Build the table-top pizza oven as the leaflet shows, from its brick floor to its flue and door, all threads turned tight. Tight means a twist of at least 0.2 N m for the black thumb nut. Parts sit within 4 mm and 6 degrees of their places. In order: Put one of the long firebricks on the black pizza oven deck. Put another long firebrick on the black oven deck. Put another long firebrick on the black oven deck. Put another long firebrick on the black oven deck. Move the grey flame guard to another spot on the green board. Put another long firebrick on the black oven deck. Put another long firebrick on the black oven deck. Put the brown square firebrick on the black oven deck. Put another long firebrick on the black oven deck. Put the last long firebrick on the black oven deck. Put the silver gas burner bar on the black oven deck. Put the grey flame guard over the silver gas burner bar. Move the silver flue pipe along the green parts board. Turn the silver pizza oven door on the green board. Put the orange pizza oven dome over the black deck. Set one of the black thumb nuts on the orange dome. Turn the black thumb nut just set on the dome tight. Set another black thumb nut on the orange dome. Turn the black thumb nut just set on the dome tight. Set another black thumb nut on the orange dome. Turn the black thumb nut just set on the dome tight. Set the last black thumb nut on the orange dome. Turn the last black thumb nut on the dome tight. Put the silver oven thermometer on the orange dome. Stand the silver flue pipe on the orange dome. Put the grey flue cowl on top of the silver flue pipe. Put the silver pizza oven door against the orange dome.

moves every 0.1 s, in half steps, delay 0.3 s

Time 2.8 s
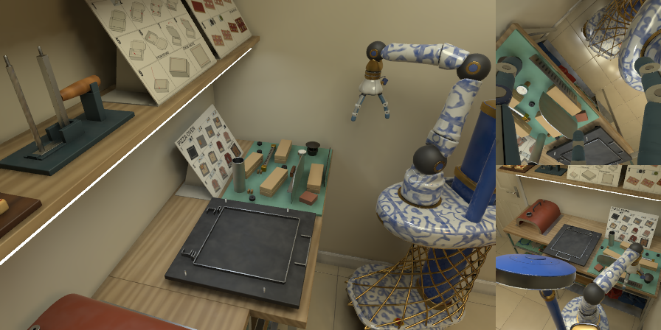C532 R616641581499600500511500401142t500418647i571541647m429541647e682583534

hold
B503503496
B510509487
B519518476
B528527464
B536533455
B542537448
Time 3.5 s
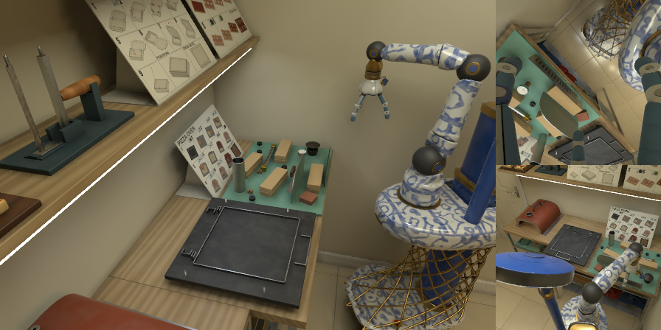C532 R615641579499600500507500400142t500418647i571541647m429541647e678583529

B545540444
B546541442
B544539445
B540536450
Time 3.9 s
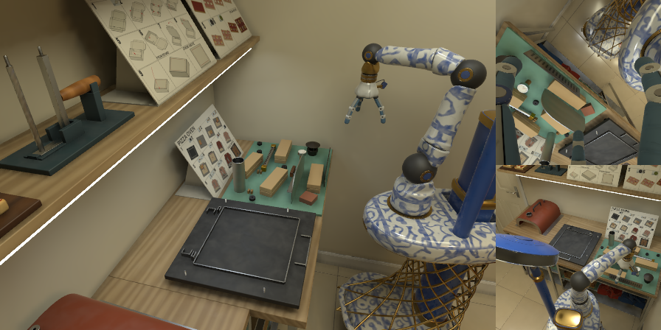C532 R607641570499600500492500400142t500418647i571541647m429541647e663583511

B534531458
B526524468
B516515480
B506506491
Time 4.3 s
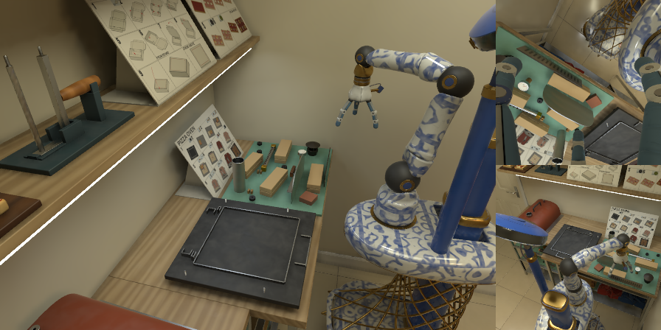C532 R599641562499600500477500403142t500418647i571541647m429541647e646583496

hold
hold
hold
hold
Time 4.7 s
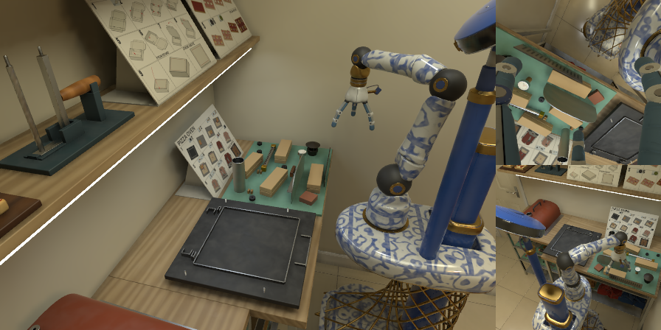C532 R597641561499600500473500404142t500418647i571541647m429541647e641583493

hold
R494502498502510501500t500503500i497499500m503498500
R489504495503522502500t500509500i493496500m507496500
R485506494505530503500t500512500i490494500m510494500
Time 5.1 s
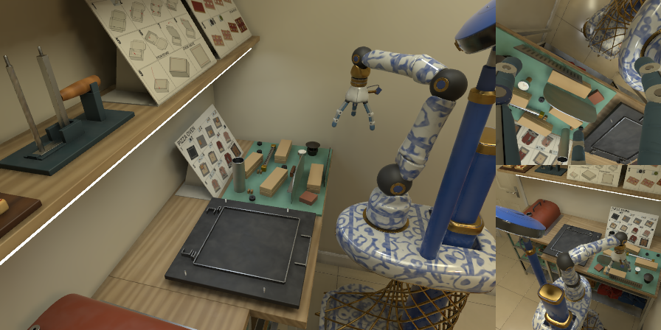C532 R597641561499600500473500404142t500418647i571541647m429541647e641583493

R483506493507532505500t500510500i491494500m509495500
R481506492507534505500t500508500i491495500m509495500
R481506492507536505500t500506500i497498500m503498500
R480508494505536506500t500505500i497498500m503498500
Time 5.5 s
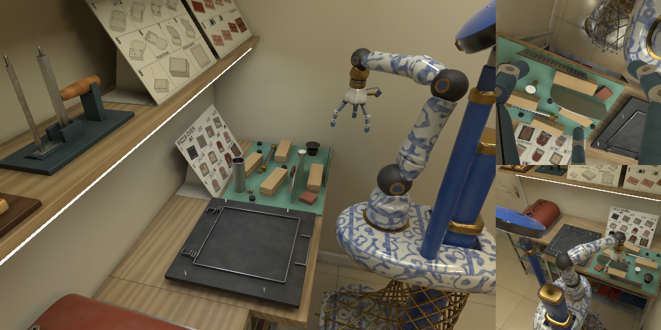C532 R594642560497600504455502411124t500430647i561535647m439535647e641583491

R480508494505536506500i501500500m499500500
R480508494505536506500t500503501i487493501m513493501
R480508494504536508500t500497500i499500500m501500500
R480506494504536508500t500500499i498499500m502499500
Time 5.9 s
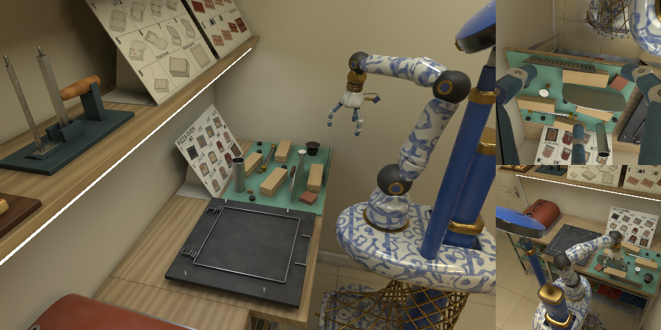C532 R590644558496599509432504427113t500437647i557532647m443532647e641583488

R480506494504536508500t500517499i483490498m517490498
R480508494504536508500t500501499i501501499m499501499
R480508494502536508500t500506500i494496500m506496500
R479508495503534509500t500492500i510506500m490506500
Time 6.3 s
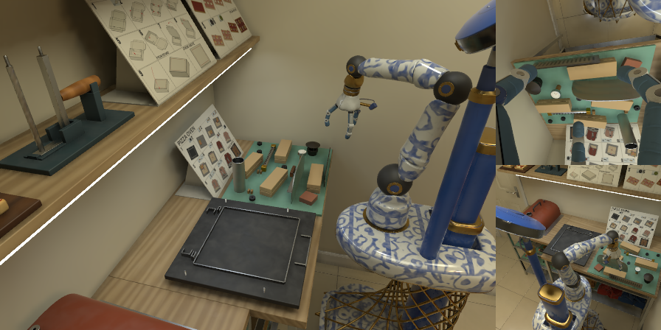C532 R585645557493599515414502449101t500440647i550529647m450529647e640583485

R479508495503534509500
R479508495503536509500
R478508497503536509500i503502499m497502499
R479508495502534508500
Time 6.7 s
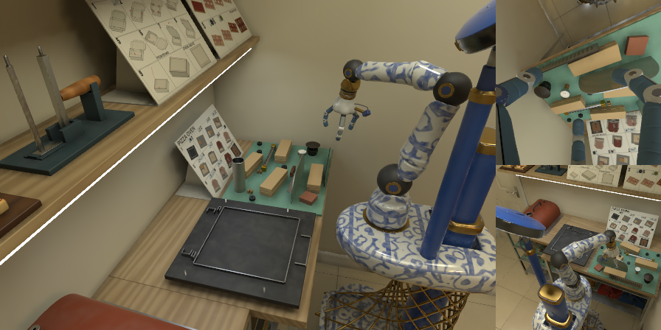C532 R581647556492598519404497474102t500440647i551529647m449529647e639583484

R479508495502534508500
R478508497502536511500
R478508497502536511500
R478508497502534511500
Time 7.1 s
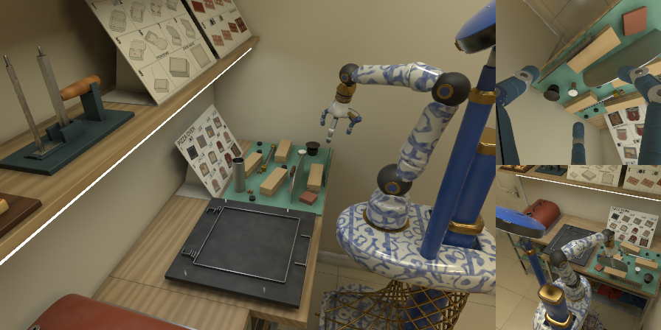C532 R576649555491597523400491500107t500438647i553531647m447531647e637582482

R477508499502534511500
R477508499499534512500
R477508499499534512500
R476508500500536510500
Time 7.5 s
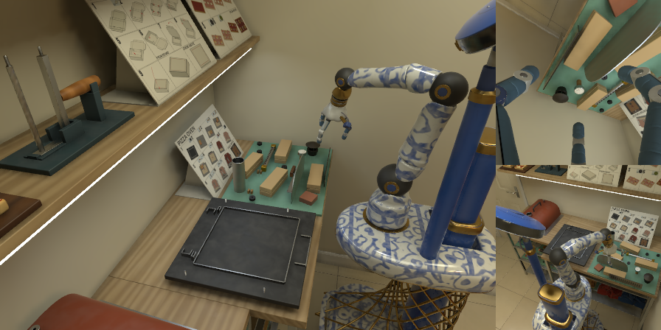C532 R571651555490596527405482527107t500438647i553531646m447531646e634582481

R474510502500536510500
R473510503499534512500
R473510503499534512500
R473508503499534512500
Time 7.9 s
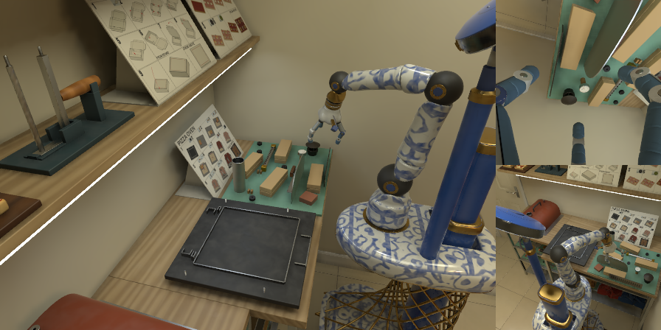C532 R565653555490595529418475551107t500438647i553531646m447531646e630581482

R472510502499534512500
R473510503498534511500
R472510505498536511500
R471512507499536512500
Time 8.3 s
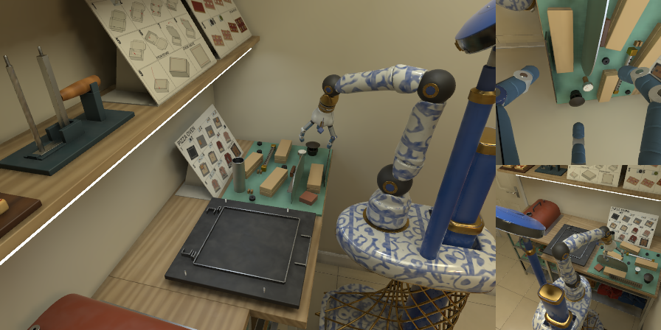C532 R559655556490594531436470571107t500438647i553531646m447531646e626580484

R473512508499534512500
R473510508498534511500
R472510510496534512500
R469512510496534512500
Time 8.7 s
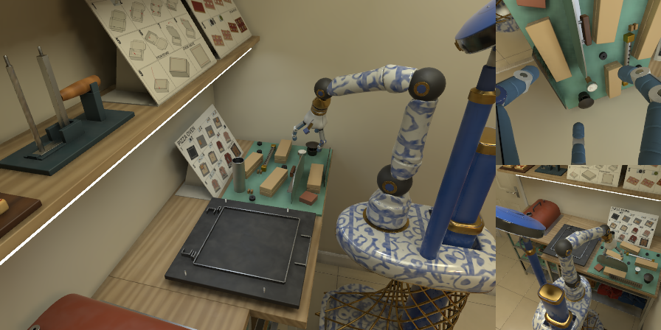C532 R553657557491594532460467586107t500438647i553531646m447531646e620580487

R470512511496534512500
R470512511496534509500
R470512511496534509500
R469514513496534509500
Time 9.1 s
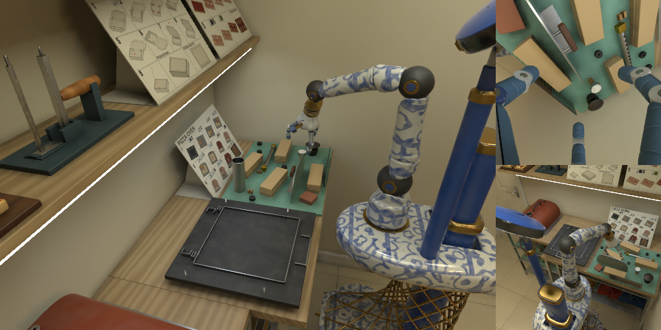C532 R547660559491594532487467594107t500438647i553531646m447531646e614580491

R469514513495536511500
R468512514495536511500
R468512514496534509500
R468514514496534509500
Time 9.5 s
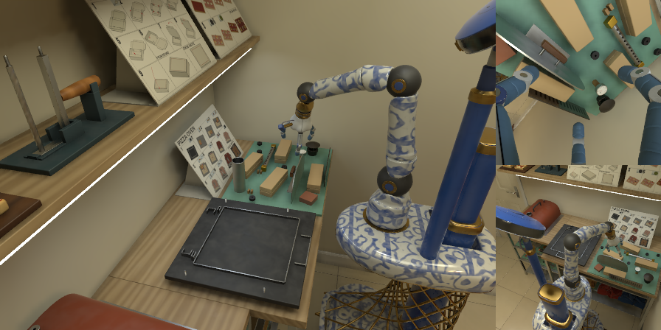C532 R540663562493595530515471595107t500438647i553531646m447531646e607580496

R470516516496534509500
R469516517496534509500
R469516517494534508500
R469518517494534508500
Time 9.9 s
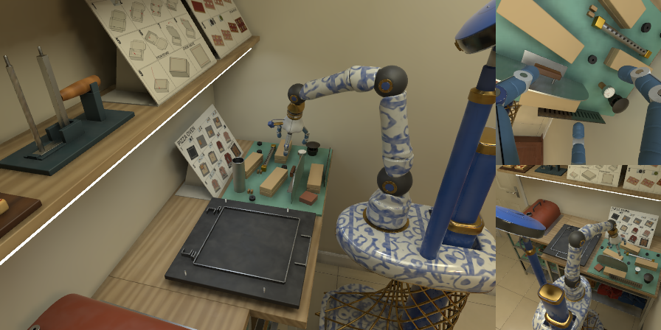C532 R534665565494596528538476589107t500438647i553531646m447531646e601582500

R470518518494536508500
R470518518493536510500
R469520520494534508500
R469520520493534507500
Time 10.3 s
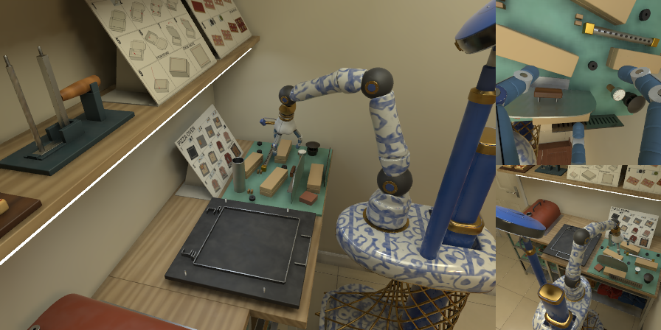C532 R526670569496597525565484574107t500438647i553531646m447531646e591585507

R470520518493534507500
R470520518493536507500
R469520520494536505500
R469522520494536505500
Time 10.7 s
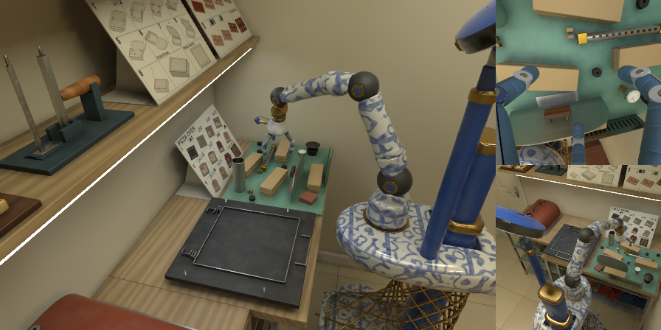C532 R520674573496598521581491558107t500438647i553531646m447531646e585589511

R473522518494532505500
R483512510498520503500
hold
R500500500
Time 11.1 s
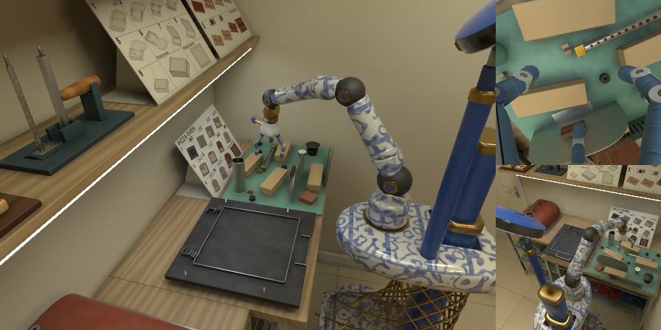C532 R513679577498599515595497532107t500438647i553531646m447531646e575596518

hold
R499502502499502502500
R487508508496514502500
R474518516493528503500
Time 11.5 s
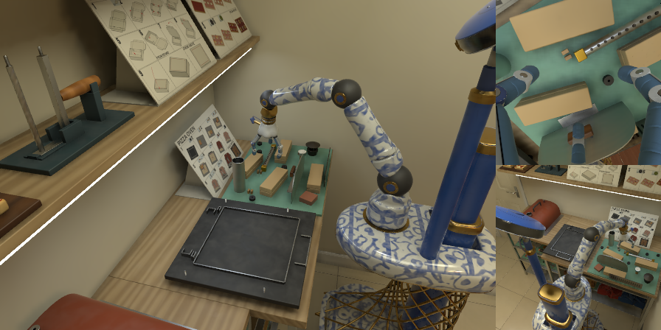C532 R512679578498599516596498529107t500438647i553531646m447531646e574597518

R468524522493534503500
R468524522492536504500
R471522521492536504500e471542531
R471524521493536503500e474544531
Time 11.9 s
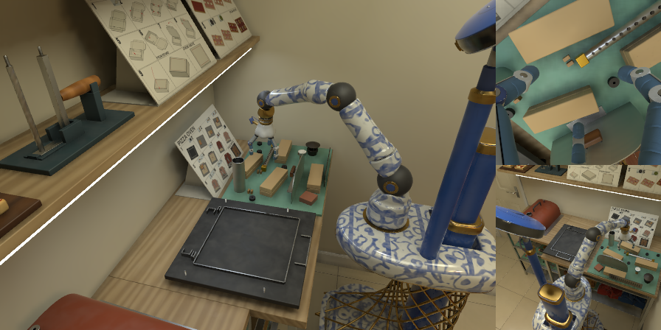C532 R508683580498599512599500512107t500438647i553531646m447531646e569602522

R471524521493536503500
R471524521494536501500
R471524521493536500500
R472522520493534500500
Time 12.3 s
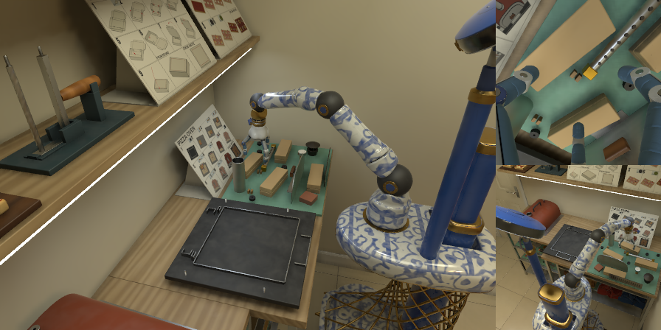C532 R501688585499600506599502484107t500438647i553531646m447531646e562612528

R476520517494528501500
R481516514496522502500
R490508508497512501500
R498502503500504500500
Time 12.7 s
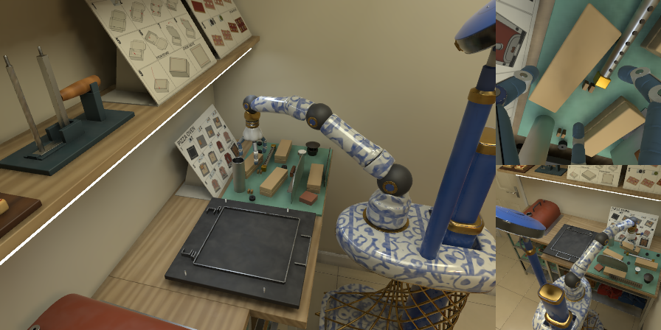C532 R495693589500600501591500460108t500438647i553531646m446531646e556626534

hold
hold
hold
R503510502t500505500i497498500m503498500
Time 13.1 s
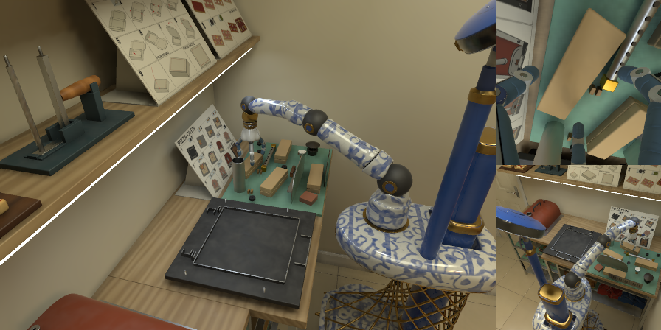C532 R494694590500600500589500454108t500438647i553531646m446531646e555630536

R505520503t500511500i492495500m508495500
R504526505500502500500t500513500i489494500m511494500
R503526502i489494500m511494500
R502526501i489494500m511494500
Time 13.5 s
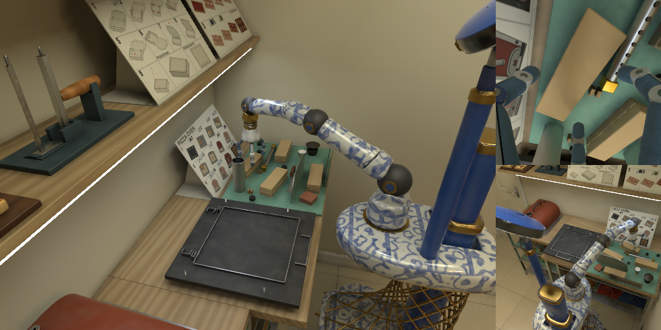C532 R494696590500600500589500454100t500443647i551529646m449530646e555630536

R500520500t500502500i490494500m510494500
R500512500t500499500i490494500m510494500
Rt500500499i500499500m503497500
Rt500506499i497497499m503497499
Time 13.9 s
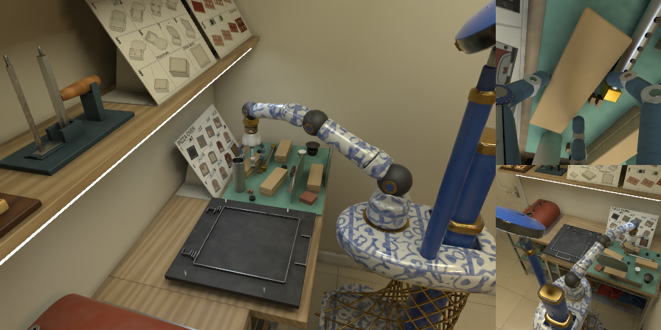C532 R495701591500600500589500454075t500451647i538522646m462523646e554631536

Rt500512498i494495498m506495498
Rt500514498i489492497m510492497
Ri490491497
Rt500515498i490490497m510490497
Ri493490498m508490498
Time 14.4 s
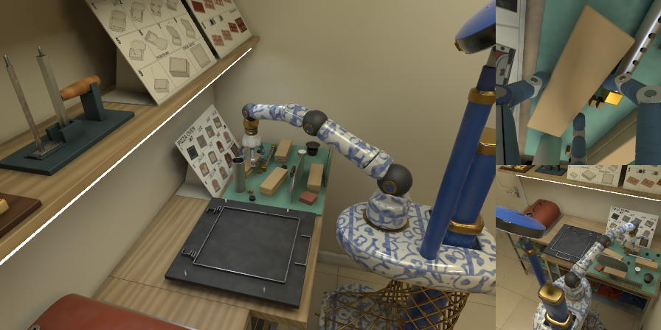C532 R495702591500600500589500454068t500453646i533521646m467521646e554631536

Rt500514498m507490498
hold
R500496500i494489497m506489497
R501482498
R503462495500498500500
R518444478500488500500i495489498m505489498
R532434457501476498500
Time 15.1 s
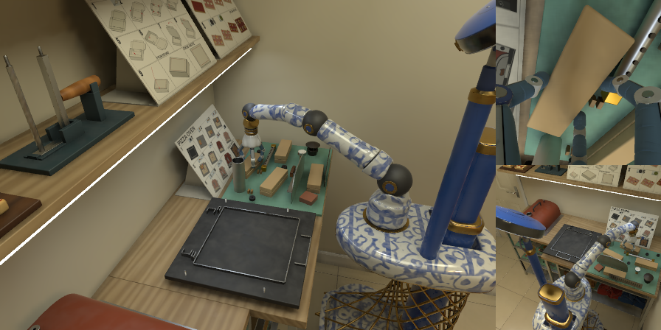C532 R495702591500600500589500454065t500452646i531520646m469520646e554630536

R545436439504470498500
R549444429502466497500
R546452422501464496500i496489498m504489498
R540458418501464496500
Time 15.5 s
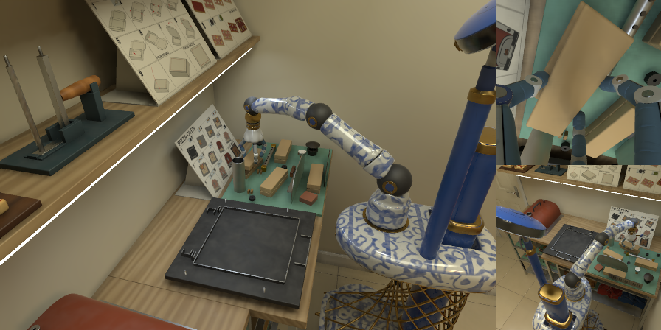C532 R499690584501600501594500465065t500452646i531519646m469519646e560614528

R530464407501464496500
R520468400498464496500
R511476396498464496500
R504482396497466498500
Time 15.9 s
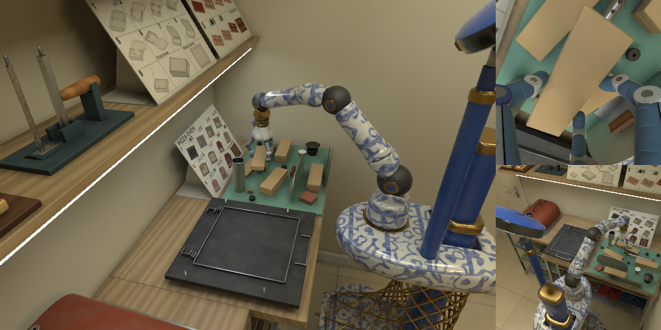C532 R509681567502600503600498491065t500451646i531519646m469519646e571598515

R499484392497466498500e531474466
R496488393497468498500
R493490393498468499500
R493492391497468501500
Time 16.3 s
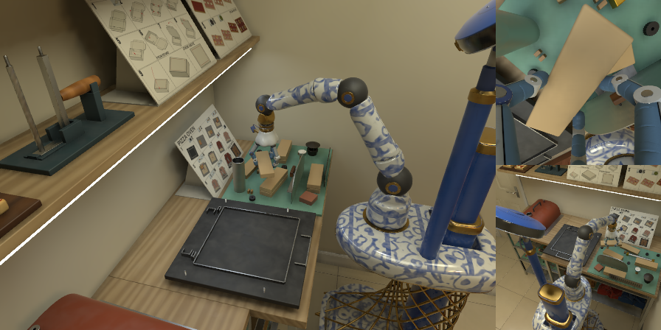C532 R511677545503600503598496517065t500451646i531519646m469519646e579590506

R494494392496468499500
R492498395496468499500
R489500396496468499500
R489502393496468499500
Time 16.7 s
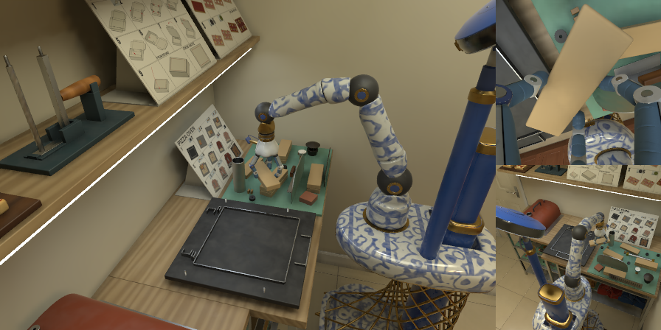C532 R510676521503600503591496541065t500451646i531519646m469519646e582587498

R488506394497468501500
R489510396497468501500
R489514396496468502500
R488518397496468502500
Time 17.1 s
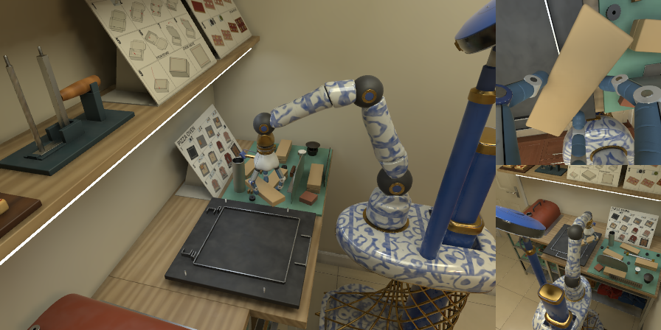C532 R508677497503600502578496562065t500451646i531519646m469519646e582587493

R488520397497466501500
R488522397497466501500
R488524397496468502500e469518478
R490524398498468503500e467522477
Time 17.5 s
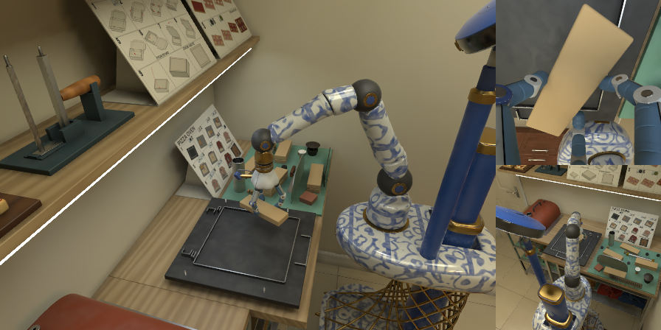C532 R505681475502600501561497579065t500451646i531519646m469519646e577589488

R491524404498470503500
R490522413499472502500
R492516434499478502500
R495510458497486501500
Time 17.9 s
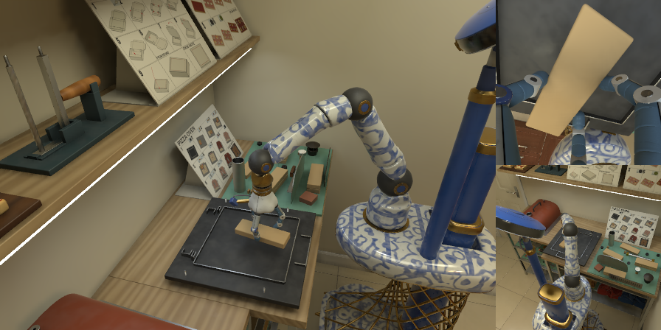C532 R503687452502600501540498592065t500451647i531518646m469519646e570594482

R498502482
hold
R500496500499500502500
hold
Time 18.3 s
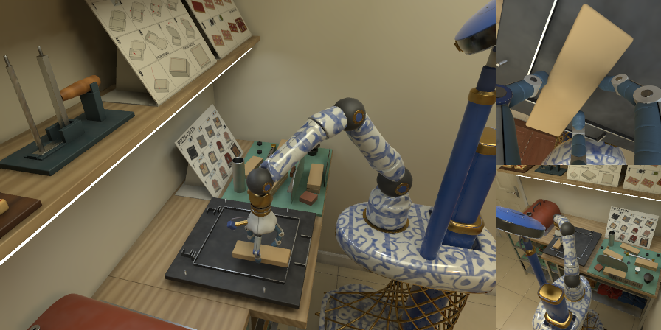C532 R501690440501600501526499597065t500451647i531518646m469519646e565598477

hold
hold
hold
hold
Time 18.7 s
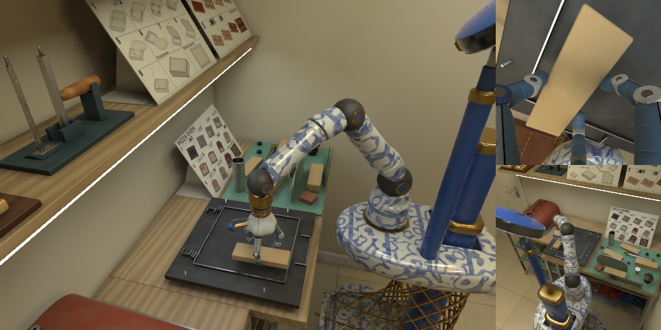C532 R501690439501600500526499597065t500451647i531518646m469519646e565598477

hold
R496500502
R494506501499502502500
R494508501
R496508502499502502500
R497508501
R500510500
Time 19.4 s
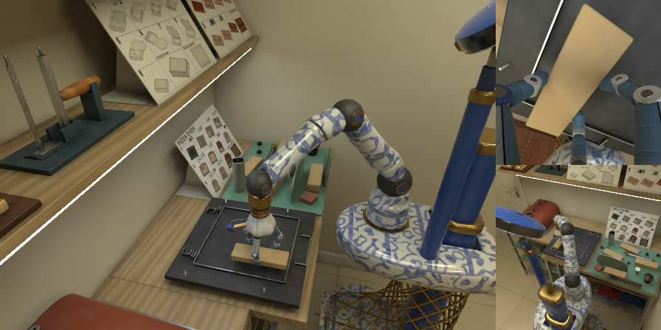C532 R500692439500600500527500596065t500451647i531518646m469519646e565598477

R500512500
R500512500
R500510500
R502510501
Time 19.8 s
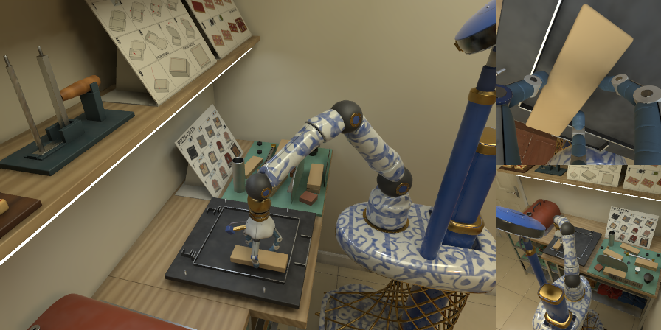C532 R500695440500600500527500596065t500451647i531518646m469519646e564599477

R502512501
R500512500m503489498
R500506500
hold
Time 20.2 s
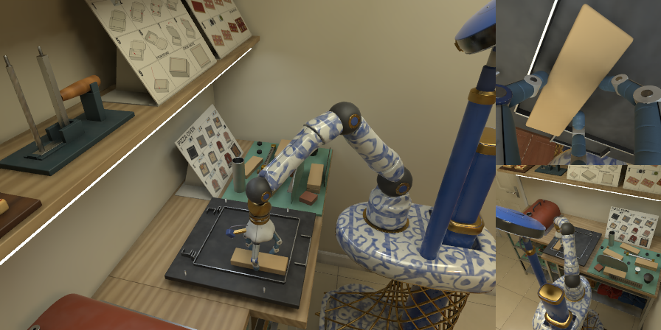C532 R500698440500600500527500596065t500451647i531518646m469519646e563600477

hold
R502498501492500502500t500512499i496494499m504494499
R502496501483500503500t500504500i499497500m501497500
R499494494485500504500t500499500i501500500m499500500
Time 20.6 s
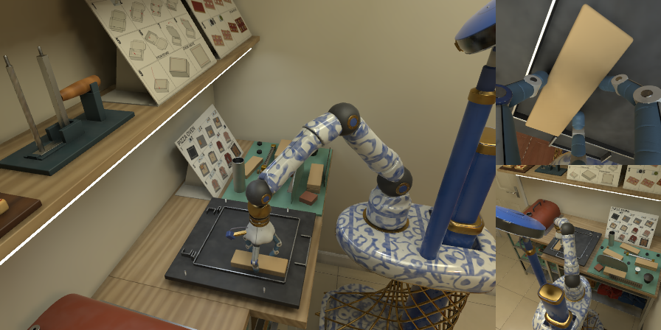C532 R500699440500600500527500596065t500451647i531518646m469518646e562601476

R496496488t500499500i501500500m499500500
R495496482497500501500t500498500i502501500m498501500
R495498482t500498500i503501500m497501500
R495500482t500496500i505502500m495501500
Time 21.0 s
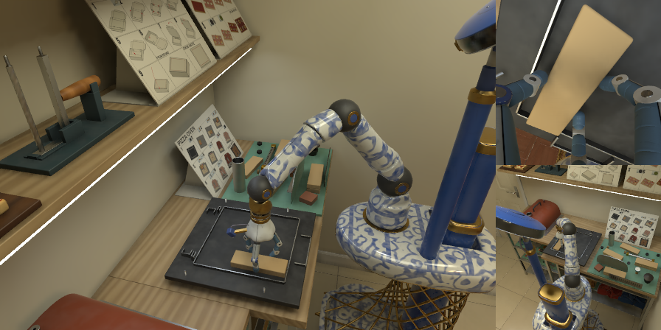C532 R499699439498600492527509596067t500449647i532519646m468519647e563599479

R495500482t500498500m495501500
R496500485t500501500i504501500
R496500488t500503500
R497498491t500504500
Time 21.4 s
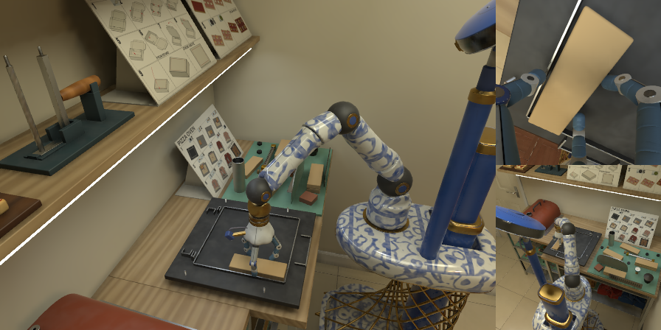C532 R498698434498600491527509596076t500446647i536522646m464521646e562601477

Rt500503500i502498500
R501500496
Ri502496500m499496500
R499498497i503496500m497496500
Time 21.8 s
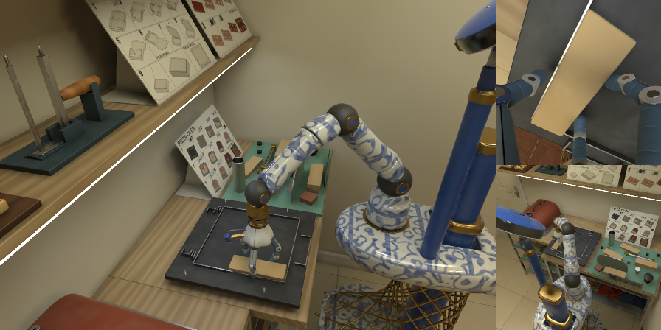C532 R498698433498600491528509596076t500450647i537524646m463525646e561601477

R501486503t500497500i511500500m488500500
R502472508i513501500m486501499
R504460519499496502500i512502500m488502499
R502458536502492501500i503502500m497502500
R500472563502484501500i498502500m502502501
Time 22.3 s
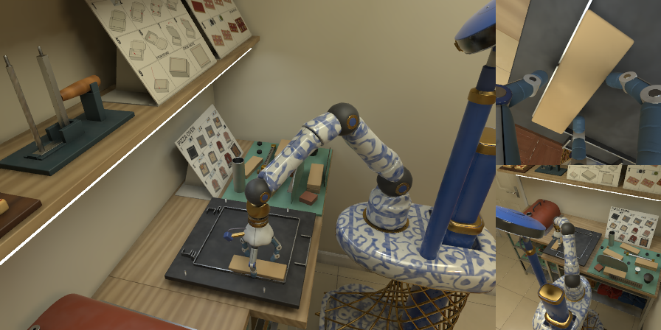C532 R498695434498600491527510596087t500448647i545524646m455524647e563600477

R499490587502478501500m504501501
R498500598503476499500e510488548
R496500597504474501500e509492547
R497502593502476501500i499500500
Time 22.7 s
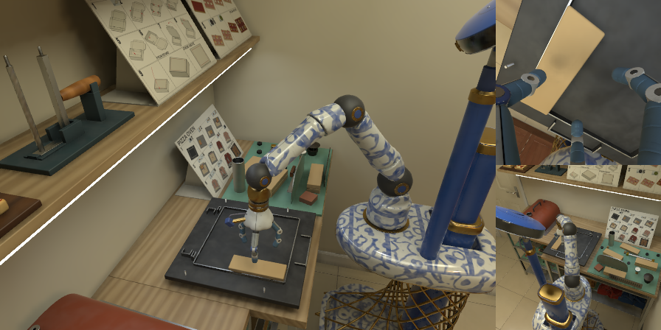C532 R498690446497600491516509598092t500447647i547527646m452527647e567596484

R498502581502478501500
R497502561502484501500
R499502540501490498500
R498500520
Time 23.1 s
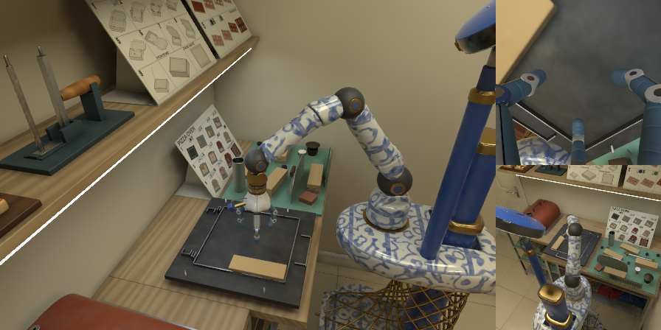C532 R497690466497600492498508600090t500447647i547527646m454527647e569594493

hold
R500500500502500501500
hold
hold
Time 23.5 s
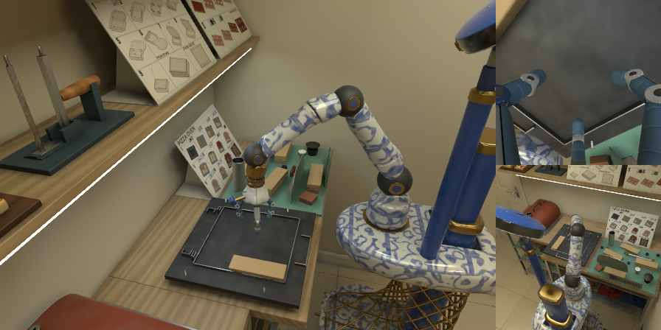C532 R497690472498600493494507600090t500447647i546527646m454527647e569594495

R501498498
R501490498e499490502
R500474500e499476502
R499460502e500464500
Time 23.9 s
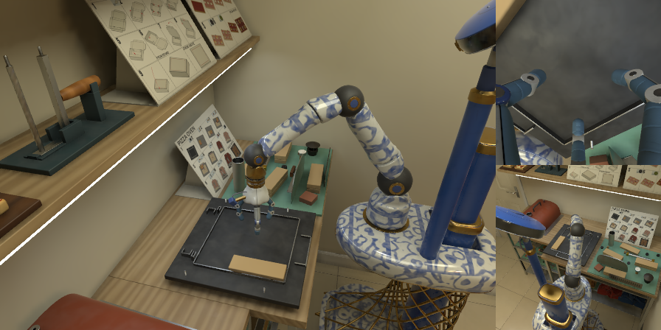C532 R497690472498600493493507600090t500447647i546527646m454527647e569594495

R500450500e503458499
R502452501e503458499
R502458501e500460500
R500460500e500460500
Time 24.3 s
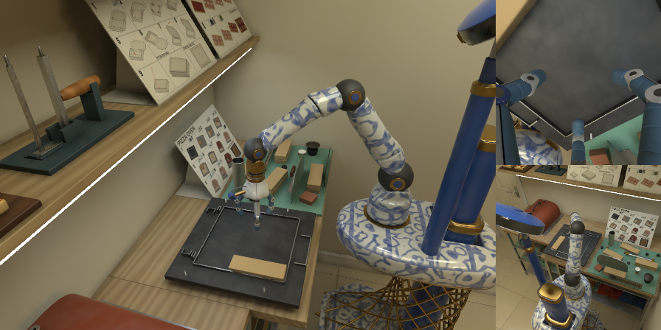C532 R497682472498600493493507600090t500447647i546527646m454527647e570587495

R500462500e497460501
R500472500e494462501
hold
hold
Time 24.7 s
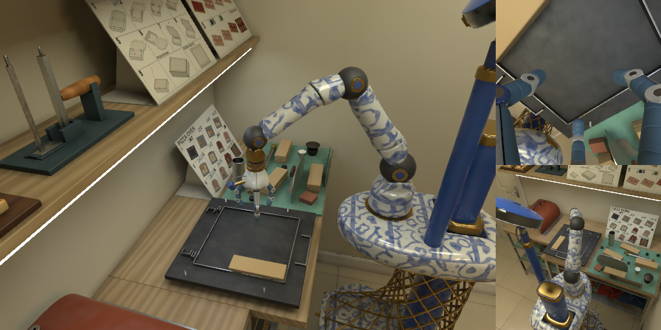C532 R497673472498600493493507600090t500447647i546527646m454527647e570578495

hold
hold
hold
B501499500
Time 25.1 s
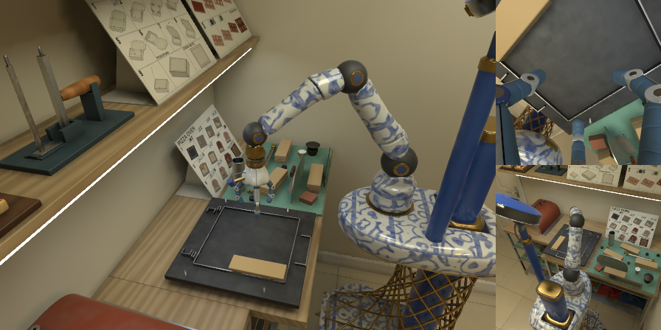C532 R497672472498600493493507600090t500447647i546527646m454527647e569576495

B507494500
B515486500
B520482500
B517485499
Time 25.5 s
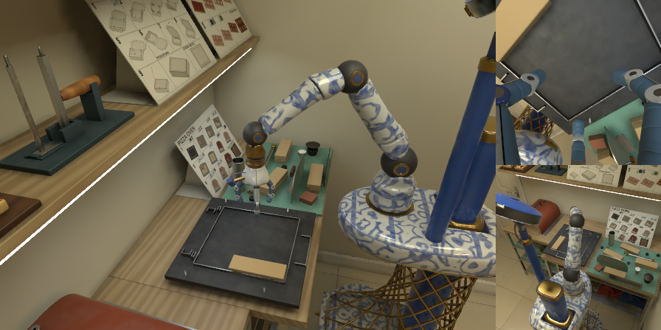C532 R496672473498600493493506600090t500447647i546527646m454527647e569576497

B508492500
hold
hold
hold
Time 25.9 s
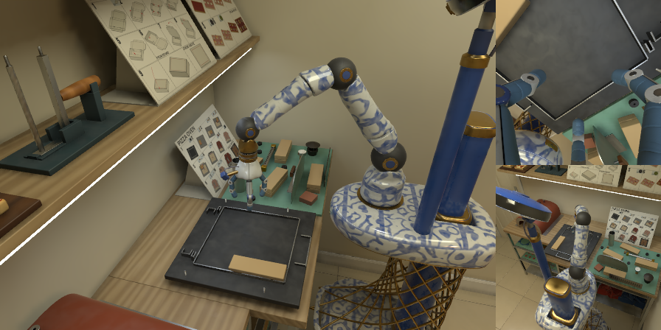C532 R491672481498600493494507600090t500447647i546527646m454527647e564576504

hold
hold
hold
hold
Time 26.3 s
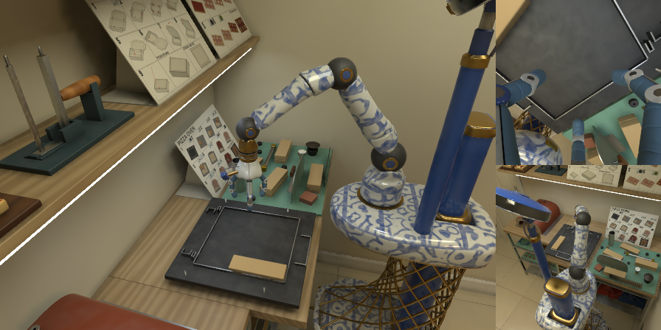C532 R491672481498600493494507600090t500447647i546527646m454527647e564576504

R508498517501496503500
R517494539502492504500
R529490564503486507500
R536488581503480507500
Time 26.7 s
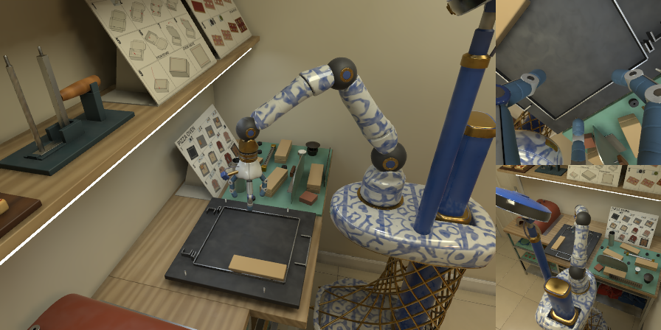C532 R492672482497600493492506599090t500447647i546527646m454527647e565575505

R542488594504478508500
R540490600504476508500
R538492604504476508500
R535494604504476508500
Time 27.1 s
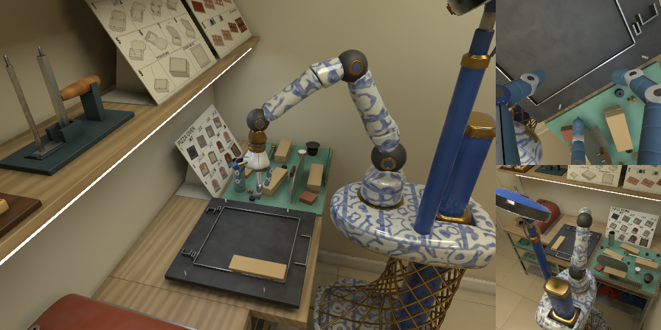C532 R499670499492600495479503598090t500447647i546527646m454527647e576570509

R531498606503476507500
R526504607501474506500
R516510608502474504500
R507516609502474504500
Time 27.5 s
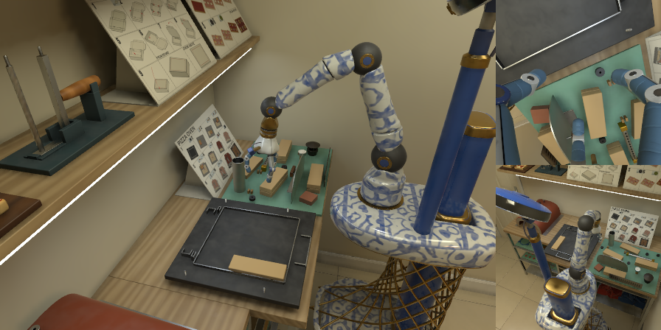C532 R507668522486599495461499592090t500447647i546527646m454527647e585567513

R498522608503472502500e485524565
R490526607504472501500e478534570
R480532603506474499500e468542568
R472540597507474497500e459552567
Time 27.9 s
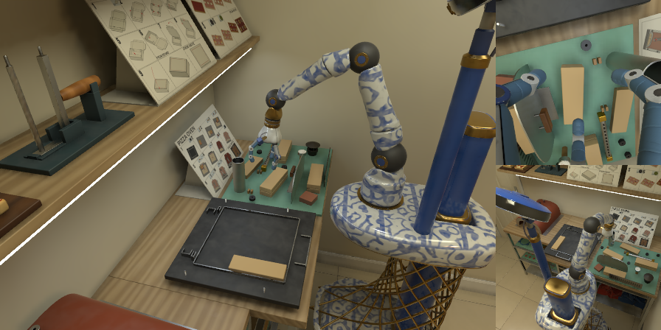C532 R508672545485599493443497582090t500447647i546527646m454527647e584570524

R465546593508474496500e453560565
R460552589507474493500
R457556584508476491500
R453558579508476491500
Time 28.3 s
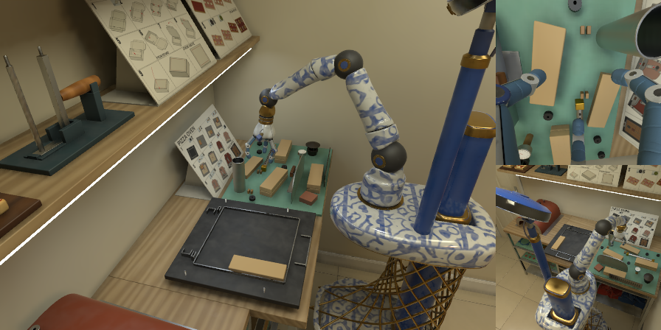C532 R503680567488599494427496569090t500447647i546527646m454527647e575581540

R452556574508476491500
R456554567507478493500
R464542548506484495500
R476528532505488496500
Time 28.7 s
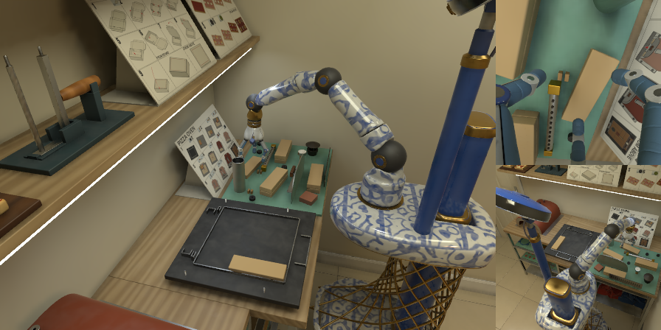C532 R494692586497600497416499554090t500447647i546527646m454527647e562601550

R485512514
R495504504
hold
hold
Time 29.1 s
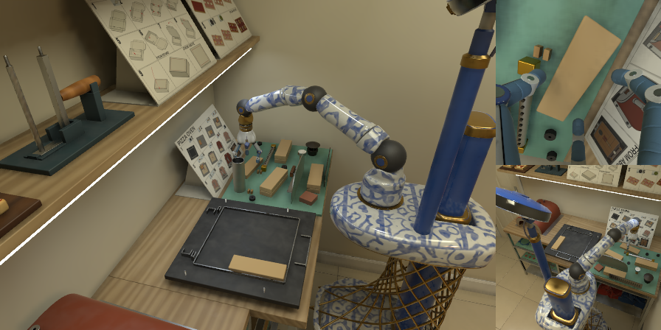C532 R488699594501600499411501545090t500447647i546527646m454527647e555615553

hold
R500508500
R502520501502502501500
R502528501
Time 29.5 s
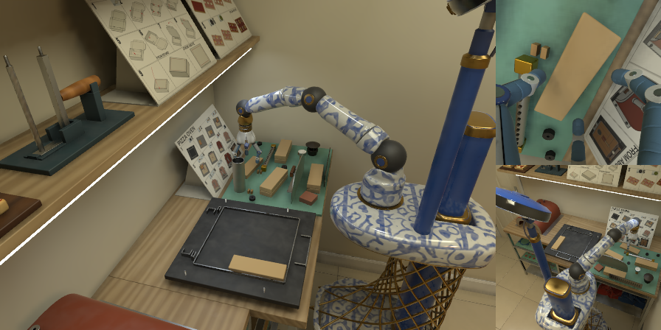C532 R488699594500600500411500546090t500447647i546527646m454527647e555614553

R502528501
R500526500
R500522500
R500512500
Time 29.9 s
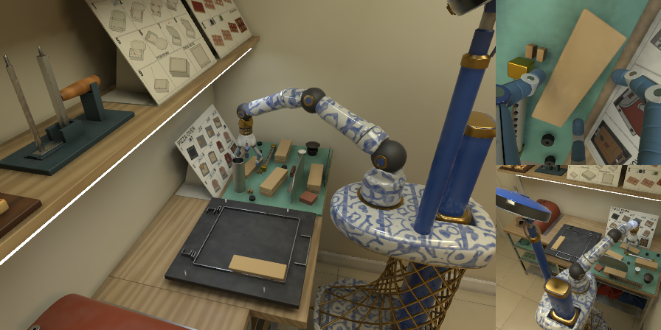C532 R489704594500600500411500546090t500447647i546527646m454527647e554616553

hold
hold
R501500498t500502500i497498500m502499500
Rt500508500i493496500m507496500
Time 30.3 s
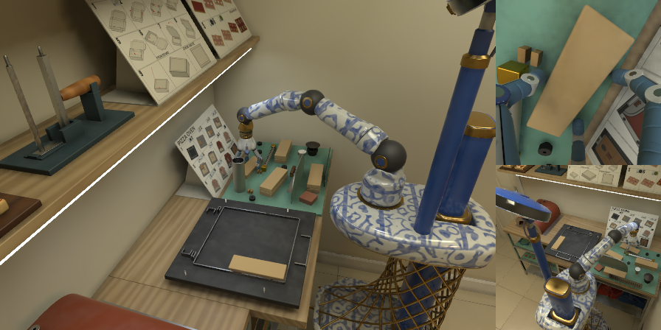C532 R489707594500600500411500546090t500447647i546527646m454527647e554617554

Rt500512500i489494500m510494500
Rt500512500i489494500m510494500
Rt500498499i490494500m511494499
Rt500501499i500499500m501499499
Rt500507499i497496499m504496499
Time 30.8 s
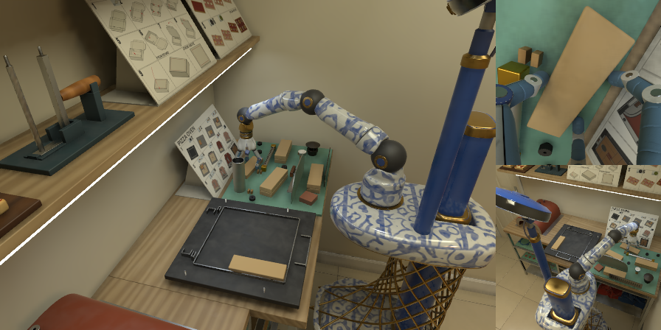C532 R489707594500600500411500546076t500453647i539523646m460523647e554617554

Rt500514498i494494498m506494498
Rt500516497i490491497m510491497
hold
R500488500t500515498i491490498m509490498
R500472500m507490498
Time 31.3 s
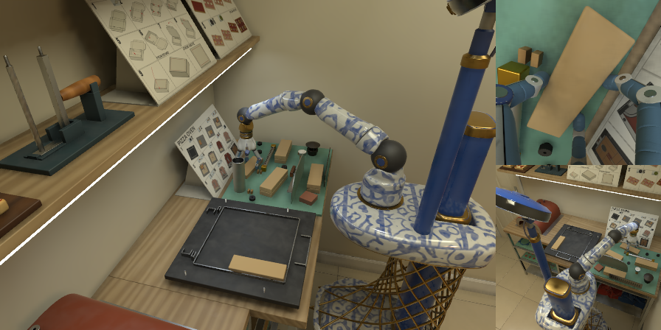C532 R489708594500600500411500546067t500453646i533521646m467521646e554617554

R507448493499504497500
R521426480501510496500i494489498m506490498
R532414468502514494500
R541410458503516492500i495489497m505489498
R545416449503518492500
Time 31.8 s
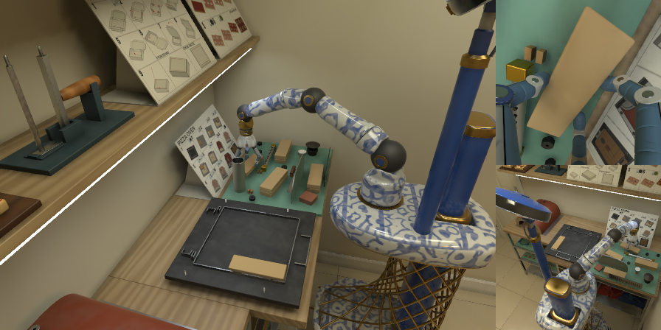C532 R490700593501600500413500548066t500453647i532521646m468521646e556610551

R546422440500522493500e539424461
R545430431500524493500m504489498
R543442420502524494500
R536458408502526494500i496489498m503489498
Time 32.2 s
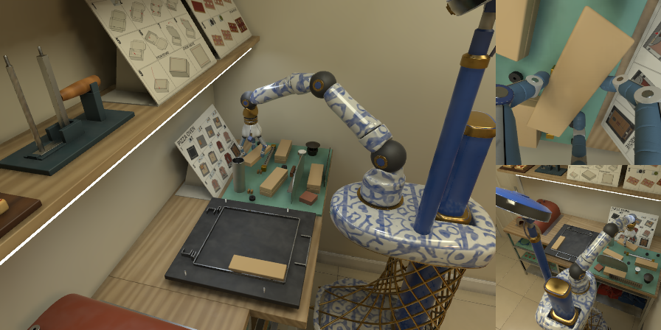C532 R499682583505600503419502559066t500452647i532520646m468520646e564592543

R535472400499528494500
R529482398499526497500i497488498
R521488395499526497500
R515494394499528497500
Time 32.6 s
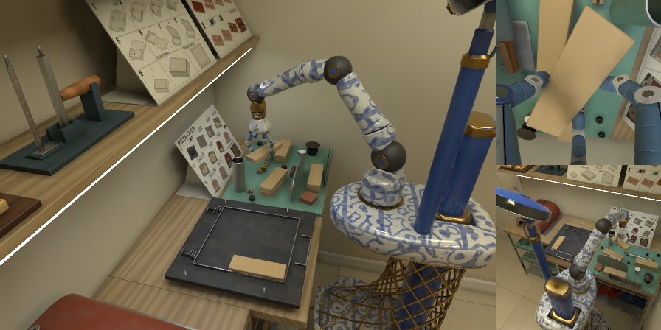C532 R507672565508600503432503574066t500452647i532520646m467519646e572578531

R508498394499528497500
R503500393501526498500
R498504394500526500500
R495508395499526502500
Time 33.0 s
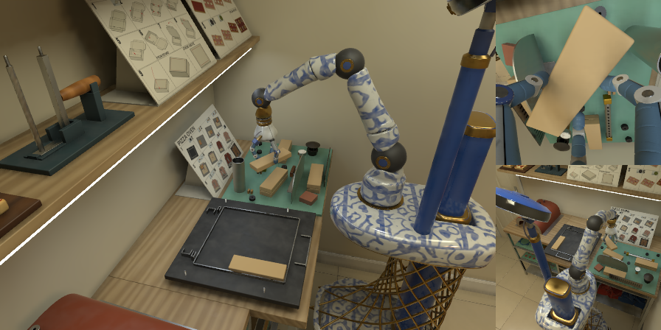C532 R512671542509600502449503586066t500452647i532519646m467519646e576572519

R491512397499526502500
R489516396499526502500e486502478
R488518397501526503500
R489520400501526503500
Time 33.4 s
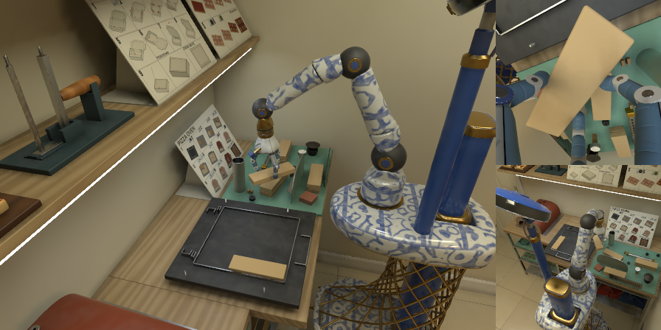C532 R511672519509600501467502594066t500452647i532519646m467519646e575570511

R488524397501528503500
R488526397501528503500
R489528400501526506500
R489528403501526506500
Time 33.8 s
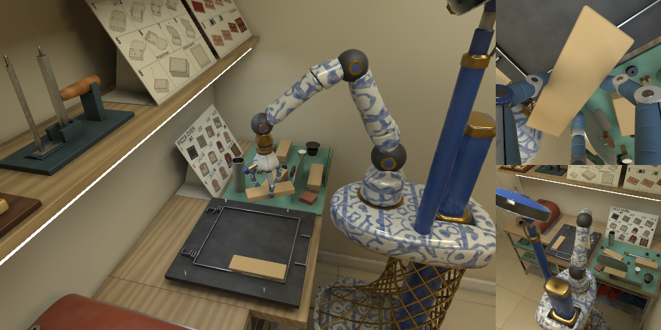C532 R508677497507600500487501599066t500452647i532519646m467519646e571572505

R488530402499526504500
R486530403499526504500
R489528410499524504500
R491524426499520504500
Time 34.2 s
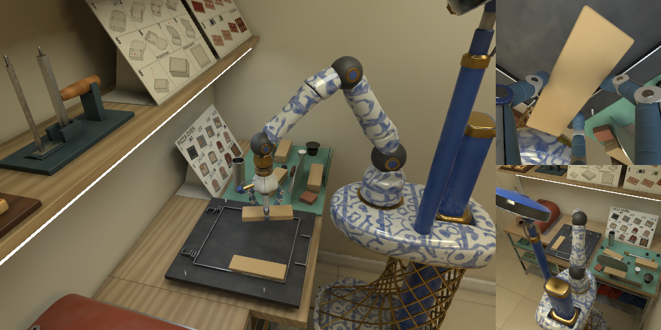C532 R506684474504600501507499600066t500452647i532519646m467519646e564575495

R495516448499514504500e484516477
R498508472499508502500
R500500490499504502500
hold
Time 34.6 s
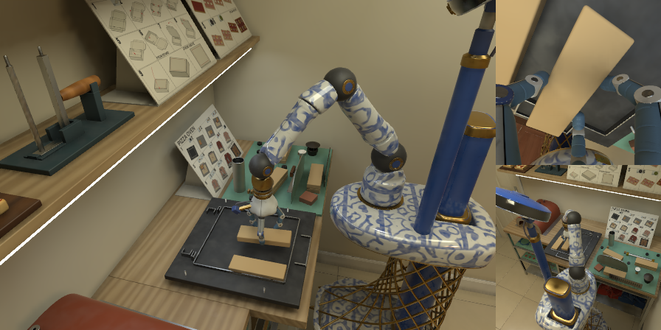C532 R503691456502600501524499597066t500452647i532519646m467519646e559580487

hold
hold
R501502498496500502500
R502506497
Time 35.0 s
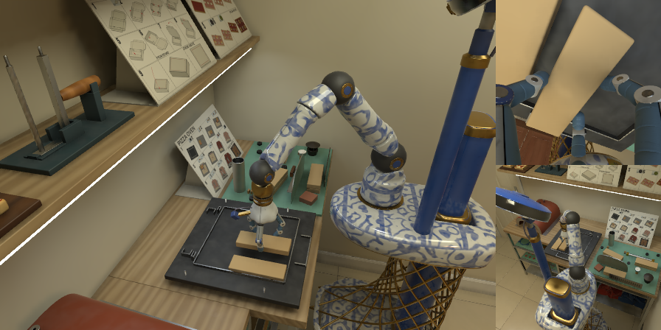C532 R503692454501600500527499596066t500452647i532519646m467519646e558580486

R501508498
R500510500499500502500
R500512500
R502510501
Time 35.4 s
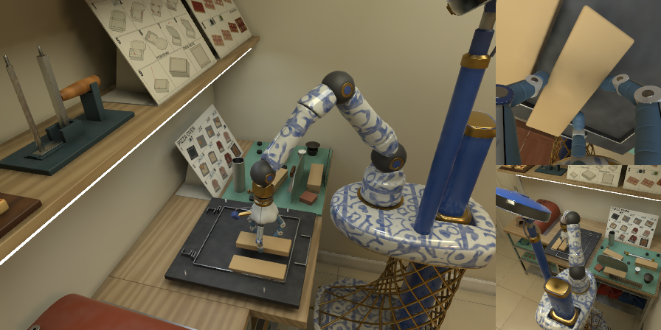C532 R503693453500600499527501596066t500452647i532519646m467519646e558581486

R500510500
R500512500
R502514501
R502512501
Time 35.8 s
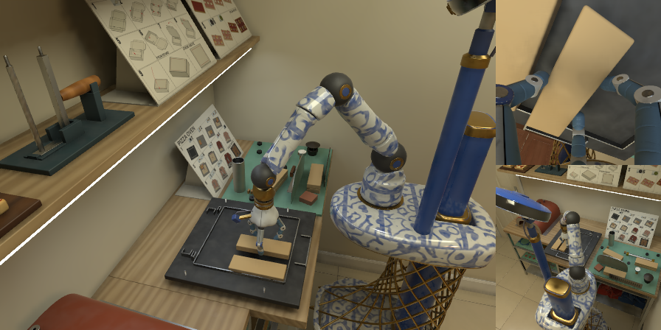C532 R503696453500600499527501596066t500452647i532519646m467519646e557582486

R500504500
hold
R500498500
hold
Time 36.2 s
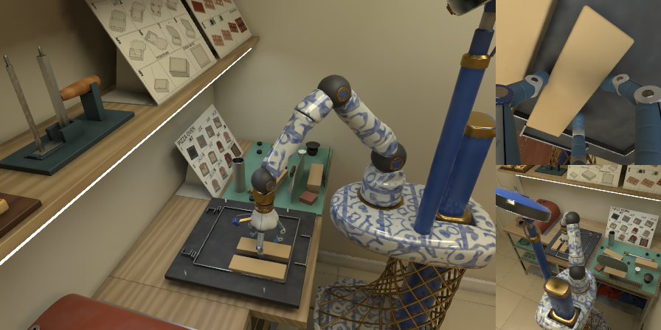C532 R503699453500600499527501596066t500452647i532519646m467519646e556583485

R500500500t500512498i496494499m503494499
R502498501494500501500t500504500i499497500m501497500
R501496503486500503500t500499500i501500500m499500500
R502494504477500506500t500499500i501500500m498500500
R502492504473500508500t500499500i502501500m498501500
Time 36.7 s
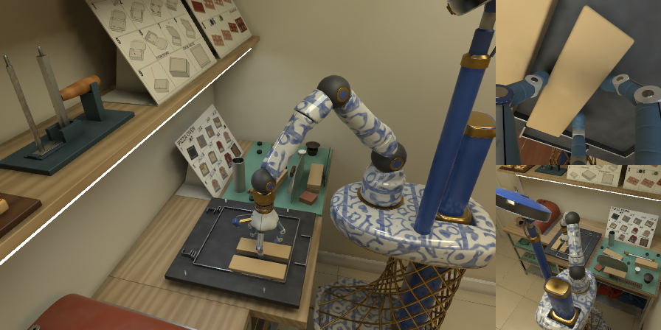C532 R503699453499600497527503596067t500452647i532520646m468520646e556583486

R499494497478500507500t500498500i503501500m497501500
R496496488487500505500t500497500i504502500m496502500
R497498483t500498500i504501500
R496500485t500501500i504500500m497500500
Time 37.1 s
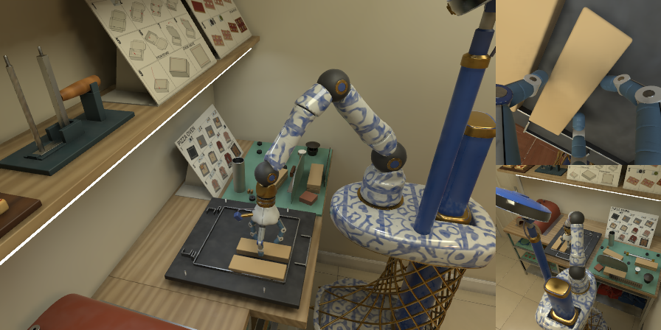C532 R503698453495598481526520594071t500449647i534521646m466521646e557581495

R494500484498500499500t500503500
R494500481m498499500
R495500482
R496500485
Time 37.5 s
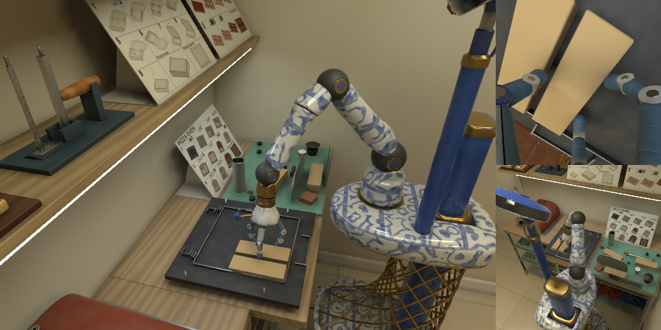C532 R502698450494597478526523594076t500449647i537523646m463523646e556581494

R498500492
hold
Ri501497500
Rm500497500
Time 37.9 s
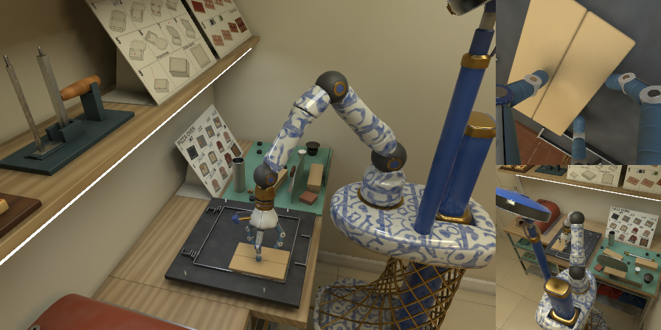C532 R501698447494597478526523594077t500450647i538524646m462524646e555582493

R499498497t500499500i503498500m497498500
R501484503t500494500i512502500m488503500
R503468509t500488500i520506500m480507500
R509454526503496502500i521507499m480508499
R514448543507492505500i509505500m492505500
R523452565510486507500t500498499i500502500m500502500
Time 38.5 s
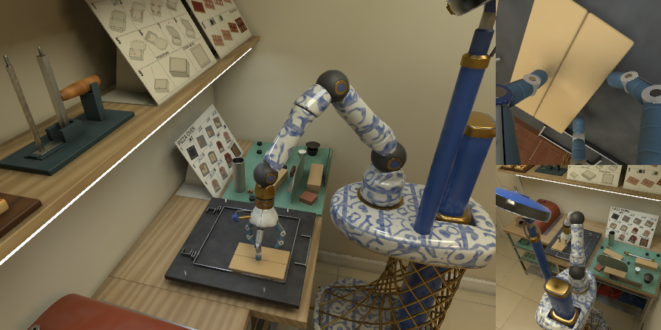C532 R502695448494597478526523594093t500445647i548526646m452526647e557580494

R531460585513480509500i496501500m504500500
R533466596516476511500i496500500
R534468599518476510500
R534468599516476509500
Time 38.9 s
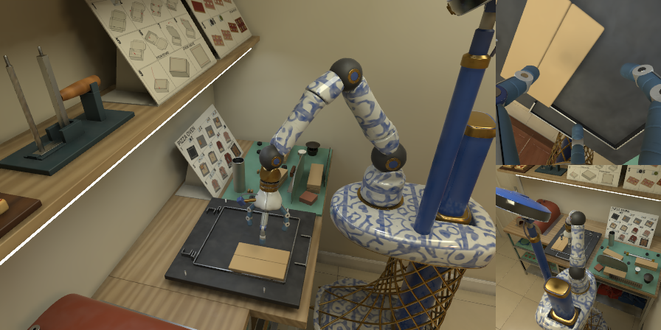C532 R505686459491598483517519597111t500439647i557531646m444532646e566574497

R531470599514476507500
R530474601515474506500
R529476603514474505500
R528478604511474505500
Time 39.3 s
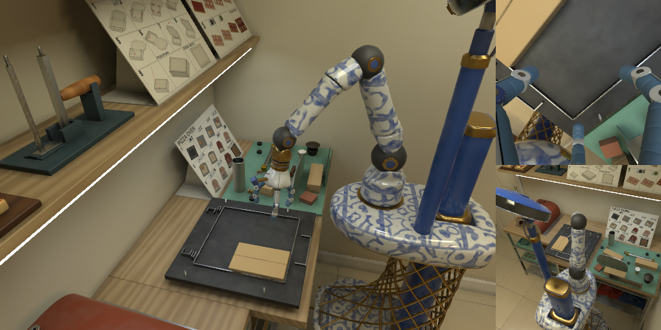C532 R513678483484598492496507600108t500439646i554531646m446531646e585565501

R527480606511474505500
R525484605511474502500
R522486605511474502500
R521490607508474503500
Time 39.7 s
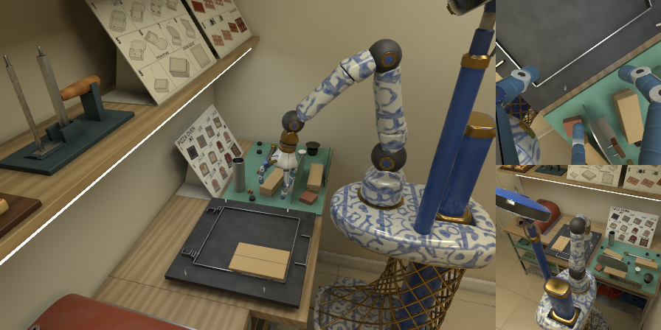C532 R519673506480598497476498597108t500439646i554531646m446531646e596563502

R520492608507474500500
R518496607507474500500
R514498607507474500500
R513502608507474497500
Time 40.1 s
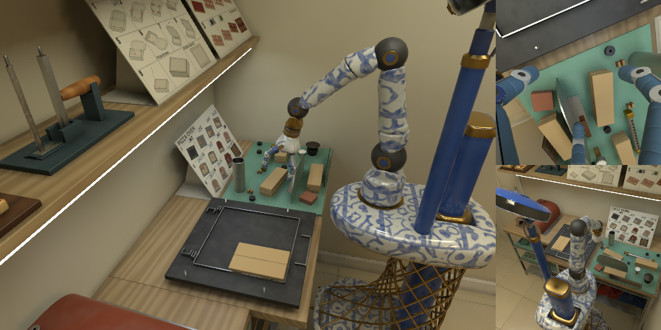C532 R524671529479598499457492590108t500439646i554531646m446531646e598562505

R513506608507474497500e480514557
R509512606507474497500
R509514606505474496500
R507520607506474495500
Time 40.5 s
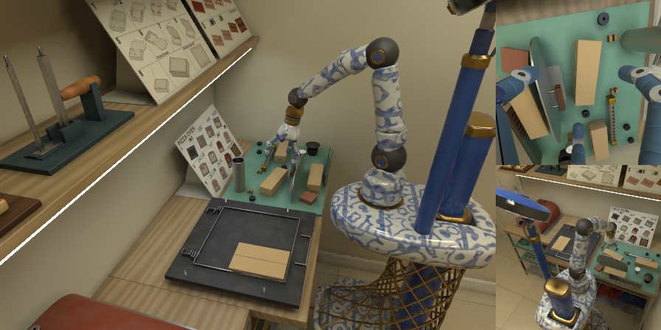C532 R527671552480598499440489579108t500439646i554531646m446531646e594564515

R507524607506474495500
R506528604505474493500
R505532603506474492500
R503536602506474492500
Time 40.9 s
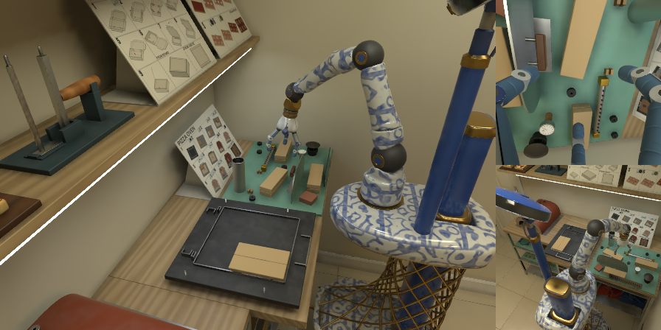C532 R529675576484599498425489565108t500439646i554531646m446531646e589571530

R503538602506474492500
R501538600506474492500
R501540598506476492500
R501540593504476491500
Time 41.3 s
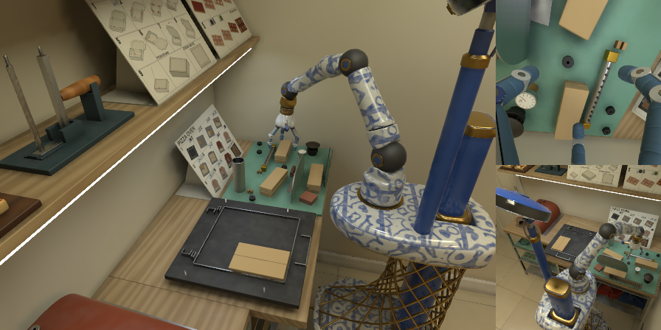C532 R530682598491600498413493548108t500439646i554531646m446531646e583582546

R500538585504478491500
R499530565505484493500
R498518542504490498500
R498508520503494499500
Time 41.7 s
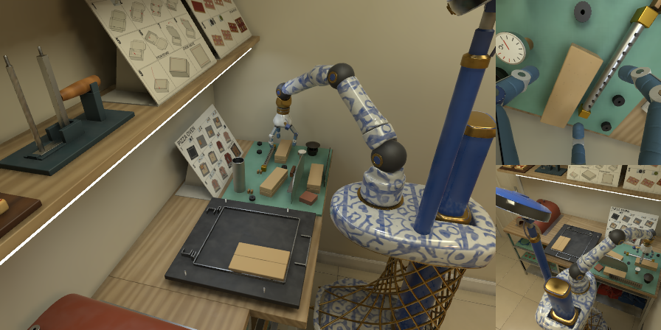C532 R531691619498600498405499532108t500439646i554531646m446531646e577599560

hold
hold
hold
hold
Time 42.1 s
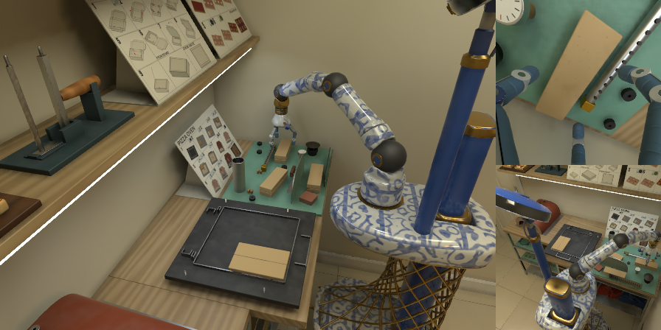C532 R531694625500600499404500527108t500439646i554531646m446531646e576605563

R501510498t500501500i497498500m503498500
R501520498501502498500t500507500i492495500m508495500
R500526500t500510500i489493500m511493500
R501528498t500510500i489494500m511494500
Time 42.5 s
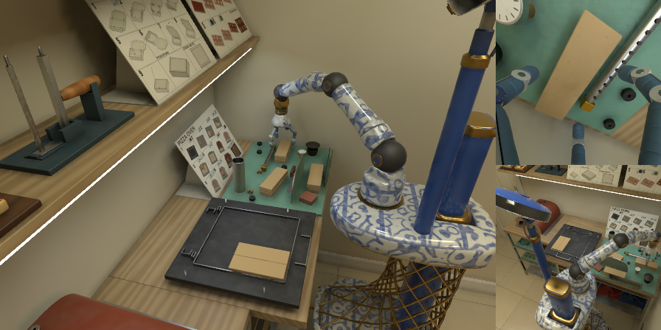C532 R531694625500600500404500527107t500439646i553531646m446531646e575604563

R501526498t500507500i489494500m511494500
R500520500t500505500i489494500m511494500
R500512500t500505500i490494500m510494500
Rt500508500i498498500m510494500
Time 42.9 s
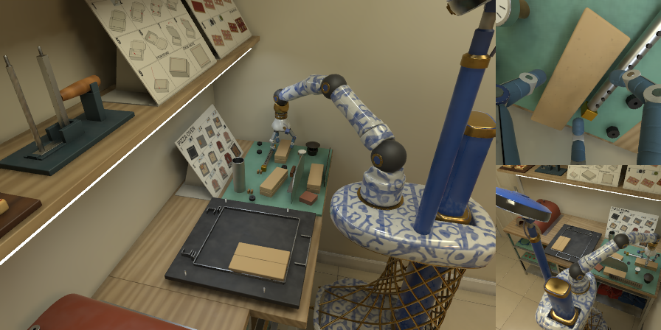C532 R531700625501600500404500528081t500450646i541524646m459524646e575607564

Rt500504500i498498500m502498500
Rt500508499i493494498m505495498
Rt500511498i487490496m509491496
Ri488490497
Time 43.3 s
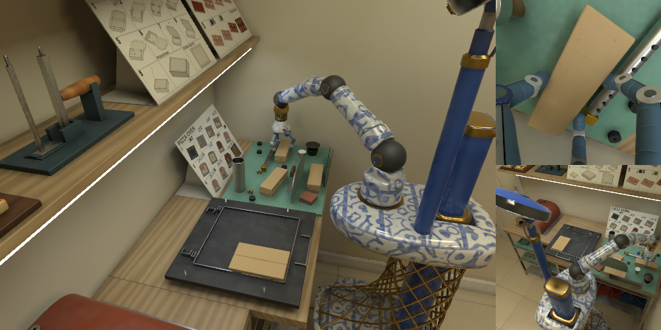C532 R531702625501600500404500528070t500452647i535522646m466521647e574607564

R500500500t500514498i489490497m511489497
Rt500515498i492490498m509490498
Rt500514498i494490498m508490498
hold
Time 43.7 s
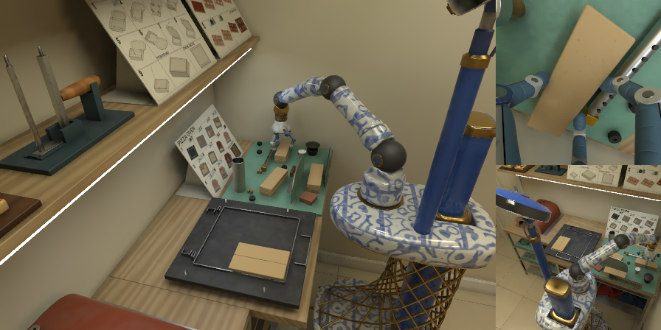C532 R531702625501600500404501528064t500452646i529520645m470520645e574608564

Ri495489498m506489498
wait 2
R501502498
Ri496488498m505488498
hold
Ri490492497m510492497
hold
R501492498
R501474498
R497454483i494490497m506491497
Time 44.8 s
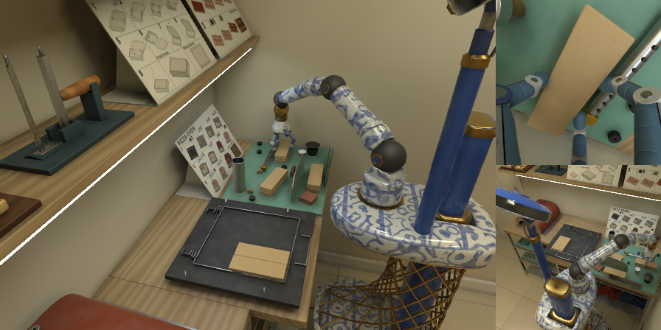C532 R531702624501600500404500528062t500452646i528520646m472520646e574607564

R493442457502502497500i493491497m507491497
R488440429503502495500
R488444412503502495500
R488452404503502492500
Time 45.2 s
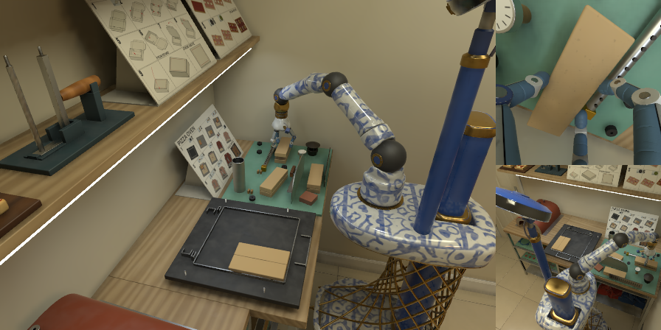C532 R530694620501600501404501528060t500452646i526520645m473520645e575600560

R488456402503502492500
R486458400503502492500
R487460399500500493500
R487466399500500493500
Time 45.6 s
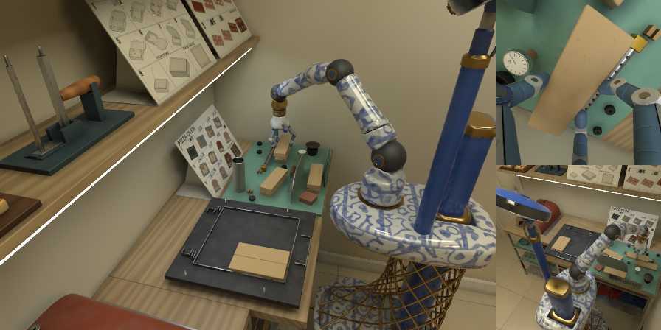C532 R528684600505600505405504530060t500452646i526520645m473520645e575585545

R488470397502502494500
R489474396502502494500
R488476394500502493500e509476455
R487480396
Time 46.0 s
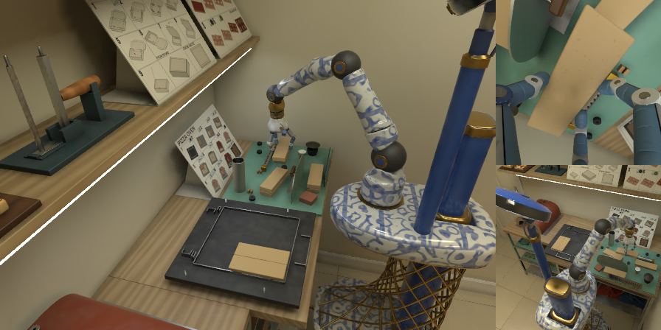C532 R525677578509599507405507531060t500452646i526520645m473520645e576576531

R488484397499500494500
R488486394
R488488394499500497500
R491490394
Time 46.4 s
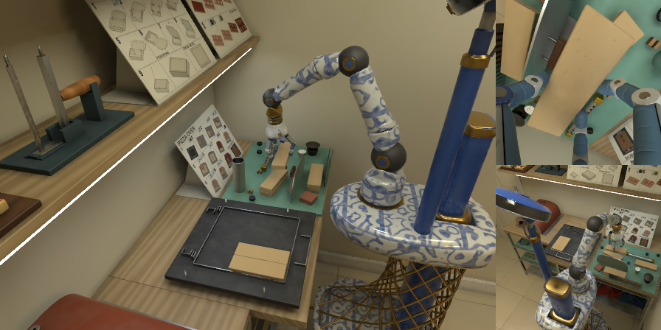C532 R523674555513599507406510531060t500452646i526520645m473520645e578571521

R491494394
R491498394
R489502396497500501500
R489510396496498502500
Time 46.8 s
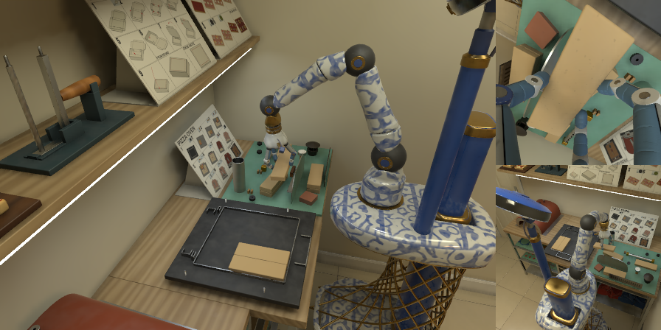C532 R521672532514599508406511531060t500452646i526520645m473520645e580568512

R490518398495498504500
R490526401495498504500
R490532401494498505500
R489536403494498508500
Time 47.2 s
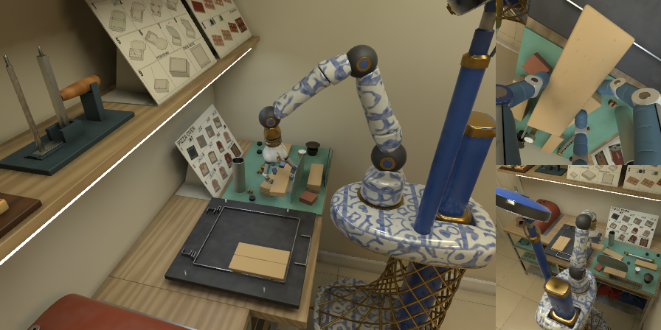C532 R518675509512599506405510531060t500452646i526520645m473520645e578568507

R489538403494496508500
R490540408494496508500
R490540416495498507500
R492534431495498507500
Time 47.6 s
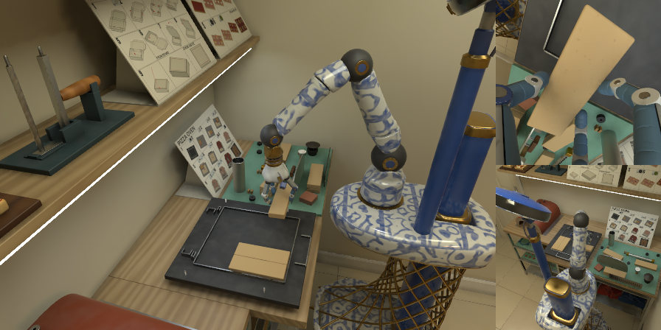C532 R516683487507600503404506528060t500452646i526520645m473520645e573570502

R492524451495498507500
R497512473
R500502490
hold
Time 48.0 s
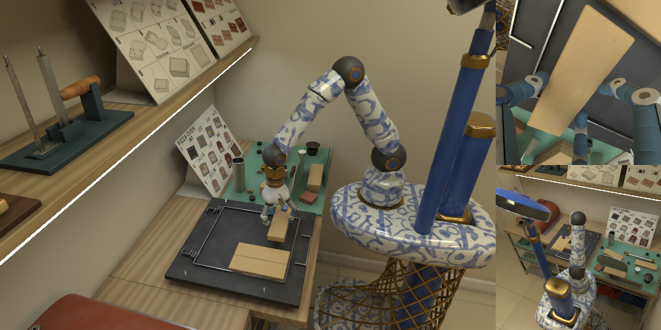C532 R514691472503600501404502527060t500452646i526520645m473520645e567574497

hold
hold
R500498500
R502500501
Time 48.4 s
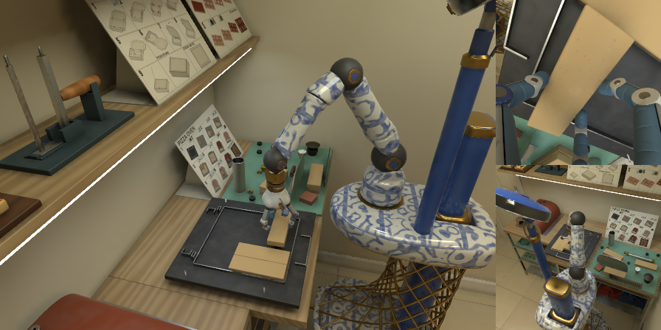C532 R514692471502600500404502527060t500452646i526520645m473520645e566574496

R503504502497502501500
R503508502
R502510501497502501500
R500512500
R500512500
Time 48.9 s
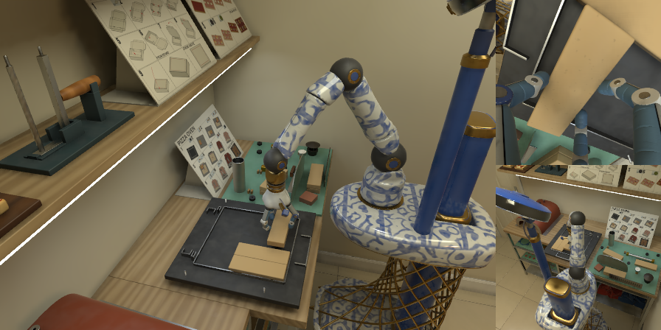C532 R514693471502600499404502527060t500452646i526520645m473520645e566574497

R501510498
R501512498
R500512500
R500512500
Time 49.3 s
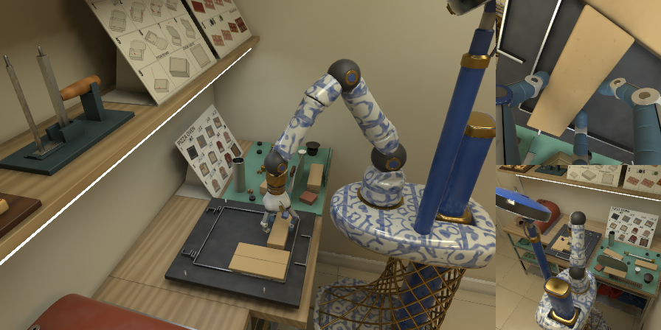C532 R514696471501600498404502528060t500452646i526520645m473520645e564575496

R500508500
R503504499
hold
hold
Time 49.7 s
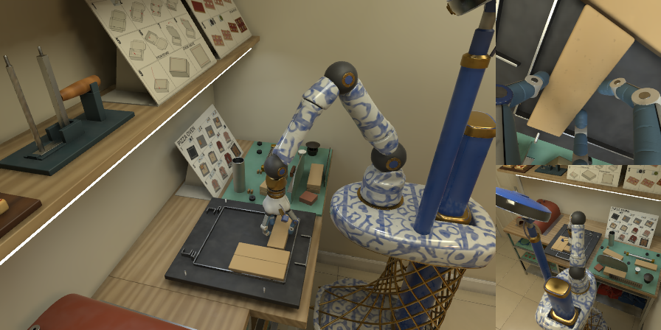C532 R514699471501600498404502528060t500452646i526520645m474520645e562577496

R503500499498500492500t500510499i495494498m504494498e487510515
R506500499496500485500t500504500i498498500m502498500
R508498498496500488500t500499500i501500500m499500500
R515498496t500499500i502501501m498500501
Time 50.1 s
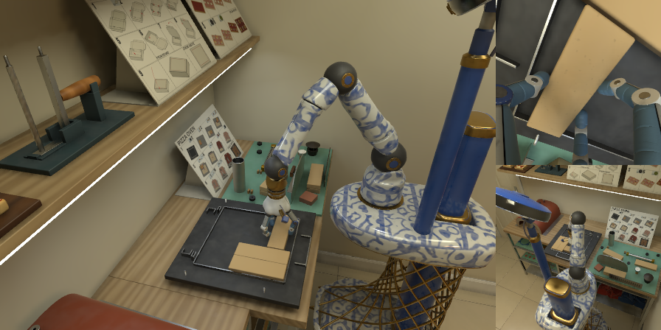C532 R515699470503600498404504528059t500452646i526520645m474520645e561577497

R522500493t500498500i503501500m497500500
R521500495t500498500i503501500m497501500
R518500495t500495500i508503500m491503500
R518498495i516504501m484504501
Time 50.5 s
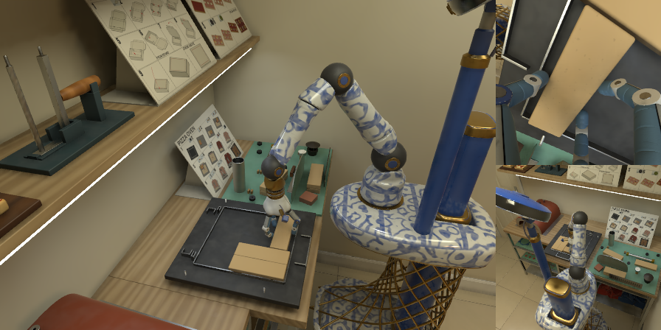C532 R518699470509600497404509528063t500450647i527522645m473522645e561578499

R512498496t500498500i517505501m483505501
Rt500502500i515503501m485503501
Rt500504500i511500500m489500500
Rt500505500i504498500m493498500
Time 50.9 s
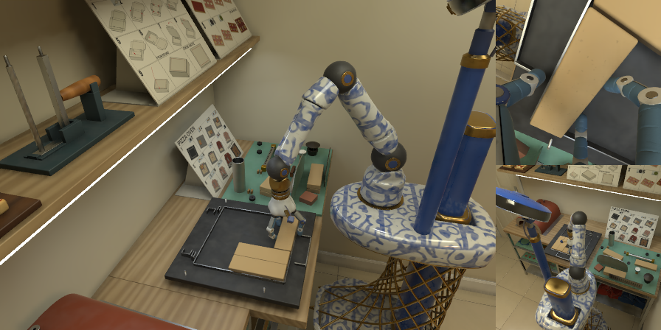C532 R521699469509600497404509528084t500446647i540526646m460527646e562576498

Rt500503500i497497500m497497500
Ri494497500m500497500
Ri494497500m502497500
Ri494497500m504497500
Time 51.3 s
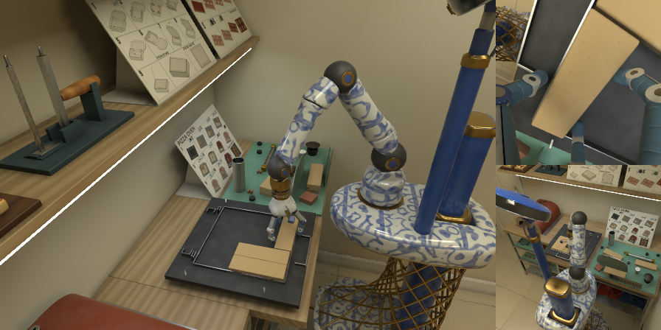C532 R521699469509600497404509528091t500450647i548527647m450527646e562576498

R500498500t500496500i499499500m501499500
R496486502m501499500
R493470507t500497500i501500500m501499500
R495452518i502501500m502500500
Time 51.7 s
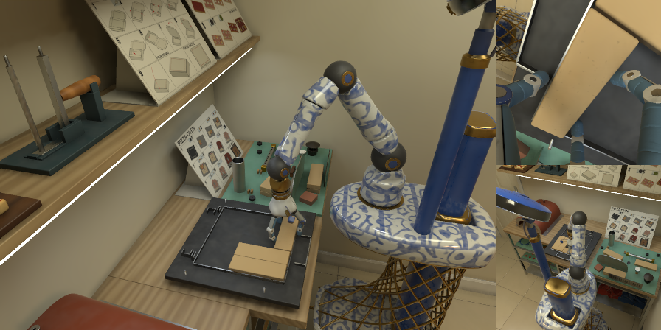C532 R521699469509600497404509528087t500450647i543526647m452526646e562576498

R499444536
R505450564501498503500i502501500m502501500
R509460589
R513464601502500501500
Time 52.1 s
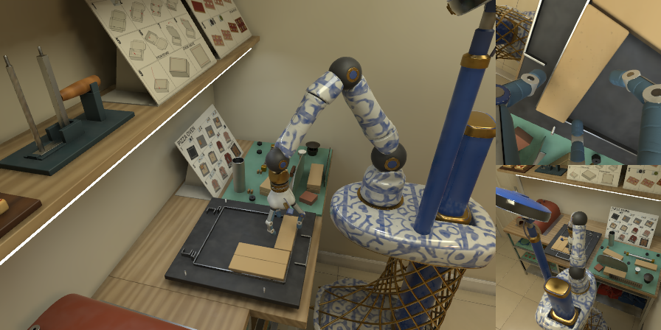C532 R520690473509600497404509528089t500447647i545526647m453526646e569572500

R512466603
R511468604504500501500
R509470606503500502500
R509472606
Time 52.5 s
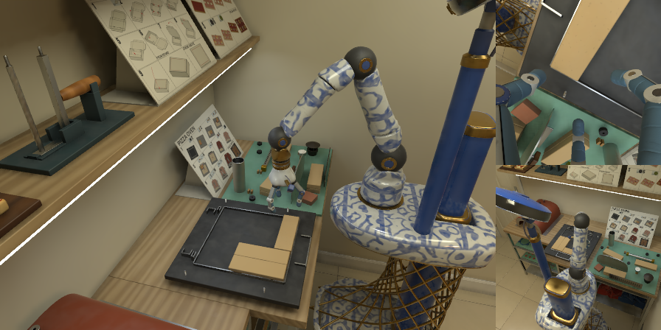C532 R522682494506600497404507527090t500447647i546526647m454527646e580567506

R511474607502500501500
R509480606501500503500
R508482608499500502500
R507486609499500502500
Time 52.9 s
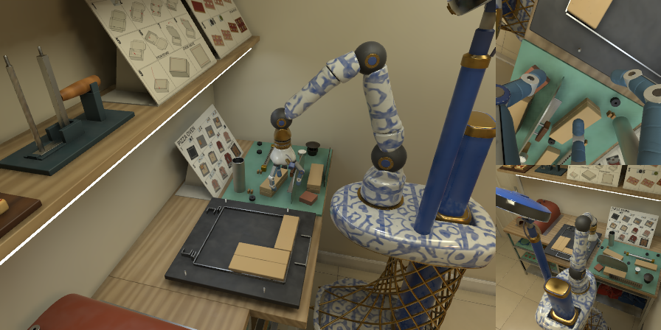C532 R524676517505600498404505527090t500447647i546526647m454527646e586565509

R507492609499500502500
R508500608501498503500
R507504609501498503500
R506510608501500503500
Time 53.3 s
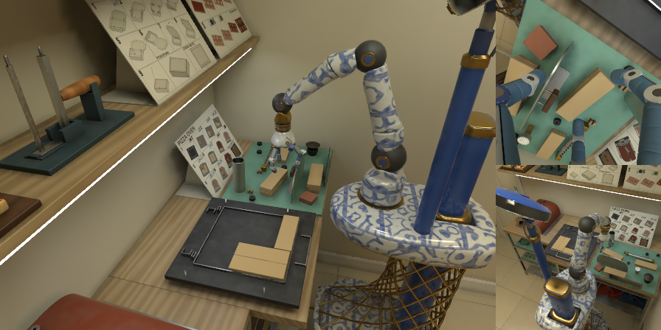C532 R526672541503600496404504527090t500447647i546526647m454527646e587567516

R506516608501500503500
R505522605
R505526605503500502500
R505532603
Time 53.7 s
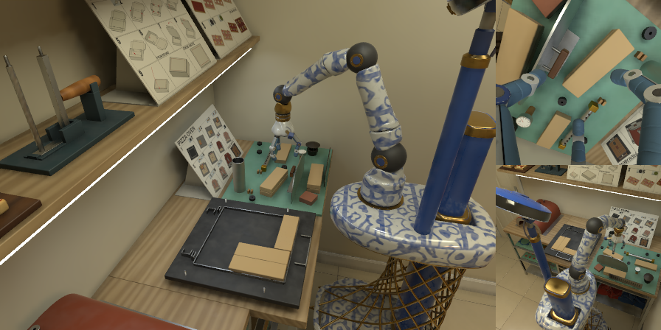C532 R527674565501600495403502526090t500447647i546526647m454527646e583571527

R505538603
R503542602503500502500e488550567
R504544600
R505546598504502501500
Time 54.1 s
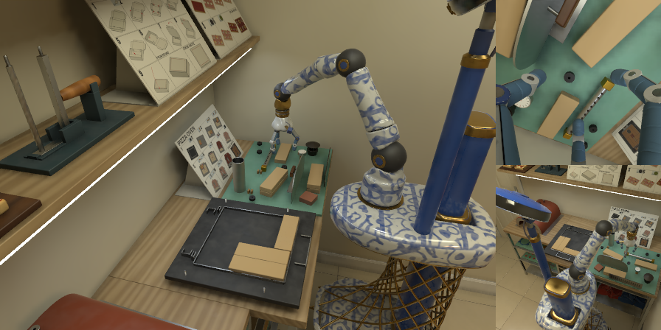C532 R529681588500600495403502526090t500447647i546526647m454527646e579580541

R502548596
R501548590506500502500
R504546583507500500500
R503534563
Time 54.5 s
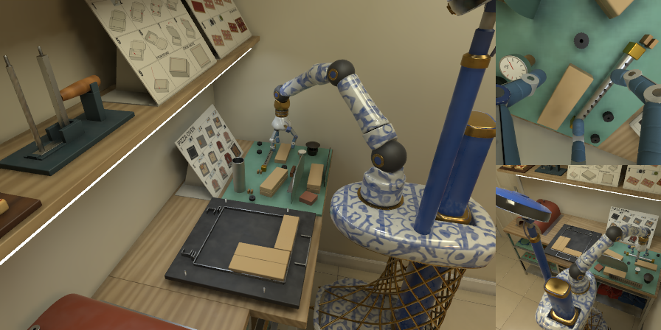C532 R530689607500600497404501526090t500447647i546526647m454527646e577590552

R499524540
R498512520
hold
hold
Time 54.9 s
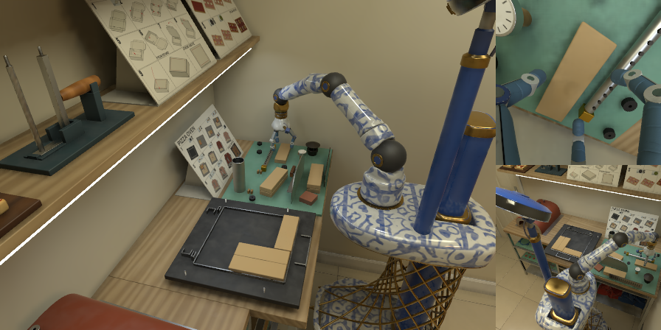C532 R530698624501600499403501526090t500447647i546526647m454527646e574606563

hold
hold
hold
hold
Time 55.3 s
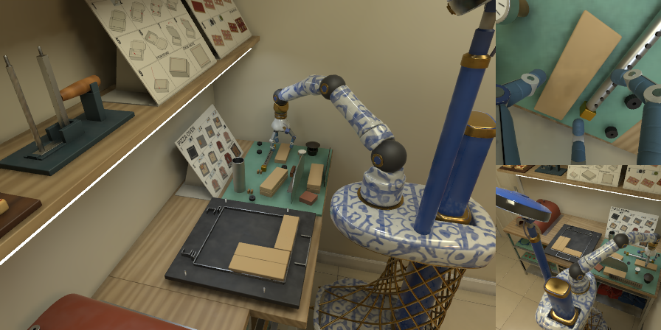C532 R530699625500600500403500526090t500447647i546526647m454527646e574607563

R500510500500502500500
R503520499
R503528499500502500500
R503528499
R500526500
R500522500
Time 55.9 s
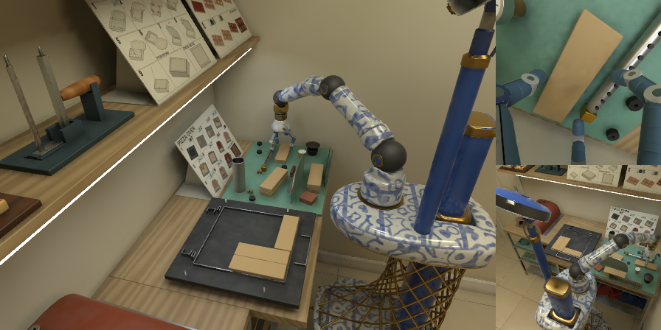C532 R531702625500600500404500527090t500447647i546526647m454527646e573608564

R500514500
hold
hold
hold
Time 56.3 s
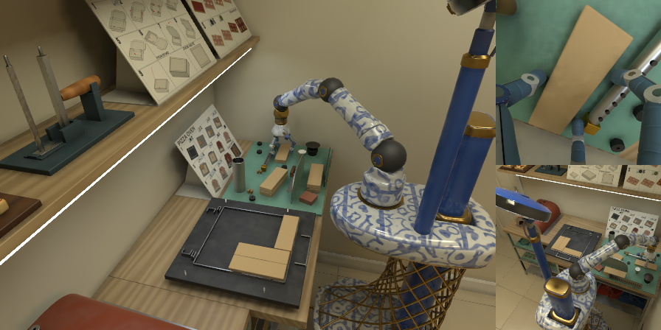C532 R531707625500600500404500528089t500447647i546526647m454525646e573610565

Rt500506500i495497500m506498500
R501498498t500511500i490494500m510495500
Rt500512500i490494500m511495500
R500498500502500501500t500499500i490494500m511494500
Ri501500500m510494500
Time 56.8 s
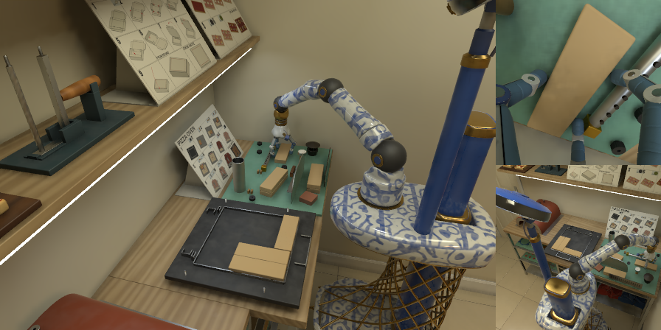C532 R531707625500600500404500528080t500452647i542524647m458524646e573610565

Rt500506499i497497499m502497499
Rt500514498i493495498m503496498
Rt500516497i486492496m510493496
R500496500t500514498m511492497
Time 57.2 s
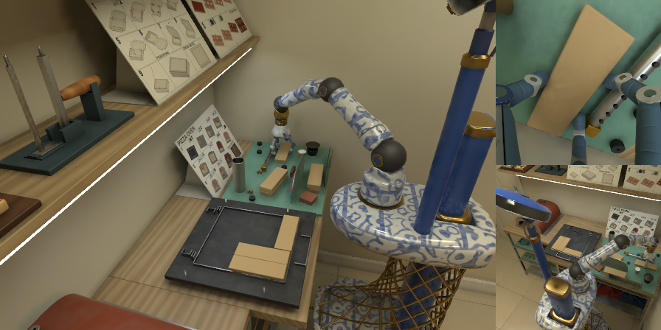C532 R531707625500600501404500528071t500451647i537521647m467521647e573610564

R498480499i491492498m510491497
R497462493i496492499m507491498
R492448465i497491499m505491498
R485440437501500498500
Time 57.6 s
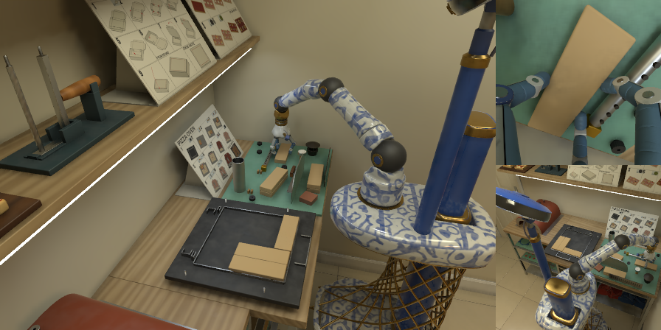C532 R531706625500600500404500528063t500453647i529521645m471521645e573609564

R479442415
R476450404501498496500m504490498
R476458401
R475462398499498497500
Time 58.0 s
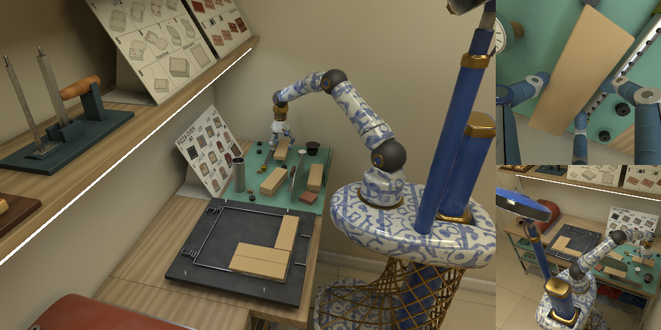C532 R528695613500600502404500528063t500453647i530520646m471521645e573596555

R477466396499500497500i497491498m503490498
R475470395499500497500
R475474395499498497500
R475478395i498491499
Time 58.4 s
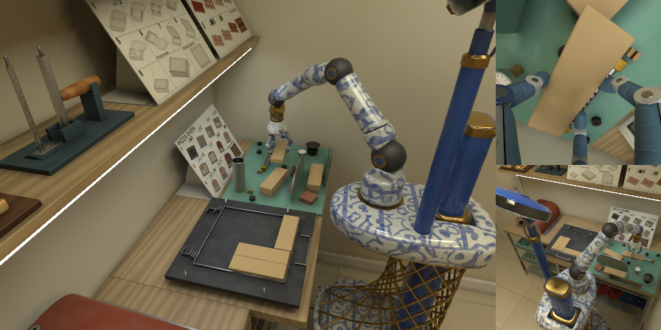C532 R523687591502600503404501527063t500453647i530520646m471520645e573584542

R474482393499498497500
R474486393i499491499m502490499
R476488394
R476488394
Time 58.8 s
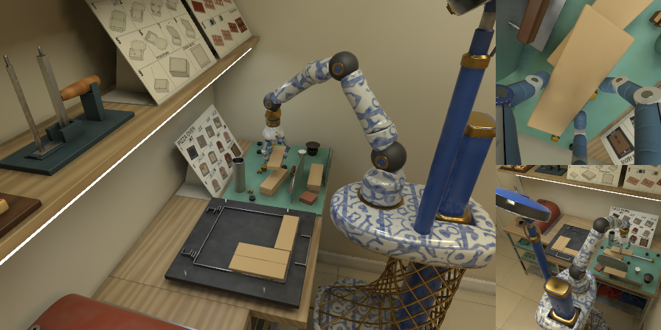C532 R517683567503600503403502526063t500452647i530520646m471520645e573577529

R478490395
R479492393496500499500
R479494393i500491499m501489498e497494473
R479496393
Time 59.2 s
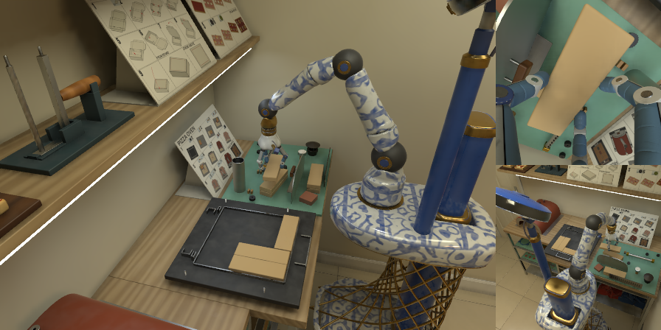C532 R512681544503600503403502525064t500452647i530520646m471520646e573573519

R479502393497500501500
R480506392
R481512394499500502500
R481516394498500503500i501490498
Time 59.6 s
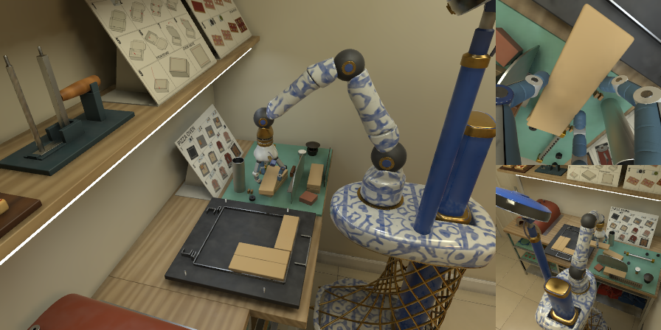C532 R507681520503600502403502525064t500452647i530519646m470520646e571572512

R482520395
R484520397
R483522401499502502500
R484522411
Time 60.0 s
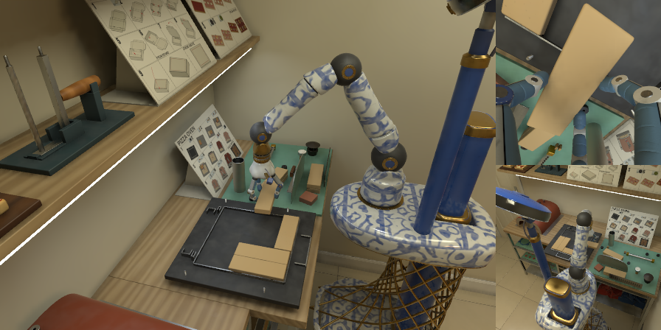C532 R504685500502600501403501526064t500452647i531519646m471519646e568573507

R489516432
R495510455
R498502479499500502500
hold
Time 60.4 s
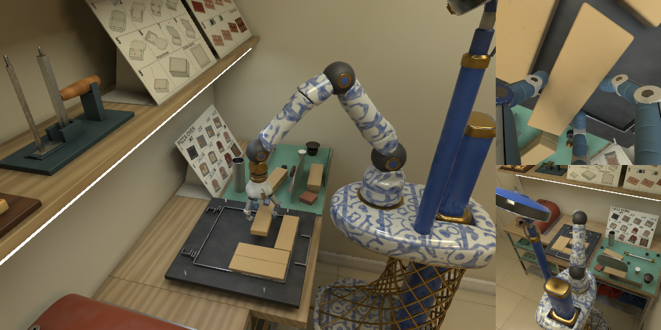C532 R500691478501600501404501527064t500451647i531518645m471519646e560578497

Ri501492499
hold
hold
R502502501498502499500
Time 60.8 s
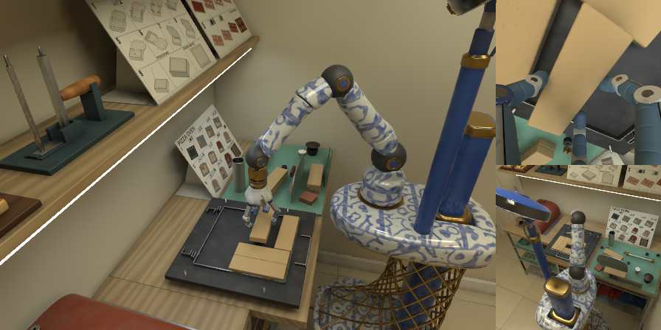C532 R499691475500600500404500527064t500451647i531519645m471519646e559578496

R503508502498504499500
R502510501500504500500
R500510500
R500510500
R501510498
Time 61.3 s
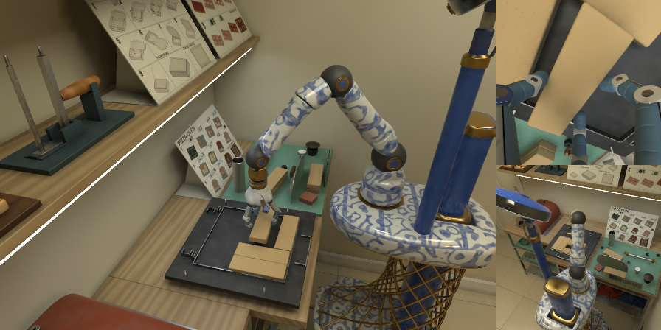C532 R500693475501600500404501528064t500451647i531519645m471519646e559579496

R501512498
R500514500
R502514501
R502510501
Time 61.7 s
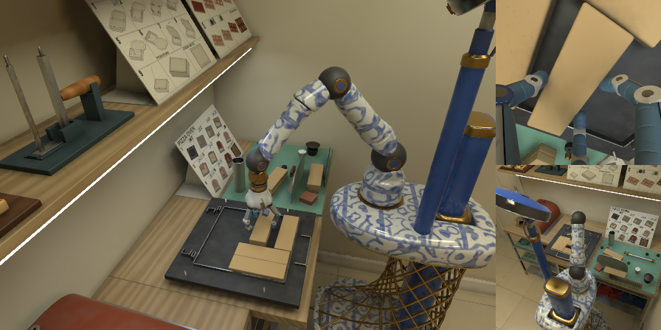C532 R500696475500600500404500529064t500451647i531519645m471519646e557580495

R500504500
R500500500
hold
hold
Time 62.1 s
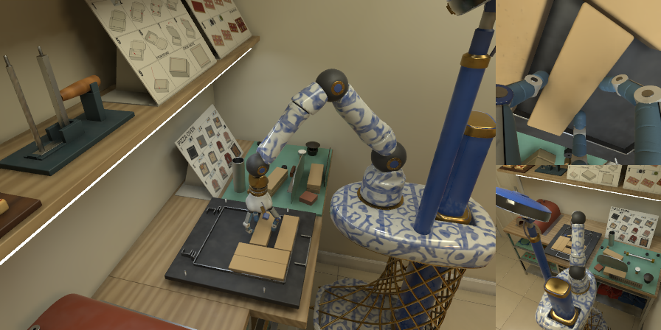C532 R500699475500600500404500529064t500451647i531519645m471519646e556582495

R500498500497500493500t500508499i500496500m501496499
R499498502496500485500t500499500i499500500m500499500
R496496502494500477500i501500500m499500500
R497494501492500473500t500499500i502501500m498500500
R503494499493500478500t500499500i503501500m497501500
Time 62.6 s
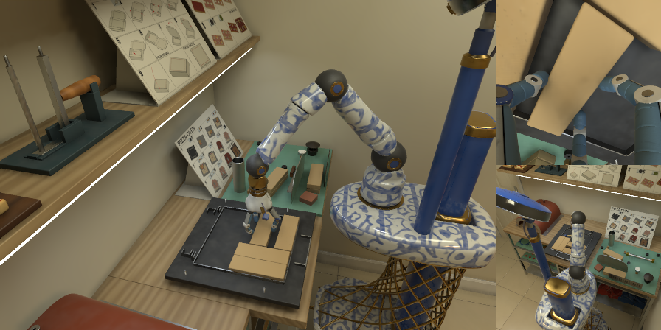C532 R500699475504600499404504529064t500451647i531519646m471520645e554583496

R511496498496500488500t500497500i503501500m497501500
R519498494i510504501m490504501
R519500494498500499500t500499500i512505501m486505501
R518500495t500502500i512505501m485504501
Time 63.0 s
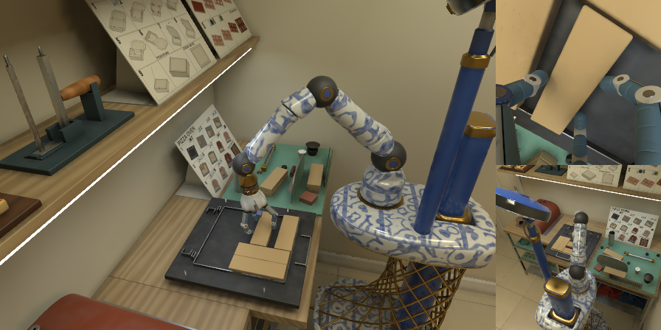C532 R500698475520598495406521528068t500449647i533521646m469521645e549588499

R518500495t500504500i508503500m489502500
R518500495i505501500m493500500
R517498497
R511500498i501499500m499499500
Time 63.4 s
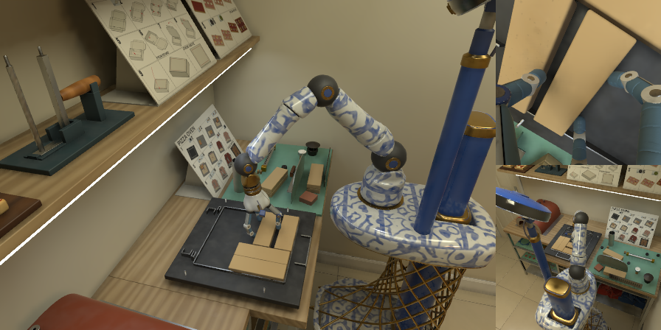C532 R504698474521598494406522528087t500448647i544526647m456526647e551586498

Ri499498500m501498500
Ri498497500m502498500
Ri497497500m503498500
R500496500t500503500i499499500m502499500
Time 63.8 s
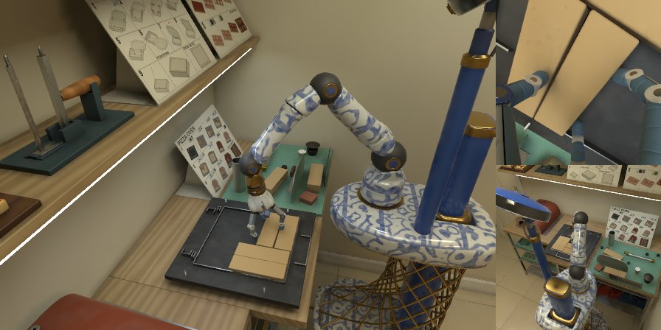C532 R507698473521598494406522528090t500451647i547527647m452527647e552585498

R497482501501500498500t500508500i493496500m507497500
R497466505t500512500i490494500m511495500
R504452519t500512500i490494500m511495500
R517444536501500503500t500513500i489494500m511494500
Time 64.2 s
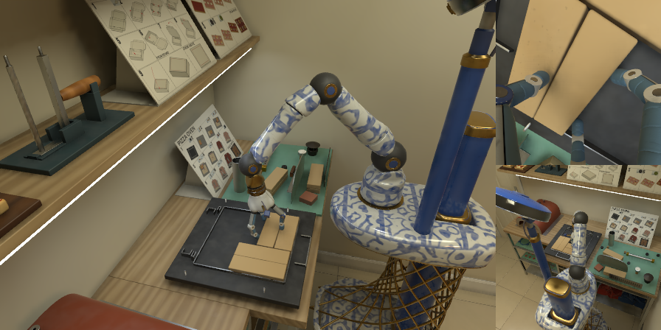C532 R507697473521598494407522528084t500454647i545526647m454526647e552584498

R535448558501500506500t500513500i489494500m510494500
R550456576503498507500t500506500i489494500m510494500
R556460585504498505500t500505500i490494500m511494500
R556462585504500505500t500505499i497498499m503498499
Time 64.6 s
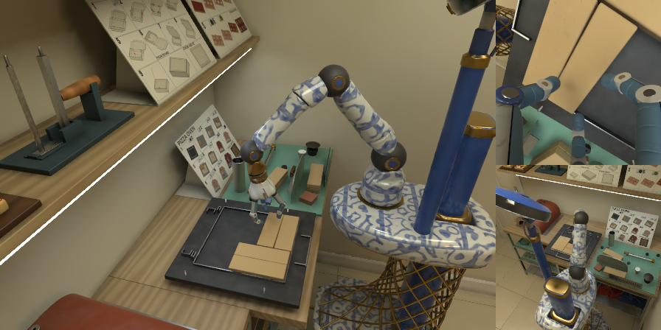C532 R509687479520598494406520528058t500468647i534519647m466520647e558580500

R556466585504500505500t500509497i493496497m507496497
R558470586504498505500t500501500i497499500m503498500
R559472587503498507500t500501499i496498499m504498499
R561476588504500505500t500496501i501501501m498501501
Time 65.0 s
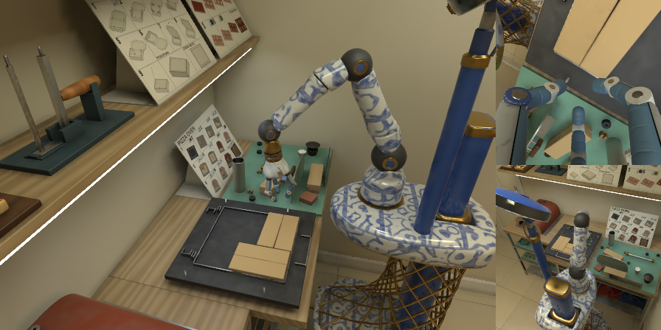C532 R522678499514599497405514528036t500477646i524513646m476514646e579568505

R562480586504500505500i500500501m500500501
R562484586504500505500
R564490588504500505500i500500501
R564496588504500505500
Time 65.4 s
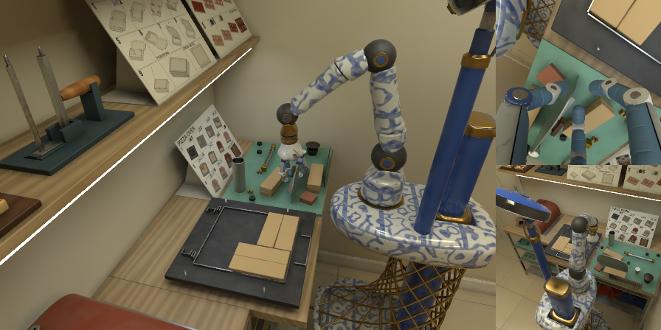C532 R535673518508600499404508527034t500476646i521512646m478513646e594563504

R565502586504500505500
R565508586503500507500
R565516586503500507500
R565522586504500505500
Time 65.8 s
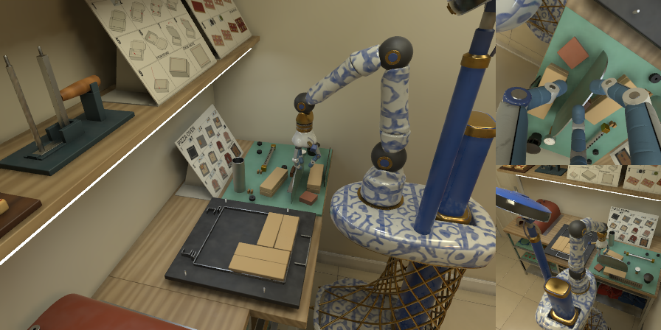C532 R549672537503600500404503527034t500475646i522512647m478513647e603561503

R564528583504500505500
R563534582503502507500
R563538582503502507500
R561540581503500507500
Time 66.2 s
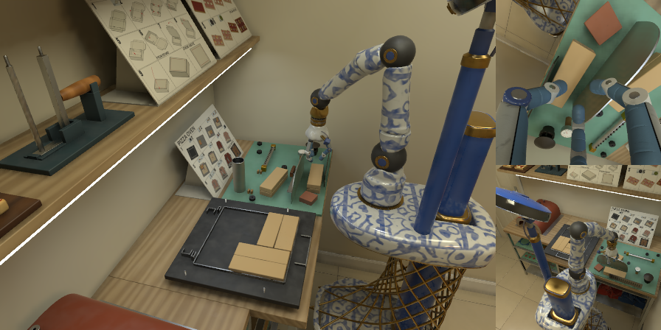C532 R563676556497600501404497527034t500475646i522512647m478513647e604562506

R557542576503500507500
R553540568503500507500
R540530552504500505500
R527520535
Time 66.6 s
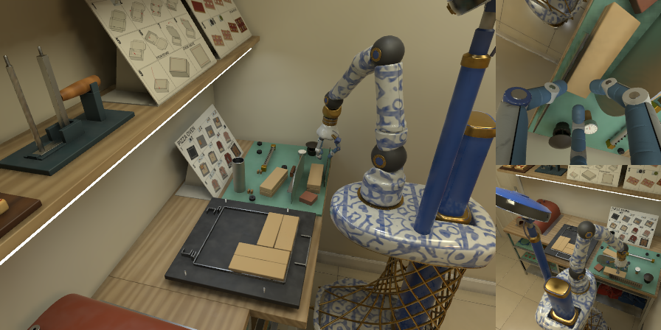C532 R575685573491600502404491528034t500475646i522512647m478513647e599564518

R515512517
hold
hold
hold
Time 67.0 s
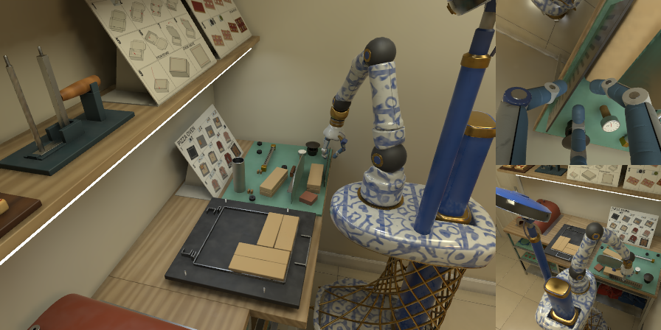C532 R582690581489599503405489528034t500475646i522512647m478513647e599567526

R499510502
R498524503501500503500
R498530503
R501530503
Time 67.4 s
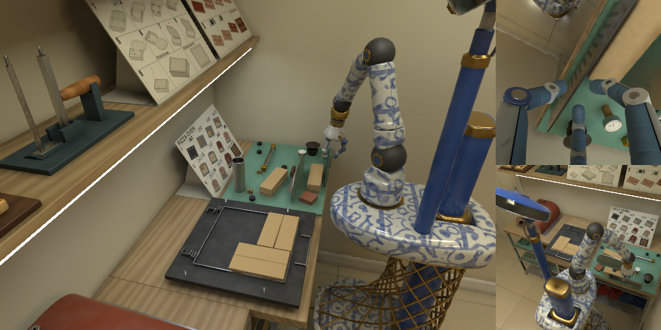C532 R582691581489599504405489528034t500475646i522512647m478513647e598567527

R500528500
R500524500
R500514500
hold
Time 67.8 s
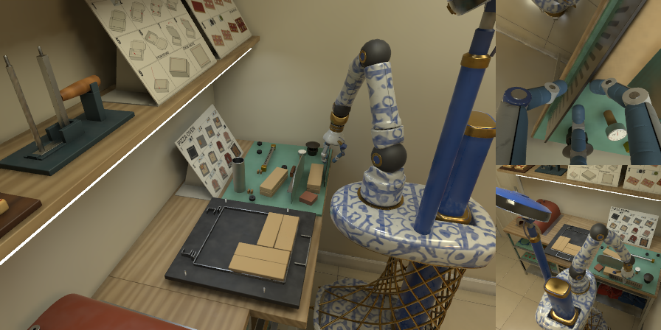C532 R581697582488599503405487528034t500475646i522512647m478513647e597570532

hold
hold
Rt500504500i495497500m504497500
hold
Rt500504501i495497500m505497500
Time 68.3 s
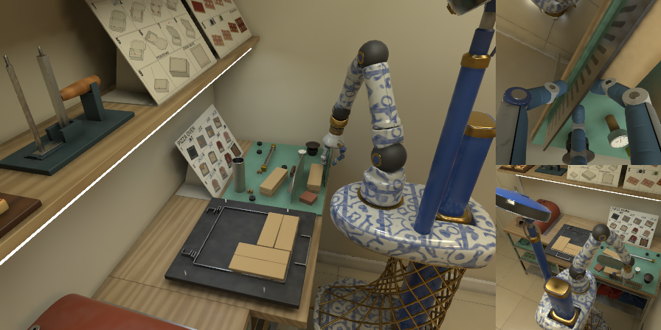C532 R581699582488599504405487528034t500475646i522512647m478513647e597570534

Rt500504501i495497500m505498500
Rt500505500i495497500m505498500
Rt500506500i495497500m505497500
Rt500506500i495497500m505497500
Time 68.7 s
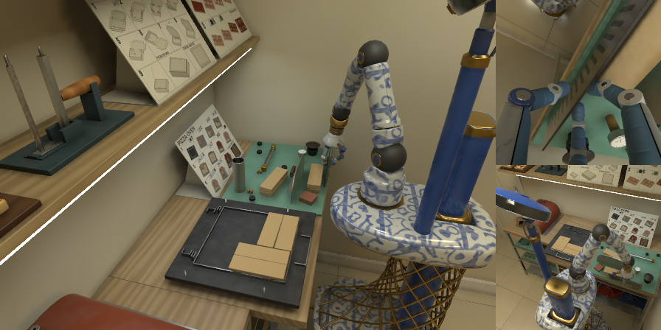C532 R581699582488599504405487528023t500480647i516509647m483510647e597570534

Rt500505500i495497500m505497500
Rt500501500i494497500m505497500
Ri494497499m505497499
Ri499499499m505497499
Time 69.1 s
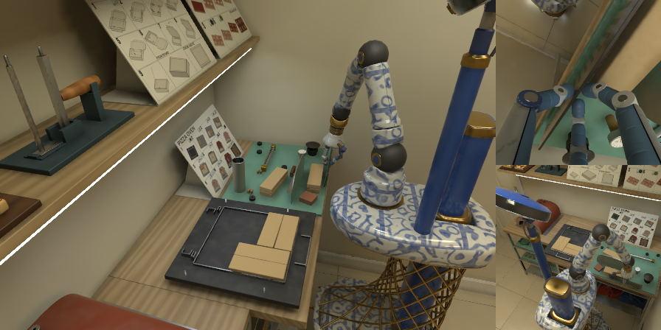C532 R581699582488599504405487528010t500487647i511506647m489507647e597570534

Rm505497499
Rt500506498i494496497m504497498
Rt500511495i487493493m510494493
Rt500515493i482490489m515491489
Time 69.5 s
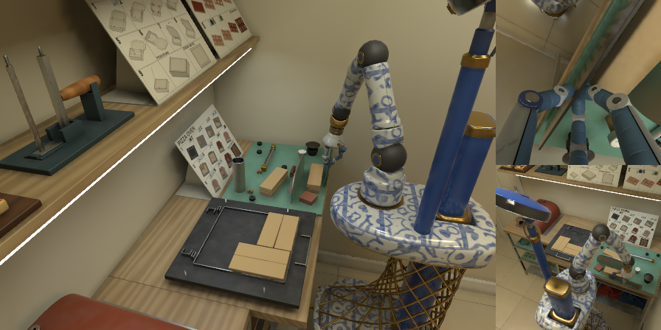C532 R581699582488599504405487528005t500486647i508504647m493504647e597570534

Rt500514493
R500488500i483490489
R498470499499498497500
R493444495497496493500
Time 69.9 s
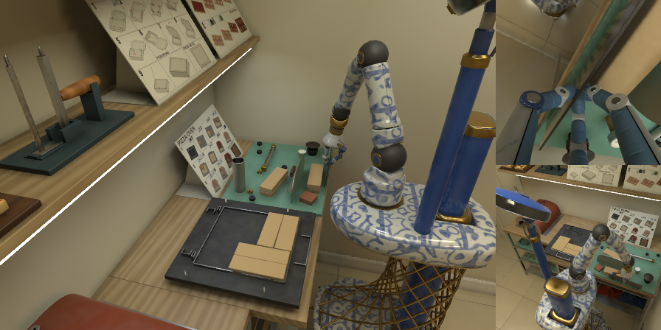C532 R581699582488599504405487528001t500488647i505503646m494503646e597570534

R486418493496494492500
R468408493494492491500
R451410498495494489500
R432422504497498491500
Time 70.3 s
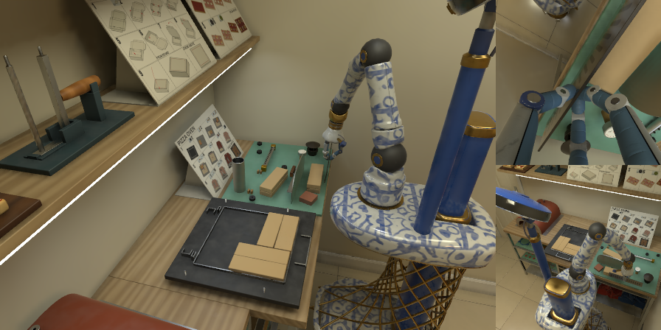C532 R580688581491600502404491525000t500488647i505503646m494503646e598566525

R418434509497500493500
R407448511497500493500
R402462512499500494500
R398480515501502496500e457520531
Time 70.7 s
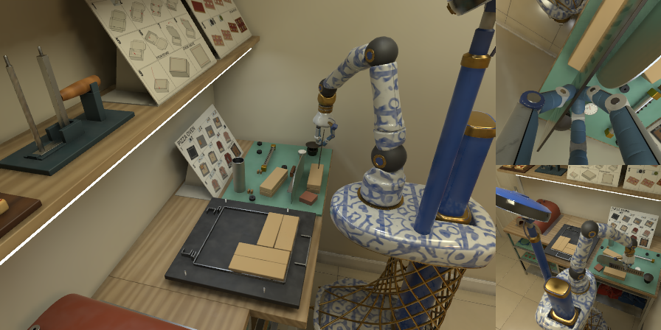C532 R566670581498600499403498523000t500488647i505503646m494503646e596565519

R395498515
R397514516501502498500
R399528516501502498500
R402538515503502499500
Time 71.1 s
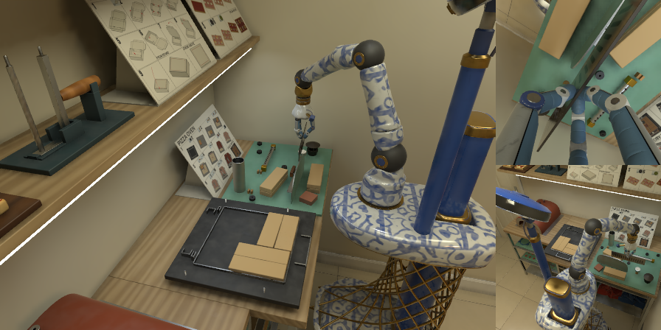C532 R544666584502600499403502524000t500488647i505503646m494503646e586569525

R405546515
R408550514502502501500
R409554515501502503500
R411556516502502504500
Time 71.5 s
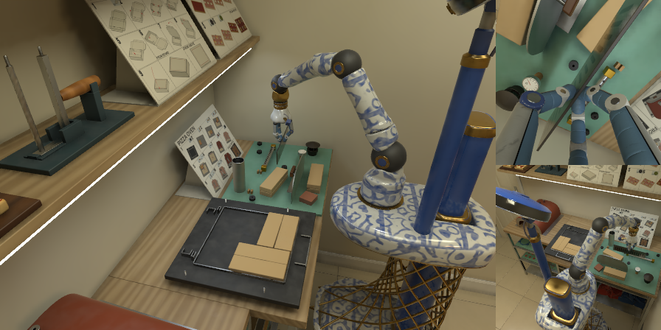C532 R523673587504600499403504526000t500488647i505503646m494503646e571579533

R414558516502502504500
R418558517
R424554515501502503500
R440544512
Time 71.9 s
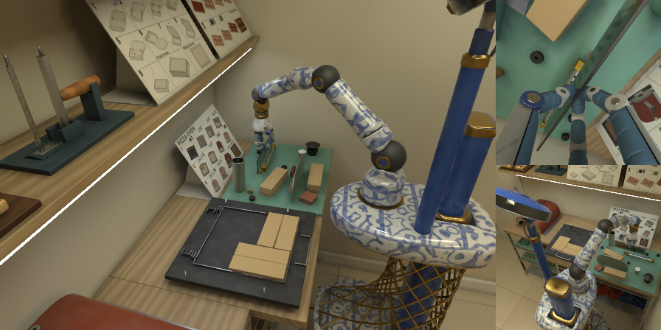C532 R503685590503600499404504527000t500488647i505503646m494503646e557595539

R458532508
R478516504
R492504502
R499500502501500503500
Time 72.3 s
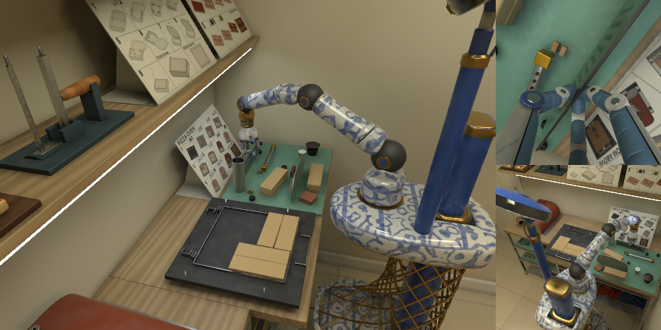C532 R490695592503600499404503528000t500488647i505503646m494503646e548611543

hold
hold
hold
R501500498500498500500
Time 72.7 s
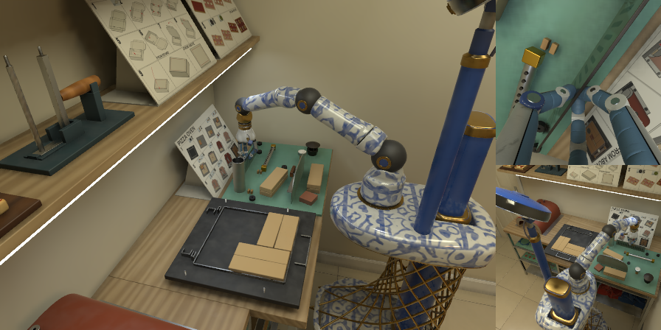C532 R489696593502600499404502528000t500488647i505503646m494503646e548612544

R503506499497496501500
R503508499496496499500
R500506500
R500504500
R500502500
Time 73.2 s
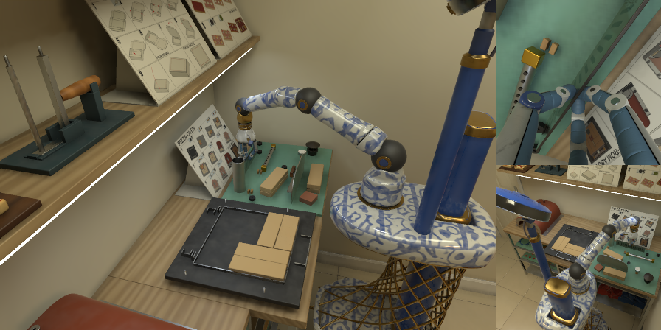C532 R489697592502600498404502527000t500488647i505503646m494503646e548613544

R502504501
R500504500500498500500
R500504500
R500504500500500500500
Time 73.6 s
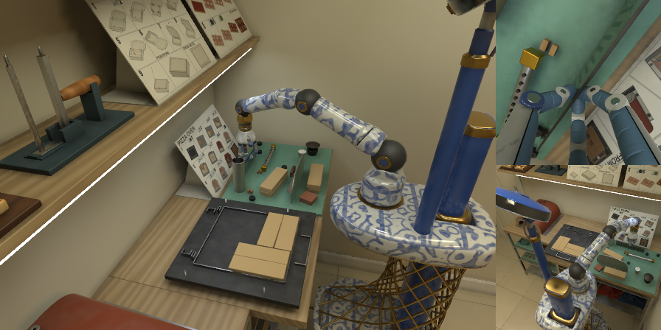C532 R489698592502600497403503526000t500488647i505503646m494503646e548613545

R500498500
hold
hold
hold
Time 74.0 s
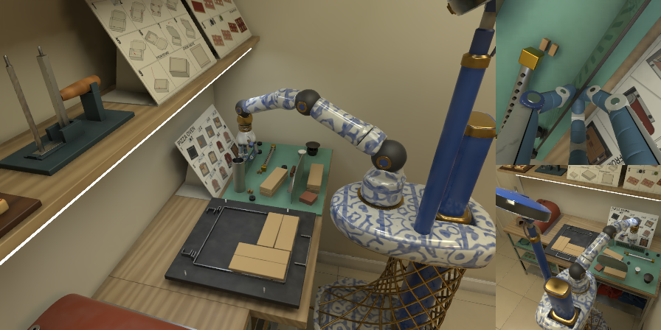C532 R489699592502600497403503526000t500488647i505503646m494503646e548614545

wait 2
R500500500t500509495i489493493m510494493
Rt500502499i497498499m503499499
Rt500499500i501500500m499500500
Rt500499500i501501500m499501500
Rt500499499i502501499m498501499
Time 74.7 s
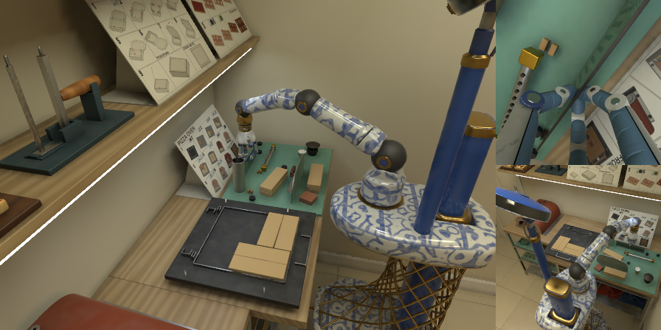C532 R489699592502600497403503526001t500488647i505503647m493503646e548614545

Rt500498499i502501499
Rt500494500i508504500m494503500
Ri509504500m494504500
Rt500498500i507503500
Rt500502500m497502501
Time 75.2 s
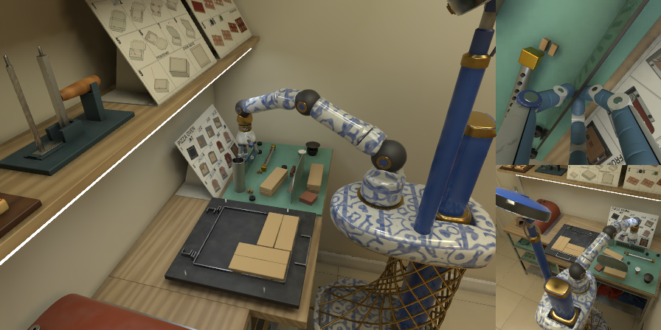C532 R489699592502600497403503526007t500485646i507505646m491505646e548614545

hold
Ri500500501
hold
hold
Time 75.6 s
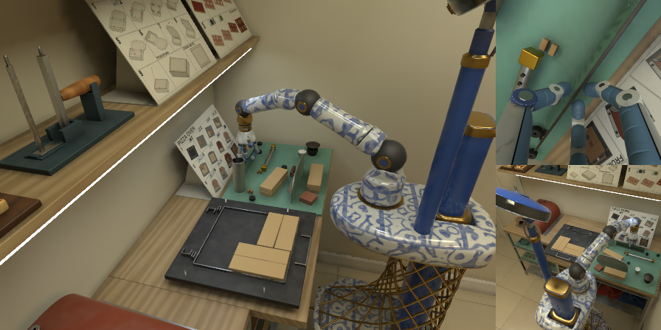C532 R489699592502600497403503526018t500482647i515508646m485508646e548614545

hold
hold
hold
Rt500498500i501501500m499501500
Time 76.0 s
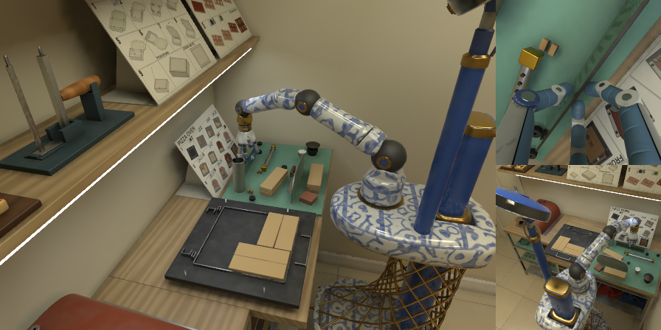C532 R489699592502600497403503526018t500483647i515508647m485509647e548614545

Rt500493500i506504500m494504500
Rt500487500i511506500m489506500
Rt500484500i514508500m486508500
Rt500482500i516509500m484509500
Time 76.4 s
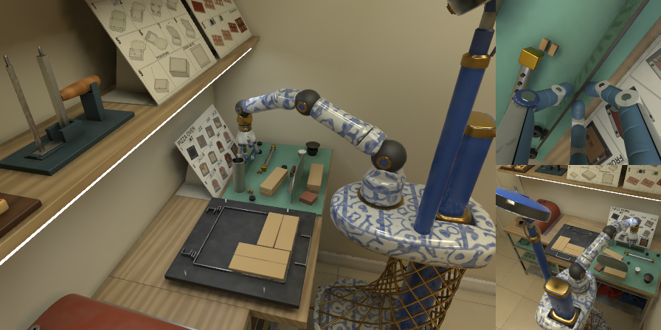C532 R489699592502600497403503526019t500482647i515509647m485509647e548614545

Rt500482500i517510500m483510500
Rt500482500i517510500m483510500
Rt500482499i517510499m483510499
Rt500483499i515509499m485509499
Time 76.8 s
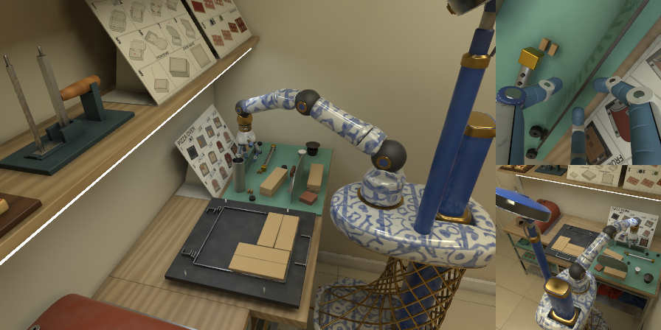C532 R489699592502600497403503526056t500463647i531518647m469518647e548614545

Rt500489500
Rm494503500
hold
hold
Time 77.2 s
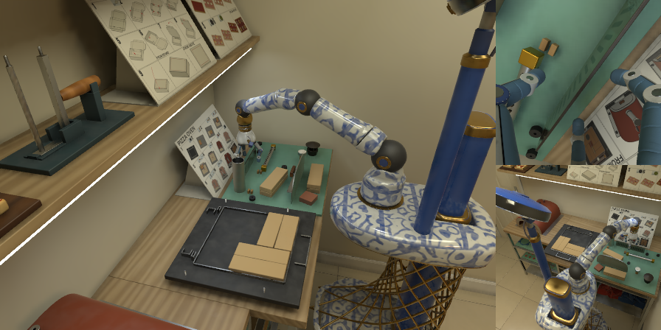C532 R489699592502600497403503526100t500441646i550529647m450529647e548614545

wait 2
R500494500
R500488500
R500478500
R501470498
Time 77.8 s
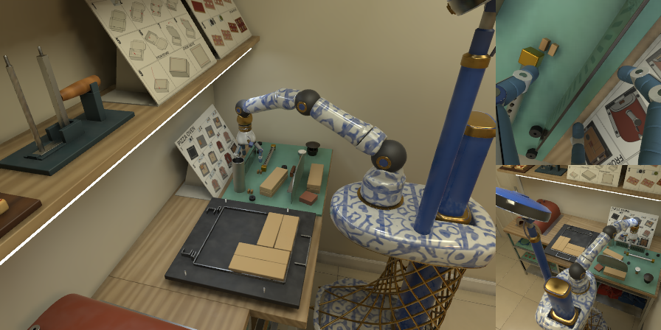C532 R489699592502600497403503526108t500438647i553531646m446531647e548614545

R502464497
R507460490500502500500
R523462470500508500500
R540466445502512501500
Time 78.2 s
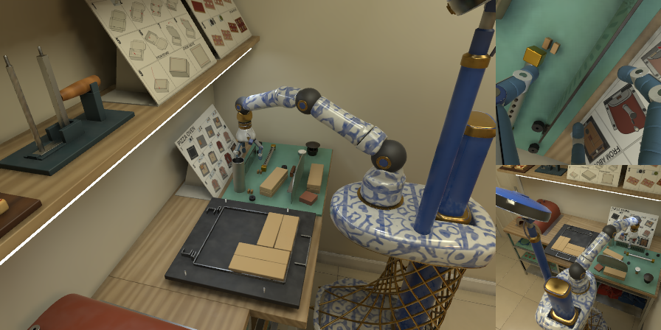C532 R489694592502600497403503526108t500438647i553531646m446531647e549611544

R554480428502514501500
R561494423502514501500
R562502421501514498500
R562506421501516498500
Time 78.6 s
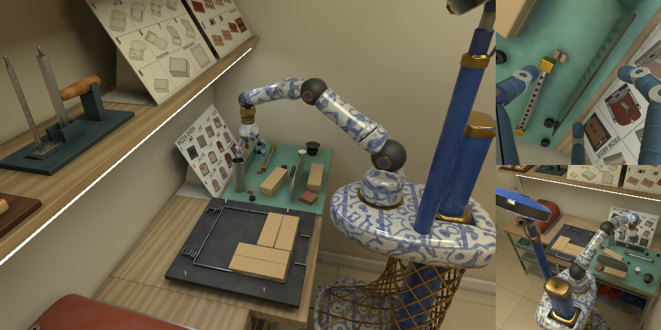C532 R495686584501600498405501532108t500438647i553531646m446531647e555594536

R557516425500516500500
R550526435498514499500
R536528455499510497500
R522524471501506498500
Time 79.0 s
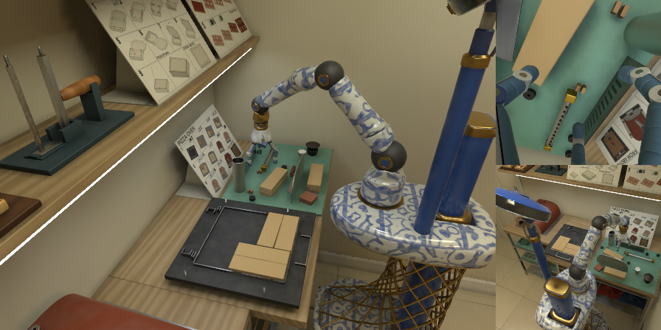C532 R508687567499600500410499543108t500438647i553531646m446531647e564580525

R510514485500504500500
hold
hold
hold
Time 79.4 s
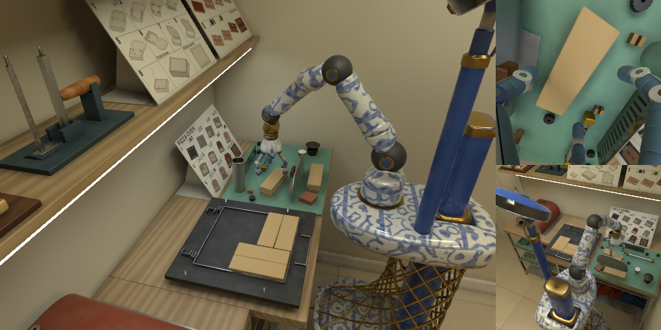C532 R515693558500600501413499549108t500438647i553531646m446531647e566578521

R500510500t500507500i495497500m504498500
R500522500t500512500i490494500m509495500
R498530499t500512500i489494500m510494500
R498532499i489494500m510494500
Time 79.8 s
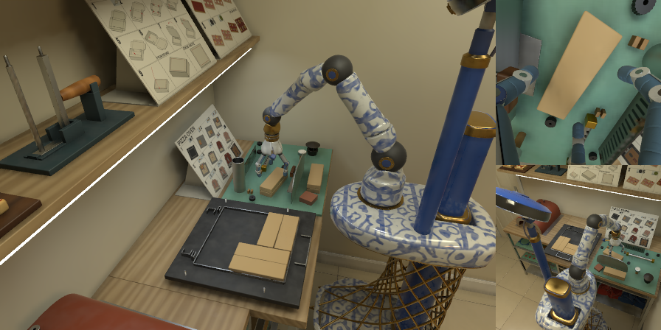C532 R515694558500600500413500549106t500439647i552530646m447531647e565578522

R500528500t500504500i489494500m511494500
R500522500t500503500i490494500m511494500
R500512500t500505500i490494500m511494500
Rt500500499i500499500m507496500
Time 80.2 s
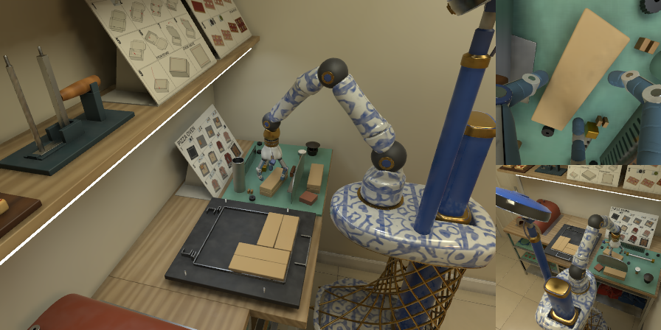C532 R515701558500600500413500549079t500451647i539523646m458524647e562581524

Rt500505499i497497499m502497499
Rt500510499i493493498m506494498
Rt500513498i488491496m509492496
Ri489491497m509491497
Rt500515498i489489497m510490497
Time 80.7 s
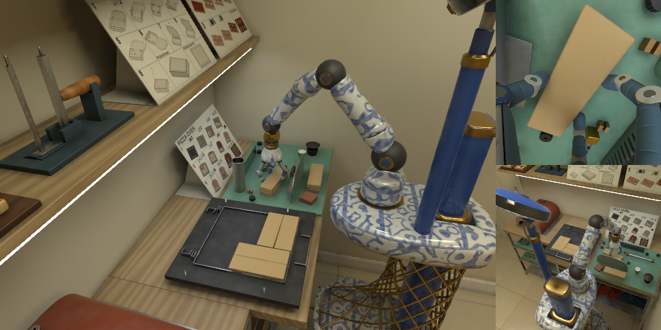C532 R515702558500600500413500549069t500452646i534521646m466521647e561582524

Ri492489498m508490498
Rt500514498m507489498
hold
R500496500i494488497
R501482498500498500500
R498462496500496500500m505489498
R491446482500486500500
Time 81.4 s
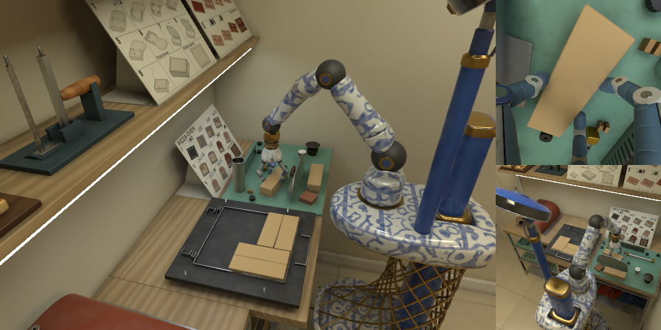C532 R515702558500600500413500549064t500453646i529520646m469520646e561582524

R482442466500474500500
R477444455501466498500i495489498m504489498
R477452452501462498500
R478460451500462500500i496488498
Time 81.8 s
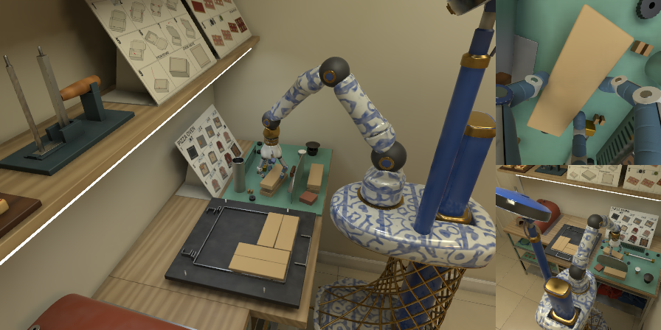C532 R514694555499600500409499542064t500452647i530519646m469519646e566578520

R478464451500462500500
R477466448500462500500
R477470445498462499500
R478474444498462499500
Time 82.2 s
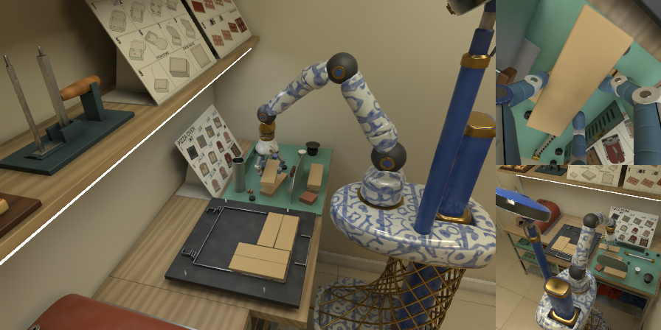C532 R509685544499600501401499515064t500451647i530519646m468519646e569574515

R478478441500462500500
R479482439500464500500
R479486439498464499500
R479488439498462499500
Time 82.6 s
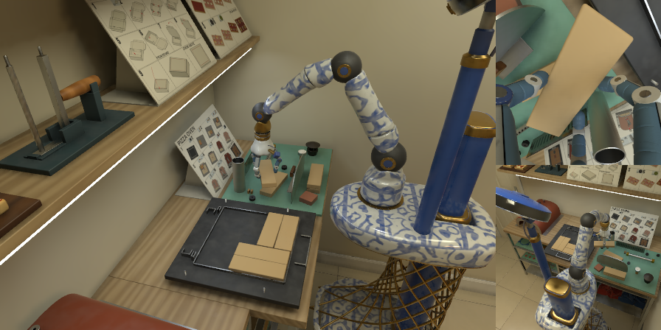C532 R504679532499600501401499486064t500451647i530518646m469519646e570573512

R479490439499462502500
R477492438499464502500
R477494438500464500500
R477498438500462500500i496489497m503489498
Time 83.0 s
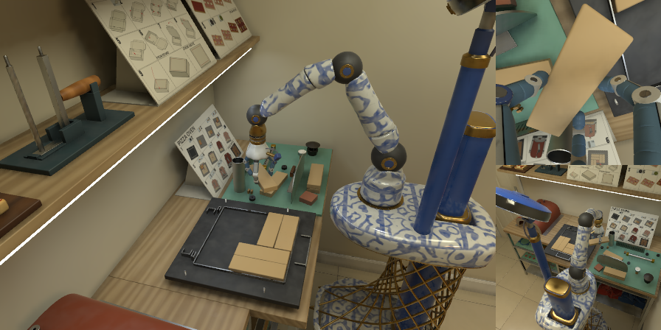C532 R499676519499600501409500459064t500451647i530518646m469519646e569573509

R479502439499462502500
R478510441499462502500
R476518447500462500500
R475526451501464498500
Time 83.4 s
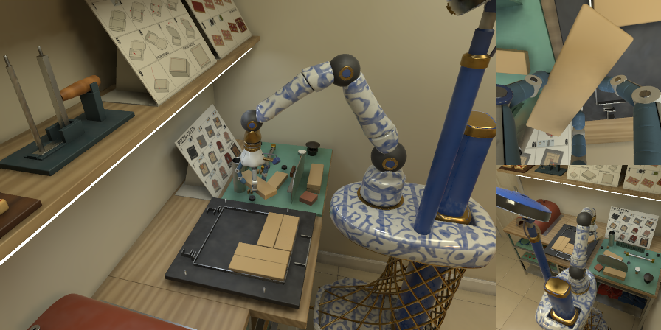C532 R494676505498600500424499435064t500451647i530518646m468519646e566575506

R475530456500464500500i490493497m511494497
R475536459500462500500
R476540464499464497500
R479538471499470497500i492490497m506492498
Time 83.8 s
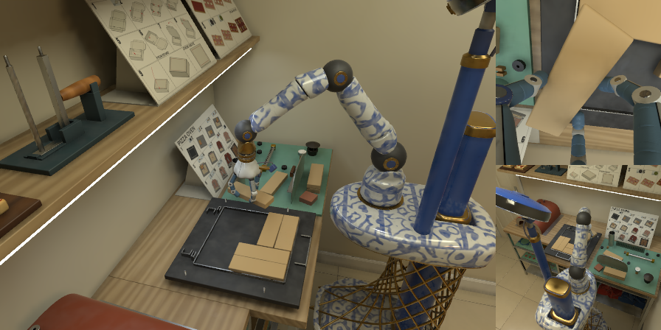C532 R489681494499600500446500416064t500451647i530518646m468518646e558580504

R485530480500476500500
R492514490i494489497m503491498
hold
hold
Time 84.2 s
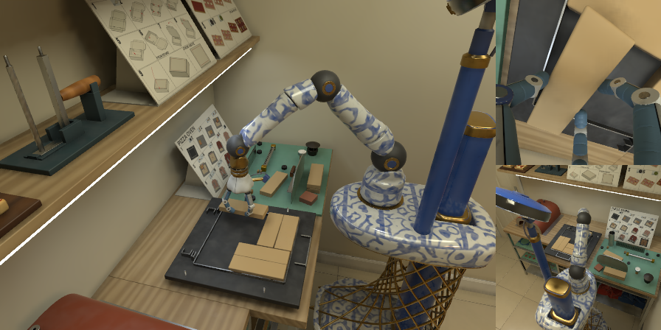C532 R483690486501600500468500405060t500452647i527520646m473520646e550587503

hold
Ri495488497m503491498
R500498500502498501500
R502500501501496506500
R506504502502494508500
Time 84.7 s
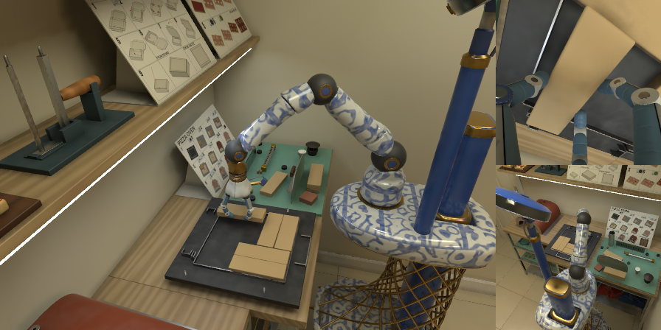C532 R483691486500600500471500404060t500452647i527520646m473519646e550587503

R504506501
R502510501i496488497m502490498
R502512501
R503510499
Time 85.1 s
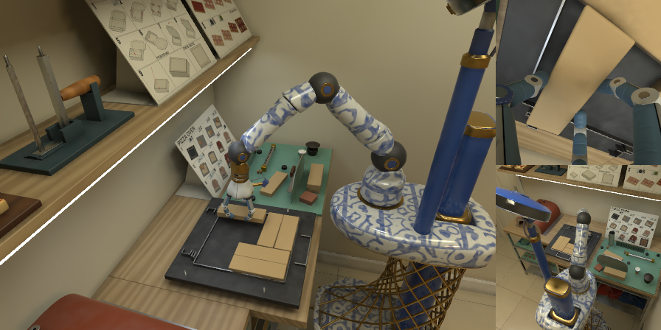C532 R483693486496600501474500403060t500452647i527519646m473519646e551586503

R503510499
R500512500m501491498
R500514500
R500512500
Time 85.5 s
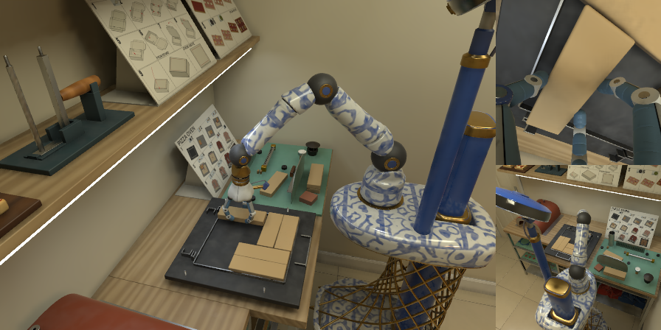C532 R484696486496600501474500403060t500451647i527519646m472518646e550587503

R500506500i497487497
hold
hold
R501498498508500498500t500512498i498491498m501496499
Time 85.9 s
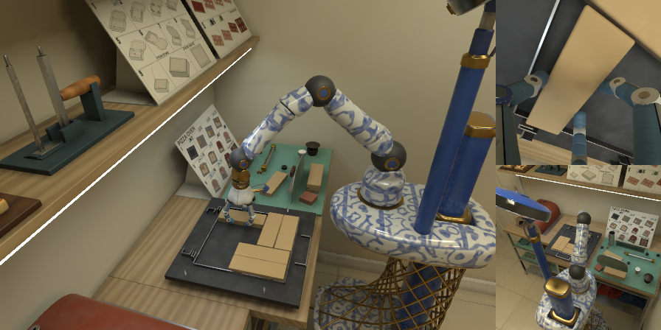C532 R483699486496600501474500403060t500451647i527519646m472518645e549588502

R502496501515500496500t500504500i499497500m500498500
R503494507512500496500t500499500i500501500m499500500
R504496512507500500500t500499500i501501500m498500500
R506498516t500499500i502501500m498501500
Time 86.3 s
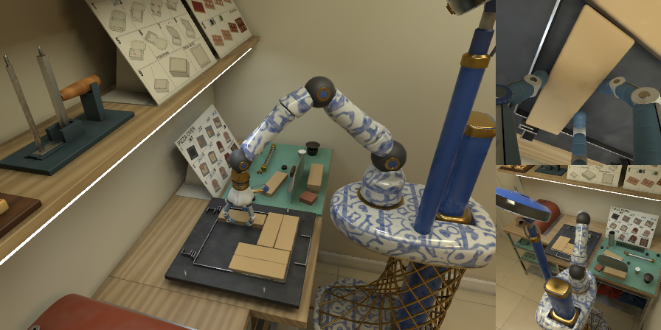C532 R483699486498600506474505403061t500450647i527519646m472519645e548589500

R506498516t500498500i503500500m497501500
R505498518t500495500i508502500m493503500
R505500518t500496500i515505501m486505501
R506500516t500499500i517505501m485505501
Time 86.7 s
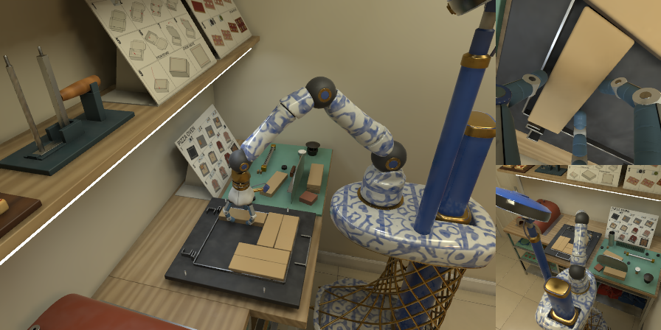C532 R484698489497600509474508404066t500449647i528521646m470520646e549588500

R505500513t500502500i515504500m486504500
R503500509t500504500i510501499m490502500
R502500504501500498500t500505500i506499499
Ri503497500m497499500
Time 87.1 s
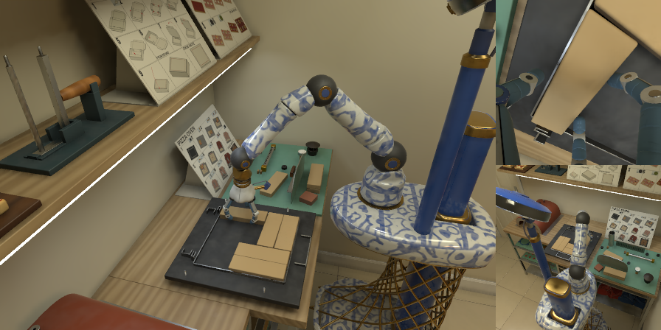C532 R485698492497600509474508404089t500446647i544527647m456526646e550587501

Ri501496500m500498500
Ri499496500m502497500
Ri498495500m503497500
Ri497494500m504497500
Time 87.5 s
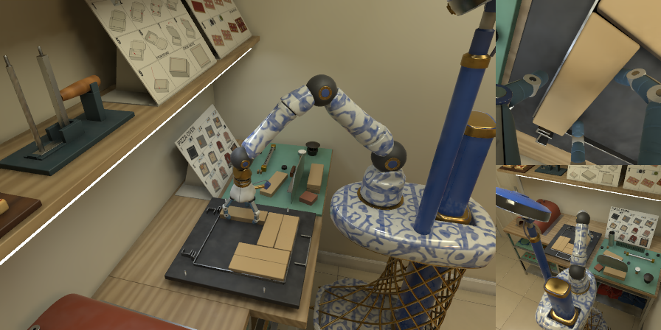C532 R485699492498600509474509404092t500450647i548528646m451527646e550587501

Ri496494500m505497500
R499498502t500495500i500496501m501500501
R498484499t500490500i506500501m495503501
R499468494t500488500i509502501m491505500
R502456501499506502500i509502500
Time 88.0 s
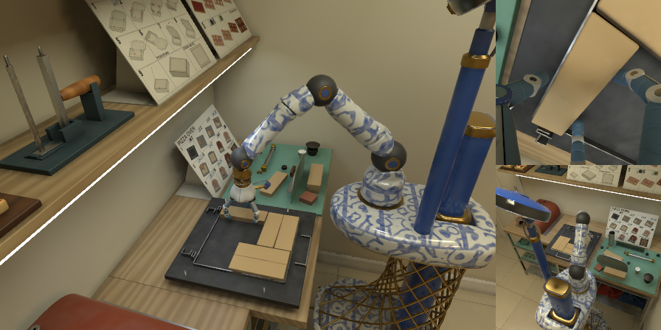C532 R485698492498600509474509404089t500450647i547527646m454526647e550587501

R508452513497516501500i504503499m496503499
R518460527497526501500i499502500m499501500
R523472538499532502500i498502500
R523480540496536502500i498501500
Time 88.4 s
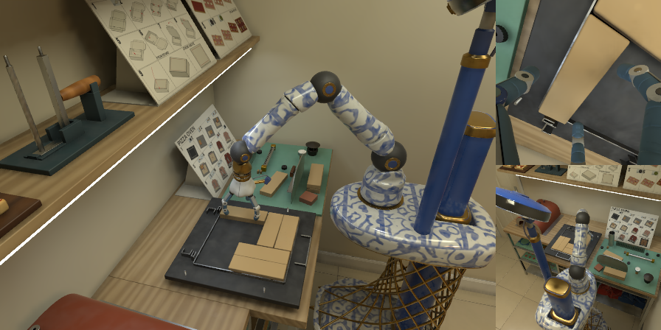C532 R486690493498600509469507405109t500438647i556529647m446531647e554583502

R522482542496538502500
R524484543497536501500
R525486544497536501500
R524488546499536502500
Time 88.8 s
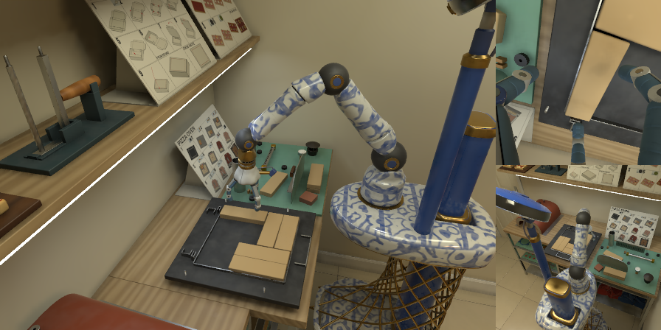C532 R490686500498600507448505415108t500438647i554531647m446531647e558579504

R523492545499536502500
R523494545499536502500
R523498548499536502500
R522502549499536502500
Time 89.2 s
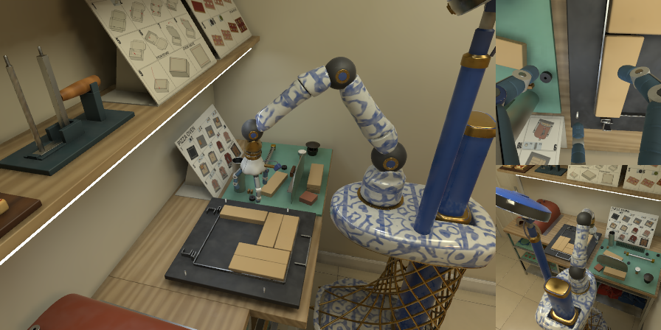C532 R496683511498600505424502435108t500438647i554531647m446531647e565575506

R520504548499536502500
R519506550499536502500
R518508551499536502500
R517510553499536502500
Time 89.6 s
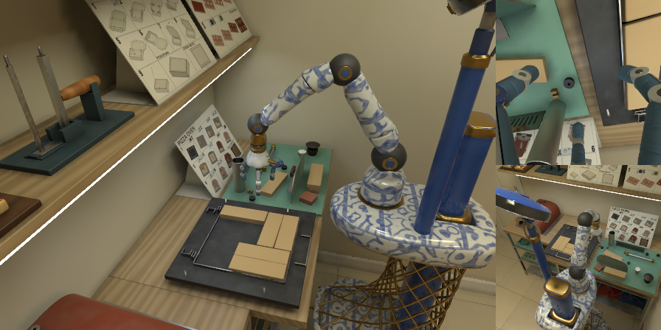C532 R501683522498600505409500458108t500438647i554531647m446531647e568574509

R514510553499536502500
R513512552499536502500
R513516552497536501500
R514520551497536501500
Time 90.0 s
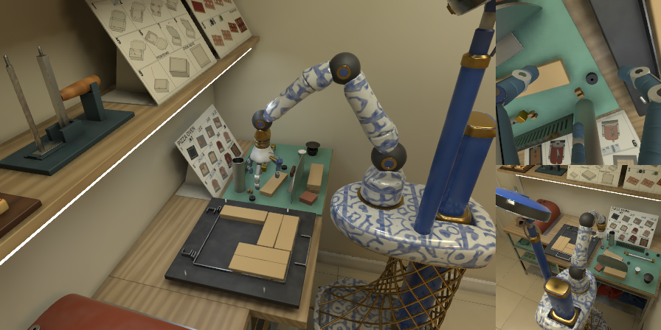C532 R504685533498600504401498484108t500438647i554531647m446531647e568574512

R516522550499536502500
R519526547498536499500
R523528545498536499500
R524530543498534499500
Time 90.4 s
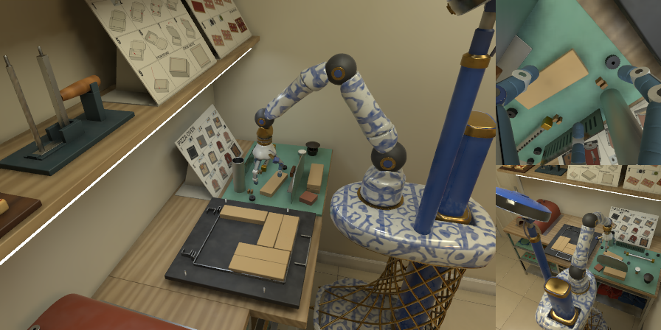C532 R507689544498600502401498512108t500438647i554531647m446531647e566576516

R526530540498534499500
R522526535498532499500
R520522528498526499500
R511512515498514499500
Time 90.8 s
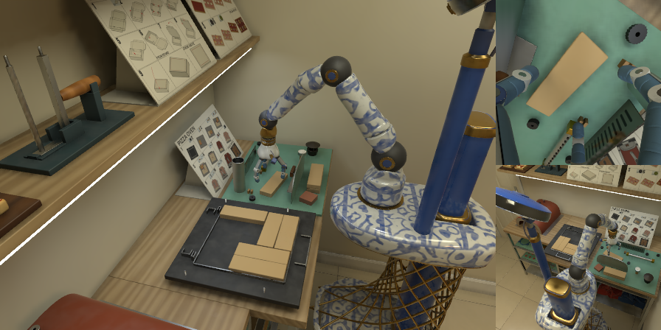C532 R512696554500600501407499538108t500438647i554531647m446531647e564579521

R505504503
hold
R500500500
hold
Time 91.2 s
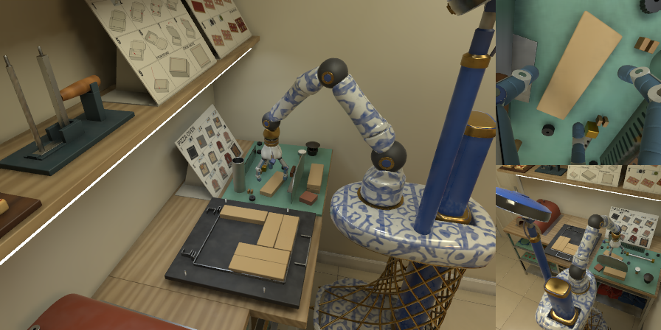C532 R515699558500600499413501549108t500438647i554531647m446531647e563581523

hold
R500510500t500502500i498499500m502500500
R498522499t500507500i494497500m506497500
R497528501t500511500i490494500m510495500
R497530501t500510500i490494500m510494500
R500528500t500507500i490494500m510494500
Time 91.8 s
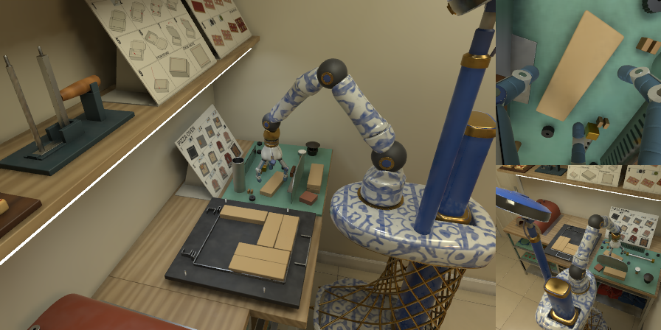C532 R515701558500600500413501549106t500439647i553530647m447531647e562581523

R501522498t500504500i490494500m510494500
R501512498t500504500i490494500m510494500
R500504500t500506500i489494500m510494500
Rt500502499i498499499m501499499
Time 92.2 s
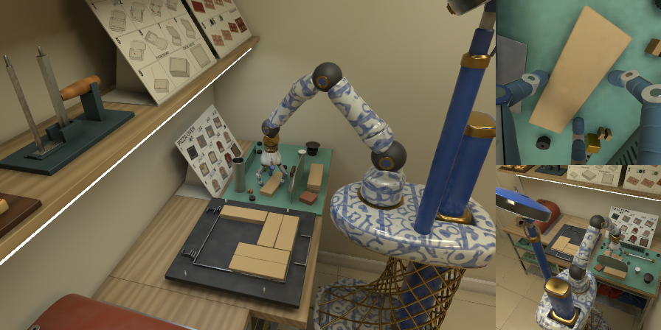C532 R515707558501600499413501549079t500450647i540523647m460523647e559585525

Rt500506499i496496498m504496498
Rt500511498i492493497m509493497
Rt500512498i490491497m510491497
Rt500515498i489490497m511490497
Rt500515498
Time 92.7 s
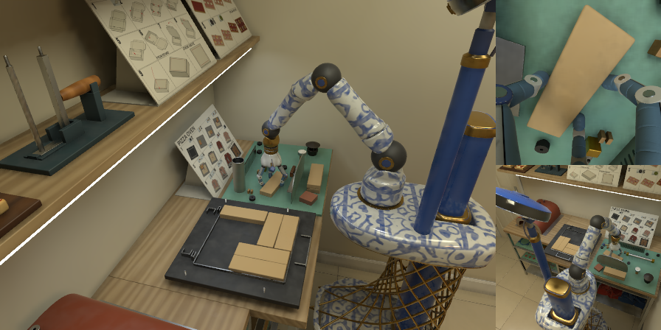C532 R515708558501600500413501549070t500452646i534521646m465521646e558585526

Rt500514498i492490497
Ri494489498m507490498
R500496500
R500480500502498501500i494488498m506489498
R498460496502496501500
R490444476500486500500i495489497m504489498
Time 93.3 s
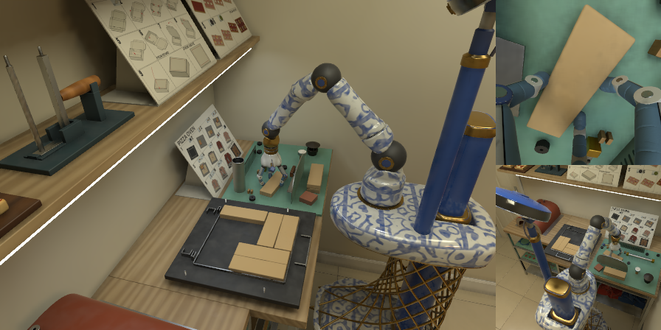C532 R515708558500600500413501549064t500452646i530520646m469520646e558585526

R479438456500474500500
R473442445501466498500
R470452441501462498500
R470458438501462498500i496489498m504489498
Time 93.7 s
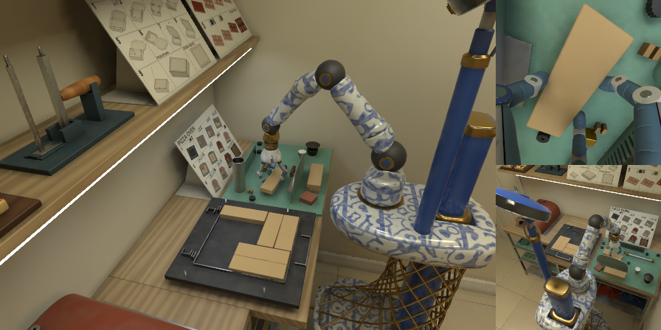C532 R513699554500600500409500542064t500451647i531519646m469519646e563580521

R471458436501464498500
R470462434500462500500
R469464435500462500500
R472468435499462497500
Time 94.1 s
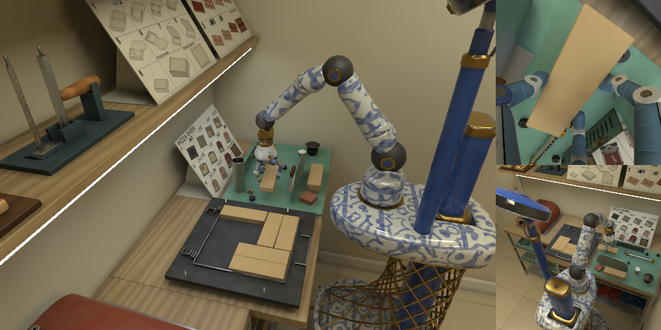C532 R507689541500600502401500515064t500451647i530519646m469519646e566576514

R472472432498462499500
R472476432500462500500
R473478430500462500500
R474482429498462499500
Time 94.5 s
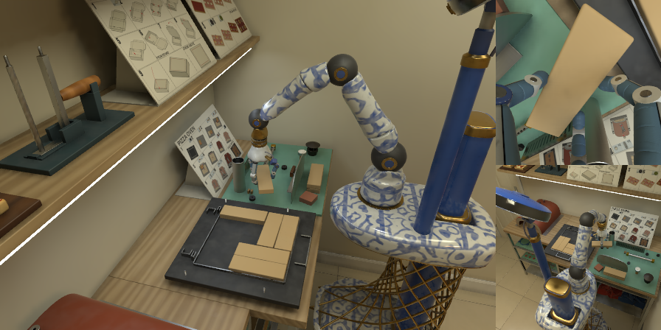C532 R501682527500600502401501486064t500451647i531518646m469519646e566575509

R473484430498462499500
R471486429498462499500
R474490429500462500500
R472494427499462502500
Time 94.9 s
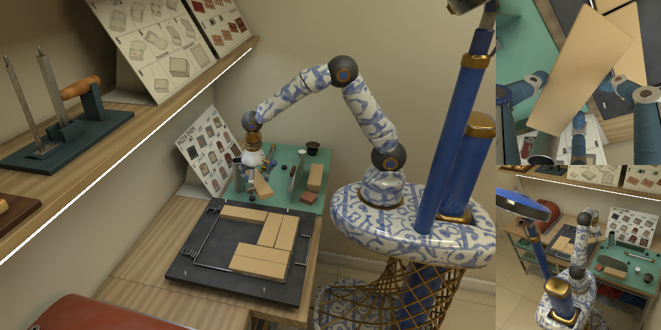C532 R495678511500600502409501458064t500451647i531518646m469519646e564575505

R474496429499462502500
R474502431500462500500
R473510433500464500500
R476522440500464500500
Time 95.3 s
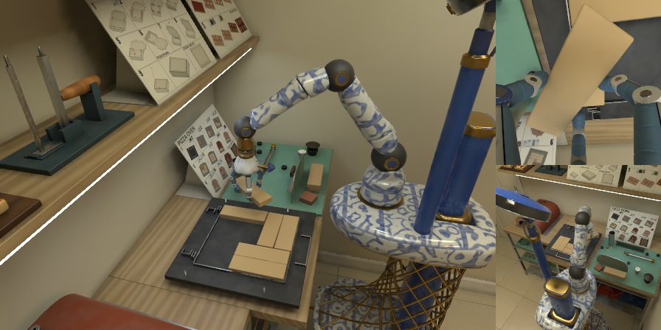C532 R489677495499600502425501434064t500451647i531518646m469519646e560578502

R480530445498462499500
R480538448498462499500
R481544453498464499500
R486540464500470500500
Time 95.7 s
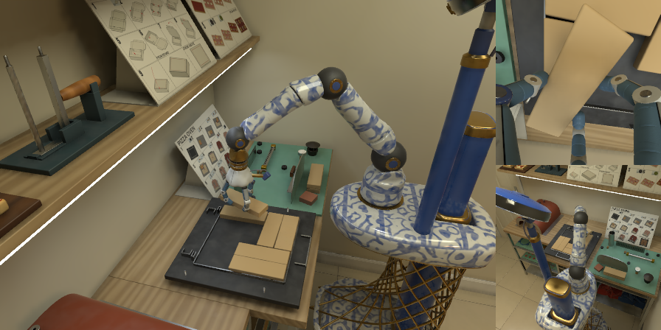C532 R483681481499600502446501416064t500451647i531518646m469519646e553584498

R491532477500478500500
R495516489500488500500
hold
hold
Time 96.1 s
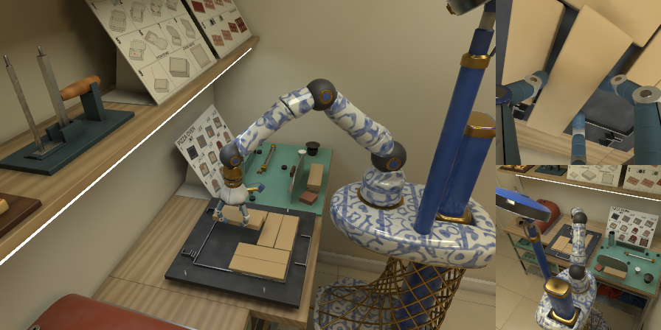C532 R479690472500600501469501405064t500451647i531518646m469519646e547591495

hold
hold
R501502498
R504506498499502502500
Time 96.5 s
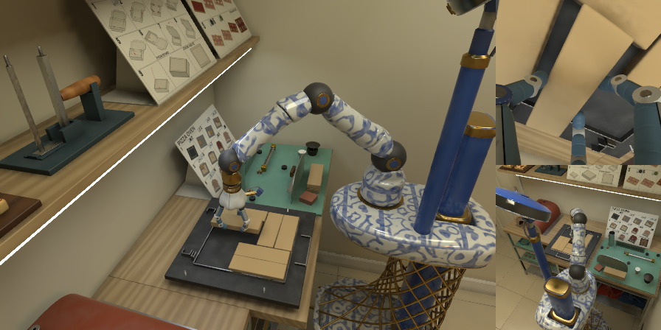C532 R479692471500600501472501404064t500451647i531518646m469519646e546591495

R503508499
R500510500
R500512500
R503510499
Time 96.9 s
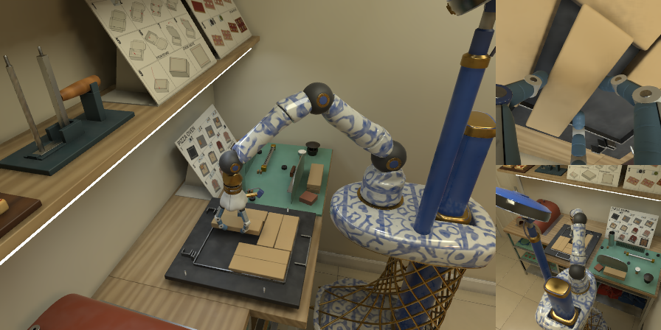C532 R479693471499600501472500404064t500451647i531518646m469519646e546591495

R503510499
R502512501
R500512500
R502512501
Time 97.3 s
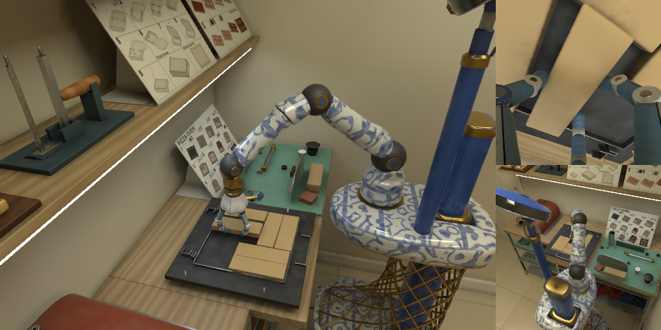C532 R479696471499600500471500404064t500451647i530518646m469518646e545593495

R502506501
hold
Ri489493496m511493496
hold
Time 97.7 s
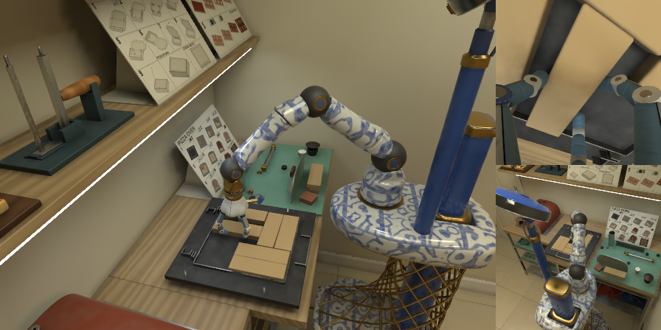C532 R479699471499600500471500404064t500451647i530518646m469518646e544594495

R500500500t500512499i492495498m508495498
R500498500506500499500t500503500i500497500m500498500
R499496497515500496500t500499500i504499501m496499501
R499494494525500493500t500498500i505499501m495499501
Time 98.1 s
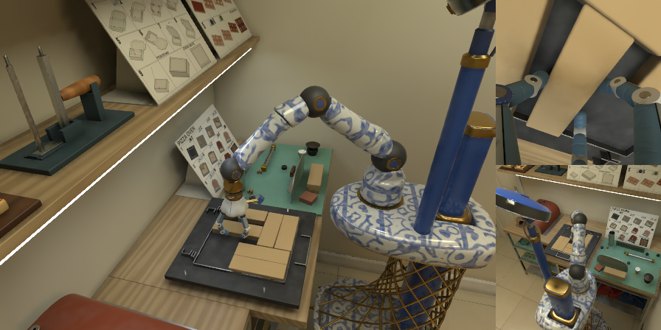C532 R479699471499600501471500404060t500451647i527519645m473519645e544594495

R498490496527500492500t500498500i505500501m495500501
R502494504521500495500t500498500i505501500m495501500
R505496513512500496500t500496500i507503500m493503500
R506498519t500498500i513506500m488505500
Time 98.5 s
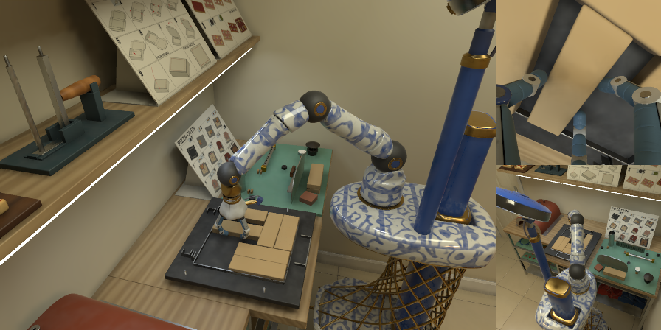C532 R479698471504599515472516405067t500449647i531519646m469519646e543597487

R506500519t500501500i513505500m488505500
R506500519t500503500i512504500m489504500
R505500518t500505500
R505500518
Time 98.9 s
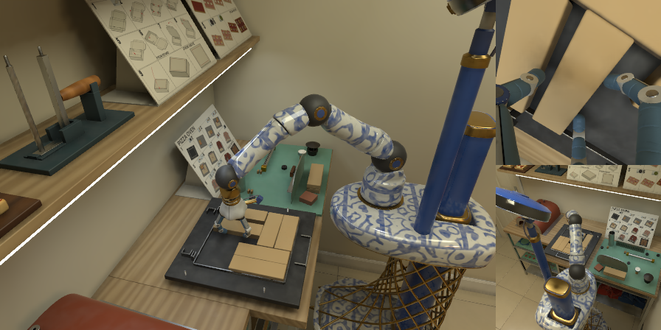C532 R480698474505598521472521406084t500446647i541525647m459525646e543597487

R505500518i501499500
Ri500499500m500499500
Ri498498500m501498500
R500498500i497498500m502498500
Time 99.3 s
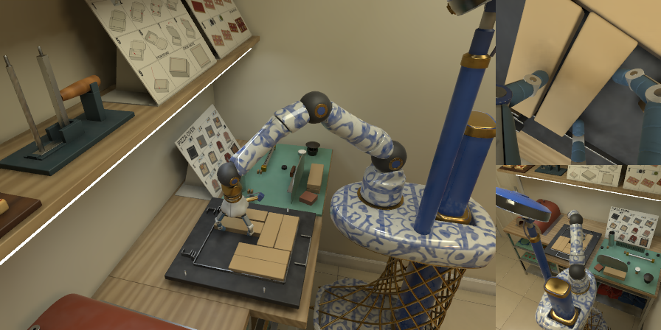C532 R481698477505598521472521406090t500451647i548527646m453527646e543596488

Ri496497500m503497500
Ri496497500m503497500
Ri496497500m504497500
Ri498499500m501498500
R501490498t500503500i495497500m505497500
R499474494
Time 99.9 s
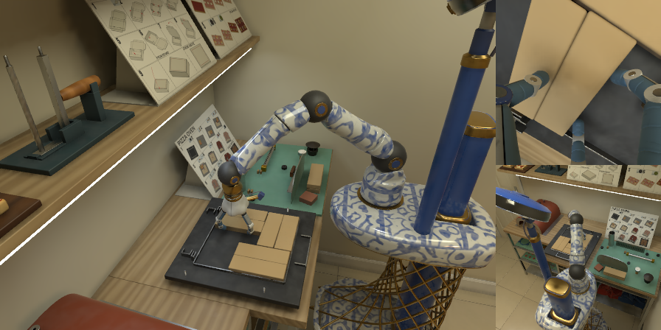C532 R481698478505598521472521406086t500451647i544525646m455526646e544595489

R499460497501506503500t500503500
R504454505499514504500t500503500i497499500
R509462518499522504500t500507499i493496499m507496499
R512474528501532506500t500500499i499500500m501499500
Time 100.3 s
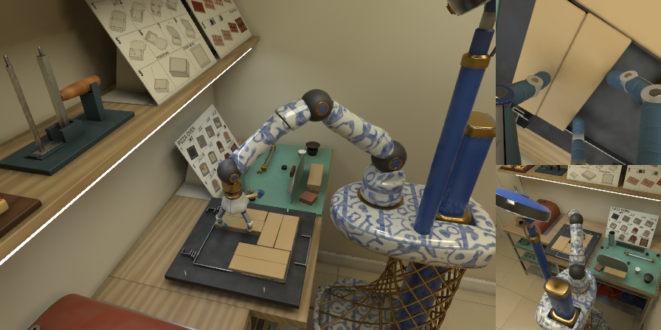C532 R481693477505598521470521407077t500454647i540523646m459524646e545593489

R513482531500536507500t500498500i501501500
R514486529500536507500
R514488532500536507500
R514490532500536507500
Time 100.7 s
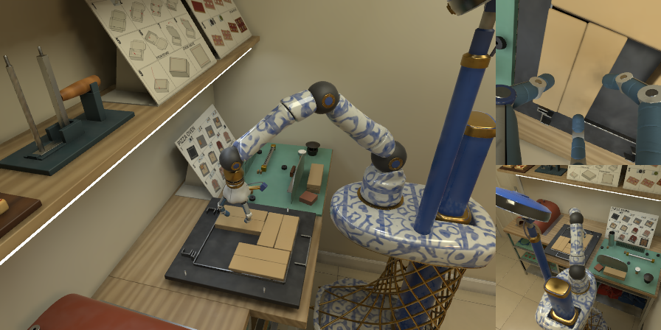C532 R484687482504598519450519416072t500456646i537522646m462522646e550588491

R516492533498536506500
R514492532498536506500
R513494533500538507500
R515494535500536507500
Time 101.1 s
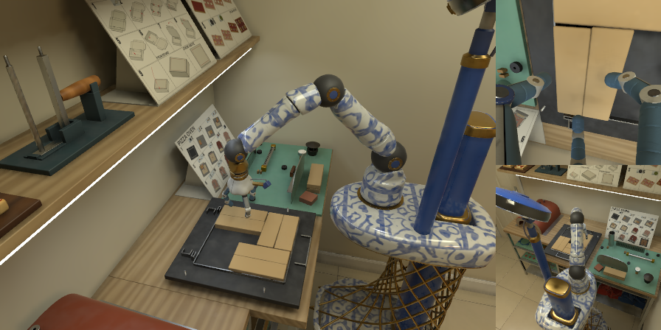C532 R487684489504598517428515432075t500454647i539523646m461522646e554583493

R515496535498536506500
R515498535499536504500
R515502535499536504500
R516500533501536506500
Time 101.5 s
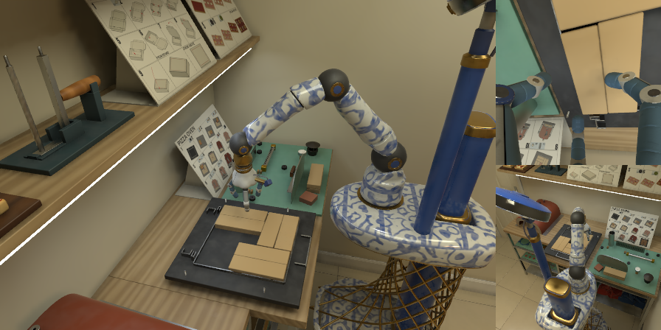C532 R490683497503599515411510455075t500454647i539523646m461522646e557580495

R515500535501538506500
R515502535498536506500
R515504535498536506500
R515502535499536504500
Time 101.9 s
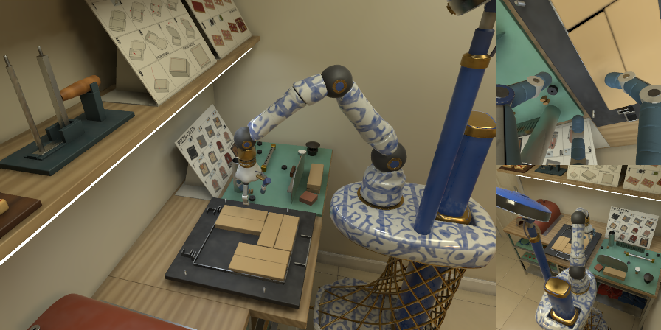C532 R493684504503599514402506482075t500454647i539523646m461522646e559578496

R517504536499538504500
R515506535499536504500
R515506535501536506500
R515504535499536504500
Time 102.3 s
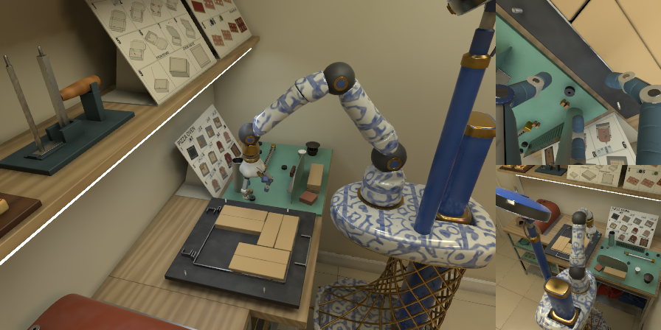C532 R496685512503599512400502510075t500454647i539523646m461522646e561577498

R515506535499536504500
R514506536499536504500
R515506535499538504500
R517506536499538504500
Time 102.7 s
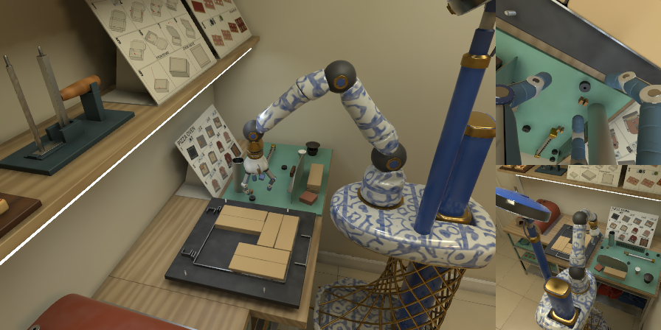C532 R500686519503599511407499536075t500454647i539523646m461522646e562576500

R517506536499536504500
R515506535499536504500
R513506533499534504500
R513506531501532503500
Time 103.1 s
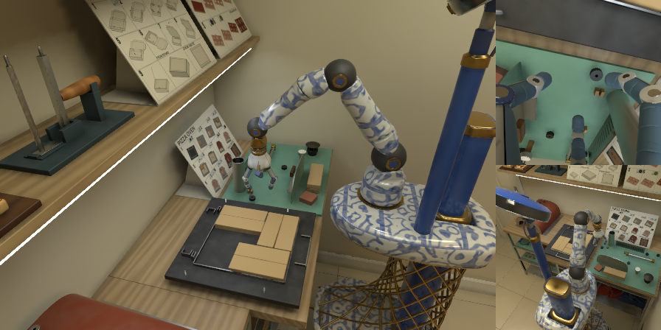C532 R503688527502600509421496561075t500454647i539523646m461522646e563576502

R510504521499522502500
R504502508499510502500
R501500503500502500500
hold
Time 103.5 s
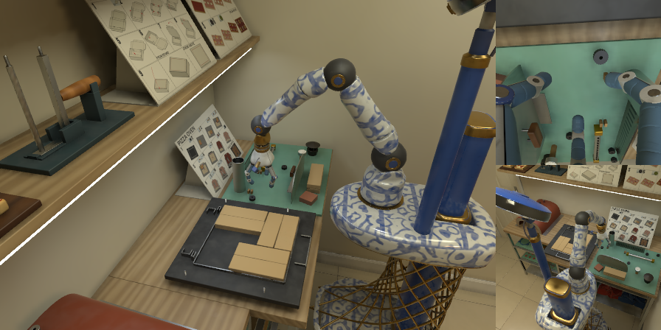C532 R505689533502600508437495577075t500454647i539523646m461522646e563576504

hold
B498502500
B494508499
B488516499
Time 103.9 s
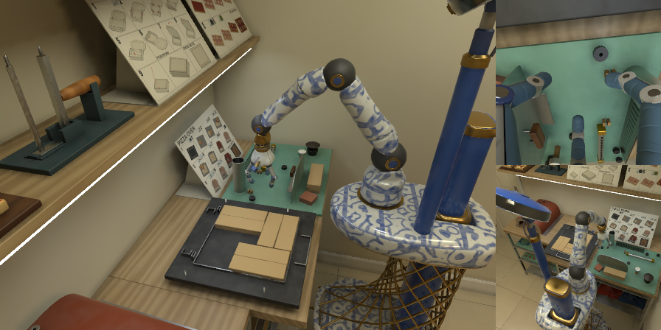C532 R505689534502600508437495578075t500454647i539523646m461522646e563576504

B483523499
R502498497 B479527498
B477529498
B477530498
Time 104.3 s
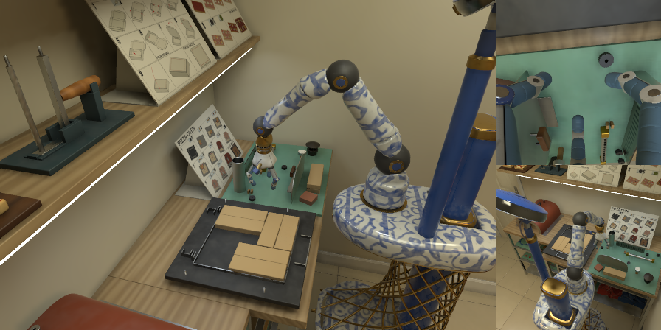C532 R508689527502600508438495578075t500454647i539523646m461522646e566576497

B479529498
B482524499
B486517499
B492510499
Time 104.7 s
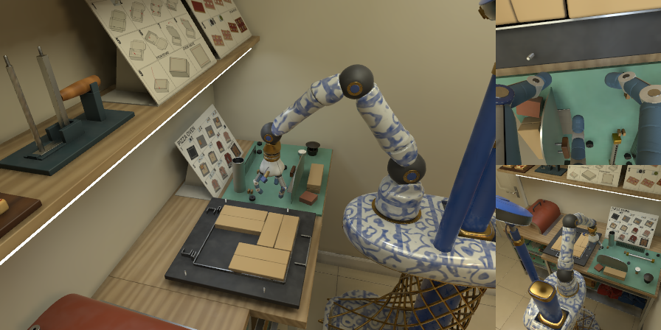C532 R515689512502600508438495578075t500454647i539523646m461522646e572576482

hold
hold
hold
hold
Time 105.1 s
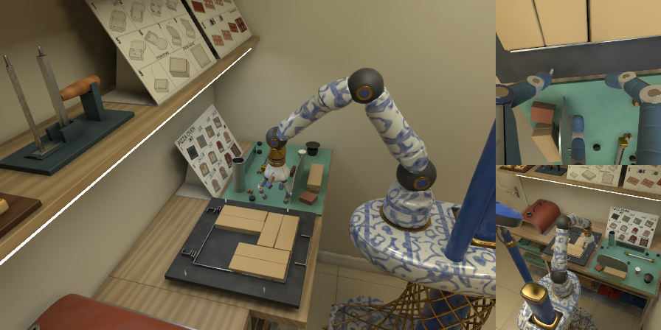C532 R517689507502600508438495578075t500454647i539523646m461522646e574576476

hold
hold
hold
hold
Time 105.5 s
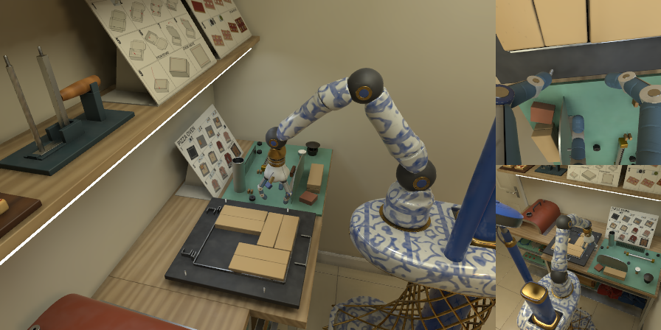C532 R517689507502600508438495578075t500454647i539523646m461522646e574576476

R517494500499510502500
R537486499499522502500
R554482499498530503500
R560480500499534504500
R564480503499536502500
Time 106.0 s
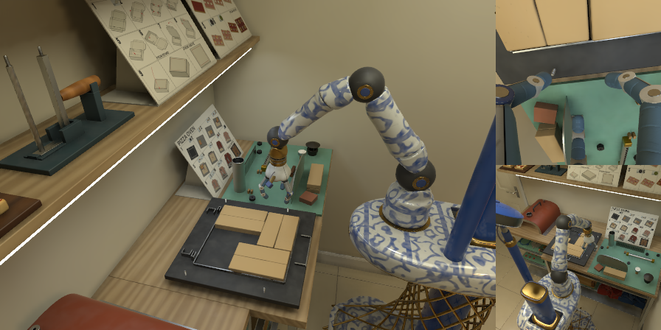C532 R521688507502600507445495583075t500454647i539523646m461522646e577574476

R564484505499538502500
R564488510498538503500
R564492513499538502500
R561498518499538502500
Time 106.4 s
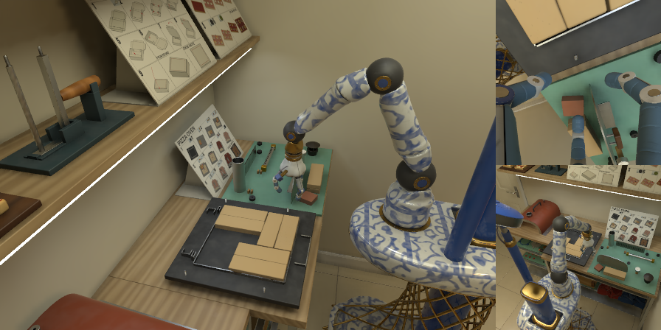C532 R535684507500600506469494595075t500454647i539523646m461522646e589568475

R557504523499536502500
R553508529499536502500
R548510536500538500500
R539514539500538500500
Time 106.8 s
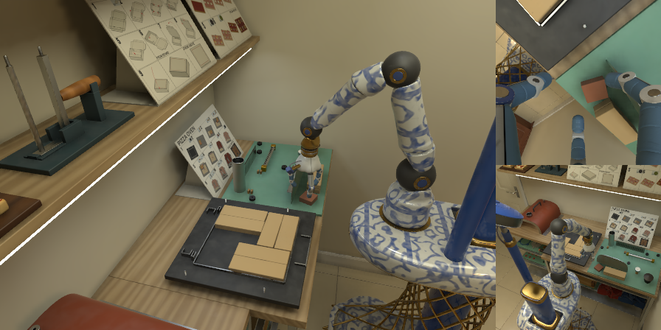C532 R548683511499600505497495600075t500454647i539523646m461522646e597565476

R529520542499536502500
R518528544497536501500
R508532545497538501500
R495538545498538499500
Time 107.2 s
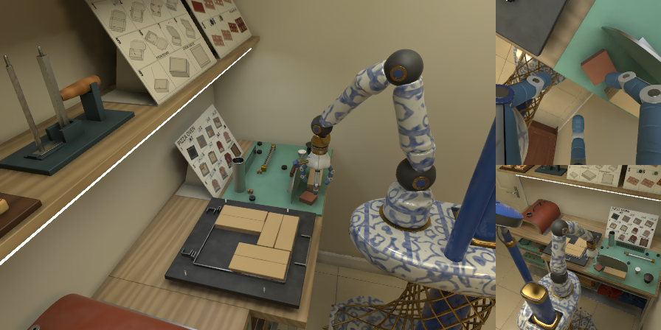C532 R557687520499600504526497597075t500454647i539523646m461522646e597565478

R489542544497536501500
R487536537497528501500
R489528526497522501500
R493516514500512500500
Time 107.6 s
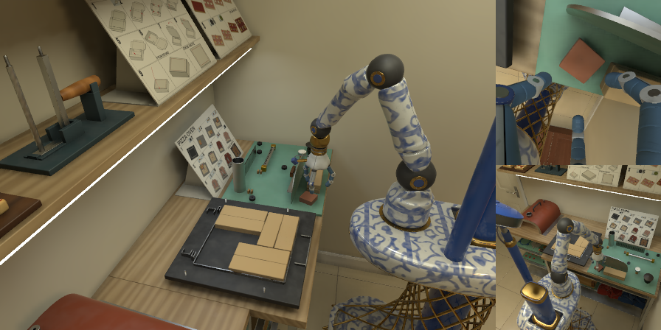C532 R556695529500600501552499585075t500454647i539523646m461522646e586571485

hold
hold
hold
hold
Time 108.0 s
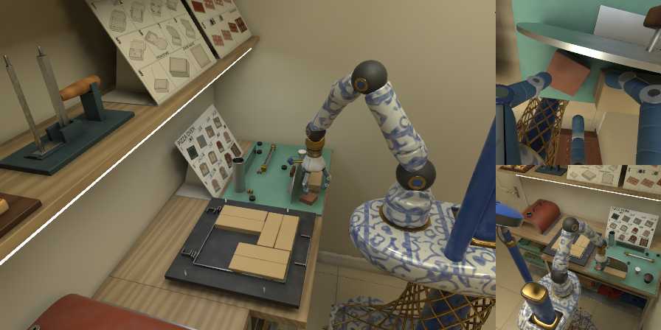C532 R555699533500600500560500580075t500454647i539523646m461522646e581574488

Rt500489500i495497500m505497500
Rt500490500
Rt500490500
Rt500491499i496497500m505498500
Ri496497500m505498500
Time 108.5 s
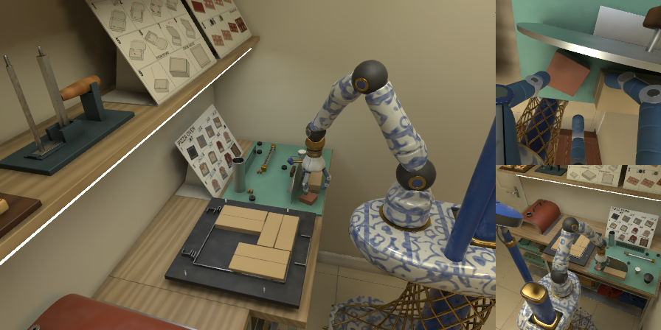C532 R555699533500600500560500580075t500447647i536521646m463521646e581574488

Rt500494500i496497500m505498500
Ri496497500m504497500
Rt500497500i496498500m504498500
Rt500497500
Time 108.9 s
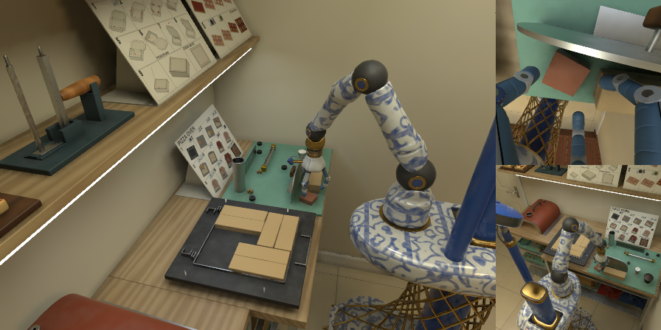C532 R555699533500600500560500580074t500438646i532518646m469518646e581574488

Rt500497500
hold
Rt500498500
R500502500t500498500
R500512500t500498500
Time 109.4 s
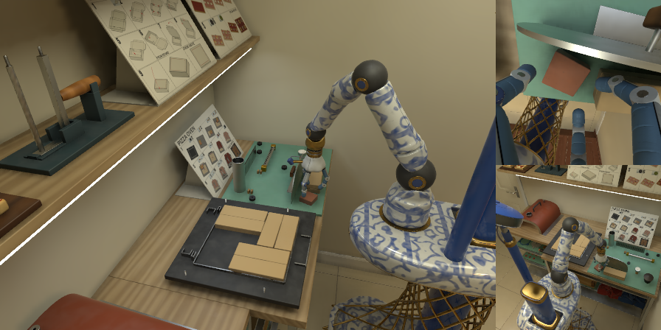C532 R555699533500600500560500580071t500434646i528516646m472516646e581574488

R500522500t500498500
R498526499t500498500
R500526500i502502501
R501526503i502504501
R499522502i502505501
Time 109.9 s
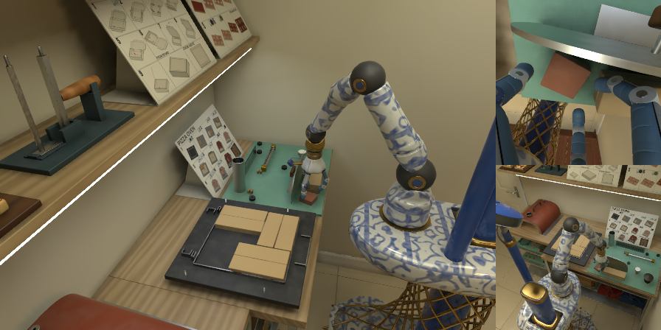C532 R555702533500600500560500580071t500431646i526514646m473516646e578576489

R500512500499500502500i501506501
hold
R502502501
Ri502505501
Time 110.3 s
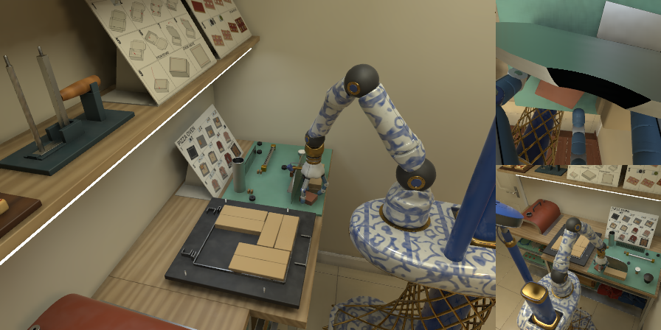C532 R554707533500600500560500580072t500430646i527515646m473516646e576578491

Rt500510501m503498501
hold
hold
Rt500506500m503498501
Rm503498501
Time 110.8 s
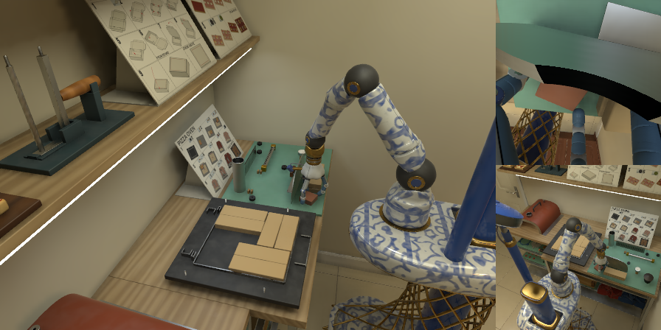C532 R554707533499600500560500580068t500435647i527515646m474516647e576578492

Rt500503499
Rm503497501
hold
Rt500502500m502496501
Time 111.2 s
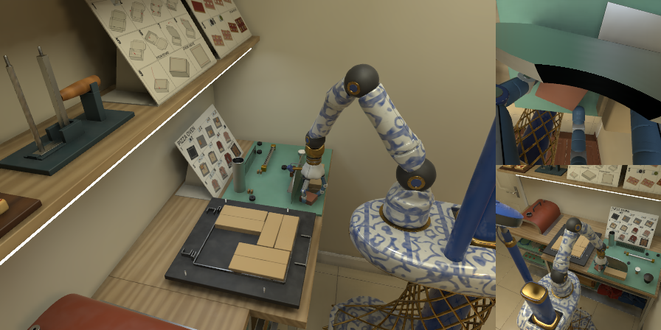C532 R554707533499600500560500580061t500443647i527515646m476514649e577578492

Rm503495500
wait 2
R502484501m502496499
R502466497500498500500t500501501
R507448483499490502500t500501500
R511438464499480502500i501503501
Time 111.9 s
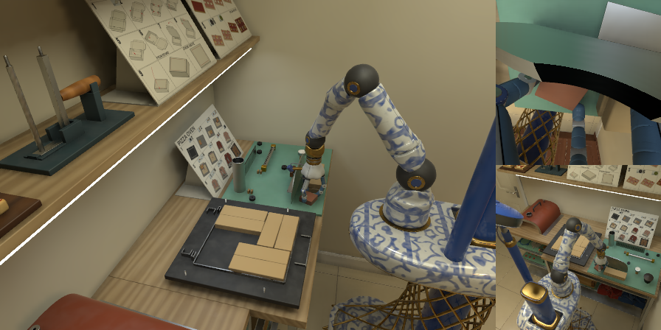C532 R554707533500600500560500580060t500443647i527515646m478513650e577577491

R508440452501470503500
R506458456501472503500
R503482478
hold
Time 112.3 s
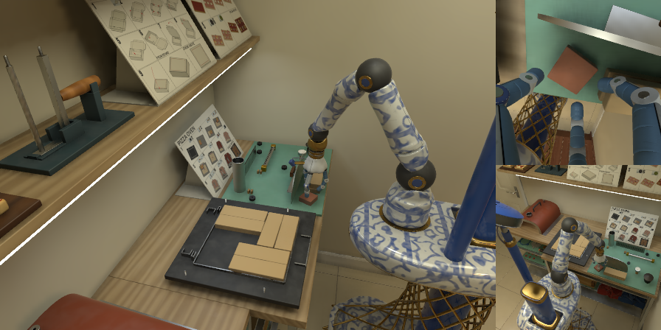C532 R556695528498600500551501586060t500444647i529520647m480510649e589569484

R497500501
hold
hold
R500500500500514500500
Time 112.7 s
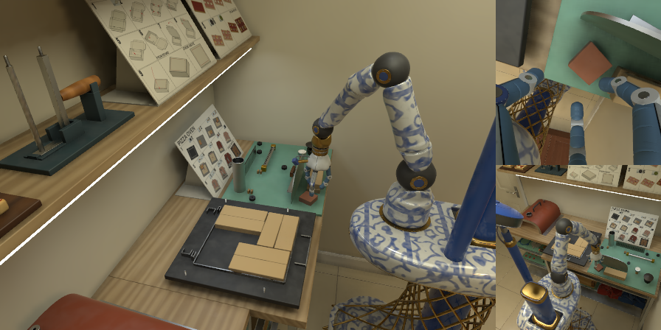C532 R556691524497600500542501591060t500444647i530521648m480509649e592567482

R500500500500528500500
R500500500498536499500
R499500502498538499500
R499500502500538500500
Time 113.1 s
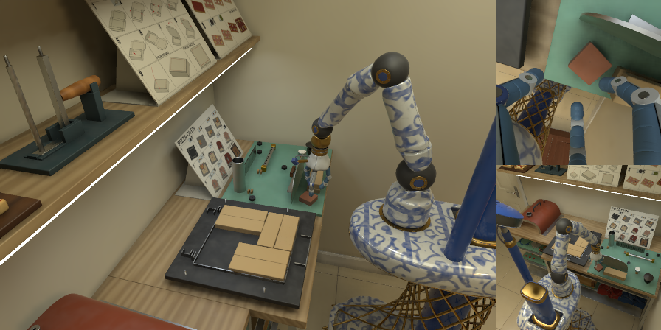C532 R556691523497600500549501587060t500444647i530521648m480509649e592567481

R500498500500538500500
R500498500498538499500
R499500502499536497500
R499500502501538498500
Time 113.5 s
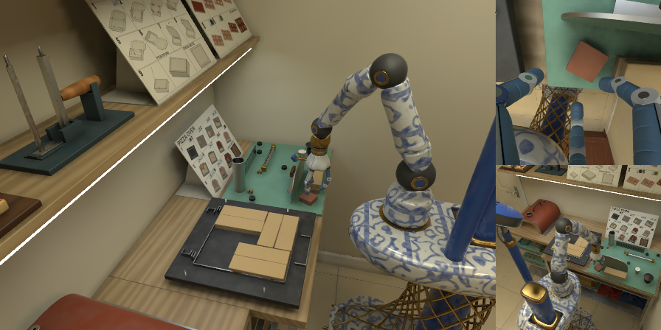C532 R556691524497600500572502570060t500444647i530521648m480509649e590568480

R500500500500538500500
R500500500500538500500
R499500502500538500500
R497500501500538500500
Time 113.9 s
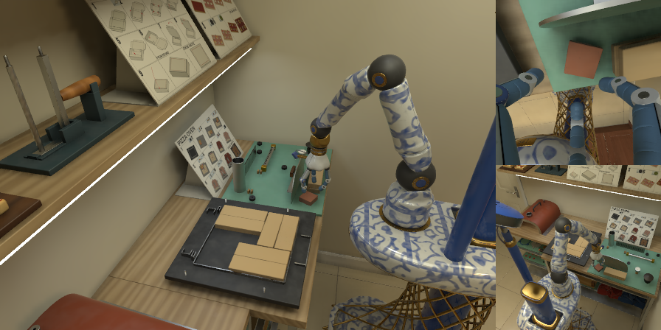C532 R556691524498600500589501547060t500444647i530521648m480509649e588568479

R500498500498536499500
R500498500499536497500
R500500500501538498500
R500502500500538500500
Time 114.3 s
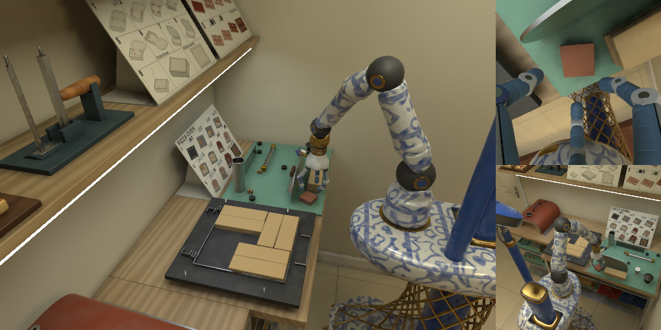C532 R556691524499600500598501519060t500444647i530521648m480509649e587569477

R500502500500538500500
R499504502501538498500
R499508502501538498500
R499512502500538500500
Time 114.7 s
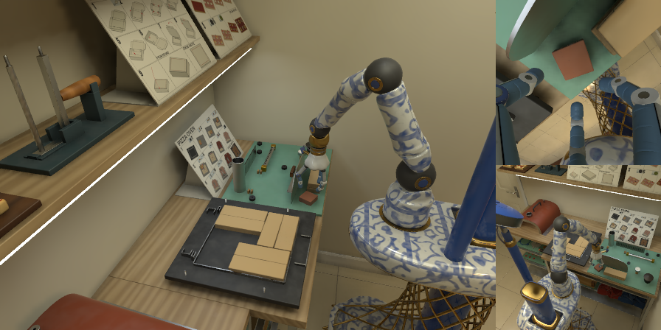C532 R556691524499600500600501491060t500444647i530521648m480509649e585570476

R499516502500536500500
R500520500500536500500
R499520502500538500500
R499518502500536500500
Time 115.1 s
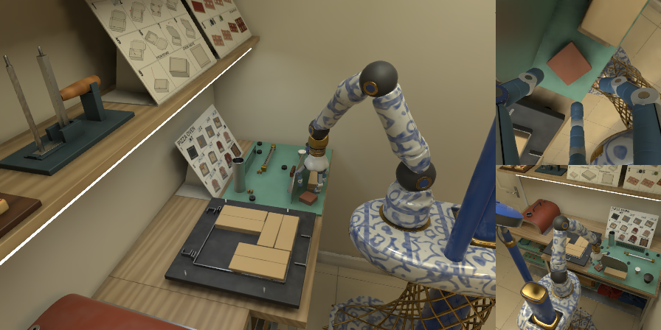C532 R556693524500600500593500462060t500444647i530521648m480509649e580572474

R499516502502530501500
R500510500502518501500
hold
hold
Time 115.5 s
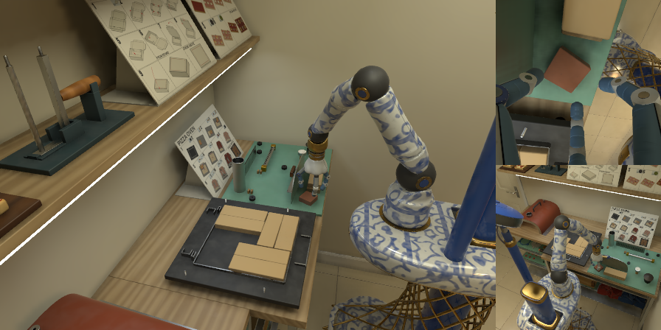C532 R555698524500600500579500439060t500444647i530521648m480509649e576575474

Rt500493500i498495499m498504500
hold
Rt500494500
Rt500495500m497502499
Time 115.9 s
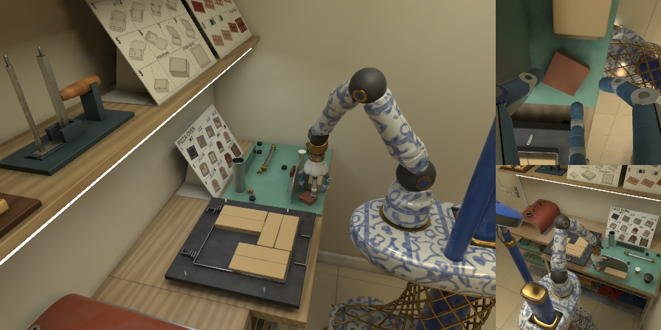C532 R555699524500600500576500435061t500443647i530520648m480510649e575575474

Rt500496500m497502499
Rt500496500
Rt500496500m497502499
Rt500496500m497502499
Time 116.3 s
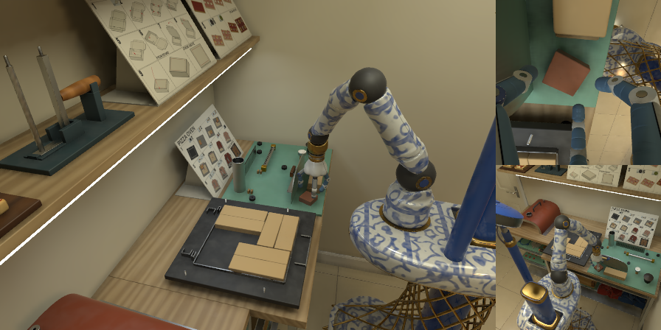C532 R555699524500600500576500435067t500435647i528516647m477514649e575575474

Rm497501499
Rt500498500m498501499
hold
hold
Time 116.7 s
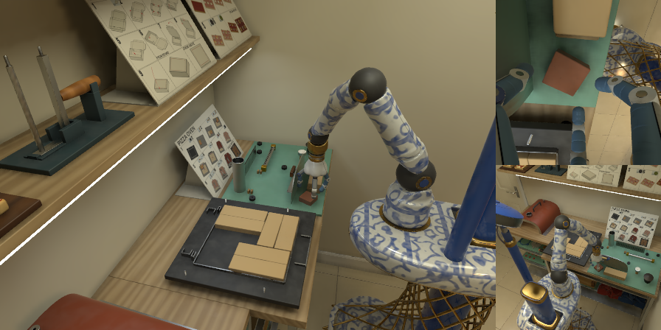C532 R555699524500600500576500435072t500431647i528516647m474516647e575575474

R500512500
R502526501
R501530503498500499500
R499528502
R500526500
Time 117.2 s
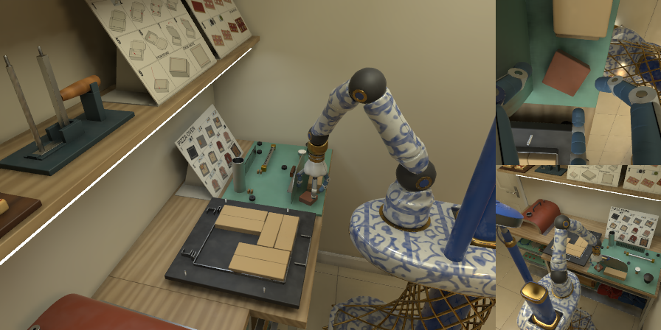C532 R555700524500600500576500435073t500430647i528516647m473516647e574576475

R501522498
hold
hold
R500500500
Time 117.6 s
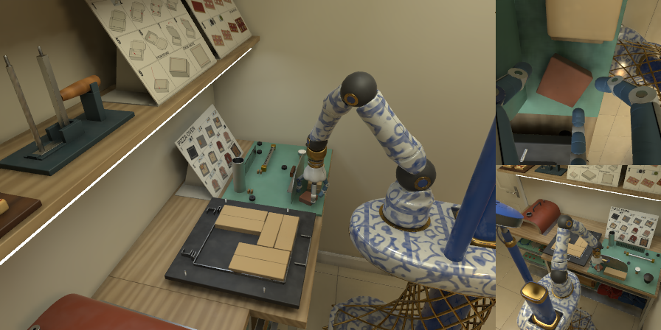C532 R555707525500600499576499435073t500430647i528516647m472516647e570580478

hold
Rt500509501i496498501m503498501
Ri497498501
Rt500508500i497498501
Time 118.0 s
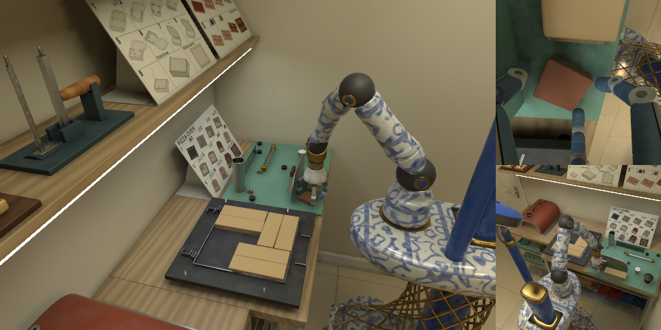C532 R555708525500600500576500435073t500430647i528516647m472516647e570580478

Rt500506500i497498501m503498501
Rt500505499i497498501m503498501
Ri497498501m503498501
Rt500503499i496498500m504498500
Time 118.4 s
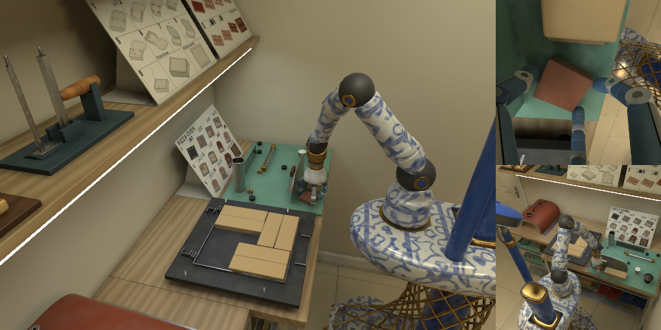C532 R555708525500600500576500435063t500439647i525514648m475514648e570580478

Rt500504500i495497500m504498500
Rt500505500i495497499m504497500
Rt500505500i495496499m504497500
Rt500505500m503497499
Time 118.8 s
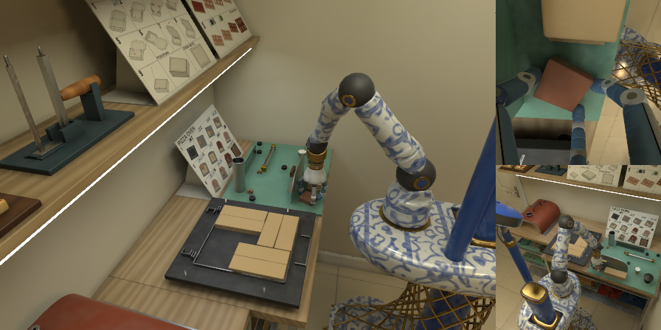C532 R555708525500600499576500435055t500443646i521513649m479513649e570580478

Ri498497499m502497499
Rt500506500m501497499
R500496500
R501480498
R502464497500496500500
R507456493500484500500
R511456488499474502500
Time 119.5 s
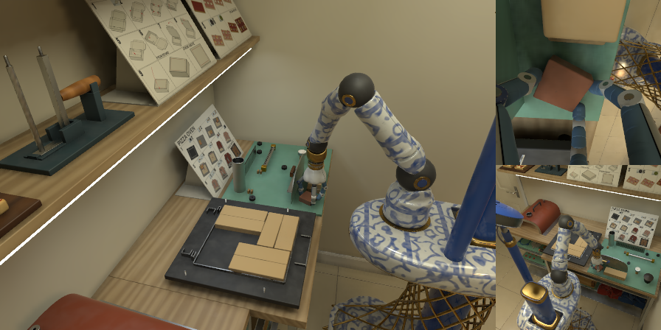C532 R555707525500600499576499435053t500443646i519512649m480513649e571579478

R511466484499466502500
R514474483499464502500
R511478484499464502500
R512480482499464502500
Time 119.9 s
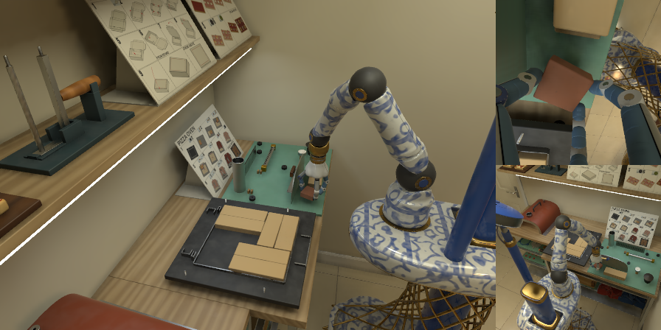C532 R557698523499600499584500446053t500443646i519512649m480513649e579573475

R512480482499464502500
R508480481499464502500
R502482482499462502500
R498482482499462502500
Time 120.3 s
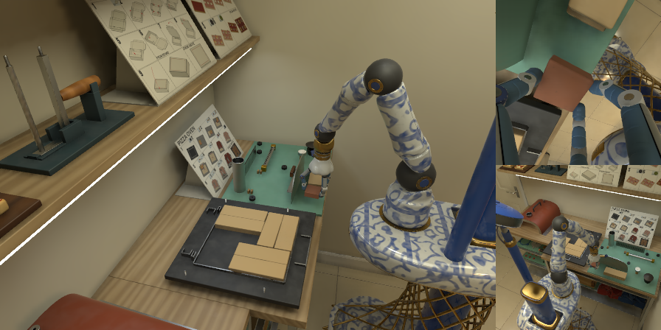C532 R559694519498600499595501468053t500443646i519512649m480513649e586569474

R495482479499464502500
R490482479499464502500
R486482478502464501500
R481484478502464501500
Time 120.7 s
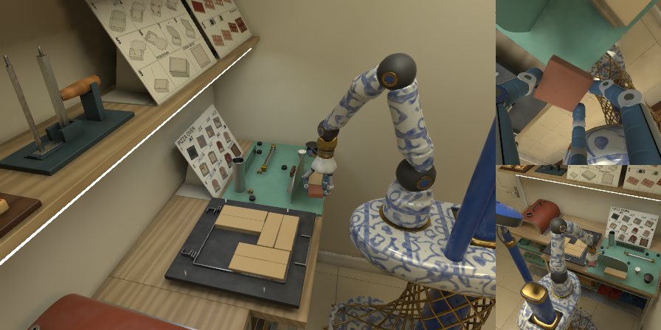C532 R560689514497600498600503499053t500443646i519512649m480513649e596565474

R478484475500464500500
R474484477500464500500
R470484477501464503500
R468486476501464503500
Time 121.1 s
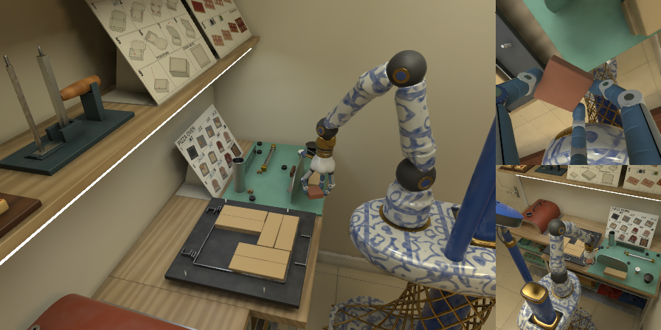C532 R557686509497600498596503527053t500443646i519512649m480513649e600564473

R467486477500464500500
R465486476500464500500
R464488475502464501500
R464488475502464501500
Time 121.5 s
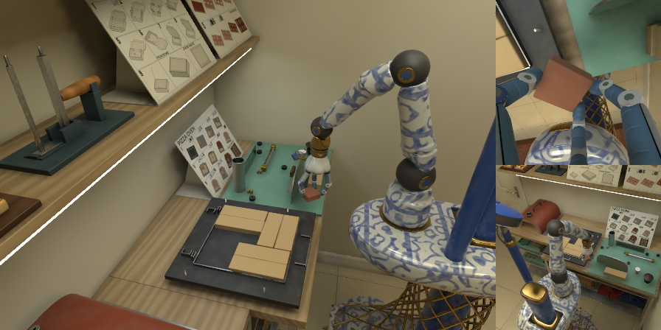C532 R550683504497600498585504552053t500443646i519512649m480513649e600564471

R461488476500464500500
R461488476500464500500
R461490476500464500500
R461490476501464503500
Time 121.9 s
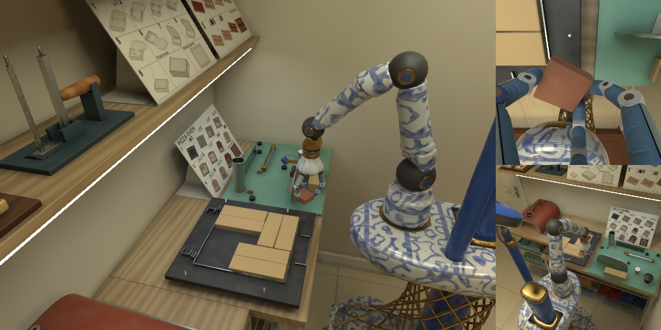C532 R542680499498600498568503574053t500443646i519513649m480513649e597565470

R460490477501464503500
R458492476500464500500
R455492477500464500500
R457494478500464500500
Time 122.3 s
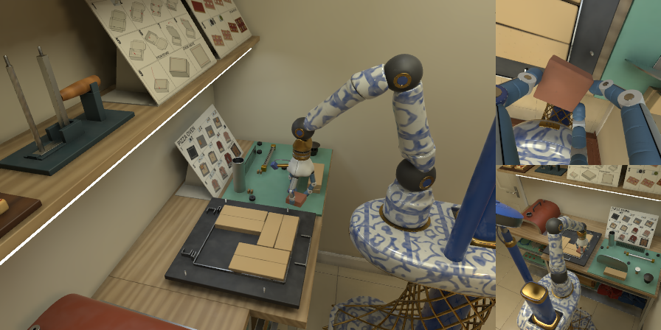C532 R534678493498600499545502589053t500443646i519513649m480513649e593566468

R457494478502464501500
R457494478502464501500
R457496478499464502500
R459500479499464502500
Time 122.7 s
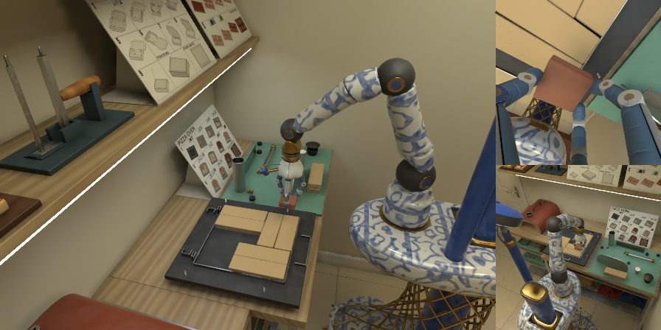C532 R524677488499600499518501598053t500443646i519513649m480513649e588568466

R459504479500464500500
R459506479500464500500
R460508480499464502500
R462508481499464502500
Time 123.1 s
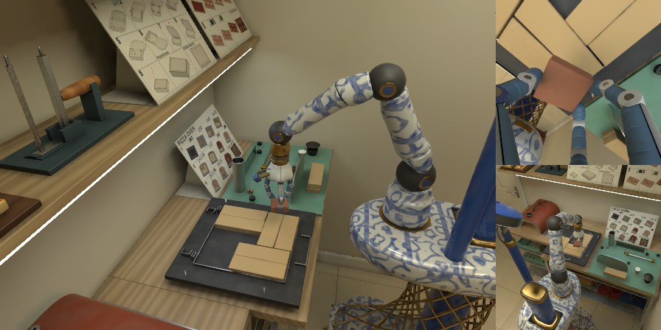C532 R515676483499600500491500600053t500443646i519513649m480513649e581572465

R462508481501464503500
R462512481502464501500
R462514481500464500500
R464514482499464502500
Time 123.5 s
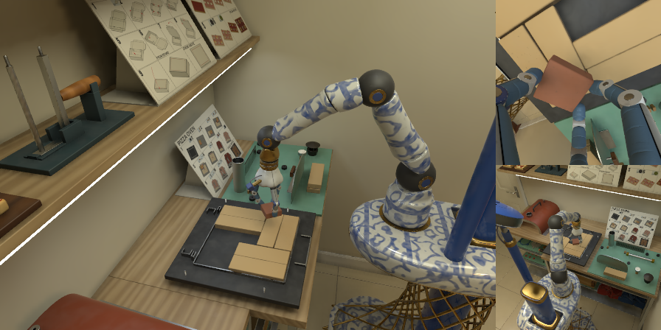C532 R506678479499600499464500593053t500443646i519513649m480513649e575575465

R464514482499464502500
R464514482500464500500
R464516482500464500500
R465518483499464502500
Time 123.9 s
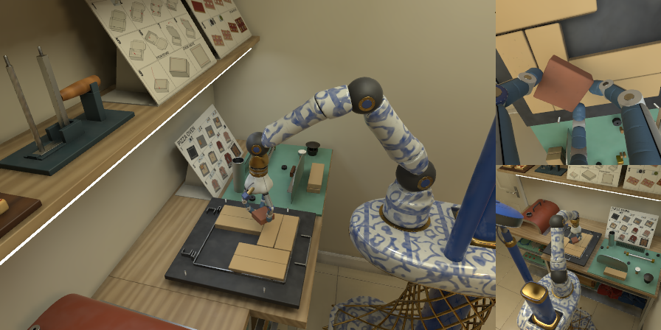C532 R498681475499600500440500580053t500443646i519513649m480513649e568580465

R466518482499464502500
R466518482500464500500
R465520483502464501500
R465520483501464503500
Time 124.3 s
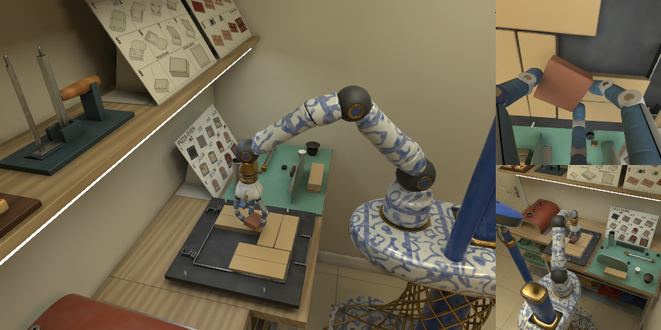C532 R490685471499600499420500560053t500443646i519513649m480513649e562586465

R471516485499470502500
R479514488500476500500
R489508495500486500500
hold
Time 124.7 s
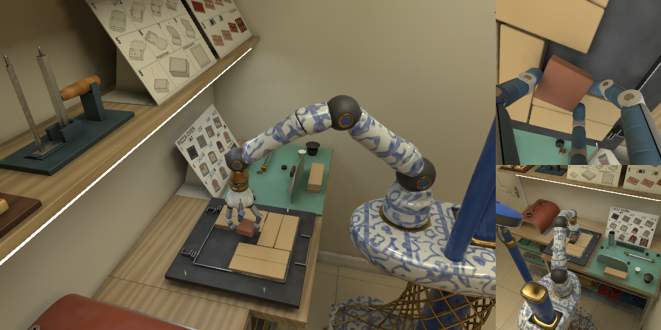C532 R482690467499600500407499537053t500443646i519513649m480513649e556593465

R500496500499500502500
hold
hold
hold
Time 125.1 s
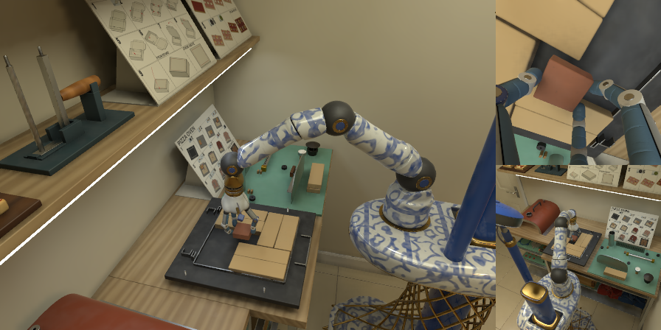C532 R480691466499600500404499528053t500443646i519513649m480513649e555594466

R502506501499500502500
R503514499
R501516498499500502500
R501514498
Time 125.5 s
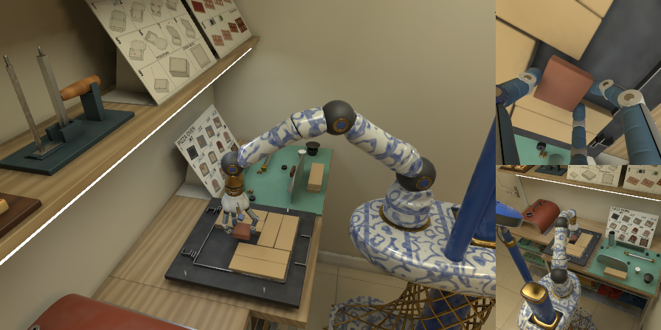C532 R480692466498600499404498528053t500443646i519513649m480513649e555594466

R502516501
R500518500
R500518500
R500516500
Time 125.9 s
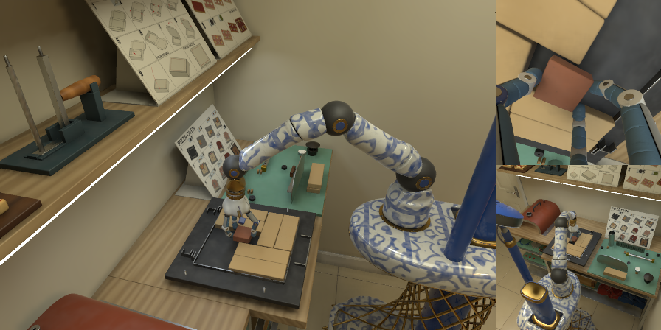C532 R481695465497600499404498528053t500443646i519513649m480513649e554595466

R502510501
Rt500501500
hold
Rt500501501m499497500
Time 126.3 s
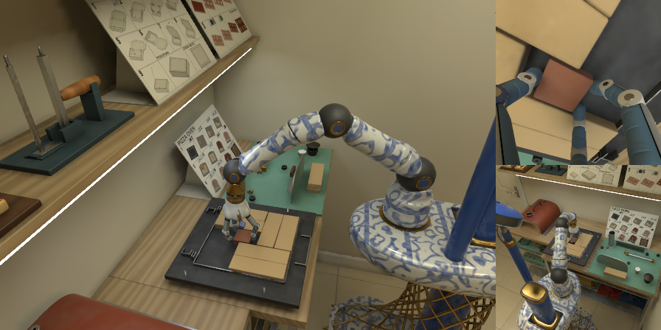C532 R480699465497600499404498528052t500443646i519512649m481513649e553597466

Rt500494500i501500499m498498499
Rt500490498i504500499m495498499
Rt500490498m494497499
Rt500492499i500499499m494497499
Rt500498500i497499498m495497499
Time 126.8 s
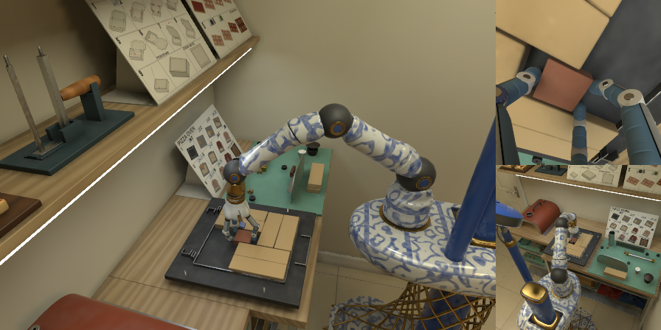C532 R480699465497600499404498528054t500439647i519512648m482512648e553597466

Rt500500501i496499499m496497499
Rt500501501m498498500
Rt500500501m499499501
Rt500498500m502500501
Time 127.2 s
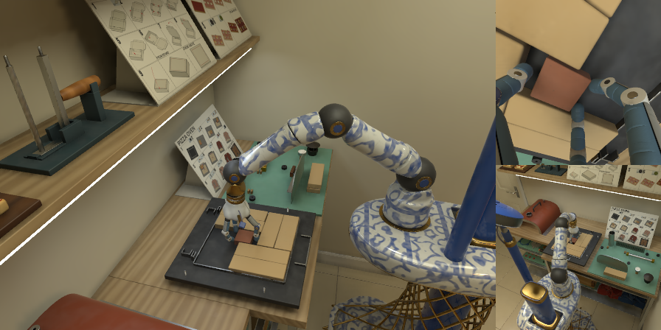C532 R480699465497600499404498528059t500431645i520511647m481510646e553597466

Rm504500501
Rt500497500m505501501
Rt500495500m503502501
Rt500494499m500501500
Rt500493498m497500500
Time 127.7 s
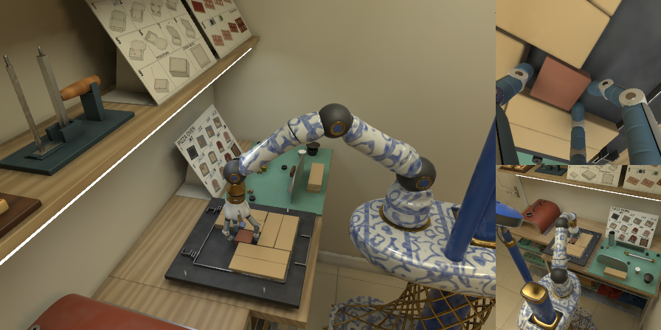C532 R481699466497600499404498528056t500431646i518510647m484510647e553597466

R498500499496500488500t500492498
R497498501493500475500t500491497
R498496499492500470500t500490497
R504496498492500470500t500492497m497501500
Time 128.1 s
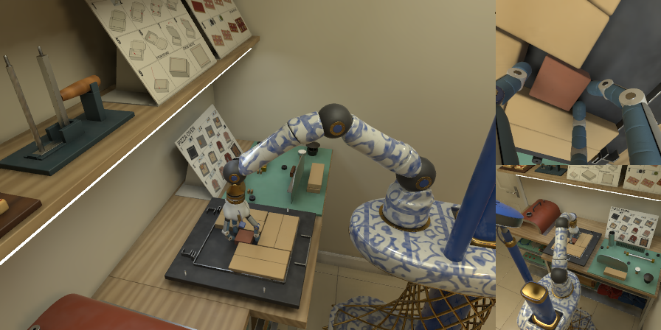C532 R480699466498600498404499528058t500429646i518510647m484510647e553597466

R509498497492500480500t500501500m497501500
R517500497t500508502m499500500
R521500495t500509503
R521500495m497500501
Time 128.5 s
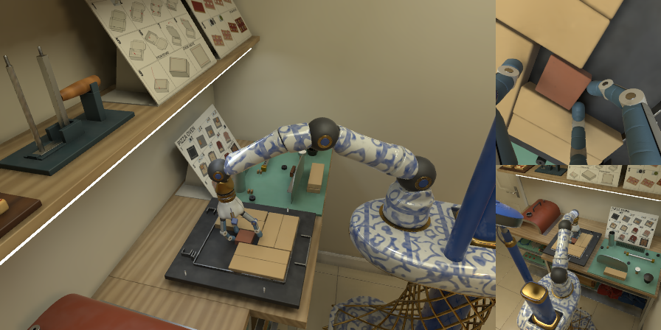C532 R481698465519598493406520528065t500420643i518511647m482510647e546608468

R512500496m497499501
R506500499t500501500m496499501
Rm495499502
hold
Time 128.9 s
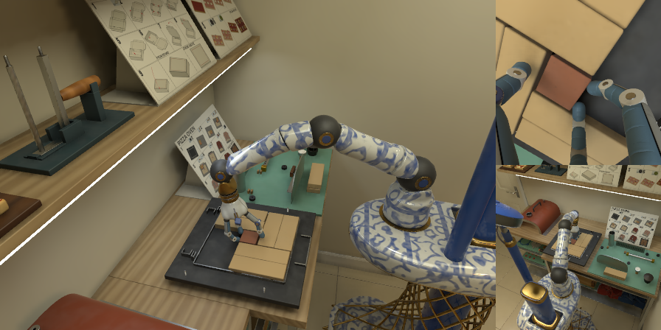C532 R485698464520598492406522528059t500430646i518511647m483511646e547606469

Rt500514501i509505500m487506501
R496488502t500522500i523513499m471517498
R491474506t500514500i527515500m462522496
R501460516502500501500t500499500i526515500m457525494
R518450530t500490500i518511500m458523492
R543452544503500502500m486508499
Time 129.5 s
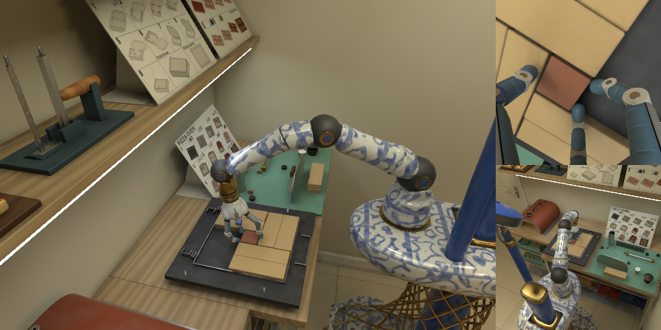C532 R484696464520598492406522527065t500446647i531518647m473517646e548606469

R563462560508500503500i505503499m505497503
R574468568509500504500m513492506
R574470568509500504500m511494504
R575470571508500503500
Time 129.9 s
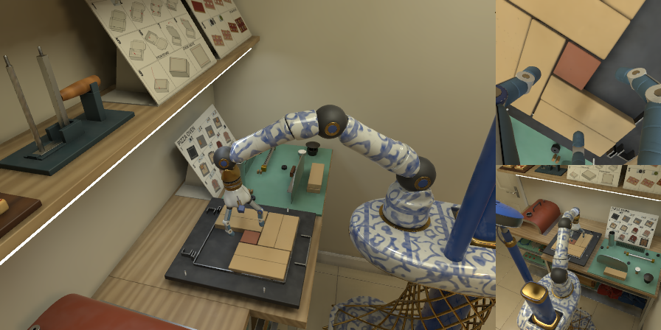C532 R491687472518598494406519528117t500439647i552531647m433539641e556593471

R575472571508500503500
R577474572508500503500m501499500
R577476572508500503500
R577478572507500505500
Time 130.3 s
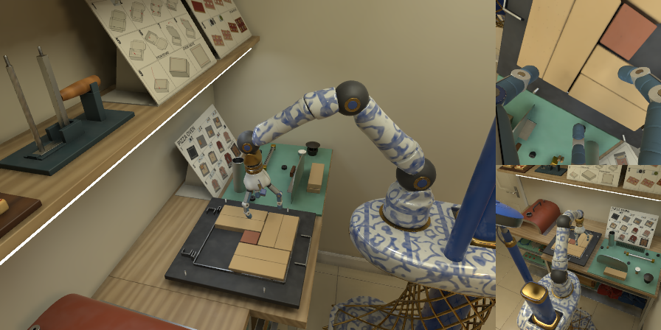C532 R507681487514599500405514529108t500438647i554531646m446532647e570579475

R577480572505502503500
R577484572506502502500
R574486573505500503500
R575492574505500503500
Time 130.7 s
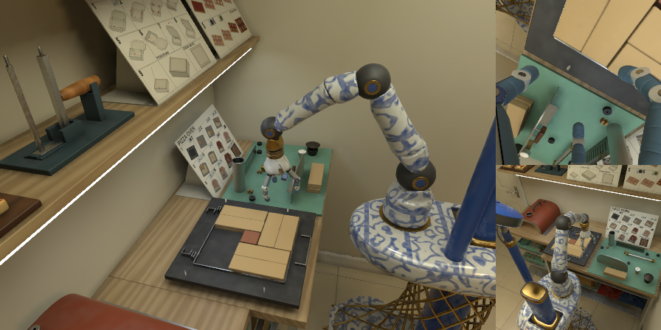C532 R523676503510599505405508530108t500438647i554531646m446531646e584570478

R576498577503500502500
R574506575502500504500
R572512576
R566522577498500503500
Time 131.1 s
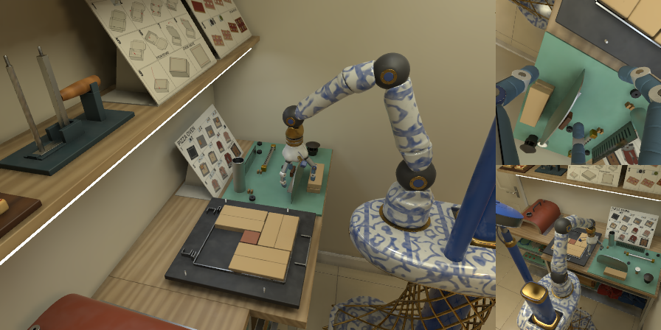C532 R540674519507599508405504530108t500438647i554531646m446531646e595566481

R558530581497500505500
R548540586495498504500
R535546587496498502500
R520552584495498504500
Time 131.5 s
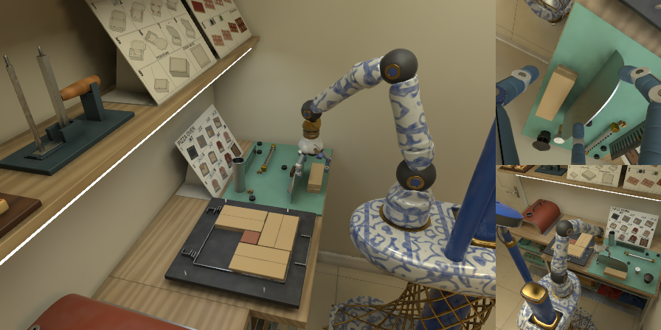C532 R555678536503600507405501530108t500438647i554531646m446531646e597566487

R510552577493496503500
R502542560494496501500
R499528540
R496514519499500502500
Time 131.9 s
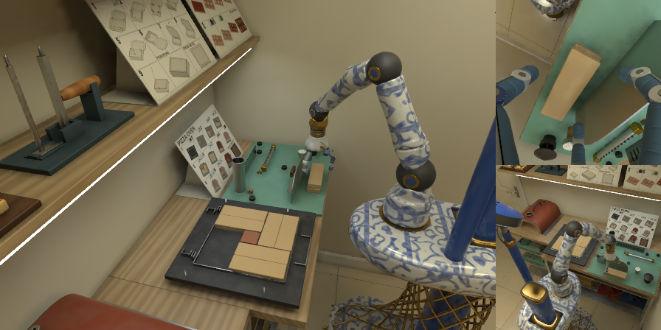C532 R561688555501600502404500528108t500438647i554531646m446531646e590574502

hold
R499500502
hold
R500500500
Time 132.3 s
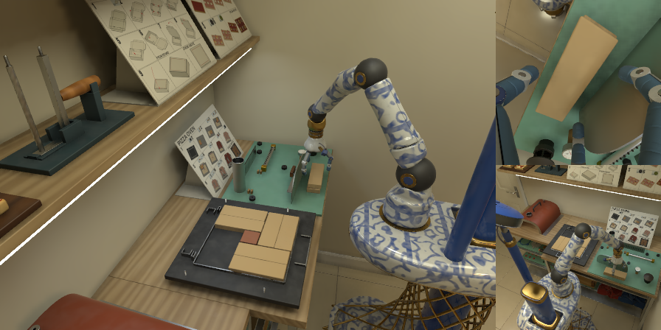C532 R561694562500600499404501527108t500438647i554531646m446531646e588578508

hold
Rt500501500i498499500m502499500
R502508501t500507500i493496500m507496500
R504518505500498500500t500511500i489494500m511494500e489508505
R504526505t500510500i489494500m511494500
R502530504t500507500i489494500m511494500
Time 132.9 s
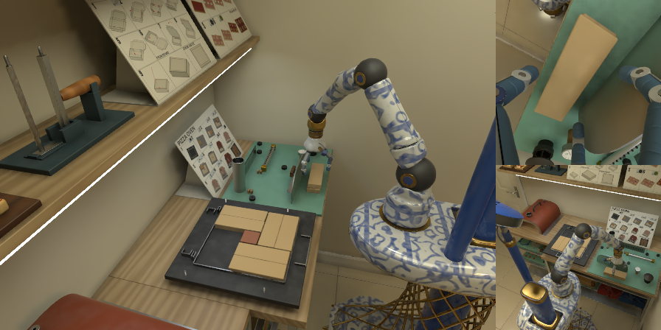C532 R561694563500600500404500527106t500439647i553531646m447530646e588578508

R503528502t500504500i490494500m510494500
R502524501t500504500i490494500m510494500
R500514500t500507500i490494500m510494500
R501506498t500501500i499499500m501499500
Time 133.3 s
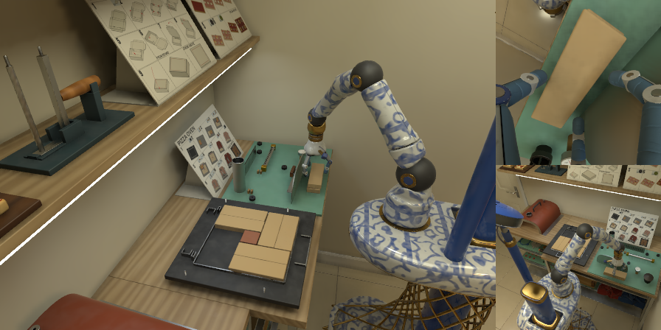C532 R562700564500600499404501526079t500450647i540524646m460523646e585581511

R501502498t500506499i497496499m503496499
Rt500511498i492492497m508492497
Rt500512498i490491496m511490496
Rt500514498i489489497m512489496
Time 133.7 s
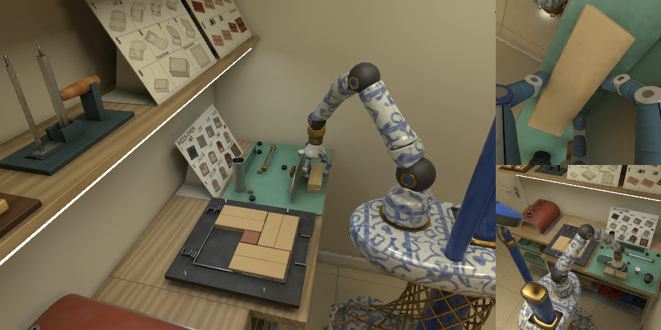C532 R562702564500600500403500526068t500452647i533521646m466521647e585582512

Rt500514498m510489497
hold
Ri493489497m507489497
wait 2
R500486500i494488497m506488497
R499468497502500501500
R500448478
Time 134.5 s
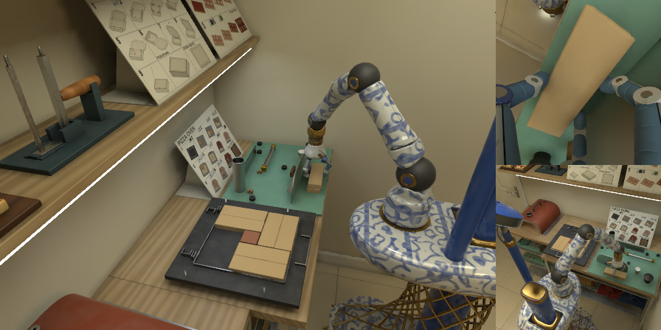C532 R562702564500600500403500526063t500452646i530520646m470520646e585582512

R501434452502504504500i495489498m505489498
R500428432504506505500
R500432420502506504500
R487440413502506504500
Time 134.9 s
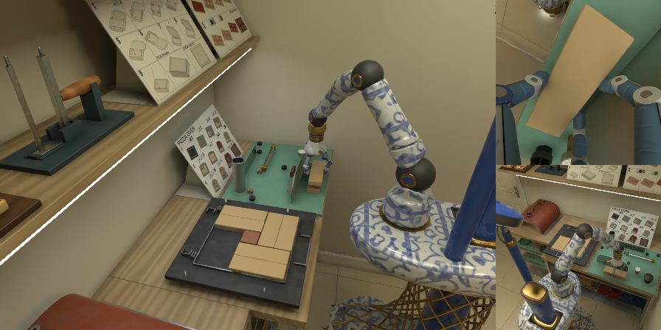C532 R562695560499600500404499527063t500452647i530519646m470519646e589575504

R471448412501506503500i496489498m504489498
R454454415500504500500
R441462420500504500500
R430468425500504500500
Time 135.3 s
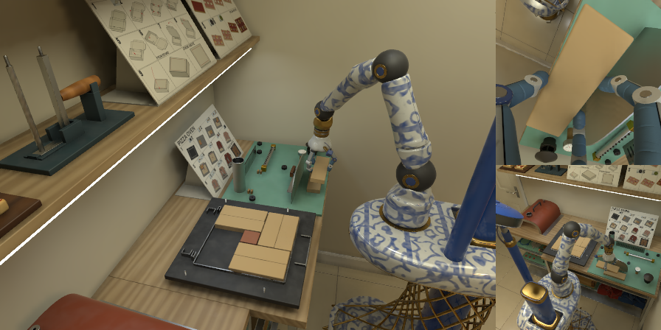C532 R560681543495600504405494531064t500451647i530519646m470519646e600566488

R425470429499502497500
R421476431
R419482434
R416484435498500499500
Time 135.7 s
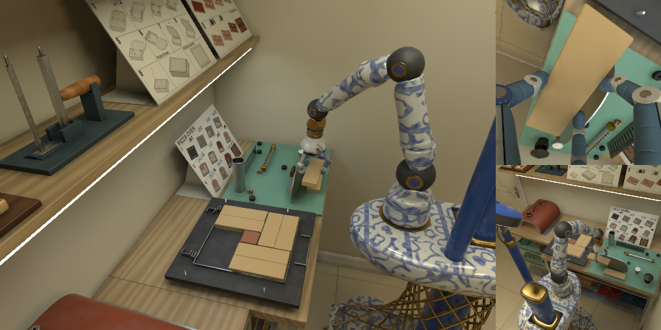C532 R547674526495600505406494534064t500451647i530518646m470518646e601564481

R416488435
R416492435498500499500
R417494438498500499500
R414498438498500499500
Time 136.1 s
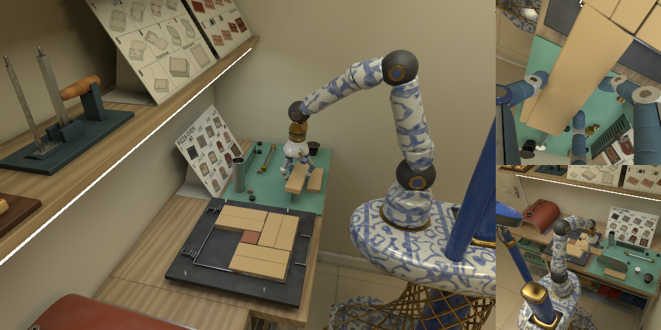C532 R529670511497600504406496534064t500451647i530518646m470518646e593567479

R414504438498500499500
R417510438498498499500
R419514437498498499500
R421520436497498501500
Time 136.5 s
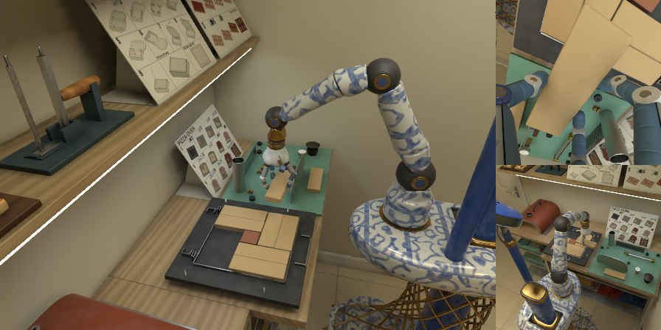C532 R510670497499600503406498535064t500451647i530518646m470518646e580573476

R422526434497496501500
R424532433497496501500
R429536434497496501500
R431538435499496502500
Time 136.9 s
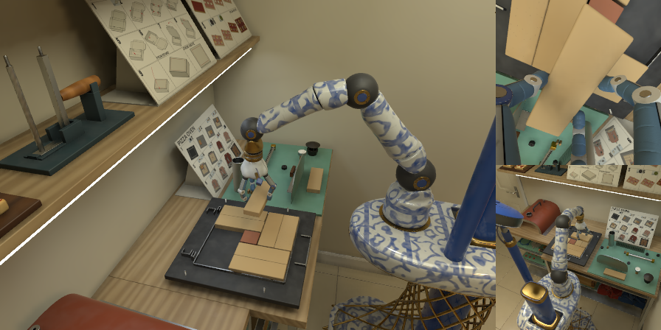C532 R493674482501600502406500533064t500451647i530518646m470518646e565583472

R432540434499496502500
R435542436497496501500
R442540440497496501500
R456532455499496502500
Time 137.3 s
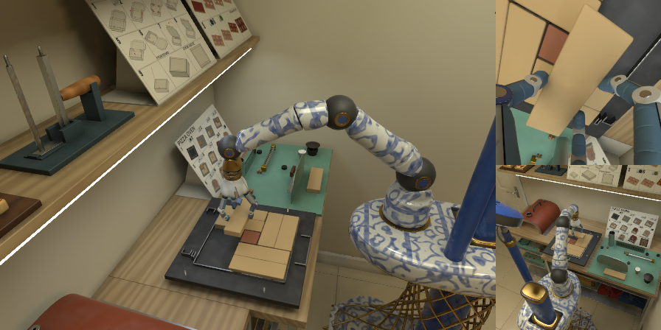C532 R477682468502600501405502531064t500451647i530518646m470518646e552598466

R470522470
R484510484498498503500
hold
hold
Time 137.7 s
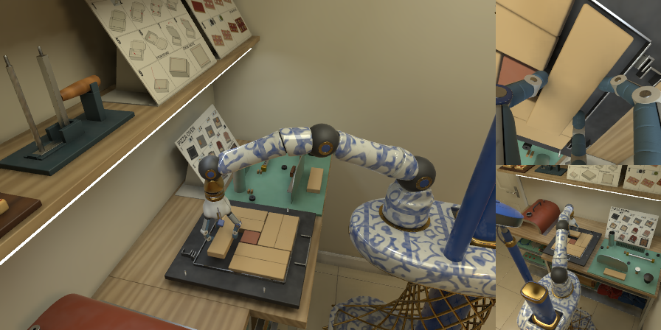C532 R466690456502600500404502528064t500451647i530518646m470518646e544615462

hold
hold
R501500503
R502504504499498502500
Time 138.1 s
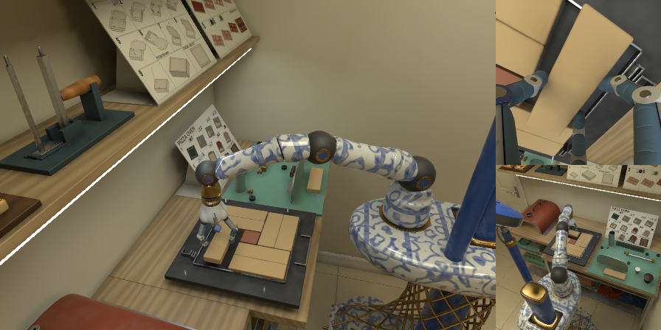C532 R464691455501600499404501528064t500451647i530518646m470518646e544615462

R503508502
R503510499
R502510501
R501510503
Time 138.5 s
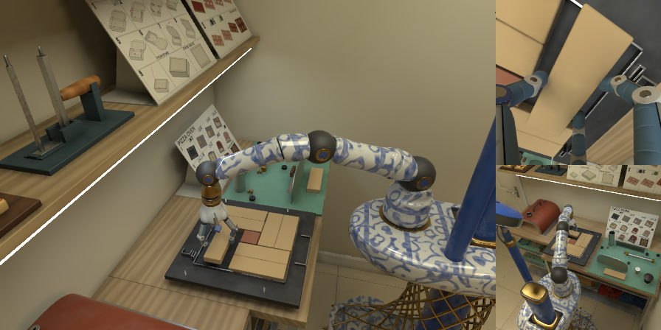C532 R464693455500600499404501527064t500451647i530518646m470518646e544614462

R501510503
R502512501
R503514499
R503512499
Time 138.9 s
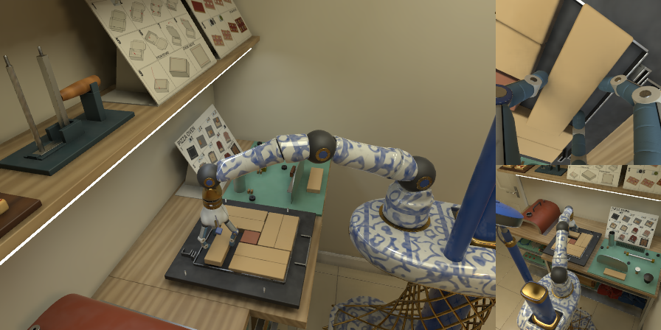C532 R465696455500600499404501527064t500451647i530518646m470518646e543616462

R500506500
hold
hold
hold
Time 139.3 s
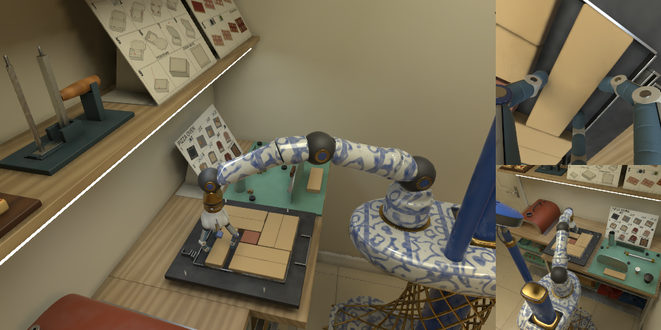C532 R465699455500600499404501527064t500451647i530518646m470518646e543616462

R498498499497500493500t500508499i498495499m502495499
R496496499496500485500t500499500i499500500m500500501
R494494501494500481500i501500500m499500500
R502496501496500485500t500499500i502501500m498501500
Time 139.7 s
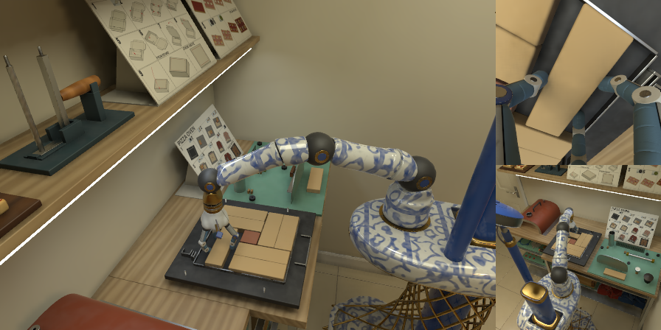C532 R465699455502600498404503527064t500451647i530518646m470518646e542619463

R506500502t500499500i503501500m498501499
Rt500497500i503501500m497501500
Rt500496500i510504500m490504500
R502500501t500499500i513505500m487505500
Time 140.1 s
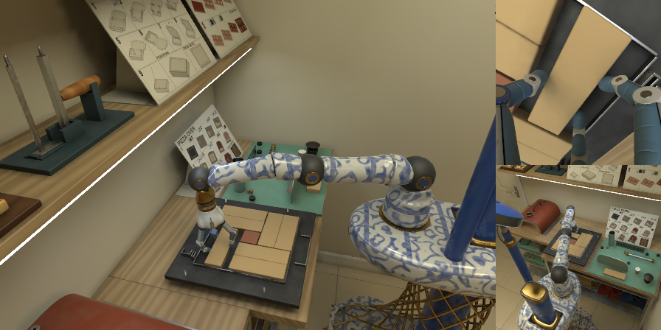C532 R464698455512599495404513526067t500449647i531520646m469520646e538635464

Rt500502500
Rt500504500i505502500m496502500
Rt500504500i501500500
R503496499499500497500i499499500
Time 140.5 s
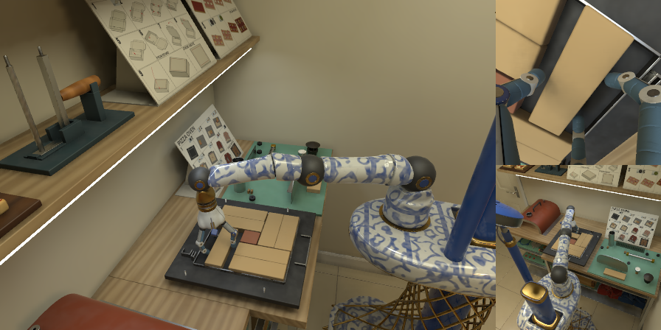C532 R465698455512599495404513526085t500447647i542525647m457524646e538635464

R507494497
R511496498501500496500
R517496497500500493500i499500500
R518498495498500492500
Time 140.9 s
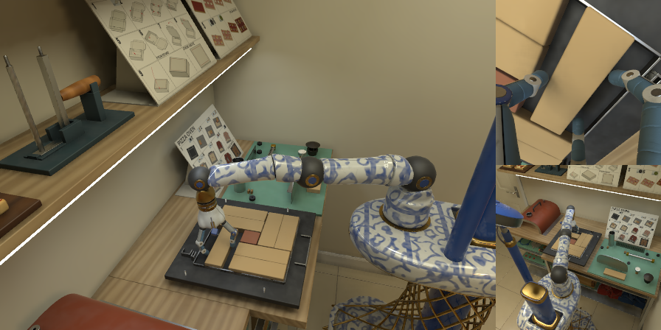C532 R465698455513599495405514526083t500450647i543525647m457525646e538636464

R517498492498500492500m501499500
R519498494i499499500
R518500495
R515498496i499498500m501498500
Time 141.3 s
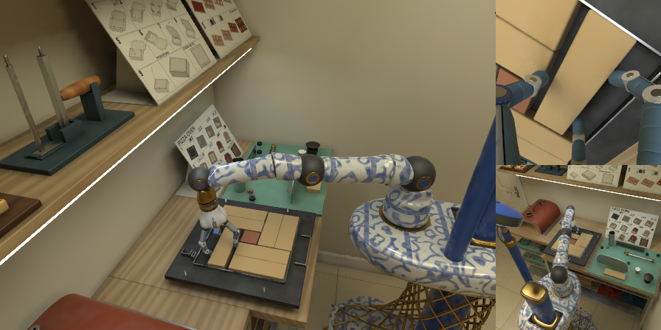C532 R469697454519598495406519526083t500451647i543525647m457525646e538636463

R509498497501500498500
hold
Rm501497500
Ri499496500m501496500
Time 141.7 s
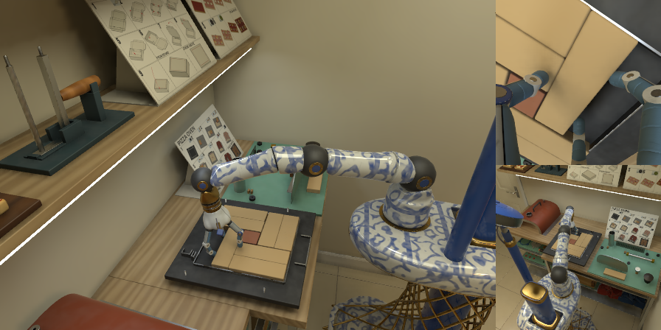C532 R471697453520598495406520527084t500451647i543526647m457526646e540627463

hold
R503496499500500500500t500496500i503498500m497498500
R497482501501500506500t500491500i509501501m491501501
R497466505503500509500t500488500i514503500m487504500
R514454515505502513500i512504500m488505500
R540456527505502513500i505504499m495504499
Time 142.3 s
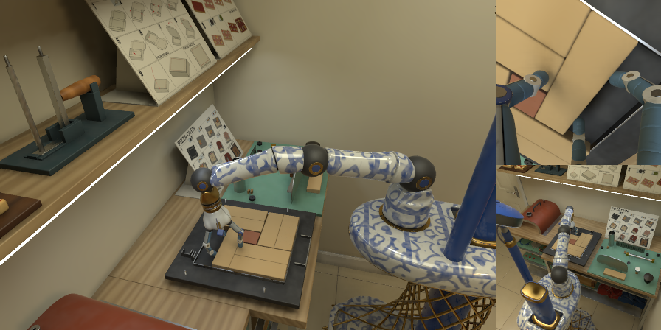C532 R472697453519598495406520527086t500449647i544527647m456526647e540625463

R570468543505502511500i500502500m500502500
R588484556504504505500m502501500
R596492559504504501500
R597494560506504499500
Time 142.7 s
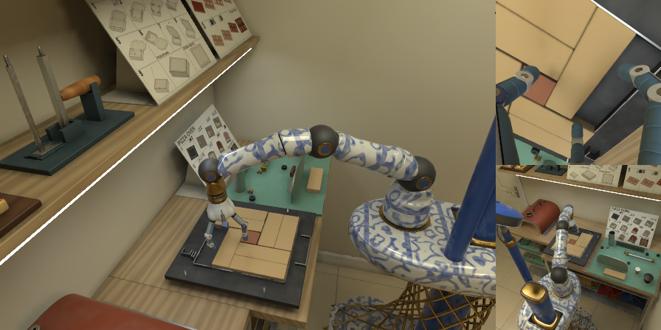C532 R477688458510600498405510528109t500438647i555530647m445530647e551601464

R597492560
R595492560503502499500
R593494562504504501500
R593494562506504499500
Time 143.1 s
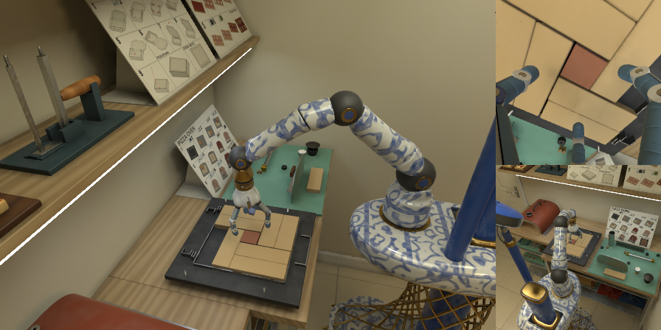C532 R497686470507600501405506531108t500438647i554531647m446531647e565583469

R593494562506502499500
R591494565506502499500
R590494567504502501500
R589496568504502501500
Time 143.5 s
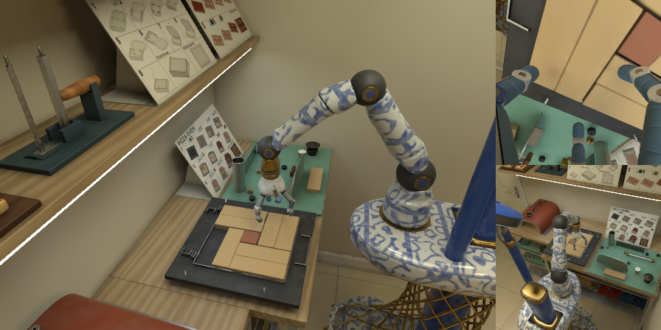C532 R517685484505600504406503533108t500438647i554530647m446531647e580572473

R585498571
R580498574503500499500
R575500581503500499500
R571504588503498499500
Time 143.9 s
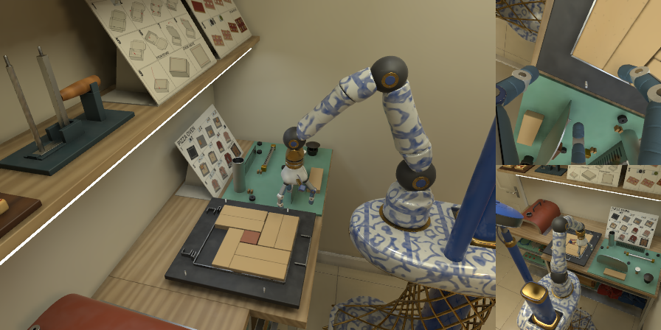C532 R536684499503600507406500534108t500438647i554530647m446531647e593566476

R561508591502496501500
R553512595500496500500
R542518602497498501500
R531524604496496499500
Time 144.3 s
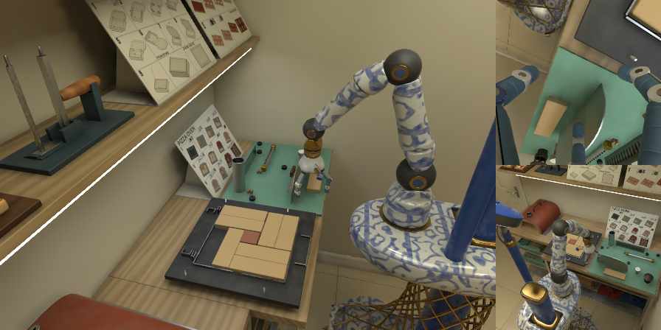C532 R552685517501600508406498533108t500438647i554530647m446531647e599565481

R522530605496496499500
R513534604496496499500
R505536598494496501500
R499536589494496501500
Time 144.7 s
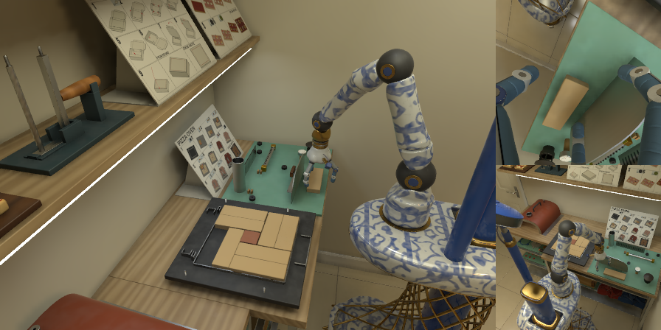C532 R560689539500600505405499530108t500438647i554530647m446531647e594569493

R498528567496498499500
R497518544
R498508520
hold
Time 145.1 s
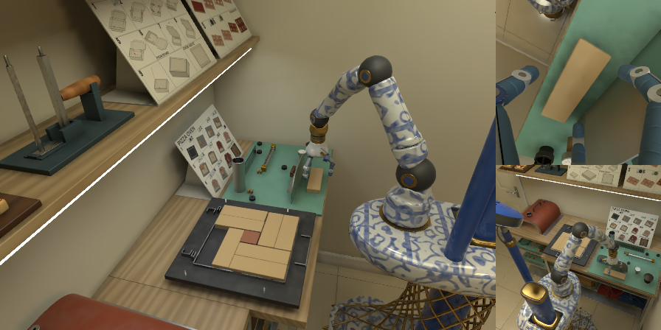C532 R562697559501600500404500527108t500438647i554530647m446531647e588578508

hold
hold
R498502499i500501500
R498510499499498502500t500506500i495498500m505497500
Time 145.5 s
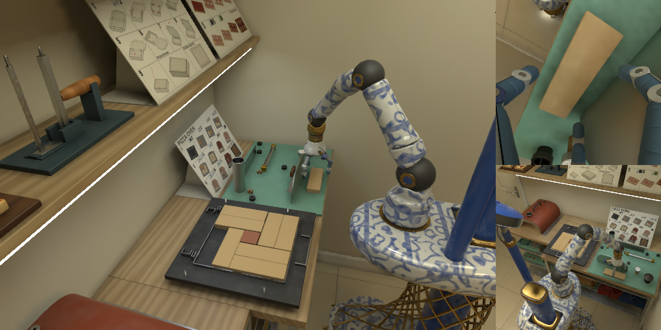C532 R561698563501600500404501527108t500438647i554530647m446531647e587580510

R497522498t500511500i491495500m510494500
R497528501t500511500i491495500m510494500
R497530501t500507500i490495500m510494500
R498528499t500504500i490495500m510494500
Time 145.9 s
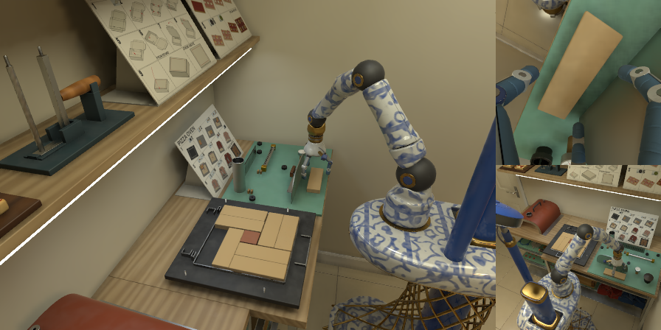C532 R561700563500600500404500527103t500441647i552530647m448530647e587581512

R499524497t500503500i490494500m510494500
R500514500t500505500i490494500m510494500
Rt500499500i490494500m509495500
Rt500504500i497498499m504497499
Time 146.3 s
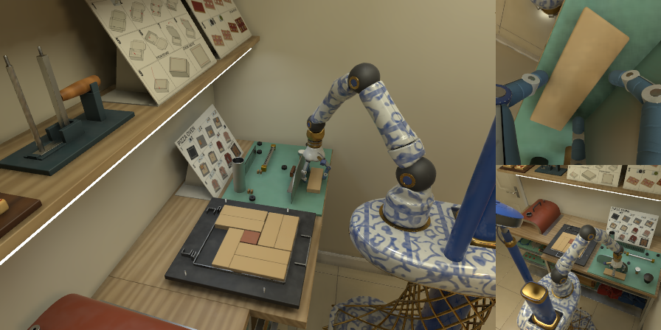C532 R561706563500600499404500526081t500450647i542524647m459524647e585583514

Rt500509499i494495498m507494498
Rt500514498i492493496m509492496
hold
Rt500516497i490490496m511489496
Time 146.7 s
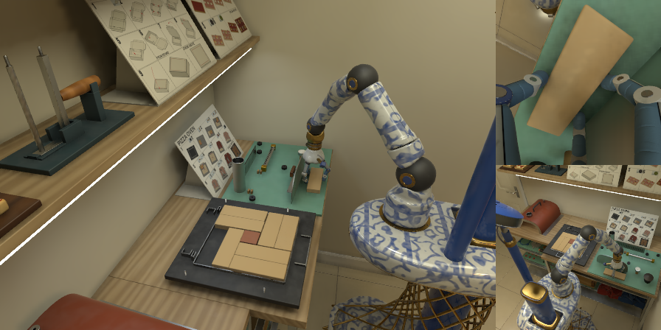C532 R561707563500600500404500526066t500452647i532520646m468520646e585584515

Ri492490498m509489497
Rt500514498
hold
R501496498i494489497m507488497
R501480498
R502462497502496501500
R509444480502488501500
R518430464503478502500i495490498m505488498
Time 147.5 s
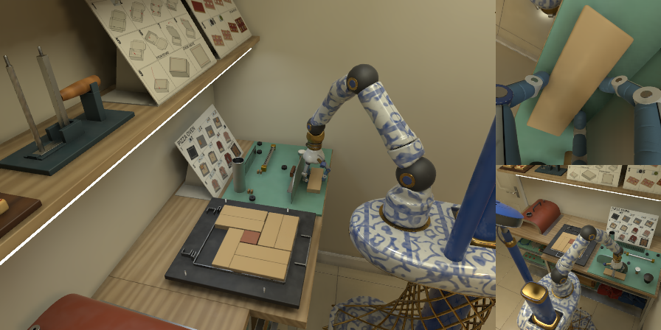C532 R561706562500600500404500526063t500452647i530519646m471519646e585583514

R522430450504470501500
R524438444504466501500
R518446442504464501500i497489498m505488497
R511450442503464499500
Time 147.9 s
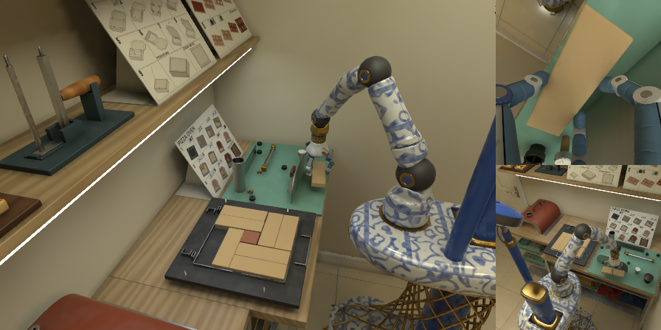C532 R564693555498600503401498512063t500451647i530519646m470519646e594573504

R499454441503464499500
R491456443503464499500
R484460443503464499500
R478464444501464498500
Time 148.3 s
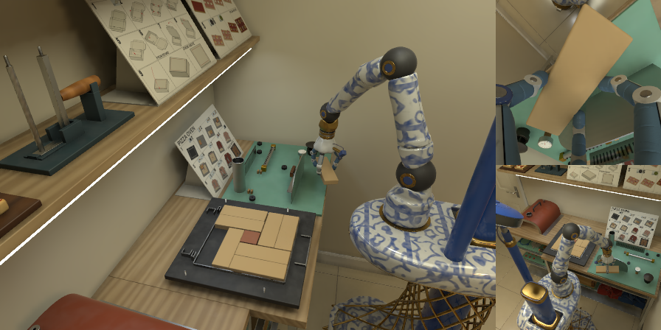C532 R566682543496600506401497485063t500451647i530518646m470518646e604565491

R471470444501464498500
R468474444501462498500
R464478446501462498500
R461482447499464497500
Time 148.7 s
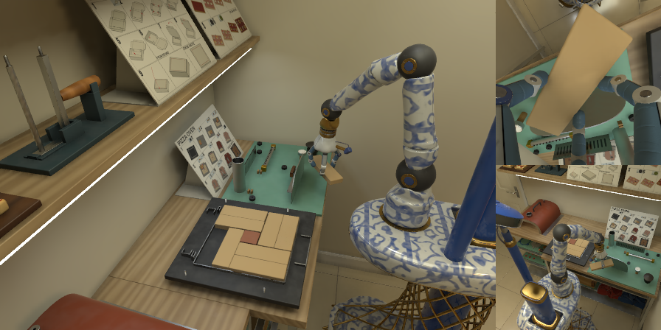C532 R562675530495600507409498458063t500451647i530518646m470518646e610563481

R456486448499464497500
R455492449498464499500
R454496451498466499500
R450500453498464499500
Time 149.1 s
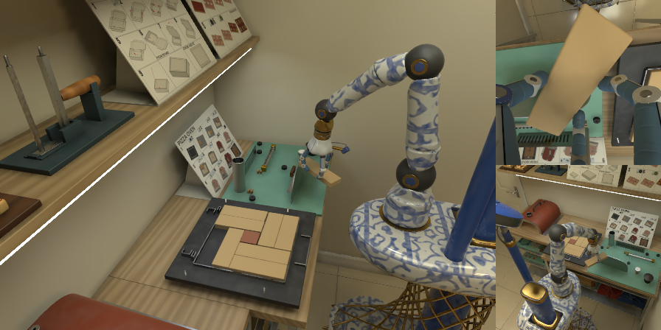C532 R553671518495600507424501434063t500451647i530518646m470518646e611562478

R447504454499464497500i490493497m511493497
R444506454499464497500
R444508454498464499500
R443512456498464499500i493493497m507490496
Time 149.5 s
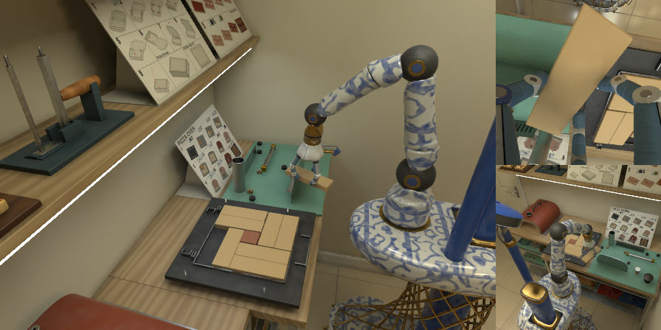C532 R542672508495600505445501417063t500451647i530518646m471518646e606563479

R442514458499464497500
R440514456499464497500i495492498m505489497
R440516456498464499500
R440518456498464499500i496491498m504488498
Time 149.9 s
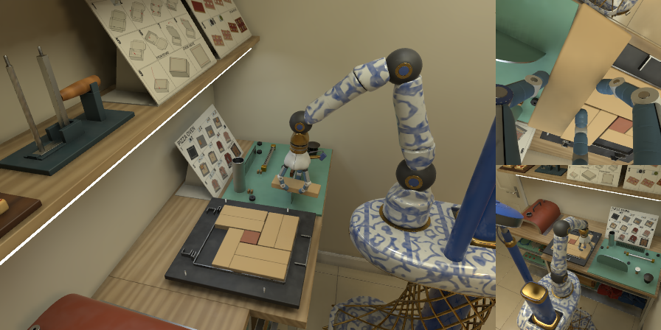C532 R530675498497600503470502405059t500451647i526519645m474520645e596566481

R439518458498466499500
R442516460498466499500
R454514468498472499500
R465510476500480500500
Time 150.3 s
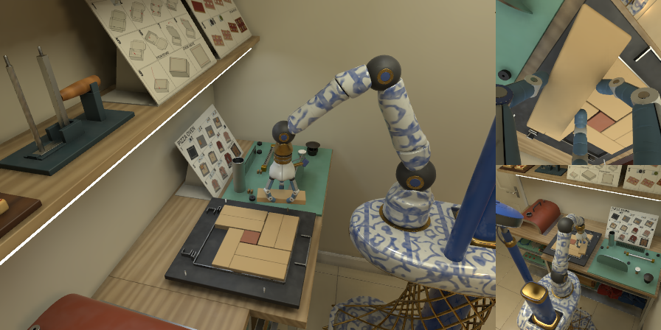C532 R516679488499600501496501400059t500451647i526519645m474519646e584571483

R482502488i498491498m504488497
hold
R502496501
hold
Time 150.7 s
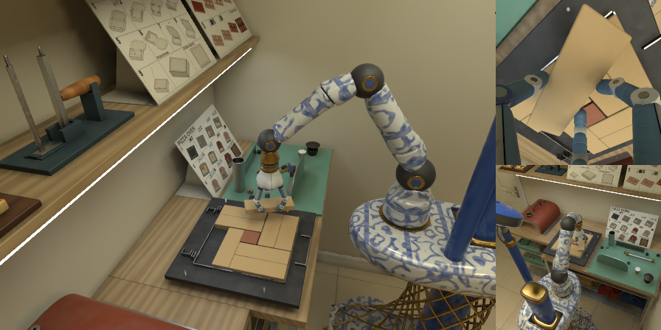C532 R508682483500600501512501401059t500451647i526518645m474519646e577575484

hold
B506495500
Ri499491498m503488497 B516488499
B525481499
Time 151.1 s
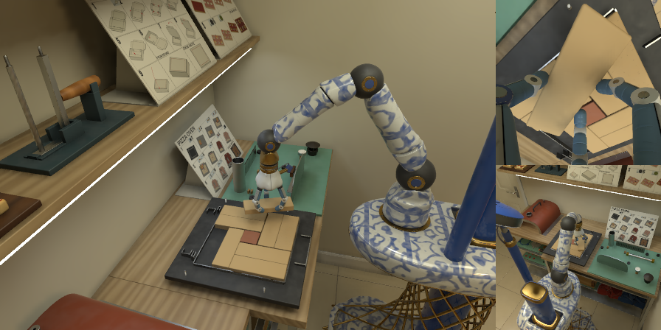C532 R508682483499600500512501401059t500451647i526518645m474519646e577575484

B530476498
R500496500500498500500 B531475498
R502496501 B528478499
Ri500490499m502488498 B521484499
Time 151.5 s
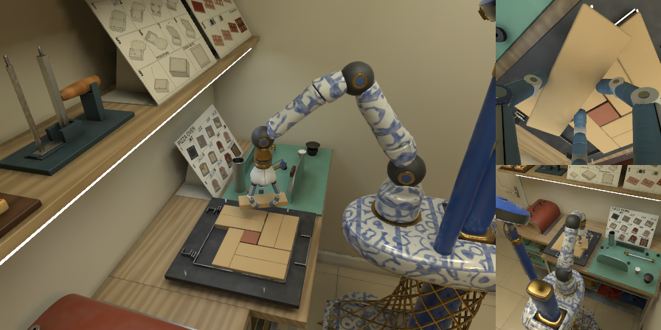C532 R501682493499600501511501401060t500451647i526518645m474518646e570575494

B511492499
hold
R502496497
hold
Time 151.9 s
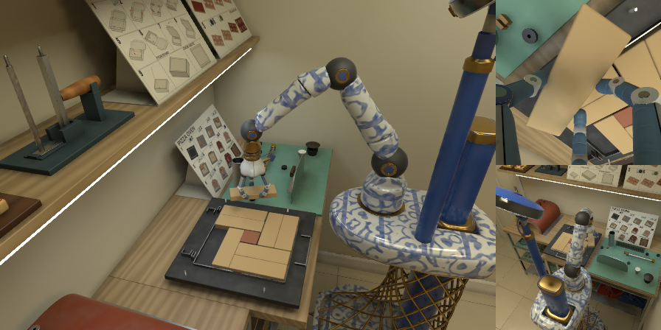C532 R494682503499600500512500401060t500450647i527518645m474518646e563575504

hold
hold
hold
R491496484500490500500
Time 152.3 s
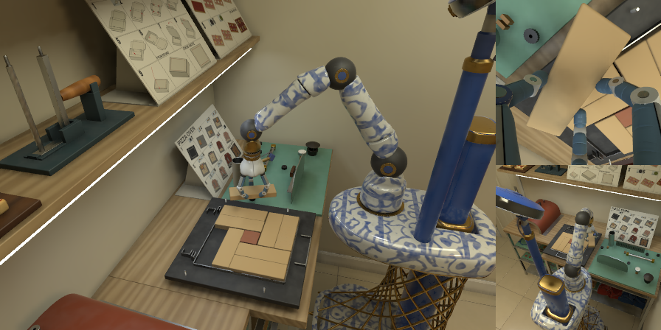C532 R495682503499600500512500401060t500450647i527517646m474518646e563575504

R480496469500478500500
R471496454500470500500
R466494447499466502500
R465494445497464501500
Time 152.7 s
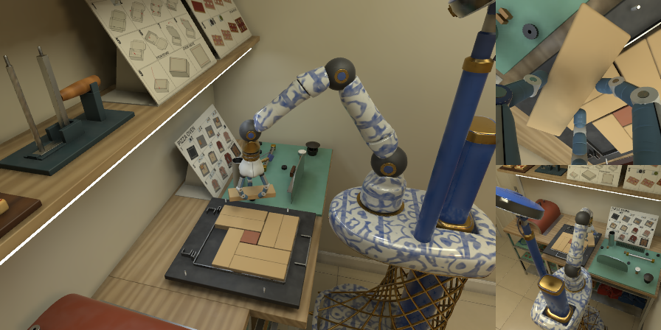C532 R493682500499600500520500402060t500450647i527517646m474518646e562576503

R464494443497462501500
R464496443499462502500
R465498442499462502500
R465498442499464502500
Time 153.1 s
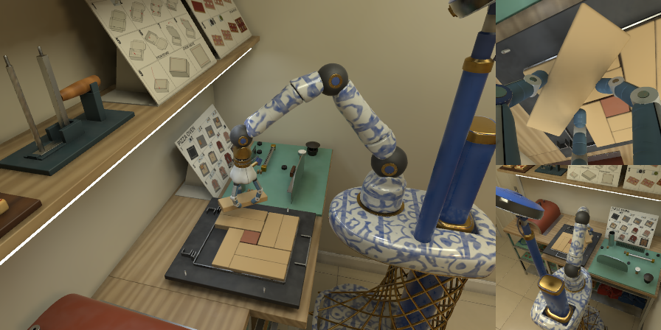C532 R485681488500600499545499411060t500450647i527517646m474518646e556580501

R465498442499464502500
R465500442499464502500
R463502441501462503500
R465506442502462504500
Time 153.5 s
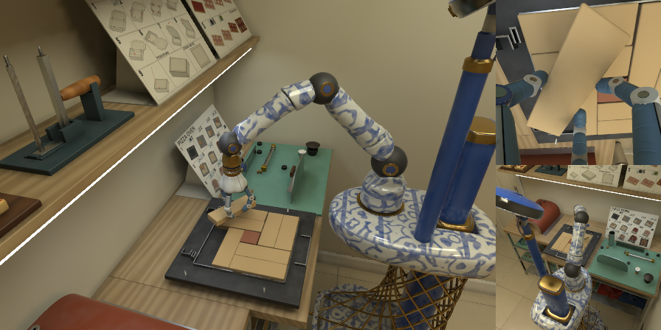C532 R477681475500600498568498427060t500450647i527517646m474518646e548586498

R465512445502464504500
R468520451502464501500
R471530461503464502500
R478532472503470502500
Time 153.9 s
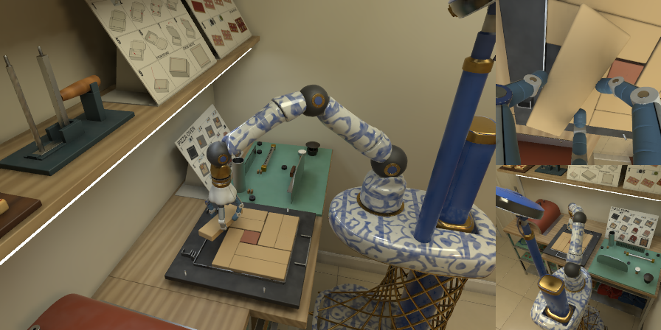C532 R469683462499600499586500449060t500450647i527517646m474518646e541595492

R485528480502476501500
R492516490502486501500
hold
hold
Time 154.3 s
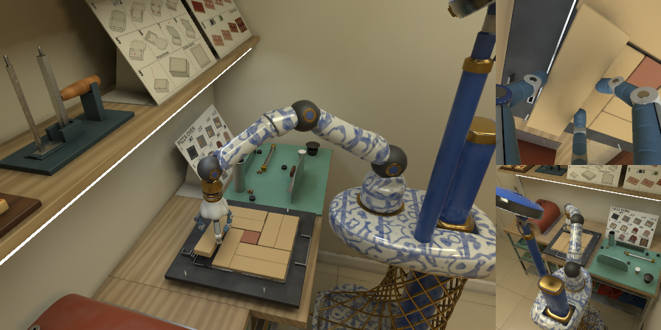C532 R464690456500600501596500471060t500450647i527517646m474518646e535604488

hold
hold
R501498503501504503500
R501502503502506504500
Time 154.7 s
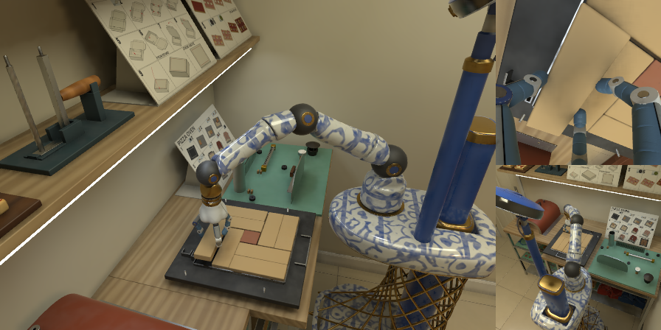C532 R464691455499600501596501473060t500450647i527517646m474518646e534604487

R501506503
R500510500
R502510501499500497500
R501508503499500494500
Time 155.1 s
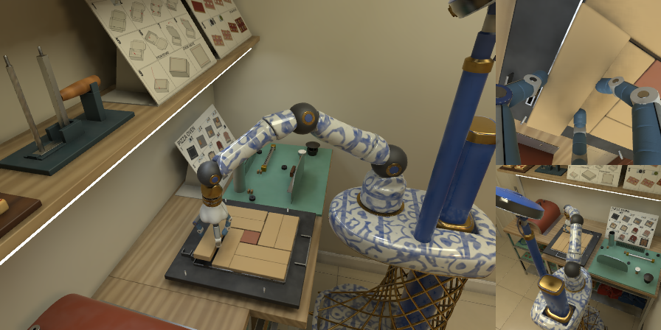C532 R464692455498600502595503470060t500450647i527517646m474518646e535604487

R496504502497500491500
R496504502497500486500
R496504502496500485500
R497504501494500484500
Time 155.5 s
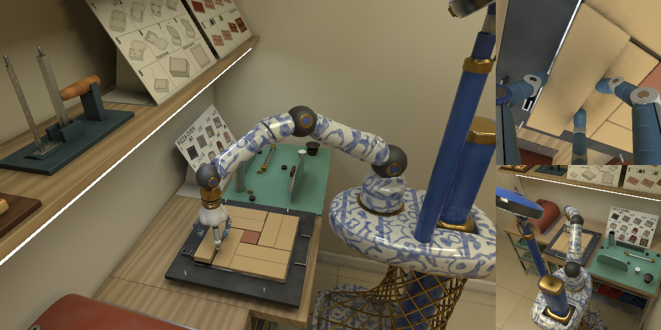C532 R463695456503600501595498470060t500450647i527517646m474518646e532608487

hold
hold
hold
hold
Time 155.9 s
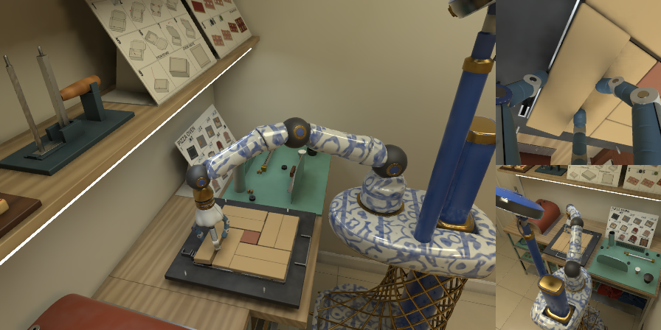C532 R463696456513599498595487470060t500450647i527517646m474518646e529616486

hold
R500496500
R500498500t500509499i500496499m501495499
R500496500t500499500i499500500m501500500
R500492500501500503500i501500500m499500500
R503488499501500506500t500499500i502501500m498501500
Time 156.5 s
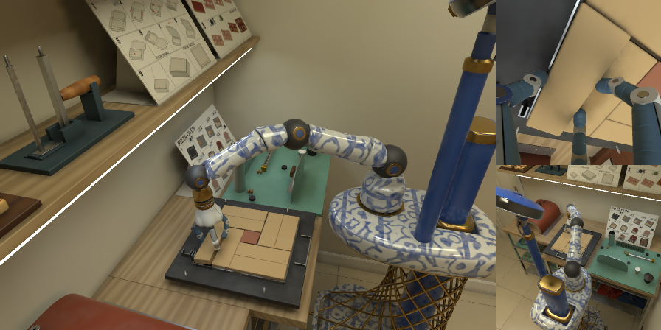C532 R463696456513599498595487470060t500450647i527517646m474518646e529616485

R504486501503500507500t500497500i507503500m493503500
R503482499503500509500t500494500i515508501m485507501
R503480499503500509500t500496500m486506501
R504480501505500511500t500499500
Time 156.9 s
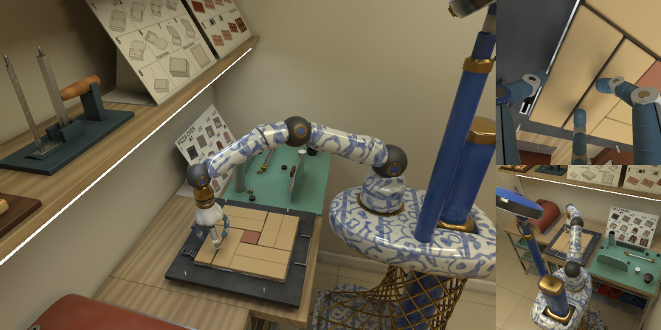C532 R463694456509600499595491470064t500448647i529518646m471519646e530613486

R503484499503500509500t500502500i505502500m495502500
Rt500504500
Rt500505500
hold
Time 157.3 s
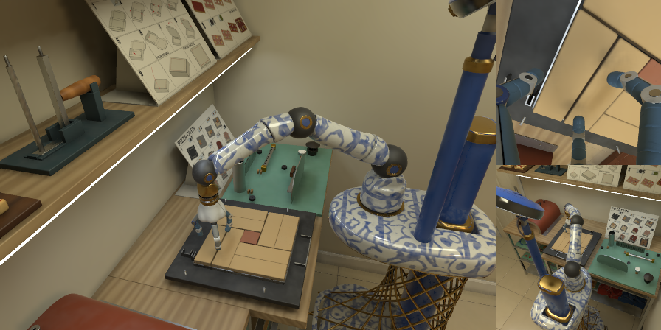C532 R464690456502600501595499470086t500445647i542525647m458525647e534606487

hold
R510494517500508500500t500504500i495497500m505497500
R521488534500518500500t500509500i490494500m509494500
R528482548499528502500t500512500i490494500m510494500
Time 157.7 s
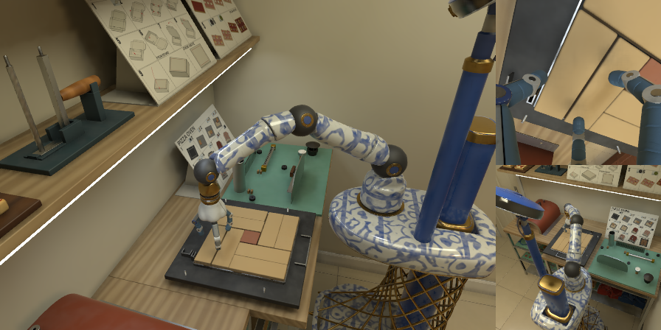C532 R464690456502600501595499470084t500449647i543525647m457525647e534605487

R532480559499534502500t500512500i490494500m510494500
R536480564498536499500t500502499i498498499m503498499
R537478562498538499500t500506498i492495498m508495498
R535478563500538500500t500504500i497498500m503498500
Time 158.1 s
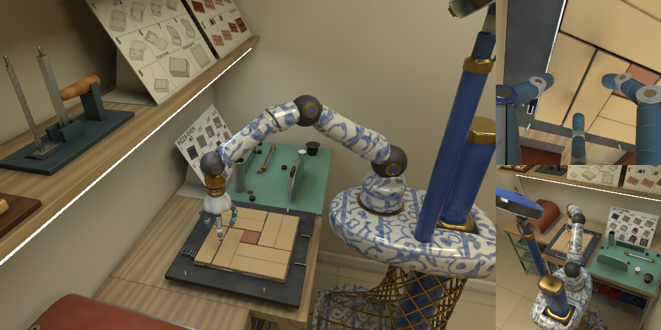C532 R469687465500600501588500452061t500461647i533520647m467519647e539596493

R536480564501536498500t500504500i496498500m504498500
R536480564499536497500t500499501i500500501m500500501
R533480564498536499500t500501500i499499500m501499500
R535480565500536500500t500506499i493496498m507496498
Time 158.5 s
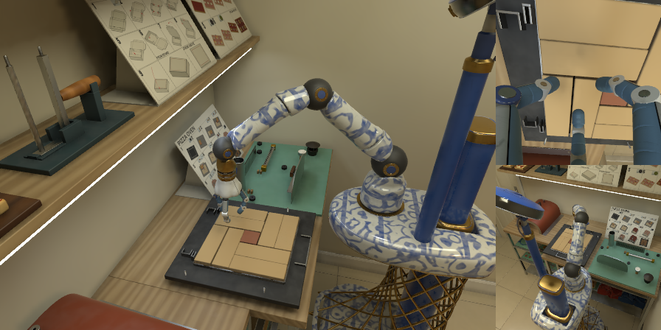C532 R477683479500600500571500430050t500466646i528516646m472516646e548587500

R536482564501536498500t500501500i498499500m502499500
R535482563499538497500i502501501m498501501
R533484564499538497500t500498501
R533484564501536498500
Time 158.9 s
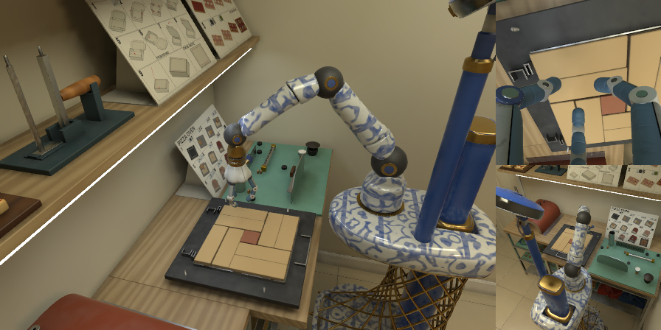C532 R485679493500600499549499413042t500469646i524514645m476514645e556580504

R533484564501536498500i501501500
R532486566500536500500
R532488566500536500500
R531488565501538498500
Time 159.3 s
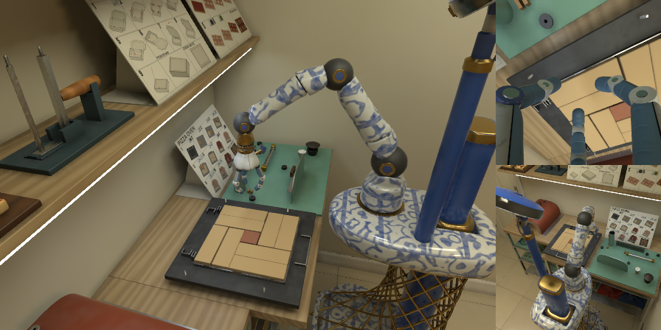C532 R491675506500600499526499403049t500467647i528516647m472516647e562577506

R528488565501538498500
R525492566501536498500
R526494569501536498500
R522494566501536498500
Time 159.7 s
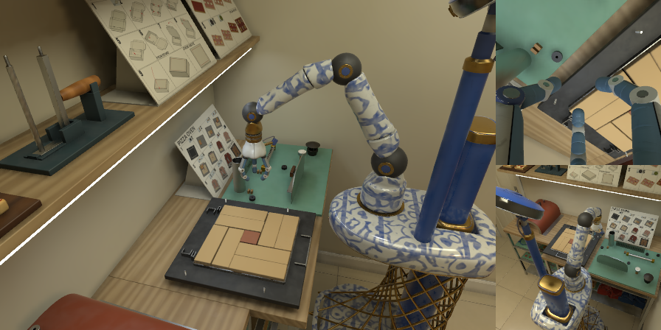C532 R498673522500600499494499400049t500467647i528517647m472516647e569573509

R521496568501538498500
R520498567501536498500
R518500569501536498500
R516502569500538500500
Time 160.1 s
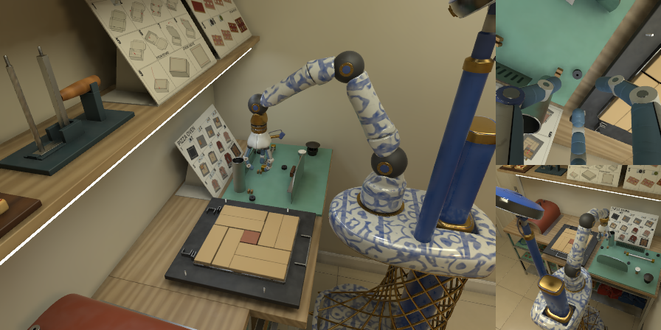C532 R503671537501600499467499406049t500467647i528517647m472516647e571573512

R513504570500538500500
R511506568501536498500
R511508568501536498500
R511512568503536499500
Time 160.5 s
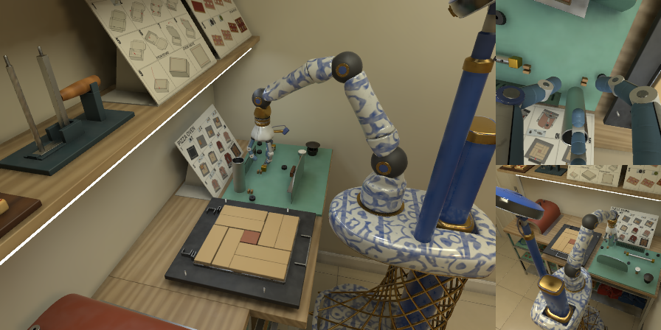C532 R507672552501600498442499419049t500467647i528517647m472516647e571575517

R510516567503536499500
R508520566501538498500
R508526566501538498500
R508528566503536499500
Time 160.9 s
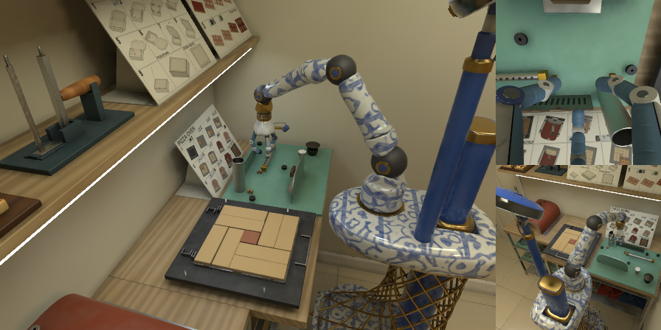C532 R509674567501600499422500438049t500467647i528517647m472516647e568579523

R509530564503536499500
R507532563503536499500
R506534565503536499500
R506534562503536499500
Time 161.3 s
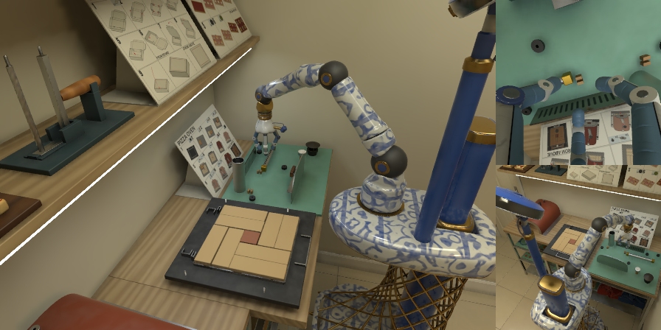C532 R511680581502600498407501462049t500467647i528517647m472516647e564587531

R506536562501538498500
R506538562503538499500
R507540563503536499500
R506540562503536499500
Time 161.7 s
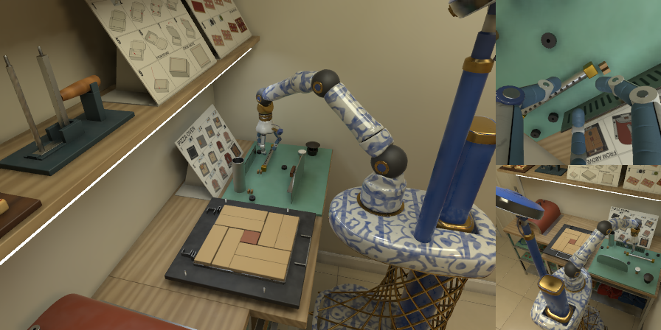C532 R512688595503600498401503490049t500467647i528517647m472516647e559597539

R505540559503534499500
R503534548503528499500
R503524534502520501500
R502514518502512501500
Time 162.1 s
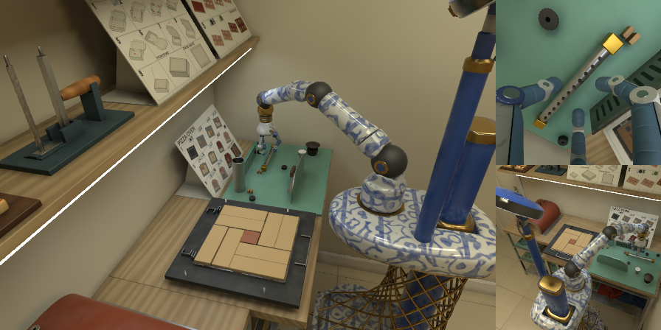C532 R513697609504600498402504517049t500467647i528517647m472516647e557611547

hold
hold
hold
hold
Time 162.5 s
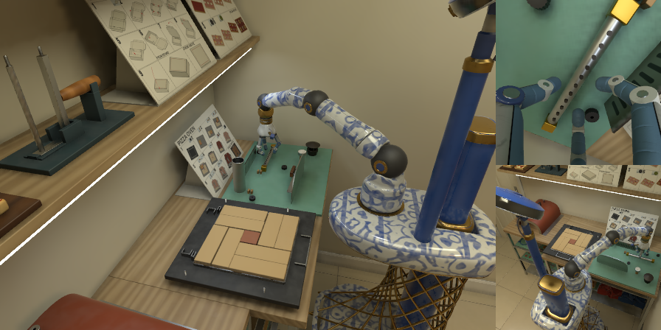C532 R514700613504600498404504527049t500467647i528517647m472516647e557617550

R500510500
R503524499
R503532499
R500532500
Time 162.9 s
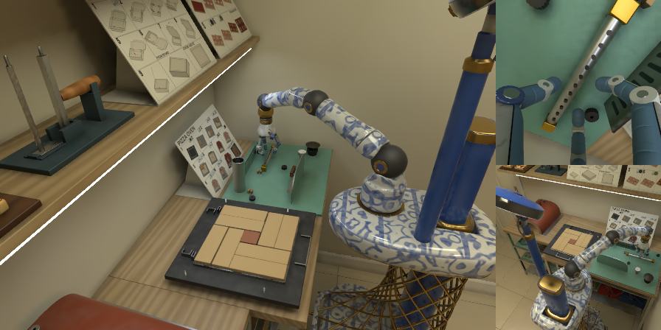C532 R514701613503600499404504527049t500467647i528517647m472516647e556617550

R500530500
R500526500
R500514500
R501504498500498500500m499501500
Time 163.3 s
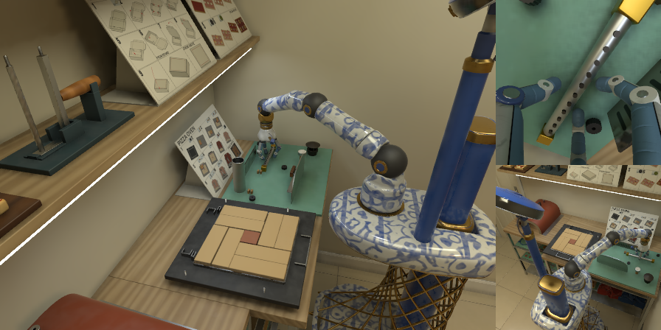C532 R514707613503600499404504527049t500467647i528517647m472516647e556619551

hold
hold
Rt500503500i498498501m502499501
Rt500509500i494495501m507496501
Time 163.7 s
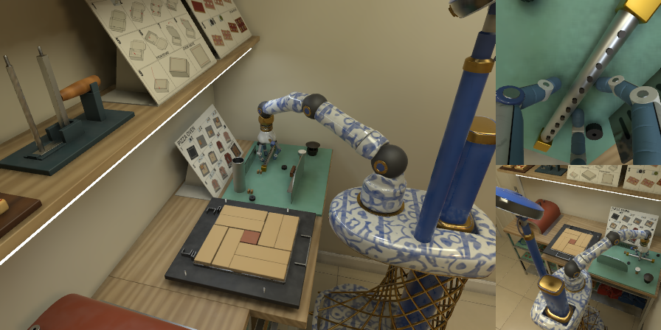C532 R514709613503600499404503526049t500467647i528517646m472516646e556620551

Rt500513500i490494500m510495500
R501506498t500513500i489493500m512494500
Rt500506500i487492499m512494499
Rt500502499i495496498m502499499
Rt500504496i492494495m504496496
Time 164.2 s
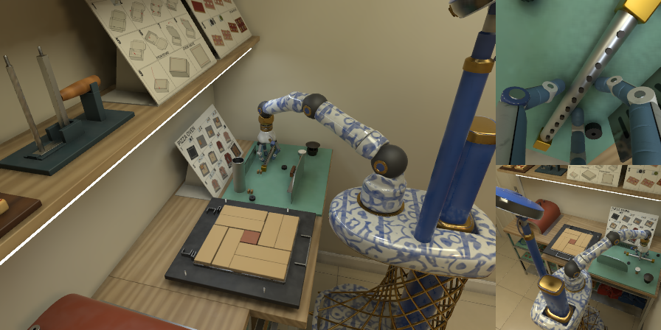C532 R513709613503600499403503526037t500477647i526515648m477513647e556620551

Rt500506496i491494495m504495496
Rt500508497i491494496m505493497
Ri495496499
Ri497496499m503493498
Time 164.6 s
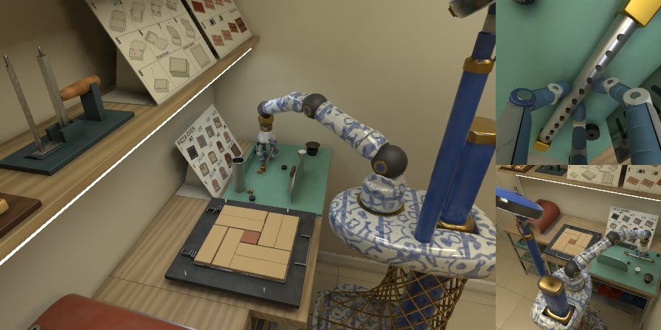C532 R513709613503600498403503526028t500479646i521513646m483512646e556621551

Rm502492498
Ri499495499
hold
R502500501
Rm501491498
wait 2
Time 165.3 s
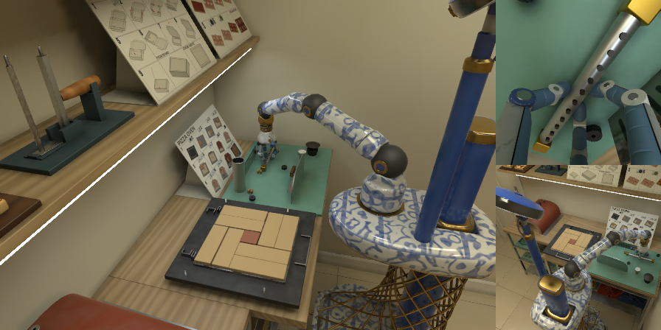C532 R514710613503600499403503526024t500480646i517512645m484511645e556621551

Ri500495500
R502496501
R500482500
R498462496500498500500
R488444482500486500500
R478436468500474500500
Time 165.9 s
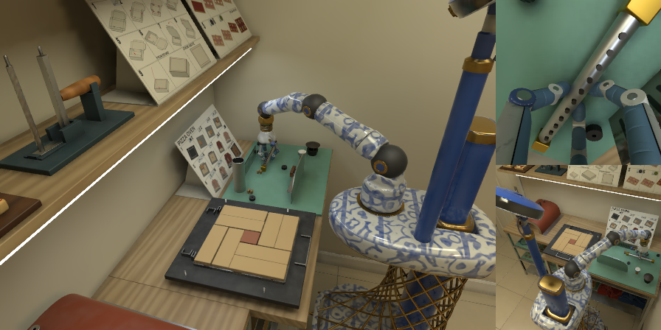C532 R514708613503600499404504526025t500479647i517511646m483510645e556620551

R473440457499468502500i501495499m502494498
R472446452499464502500
R472450452499464502500
R471450454499464502500
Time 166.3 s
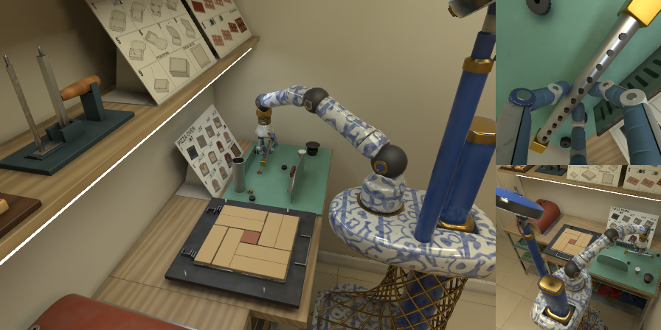C532 R510696607503600499401503510025t500479647i517511646m483510645e556611546

R470452452500462500500
R470454452500462500500
R469456450499464502500
R471458451499464502500
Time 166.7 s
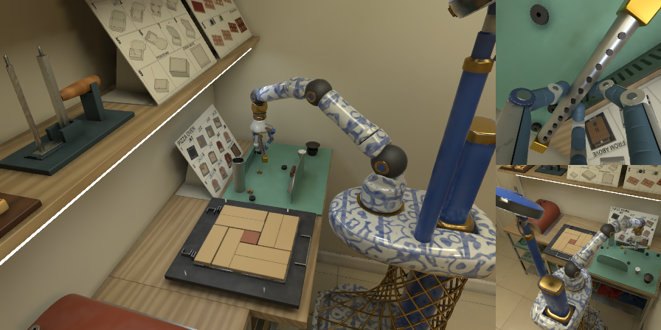C532 R504685597502600501402502482025t500479647i517511646m483510645e556601540

R469460450499464502500
R469464450499464502500
R470466448501462503500
R469468447501462503500
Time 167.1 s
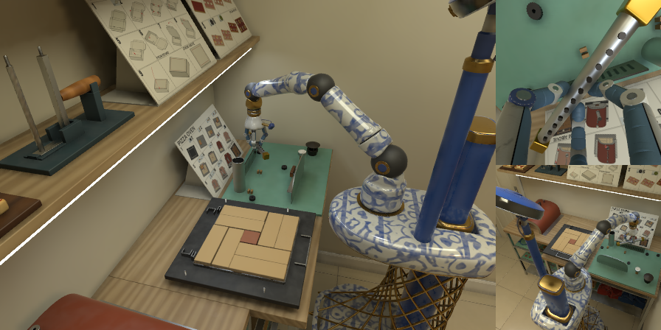C532 R497677586500600501411501455025t500479647i517511646m483510645e556595534

R468472444501464503500
R467474446501464503500
R468476444501464503500
R468478444501464503500e492490473
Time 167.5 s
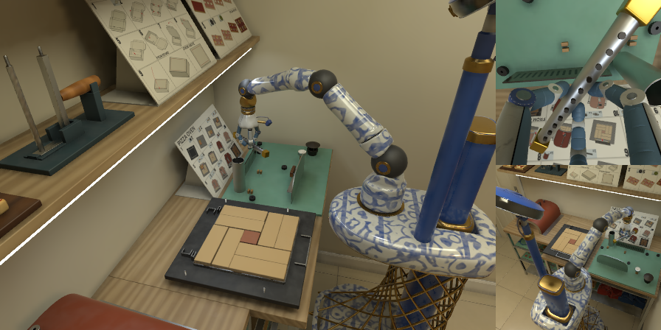C532 R490670574498600501427500432025t500479647i517511646m483510645e557591529

R468482441501462503500
R468484441502462504500
R468486441502464504500
R468488441503464502500
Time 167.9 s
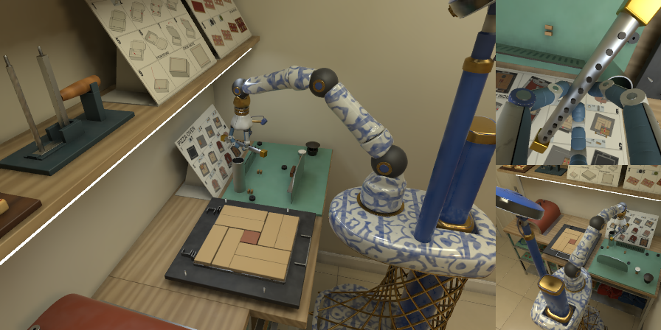C532 R483666562496600501449499414025t500479647i518511646m483510645e556589523

R468492441503464502500
R469494440502464504500
R470496441504464505500
R469496440505462503500
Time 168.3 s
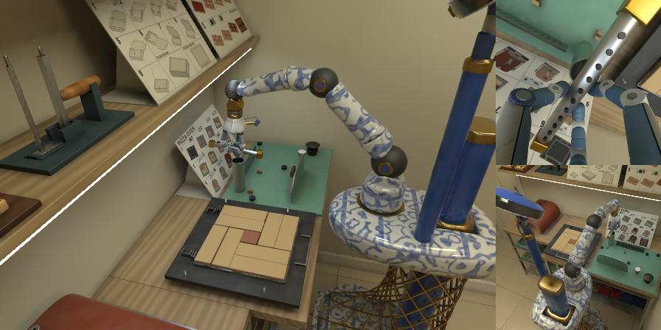C532 R476664549493600503474501403025t500479647i518511646m483510645e554587518

R472498439505464503500
R472502439504464505500
R472506439507464505500
R473508437507464505500
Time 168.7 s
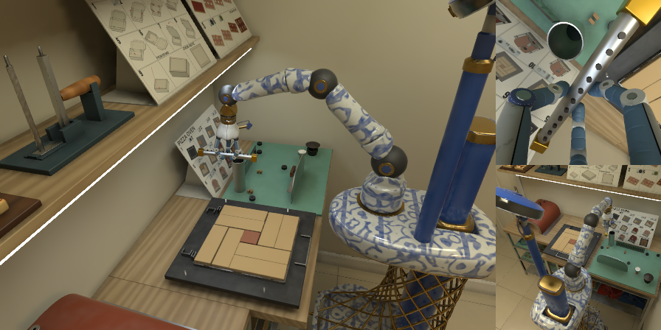C532 R469663536490599503502504400025t500479647i518511646m483510645e553587514

R473512437507464505500
R476516440507464505500
R476520440508464506500
R479524439509464504500
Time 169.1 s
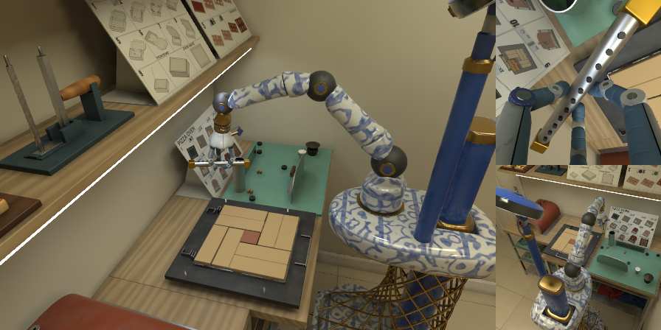C532 R463665522485599505529509405025t500479647i518511646m483510645e551587510

R480526438509464504500
R480528440509464504500
R482532441509464504500
R483534440509464504500
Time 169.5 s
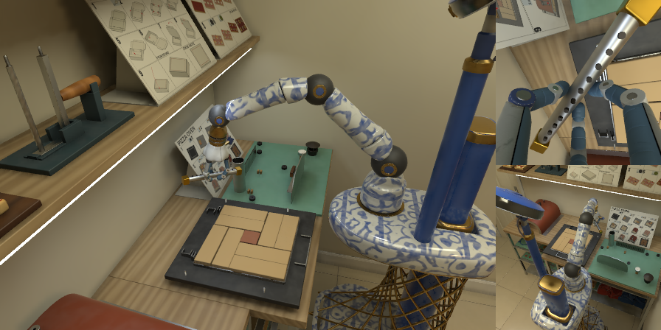C532 R457671509481598507553516417025t500479647i518511646m483510645e548589505

R483536440509466504500
R485538441511466505500
R485540441511466505500
R486538442511466505500
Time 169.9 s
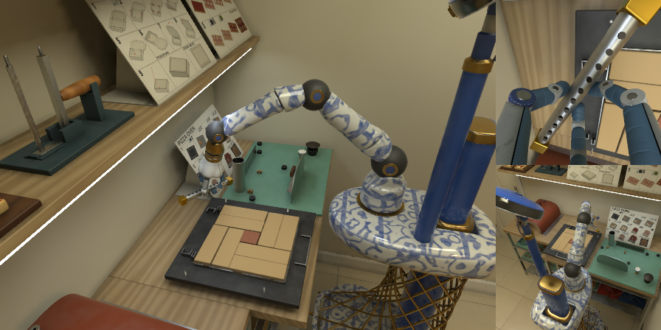C532 R453679496477597508573523436025t500479647i518511646m483510645e544592500

R485540444512466504500
R486540447512466504500
R490534454509472504500
R494524467508480503500
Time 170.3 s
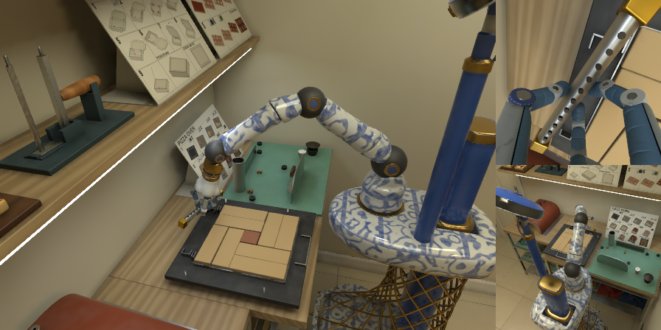C532 R450688483471595510586530459025t500479647i518511646m483510645e540596495

R497512483505490503500
hold
hold
hold
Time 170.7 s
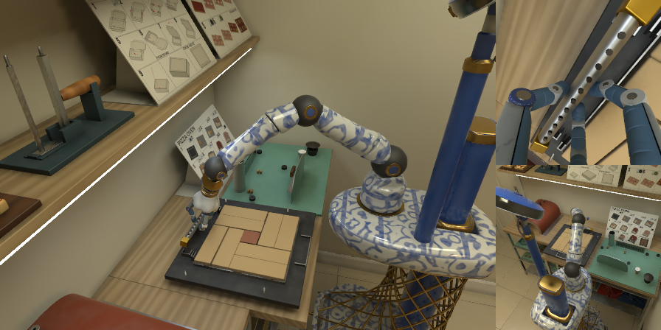C532 R448694476468594511591534475025t500479647i518511646m483510645e537599490

hold
R506502499505498506500
R511508498510496510500
R509510497
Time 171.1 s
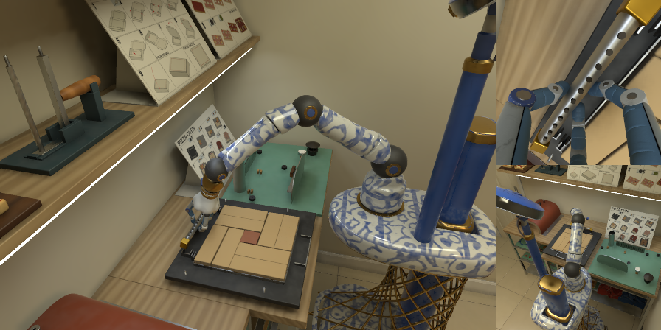C532 R448694476467594511590535475025t500479647i518511646m484510645e538599490

R503512499503500502500
R500510500
R501504498
R499500497
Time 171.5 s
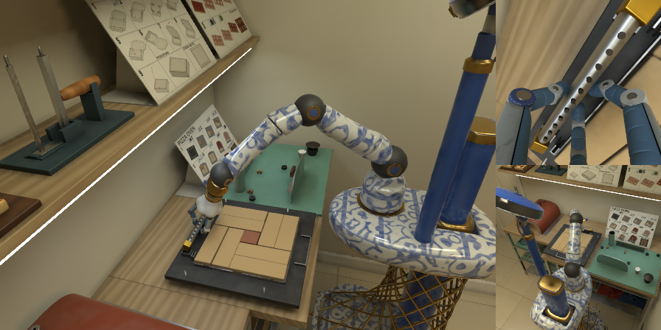C532 R449696476463592515589540478025t500479647i518511646m484510645e539598487

R498500496
R499500497497500501500
R501502498496500502500
R502502501496500502500
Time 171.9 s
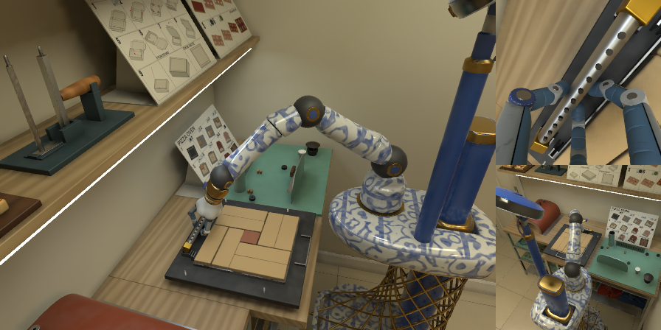C532 R448697475463592516589540478025t500479647i518511646m484510645e538598486

R502502501
R504500501497500498500
R507498500496500495500
R503498499495500487500
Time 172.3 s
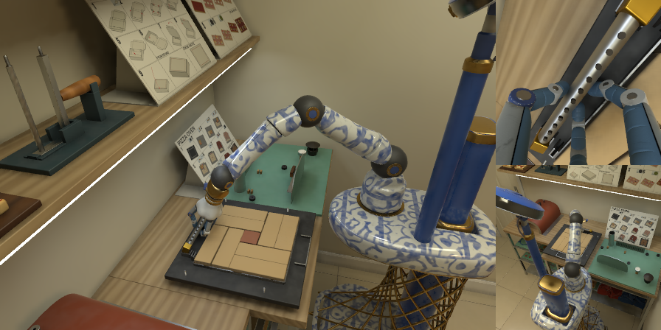C532 R449698475462591513589540477025t500479647i518511646m484510645e538598487

R499498502493500478500
R497498501494500474500
R496498502492498473500
R494500501490498472500
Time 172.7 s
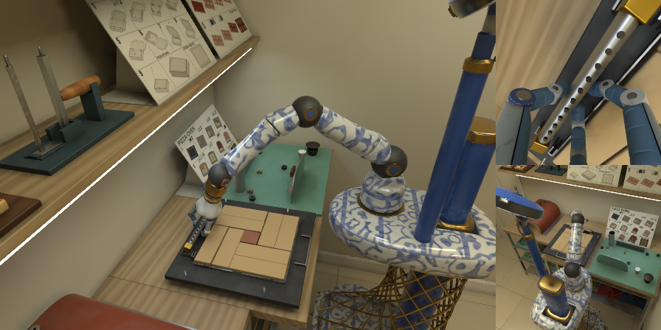C532 R449698475471595510592531476025t500478647i518510646m484509645e536602491

R494502501492500473500
R497502501495500482500
R500504500
R500508500499500502500
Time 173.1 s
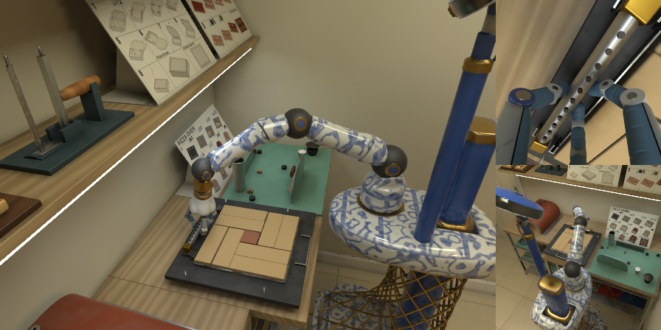C532 R449698475492600504596509475025t500478647i518510646m484509645e530614492

R500510500499500504500
R500506500
R502500501502500501500
hold
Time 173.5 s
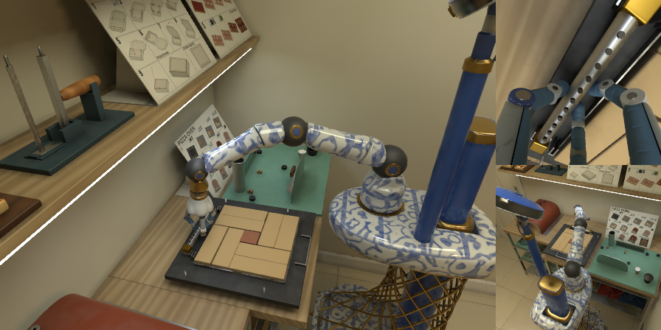C532 R449701475493600503597507475025t500478647i518510646m484509645e529617492

hold
Rt500507497i500497500m501496499
R500498500t500503499i500499500m500499500
Rt500499500i501500500m499500500
Rt500499500i501500500m499500500
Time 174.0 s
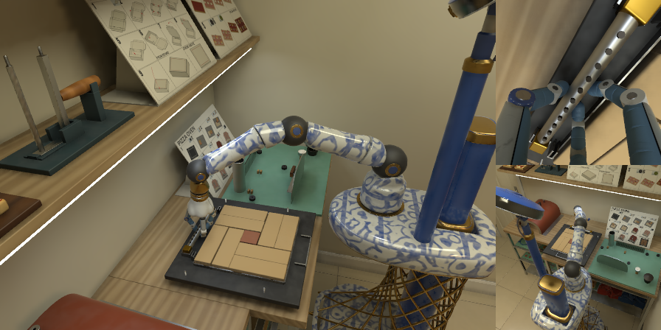C532 R449701475493600503597508475025t500478647i518510646m484509645e529617492

Rt500498500i502501500m498501500
Rt500498500i503501500m497501500
Rt500494499i506503500m494503500
Rt500493499i508504500m492504500
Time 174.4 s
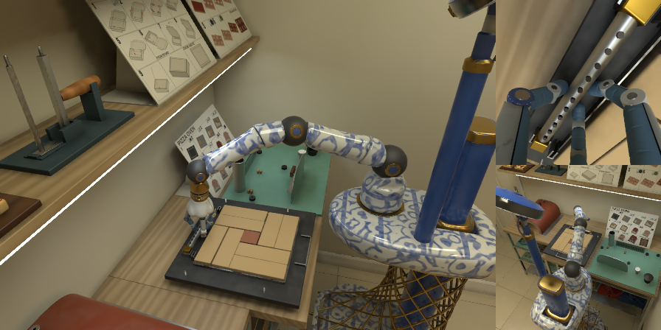C532 R449701475493600503597508475027t500476648i518511646m483510645e529617492

Rt500495499m493504501
Ri503502501
hold
hold
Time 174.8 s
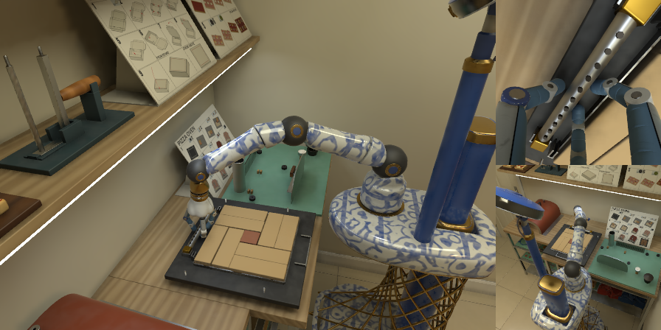C532 R449701475493600503597508475041t500470647i525515646m477513645e529617492

R500498500
R500494500
R500486500
R500474500
R500462500
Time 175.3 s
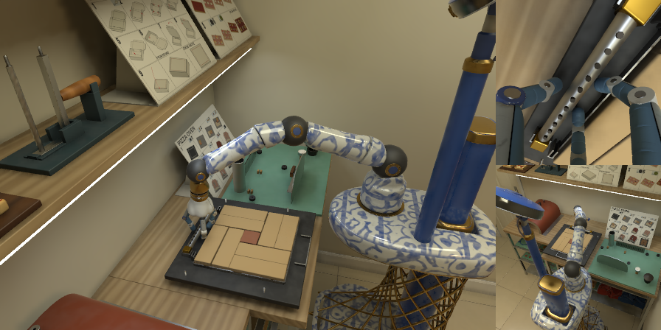C532 R449700475493600503597508475045t500469646i527516647m474515646e529616492

R502460501
R500466500
R500482500
hold
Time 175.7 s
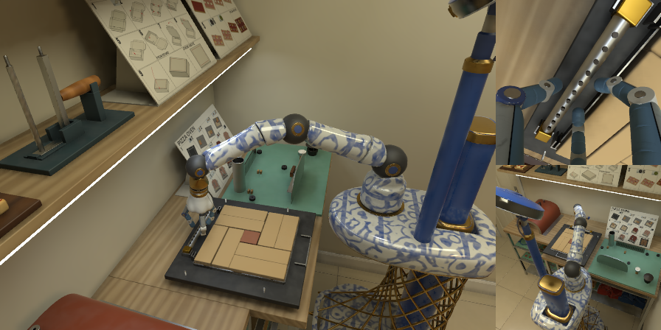C532 R449694475493600503597508475045t500469646i526516647m474515646e530613492

R500498500
hold
hold
hold
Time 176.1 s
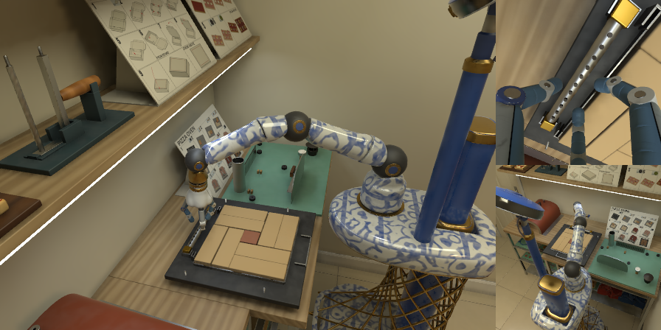C532 R449691475493600503597508475045t500469646i526516647m474515646e530613492

R509492516499512502500t500504500i495497499m504498500
R517484531499522502500
R523476545497530501500t500504500i496497500m504498500
R525474549497534501500t500501500i498499500
R525474551496538502500t500505499i494496498m506497498
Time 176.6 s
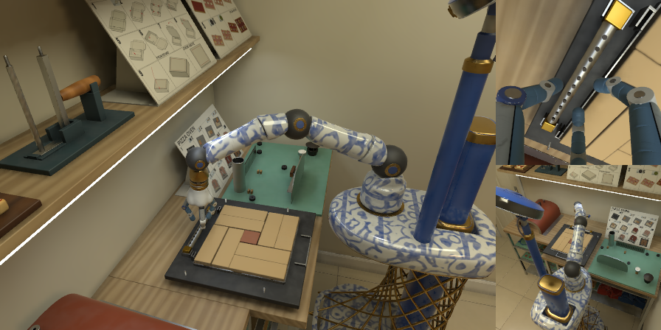C532 R450689478492600503594508467040t500472646i523514646m476514646e532609494

R529474554496538502500t500501500i499499500m501499500
R529474554496536499500t500504499i495497498m504497498
R527474553496536499500t500500501i503501501m498501501
R525474551497538501500
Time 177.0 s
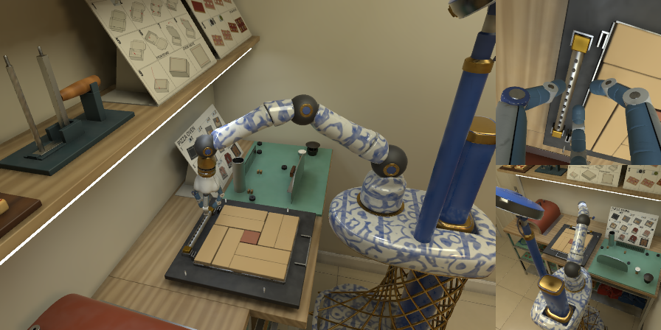C532 R456684489491600503582509443030t500475646i519511645m480512645e538599501

R527474553497538501500t500499501
R527474553497536501500
R527476553497536501500
R527476553496536499500
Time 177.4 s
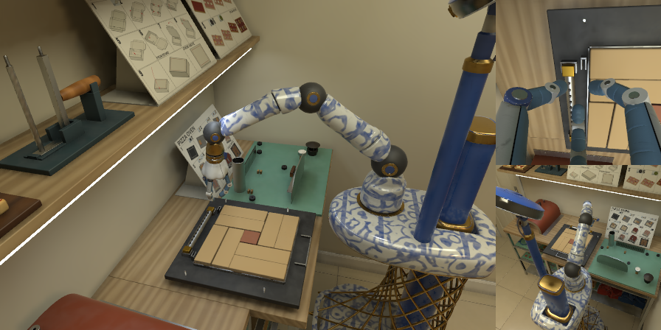C532 R462678501491600502562507422033t500475647i521512646m479512646e544592505

R527476553496538499500
R526478554497538501500
R527480553497536501500
R527480553497536501500
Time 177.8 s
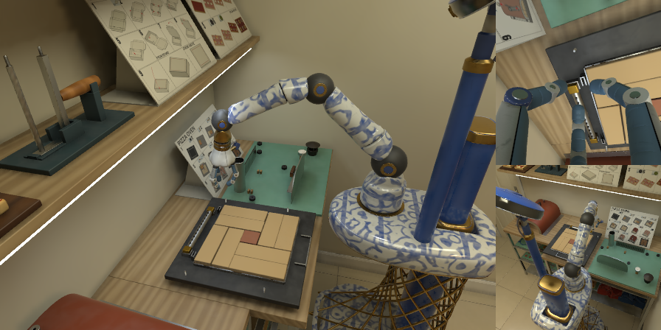C532 R468673512491600502538505408033t500475647i522512646m478512646e551587509

R527482553497536501500
R525482551497538501500
R525484551496538499500
R525486551496536499500
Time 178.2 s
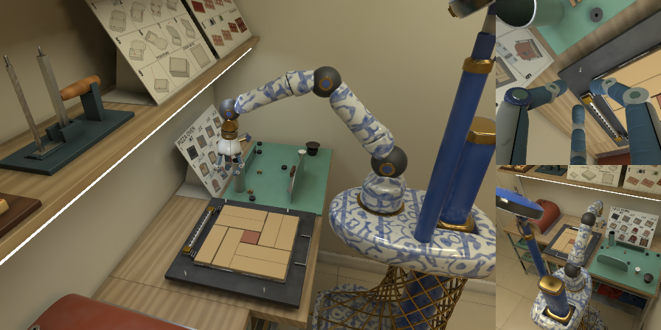C532 R473669524490600502511503401033t500475647i522512646m478512646e556583511

R524490553497536501500
R523492552497536501500
R523492552497536501500
R522494549497538501500
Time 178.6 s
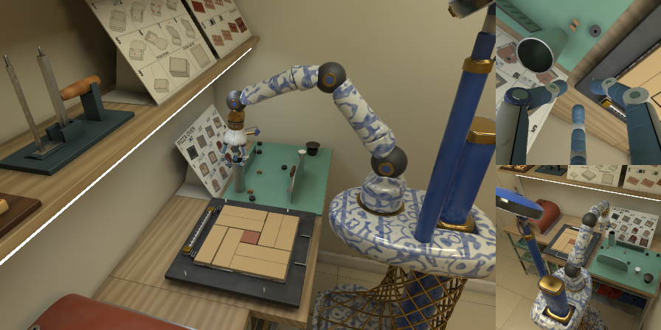C532 R479666535490600501483500402033t500475647i522512646m478512646e560581514

R522498549497538501500
R519500550497536501500
R519502550497536501500
R519506550497536501500
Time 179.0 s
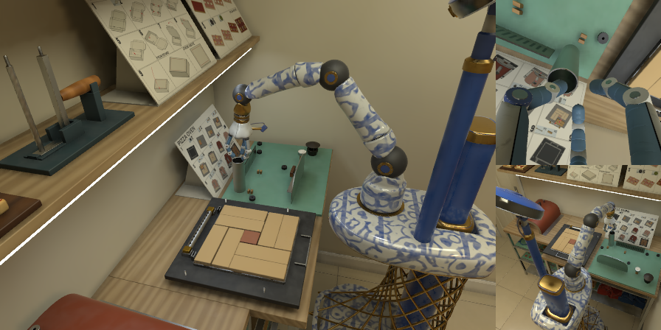C532 R484665546490600502456497410033t500475647i522512646m478512646e562580516

R518508549497536501500
R514512546497538501500
R511514544499538502500
R510518541499536502500
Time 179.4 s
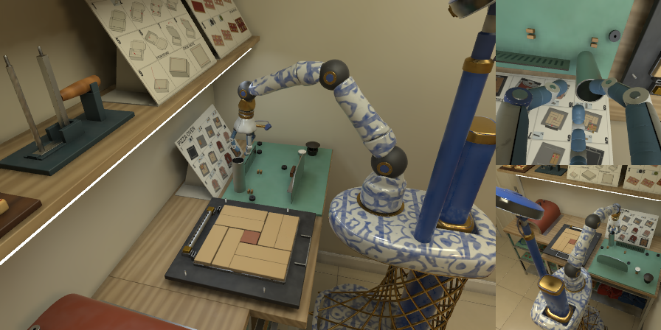C532 R488666557490600502433495426033t500475647i522512646m478512646e562581520

R509522543497536501500
R508522542496536502500
R506524541496538502500
R506526541499538502500
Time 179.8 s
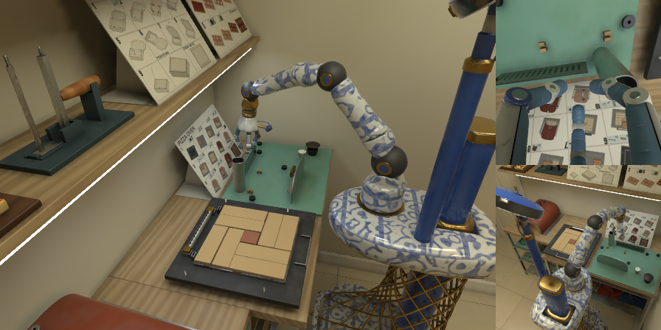C532 R490670567490599502415493448033t500475647i522512646m478512646e561584523

R504530539499536502500
R503530538498536503500
R503532538496536502500
R501532537496536502500
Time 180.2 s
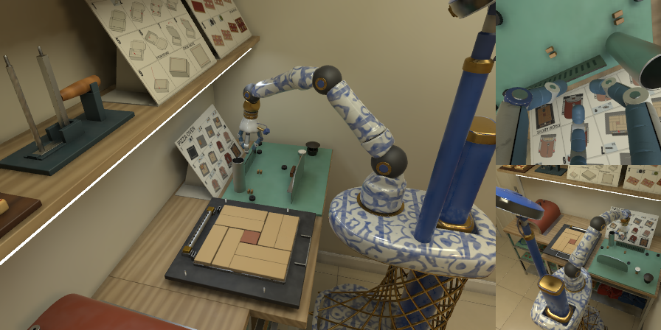C532 R491676576490599503404491474033t500475647i522512646m478512646e558588527

R500532539499538502500
R500534539499538502500
R499534536498536503500
R500530532498532503500
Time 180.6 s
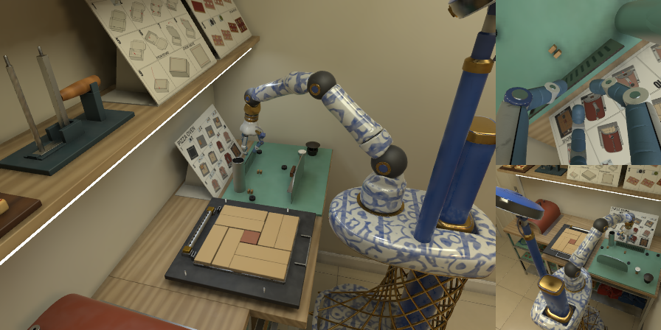C532 R491683584489599503401489502033t500475647i522512646m478512646e555595531

R500524524499524502500
R500514514499514502500
hold
R500498500
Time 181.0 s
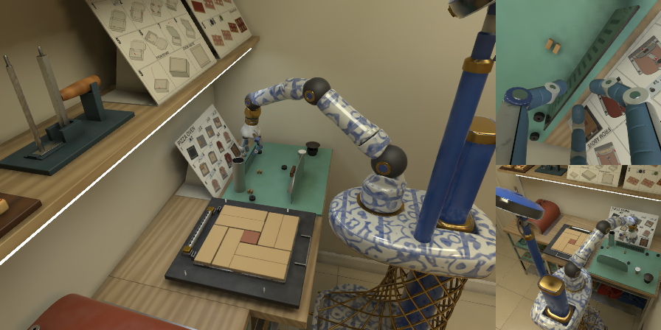C532 R491689591489599503404488526033t500475647i522512646m478512646e553601535

hold
hold
hold
R500510500
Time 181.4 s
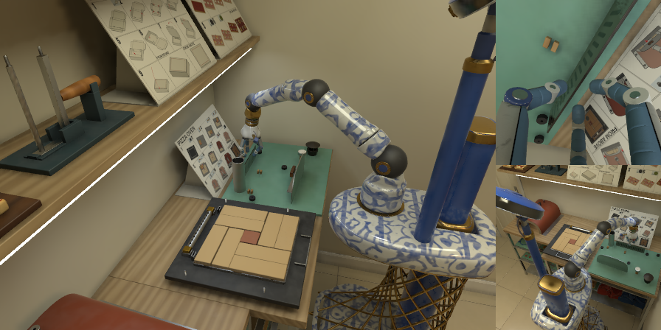C532 R491690592488599503405488528033t500475647i522512646m478512646e552601535

R500522500
R499528502
R500528500
R500526500
R500522500
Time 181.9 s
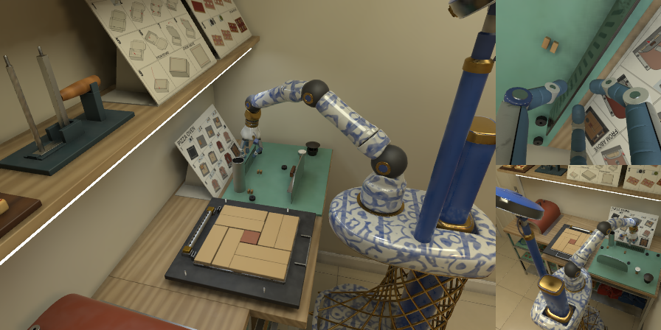C532 R491693592488599503405488528033t500475647i522512646m478512646e552603536

R500512500
R500504500
hold
hold
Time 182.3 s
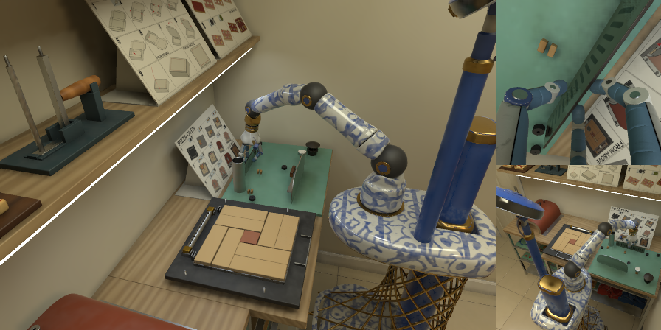C532 R491699592488599503405488528033t500475647i522512646m478512646e551605537

Rt500503500i498499500m502499500
Rt500506500i496498500m504498500
hold
Rt500506500i496498500m504498500
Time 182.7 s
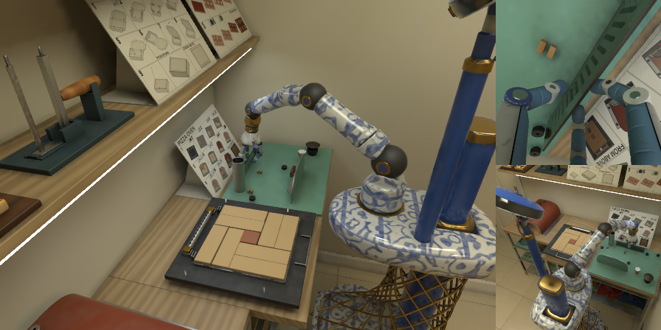C532 R490699592488599503405488528033t500475647i522512646m478512646e551605537

Rt500505500i496498500m504498500
Rt500505500i496498500m504498500
Rt500506500i496498500m504498500
Rt500505500i496498500m504497500
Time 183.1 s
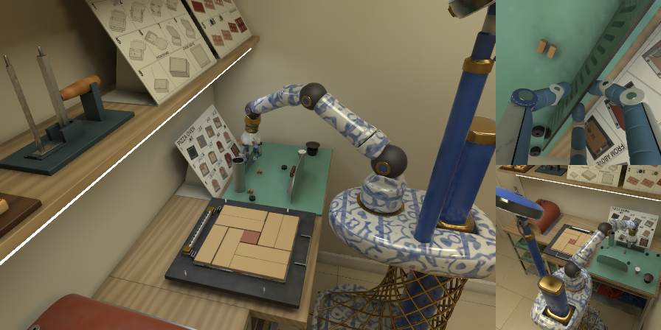C532 R490699592488599503405488528023t500482647i518510646m483510646e551605537

Rt500506500i496498500m504497500
Rt500506500i496498500m504497500
Rt500501500i495497500m505497500
Ri495497500
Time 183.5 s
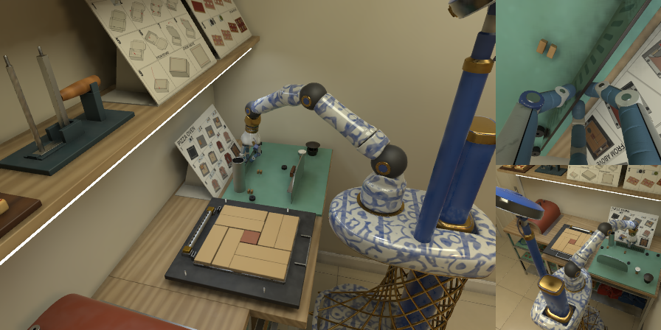C532 R490699592488599503405488528013t500488647i514508647m486508647e551605537

Ri495496499m506496499
Ri494496499m506496499
Rt500503499i498498499m502498499
Rt500509496i493495495m507495495
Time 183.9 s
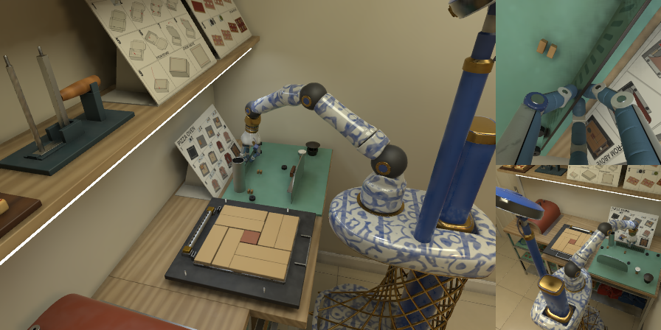C532 R490699592488599503405488528007t500489648i510506648m490506648e551605537

Rt500514493i487492491m512492491
Rt500516491i484489488m516489488
hold
hold
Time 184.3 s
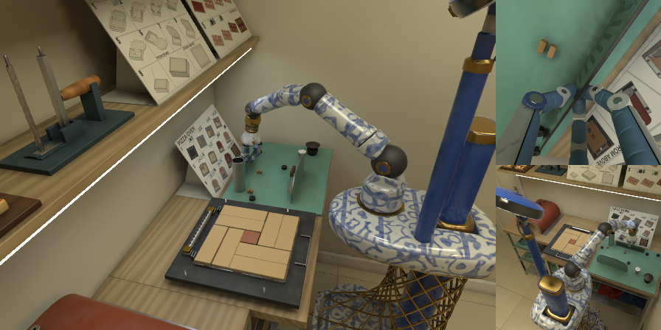C532 R490699592488599503405488528002t500489648i507505647m493505647e551605537

hold
hold
hold
hold
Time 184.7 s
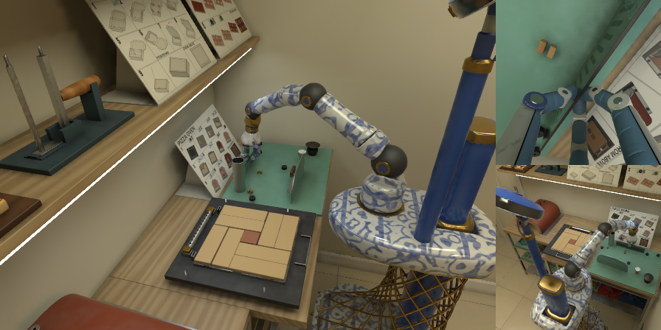C532 R490699592488599503405488528001t500490647i506505646m494505646e551605537

R500496500
hold
hold
hold
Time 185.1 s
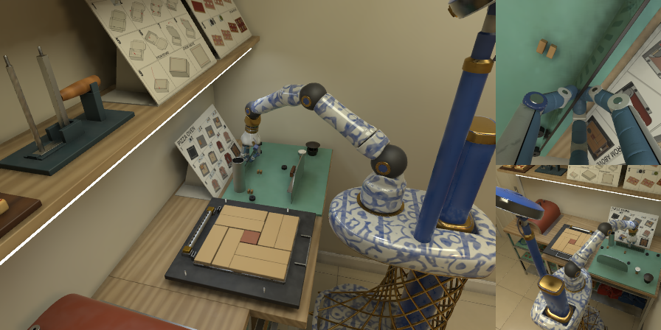C532 R490699592488599503405488528001t500490647i506505646m494505646e551605537

R501480498
R506460499501500498500
R523440501505496496500
R538428497509492494500
R541426475510492492500
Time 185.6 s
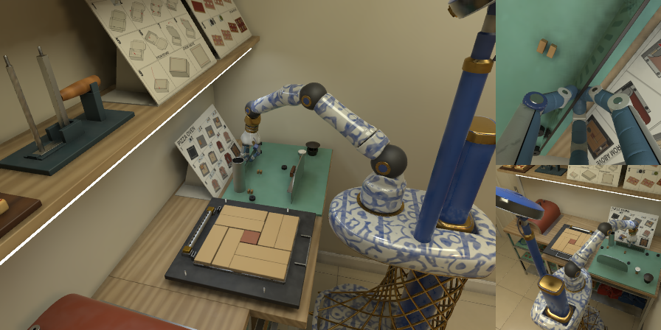C532 R490697592488599503405488528001t500490647i506505646m494505646e551604536

R539432447507494493500
R524442422
R510452408499500497500
R498462401497502498500
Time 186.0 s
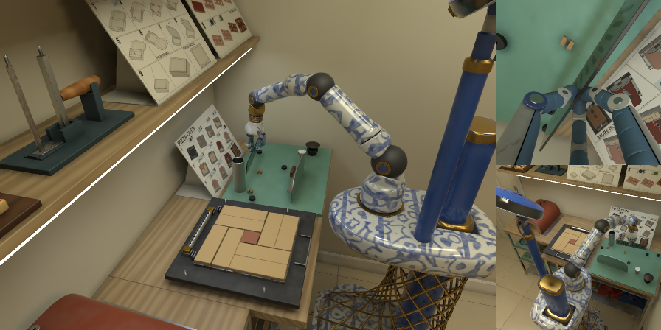C532 R498682589492599510403490523001t500490647i506505646m494505646e558589527

R492468399497504498500
R487470399496506499500
R481472397494506501500
R474476400496506502500
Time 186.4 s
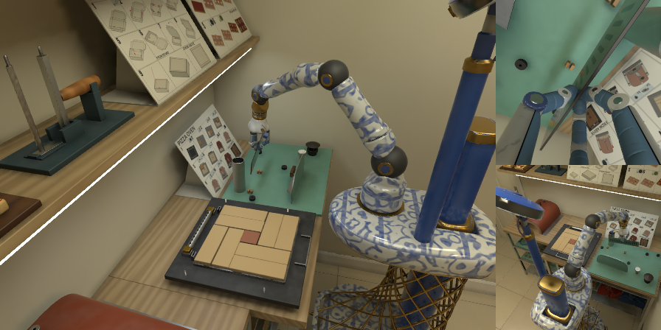C532 R500672569493599510403491523001t500490647i506505646m494505646e564578514

R470478402496506502500
R468480402496506502500
R465484403496506502500
R460488402498506503500e491498460
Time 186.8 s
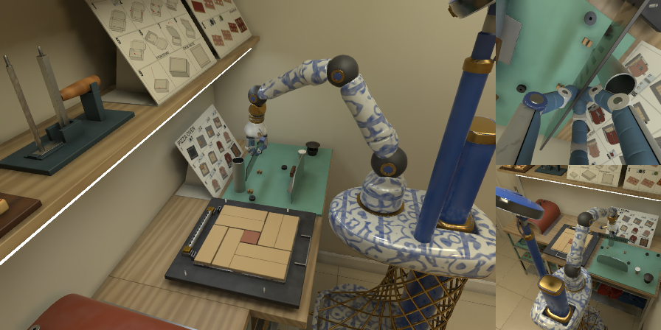C532 R496667547492599508404490528001t500490647i506505646m494505646e567574504

R457492404498504503500
R454500405498504503500
R451508408498502503500
R450516410499500504500
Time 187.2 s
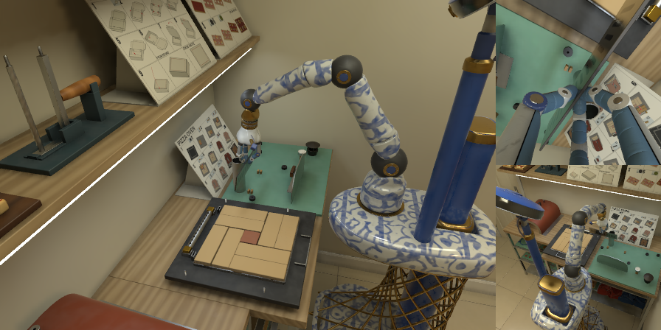C532 R488664525490599506406488532001t500490647i506505646m494505646e565573496

R449522412499498504500
R448528413499498504500
R449532416502496504500
R447536418502496504500
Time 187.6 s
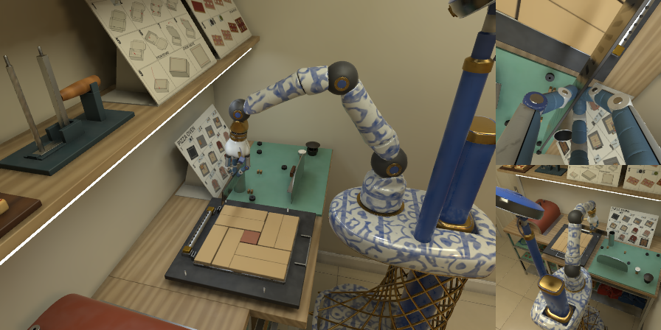C532 R477666505488599506407487533001t500490647i506505646m494505646e559577490

R448538420502494504500
R451540427502494504500
R455538435502494504500
R465530452
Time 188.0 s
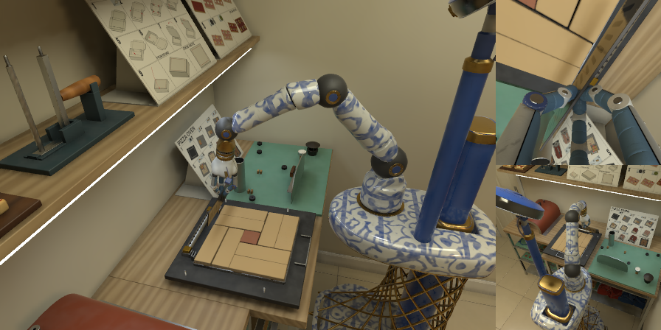C532 R465674487486599507406485531001t500490647i506505646m494505646e549586482

R477518470501496503500
R490508486
R498502496
hold
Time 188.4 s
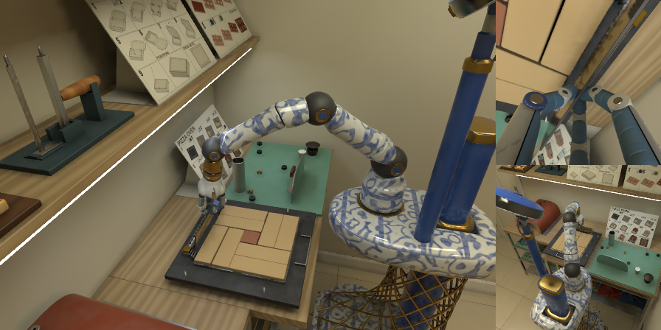C532 R456681474485598508405483527001t500490647i506505646m494505646e542594476

hold
hold
R503498499499500502500
R506500499502500508500
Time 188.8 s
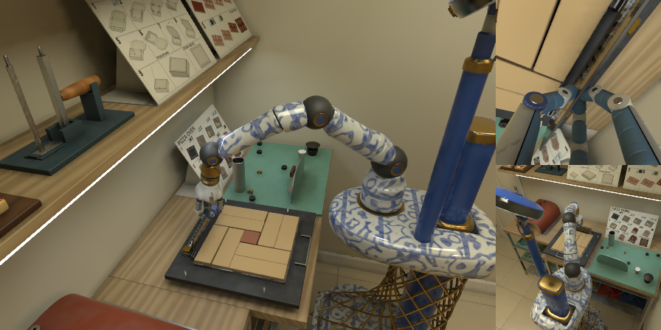C532 R456682473484598508405482526001t500490647i506505646m494505646e542594476

R509502497506500516500
R511502495506500519500
R512502496506500519500
R512504496506500519500
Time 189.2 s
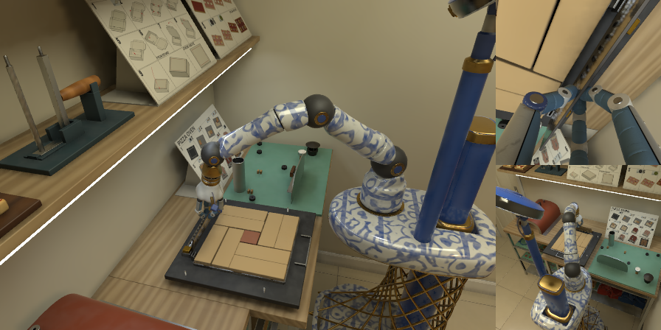C532 R456683473479598508406478526001t500490647i506505646m494505646e545591475

R512504496508498517500
R509504497505498511500
R503504499
R499506502
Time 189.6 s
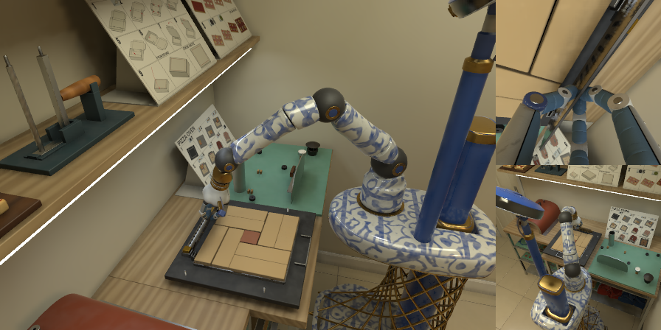C532 R458684472466593513410464525001t500490647i506505646m494505646e551586470

R500506500
R501502496
R499500494
R499502497496500502500
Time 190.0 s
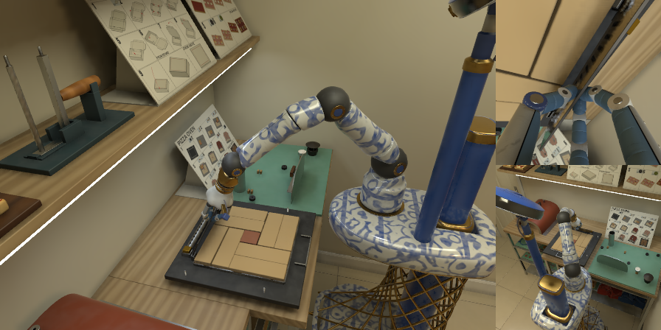C532 R459685472463592514411461524001t500490647i506505646m494505646e551586470

R502504501493500503500
hold
hold
R500500500
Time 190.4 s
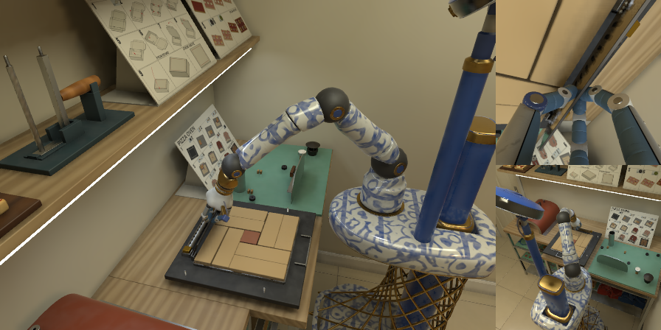C532 R459686471462592512412460524001t500490647i506505646m494505646e551586470

hold
hold
hold
hold
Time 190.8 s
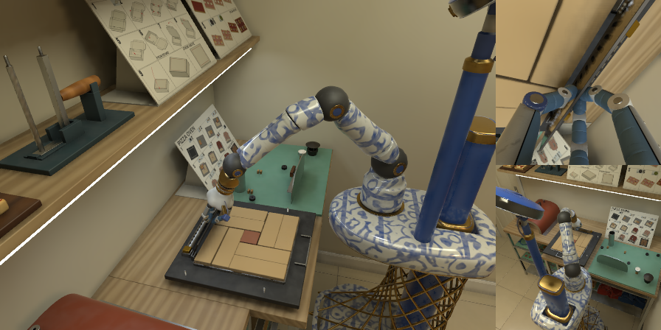C532 R459687471462592511412460525001t500490647i506505646m494505646e551586471

R503500499
R506502499
R507502500
R502500501496500495500
R495498504494500484500
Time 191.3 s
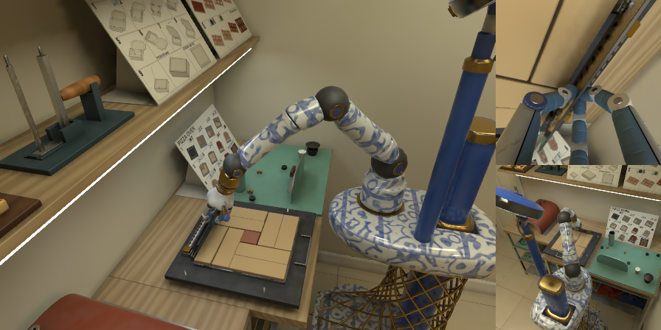C532 R459687471462592511412460525001t500490647i506505646m494505646e551586471

R489496505494500477500m514490490
R488496504493500475500
R488498504493500478500
R488500504493500478500
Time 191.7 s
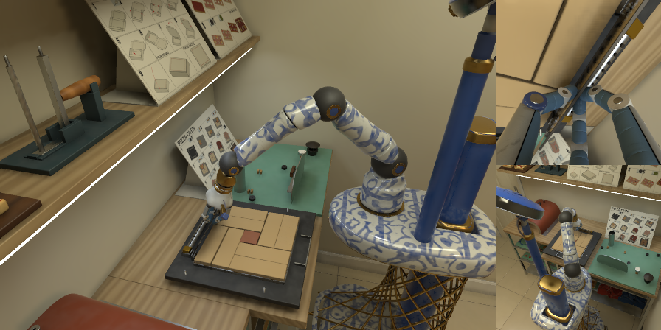C532 R458687472471595508408470526001t500490647i506505646m494505646e548589474

R488502504495500479500
R488504504494500481500
R488504504492500483500
R488506504494500484500
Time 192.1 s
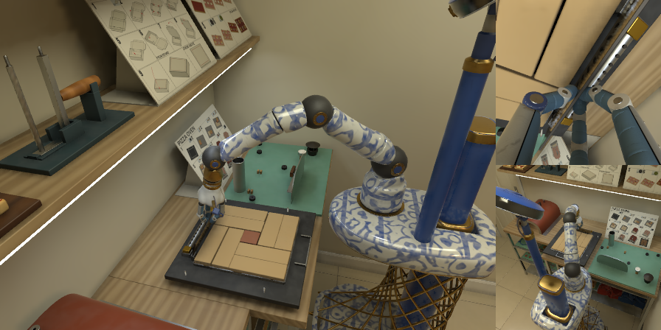C532 R456687472487599504405487527001t500490647i506505646m494505646e540597478

R489506502496500485500
R491506503496500488500
R495508504
R499508502
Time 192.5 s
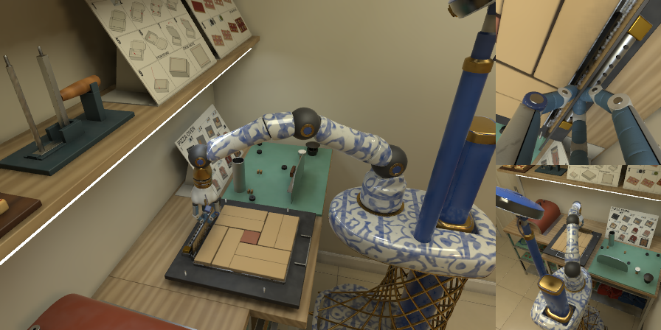C532 R454688473500600500404500527000t500490647i506505646m494505646e533608480

R500506500
R500508500
hold
hold
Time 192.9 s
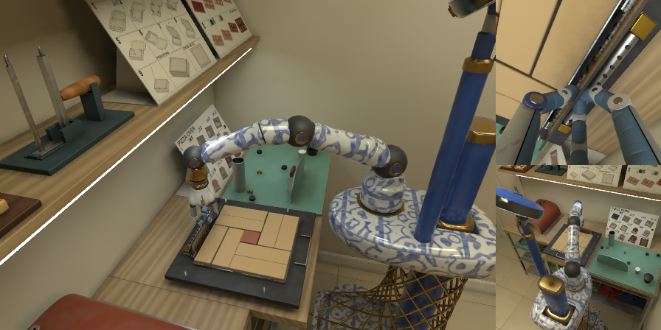C532 R453690473503600499404503527000t500490647i506505646m494505646e531612481

hold
R500500500t500509495i491494494m509494494
Rt500502499i498499499m502499499
Rt500499500i501500500m499500500
Rt500499500i501501500m499501500
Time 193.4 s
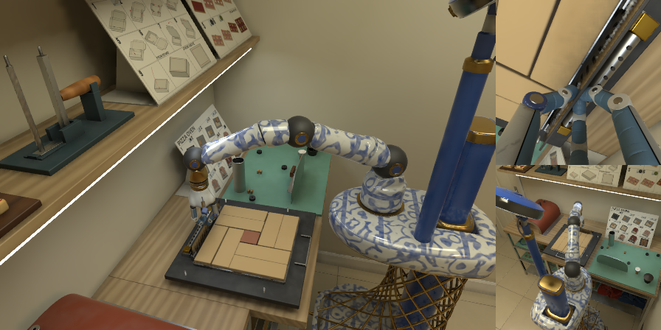C532 R453691473502600499404503527001t500490647i506505646m494505646e531612481

Rt500498500i502501500m498501500
Rt500498499i502501499m498501499
Rt500493499i506503500m493503500
Rt500489499i512505500m488505500
Rt500489500i512505501m488505501
hold
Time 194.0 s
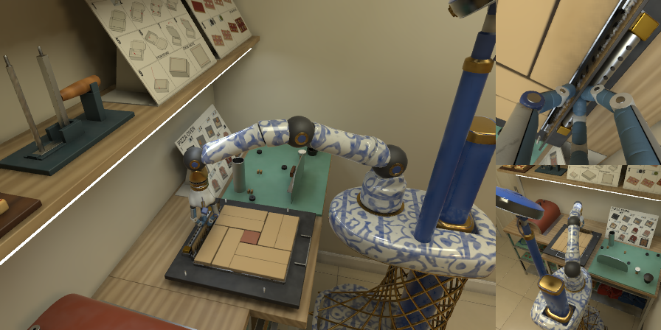C532 R453691473502600499404503527007t500487647i508507646m492507646e531612481

hold
Ri502501500m498501500
hold
hold
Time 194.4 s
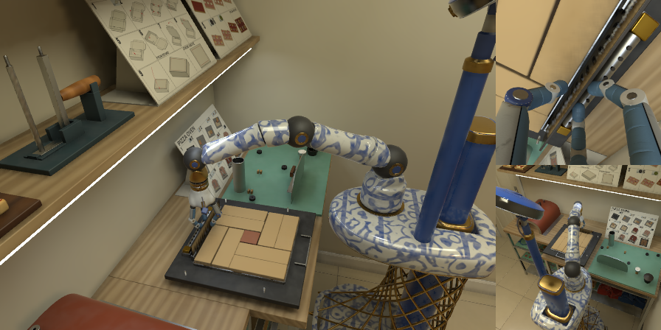C532 R453691473502600499404503527031t500475647i520512647m480512647e531612481

R500498500
R500496500
R500488500
R500474500
R500464500
R500462500
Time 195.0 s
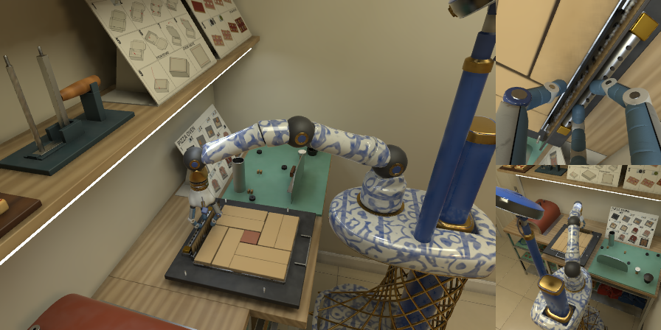C532 R453690473502600499404503527034t500475647i521513646m479513647e531611481

R502470501
R500484500
hold
hold
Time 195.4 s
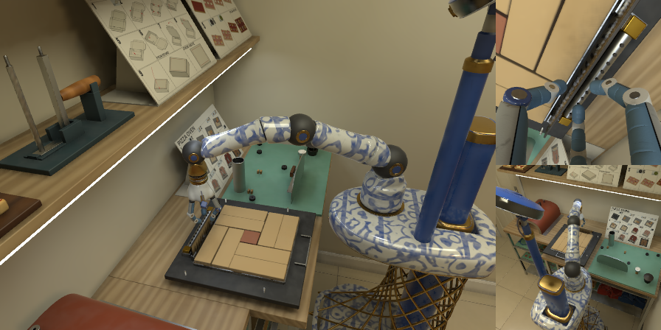C532 R453683473502600499404502527034t500475647i521513646m479513647e532609481

hold
hold
hold
R502502501
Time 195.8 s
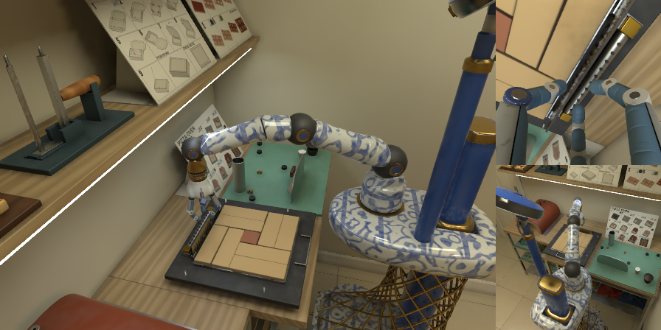C532 R453682473502600499404503527034t500475647i521513646m479513647e532610481

hold
R500500500
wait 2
R506494516t500499500i502501500m498501500
R511486534t500493500i507504500m493504500
R516476557t500488500i511506500m489506500
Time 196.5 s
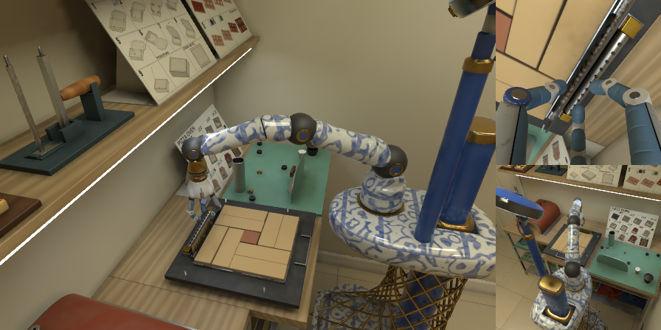C532 R453682473502600499404503527034t500475647i521513646m479513647e532609481

R523470576t500484500i514508500m486508500
R528466587t500486500i513507500m487507500
R529466593500500500500
R529468595
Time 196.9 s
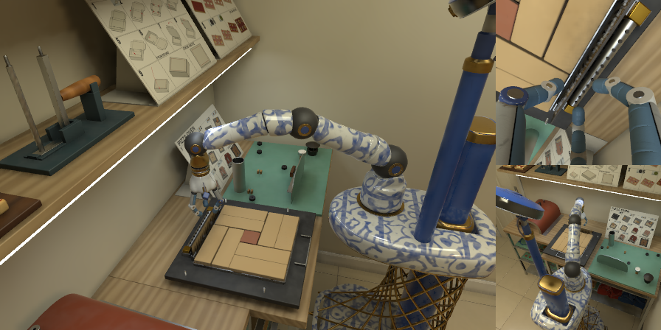C532 R456679482502600499404502527051t500466647i529517647m471517647e536602486

R530470594500500500500
R533472593
R535474594
R533476596500500500500
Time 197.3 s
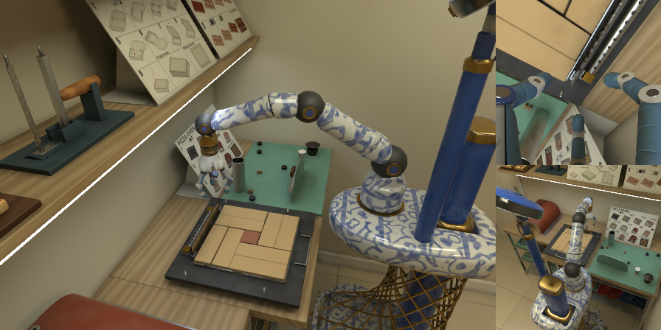C532 R462672503501600499404502527074t500455647i539522646m461522647e541594496

R536478595
R536478595502502501500
R536480593
R534488589
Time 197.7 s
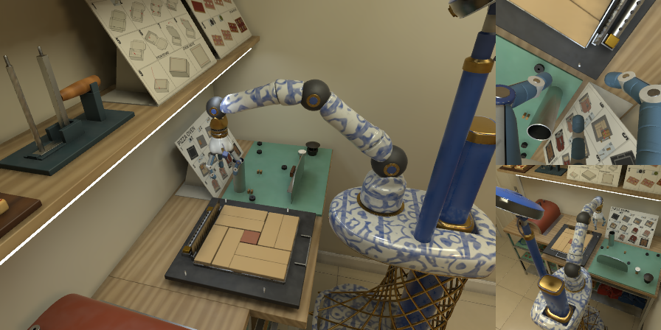C532 R469666523501600498404501527074t500455647i539522646m461522647e547589505

R531498582
R524508557503500499500
R515514535
R507510515
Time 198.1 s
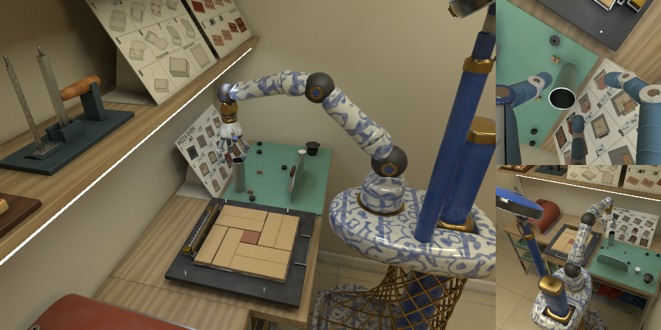C532 R477663543500600499404500528074t500455647i539522646m461522647e550588513

hold
R502498501
R500498500
hold
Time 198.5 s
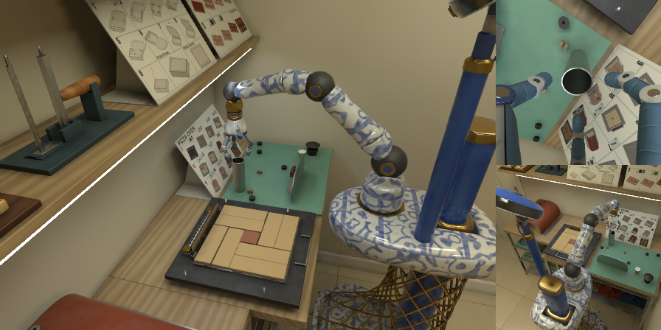C532 R480665550500600500404500528074t500455647i539522646m461522647e551588514

hold
R502516501
R502534501
R502546501
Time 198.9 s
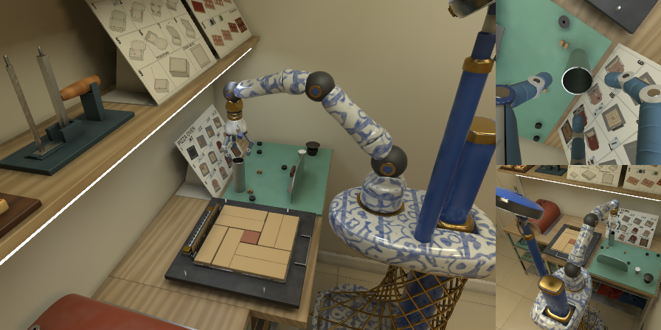C532 R480665550500600500404500528074t500455647i539522646m461522647e551588514

R503552499
R501556498
R500556500
R500550500
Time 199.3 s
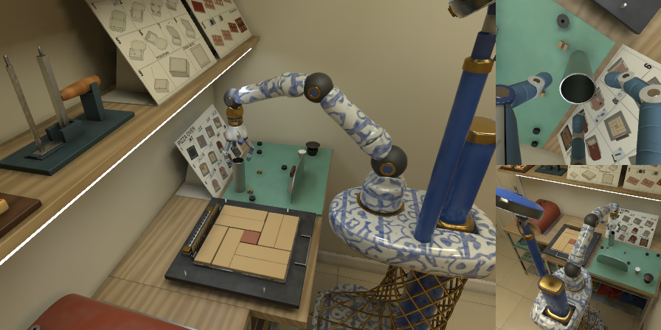C532 R480674550501600500404501528074t500455647i539522646m461522647e549590515

R501540498
R501522498
hold
hold
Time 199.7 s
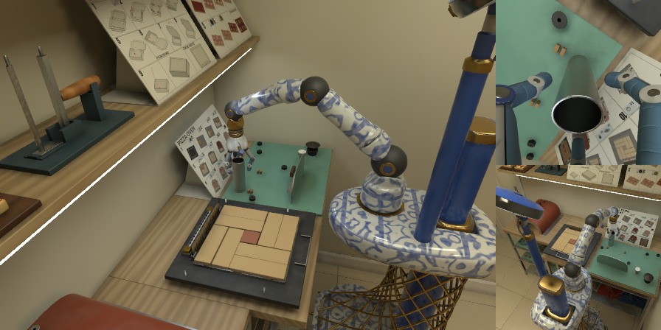C532 R480685550500600500404500528074t500455647i539522646m461522647e547593516

hold
Rt500506500i495497500m505497500
Rt500512500i490495500m510495500
Rt500512500i490494500m510494500
Rt500513500i490494500m511494500
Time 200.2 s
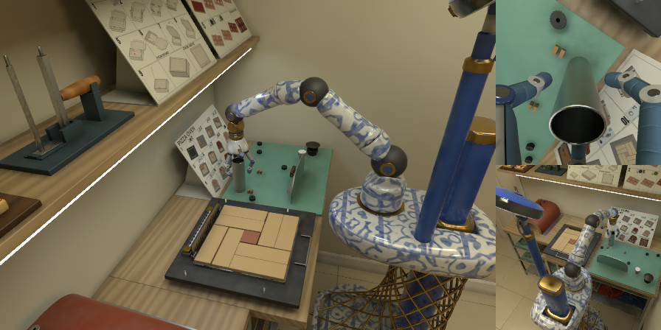C532 R480686550500600500404500528073t500456647i539522646m461522647e547594516

Rt500506500i490494500m510494500
Rt500501500i496498500m504497500
Rt500504498i497498498m504498498
Rt500510496i492496496m509495496
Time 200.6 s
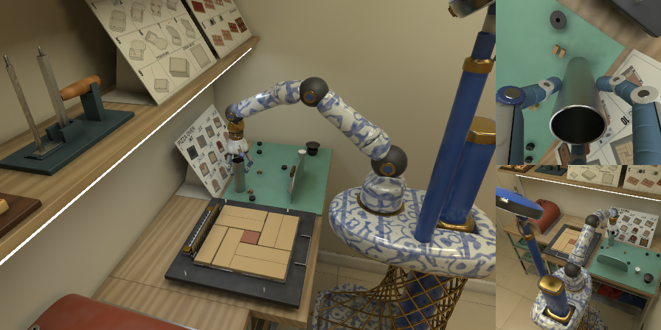C532 R480686550500600500404500528048t500469647i528516647m472516647e547594516

Rt500514495i486493494m514493494
Ri486492495m514492495
hold
hold
hold
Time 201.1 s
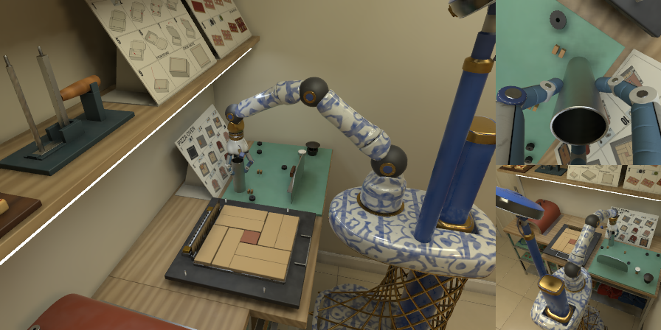C532 R480686550500600500404500528046t500470646i528516646m473516646e547594516

hold
R502482504
R508466510
R532468532
R554482552
R559502555
R550516547
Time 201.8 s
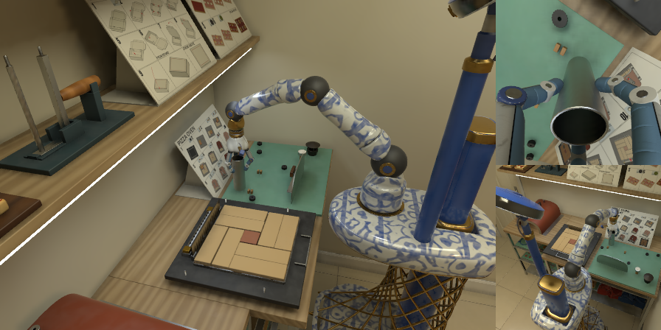C532 R481682552500600500404500528046t500470646i528516646m473516646e550591517

R528526529500500500500
R511526512
R503516502
hold
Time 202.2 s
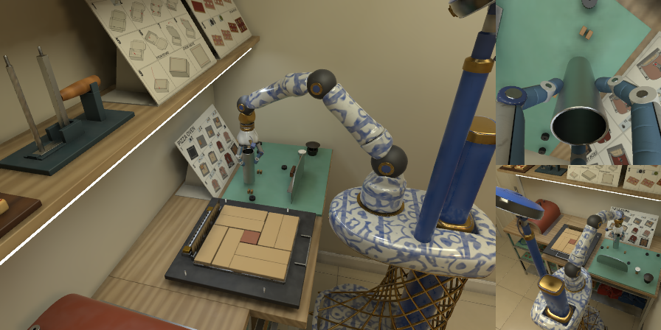C532 R493684563500600500404500528046t500470646i528516646m473516646e554589521

hold
Rt500505499i493496498m507496498
Rt500499500i499500500m501500500
Ri501500500m499500500
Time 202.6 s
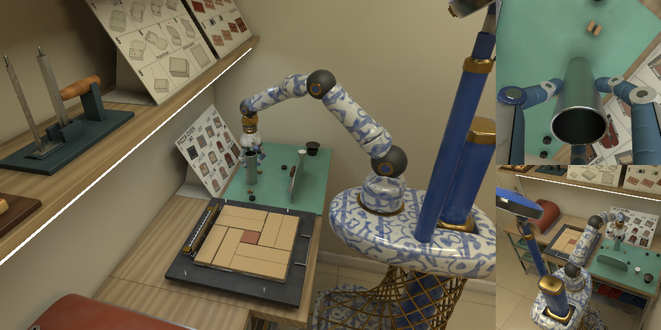C532 R493686564500600500404500528047t500470646i528516646m473516647e554589522

Rt500499500i501501500m499501500
R500500500t500499500i502501500m498501500
Rt500498500i502501500m498501500
Rt500490500i507504500m493504500
Rt500490500i507504500m492504500
Rt500492500
Rm497502500
hold
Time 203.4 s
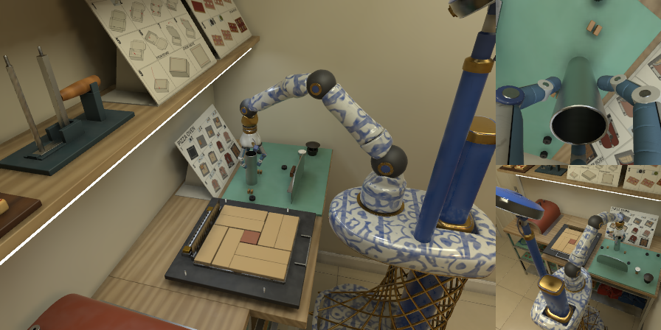C532 R493687564500600500404500528055t500465647i532518647m469518647e554589522

hold
R500496500
R500490500
R500480500
R500466500
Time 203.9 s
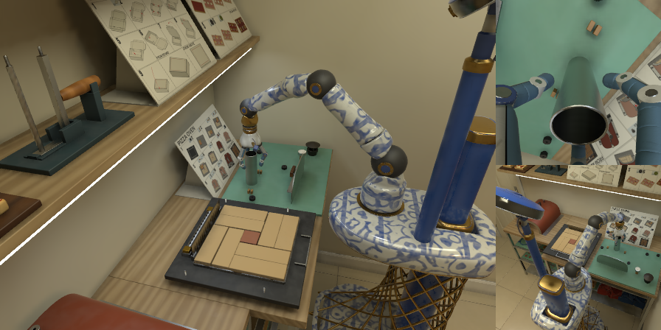C532 R493686564500600500404500528069t500457647i537521646m463521647e554589522

R500452500
R500444500
R500446500
R500454500
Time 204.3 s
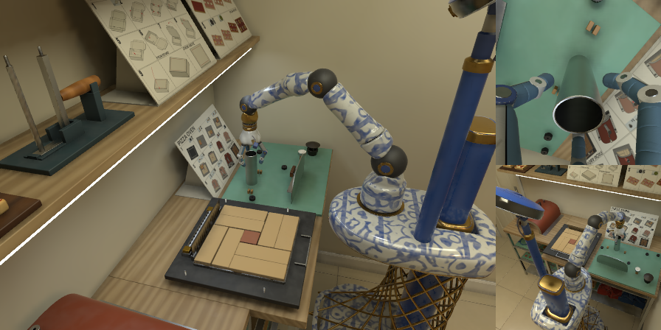C532 R493681564500600500404500528069t500457647i537521646m463522647e556587521

R500468500
hold
hold
hold
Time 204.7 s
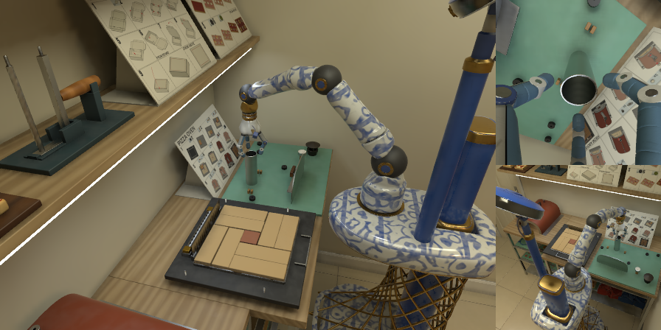C532 R493670564500600500404500528069t500457647i537521646m463522647e558585519

R517490497t500506500i495497500m505497500
R536482491499502502500t500511500i490495500m510494500
R563480485t500512500i490494500m511494500
R587482482499502502500t500512500i490494500m511493500
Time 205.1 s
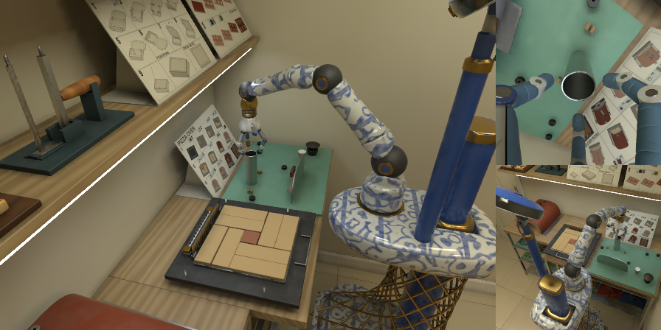C532 R494669563500600500404500528069t500458647i537521646m463522647e559583519

R601492480t500502499i497498499m503498499
R606504481498502499500t500506498i492496498m508495497
R607510482t500503500i497498500m503498500
R607514482499502497500t500502500i498499500m503498500
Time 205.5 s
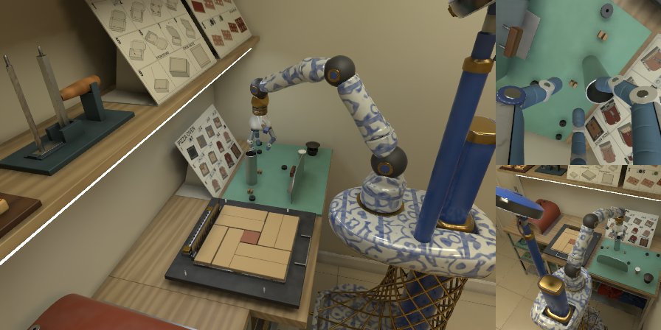C532 R509665560498600500404498529042t500472647i526515647m475515647e572573513

R599524483501504496500t500505499i494497498m506496498
R585536486t500499500i500500501m500500501
R561534489t500503499i496497499m504498499
R541526494t500499502i502501502m497502502
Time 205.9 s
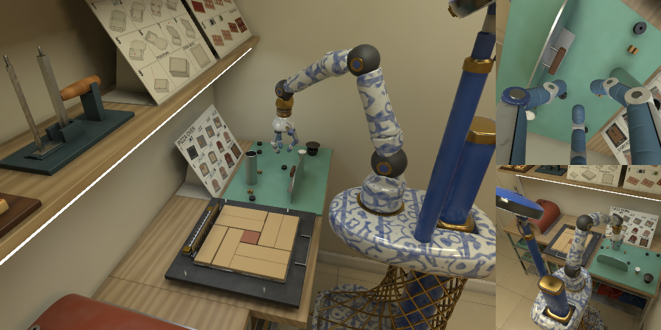C532 R532668556498600500405498531034t500474646i522513646m479512646e586566507

R519514496t500499501
R506504499m497502501
hold
hold
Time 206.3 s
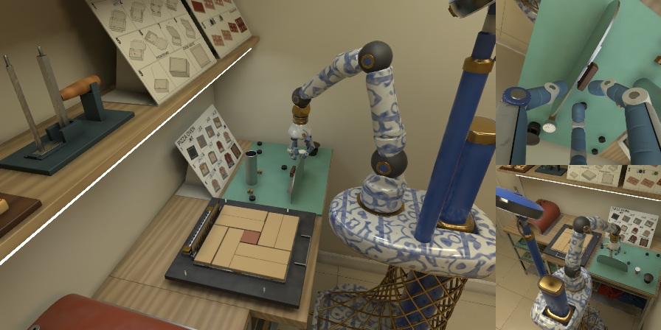C532 R544675555499600500405499532030t500476646i520511646m481511646e589565506

hold
R500512500
R500526500500502500500
R500532500
R501532498
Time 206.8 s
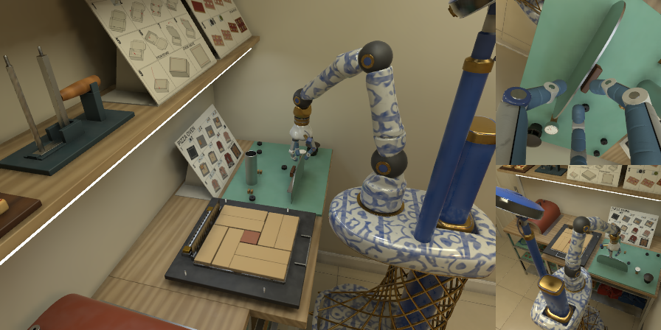C532 R544675555500600500405500531034t500475647i521512647m479513647e588565507

R501530498
R500524500
R500514500
hold
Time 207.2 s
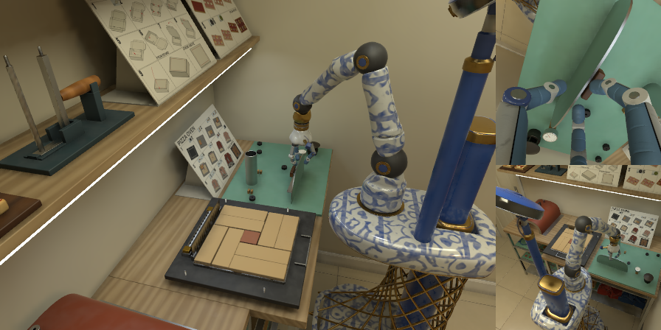C532 R544682554500600500405500532034t500475647i521512647m478513647e585567509

hold
hold
Rt500505500i495497500m504497500
hold
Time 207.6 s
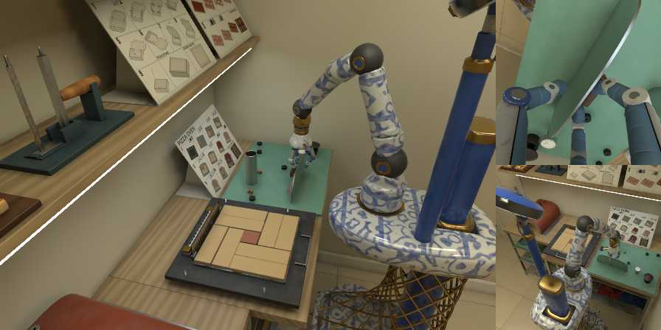C532 R544685554500600500405500532034t500475647i521512647m478513647e584567510

Rt500505500i495497500m505497500
Rt500505500i495497500m505497500
Rt500505500i495497500m505497500
Rt500505500i495497500m505497500
Rt500505500i495497500m505497500
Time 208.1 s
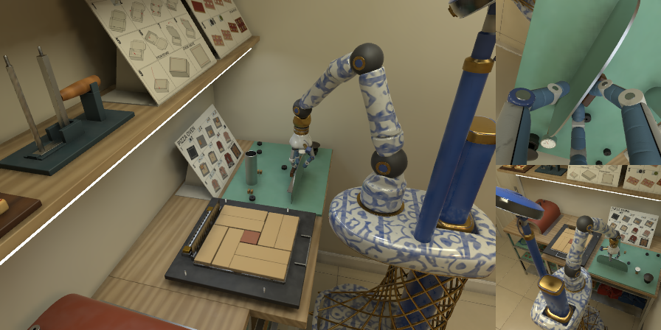C532 R544685554500600500405500532025t500479647i517510647m482510647e584567510

Rt500505500i495497499m505497499
Rt500505500i494497499m505497499
Rt500505500i495497500m505497500
Rt500500499i499500500m504498500
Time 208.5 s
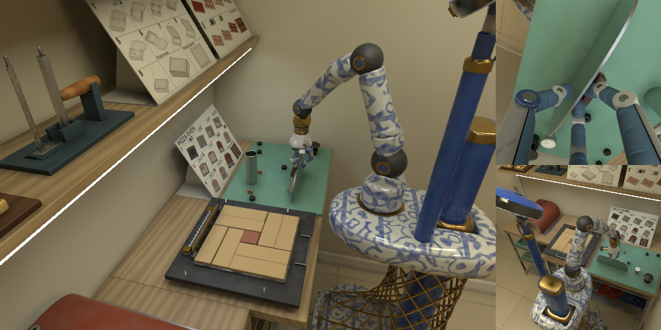C532 R544685554500600500405500532011t500486647i511507647m488507647e584567510

Rt500499500m505497500
Rt500506498i494496497m505496497
Rt500514494i484490490m514491490
Rt500521488i476485482m522486481
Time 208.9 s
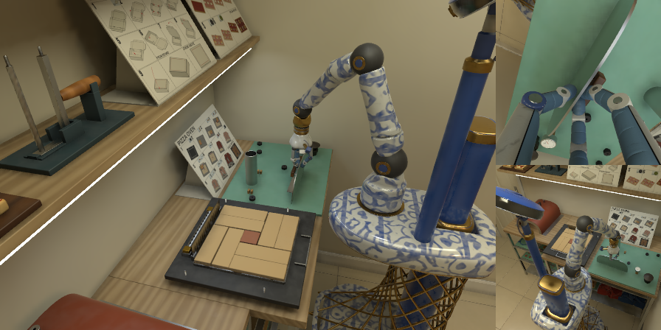C532 R544685554500600500405500532004t500488647i508505647m492505647e584567510

Rt500522486i474484479m525485479
hold
hold
hold
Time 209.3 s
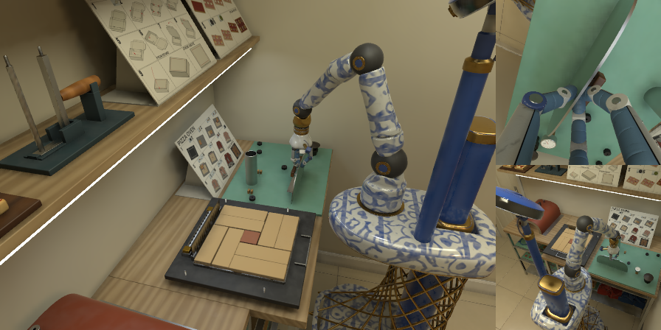C532 R544685554500600500405500532000t500491646i505504646m495504646e584567510

hold
R500484500500492500500
R499472502500482500500
R501472503500472500500
R499476504500466500500
R499478504500466500500
R499482504500464500500
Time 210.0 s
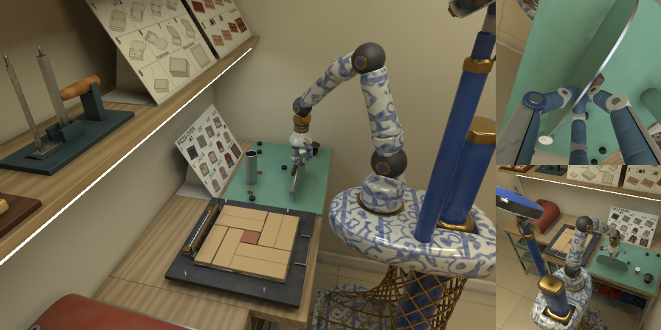C532 R544682555500600500403500523000t500491646i505504646m495504646e586566509

R499484504500464500500
R499484504500464500500
R499486504500464500500
R501488506500464500500
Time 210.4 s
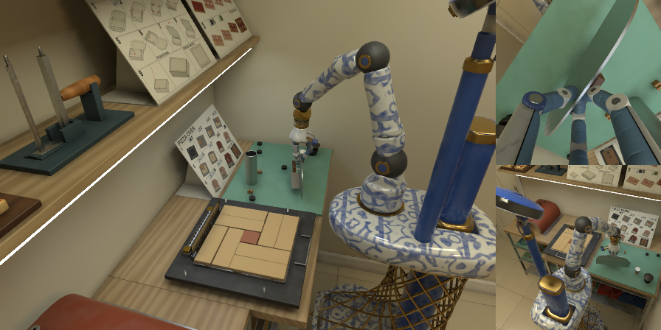C532 R544678556500600500400500497000t500491646i505504646m495504646e588566508

R500488507500464500500
R498488506500464500500
R497490508500466500500
R499492509500466500500
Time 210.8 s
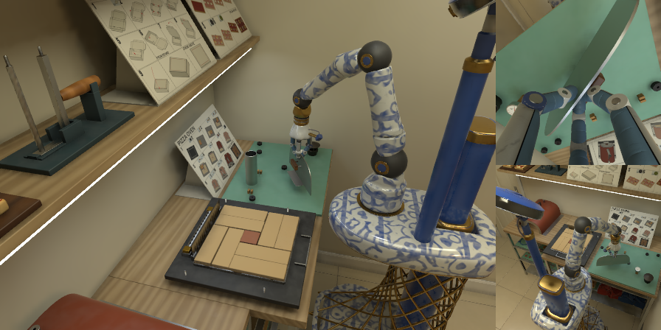C532 R544675557500600500405500470000t500491646i505504646m495504646e589565508

R499494509500464500500
R499494509500464500500
R499494509499464502500
R499496509499464502500
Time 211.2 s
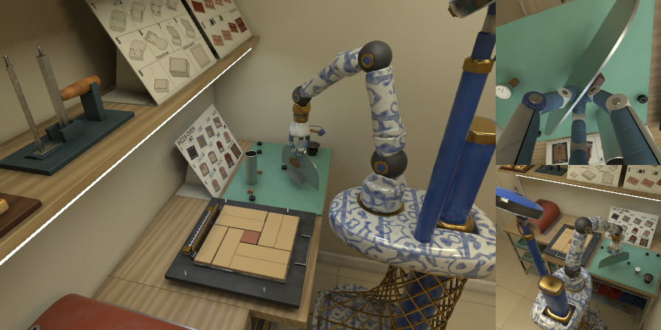C532 R544673558500600500416500445000t500491646i505504646m495504646e590565509

R499498509500464500500
R499500509500466500500
R498500511500464500500
R498502511500464500500
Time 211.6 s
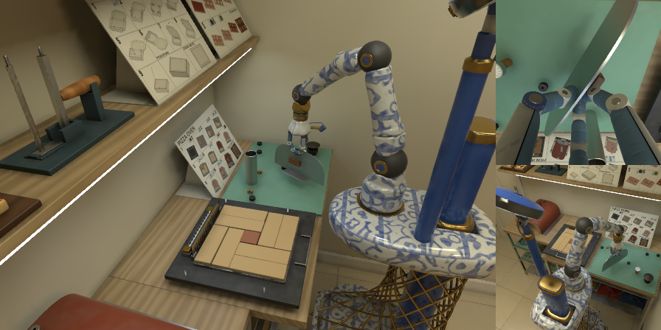C532 R543673560499600500434499425000t500491646i505504646m495504646e589566511

R497504508500464500500
R497504508502464501500
R499504509502464501500
R499506509500466500500
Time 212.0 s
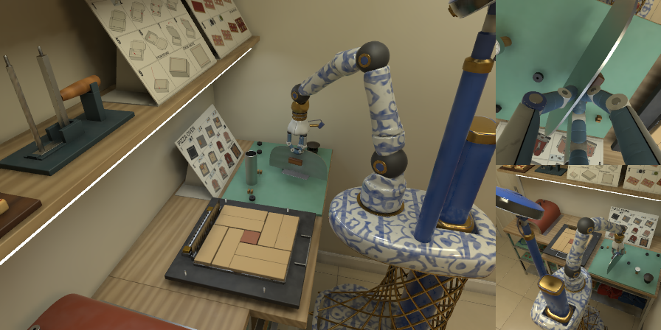C532 R543674563500600500457500410000t500491646i505504646m495504646e589567513

R498508506500466500500
R498508506500464500500
R498510506500464500500
R498512506500464500500
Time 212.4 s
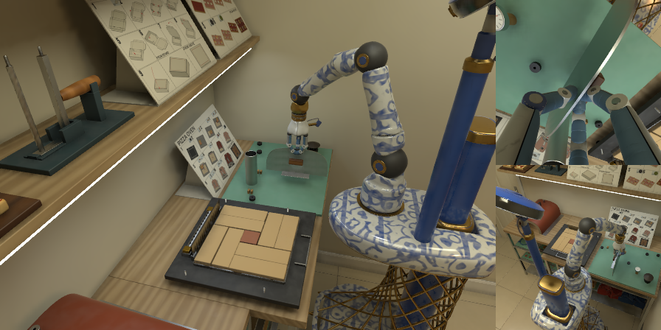C532 R542675564500600500483500401000t500491646i505504646m495504646e588568515

R499514504500464500500
R499512504500464500500
R499516504500464500500
R498520503500466500500
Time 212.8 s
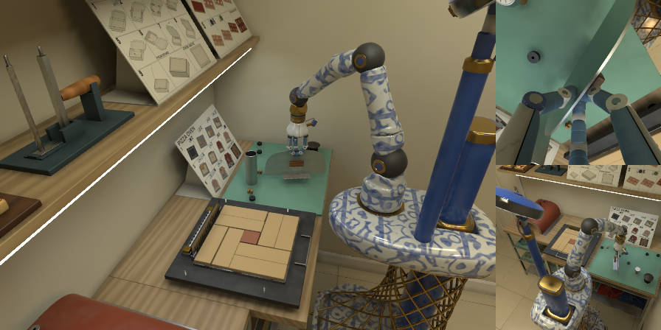C532 R542678566500600500511500401000t500491646i505504646m495504646e587569518

R499522502500476500500
R500522500500486500500
R500514500
R500502500500498500500
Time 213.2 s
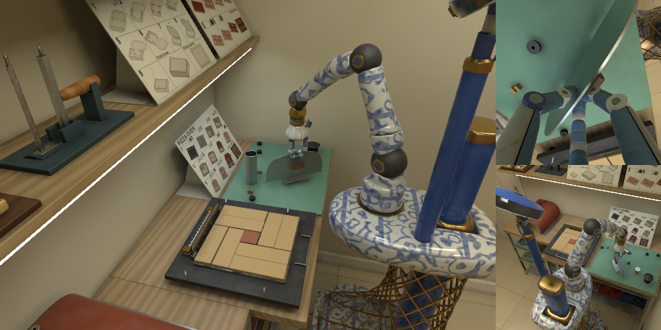C532 R542683567500600500536500407000t500491646i505504646m495504646e586570521

R500500500
hold
hold
R500498500
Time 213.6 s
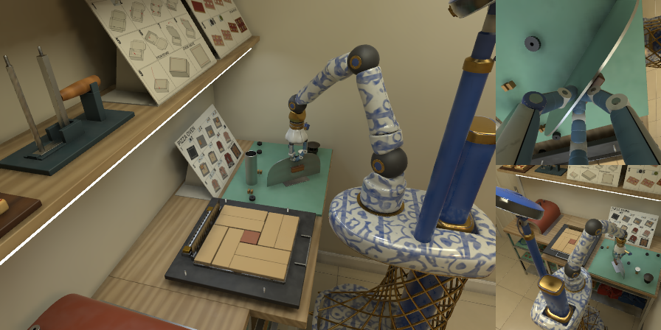C532 R542685567500600500540500408000t500491646i505504646m494504646e586571523

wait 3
R500500500t500513493i484490489m515491489
Rt500502499i497498499m503498499
Rt500499500i501500500m499500500
Rt500499500i502500500m498500500
Rt500499499i503501499m498501499
Rt500498499m498501499
Rt500493500i509504500m492504500
Rt500486500i514507500m487507500
Rt500483500i516508500m485508500
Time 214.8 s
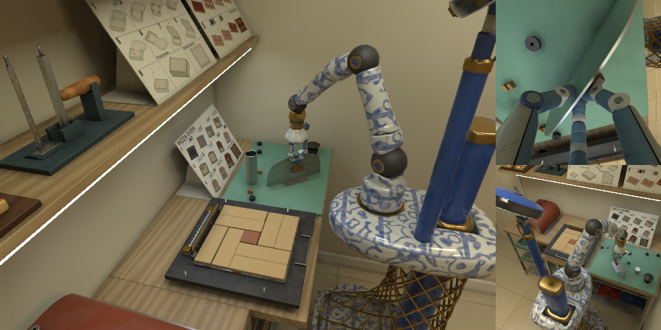C532 R542685567500600500540500408005t500488646i508506646m492506646e586571523

Rt500487500i513507500m487507500
hold
Ri504502501
hold
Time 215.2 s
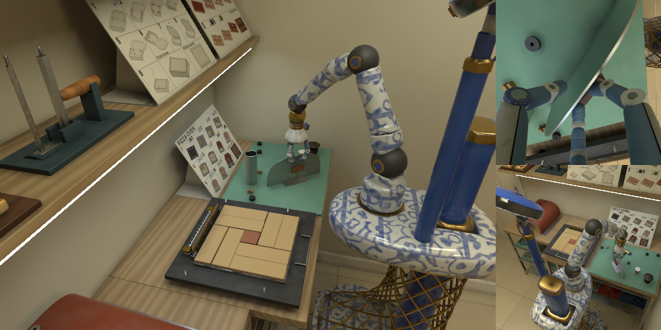C532 R542685567500600500540500408034t500473646i521512646m479512646e586571523

hold
R500498500
R501494498
R502488497
R502480497
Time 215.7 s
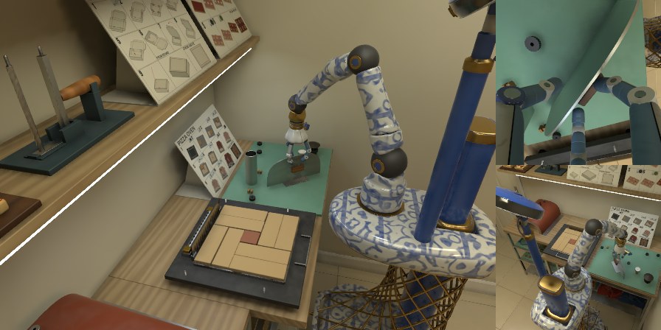C532 R542685567500600500540500408046t500469647i527515647m473515646e586571523

R499470497
R498462496
R488458489503504499500
R465458473512510496500
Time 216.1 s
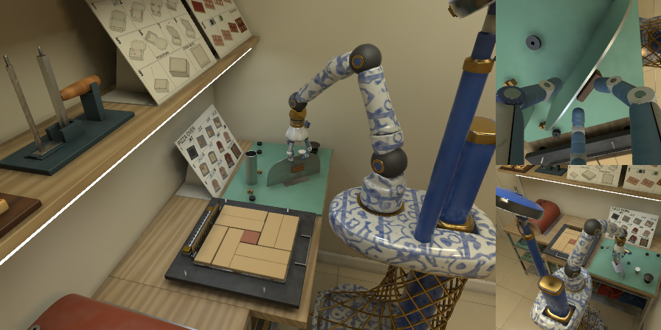C532 R542681566500600500540500408046t500469647i527515647m473515646e587570520

R440462456519516494500
R424468445522522493500
R416474442523524494500
R414478441525524495500
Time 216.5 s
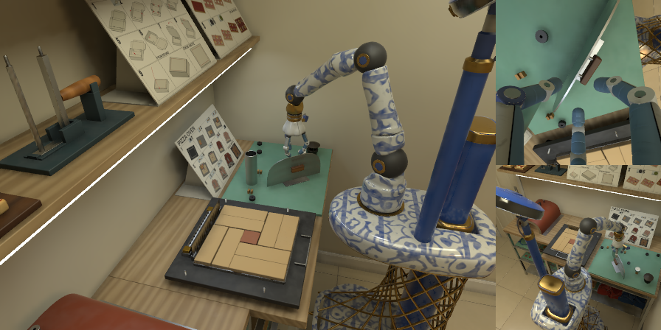C532 R535672561503600508533506406046t500469647i527515647m473515646e587567513

R417478440527522497500
R423478442526520498500
R433480449522518500500
R453486463516514501500
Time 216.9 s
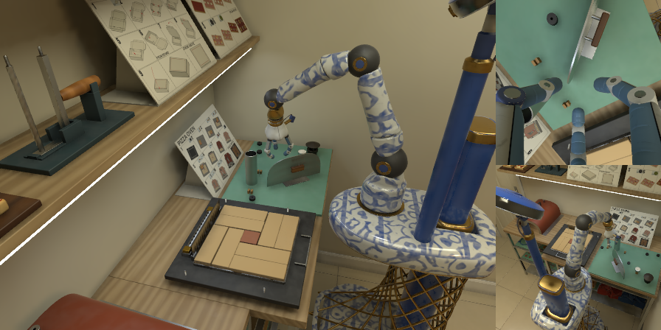C532 R517666548509596525517523404046t500469647i527515647m473515646e578568507

R470492477510508500500
R487496491504504501500
hold
hold
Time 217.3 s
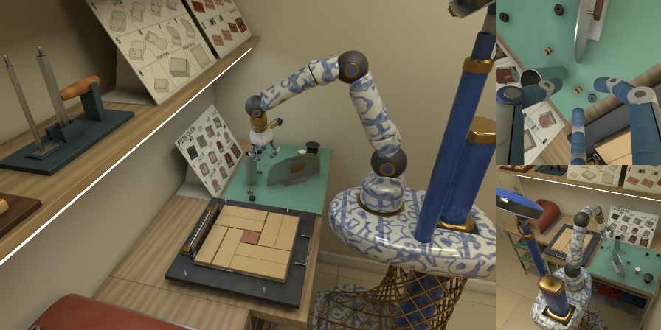C532 R506663540513593536507535407046t500469647i527515647m473515646e570571503

hold
B500501500
B500504500
B499509500
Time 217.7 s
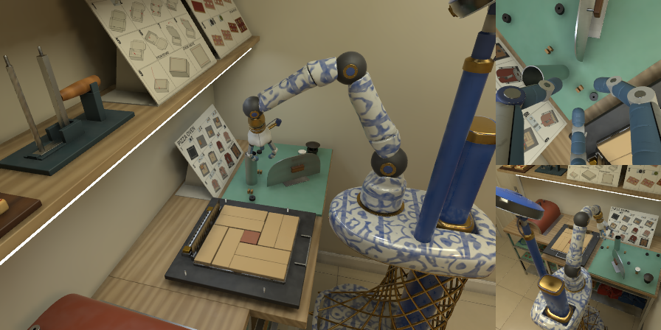C532 R505663540512592536506536407046t500469647i527515647m473515646e570571503

B499515500
B499520500
B499525500
B499530500
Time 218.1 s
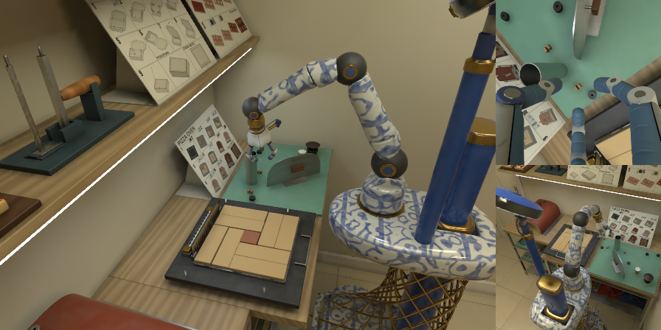C532 R505663536512592536506536407046t500469647i527515647m473515646e569571499

B498535500
B498539500
B498543499
B497546499
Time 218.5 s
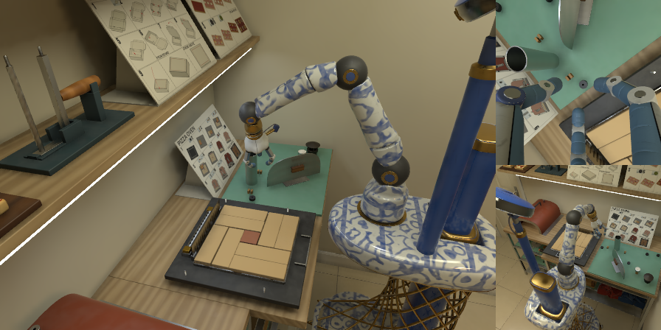C532 R502663524512592536506535407046t500469647i527515647m473515646e566571487

B497548500
B497550500
B497552500
B497553500
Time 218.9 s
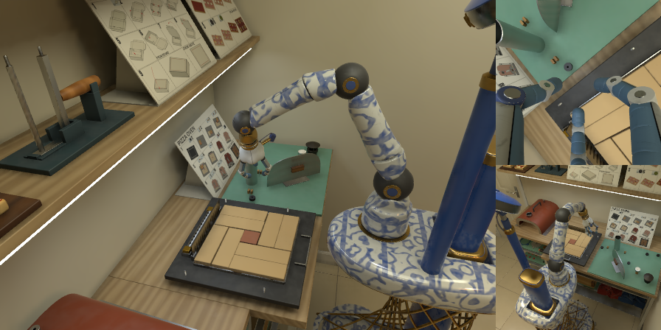C532 R497663504512592536506536407046t500469647i527515647m473515646e562571468

B498553500
B498554500
B497552500
B497550500
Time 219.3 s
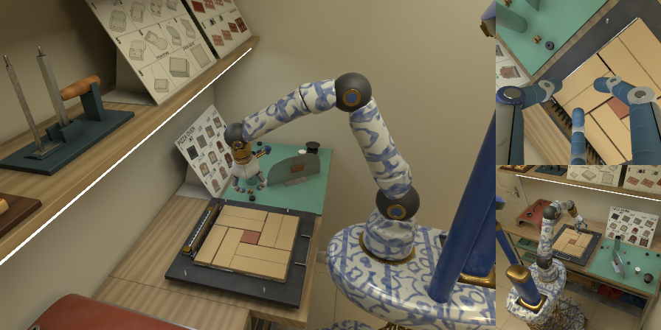C532 R492663482512592536506536407046t500469647i527515647m473515646e556571445

B497548500
B498546499
B498543499
B498540500
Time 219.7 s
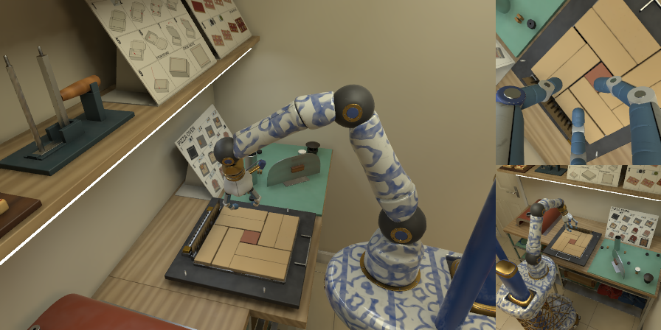C532 R487663461512592536506536407046t500469647i527515647m473515646e551571424

B498536500
B498531500
B498526500
B499521500
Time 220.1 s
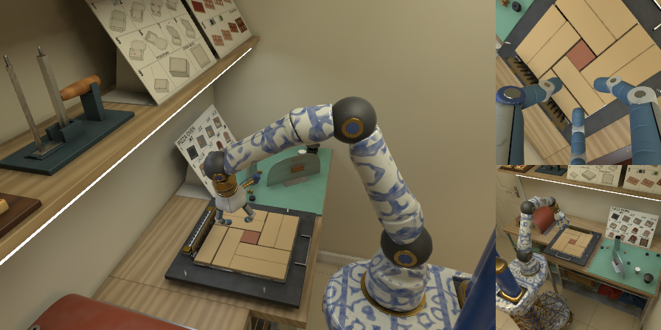C532 R483663443512592536506536407046t500469647i527515647m473515646e547571407

B499516500
B500510500
B500505500
B502505500
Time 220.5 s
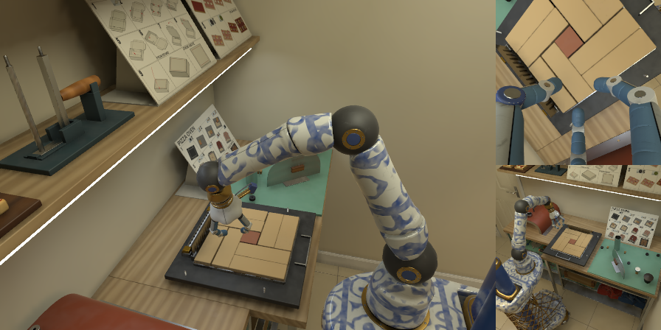C532 R480663434512592536506536407046t500469647i527515647m473515646e545571398

B505513500
B509524500
B513535500
B517544500
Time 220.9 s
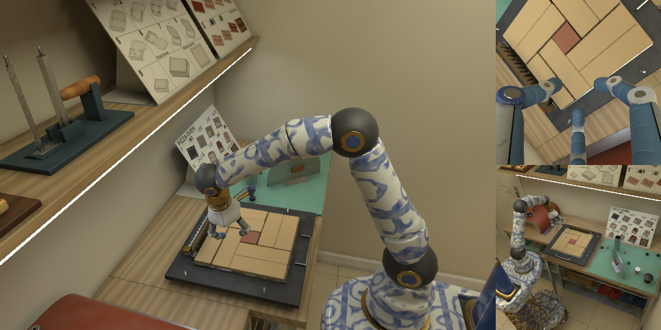C532 R479663432512593536506535407046t500469647i527515647m473515646e543571394

B520550500
B523556500
B524559500
B524560500
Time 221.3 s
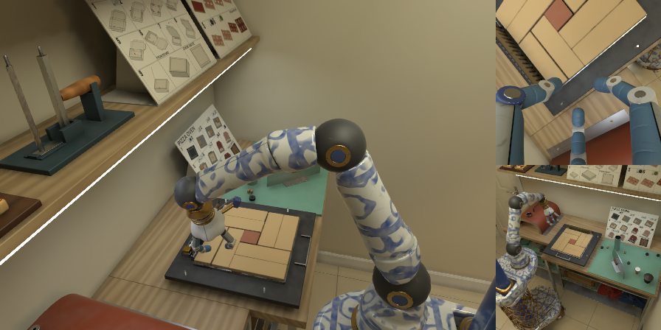C532 R467663416512592536506536407046t500469647i527515647m473515646e531571379

B523559500
B522556500
B519550500
B516542500
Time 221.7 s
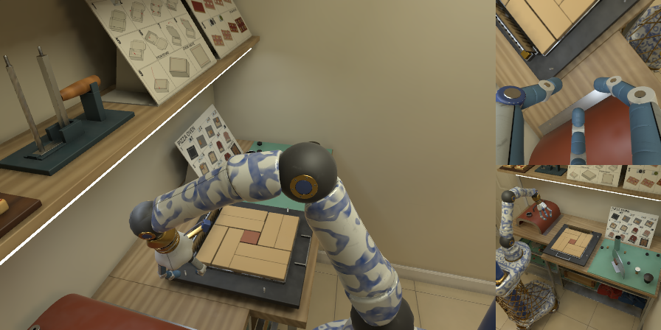C532 R449663394512592536506536407046t500469647i527515647m473515646e514571357

B513533499
B509522500
B505511500
hold
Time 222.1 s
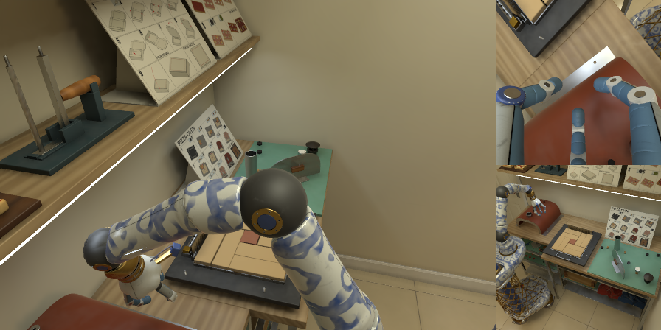C532 R437663378512592536506536407046t500469647i527515647m473515646e502571341

hold
hold
hold
hold
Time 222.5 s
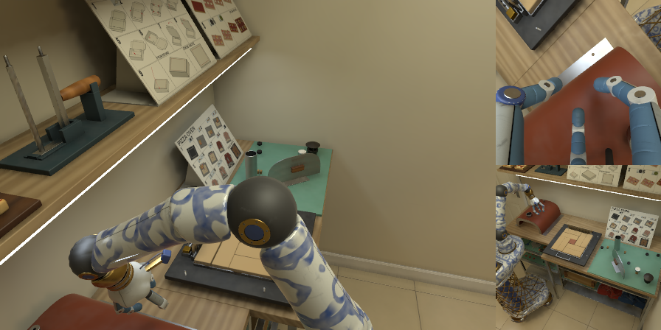C532 R435663376512592536506536407046t500469647i527515647m473515646e500571339

R488494489504504501500
R472486474509508501500
R450478456513510502500
R436472444518514502500
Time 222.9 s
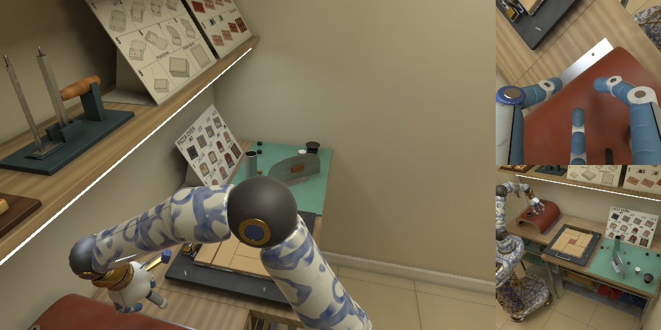C532 R434662375513592537505537407046t500469647i527515647m473515646e499572338

R428470436522518503500
R423472428524518504500
R420480426525516505500
R422494427527516504500
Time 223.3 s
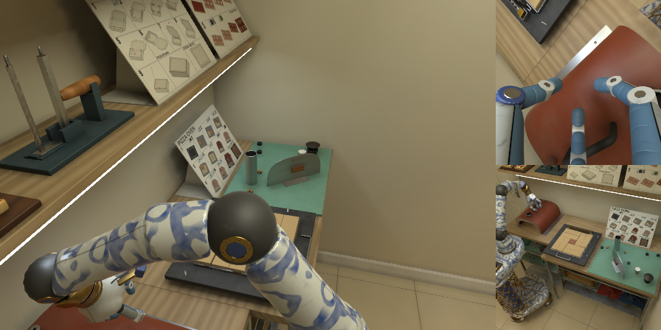C532 R422656364516587547494548412046t500469647i527515647m473515646e489577333

R428520436527516504500
R437542447527512504500
R459546472522508503500
R479538495515506503500
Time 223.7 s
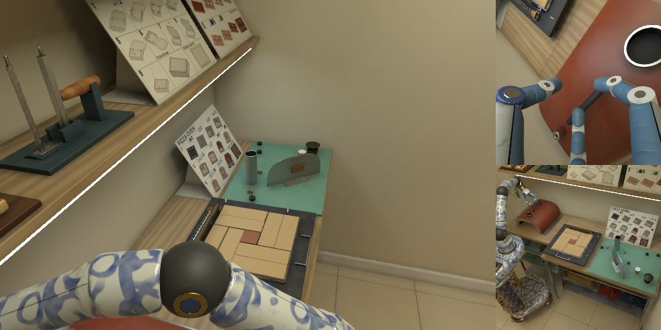C532 R407654350520579558484561422046t500469647i527515647m473515646e476587325

R494522505
R498508503
hold
hold
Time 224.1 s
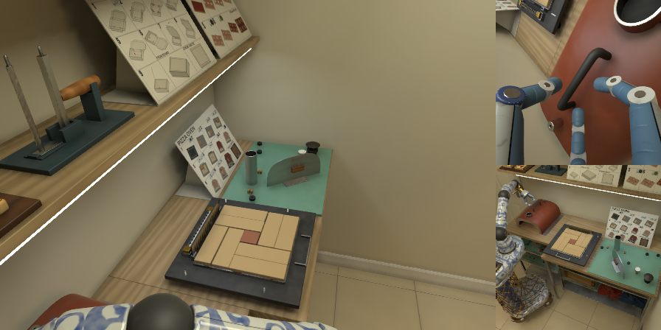C532 R400663346522571567477570433046t500469647i527515647m473515646e464604316

hold
R508508510501500498500
R512516521501502498500
R512518528
R513518531
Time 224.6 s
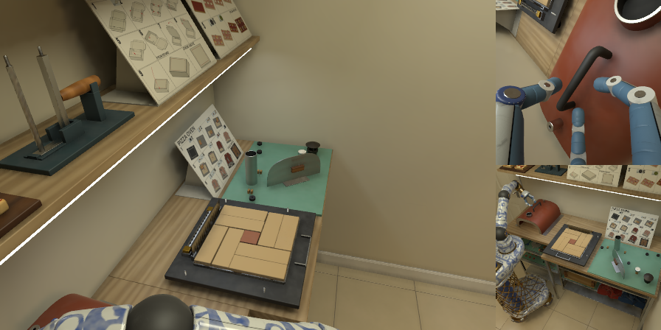C532 R400663346522571567478570433046t500469647i527515647m473515646e465604317

R512518528
R509516523
R504508515
hold
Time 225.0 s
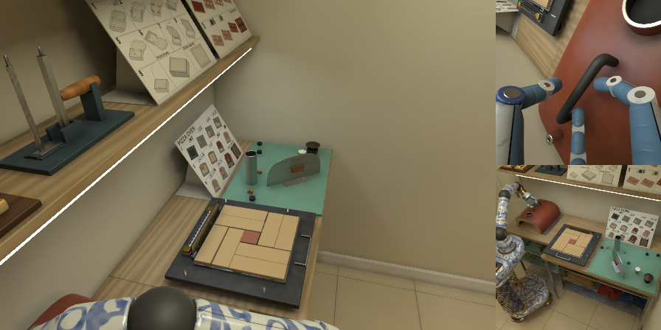C532 R402667352523571567477571433046t500469647i527515647m473516646e466601320

hold
hold
hold
hold
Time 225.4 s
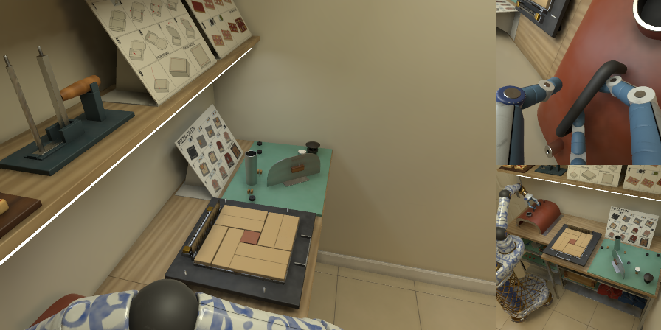C532 R403669354523571567477571433046t500469647i527515647m473516646e466601321

R501498498
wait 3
Rt500505500i495497500m504498500
hold
Rt500505500i495497500
Rt500505500i495497499m504497500
Rt500505500i495497499
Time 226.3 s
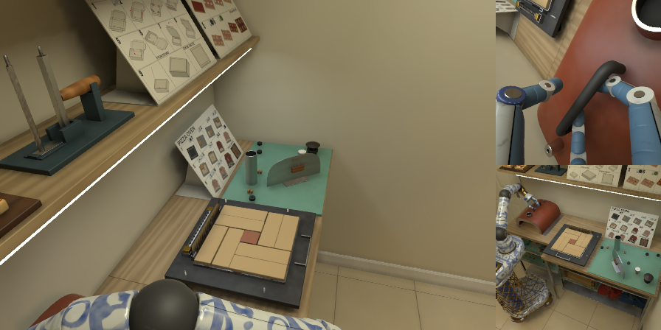C532 R403669354523571567477571433040t500472647i524514647m475515646e466601320

Rt500505500i495497499m504497500
Rt500505500i495497500m504497500
Rt500505500i496496500m504497500
Rt500505500i495496500m505496500
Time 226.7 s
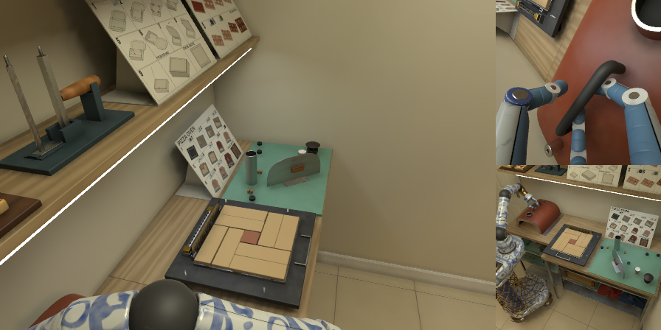C532 R403669354523571567477571433031t500478647i520512647m478513647e466601320

Rt500505500i494495499m505496499
Rt500505500i494495499m506496499
Rt500505500i494495499m506495499
Rt500505500i494494499
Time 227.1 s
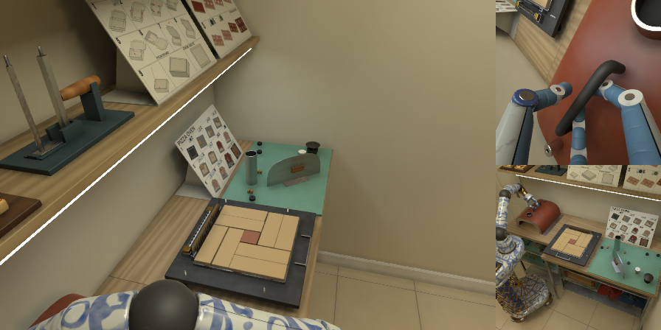C532 R403669354523571567477571433023t500484647i517511648m481512648e466601320

Rt500505500i493494498m506495499
Rt500505500i493493498m506495499
Rt500505500i492493498m507494499
Rt500504500m507494498
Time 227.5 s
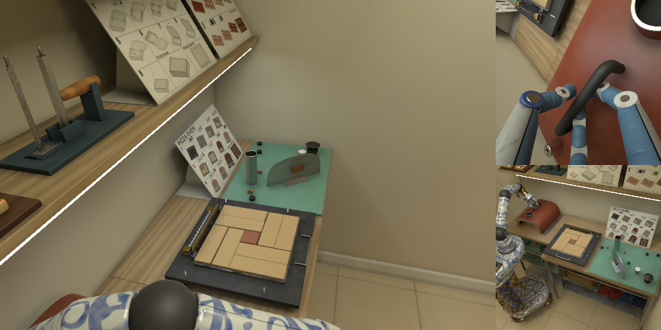C532 R403669354523571567477571433014t500490647i513510649m485511648e466601320

Rt500501500i492493498m507493498
Rm507493498
Rt500500499i493492497m507493498
Rt500502499i495493496m504494497
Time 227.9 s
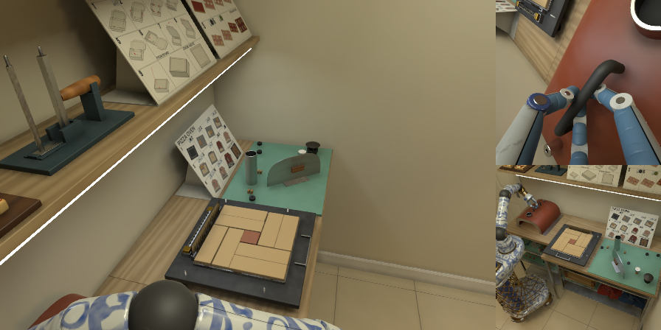C532 R403669354523571567477571433007t500494647i510510649m488510649e466601320

Rt500514492i480484485m519486486
Rt500526483i467477470m532478471
Rt500532474i461473456m538474458
Rt500530476i463474459m536475462
hold
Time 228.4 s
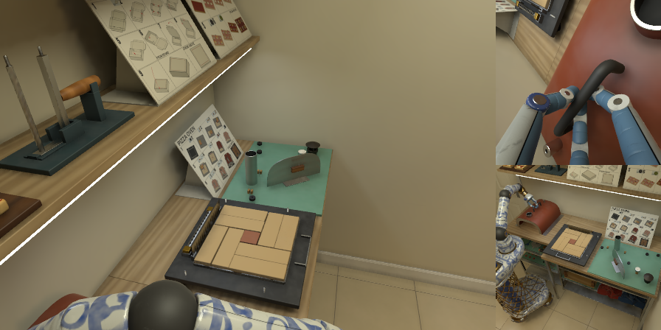C532 R403670354523570567478571433001t500495646i505508647m493508647e466601320

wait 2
R501480498m535475463
R503468499
R512458508499498502500
R523446516
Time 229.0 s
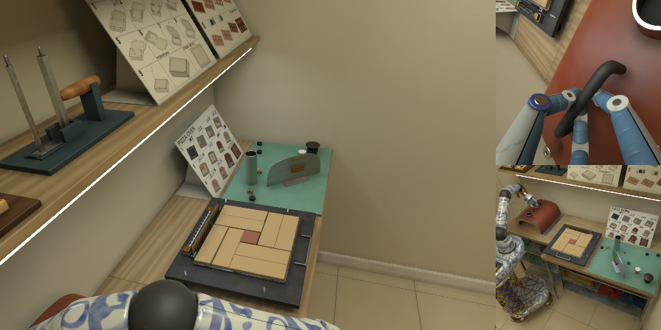C532 R403670355523570567478571433000t500497645i504508646m495508646e466601320

R536442525500496500500
R546444532500494500500
R554446545499494502500
R561442556499496502500
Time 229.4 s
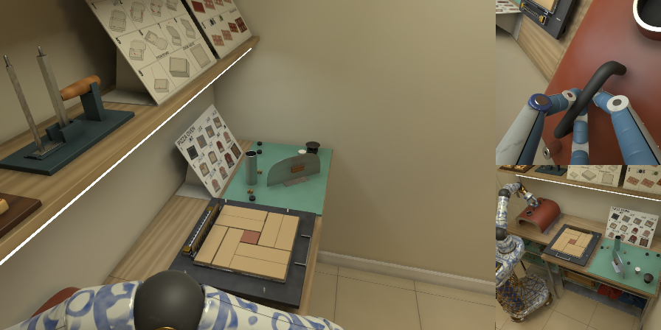C532 R406662357522571567478571433000t500497645i504508646m495508646e472593322

R566444563498496499500
R566446563498494499500
R565448561
R563450560500498500500
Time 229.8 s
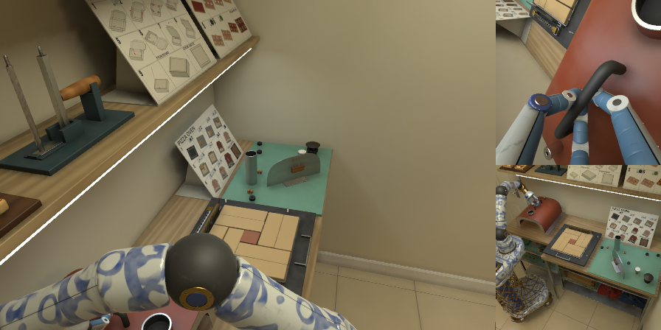C532 R418652369518571568481571432000t500497645i504508646m495508646e485579327

R561454564500498500500
R559458565500498500500
R560460568
R560462568
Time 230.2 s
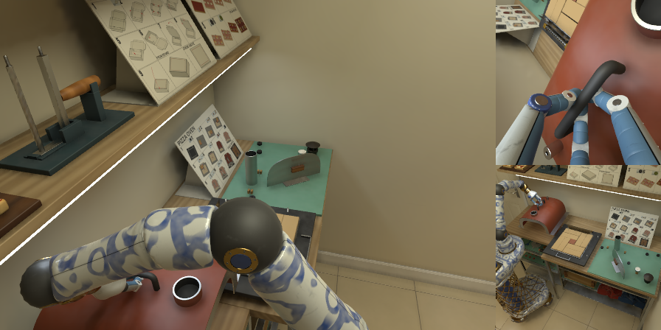C532 R432643383516571569483571431000t500498645i504508646m495508646e499571331

R558464571
R557468573
R556472577
R558474579
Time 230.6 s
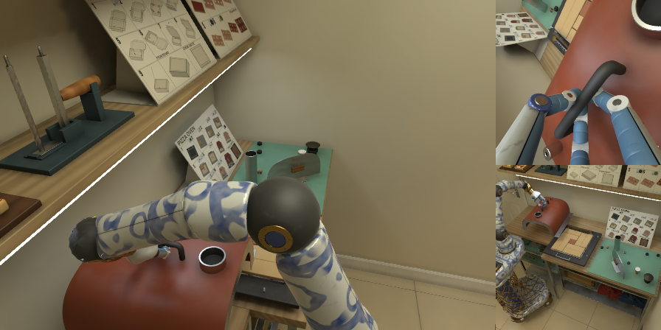C532 R445636399516570569484571431000t500498645i504508646m495508646e509566333

R554474576
R553478575
R551482574499502502500
R550486576
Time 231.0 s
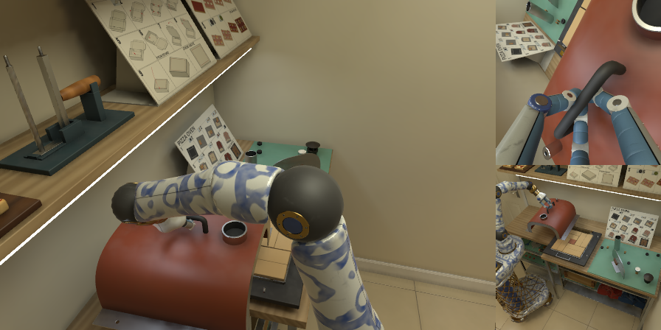C532 R457632417516570569484571431000t500498645i504508646m495508646e515565336

R551492581500502500500
R553498585500502500500
R550502586500504500500
R549506580
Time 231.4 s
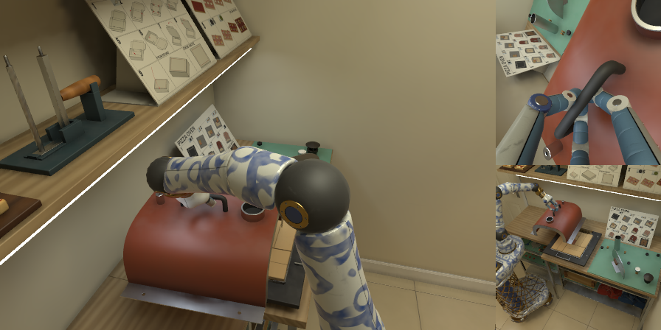C532 R468631435517571569483571431000t500498645i504508646m495508646e516565340

R545510575502502501500
R543512568501502503500
R532518556501502503500
R517526543502502501500
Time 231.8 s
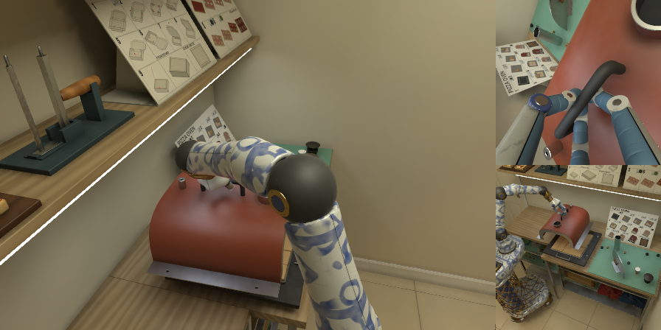C532 R479634454519571568482570431000t500498645i504508646m495508646e513568349

R501532527
R490534515
R488526504
R489516498
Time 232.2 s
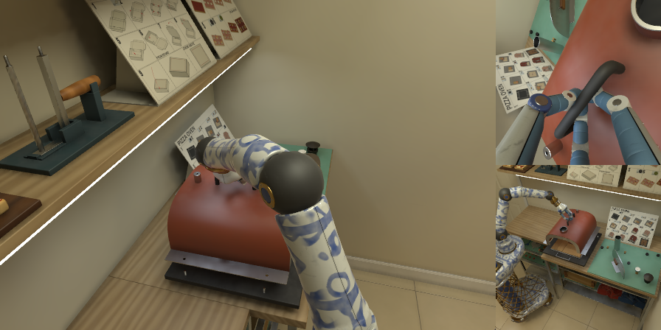C532 R485640466520571568481571432000t500498645i504508646m495508646e509572356

R493502493
R497494491
hold
hold
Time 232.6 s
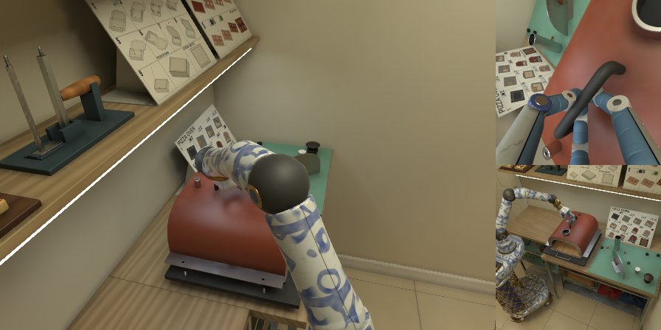C532 R483647468520570568481571432000t500498645i504508646m495508646e506574358

hold
hold
hold
R500488493
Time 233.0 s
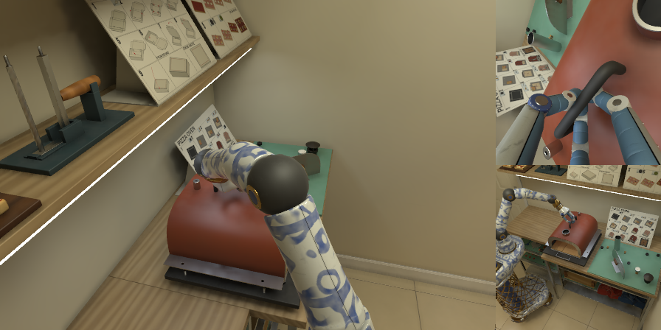C532 R483647468520570568480571432000t500498645i504508646m495508646e507574358

R501488491
hold
hold
hold
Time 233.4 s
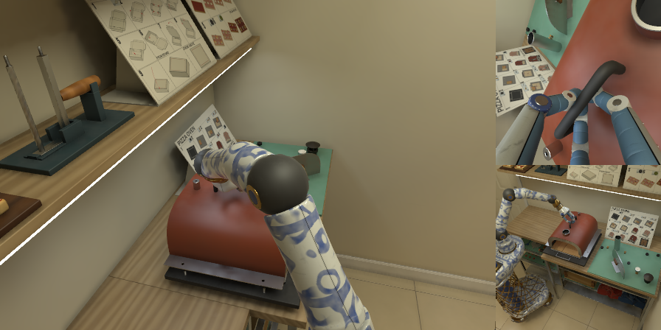C532 R483647468520570568480571432000t500498645i504508646m495508646e507574358

R503498495
R503504495498500499500
R503508495
R502506494
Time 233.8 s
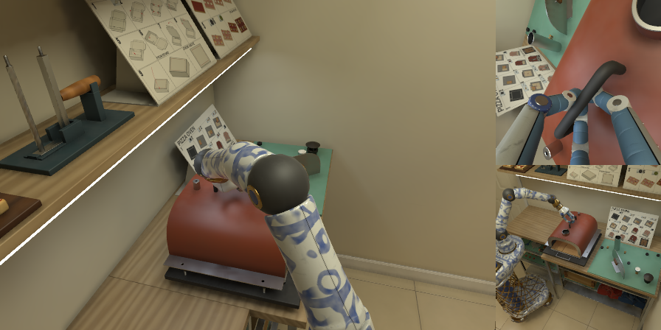C532 R483647467520570568480571432000t500498645i504508646m495508646e507574358

R503504492
R503502492
hold
R501492496
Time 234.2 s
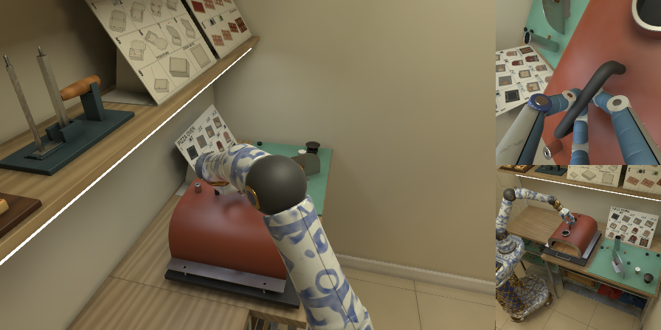C532 R484651467520571568481571432000t500498645i504508646m495508646e506575358

hold
hold
R501492496498502499500
hold
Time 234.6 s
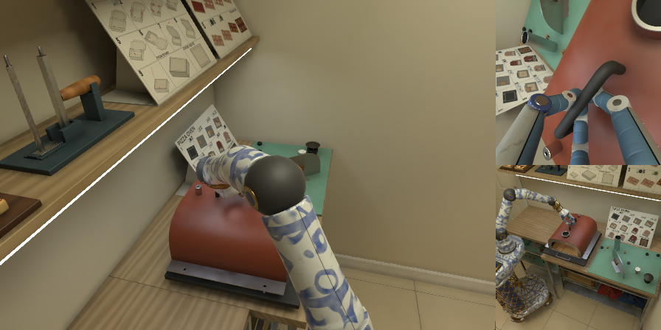C532 R484652467520571568481571432000t500498645i504508646m495508646e506575358

R499494494
R499494494
R501494496
R499494497
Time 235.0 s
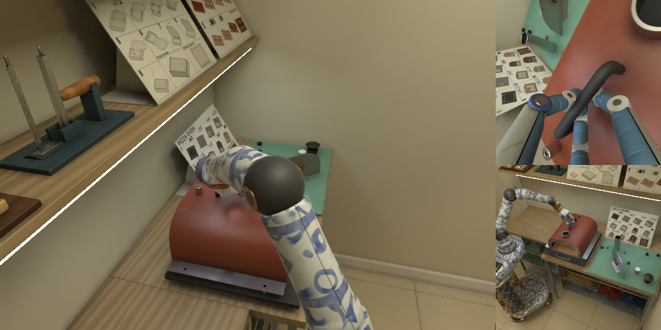C532 R484652467521571567481571432000t500498645i504508646m495508646e505575359

R501496496
R501496496
R501498496
R499500494
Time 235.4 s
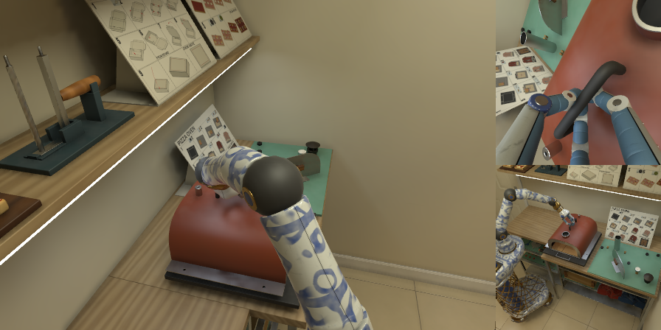C532 R484653467522571567481571432000t500498645i504508646m495508646e505576359

R499502494
R501502496
R502502494
R502500494
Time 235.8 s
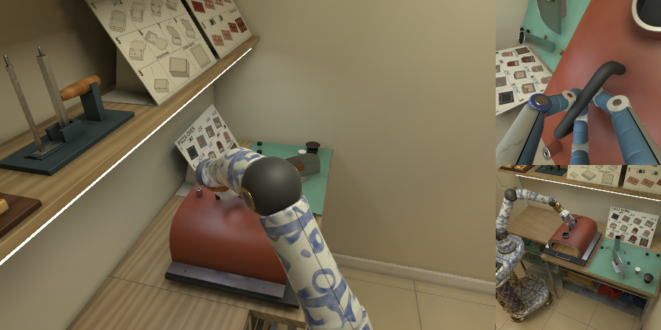C532 R484655467521571567481571432000t500498645i504508646m495508646e504576360

R501500496
R501502496
R501500496
R499496494498500499500
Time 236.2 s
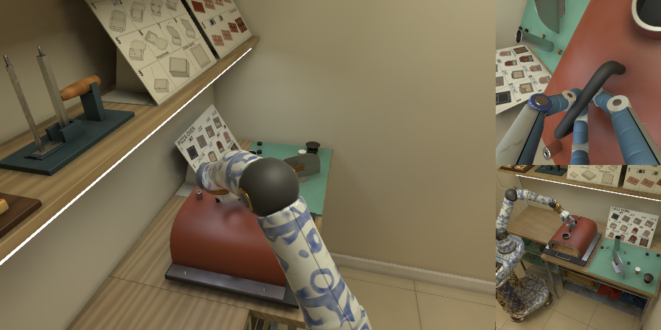C532 R484658467522571567481571432000t500498645i504508646m495508646e503577360

R501496496
hold
hold
R502502497t500516490i479485484m521486485
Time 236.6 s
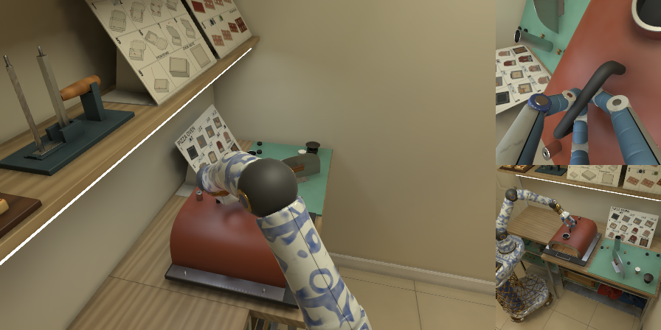C532 R484659467522571567481571432000t500497645i504507646m495507646e503577360

R502500497t500501500i499500500m501500500
Rt500499500i500501500m500501500
Rt500499499i501501499m499501499
R501498496t500499499i501500499m499500499
R499500494t500498499i502500499m499500499
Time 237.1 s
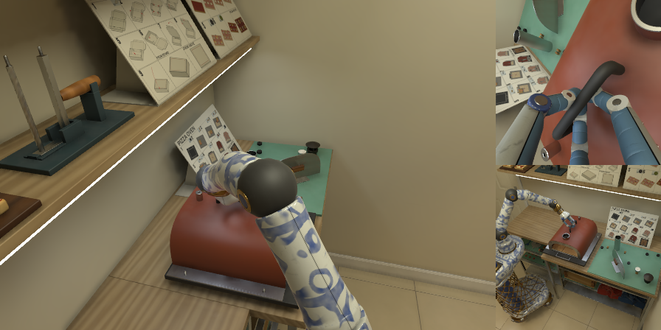C532 R484659467522571567481570432000t500496646i505508647m493508647e503577360

Rt500490500i508502500m493502500
R498502496t500482500i513504500m488505500
R499502494t500476500i516506500m483507501
R499500494t500485501i513505500m488505501
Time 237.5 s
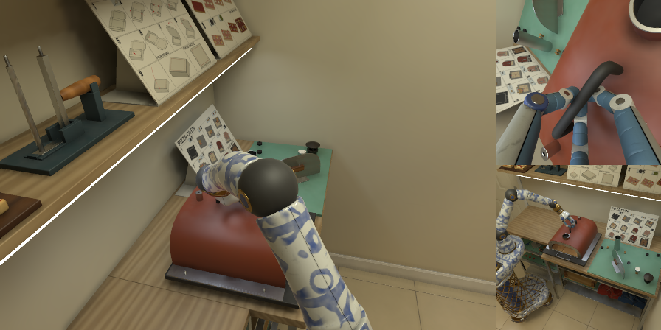C532 R484659466522571567481570431005t500492646i507509647m491509646e503577360

R497494491t500494501i508503500
R494488484m498500500
R493480475
R490472469
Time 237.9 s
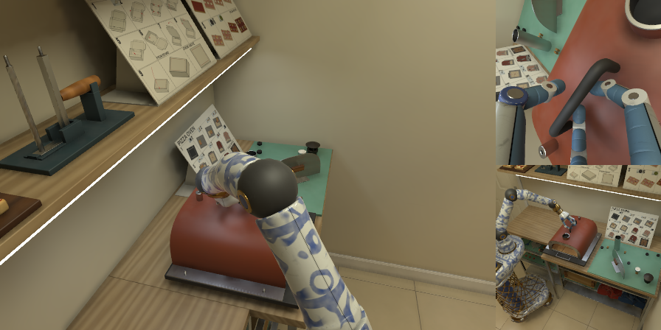C532 R484659465522571567481570431040t500470646i523514646m476515647e503576359

R486460461499502502500
R479446454494502505500
R470436448488506511500
R466434447483508517500
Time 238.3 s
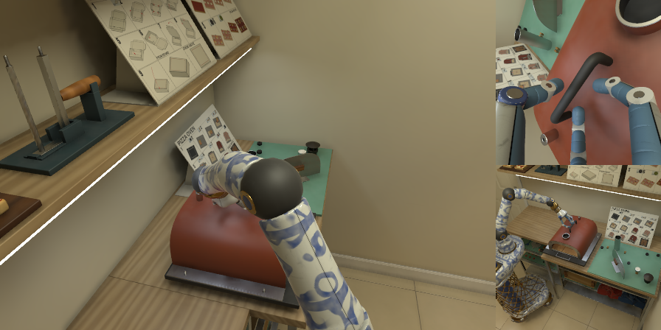C532 R482654459522571567481570432042t500471647i525515647m475514647e505573354

R471448458484506516500
R480464472489504509500
R489482488492504504500
hold
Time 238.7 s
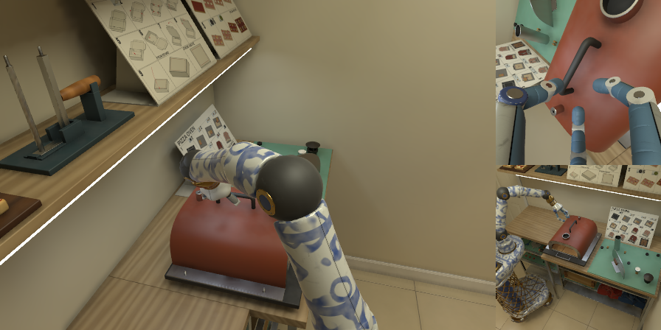C532 R475641448517578560472562427042t500471647i525515647m475514647e512568348

R500500500
hold
hold
hold
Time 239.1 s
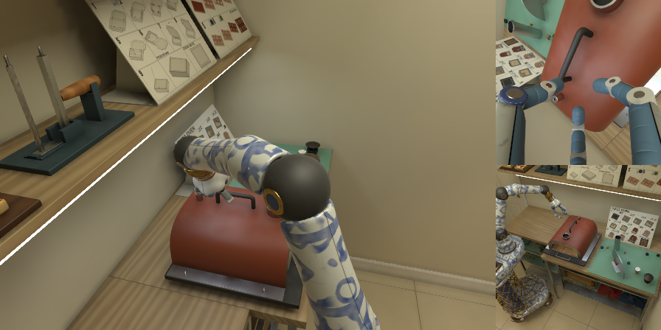C532 R473638445516581556469558425042t500471647i525515647m475514647e512568348

R501500503
R499500504
hold
hold
hold
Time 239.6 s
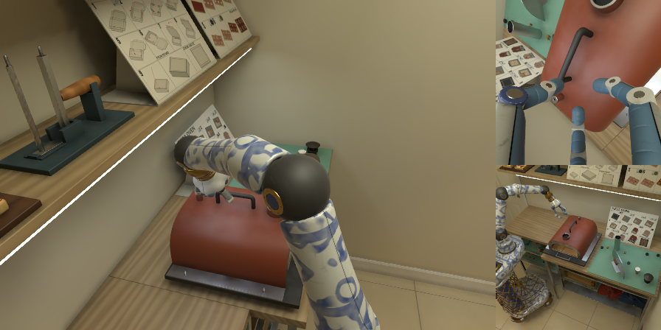C532 R473638446516581556469558425042t500471647i525515647m475514647e512568349

hold
R500500500 B497496500
B494490500
B491484501
B488479501
B485475501
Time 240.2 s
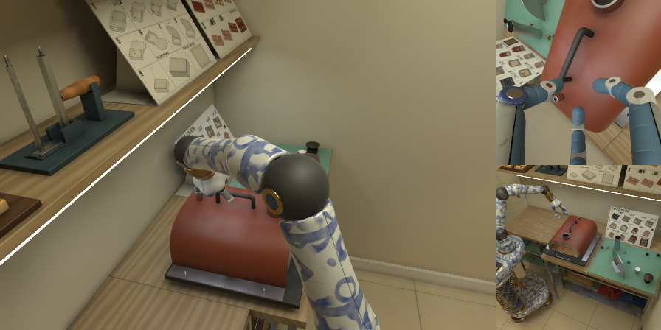C532 R474638446516581556469558425042t500471647i525515647m475514647e514568350

B483471501
B481467501
B479464501
B478461501
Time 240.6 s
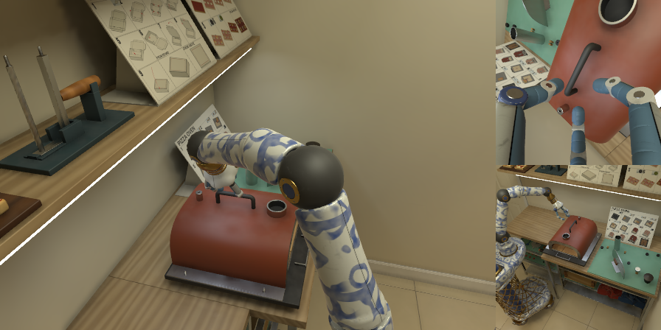C532 R482638454516581556469558425042t500471647i525515647m475514647e523568359

B477460501
B476459501
B475459501
B476459501
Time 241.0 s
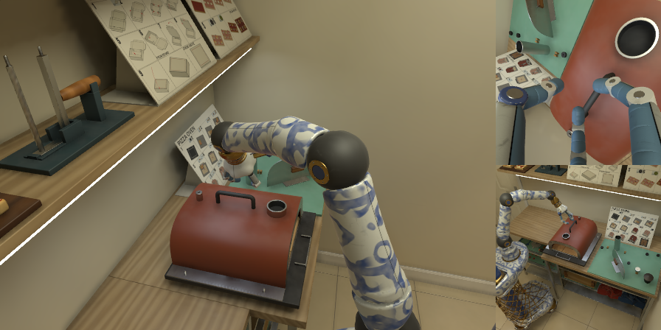C532 R495638467515581556469558424042t500471647i525515647m475514647e536568372

B477460501
B478462501
B480465501
B482468501
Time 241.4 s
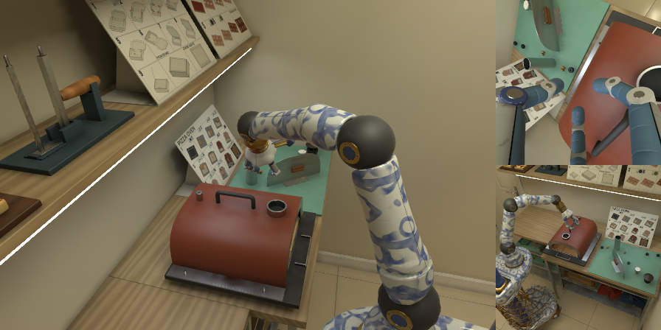C532 R510638481515581556469558424042t500471647i525515647m475514647e551568386

B484473501
B486477501
B489481500
B492487500
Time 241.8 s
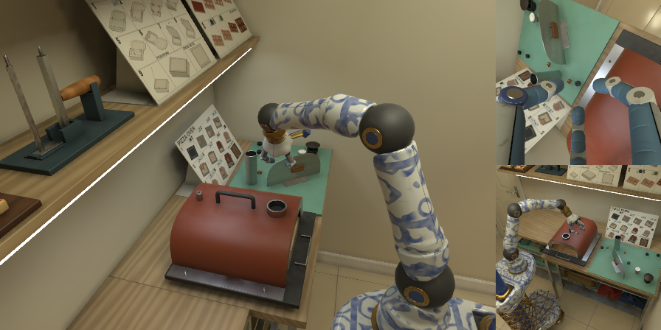C532 R522638492515582556469558424042t500471647i525515647m475514647e563568397

B495492500
B499496500
B504493500
B510483500
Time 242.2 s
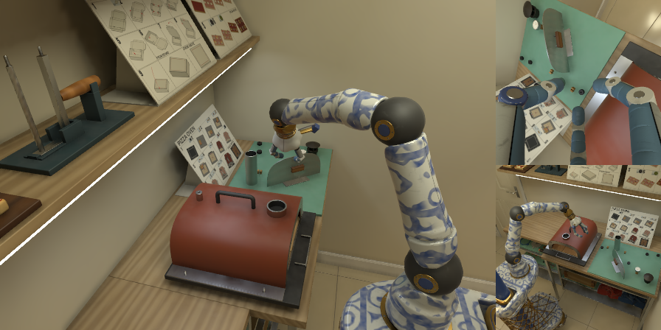C532 R528638498515582556470558424042t500471647i525515647m475514647e568568401

B515472500
B520463500
B524455500
B528449500
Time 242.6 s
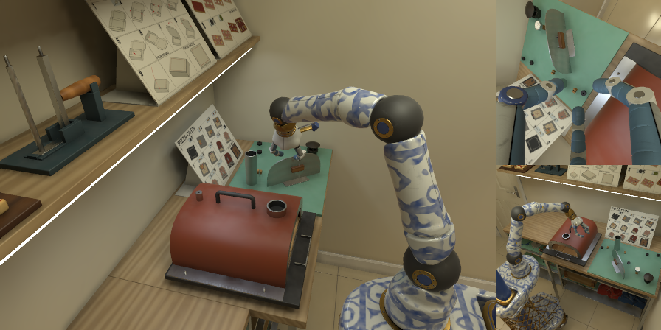C532 R527638504515581556470558424042t500471647i525515647m475514647e566568409

B530445500
B530443500
B530444500
B528448499
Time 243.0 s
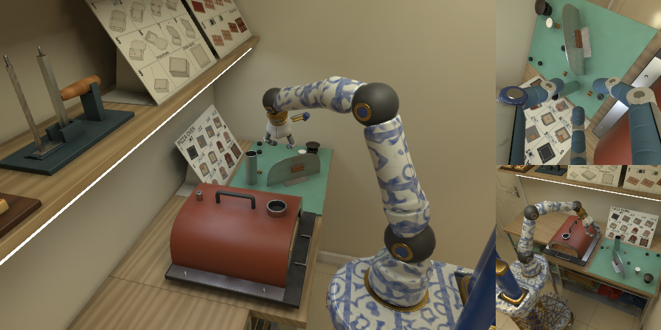C532 R522638527515581556470558424042t500471647i525515647m475514647e561568433

B525454499
B521461500
B516469500
B511480500
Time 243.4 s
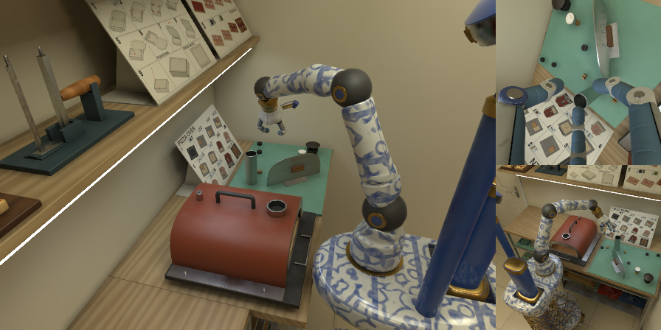C532 R516638553515582556469558424042t500471647i525515647m475514647e556568458

B505491500
hold
hold
hold
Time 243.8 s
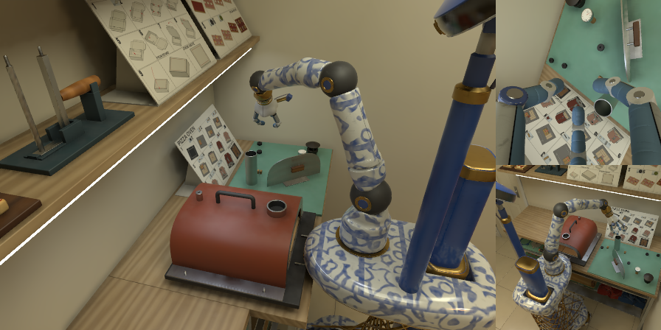C532 R514638566515582556469557424042t500471647i525515647m475514647e553568469

hold
hold
R497514491498502503500
R491532482494502505500
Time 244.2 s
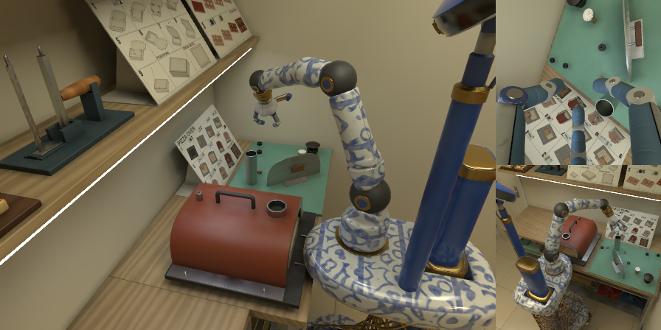C532 R514638566515581556469558424042t500471647i525515647m475514647e553568469

R482550470490504508500
R477568460488506511500
R473580455485508514500
R474584450483508515500
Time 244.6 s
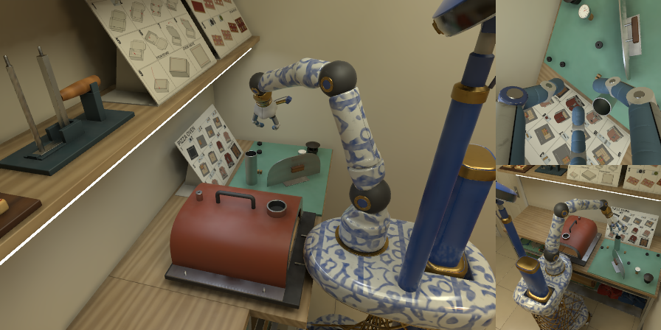C532 R512643563514583553467555423042t500471647i525515647m475514647e553569469

R474584450483508515500
R474584450483508515500
R474584450481508514500
R472586452481508514500
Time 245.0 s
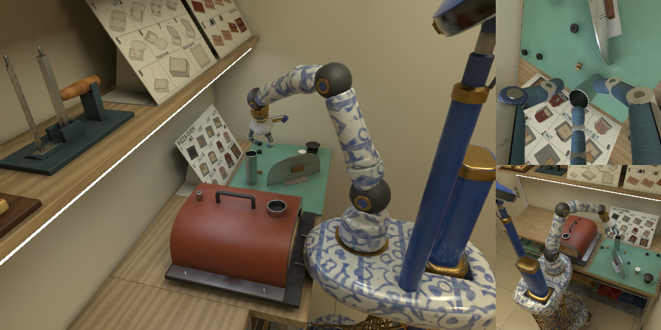C532 R506661552508590543457542420042t500471647i525515647m475514647e549571470

R474588453481510514500
R476586454481510514500
R478582458482508512500
R479576464485506511500
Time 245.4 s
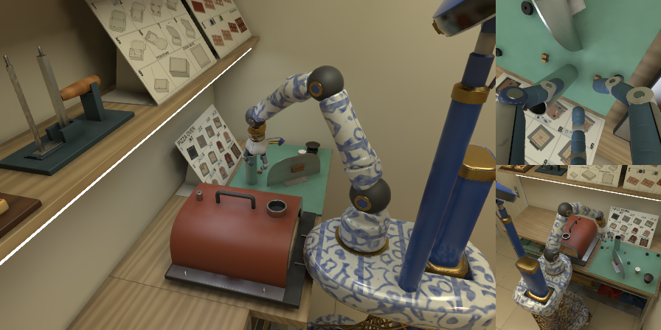C532 R500680541501595530449526418042t500471647i525515647m475514647e544574475

R485558473489506509500
R491538482491504506500
R496516492495502504500
R499504497
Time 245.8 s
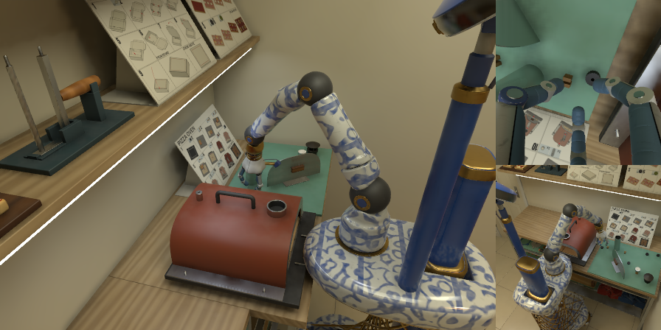C532 R495698532495598519442512419042t500471647i525515647m475514647e539580481

hold
hold
hold
hold
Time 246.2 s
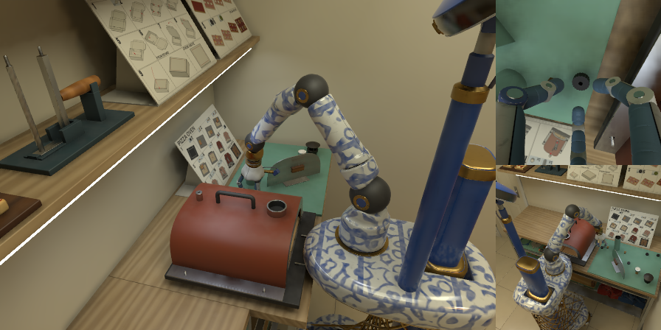C532 R494701530493598516440509420042t500471647i525515647m475514647e539581482

R500514500
R501530503
R501534503
R502530501
R501516498
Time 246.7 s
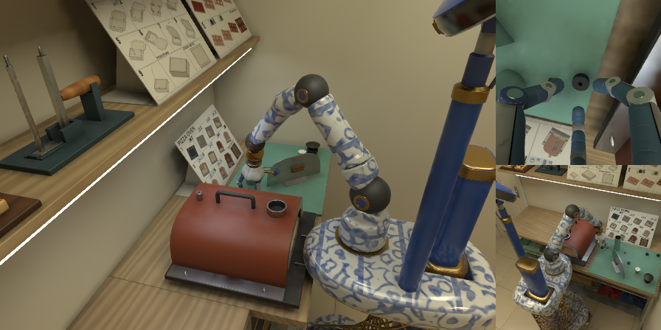C532 R494703530493598516441509420042t500471647i525515647m475514647e538582483

R501506498
R500500500
hold
hold
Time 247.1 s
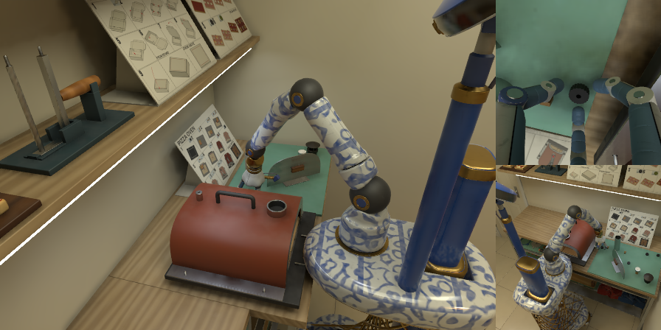C532 R494708531493598516441509420042t500471647i525515647m475514647e536584485

hold
Rt500506500i495497500m505497500
Rt500511500i491494500m510494500
Rt500512500i490494500m511494500
Rt500512500i489494500m511494500
Rt500502499i497498498m503498498
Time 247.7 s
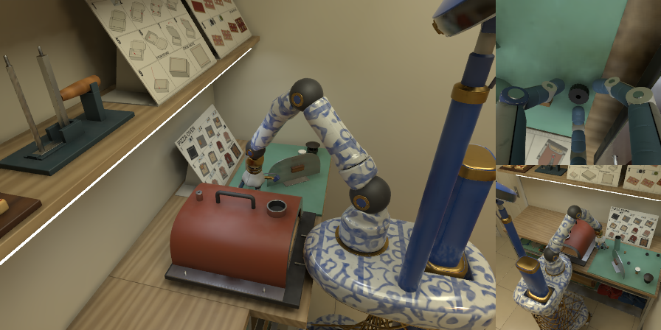C532 R494708531493598516441509420033t500476647i522513647m479512647e536584485

Rt500504497i493496496m507496495
Rt500507495i489494493m511493492
Rt500508496
Rm509494495
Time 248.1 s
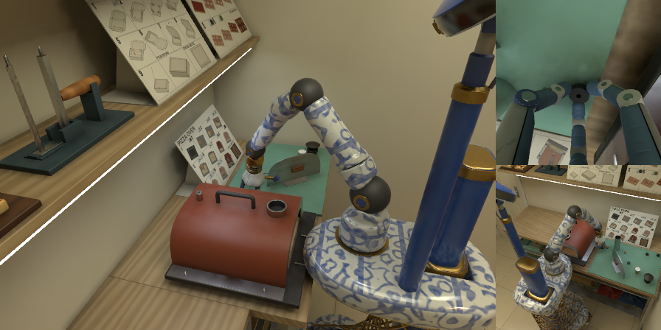C532 R494708531493598516441509420023t500481647i518510647m483510647e536584485

Ri490495495
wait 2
R501482498
R502462494
R505440479499504497500
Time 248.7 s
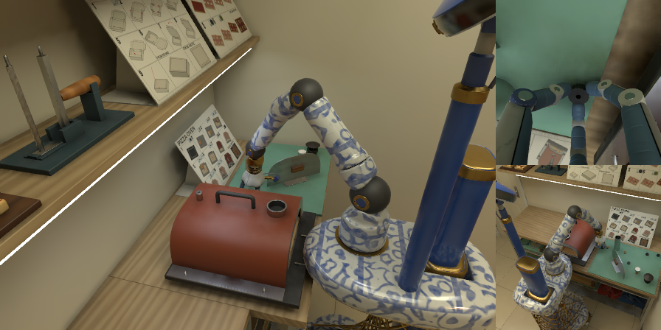C532 R494708531493598516441509420022t500481646i517509646m484509646e536584485

R505422465498506496500
R507412454496508495500
R511410449495510494500
R509410445495510494500
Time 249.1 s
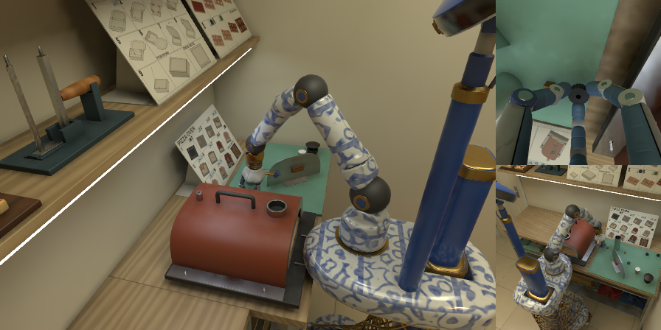C532 R495699528494599516439509421022t500481646i517509646m484509646e541577478

R510410444496510495500
R509412441497510493500
R507416437496510492500
R506420431496512495500
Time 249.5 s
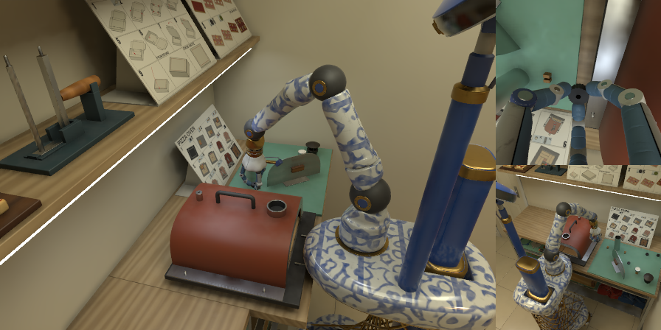C532 R497679516498599514434509425022t500481646i517509646m484509646e551568466

R505424426496512495500
R505432419496512495500
R501440413498512496500
R500448408498512496500
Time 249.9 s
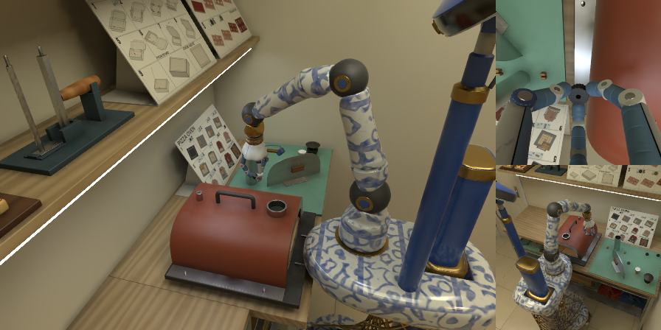C532 R499661502502599512428510431022t500481646i517509646m484509646e562564456

R499456402498512496500
R497466398498512496500
R495476397499512497500
R495486395498514499500t500508496m508494496
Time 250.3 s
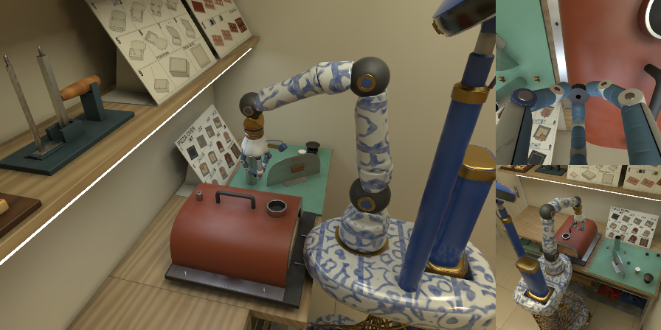C532 R500650485505599511423511437022t500481646i517509646m484509646e568562450

R493498393498514499500
R493510393500512500500
R495520395500512500500
R495530397500512500500
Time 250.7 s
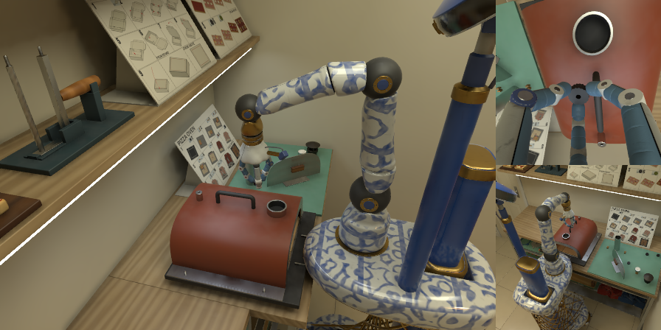C532 R499644460507599511417512446022t500481646i517509646m484509646e572561445

R495542402500512500500
R496552407499512502500
R496558410499512502500
R500568415501512503500
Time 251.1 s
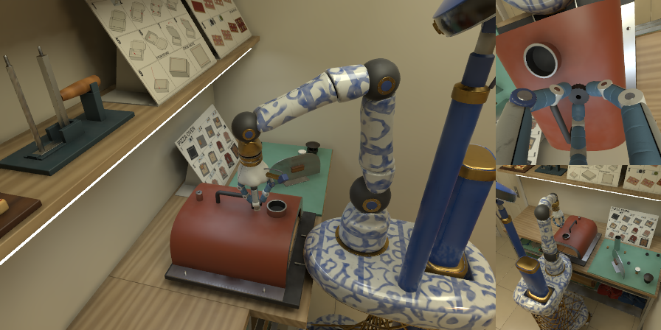C532 R498649438508599511412513454022t500481646i517510646m484509646e568562444

R502576423502512504500
R505584436504514505500
R510592451507514505500
R513594467507514505500
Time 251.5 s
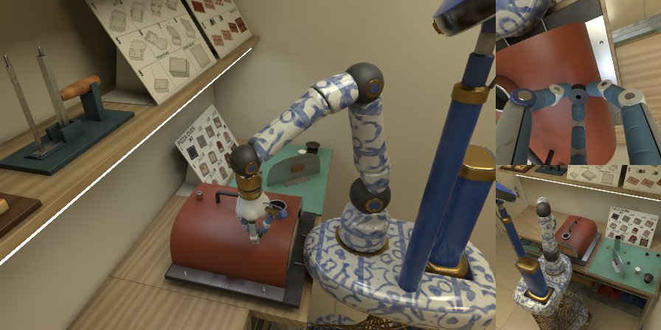C532 R498663419508599512408512462022t500481646i517510646m484509646e556564442

R517588483507512505500
R516568494507508505500
R510544500504506505500
R505522503
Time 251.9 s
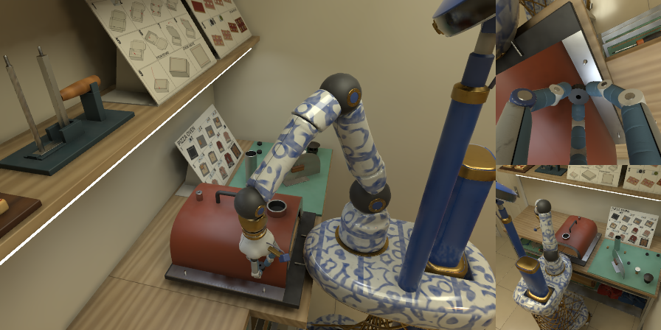C532 R500682410507598517404512473022t500481646i517510646m484509646e544569436

hold
hold
hold
R501510498
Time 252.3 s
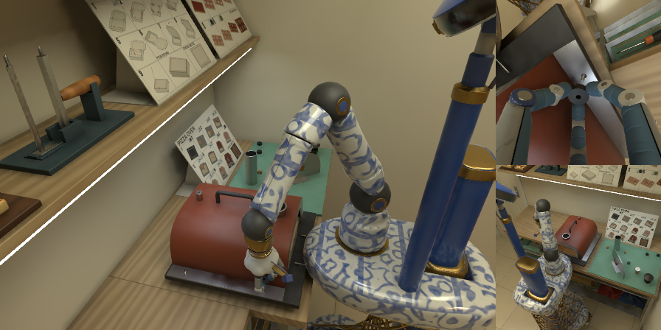C532 R501691410505598519403510477022t500481646i517510646m484509646e541571434

R501520498
R500524500
R500522500
R500518500
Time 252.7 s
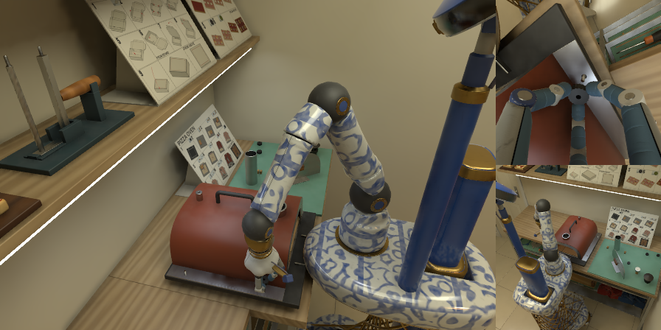C532 R502692410505598519403510477022t500481646i517510646m484509646e540572434

R500512500
R500510500
R500508500
R500506500
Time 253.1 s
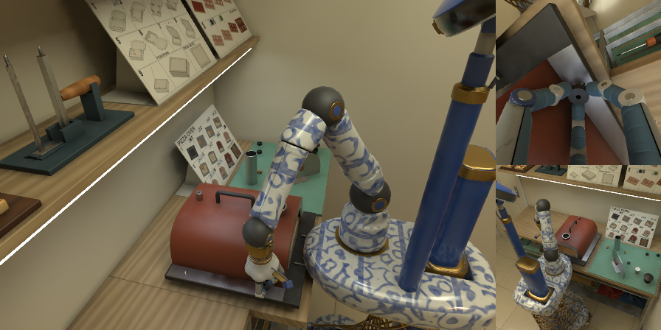C532 R501697410506598519403510477022t500481646i517510646m484509646e537574433

hold
Ri489495495
hold
Rt500506497i492496496m506495497
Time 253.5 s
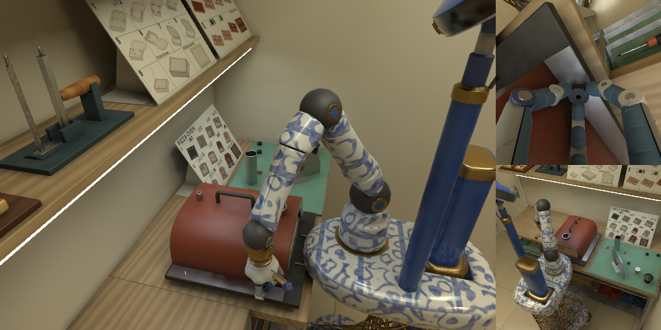C532 R501698410505598519403510477022t500481646i517510646m484509646e536574432

Rt500502499i497498499m502498499
Rt500499500i501500500m500501500
Rt500499500m499501500
Rt500498500i502501500m499501500
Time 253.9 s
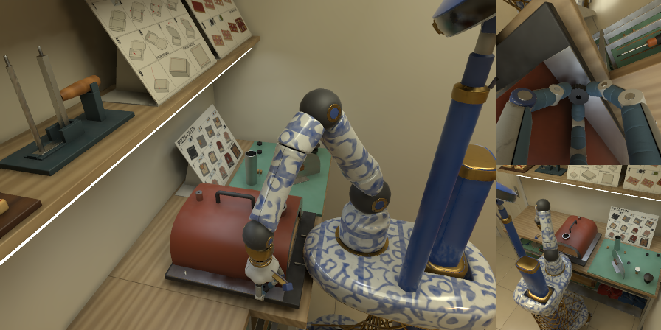C532 R501698410505598519403510477022t500481646i517510646m483509646e536574432

Rt500498500i502501500m498501500
Rt500494500i505503500m495503500
Rt500491500i507504500m492504500
Rm493504500
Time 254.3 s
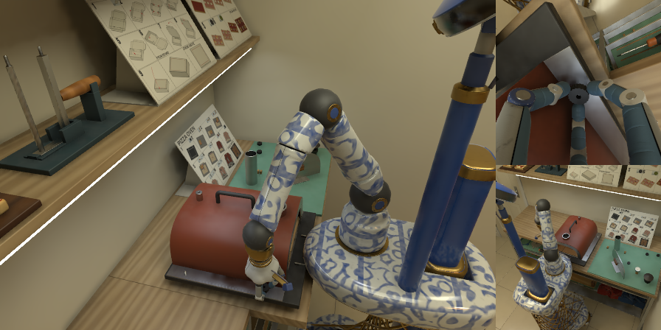C532 R501698410505598519403510477026t500479646i519511647m482511646e536574432

Ri504503500
Rm497502500
Ri501501500m497501500
Rt500499501
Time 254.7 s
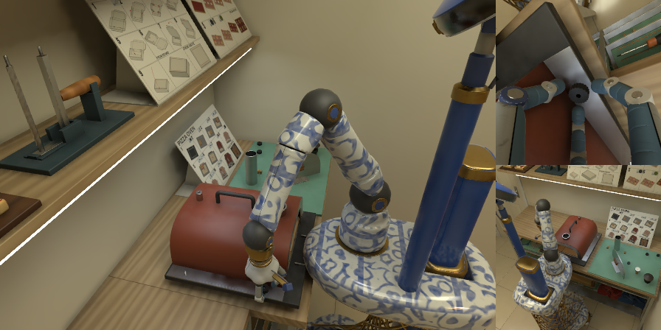C532 R501698410505598519403510477042t500470646i525514647m476514646e536574432

R500500500506502499500m497500501
R498502499509502497500
R497504498509500497500m497500501
R497506498508500498500
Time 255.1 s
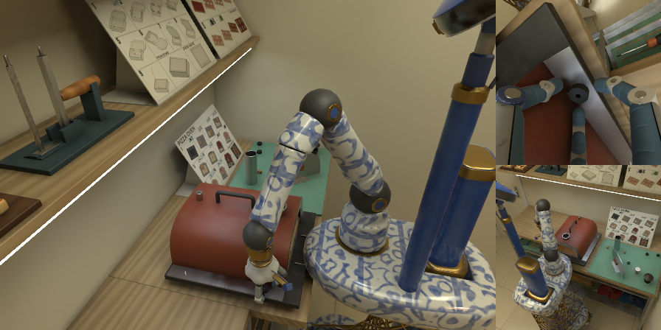C532 R501698410506598521403510477045t500469647i526516647m474516646e536575432

R498508496506500499500m500500499
R497508493m501500500
R499506494
R502504494m501500500
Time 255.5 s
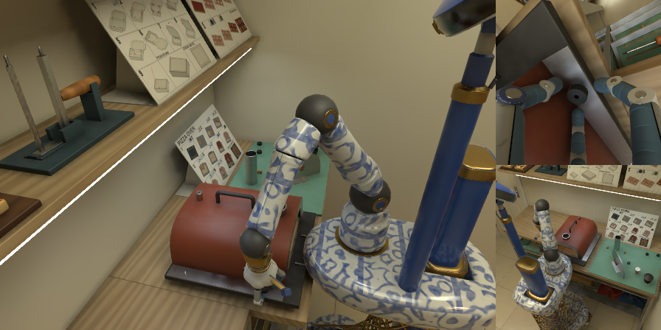C532 R501700409508596526403514478047t500469647i526516647m472516647e533577429

R501502496
hold
hold
hold
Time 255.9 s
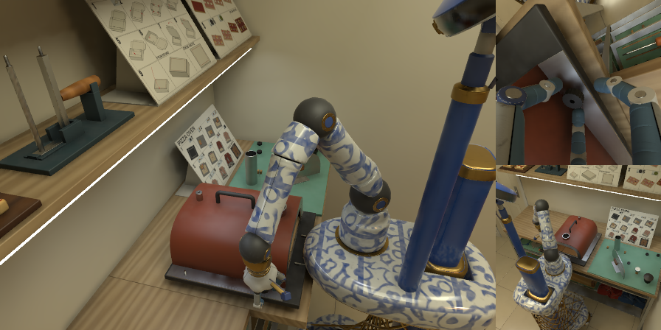C532 R501701408508596527403514478046t500469647i526516647m473516647e532578428

hold
R488498504
R479498505
R483500493
R488500479
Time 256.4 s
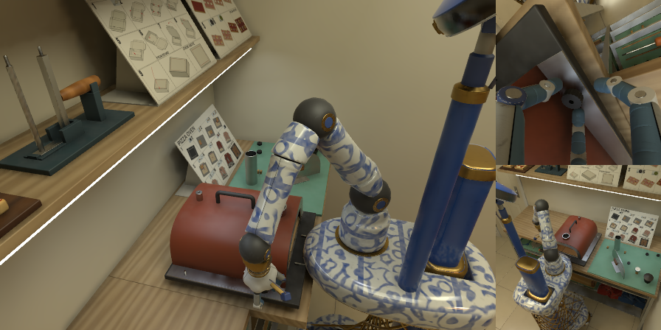C532 R500701408507596526403514478046t500469647i526516647m473516647e532578428

R483500476
R474500482t500505498
R470500494t500507498
R467500506500500500500t500510497
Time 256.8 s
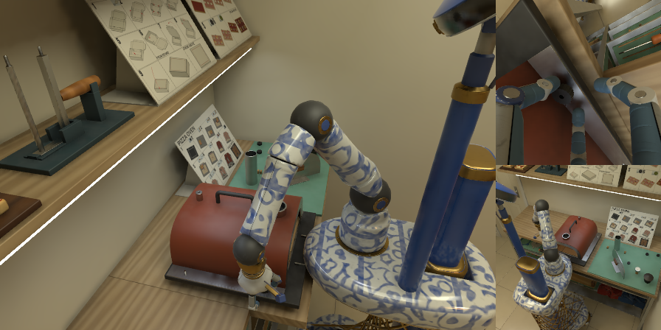C532 R497701405508596527403514478049t500464648i526516647m473516647e530580427

R463500508t500511497
R468500507t500511497
R516500484t500504499
R560498469t500497501
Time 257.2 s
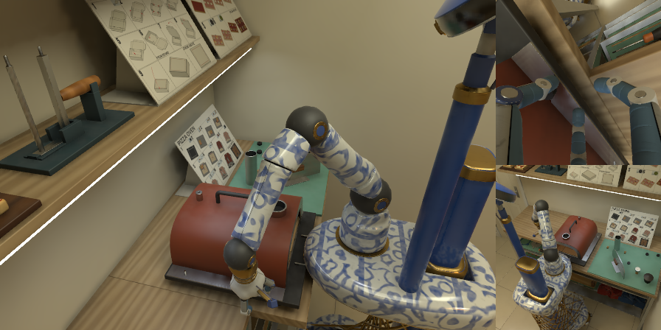C532 R491701403508596526403514479047t500466647i526516647m473516647e527582426

R567498502
R544500545t500496502
R510500548t500498501
R484498523
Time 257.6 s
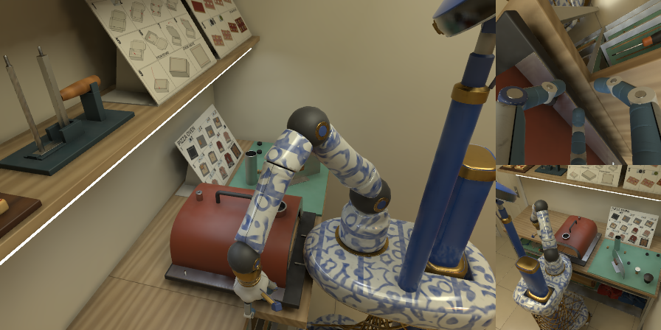C532 R497701401508596527403514478044t500472645i527516647m473516647e528581425

R481500496
R486500481
R481500478
R474500482t500505499
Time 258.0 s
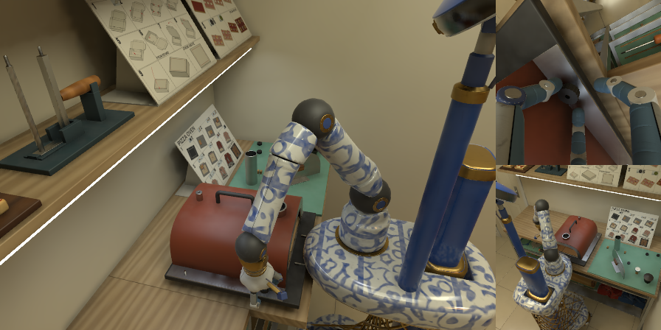C532 R498701408508596526403514478047t500467647i527516647m473516647e531578428

R470500494t500507498
R467500506t500509498
R463500508t500510498
R468500507t500511497
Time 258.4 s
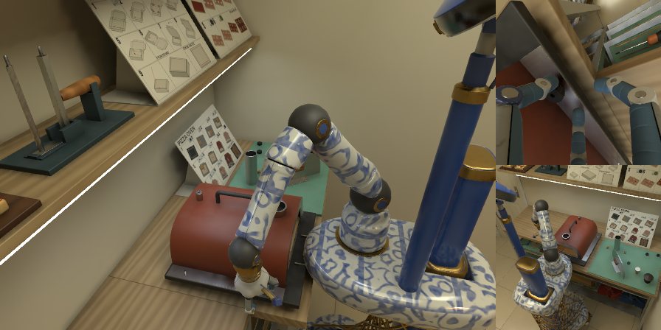C532 R494701404508596526403514479050t500463648i527516647m473516647e528581426

R515500486
R560498469t500498500
R567498502t500496501
R545500543
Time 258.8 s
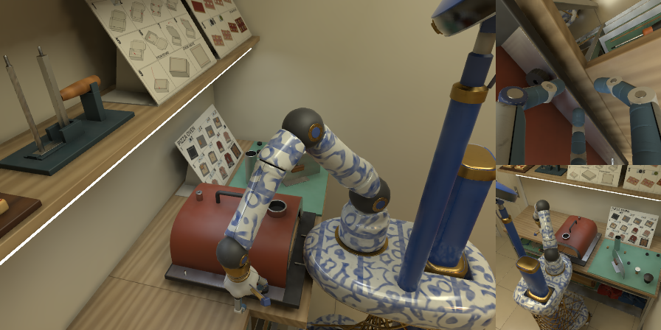C532 R490701403509596526403514479043t500474645i527516647m473516647e527583425

R510500546t500498501
R484498523
R480500498
R486500481
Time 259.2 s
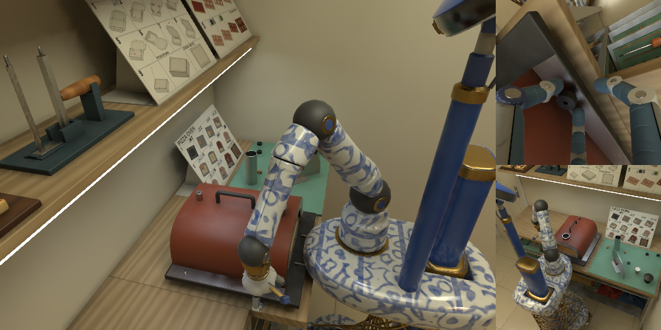C532 R500701408508596526403514478045t500470646i527516647m473516647e532578427

R483500479
R474500482t500505499
R468500493
R465500505t500509498
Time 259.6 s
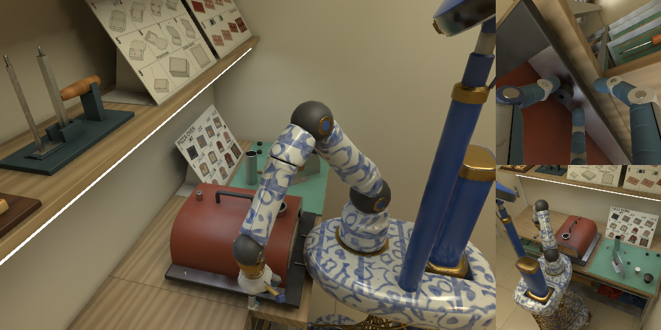C532 R497701405508596527403514478049t500464648i527516647m473516647e530580426

R464500509t500510498
R470500508t500511497
R514500483t500503499
R560500469t500498500
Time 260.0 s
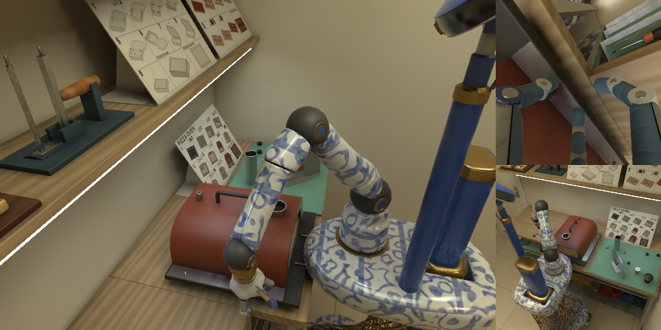C532 R490700404508596527403514479045t500470646i527516647m473516647e527582426

R567498502t500496501
R545498543t500496501
R511498547
R484500523
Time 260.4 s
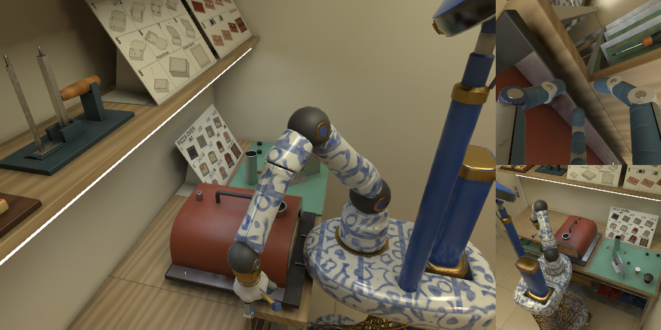C532 R498701402508596527403514478044t500471646i527516647m473516647e531580424

R480500498
R486500481
R483500476
R474500482t500505499
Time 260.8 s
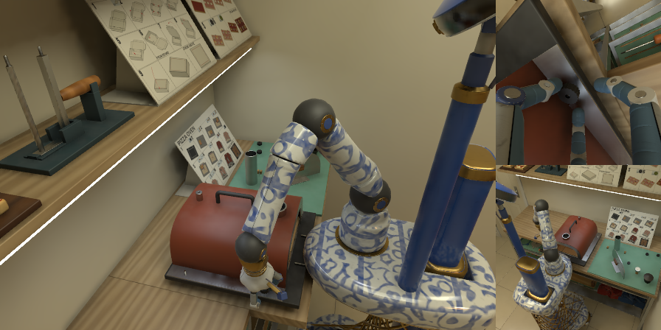C532 R498700408508596526403514478048t500466647i527516647m473516647e531579427

R469500496t500507499e482512505
R467500506t500509498
R463500508t500510498
R468500507t500511498
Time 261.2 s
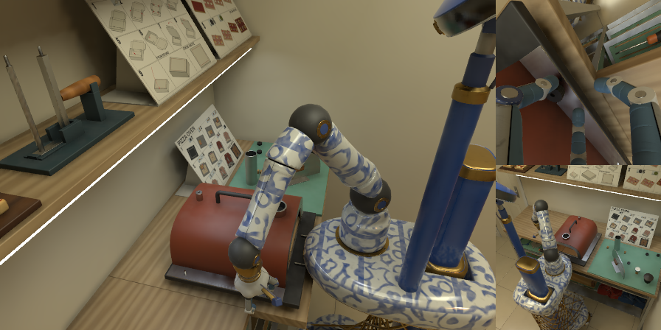C532 R494700404508596526403514479049t500464648i527516647m473516647e528581426

R514500483t500504499
R560500469t500498500
R567498502t500496501
R547498545t500496501
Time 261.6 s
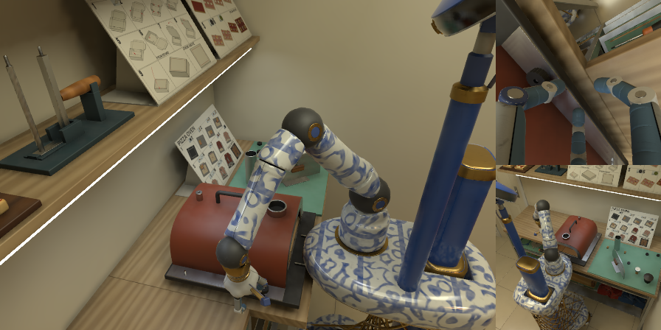C532 R490701403509596526403514479043t500474646i527516647m473516647e526583426

R523498540
hold
hold
R500500500
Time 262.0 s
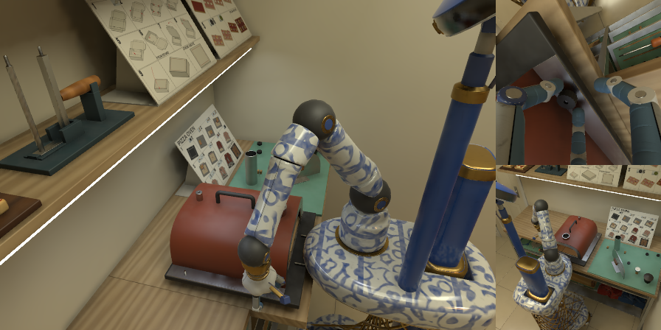C532 R501700407508596526403513478045t500470647i527516647m473516647e532578427

hold
hold
R487500508
R476500510
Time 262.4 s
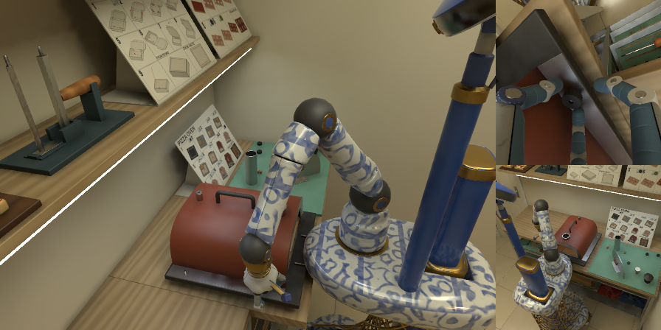C532 R501700407508596526403514478045t500469647i527516647m473516647e532578427

R478500497
R486500481
R481500478
R475500483t500505499
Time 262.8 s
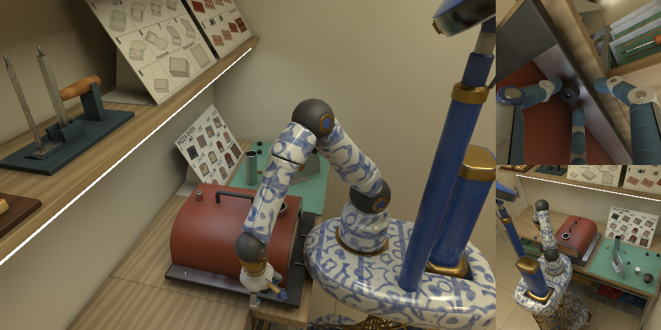C532 R498700408508596527403514478048t500466647i527516647m473516647e531579427

R470500494t500507498
R465500505t500509498
R463500508t500510498
R468500507t500512497
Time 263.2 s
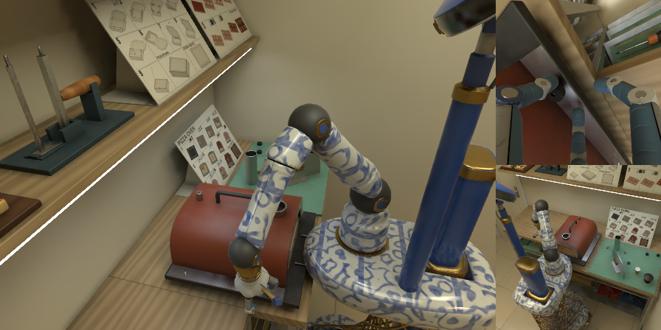C532 R494700404508596526403514479050t500463648i527516647m473516647e528581426

R516500484t500504499
R560500469t500498500
R567498502t500496501
R544498545t500496501
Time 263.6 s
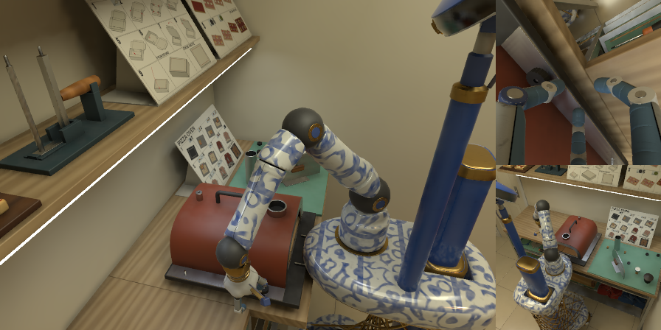C532 R490701403509596526403514479043t500474645i527516647m473516647e527583425

R510500548
R484500523
R481500496
R486500481
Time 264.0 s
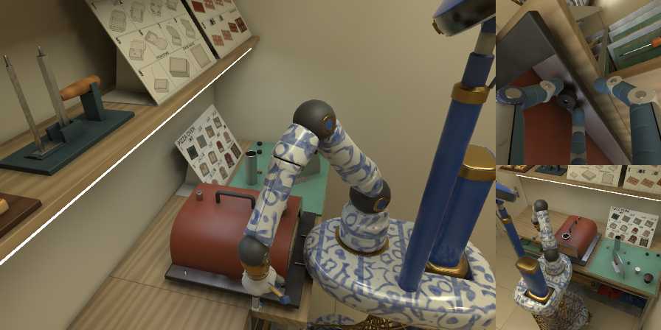C532 R500701408508596526403514478045t500470646i527516647m473516647e532578427

R481500478
R474500482t500505499
R470500494t500507499
R467500506t500510498
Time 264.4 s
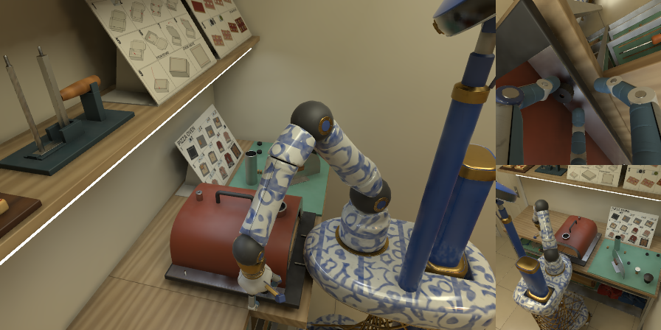C532 R496701405508596527403514478049t500464648i527516647m473516647e530580426

R463500508t500511498
R468500507t500512497
R514500483t500504499
R560498469t500497501
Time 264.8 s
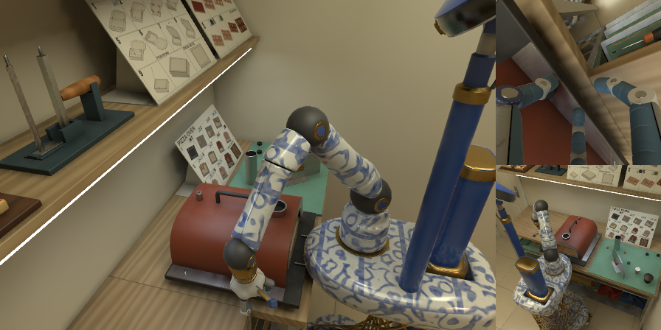C532 R490700404508596527403514479045t500470646i527516647m473516647e527582426

R567498502t500495501
R545500543
R509500547
R483498525
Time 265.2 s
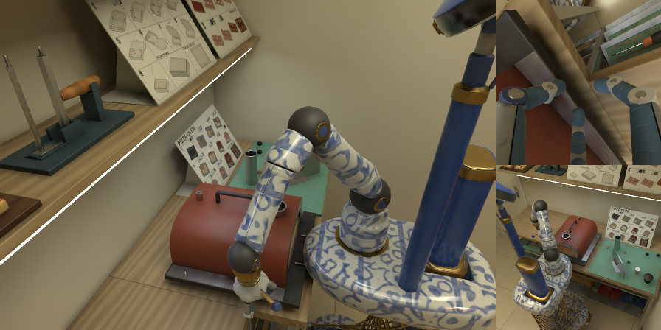C532 R498701402508596527403514478044t500471646i527516647m473516647e531580424

R480498498
R486500481
R483500476t500505499
R475500480t500506499
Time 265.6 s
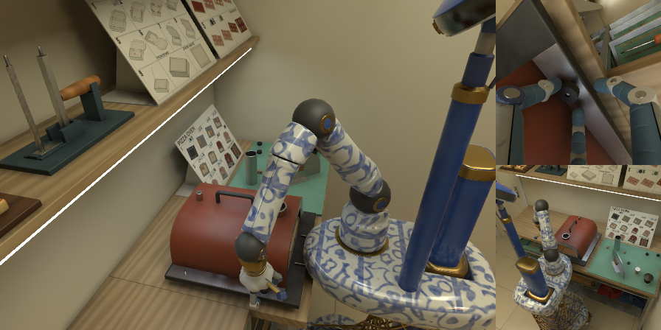C532 R498700408508596526403514478048t500465647i527516647m473516647e531579427

R470500494t500508499
R467500506t500509498
R463500508t500510498e482512509
R468500507t500511498
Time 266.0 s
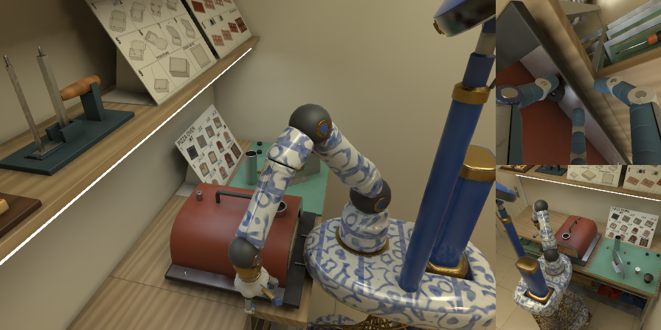C532 R494700404508596526403514479049t500463648i527516647m473516647e529581425

R514500483t500503499
R560500469t500497501
R567498502
R544498545t500496501
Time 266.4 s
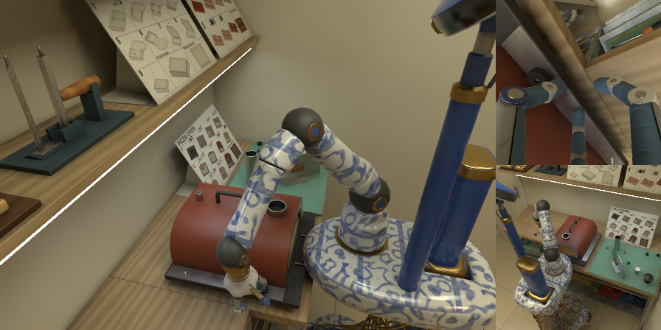C532 R490701403509596526403514479043t500474646i527516647m473516647e526583426

R510500546
R484500523
R481500496
R486500481
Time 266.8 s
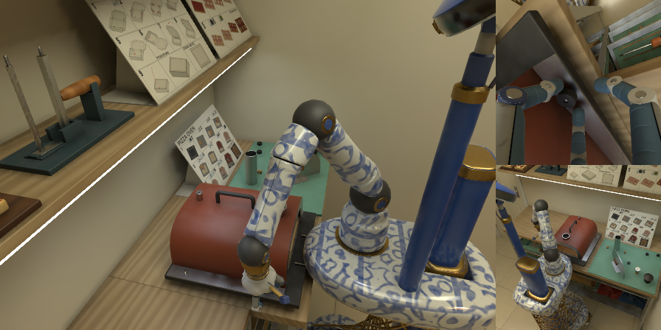C532 R500700408508596526403513478046t500469647i527516647m473516647e532578427

R481500478t500504499
R474500482t500505499
R470500494t500507498
R467500506t500509498
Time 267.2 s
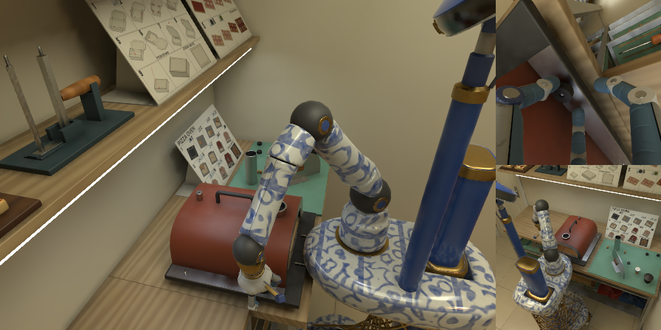C532 R496701405508596527403514478049t500464648i527516647m473516647e530580426

R463500508t500510498
R468500507t500511497
R514500483t500503499
R560498469t500498501
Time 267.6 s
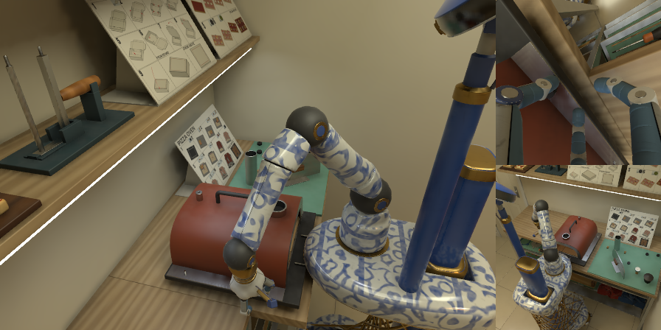C532 R490700404509596527403514479045t500470646i527516647m473516647e527582426

R567498502t500496501
R548498543t500496501
R523500540
R509500516
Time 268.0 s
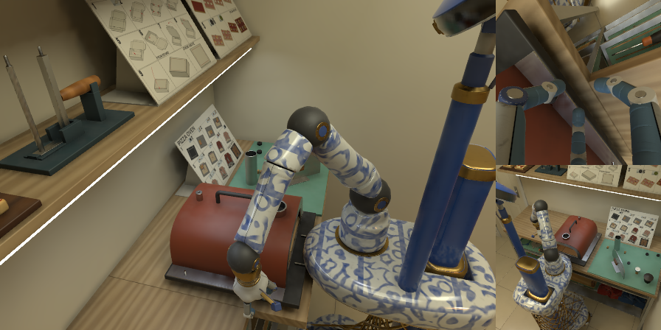C532 R498701402508596527403514478044t500471646i527516647m473516647e530580425

hold
hold
hold
hold
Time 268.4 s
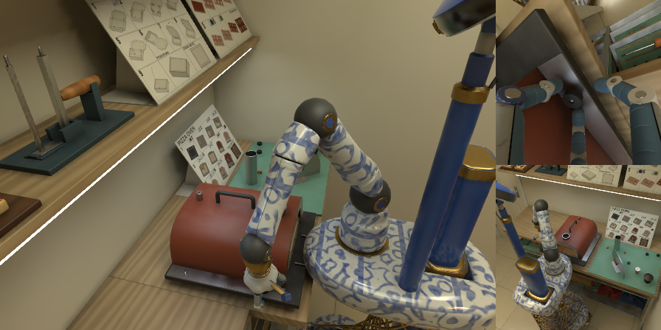C532 R501701407508596526403514478046t500469646i527516647m473516647e533578427

R485500507
R474500509
R478500497
R486500481
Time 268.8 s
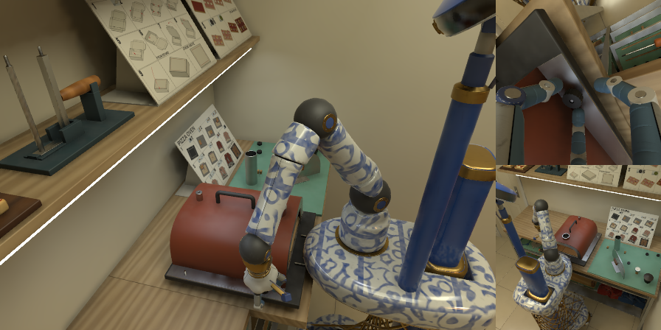C532 R500701408508596527403514478046t500469646i527516647m473516647e532578427

R483500476t500504499
R475500483t500506499
R469500496t500508499
R467500506t500510498
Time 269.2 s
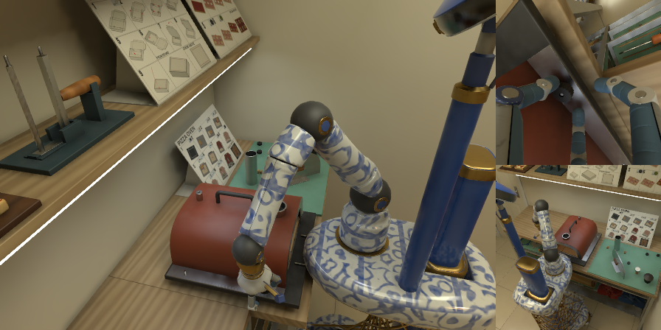C532 R496701405508596527403514478049t500464648i527516647m473516647e530580426

R463500508t500511498
R468500507t500511497
R515500481t500503499
R562498467t500497501
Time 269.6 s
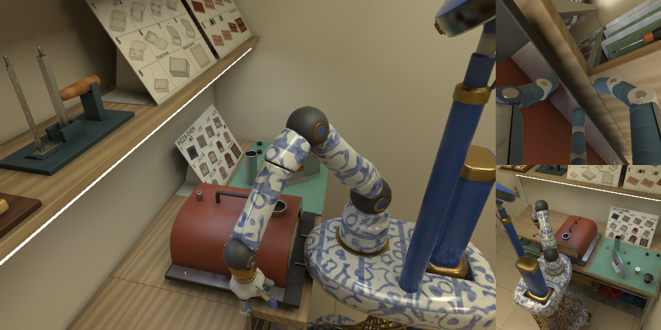C532 R490700404509596527403514479045t500471646i527516647m473516647e527582426

R567498502t500495501
R546500546
R509500547
R482498522
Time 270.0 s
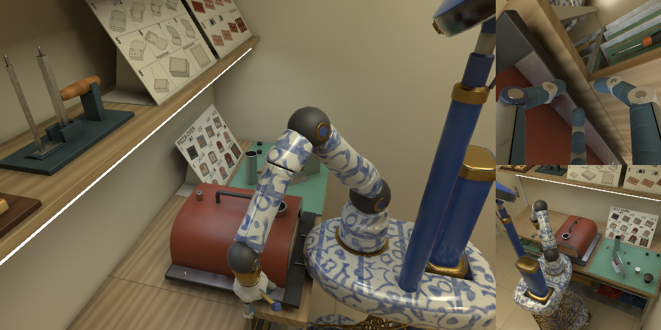C532 R498701402508596527403514478044t500471646i527516647m473516647e530580424

R480500498
R484500484
R481500482t500505499
R477500484t500507499
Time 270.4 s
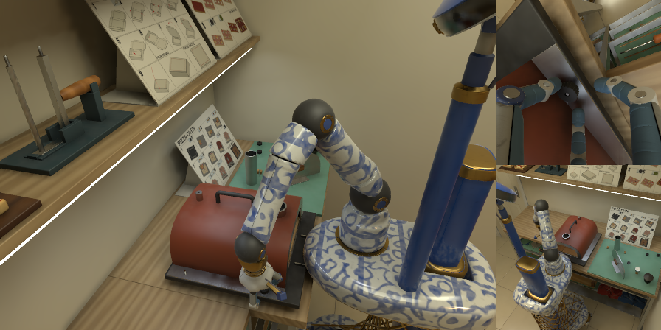C532 R498701408508596527403514478048t500465647i527516647m473516647e531579427

R470500494t500510498
R469500503t500513498
R475500507t500518497
Rt500523496
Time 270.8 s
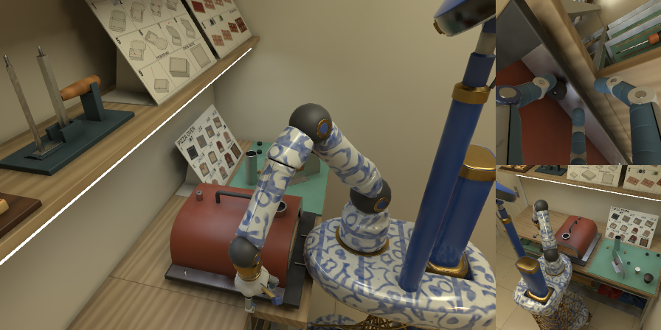C532 R494701405509596527403515479053t500458648i527516647m473516647e529581426

Rt500527494
Rt500529493
R483500508t500532492
R472500505t500533491
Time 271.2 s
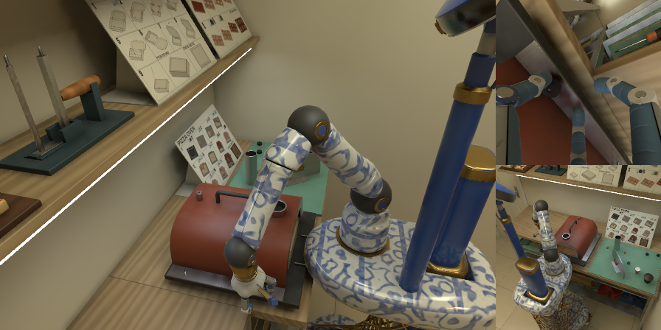C532 R493700405509596526403515480056t500454649i527516647m473516647e528581426

R459500503t500534490
R483500493t500533489e494506501
R535502478t500519493
R561498482t500488504
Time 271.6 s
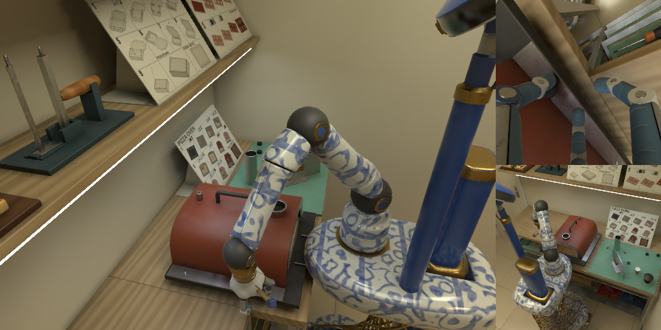C532 R490700403509596526403514481046t500469647i527516647m473516647e527583425

R541498511t500481507
R510500524t500483506
R493500514t500491503
R485498511
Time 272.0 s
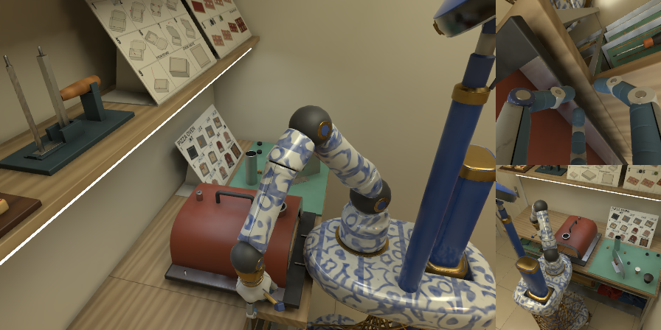C532 R498700402508596527403514479040t500478644i527516647m473516647e530580425

R479500520
R475500519
R467500513
R464502509t500509498
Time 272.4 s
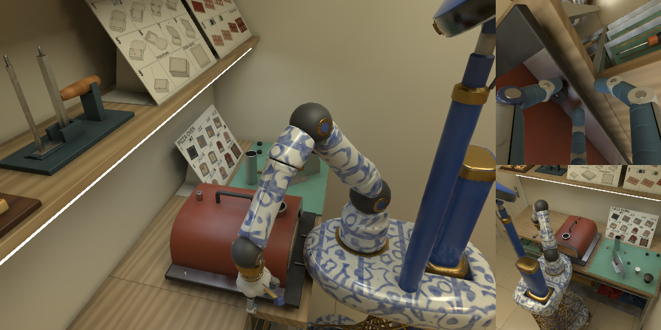C532 R496700405508596526403514479049t500465647i527516647m473516647e530580427

R464502509t500515497
R469500510t500522496
Rt500527495
R483500517t500529494
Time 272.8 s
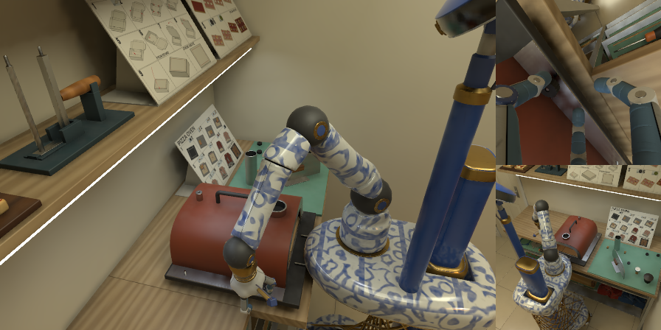C532 R492700404509596526403515481058t500451649i527516647m473516647e527582426

Rt500532493
Rt500534492
R477500516t500537490
R470502511t500539489
R468502500t500541487
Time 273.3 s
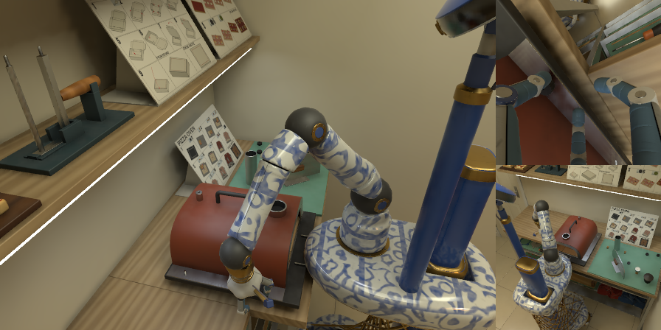C532 R491700404510596526403515482056t500454649i527516647m473516647e526583426

R474500489t500543486
R514502480t500507497
R557498476t500482507
R564498495t500477509
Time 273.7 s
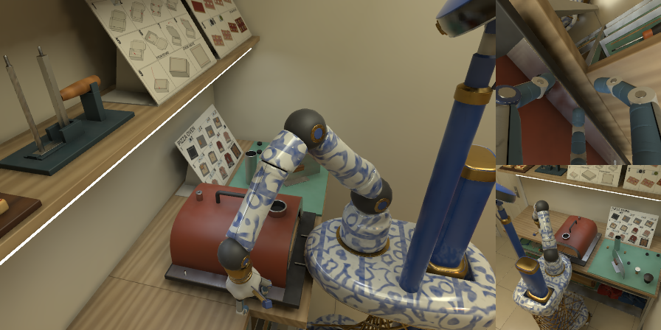C532 R487700403509596526403514481034t500487640i527516647m473516647e525584425

R540498520t500483506
R513500526
R496500517
R485500511
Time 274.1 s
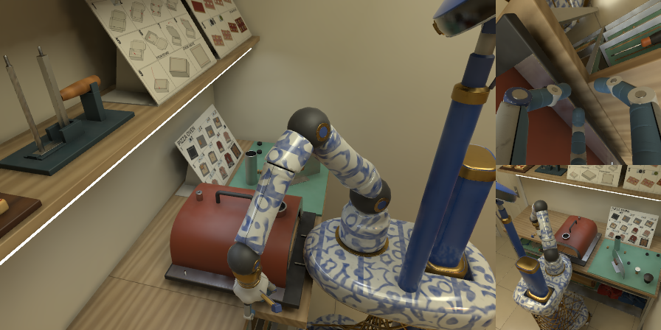C532 R497701401508596527403514478042t500474645i527516647m473516647e530580425

R482500519
R478500519
R469500513
R463500511t500507499
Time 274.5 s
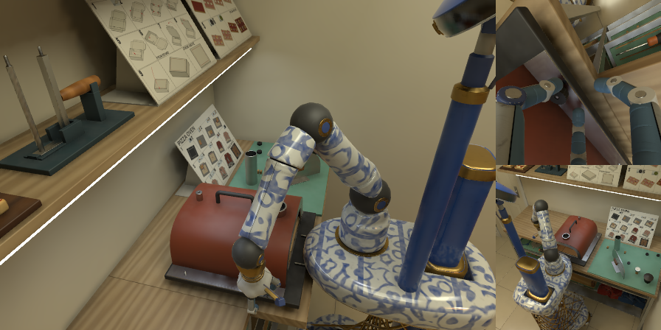C532 R496701405508596526403514478047t500467647i527516647m473516647e530580426

R463500511t500513498
R468500512t500520496
Rt500526495
Rt500531494
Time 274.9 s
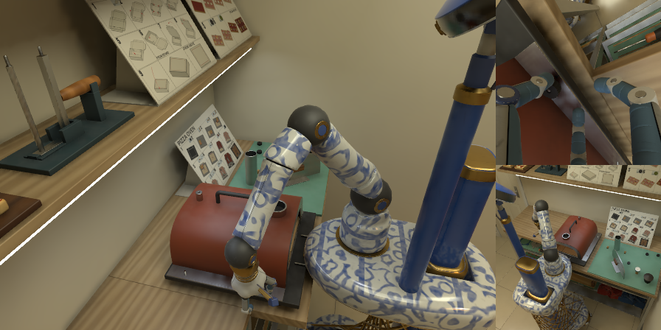C532 R492700404509596526403514480057t500453649i527516647m473516647e527582426

Rt500531493
Rt500534491
R480500515t500536490
R472500512t500538489
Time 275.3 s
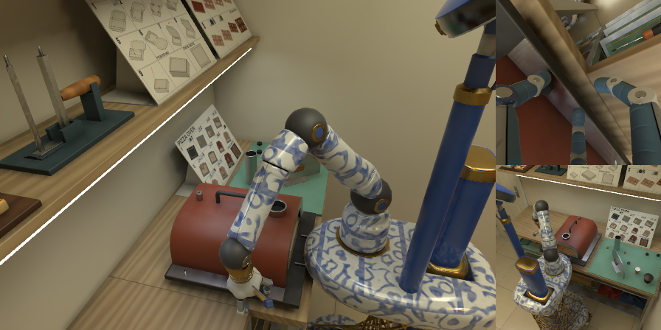C532 R491700403510596526403515482056t500453649i527516647m473516647e527583426

R469500503t500540487
R474500492t500543486
R492502483t500513495
R505500482t500484507
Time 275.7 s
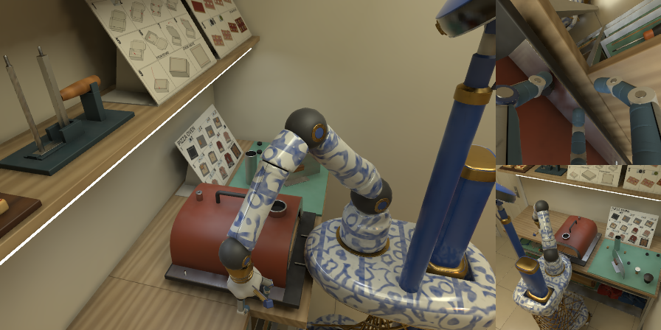C532 R491700403510596526403515482054t500456649i527516647m473516647e526583426

Rt500477509
R499500502t500482506
hold
Rt500496501
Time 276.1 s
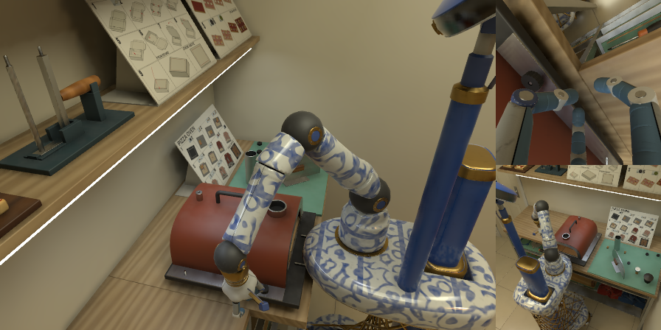C532 R488701401508596527403514479037t500483642i527516647m473516647e525584424

R503498499
R527500497
R561500493
R559498506
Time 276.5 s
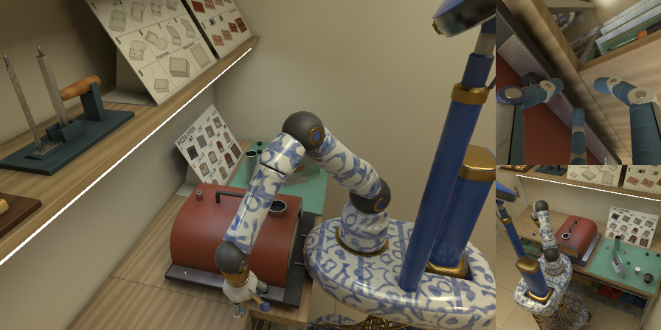C532 R488701401508596527403514478045t500470646i527516647m473516647e525584424

R533498525
R506500526
R492500512
R485500511
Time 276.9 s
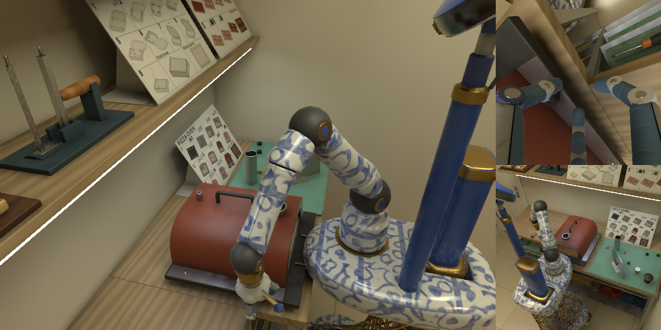C532 R498700402507596527403513478046t500469646i527516647m473516647e531580425

R481500521
R476498517
R468500512t500504500
R463500511t500508499
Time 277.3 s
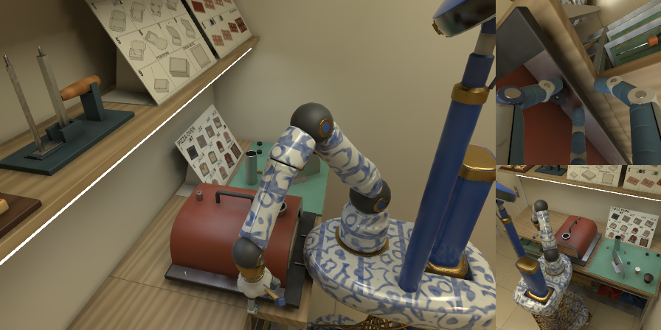C532 R496701405508596526403514478047t500467647i527516647m473516647e530580426

R464500509t500514498
R470500511t500521496
Rt500527495
Rt500531494
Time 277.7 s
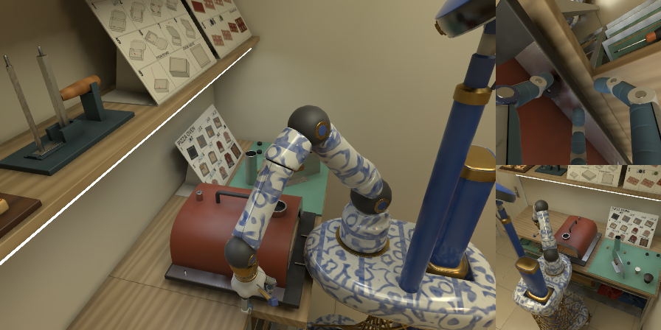C532 R493700404509596526403514480056t500454649i527516647m473516647e528582426

Rt500535492
R480500515t500538491
R475500512t500540489
R467500506t500543487
R470500501t500540486
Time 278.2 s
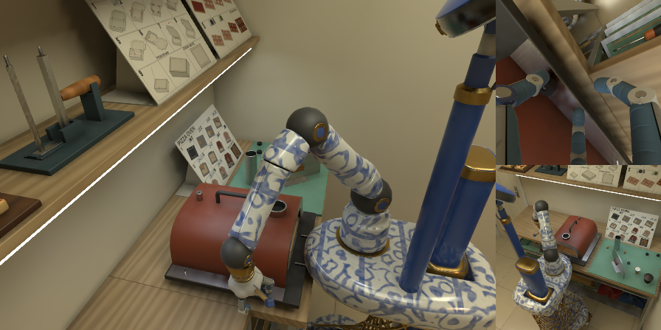C532 R492701404510596526403515482057t500451649i527516647m473516647e527582426

R496500481t500500501
R508498474t500481508
R505500486t500478509
Rt500485504
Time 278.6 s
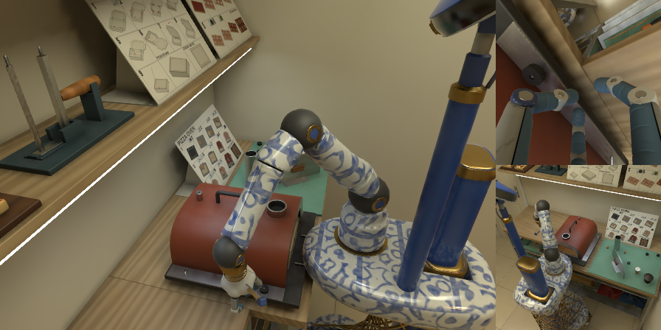C532 R487700403509596526403514480030t500492637i527516647m473516647e525584425

R500500500t500493502
hold
R521500498
R555500494
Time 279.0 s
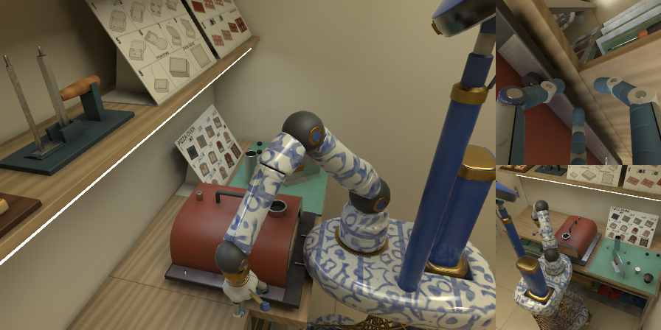C532 R488701401508596527403514478045t500470646i527516647m473516647e526584424

R560498505
R537498523
R511500527
R494500515
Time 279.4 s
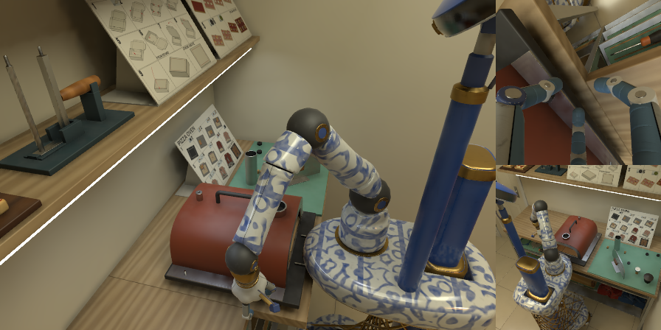C532 R497701401508596527403514478046t500469647i527516647m473516647e530581424

R485498511500500500500e489502512
R482498519
R475500519
R467500513t500504499
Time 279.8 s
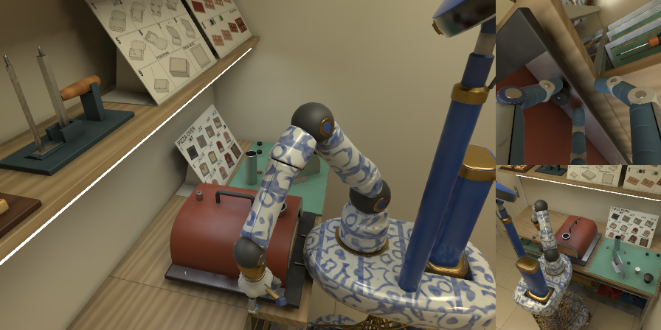C532 R497701405508596526403514478046t500468647i527516647m473516647e530580426

R463500511t500508498
R463500511t500514497
R469500513t500521496
R475500515t500527495
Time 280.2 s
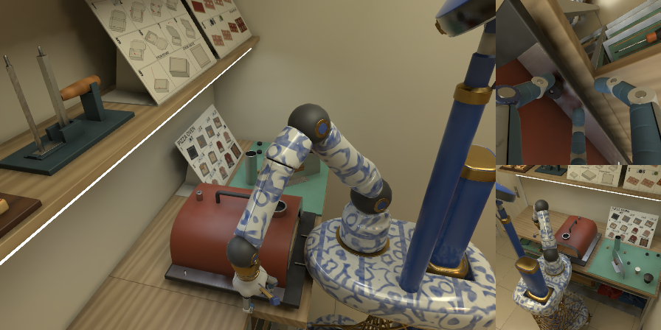C532 R493700404509596526403514480056t500454649i527516647m473516647e528581427

Rt500533494
Rt500536493
Rt500539491
R475500515t500542489
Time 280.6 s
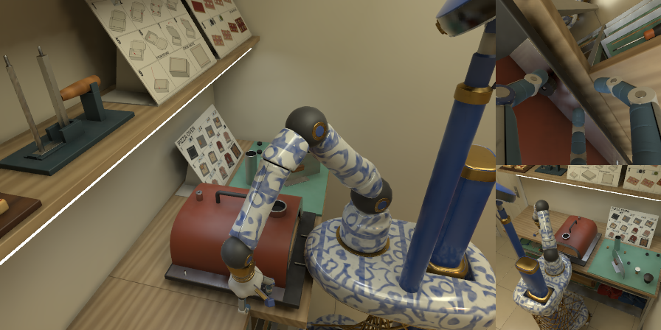C532 R492701404509596526403514482058t500450649i527516647m473516647e527582426

R469500510t500544487
R464500502t500546486
R473500493t500542485
R499500480t500495502
R508498481t500478510
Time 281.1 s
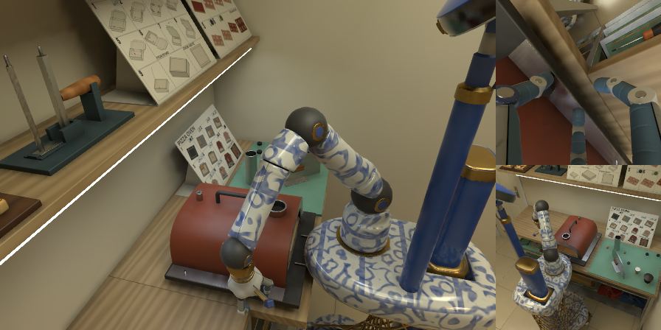C532 R488700404508596526403514481035t500485641i527516647m473516647e526583426

Rt500476510
Rt500486505
Rt500494501
hold
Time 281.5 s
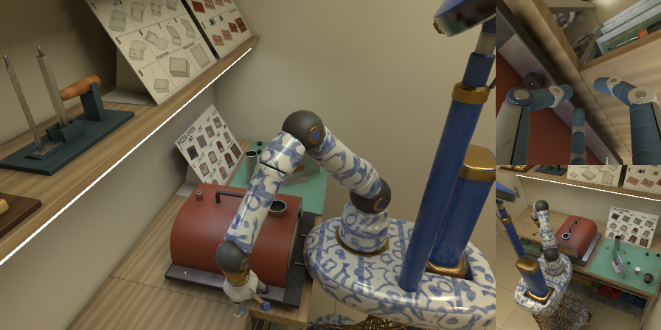C532 R488701401508596526403514479041t500475645i527516647m473516647e525584425

R502500501t500499500
R527500497
R558500489
R557498503
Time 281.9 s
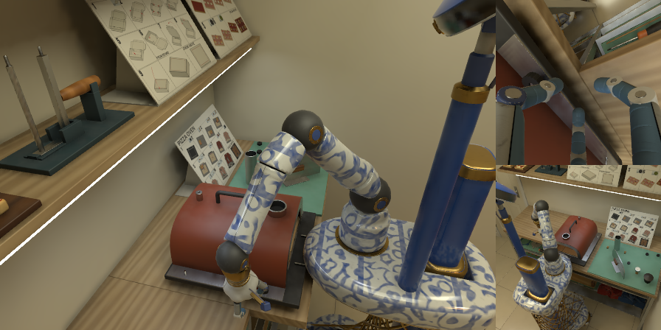C532 R488701401508596526403514478045t500470646i527516647m473516647e525584425

R532498524
R506498526
R492500512
R485500511
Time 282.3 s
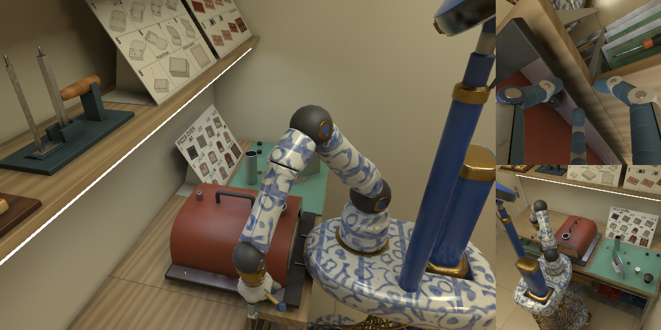C532 R498701403507596526403513478046t500469646i527516647m473516647e530580425

R481500521
R476500517
R467500513
R463500511t500507499
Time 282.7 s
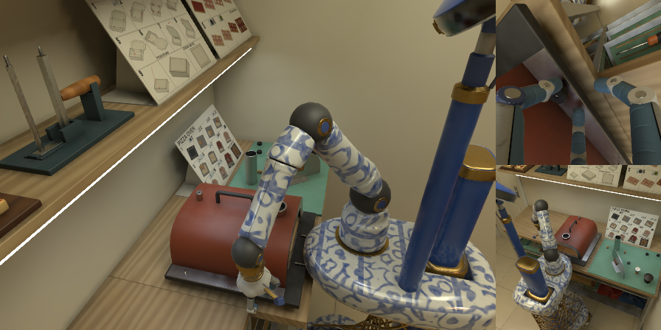C532 R496701405508596526403514478048t500466647i527516647m473516647e530580426

R463500511t500513498
R468500512t500520497
R473500511t500527495
Rt500532494
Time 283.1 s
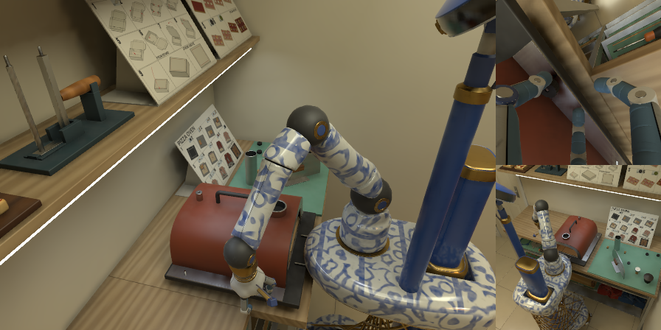C532 R492700404509596526403514481058t500451649i527516647m473516647e527582426

Rt500536492
R481500516t500535491
Rt500537489
Rt500539488
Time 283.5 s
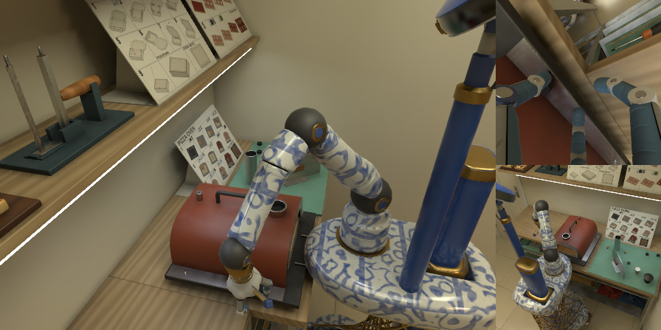C532 R491701403509596526403514482056t500453649i527516647m473516647e526583426

Rt500541486
R475500515t500543485
R472500512t500543484
hold
hold
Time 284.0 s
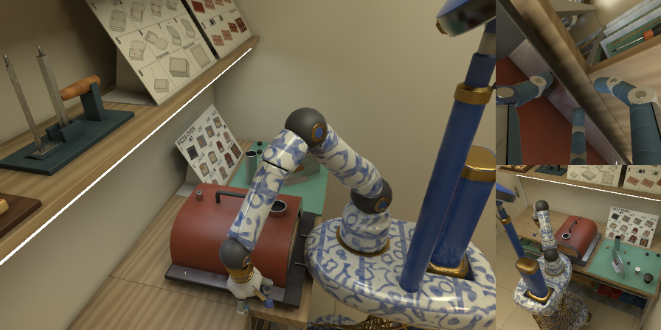C532 R491701403510596526403515482055t500455649i527516647m473516647e526583426

Rt500516493
Rt500482509
Rt500475512
Rt500480508
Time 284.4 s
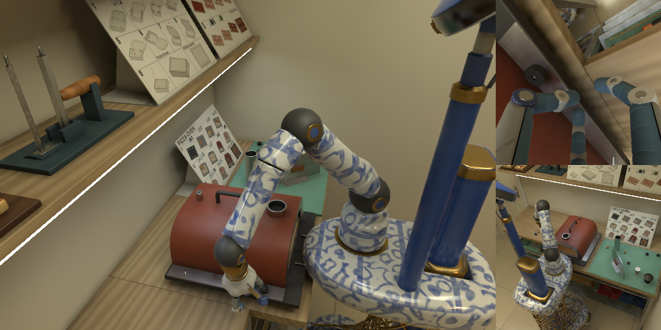C532 R487701406509596526403514480028t500496634i527516647m473516647e525583427

R502500501
R504500498t500496501
hold
hold
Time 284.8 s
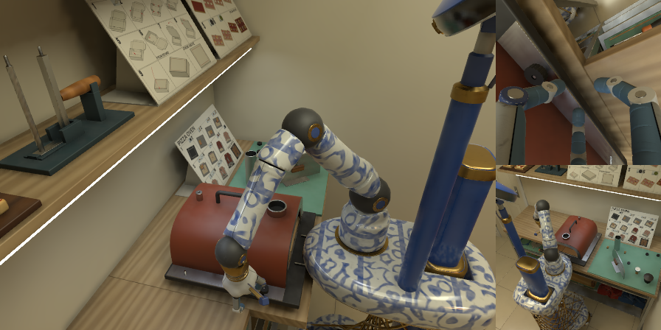C532 R488701405508596526403514478045t500470646i527516647m473516647e526583426

hold
R499498487
R500498476
R501500481
hold
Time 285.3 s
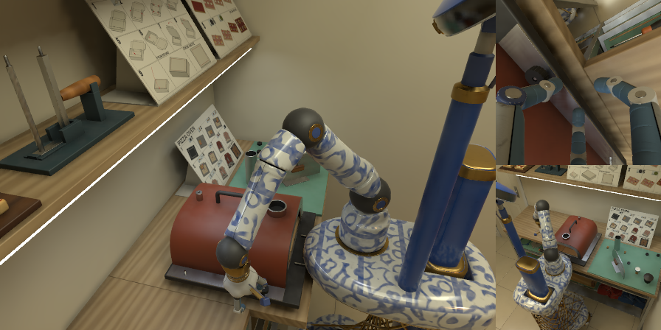C532 R488701404508596526403514478046t500469647i527516647m473516647e526583425

hold
hold
hold
R499500502
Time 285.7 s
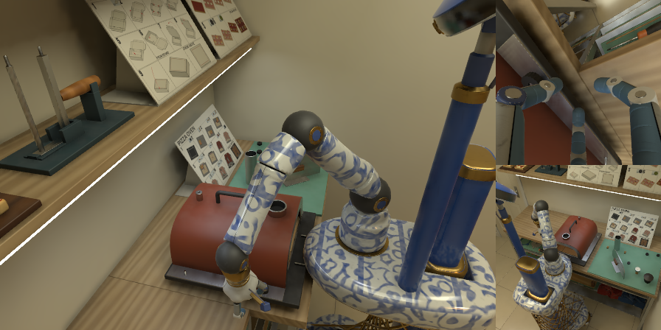C532 R488701401508596526403514478046t500469647i527516647m473516647e525584424

R498500503
hold
hold
hold
R502480501t500502499i498499499m502499499
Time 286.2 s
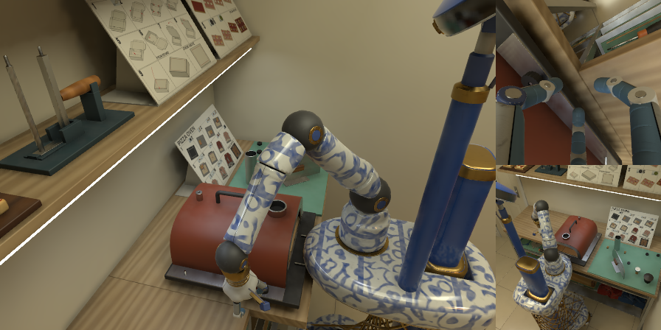C532 R488701402508596526403514478046t500469647i527516647m473516647e525584424

R502458504t500505498i494496498m506496498
R500438522497498498500t500501500i499499500m501499500
R493422542495498497500t500503499i496497499m504497499
R491412555495496497500t500499501i502501501m498501501
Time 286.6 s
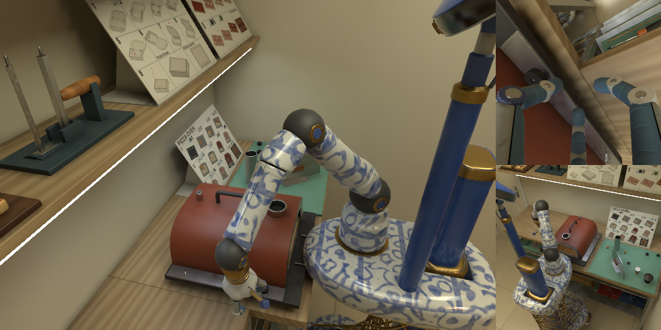C532 R488696402507596526403513478042t500471646i525515646m475515646e528582426

R491408559495496497500
R491406559495496497500
R490408561493494495500
R492414568493494495500
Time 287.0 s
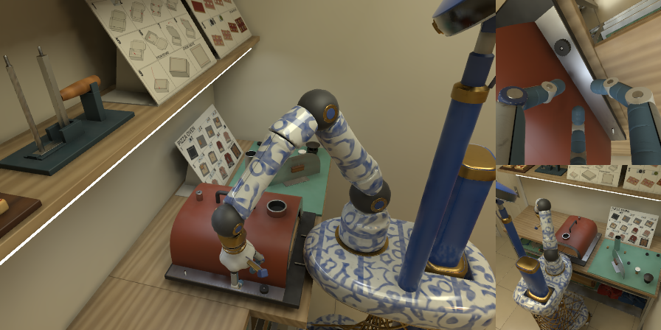C532 R487680411508597523404514475038t500472646i523513646m477513646e535575433

R496420577494494498500
R497430585494494498500
R500438592495492497500
R504450597497492498500
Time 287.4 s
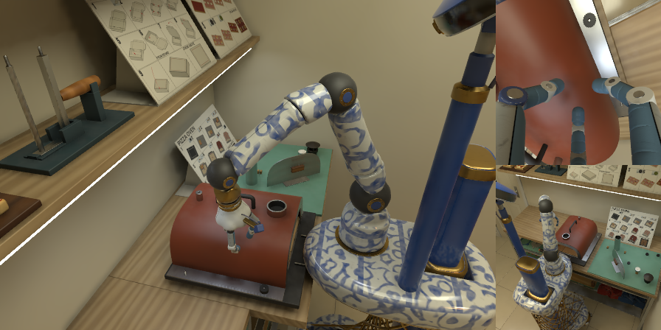C532 R485659427509598517406514470041t500471646i525514646m475514646e549566443

R507458602496492499500
R509466606496492499500
R510476609496492499500
R511484607496492502500
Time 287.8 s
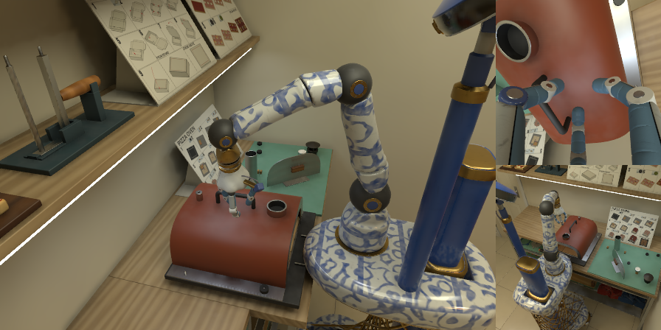C532 R486647448509599513408513463041t500471646i525514646m475514646e558564447

R513490608496492502500
R516494608497492501500
R514498610497492501500
R516502608499492502500
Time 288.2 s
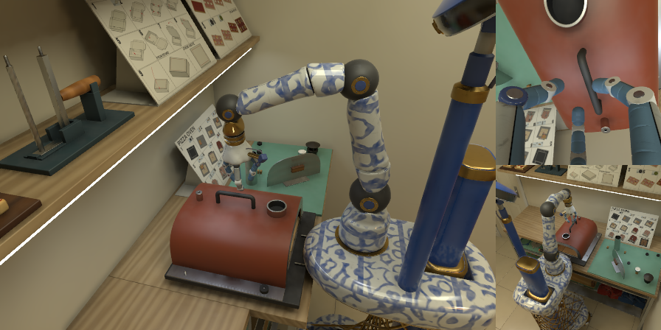C532 R488643472507599510410511457041t500471646i525514646m475514646e561563451

R517506609499492502500
R518510607498492503500
R518514607498492503500
R518516607499492502500
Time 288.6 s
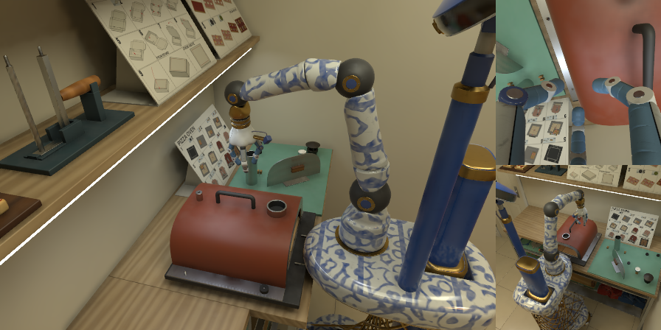C532 R491644496506600508413509451041t500471646i525514646m475514646e559564457

R518520607499490502500
R519524606499490502500
R521526604499492502500
R519530603499492502500
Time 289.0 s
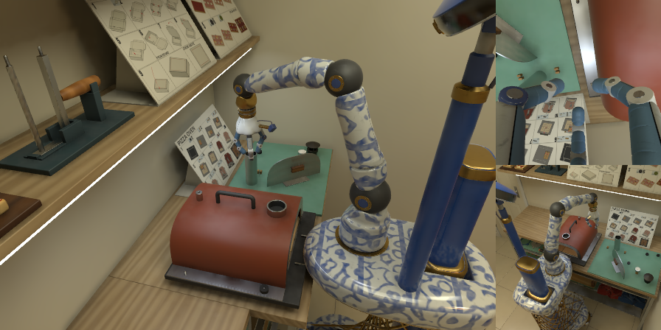C532 R495647519504600505417506445041t500471646i525514646m475514646e554567466

R520534601501492503500
R523538601501492503500
R526542596501490503500
R531550592503490502500
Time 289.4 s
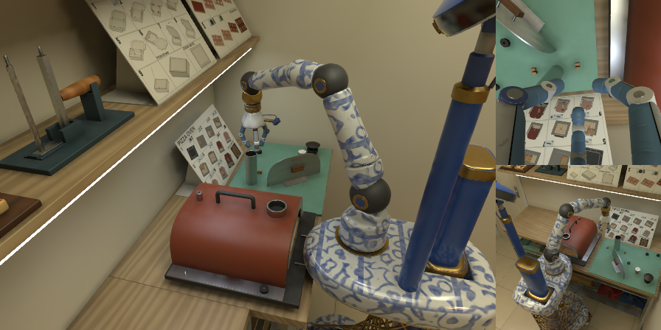C532 R500654542503600504420504440041t500471646i525514646m475514646e549574479

R535556587505490503500
R540560579505488503500
R545566575505488503500
R548570567507488505500
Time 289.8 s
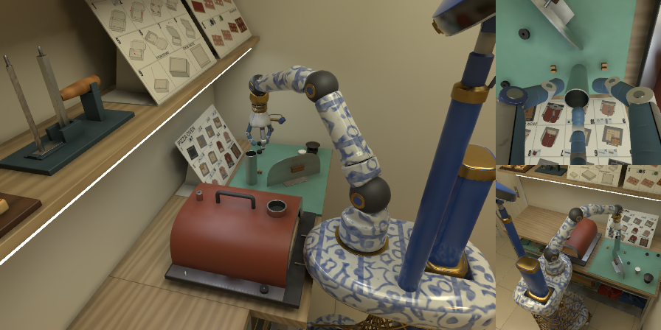C532 R506664563501600504425503434041t500471646i525514646m475514646e548583493

R551574560508488506500
R556576553509488504500
R558578547509488504500
R556578539509488504500
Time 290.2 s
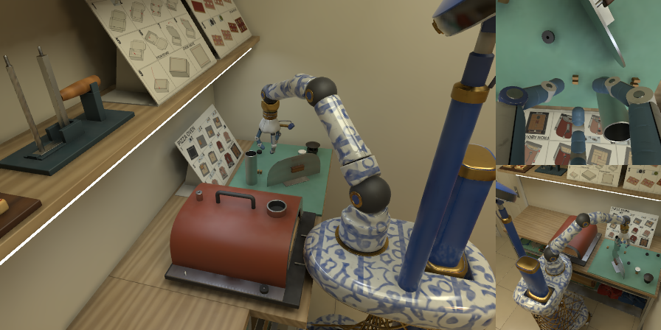C532 R517679578497600508432504427041t500471646i525514646m475514646e551591504

R552572531511488502500
R540556520509492501500
R526536511506494502500
R512520504
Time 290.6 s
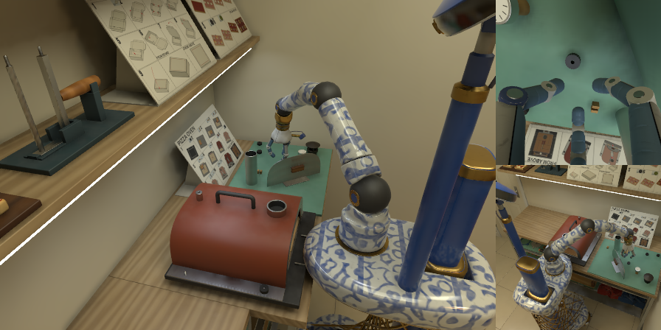C532 R530696588494599513439507421041t500471646i525514646m475514646e557597511

hold
hold
hold
hold
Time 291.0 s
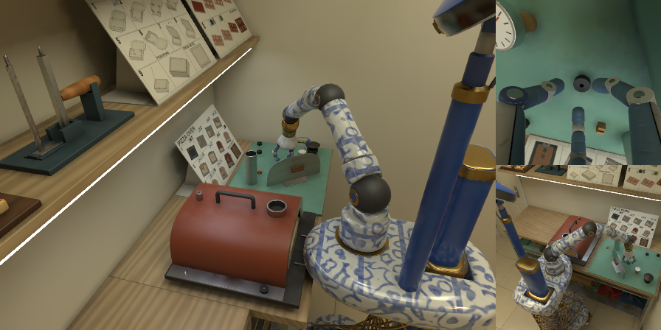C532 R533701589493599516441509420041t500471646i525514646m475514646e559598513

R498514499
R497528498
R497532498
R498528499
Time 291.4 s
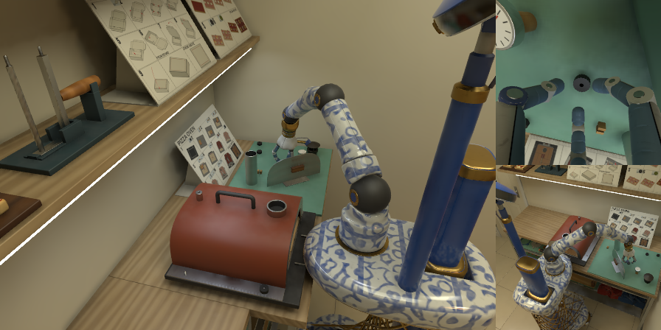C532 R533702589493599516441509420041t500471646i525514646m475514646e559599513

R500518500
hold
hold
hold
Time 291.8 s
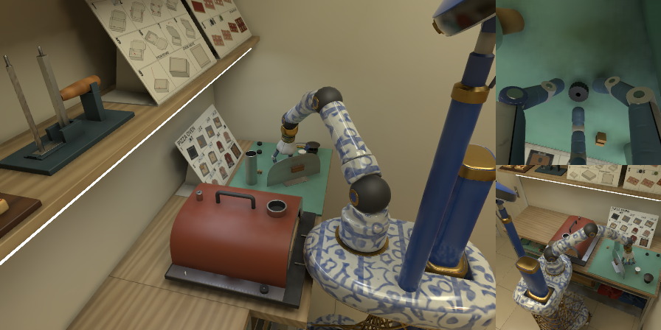C532 R533708589493599516441509420041t500471646i525514646m475514646e559602515

Rt500505500i496498500m504498500
R500500500502498501500t500511500i491495500m509495500
Rt500511500i490494500m510494500
R501500498500500500500t500512500i490494500m510494500
Rt500501499i498499499m502499499
Rt500503498i495497497m505497497
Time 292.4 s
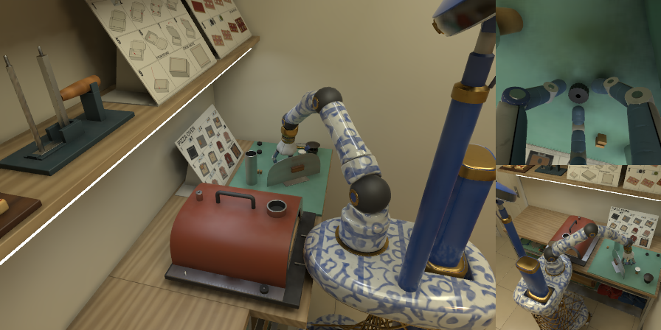C532 R533708589493598516441509420029t500478647i520512647m480512647e559602515

R500500500t500507496i491495494m510495494
Rt500508496i490494494m510494494
R500496500i490495495
R497482498m509495496
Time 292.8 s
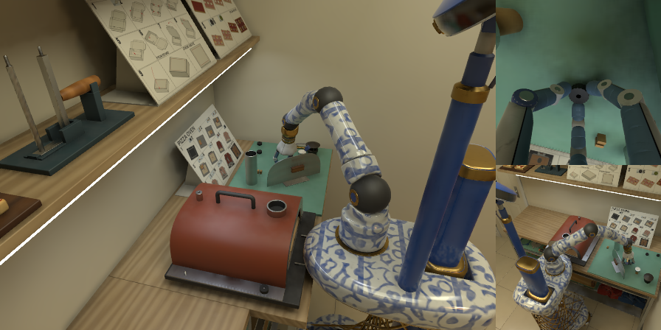C532 R533708589493598516441509420023t500481646i517510646m483510646e559602515

R492462494500502500500
R477442484497504501500
R462428471494506498500
R450420463494508498500
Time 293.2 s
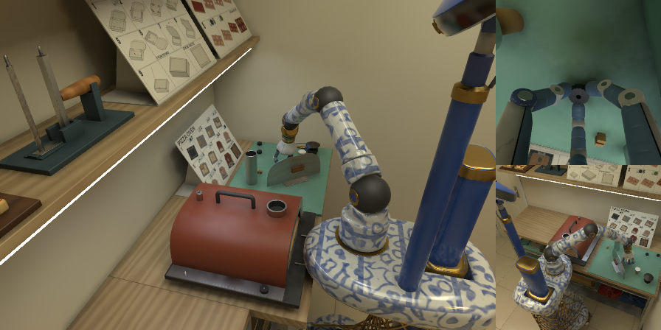C532 R532705589493598516441509420022t500482646i517509646m483510646e559599513

R442418460493510500500
R441418459491510499500
R442420458492510497500
R441420455494510498500
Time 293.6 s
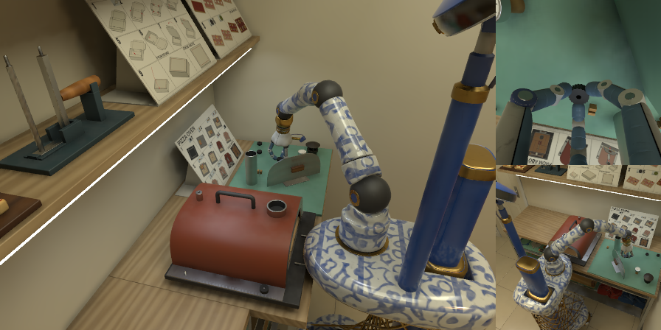C532 R523689582494599513437507423022t500482646i517509646m483510646e555591505

R442422450493510500500
R444428444493510500500
R445432438494510498500m509494495
R447436432496510499500
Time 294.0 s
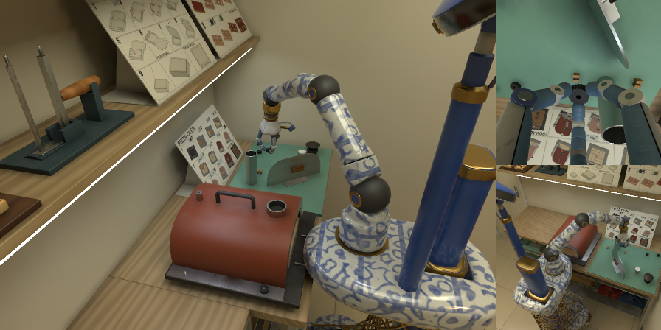C532 R511672572496599509431504428022t500482646i517509646m483510646e550585497

R449442426497510501500
R452448418497508501500
R451454415496508502500
R455458411496508502500
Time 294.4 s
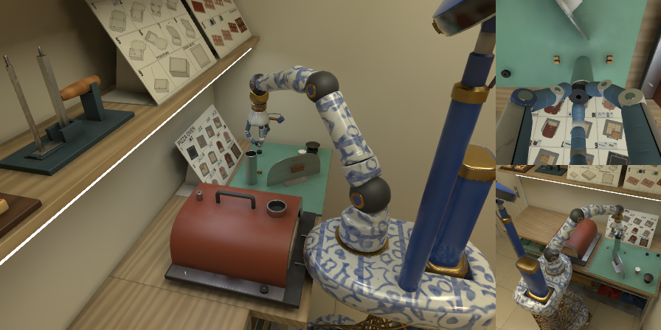C532 R499657558496600506426501433021t500482646i517509646m483510646e548579488

R456464409499508502500
R458468406499508502500
R462472403499508502500
R463476402501508503500
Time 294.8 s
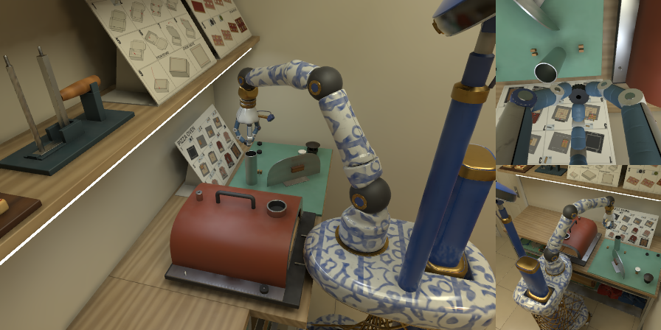C532 R489648539495600505422500438021t500482646i517509646m483510645e548573477

R462482401501508503500
R463486399501506503500
R463490399501506503500
R463492399501508503500
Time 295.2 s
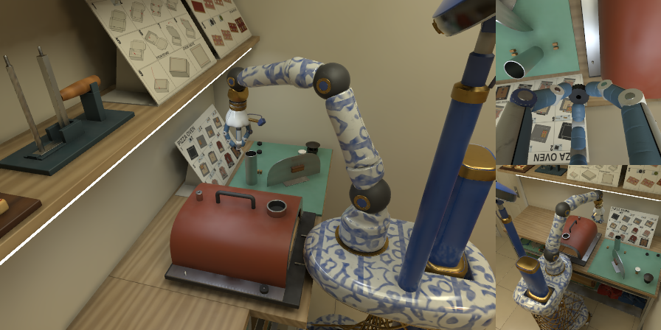C532 R480642517494600507418499443021t500482646i517509646m483510645e550569466

R463498399499508502500
R463504399499508502500m508494496
R463508399501508503500
R463512399501508503500
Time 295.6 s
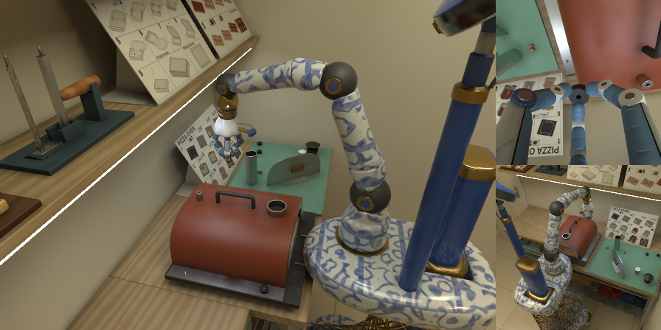C532 R472640495492599508415498448021t500482646i517509646m483510645e551567459

R463518402501506503500
R463524402499506502500
R463528402499508502500
R465534403502508501500
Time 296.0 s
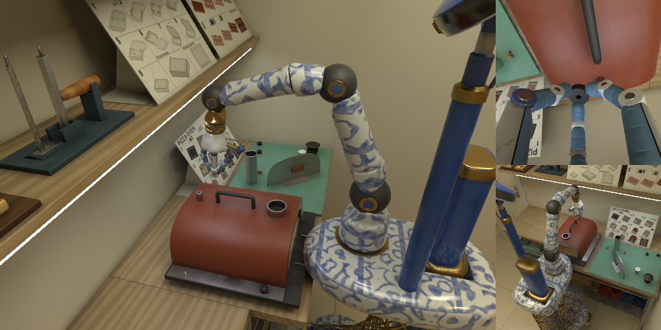C532 R464642473491599509412497453022t500482646i517509646m483509646e548567454

R465538406502508501500
R465544410500508500500
R464552415501508498500
R465564420501510498500
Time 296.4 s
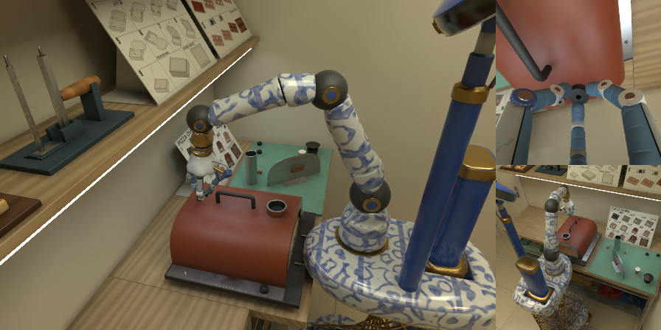C532 R456649452491599511409497458022t500482646i517509646m483509646e540571448

R466572430504510498500
R468582444505510496500
R471592461505512493500
R478596480506512492500
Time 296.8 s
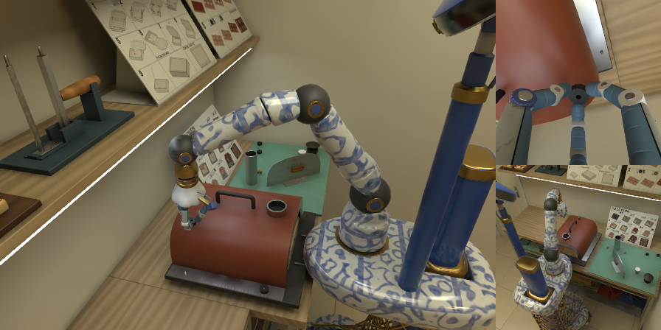C532 R449662434494599513406499465022t500482646i517509646m483509646e527579441

R482590495506510492500
R488568504505508493500
R493546507503504495500
R498522506
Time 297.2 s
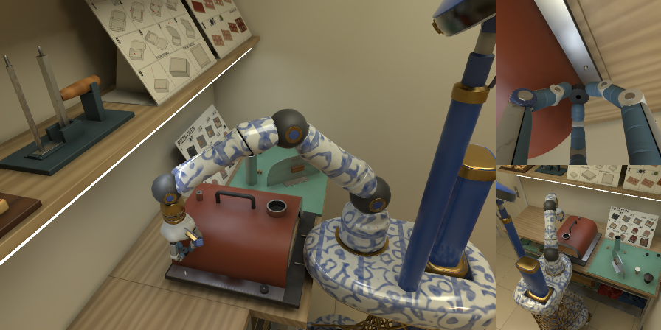C532 R443682426502598517404506474022t500482646i517509646m483509646e514593435

hold
hold
R500500500
hold
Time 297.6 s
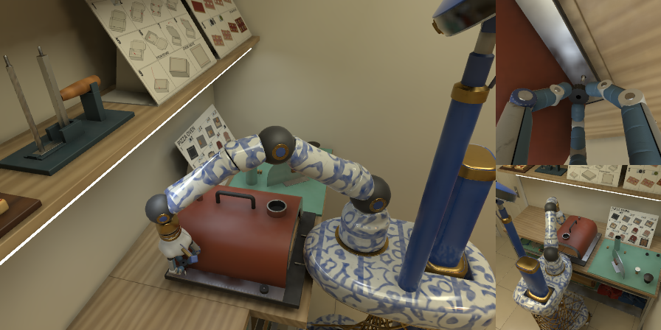C532 R442690427506598519403510477022t500482646i517509646m483509646e511597434

hold
R497508501
R497518501
R497524501
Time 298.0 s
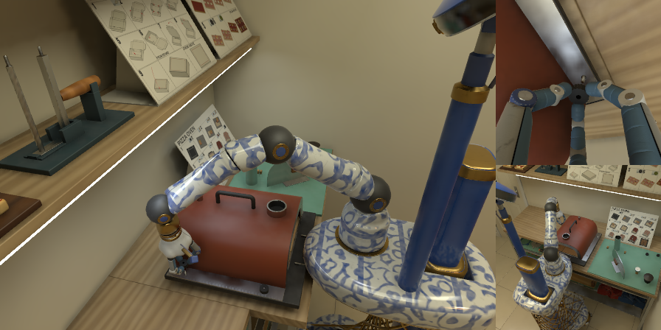C532 R442690427505598519403510476022t500482646i517509646m483509646e511597434

R500522500
R500516500
R502512501
R502510501
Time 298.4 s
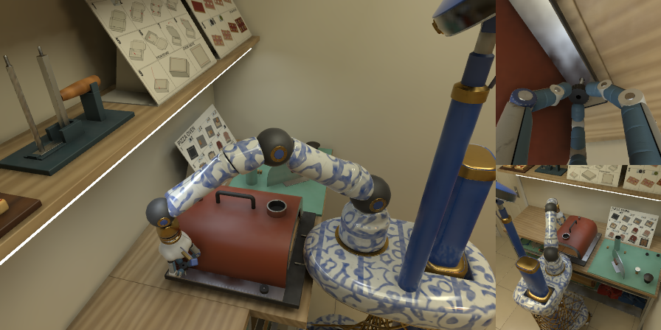C532 R441694427505598519403510476022t500482646i517509646m483509646e509600434

R500510500
hold
hold
R500500500
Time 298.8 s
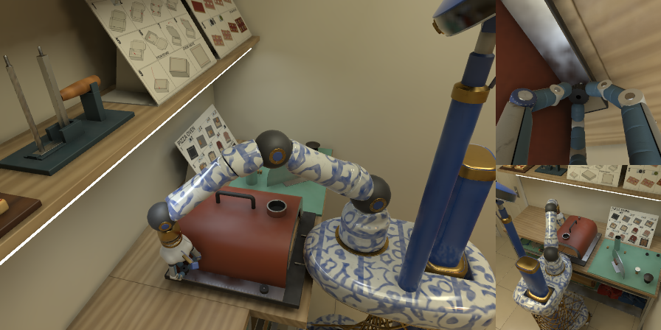C532 R441697427505598519403510476022t500482646i517509646m483509646e508601434

hold
Rt500506498i493496497m506496498
Rt500502499i498498499m502499499
Rt500499500i501500500m499500500
Rt500499500i501501500m499500500
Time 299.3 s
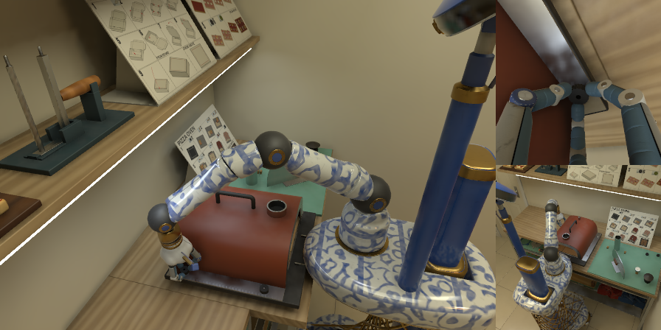C532 R441698427505598519403510476022t500482646i517509646m483509646e508601434

Rt500498500i502501500m499501500
Rt500498500i502501500m498501500
Rt500494500i505503500m495503500
Rt500491500i507505500m493505500
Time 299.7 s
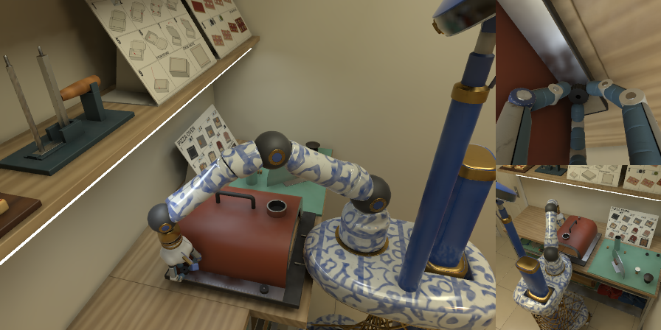C532 R441698427505598519403510476025t500480646i518510646m481510646e508601434

Rt500492500i507504500
hold
Rt500498500m498501500
hold
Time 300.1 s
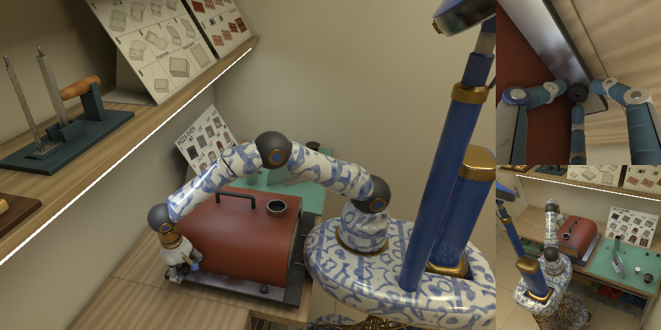C532 R441698427505598519403510476040t500471646i524514646m475514646e508601434

hold
R498502499504502498500
R498504499509502497500
R498506496509502497500
R498508496508500498500
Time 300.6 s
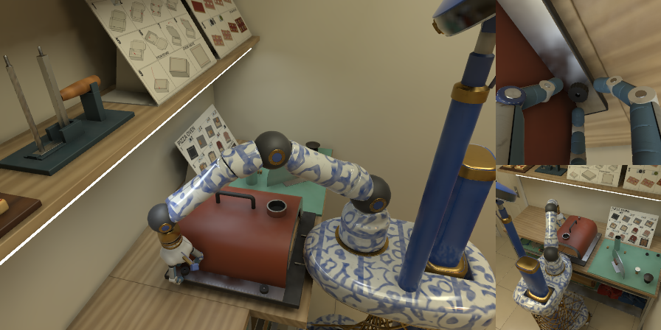C532 R441698427506598520403510477045t500470646i527515646m474515646e508602433

R498508496506500499500
R499508494
R499506494
R499504494
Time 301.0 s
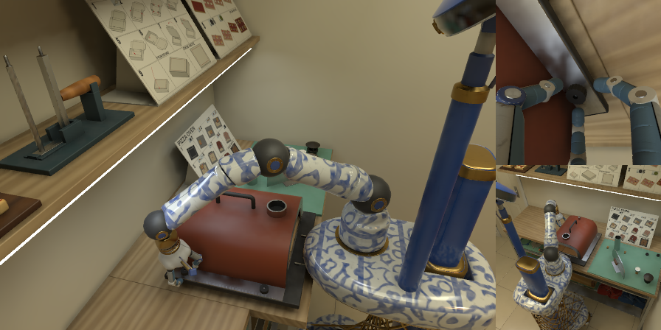C532 R441699426508596526403513478045t500470646i527515646m474515646e507605430

R501502496
hold
hold
R489498505
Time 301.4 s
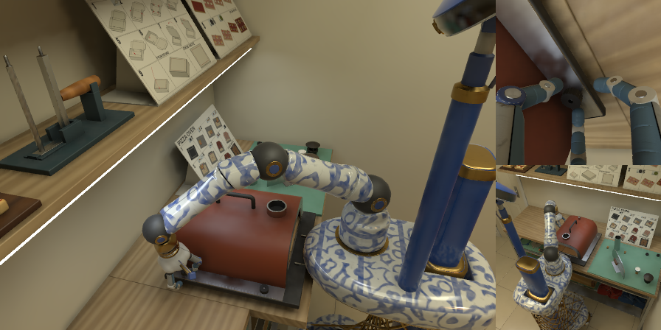C532 R440701425508596526403514479045t500470646i527515646m474515646e506606429

R479498505
R482500495
R486500481500498500500t500501500
R483500476
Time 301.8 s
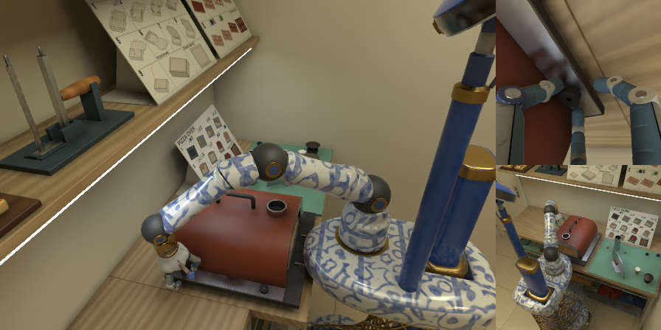C532 R438700426508596526403514479046t500468647i527515646m474515646e505608430

R475500480t500506499
R470500494t500507499
R467500506t500509498
R464500509t500509498
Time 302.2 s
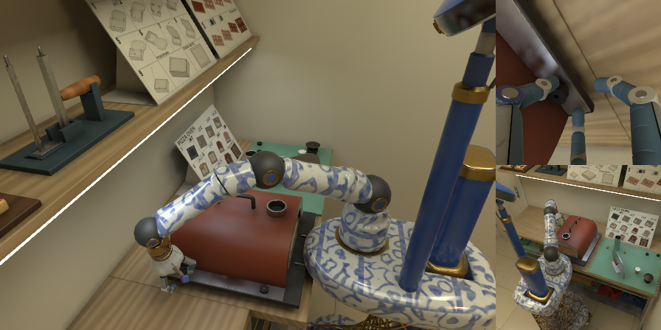C532 R435700422508596526403514478049t500464648i527515646m474515646e503613427

R471500504t500508498
R516502480t500501500
R560500469t500497501
R567496505t500496501
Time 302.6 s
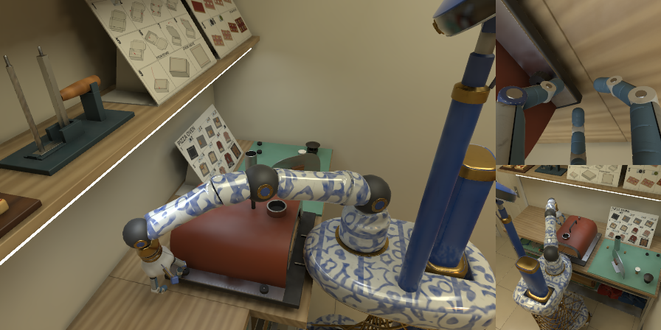C532 R428700422508596526403514479043t500473646i527515646m474515646e500623427

R547496545
R511498547
R485498526
R480500498
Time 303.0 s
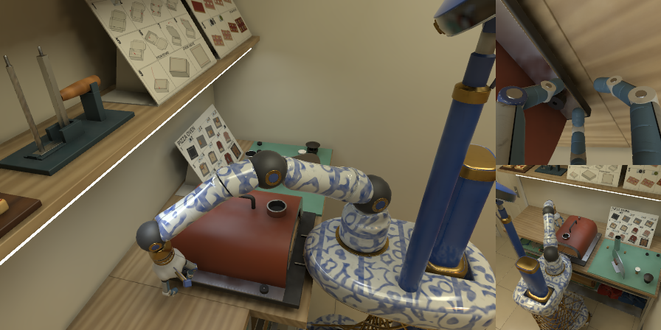C532 R440700423507596526403513478045t500470647i527515646m474515646e506607428

R486502481
R483500476
R474500482t500505499
R469500496t500507498
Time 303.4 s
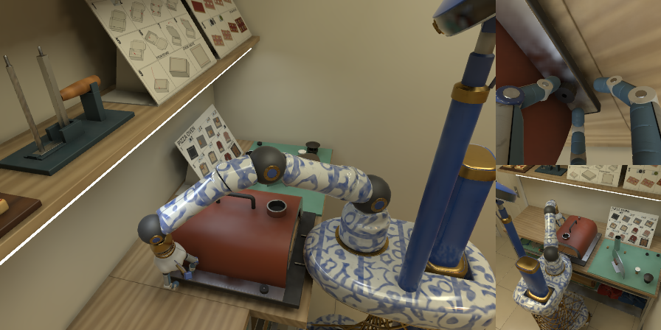C532 R437700424508596526403514478048t500465648i527515646m474515646e505610428

R467500506t500508498
R463500508t500509498
R469500506t500508498
R516502480t500501500
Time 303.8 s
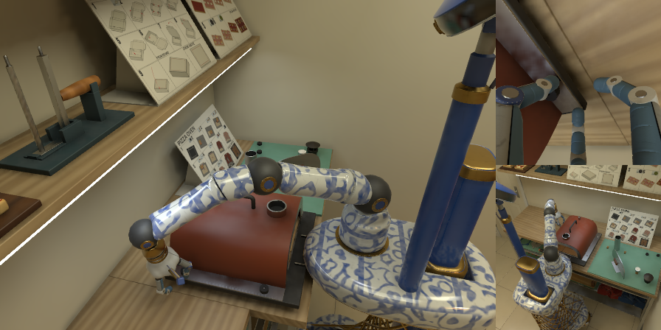C532 R432700421508596526403514478047t500466647i527515646m474515646e502618427

R562500467t500497501
R567496505
R546496546
R511498547
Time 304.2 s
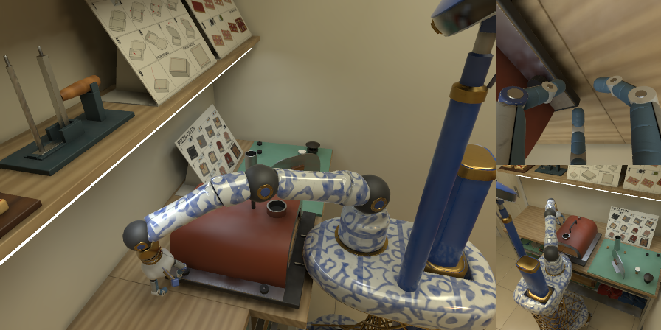C532 R435701418508596526403514478043t500472646i527515646m474515646e503615425

R484498523
R480500498
R485500483
R481500478
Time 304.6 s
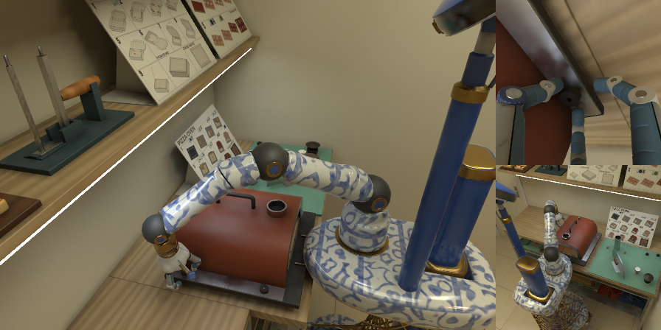C532 R439700426508596526403514478046t500469647i527515646m474515646e505608429

R475502480t500505498
R468500493t500507498
R467500506t500509498
R464500509t500509498
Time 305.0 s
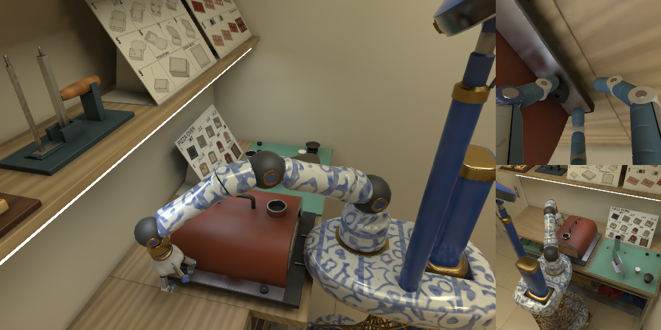C532 R435700422508596526403514478049t500463648i527515646m474515646e503613427

R471500504t500508498
R515502481t500501500
R560500469t500497501
R568496503
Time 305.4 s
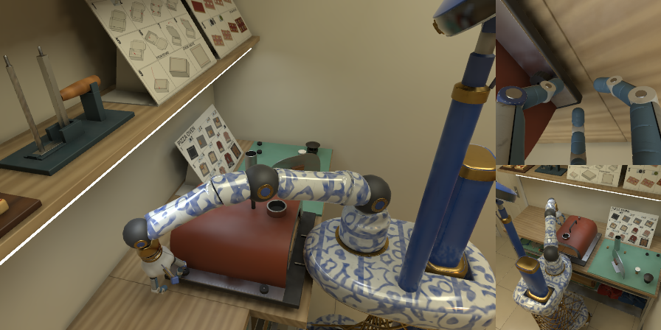C532 R428700422508596526403514478043t500472646i527515646m474515646e500623426

R547496545
R509498547
R483498525t500499500
R481500496
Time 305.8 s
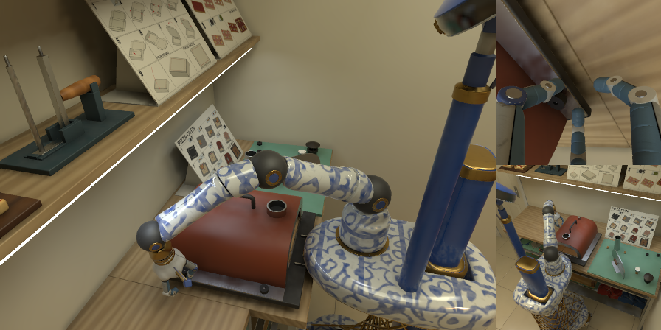C532 R440700423507596526403513478045t500470646i527515646m474515646e506607428

R486500481
R481500478t500504499
R475502480t500505499
R470500494t500508499
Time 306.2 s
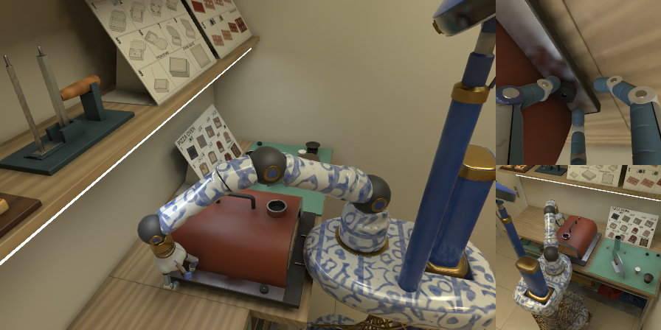C532 R437700424508596526403514478048t500465647i527515646m474515646e505610428

R467500506t500509498
R463500508t500509498
R469500506t500508498
R515502481t500501500
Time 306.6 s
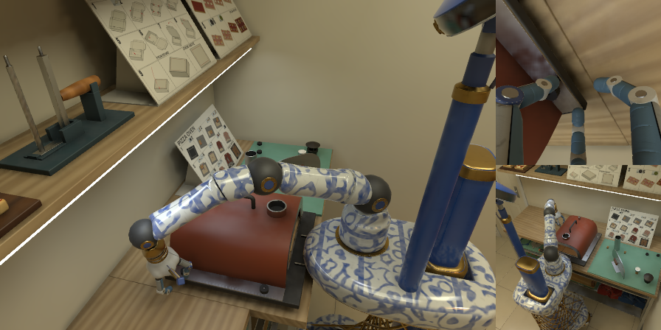C532 R432700420508596526403514478047t500466647i527515646m474515646e502617426

R560500469t500497501
R568496503t500496501
R548496543
R523498540
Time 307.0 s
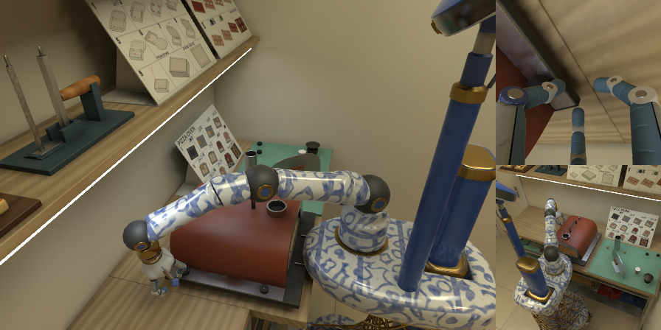C532 R434700418508596526403514478043t500472646i527515646m474515646e503615425

hold
R502500501
hold
hold
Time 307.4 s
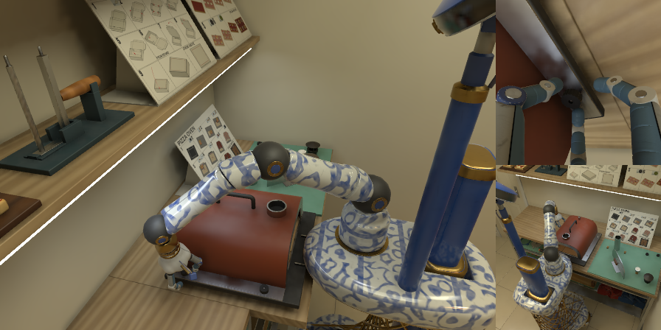C532 R441700425507596526403513478045t500469647i527515646m474515646e507605429

R487500505
R474500509
R478500497
R486500481
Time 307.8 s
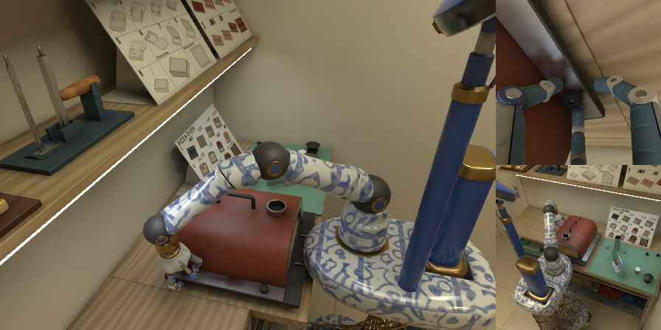C532 R440700425508596526403514478045t500469647i527515646m474515646e506606429

R484500477t500504499
R474500482t500506499
R469500496t500507498
R467500506t500509498
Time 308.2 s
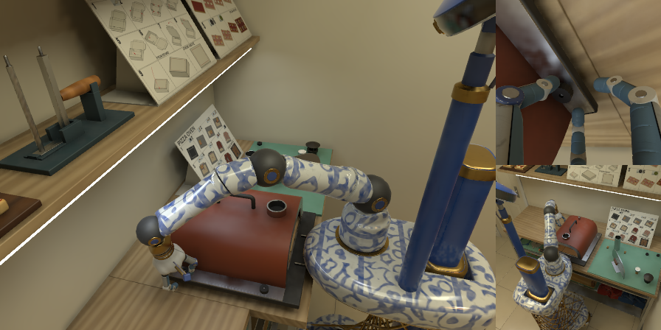C532 R436700423508596526403514478049t500464648i527515646m474515646e504611427

R464500509t500509498
R471500504t500507498
R516500480t500500501
R560500469t500497501
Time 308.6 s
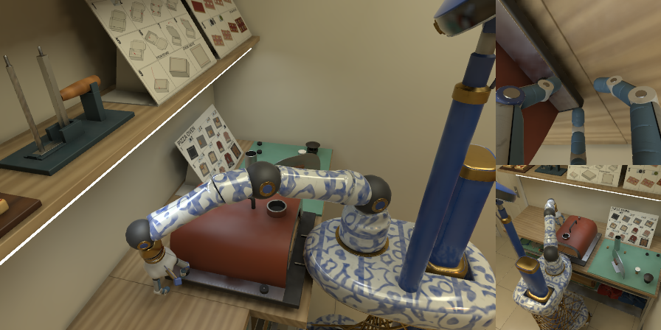C532 R430700422508596526403514478044t500471646i527515646m474515646e501621426

R567496505t500496501
R547496545e523436530
R511498547e506476531
R483498525
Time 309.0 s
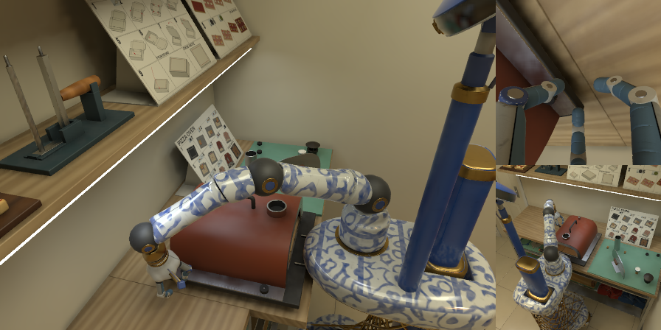C532 R438700419507596526403513478044t500470647i527515646m474515646e505610426

R481500496
R486502481
R483500479t500504499
R474500482t500505499
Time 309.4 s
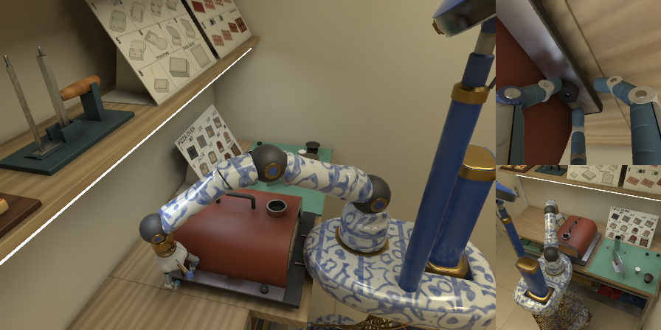C532 R438700425508596526403514478048t500466647i527515646m474515646e505609429

R468500493t500507498
R467500506502500501500t500509498
R464500509t500509498
R471500504t500507498
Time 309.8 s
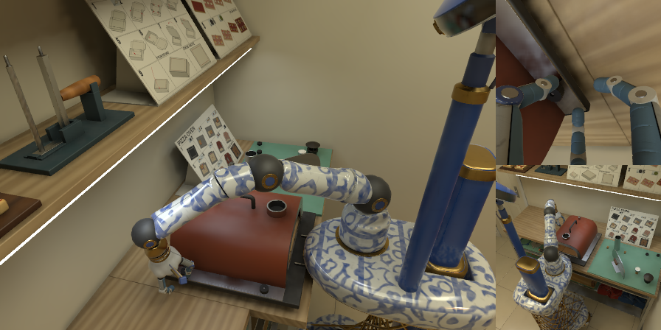C532 R434700421508596526403514478048t500464647i527515646m474515646e503616427

R516500480t500501500
R560500469t500497501
R567496505t500496501
R547498545t500497501
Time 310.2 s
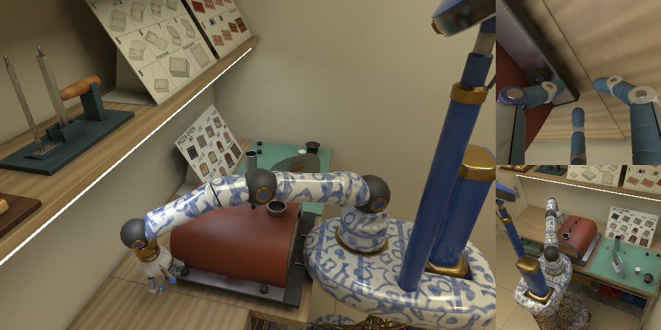C532 R430700420508596526403514479043t500473645i527515646m474515646e501620426

R511498547
R483498525
R480500498
R486500481
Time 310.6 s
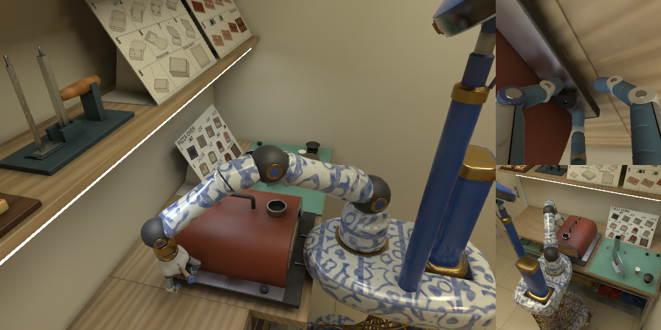C532 R440700425507596527403513478045t500469647i527515646m474515646e506607429

R481500478t500504499
R474500482t500505498
R469500496t500507498
R467500506t500508498
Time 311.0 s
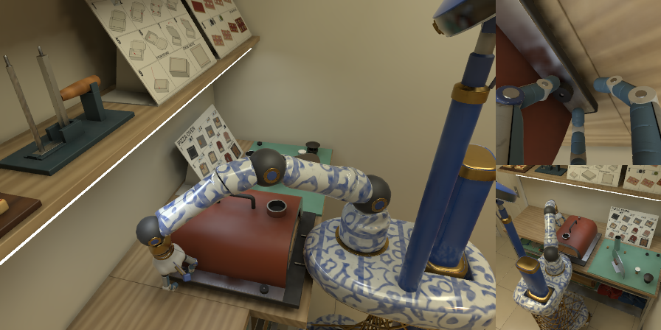C532 R436700423508596527403514478049t500464648i527515646m474515646e504612428

R464500509t500509498
R471500504t500508498
R515502481t500501500
R560500469t500497501
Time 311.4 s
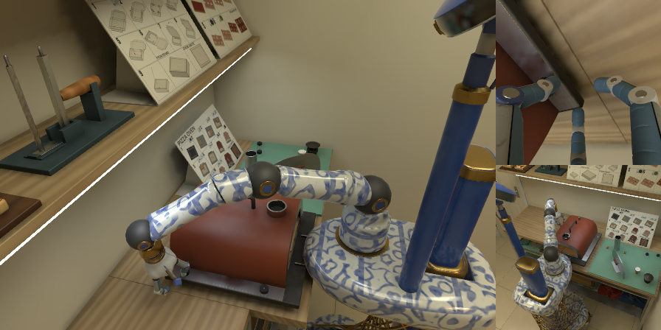C532 R430700422508596526403514479044t500471646i527515646m474515646e501621426

R567496505
R545496543t500497501
R510498546
R483498525
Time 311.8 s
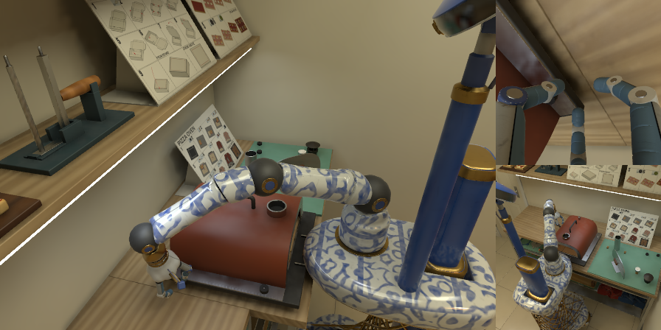C532 R438700420507596527403513478044t500470646i527515646m474515646e505610426

R481500496
R486500481
R483500479t500504499
R474502482t500506498
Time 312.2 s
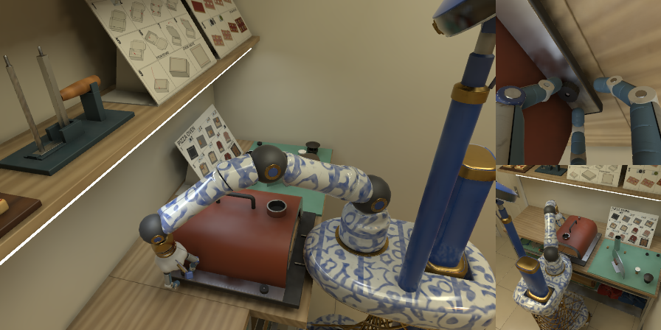C532 R438700425508596527403514478048t500465648i527515646m474515646e505609429

R468500493t500507498
R467500506t500509498
R464500509t500509498
R471500504t500507498
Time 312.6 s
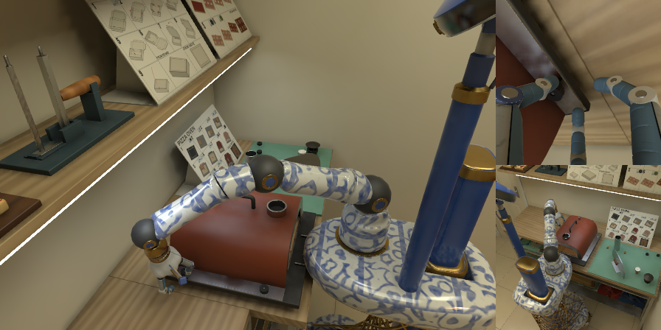C532 R434700421508596526403514479048t500464647i527515646m474515646e503616426

R516500480t500501500
R560500469t500497501
R567496505
R548498543t500497501
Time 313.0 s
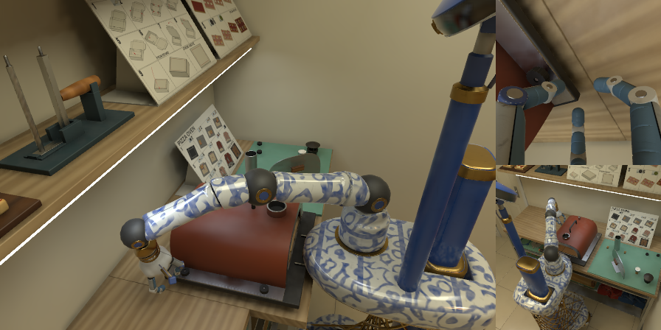C532 R430700420508596526403514479043t500473645i527515646m474515646e501620426

R523498540
R509498516
hold
hold
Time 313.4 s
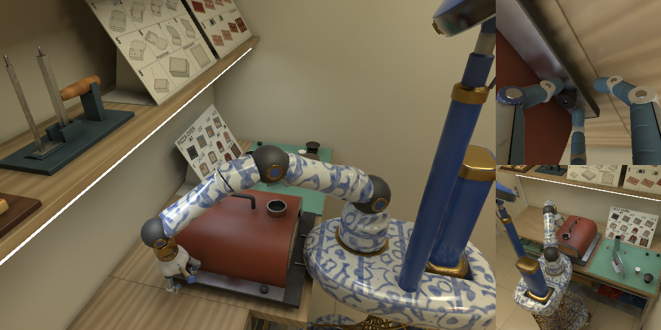C532 R441700425507596527403513478045t500470647i527515646m474515646e507606428

R485500507
R474500509
R478500497
R486500481
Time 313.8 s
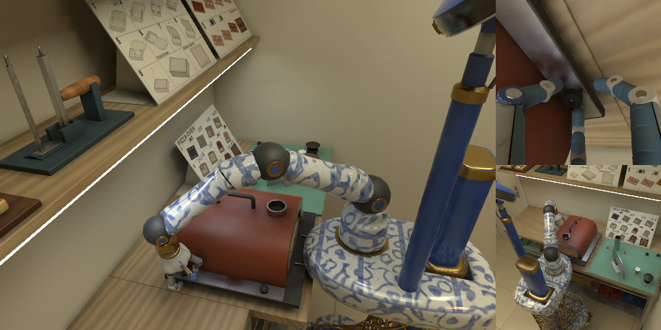C532 R441700425508596527403514478045t500469647i527515646m474515646e507606429

R481500478
R475500483t500506498
R469500496t500508498
R467500506t500509498
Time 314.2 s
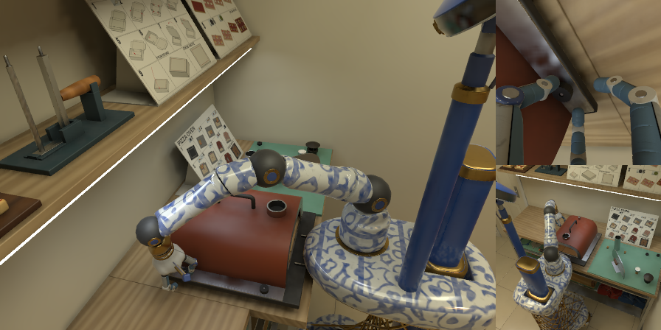C532 R436700423508596527403514479049t500464648i527515646m474515646e504612427

R464500509t500509498
R472500502t500506498
R516500480t500499500
R560500469t500497501
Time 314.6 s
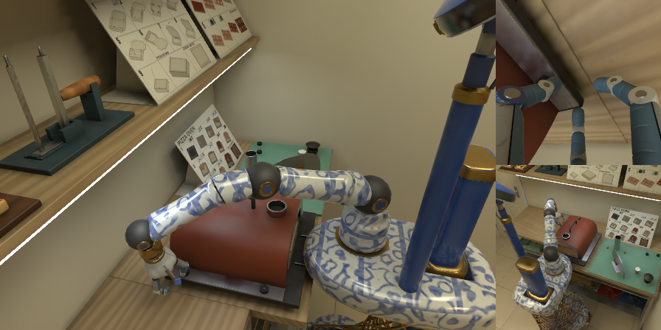C532 R431700421508596527403514479044t500470646i527515646m474515646e502618426

R567496505t500496501
R547498545
R510498546
R482498522
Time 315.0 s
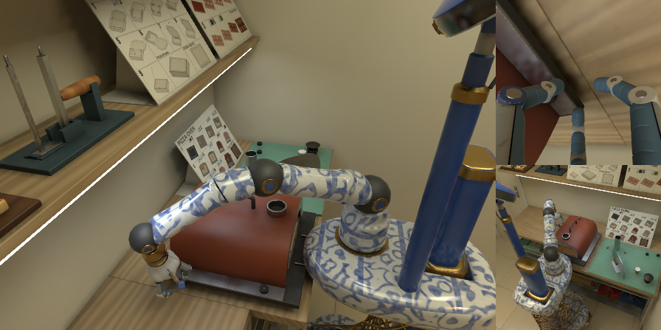C532 R438700419507596527403513478044t500470646i527515646m474515646e505610426

R480500498
R484500484
R481502482t500505499
R477502484t500507499
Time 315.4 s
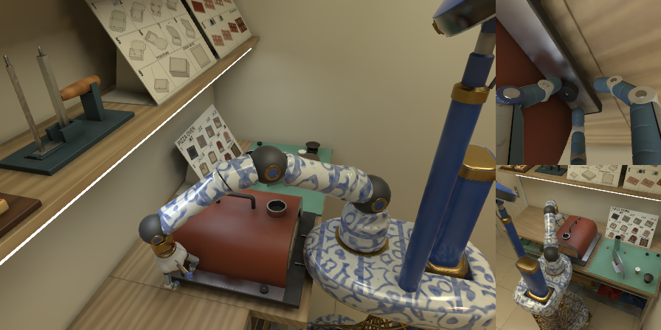C532 R438700425508596527403514478047t500466647i527515646m474515646e505608429

R472500495t500510498
R469500506t500513498
R476500510t500516497
Rt500519496
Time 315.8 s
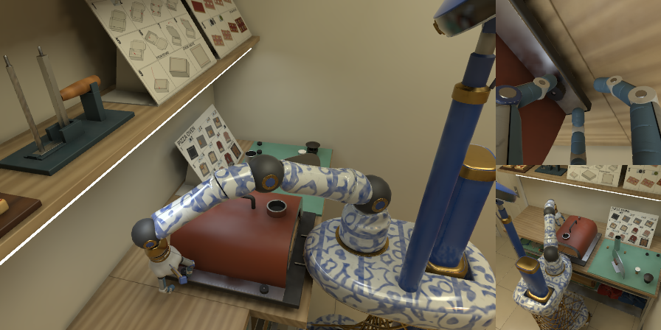C532 R434700422509596526403514479052t500459648i527515646m474515646e503615426

Rt500521496
Rt500523495
Rt500524494
R476500510t500525493
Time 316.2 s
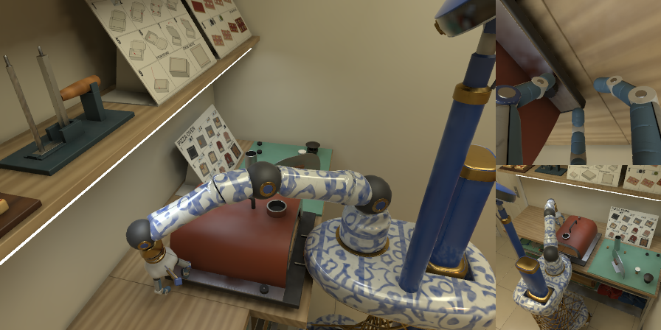C532 R433700421509596526403515480052t500459648i527515646m474515646e502618426

R462500506t500526492
R488502496t500525492
R546502469t500494502
R562494480t500486505
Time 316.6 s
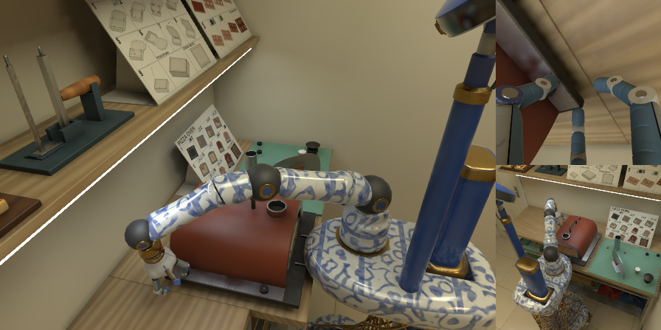C532 R429700422509596526403514480038t500480643i527515646m474515646e500623426

R540496513t500485505
R509500526t500492502
R493500514
R486500510
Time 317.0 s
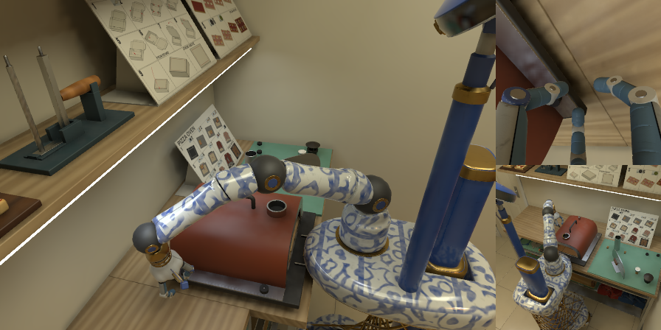C532 R438700420507596527403513478043t500473646i527515646m474515646e505610426

R482500519
R475498519
R467500513
R463500511t500506499
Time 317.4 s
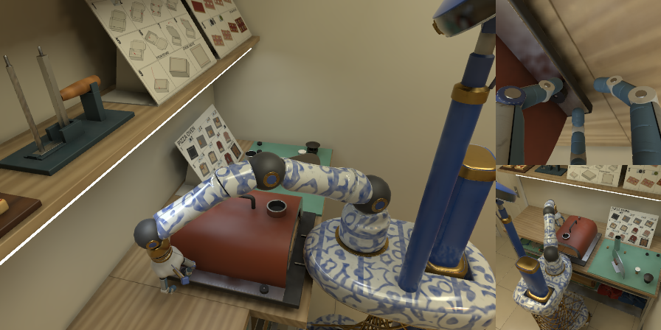C532 R436700422508596526403514478046t500468647i527515646m474515646e504611427

R466500511t500512498
R472500512t500517497
Rt500523496
Rt500527495
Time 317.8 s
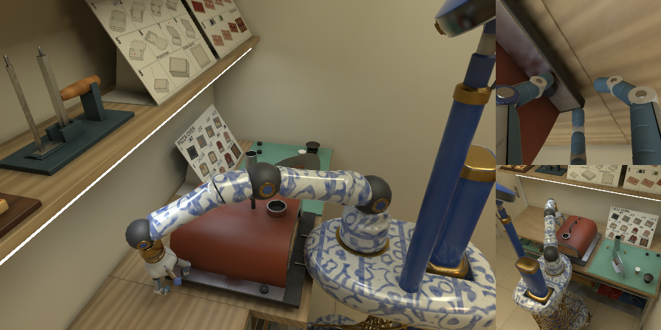C532 R431700421509596526403515480056t500453649i527515646m474515646e501620426

Rt500531494
Rt500534492
Rt500536491
R479500517t500538489
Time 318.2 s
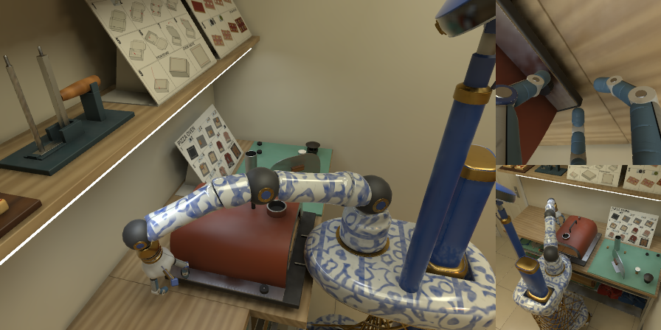C532 R431700421510596526403515481056t500452649i527515646m474515646e501622426

R475500515t500540488
R474500513t500542486
R472500512t500544485
R475500512t500540484
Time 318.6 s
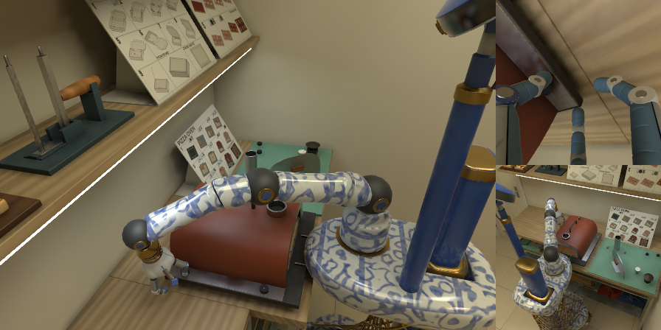C532 R431700421510596526403515482055t500454649i527515646m474515646e500623426

R495500494t500489504
R503496478t500476511
R517500473t500476511
R546500479t500487505
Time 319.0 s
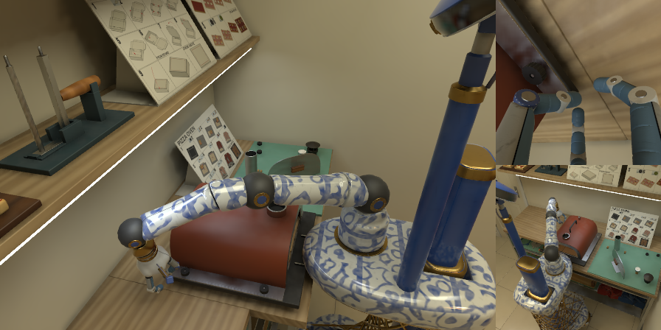C532 R427700422508596526403514479029t500494636i527515646m474515646e499626426

R563496493
R549496517
R521500529t500499500
R499500519
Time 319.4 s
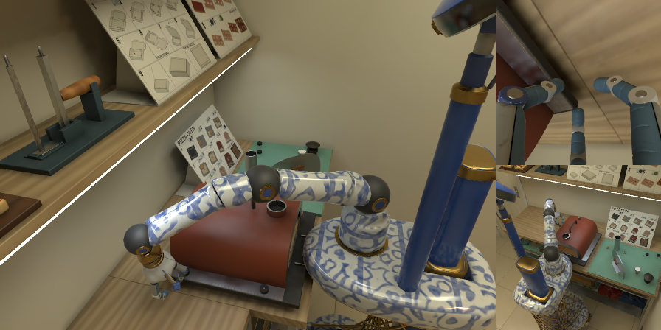C532 R435700418507596527403513478045t500470647i527515646m474515646e504614424

R486498510
R483500515
R479500520
R470500516
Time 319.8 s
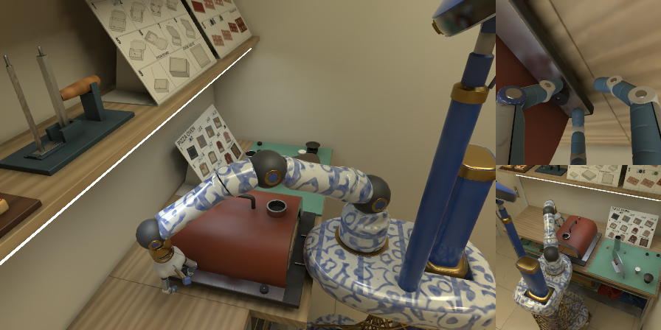C532 R437700422508596527403514478045t500469647i527515646m474515646e505611426

R465500512t500505499
R463502511t500511498
R468500512t500517497
Rt500524496
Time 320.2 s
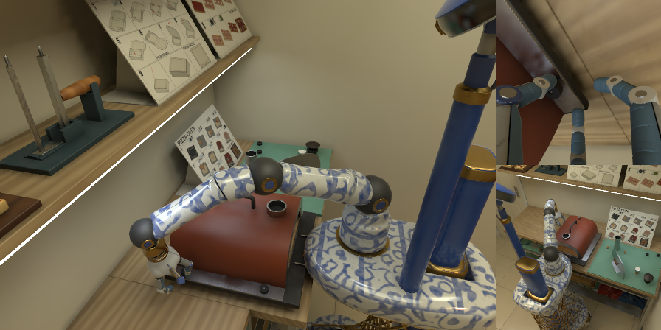C532 R433700421509596526403515480054t500456649i527515646m474515646e502617426

R483500517t500526495
Rt500529493
Rt500532492
R483500517t500535491
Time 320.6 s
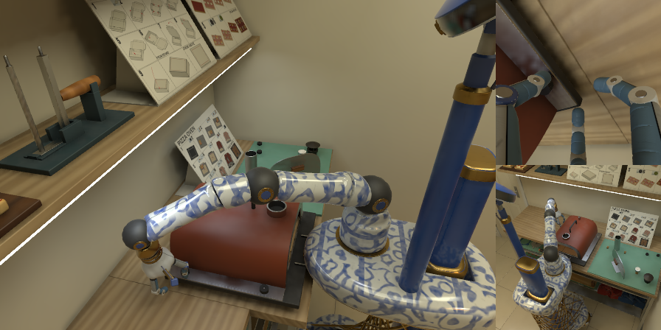C532 R431700421510596526403515481056t500453649i527515646m474515646e501622426

R480500515t500537490
R475500515t500539488
R474500513t500541487
R474500513t500543485
R485504507t500512495
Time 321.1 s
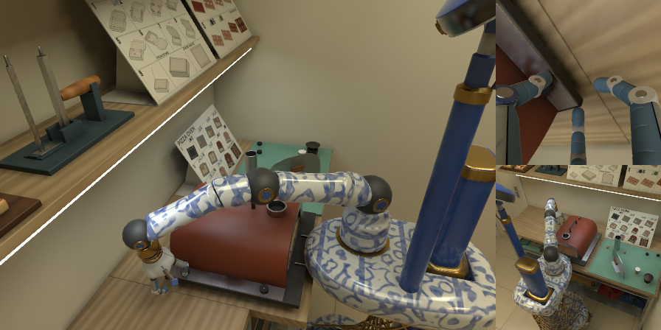C532 R431700421510596526403515482055t500454649i527515646m474515646e500624426

R496498492t500483507
R502496480t500477510
R505500475t500482507
R504500483
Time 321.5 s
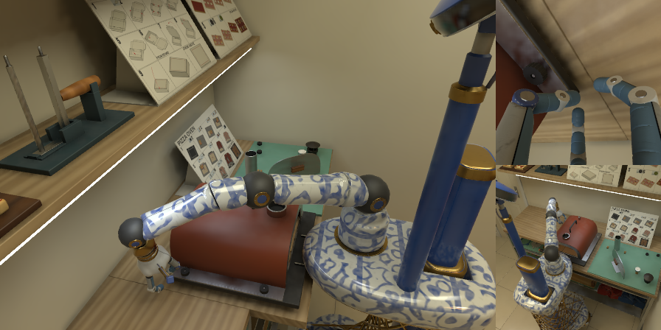C532 R427700423508596526403514479030t500491638i527515646m474515646e499627426

R502500494
hold
Rt500499500
R508500498
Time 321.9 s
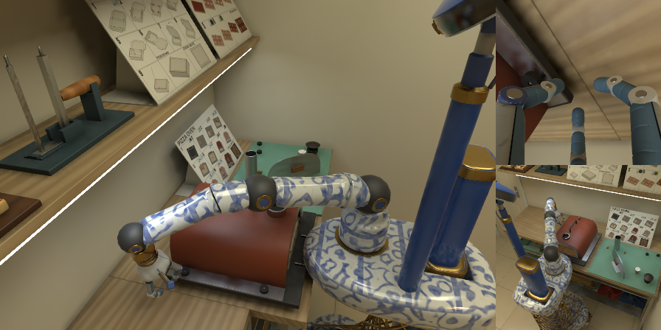C532 R428700418508596527403514478045t500470647i527515646m474515646e500627424

R538500494
R564498495
R556496514e525422520
R527496528
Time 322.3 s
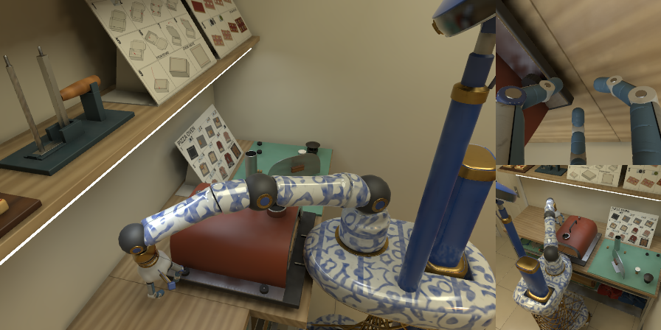C532 R431701418508596527403514478045t500469647i527515646m474515646e502621424

R501500523
R489500509
R482500512
R479500520
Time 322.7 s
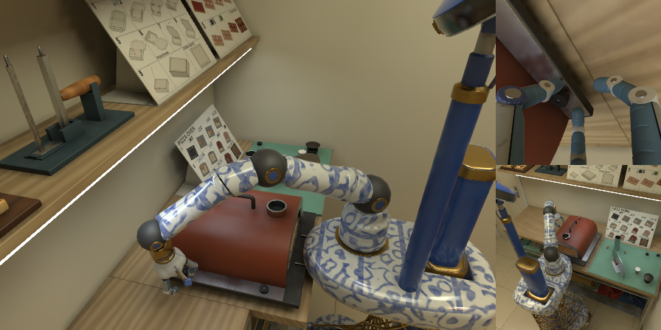C532 R438700422507596527403513478045t500469647i527515646m474515646e505610427

R474500516
R467500513t500505499
R463500511t500509498
R464500509t500516497
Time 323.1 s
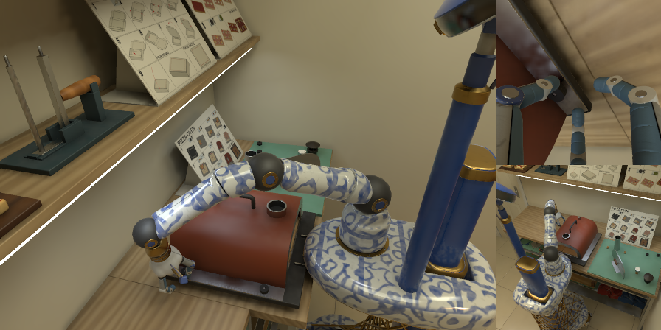C532 R435700422508596526403514479050t500462648i527515646m474515646e503614428

R470500511t500522496
R475498512t500529495
Rt500534494
Rt500534492
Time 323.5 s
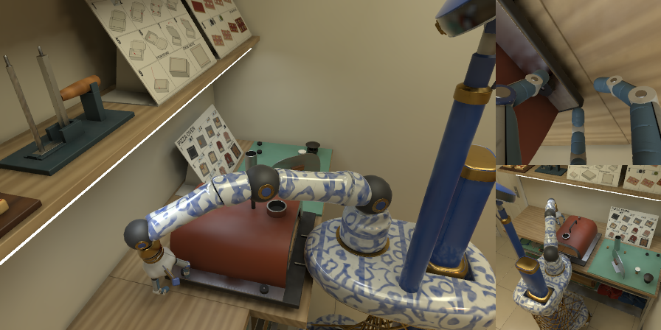C532 R431700421510596526403515481059t500449649i527515646m474515646e500622427

Rt500537491
R481500516t500539489
Rt500541488
R477500516t500543486
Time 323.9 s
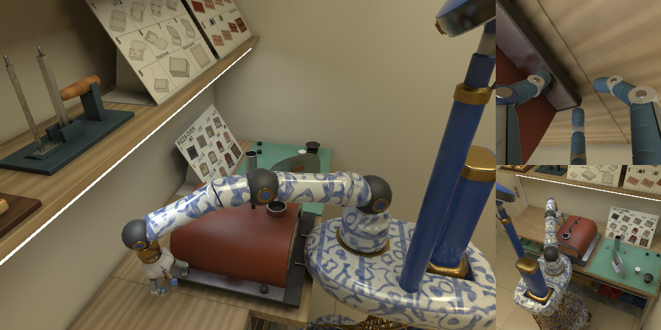C532 R431700421510596526403515482056t500454649i527515646m474515646e500623426

R474500516t500543485
R474500516t500543484
Rt500506497
Rt500480509
Rt500475511
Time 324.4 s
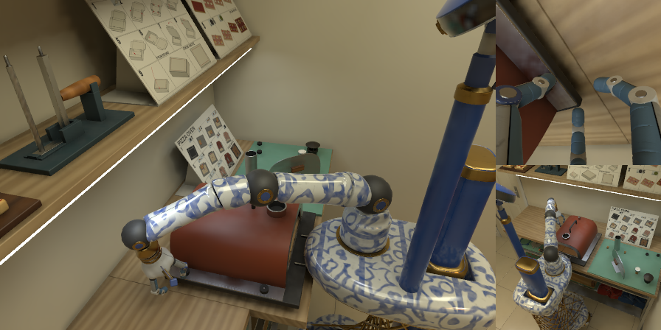C532 R428700423509596526403514481032t500489639i527515646m474515646e499625427

Rt500482506
hold
Rt500497501
R499500497
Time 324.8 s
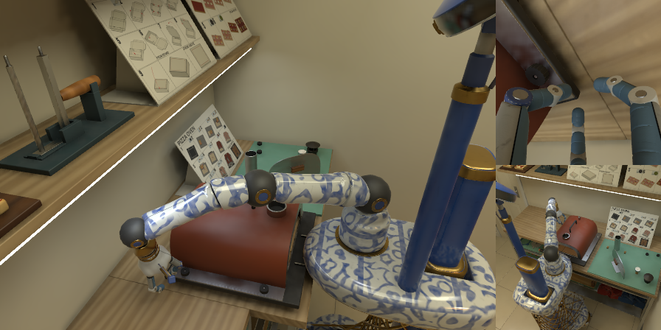C532 R427700423508596527403514479042t500474645i527515646m474515646e499625427

R499500497
hold
hold
R505500486
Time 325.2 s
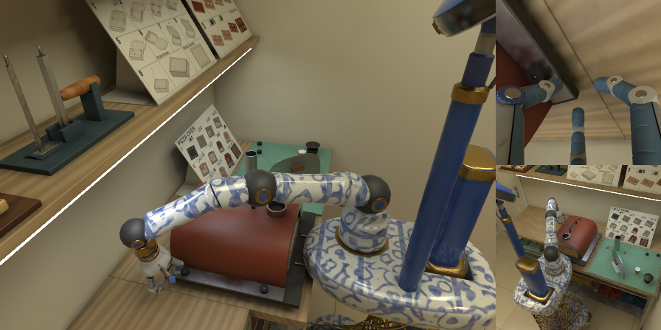C532 R427700422508596527403514478045t500469647i527515646m474515646e500625427

R507500473
R505500479
hold
hold
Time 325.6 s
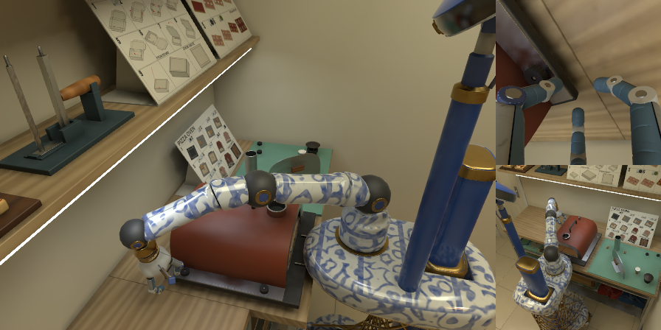C532 R428700420508596527403514478045t500469647i527515646m474515646e500625425

hold
hold
hold
R499498502
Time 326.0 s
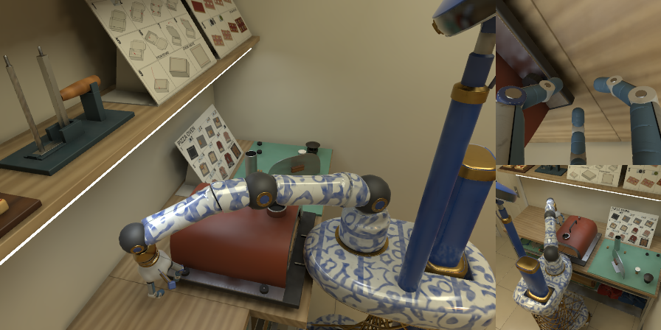C532 R428700419508596527403514478045t500469647i527515646m474515646e500625425

hold
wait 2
R502482501t500502500i499500500m501500500
R504460505499500502500t500505499i494497499m505497499
R516436519498504506500t500501500i499500500m501500500
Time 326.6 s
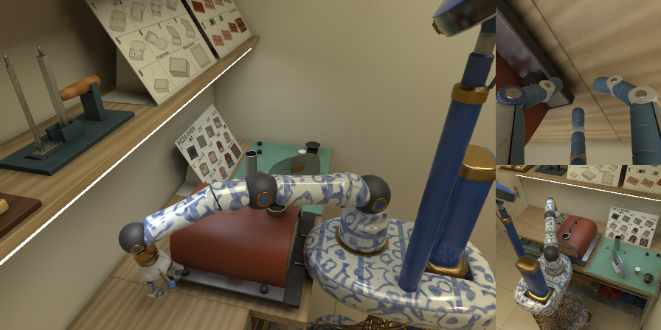C532 R428700419508596527403514478045t500469647i527515646m474515646e500625425

R531418533499508512500t500504499i495498499m505497499
R539406542500510514500t500499501i501501501m499501501
R541404543500510514500t500499500
R539406546498512513500
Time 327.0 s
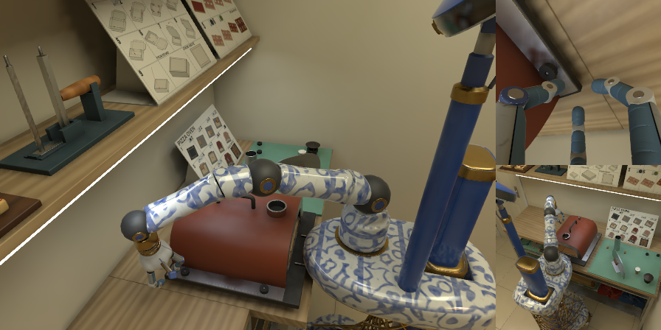C532 R431688422504597526402509481039t500472646i524514646m476514646e505609428

R540408552498512513500t500499500
R541412557498512513500
R542416563499514512500
R541424572499514509500
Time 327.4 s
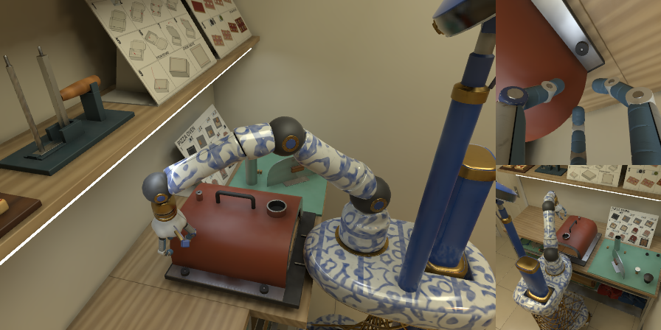C532 R440668433494597525401497489041t500471646i525514647m475514647e520586435

R538434579499514509500
R538444587498514506500
R539454592499512504500
R537468598499514504500
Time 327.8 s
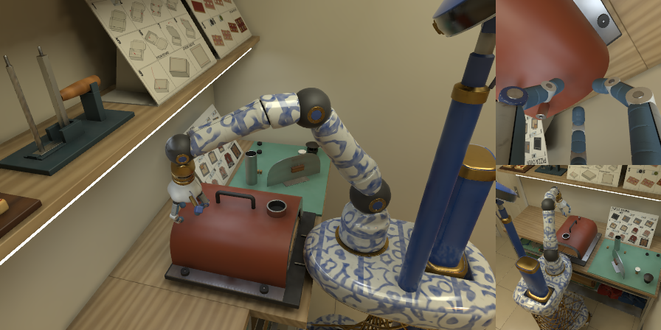C532 R449651448488596524401488499041t500471647i525514647m475514647e535574442

R533482603499514504500
R529502605498514503500
R526518603498516503500
R520534601499516502500
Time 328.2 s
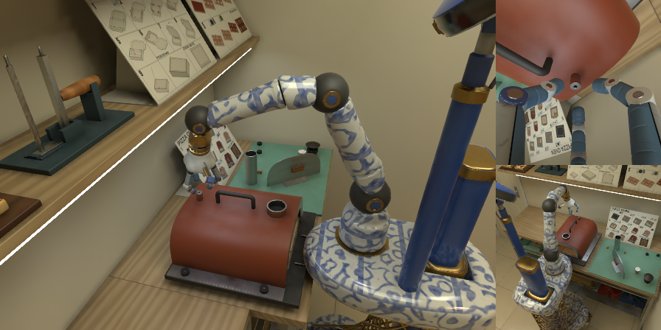C532 R457644469486596525402483509041t500471647i525514647m475514647e545569448

R512546598498514499500
R501552598498514496500
R494552598496512492500
R489550597492512490500
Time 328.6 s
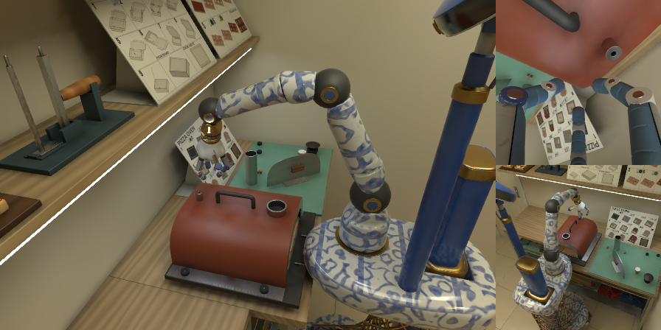C532 R461651491488596524404483520041t500471647i525514647m475514647e543570454

R485550599494512488500
R482550600495512487500
R479550597493512485500
R478548592492512487500
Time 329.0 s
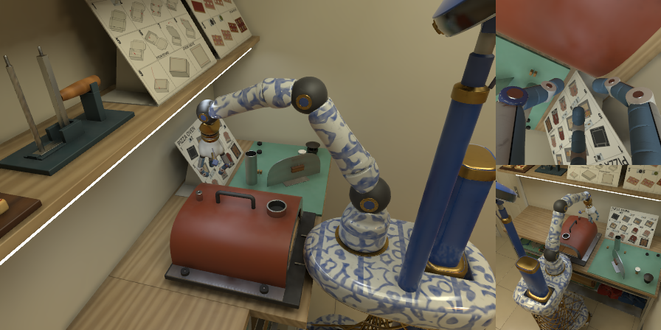C532 R459662513498598520405492530041t500471647i525514647m475514647e530580465

R478544585494510488500
R482532565495506489500
R488522543497504493500
R494512520
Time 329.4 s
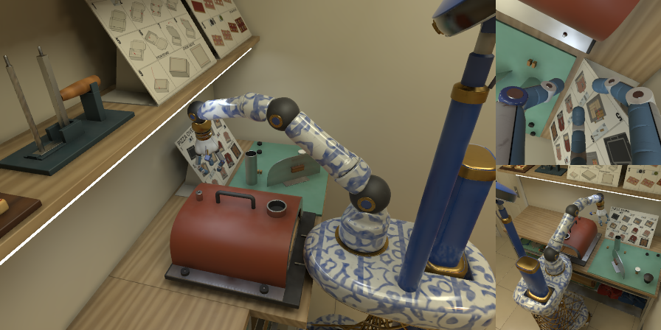C532 R455672533510599513408504538041t500471647i525514647m475514647e516602480

hold
hold
hold
hold
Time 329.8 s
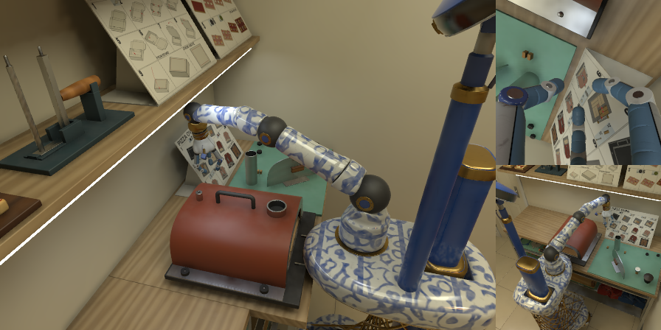C532 R453675539513598511409508540041t500471647i525514647m475514647e512614486

B500498500
B500492500
B500485500
B500478500
B499470499
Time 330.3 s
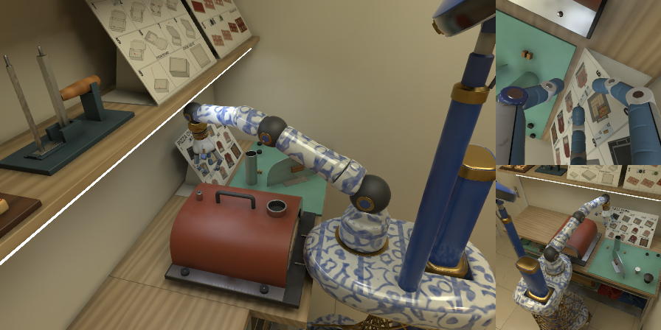C532 R453675539513598512409508540041t500471647i525514647m475514647e513614487

B499463499
B499458499
B499453499
B499448500
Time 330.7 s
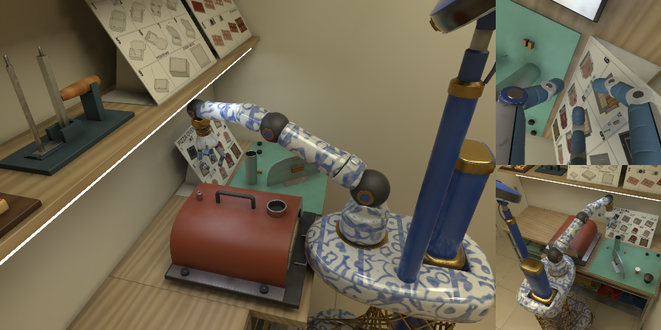C532 R456675548513598512409508540041t500471647i525514647m475514647e515614495

B499445500
B499443499
B499442499
B499442499
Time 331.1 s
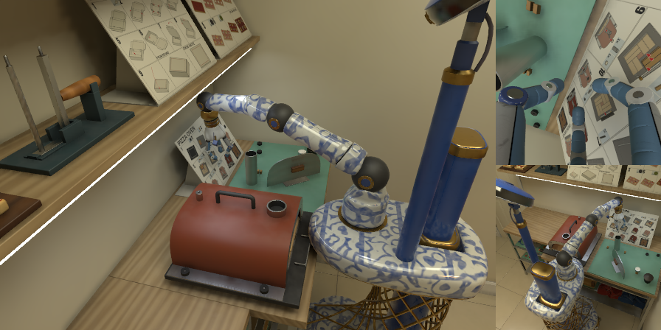C532 R463675571513598512409508540041t500471647i525514647m475514647e523614521

B499444499
B499447499
B499451499
B499455499
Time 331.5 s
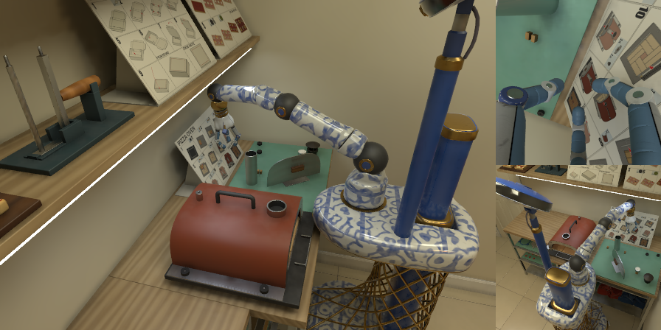C532 R471675595513598512409508540041t500471647i525514647m475514647e531614545

B499460499
B499467500
B499474500
R499498497501500498500 B500481500
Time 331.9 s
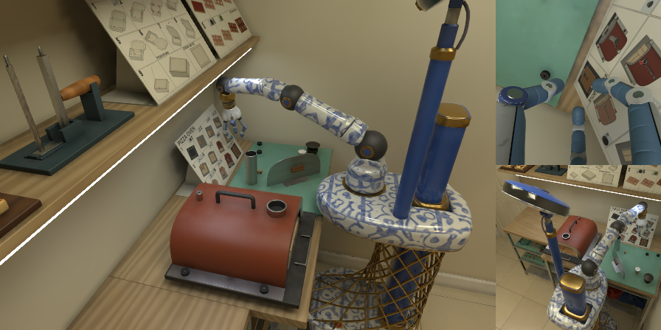C532 R477675615513598512409508541041t500471647i525514647m475514647e537614564

B500489500
R498500499
hold
hold
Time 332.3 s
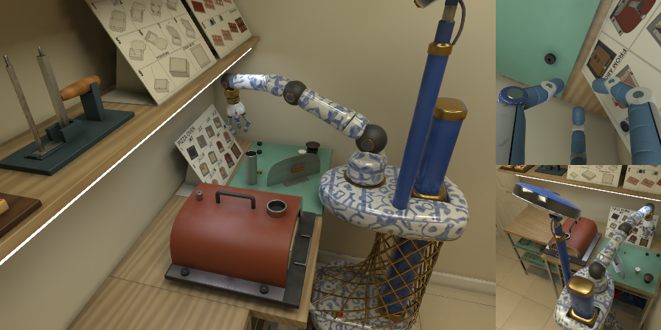C532 R481675625514598512409508541041t500471647i525514647m475514647e539614572

hold
hold
hold
R511510512500502500500
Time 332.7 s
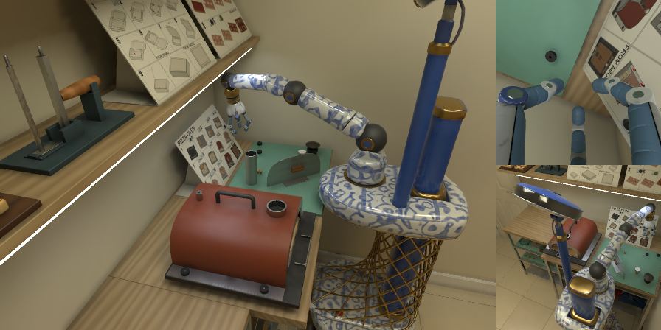C532 R481675626514598512409508541041t500471647i525514647m475514647e539614572

R525522527500506500500
R540536544498510499500
R551546557498514499500
R559554565500514500500
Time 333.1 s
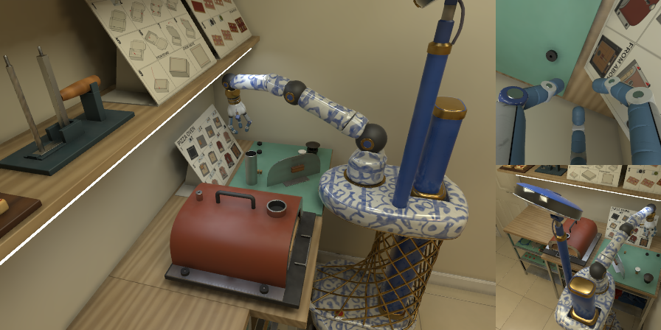C532 R483678628514598512410508543041t500471647i525514647m475514647e540614573

R564558566499516502500
R560560561499516502500
R553560554500514500500
R537550538500510500500
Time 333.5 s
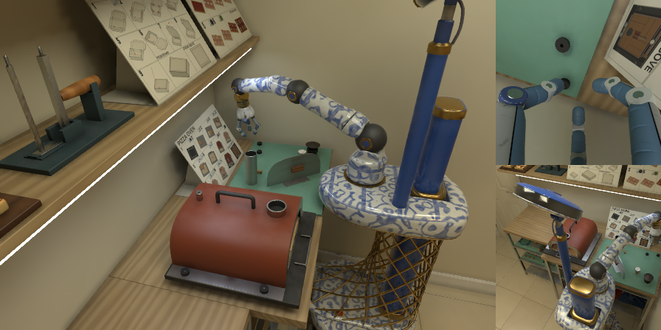C532 R495689642516598509415509552041t500471647i525514647m475514647e544617581

R521536522502506501500
R509518508
R503506502
R500500500500500500500
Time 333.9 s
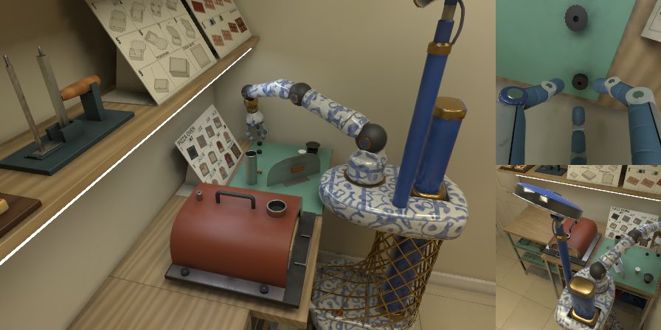C532 R504700650516598507420509559041t500471647i525514647m475514647e547622587

hold
R500498500
R500498500
R500502500
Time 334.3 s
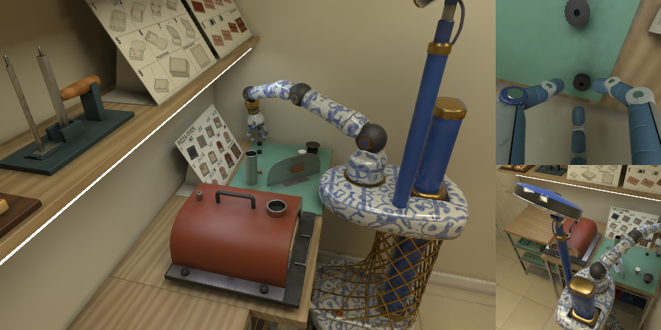C532 R504701651516598507420509559041t500471647i525514647m475514647e547622587

R500514500
R498526499
R498532499
R500530500
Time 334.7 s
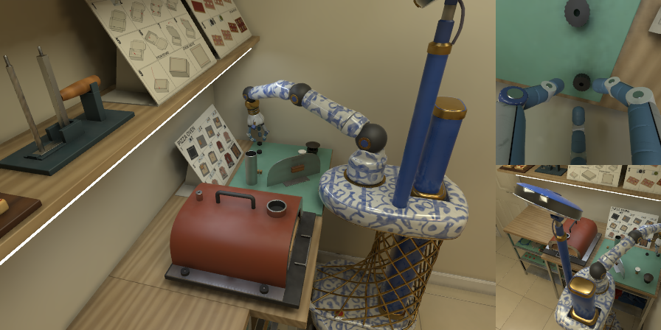C532 R504702651516598507420509559041t500471647i525514647m475514647e547622587

R500518500
hold
hold
hold
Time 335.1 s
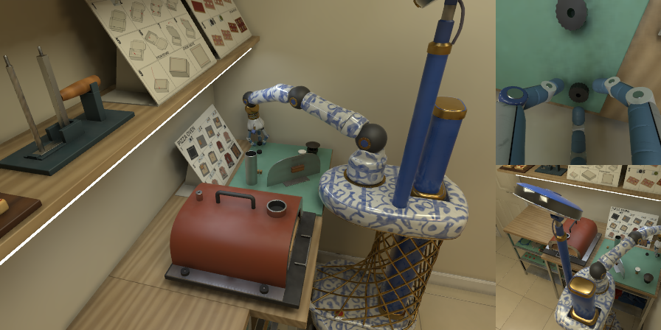C532 R504708651516598507420509559041t500471647i525514647m475514647e547625588

Rt500506500i495497500m505497500
Rt500511500i490494500m510494500
Rt500512500i489494500m511494500
Rt500512500i489494500m511494500
Rt500502499i497498498m503498498
Rt500504497i493496495m507495495
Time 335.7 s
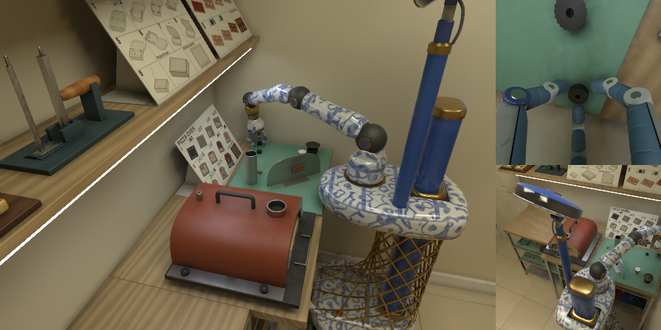C532 R504708651516598507420509559028t500479647i519511647m481511647e546625588

Rt500507495i490494493m511493493
Rm510494494
R500496500m510495495
R499482497499502502500
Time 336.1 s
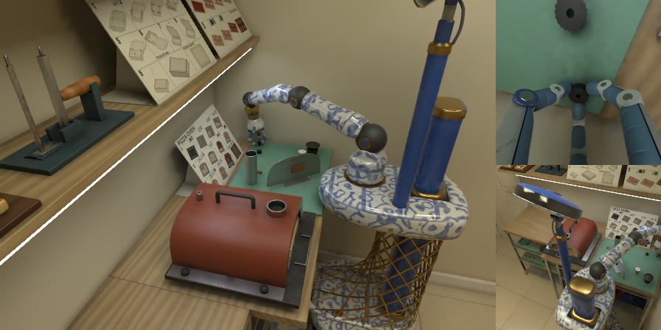C532 R504708651516598507420509559023t500481647i516510647m483509647e546625588

R497464491499506502500
R492452470499518504500
R484446450498528506500
R479444439498532506500
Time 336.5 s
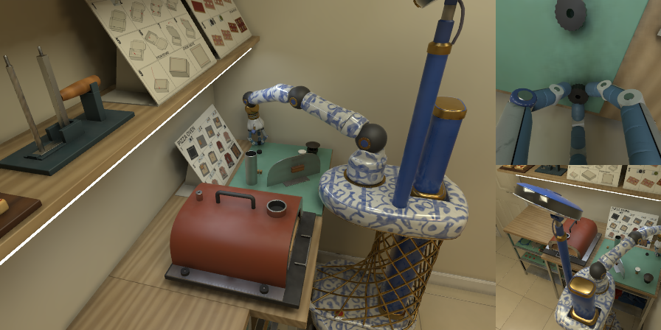C532 R504706650515599507420508559022t500481646i516509646m483509646e547624587

R477446435498534506500
R478446434497536505500
R478448434495536507500
R478452434497536505500
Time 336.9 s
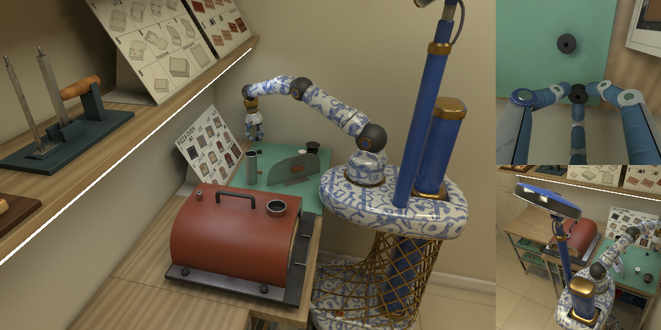C532 R500694639512599503434505575022t500481646i516509646m483509646e547609579

R479454432495536504500
R478456429495536504500
R478458429495536504500
R477460428496536502500
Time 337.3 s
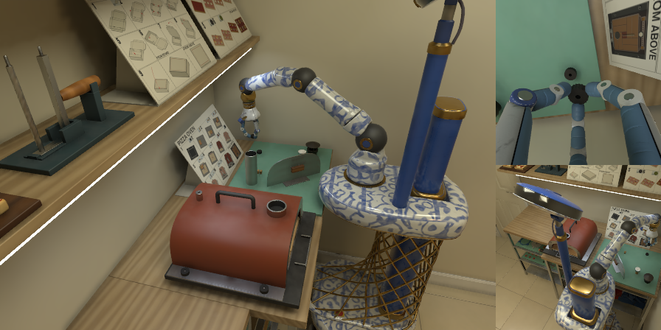C532 R495683624508600499456504590022t500481646i516509646m483509646e548599571

R477464428496536502500
R477468424496536502500i492494495m510496495
R477470424494536501500
R477474424494536501500
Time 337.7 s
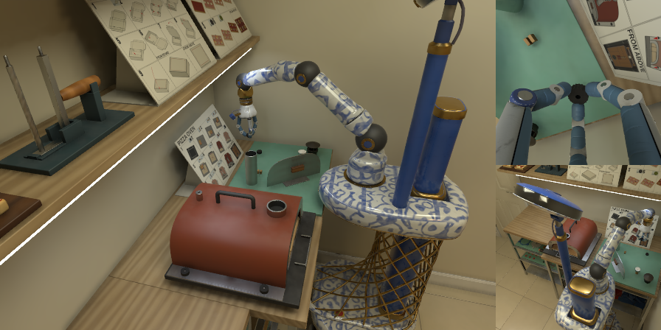C532 R490674608504600494483506598022t500481646i516509646m483509646e549591561

R477478424496536499500
R480482423496536499500
R478486422496536499500
R478492422496536499500m508494496
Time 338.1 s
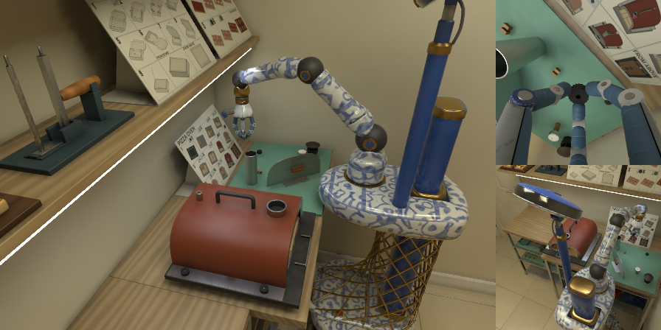C532 R485668591500600490510509599022t500481646i517509646m484510646e550586553

R478498422497536498500
R480504420497536498500
R478508422497536498500
R481516421497536498500
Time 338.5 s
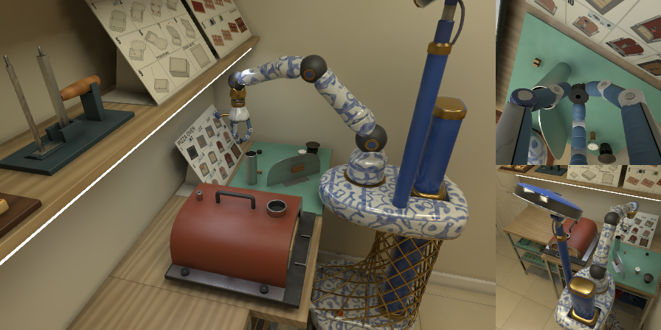C532 R480666574498599488537512592022t500481646i517509646m484510646e551583544

R482522424497536498500
R482526427495536497500
R484530428495536497500
R484536428495536497500
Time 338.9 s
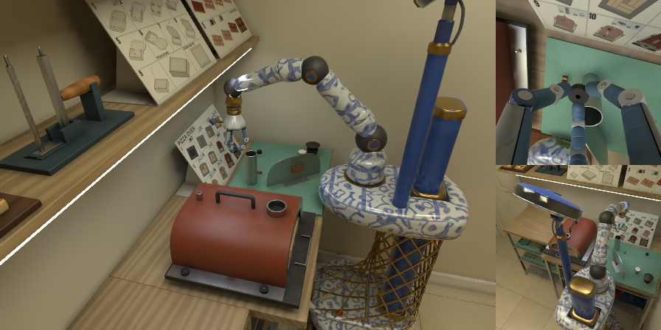C532 R476669557497599486561513579022t500481646i517509646m484509646e550583536

R484540428495536497500
R483540430495536497500
R484542431496536495500
R485544434496534495500t500508496i491496496
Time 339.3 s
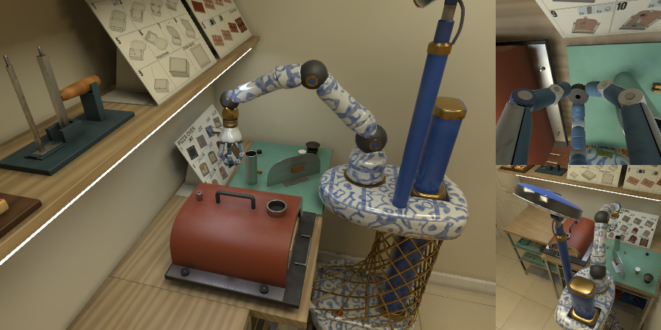C532 R472676541496599484580513558022t500481646i517509646m484509646e547585529

R487544438495532497500
R489534449497526498500
R492524465497520498500
R495512482498510499500
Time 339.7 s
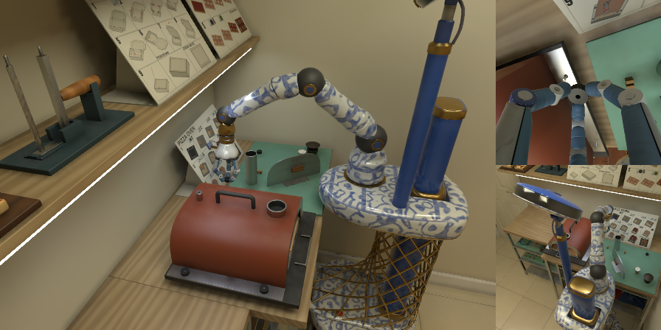C532 R468686526495598482593511535022t500481646i516509646m483509646e543590522

R499504494
hold
hold
Ri492494497m510495496
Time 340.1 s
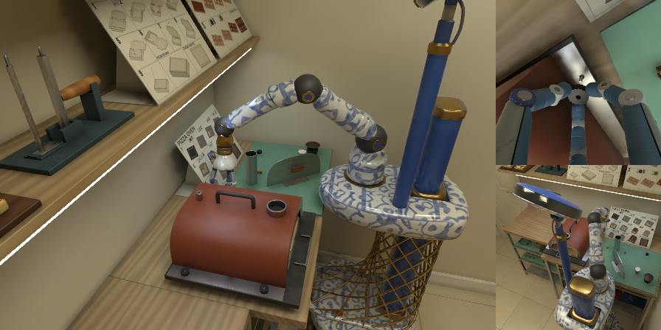C532 R467690519495598481597510523022t500482646i516510646m483509646e542592519

hold
R500500500
R498510499
R498520499
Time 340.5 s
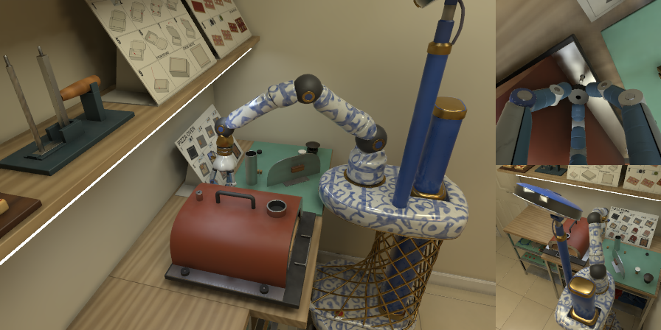C532 R467690519494598481597510523022t500482646i516510646m483510646e542592519

R498522499
R500520500i491494495
R502516501
R502512501
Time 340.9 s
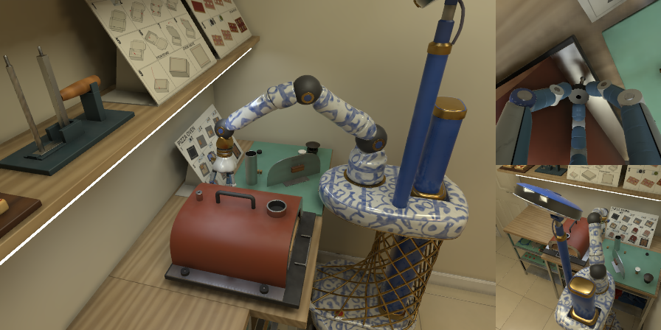C532 R467693519494598481597510523022t500482646i517510647m484510646e541594519

R500510500
R500510500
hold
hold
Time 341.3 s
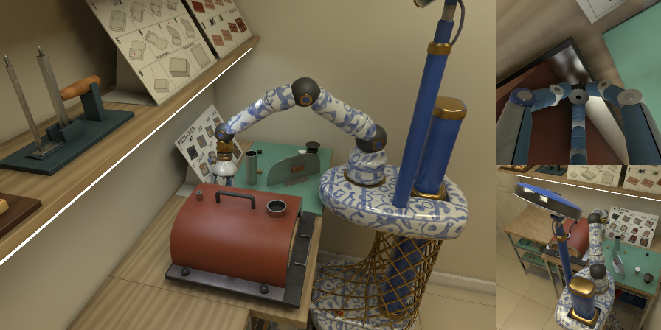C532 R467696519494598481597510523022t500482646i517509646m484510646e540595519

hold
Rt500503499i495497498m505497498
Rt500501500i499500500m501500500
R500500500t500499500i501500500m499500500
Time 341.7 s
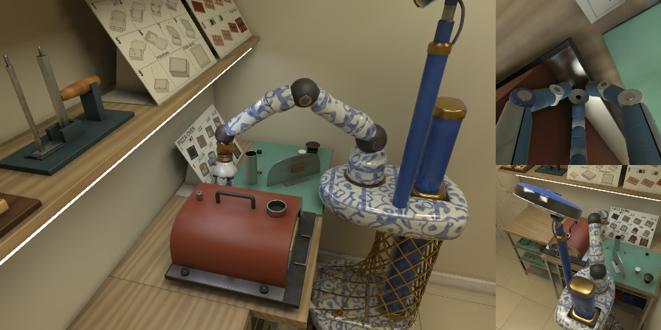C532 R467697519494598481597510523022t500482646i517509646m484510646e539595519

Rt500499500i501501500m499501500
Rt500498499i502501499m498501499
Rt500497500i502501500m498501500
Rt500491500i508504500m492504500
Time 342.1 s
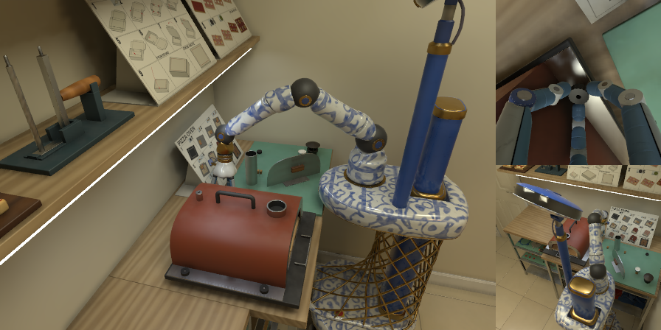C532 R467697519494598481597510523025t500480646i518511647m482511647e539595519

Rt500491501i508504500
hold
hold
Rt500498500m498501500
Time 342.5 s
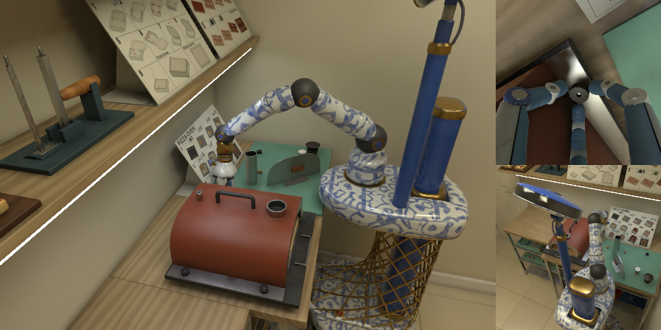C532 R467697519494598481597510523039t500472646i524514647m476514647e539595519

Rt500499500m498501500
R502500501497500501500m497501500
R502502501493500503500
R503504502491502503500
R505506503491500503500
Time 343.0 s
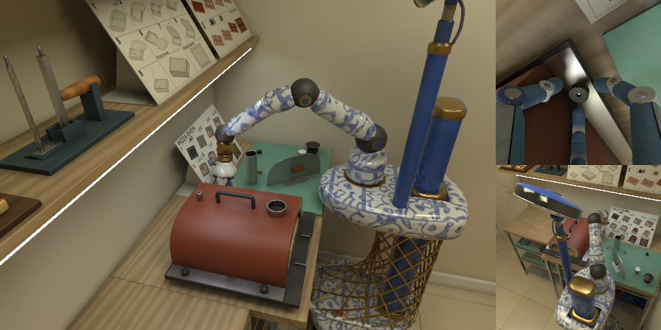C532 R467698519494598480597511523045t500469646i527515646m474516646e539595519

R504506505493500503500
R502508504m501500500
R501508506498500499500
R500506507
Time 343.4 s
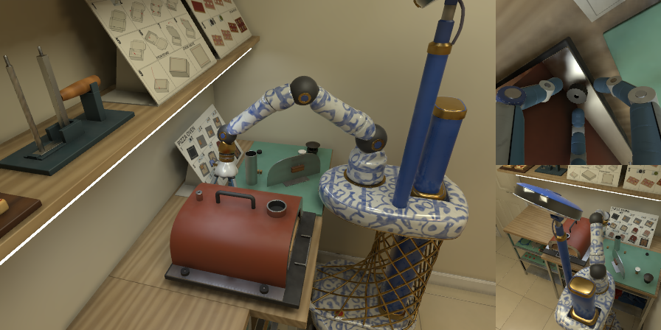C532 R468699519492596474596514522046t500469646i527515646m472516646e539594523

R500502507
hold
hold
R500500500
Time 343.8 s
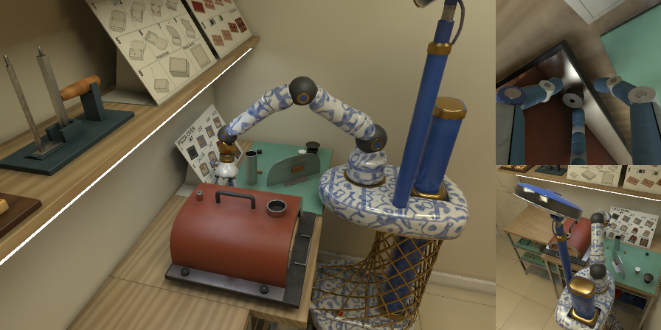C532 R468700521492596473597514522046t500469646i527515646m473516646e539595524

hold
R507500497
R518500495
R520500502
R514500515
R514500522
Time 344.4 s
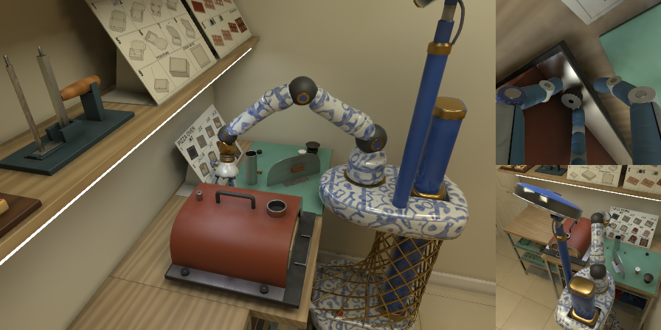C532 R469700520492596473597514522046t500469646i527515646m473516646e540594523

R521500522t500504499
R530498513t500506499
R533498501t500508498
R535500492t500509498
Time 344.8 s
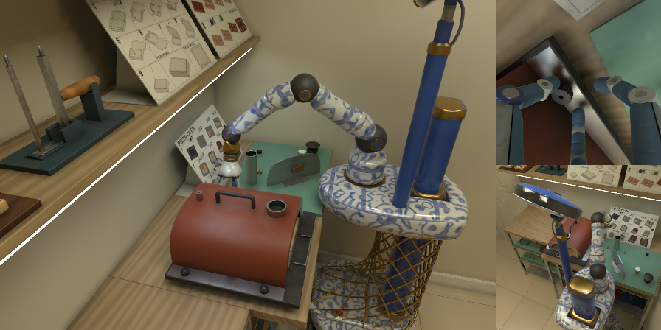C532 R472700523492596473597514522049t500464648i527515646m473516646e541592525

R537500492t500509498
R510498507
R457498531t500499500
R433502517t500496501
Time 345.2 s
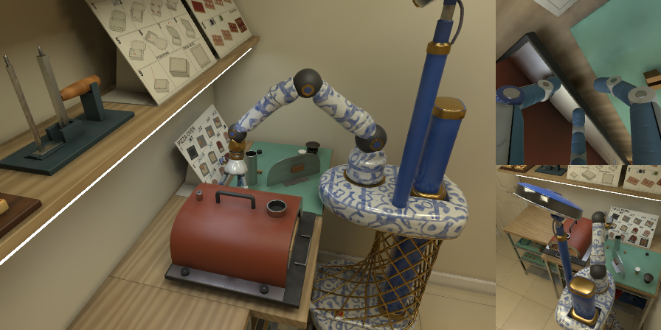C532 R477700525492596474597514521046t500470646i527515646m473516646e544589526

R443502473
R474498450
R506498463
R520500489
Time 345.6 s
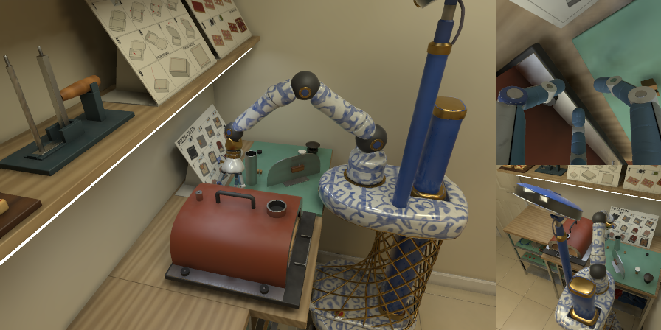C532 R472700527493596473597513522044t500471646i527515646m473516646e540593527

R515500513
R516500523
R521500522t500504499
R528498512t500506498
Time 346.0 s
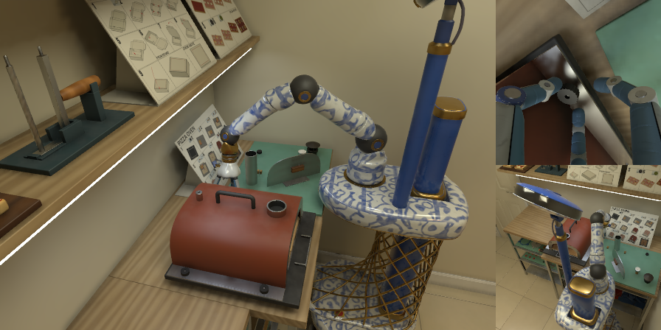C532 R470700521492596473597514522048t500466647i527515646m473516646e540593524

R533498501t500508498
R536500493t500509498
R537500492t500509498
R510498507t500505499
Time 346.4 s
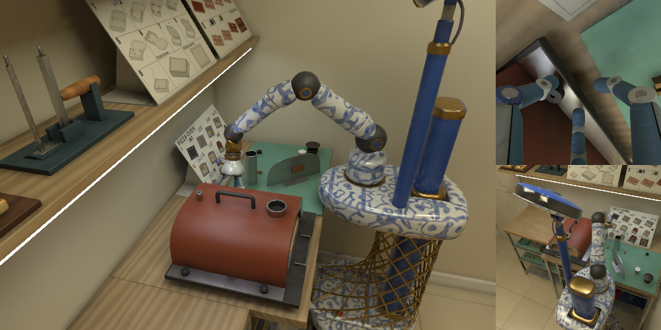C532 R474700525492596474597514521049t500464647i527515646m473516646e543590526

R458500532t500499500
R434502518t500497501
R444502471t500496501
R474498450
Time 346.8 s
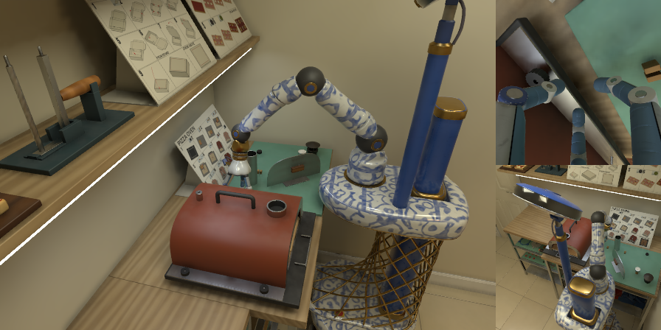C532 R478700526492596474597514522043t500473646i527515646m473516646e542590527

R506498463
R518498491
R515498513
R514500522
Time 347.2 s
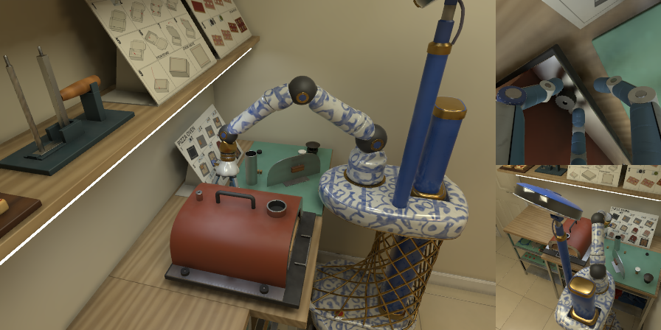C532 R468700522493596474597513522046t500469646i527515646m473516646e539595524

R521500522t500504499
R530500513t500506499
R534500499t500507498
R536500493t500508498
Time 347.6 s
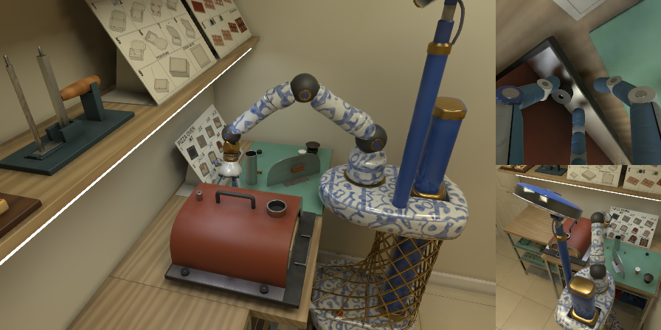C532 R472700523492596473597514522049t500464647i527515646m473516646e541592525

R537498492t500509498
R508498506t500505499
R457500531t500499500
R434502518t500497501
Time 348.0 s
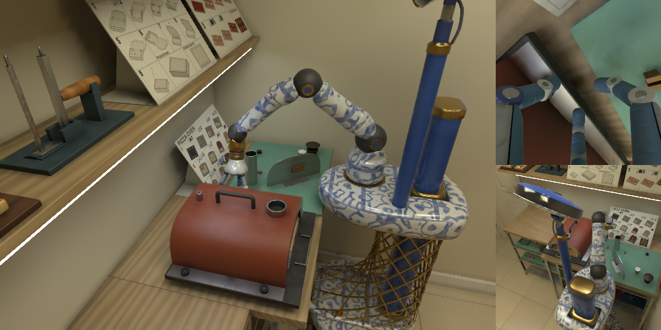C532 R478700524492596473597514521045t500470646i527515646m473516646e545588525

R443502473t500496501
R474500450
R506498463
R521498490
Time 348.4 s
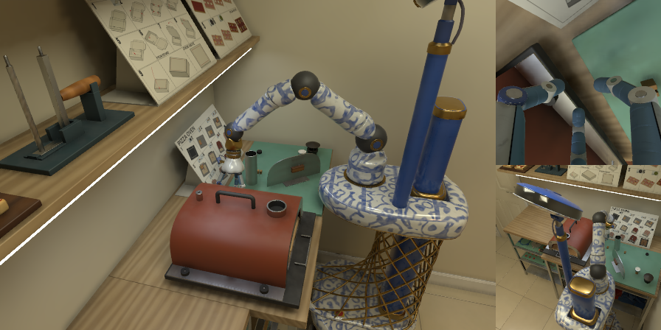C532 R470700527493596473597513522045t500471646i527515646m473516646e539595526

R515498513
R514500522
R521500522t500505499
R530500513t500506499
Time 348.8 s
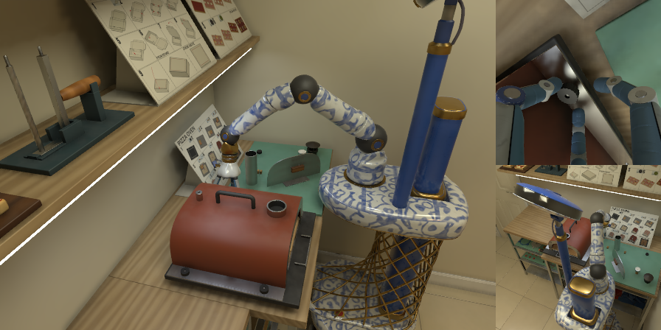C532 R471700521492596473597514522048t500465647i527515646m473516646e540593524

R534500499t500508498
R536500493t500509498
R537498492t500509498
R508498506
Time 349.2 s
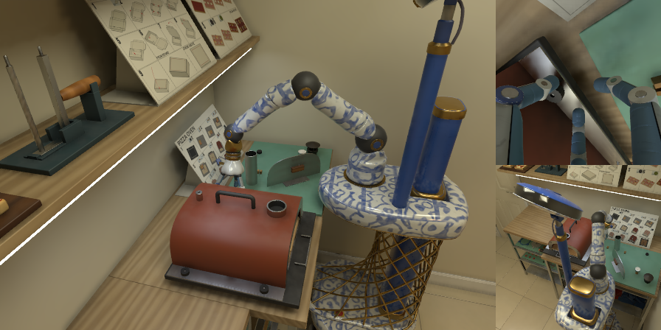C532 R475700525492596474597514521049t500464648i527515646m473516646e543590526

R457500531t500498500
R433502520t500496501
R443502473
R467500453
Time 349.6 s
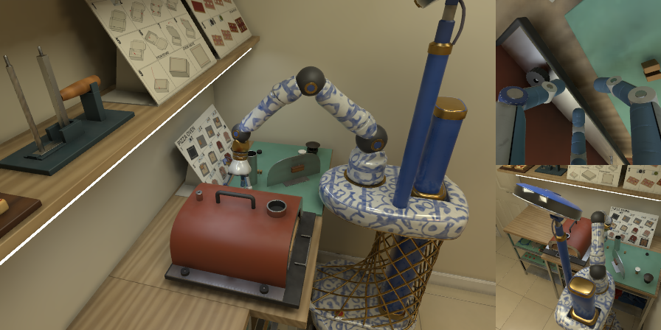C532 R478700525492596473597514522043t500473646i527515646m473516646e542590527

R486498471
hold
hold
hold
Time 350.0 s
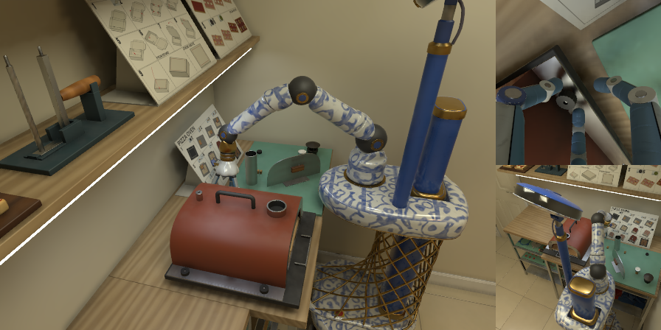C532 R468700522493596474597513522046t500469646i527515646m473516646e538596524

R515500493
R526500491
R522500503
R514500519
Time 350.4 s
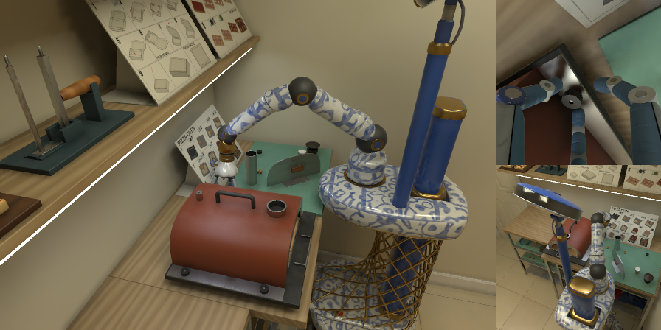C532 R467700521492596473597514522046t500469647i527515646m473516646e539595524

R517500524t500504499
R525498520t500506498
R530498506t500508498
R533500494t500509498
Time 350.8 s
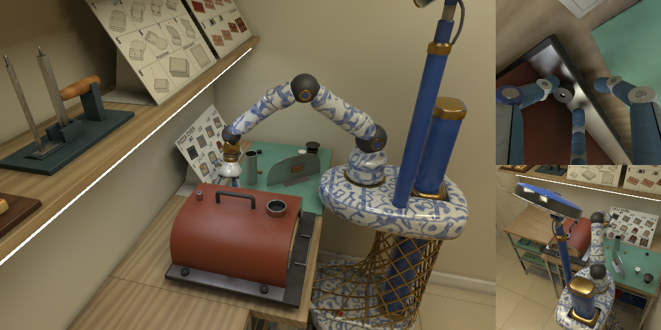C532 R471700523492596473597514522049t500464648i527515646m473516646e541592525

R537500492t500509498
R529500496t500508498
R484498520t500501500
R440500531t500497501
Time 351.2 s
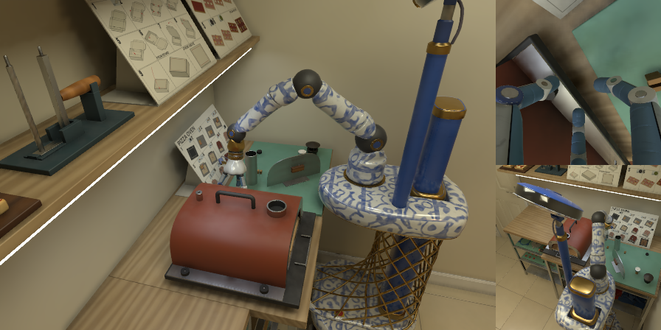C532 R477700525492596474597514521046t500470646i527515646m473516646e544588525

R435502496
R456500455t500497501
R490498454
R516498477
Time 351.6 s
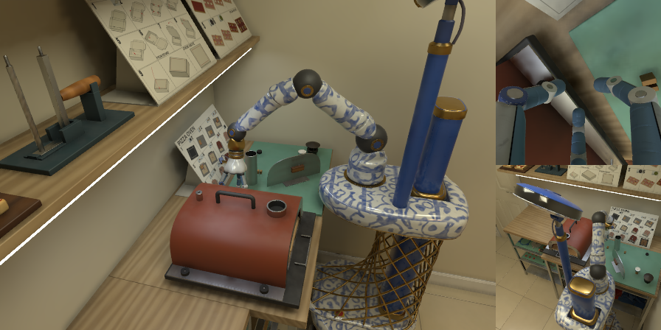C532 R472700528493596473597513522044t500471646i527515646m473516646e539594526

R519498504
R514500519
R519500522
R526500518t500505498
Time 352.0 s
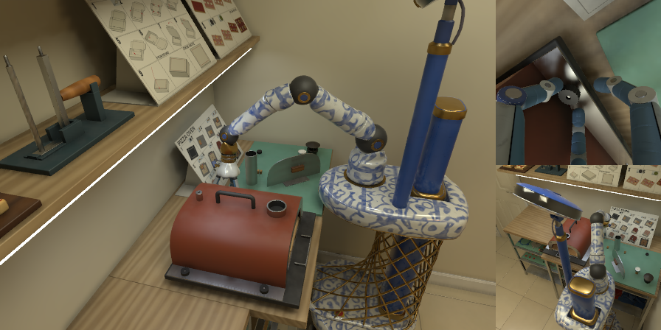C532 R470700520492596473597514522047t500467647i527515646m473516646e540593523

R532500507t500507498
R535500495t500509498
R537498492t500509498
R529498496t500508498
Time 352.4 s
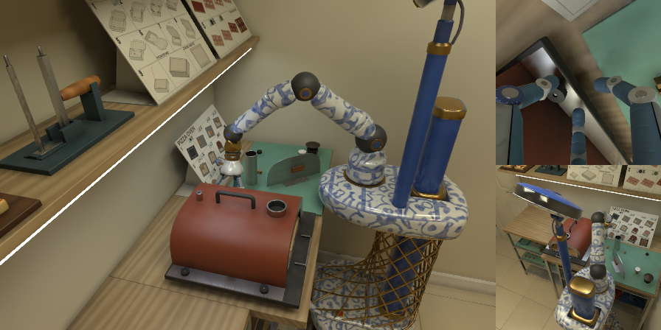C532 R474700525492596474597514522049t500464648i527515646m473516646e542591525

R484500520t500501500
R440502531t500497501
R435502496
R455500457t500497501
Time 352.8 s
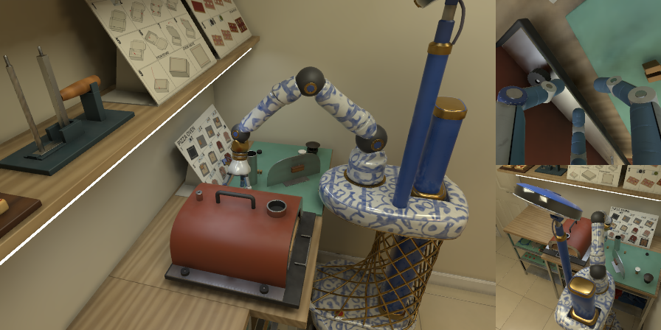C532 R480700524492596474597514522044t500473645i527515646m473516646e545588525

R490498454
R517498475
R520498502
R515500520
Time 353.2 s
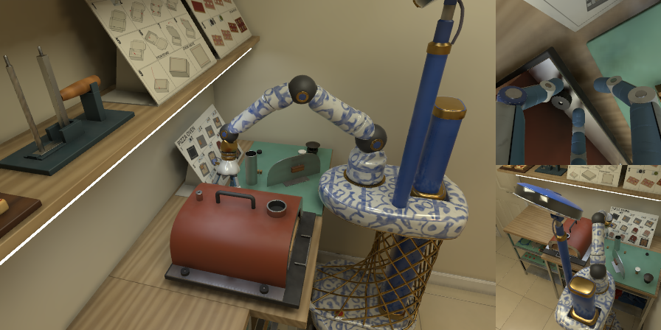C532 R468700522493596474597513522045t500470647i527515646m473516646e539595523

R517500524t500504499
R526498518t500506498
R533500505t500507498
R535500495t500509498
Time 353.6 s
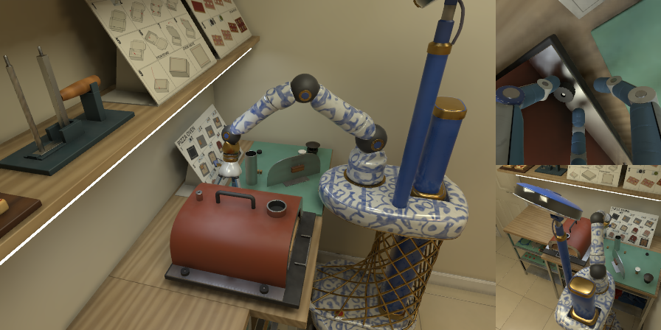C532 R471700523492596473597514522049t500464648i527515646m473516646e541592525

R537498492t500509498
R529498496t500507498
R484500520t500501500
R438500533t500497501
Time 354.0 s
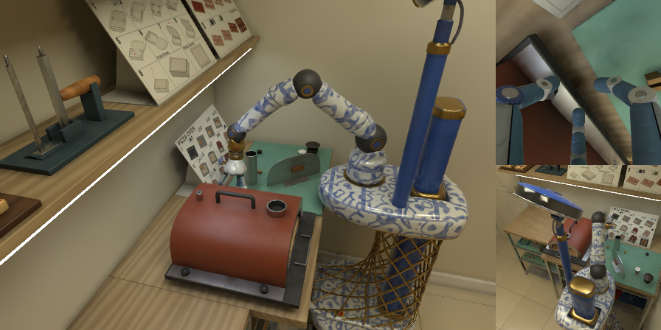C532 R477700525492596474597514521045t500470646i527515646m473516646e544588525

R435502496t500496501
R456500455
R491498453
R516500477
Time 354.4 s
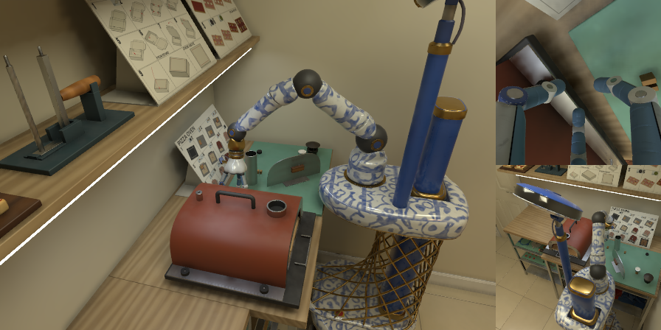C532 R472700528493596473597513522044t500471646i527515646m473516646e540594526

R519500504
R514498519
R519500522500500500500
R526500518t500506499
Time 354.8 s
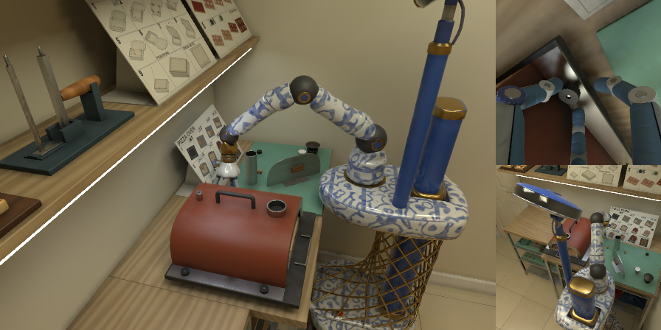C532 R470700520492596473597514522048t500467647i527515646m473516646e540593523

R532498507t500507499
R535500495t500509498
R537500492t500509498
R529500496t500508498
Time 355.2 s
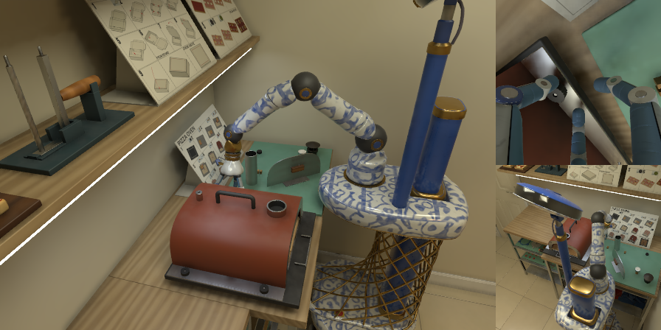C532 R474700525492596474597514521049t500464648i527515646m473516646e542590525

R484498520t500501500
R440500531t500497501
R435502496t500496501
R455500457
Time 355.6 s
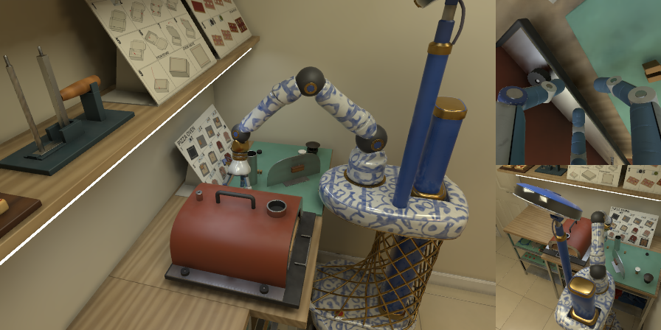C532 R479700524492596474597514522043t500473646i527515646m473516646e544589526

R477498460
hold
hold
hold
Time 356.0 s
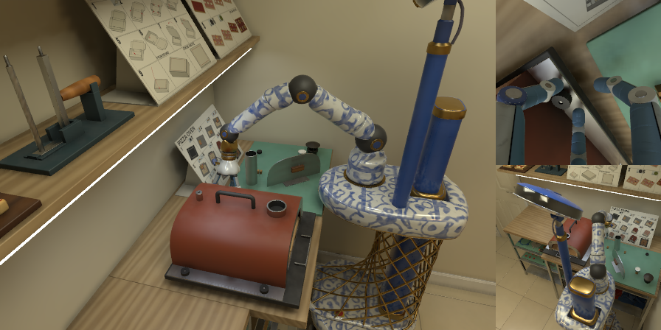C532 R468700522493596474597513522045t500470646i527515646m473516646e538595524

R516500491
R527500489
R520498502
R514500519
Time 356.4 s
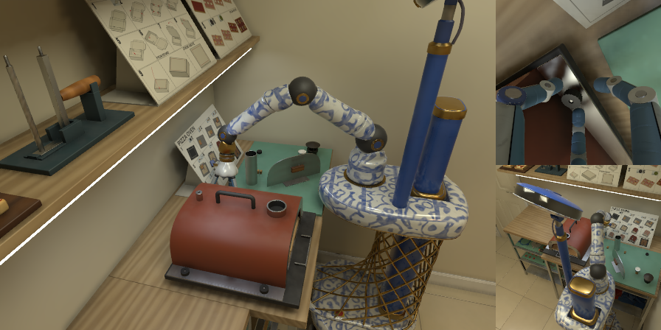C532 R468700521492596473597514522046t500470646i527515646m473516646e539595523

R517500524
R525498520t500506498
R532498507t500508498
R533500494t500509498
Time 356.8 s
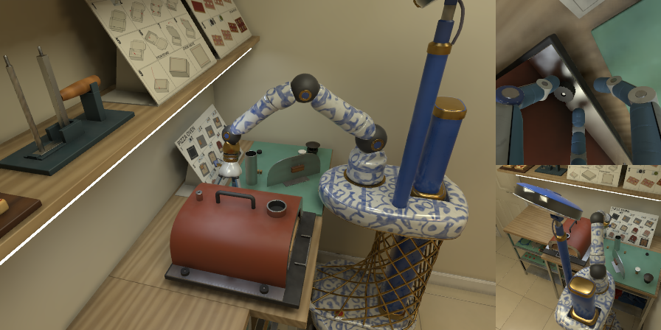C532 R471700523492596473597514522049t500464648i527515646m473516646e541592525

R536500491t500509498
R529500496t500507498
R484498520t500501500
R438500533t500497501
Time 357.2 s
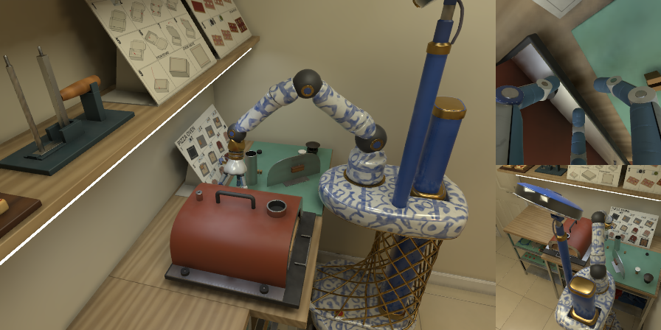C532 R477700525492596474597514521045t500470646i527515646m473516646e544588525

R433502498
R456500455t500497501
R491498453
R518500478
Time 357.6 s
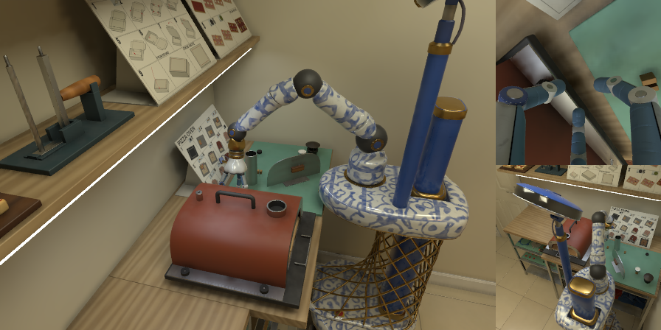C532 R472700528492596474597514522044t500471646i527515646m473516646e540594526

R522498503
R516498516
R519500518
R526500515t500507498
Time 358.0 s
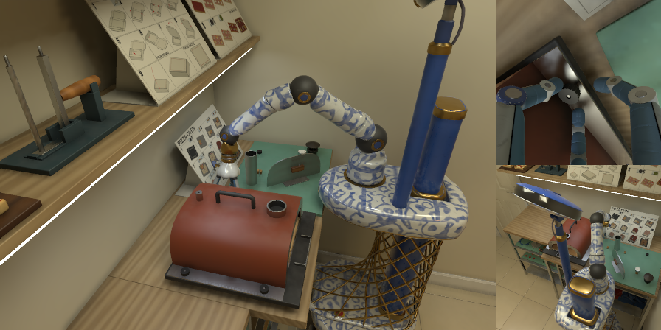C532 R470700520492596474597514522048t500466647i527515646m473516646e541593523

R530500506t500510498
R531500494t500512497
R524500490t500515496
Rt500516496
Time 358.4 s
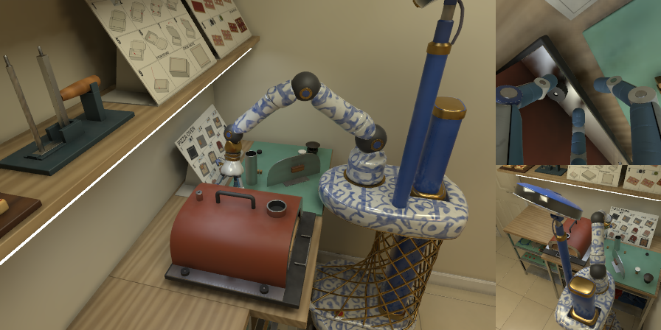C532 R474700524491596474597515521052t500460648i527515646m473516646e542590525

Rt500519495
Rt500521495
Rt500523494
R526500491t500524494
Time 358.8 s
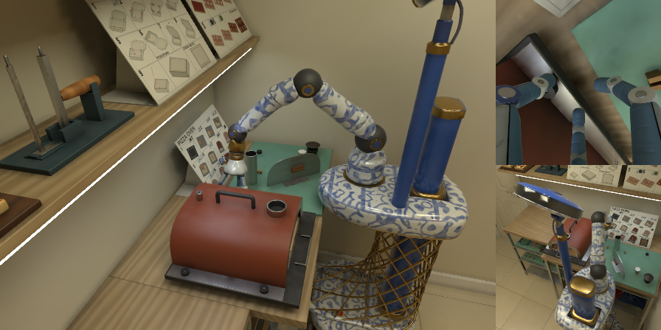C532 R476700525491596474597515520052t500459648i527515646m473516646e543589525

R538500494t500525493
R510500507t500527492
R451498529t500502499
R439502518t500488504
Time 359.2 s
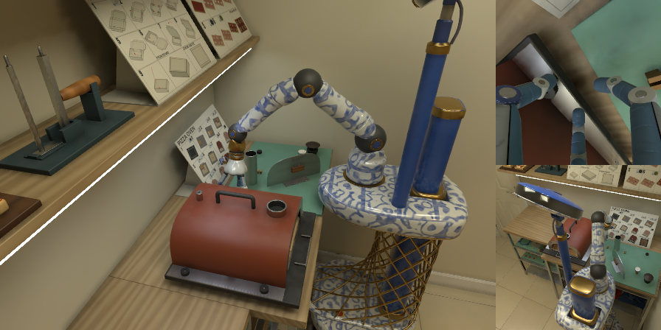C532 R477700525491596474597514519048t500465647i527515646m473516646e545588525

R465500483t500485505
R495498475
R509500487
R516500491
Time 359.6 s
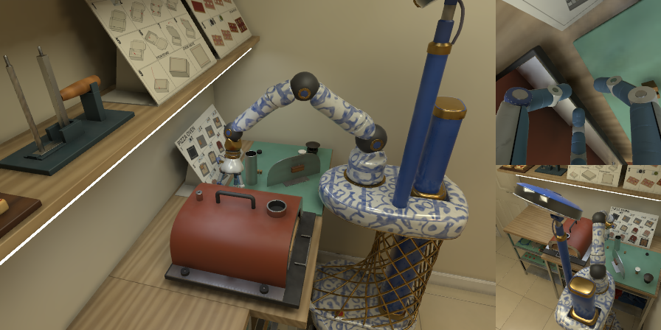C532 R471700527493596473597513522041t500476644i527515646m473516646e540594526

R521498480
R525498481
R533500487
R537500489t500507499
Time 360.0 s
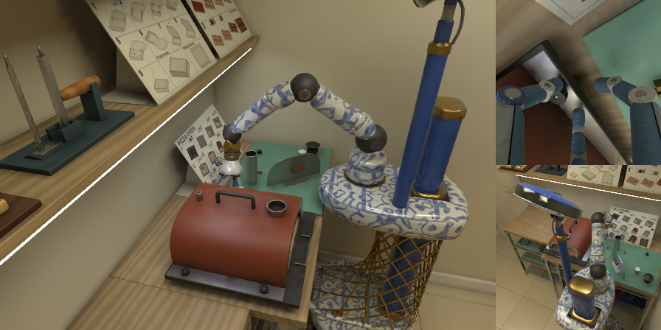C532 R472700524492596474597514522047t500467647i527515646m473516646e541592525

R536500491t500513498
R528500488t500519497
Rt500525495
R515500481t500526494
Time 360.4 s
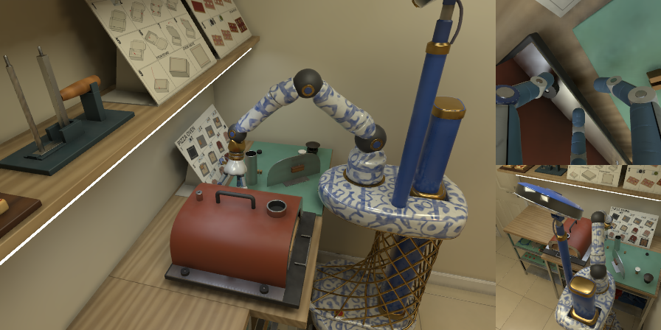C532 R476700525490596474597515519056t500453649i527515646m473516646e544588525

Rt500529493
Rt500531492
R520500482t500533491
R523500484t500534490
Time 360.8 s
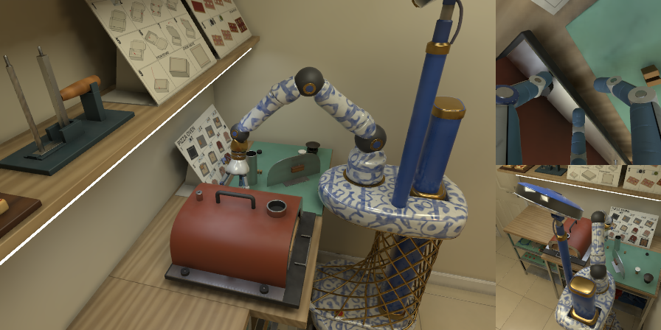C532 R477700525490596475597515518055t500455649i527515646m473516646e545588525

R525500485t500536489
R521500488t500527490
R508500503t500491504
R503500507t500481507
R502498511t500481507
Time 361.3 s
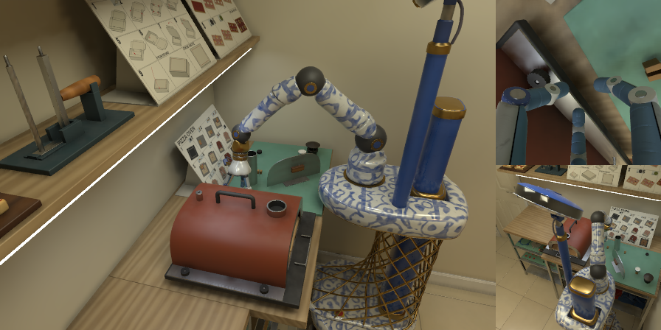C532 R481700523491596474597514521033t500488640i527515646m473516646e546587524

R497500522
R474500528
R442500521
R440500500
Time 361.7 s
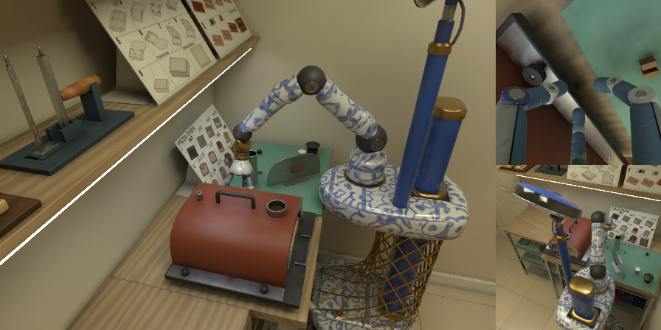C532 R481700525492596473597514522044t500472646i527515646m473516646e545587526

R463502477
R489500473
R506498485
R514498490
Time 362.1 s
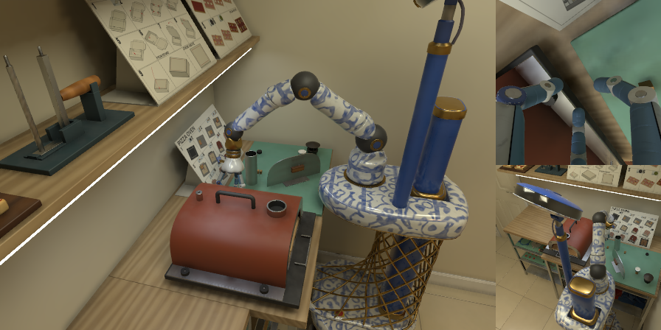C532 R471700527493596473597513522045t500470646i527515646m473516646e540594526

R520500482
R524500483
R532500486
R537500489t500506499
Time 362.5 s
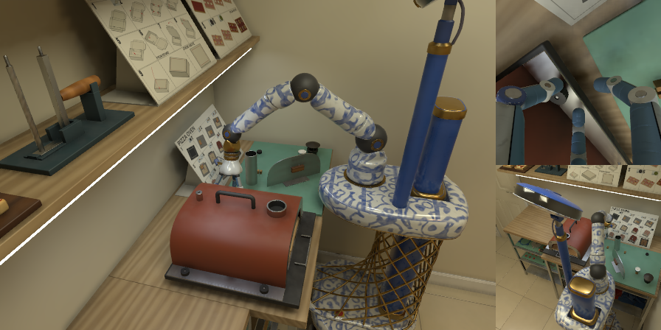C532 R472700524492596474597514522046t500469647i527515646m473516646e541592525

R537500489t500511498
R531500487t500518497
Rt500523496
R517500483t500525495
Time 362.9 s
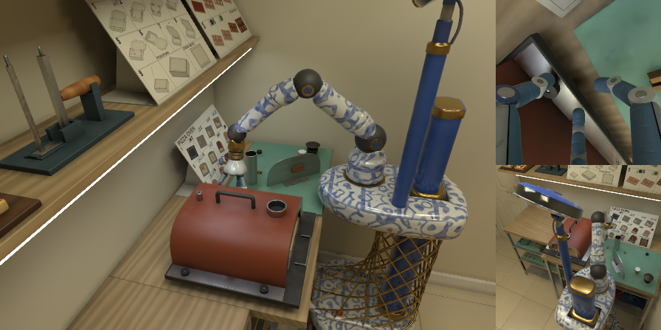C532 R476700525490596474597515519056t500455649i527515646m473516646e544588525

Rt500528494
Rt500530492
Rt500532491
R521500483t500533490
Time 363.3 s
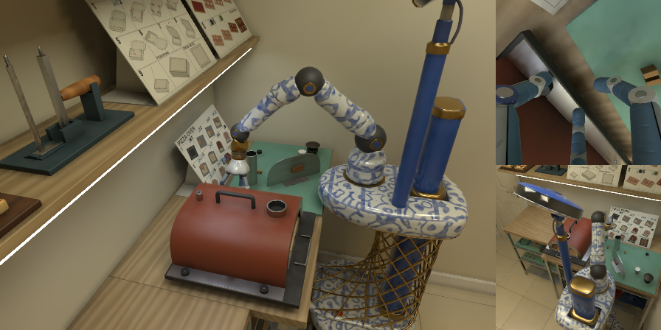C532 R477700525490596475597515518055t500456649i527515646m473516646e545588525

R525500485t500535489
R521500488t500526491
R506500502t500491504
R504502505t500481507
R504500508t500482506
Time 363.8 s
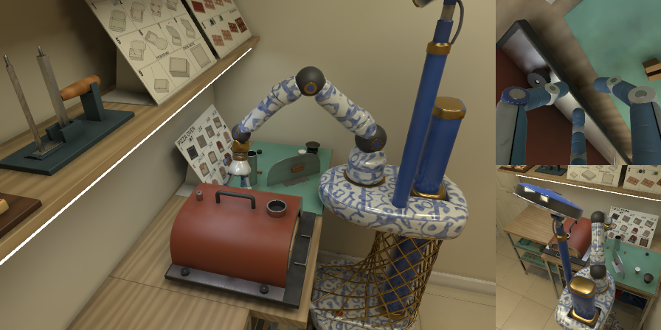C532 R481700523491596474597514521033t500488639i527515646m473516646e546587524

R499498519t500490503
R495500525
R495500518
hold
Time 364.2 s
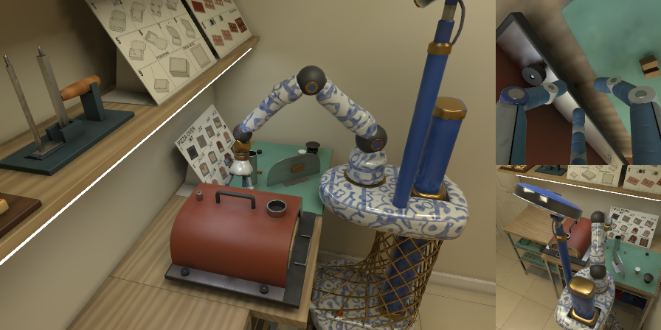C532 R481700524492596473597514522044t500471646i527515646m473516646e545587526

hold
R465500505
R437500507
R453500494
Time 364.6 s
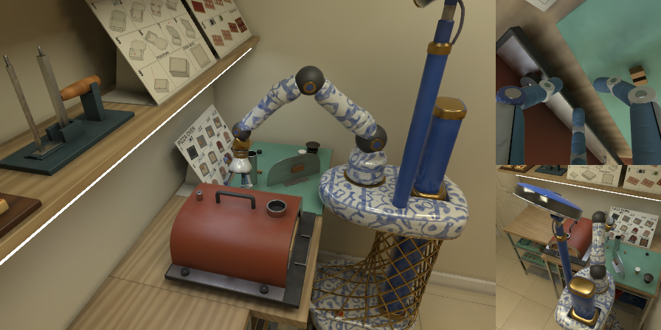C532 R481700528492596473597514522046t500469647i527515646m473516646e545588527

R490500479
R510498471
R510498471
R509500472
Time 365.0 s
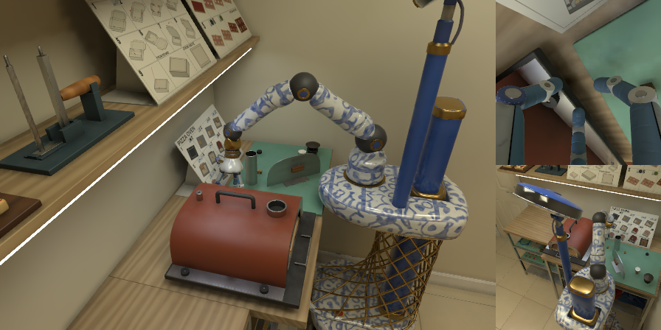C532 R472700527493596473597513522046t500469647i527515646m473516646e540593526

R512500469t500501500
R512500469
hold
Rt500503499
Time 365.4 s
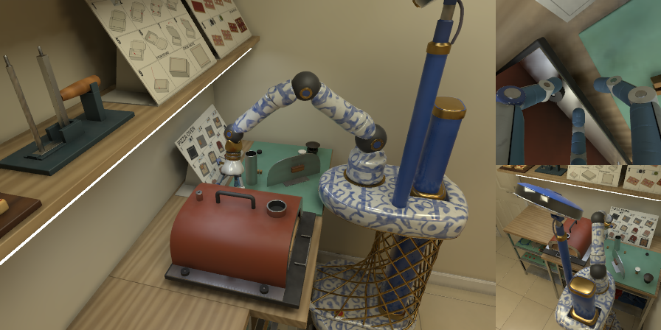C532 R473700524491596474597514520047t500467647i527515646m473516646e542591524

Rt500504499
R509500472
R515500474t500505499
R521500476
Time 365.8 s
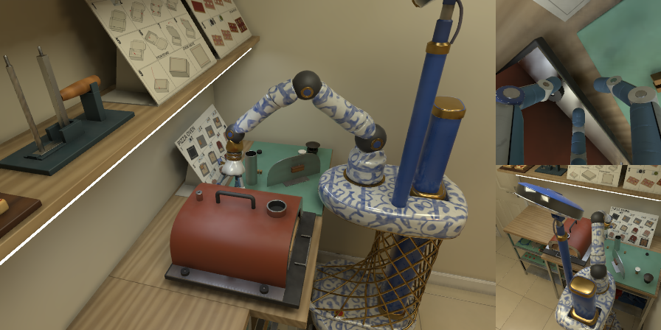C532 R473700524491596475597514518047t500467647i527515646m473516646e542591524

R524498475t500507499
R526498477t500510498
R521500476t500513497
Rt500516497
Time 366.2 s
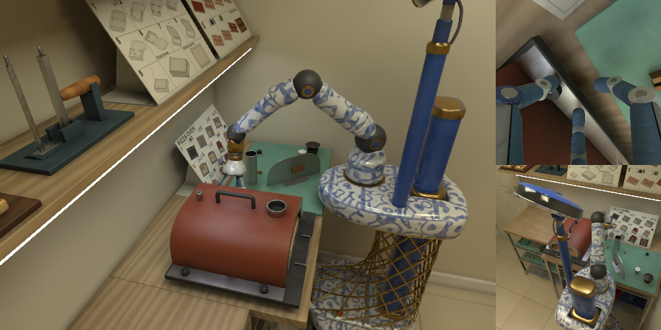C532 R475700524490596475597514518051t500461648i527515646m473516646e543589524

R515500474t500518496
Rt500520495
Rt500522495
R521500476t500524494
R525500478t500525493
R525500478t500527492
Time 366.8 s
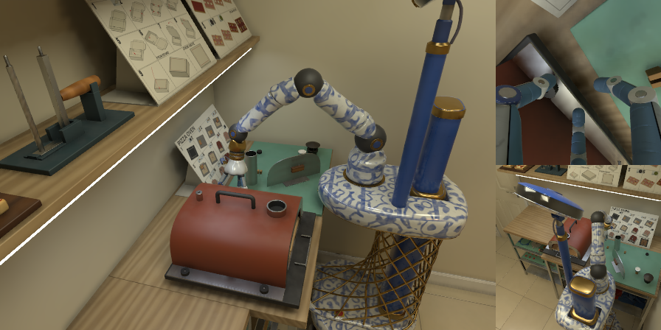C532 R476700525490596475597515517052t500460648i527515646m473516646e544589524

Rt500529491
Rt500530491
Rt500532490
Rt500533489
R526500477t500535488
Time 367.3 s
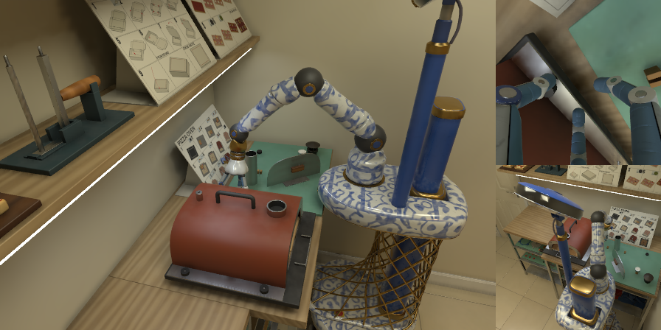C532 R476700525489596475597515517052t500460648i527515646m473516646e545588524

R530500477t500536487
Rt500537486
R516500484t500518492
Rt500484506
Rt500476510
Rt500479508
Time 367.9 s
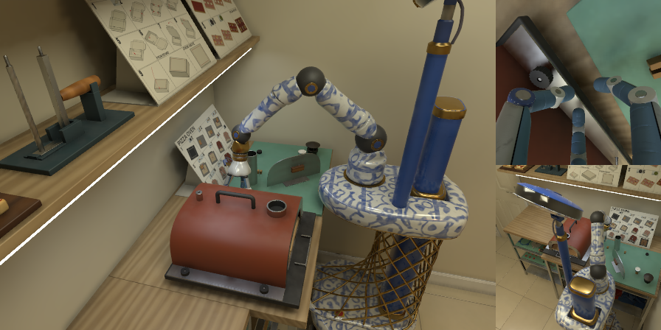C532 R481700521491596474597514521029t500494636i527515646m473516646e546587523

hold
hold
R501498503
hold
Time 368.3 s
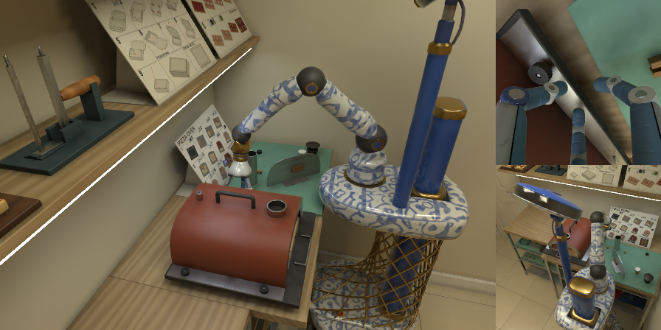C532 R480700522492596474597514522044t500472646i527515646m473516646e545587524

Rt500499500
hold
hold
R502502518
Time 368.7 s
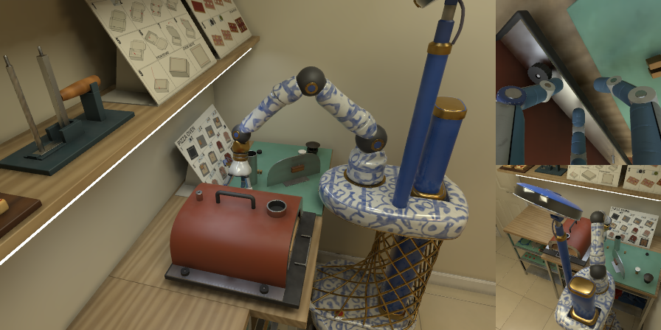C532 R480700522492596473597514522046t500469646i527515646m473516646e545587524

R496502534
R466500532
R439500521
R455502498
R490500479
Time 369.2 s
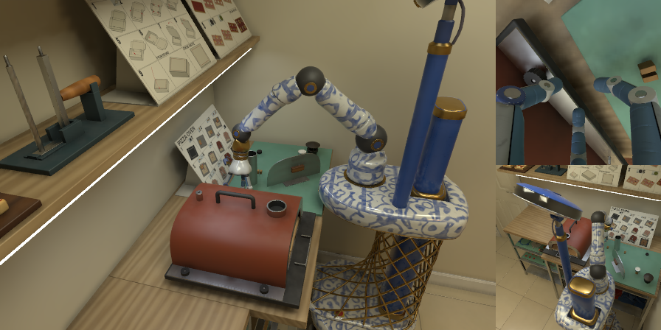C532 R479700527492596473597514522046t500469646i527515646m473516646e543589527

R509498470
R512498469
R512500469
R516500463t500501500
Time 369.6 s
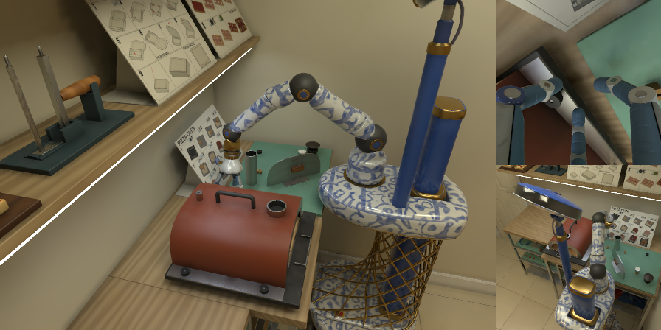C532 R472700525492596473597514522046t500469646i527515646m473516646e541592525

R523500467
R526500472t500504500
R530500474t500507499
R530500474t500511498
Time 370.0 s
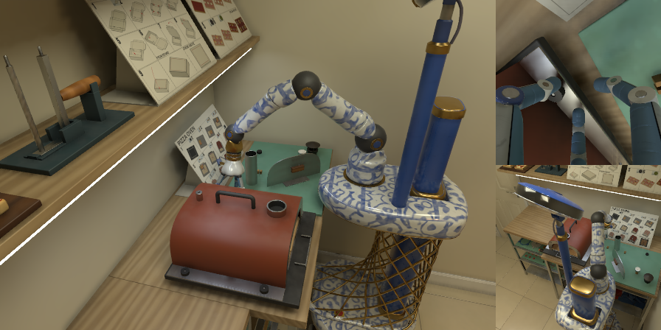C532 R474700524491596475597514519049t500465647i527515646m473516646e543590524

R531500476t500515497
R530500474t500519496
R525500474t500524495
Rt500528494
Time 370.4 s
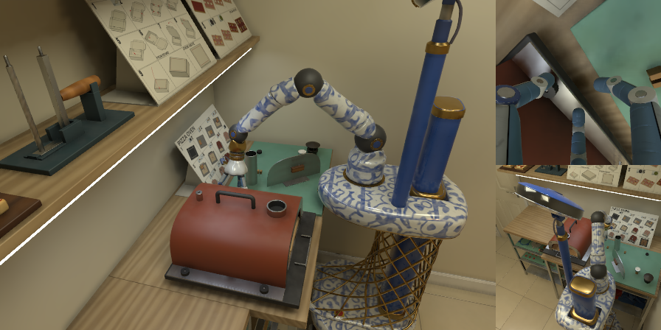C532 R476700525490596475597515517055t500456649i527515646m473516646e545588524

Rt500532493
Rt500534492
Rt500537491
R525500474t500539489
R530500474t500540487
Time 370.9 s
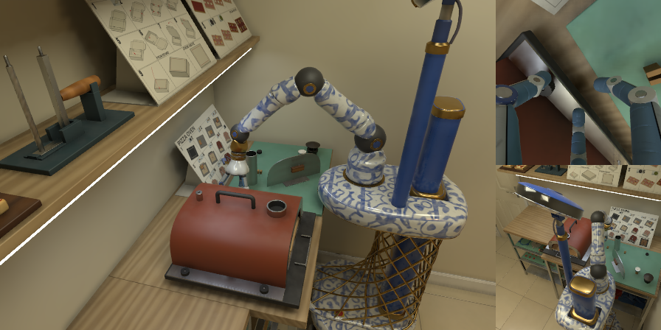C532 R477700525490596475598515516056t500454649i527515646m473516646e545588524

R531502476t500542486
R534500475
R535500478t500543484
R536500479
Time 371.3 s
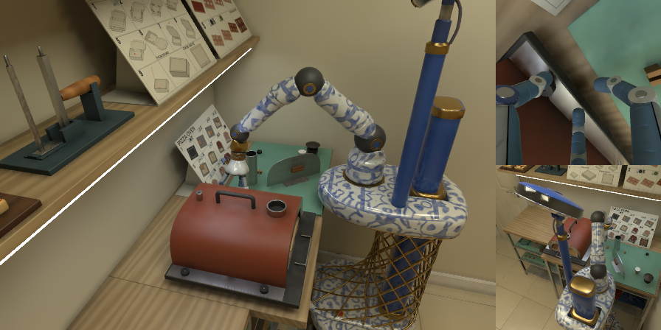C532 R477700525489596475598515516055t500455649i527515646m473516646e545587524

R534500482t500544483
R533500487
R529500493
R503496509t500506498
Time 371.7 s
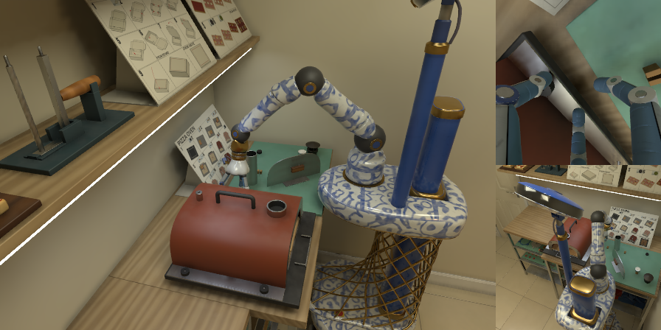C532 R477700525489596475597516516056t500454649i527515646m473516646e545587524

R491502516t500479510
Rt500475512
R502498501t500482507
hold
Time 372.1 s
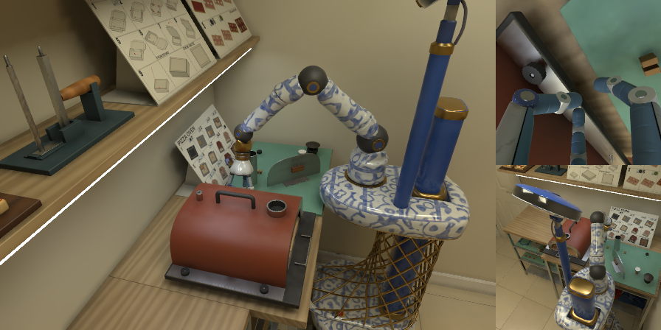C532 R481700525492596474597514521031t500492637i527515646m473516646e545587525

hold
hold
R497484505
R491468516501500498500t500504499i496498499m504497499
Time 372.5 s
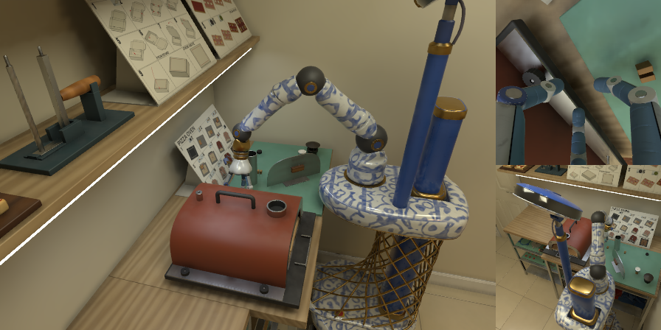C532 R480700526492596473597514522045t500470646i527515646m473516646e545588526

R482464544502500494500t500502500i498500500m501499500
R473470571501502491500t500502499i497499499m503498499
R465474590501504488500t500505499i494496498m506496498
R465474597502504487500t500499501i501500501m500500501
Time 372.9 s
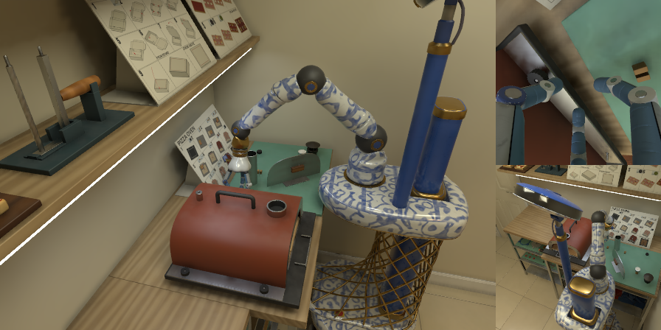C532 R479696528493596474597513522042t500471646i525514646m475515646e545587527

R471476599504504488500
R478478599504504488500t500497501
R487480603504502491500
R496482604506502492500
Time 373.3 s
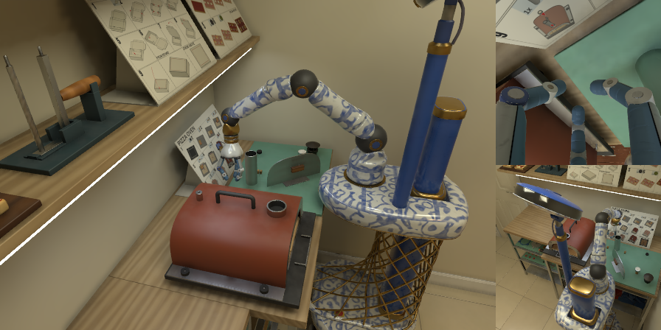C532 R472690548501597476598504520037t500473646i523513646m477513646e538596536

R508486605505502493500
R519490603505502496500
R527492601506500499500
R537494598
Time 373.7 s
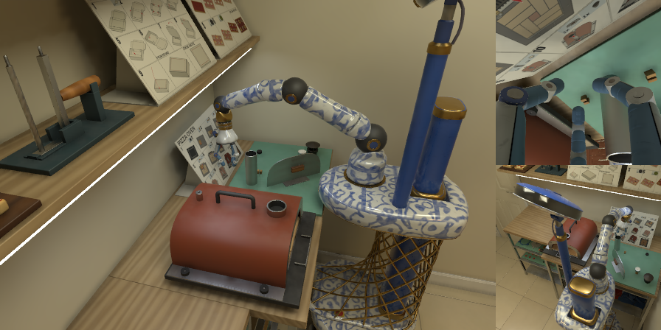C532 R470686571508597479598496518041t500471647i525514647m475514647e534605547

R546498595503498502500
R553502592504498505500
R559512587504498508500
R561524584503496509500
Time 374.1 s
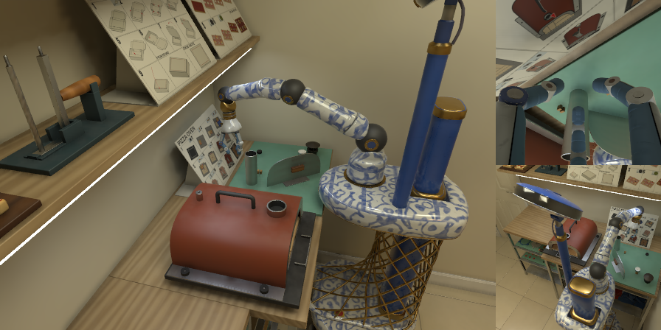C532 R477684593509598481598494518042t500471647i525514647m475514647e536606558

R559534580502496508500
R560542575500496510500
R556548567500496510500
R552548558500496510500
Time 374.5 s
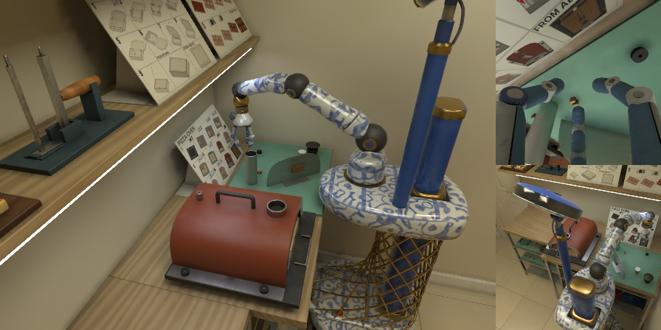C532 R488687610504599484598499520042t500471647i525514647m475514647e540604564

R539540542500498507500
R525526527501498506500
R511512512
hold
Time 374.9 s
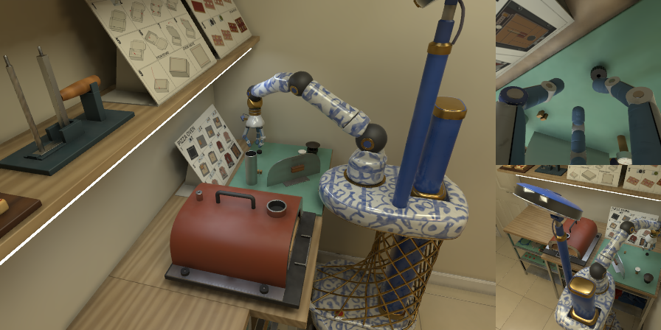C532 R501698626497598483597507523042t500471647i525514647m475514647e546606575

R500500500
hold
hold
hold
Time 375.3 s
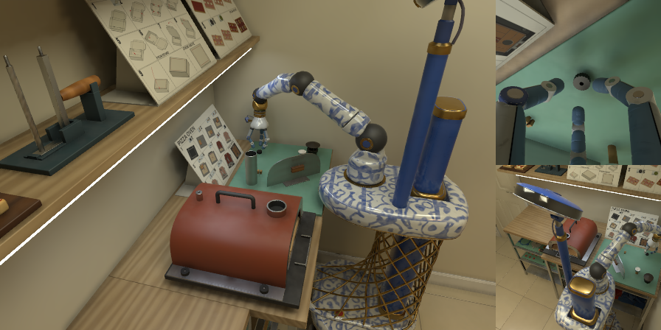C532 R503701629495599483597509524042t500471647i525514647m475514647e546606576

hold
hold
R499500497
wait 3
R502514501
R501528503
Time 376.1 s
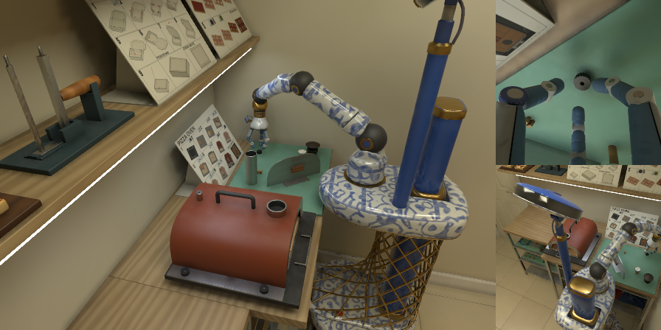C532 R503701628495599484597509524042t500471647i525514647m475514647e546606576

R499534502
R500528500
R500518500
hold
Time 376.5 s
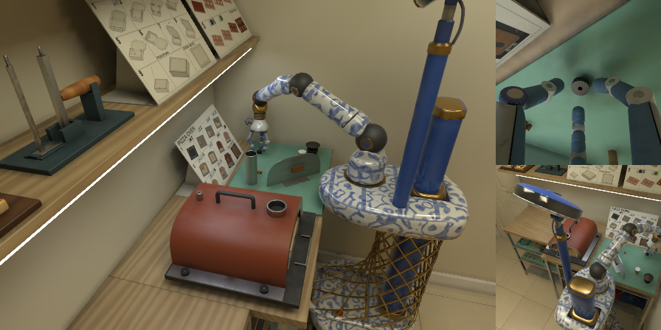C532 R503706629495599483597508524042t500471647i525514647m475514647e545609577

hold
hold
Rt500506500i495497500m506497500
Rt500512500i490494500m510494500
Rt500512500i489494500m511493500
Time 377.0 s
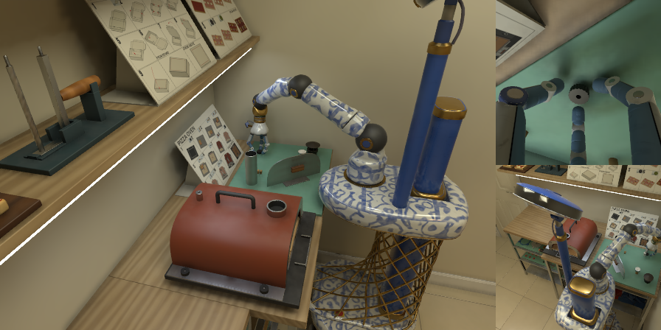C532 R503708629495599484597509524042t500471647i525514647m475514647e545610578

Rt500512500i489494500m510494500
Rt500502499i496498498m505497498
Rt500505496i492496495m509495494
Rt500508494i489493492m512493491
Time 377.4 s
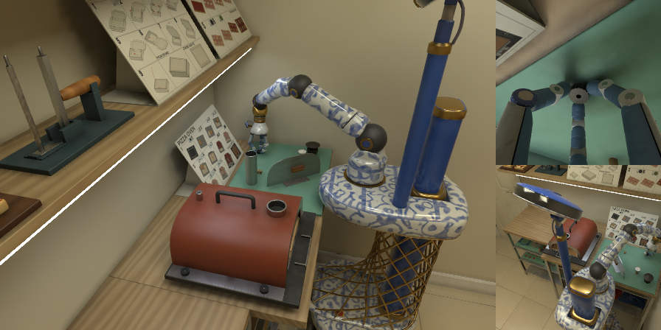C532 R503708629495599484597509524023t500482648i517510648m483510648e545610578

Rm511494493
Ri489495495m510494495
hold
Rt500507497i489495495
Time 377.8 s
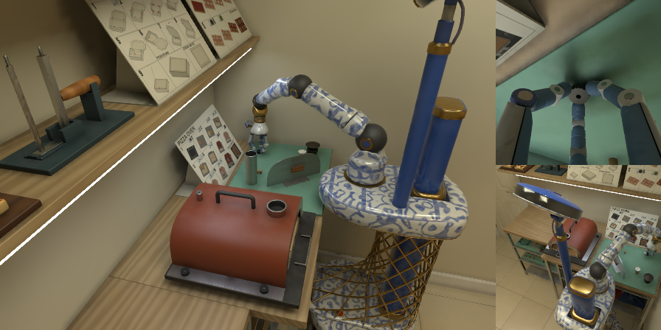C532 R503708629495599484597509524021t500482646i517509646m484509646e545610578

hold
hold
R503482499
R508460496499500502500
R522440486498500503500
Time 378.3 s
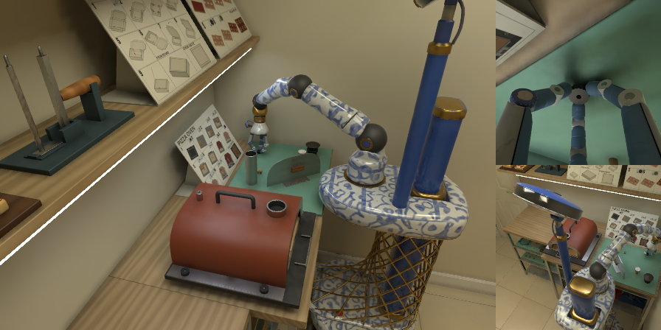C532 R503708629495599484597509524021t500482646i517509646m484509646e545610578

R535428478495500504500
R550424469495500504500
R562426463496500502500
R567428456
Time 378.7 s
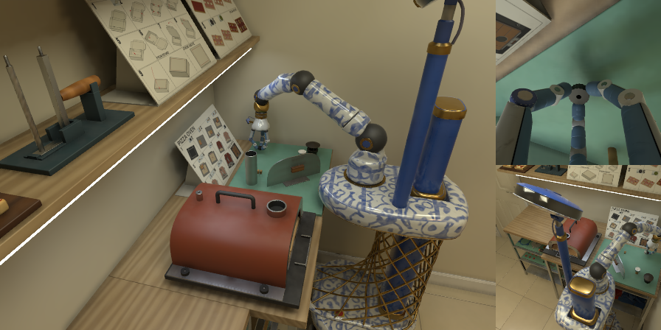C532 R506698627493598483597511523021t500482646i517509646m484509646e550600574

R567430456
R563434458498500496500
R558440462499500494500
R545454470500500493500
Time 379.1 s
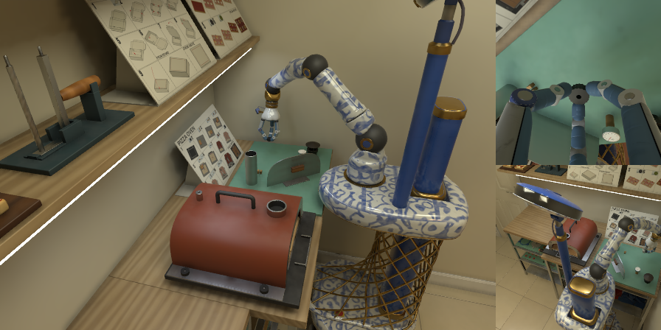C532 R519683618491598481596513523021t500482646i517509646m484509646e561583565

R531470480
R516484491
hold
R500500500
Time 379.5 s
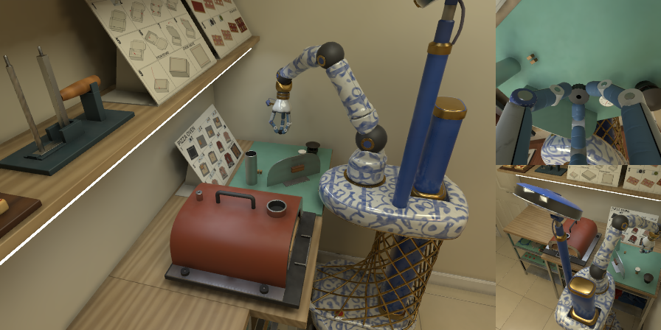C532 R530671611494598482597511523021t500482646i517509646m484509646e569574557

hold
hold
B500503500
B499509500
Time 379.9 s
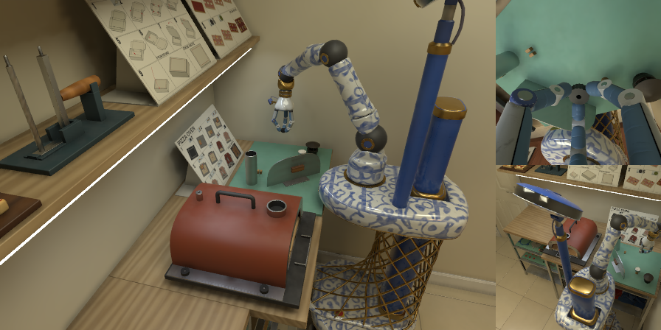C532 R532670610494598481597510523021t500482646i517509646m484509646e570574557

B499515500
B498522501
B498528501
B498533501
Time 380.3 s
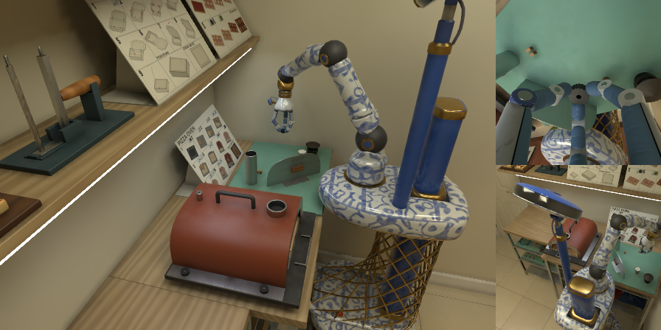C532 R531670608495598481597510523021t500482646i517509646m484509646e569574554

B497538501
B497543501
B497547501
B496549501
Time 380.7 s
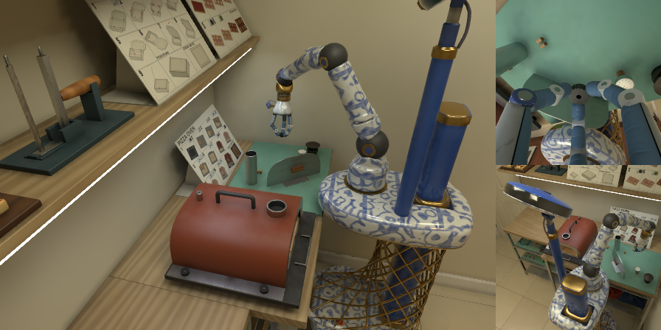C532 R528670595495598481597510523021t500482646i517509646m484509646e566574540

B496551502
B496554502
B496555501
B496554501
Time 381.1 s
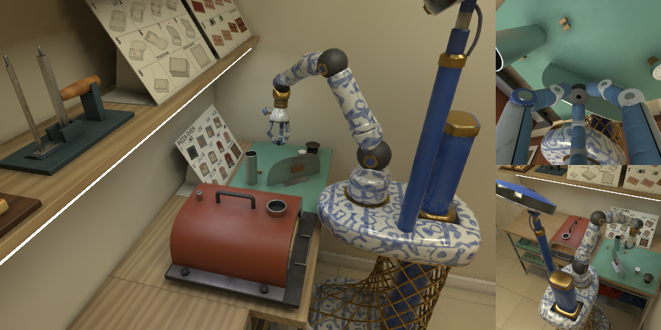C532 R523670574495598481597510524021t500482646i517509646m484509646e561574519

B496553502
B496552502
Rm509493495 B496549501
B496545501
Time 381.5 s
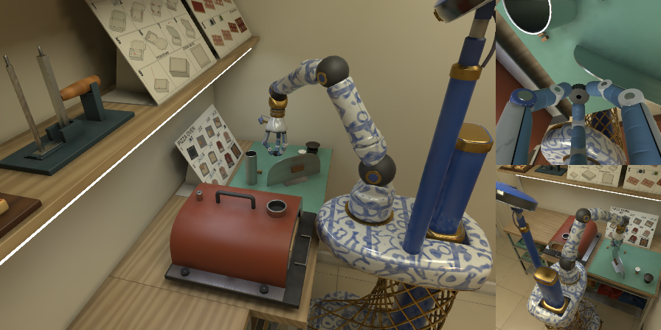C532 R518670551495598481597510524021t500482646i517509646m484509646e556574495

B497542501
B498537501
B498532501
B498526501
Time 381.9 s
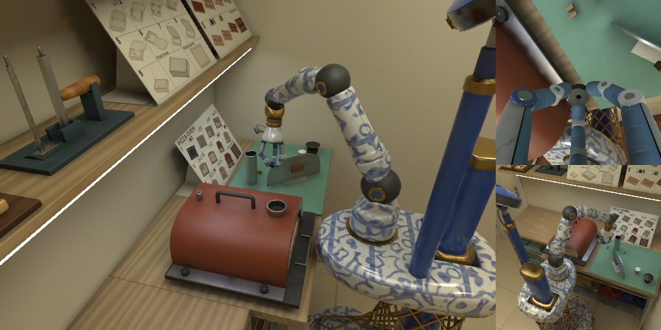C532 R514670532495598481596510524021t500482646i517509646m484509646e553574479

B498521500
B499514500
B499507500
hold
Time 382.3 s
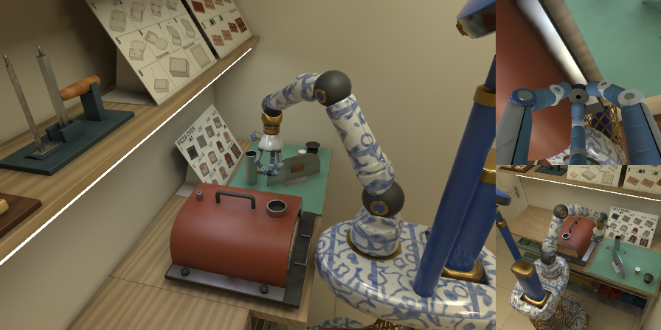C532 R511670517495598481596510525021t500482646i517509646m484509646e550574463

hold
hold
hold
R513510492
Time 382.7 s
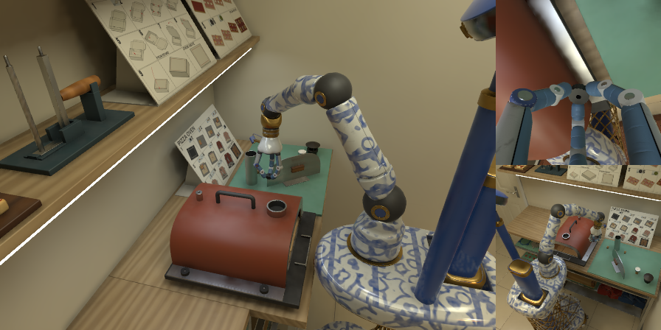C532 R511670514495598481596510525021t500482646i517509646m484509646e549574462

R526524484
R541540472
R554552464501502498500
R556560461
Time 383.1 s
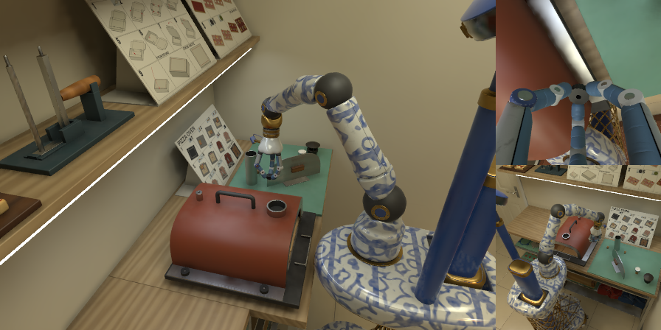C532 R512672513495598481596510525021t500482646i517509646m484509646e550573461

R549562461500502500500
R533550469
R521532480
R510516490
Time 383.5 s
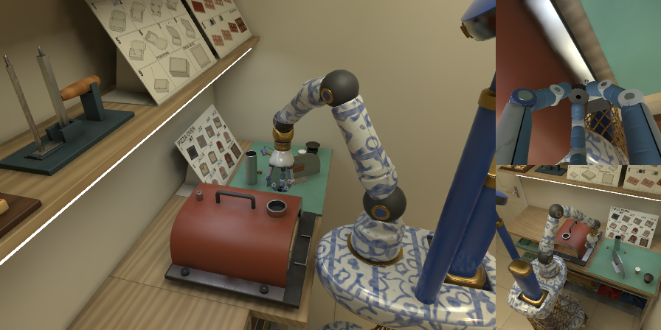C532 R523684505495598482597509524021t500482646i517510646m484509646e553571460

R502506497497500501500
hold
R501498503500500500500
hold
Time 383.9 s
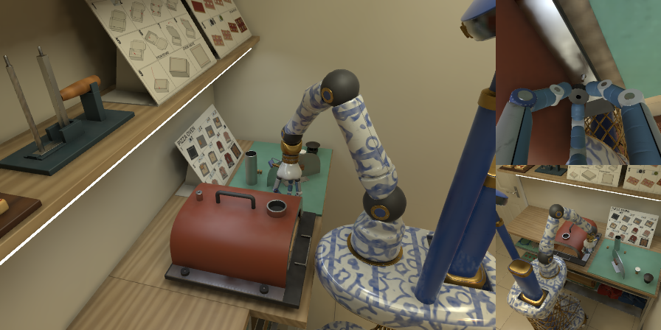C532 R527691501495598481597510523021t500482646i517510646m484509646e553572461

Ri489494494m510495495
R500502500
R500510500
R503520499
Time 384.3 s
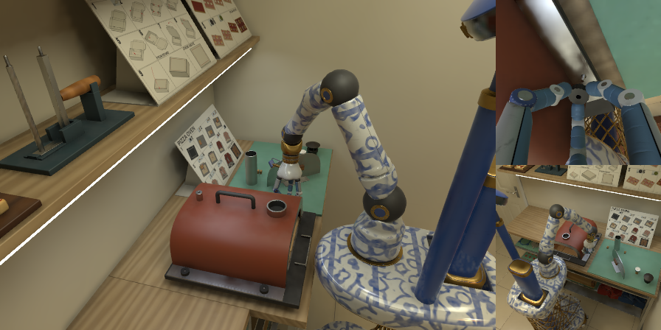C532 R527690502494598481597510523021t500482646i517509646m484509646e553572461

R502524501
R502520501
R500516500
R500512500
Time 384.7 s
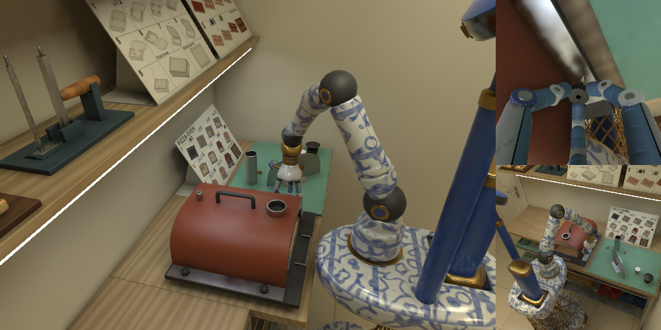C532 R527693502495598481597510523021t500482646i517509646m484509646e551573462

R500510500
R500510500
hold
hold
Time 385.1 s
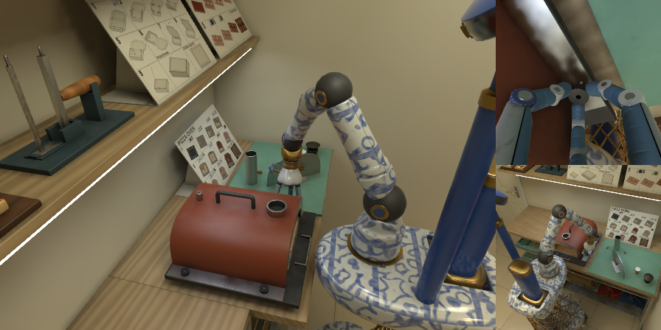C532 R527697502495598481597510523021t500482646i517509646m484509646e550575464

hold
Rt500503499i495497498m505497498
R500500500t500501500i499500500m501500500
Rt500499500i501501500m499501500
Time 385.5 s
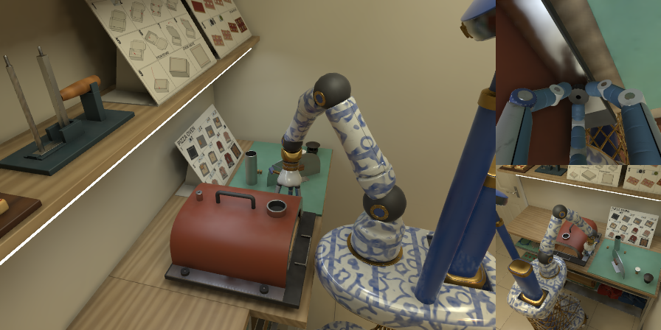C532 R527698502494598481597510523021t500482646i517509646m484509646e549575464

Rt500499500i501501500m499501500
Rt500498499i502501499m498501499
Rt500497500m498501500
Rt500491500i507504500m492504500
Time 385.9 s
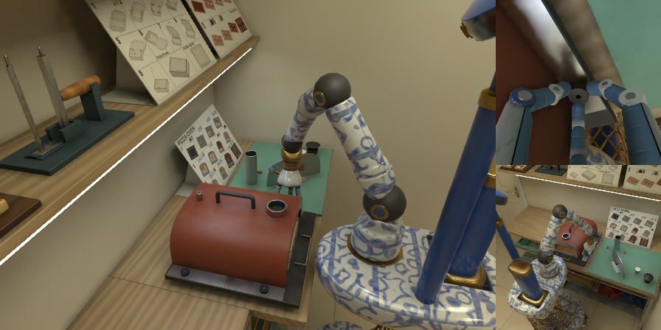C532 R527698502494598481597510523025t500480646i518510646m482510647e549575464

Rt500491501i507504501m492505501
Ri506504501
Rt500497500m497502500
hold
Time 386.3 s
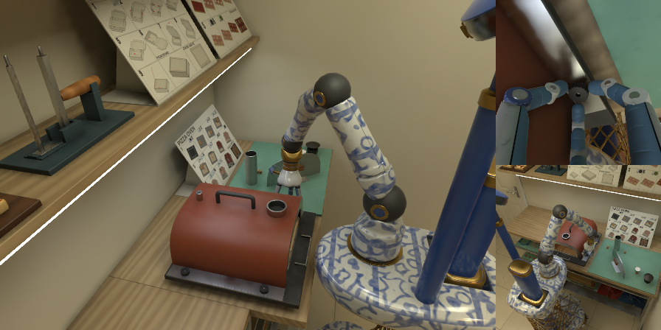C532 R527698502494598481597510523038t500472646i523513646m476513647e549575464

Rt500499500i501501500
R500500500497500501500
R501502503493500503500
R502504504491500503500m499500500
R504506505491500503500
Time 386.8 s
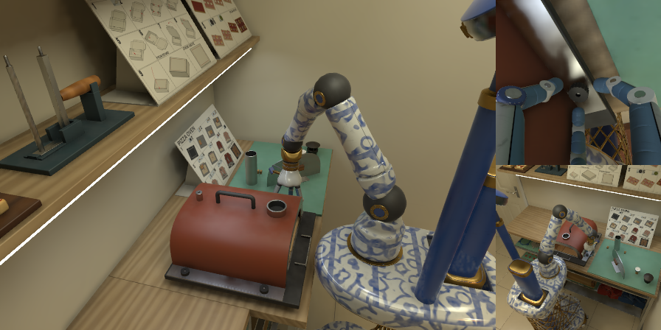C532 R527698502494598480597510523045t500469647i526515647m474515647e549575465

R505508503493500503500
R502508504
R501506506
R500504507
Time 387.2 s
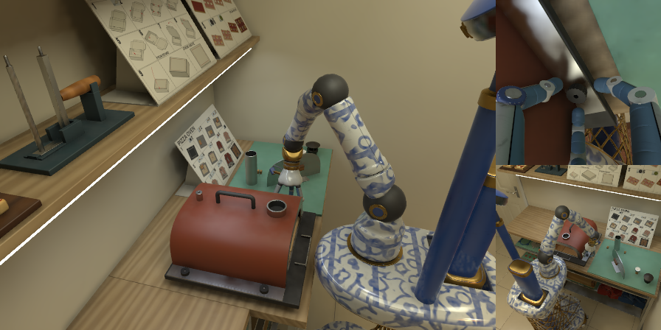C532 R528699503492596474596514522045t500469647i527516647m473515647e549577469

R501504506
hold
R500500500
hold
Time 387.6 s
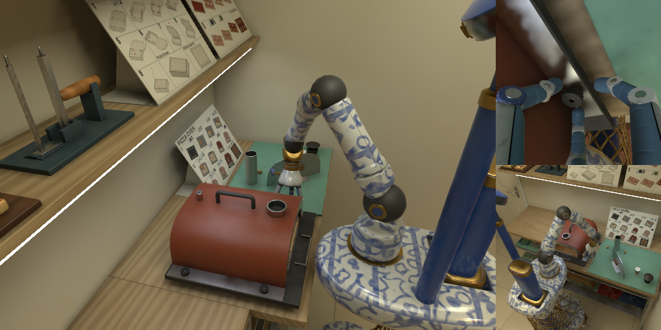C532 R528701504492596474596514522046t500469647i527516647m473515647e548578470

hold
R511500495
R521498495
R519498508
R512500521498500499500
R517500524t500504499
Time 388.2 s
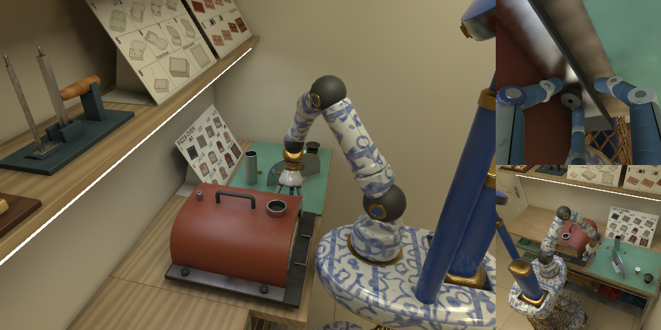C532 R530701503492596474596514522046t500469647i527516647m473515647e549578470

R525500520t500505499
R530500506t500507498
R533500494t500508498
R536500491t500509498
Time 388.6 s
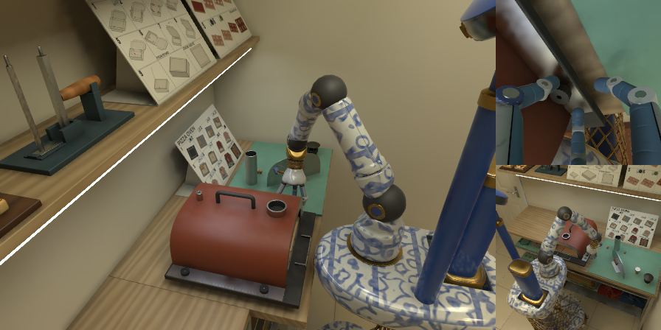C532 R533701507492596473597514522049t500464648i527516647m473515647e550579473

R532498493t500509498
R485498519t500502500
R440500531t500498501
R435502496t500496501
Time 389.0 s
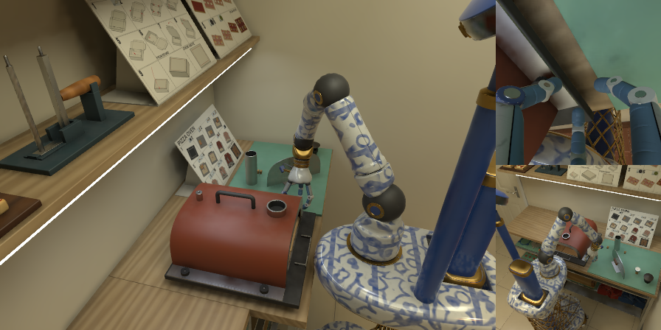C532 R540701507492596473597514521044t500471646i527516647m473515647e552578473

R456500455
R490498454
R516500477
R519500504
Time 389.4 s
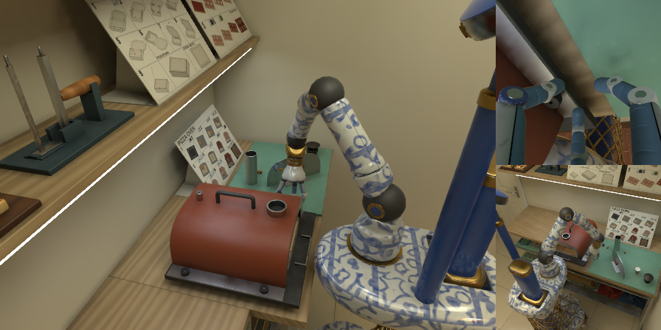C532 R530701508493596473597513522045t500470647i527516647m473515647e548579471

R514500519
R517500521t500504499
R526500518t500505499
R532500507t500507498
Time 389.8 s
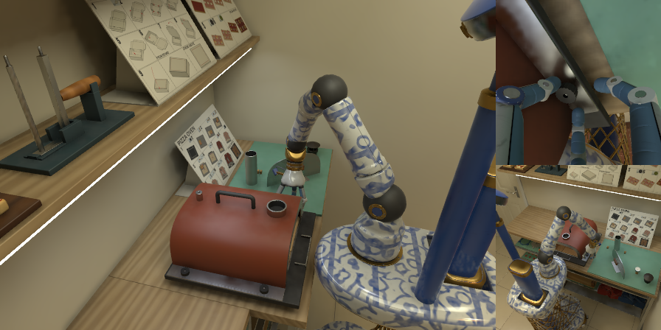C532 R531700505492596473596514522048t500465647i527516647m473515647e549578471

R535500495t500509498
R537498492t500510498
R532498493t500510498
R485500519t500502500
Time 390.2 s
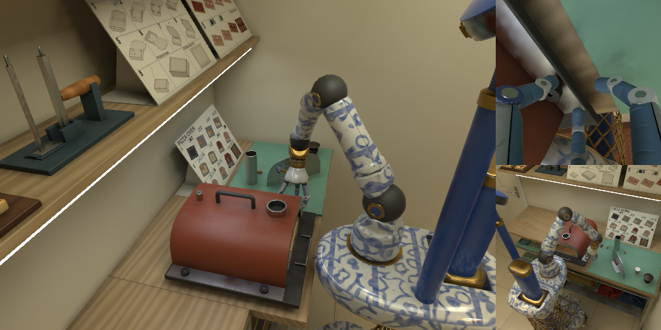C532 R536701508492596474597514521050t500463648i527516647m473515647e551578473

R440502531t500497501
R435502496t500496501
R456500455
R490498454
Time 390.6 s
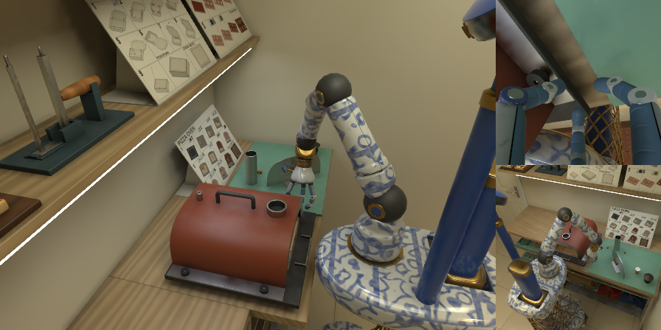C532 R536700510492596473597514522043t500473646i527516647m473515647e549580474

R516498477
R519498504
R514500519
R517500524
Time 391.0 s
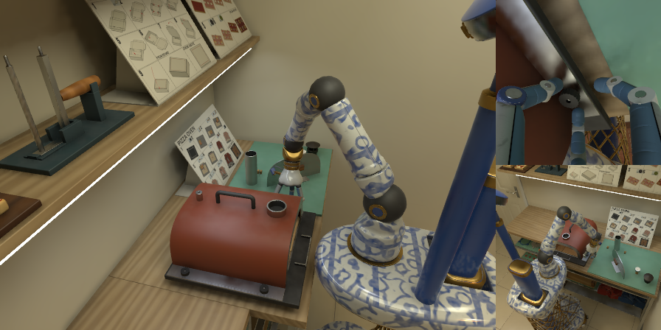C532 R530701504493596473597514522045t500469647i527516647m473515647e549578470

R525500520t500505499
R533500505t500507498
R535500495t500508498
R537500492t500509498
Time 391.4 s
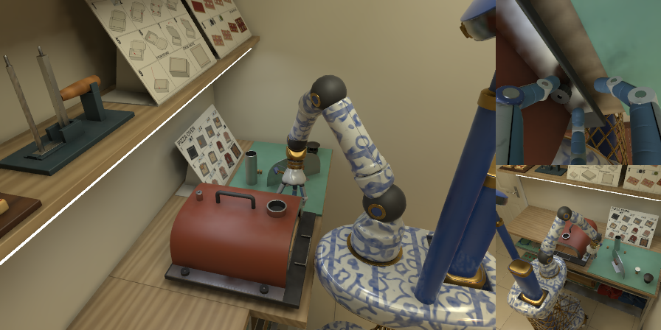C532 R533700507492596473597514522049t500464648i527516647m473515647e549579472

R531498494t500510498
R485498519t500502499
R440502531t500498500
R435502496t500496501
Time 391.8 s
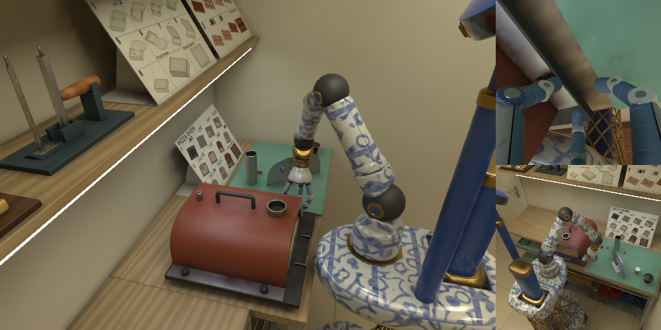C532 R540700507492596473597514521044t500471646i527516647m473515647e552578473

R456500455
R491498453
R516498477
R519498504
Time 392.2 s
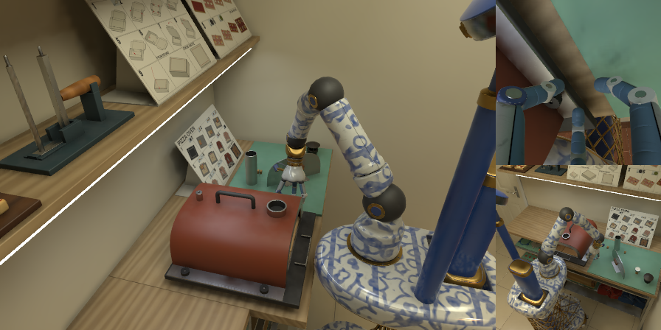C532 R529701508493596473597513522045t500470646i527516647m473515647e547579471

R514500519
R517500524
R525500520t500505499
R533500505t500507498
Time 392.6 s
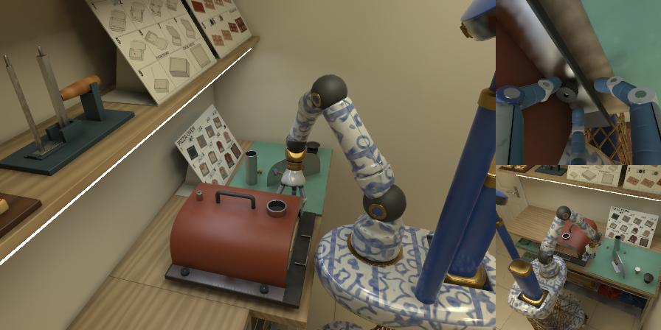C532 R531700504492596473597514522048t500466647i527516647m473515647e549578470

R535500495t500508498
R537500492t500509498
R531500494t500509498
R485500519t500502500
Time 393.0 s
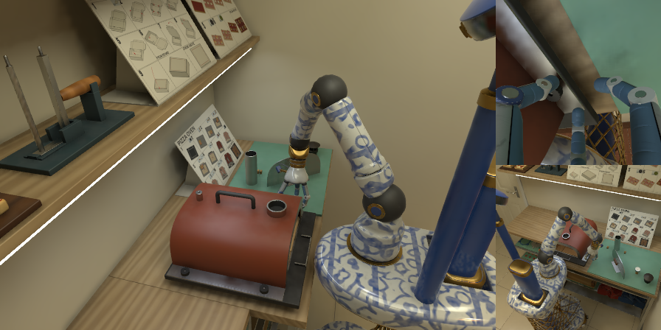C532 R536700509492596474597514521049t500463648i527516647m473515647e551578473

R440500531t500498501
R435500496t500496501
R455500457
R478498461
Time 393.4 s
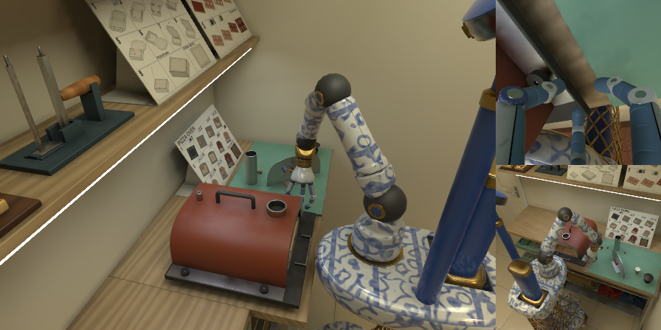C532 R536700510492596473597514522043t500473646i527516647m473515647e549580474

R493500485
R498500499
hold
R503498499
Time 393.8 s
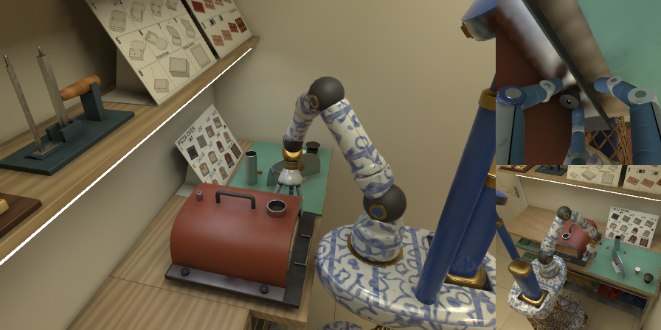C532 R528700504493596473597514522046t500469647i527516647m473515647e547579470

R513500495
R523500491
R520500502
R514500519
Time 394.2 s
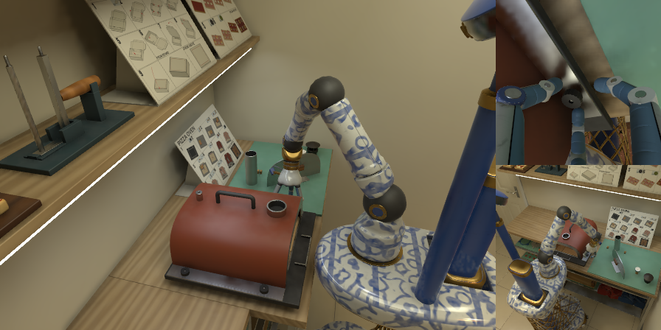C532 R528700504493596473597514522046t500469647i527516647m473515647e548578470

R517500524t500504499
R525500517t500505499
R531498504t500507499
R533498494t500508498
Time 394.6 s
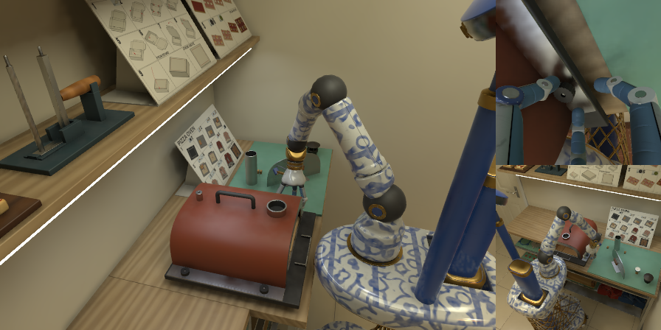C532 R532700506492596473596514522049t500465647i527516647m473515647e549579472

R537500492t500509498
R532500493t500510497
R483500517t500503499
R440502531t500498501
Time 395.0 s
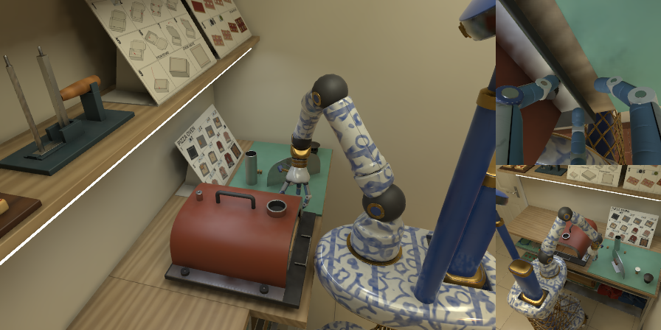C532 R538700508492596474597514521047t500468647i527516647m473515647e551578473

R435502496t500496501
R456498455
R491496453502500501500
R516500477
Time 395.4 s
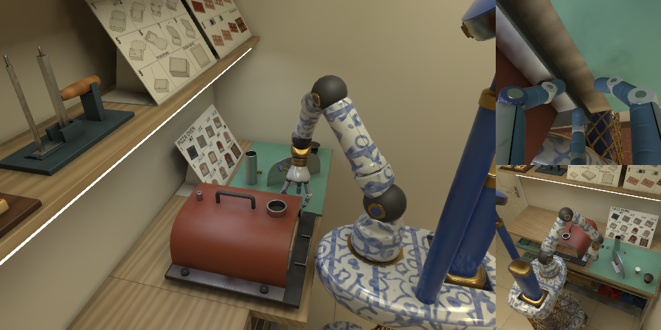C532 R532701511493596473597514522044t500472646i527516647m473515647e547580473

R518500505
R514500519t500501500
R519500522
R526500518t500505499
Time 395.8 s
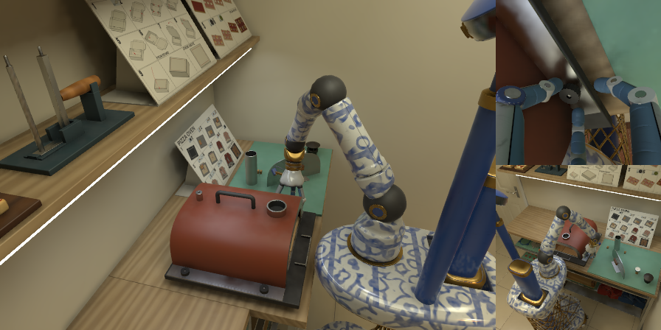C532 R531700504492596474596514522047t500467647i527516647m473515647e549578470

R532500507t500507499
R533500494t500509498
R537500492t500510498
R531500494t500510498
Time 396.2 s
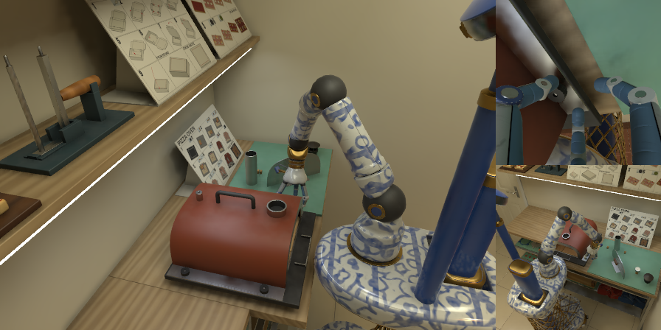C532 R534700508492596474597514522049t500463648i527516647m473515647e550578472

R485498519t500502500
R440500531t500497501
R435502496t500496501
R456500455
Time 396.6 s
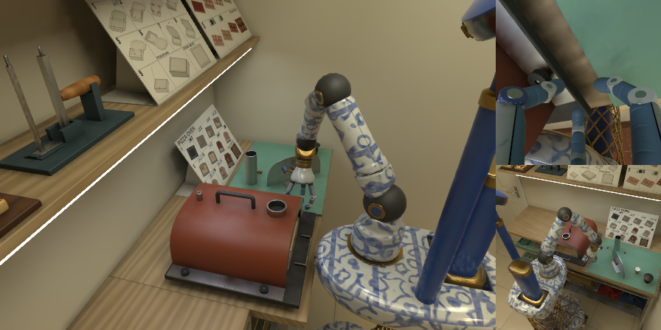C532 R540700508492596474597514522043t500473646i527516647m473515647e551579473

R491498453t500498500
R516498477
R519500504
R514500519
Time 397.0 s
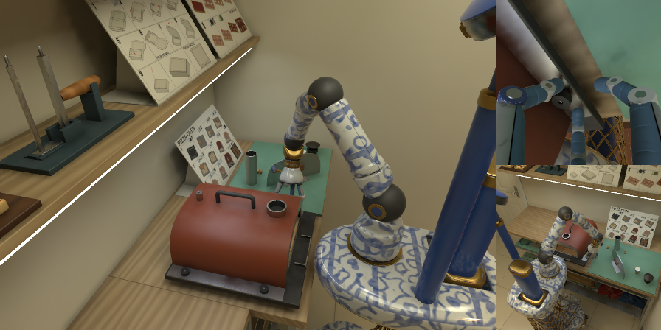C532 R529700505493596473596514523045t500470647i527516647m473515647e547578470

R517500524t500504499
R525500520t500506499
R531500504
R533500494t500508498
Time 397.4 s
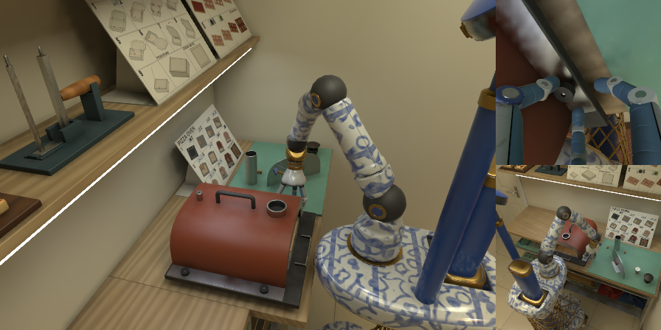C532 R531700505492596474596514522049t500465647i527516647m473515647e548578471

R536500491t500509498
R531500494t500509498
R485498519t500502500
R440500531t500498501
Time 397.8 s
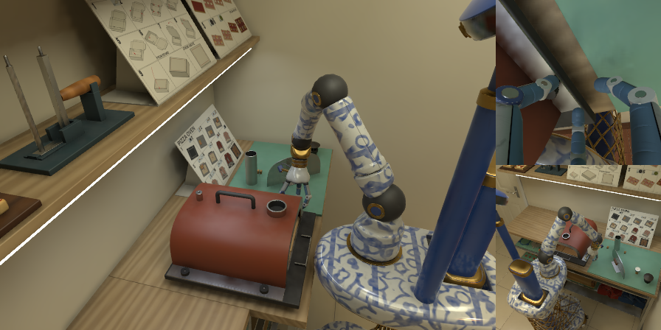C532 R538701508492596474597514521046t500468647i527516647m473515647e551578472

R435502496t500496501
R456500455
R491498453
R517498475
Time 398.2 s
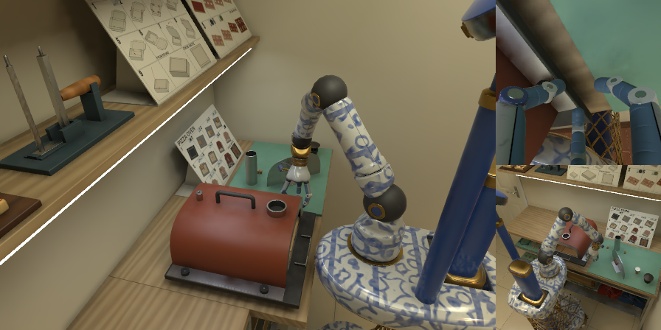C532 R532700511493596473597514522044t500472646i527516647m473515647e547580473

R519500504
R514500522
R517500524t500504499
R526500518t500506499
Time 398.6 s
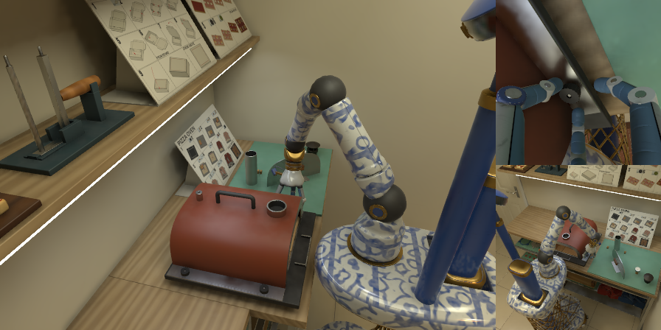C532 R531700503492596474597514522048t500466647i527516647m473515647e548578470

R531500504t500507498
R533500494t500508498
R536500491t500509498
R531498494t500509498
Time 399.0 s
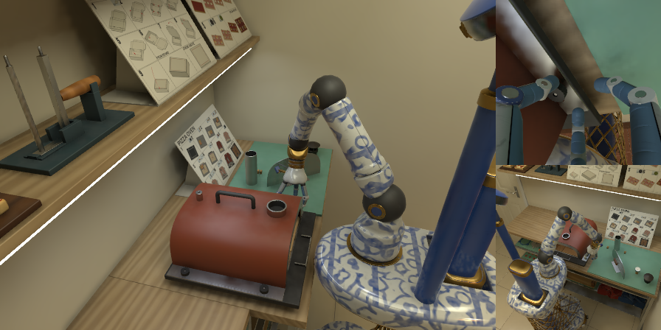C532 R534700508492596474597514522049t500464648i527516647m473515647e550578472

R485498519t500502500
R440502531t500498501
R435502496t500496501
R455500457
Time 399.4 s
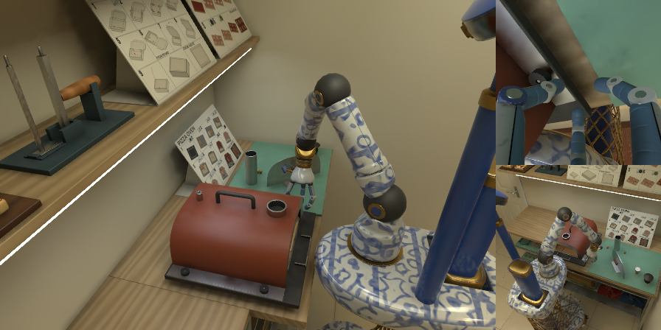C532 R540700508492596474597514522043t500473646i527516647m473515647e551579473

R478498461
R493500485
hold
hold
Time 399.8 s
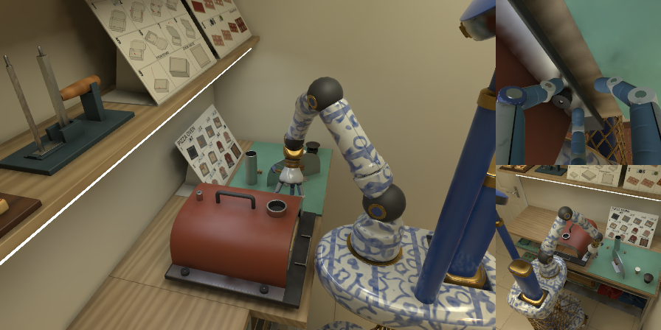C532 R528700505493596474596514522045t500470647i527516647m473515647e547579470

R513498495
R524498490
R522498503
R514500519
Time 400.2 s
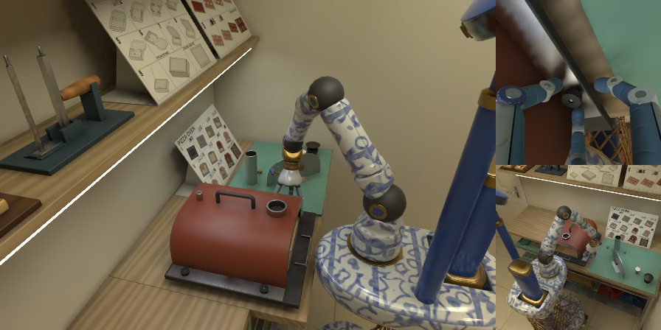C532 R528700504492596473596514522046t500469647i527516647m473515647e547579470

R517502524
R525500517t500506499
R531500504t500507498
R533500494t500508498
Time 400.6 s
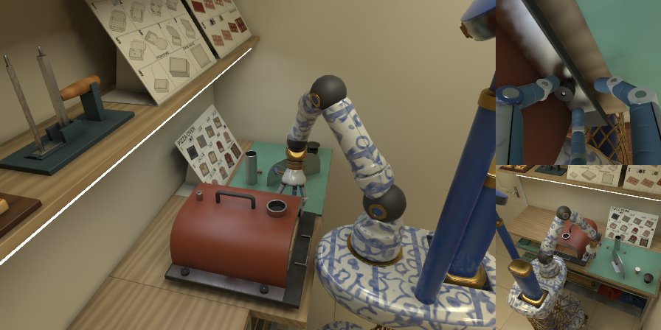C532 R532700506492596474596514522049t500465648i527516647m473515647e548579471

R536500491t500509498e519492504
R531500494t500508498
R485500519t500501500
R440500531t500497501
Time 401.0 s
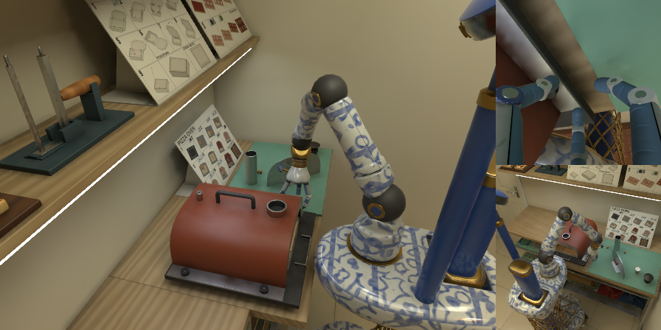C532 R538700508492596474597514521046t500469646i527516647m473515647e552578473

R435500496
R456500455
R490498454
R516498480t500499500
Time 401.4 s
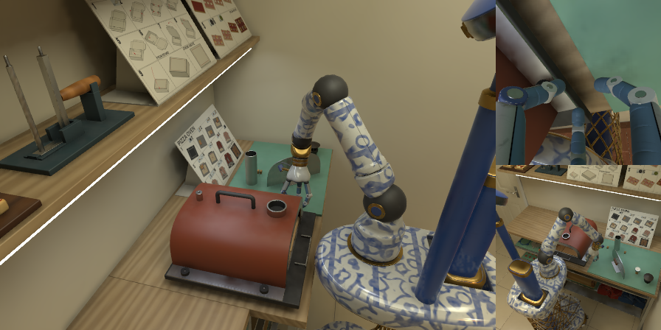C532 R532700511493596473597514522044t500471646i527516647m473515647e548580473

R522500503
R516500516
R517500517t500505499
R524500514t500507499
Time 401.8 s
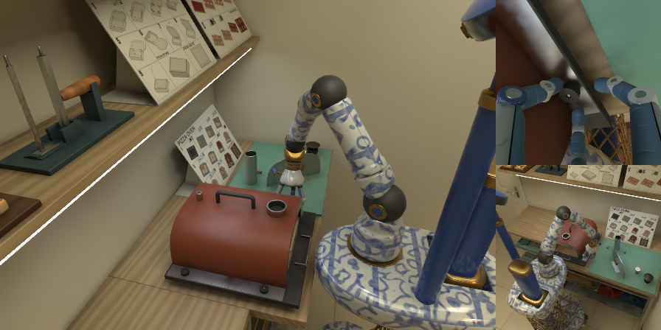C532 R531700504492596474596514522048t500466647i527516647m473515647e549578470

R530500506t500509498
R531500497t500512497
R525500493t500516496
Rt500521496
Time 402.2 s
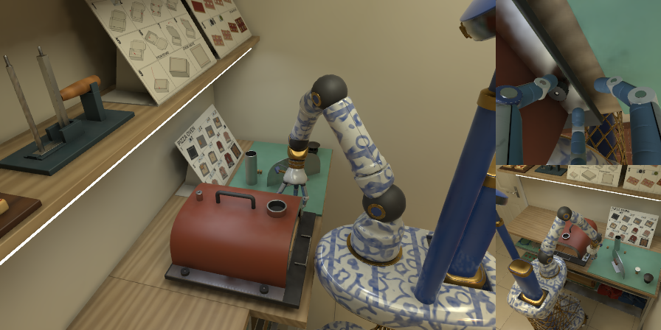C532 R534700507492596474597514522052t500460648i527516647m473515647e550578472

Rt500525495
Rt500527494
Rt500528493
R524500490t500527492
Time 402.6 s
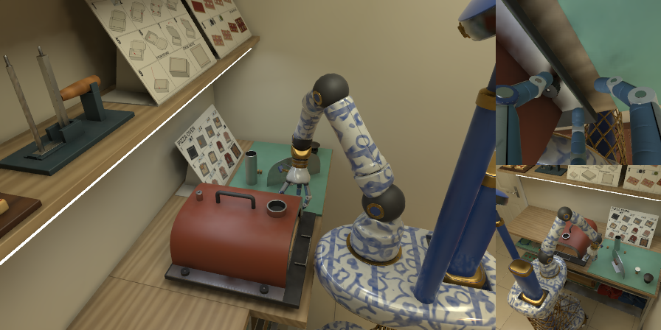C532 R536700508491596474597514520055t500456648i527516647m473515647e551578472

R538500494t500528491
R518500505t500530490
R475500522t500534489
R443500519t500496502
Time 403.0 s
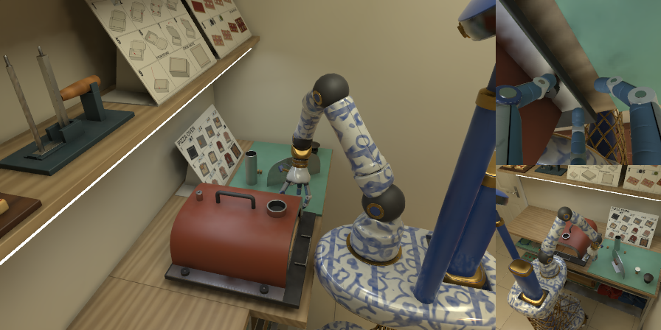C532 R537700508491596475597514520053t500458649i527516647m473515647e552578472

R457502488t500483507
R488500475t500482507
R507498486
R514500490t500496501
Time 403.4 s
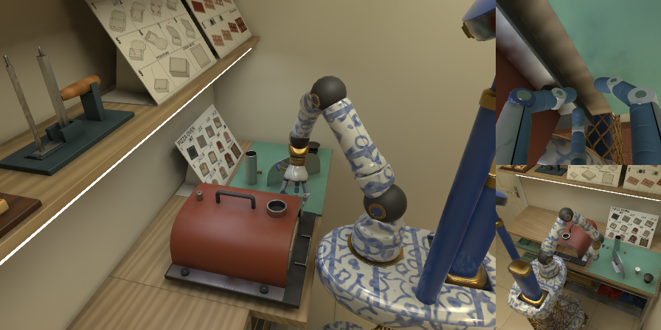C532 R531701511493596473597513522036t500484642i527516647m473515647e548580473

R520500482
R524498483
R532500486
R537500489t500507499
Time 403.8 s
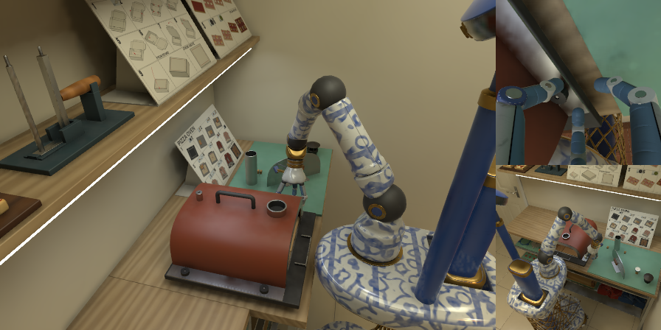C532 R532700507492596474597514522046t500468647i527516647m473515647e550578471

R537500489t500513498
R532500488t500519497
R525500488t500526495
R522500486t500528494
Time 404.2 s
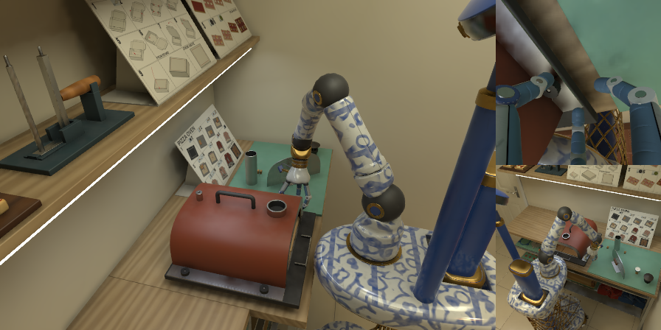C532 R537700508491596475597514520057t500453649i527516647m473515647e552577472

R521500488t500531493
R522500489t500535491
R524500490t500538490
R521500498t500541488
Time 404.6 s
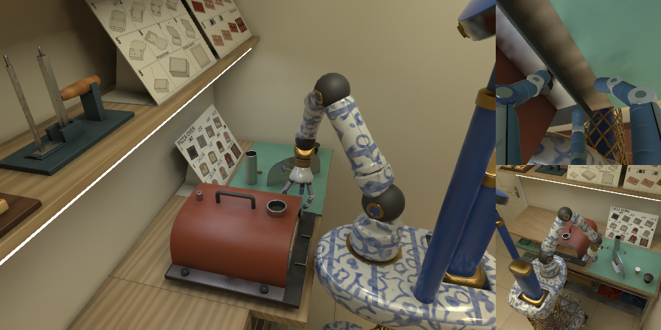C532 R539700509491596475597514519058t500451649i527516647m473515647e552577472

R518500510t500543486
R480498522t500502499
R441502522t500483507
R444502503t500479509
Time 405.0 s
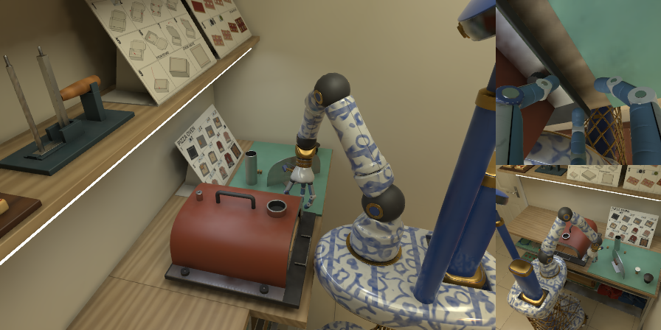C532 R542700509491596474597514520035t500486641i527516647m473515647e552578474

R478500482t500486505
R505498472
R513498470
R512500469
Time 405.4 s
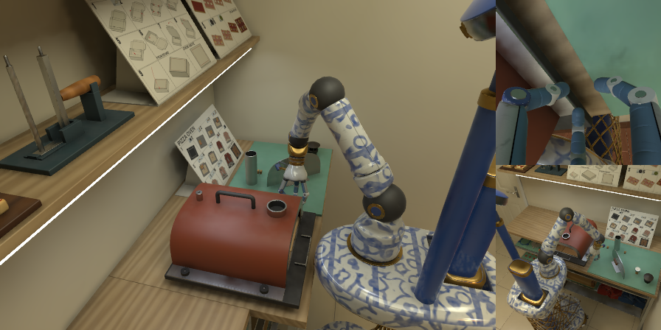C532 R532701511493596473597513522043t500473646i527516647m473515647e548580473

R514500461
R518500459
R523500463
R527500468t500505499
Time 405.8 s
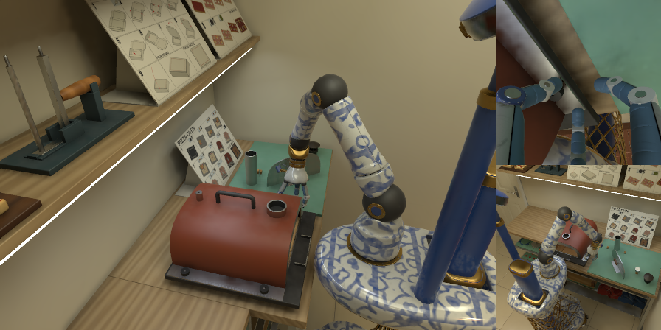C532 R534700508491597475597514520047t500467647i527516647m473515647e551577471

R528500473t500509498
R528500473t500513497
R527500475t500518497
R523500474t500522496
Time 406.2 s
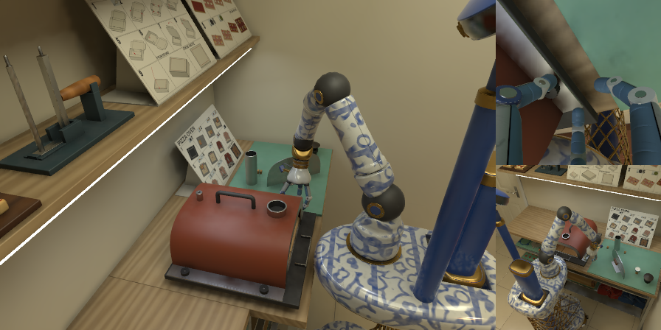C532 R537700508491597476598514517053t500458648i527516647m473515647e552577471

Rt500527495
R518500474t500530493
Rt500533492
Rt500536491
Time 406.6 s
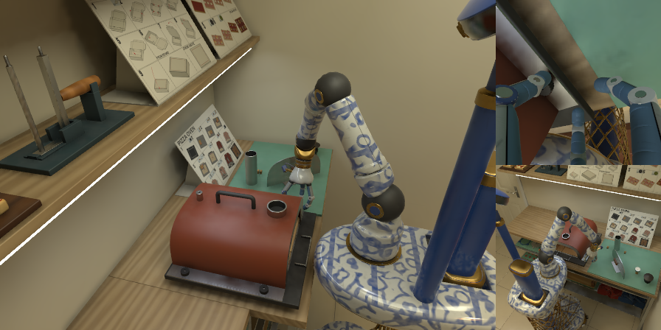C532 R538700508490597476598514516056t500453649i527516647m473515647e552577471

Rt500538489
R524500475t500540487
R529500476t500542486
R530500477t500542485
R526500479t500533487
R506500502t500487506
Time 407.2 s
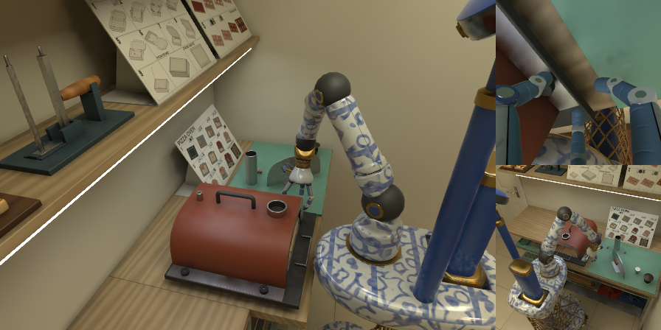C532 R538700508490597476598514517055t500456649i527516647m473515647e553576471

R500502507t500476511
R502498508t500477509
R498498513
R492500519t500495501
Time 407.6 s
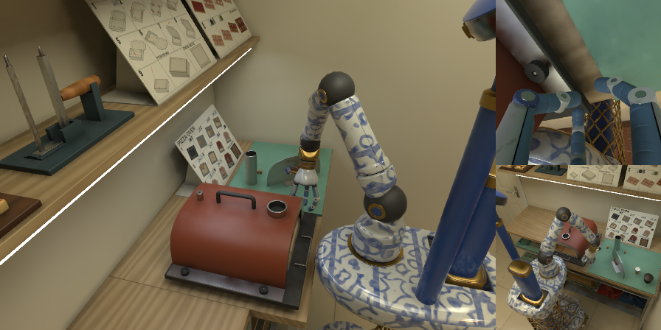C532 R543701505492596474597514522034t500487640i527516647m473515647e553577472

R490500518
hold
R499500502
hold
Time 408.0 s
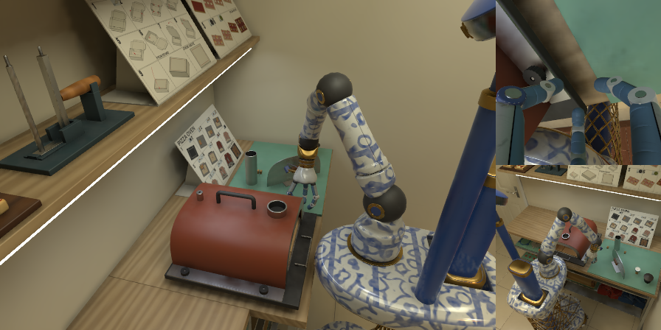C532 R542700508493596473597514522045t500470646i527516647m473515647e552578473

hold
R491500513
R481500524
R461500517
R449500504
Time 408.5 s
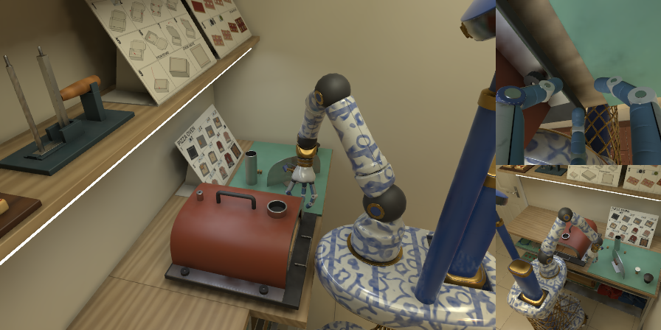C532 R541700509492596474597514522046t500469646i527516647m473515647e551579474

R467500487
R494500474
R509498470
R512498469
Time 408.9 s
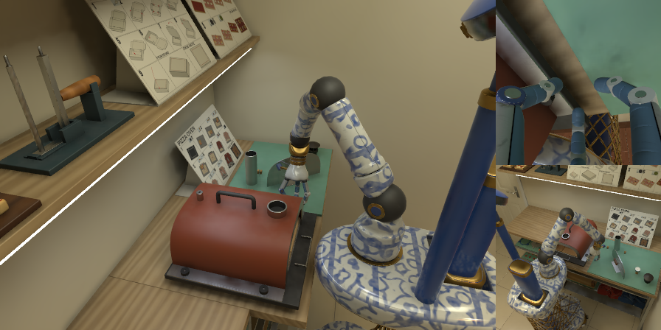C532 R533701512493596473597513522046t500469646i527516647m473515647e548581474

R512500469
R515500467
R520500470
R526500477t500506499
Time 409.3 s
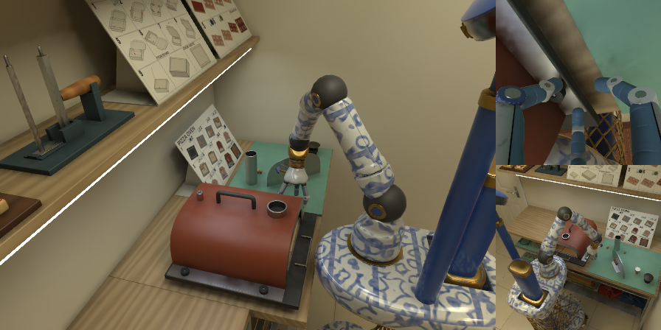C532 R534700507492596475597514522046t500468647i527516647m473515647e550578471

R528502480t500510499
R530504482t500514498
R528508488t500518498
R525508488t500524496
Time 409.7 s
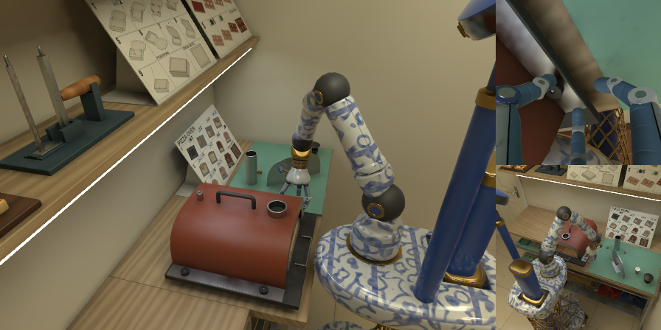C532 R536700506490596475597514519053t500458648i527516647m473515647e552576470

R521508488t500529495
R519508486t500533493
Rt500537492
Rt500540490
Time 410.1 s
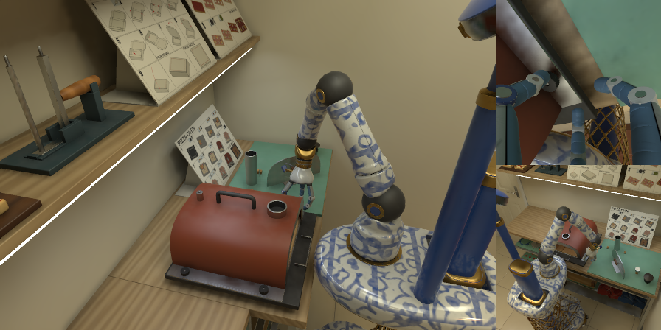C532 R538699506489596475597516519058t500450649i527516647m473515647e553576471

Rt500543488
R522508489t500545486
R527508489t500546485
R528508490t500546484
R530508492t500547484
R532508493
R533508494
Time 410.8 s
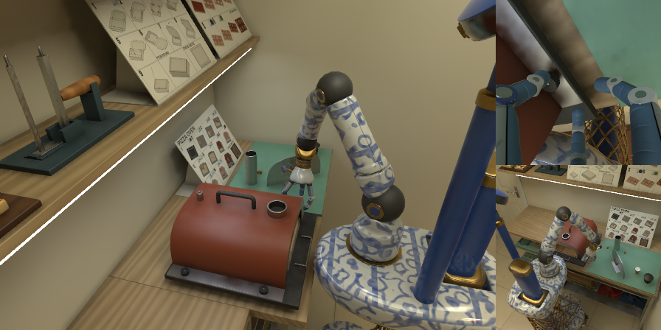C532 R538699506489596475597516519058t500451649i527516647m473515647e553576471

R533508498t500548483
R530508502
R528506509
R522508518
R520508516
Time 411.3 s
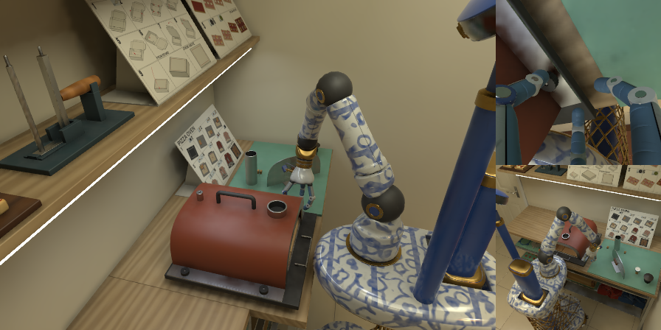C532 R538699506489596474597516519059t500450649i527516647m473515647e553576472

Rt500517493
Rt500482509
Rt500475512
Rt500480508
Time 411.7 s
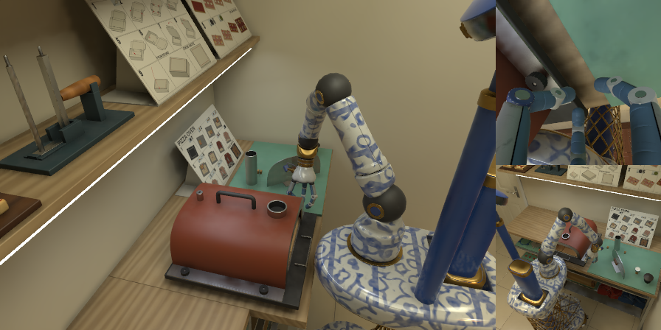C532 R542700509491596473597515521028t500496634i527516647m473515647e553578474

Rt500490503
Rt500496501
hold
R499500502
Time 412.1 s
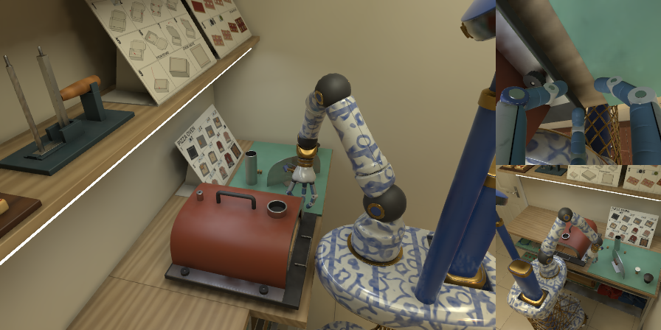C532 R541700509492596473597514522044t500472646i527516647m473515647e552578474

hold
hold
hold
R492500512
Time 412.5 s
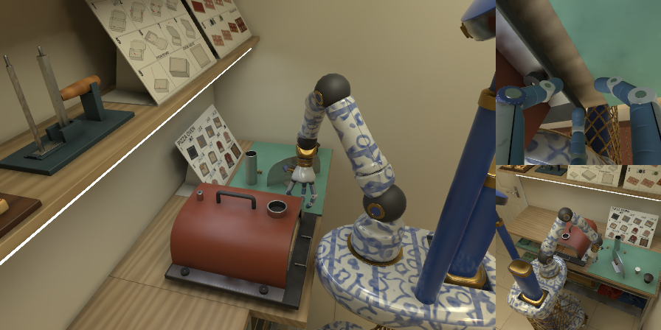C532 R541700509493596473597514522045t500470646i527516647m473515647e552578474

R481500524
R461500517
R449500504
R466500486
R494500474
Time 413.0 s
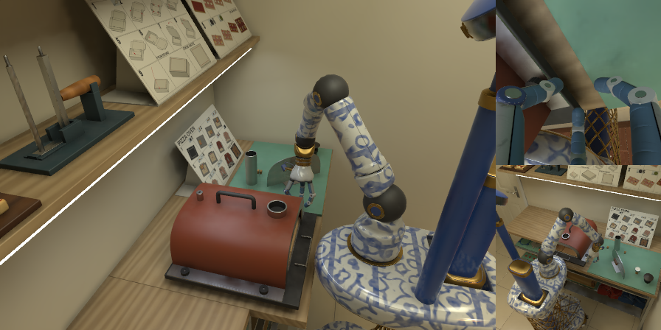C532 R538700512493596473597514522045t500470646i527516647m473515647e549580475

R509498470
R512498469
R513500467
R517500465
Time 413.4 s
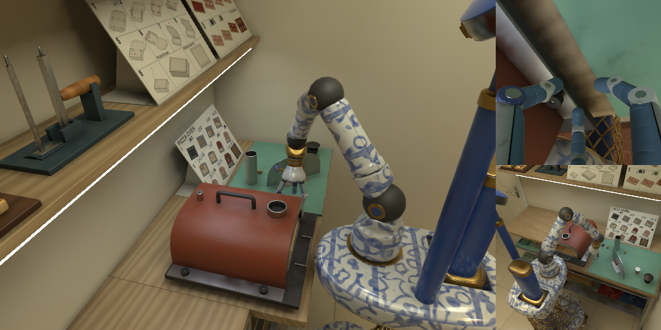C532 R533701509493596474597514522045t500470646i527516647m473515647e549579472

R523500467t500502500
R526502472t500505500
R530502477t500509499
R529502479t500513498
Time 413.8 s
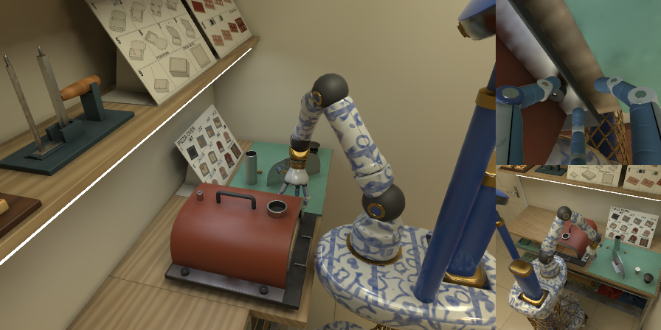C532 R534700506491596475597514520049t500465647i527516647m473515647e550577470

R529502479t500518497
R529504479t500523496
Rt500527495
Rt500533493
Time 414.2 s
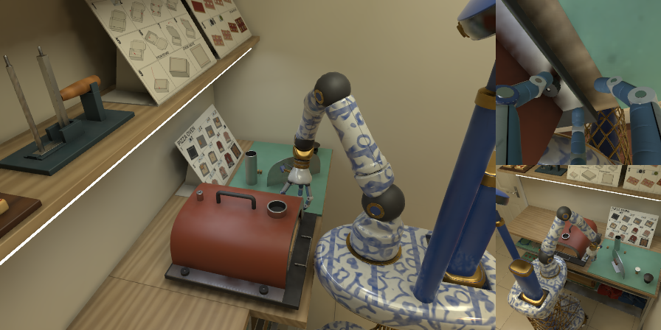C532 R537700507490596475597515518056t500454649i527516647m473515647e552576470

Rt500536492
Rt500539490
Rt500542489
R521508483t500544487
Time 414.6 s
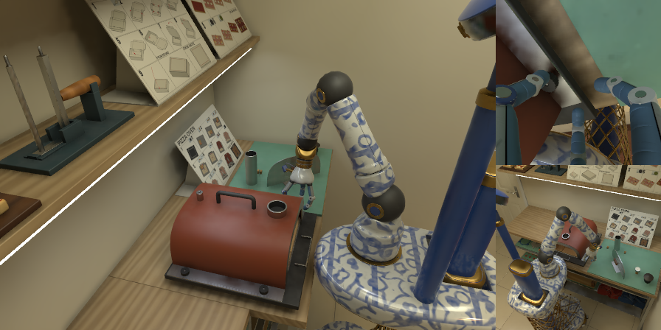C532 R538699506489596475597516518058t500451649i527516647m473515647e553576471

R526508484t500545486
R529508486t500545485
R531508487t500546484
R532508488
R534508489
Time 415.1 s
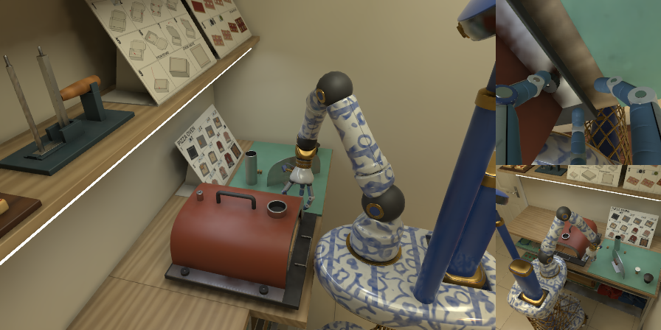C532 R538699506488596475597516518057t500452649i527516647m473515647e553576471

R533508494
R531508497
R525508505
R521508515
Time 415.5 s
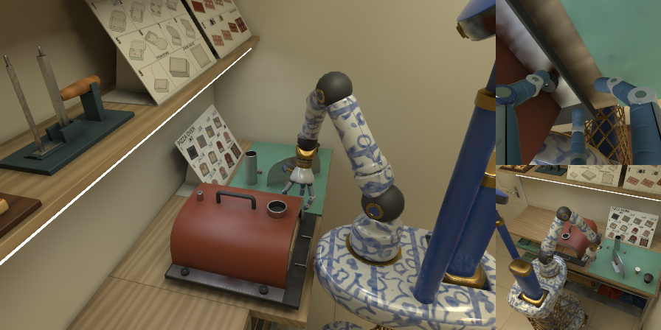C532 R538700506489596474597516518058t500451649i527516647m473515647e553576471

R520508516t500548484
Rt500532487
Rt500485507
Rt500474512
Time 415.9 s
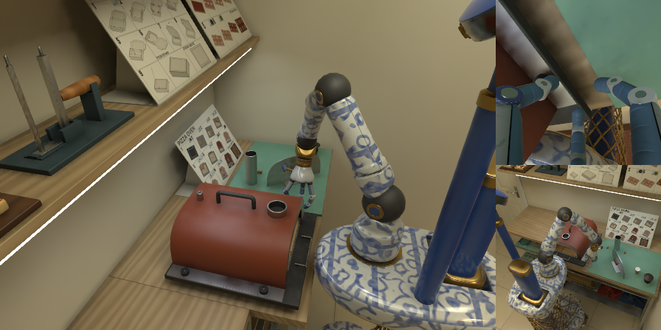C532 R541700509491596473597515520031t500492637i527516647m473515647e552578474

Rt500476510
R497500508
R488500518
R472500522
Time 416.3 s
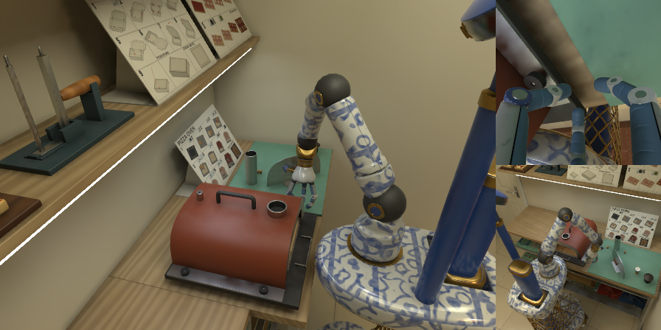C532 R541701509492596473597514522043t500474645i527516647m473515647e552578473

R455500513
R455500495
R478500480
R502498472
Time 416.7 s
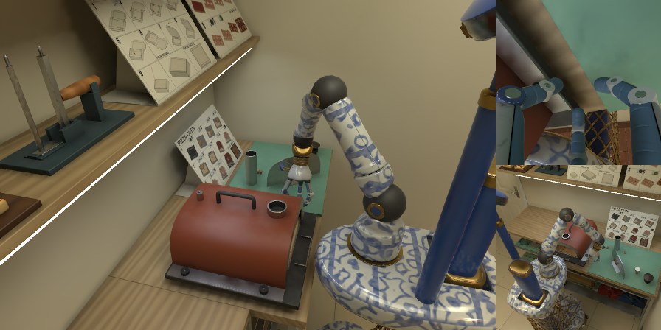C532 R535701512493596473597514522046t500469646i527516647m473515647e549581475

R510498471
R512500469
R512500465
R519500462498498499500
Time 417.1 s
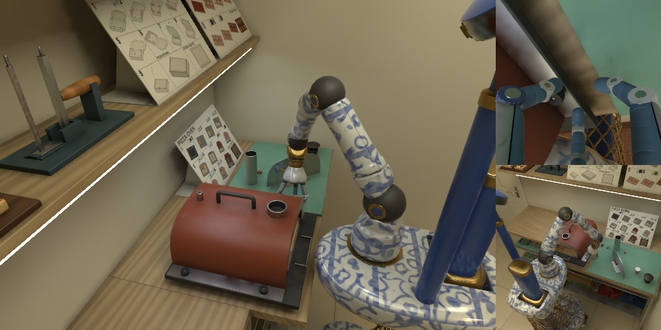C532 R533700507492596474597514522046t500469646i527516647m473515647e549579472

R526500469
R530502474t500508499
R530502477t500512499
R530502477t500517498
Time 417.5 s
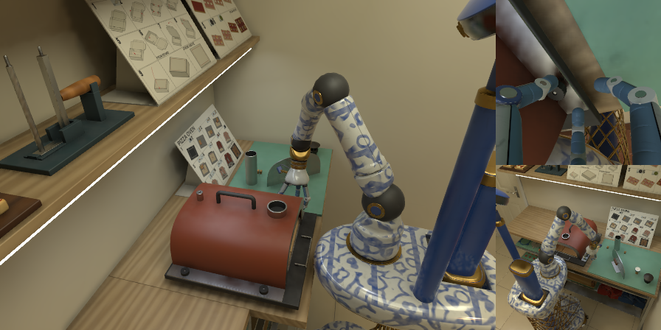C532 R535700506491597476597514519052t500460648i527516647m473515647e551576470

R530504477t500522497
R528506478t500526495
R520510485t500531494
R519510484t500536492
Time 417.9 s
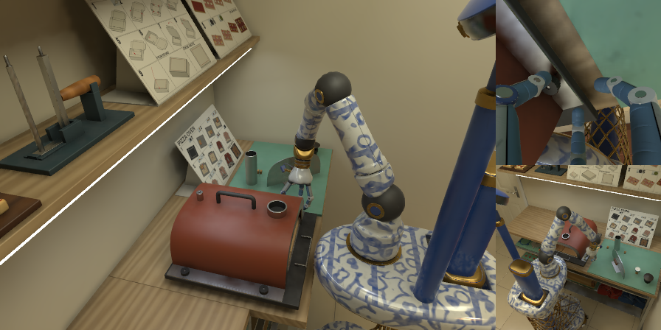C532 R538699505490596475597515518058t500451649i527516647m473515647e553576470

Rt500539490
Rt500542489
Rt500544487
R525510485t500546485
R529510486t500546484
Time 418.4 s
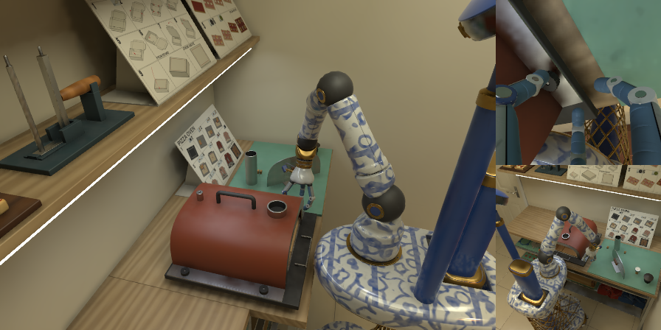C532 R538699506489596475597516518058t500451649i527516647m473515647e553576470

R531510487t500547484
R532508488
R533508491
R535508492
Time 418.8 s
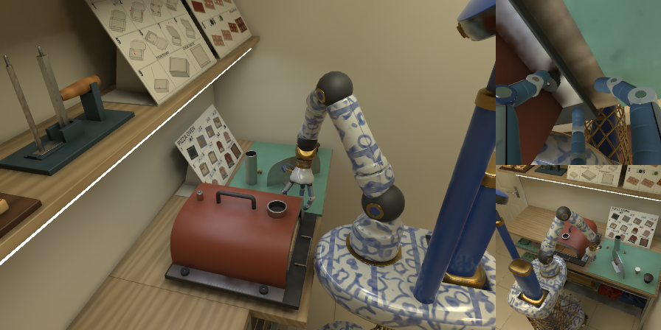C532 R538699506488596475597517518058t500451649i527516647m473515647e553576471

R533508498
R529508503
R523508513t500549483
R520508521
R519508518
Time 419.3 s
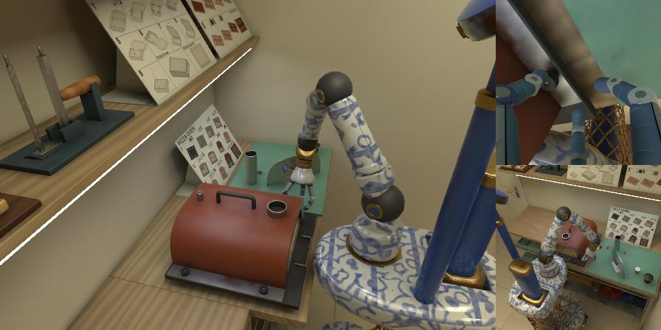C532 R538699506489596474597516519059t500449649i527516647m473515647e553576471

Rt500514495
Rt500481510
Rt500475512
Rt500481508
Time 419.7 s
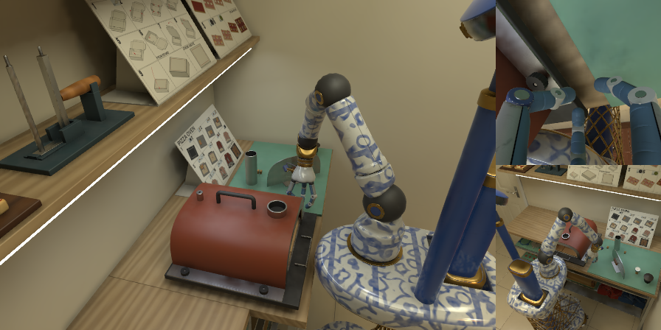C532 R542700509491596473597515521028t500496634i527516647m473515647e552578474

Rt500495503i499499500m501500500
R500490500t500499501
R500476500t500504499i495497499m505497499
R488472492t500502500i497498500m503498500
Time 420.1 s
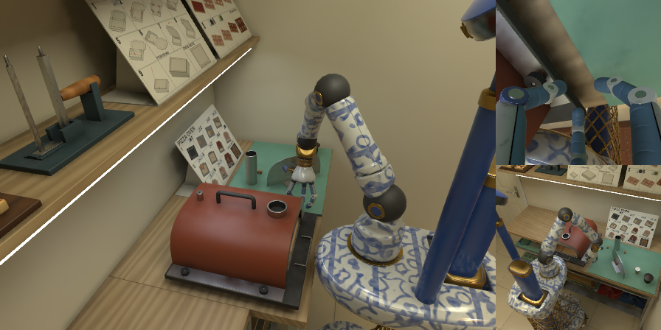C532 R541700509493596474596514523044t500471646i527516647m473515647e551578473

R469476481503500499500t500502499i498499499m502499499
R457484475504500498500t500499500i500500501m500500501
R453492473504500498500t500501500i498499500m501499500
R458496476503500499500t500504499i494497498m506497498
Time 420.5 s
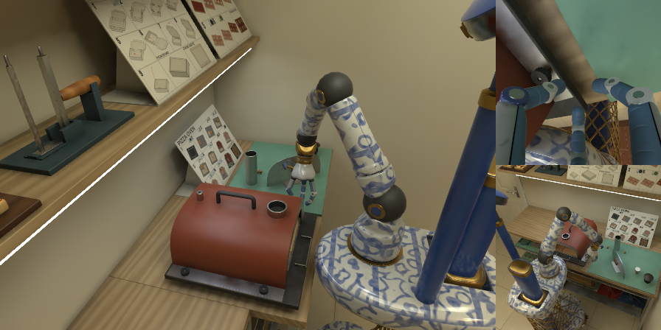C532 R539696508493596474596513523037t500474646i523514646m476514646e553575469

R466498479503500499500t500508498i490494496m510494496
R480498486t500499501i501500501m500500501
Ri504502502
hold
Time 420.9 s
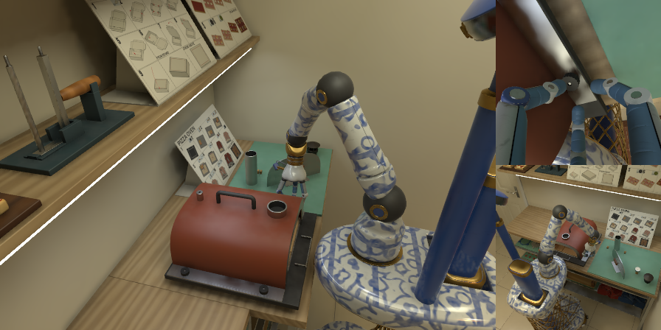C532 R530694502494597477597511523031t500476646i520512645m479512645e551574463

hold
hold
R500506500
R500514500
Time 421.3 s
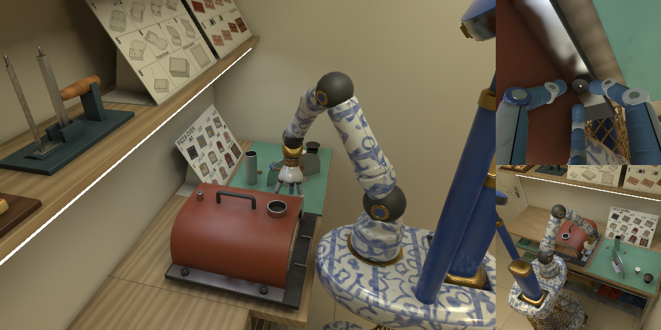C532 R528694501494597477597511523035t500474647i522513647m478513647e551574463

R498518499
R500516500
R500516500502500501500
R500514500
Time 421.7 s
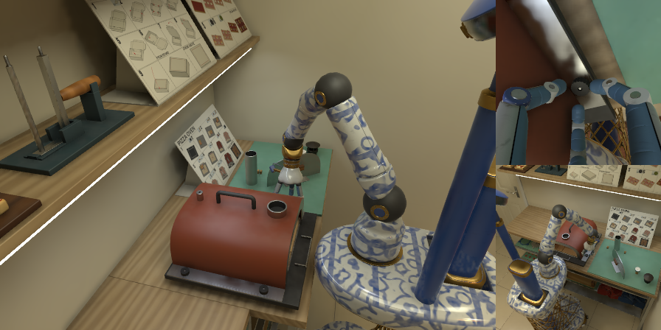C532 R528696501494597477597511523035t500474647i522513647m478513647e549575464

R500508500
hold
hold
hold
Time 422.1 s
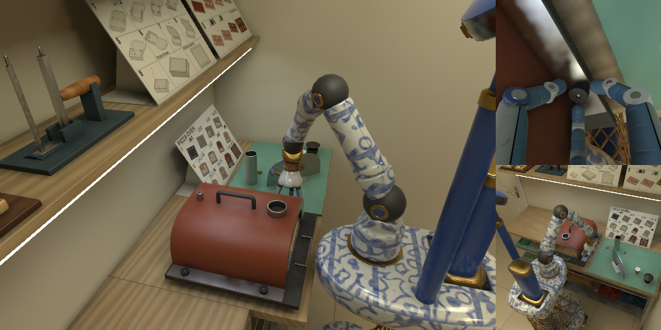C532 R528699501494597478597511523035t500474647i522513647m478513647e548576465

R500500500500492500500t500506500i495497500m506497500
R500500500500484500500t500512500i490494500m510494500
R500500500500488500500t500513500i489494500m511494500
Rt500502498i497498498m504497497
Rt500510493i487492491m516491489
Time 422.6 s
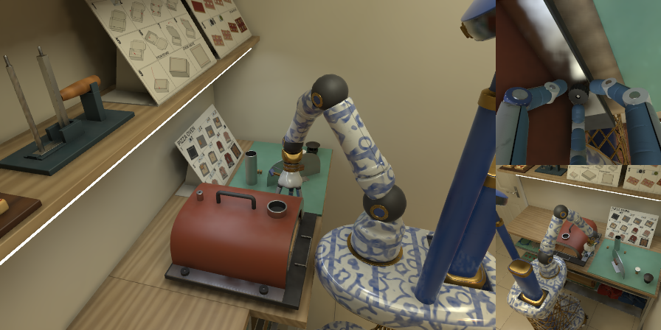C532 R528699501495597478595511529026t500479647i519511647m481511647e548576466

Rt500519487i476486482m527485480
Rt500517490i479488486m524487484
Rm523488485
Rt500518490i478486485m526486483
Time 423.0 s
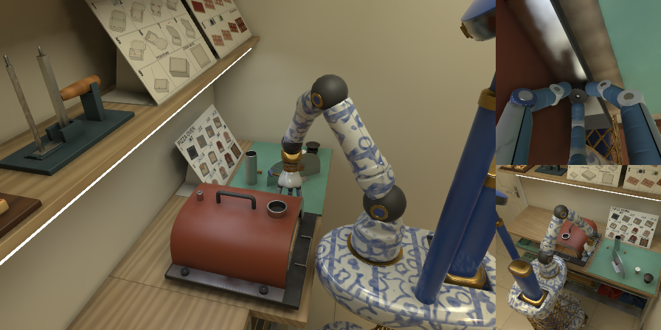C532 R528700501495597478595511530020t500482645i515509645m483509646e548576466

Rt500520489i475485482m528485480
Rt500521488i474484481m530484479
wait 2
R497502501500502500500t500514492i475485482m526488482
R497504501500506500500
R498504499500508500500
R497504501500510500500t500515491i474485481m526487481
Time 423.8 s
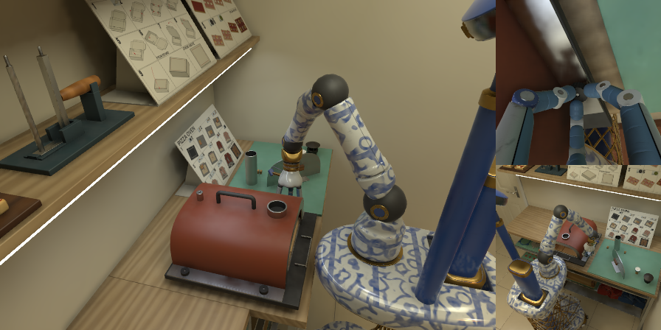C532 R528699501495597477595512530013t500488643i514508645m486506644e548576466

R497504501500510500500
R497504501502510501500
R497504501502510501500
R497504501503508499500
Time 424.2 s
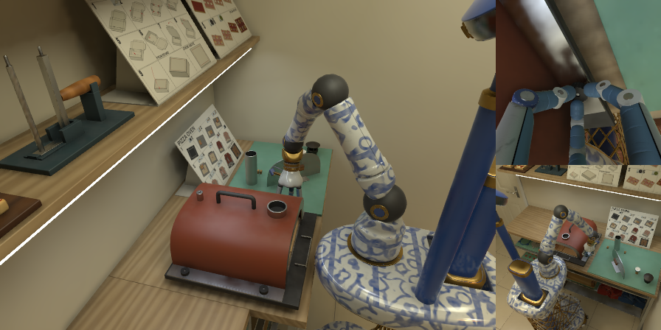C532 R528699501494597477596512524013t500488643i515508645m487506644e548576466

R497504501501508498500
R496504502500508500500
hold
hold
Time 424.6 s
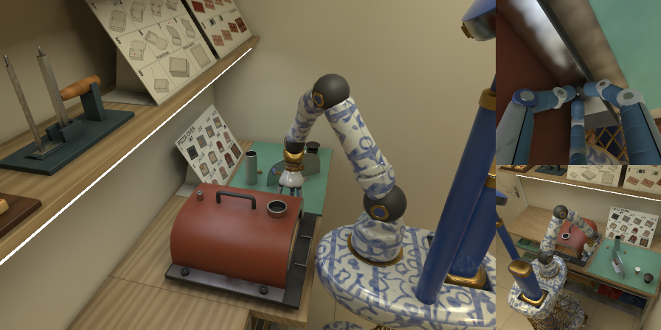C532 R528699501492597478598512518013t500488643i516507645m487507644e549576465

R496504502502504501500
R496504502500508500500
R496504502500508500500
R496504502499508502500
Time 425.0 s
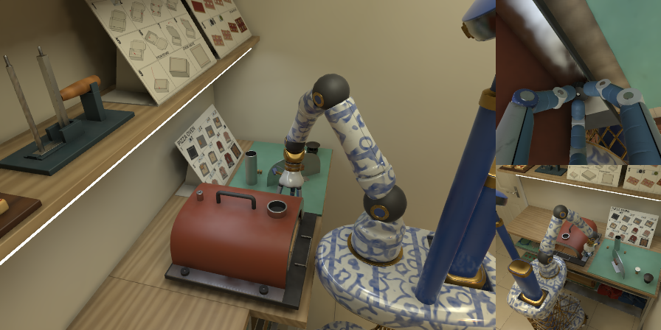C532 R528699501492597477598512515013t500488643i516507645m487507644e549576465

hold
hold
R499500502500500500500
hold
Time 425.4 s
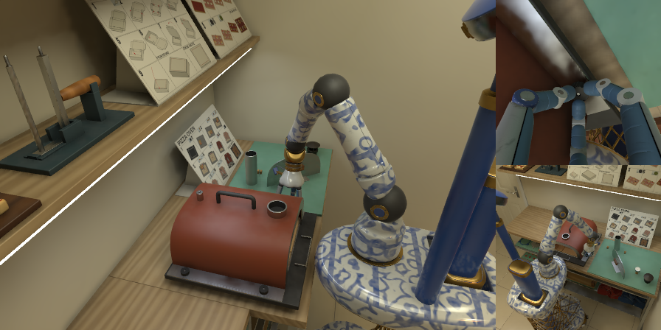C532 R528699501490597476599513510014t500487643i517506645m488508644e549576466

hold
hold
R500500500500500500500
hold
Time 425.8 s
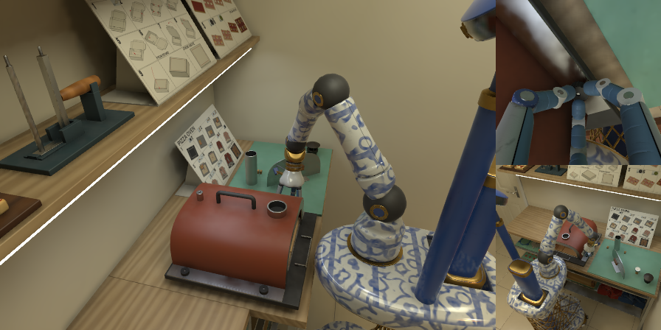C532 R528699501490597476599513511014t500487643i517506645m488507644e549576466

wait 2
Rm524486482
R497502501501502498500t500513493i475489484m520488485
R496504502503504499500t500502498i487496493m508495494
R496504502503502499500t500491503i501504500m494503501
Rt500487504i505507502m489505503
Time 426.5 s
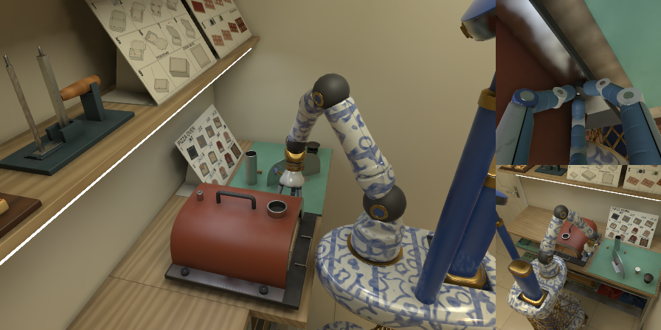C532 R529699501490597476599513511014t500487643i517506645m488507644e549576466

Rt500485505i506507502m488506503
R498504499500498500500t500483505i506505502m490506503
R500500500500494500500t500495501i503502500m496503501
R500496500503490499500t500501500i501500500m497501501
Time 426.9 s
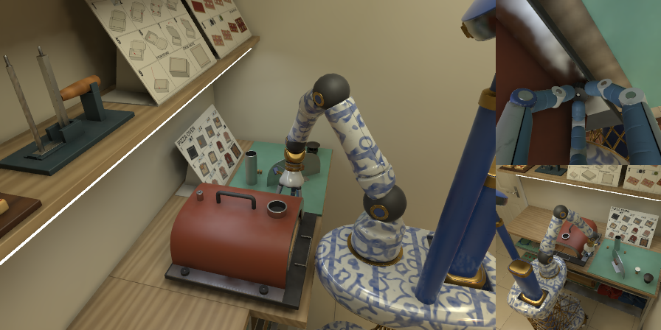C532 R528699501490597477599512511019t500485643i518509645m485509644e549576466

R498496499503488499500m498500500
R500494500500488500500m500499500
R500482500500490500500
R499468502502490501500m501499500
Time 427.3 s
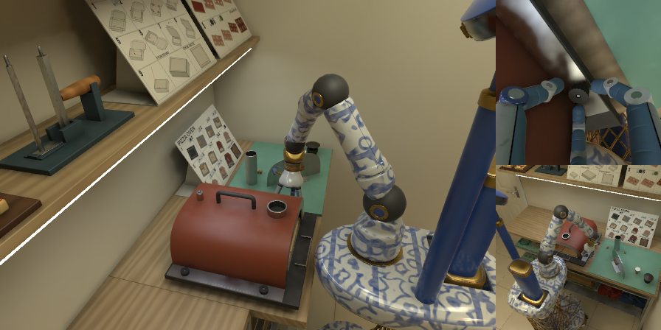C532 R528699501492597478598512517038t500472647i523514647m477514647e549576465

R493456510503482502500
R486450520507472505500
R486452524507466505500
R484452523507464505500
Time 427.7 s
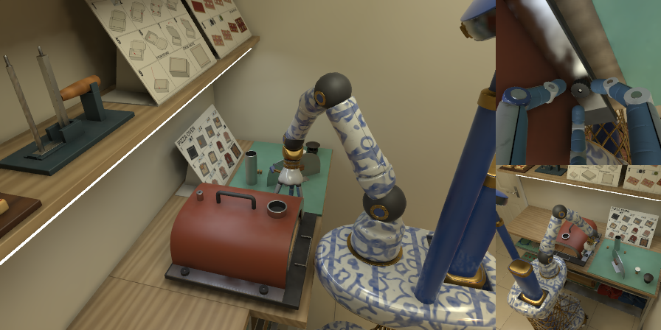C532 R528694501493597478596512525037t500474647i523513647m477513647e551573463

R480454518509464504500
R479454510509462504500
R474454499507462505500
R471454492507464505500
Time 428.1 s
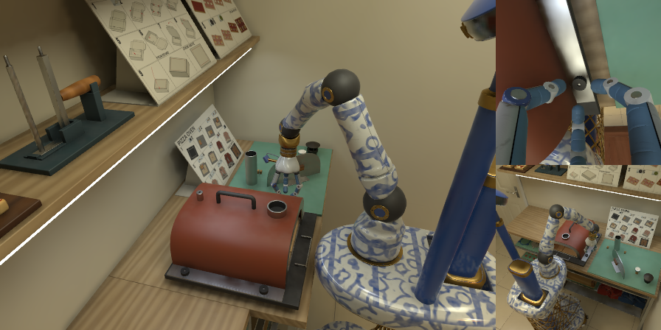C532 R524683506495598482586513549037t500474647i523513647m477513647e555571460

R469454481506464502500
R465454473506464502500
R462454467506464502500
R461454461506464502500
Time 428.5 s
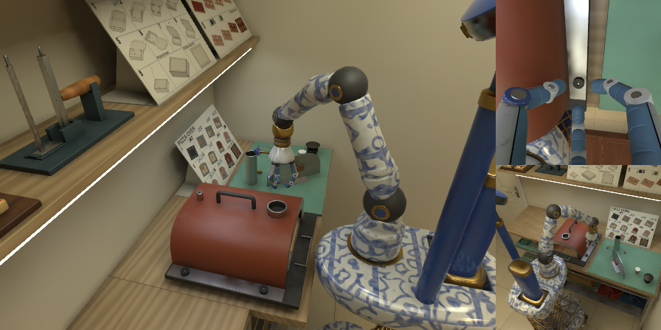C532 R519673506496599487568512572037t500474647i523513647m477513647e559568455

R460454456506462502500
R460456453506462502500
R458458452506464502500
R458460452504464501500
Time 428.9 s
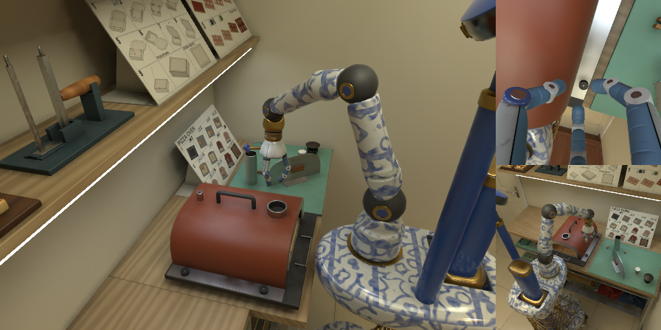C532 R511663498498600492545508589037t500474647i523513647m477513647e563566449

R458462449504464501500
R456464448506462499500
R457468446506462499500
R457470446504462498500
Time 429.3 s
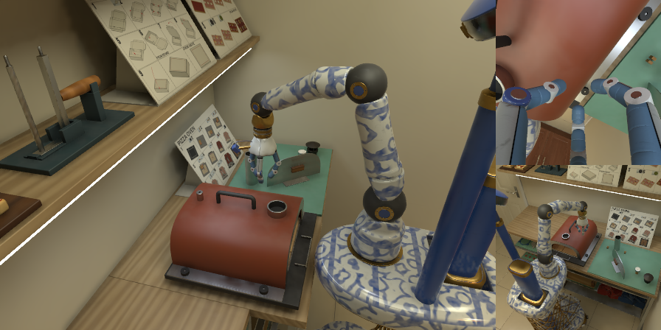C532 R502654488499600496519504598037t500474647i523513647m477513647e565564445

R457472446504464498500
R455478445503464499500
R458486449503464499500
R460492453504462498500
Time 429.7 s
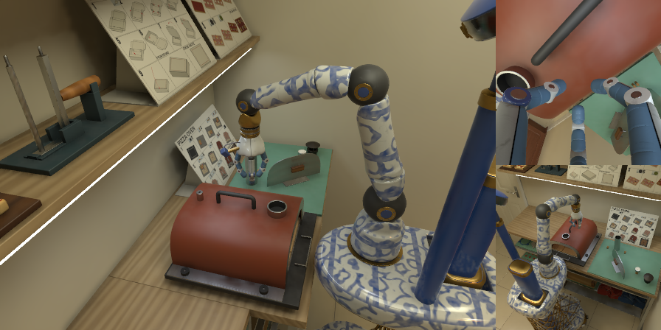C532 R492646476501600501490500599037t500474647i523513647m477513647e563565443

R460502453504462498500
R460508456504464498500
R461514458504464498500
R461518461502462497500
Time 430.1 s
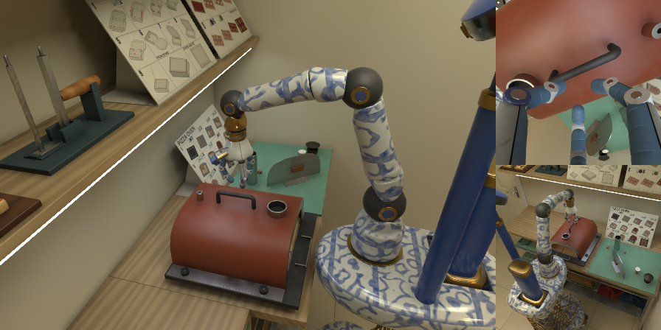C532 R483644465502600504462497593037t500474647i523513647m477513647e558566441

R463524462502462497500
R463528462502462497500
R463530465502464497500
R462532467502464497500
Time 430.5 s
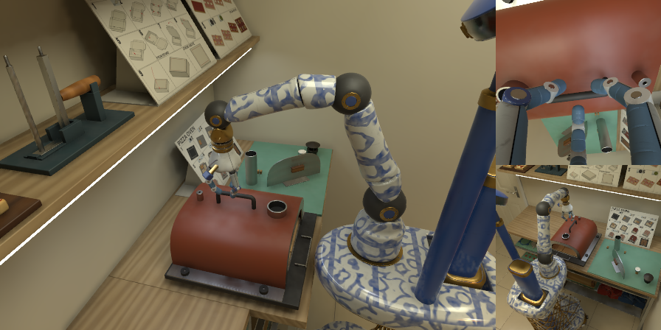C532 R475647456503600507438496578037t500474647i523513647m477513647e551569439

R468530473502468497500
R478524480501476498500
R488514489500486500500
hold
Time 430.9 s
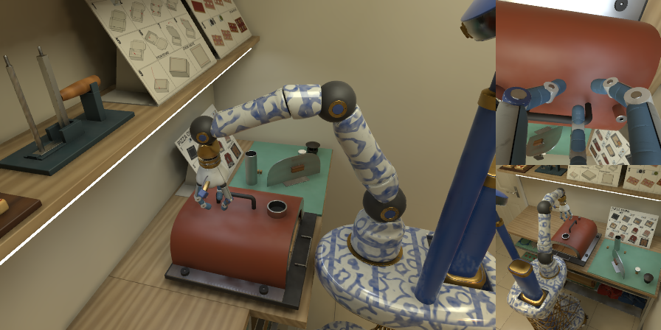C532 R467654448504599510419497558037t500474647i523513647m477513647e542574438

hold
hold
hold
hold
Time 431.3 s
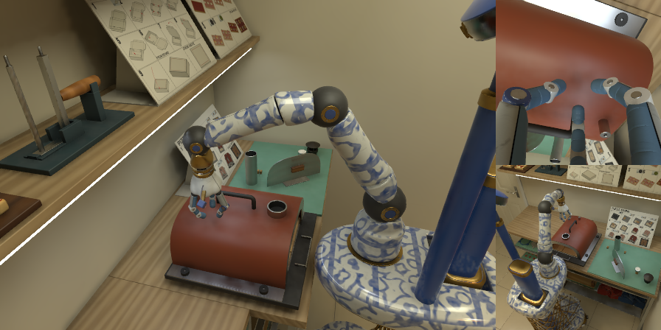C532 R464656446503599511414497551037t500474647i523513647m477513647e541574437

hold
hold
B501502499
B502507496
R501500498 B502509494
B501506496
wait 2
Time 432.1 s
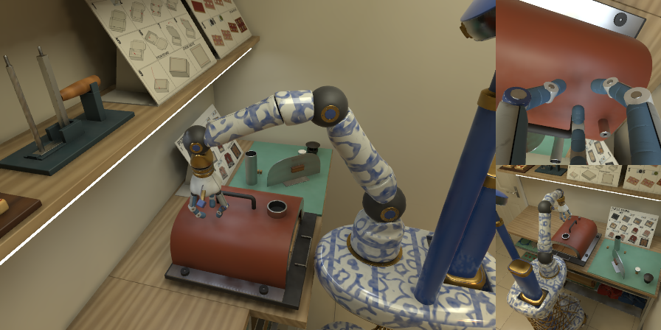C532 R463656446503599511415497552037t500474647i523513647m477513647e540574436

hold
hold
hold
R490506486501492498500
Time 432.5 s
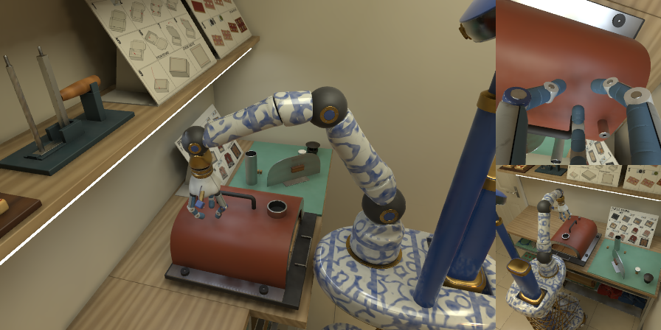C532 R463656445503599511415497552037t500474647i523513647m477513647e540574436

R479514471501484498500
R467522456502476497500
R460528446502470494500
R455536442502466494500
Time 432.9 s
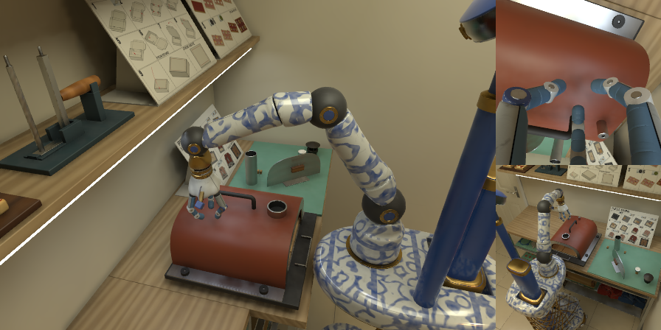C532 R462657443504599511413498549037t500474647i523513647m477513647e538576435

R454544444503464495500
R456550451503464495500
R459558457502464494500
R463566472502464494500
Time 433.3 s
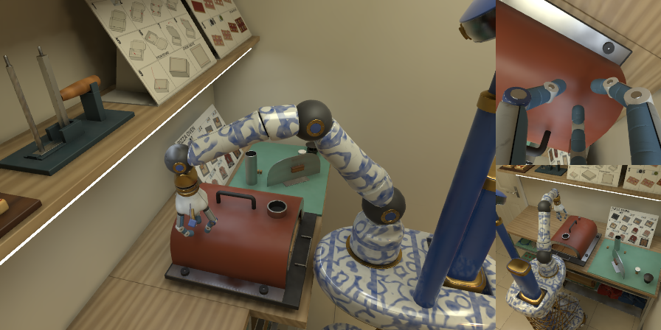C532 R453664432505599514404501527037t500474647i523513647m477513647e527584430

R470574487505466493500
R479578502505466493500
R484576516503468495500
R491558520502476497500
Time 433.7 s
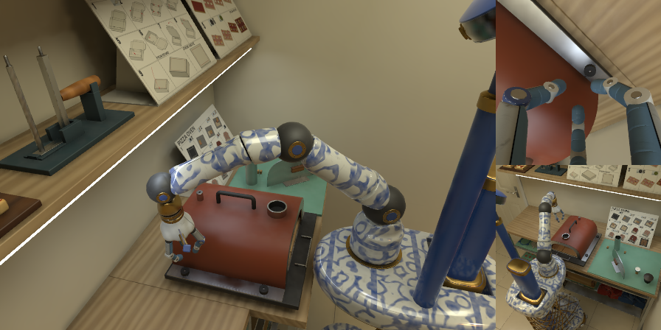C532 R445678424506598518400506501037t500474647i523513647m477513647e517597426

R497540515502484497500
R500520507501492498500
hold
hold
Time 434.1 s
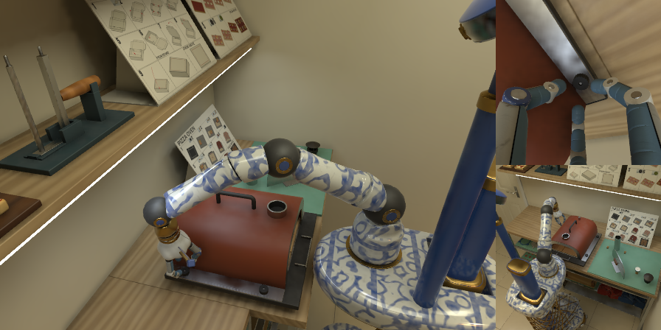C532 R441692427507597522403511480037t500474647i523513647m477513647e512604427

hold
hold
R499506502
R499512502
R499514502
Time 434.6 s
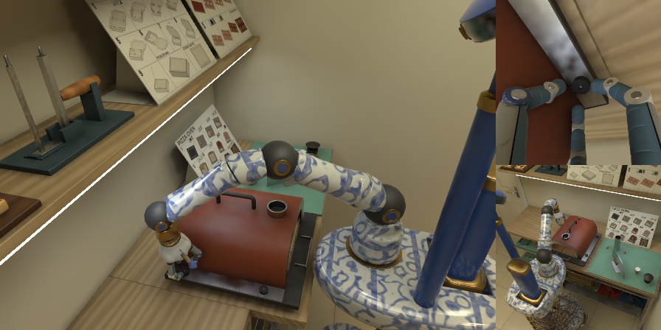C532 R441694427507597522403512478037t500474647i523513647m477513647e512604427

R502516501
R502516501
R502512501
R500506500
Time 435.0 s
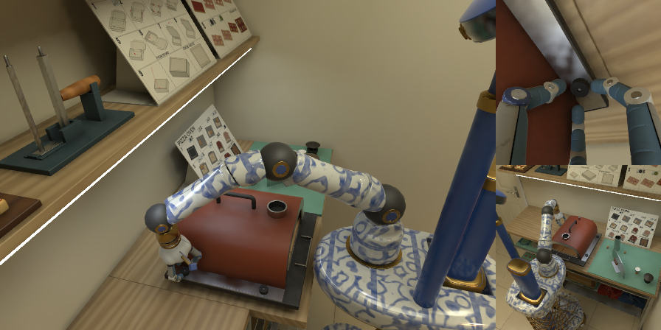C532 R441697427507597522403512478037t500474647i523513647m477513647e511605427

R500502500
hold
hold
R500498500500492500500t500504500i497498500m503499500
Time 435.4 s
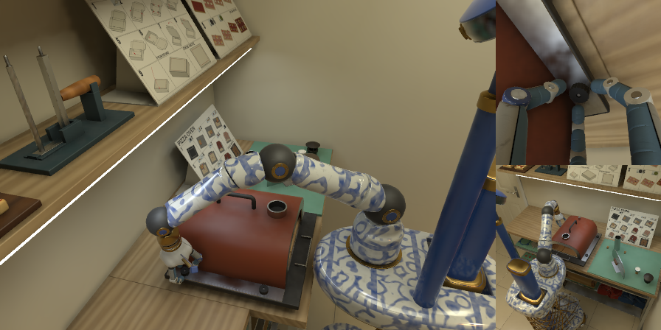C532 R441699428507597522403512478037t500474647i523513647m477513647e511606427

R500498500500484500500t500509500i492496500m508496500
R502500501500488500500t500513500i489494500m511494500
Rt500507499i494496499m506496499
R500500500t500507496i491494495m510494495
Rt500516490i479487486m521488486
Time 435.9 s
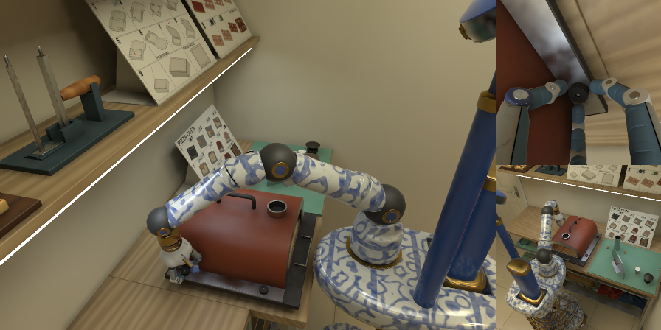C532 R441699428505597523405512472027t500479647i519511647m481511647e511605427

Rt500525485i470482477m530483477
Rt500524486i471483478
R502502501498504499500t500518490i472484480m525487482
R502502501498510499500t500519489i472483479m526486481
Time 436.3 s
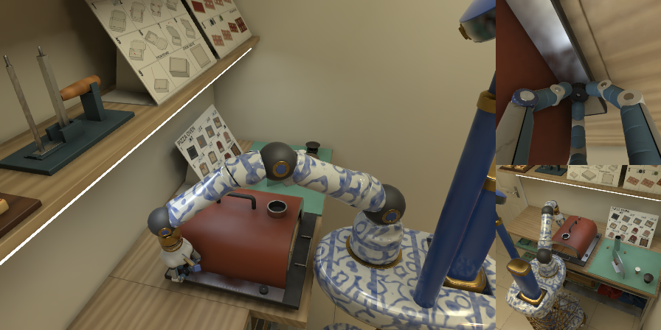C532 R441699428505597523405512471019t500483646i516509646m485508646e511605427

R502504501500512500500
R500504500500512500500
R500504500500512500500
R503504499498512499500
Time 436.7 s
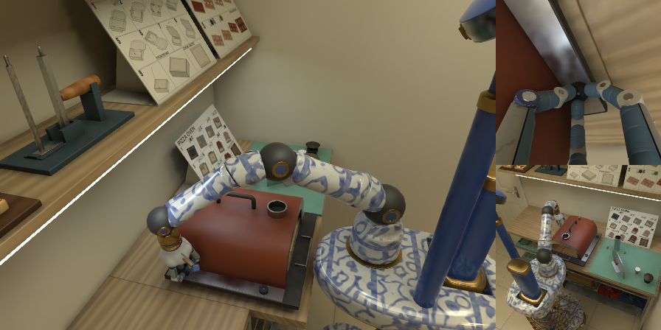C532 R441698428506597523404512475013t500488644i515508646m488507644e511606427

R503504499498512499500
R501504498500512500500
R501504498501512498500
R501504498501510498500
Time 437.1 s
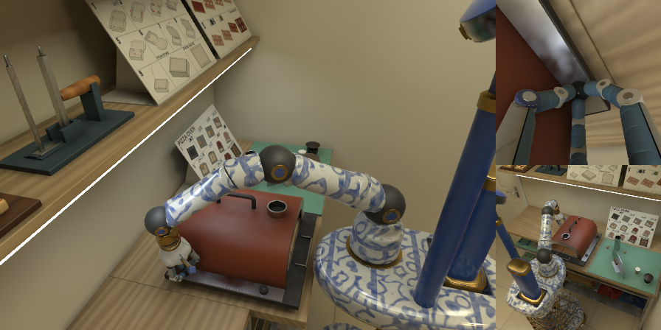C532 R441698428508597522402512484013t500488644i517507646m489507644e510607427

R502504497500508500500
R504504498500504500500
hold
hold
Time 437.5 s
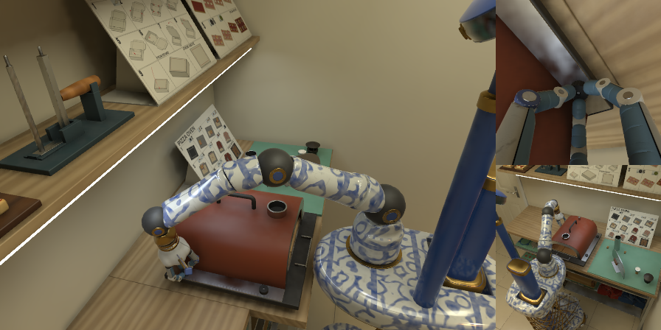C532 R441698428510597523401513491013t500487644i517506646m489508644e509609426

R500500500500500500500
hold
hold
hold
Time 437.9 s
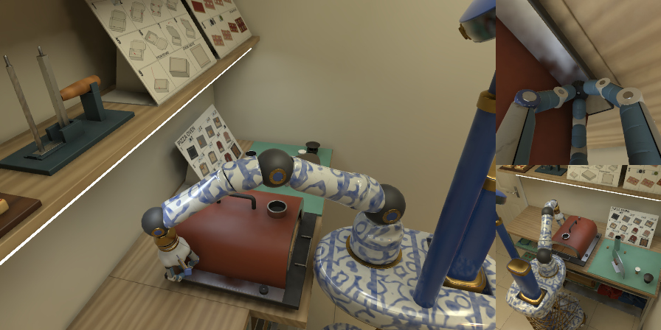C532 R441698428510597523401513491013t500487644i517506646m489508644e509609426

R503502499t500517489i471487481m522486483
R504504498497502501500t500504496i485495491m509494493
Rt500485501i505507499m489505500
R504504498497500501500t500475502i515513501m479511502
Rt500472504i518514502m476512503
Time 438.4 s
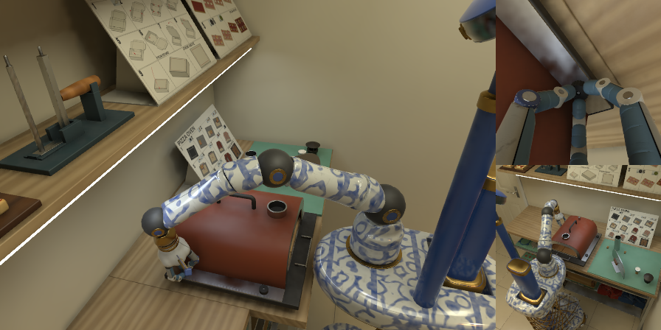C532 R441698428510597523401512491014t500487644i517506646m489508644e509609426

R500500500500498500500t500483502i514509502m481510503
R501498503500494500500t500495500i506503500m485506501
R499496504500490500500t500501500i501500500m487504501
R500494507497490501500m488503501
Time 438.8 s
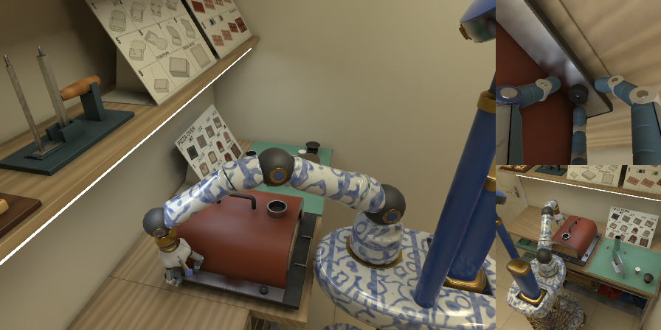C532 R441699427510597522401512490053t500463646i531518647m475517645e510608426

R501494506497490501500m489501501
R501484506500492500500m490500501
R501470503500494500500m491499500
R502446497497496501500m493497500
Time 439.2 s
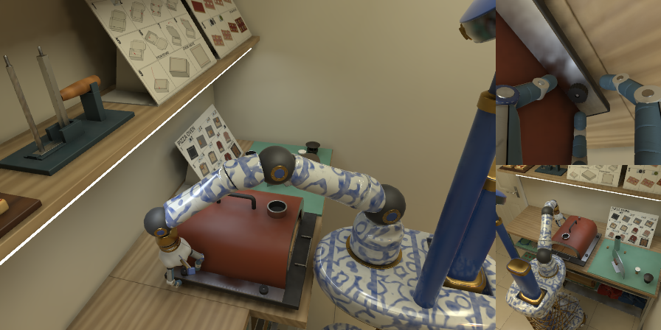C532 R441698427508597522402512482062t500462647i533519647m467522647e510606426

R507424490496498502500m495497500
R514408487493500503500m501497500
R519400494493498503500m506499500
R529404518494496501500m508499500
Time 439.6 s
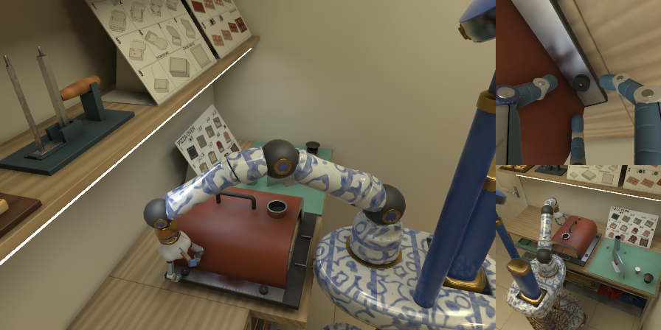C532 R442687426506598521403511478065t500462647i533519647m459520647e514601427

R538410541494494501500
R541420557494492501500
R541428567494492501500
R544436574497492501500
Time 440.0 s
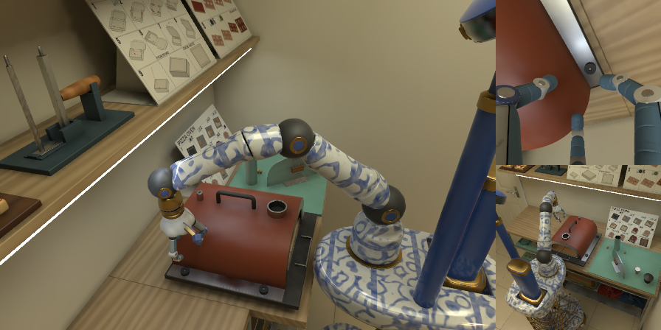C532 R448667429503599517404507474061t500462647i533519647m466519647e524587431

R546442578497490501500
R548448582497490501500
R550454586497492501500
R551462588496492502500
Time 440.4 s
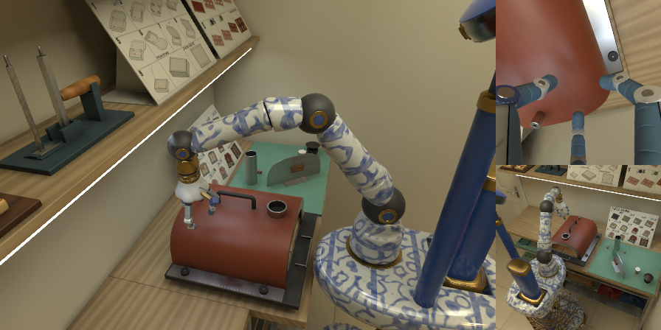C532 R457652445500599514406505467060t500462647i533519647m467519647e537576439

R550472590498492503500
R551486591498492503500
R551500591501490503500
R551514591501492503500
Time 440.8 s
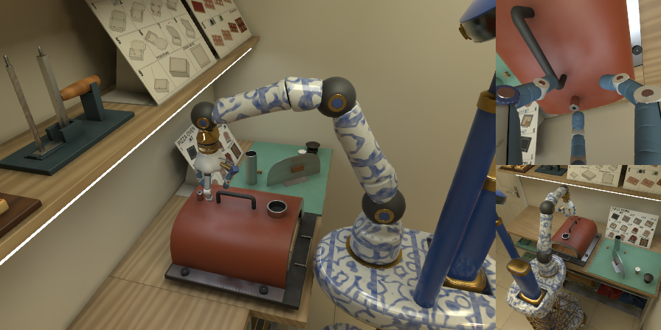C532 R468644464497599511408501461060t500462647i533519647m467519647e549570444

R550526590502492504500
R549536587501492506500
R549542585503492507500
R548548582504492505500
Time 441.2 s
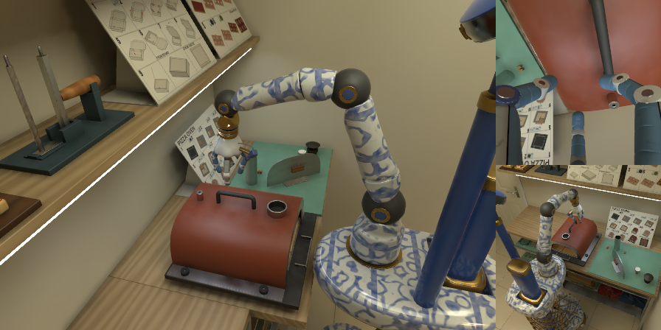C532 R479647484493599511411499455060t500462647i533519647m467519647e557567448

R545550579504494505500
R543552576504494505500
R539548566504494505500
R529536549502496504500
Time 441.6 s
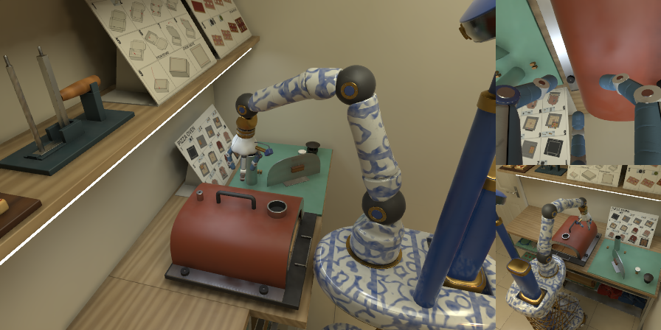C532 R489657502488599512414496450060t500462647i533519647m467519647e560567453

R519524532502498501500
R510514517502498501500
hold
hold
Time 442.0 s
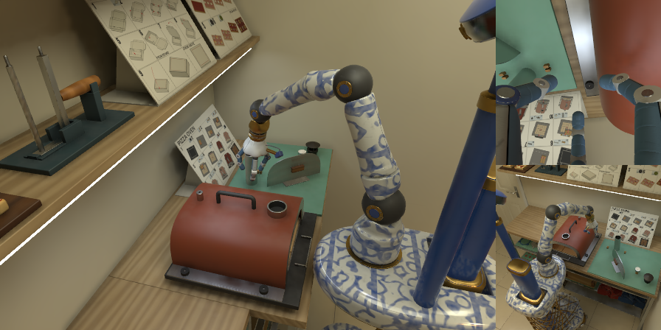C532 R495666513485598513416494446060t500462647i533519647m467519647e560569458

hold
hold
B499496500
B496488500
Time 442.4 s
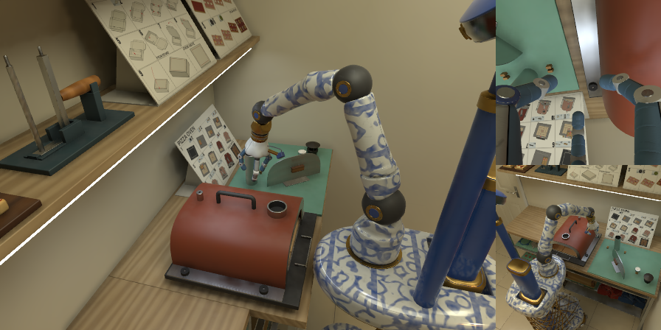C532 R496666514485598513416494446060t500462647i533519647m467519647e560569458

B493479500
B491472499
B489466499
B488461500
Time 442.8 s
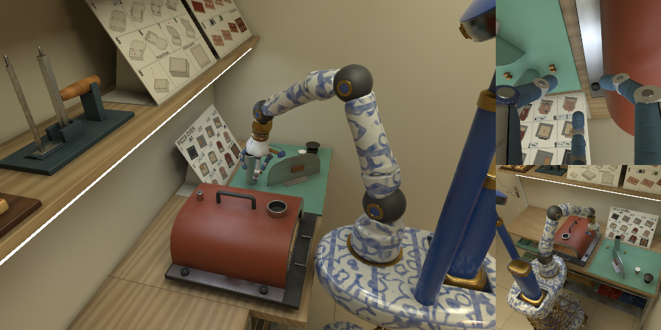C532 R499666518485598513416494446060t500462647i533519647m467519647e563569462

B487458500
B486456499
B486457499
B487459500
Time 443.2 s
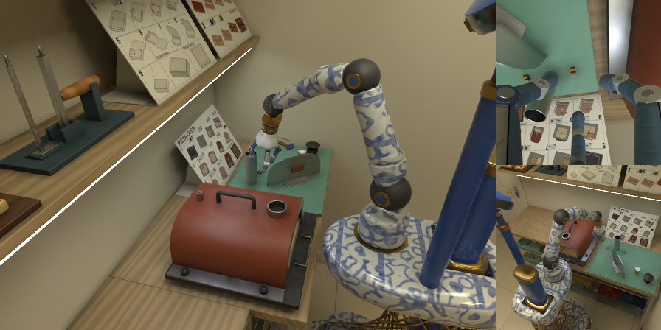C532 R509666533485598513416494446060t500462647i533519647m467519647e573569477

B488463500
B490469499
B492476499
B495483500
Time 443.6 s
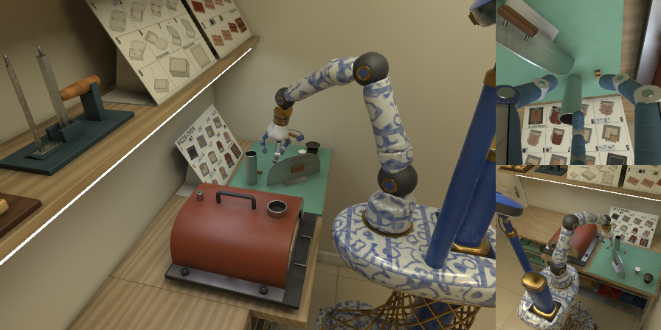C532 R519666549485598513416494446060t500462647i533519647m467519647e583569492

hold
hold
hold
hold
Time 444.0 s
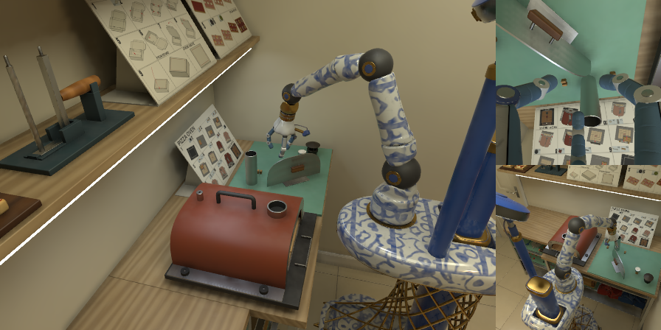C532 R524666556485598513416494446060t500462647i533519647m467519647e587569499

hold
hold
R510502514499498502500
R522506535498496503500
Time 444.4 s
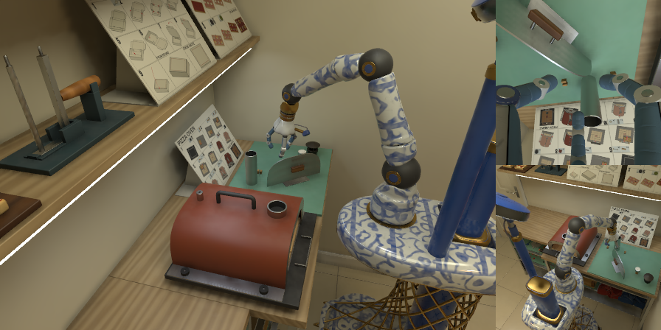C532 R524666555485598513416494446060t500462647i533519647m467519647e587569499

R536512557498494503500
R548518572498492506500
R554520583497492508500
R556522587498492506500
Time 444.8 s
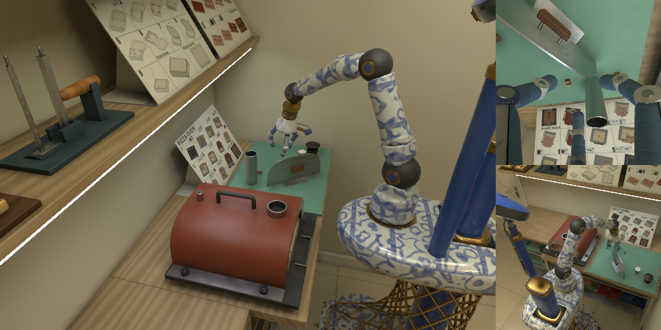C532 R528668562483598512417492444060t500462647i533519647m467519647e588570502

R556528587498490506500
R558532586500490507500
R557538583503490507500
R553546578504490505500
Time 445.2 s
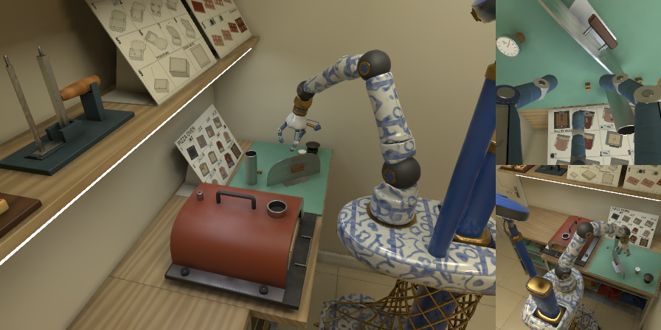C532 R540673581477597508422487439060t500462647i533519647m467519647e592574515

R546554571502492504500
R538556560503492502500
R528546544503494502500
R519532525503496502500
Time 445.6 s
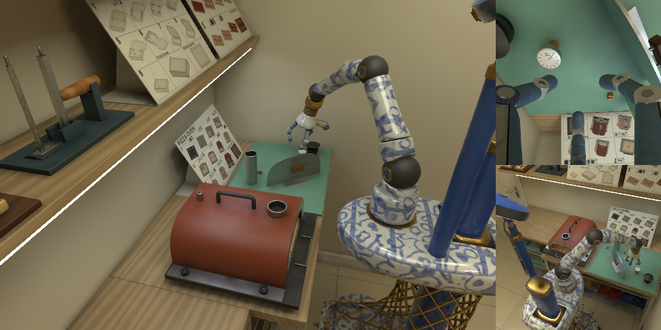C532 R551683598473596507428485433060t500462647i533519647m467519647e596583529

R509516511
R502504504
hold
hold
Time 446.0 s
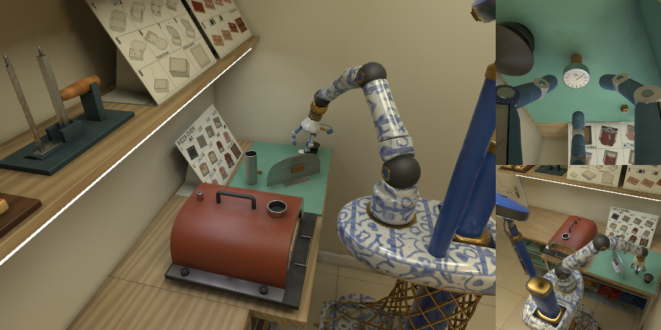C532 R555690605472596507430485430060t500462647i533519647m467519647e599589535

hold
R500510500
R500522500
R500528500501500498500
R500528500
R500526500
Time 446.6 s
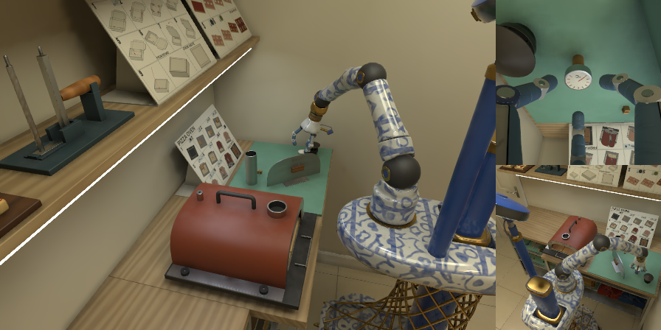C532 R555692605472596508430485430060t500462647i533519647m467519647e599590536

R502522501
R500514500
hold
hold
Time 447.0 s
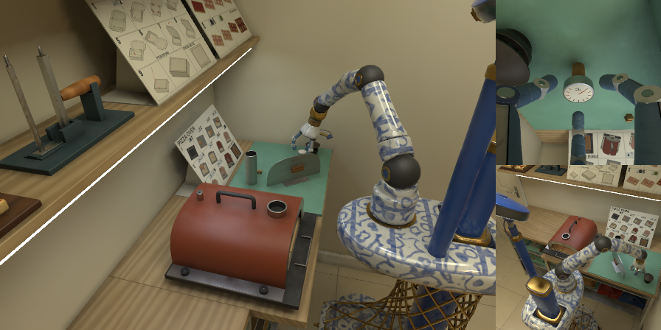C532 R556698605472596508430486430060t500462647i533519647m467519647e598592538

hold
R502498501t500503500i497499500m503498500
Rt500508500i493496500m508496500
Rt500512500i489494500m511494500
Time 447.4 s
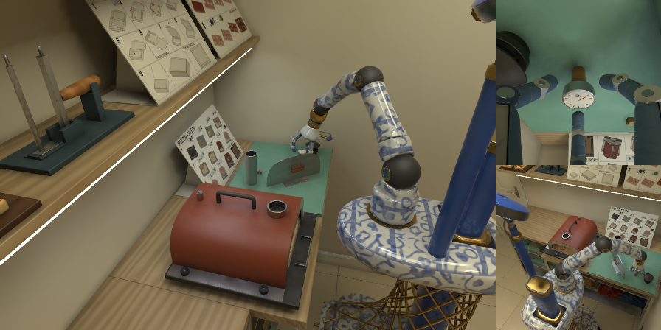C532 R555699605472596508430486430060t500462647i533519647m467519647e598592538

Rt500512500i489494500m511494500
hold
Rt500502499i496498498m505497498
Rt500504497i492496496m509495495
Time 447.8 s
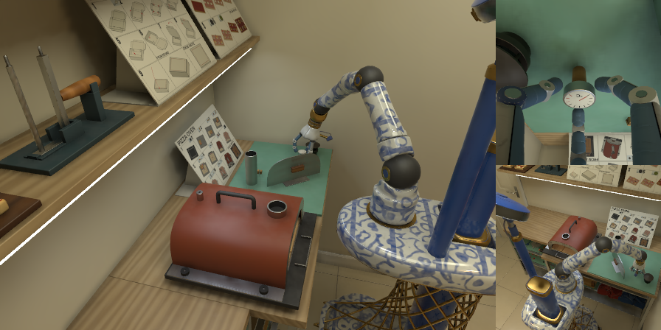C532 R556699605472596508430486430040t500473647i525514647m475514647e598592538

hold
R500498500t500502499i495497498m505497498
R501484498m505498498
R501468498t500503499
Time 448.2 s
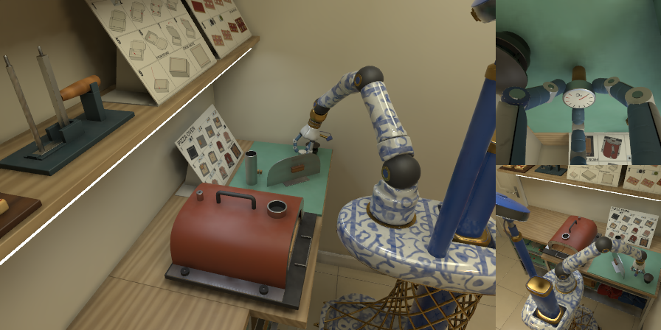C532 R556699605472596508430486430038t500474646i524514646m477513646e598592538

R500458500
R498452499i494497497m506497498
R485446483t500505498i493497497
R469440464m507496498
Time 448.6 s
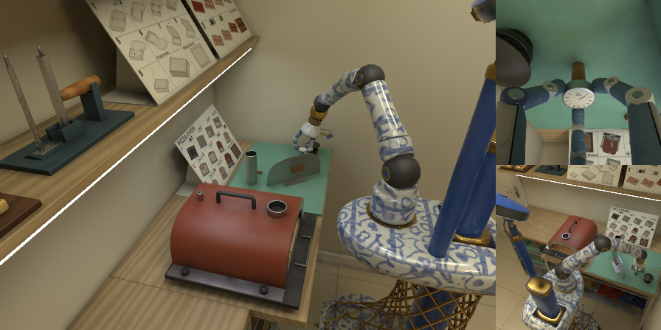C532 R556693605472596509430486430038t500473646i524513646m477513646e598590536

R451444447499502497500
R441448435501502496500
R435452429501502496500
R435452426499502494500
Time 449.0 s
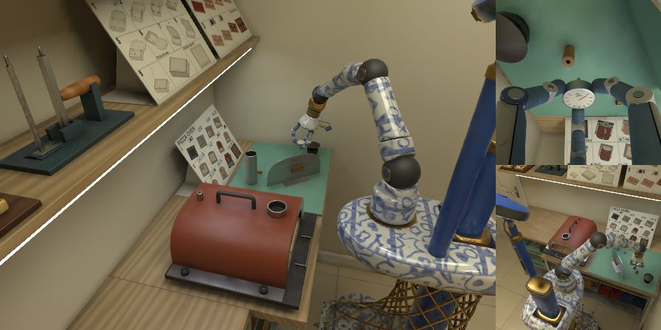C532 R550681598473596509429487430038t500473646i524513646m477513646e596582528

R435452426499500494500
R435454426
R436456424499500497500
R436456424
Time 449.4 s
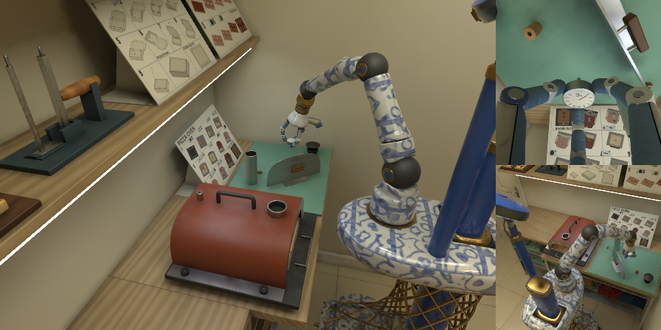C532 R535670582477597510428490431038t500473646i524513646m477513646e591575515

R434458423498500499500
R434462423
R435462421497500501500
R435464421
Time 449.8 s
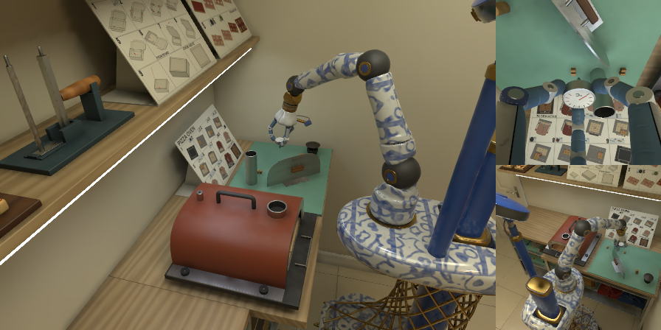C532 R521661565478597510428491432038t500473646i524513646m477513646e588571505

R435464421497500501500
R436466420
R436468420498498503500
R436470420498498503500
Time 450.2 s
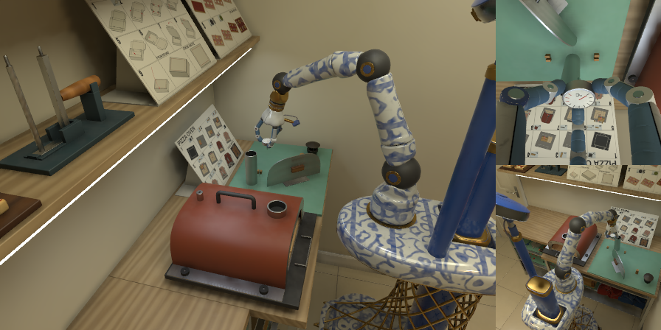C532 R507653547478597509428490432038t500473646i524513646m477513646e585569498

R436470420496500502500
R436470417498500503500
R436474417498498503500
R437478415498498503500
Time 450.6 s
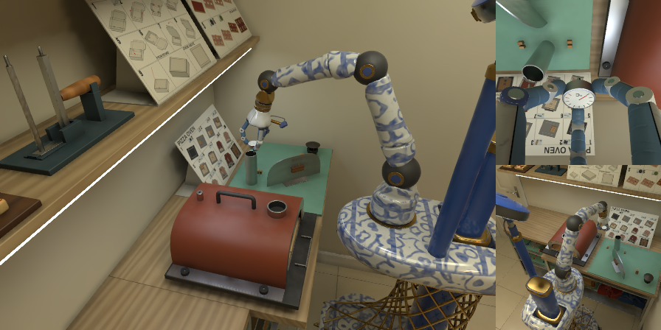C532 R493646530477597507428488432038t500473646i524513646m477513646e581570494

R434484416
R435492414
R434500413
R434506413
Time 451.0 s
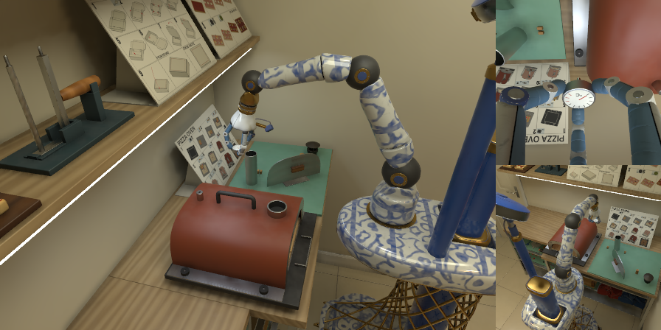C532 R479641511475597506429486431038t500473646i524513646m477513646e573572490

R435512414502500501500
R437514415
R439518419502500501500
R443520427
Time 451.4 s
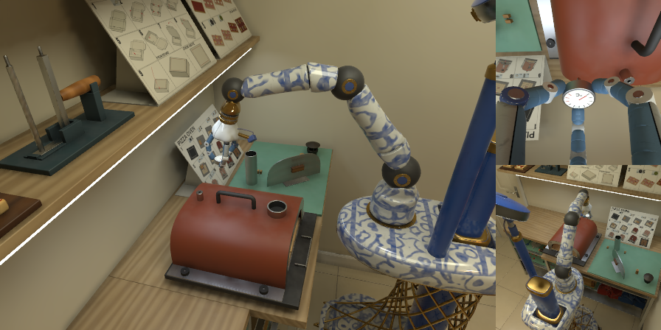C532 R465642492476597506429486431038t500473646i524513646m477513646e561579484

R456516443500500500500
R472510464
R487504484502498501500
hold
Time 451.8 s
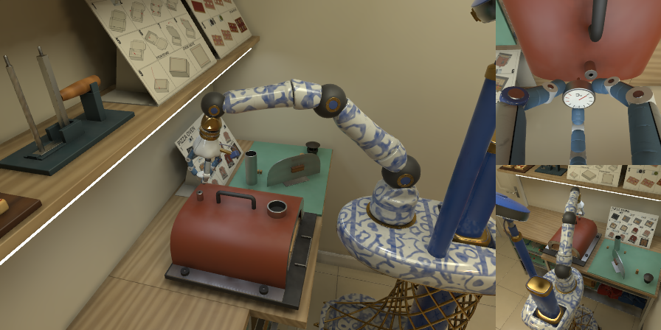C532 R453646476476597507428487431038t500473646i524513646m477513646e549590477

hold
hold
hold
R502506501497502501500
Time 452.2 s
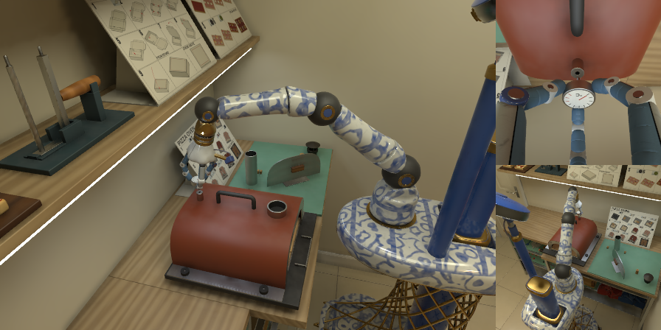C532 R452647474476597507429488431038t500473646i524513646m477513646e547592476

R502512504496502502500i493496498m507497498
R502512504
R502508501
R500510500
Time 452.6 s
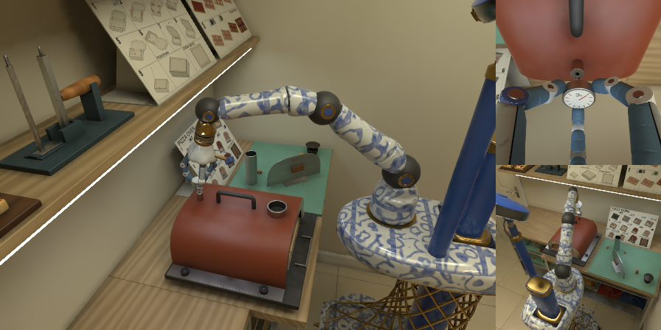C532 R452648474475597506428486432038t500473646i524513646m477513646e548591477

R500510500
R502512501
R502514501
R500516500
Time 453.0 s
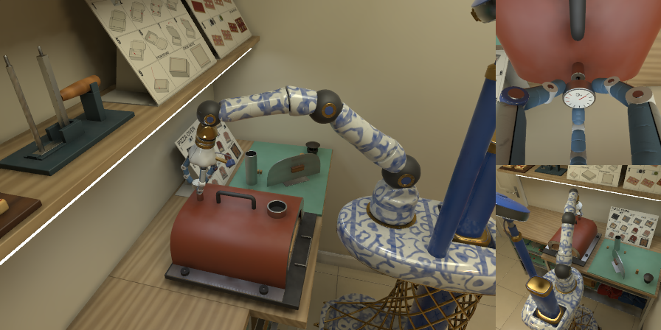C532 R452651474475597506428486432038t500473646i524513646m477513646e548591477

R500518500
R501518498
R500516500
R500510500
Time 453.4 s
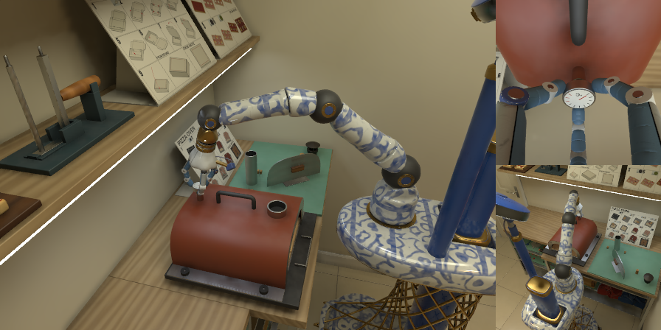C532 R452654475475597506428486432038t500473646i524513646m477513646e548591477

hold
hold
Rt500503499i494497498m505497498
Rt500501500i498499500m502499500
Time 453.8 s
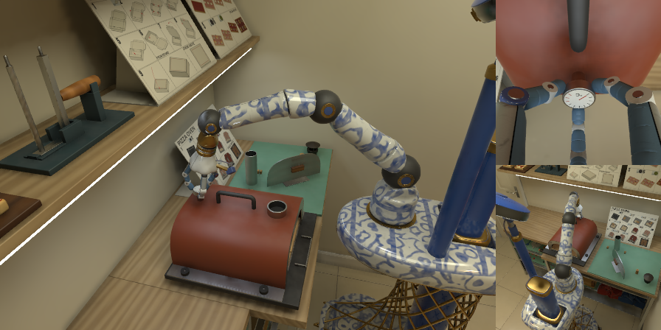C532 R452657474475597506428486432038t500473646i524513646m477513646e548591477

Rt500499500i501500500m499500500
Rt500499500i501501500m499501500
Rt500498500i502501500m498501500
Rt500498500i502501500m498501500
Rt500494500i505503500m494504500
Rt500489500i509506500m490506500
Rt500485500i512508500m487508500
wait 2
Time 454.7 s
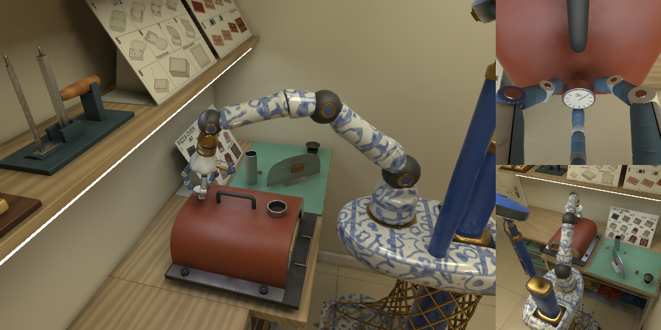C532 R452657474475597506428486432052t500466646i530517647m470517647e548591477

hold
hold
R502496501
R503492499
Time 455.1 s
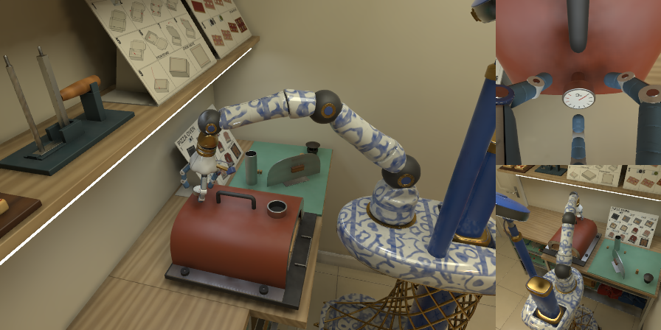C532 R452657474475597506428486432074t500455646i539523647m461523647e548591477

R506482499
R510468500
R518456512498502499500
R527452531495502497500
R541454557493502495500
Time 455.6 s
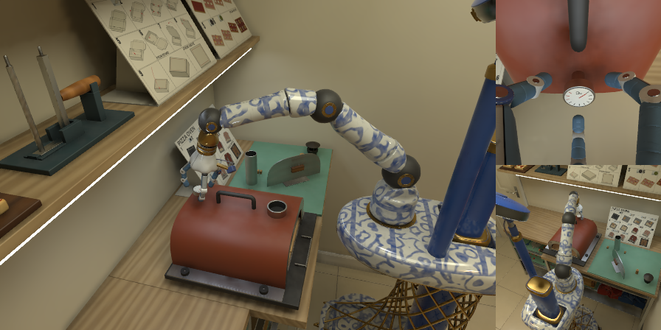C532 R453654474475597506428486432074t500455646i539523647m461523647e549589477

R548464579493502493500
R549480592496500492500
R545498597497500493500
R544508598497500493500
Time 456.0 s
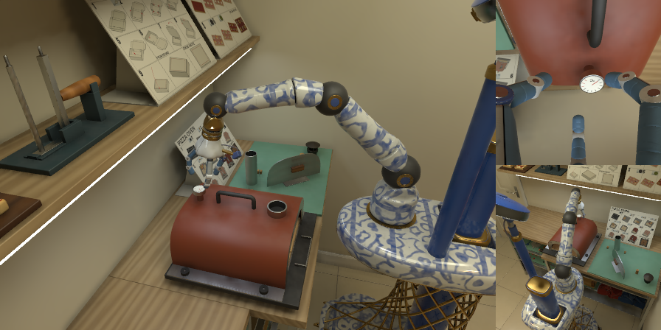C532 R460644483477597503427485433075t500455646i539523647m461523647e556583483

R545514601498498492500
R543516600500498490500
R541518599501500491500
R540520598500500493500
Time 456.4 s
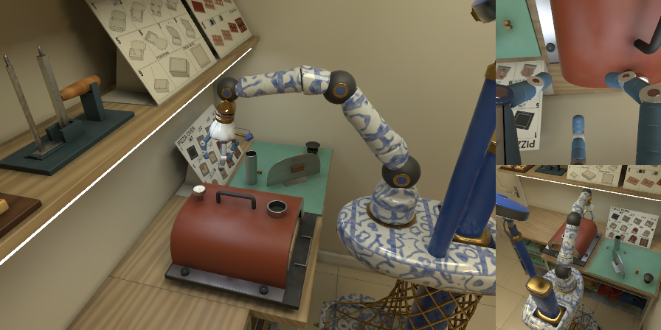C532 R470644504482598501427487433075t500455646i539523647m461523647e561581492

R540524598500498493500
R538528597500498493500
R536534595501500491500
R537540594500500490500
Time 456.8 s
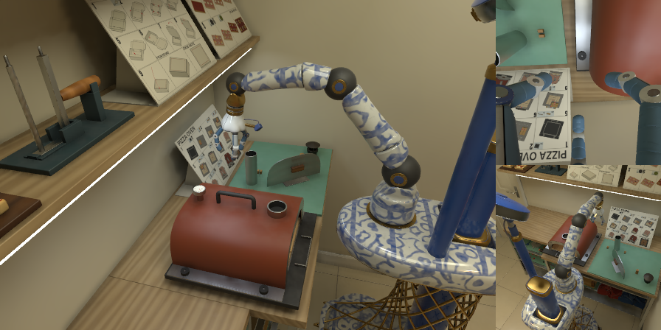C532 R479648526488599500427491432075t500455646i539523647m461523647e563582501

R537542591500498490500
R535542587501498491500
R529540578502498494500
R522532559501500496500
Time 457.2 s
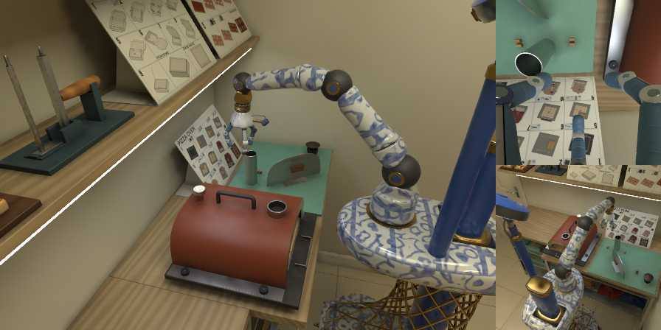C532 R487656547495600499427496432075t500455646i539523647m461523647e562588511

R516522540501500496500
R509510518
hold
hold
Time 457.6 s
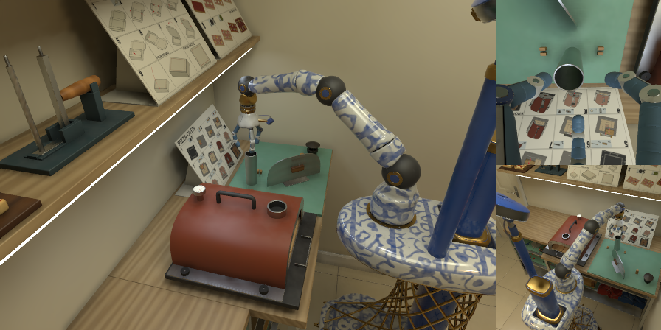C532 R493664562499600499428499431075t500455646i539523647m461523647e560595518

hold
hold
R499512502
R499526502
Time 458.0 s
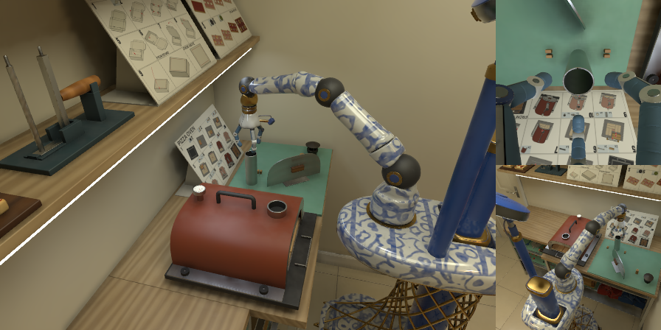C532 R494665564500600500428500431075t500455646i539523647m461523647e560595518

R497534501
R498540499
R500544500
R502546501
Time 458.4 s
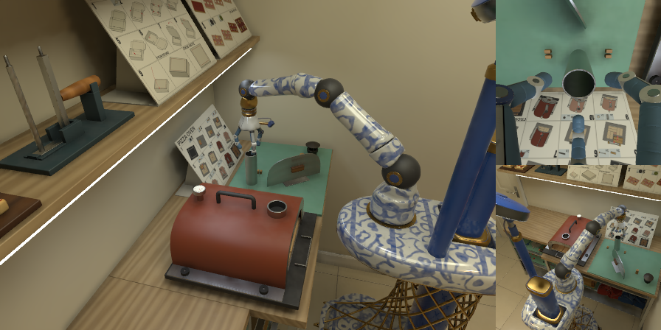C532 R493670564500600500428500431075t500455646i539523647m461523647e560596519

R500546500
R501546498
R501538498
R500528500
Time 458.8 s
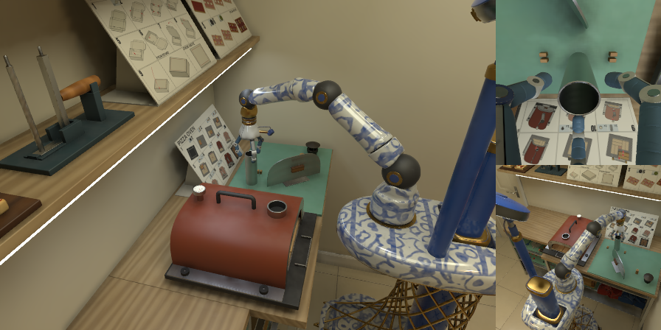C532 R493680564500600500428500431075t500455646i539523647m461523647e559599520

R500514500
R500506500
hold
hold
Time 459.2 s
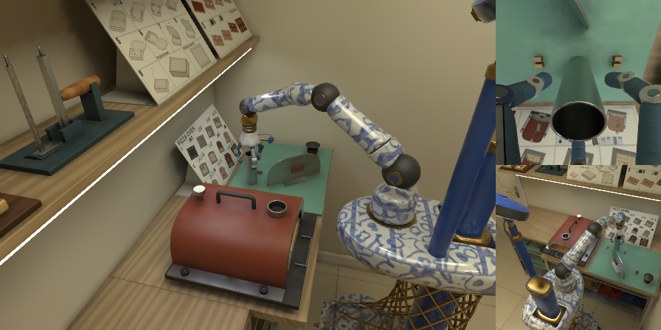C532 R493686564500600500428500431075t500455646i539523647m461523647e558600521

R500498500t500502501i498499500m502498500
Rt500508501i493496500m507496500
Rt500512500i490494500m510494500
Rt500512500i490494500m511494500
Rt500513500i490494500m511494500
Rt500502500i498499500m502499500
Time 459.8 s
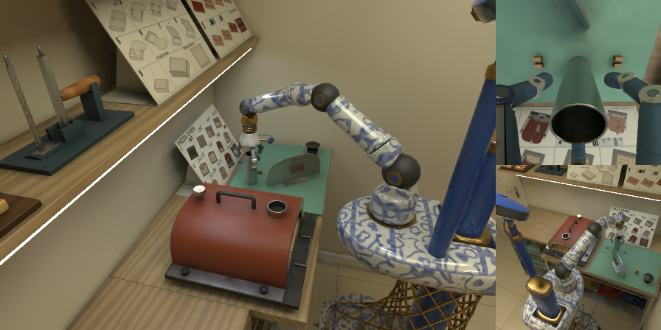C532 R493686564500600500428500431066t500459647i536521647m464521647e558600521

Rt500503498i495497498m505497498
R500500500t500507496i489494495m509494495
R500496500t500510496i487492495m512493495
R501482498t500510497
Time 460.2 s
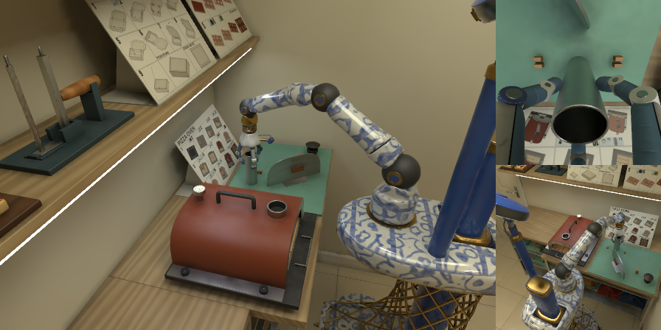C532 R493686564500600500428500431048t500469647i529517647m472516647e558600521

R502464494
R505446475502500501500
R511434452
R516432431503500502500i489492496
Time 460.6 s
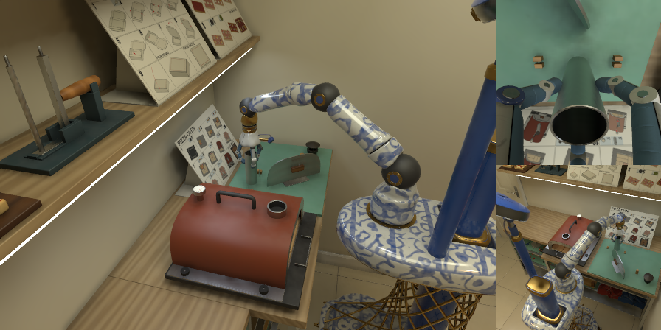C532 R493684564500600500428500431046t500469646i527516646m473515646e559599520

R517438419503502502500
R517440415503502502500
R519440413503500502500
R519442413503500502500
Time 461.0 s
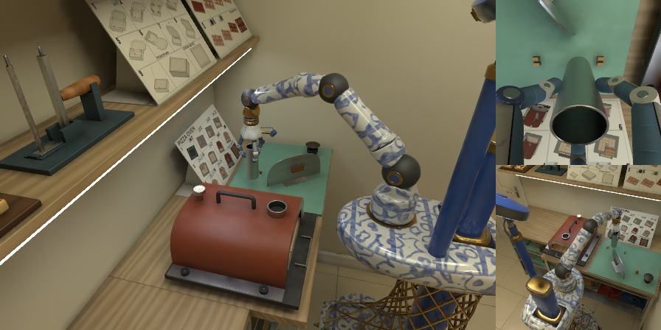C532 R496671552498600502428500431046t500469646i528516646m473515646e566585510

R518444410502502501500
R518446410502502501500
R519448409501500503500
R519450409501500503500
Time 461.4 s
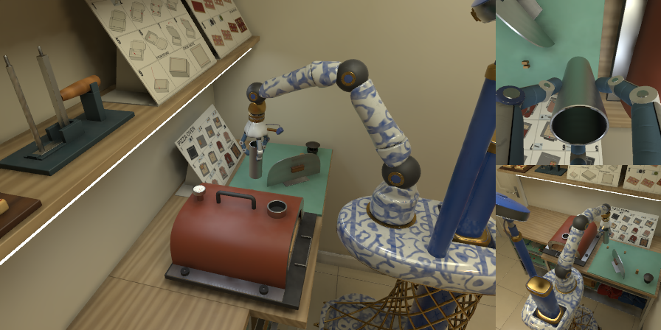C532 R500658533495600506427501432046t500469646i528516646m473515646e575573497

R519450409502500504500
R520452407502500504500
R521454405501500503500
R520456407499500504500
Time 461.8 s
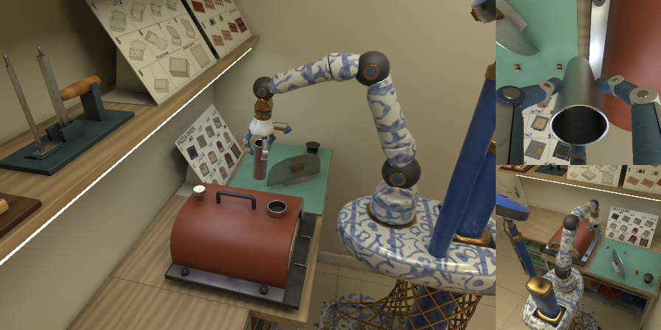C532 R504647514493599508427500432046t500469646i528516646m473515646e586566486

R519458406499500504500
R520458404499500504500
R521460403499500504500
R523464404498498503500
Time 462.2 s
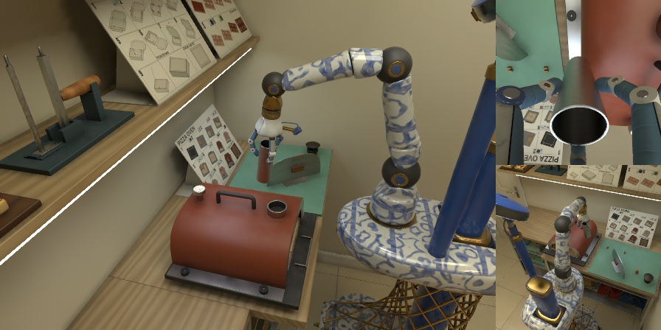C532 R508638493489599509427498432046t500469646i528516646m473515646e596563478

R521468405497498505500
R519480409497498505500
R517494415497498505500
R513506436497498505500i489491495
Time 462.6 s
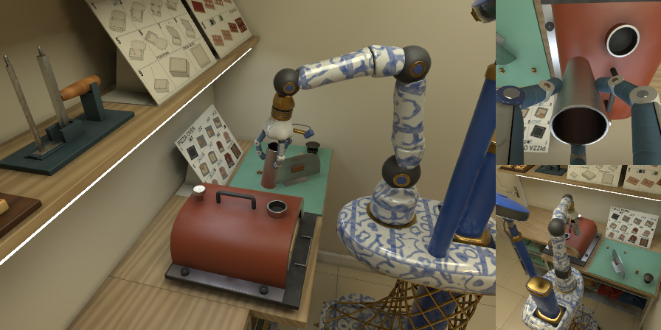C532 R513630472485598509427495432046t500469646i528516646m473515646e604562473

R510510461497500505500
R505508482
hold
R500500500
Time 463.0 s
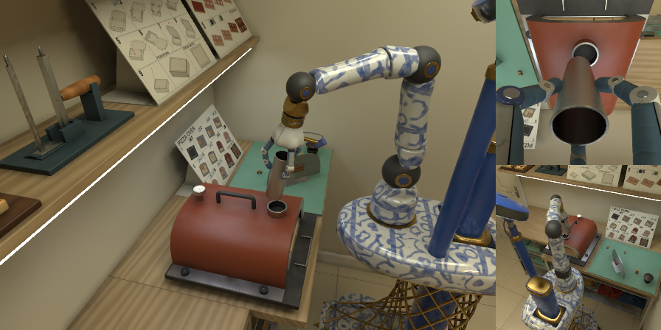C532 R517629456481598507428491431046t500469646i528516646m474515646e607561471

hold
hold
hold
R503510499
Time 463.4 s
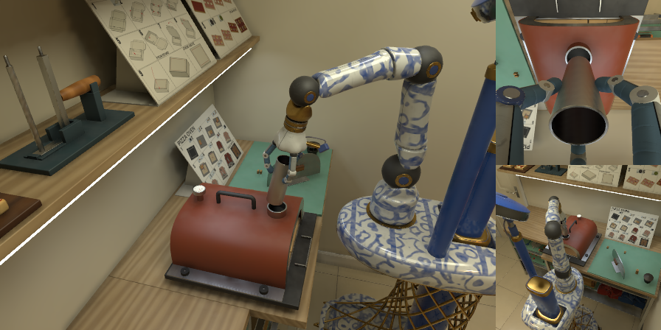C532 R517630454480598506428490431046t500469646i528515646m474515646e607561471

R507522500
R508522498
R509516497
R507510497499498497500
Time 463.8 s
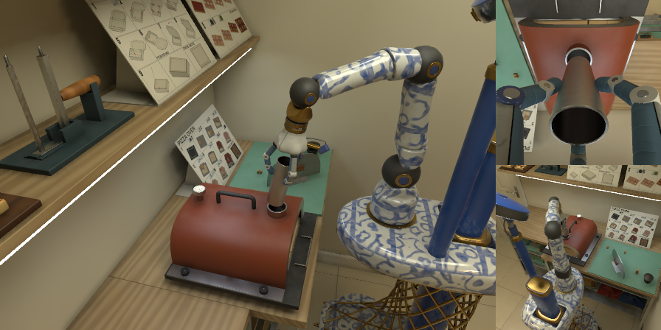C532 R517632454480598506428490431046t500469646i528515646m474515646e608561471

R503506499499500494500
R496504502497500491500
R491506503496500488500
R487506505496500488500
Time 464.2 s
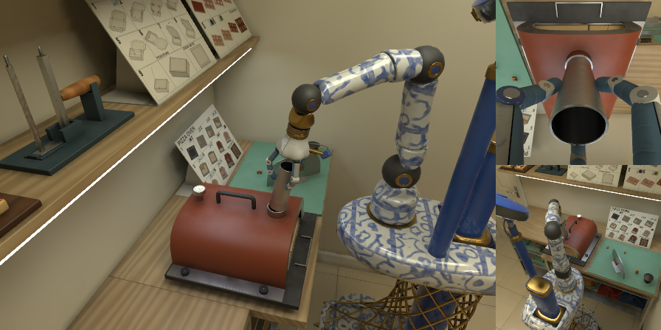C532 R519635454482598506428491431046t500469646i528515646m474515646e607561471

R484508506495500487500
R487510505496500488500
R488514504497500491500
R489516502498500492500i489492496m509494497
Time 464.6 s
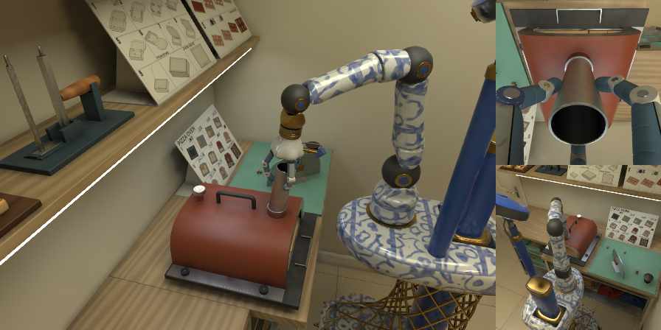C532 R516637455491600503427495431046t500468646i528515646m474515645e600562473

R493514503497500493500
R496510502498500496500
hold
R500498500
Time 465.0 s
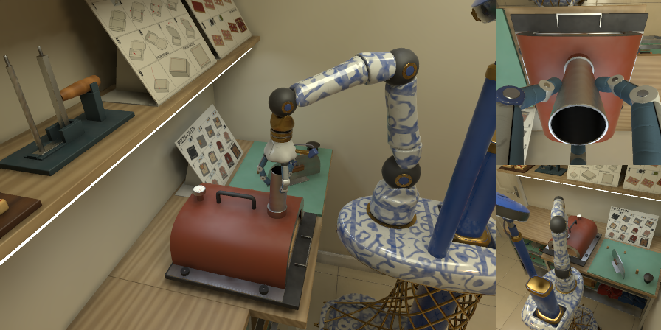C532 R514640455498600501427499431046t500468646i528515646m474515646e593563474

hold
Rt500508498i492494497m507496498
Rt500503499i497498499m502499499
R500498500t500499500i501500500m499500500
Rt500499500i501501500m499501500
Rt500498500i502501500m499501500
Rt500498500i502501500m498501500
Rt500494500i505503500m494503500
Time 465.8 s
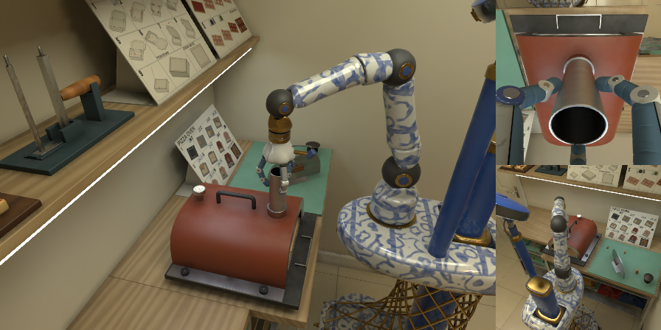C532 R514641456498600501427499431050t500467646i529516646m472515646e592563475

Rt500489500i509506500m490506500
Rt500485500i513508500m486508500
hold
hold
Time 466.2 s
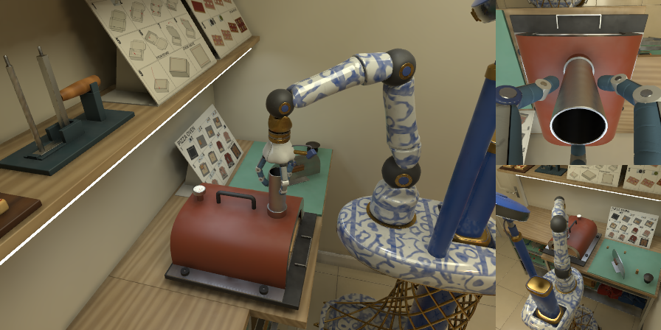C532 R514641456498600501427499431061t500461646i534519646m467518646e592563475

Rm497502500
R500498500
R500494500
R500486500
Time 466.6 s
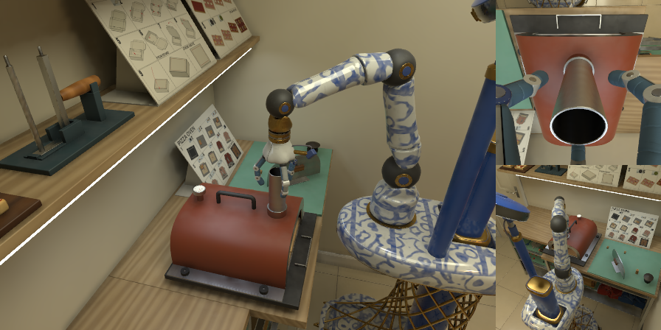C532 R514641456498600501427499431084t500450646i544525646m457525646e592563475

R500470500
R500458500
R500446500
R501440503
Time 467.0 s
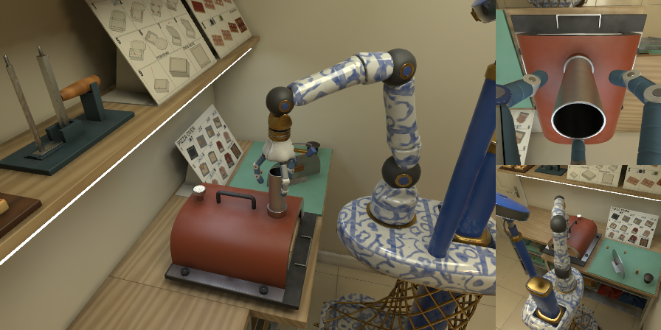C532 R514637455498600501427499431085t500450646i544525646m456525646e593563474

R509442516498500499500
R521446534496500495500
R534450560493498493500
R543458578491498492500
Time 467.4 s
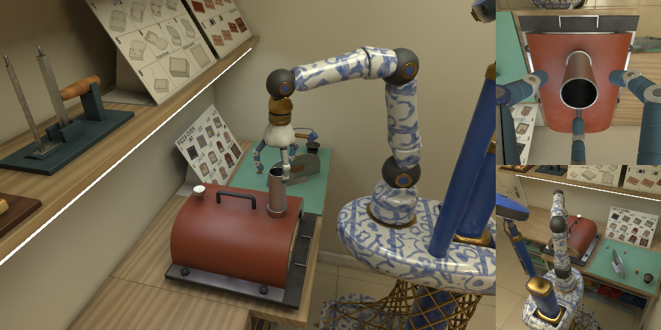C532 R515625457498600500427499431085t500450646i544525646m456525646e595563474

R547474591492500490500
R545492597497500491500
R540508600498500492500
R539518602500500493500
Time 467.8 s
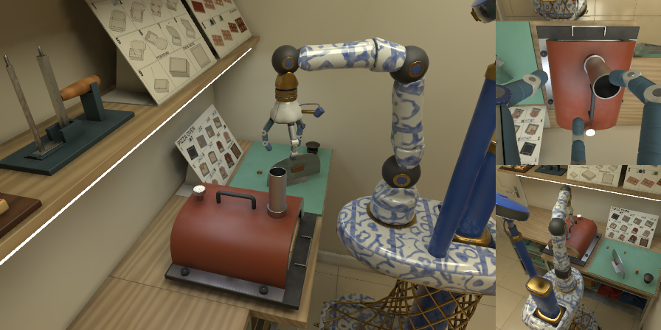C532 R524616472504600494428499431085t500450646i544525646m456525646e602562475

R537526601503502492500
R534530599
R533534600503500495500
R533536600503500495500
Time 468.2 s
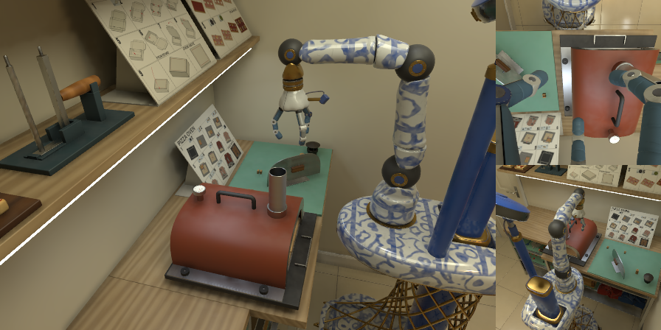C532 R532619494509599493428502431085t500450646i544525646m456525646e605561476

R532538598503502495500
R531538596505502496500
R531540596
R532542598504500498500
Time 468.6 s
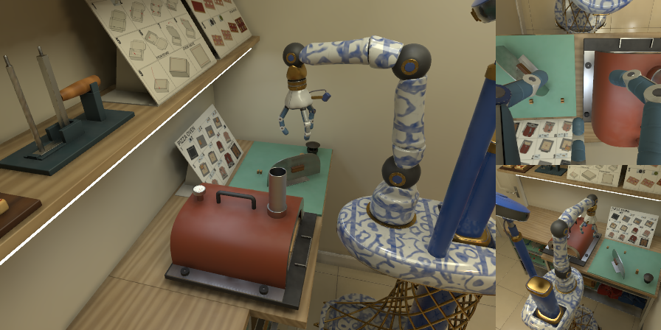C532 R539627515512599494427505432085t500450646i544525646m456525646e603562480

R531542596506500499500
R531542596
R530544594504500501500
R530548594504500501500
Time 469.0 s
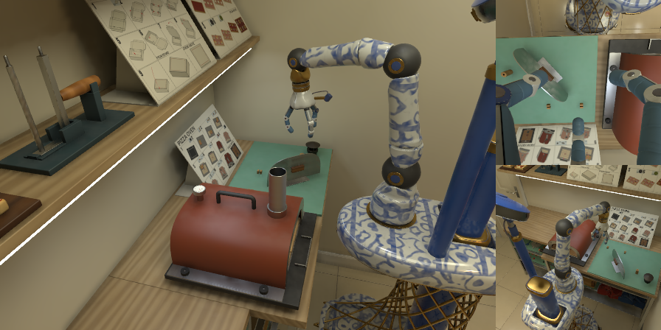C532 R546635537513599496427507432085t500450646i544525646m456525646e598563486

R527550594
R527550594505500503500
R527554591
R528556590503498502500
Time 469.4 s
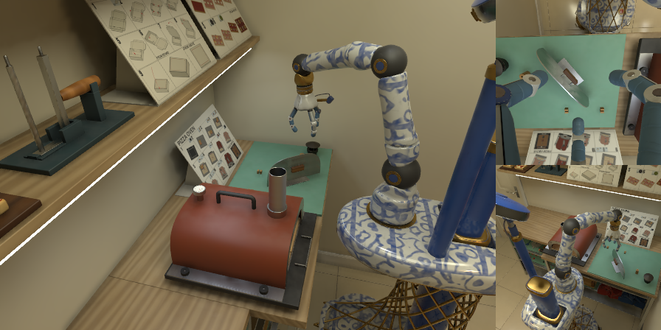C532 R552645557513599498427508432085t500450646i544525646m456525646e593566496

R527556591504498505500
R525558590
R526558589504500505500
R525560590503500507500
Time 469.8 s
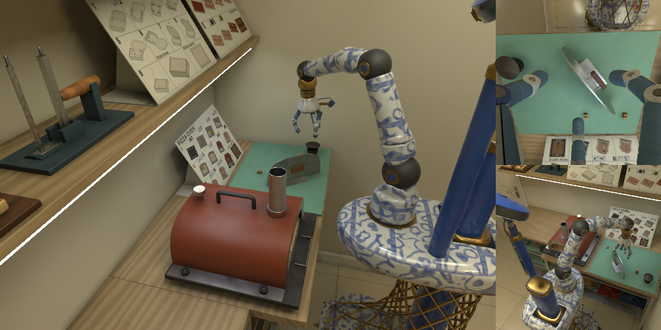C532 R558657577510599499427507432085t500449646i544525646m456525646e588572509

R525560590
R525562587501498506500
R523562586503498507500
R523562586503500507500
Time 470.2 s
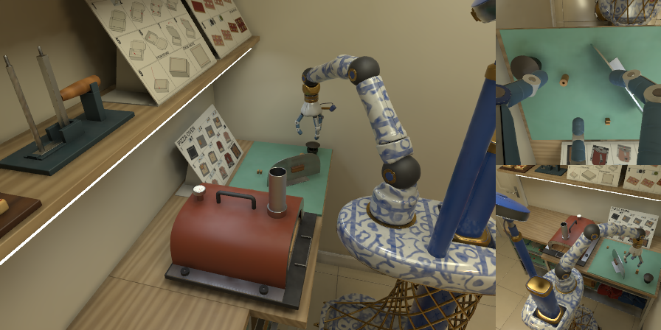C532 R564669596507600499427504432085t500450646i544525646m456525646e586583524

R521560582503500507500
R519556574503498507500
R515544556
R510530538
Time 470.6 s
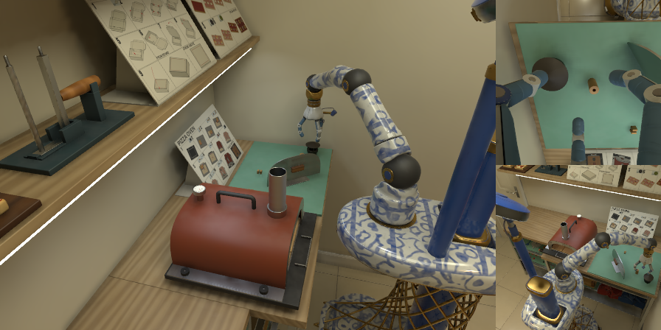C532 R569682615503600499428501431085t500450646i544525646m456525646e588598540

R502516521503500502500
hold
hold
hold
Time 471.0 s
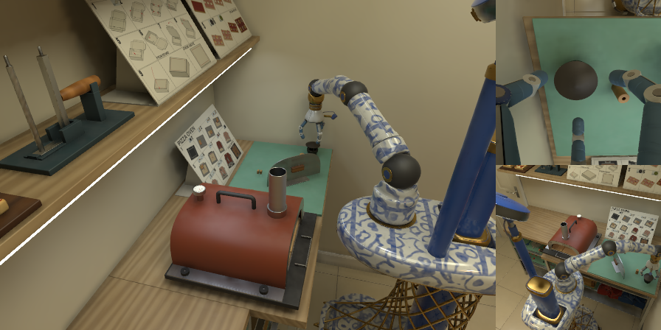C532 R571689624500600500428500431085t500450646i544525646m456525646e590609547

R499514502
R499530502
R499538502
R500538500
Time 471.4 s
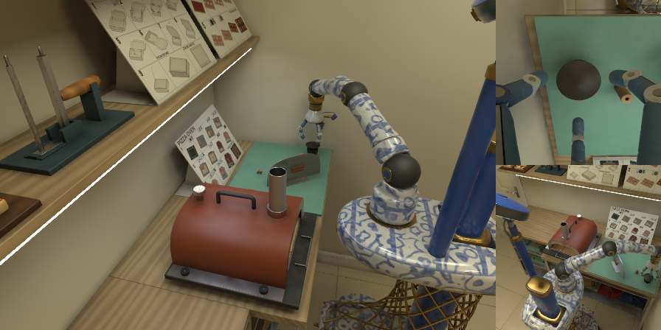C532 R571690624500600500428500431085t500450646i544525646m456525646e590609547

R500538500
R500538500
R500536500
R500530500
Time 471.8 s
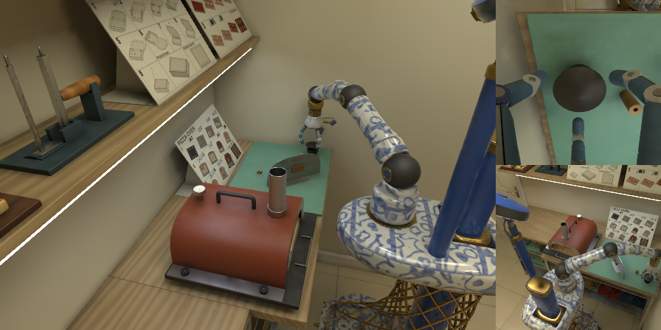C532 R571699624500600500428500431085t500450646i544525646m456525646e589613549

R500518500
hold
hold
hold
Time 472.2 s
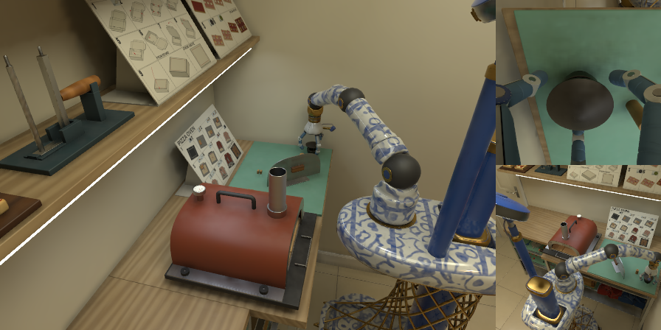C532 R571705625500600500428500431085t500450646i544525646m456525646e589616550

Rt500506500i495497500m505497500
Rt500511500i490494500m510494500
Rt500512500i489494500m511494500
Rt500512500i490494500m510494500
R501500498t500512500i490495500m510494500
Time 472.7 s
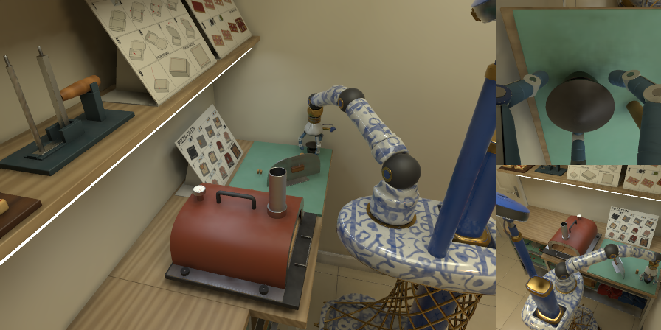C532 R571705625500600500428500431076t500455647i540523646m460523646e589616550

Rt500510500i490495500m510495500
Rt500503499i496498499m504498499
Rt500504498i493496498m507496498
Rt500507497i490494496m510494496
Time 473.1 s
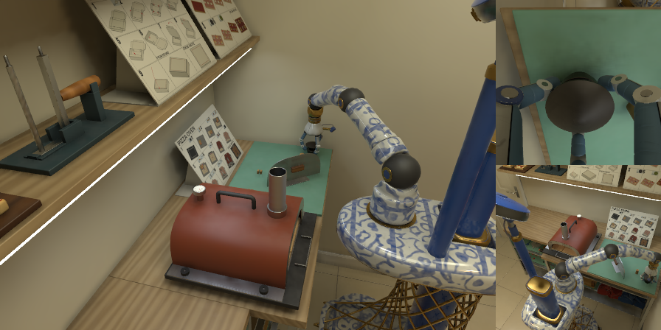C532 R571705624500600500428500431051t500468647i530517647m471517647e589615550

hold
Rm509495497
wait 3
R498480499
R496460495
R489444473
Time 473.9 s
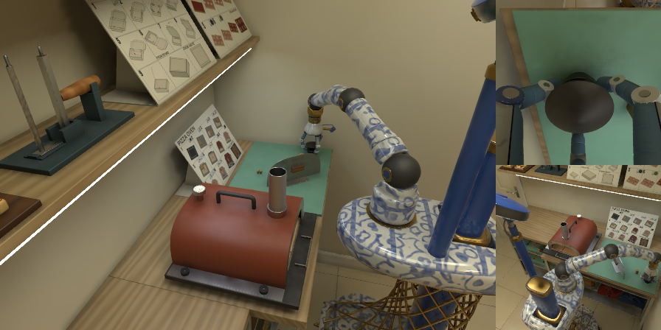C532 R571705624500600500428500431050t500468646i529517646m471516646e589615550

R482434449
R476430430501502498500
R471434419
R469436415499502497500
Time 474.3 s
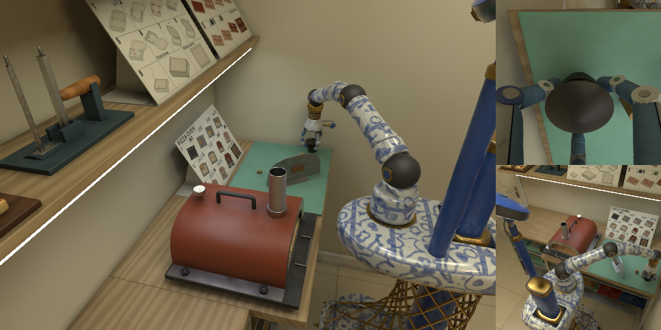C532 R570698622500600501428500431050t500468646i529517646m471516646e589609547

R469436415499502497500
R469436415
R469438415498502499500
R469438415498502499500
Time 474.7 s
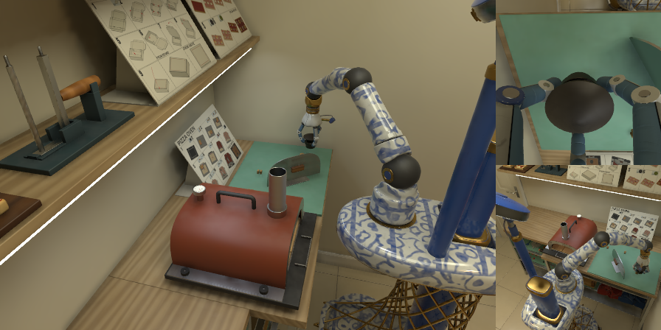C532 R563682603501600502427502432049t500468646i529517646m471516646e587586529

R467438414i491493497m509496497
R467438414500500500500
R467440414500502500500
R468440412
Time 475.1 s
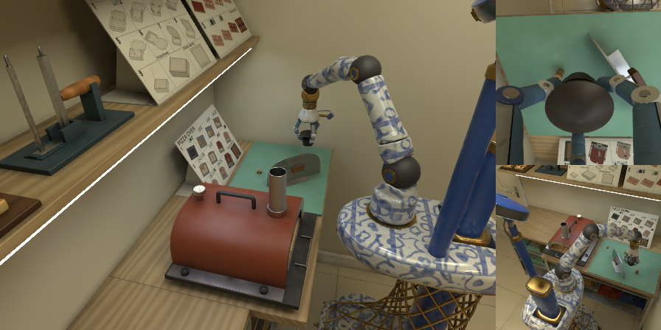C532 R557671587502600503426503432050t500468646i529517646m471516646e588577517

R468442412
R468442412500500500500
R468442412
R466442411
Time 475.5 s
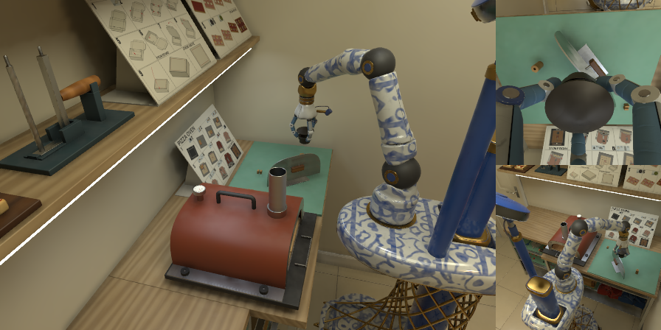C532 R549656566501600504426504433049t500468646i530516646m472516646e593567498

R467444414499502502500
R466444411
R468444410499500502500
R466446411498500503500
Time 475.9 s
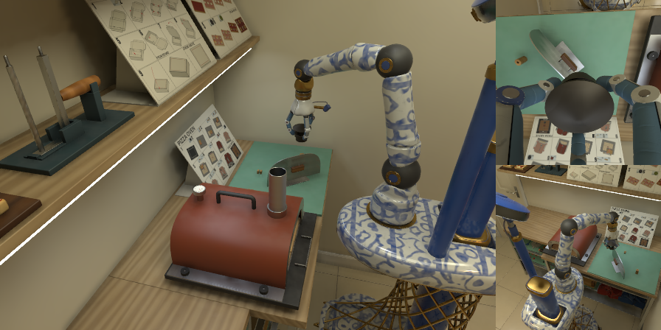C532 R543644547501600505426504433049t500468646i530516646m472516646e599563487

R466448411
R468448410498500503500
R466448409
R466450409498498503500
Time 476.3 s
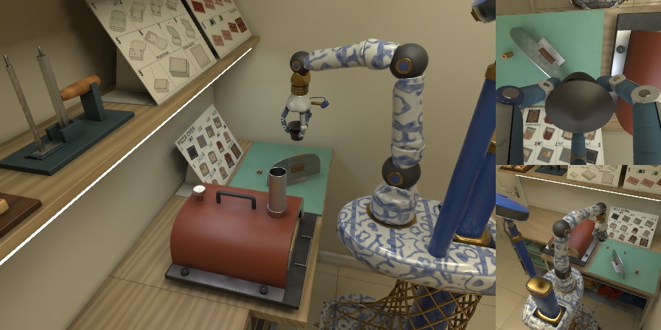C532 R537634530499600505425503434049t500468646i530516646m472516646e603562481

R466452409498498506500
R468456405498500506500i490495497m508495497
R468462402498500506500
R466472401498498506500
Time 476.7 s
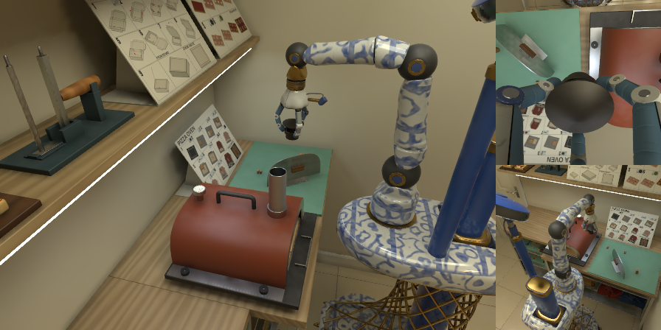C532 R529621507496600505426501433049t500468646i530516646m472516646e607561475

R465480399498498506500
R465490399500498507500
R465498399499498509500
R468504402499498509500
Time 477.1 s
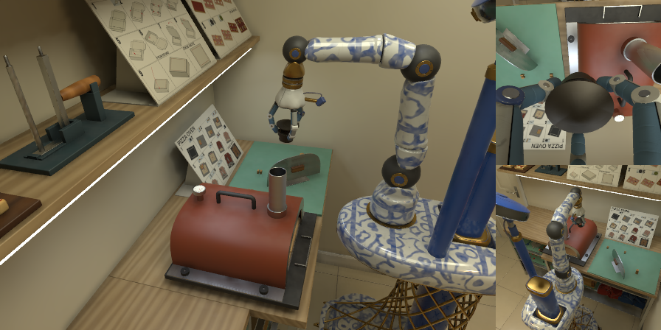C532 R522614486492600505426497433049t500468646i529517646m471516646e606561474

R472510413500498507500
R478510434498498506500
R486508457498498506500
R493504478
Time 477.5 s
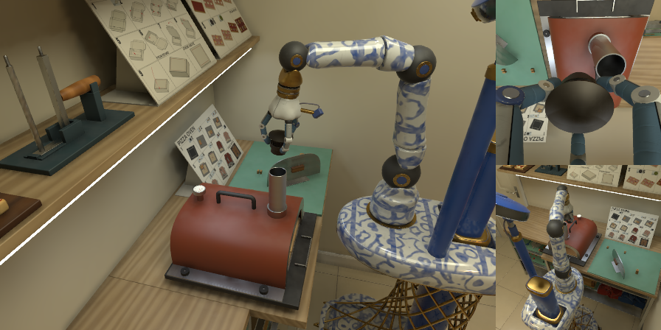C532 R515614464486599506427494432049t500468646i529517646m471516646e602562473

hold
hold
hold
Ri491493497
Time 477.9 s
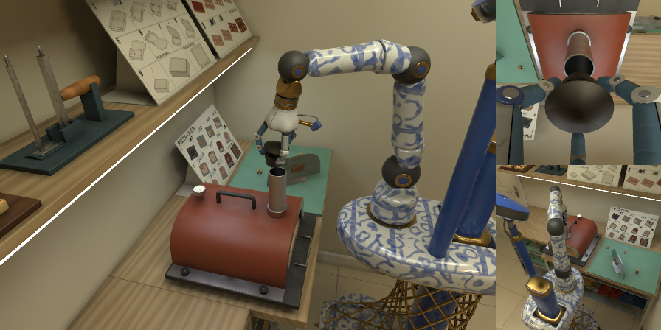C532 R512616456483598505428491431049t500468646i529517646m471516646e600562473

hold
R502500501
R507510500
R512522501
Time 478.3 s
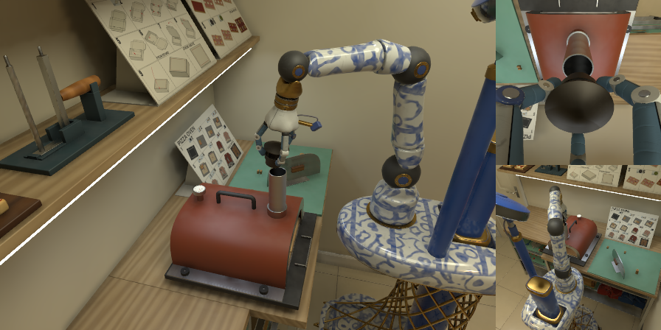C532 R512616456483598505428491431049t500468646i530516646m472516646e601562473

R513526499498500499500
R510524500
R508516498
R509506497499502497500
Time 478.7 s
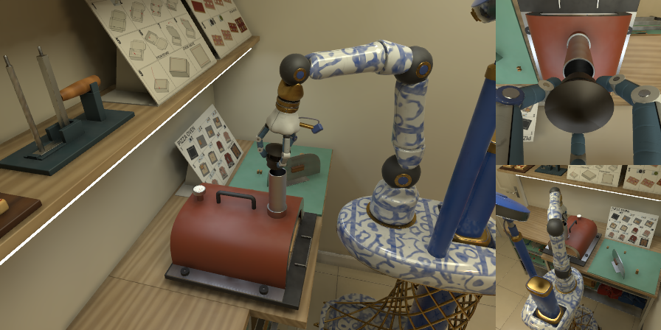C532 R514619456483598505428491431049t500468646i530516646m472516646e603562472

R507504497497502493500
R499508502496500488500
R493510503496500485500
R492512502496500485500
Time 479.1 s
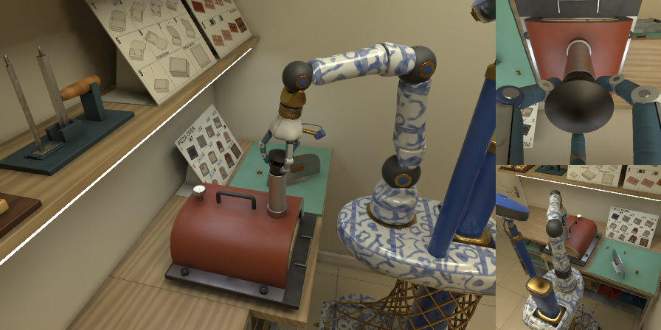C532 R515622455484599504428491432049t500468646i530516646m472516646e604562472

R493516503496500485500
R495516504496500488500
R496510502497500493500
hold
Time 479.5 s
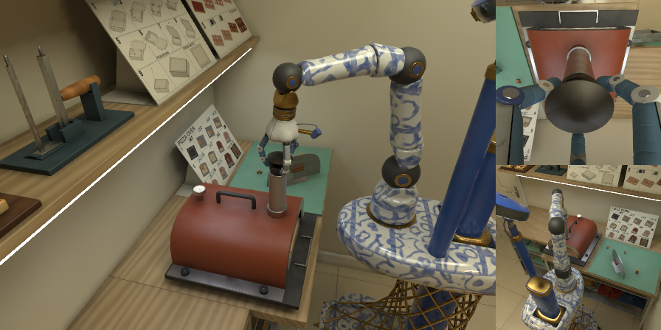C532 R515625456496600501427497432049t500468646i530516646m472516646e595563474

hold
hold
R500500500t500505499i493496498m506496499
Rt500502500i497499500m502499500
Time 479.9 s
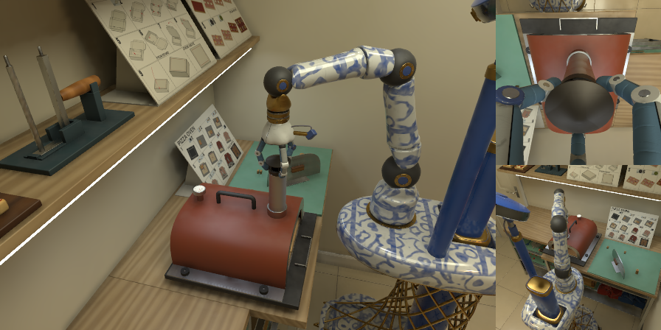C532 R514627456500600499427500432049t500468646i530516646m472516646e593563475

Rt500499500i501500500m499500500
Rt500499500i501500500m499501500
Rt500498500i502501500m499501500
Rt500498500i502501500m498501500
Rt500494500i505503500m495503500
Rt500488500i509506500m490506500
Rt500484500i513508500m486508500
Rt500482500i516510500m484510500
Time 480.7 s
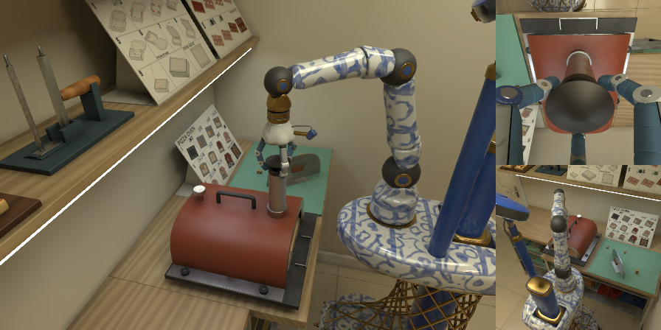C532 R514627456500600499427500432057t500464647i533518646m468518646e593563475

Ri511507500
Ri506504500
hold
hold
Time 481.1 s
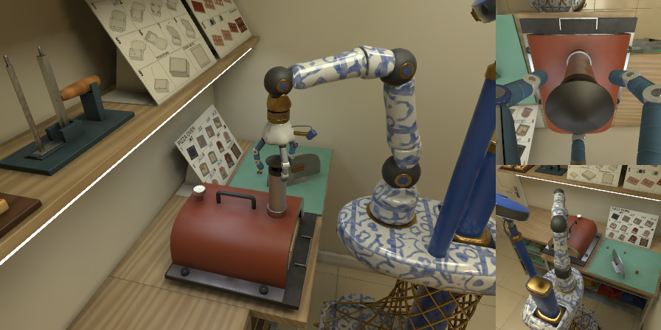C532 R514627456500600499427500432095t500444647i548528647m452527647e593563475

hold
R500498500
hold
R500498500
R500496500
R500494500
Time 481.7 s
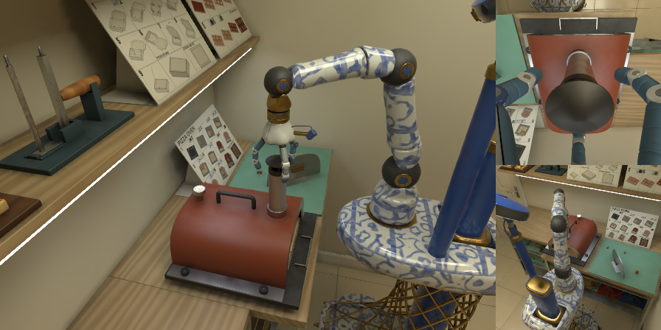C532 R514626456500600499427500432099t500443647i550529647m450529646e593563475

R500490500
R500482500
R500472500
R500460500
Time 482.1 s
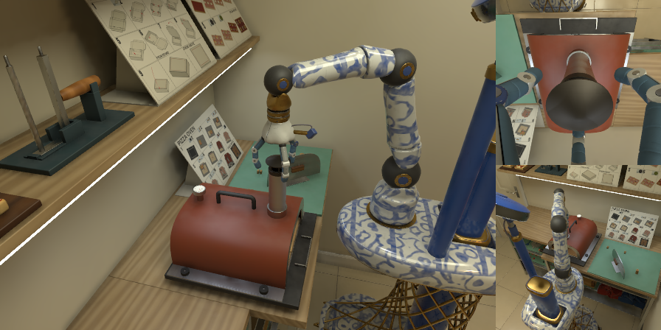C532 R514625456500600499427500432099t500443647i550529647m450529646e593563475

R500450500
R500452500
R500462500
R500480500
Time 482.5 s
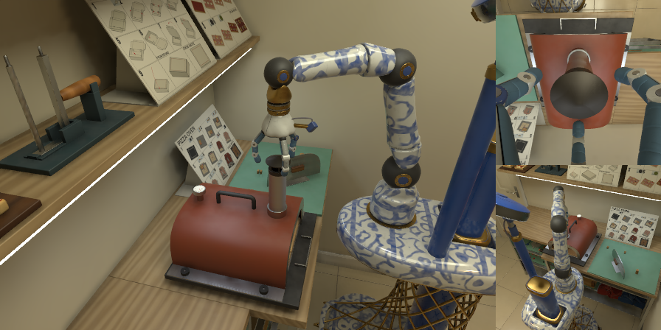C532 R514618456500600499427499432099t500442647i550529647m450529646e592563475

hold
hold
R490486508504494501500t500504500i498499500m503498500
R478470519509490504500t500510500i493496500m508495500
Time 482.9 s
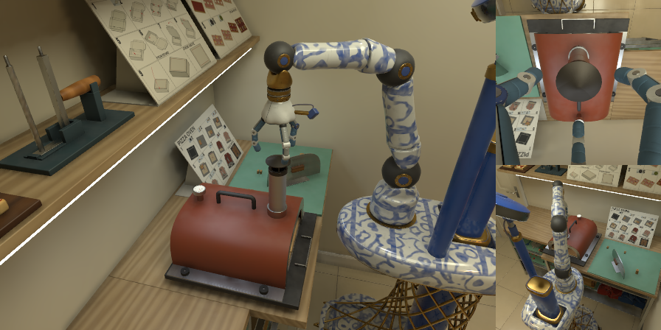C532 R514612456500600499427500432099t500442647i550529647m450529646e592564475

R462462534517484507500t500513500i490494500m511494500
R452462549523478509500t500509500i490494500m511494500
R447480563526476508500t500507500i490494500m511494500
R449502574529476508500t500510500i490494500m510494500
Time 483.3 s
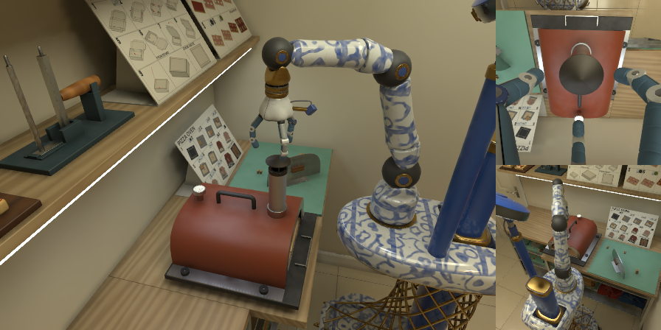C532 R511607459498600504431502428089t500449647i546527647m454526646e587565475

R456524574532476507500t500511500i490494500m510494500
R463540567532478507500t500502500i498499500m502499500
R471552560532478507500t500505499i493496499m507496499
R476562556533478505500t500504500i497498500m502498500
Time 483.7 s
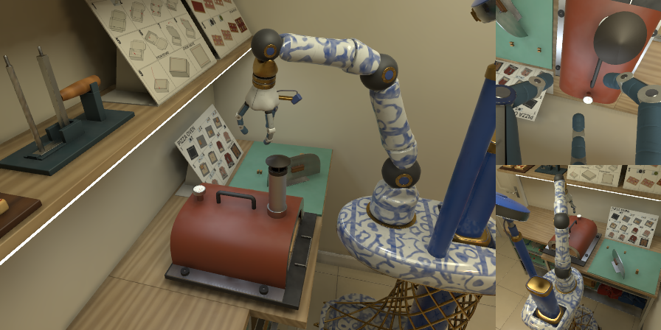C532 R500605473490597522444513418062t500460647i534520647m467519646e581567476

R480568554534478504500t500504499i496498499m504498499
R482570551533478501500t500501500i499500500m500500501
R484572547533480501500t500501500i498499500m502499500
R485570543530482502500t500505499i494496498m506497498
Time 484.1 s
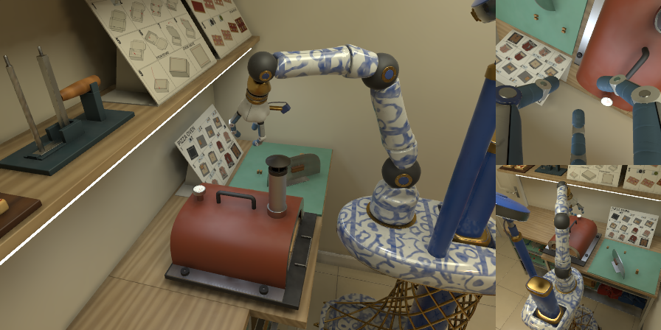C532 R493617487482589542457531415049t500467646i529516646m472516646e583566477

R488556535524484500500t500501500i499499500m501499500
R493540524517490500500i501501501m498501501
R496522512510494500500t500498501
hold
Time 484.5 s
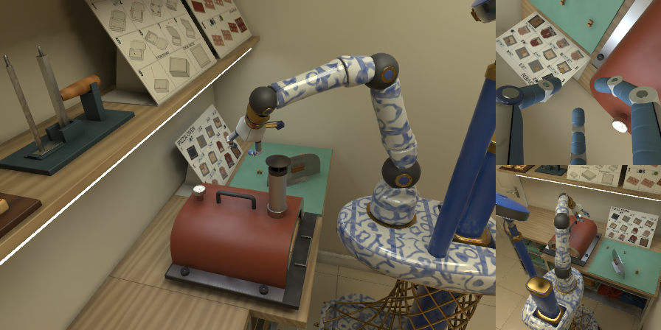C532 R489631497475577558468550420042t500470646i525514645m476514645e582567477

hold
hold
hold
hold
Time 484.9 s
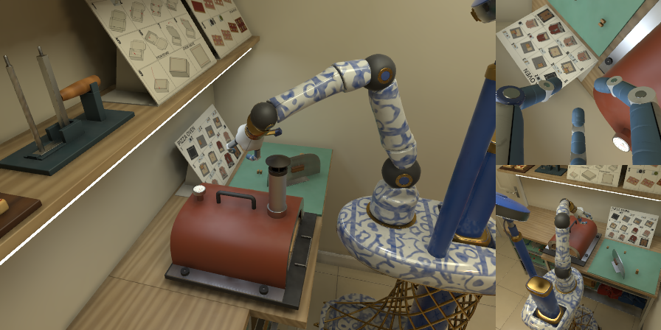C532 R488635500473574562472556422047t500468646i527516647m473516647e581567477

B495497500
B486492500
R506498502 B477487500
B469483501
B462479501
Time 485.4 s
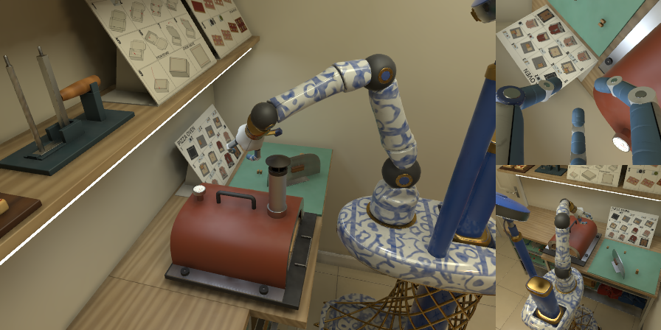C532 R489635500473574562472556422047t500468647i527516647m472516647e584567478

B456476501
B453474501
B451473500
B451473500
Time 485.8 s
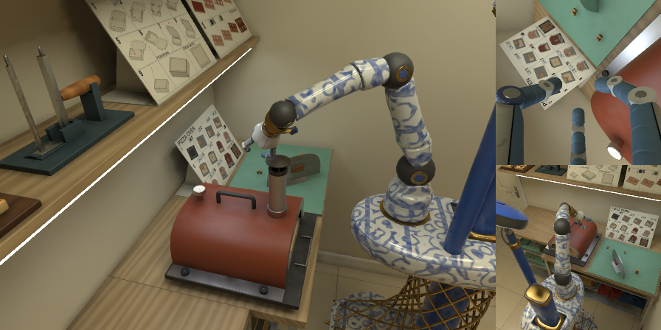C532 R506635504473574562472556422047t500468647i527516647m472516647e602567481

B454474501
B459477501
B465481500
B473485500
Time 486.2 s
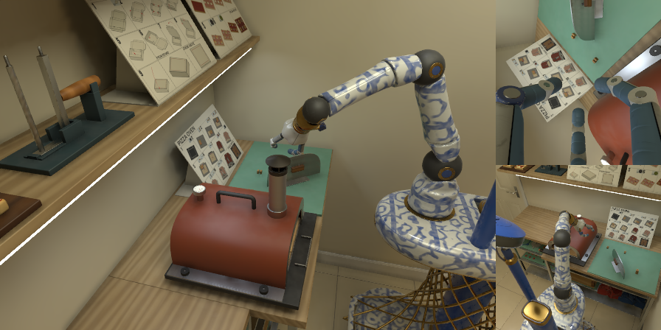C532 R530635509473574562472555422047t500468647i527516647m472516647e625567486

B482490501
B491495501
hold
hold
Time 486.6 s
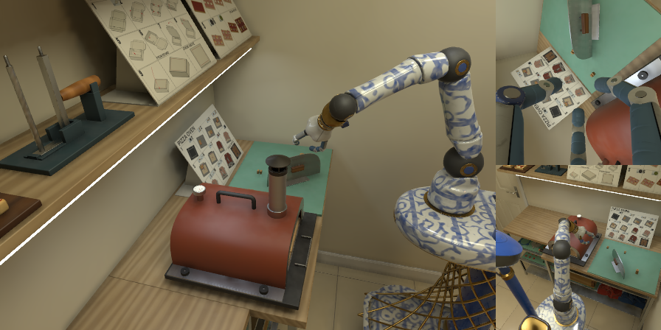C532 R545635512472574562472555422047t500468647i527516647m472516647e639567489

hold
hold
hold
R502518508506496499500
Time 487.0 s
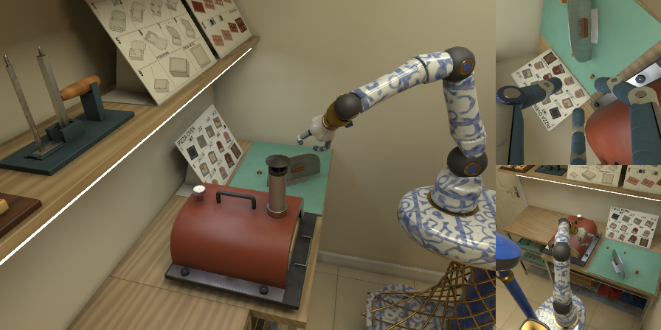C532 R546635512472574562472556422047t500468647i527516647m472516647e640567490

R505536518514492497500
R507558529524490497500
R511576537529486496500
R512586540532484495500
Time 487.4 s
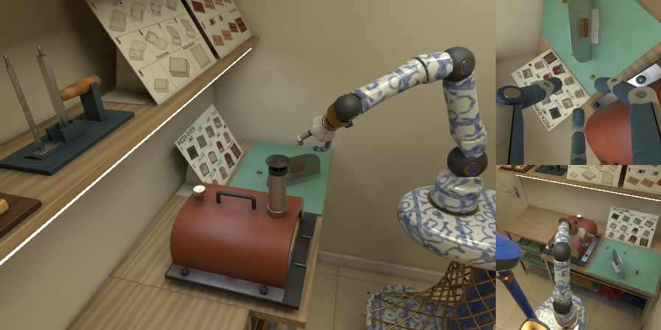C532 R546637513472572564474558423047t500468647i527516647m472516647e639567490

R512588542534486497500
R510590541535486495500
R510590541536488493500
R511590544535490492500
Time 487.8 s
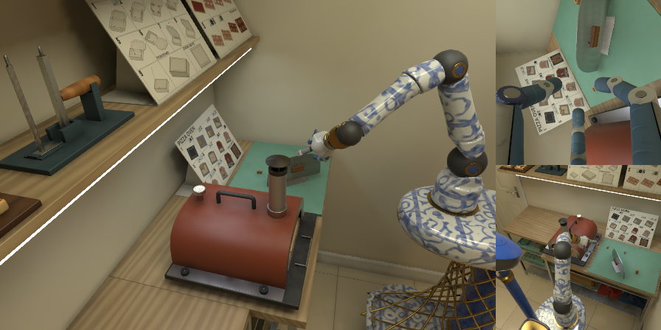C532 R548654522467557575483575436047t500468647i527516647m472516647e631571489

R510590546536490491500
R505584549537490492500
R503580553537492492500
R499576558536494491500e421602509
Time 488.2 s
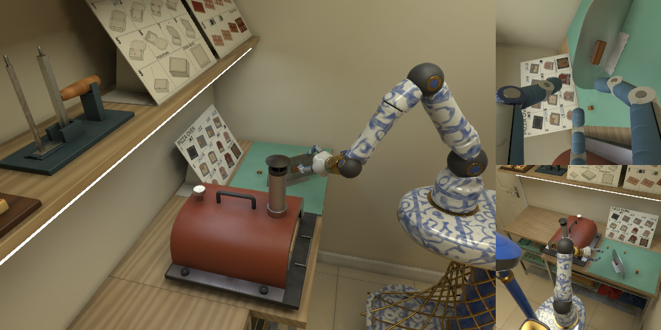C532 R550673532463538585492590456047t500468647i527516647m472516647e614583488

R496570558535496492500
R496552548528496495500
R496534534519496496500
R500516517509498497500
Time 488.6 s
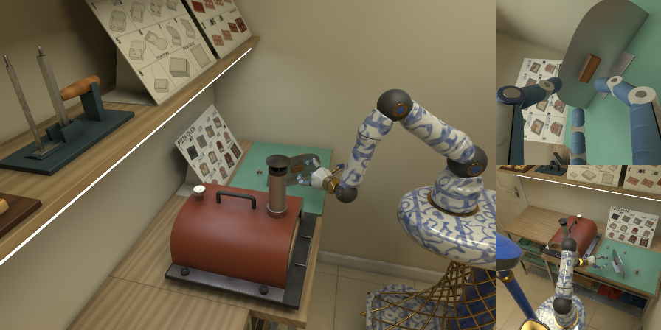C532 R550689544461517590500598482047t500468647i527516647m472516647e597604489

R501506506
R500502500500500500500
hold
hold
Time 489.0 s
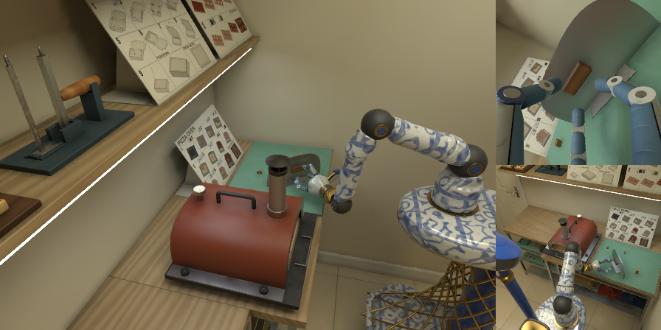C532 R549695550460507591503600494047t500468647i527516647m472516647e593612490

R500498500
R499498502
R493500510500502500500
R489502519500504500500
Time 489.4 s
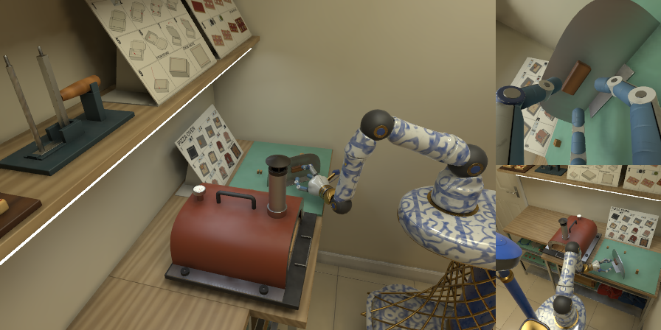C532 R549695550460507591503600494047t500468647i527516647m472516647e593612490

R487502525500504500500
R487502525
R487502525500502500500
R489502524
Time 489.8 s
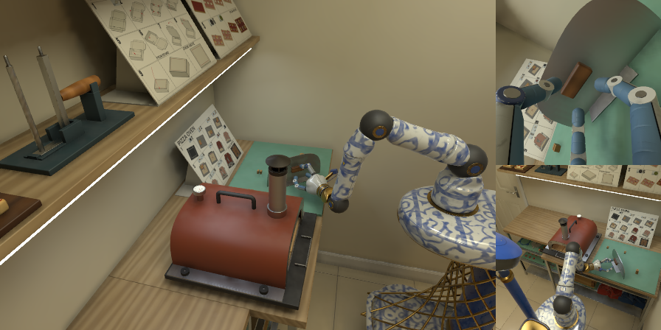C532 R547696554462507592503600494047t500468647i527516647m472516647e592613491

R492502522
R493500517
R496500509
hold
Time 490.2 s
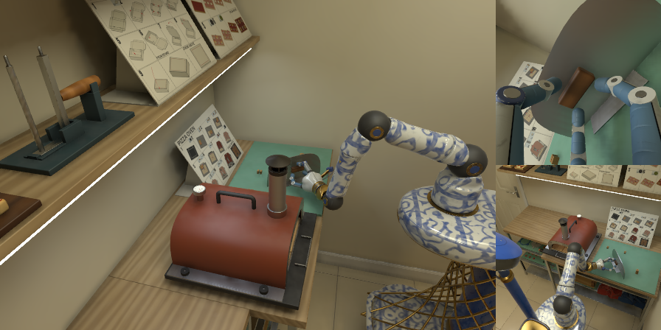C532 R545696559463507593503600494047t500468647i527516647m472516647e592615494

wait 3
Rt500506500i495497500m505497500
Rt500511500i490494500m510494500
Rt500512500i489493500m511494500
Rt500507500i494496499m502499499
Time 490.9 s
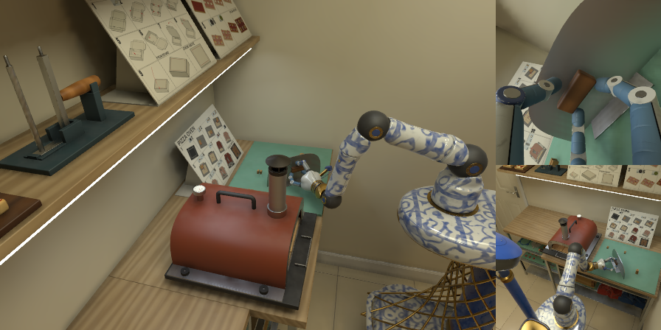C532 R544696560462507592503600494047t500468647i527516647m472516647e592615494

Rt500504497i495495496m505496496
Rt500510494i489491492m511491492
Rt500514492i485488490m516488490
Ri488489492m513489493
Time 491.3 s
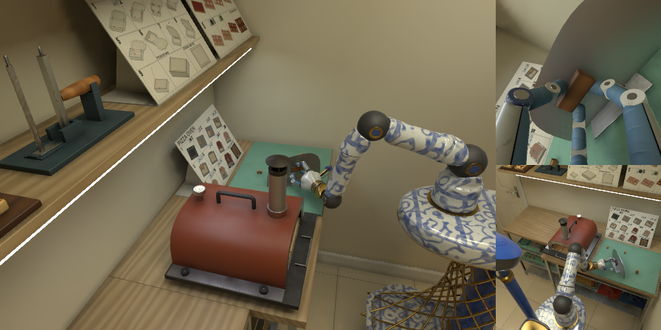C532 R544696560462507592503600494032t500476648i519513648m480513647e592615494

Rt500516493i491488494m509488495
Ri495488496m505488497
Rm503488497
Ri496487496m503487496
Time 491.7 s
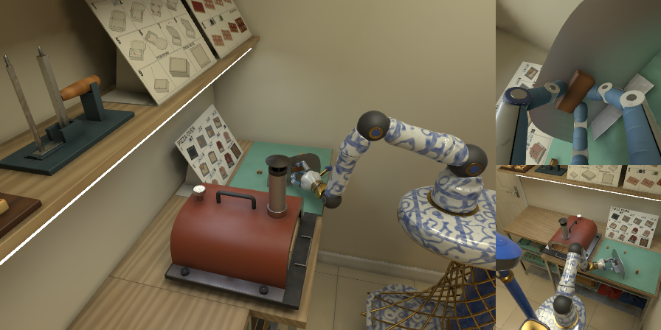C532 R544696560462507592503600494022t500476646i512512643m488512643e592615494

hold
hold
R503480499i497487496m502487496
R507462493
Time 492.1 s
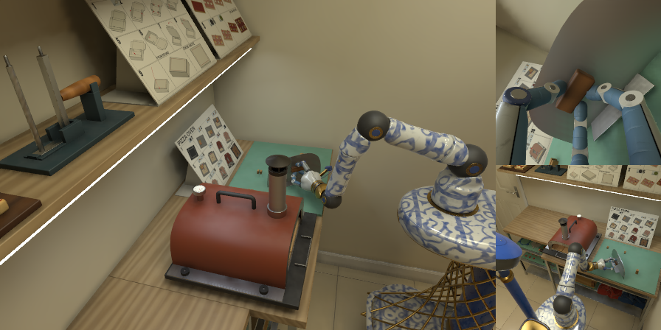C532 R544696560462507592503600494022t500475646i512511644m488511644e592615494

R527456468503500502500i499487497m501487497
R546460440507498505500
R557462425508496503500e515468464
R562464421508498503500t500518492i500487497m500487497
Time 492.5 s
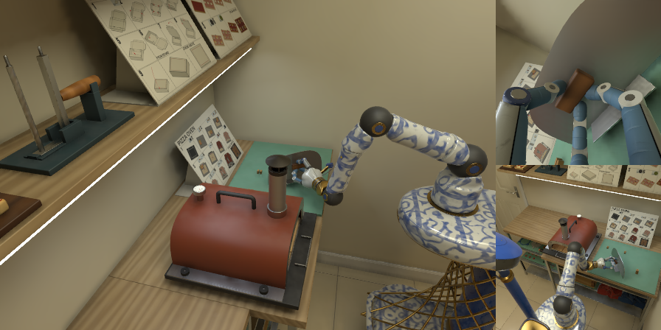C532 R547690557462506592502600494022t500475646i512510643m487510643e594609492

R564464418509498504500
R562468414509496504500
R558472412508496503500
R557476410505496503500
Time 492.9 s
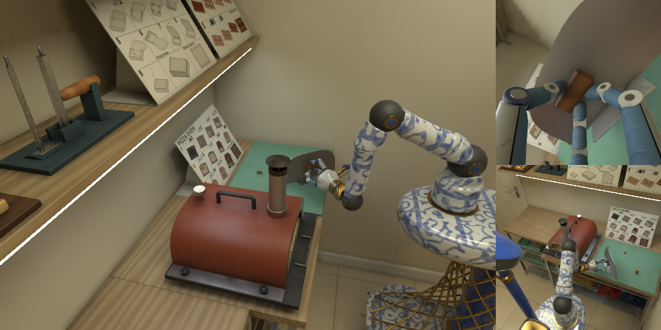C532 R560683540459501591500600499022t500475646i513510644m487510644e598602483

R552482407503494502500
R547484404504490501500
R536486401502488501500e527494426
R524488402502484501500t500519491i501487497m499487497e533494423
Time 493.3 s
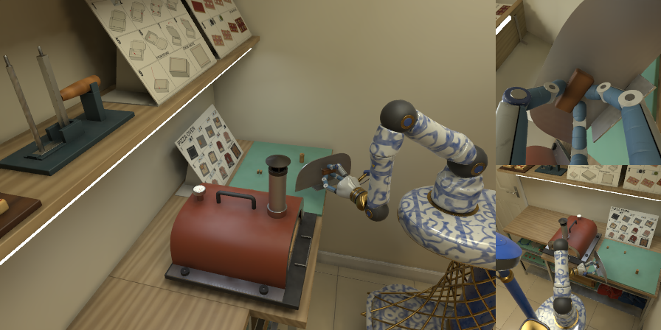C532 R572678520455498589499600502022t500475646i513510644m487510644e602598472

R511488410502482501500e537492428
R500488422502482501500e536492440
R490488433500482500500
R484490438500480500500
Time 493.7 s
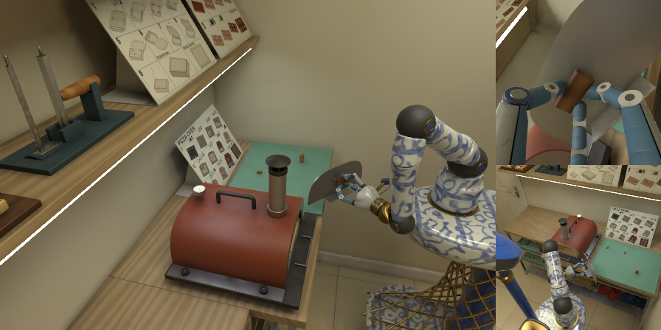C532 R578675499444497583498600502022t500475646i513510644m487510643e609596457

R479492442500480500500
R476492443502480501500
R473494447502480501500
R471496451500480500500
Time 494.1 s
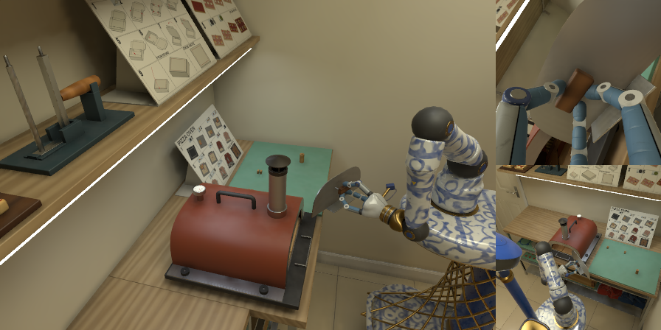C532 R574673485433497574498600502022t500475646i513510643m487510643e614595450

R468498451500480500500
R465500452500480500500
R461502454500480500500
R460504456500478500500
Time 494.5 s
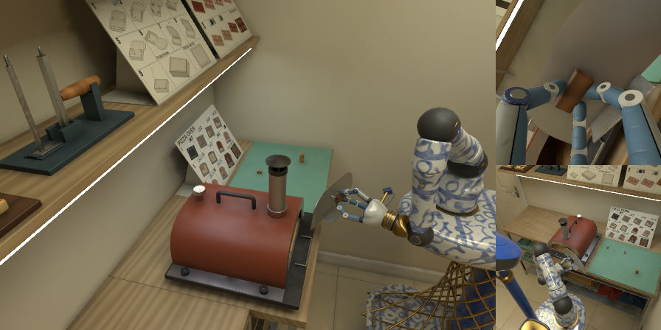C532 R568672473423497564498600502022t500475646i513510643m487510643e616594448

R457506456500478500500
R455508457500480500500
R452510460500480500500
R451512462500478500500
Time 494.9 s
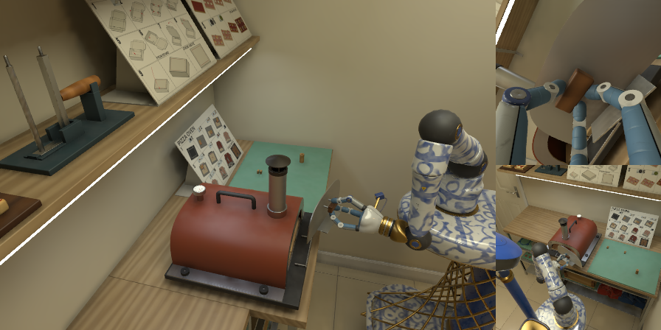C532 R558673463414497551498600502022t500475646i513510643m487510643e616596446

R450512460499478502500
R451512462499480502500
R459510467500482500500
R470506477500486500500
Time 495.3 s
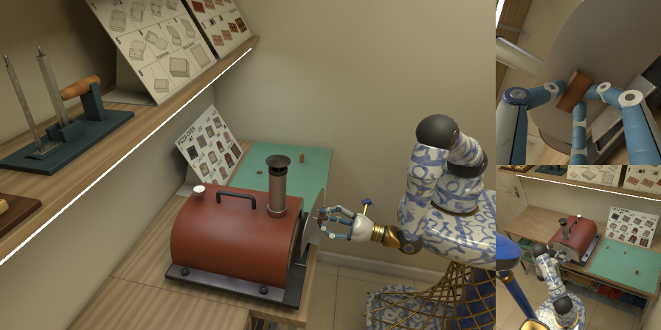C532 R547676453408497538497600501022t500475646i513510643m487510643e614599445

R484502489500492500500
hold
R500500500
hold
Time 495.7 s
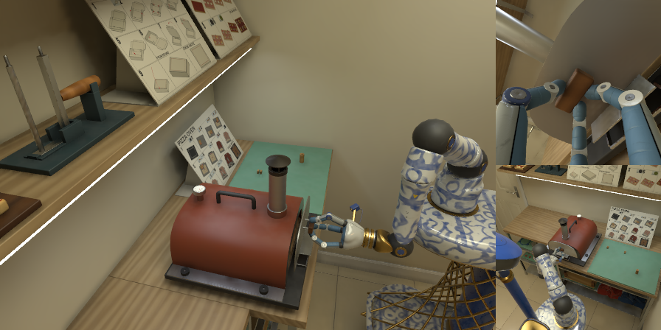C532 R540677448404497529497600501022t500475646i513510643m487510643e613601445

hold
hold
R496510502
R491522503
R488528504
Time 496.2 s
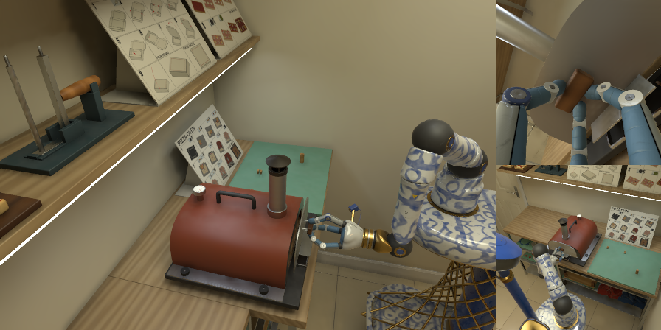C532 R540677448404497529497600501022t500475646i513510643m487510643e613601445

R488528504
R491524503
R496520502
R499518502
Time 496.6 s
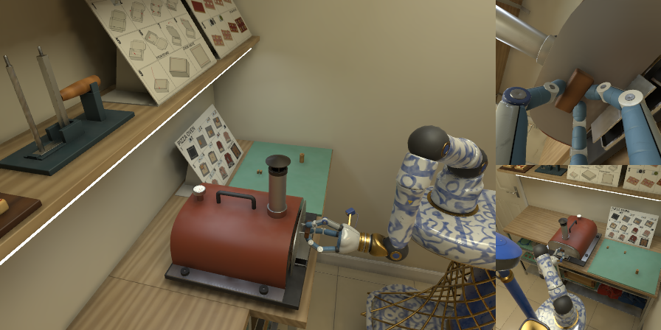C532 R538683448404497529497600501022t500475646i513510643m487510643e610606444

R499514502
R500512500e491512503
R500508500
R500504500
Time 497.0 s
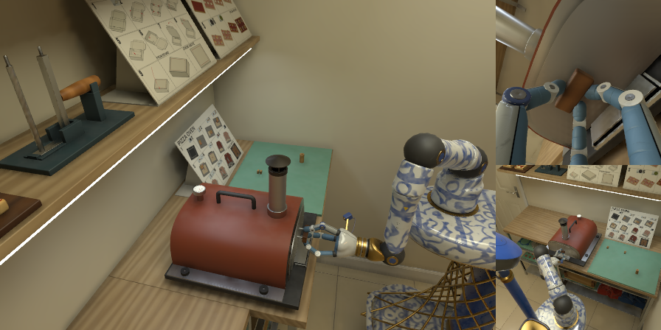C532 R537688449404497529497600501022t500475646i513510643m487510643e608610443

hold
hold
hold
hold
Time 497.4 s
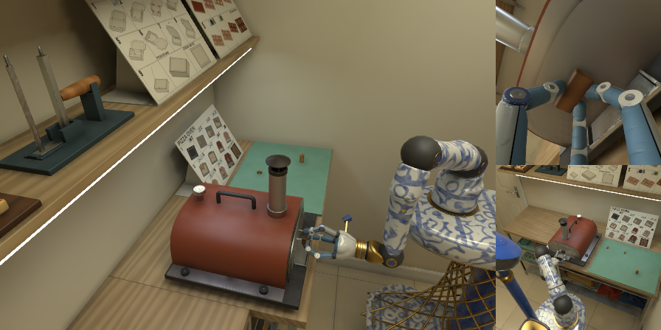C532 R537689448404497529497600501022t500474647i513510644m487510643e607612443

R502500501t500515494i498495499m502495499
Rt500505499i500497500m500497500
Rt500499500i501500500m499500500
Rt500499500i502500500m498500500
R500498500t500499499i502501500m498501500
Rt500498499i503501500m497501500
Rt500495500i508503501m492504501
Rt500491500i516507502m484507502
Rt500494500i516506502m485506502
Rt500497500i510504502m490504502
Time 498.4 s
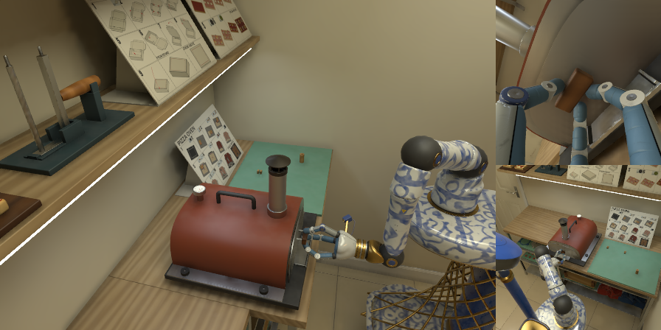C532 R537689448404497529497600501029t500471646i515512644m485512644e607612443

hold
hold
hold
R503498499
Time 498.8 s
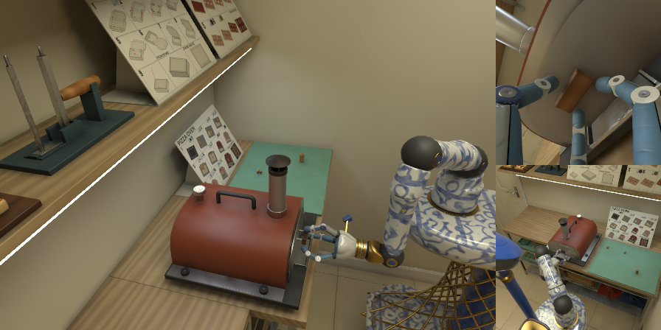C532 R537689448404496529497600501055t500464647i530518646m470518646e607612443

R508498498
R521498495
R531500490
R538500487
R540500488
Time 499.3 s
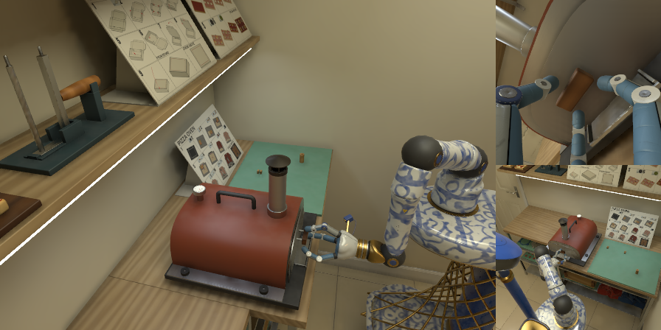C532 R539689448404497529497600501055t500464647i531518647m470518646e608611443

R540500488
R538500490
R534500489
R527500492
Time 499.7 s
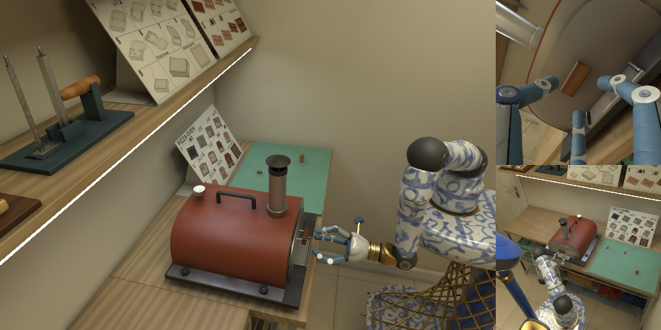C532 R548689445404497529497600501055t500464647i531518647m470518646e610611440

R515502496
R506500499
hold
hold
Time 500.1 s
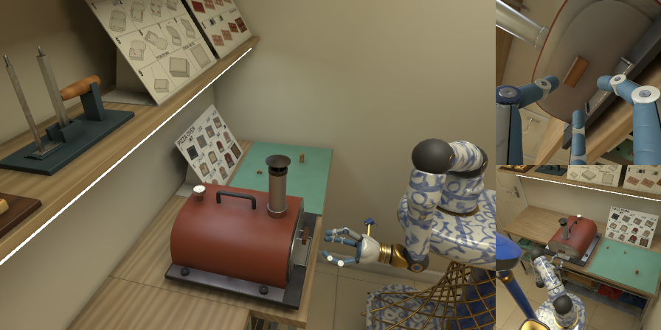C532 R554689443404497529497600501055t500464647i531518647m470518646e612611437

R500500500
hold
hold
hold
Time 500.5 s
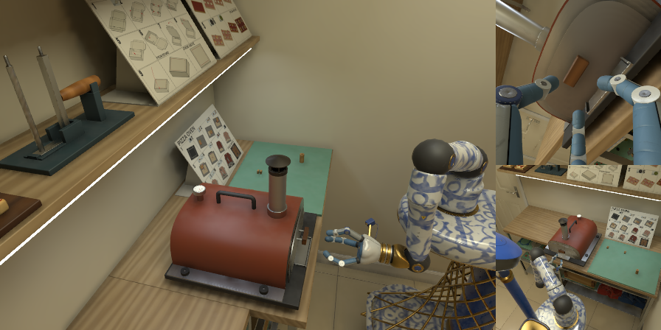C532 R554689443404497529497600501055t500464647i531518647m470518646e612611437

hold
hold
hold
hold
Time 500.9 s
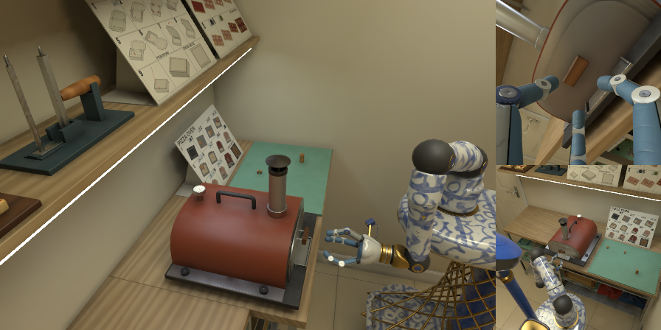C532 R554689443404497529497600501055t500464647i531518647m470518646e612611437

done
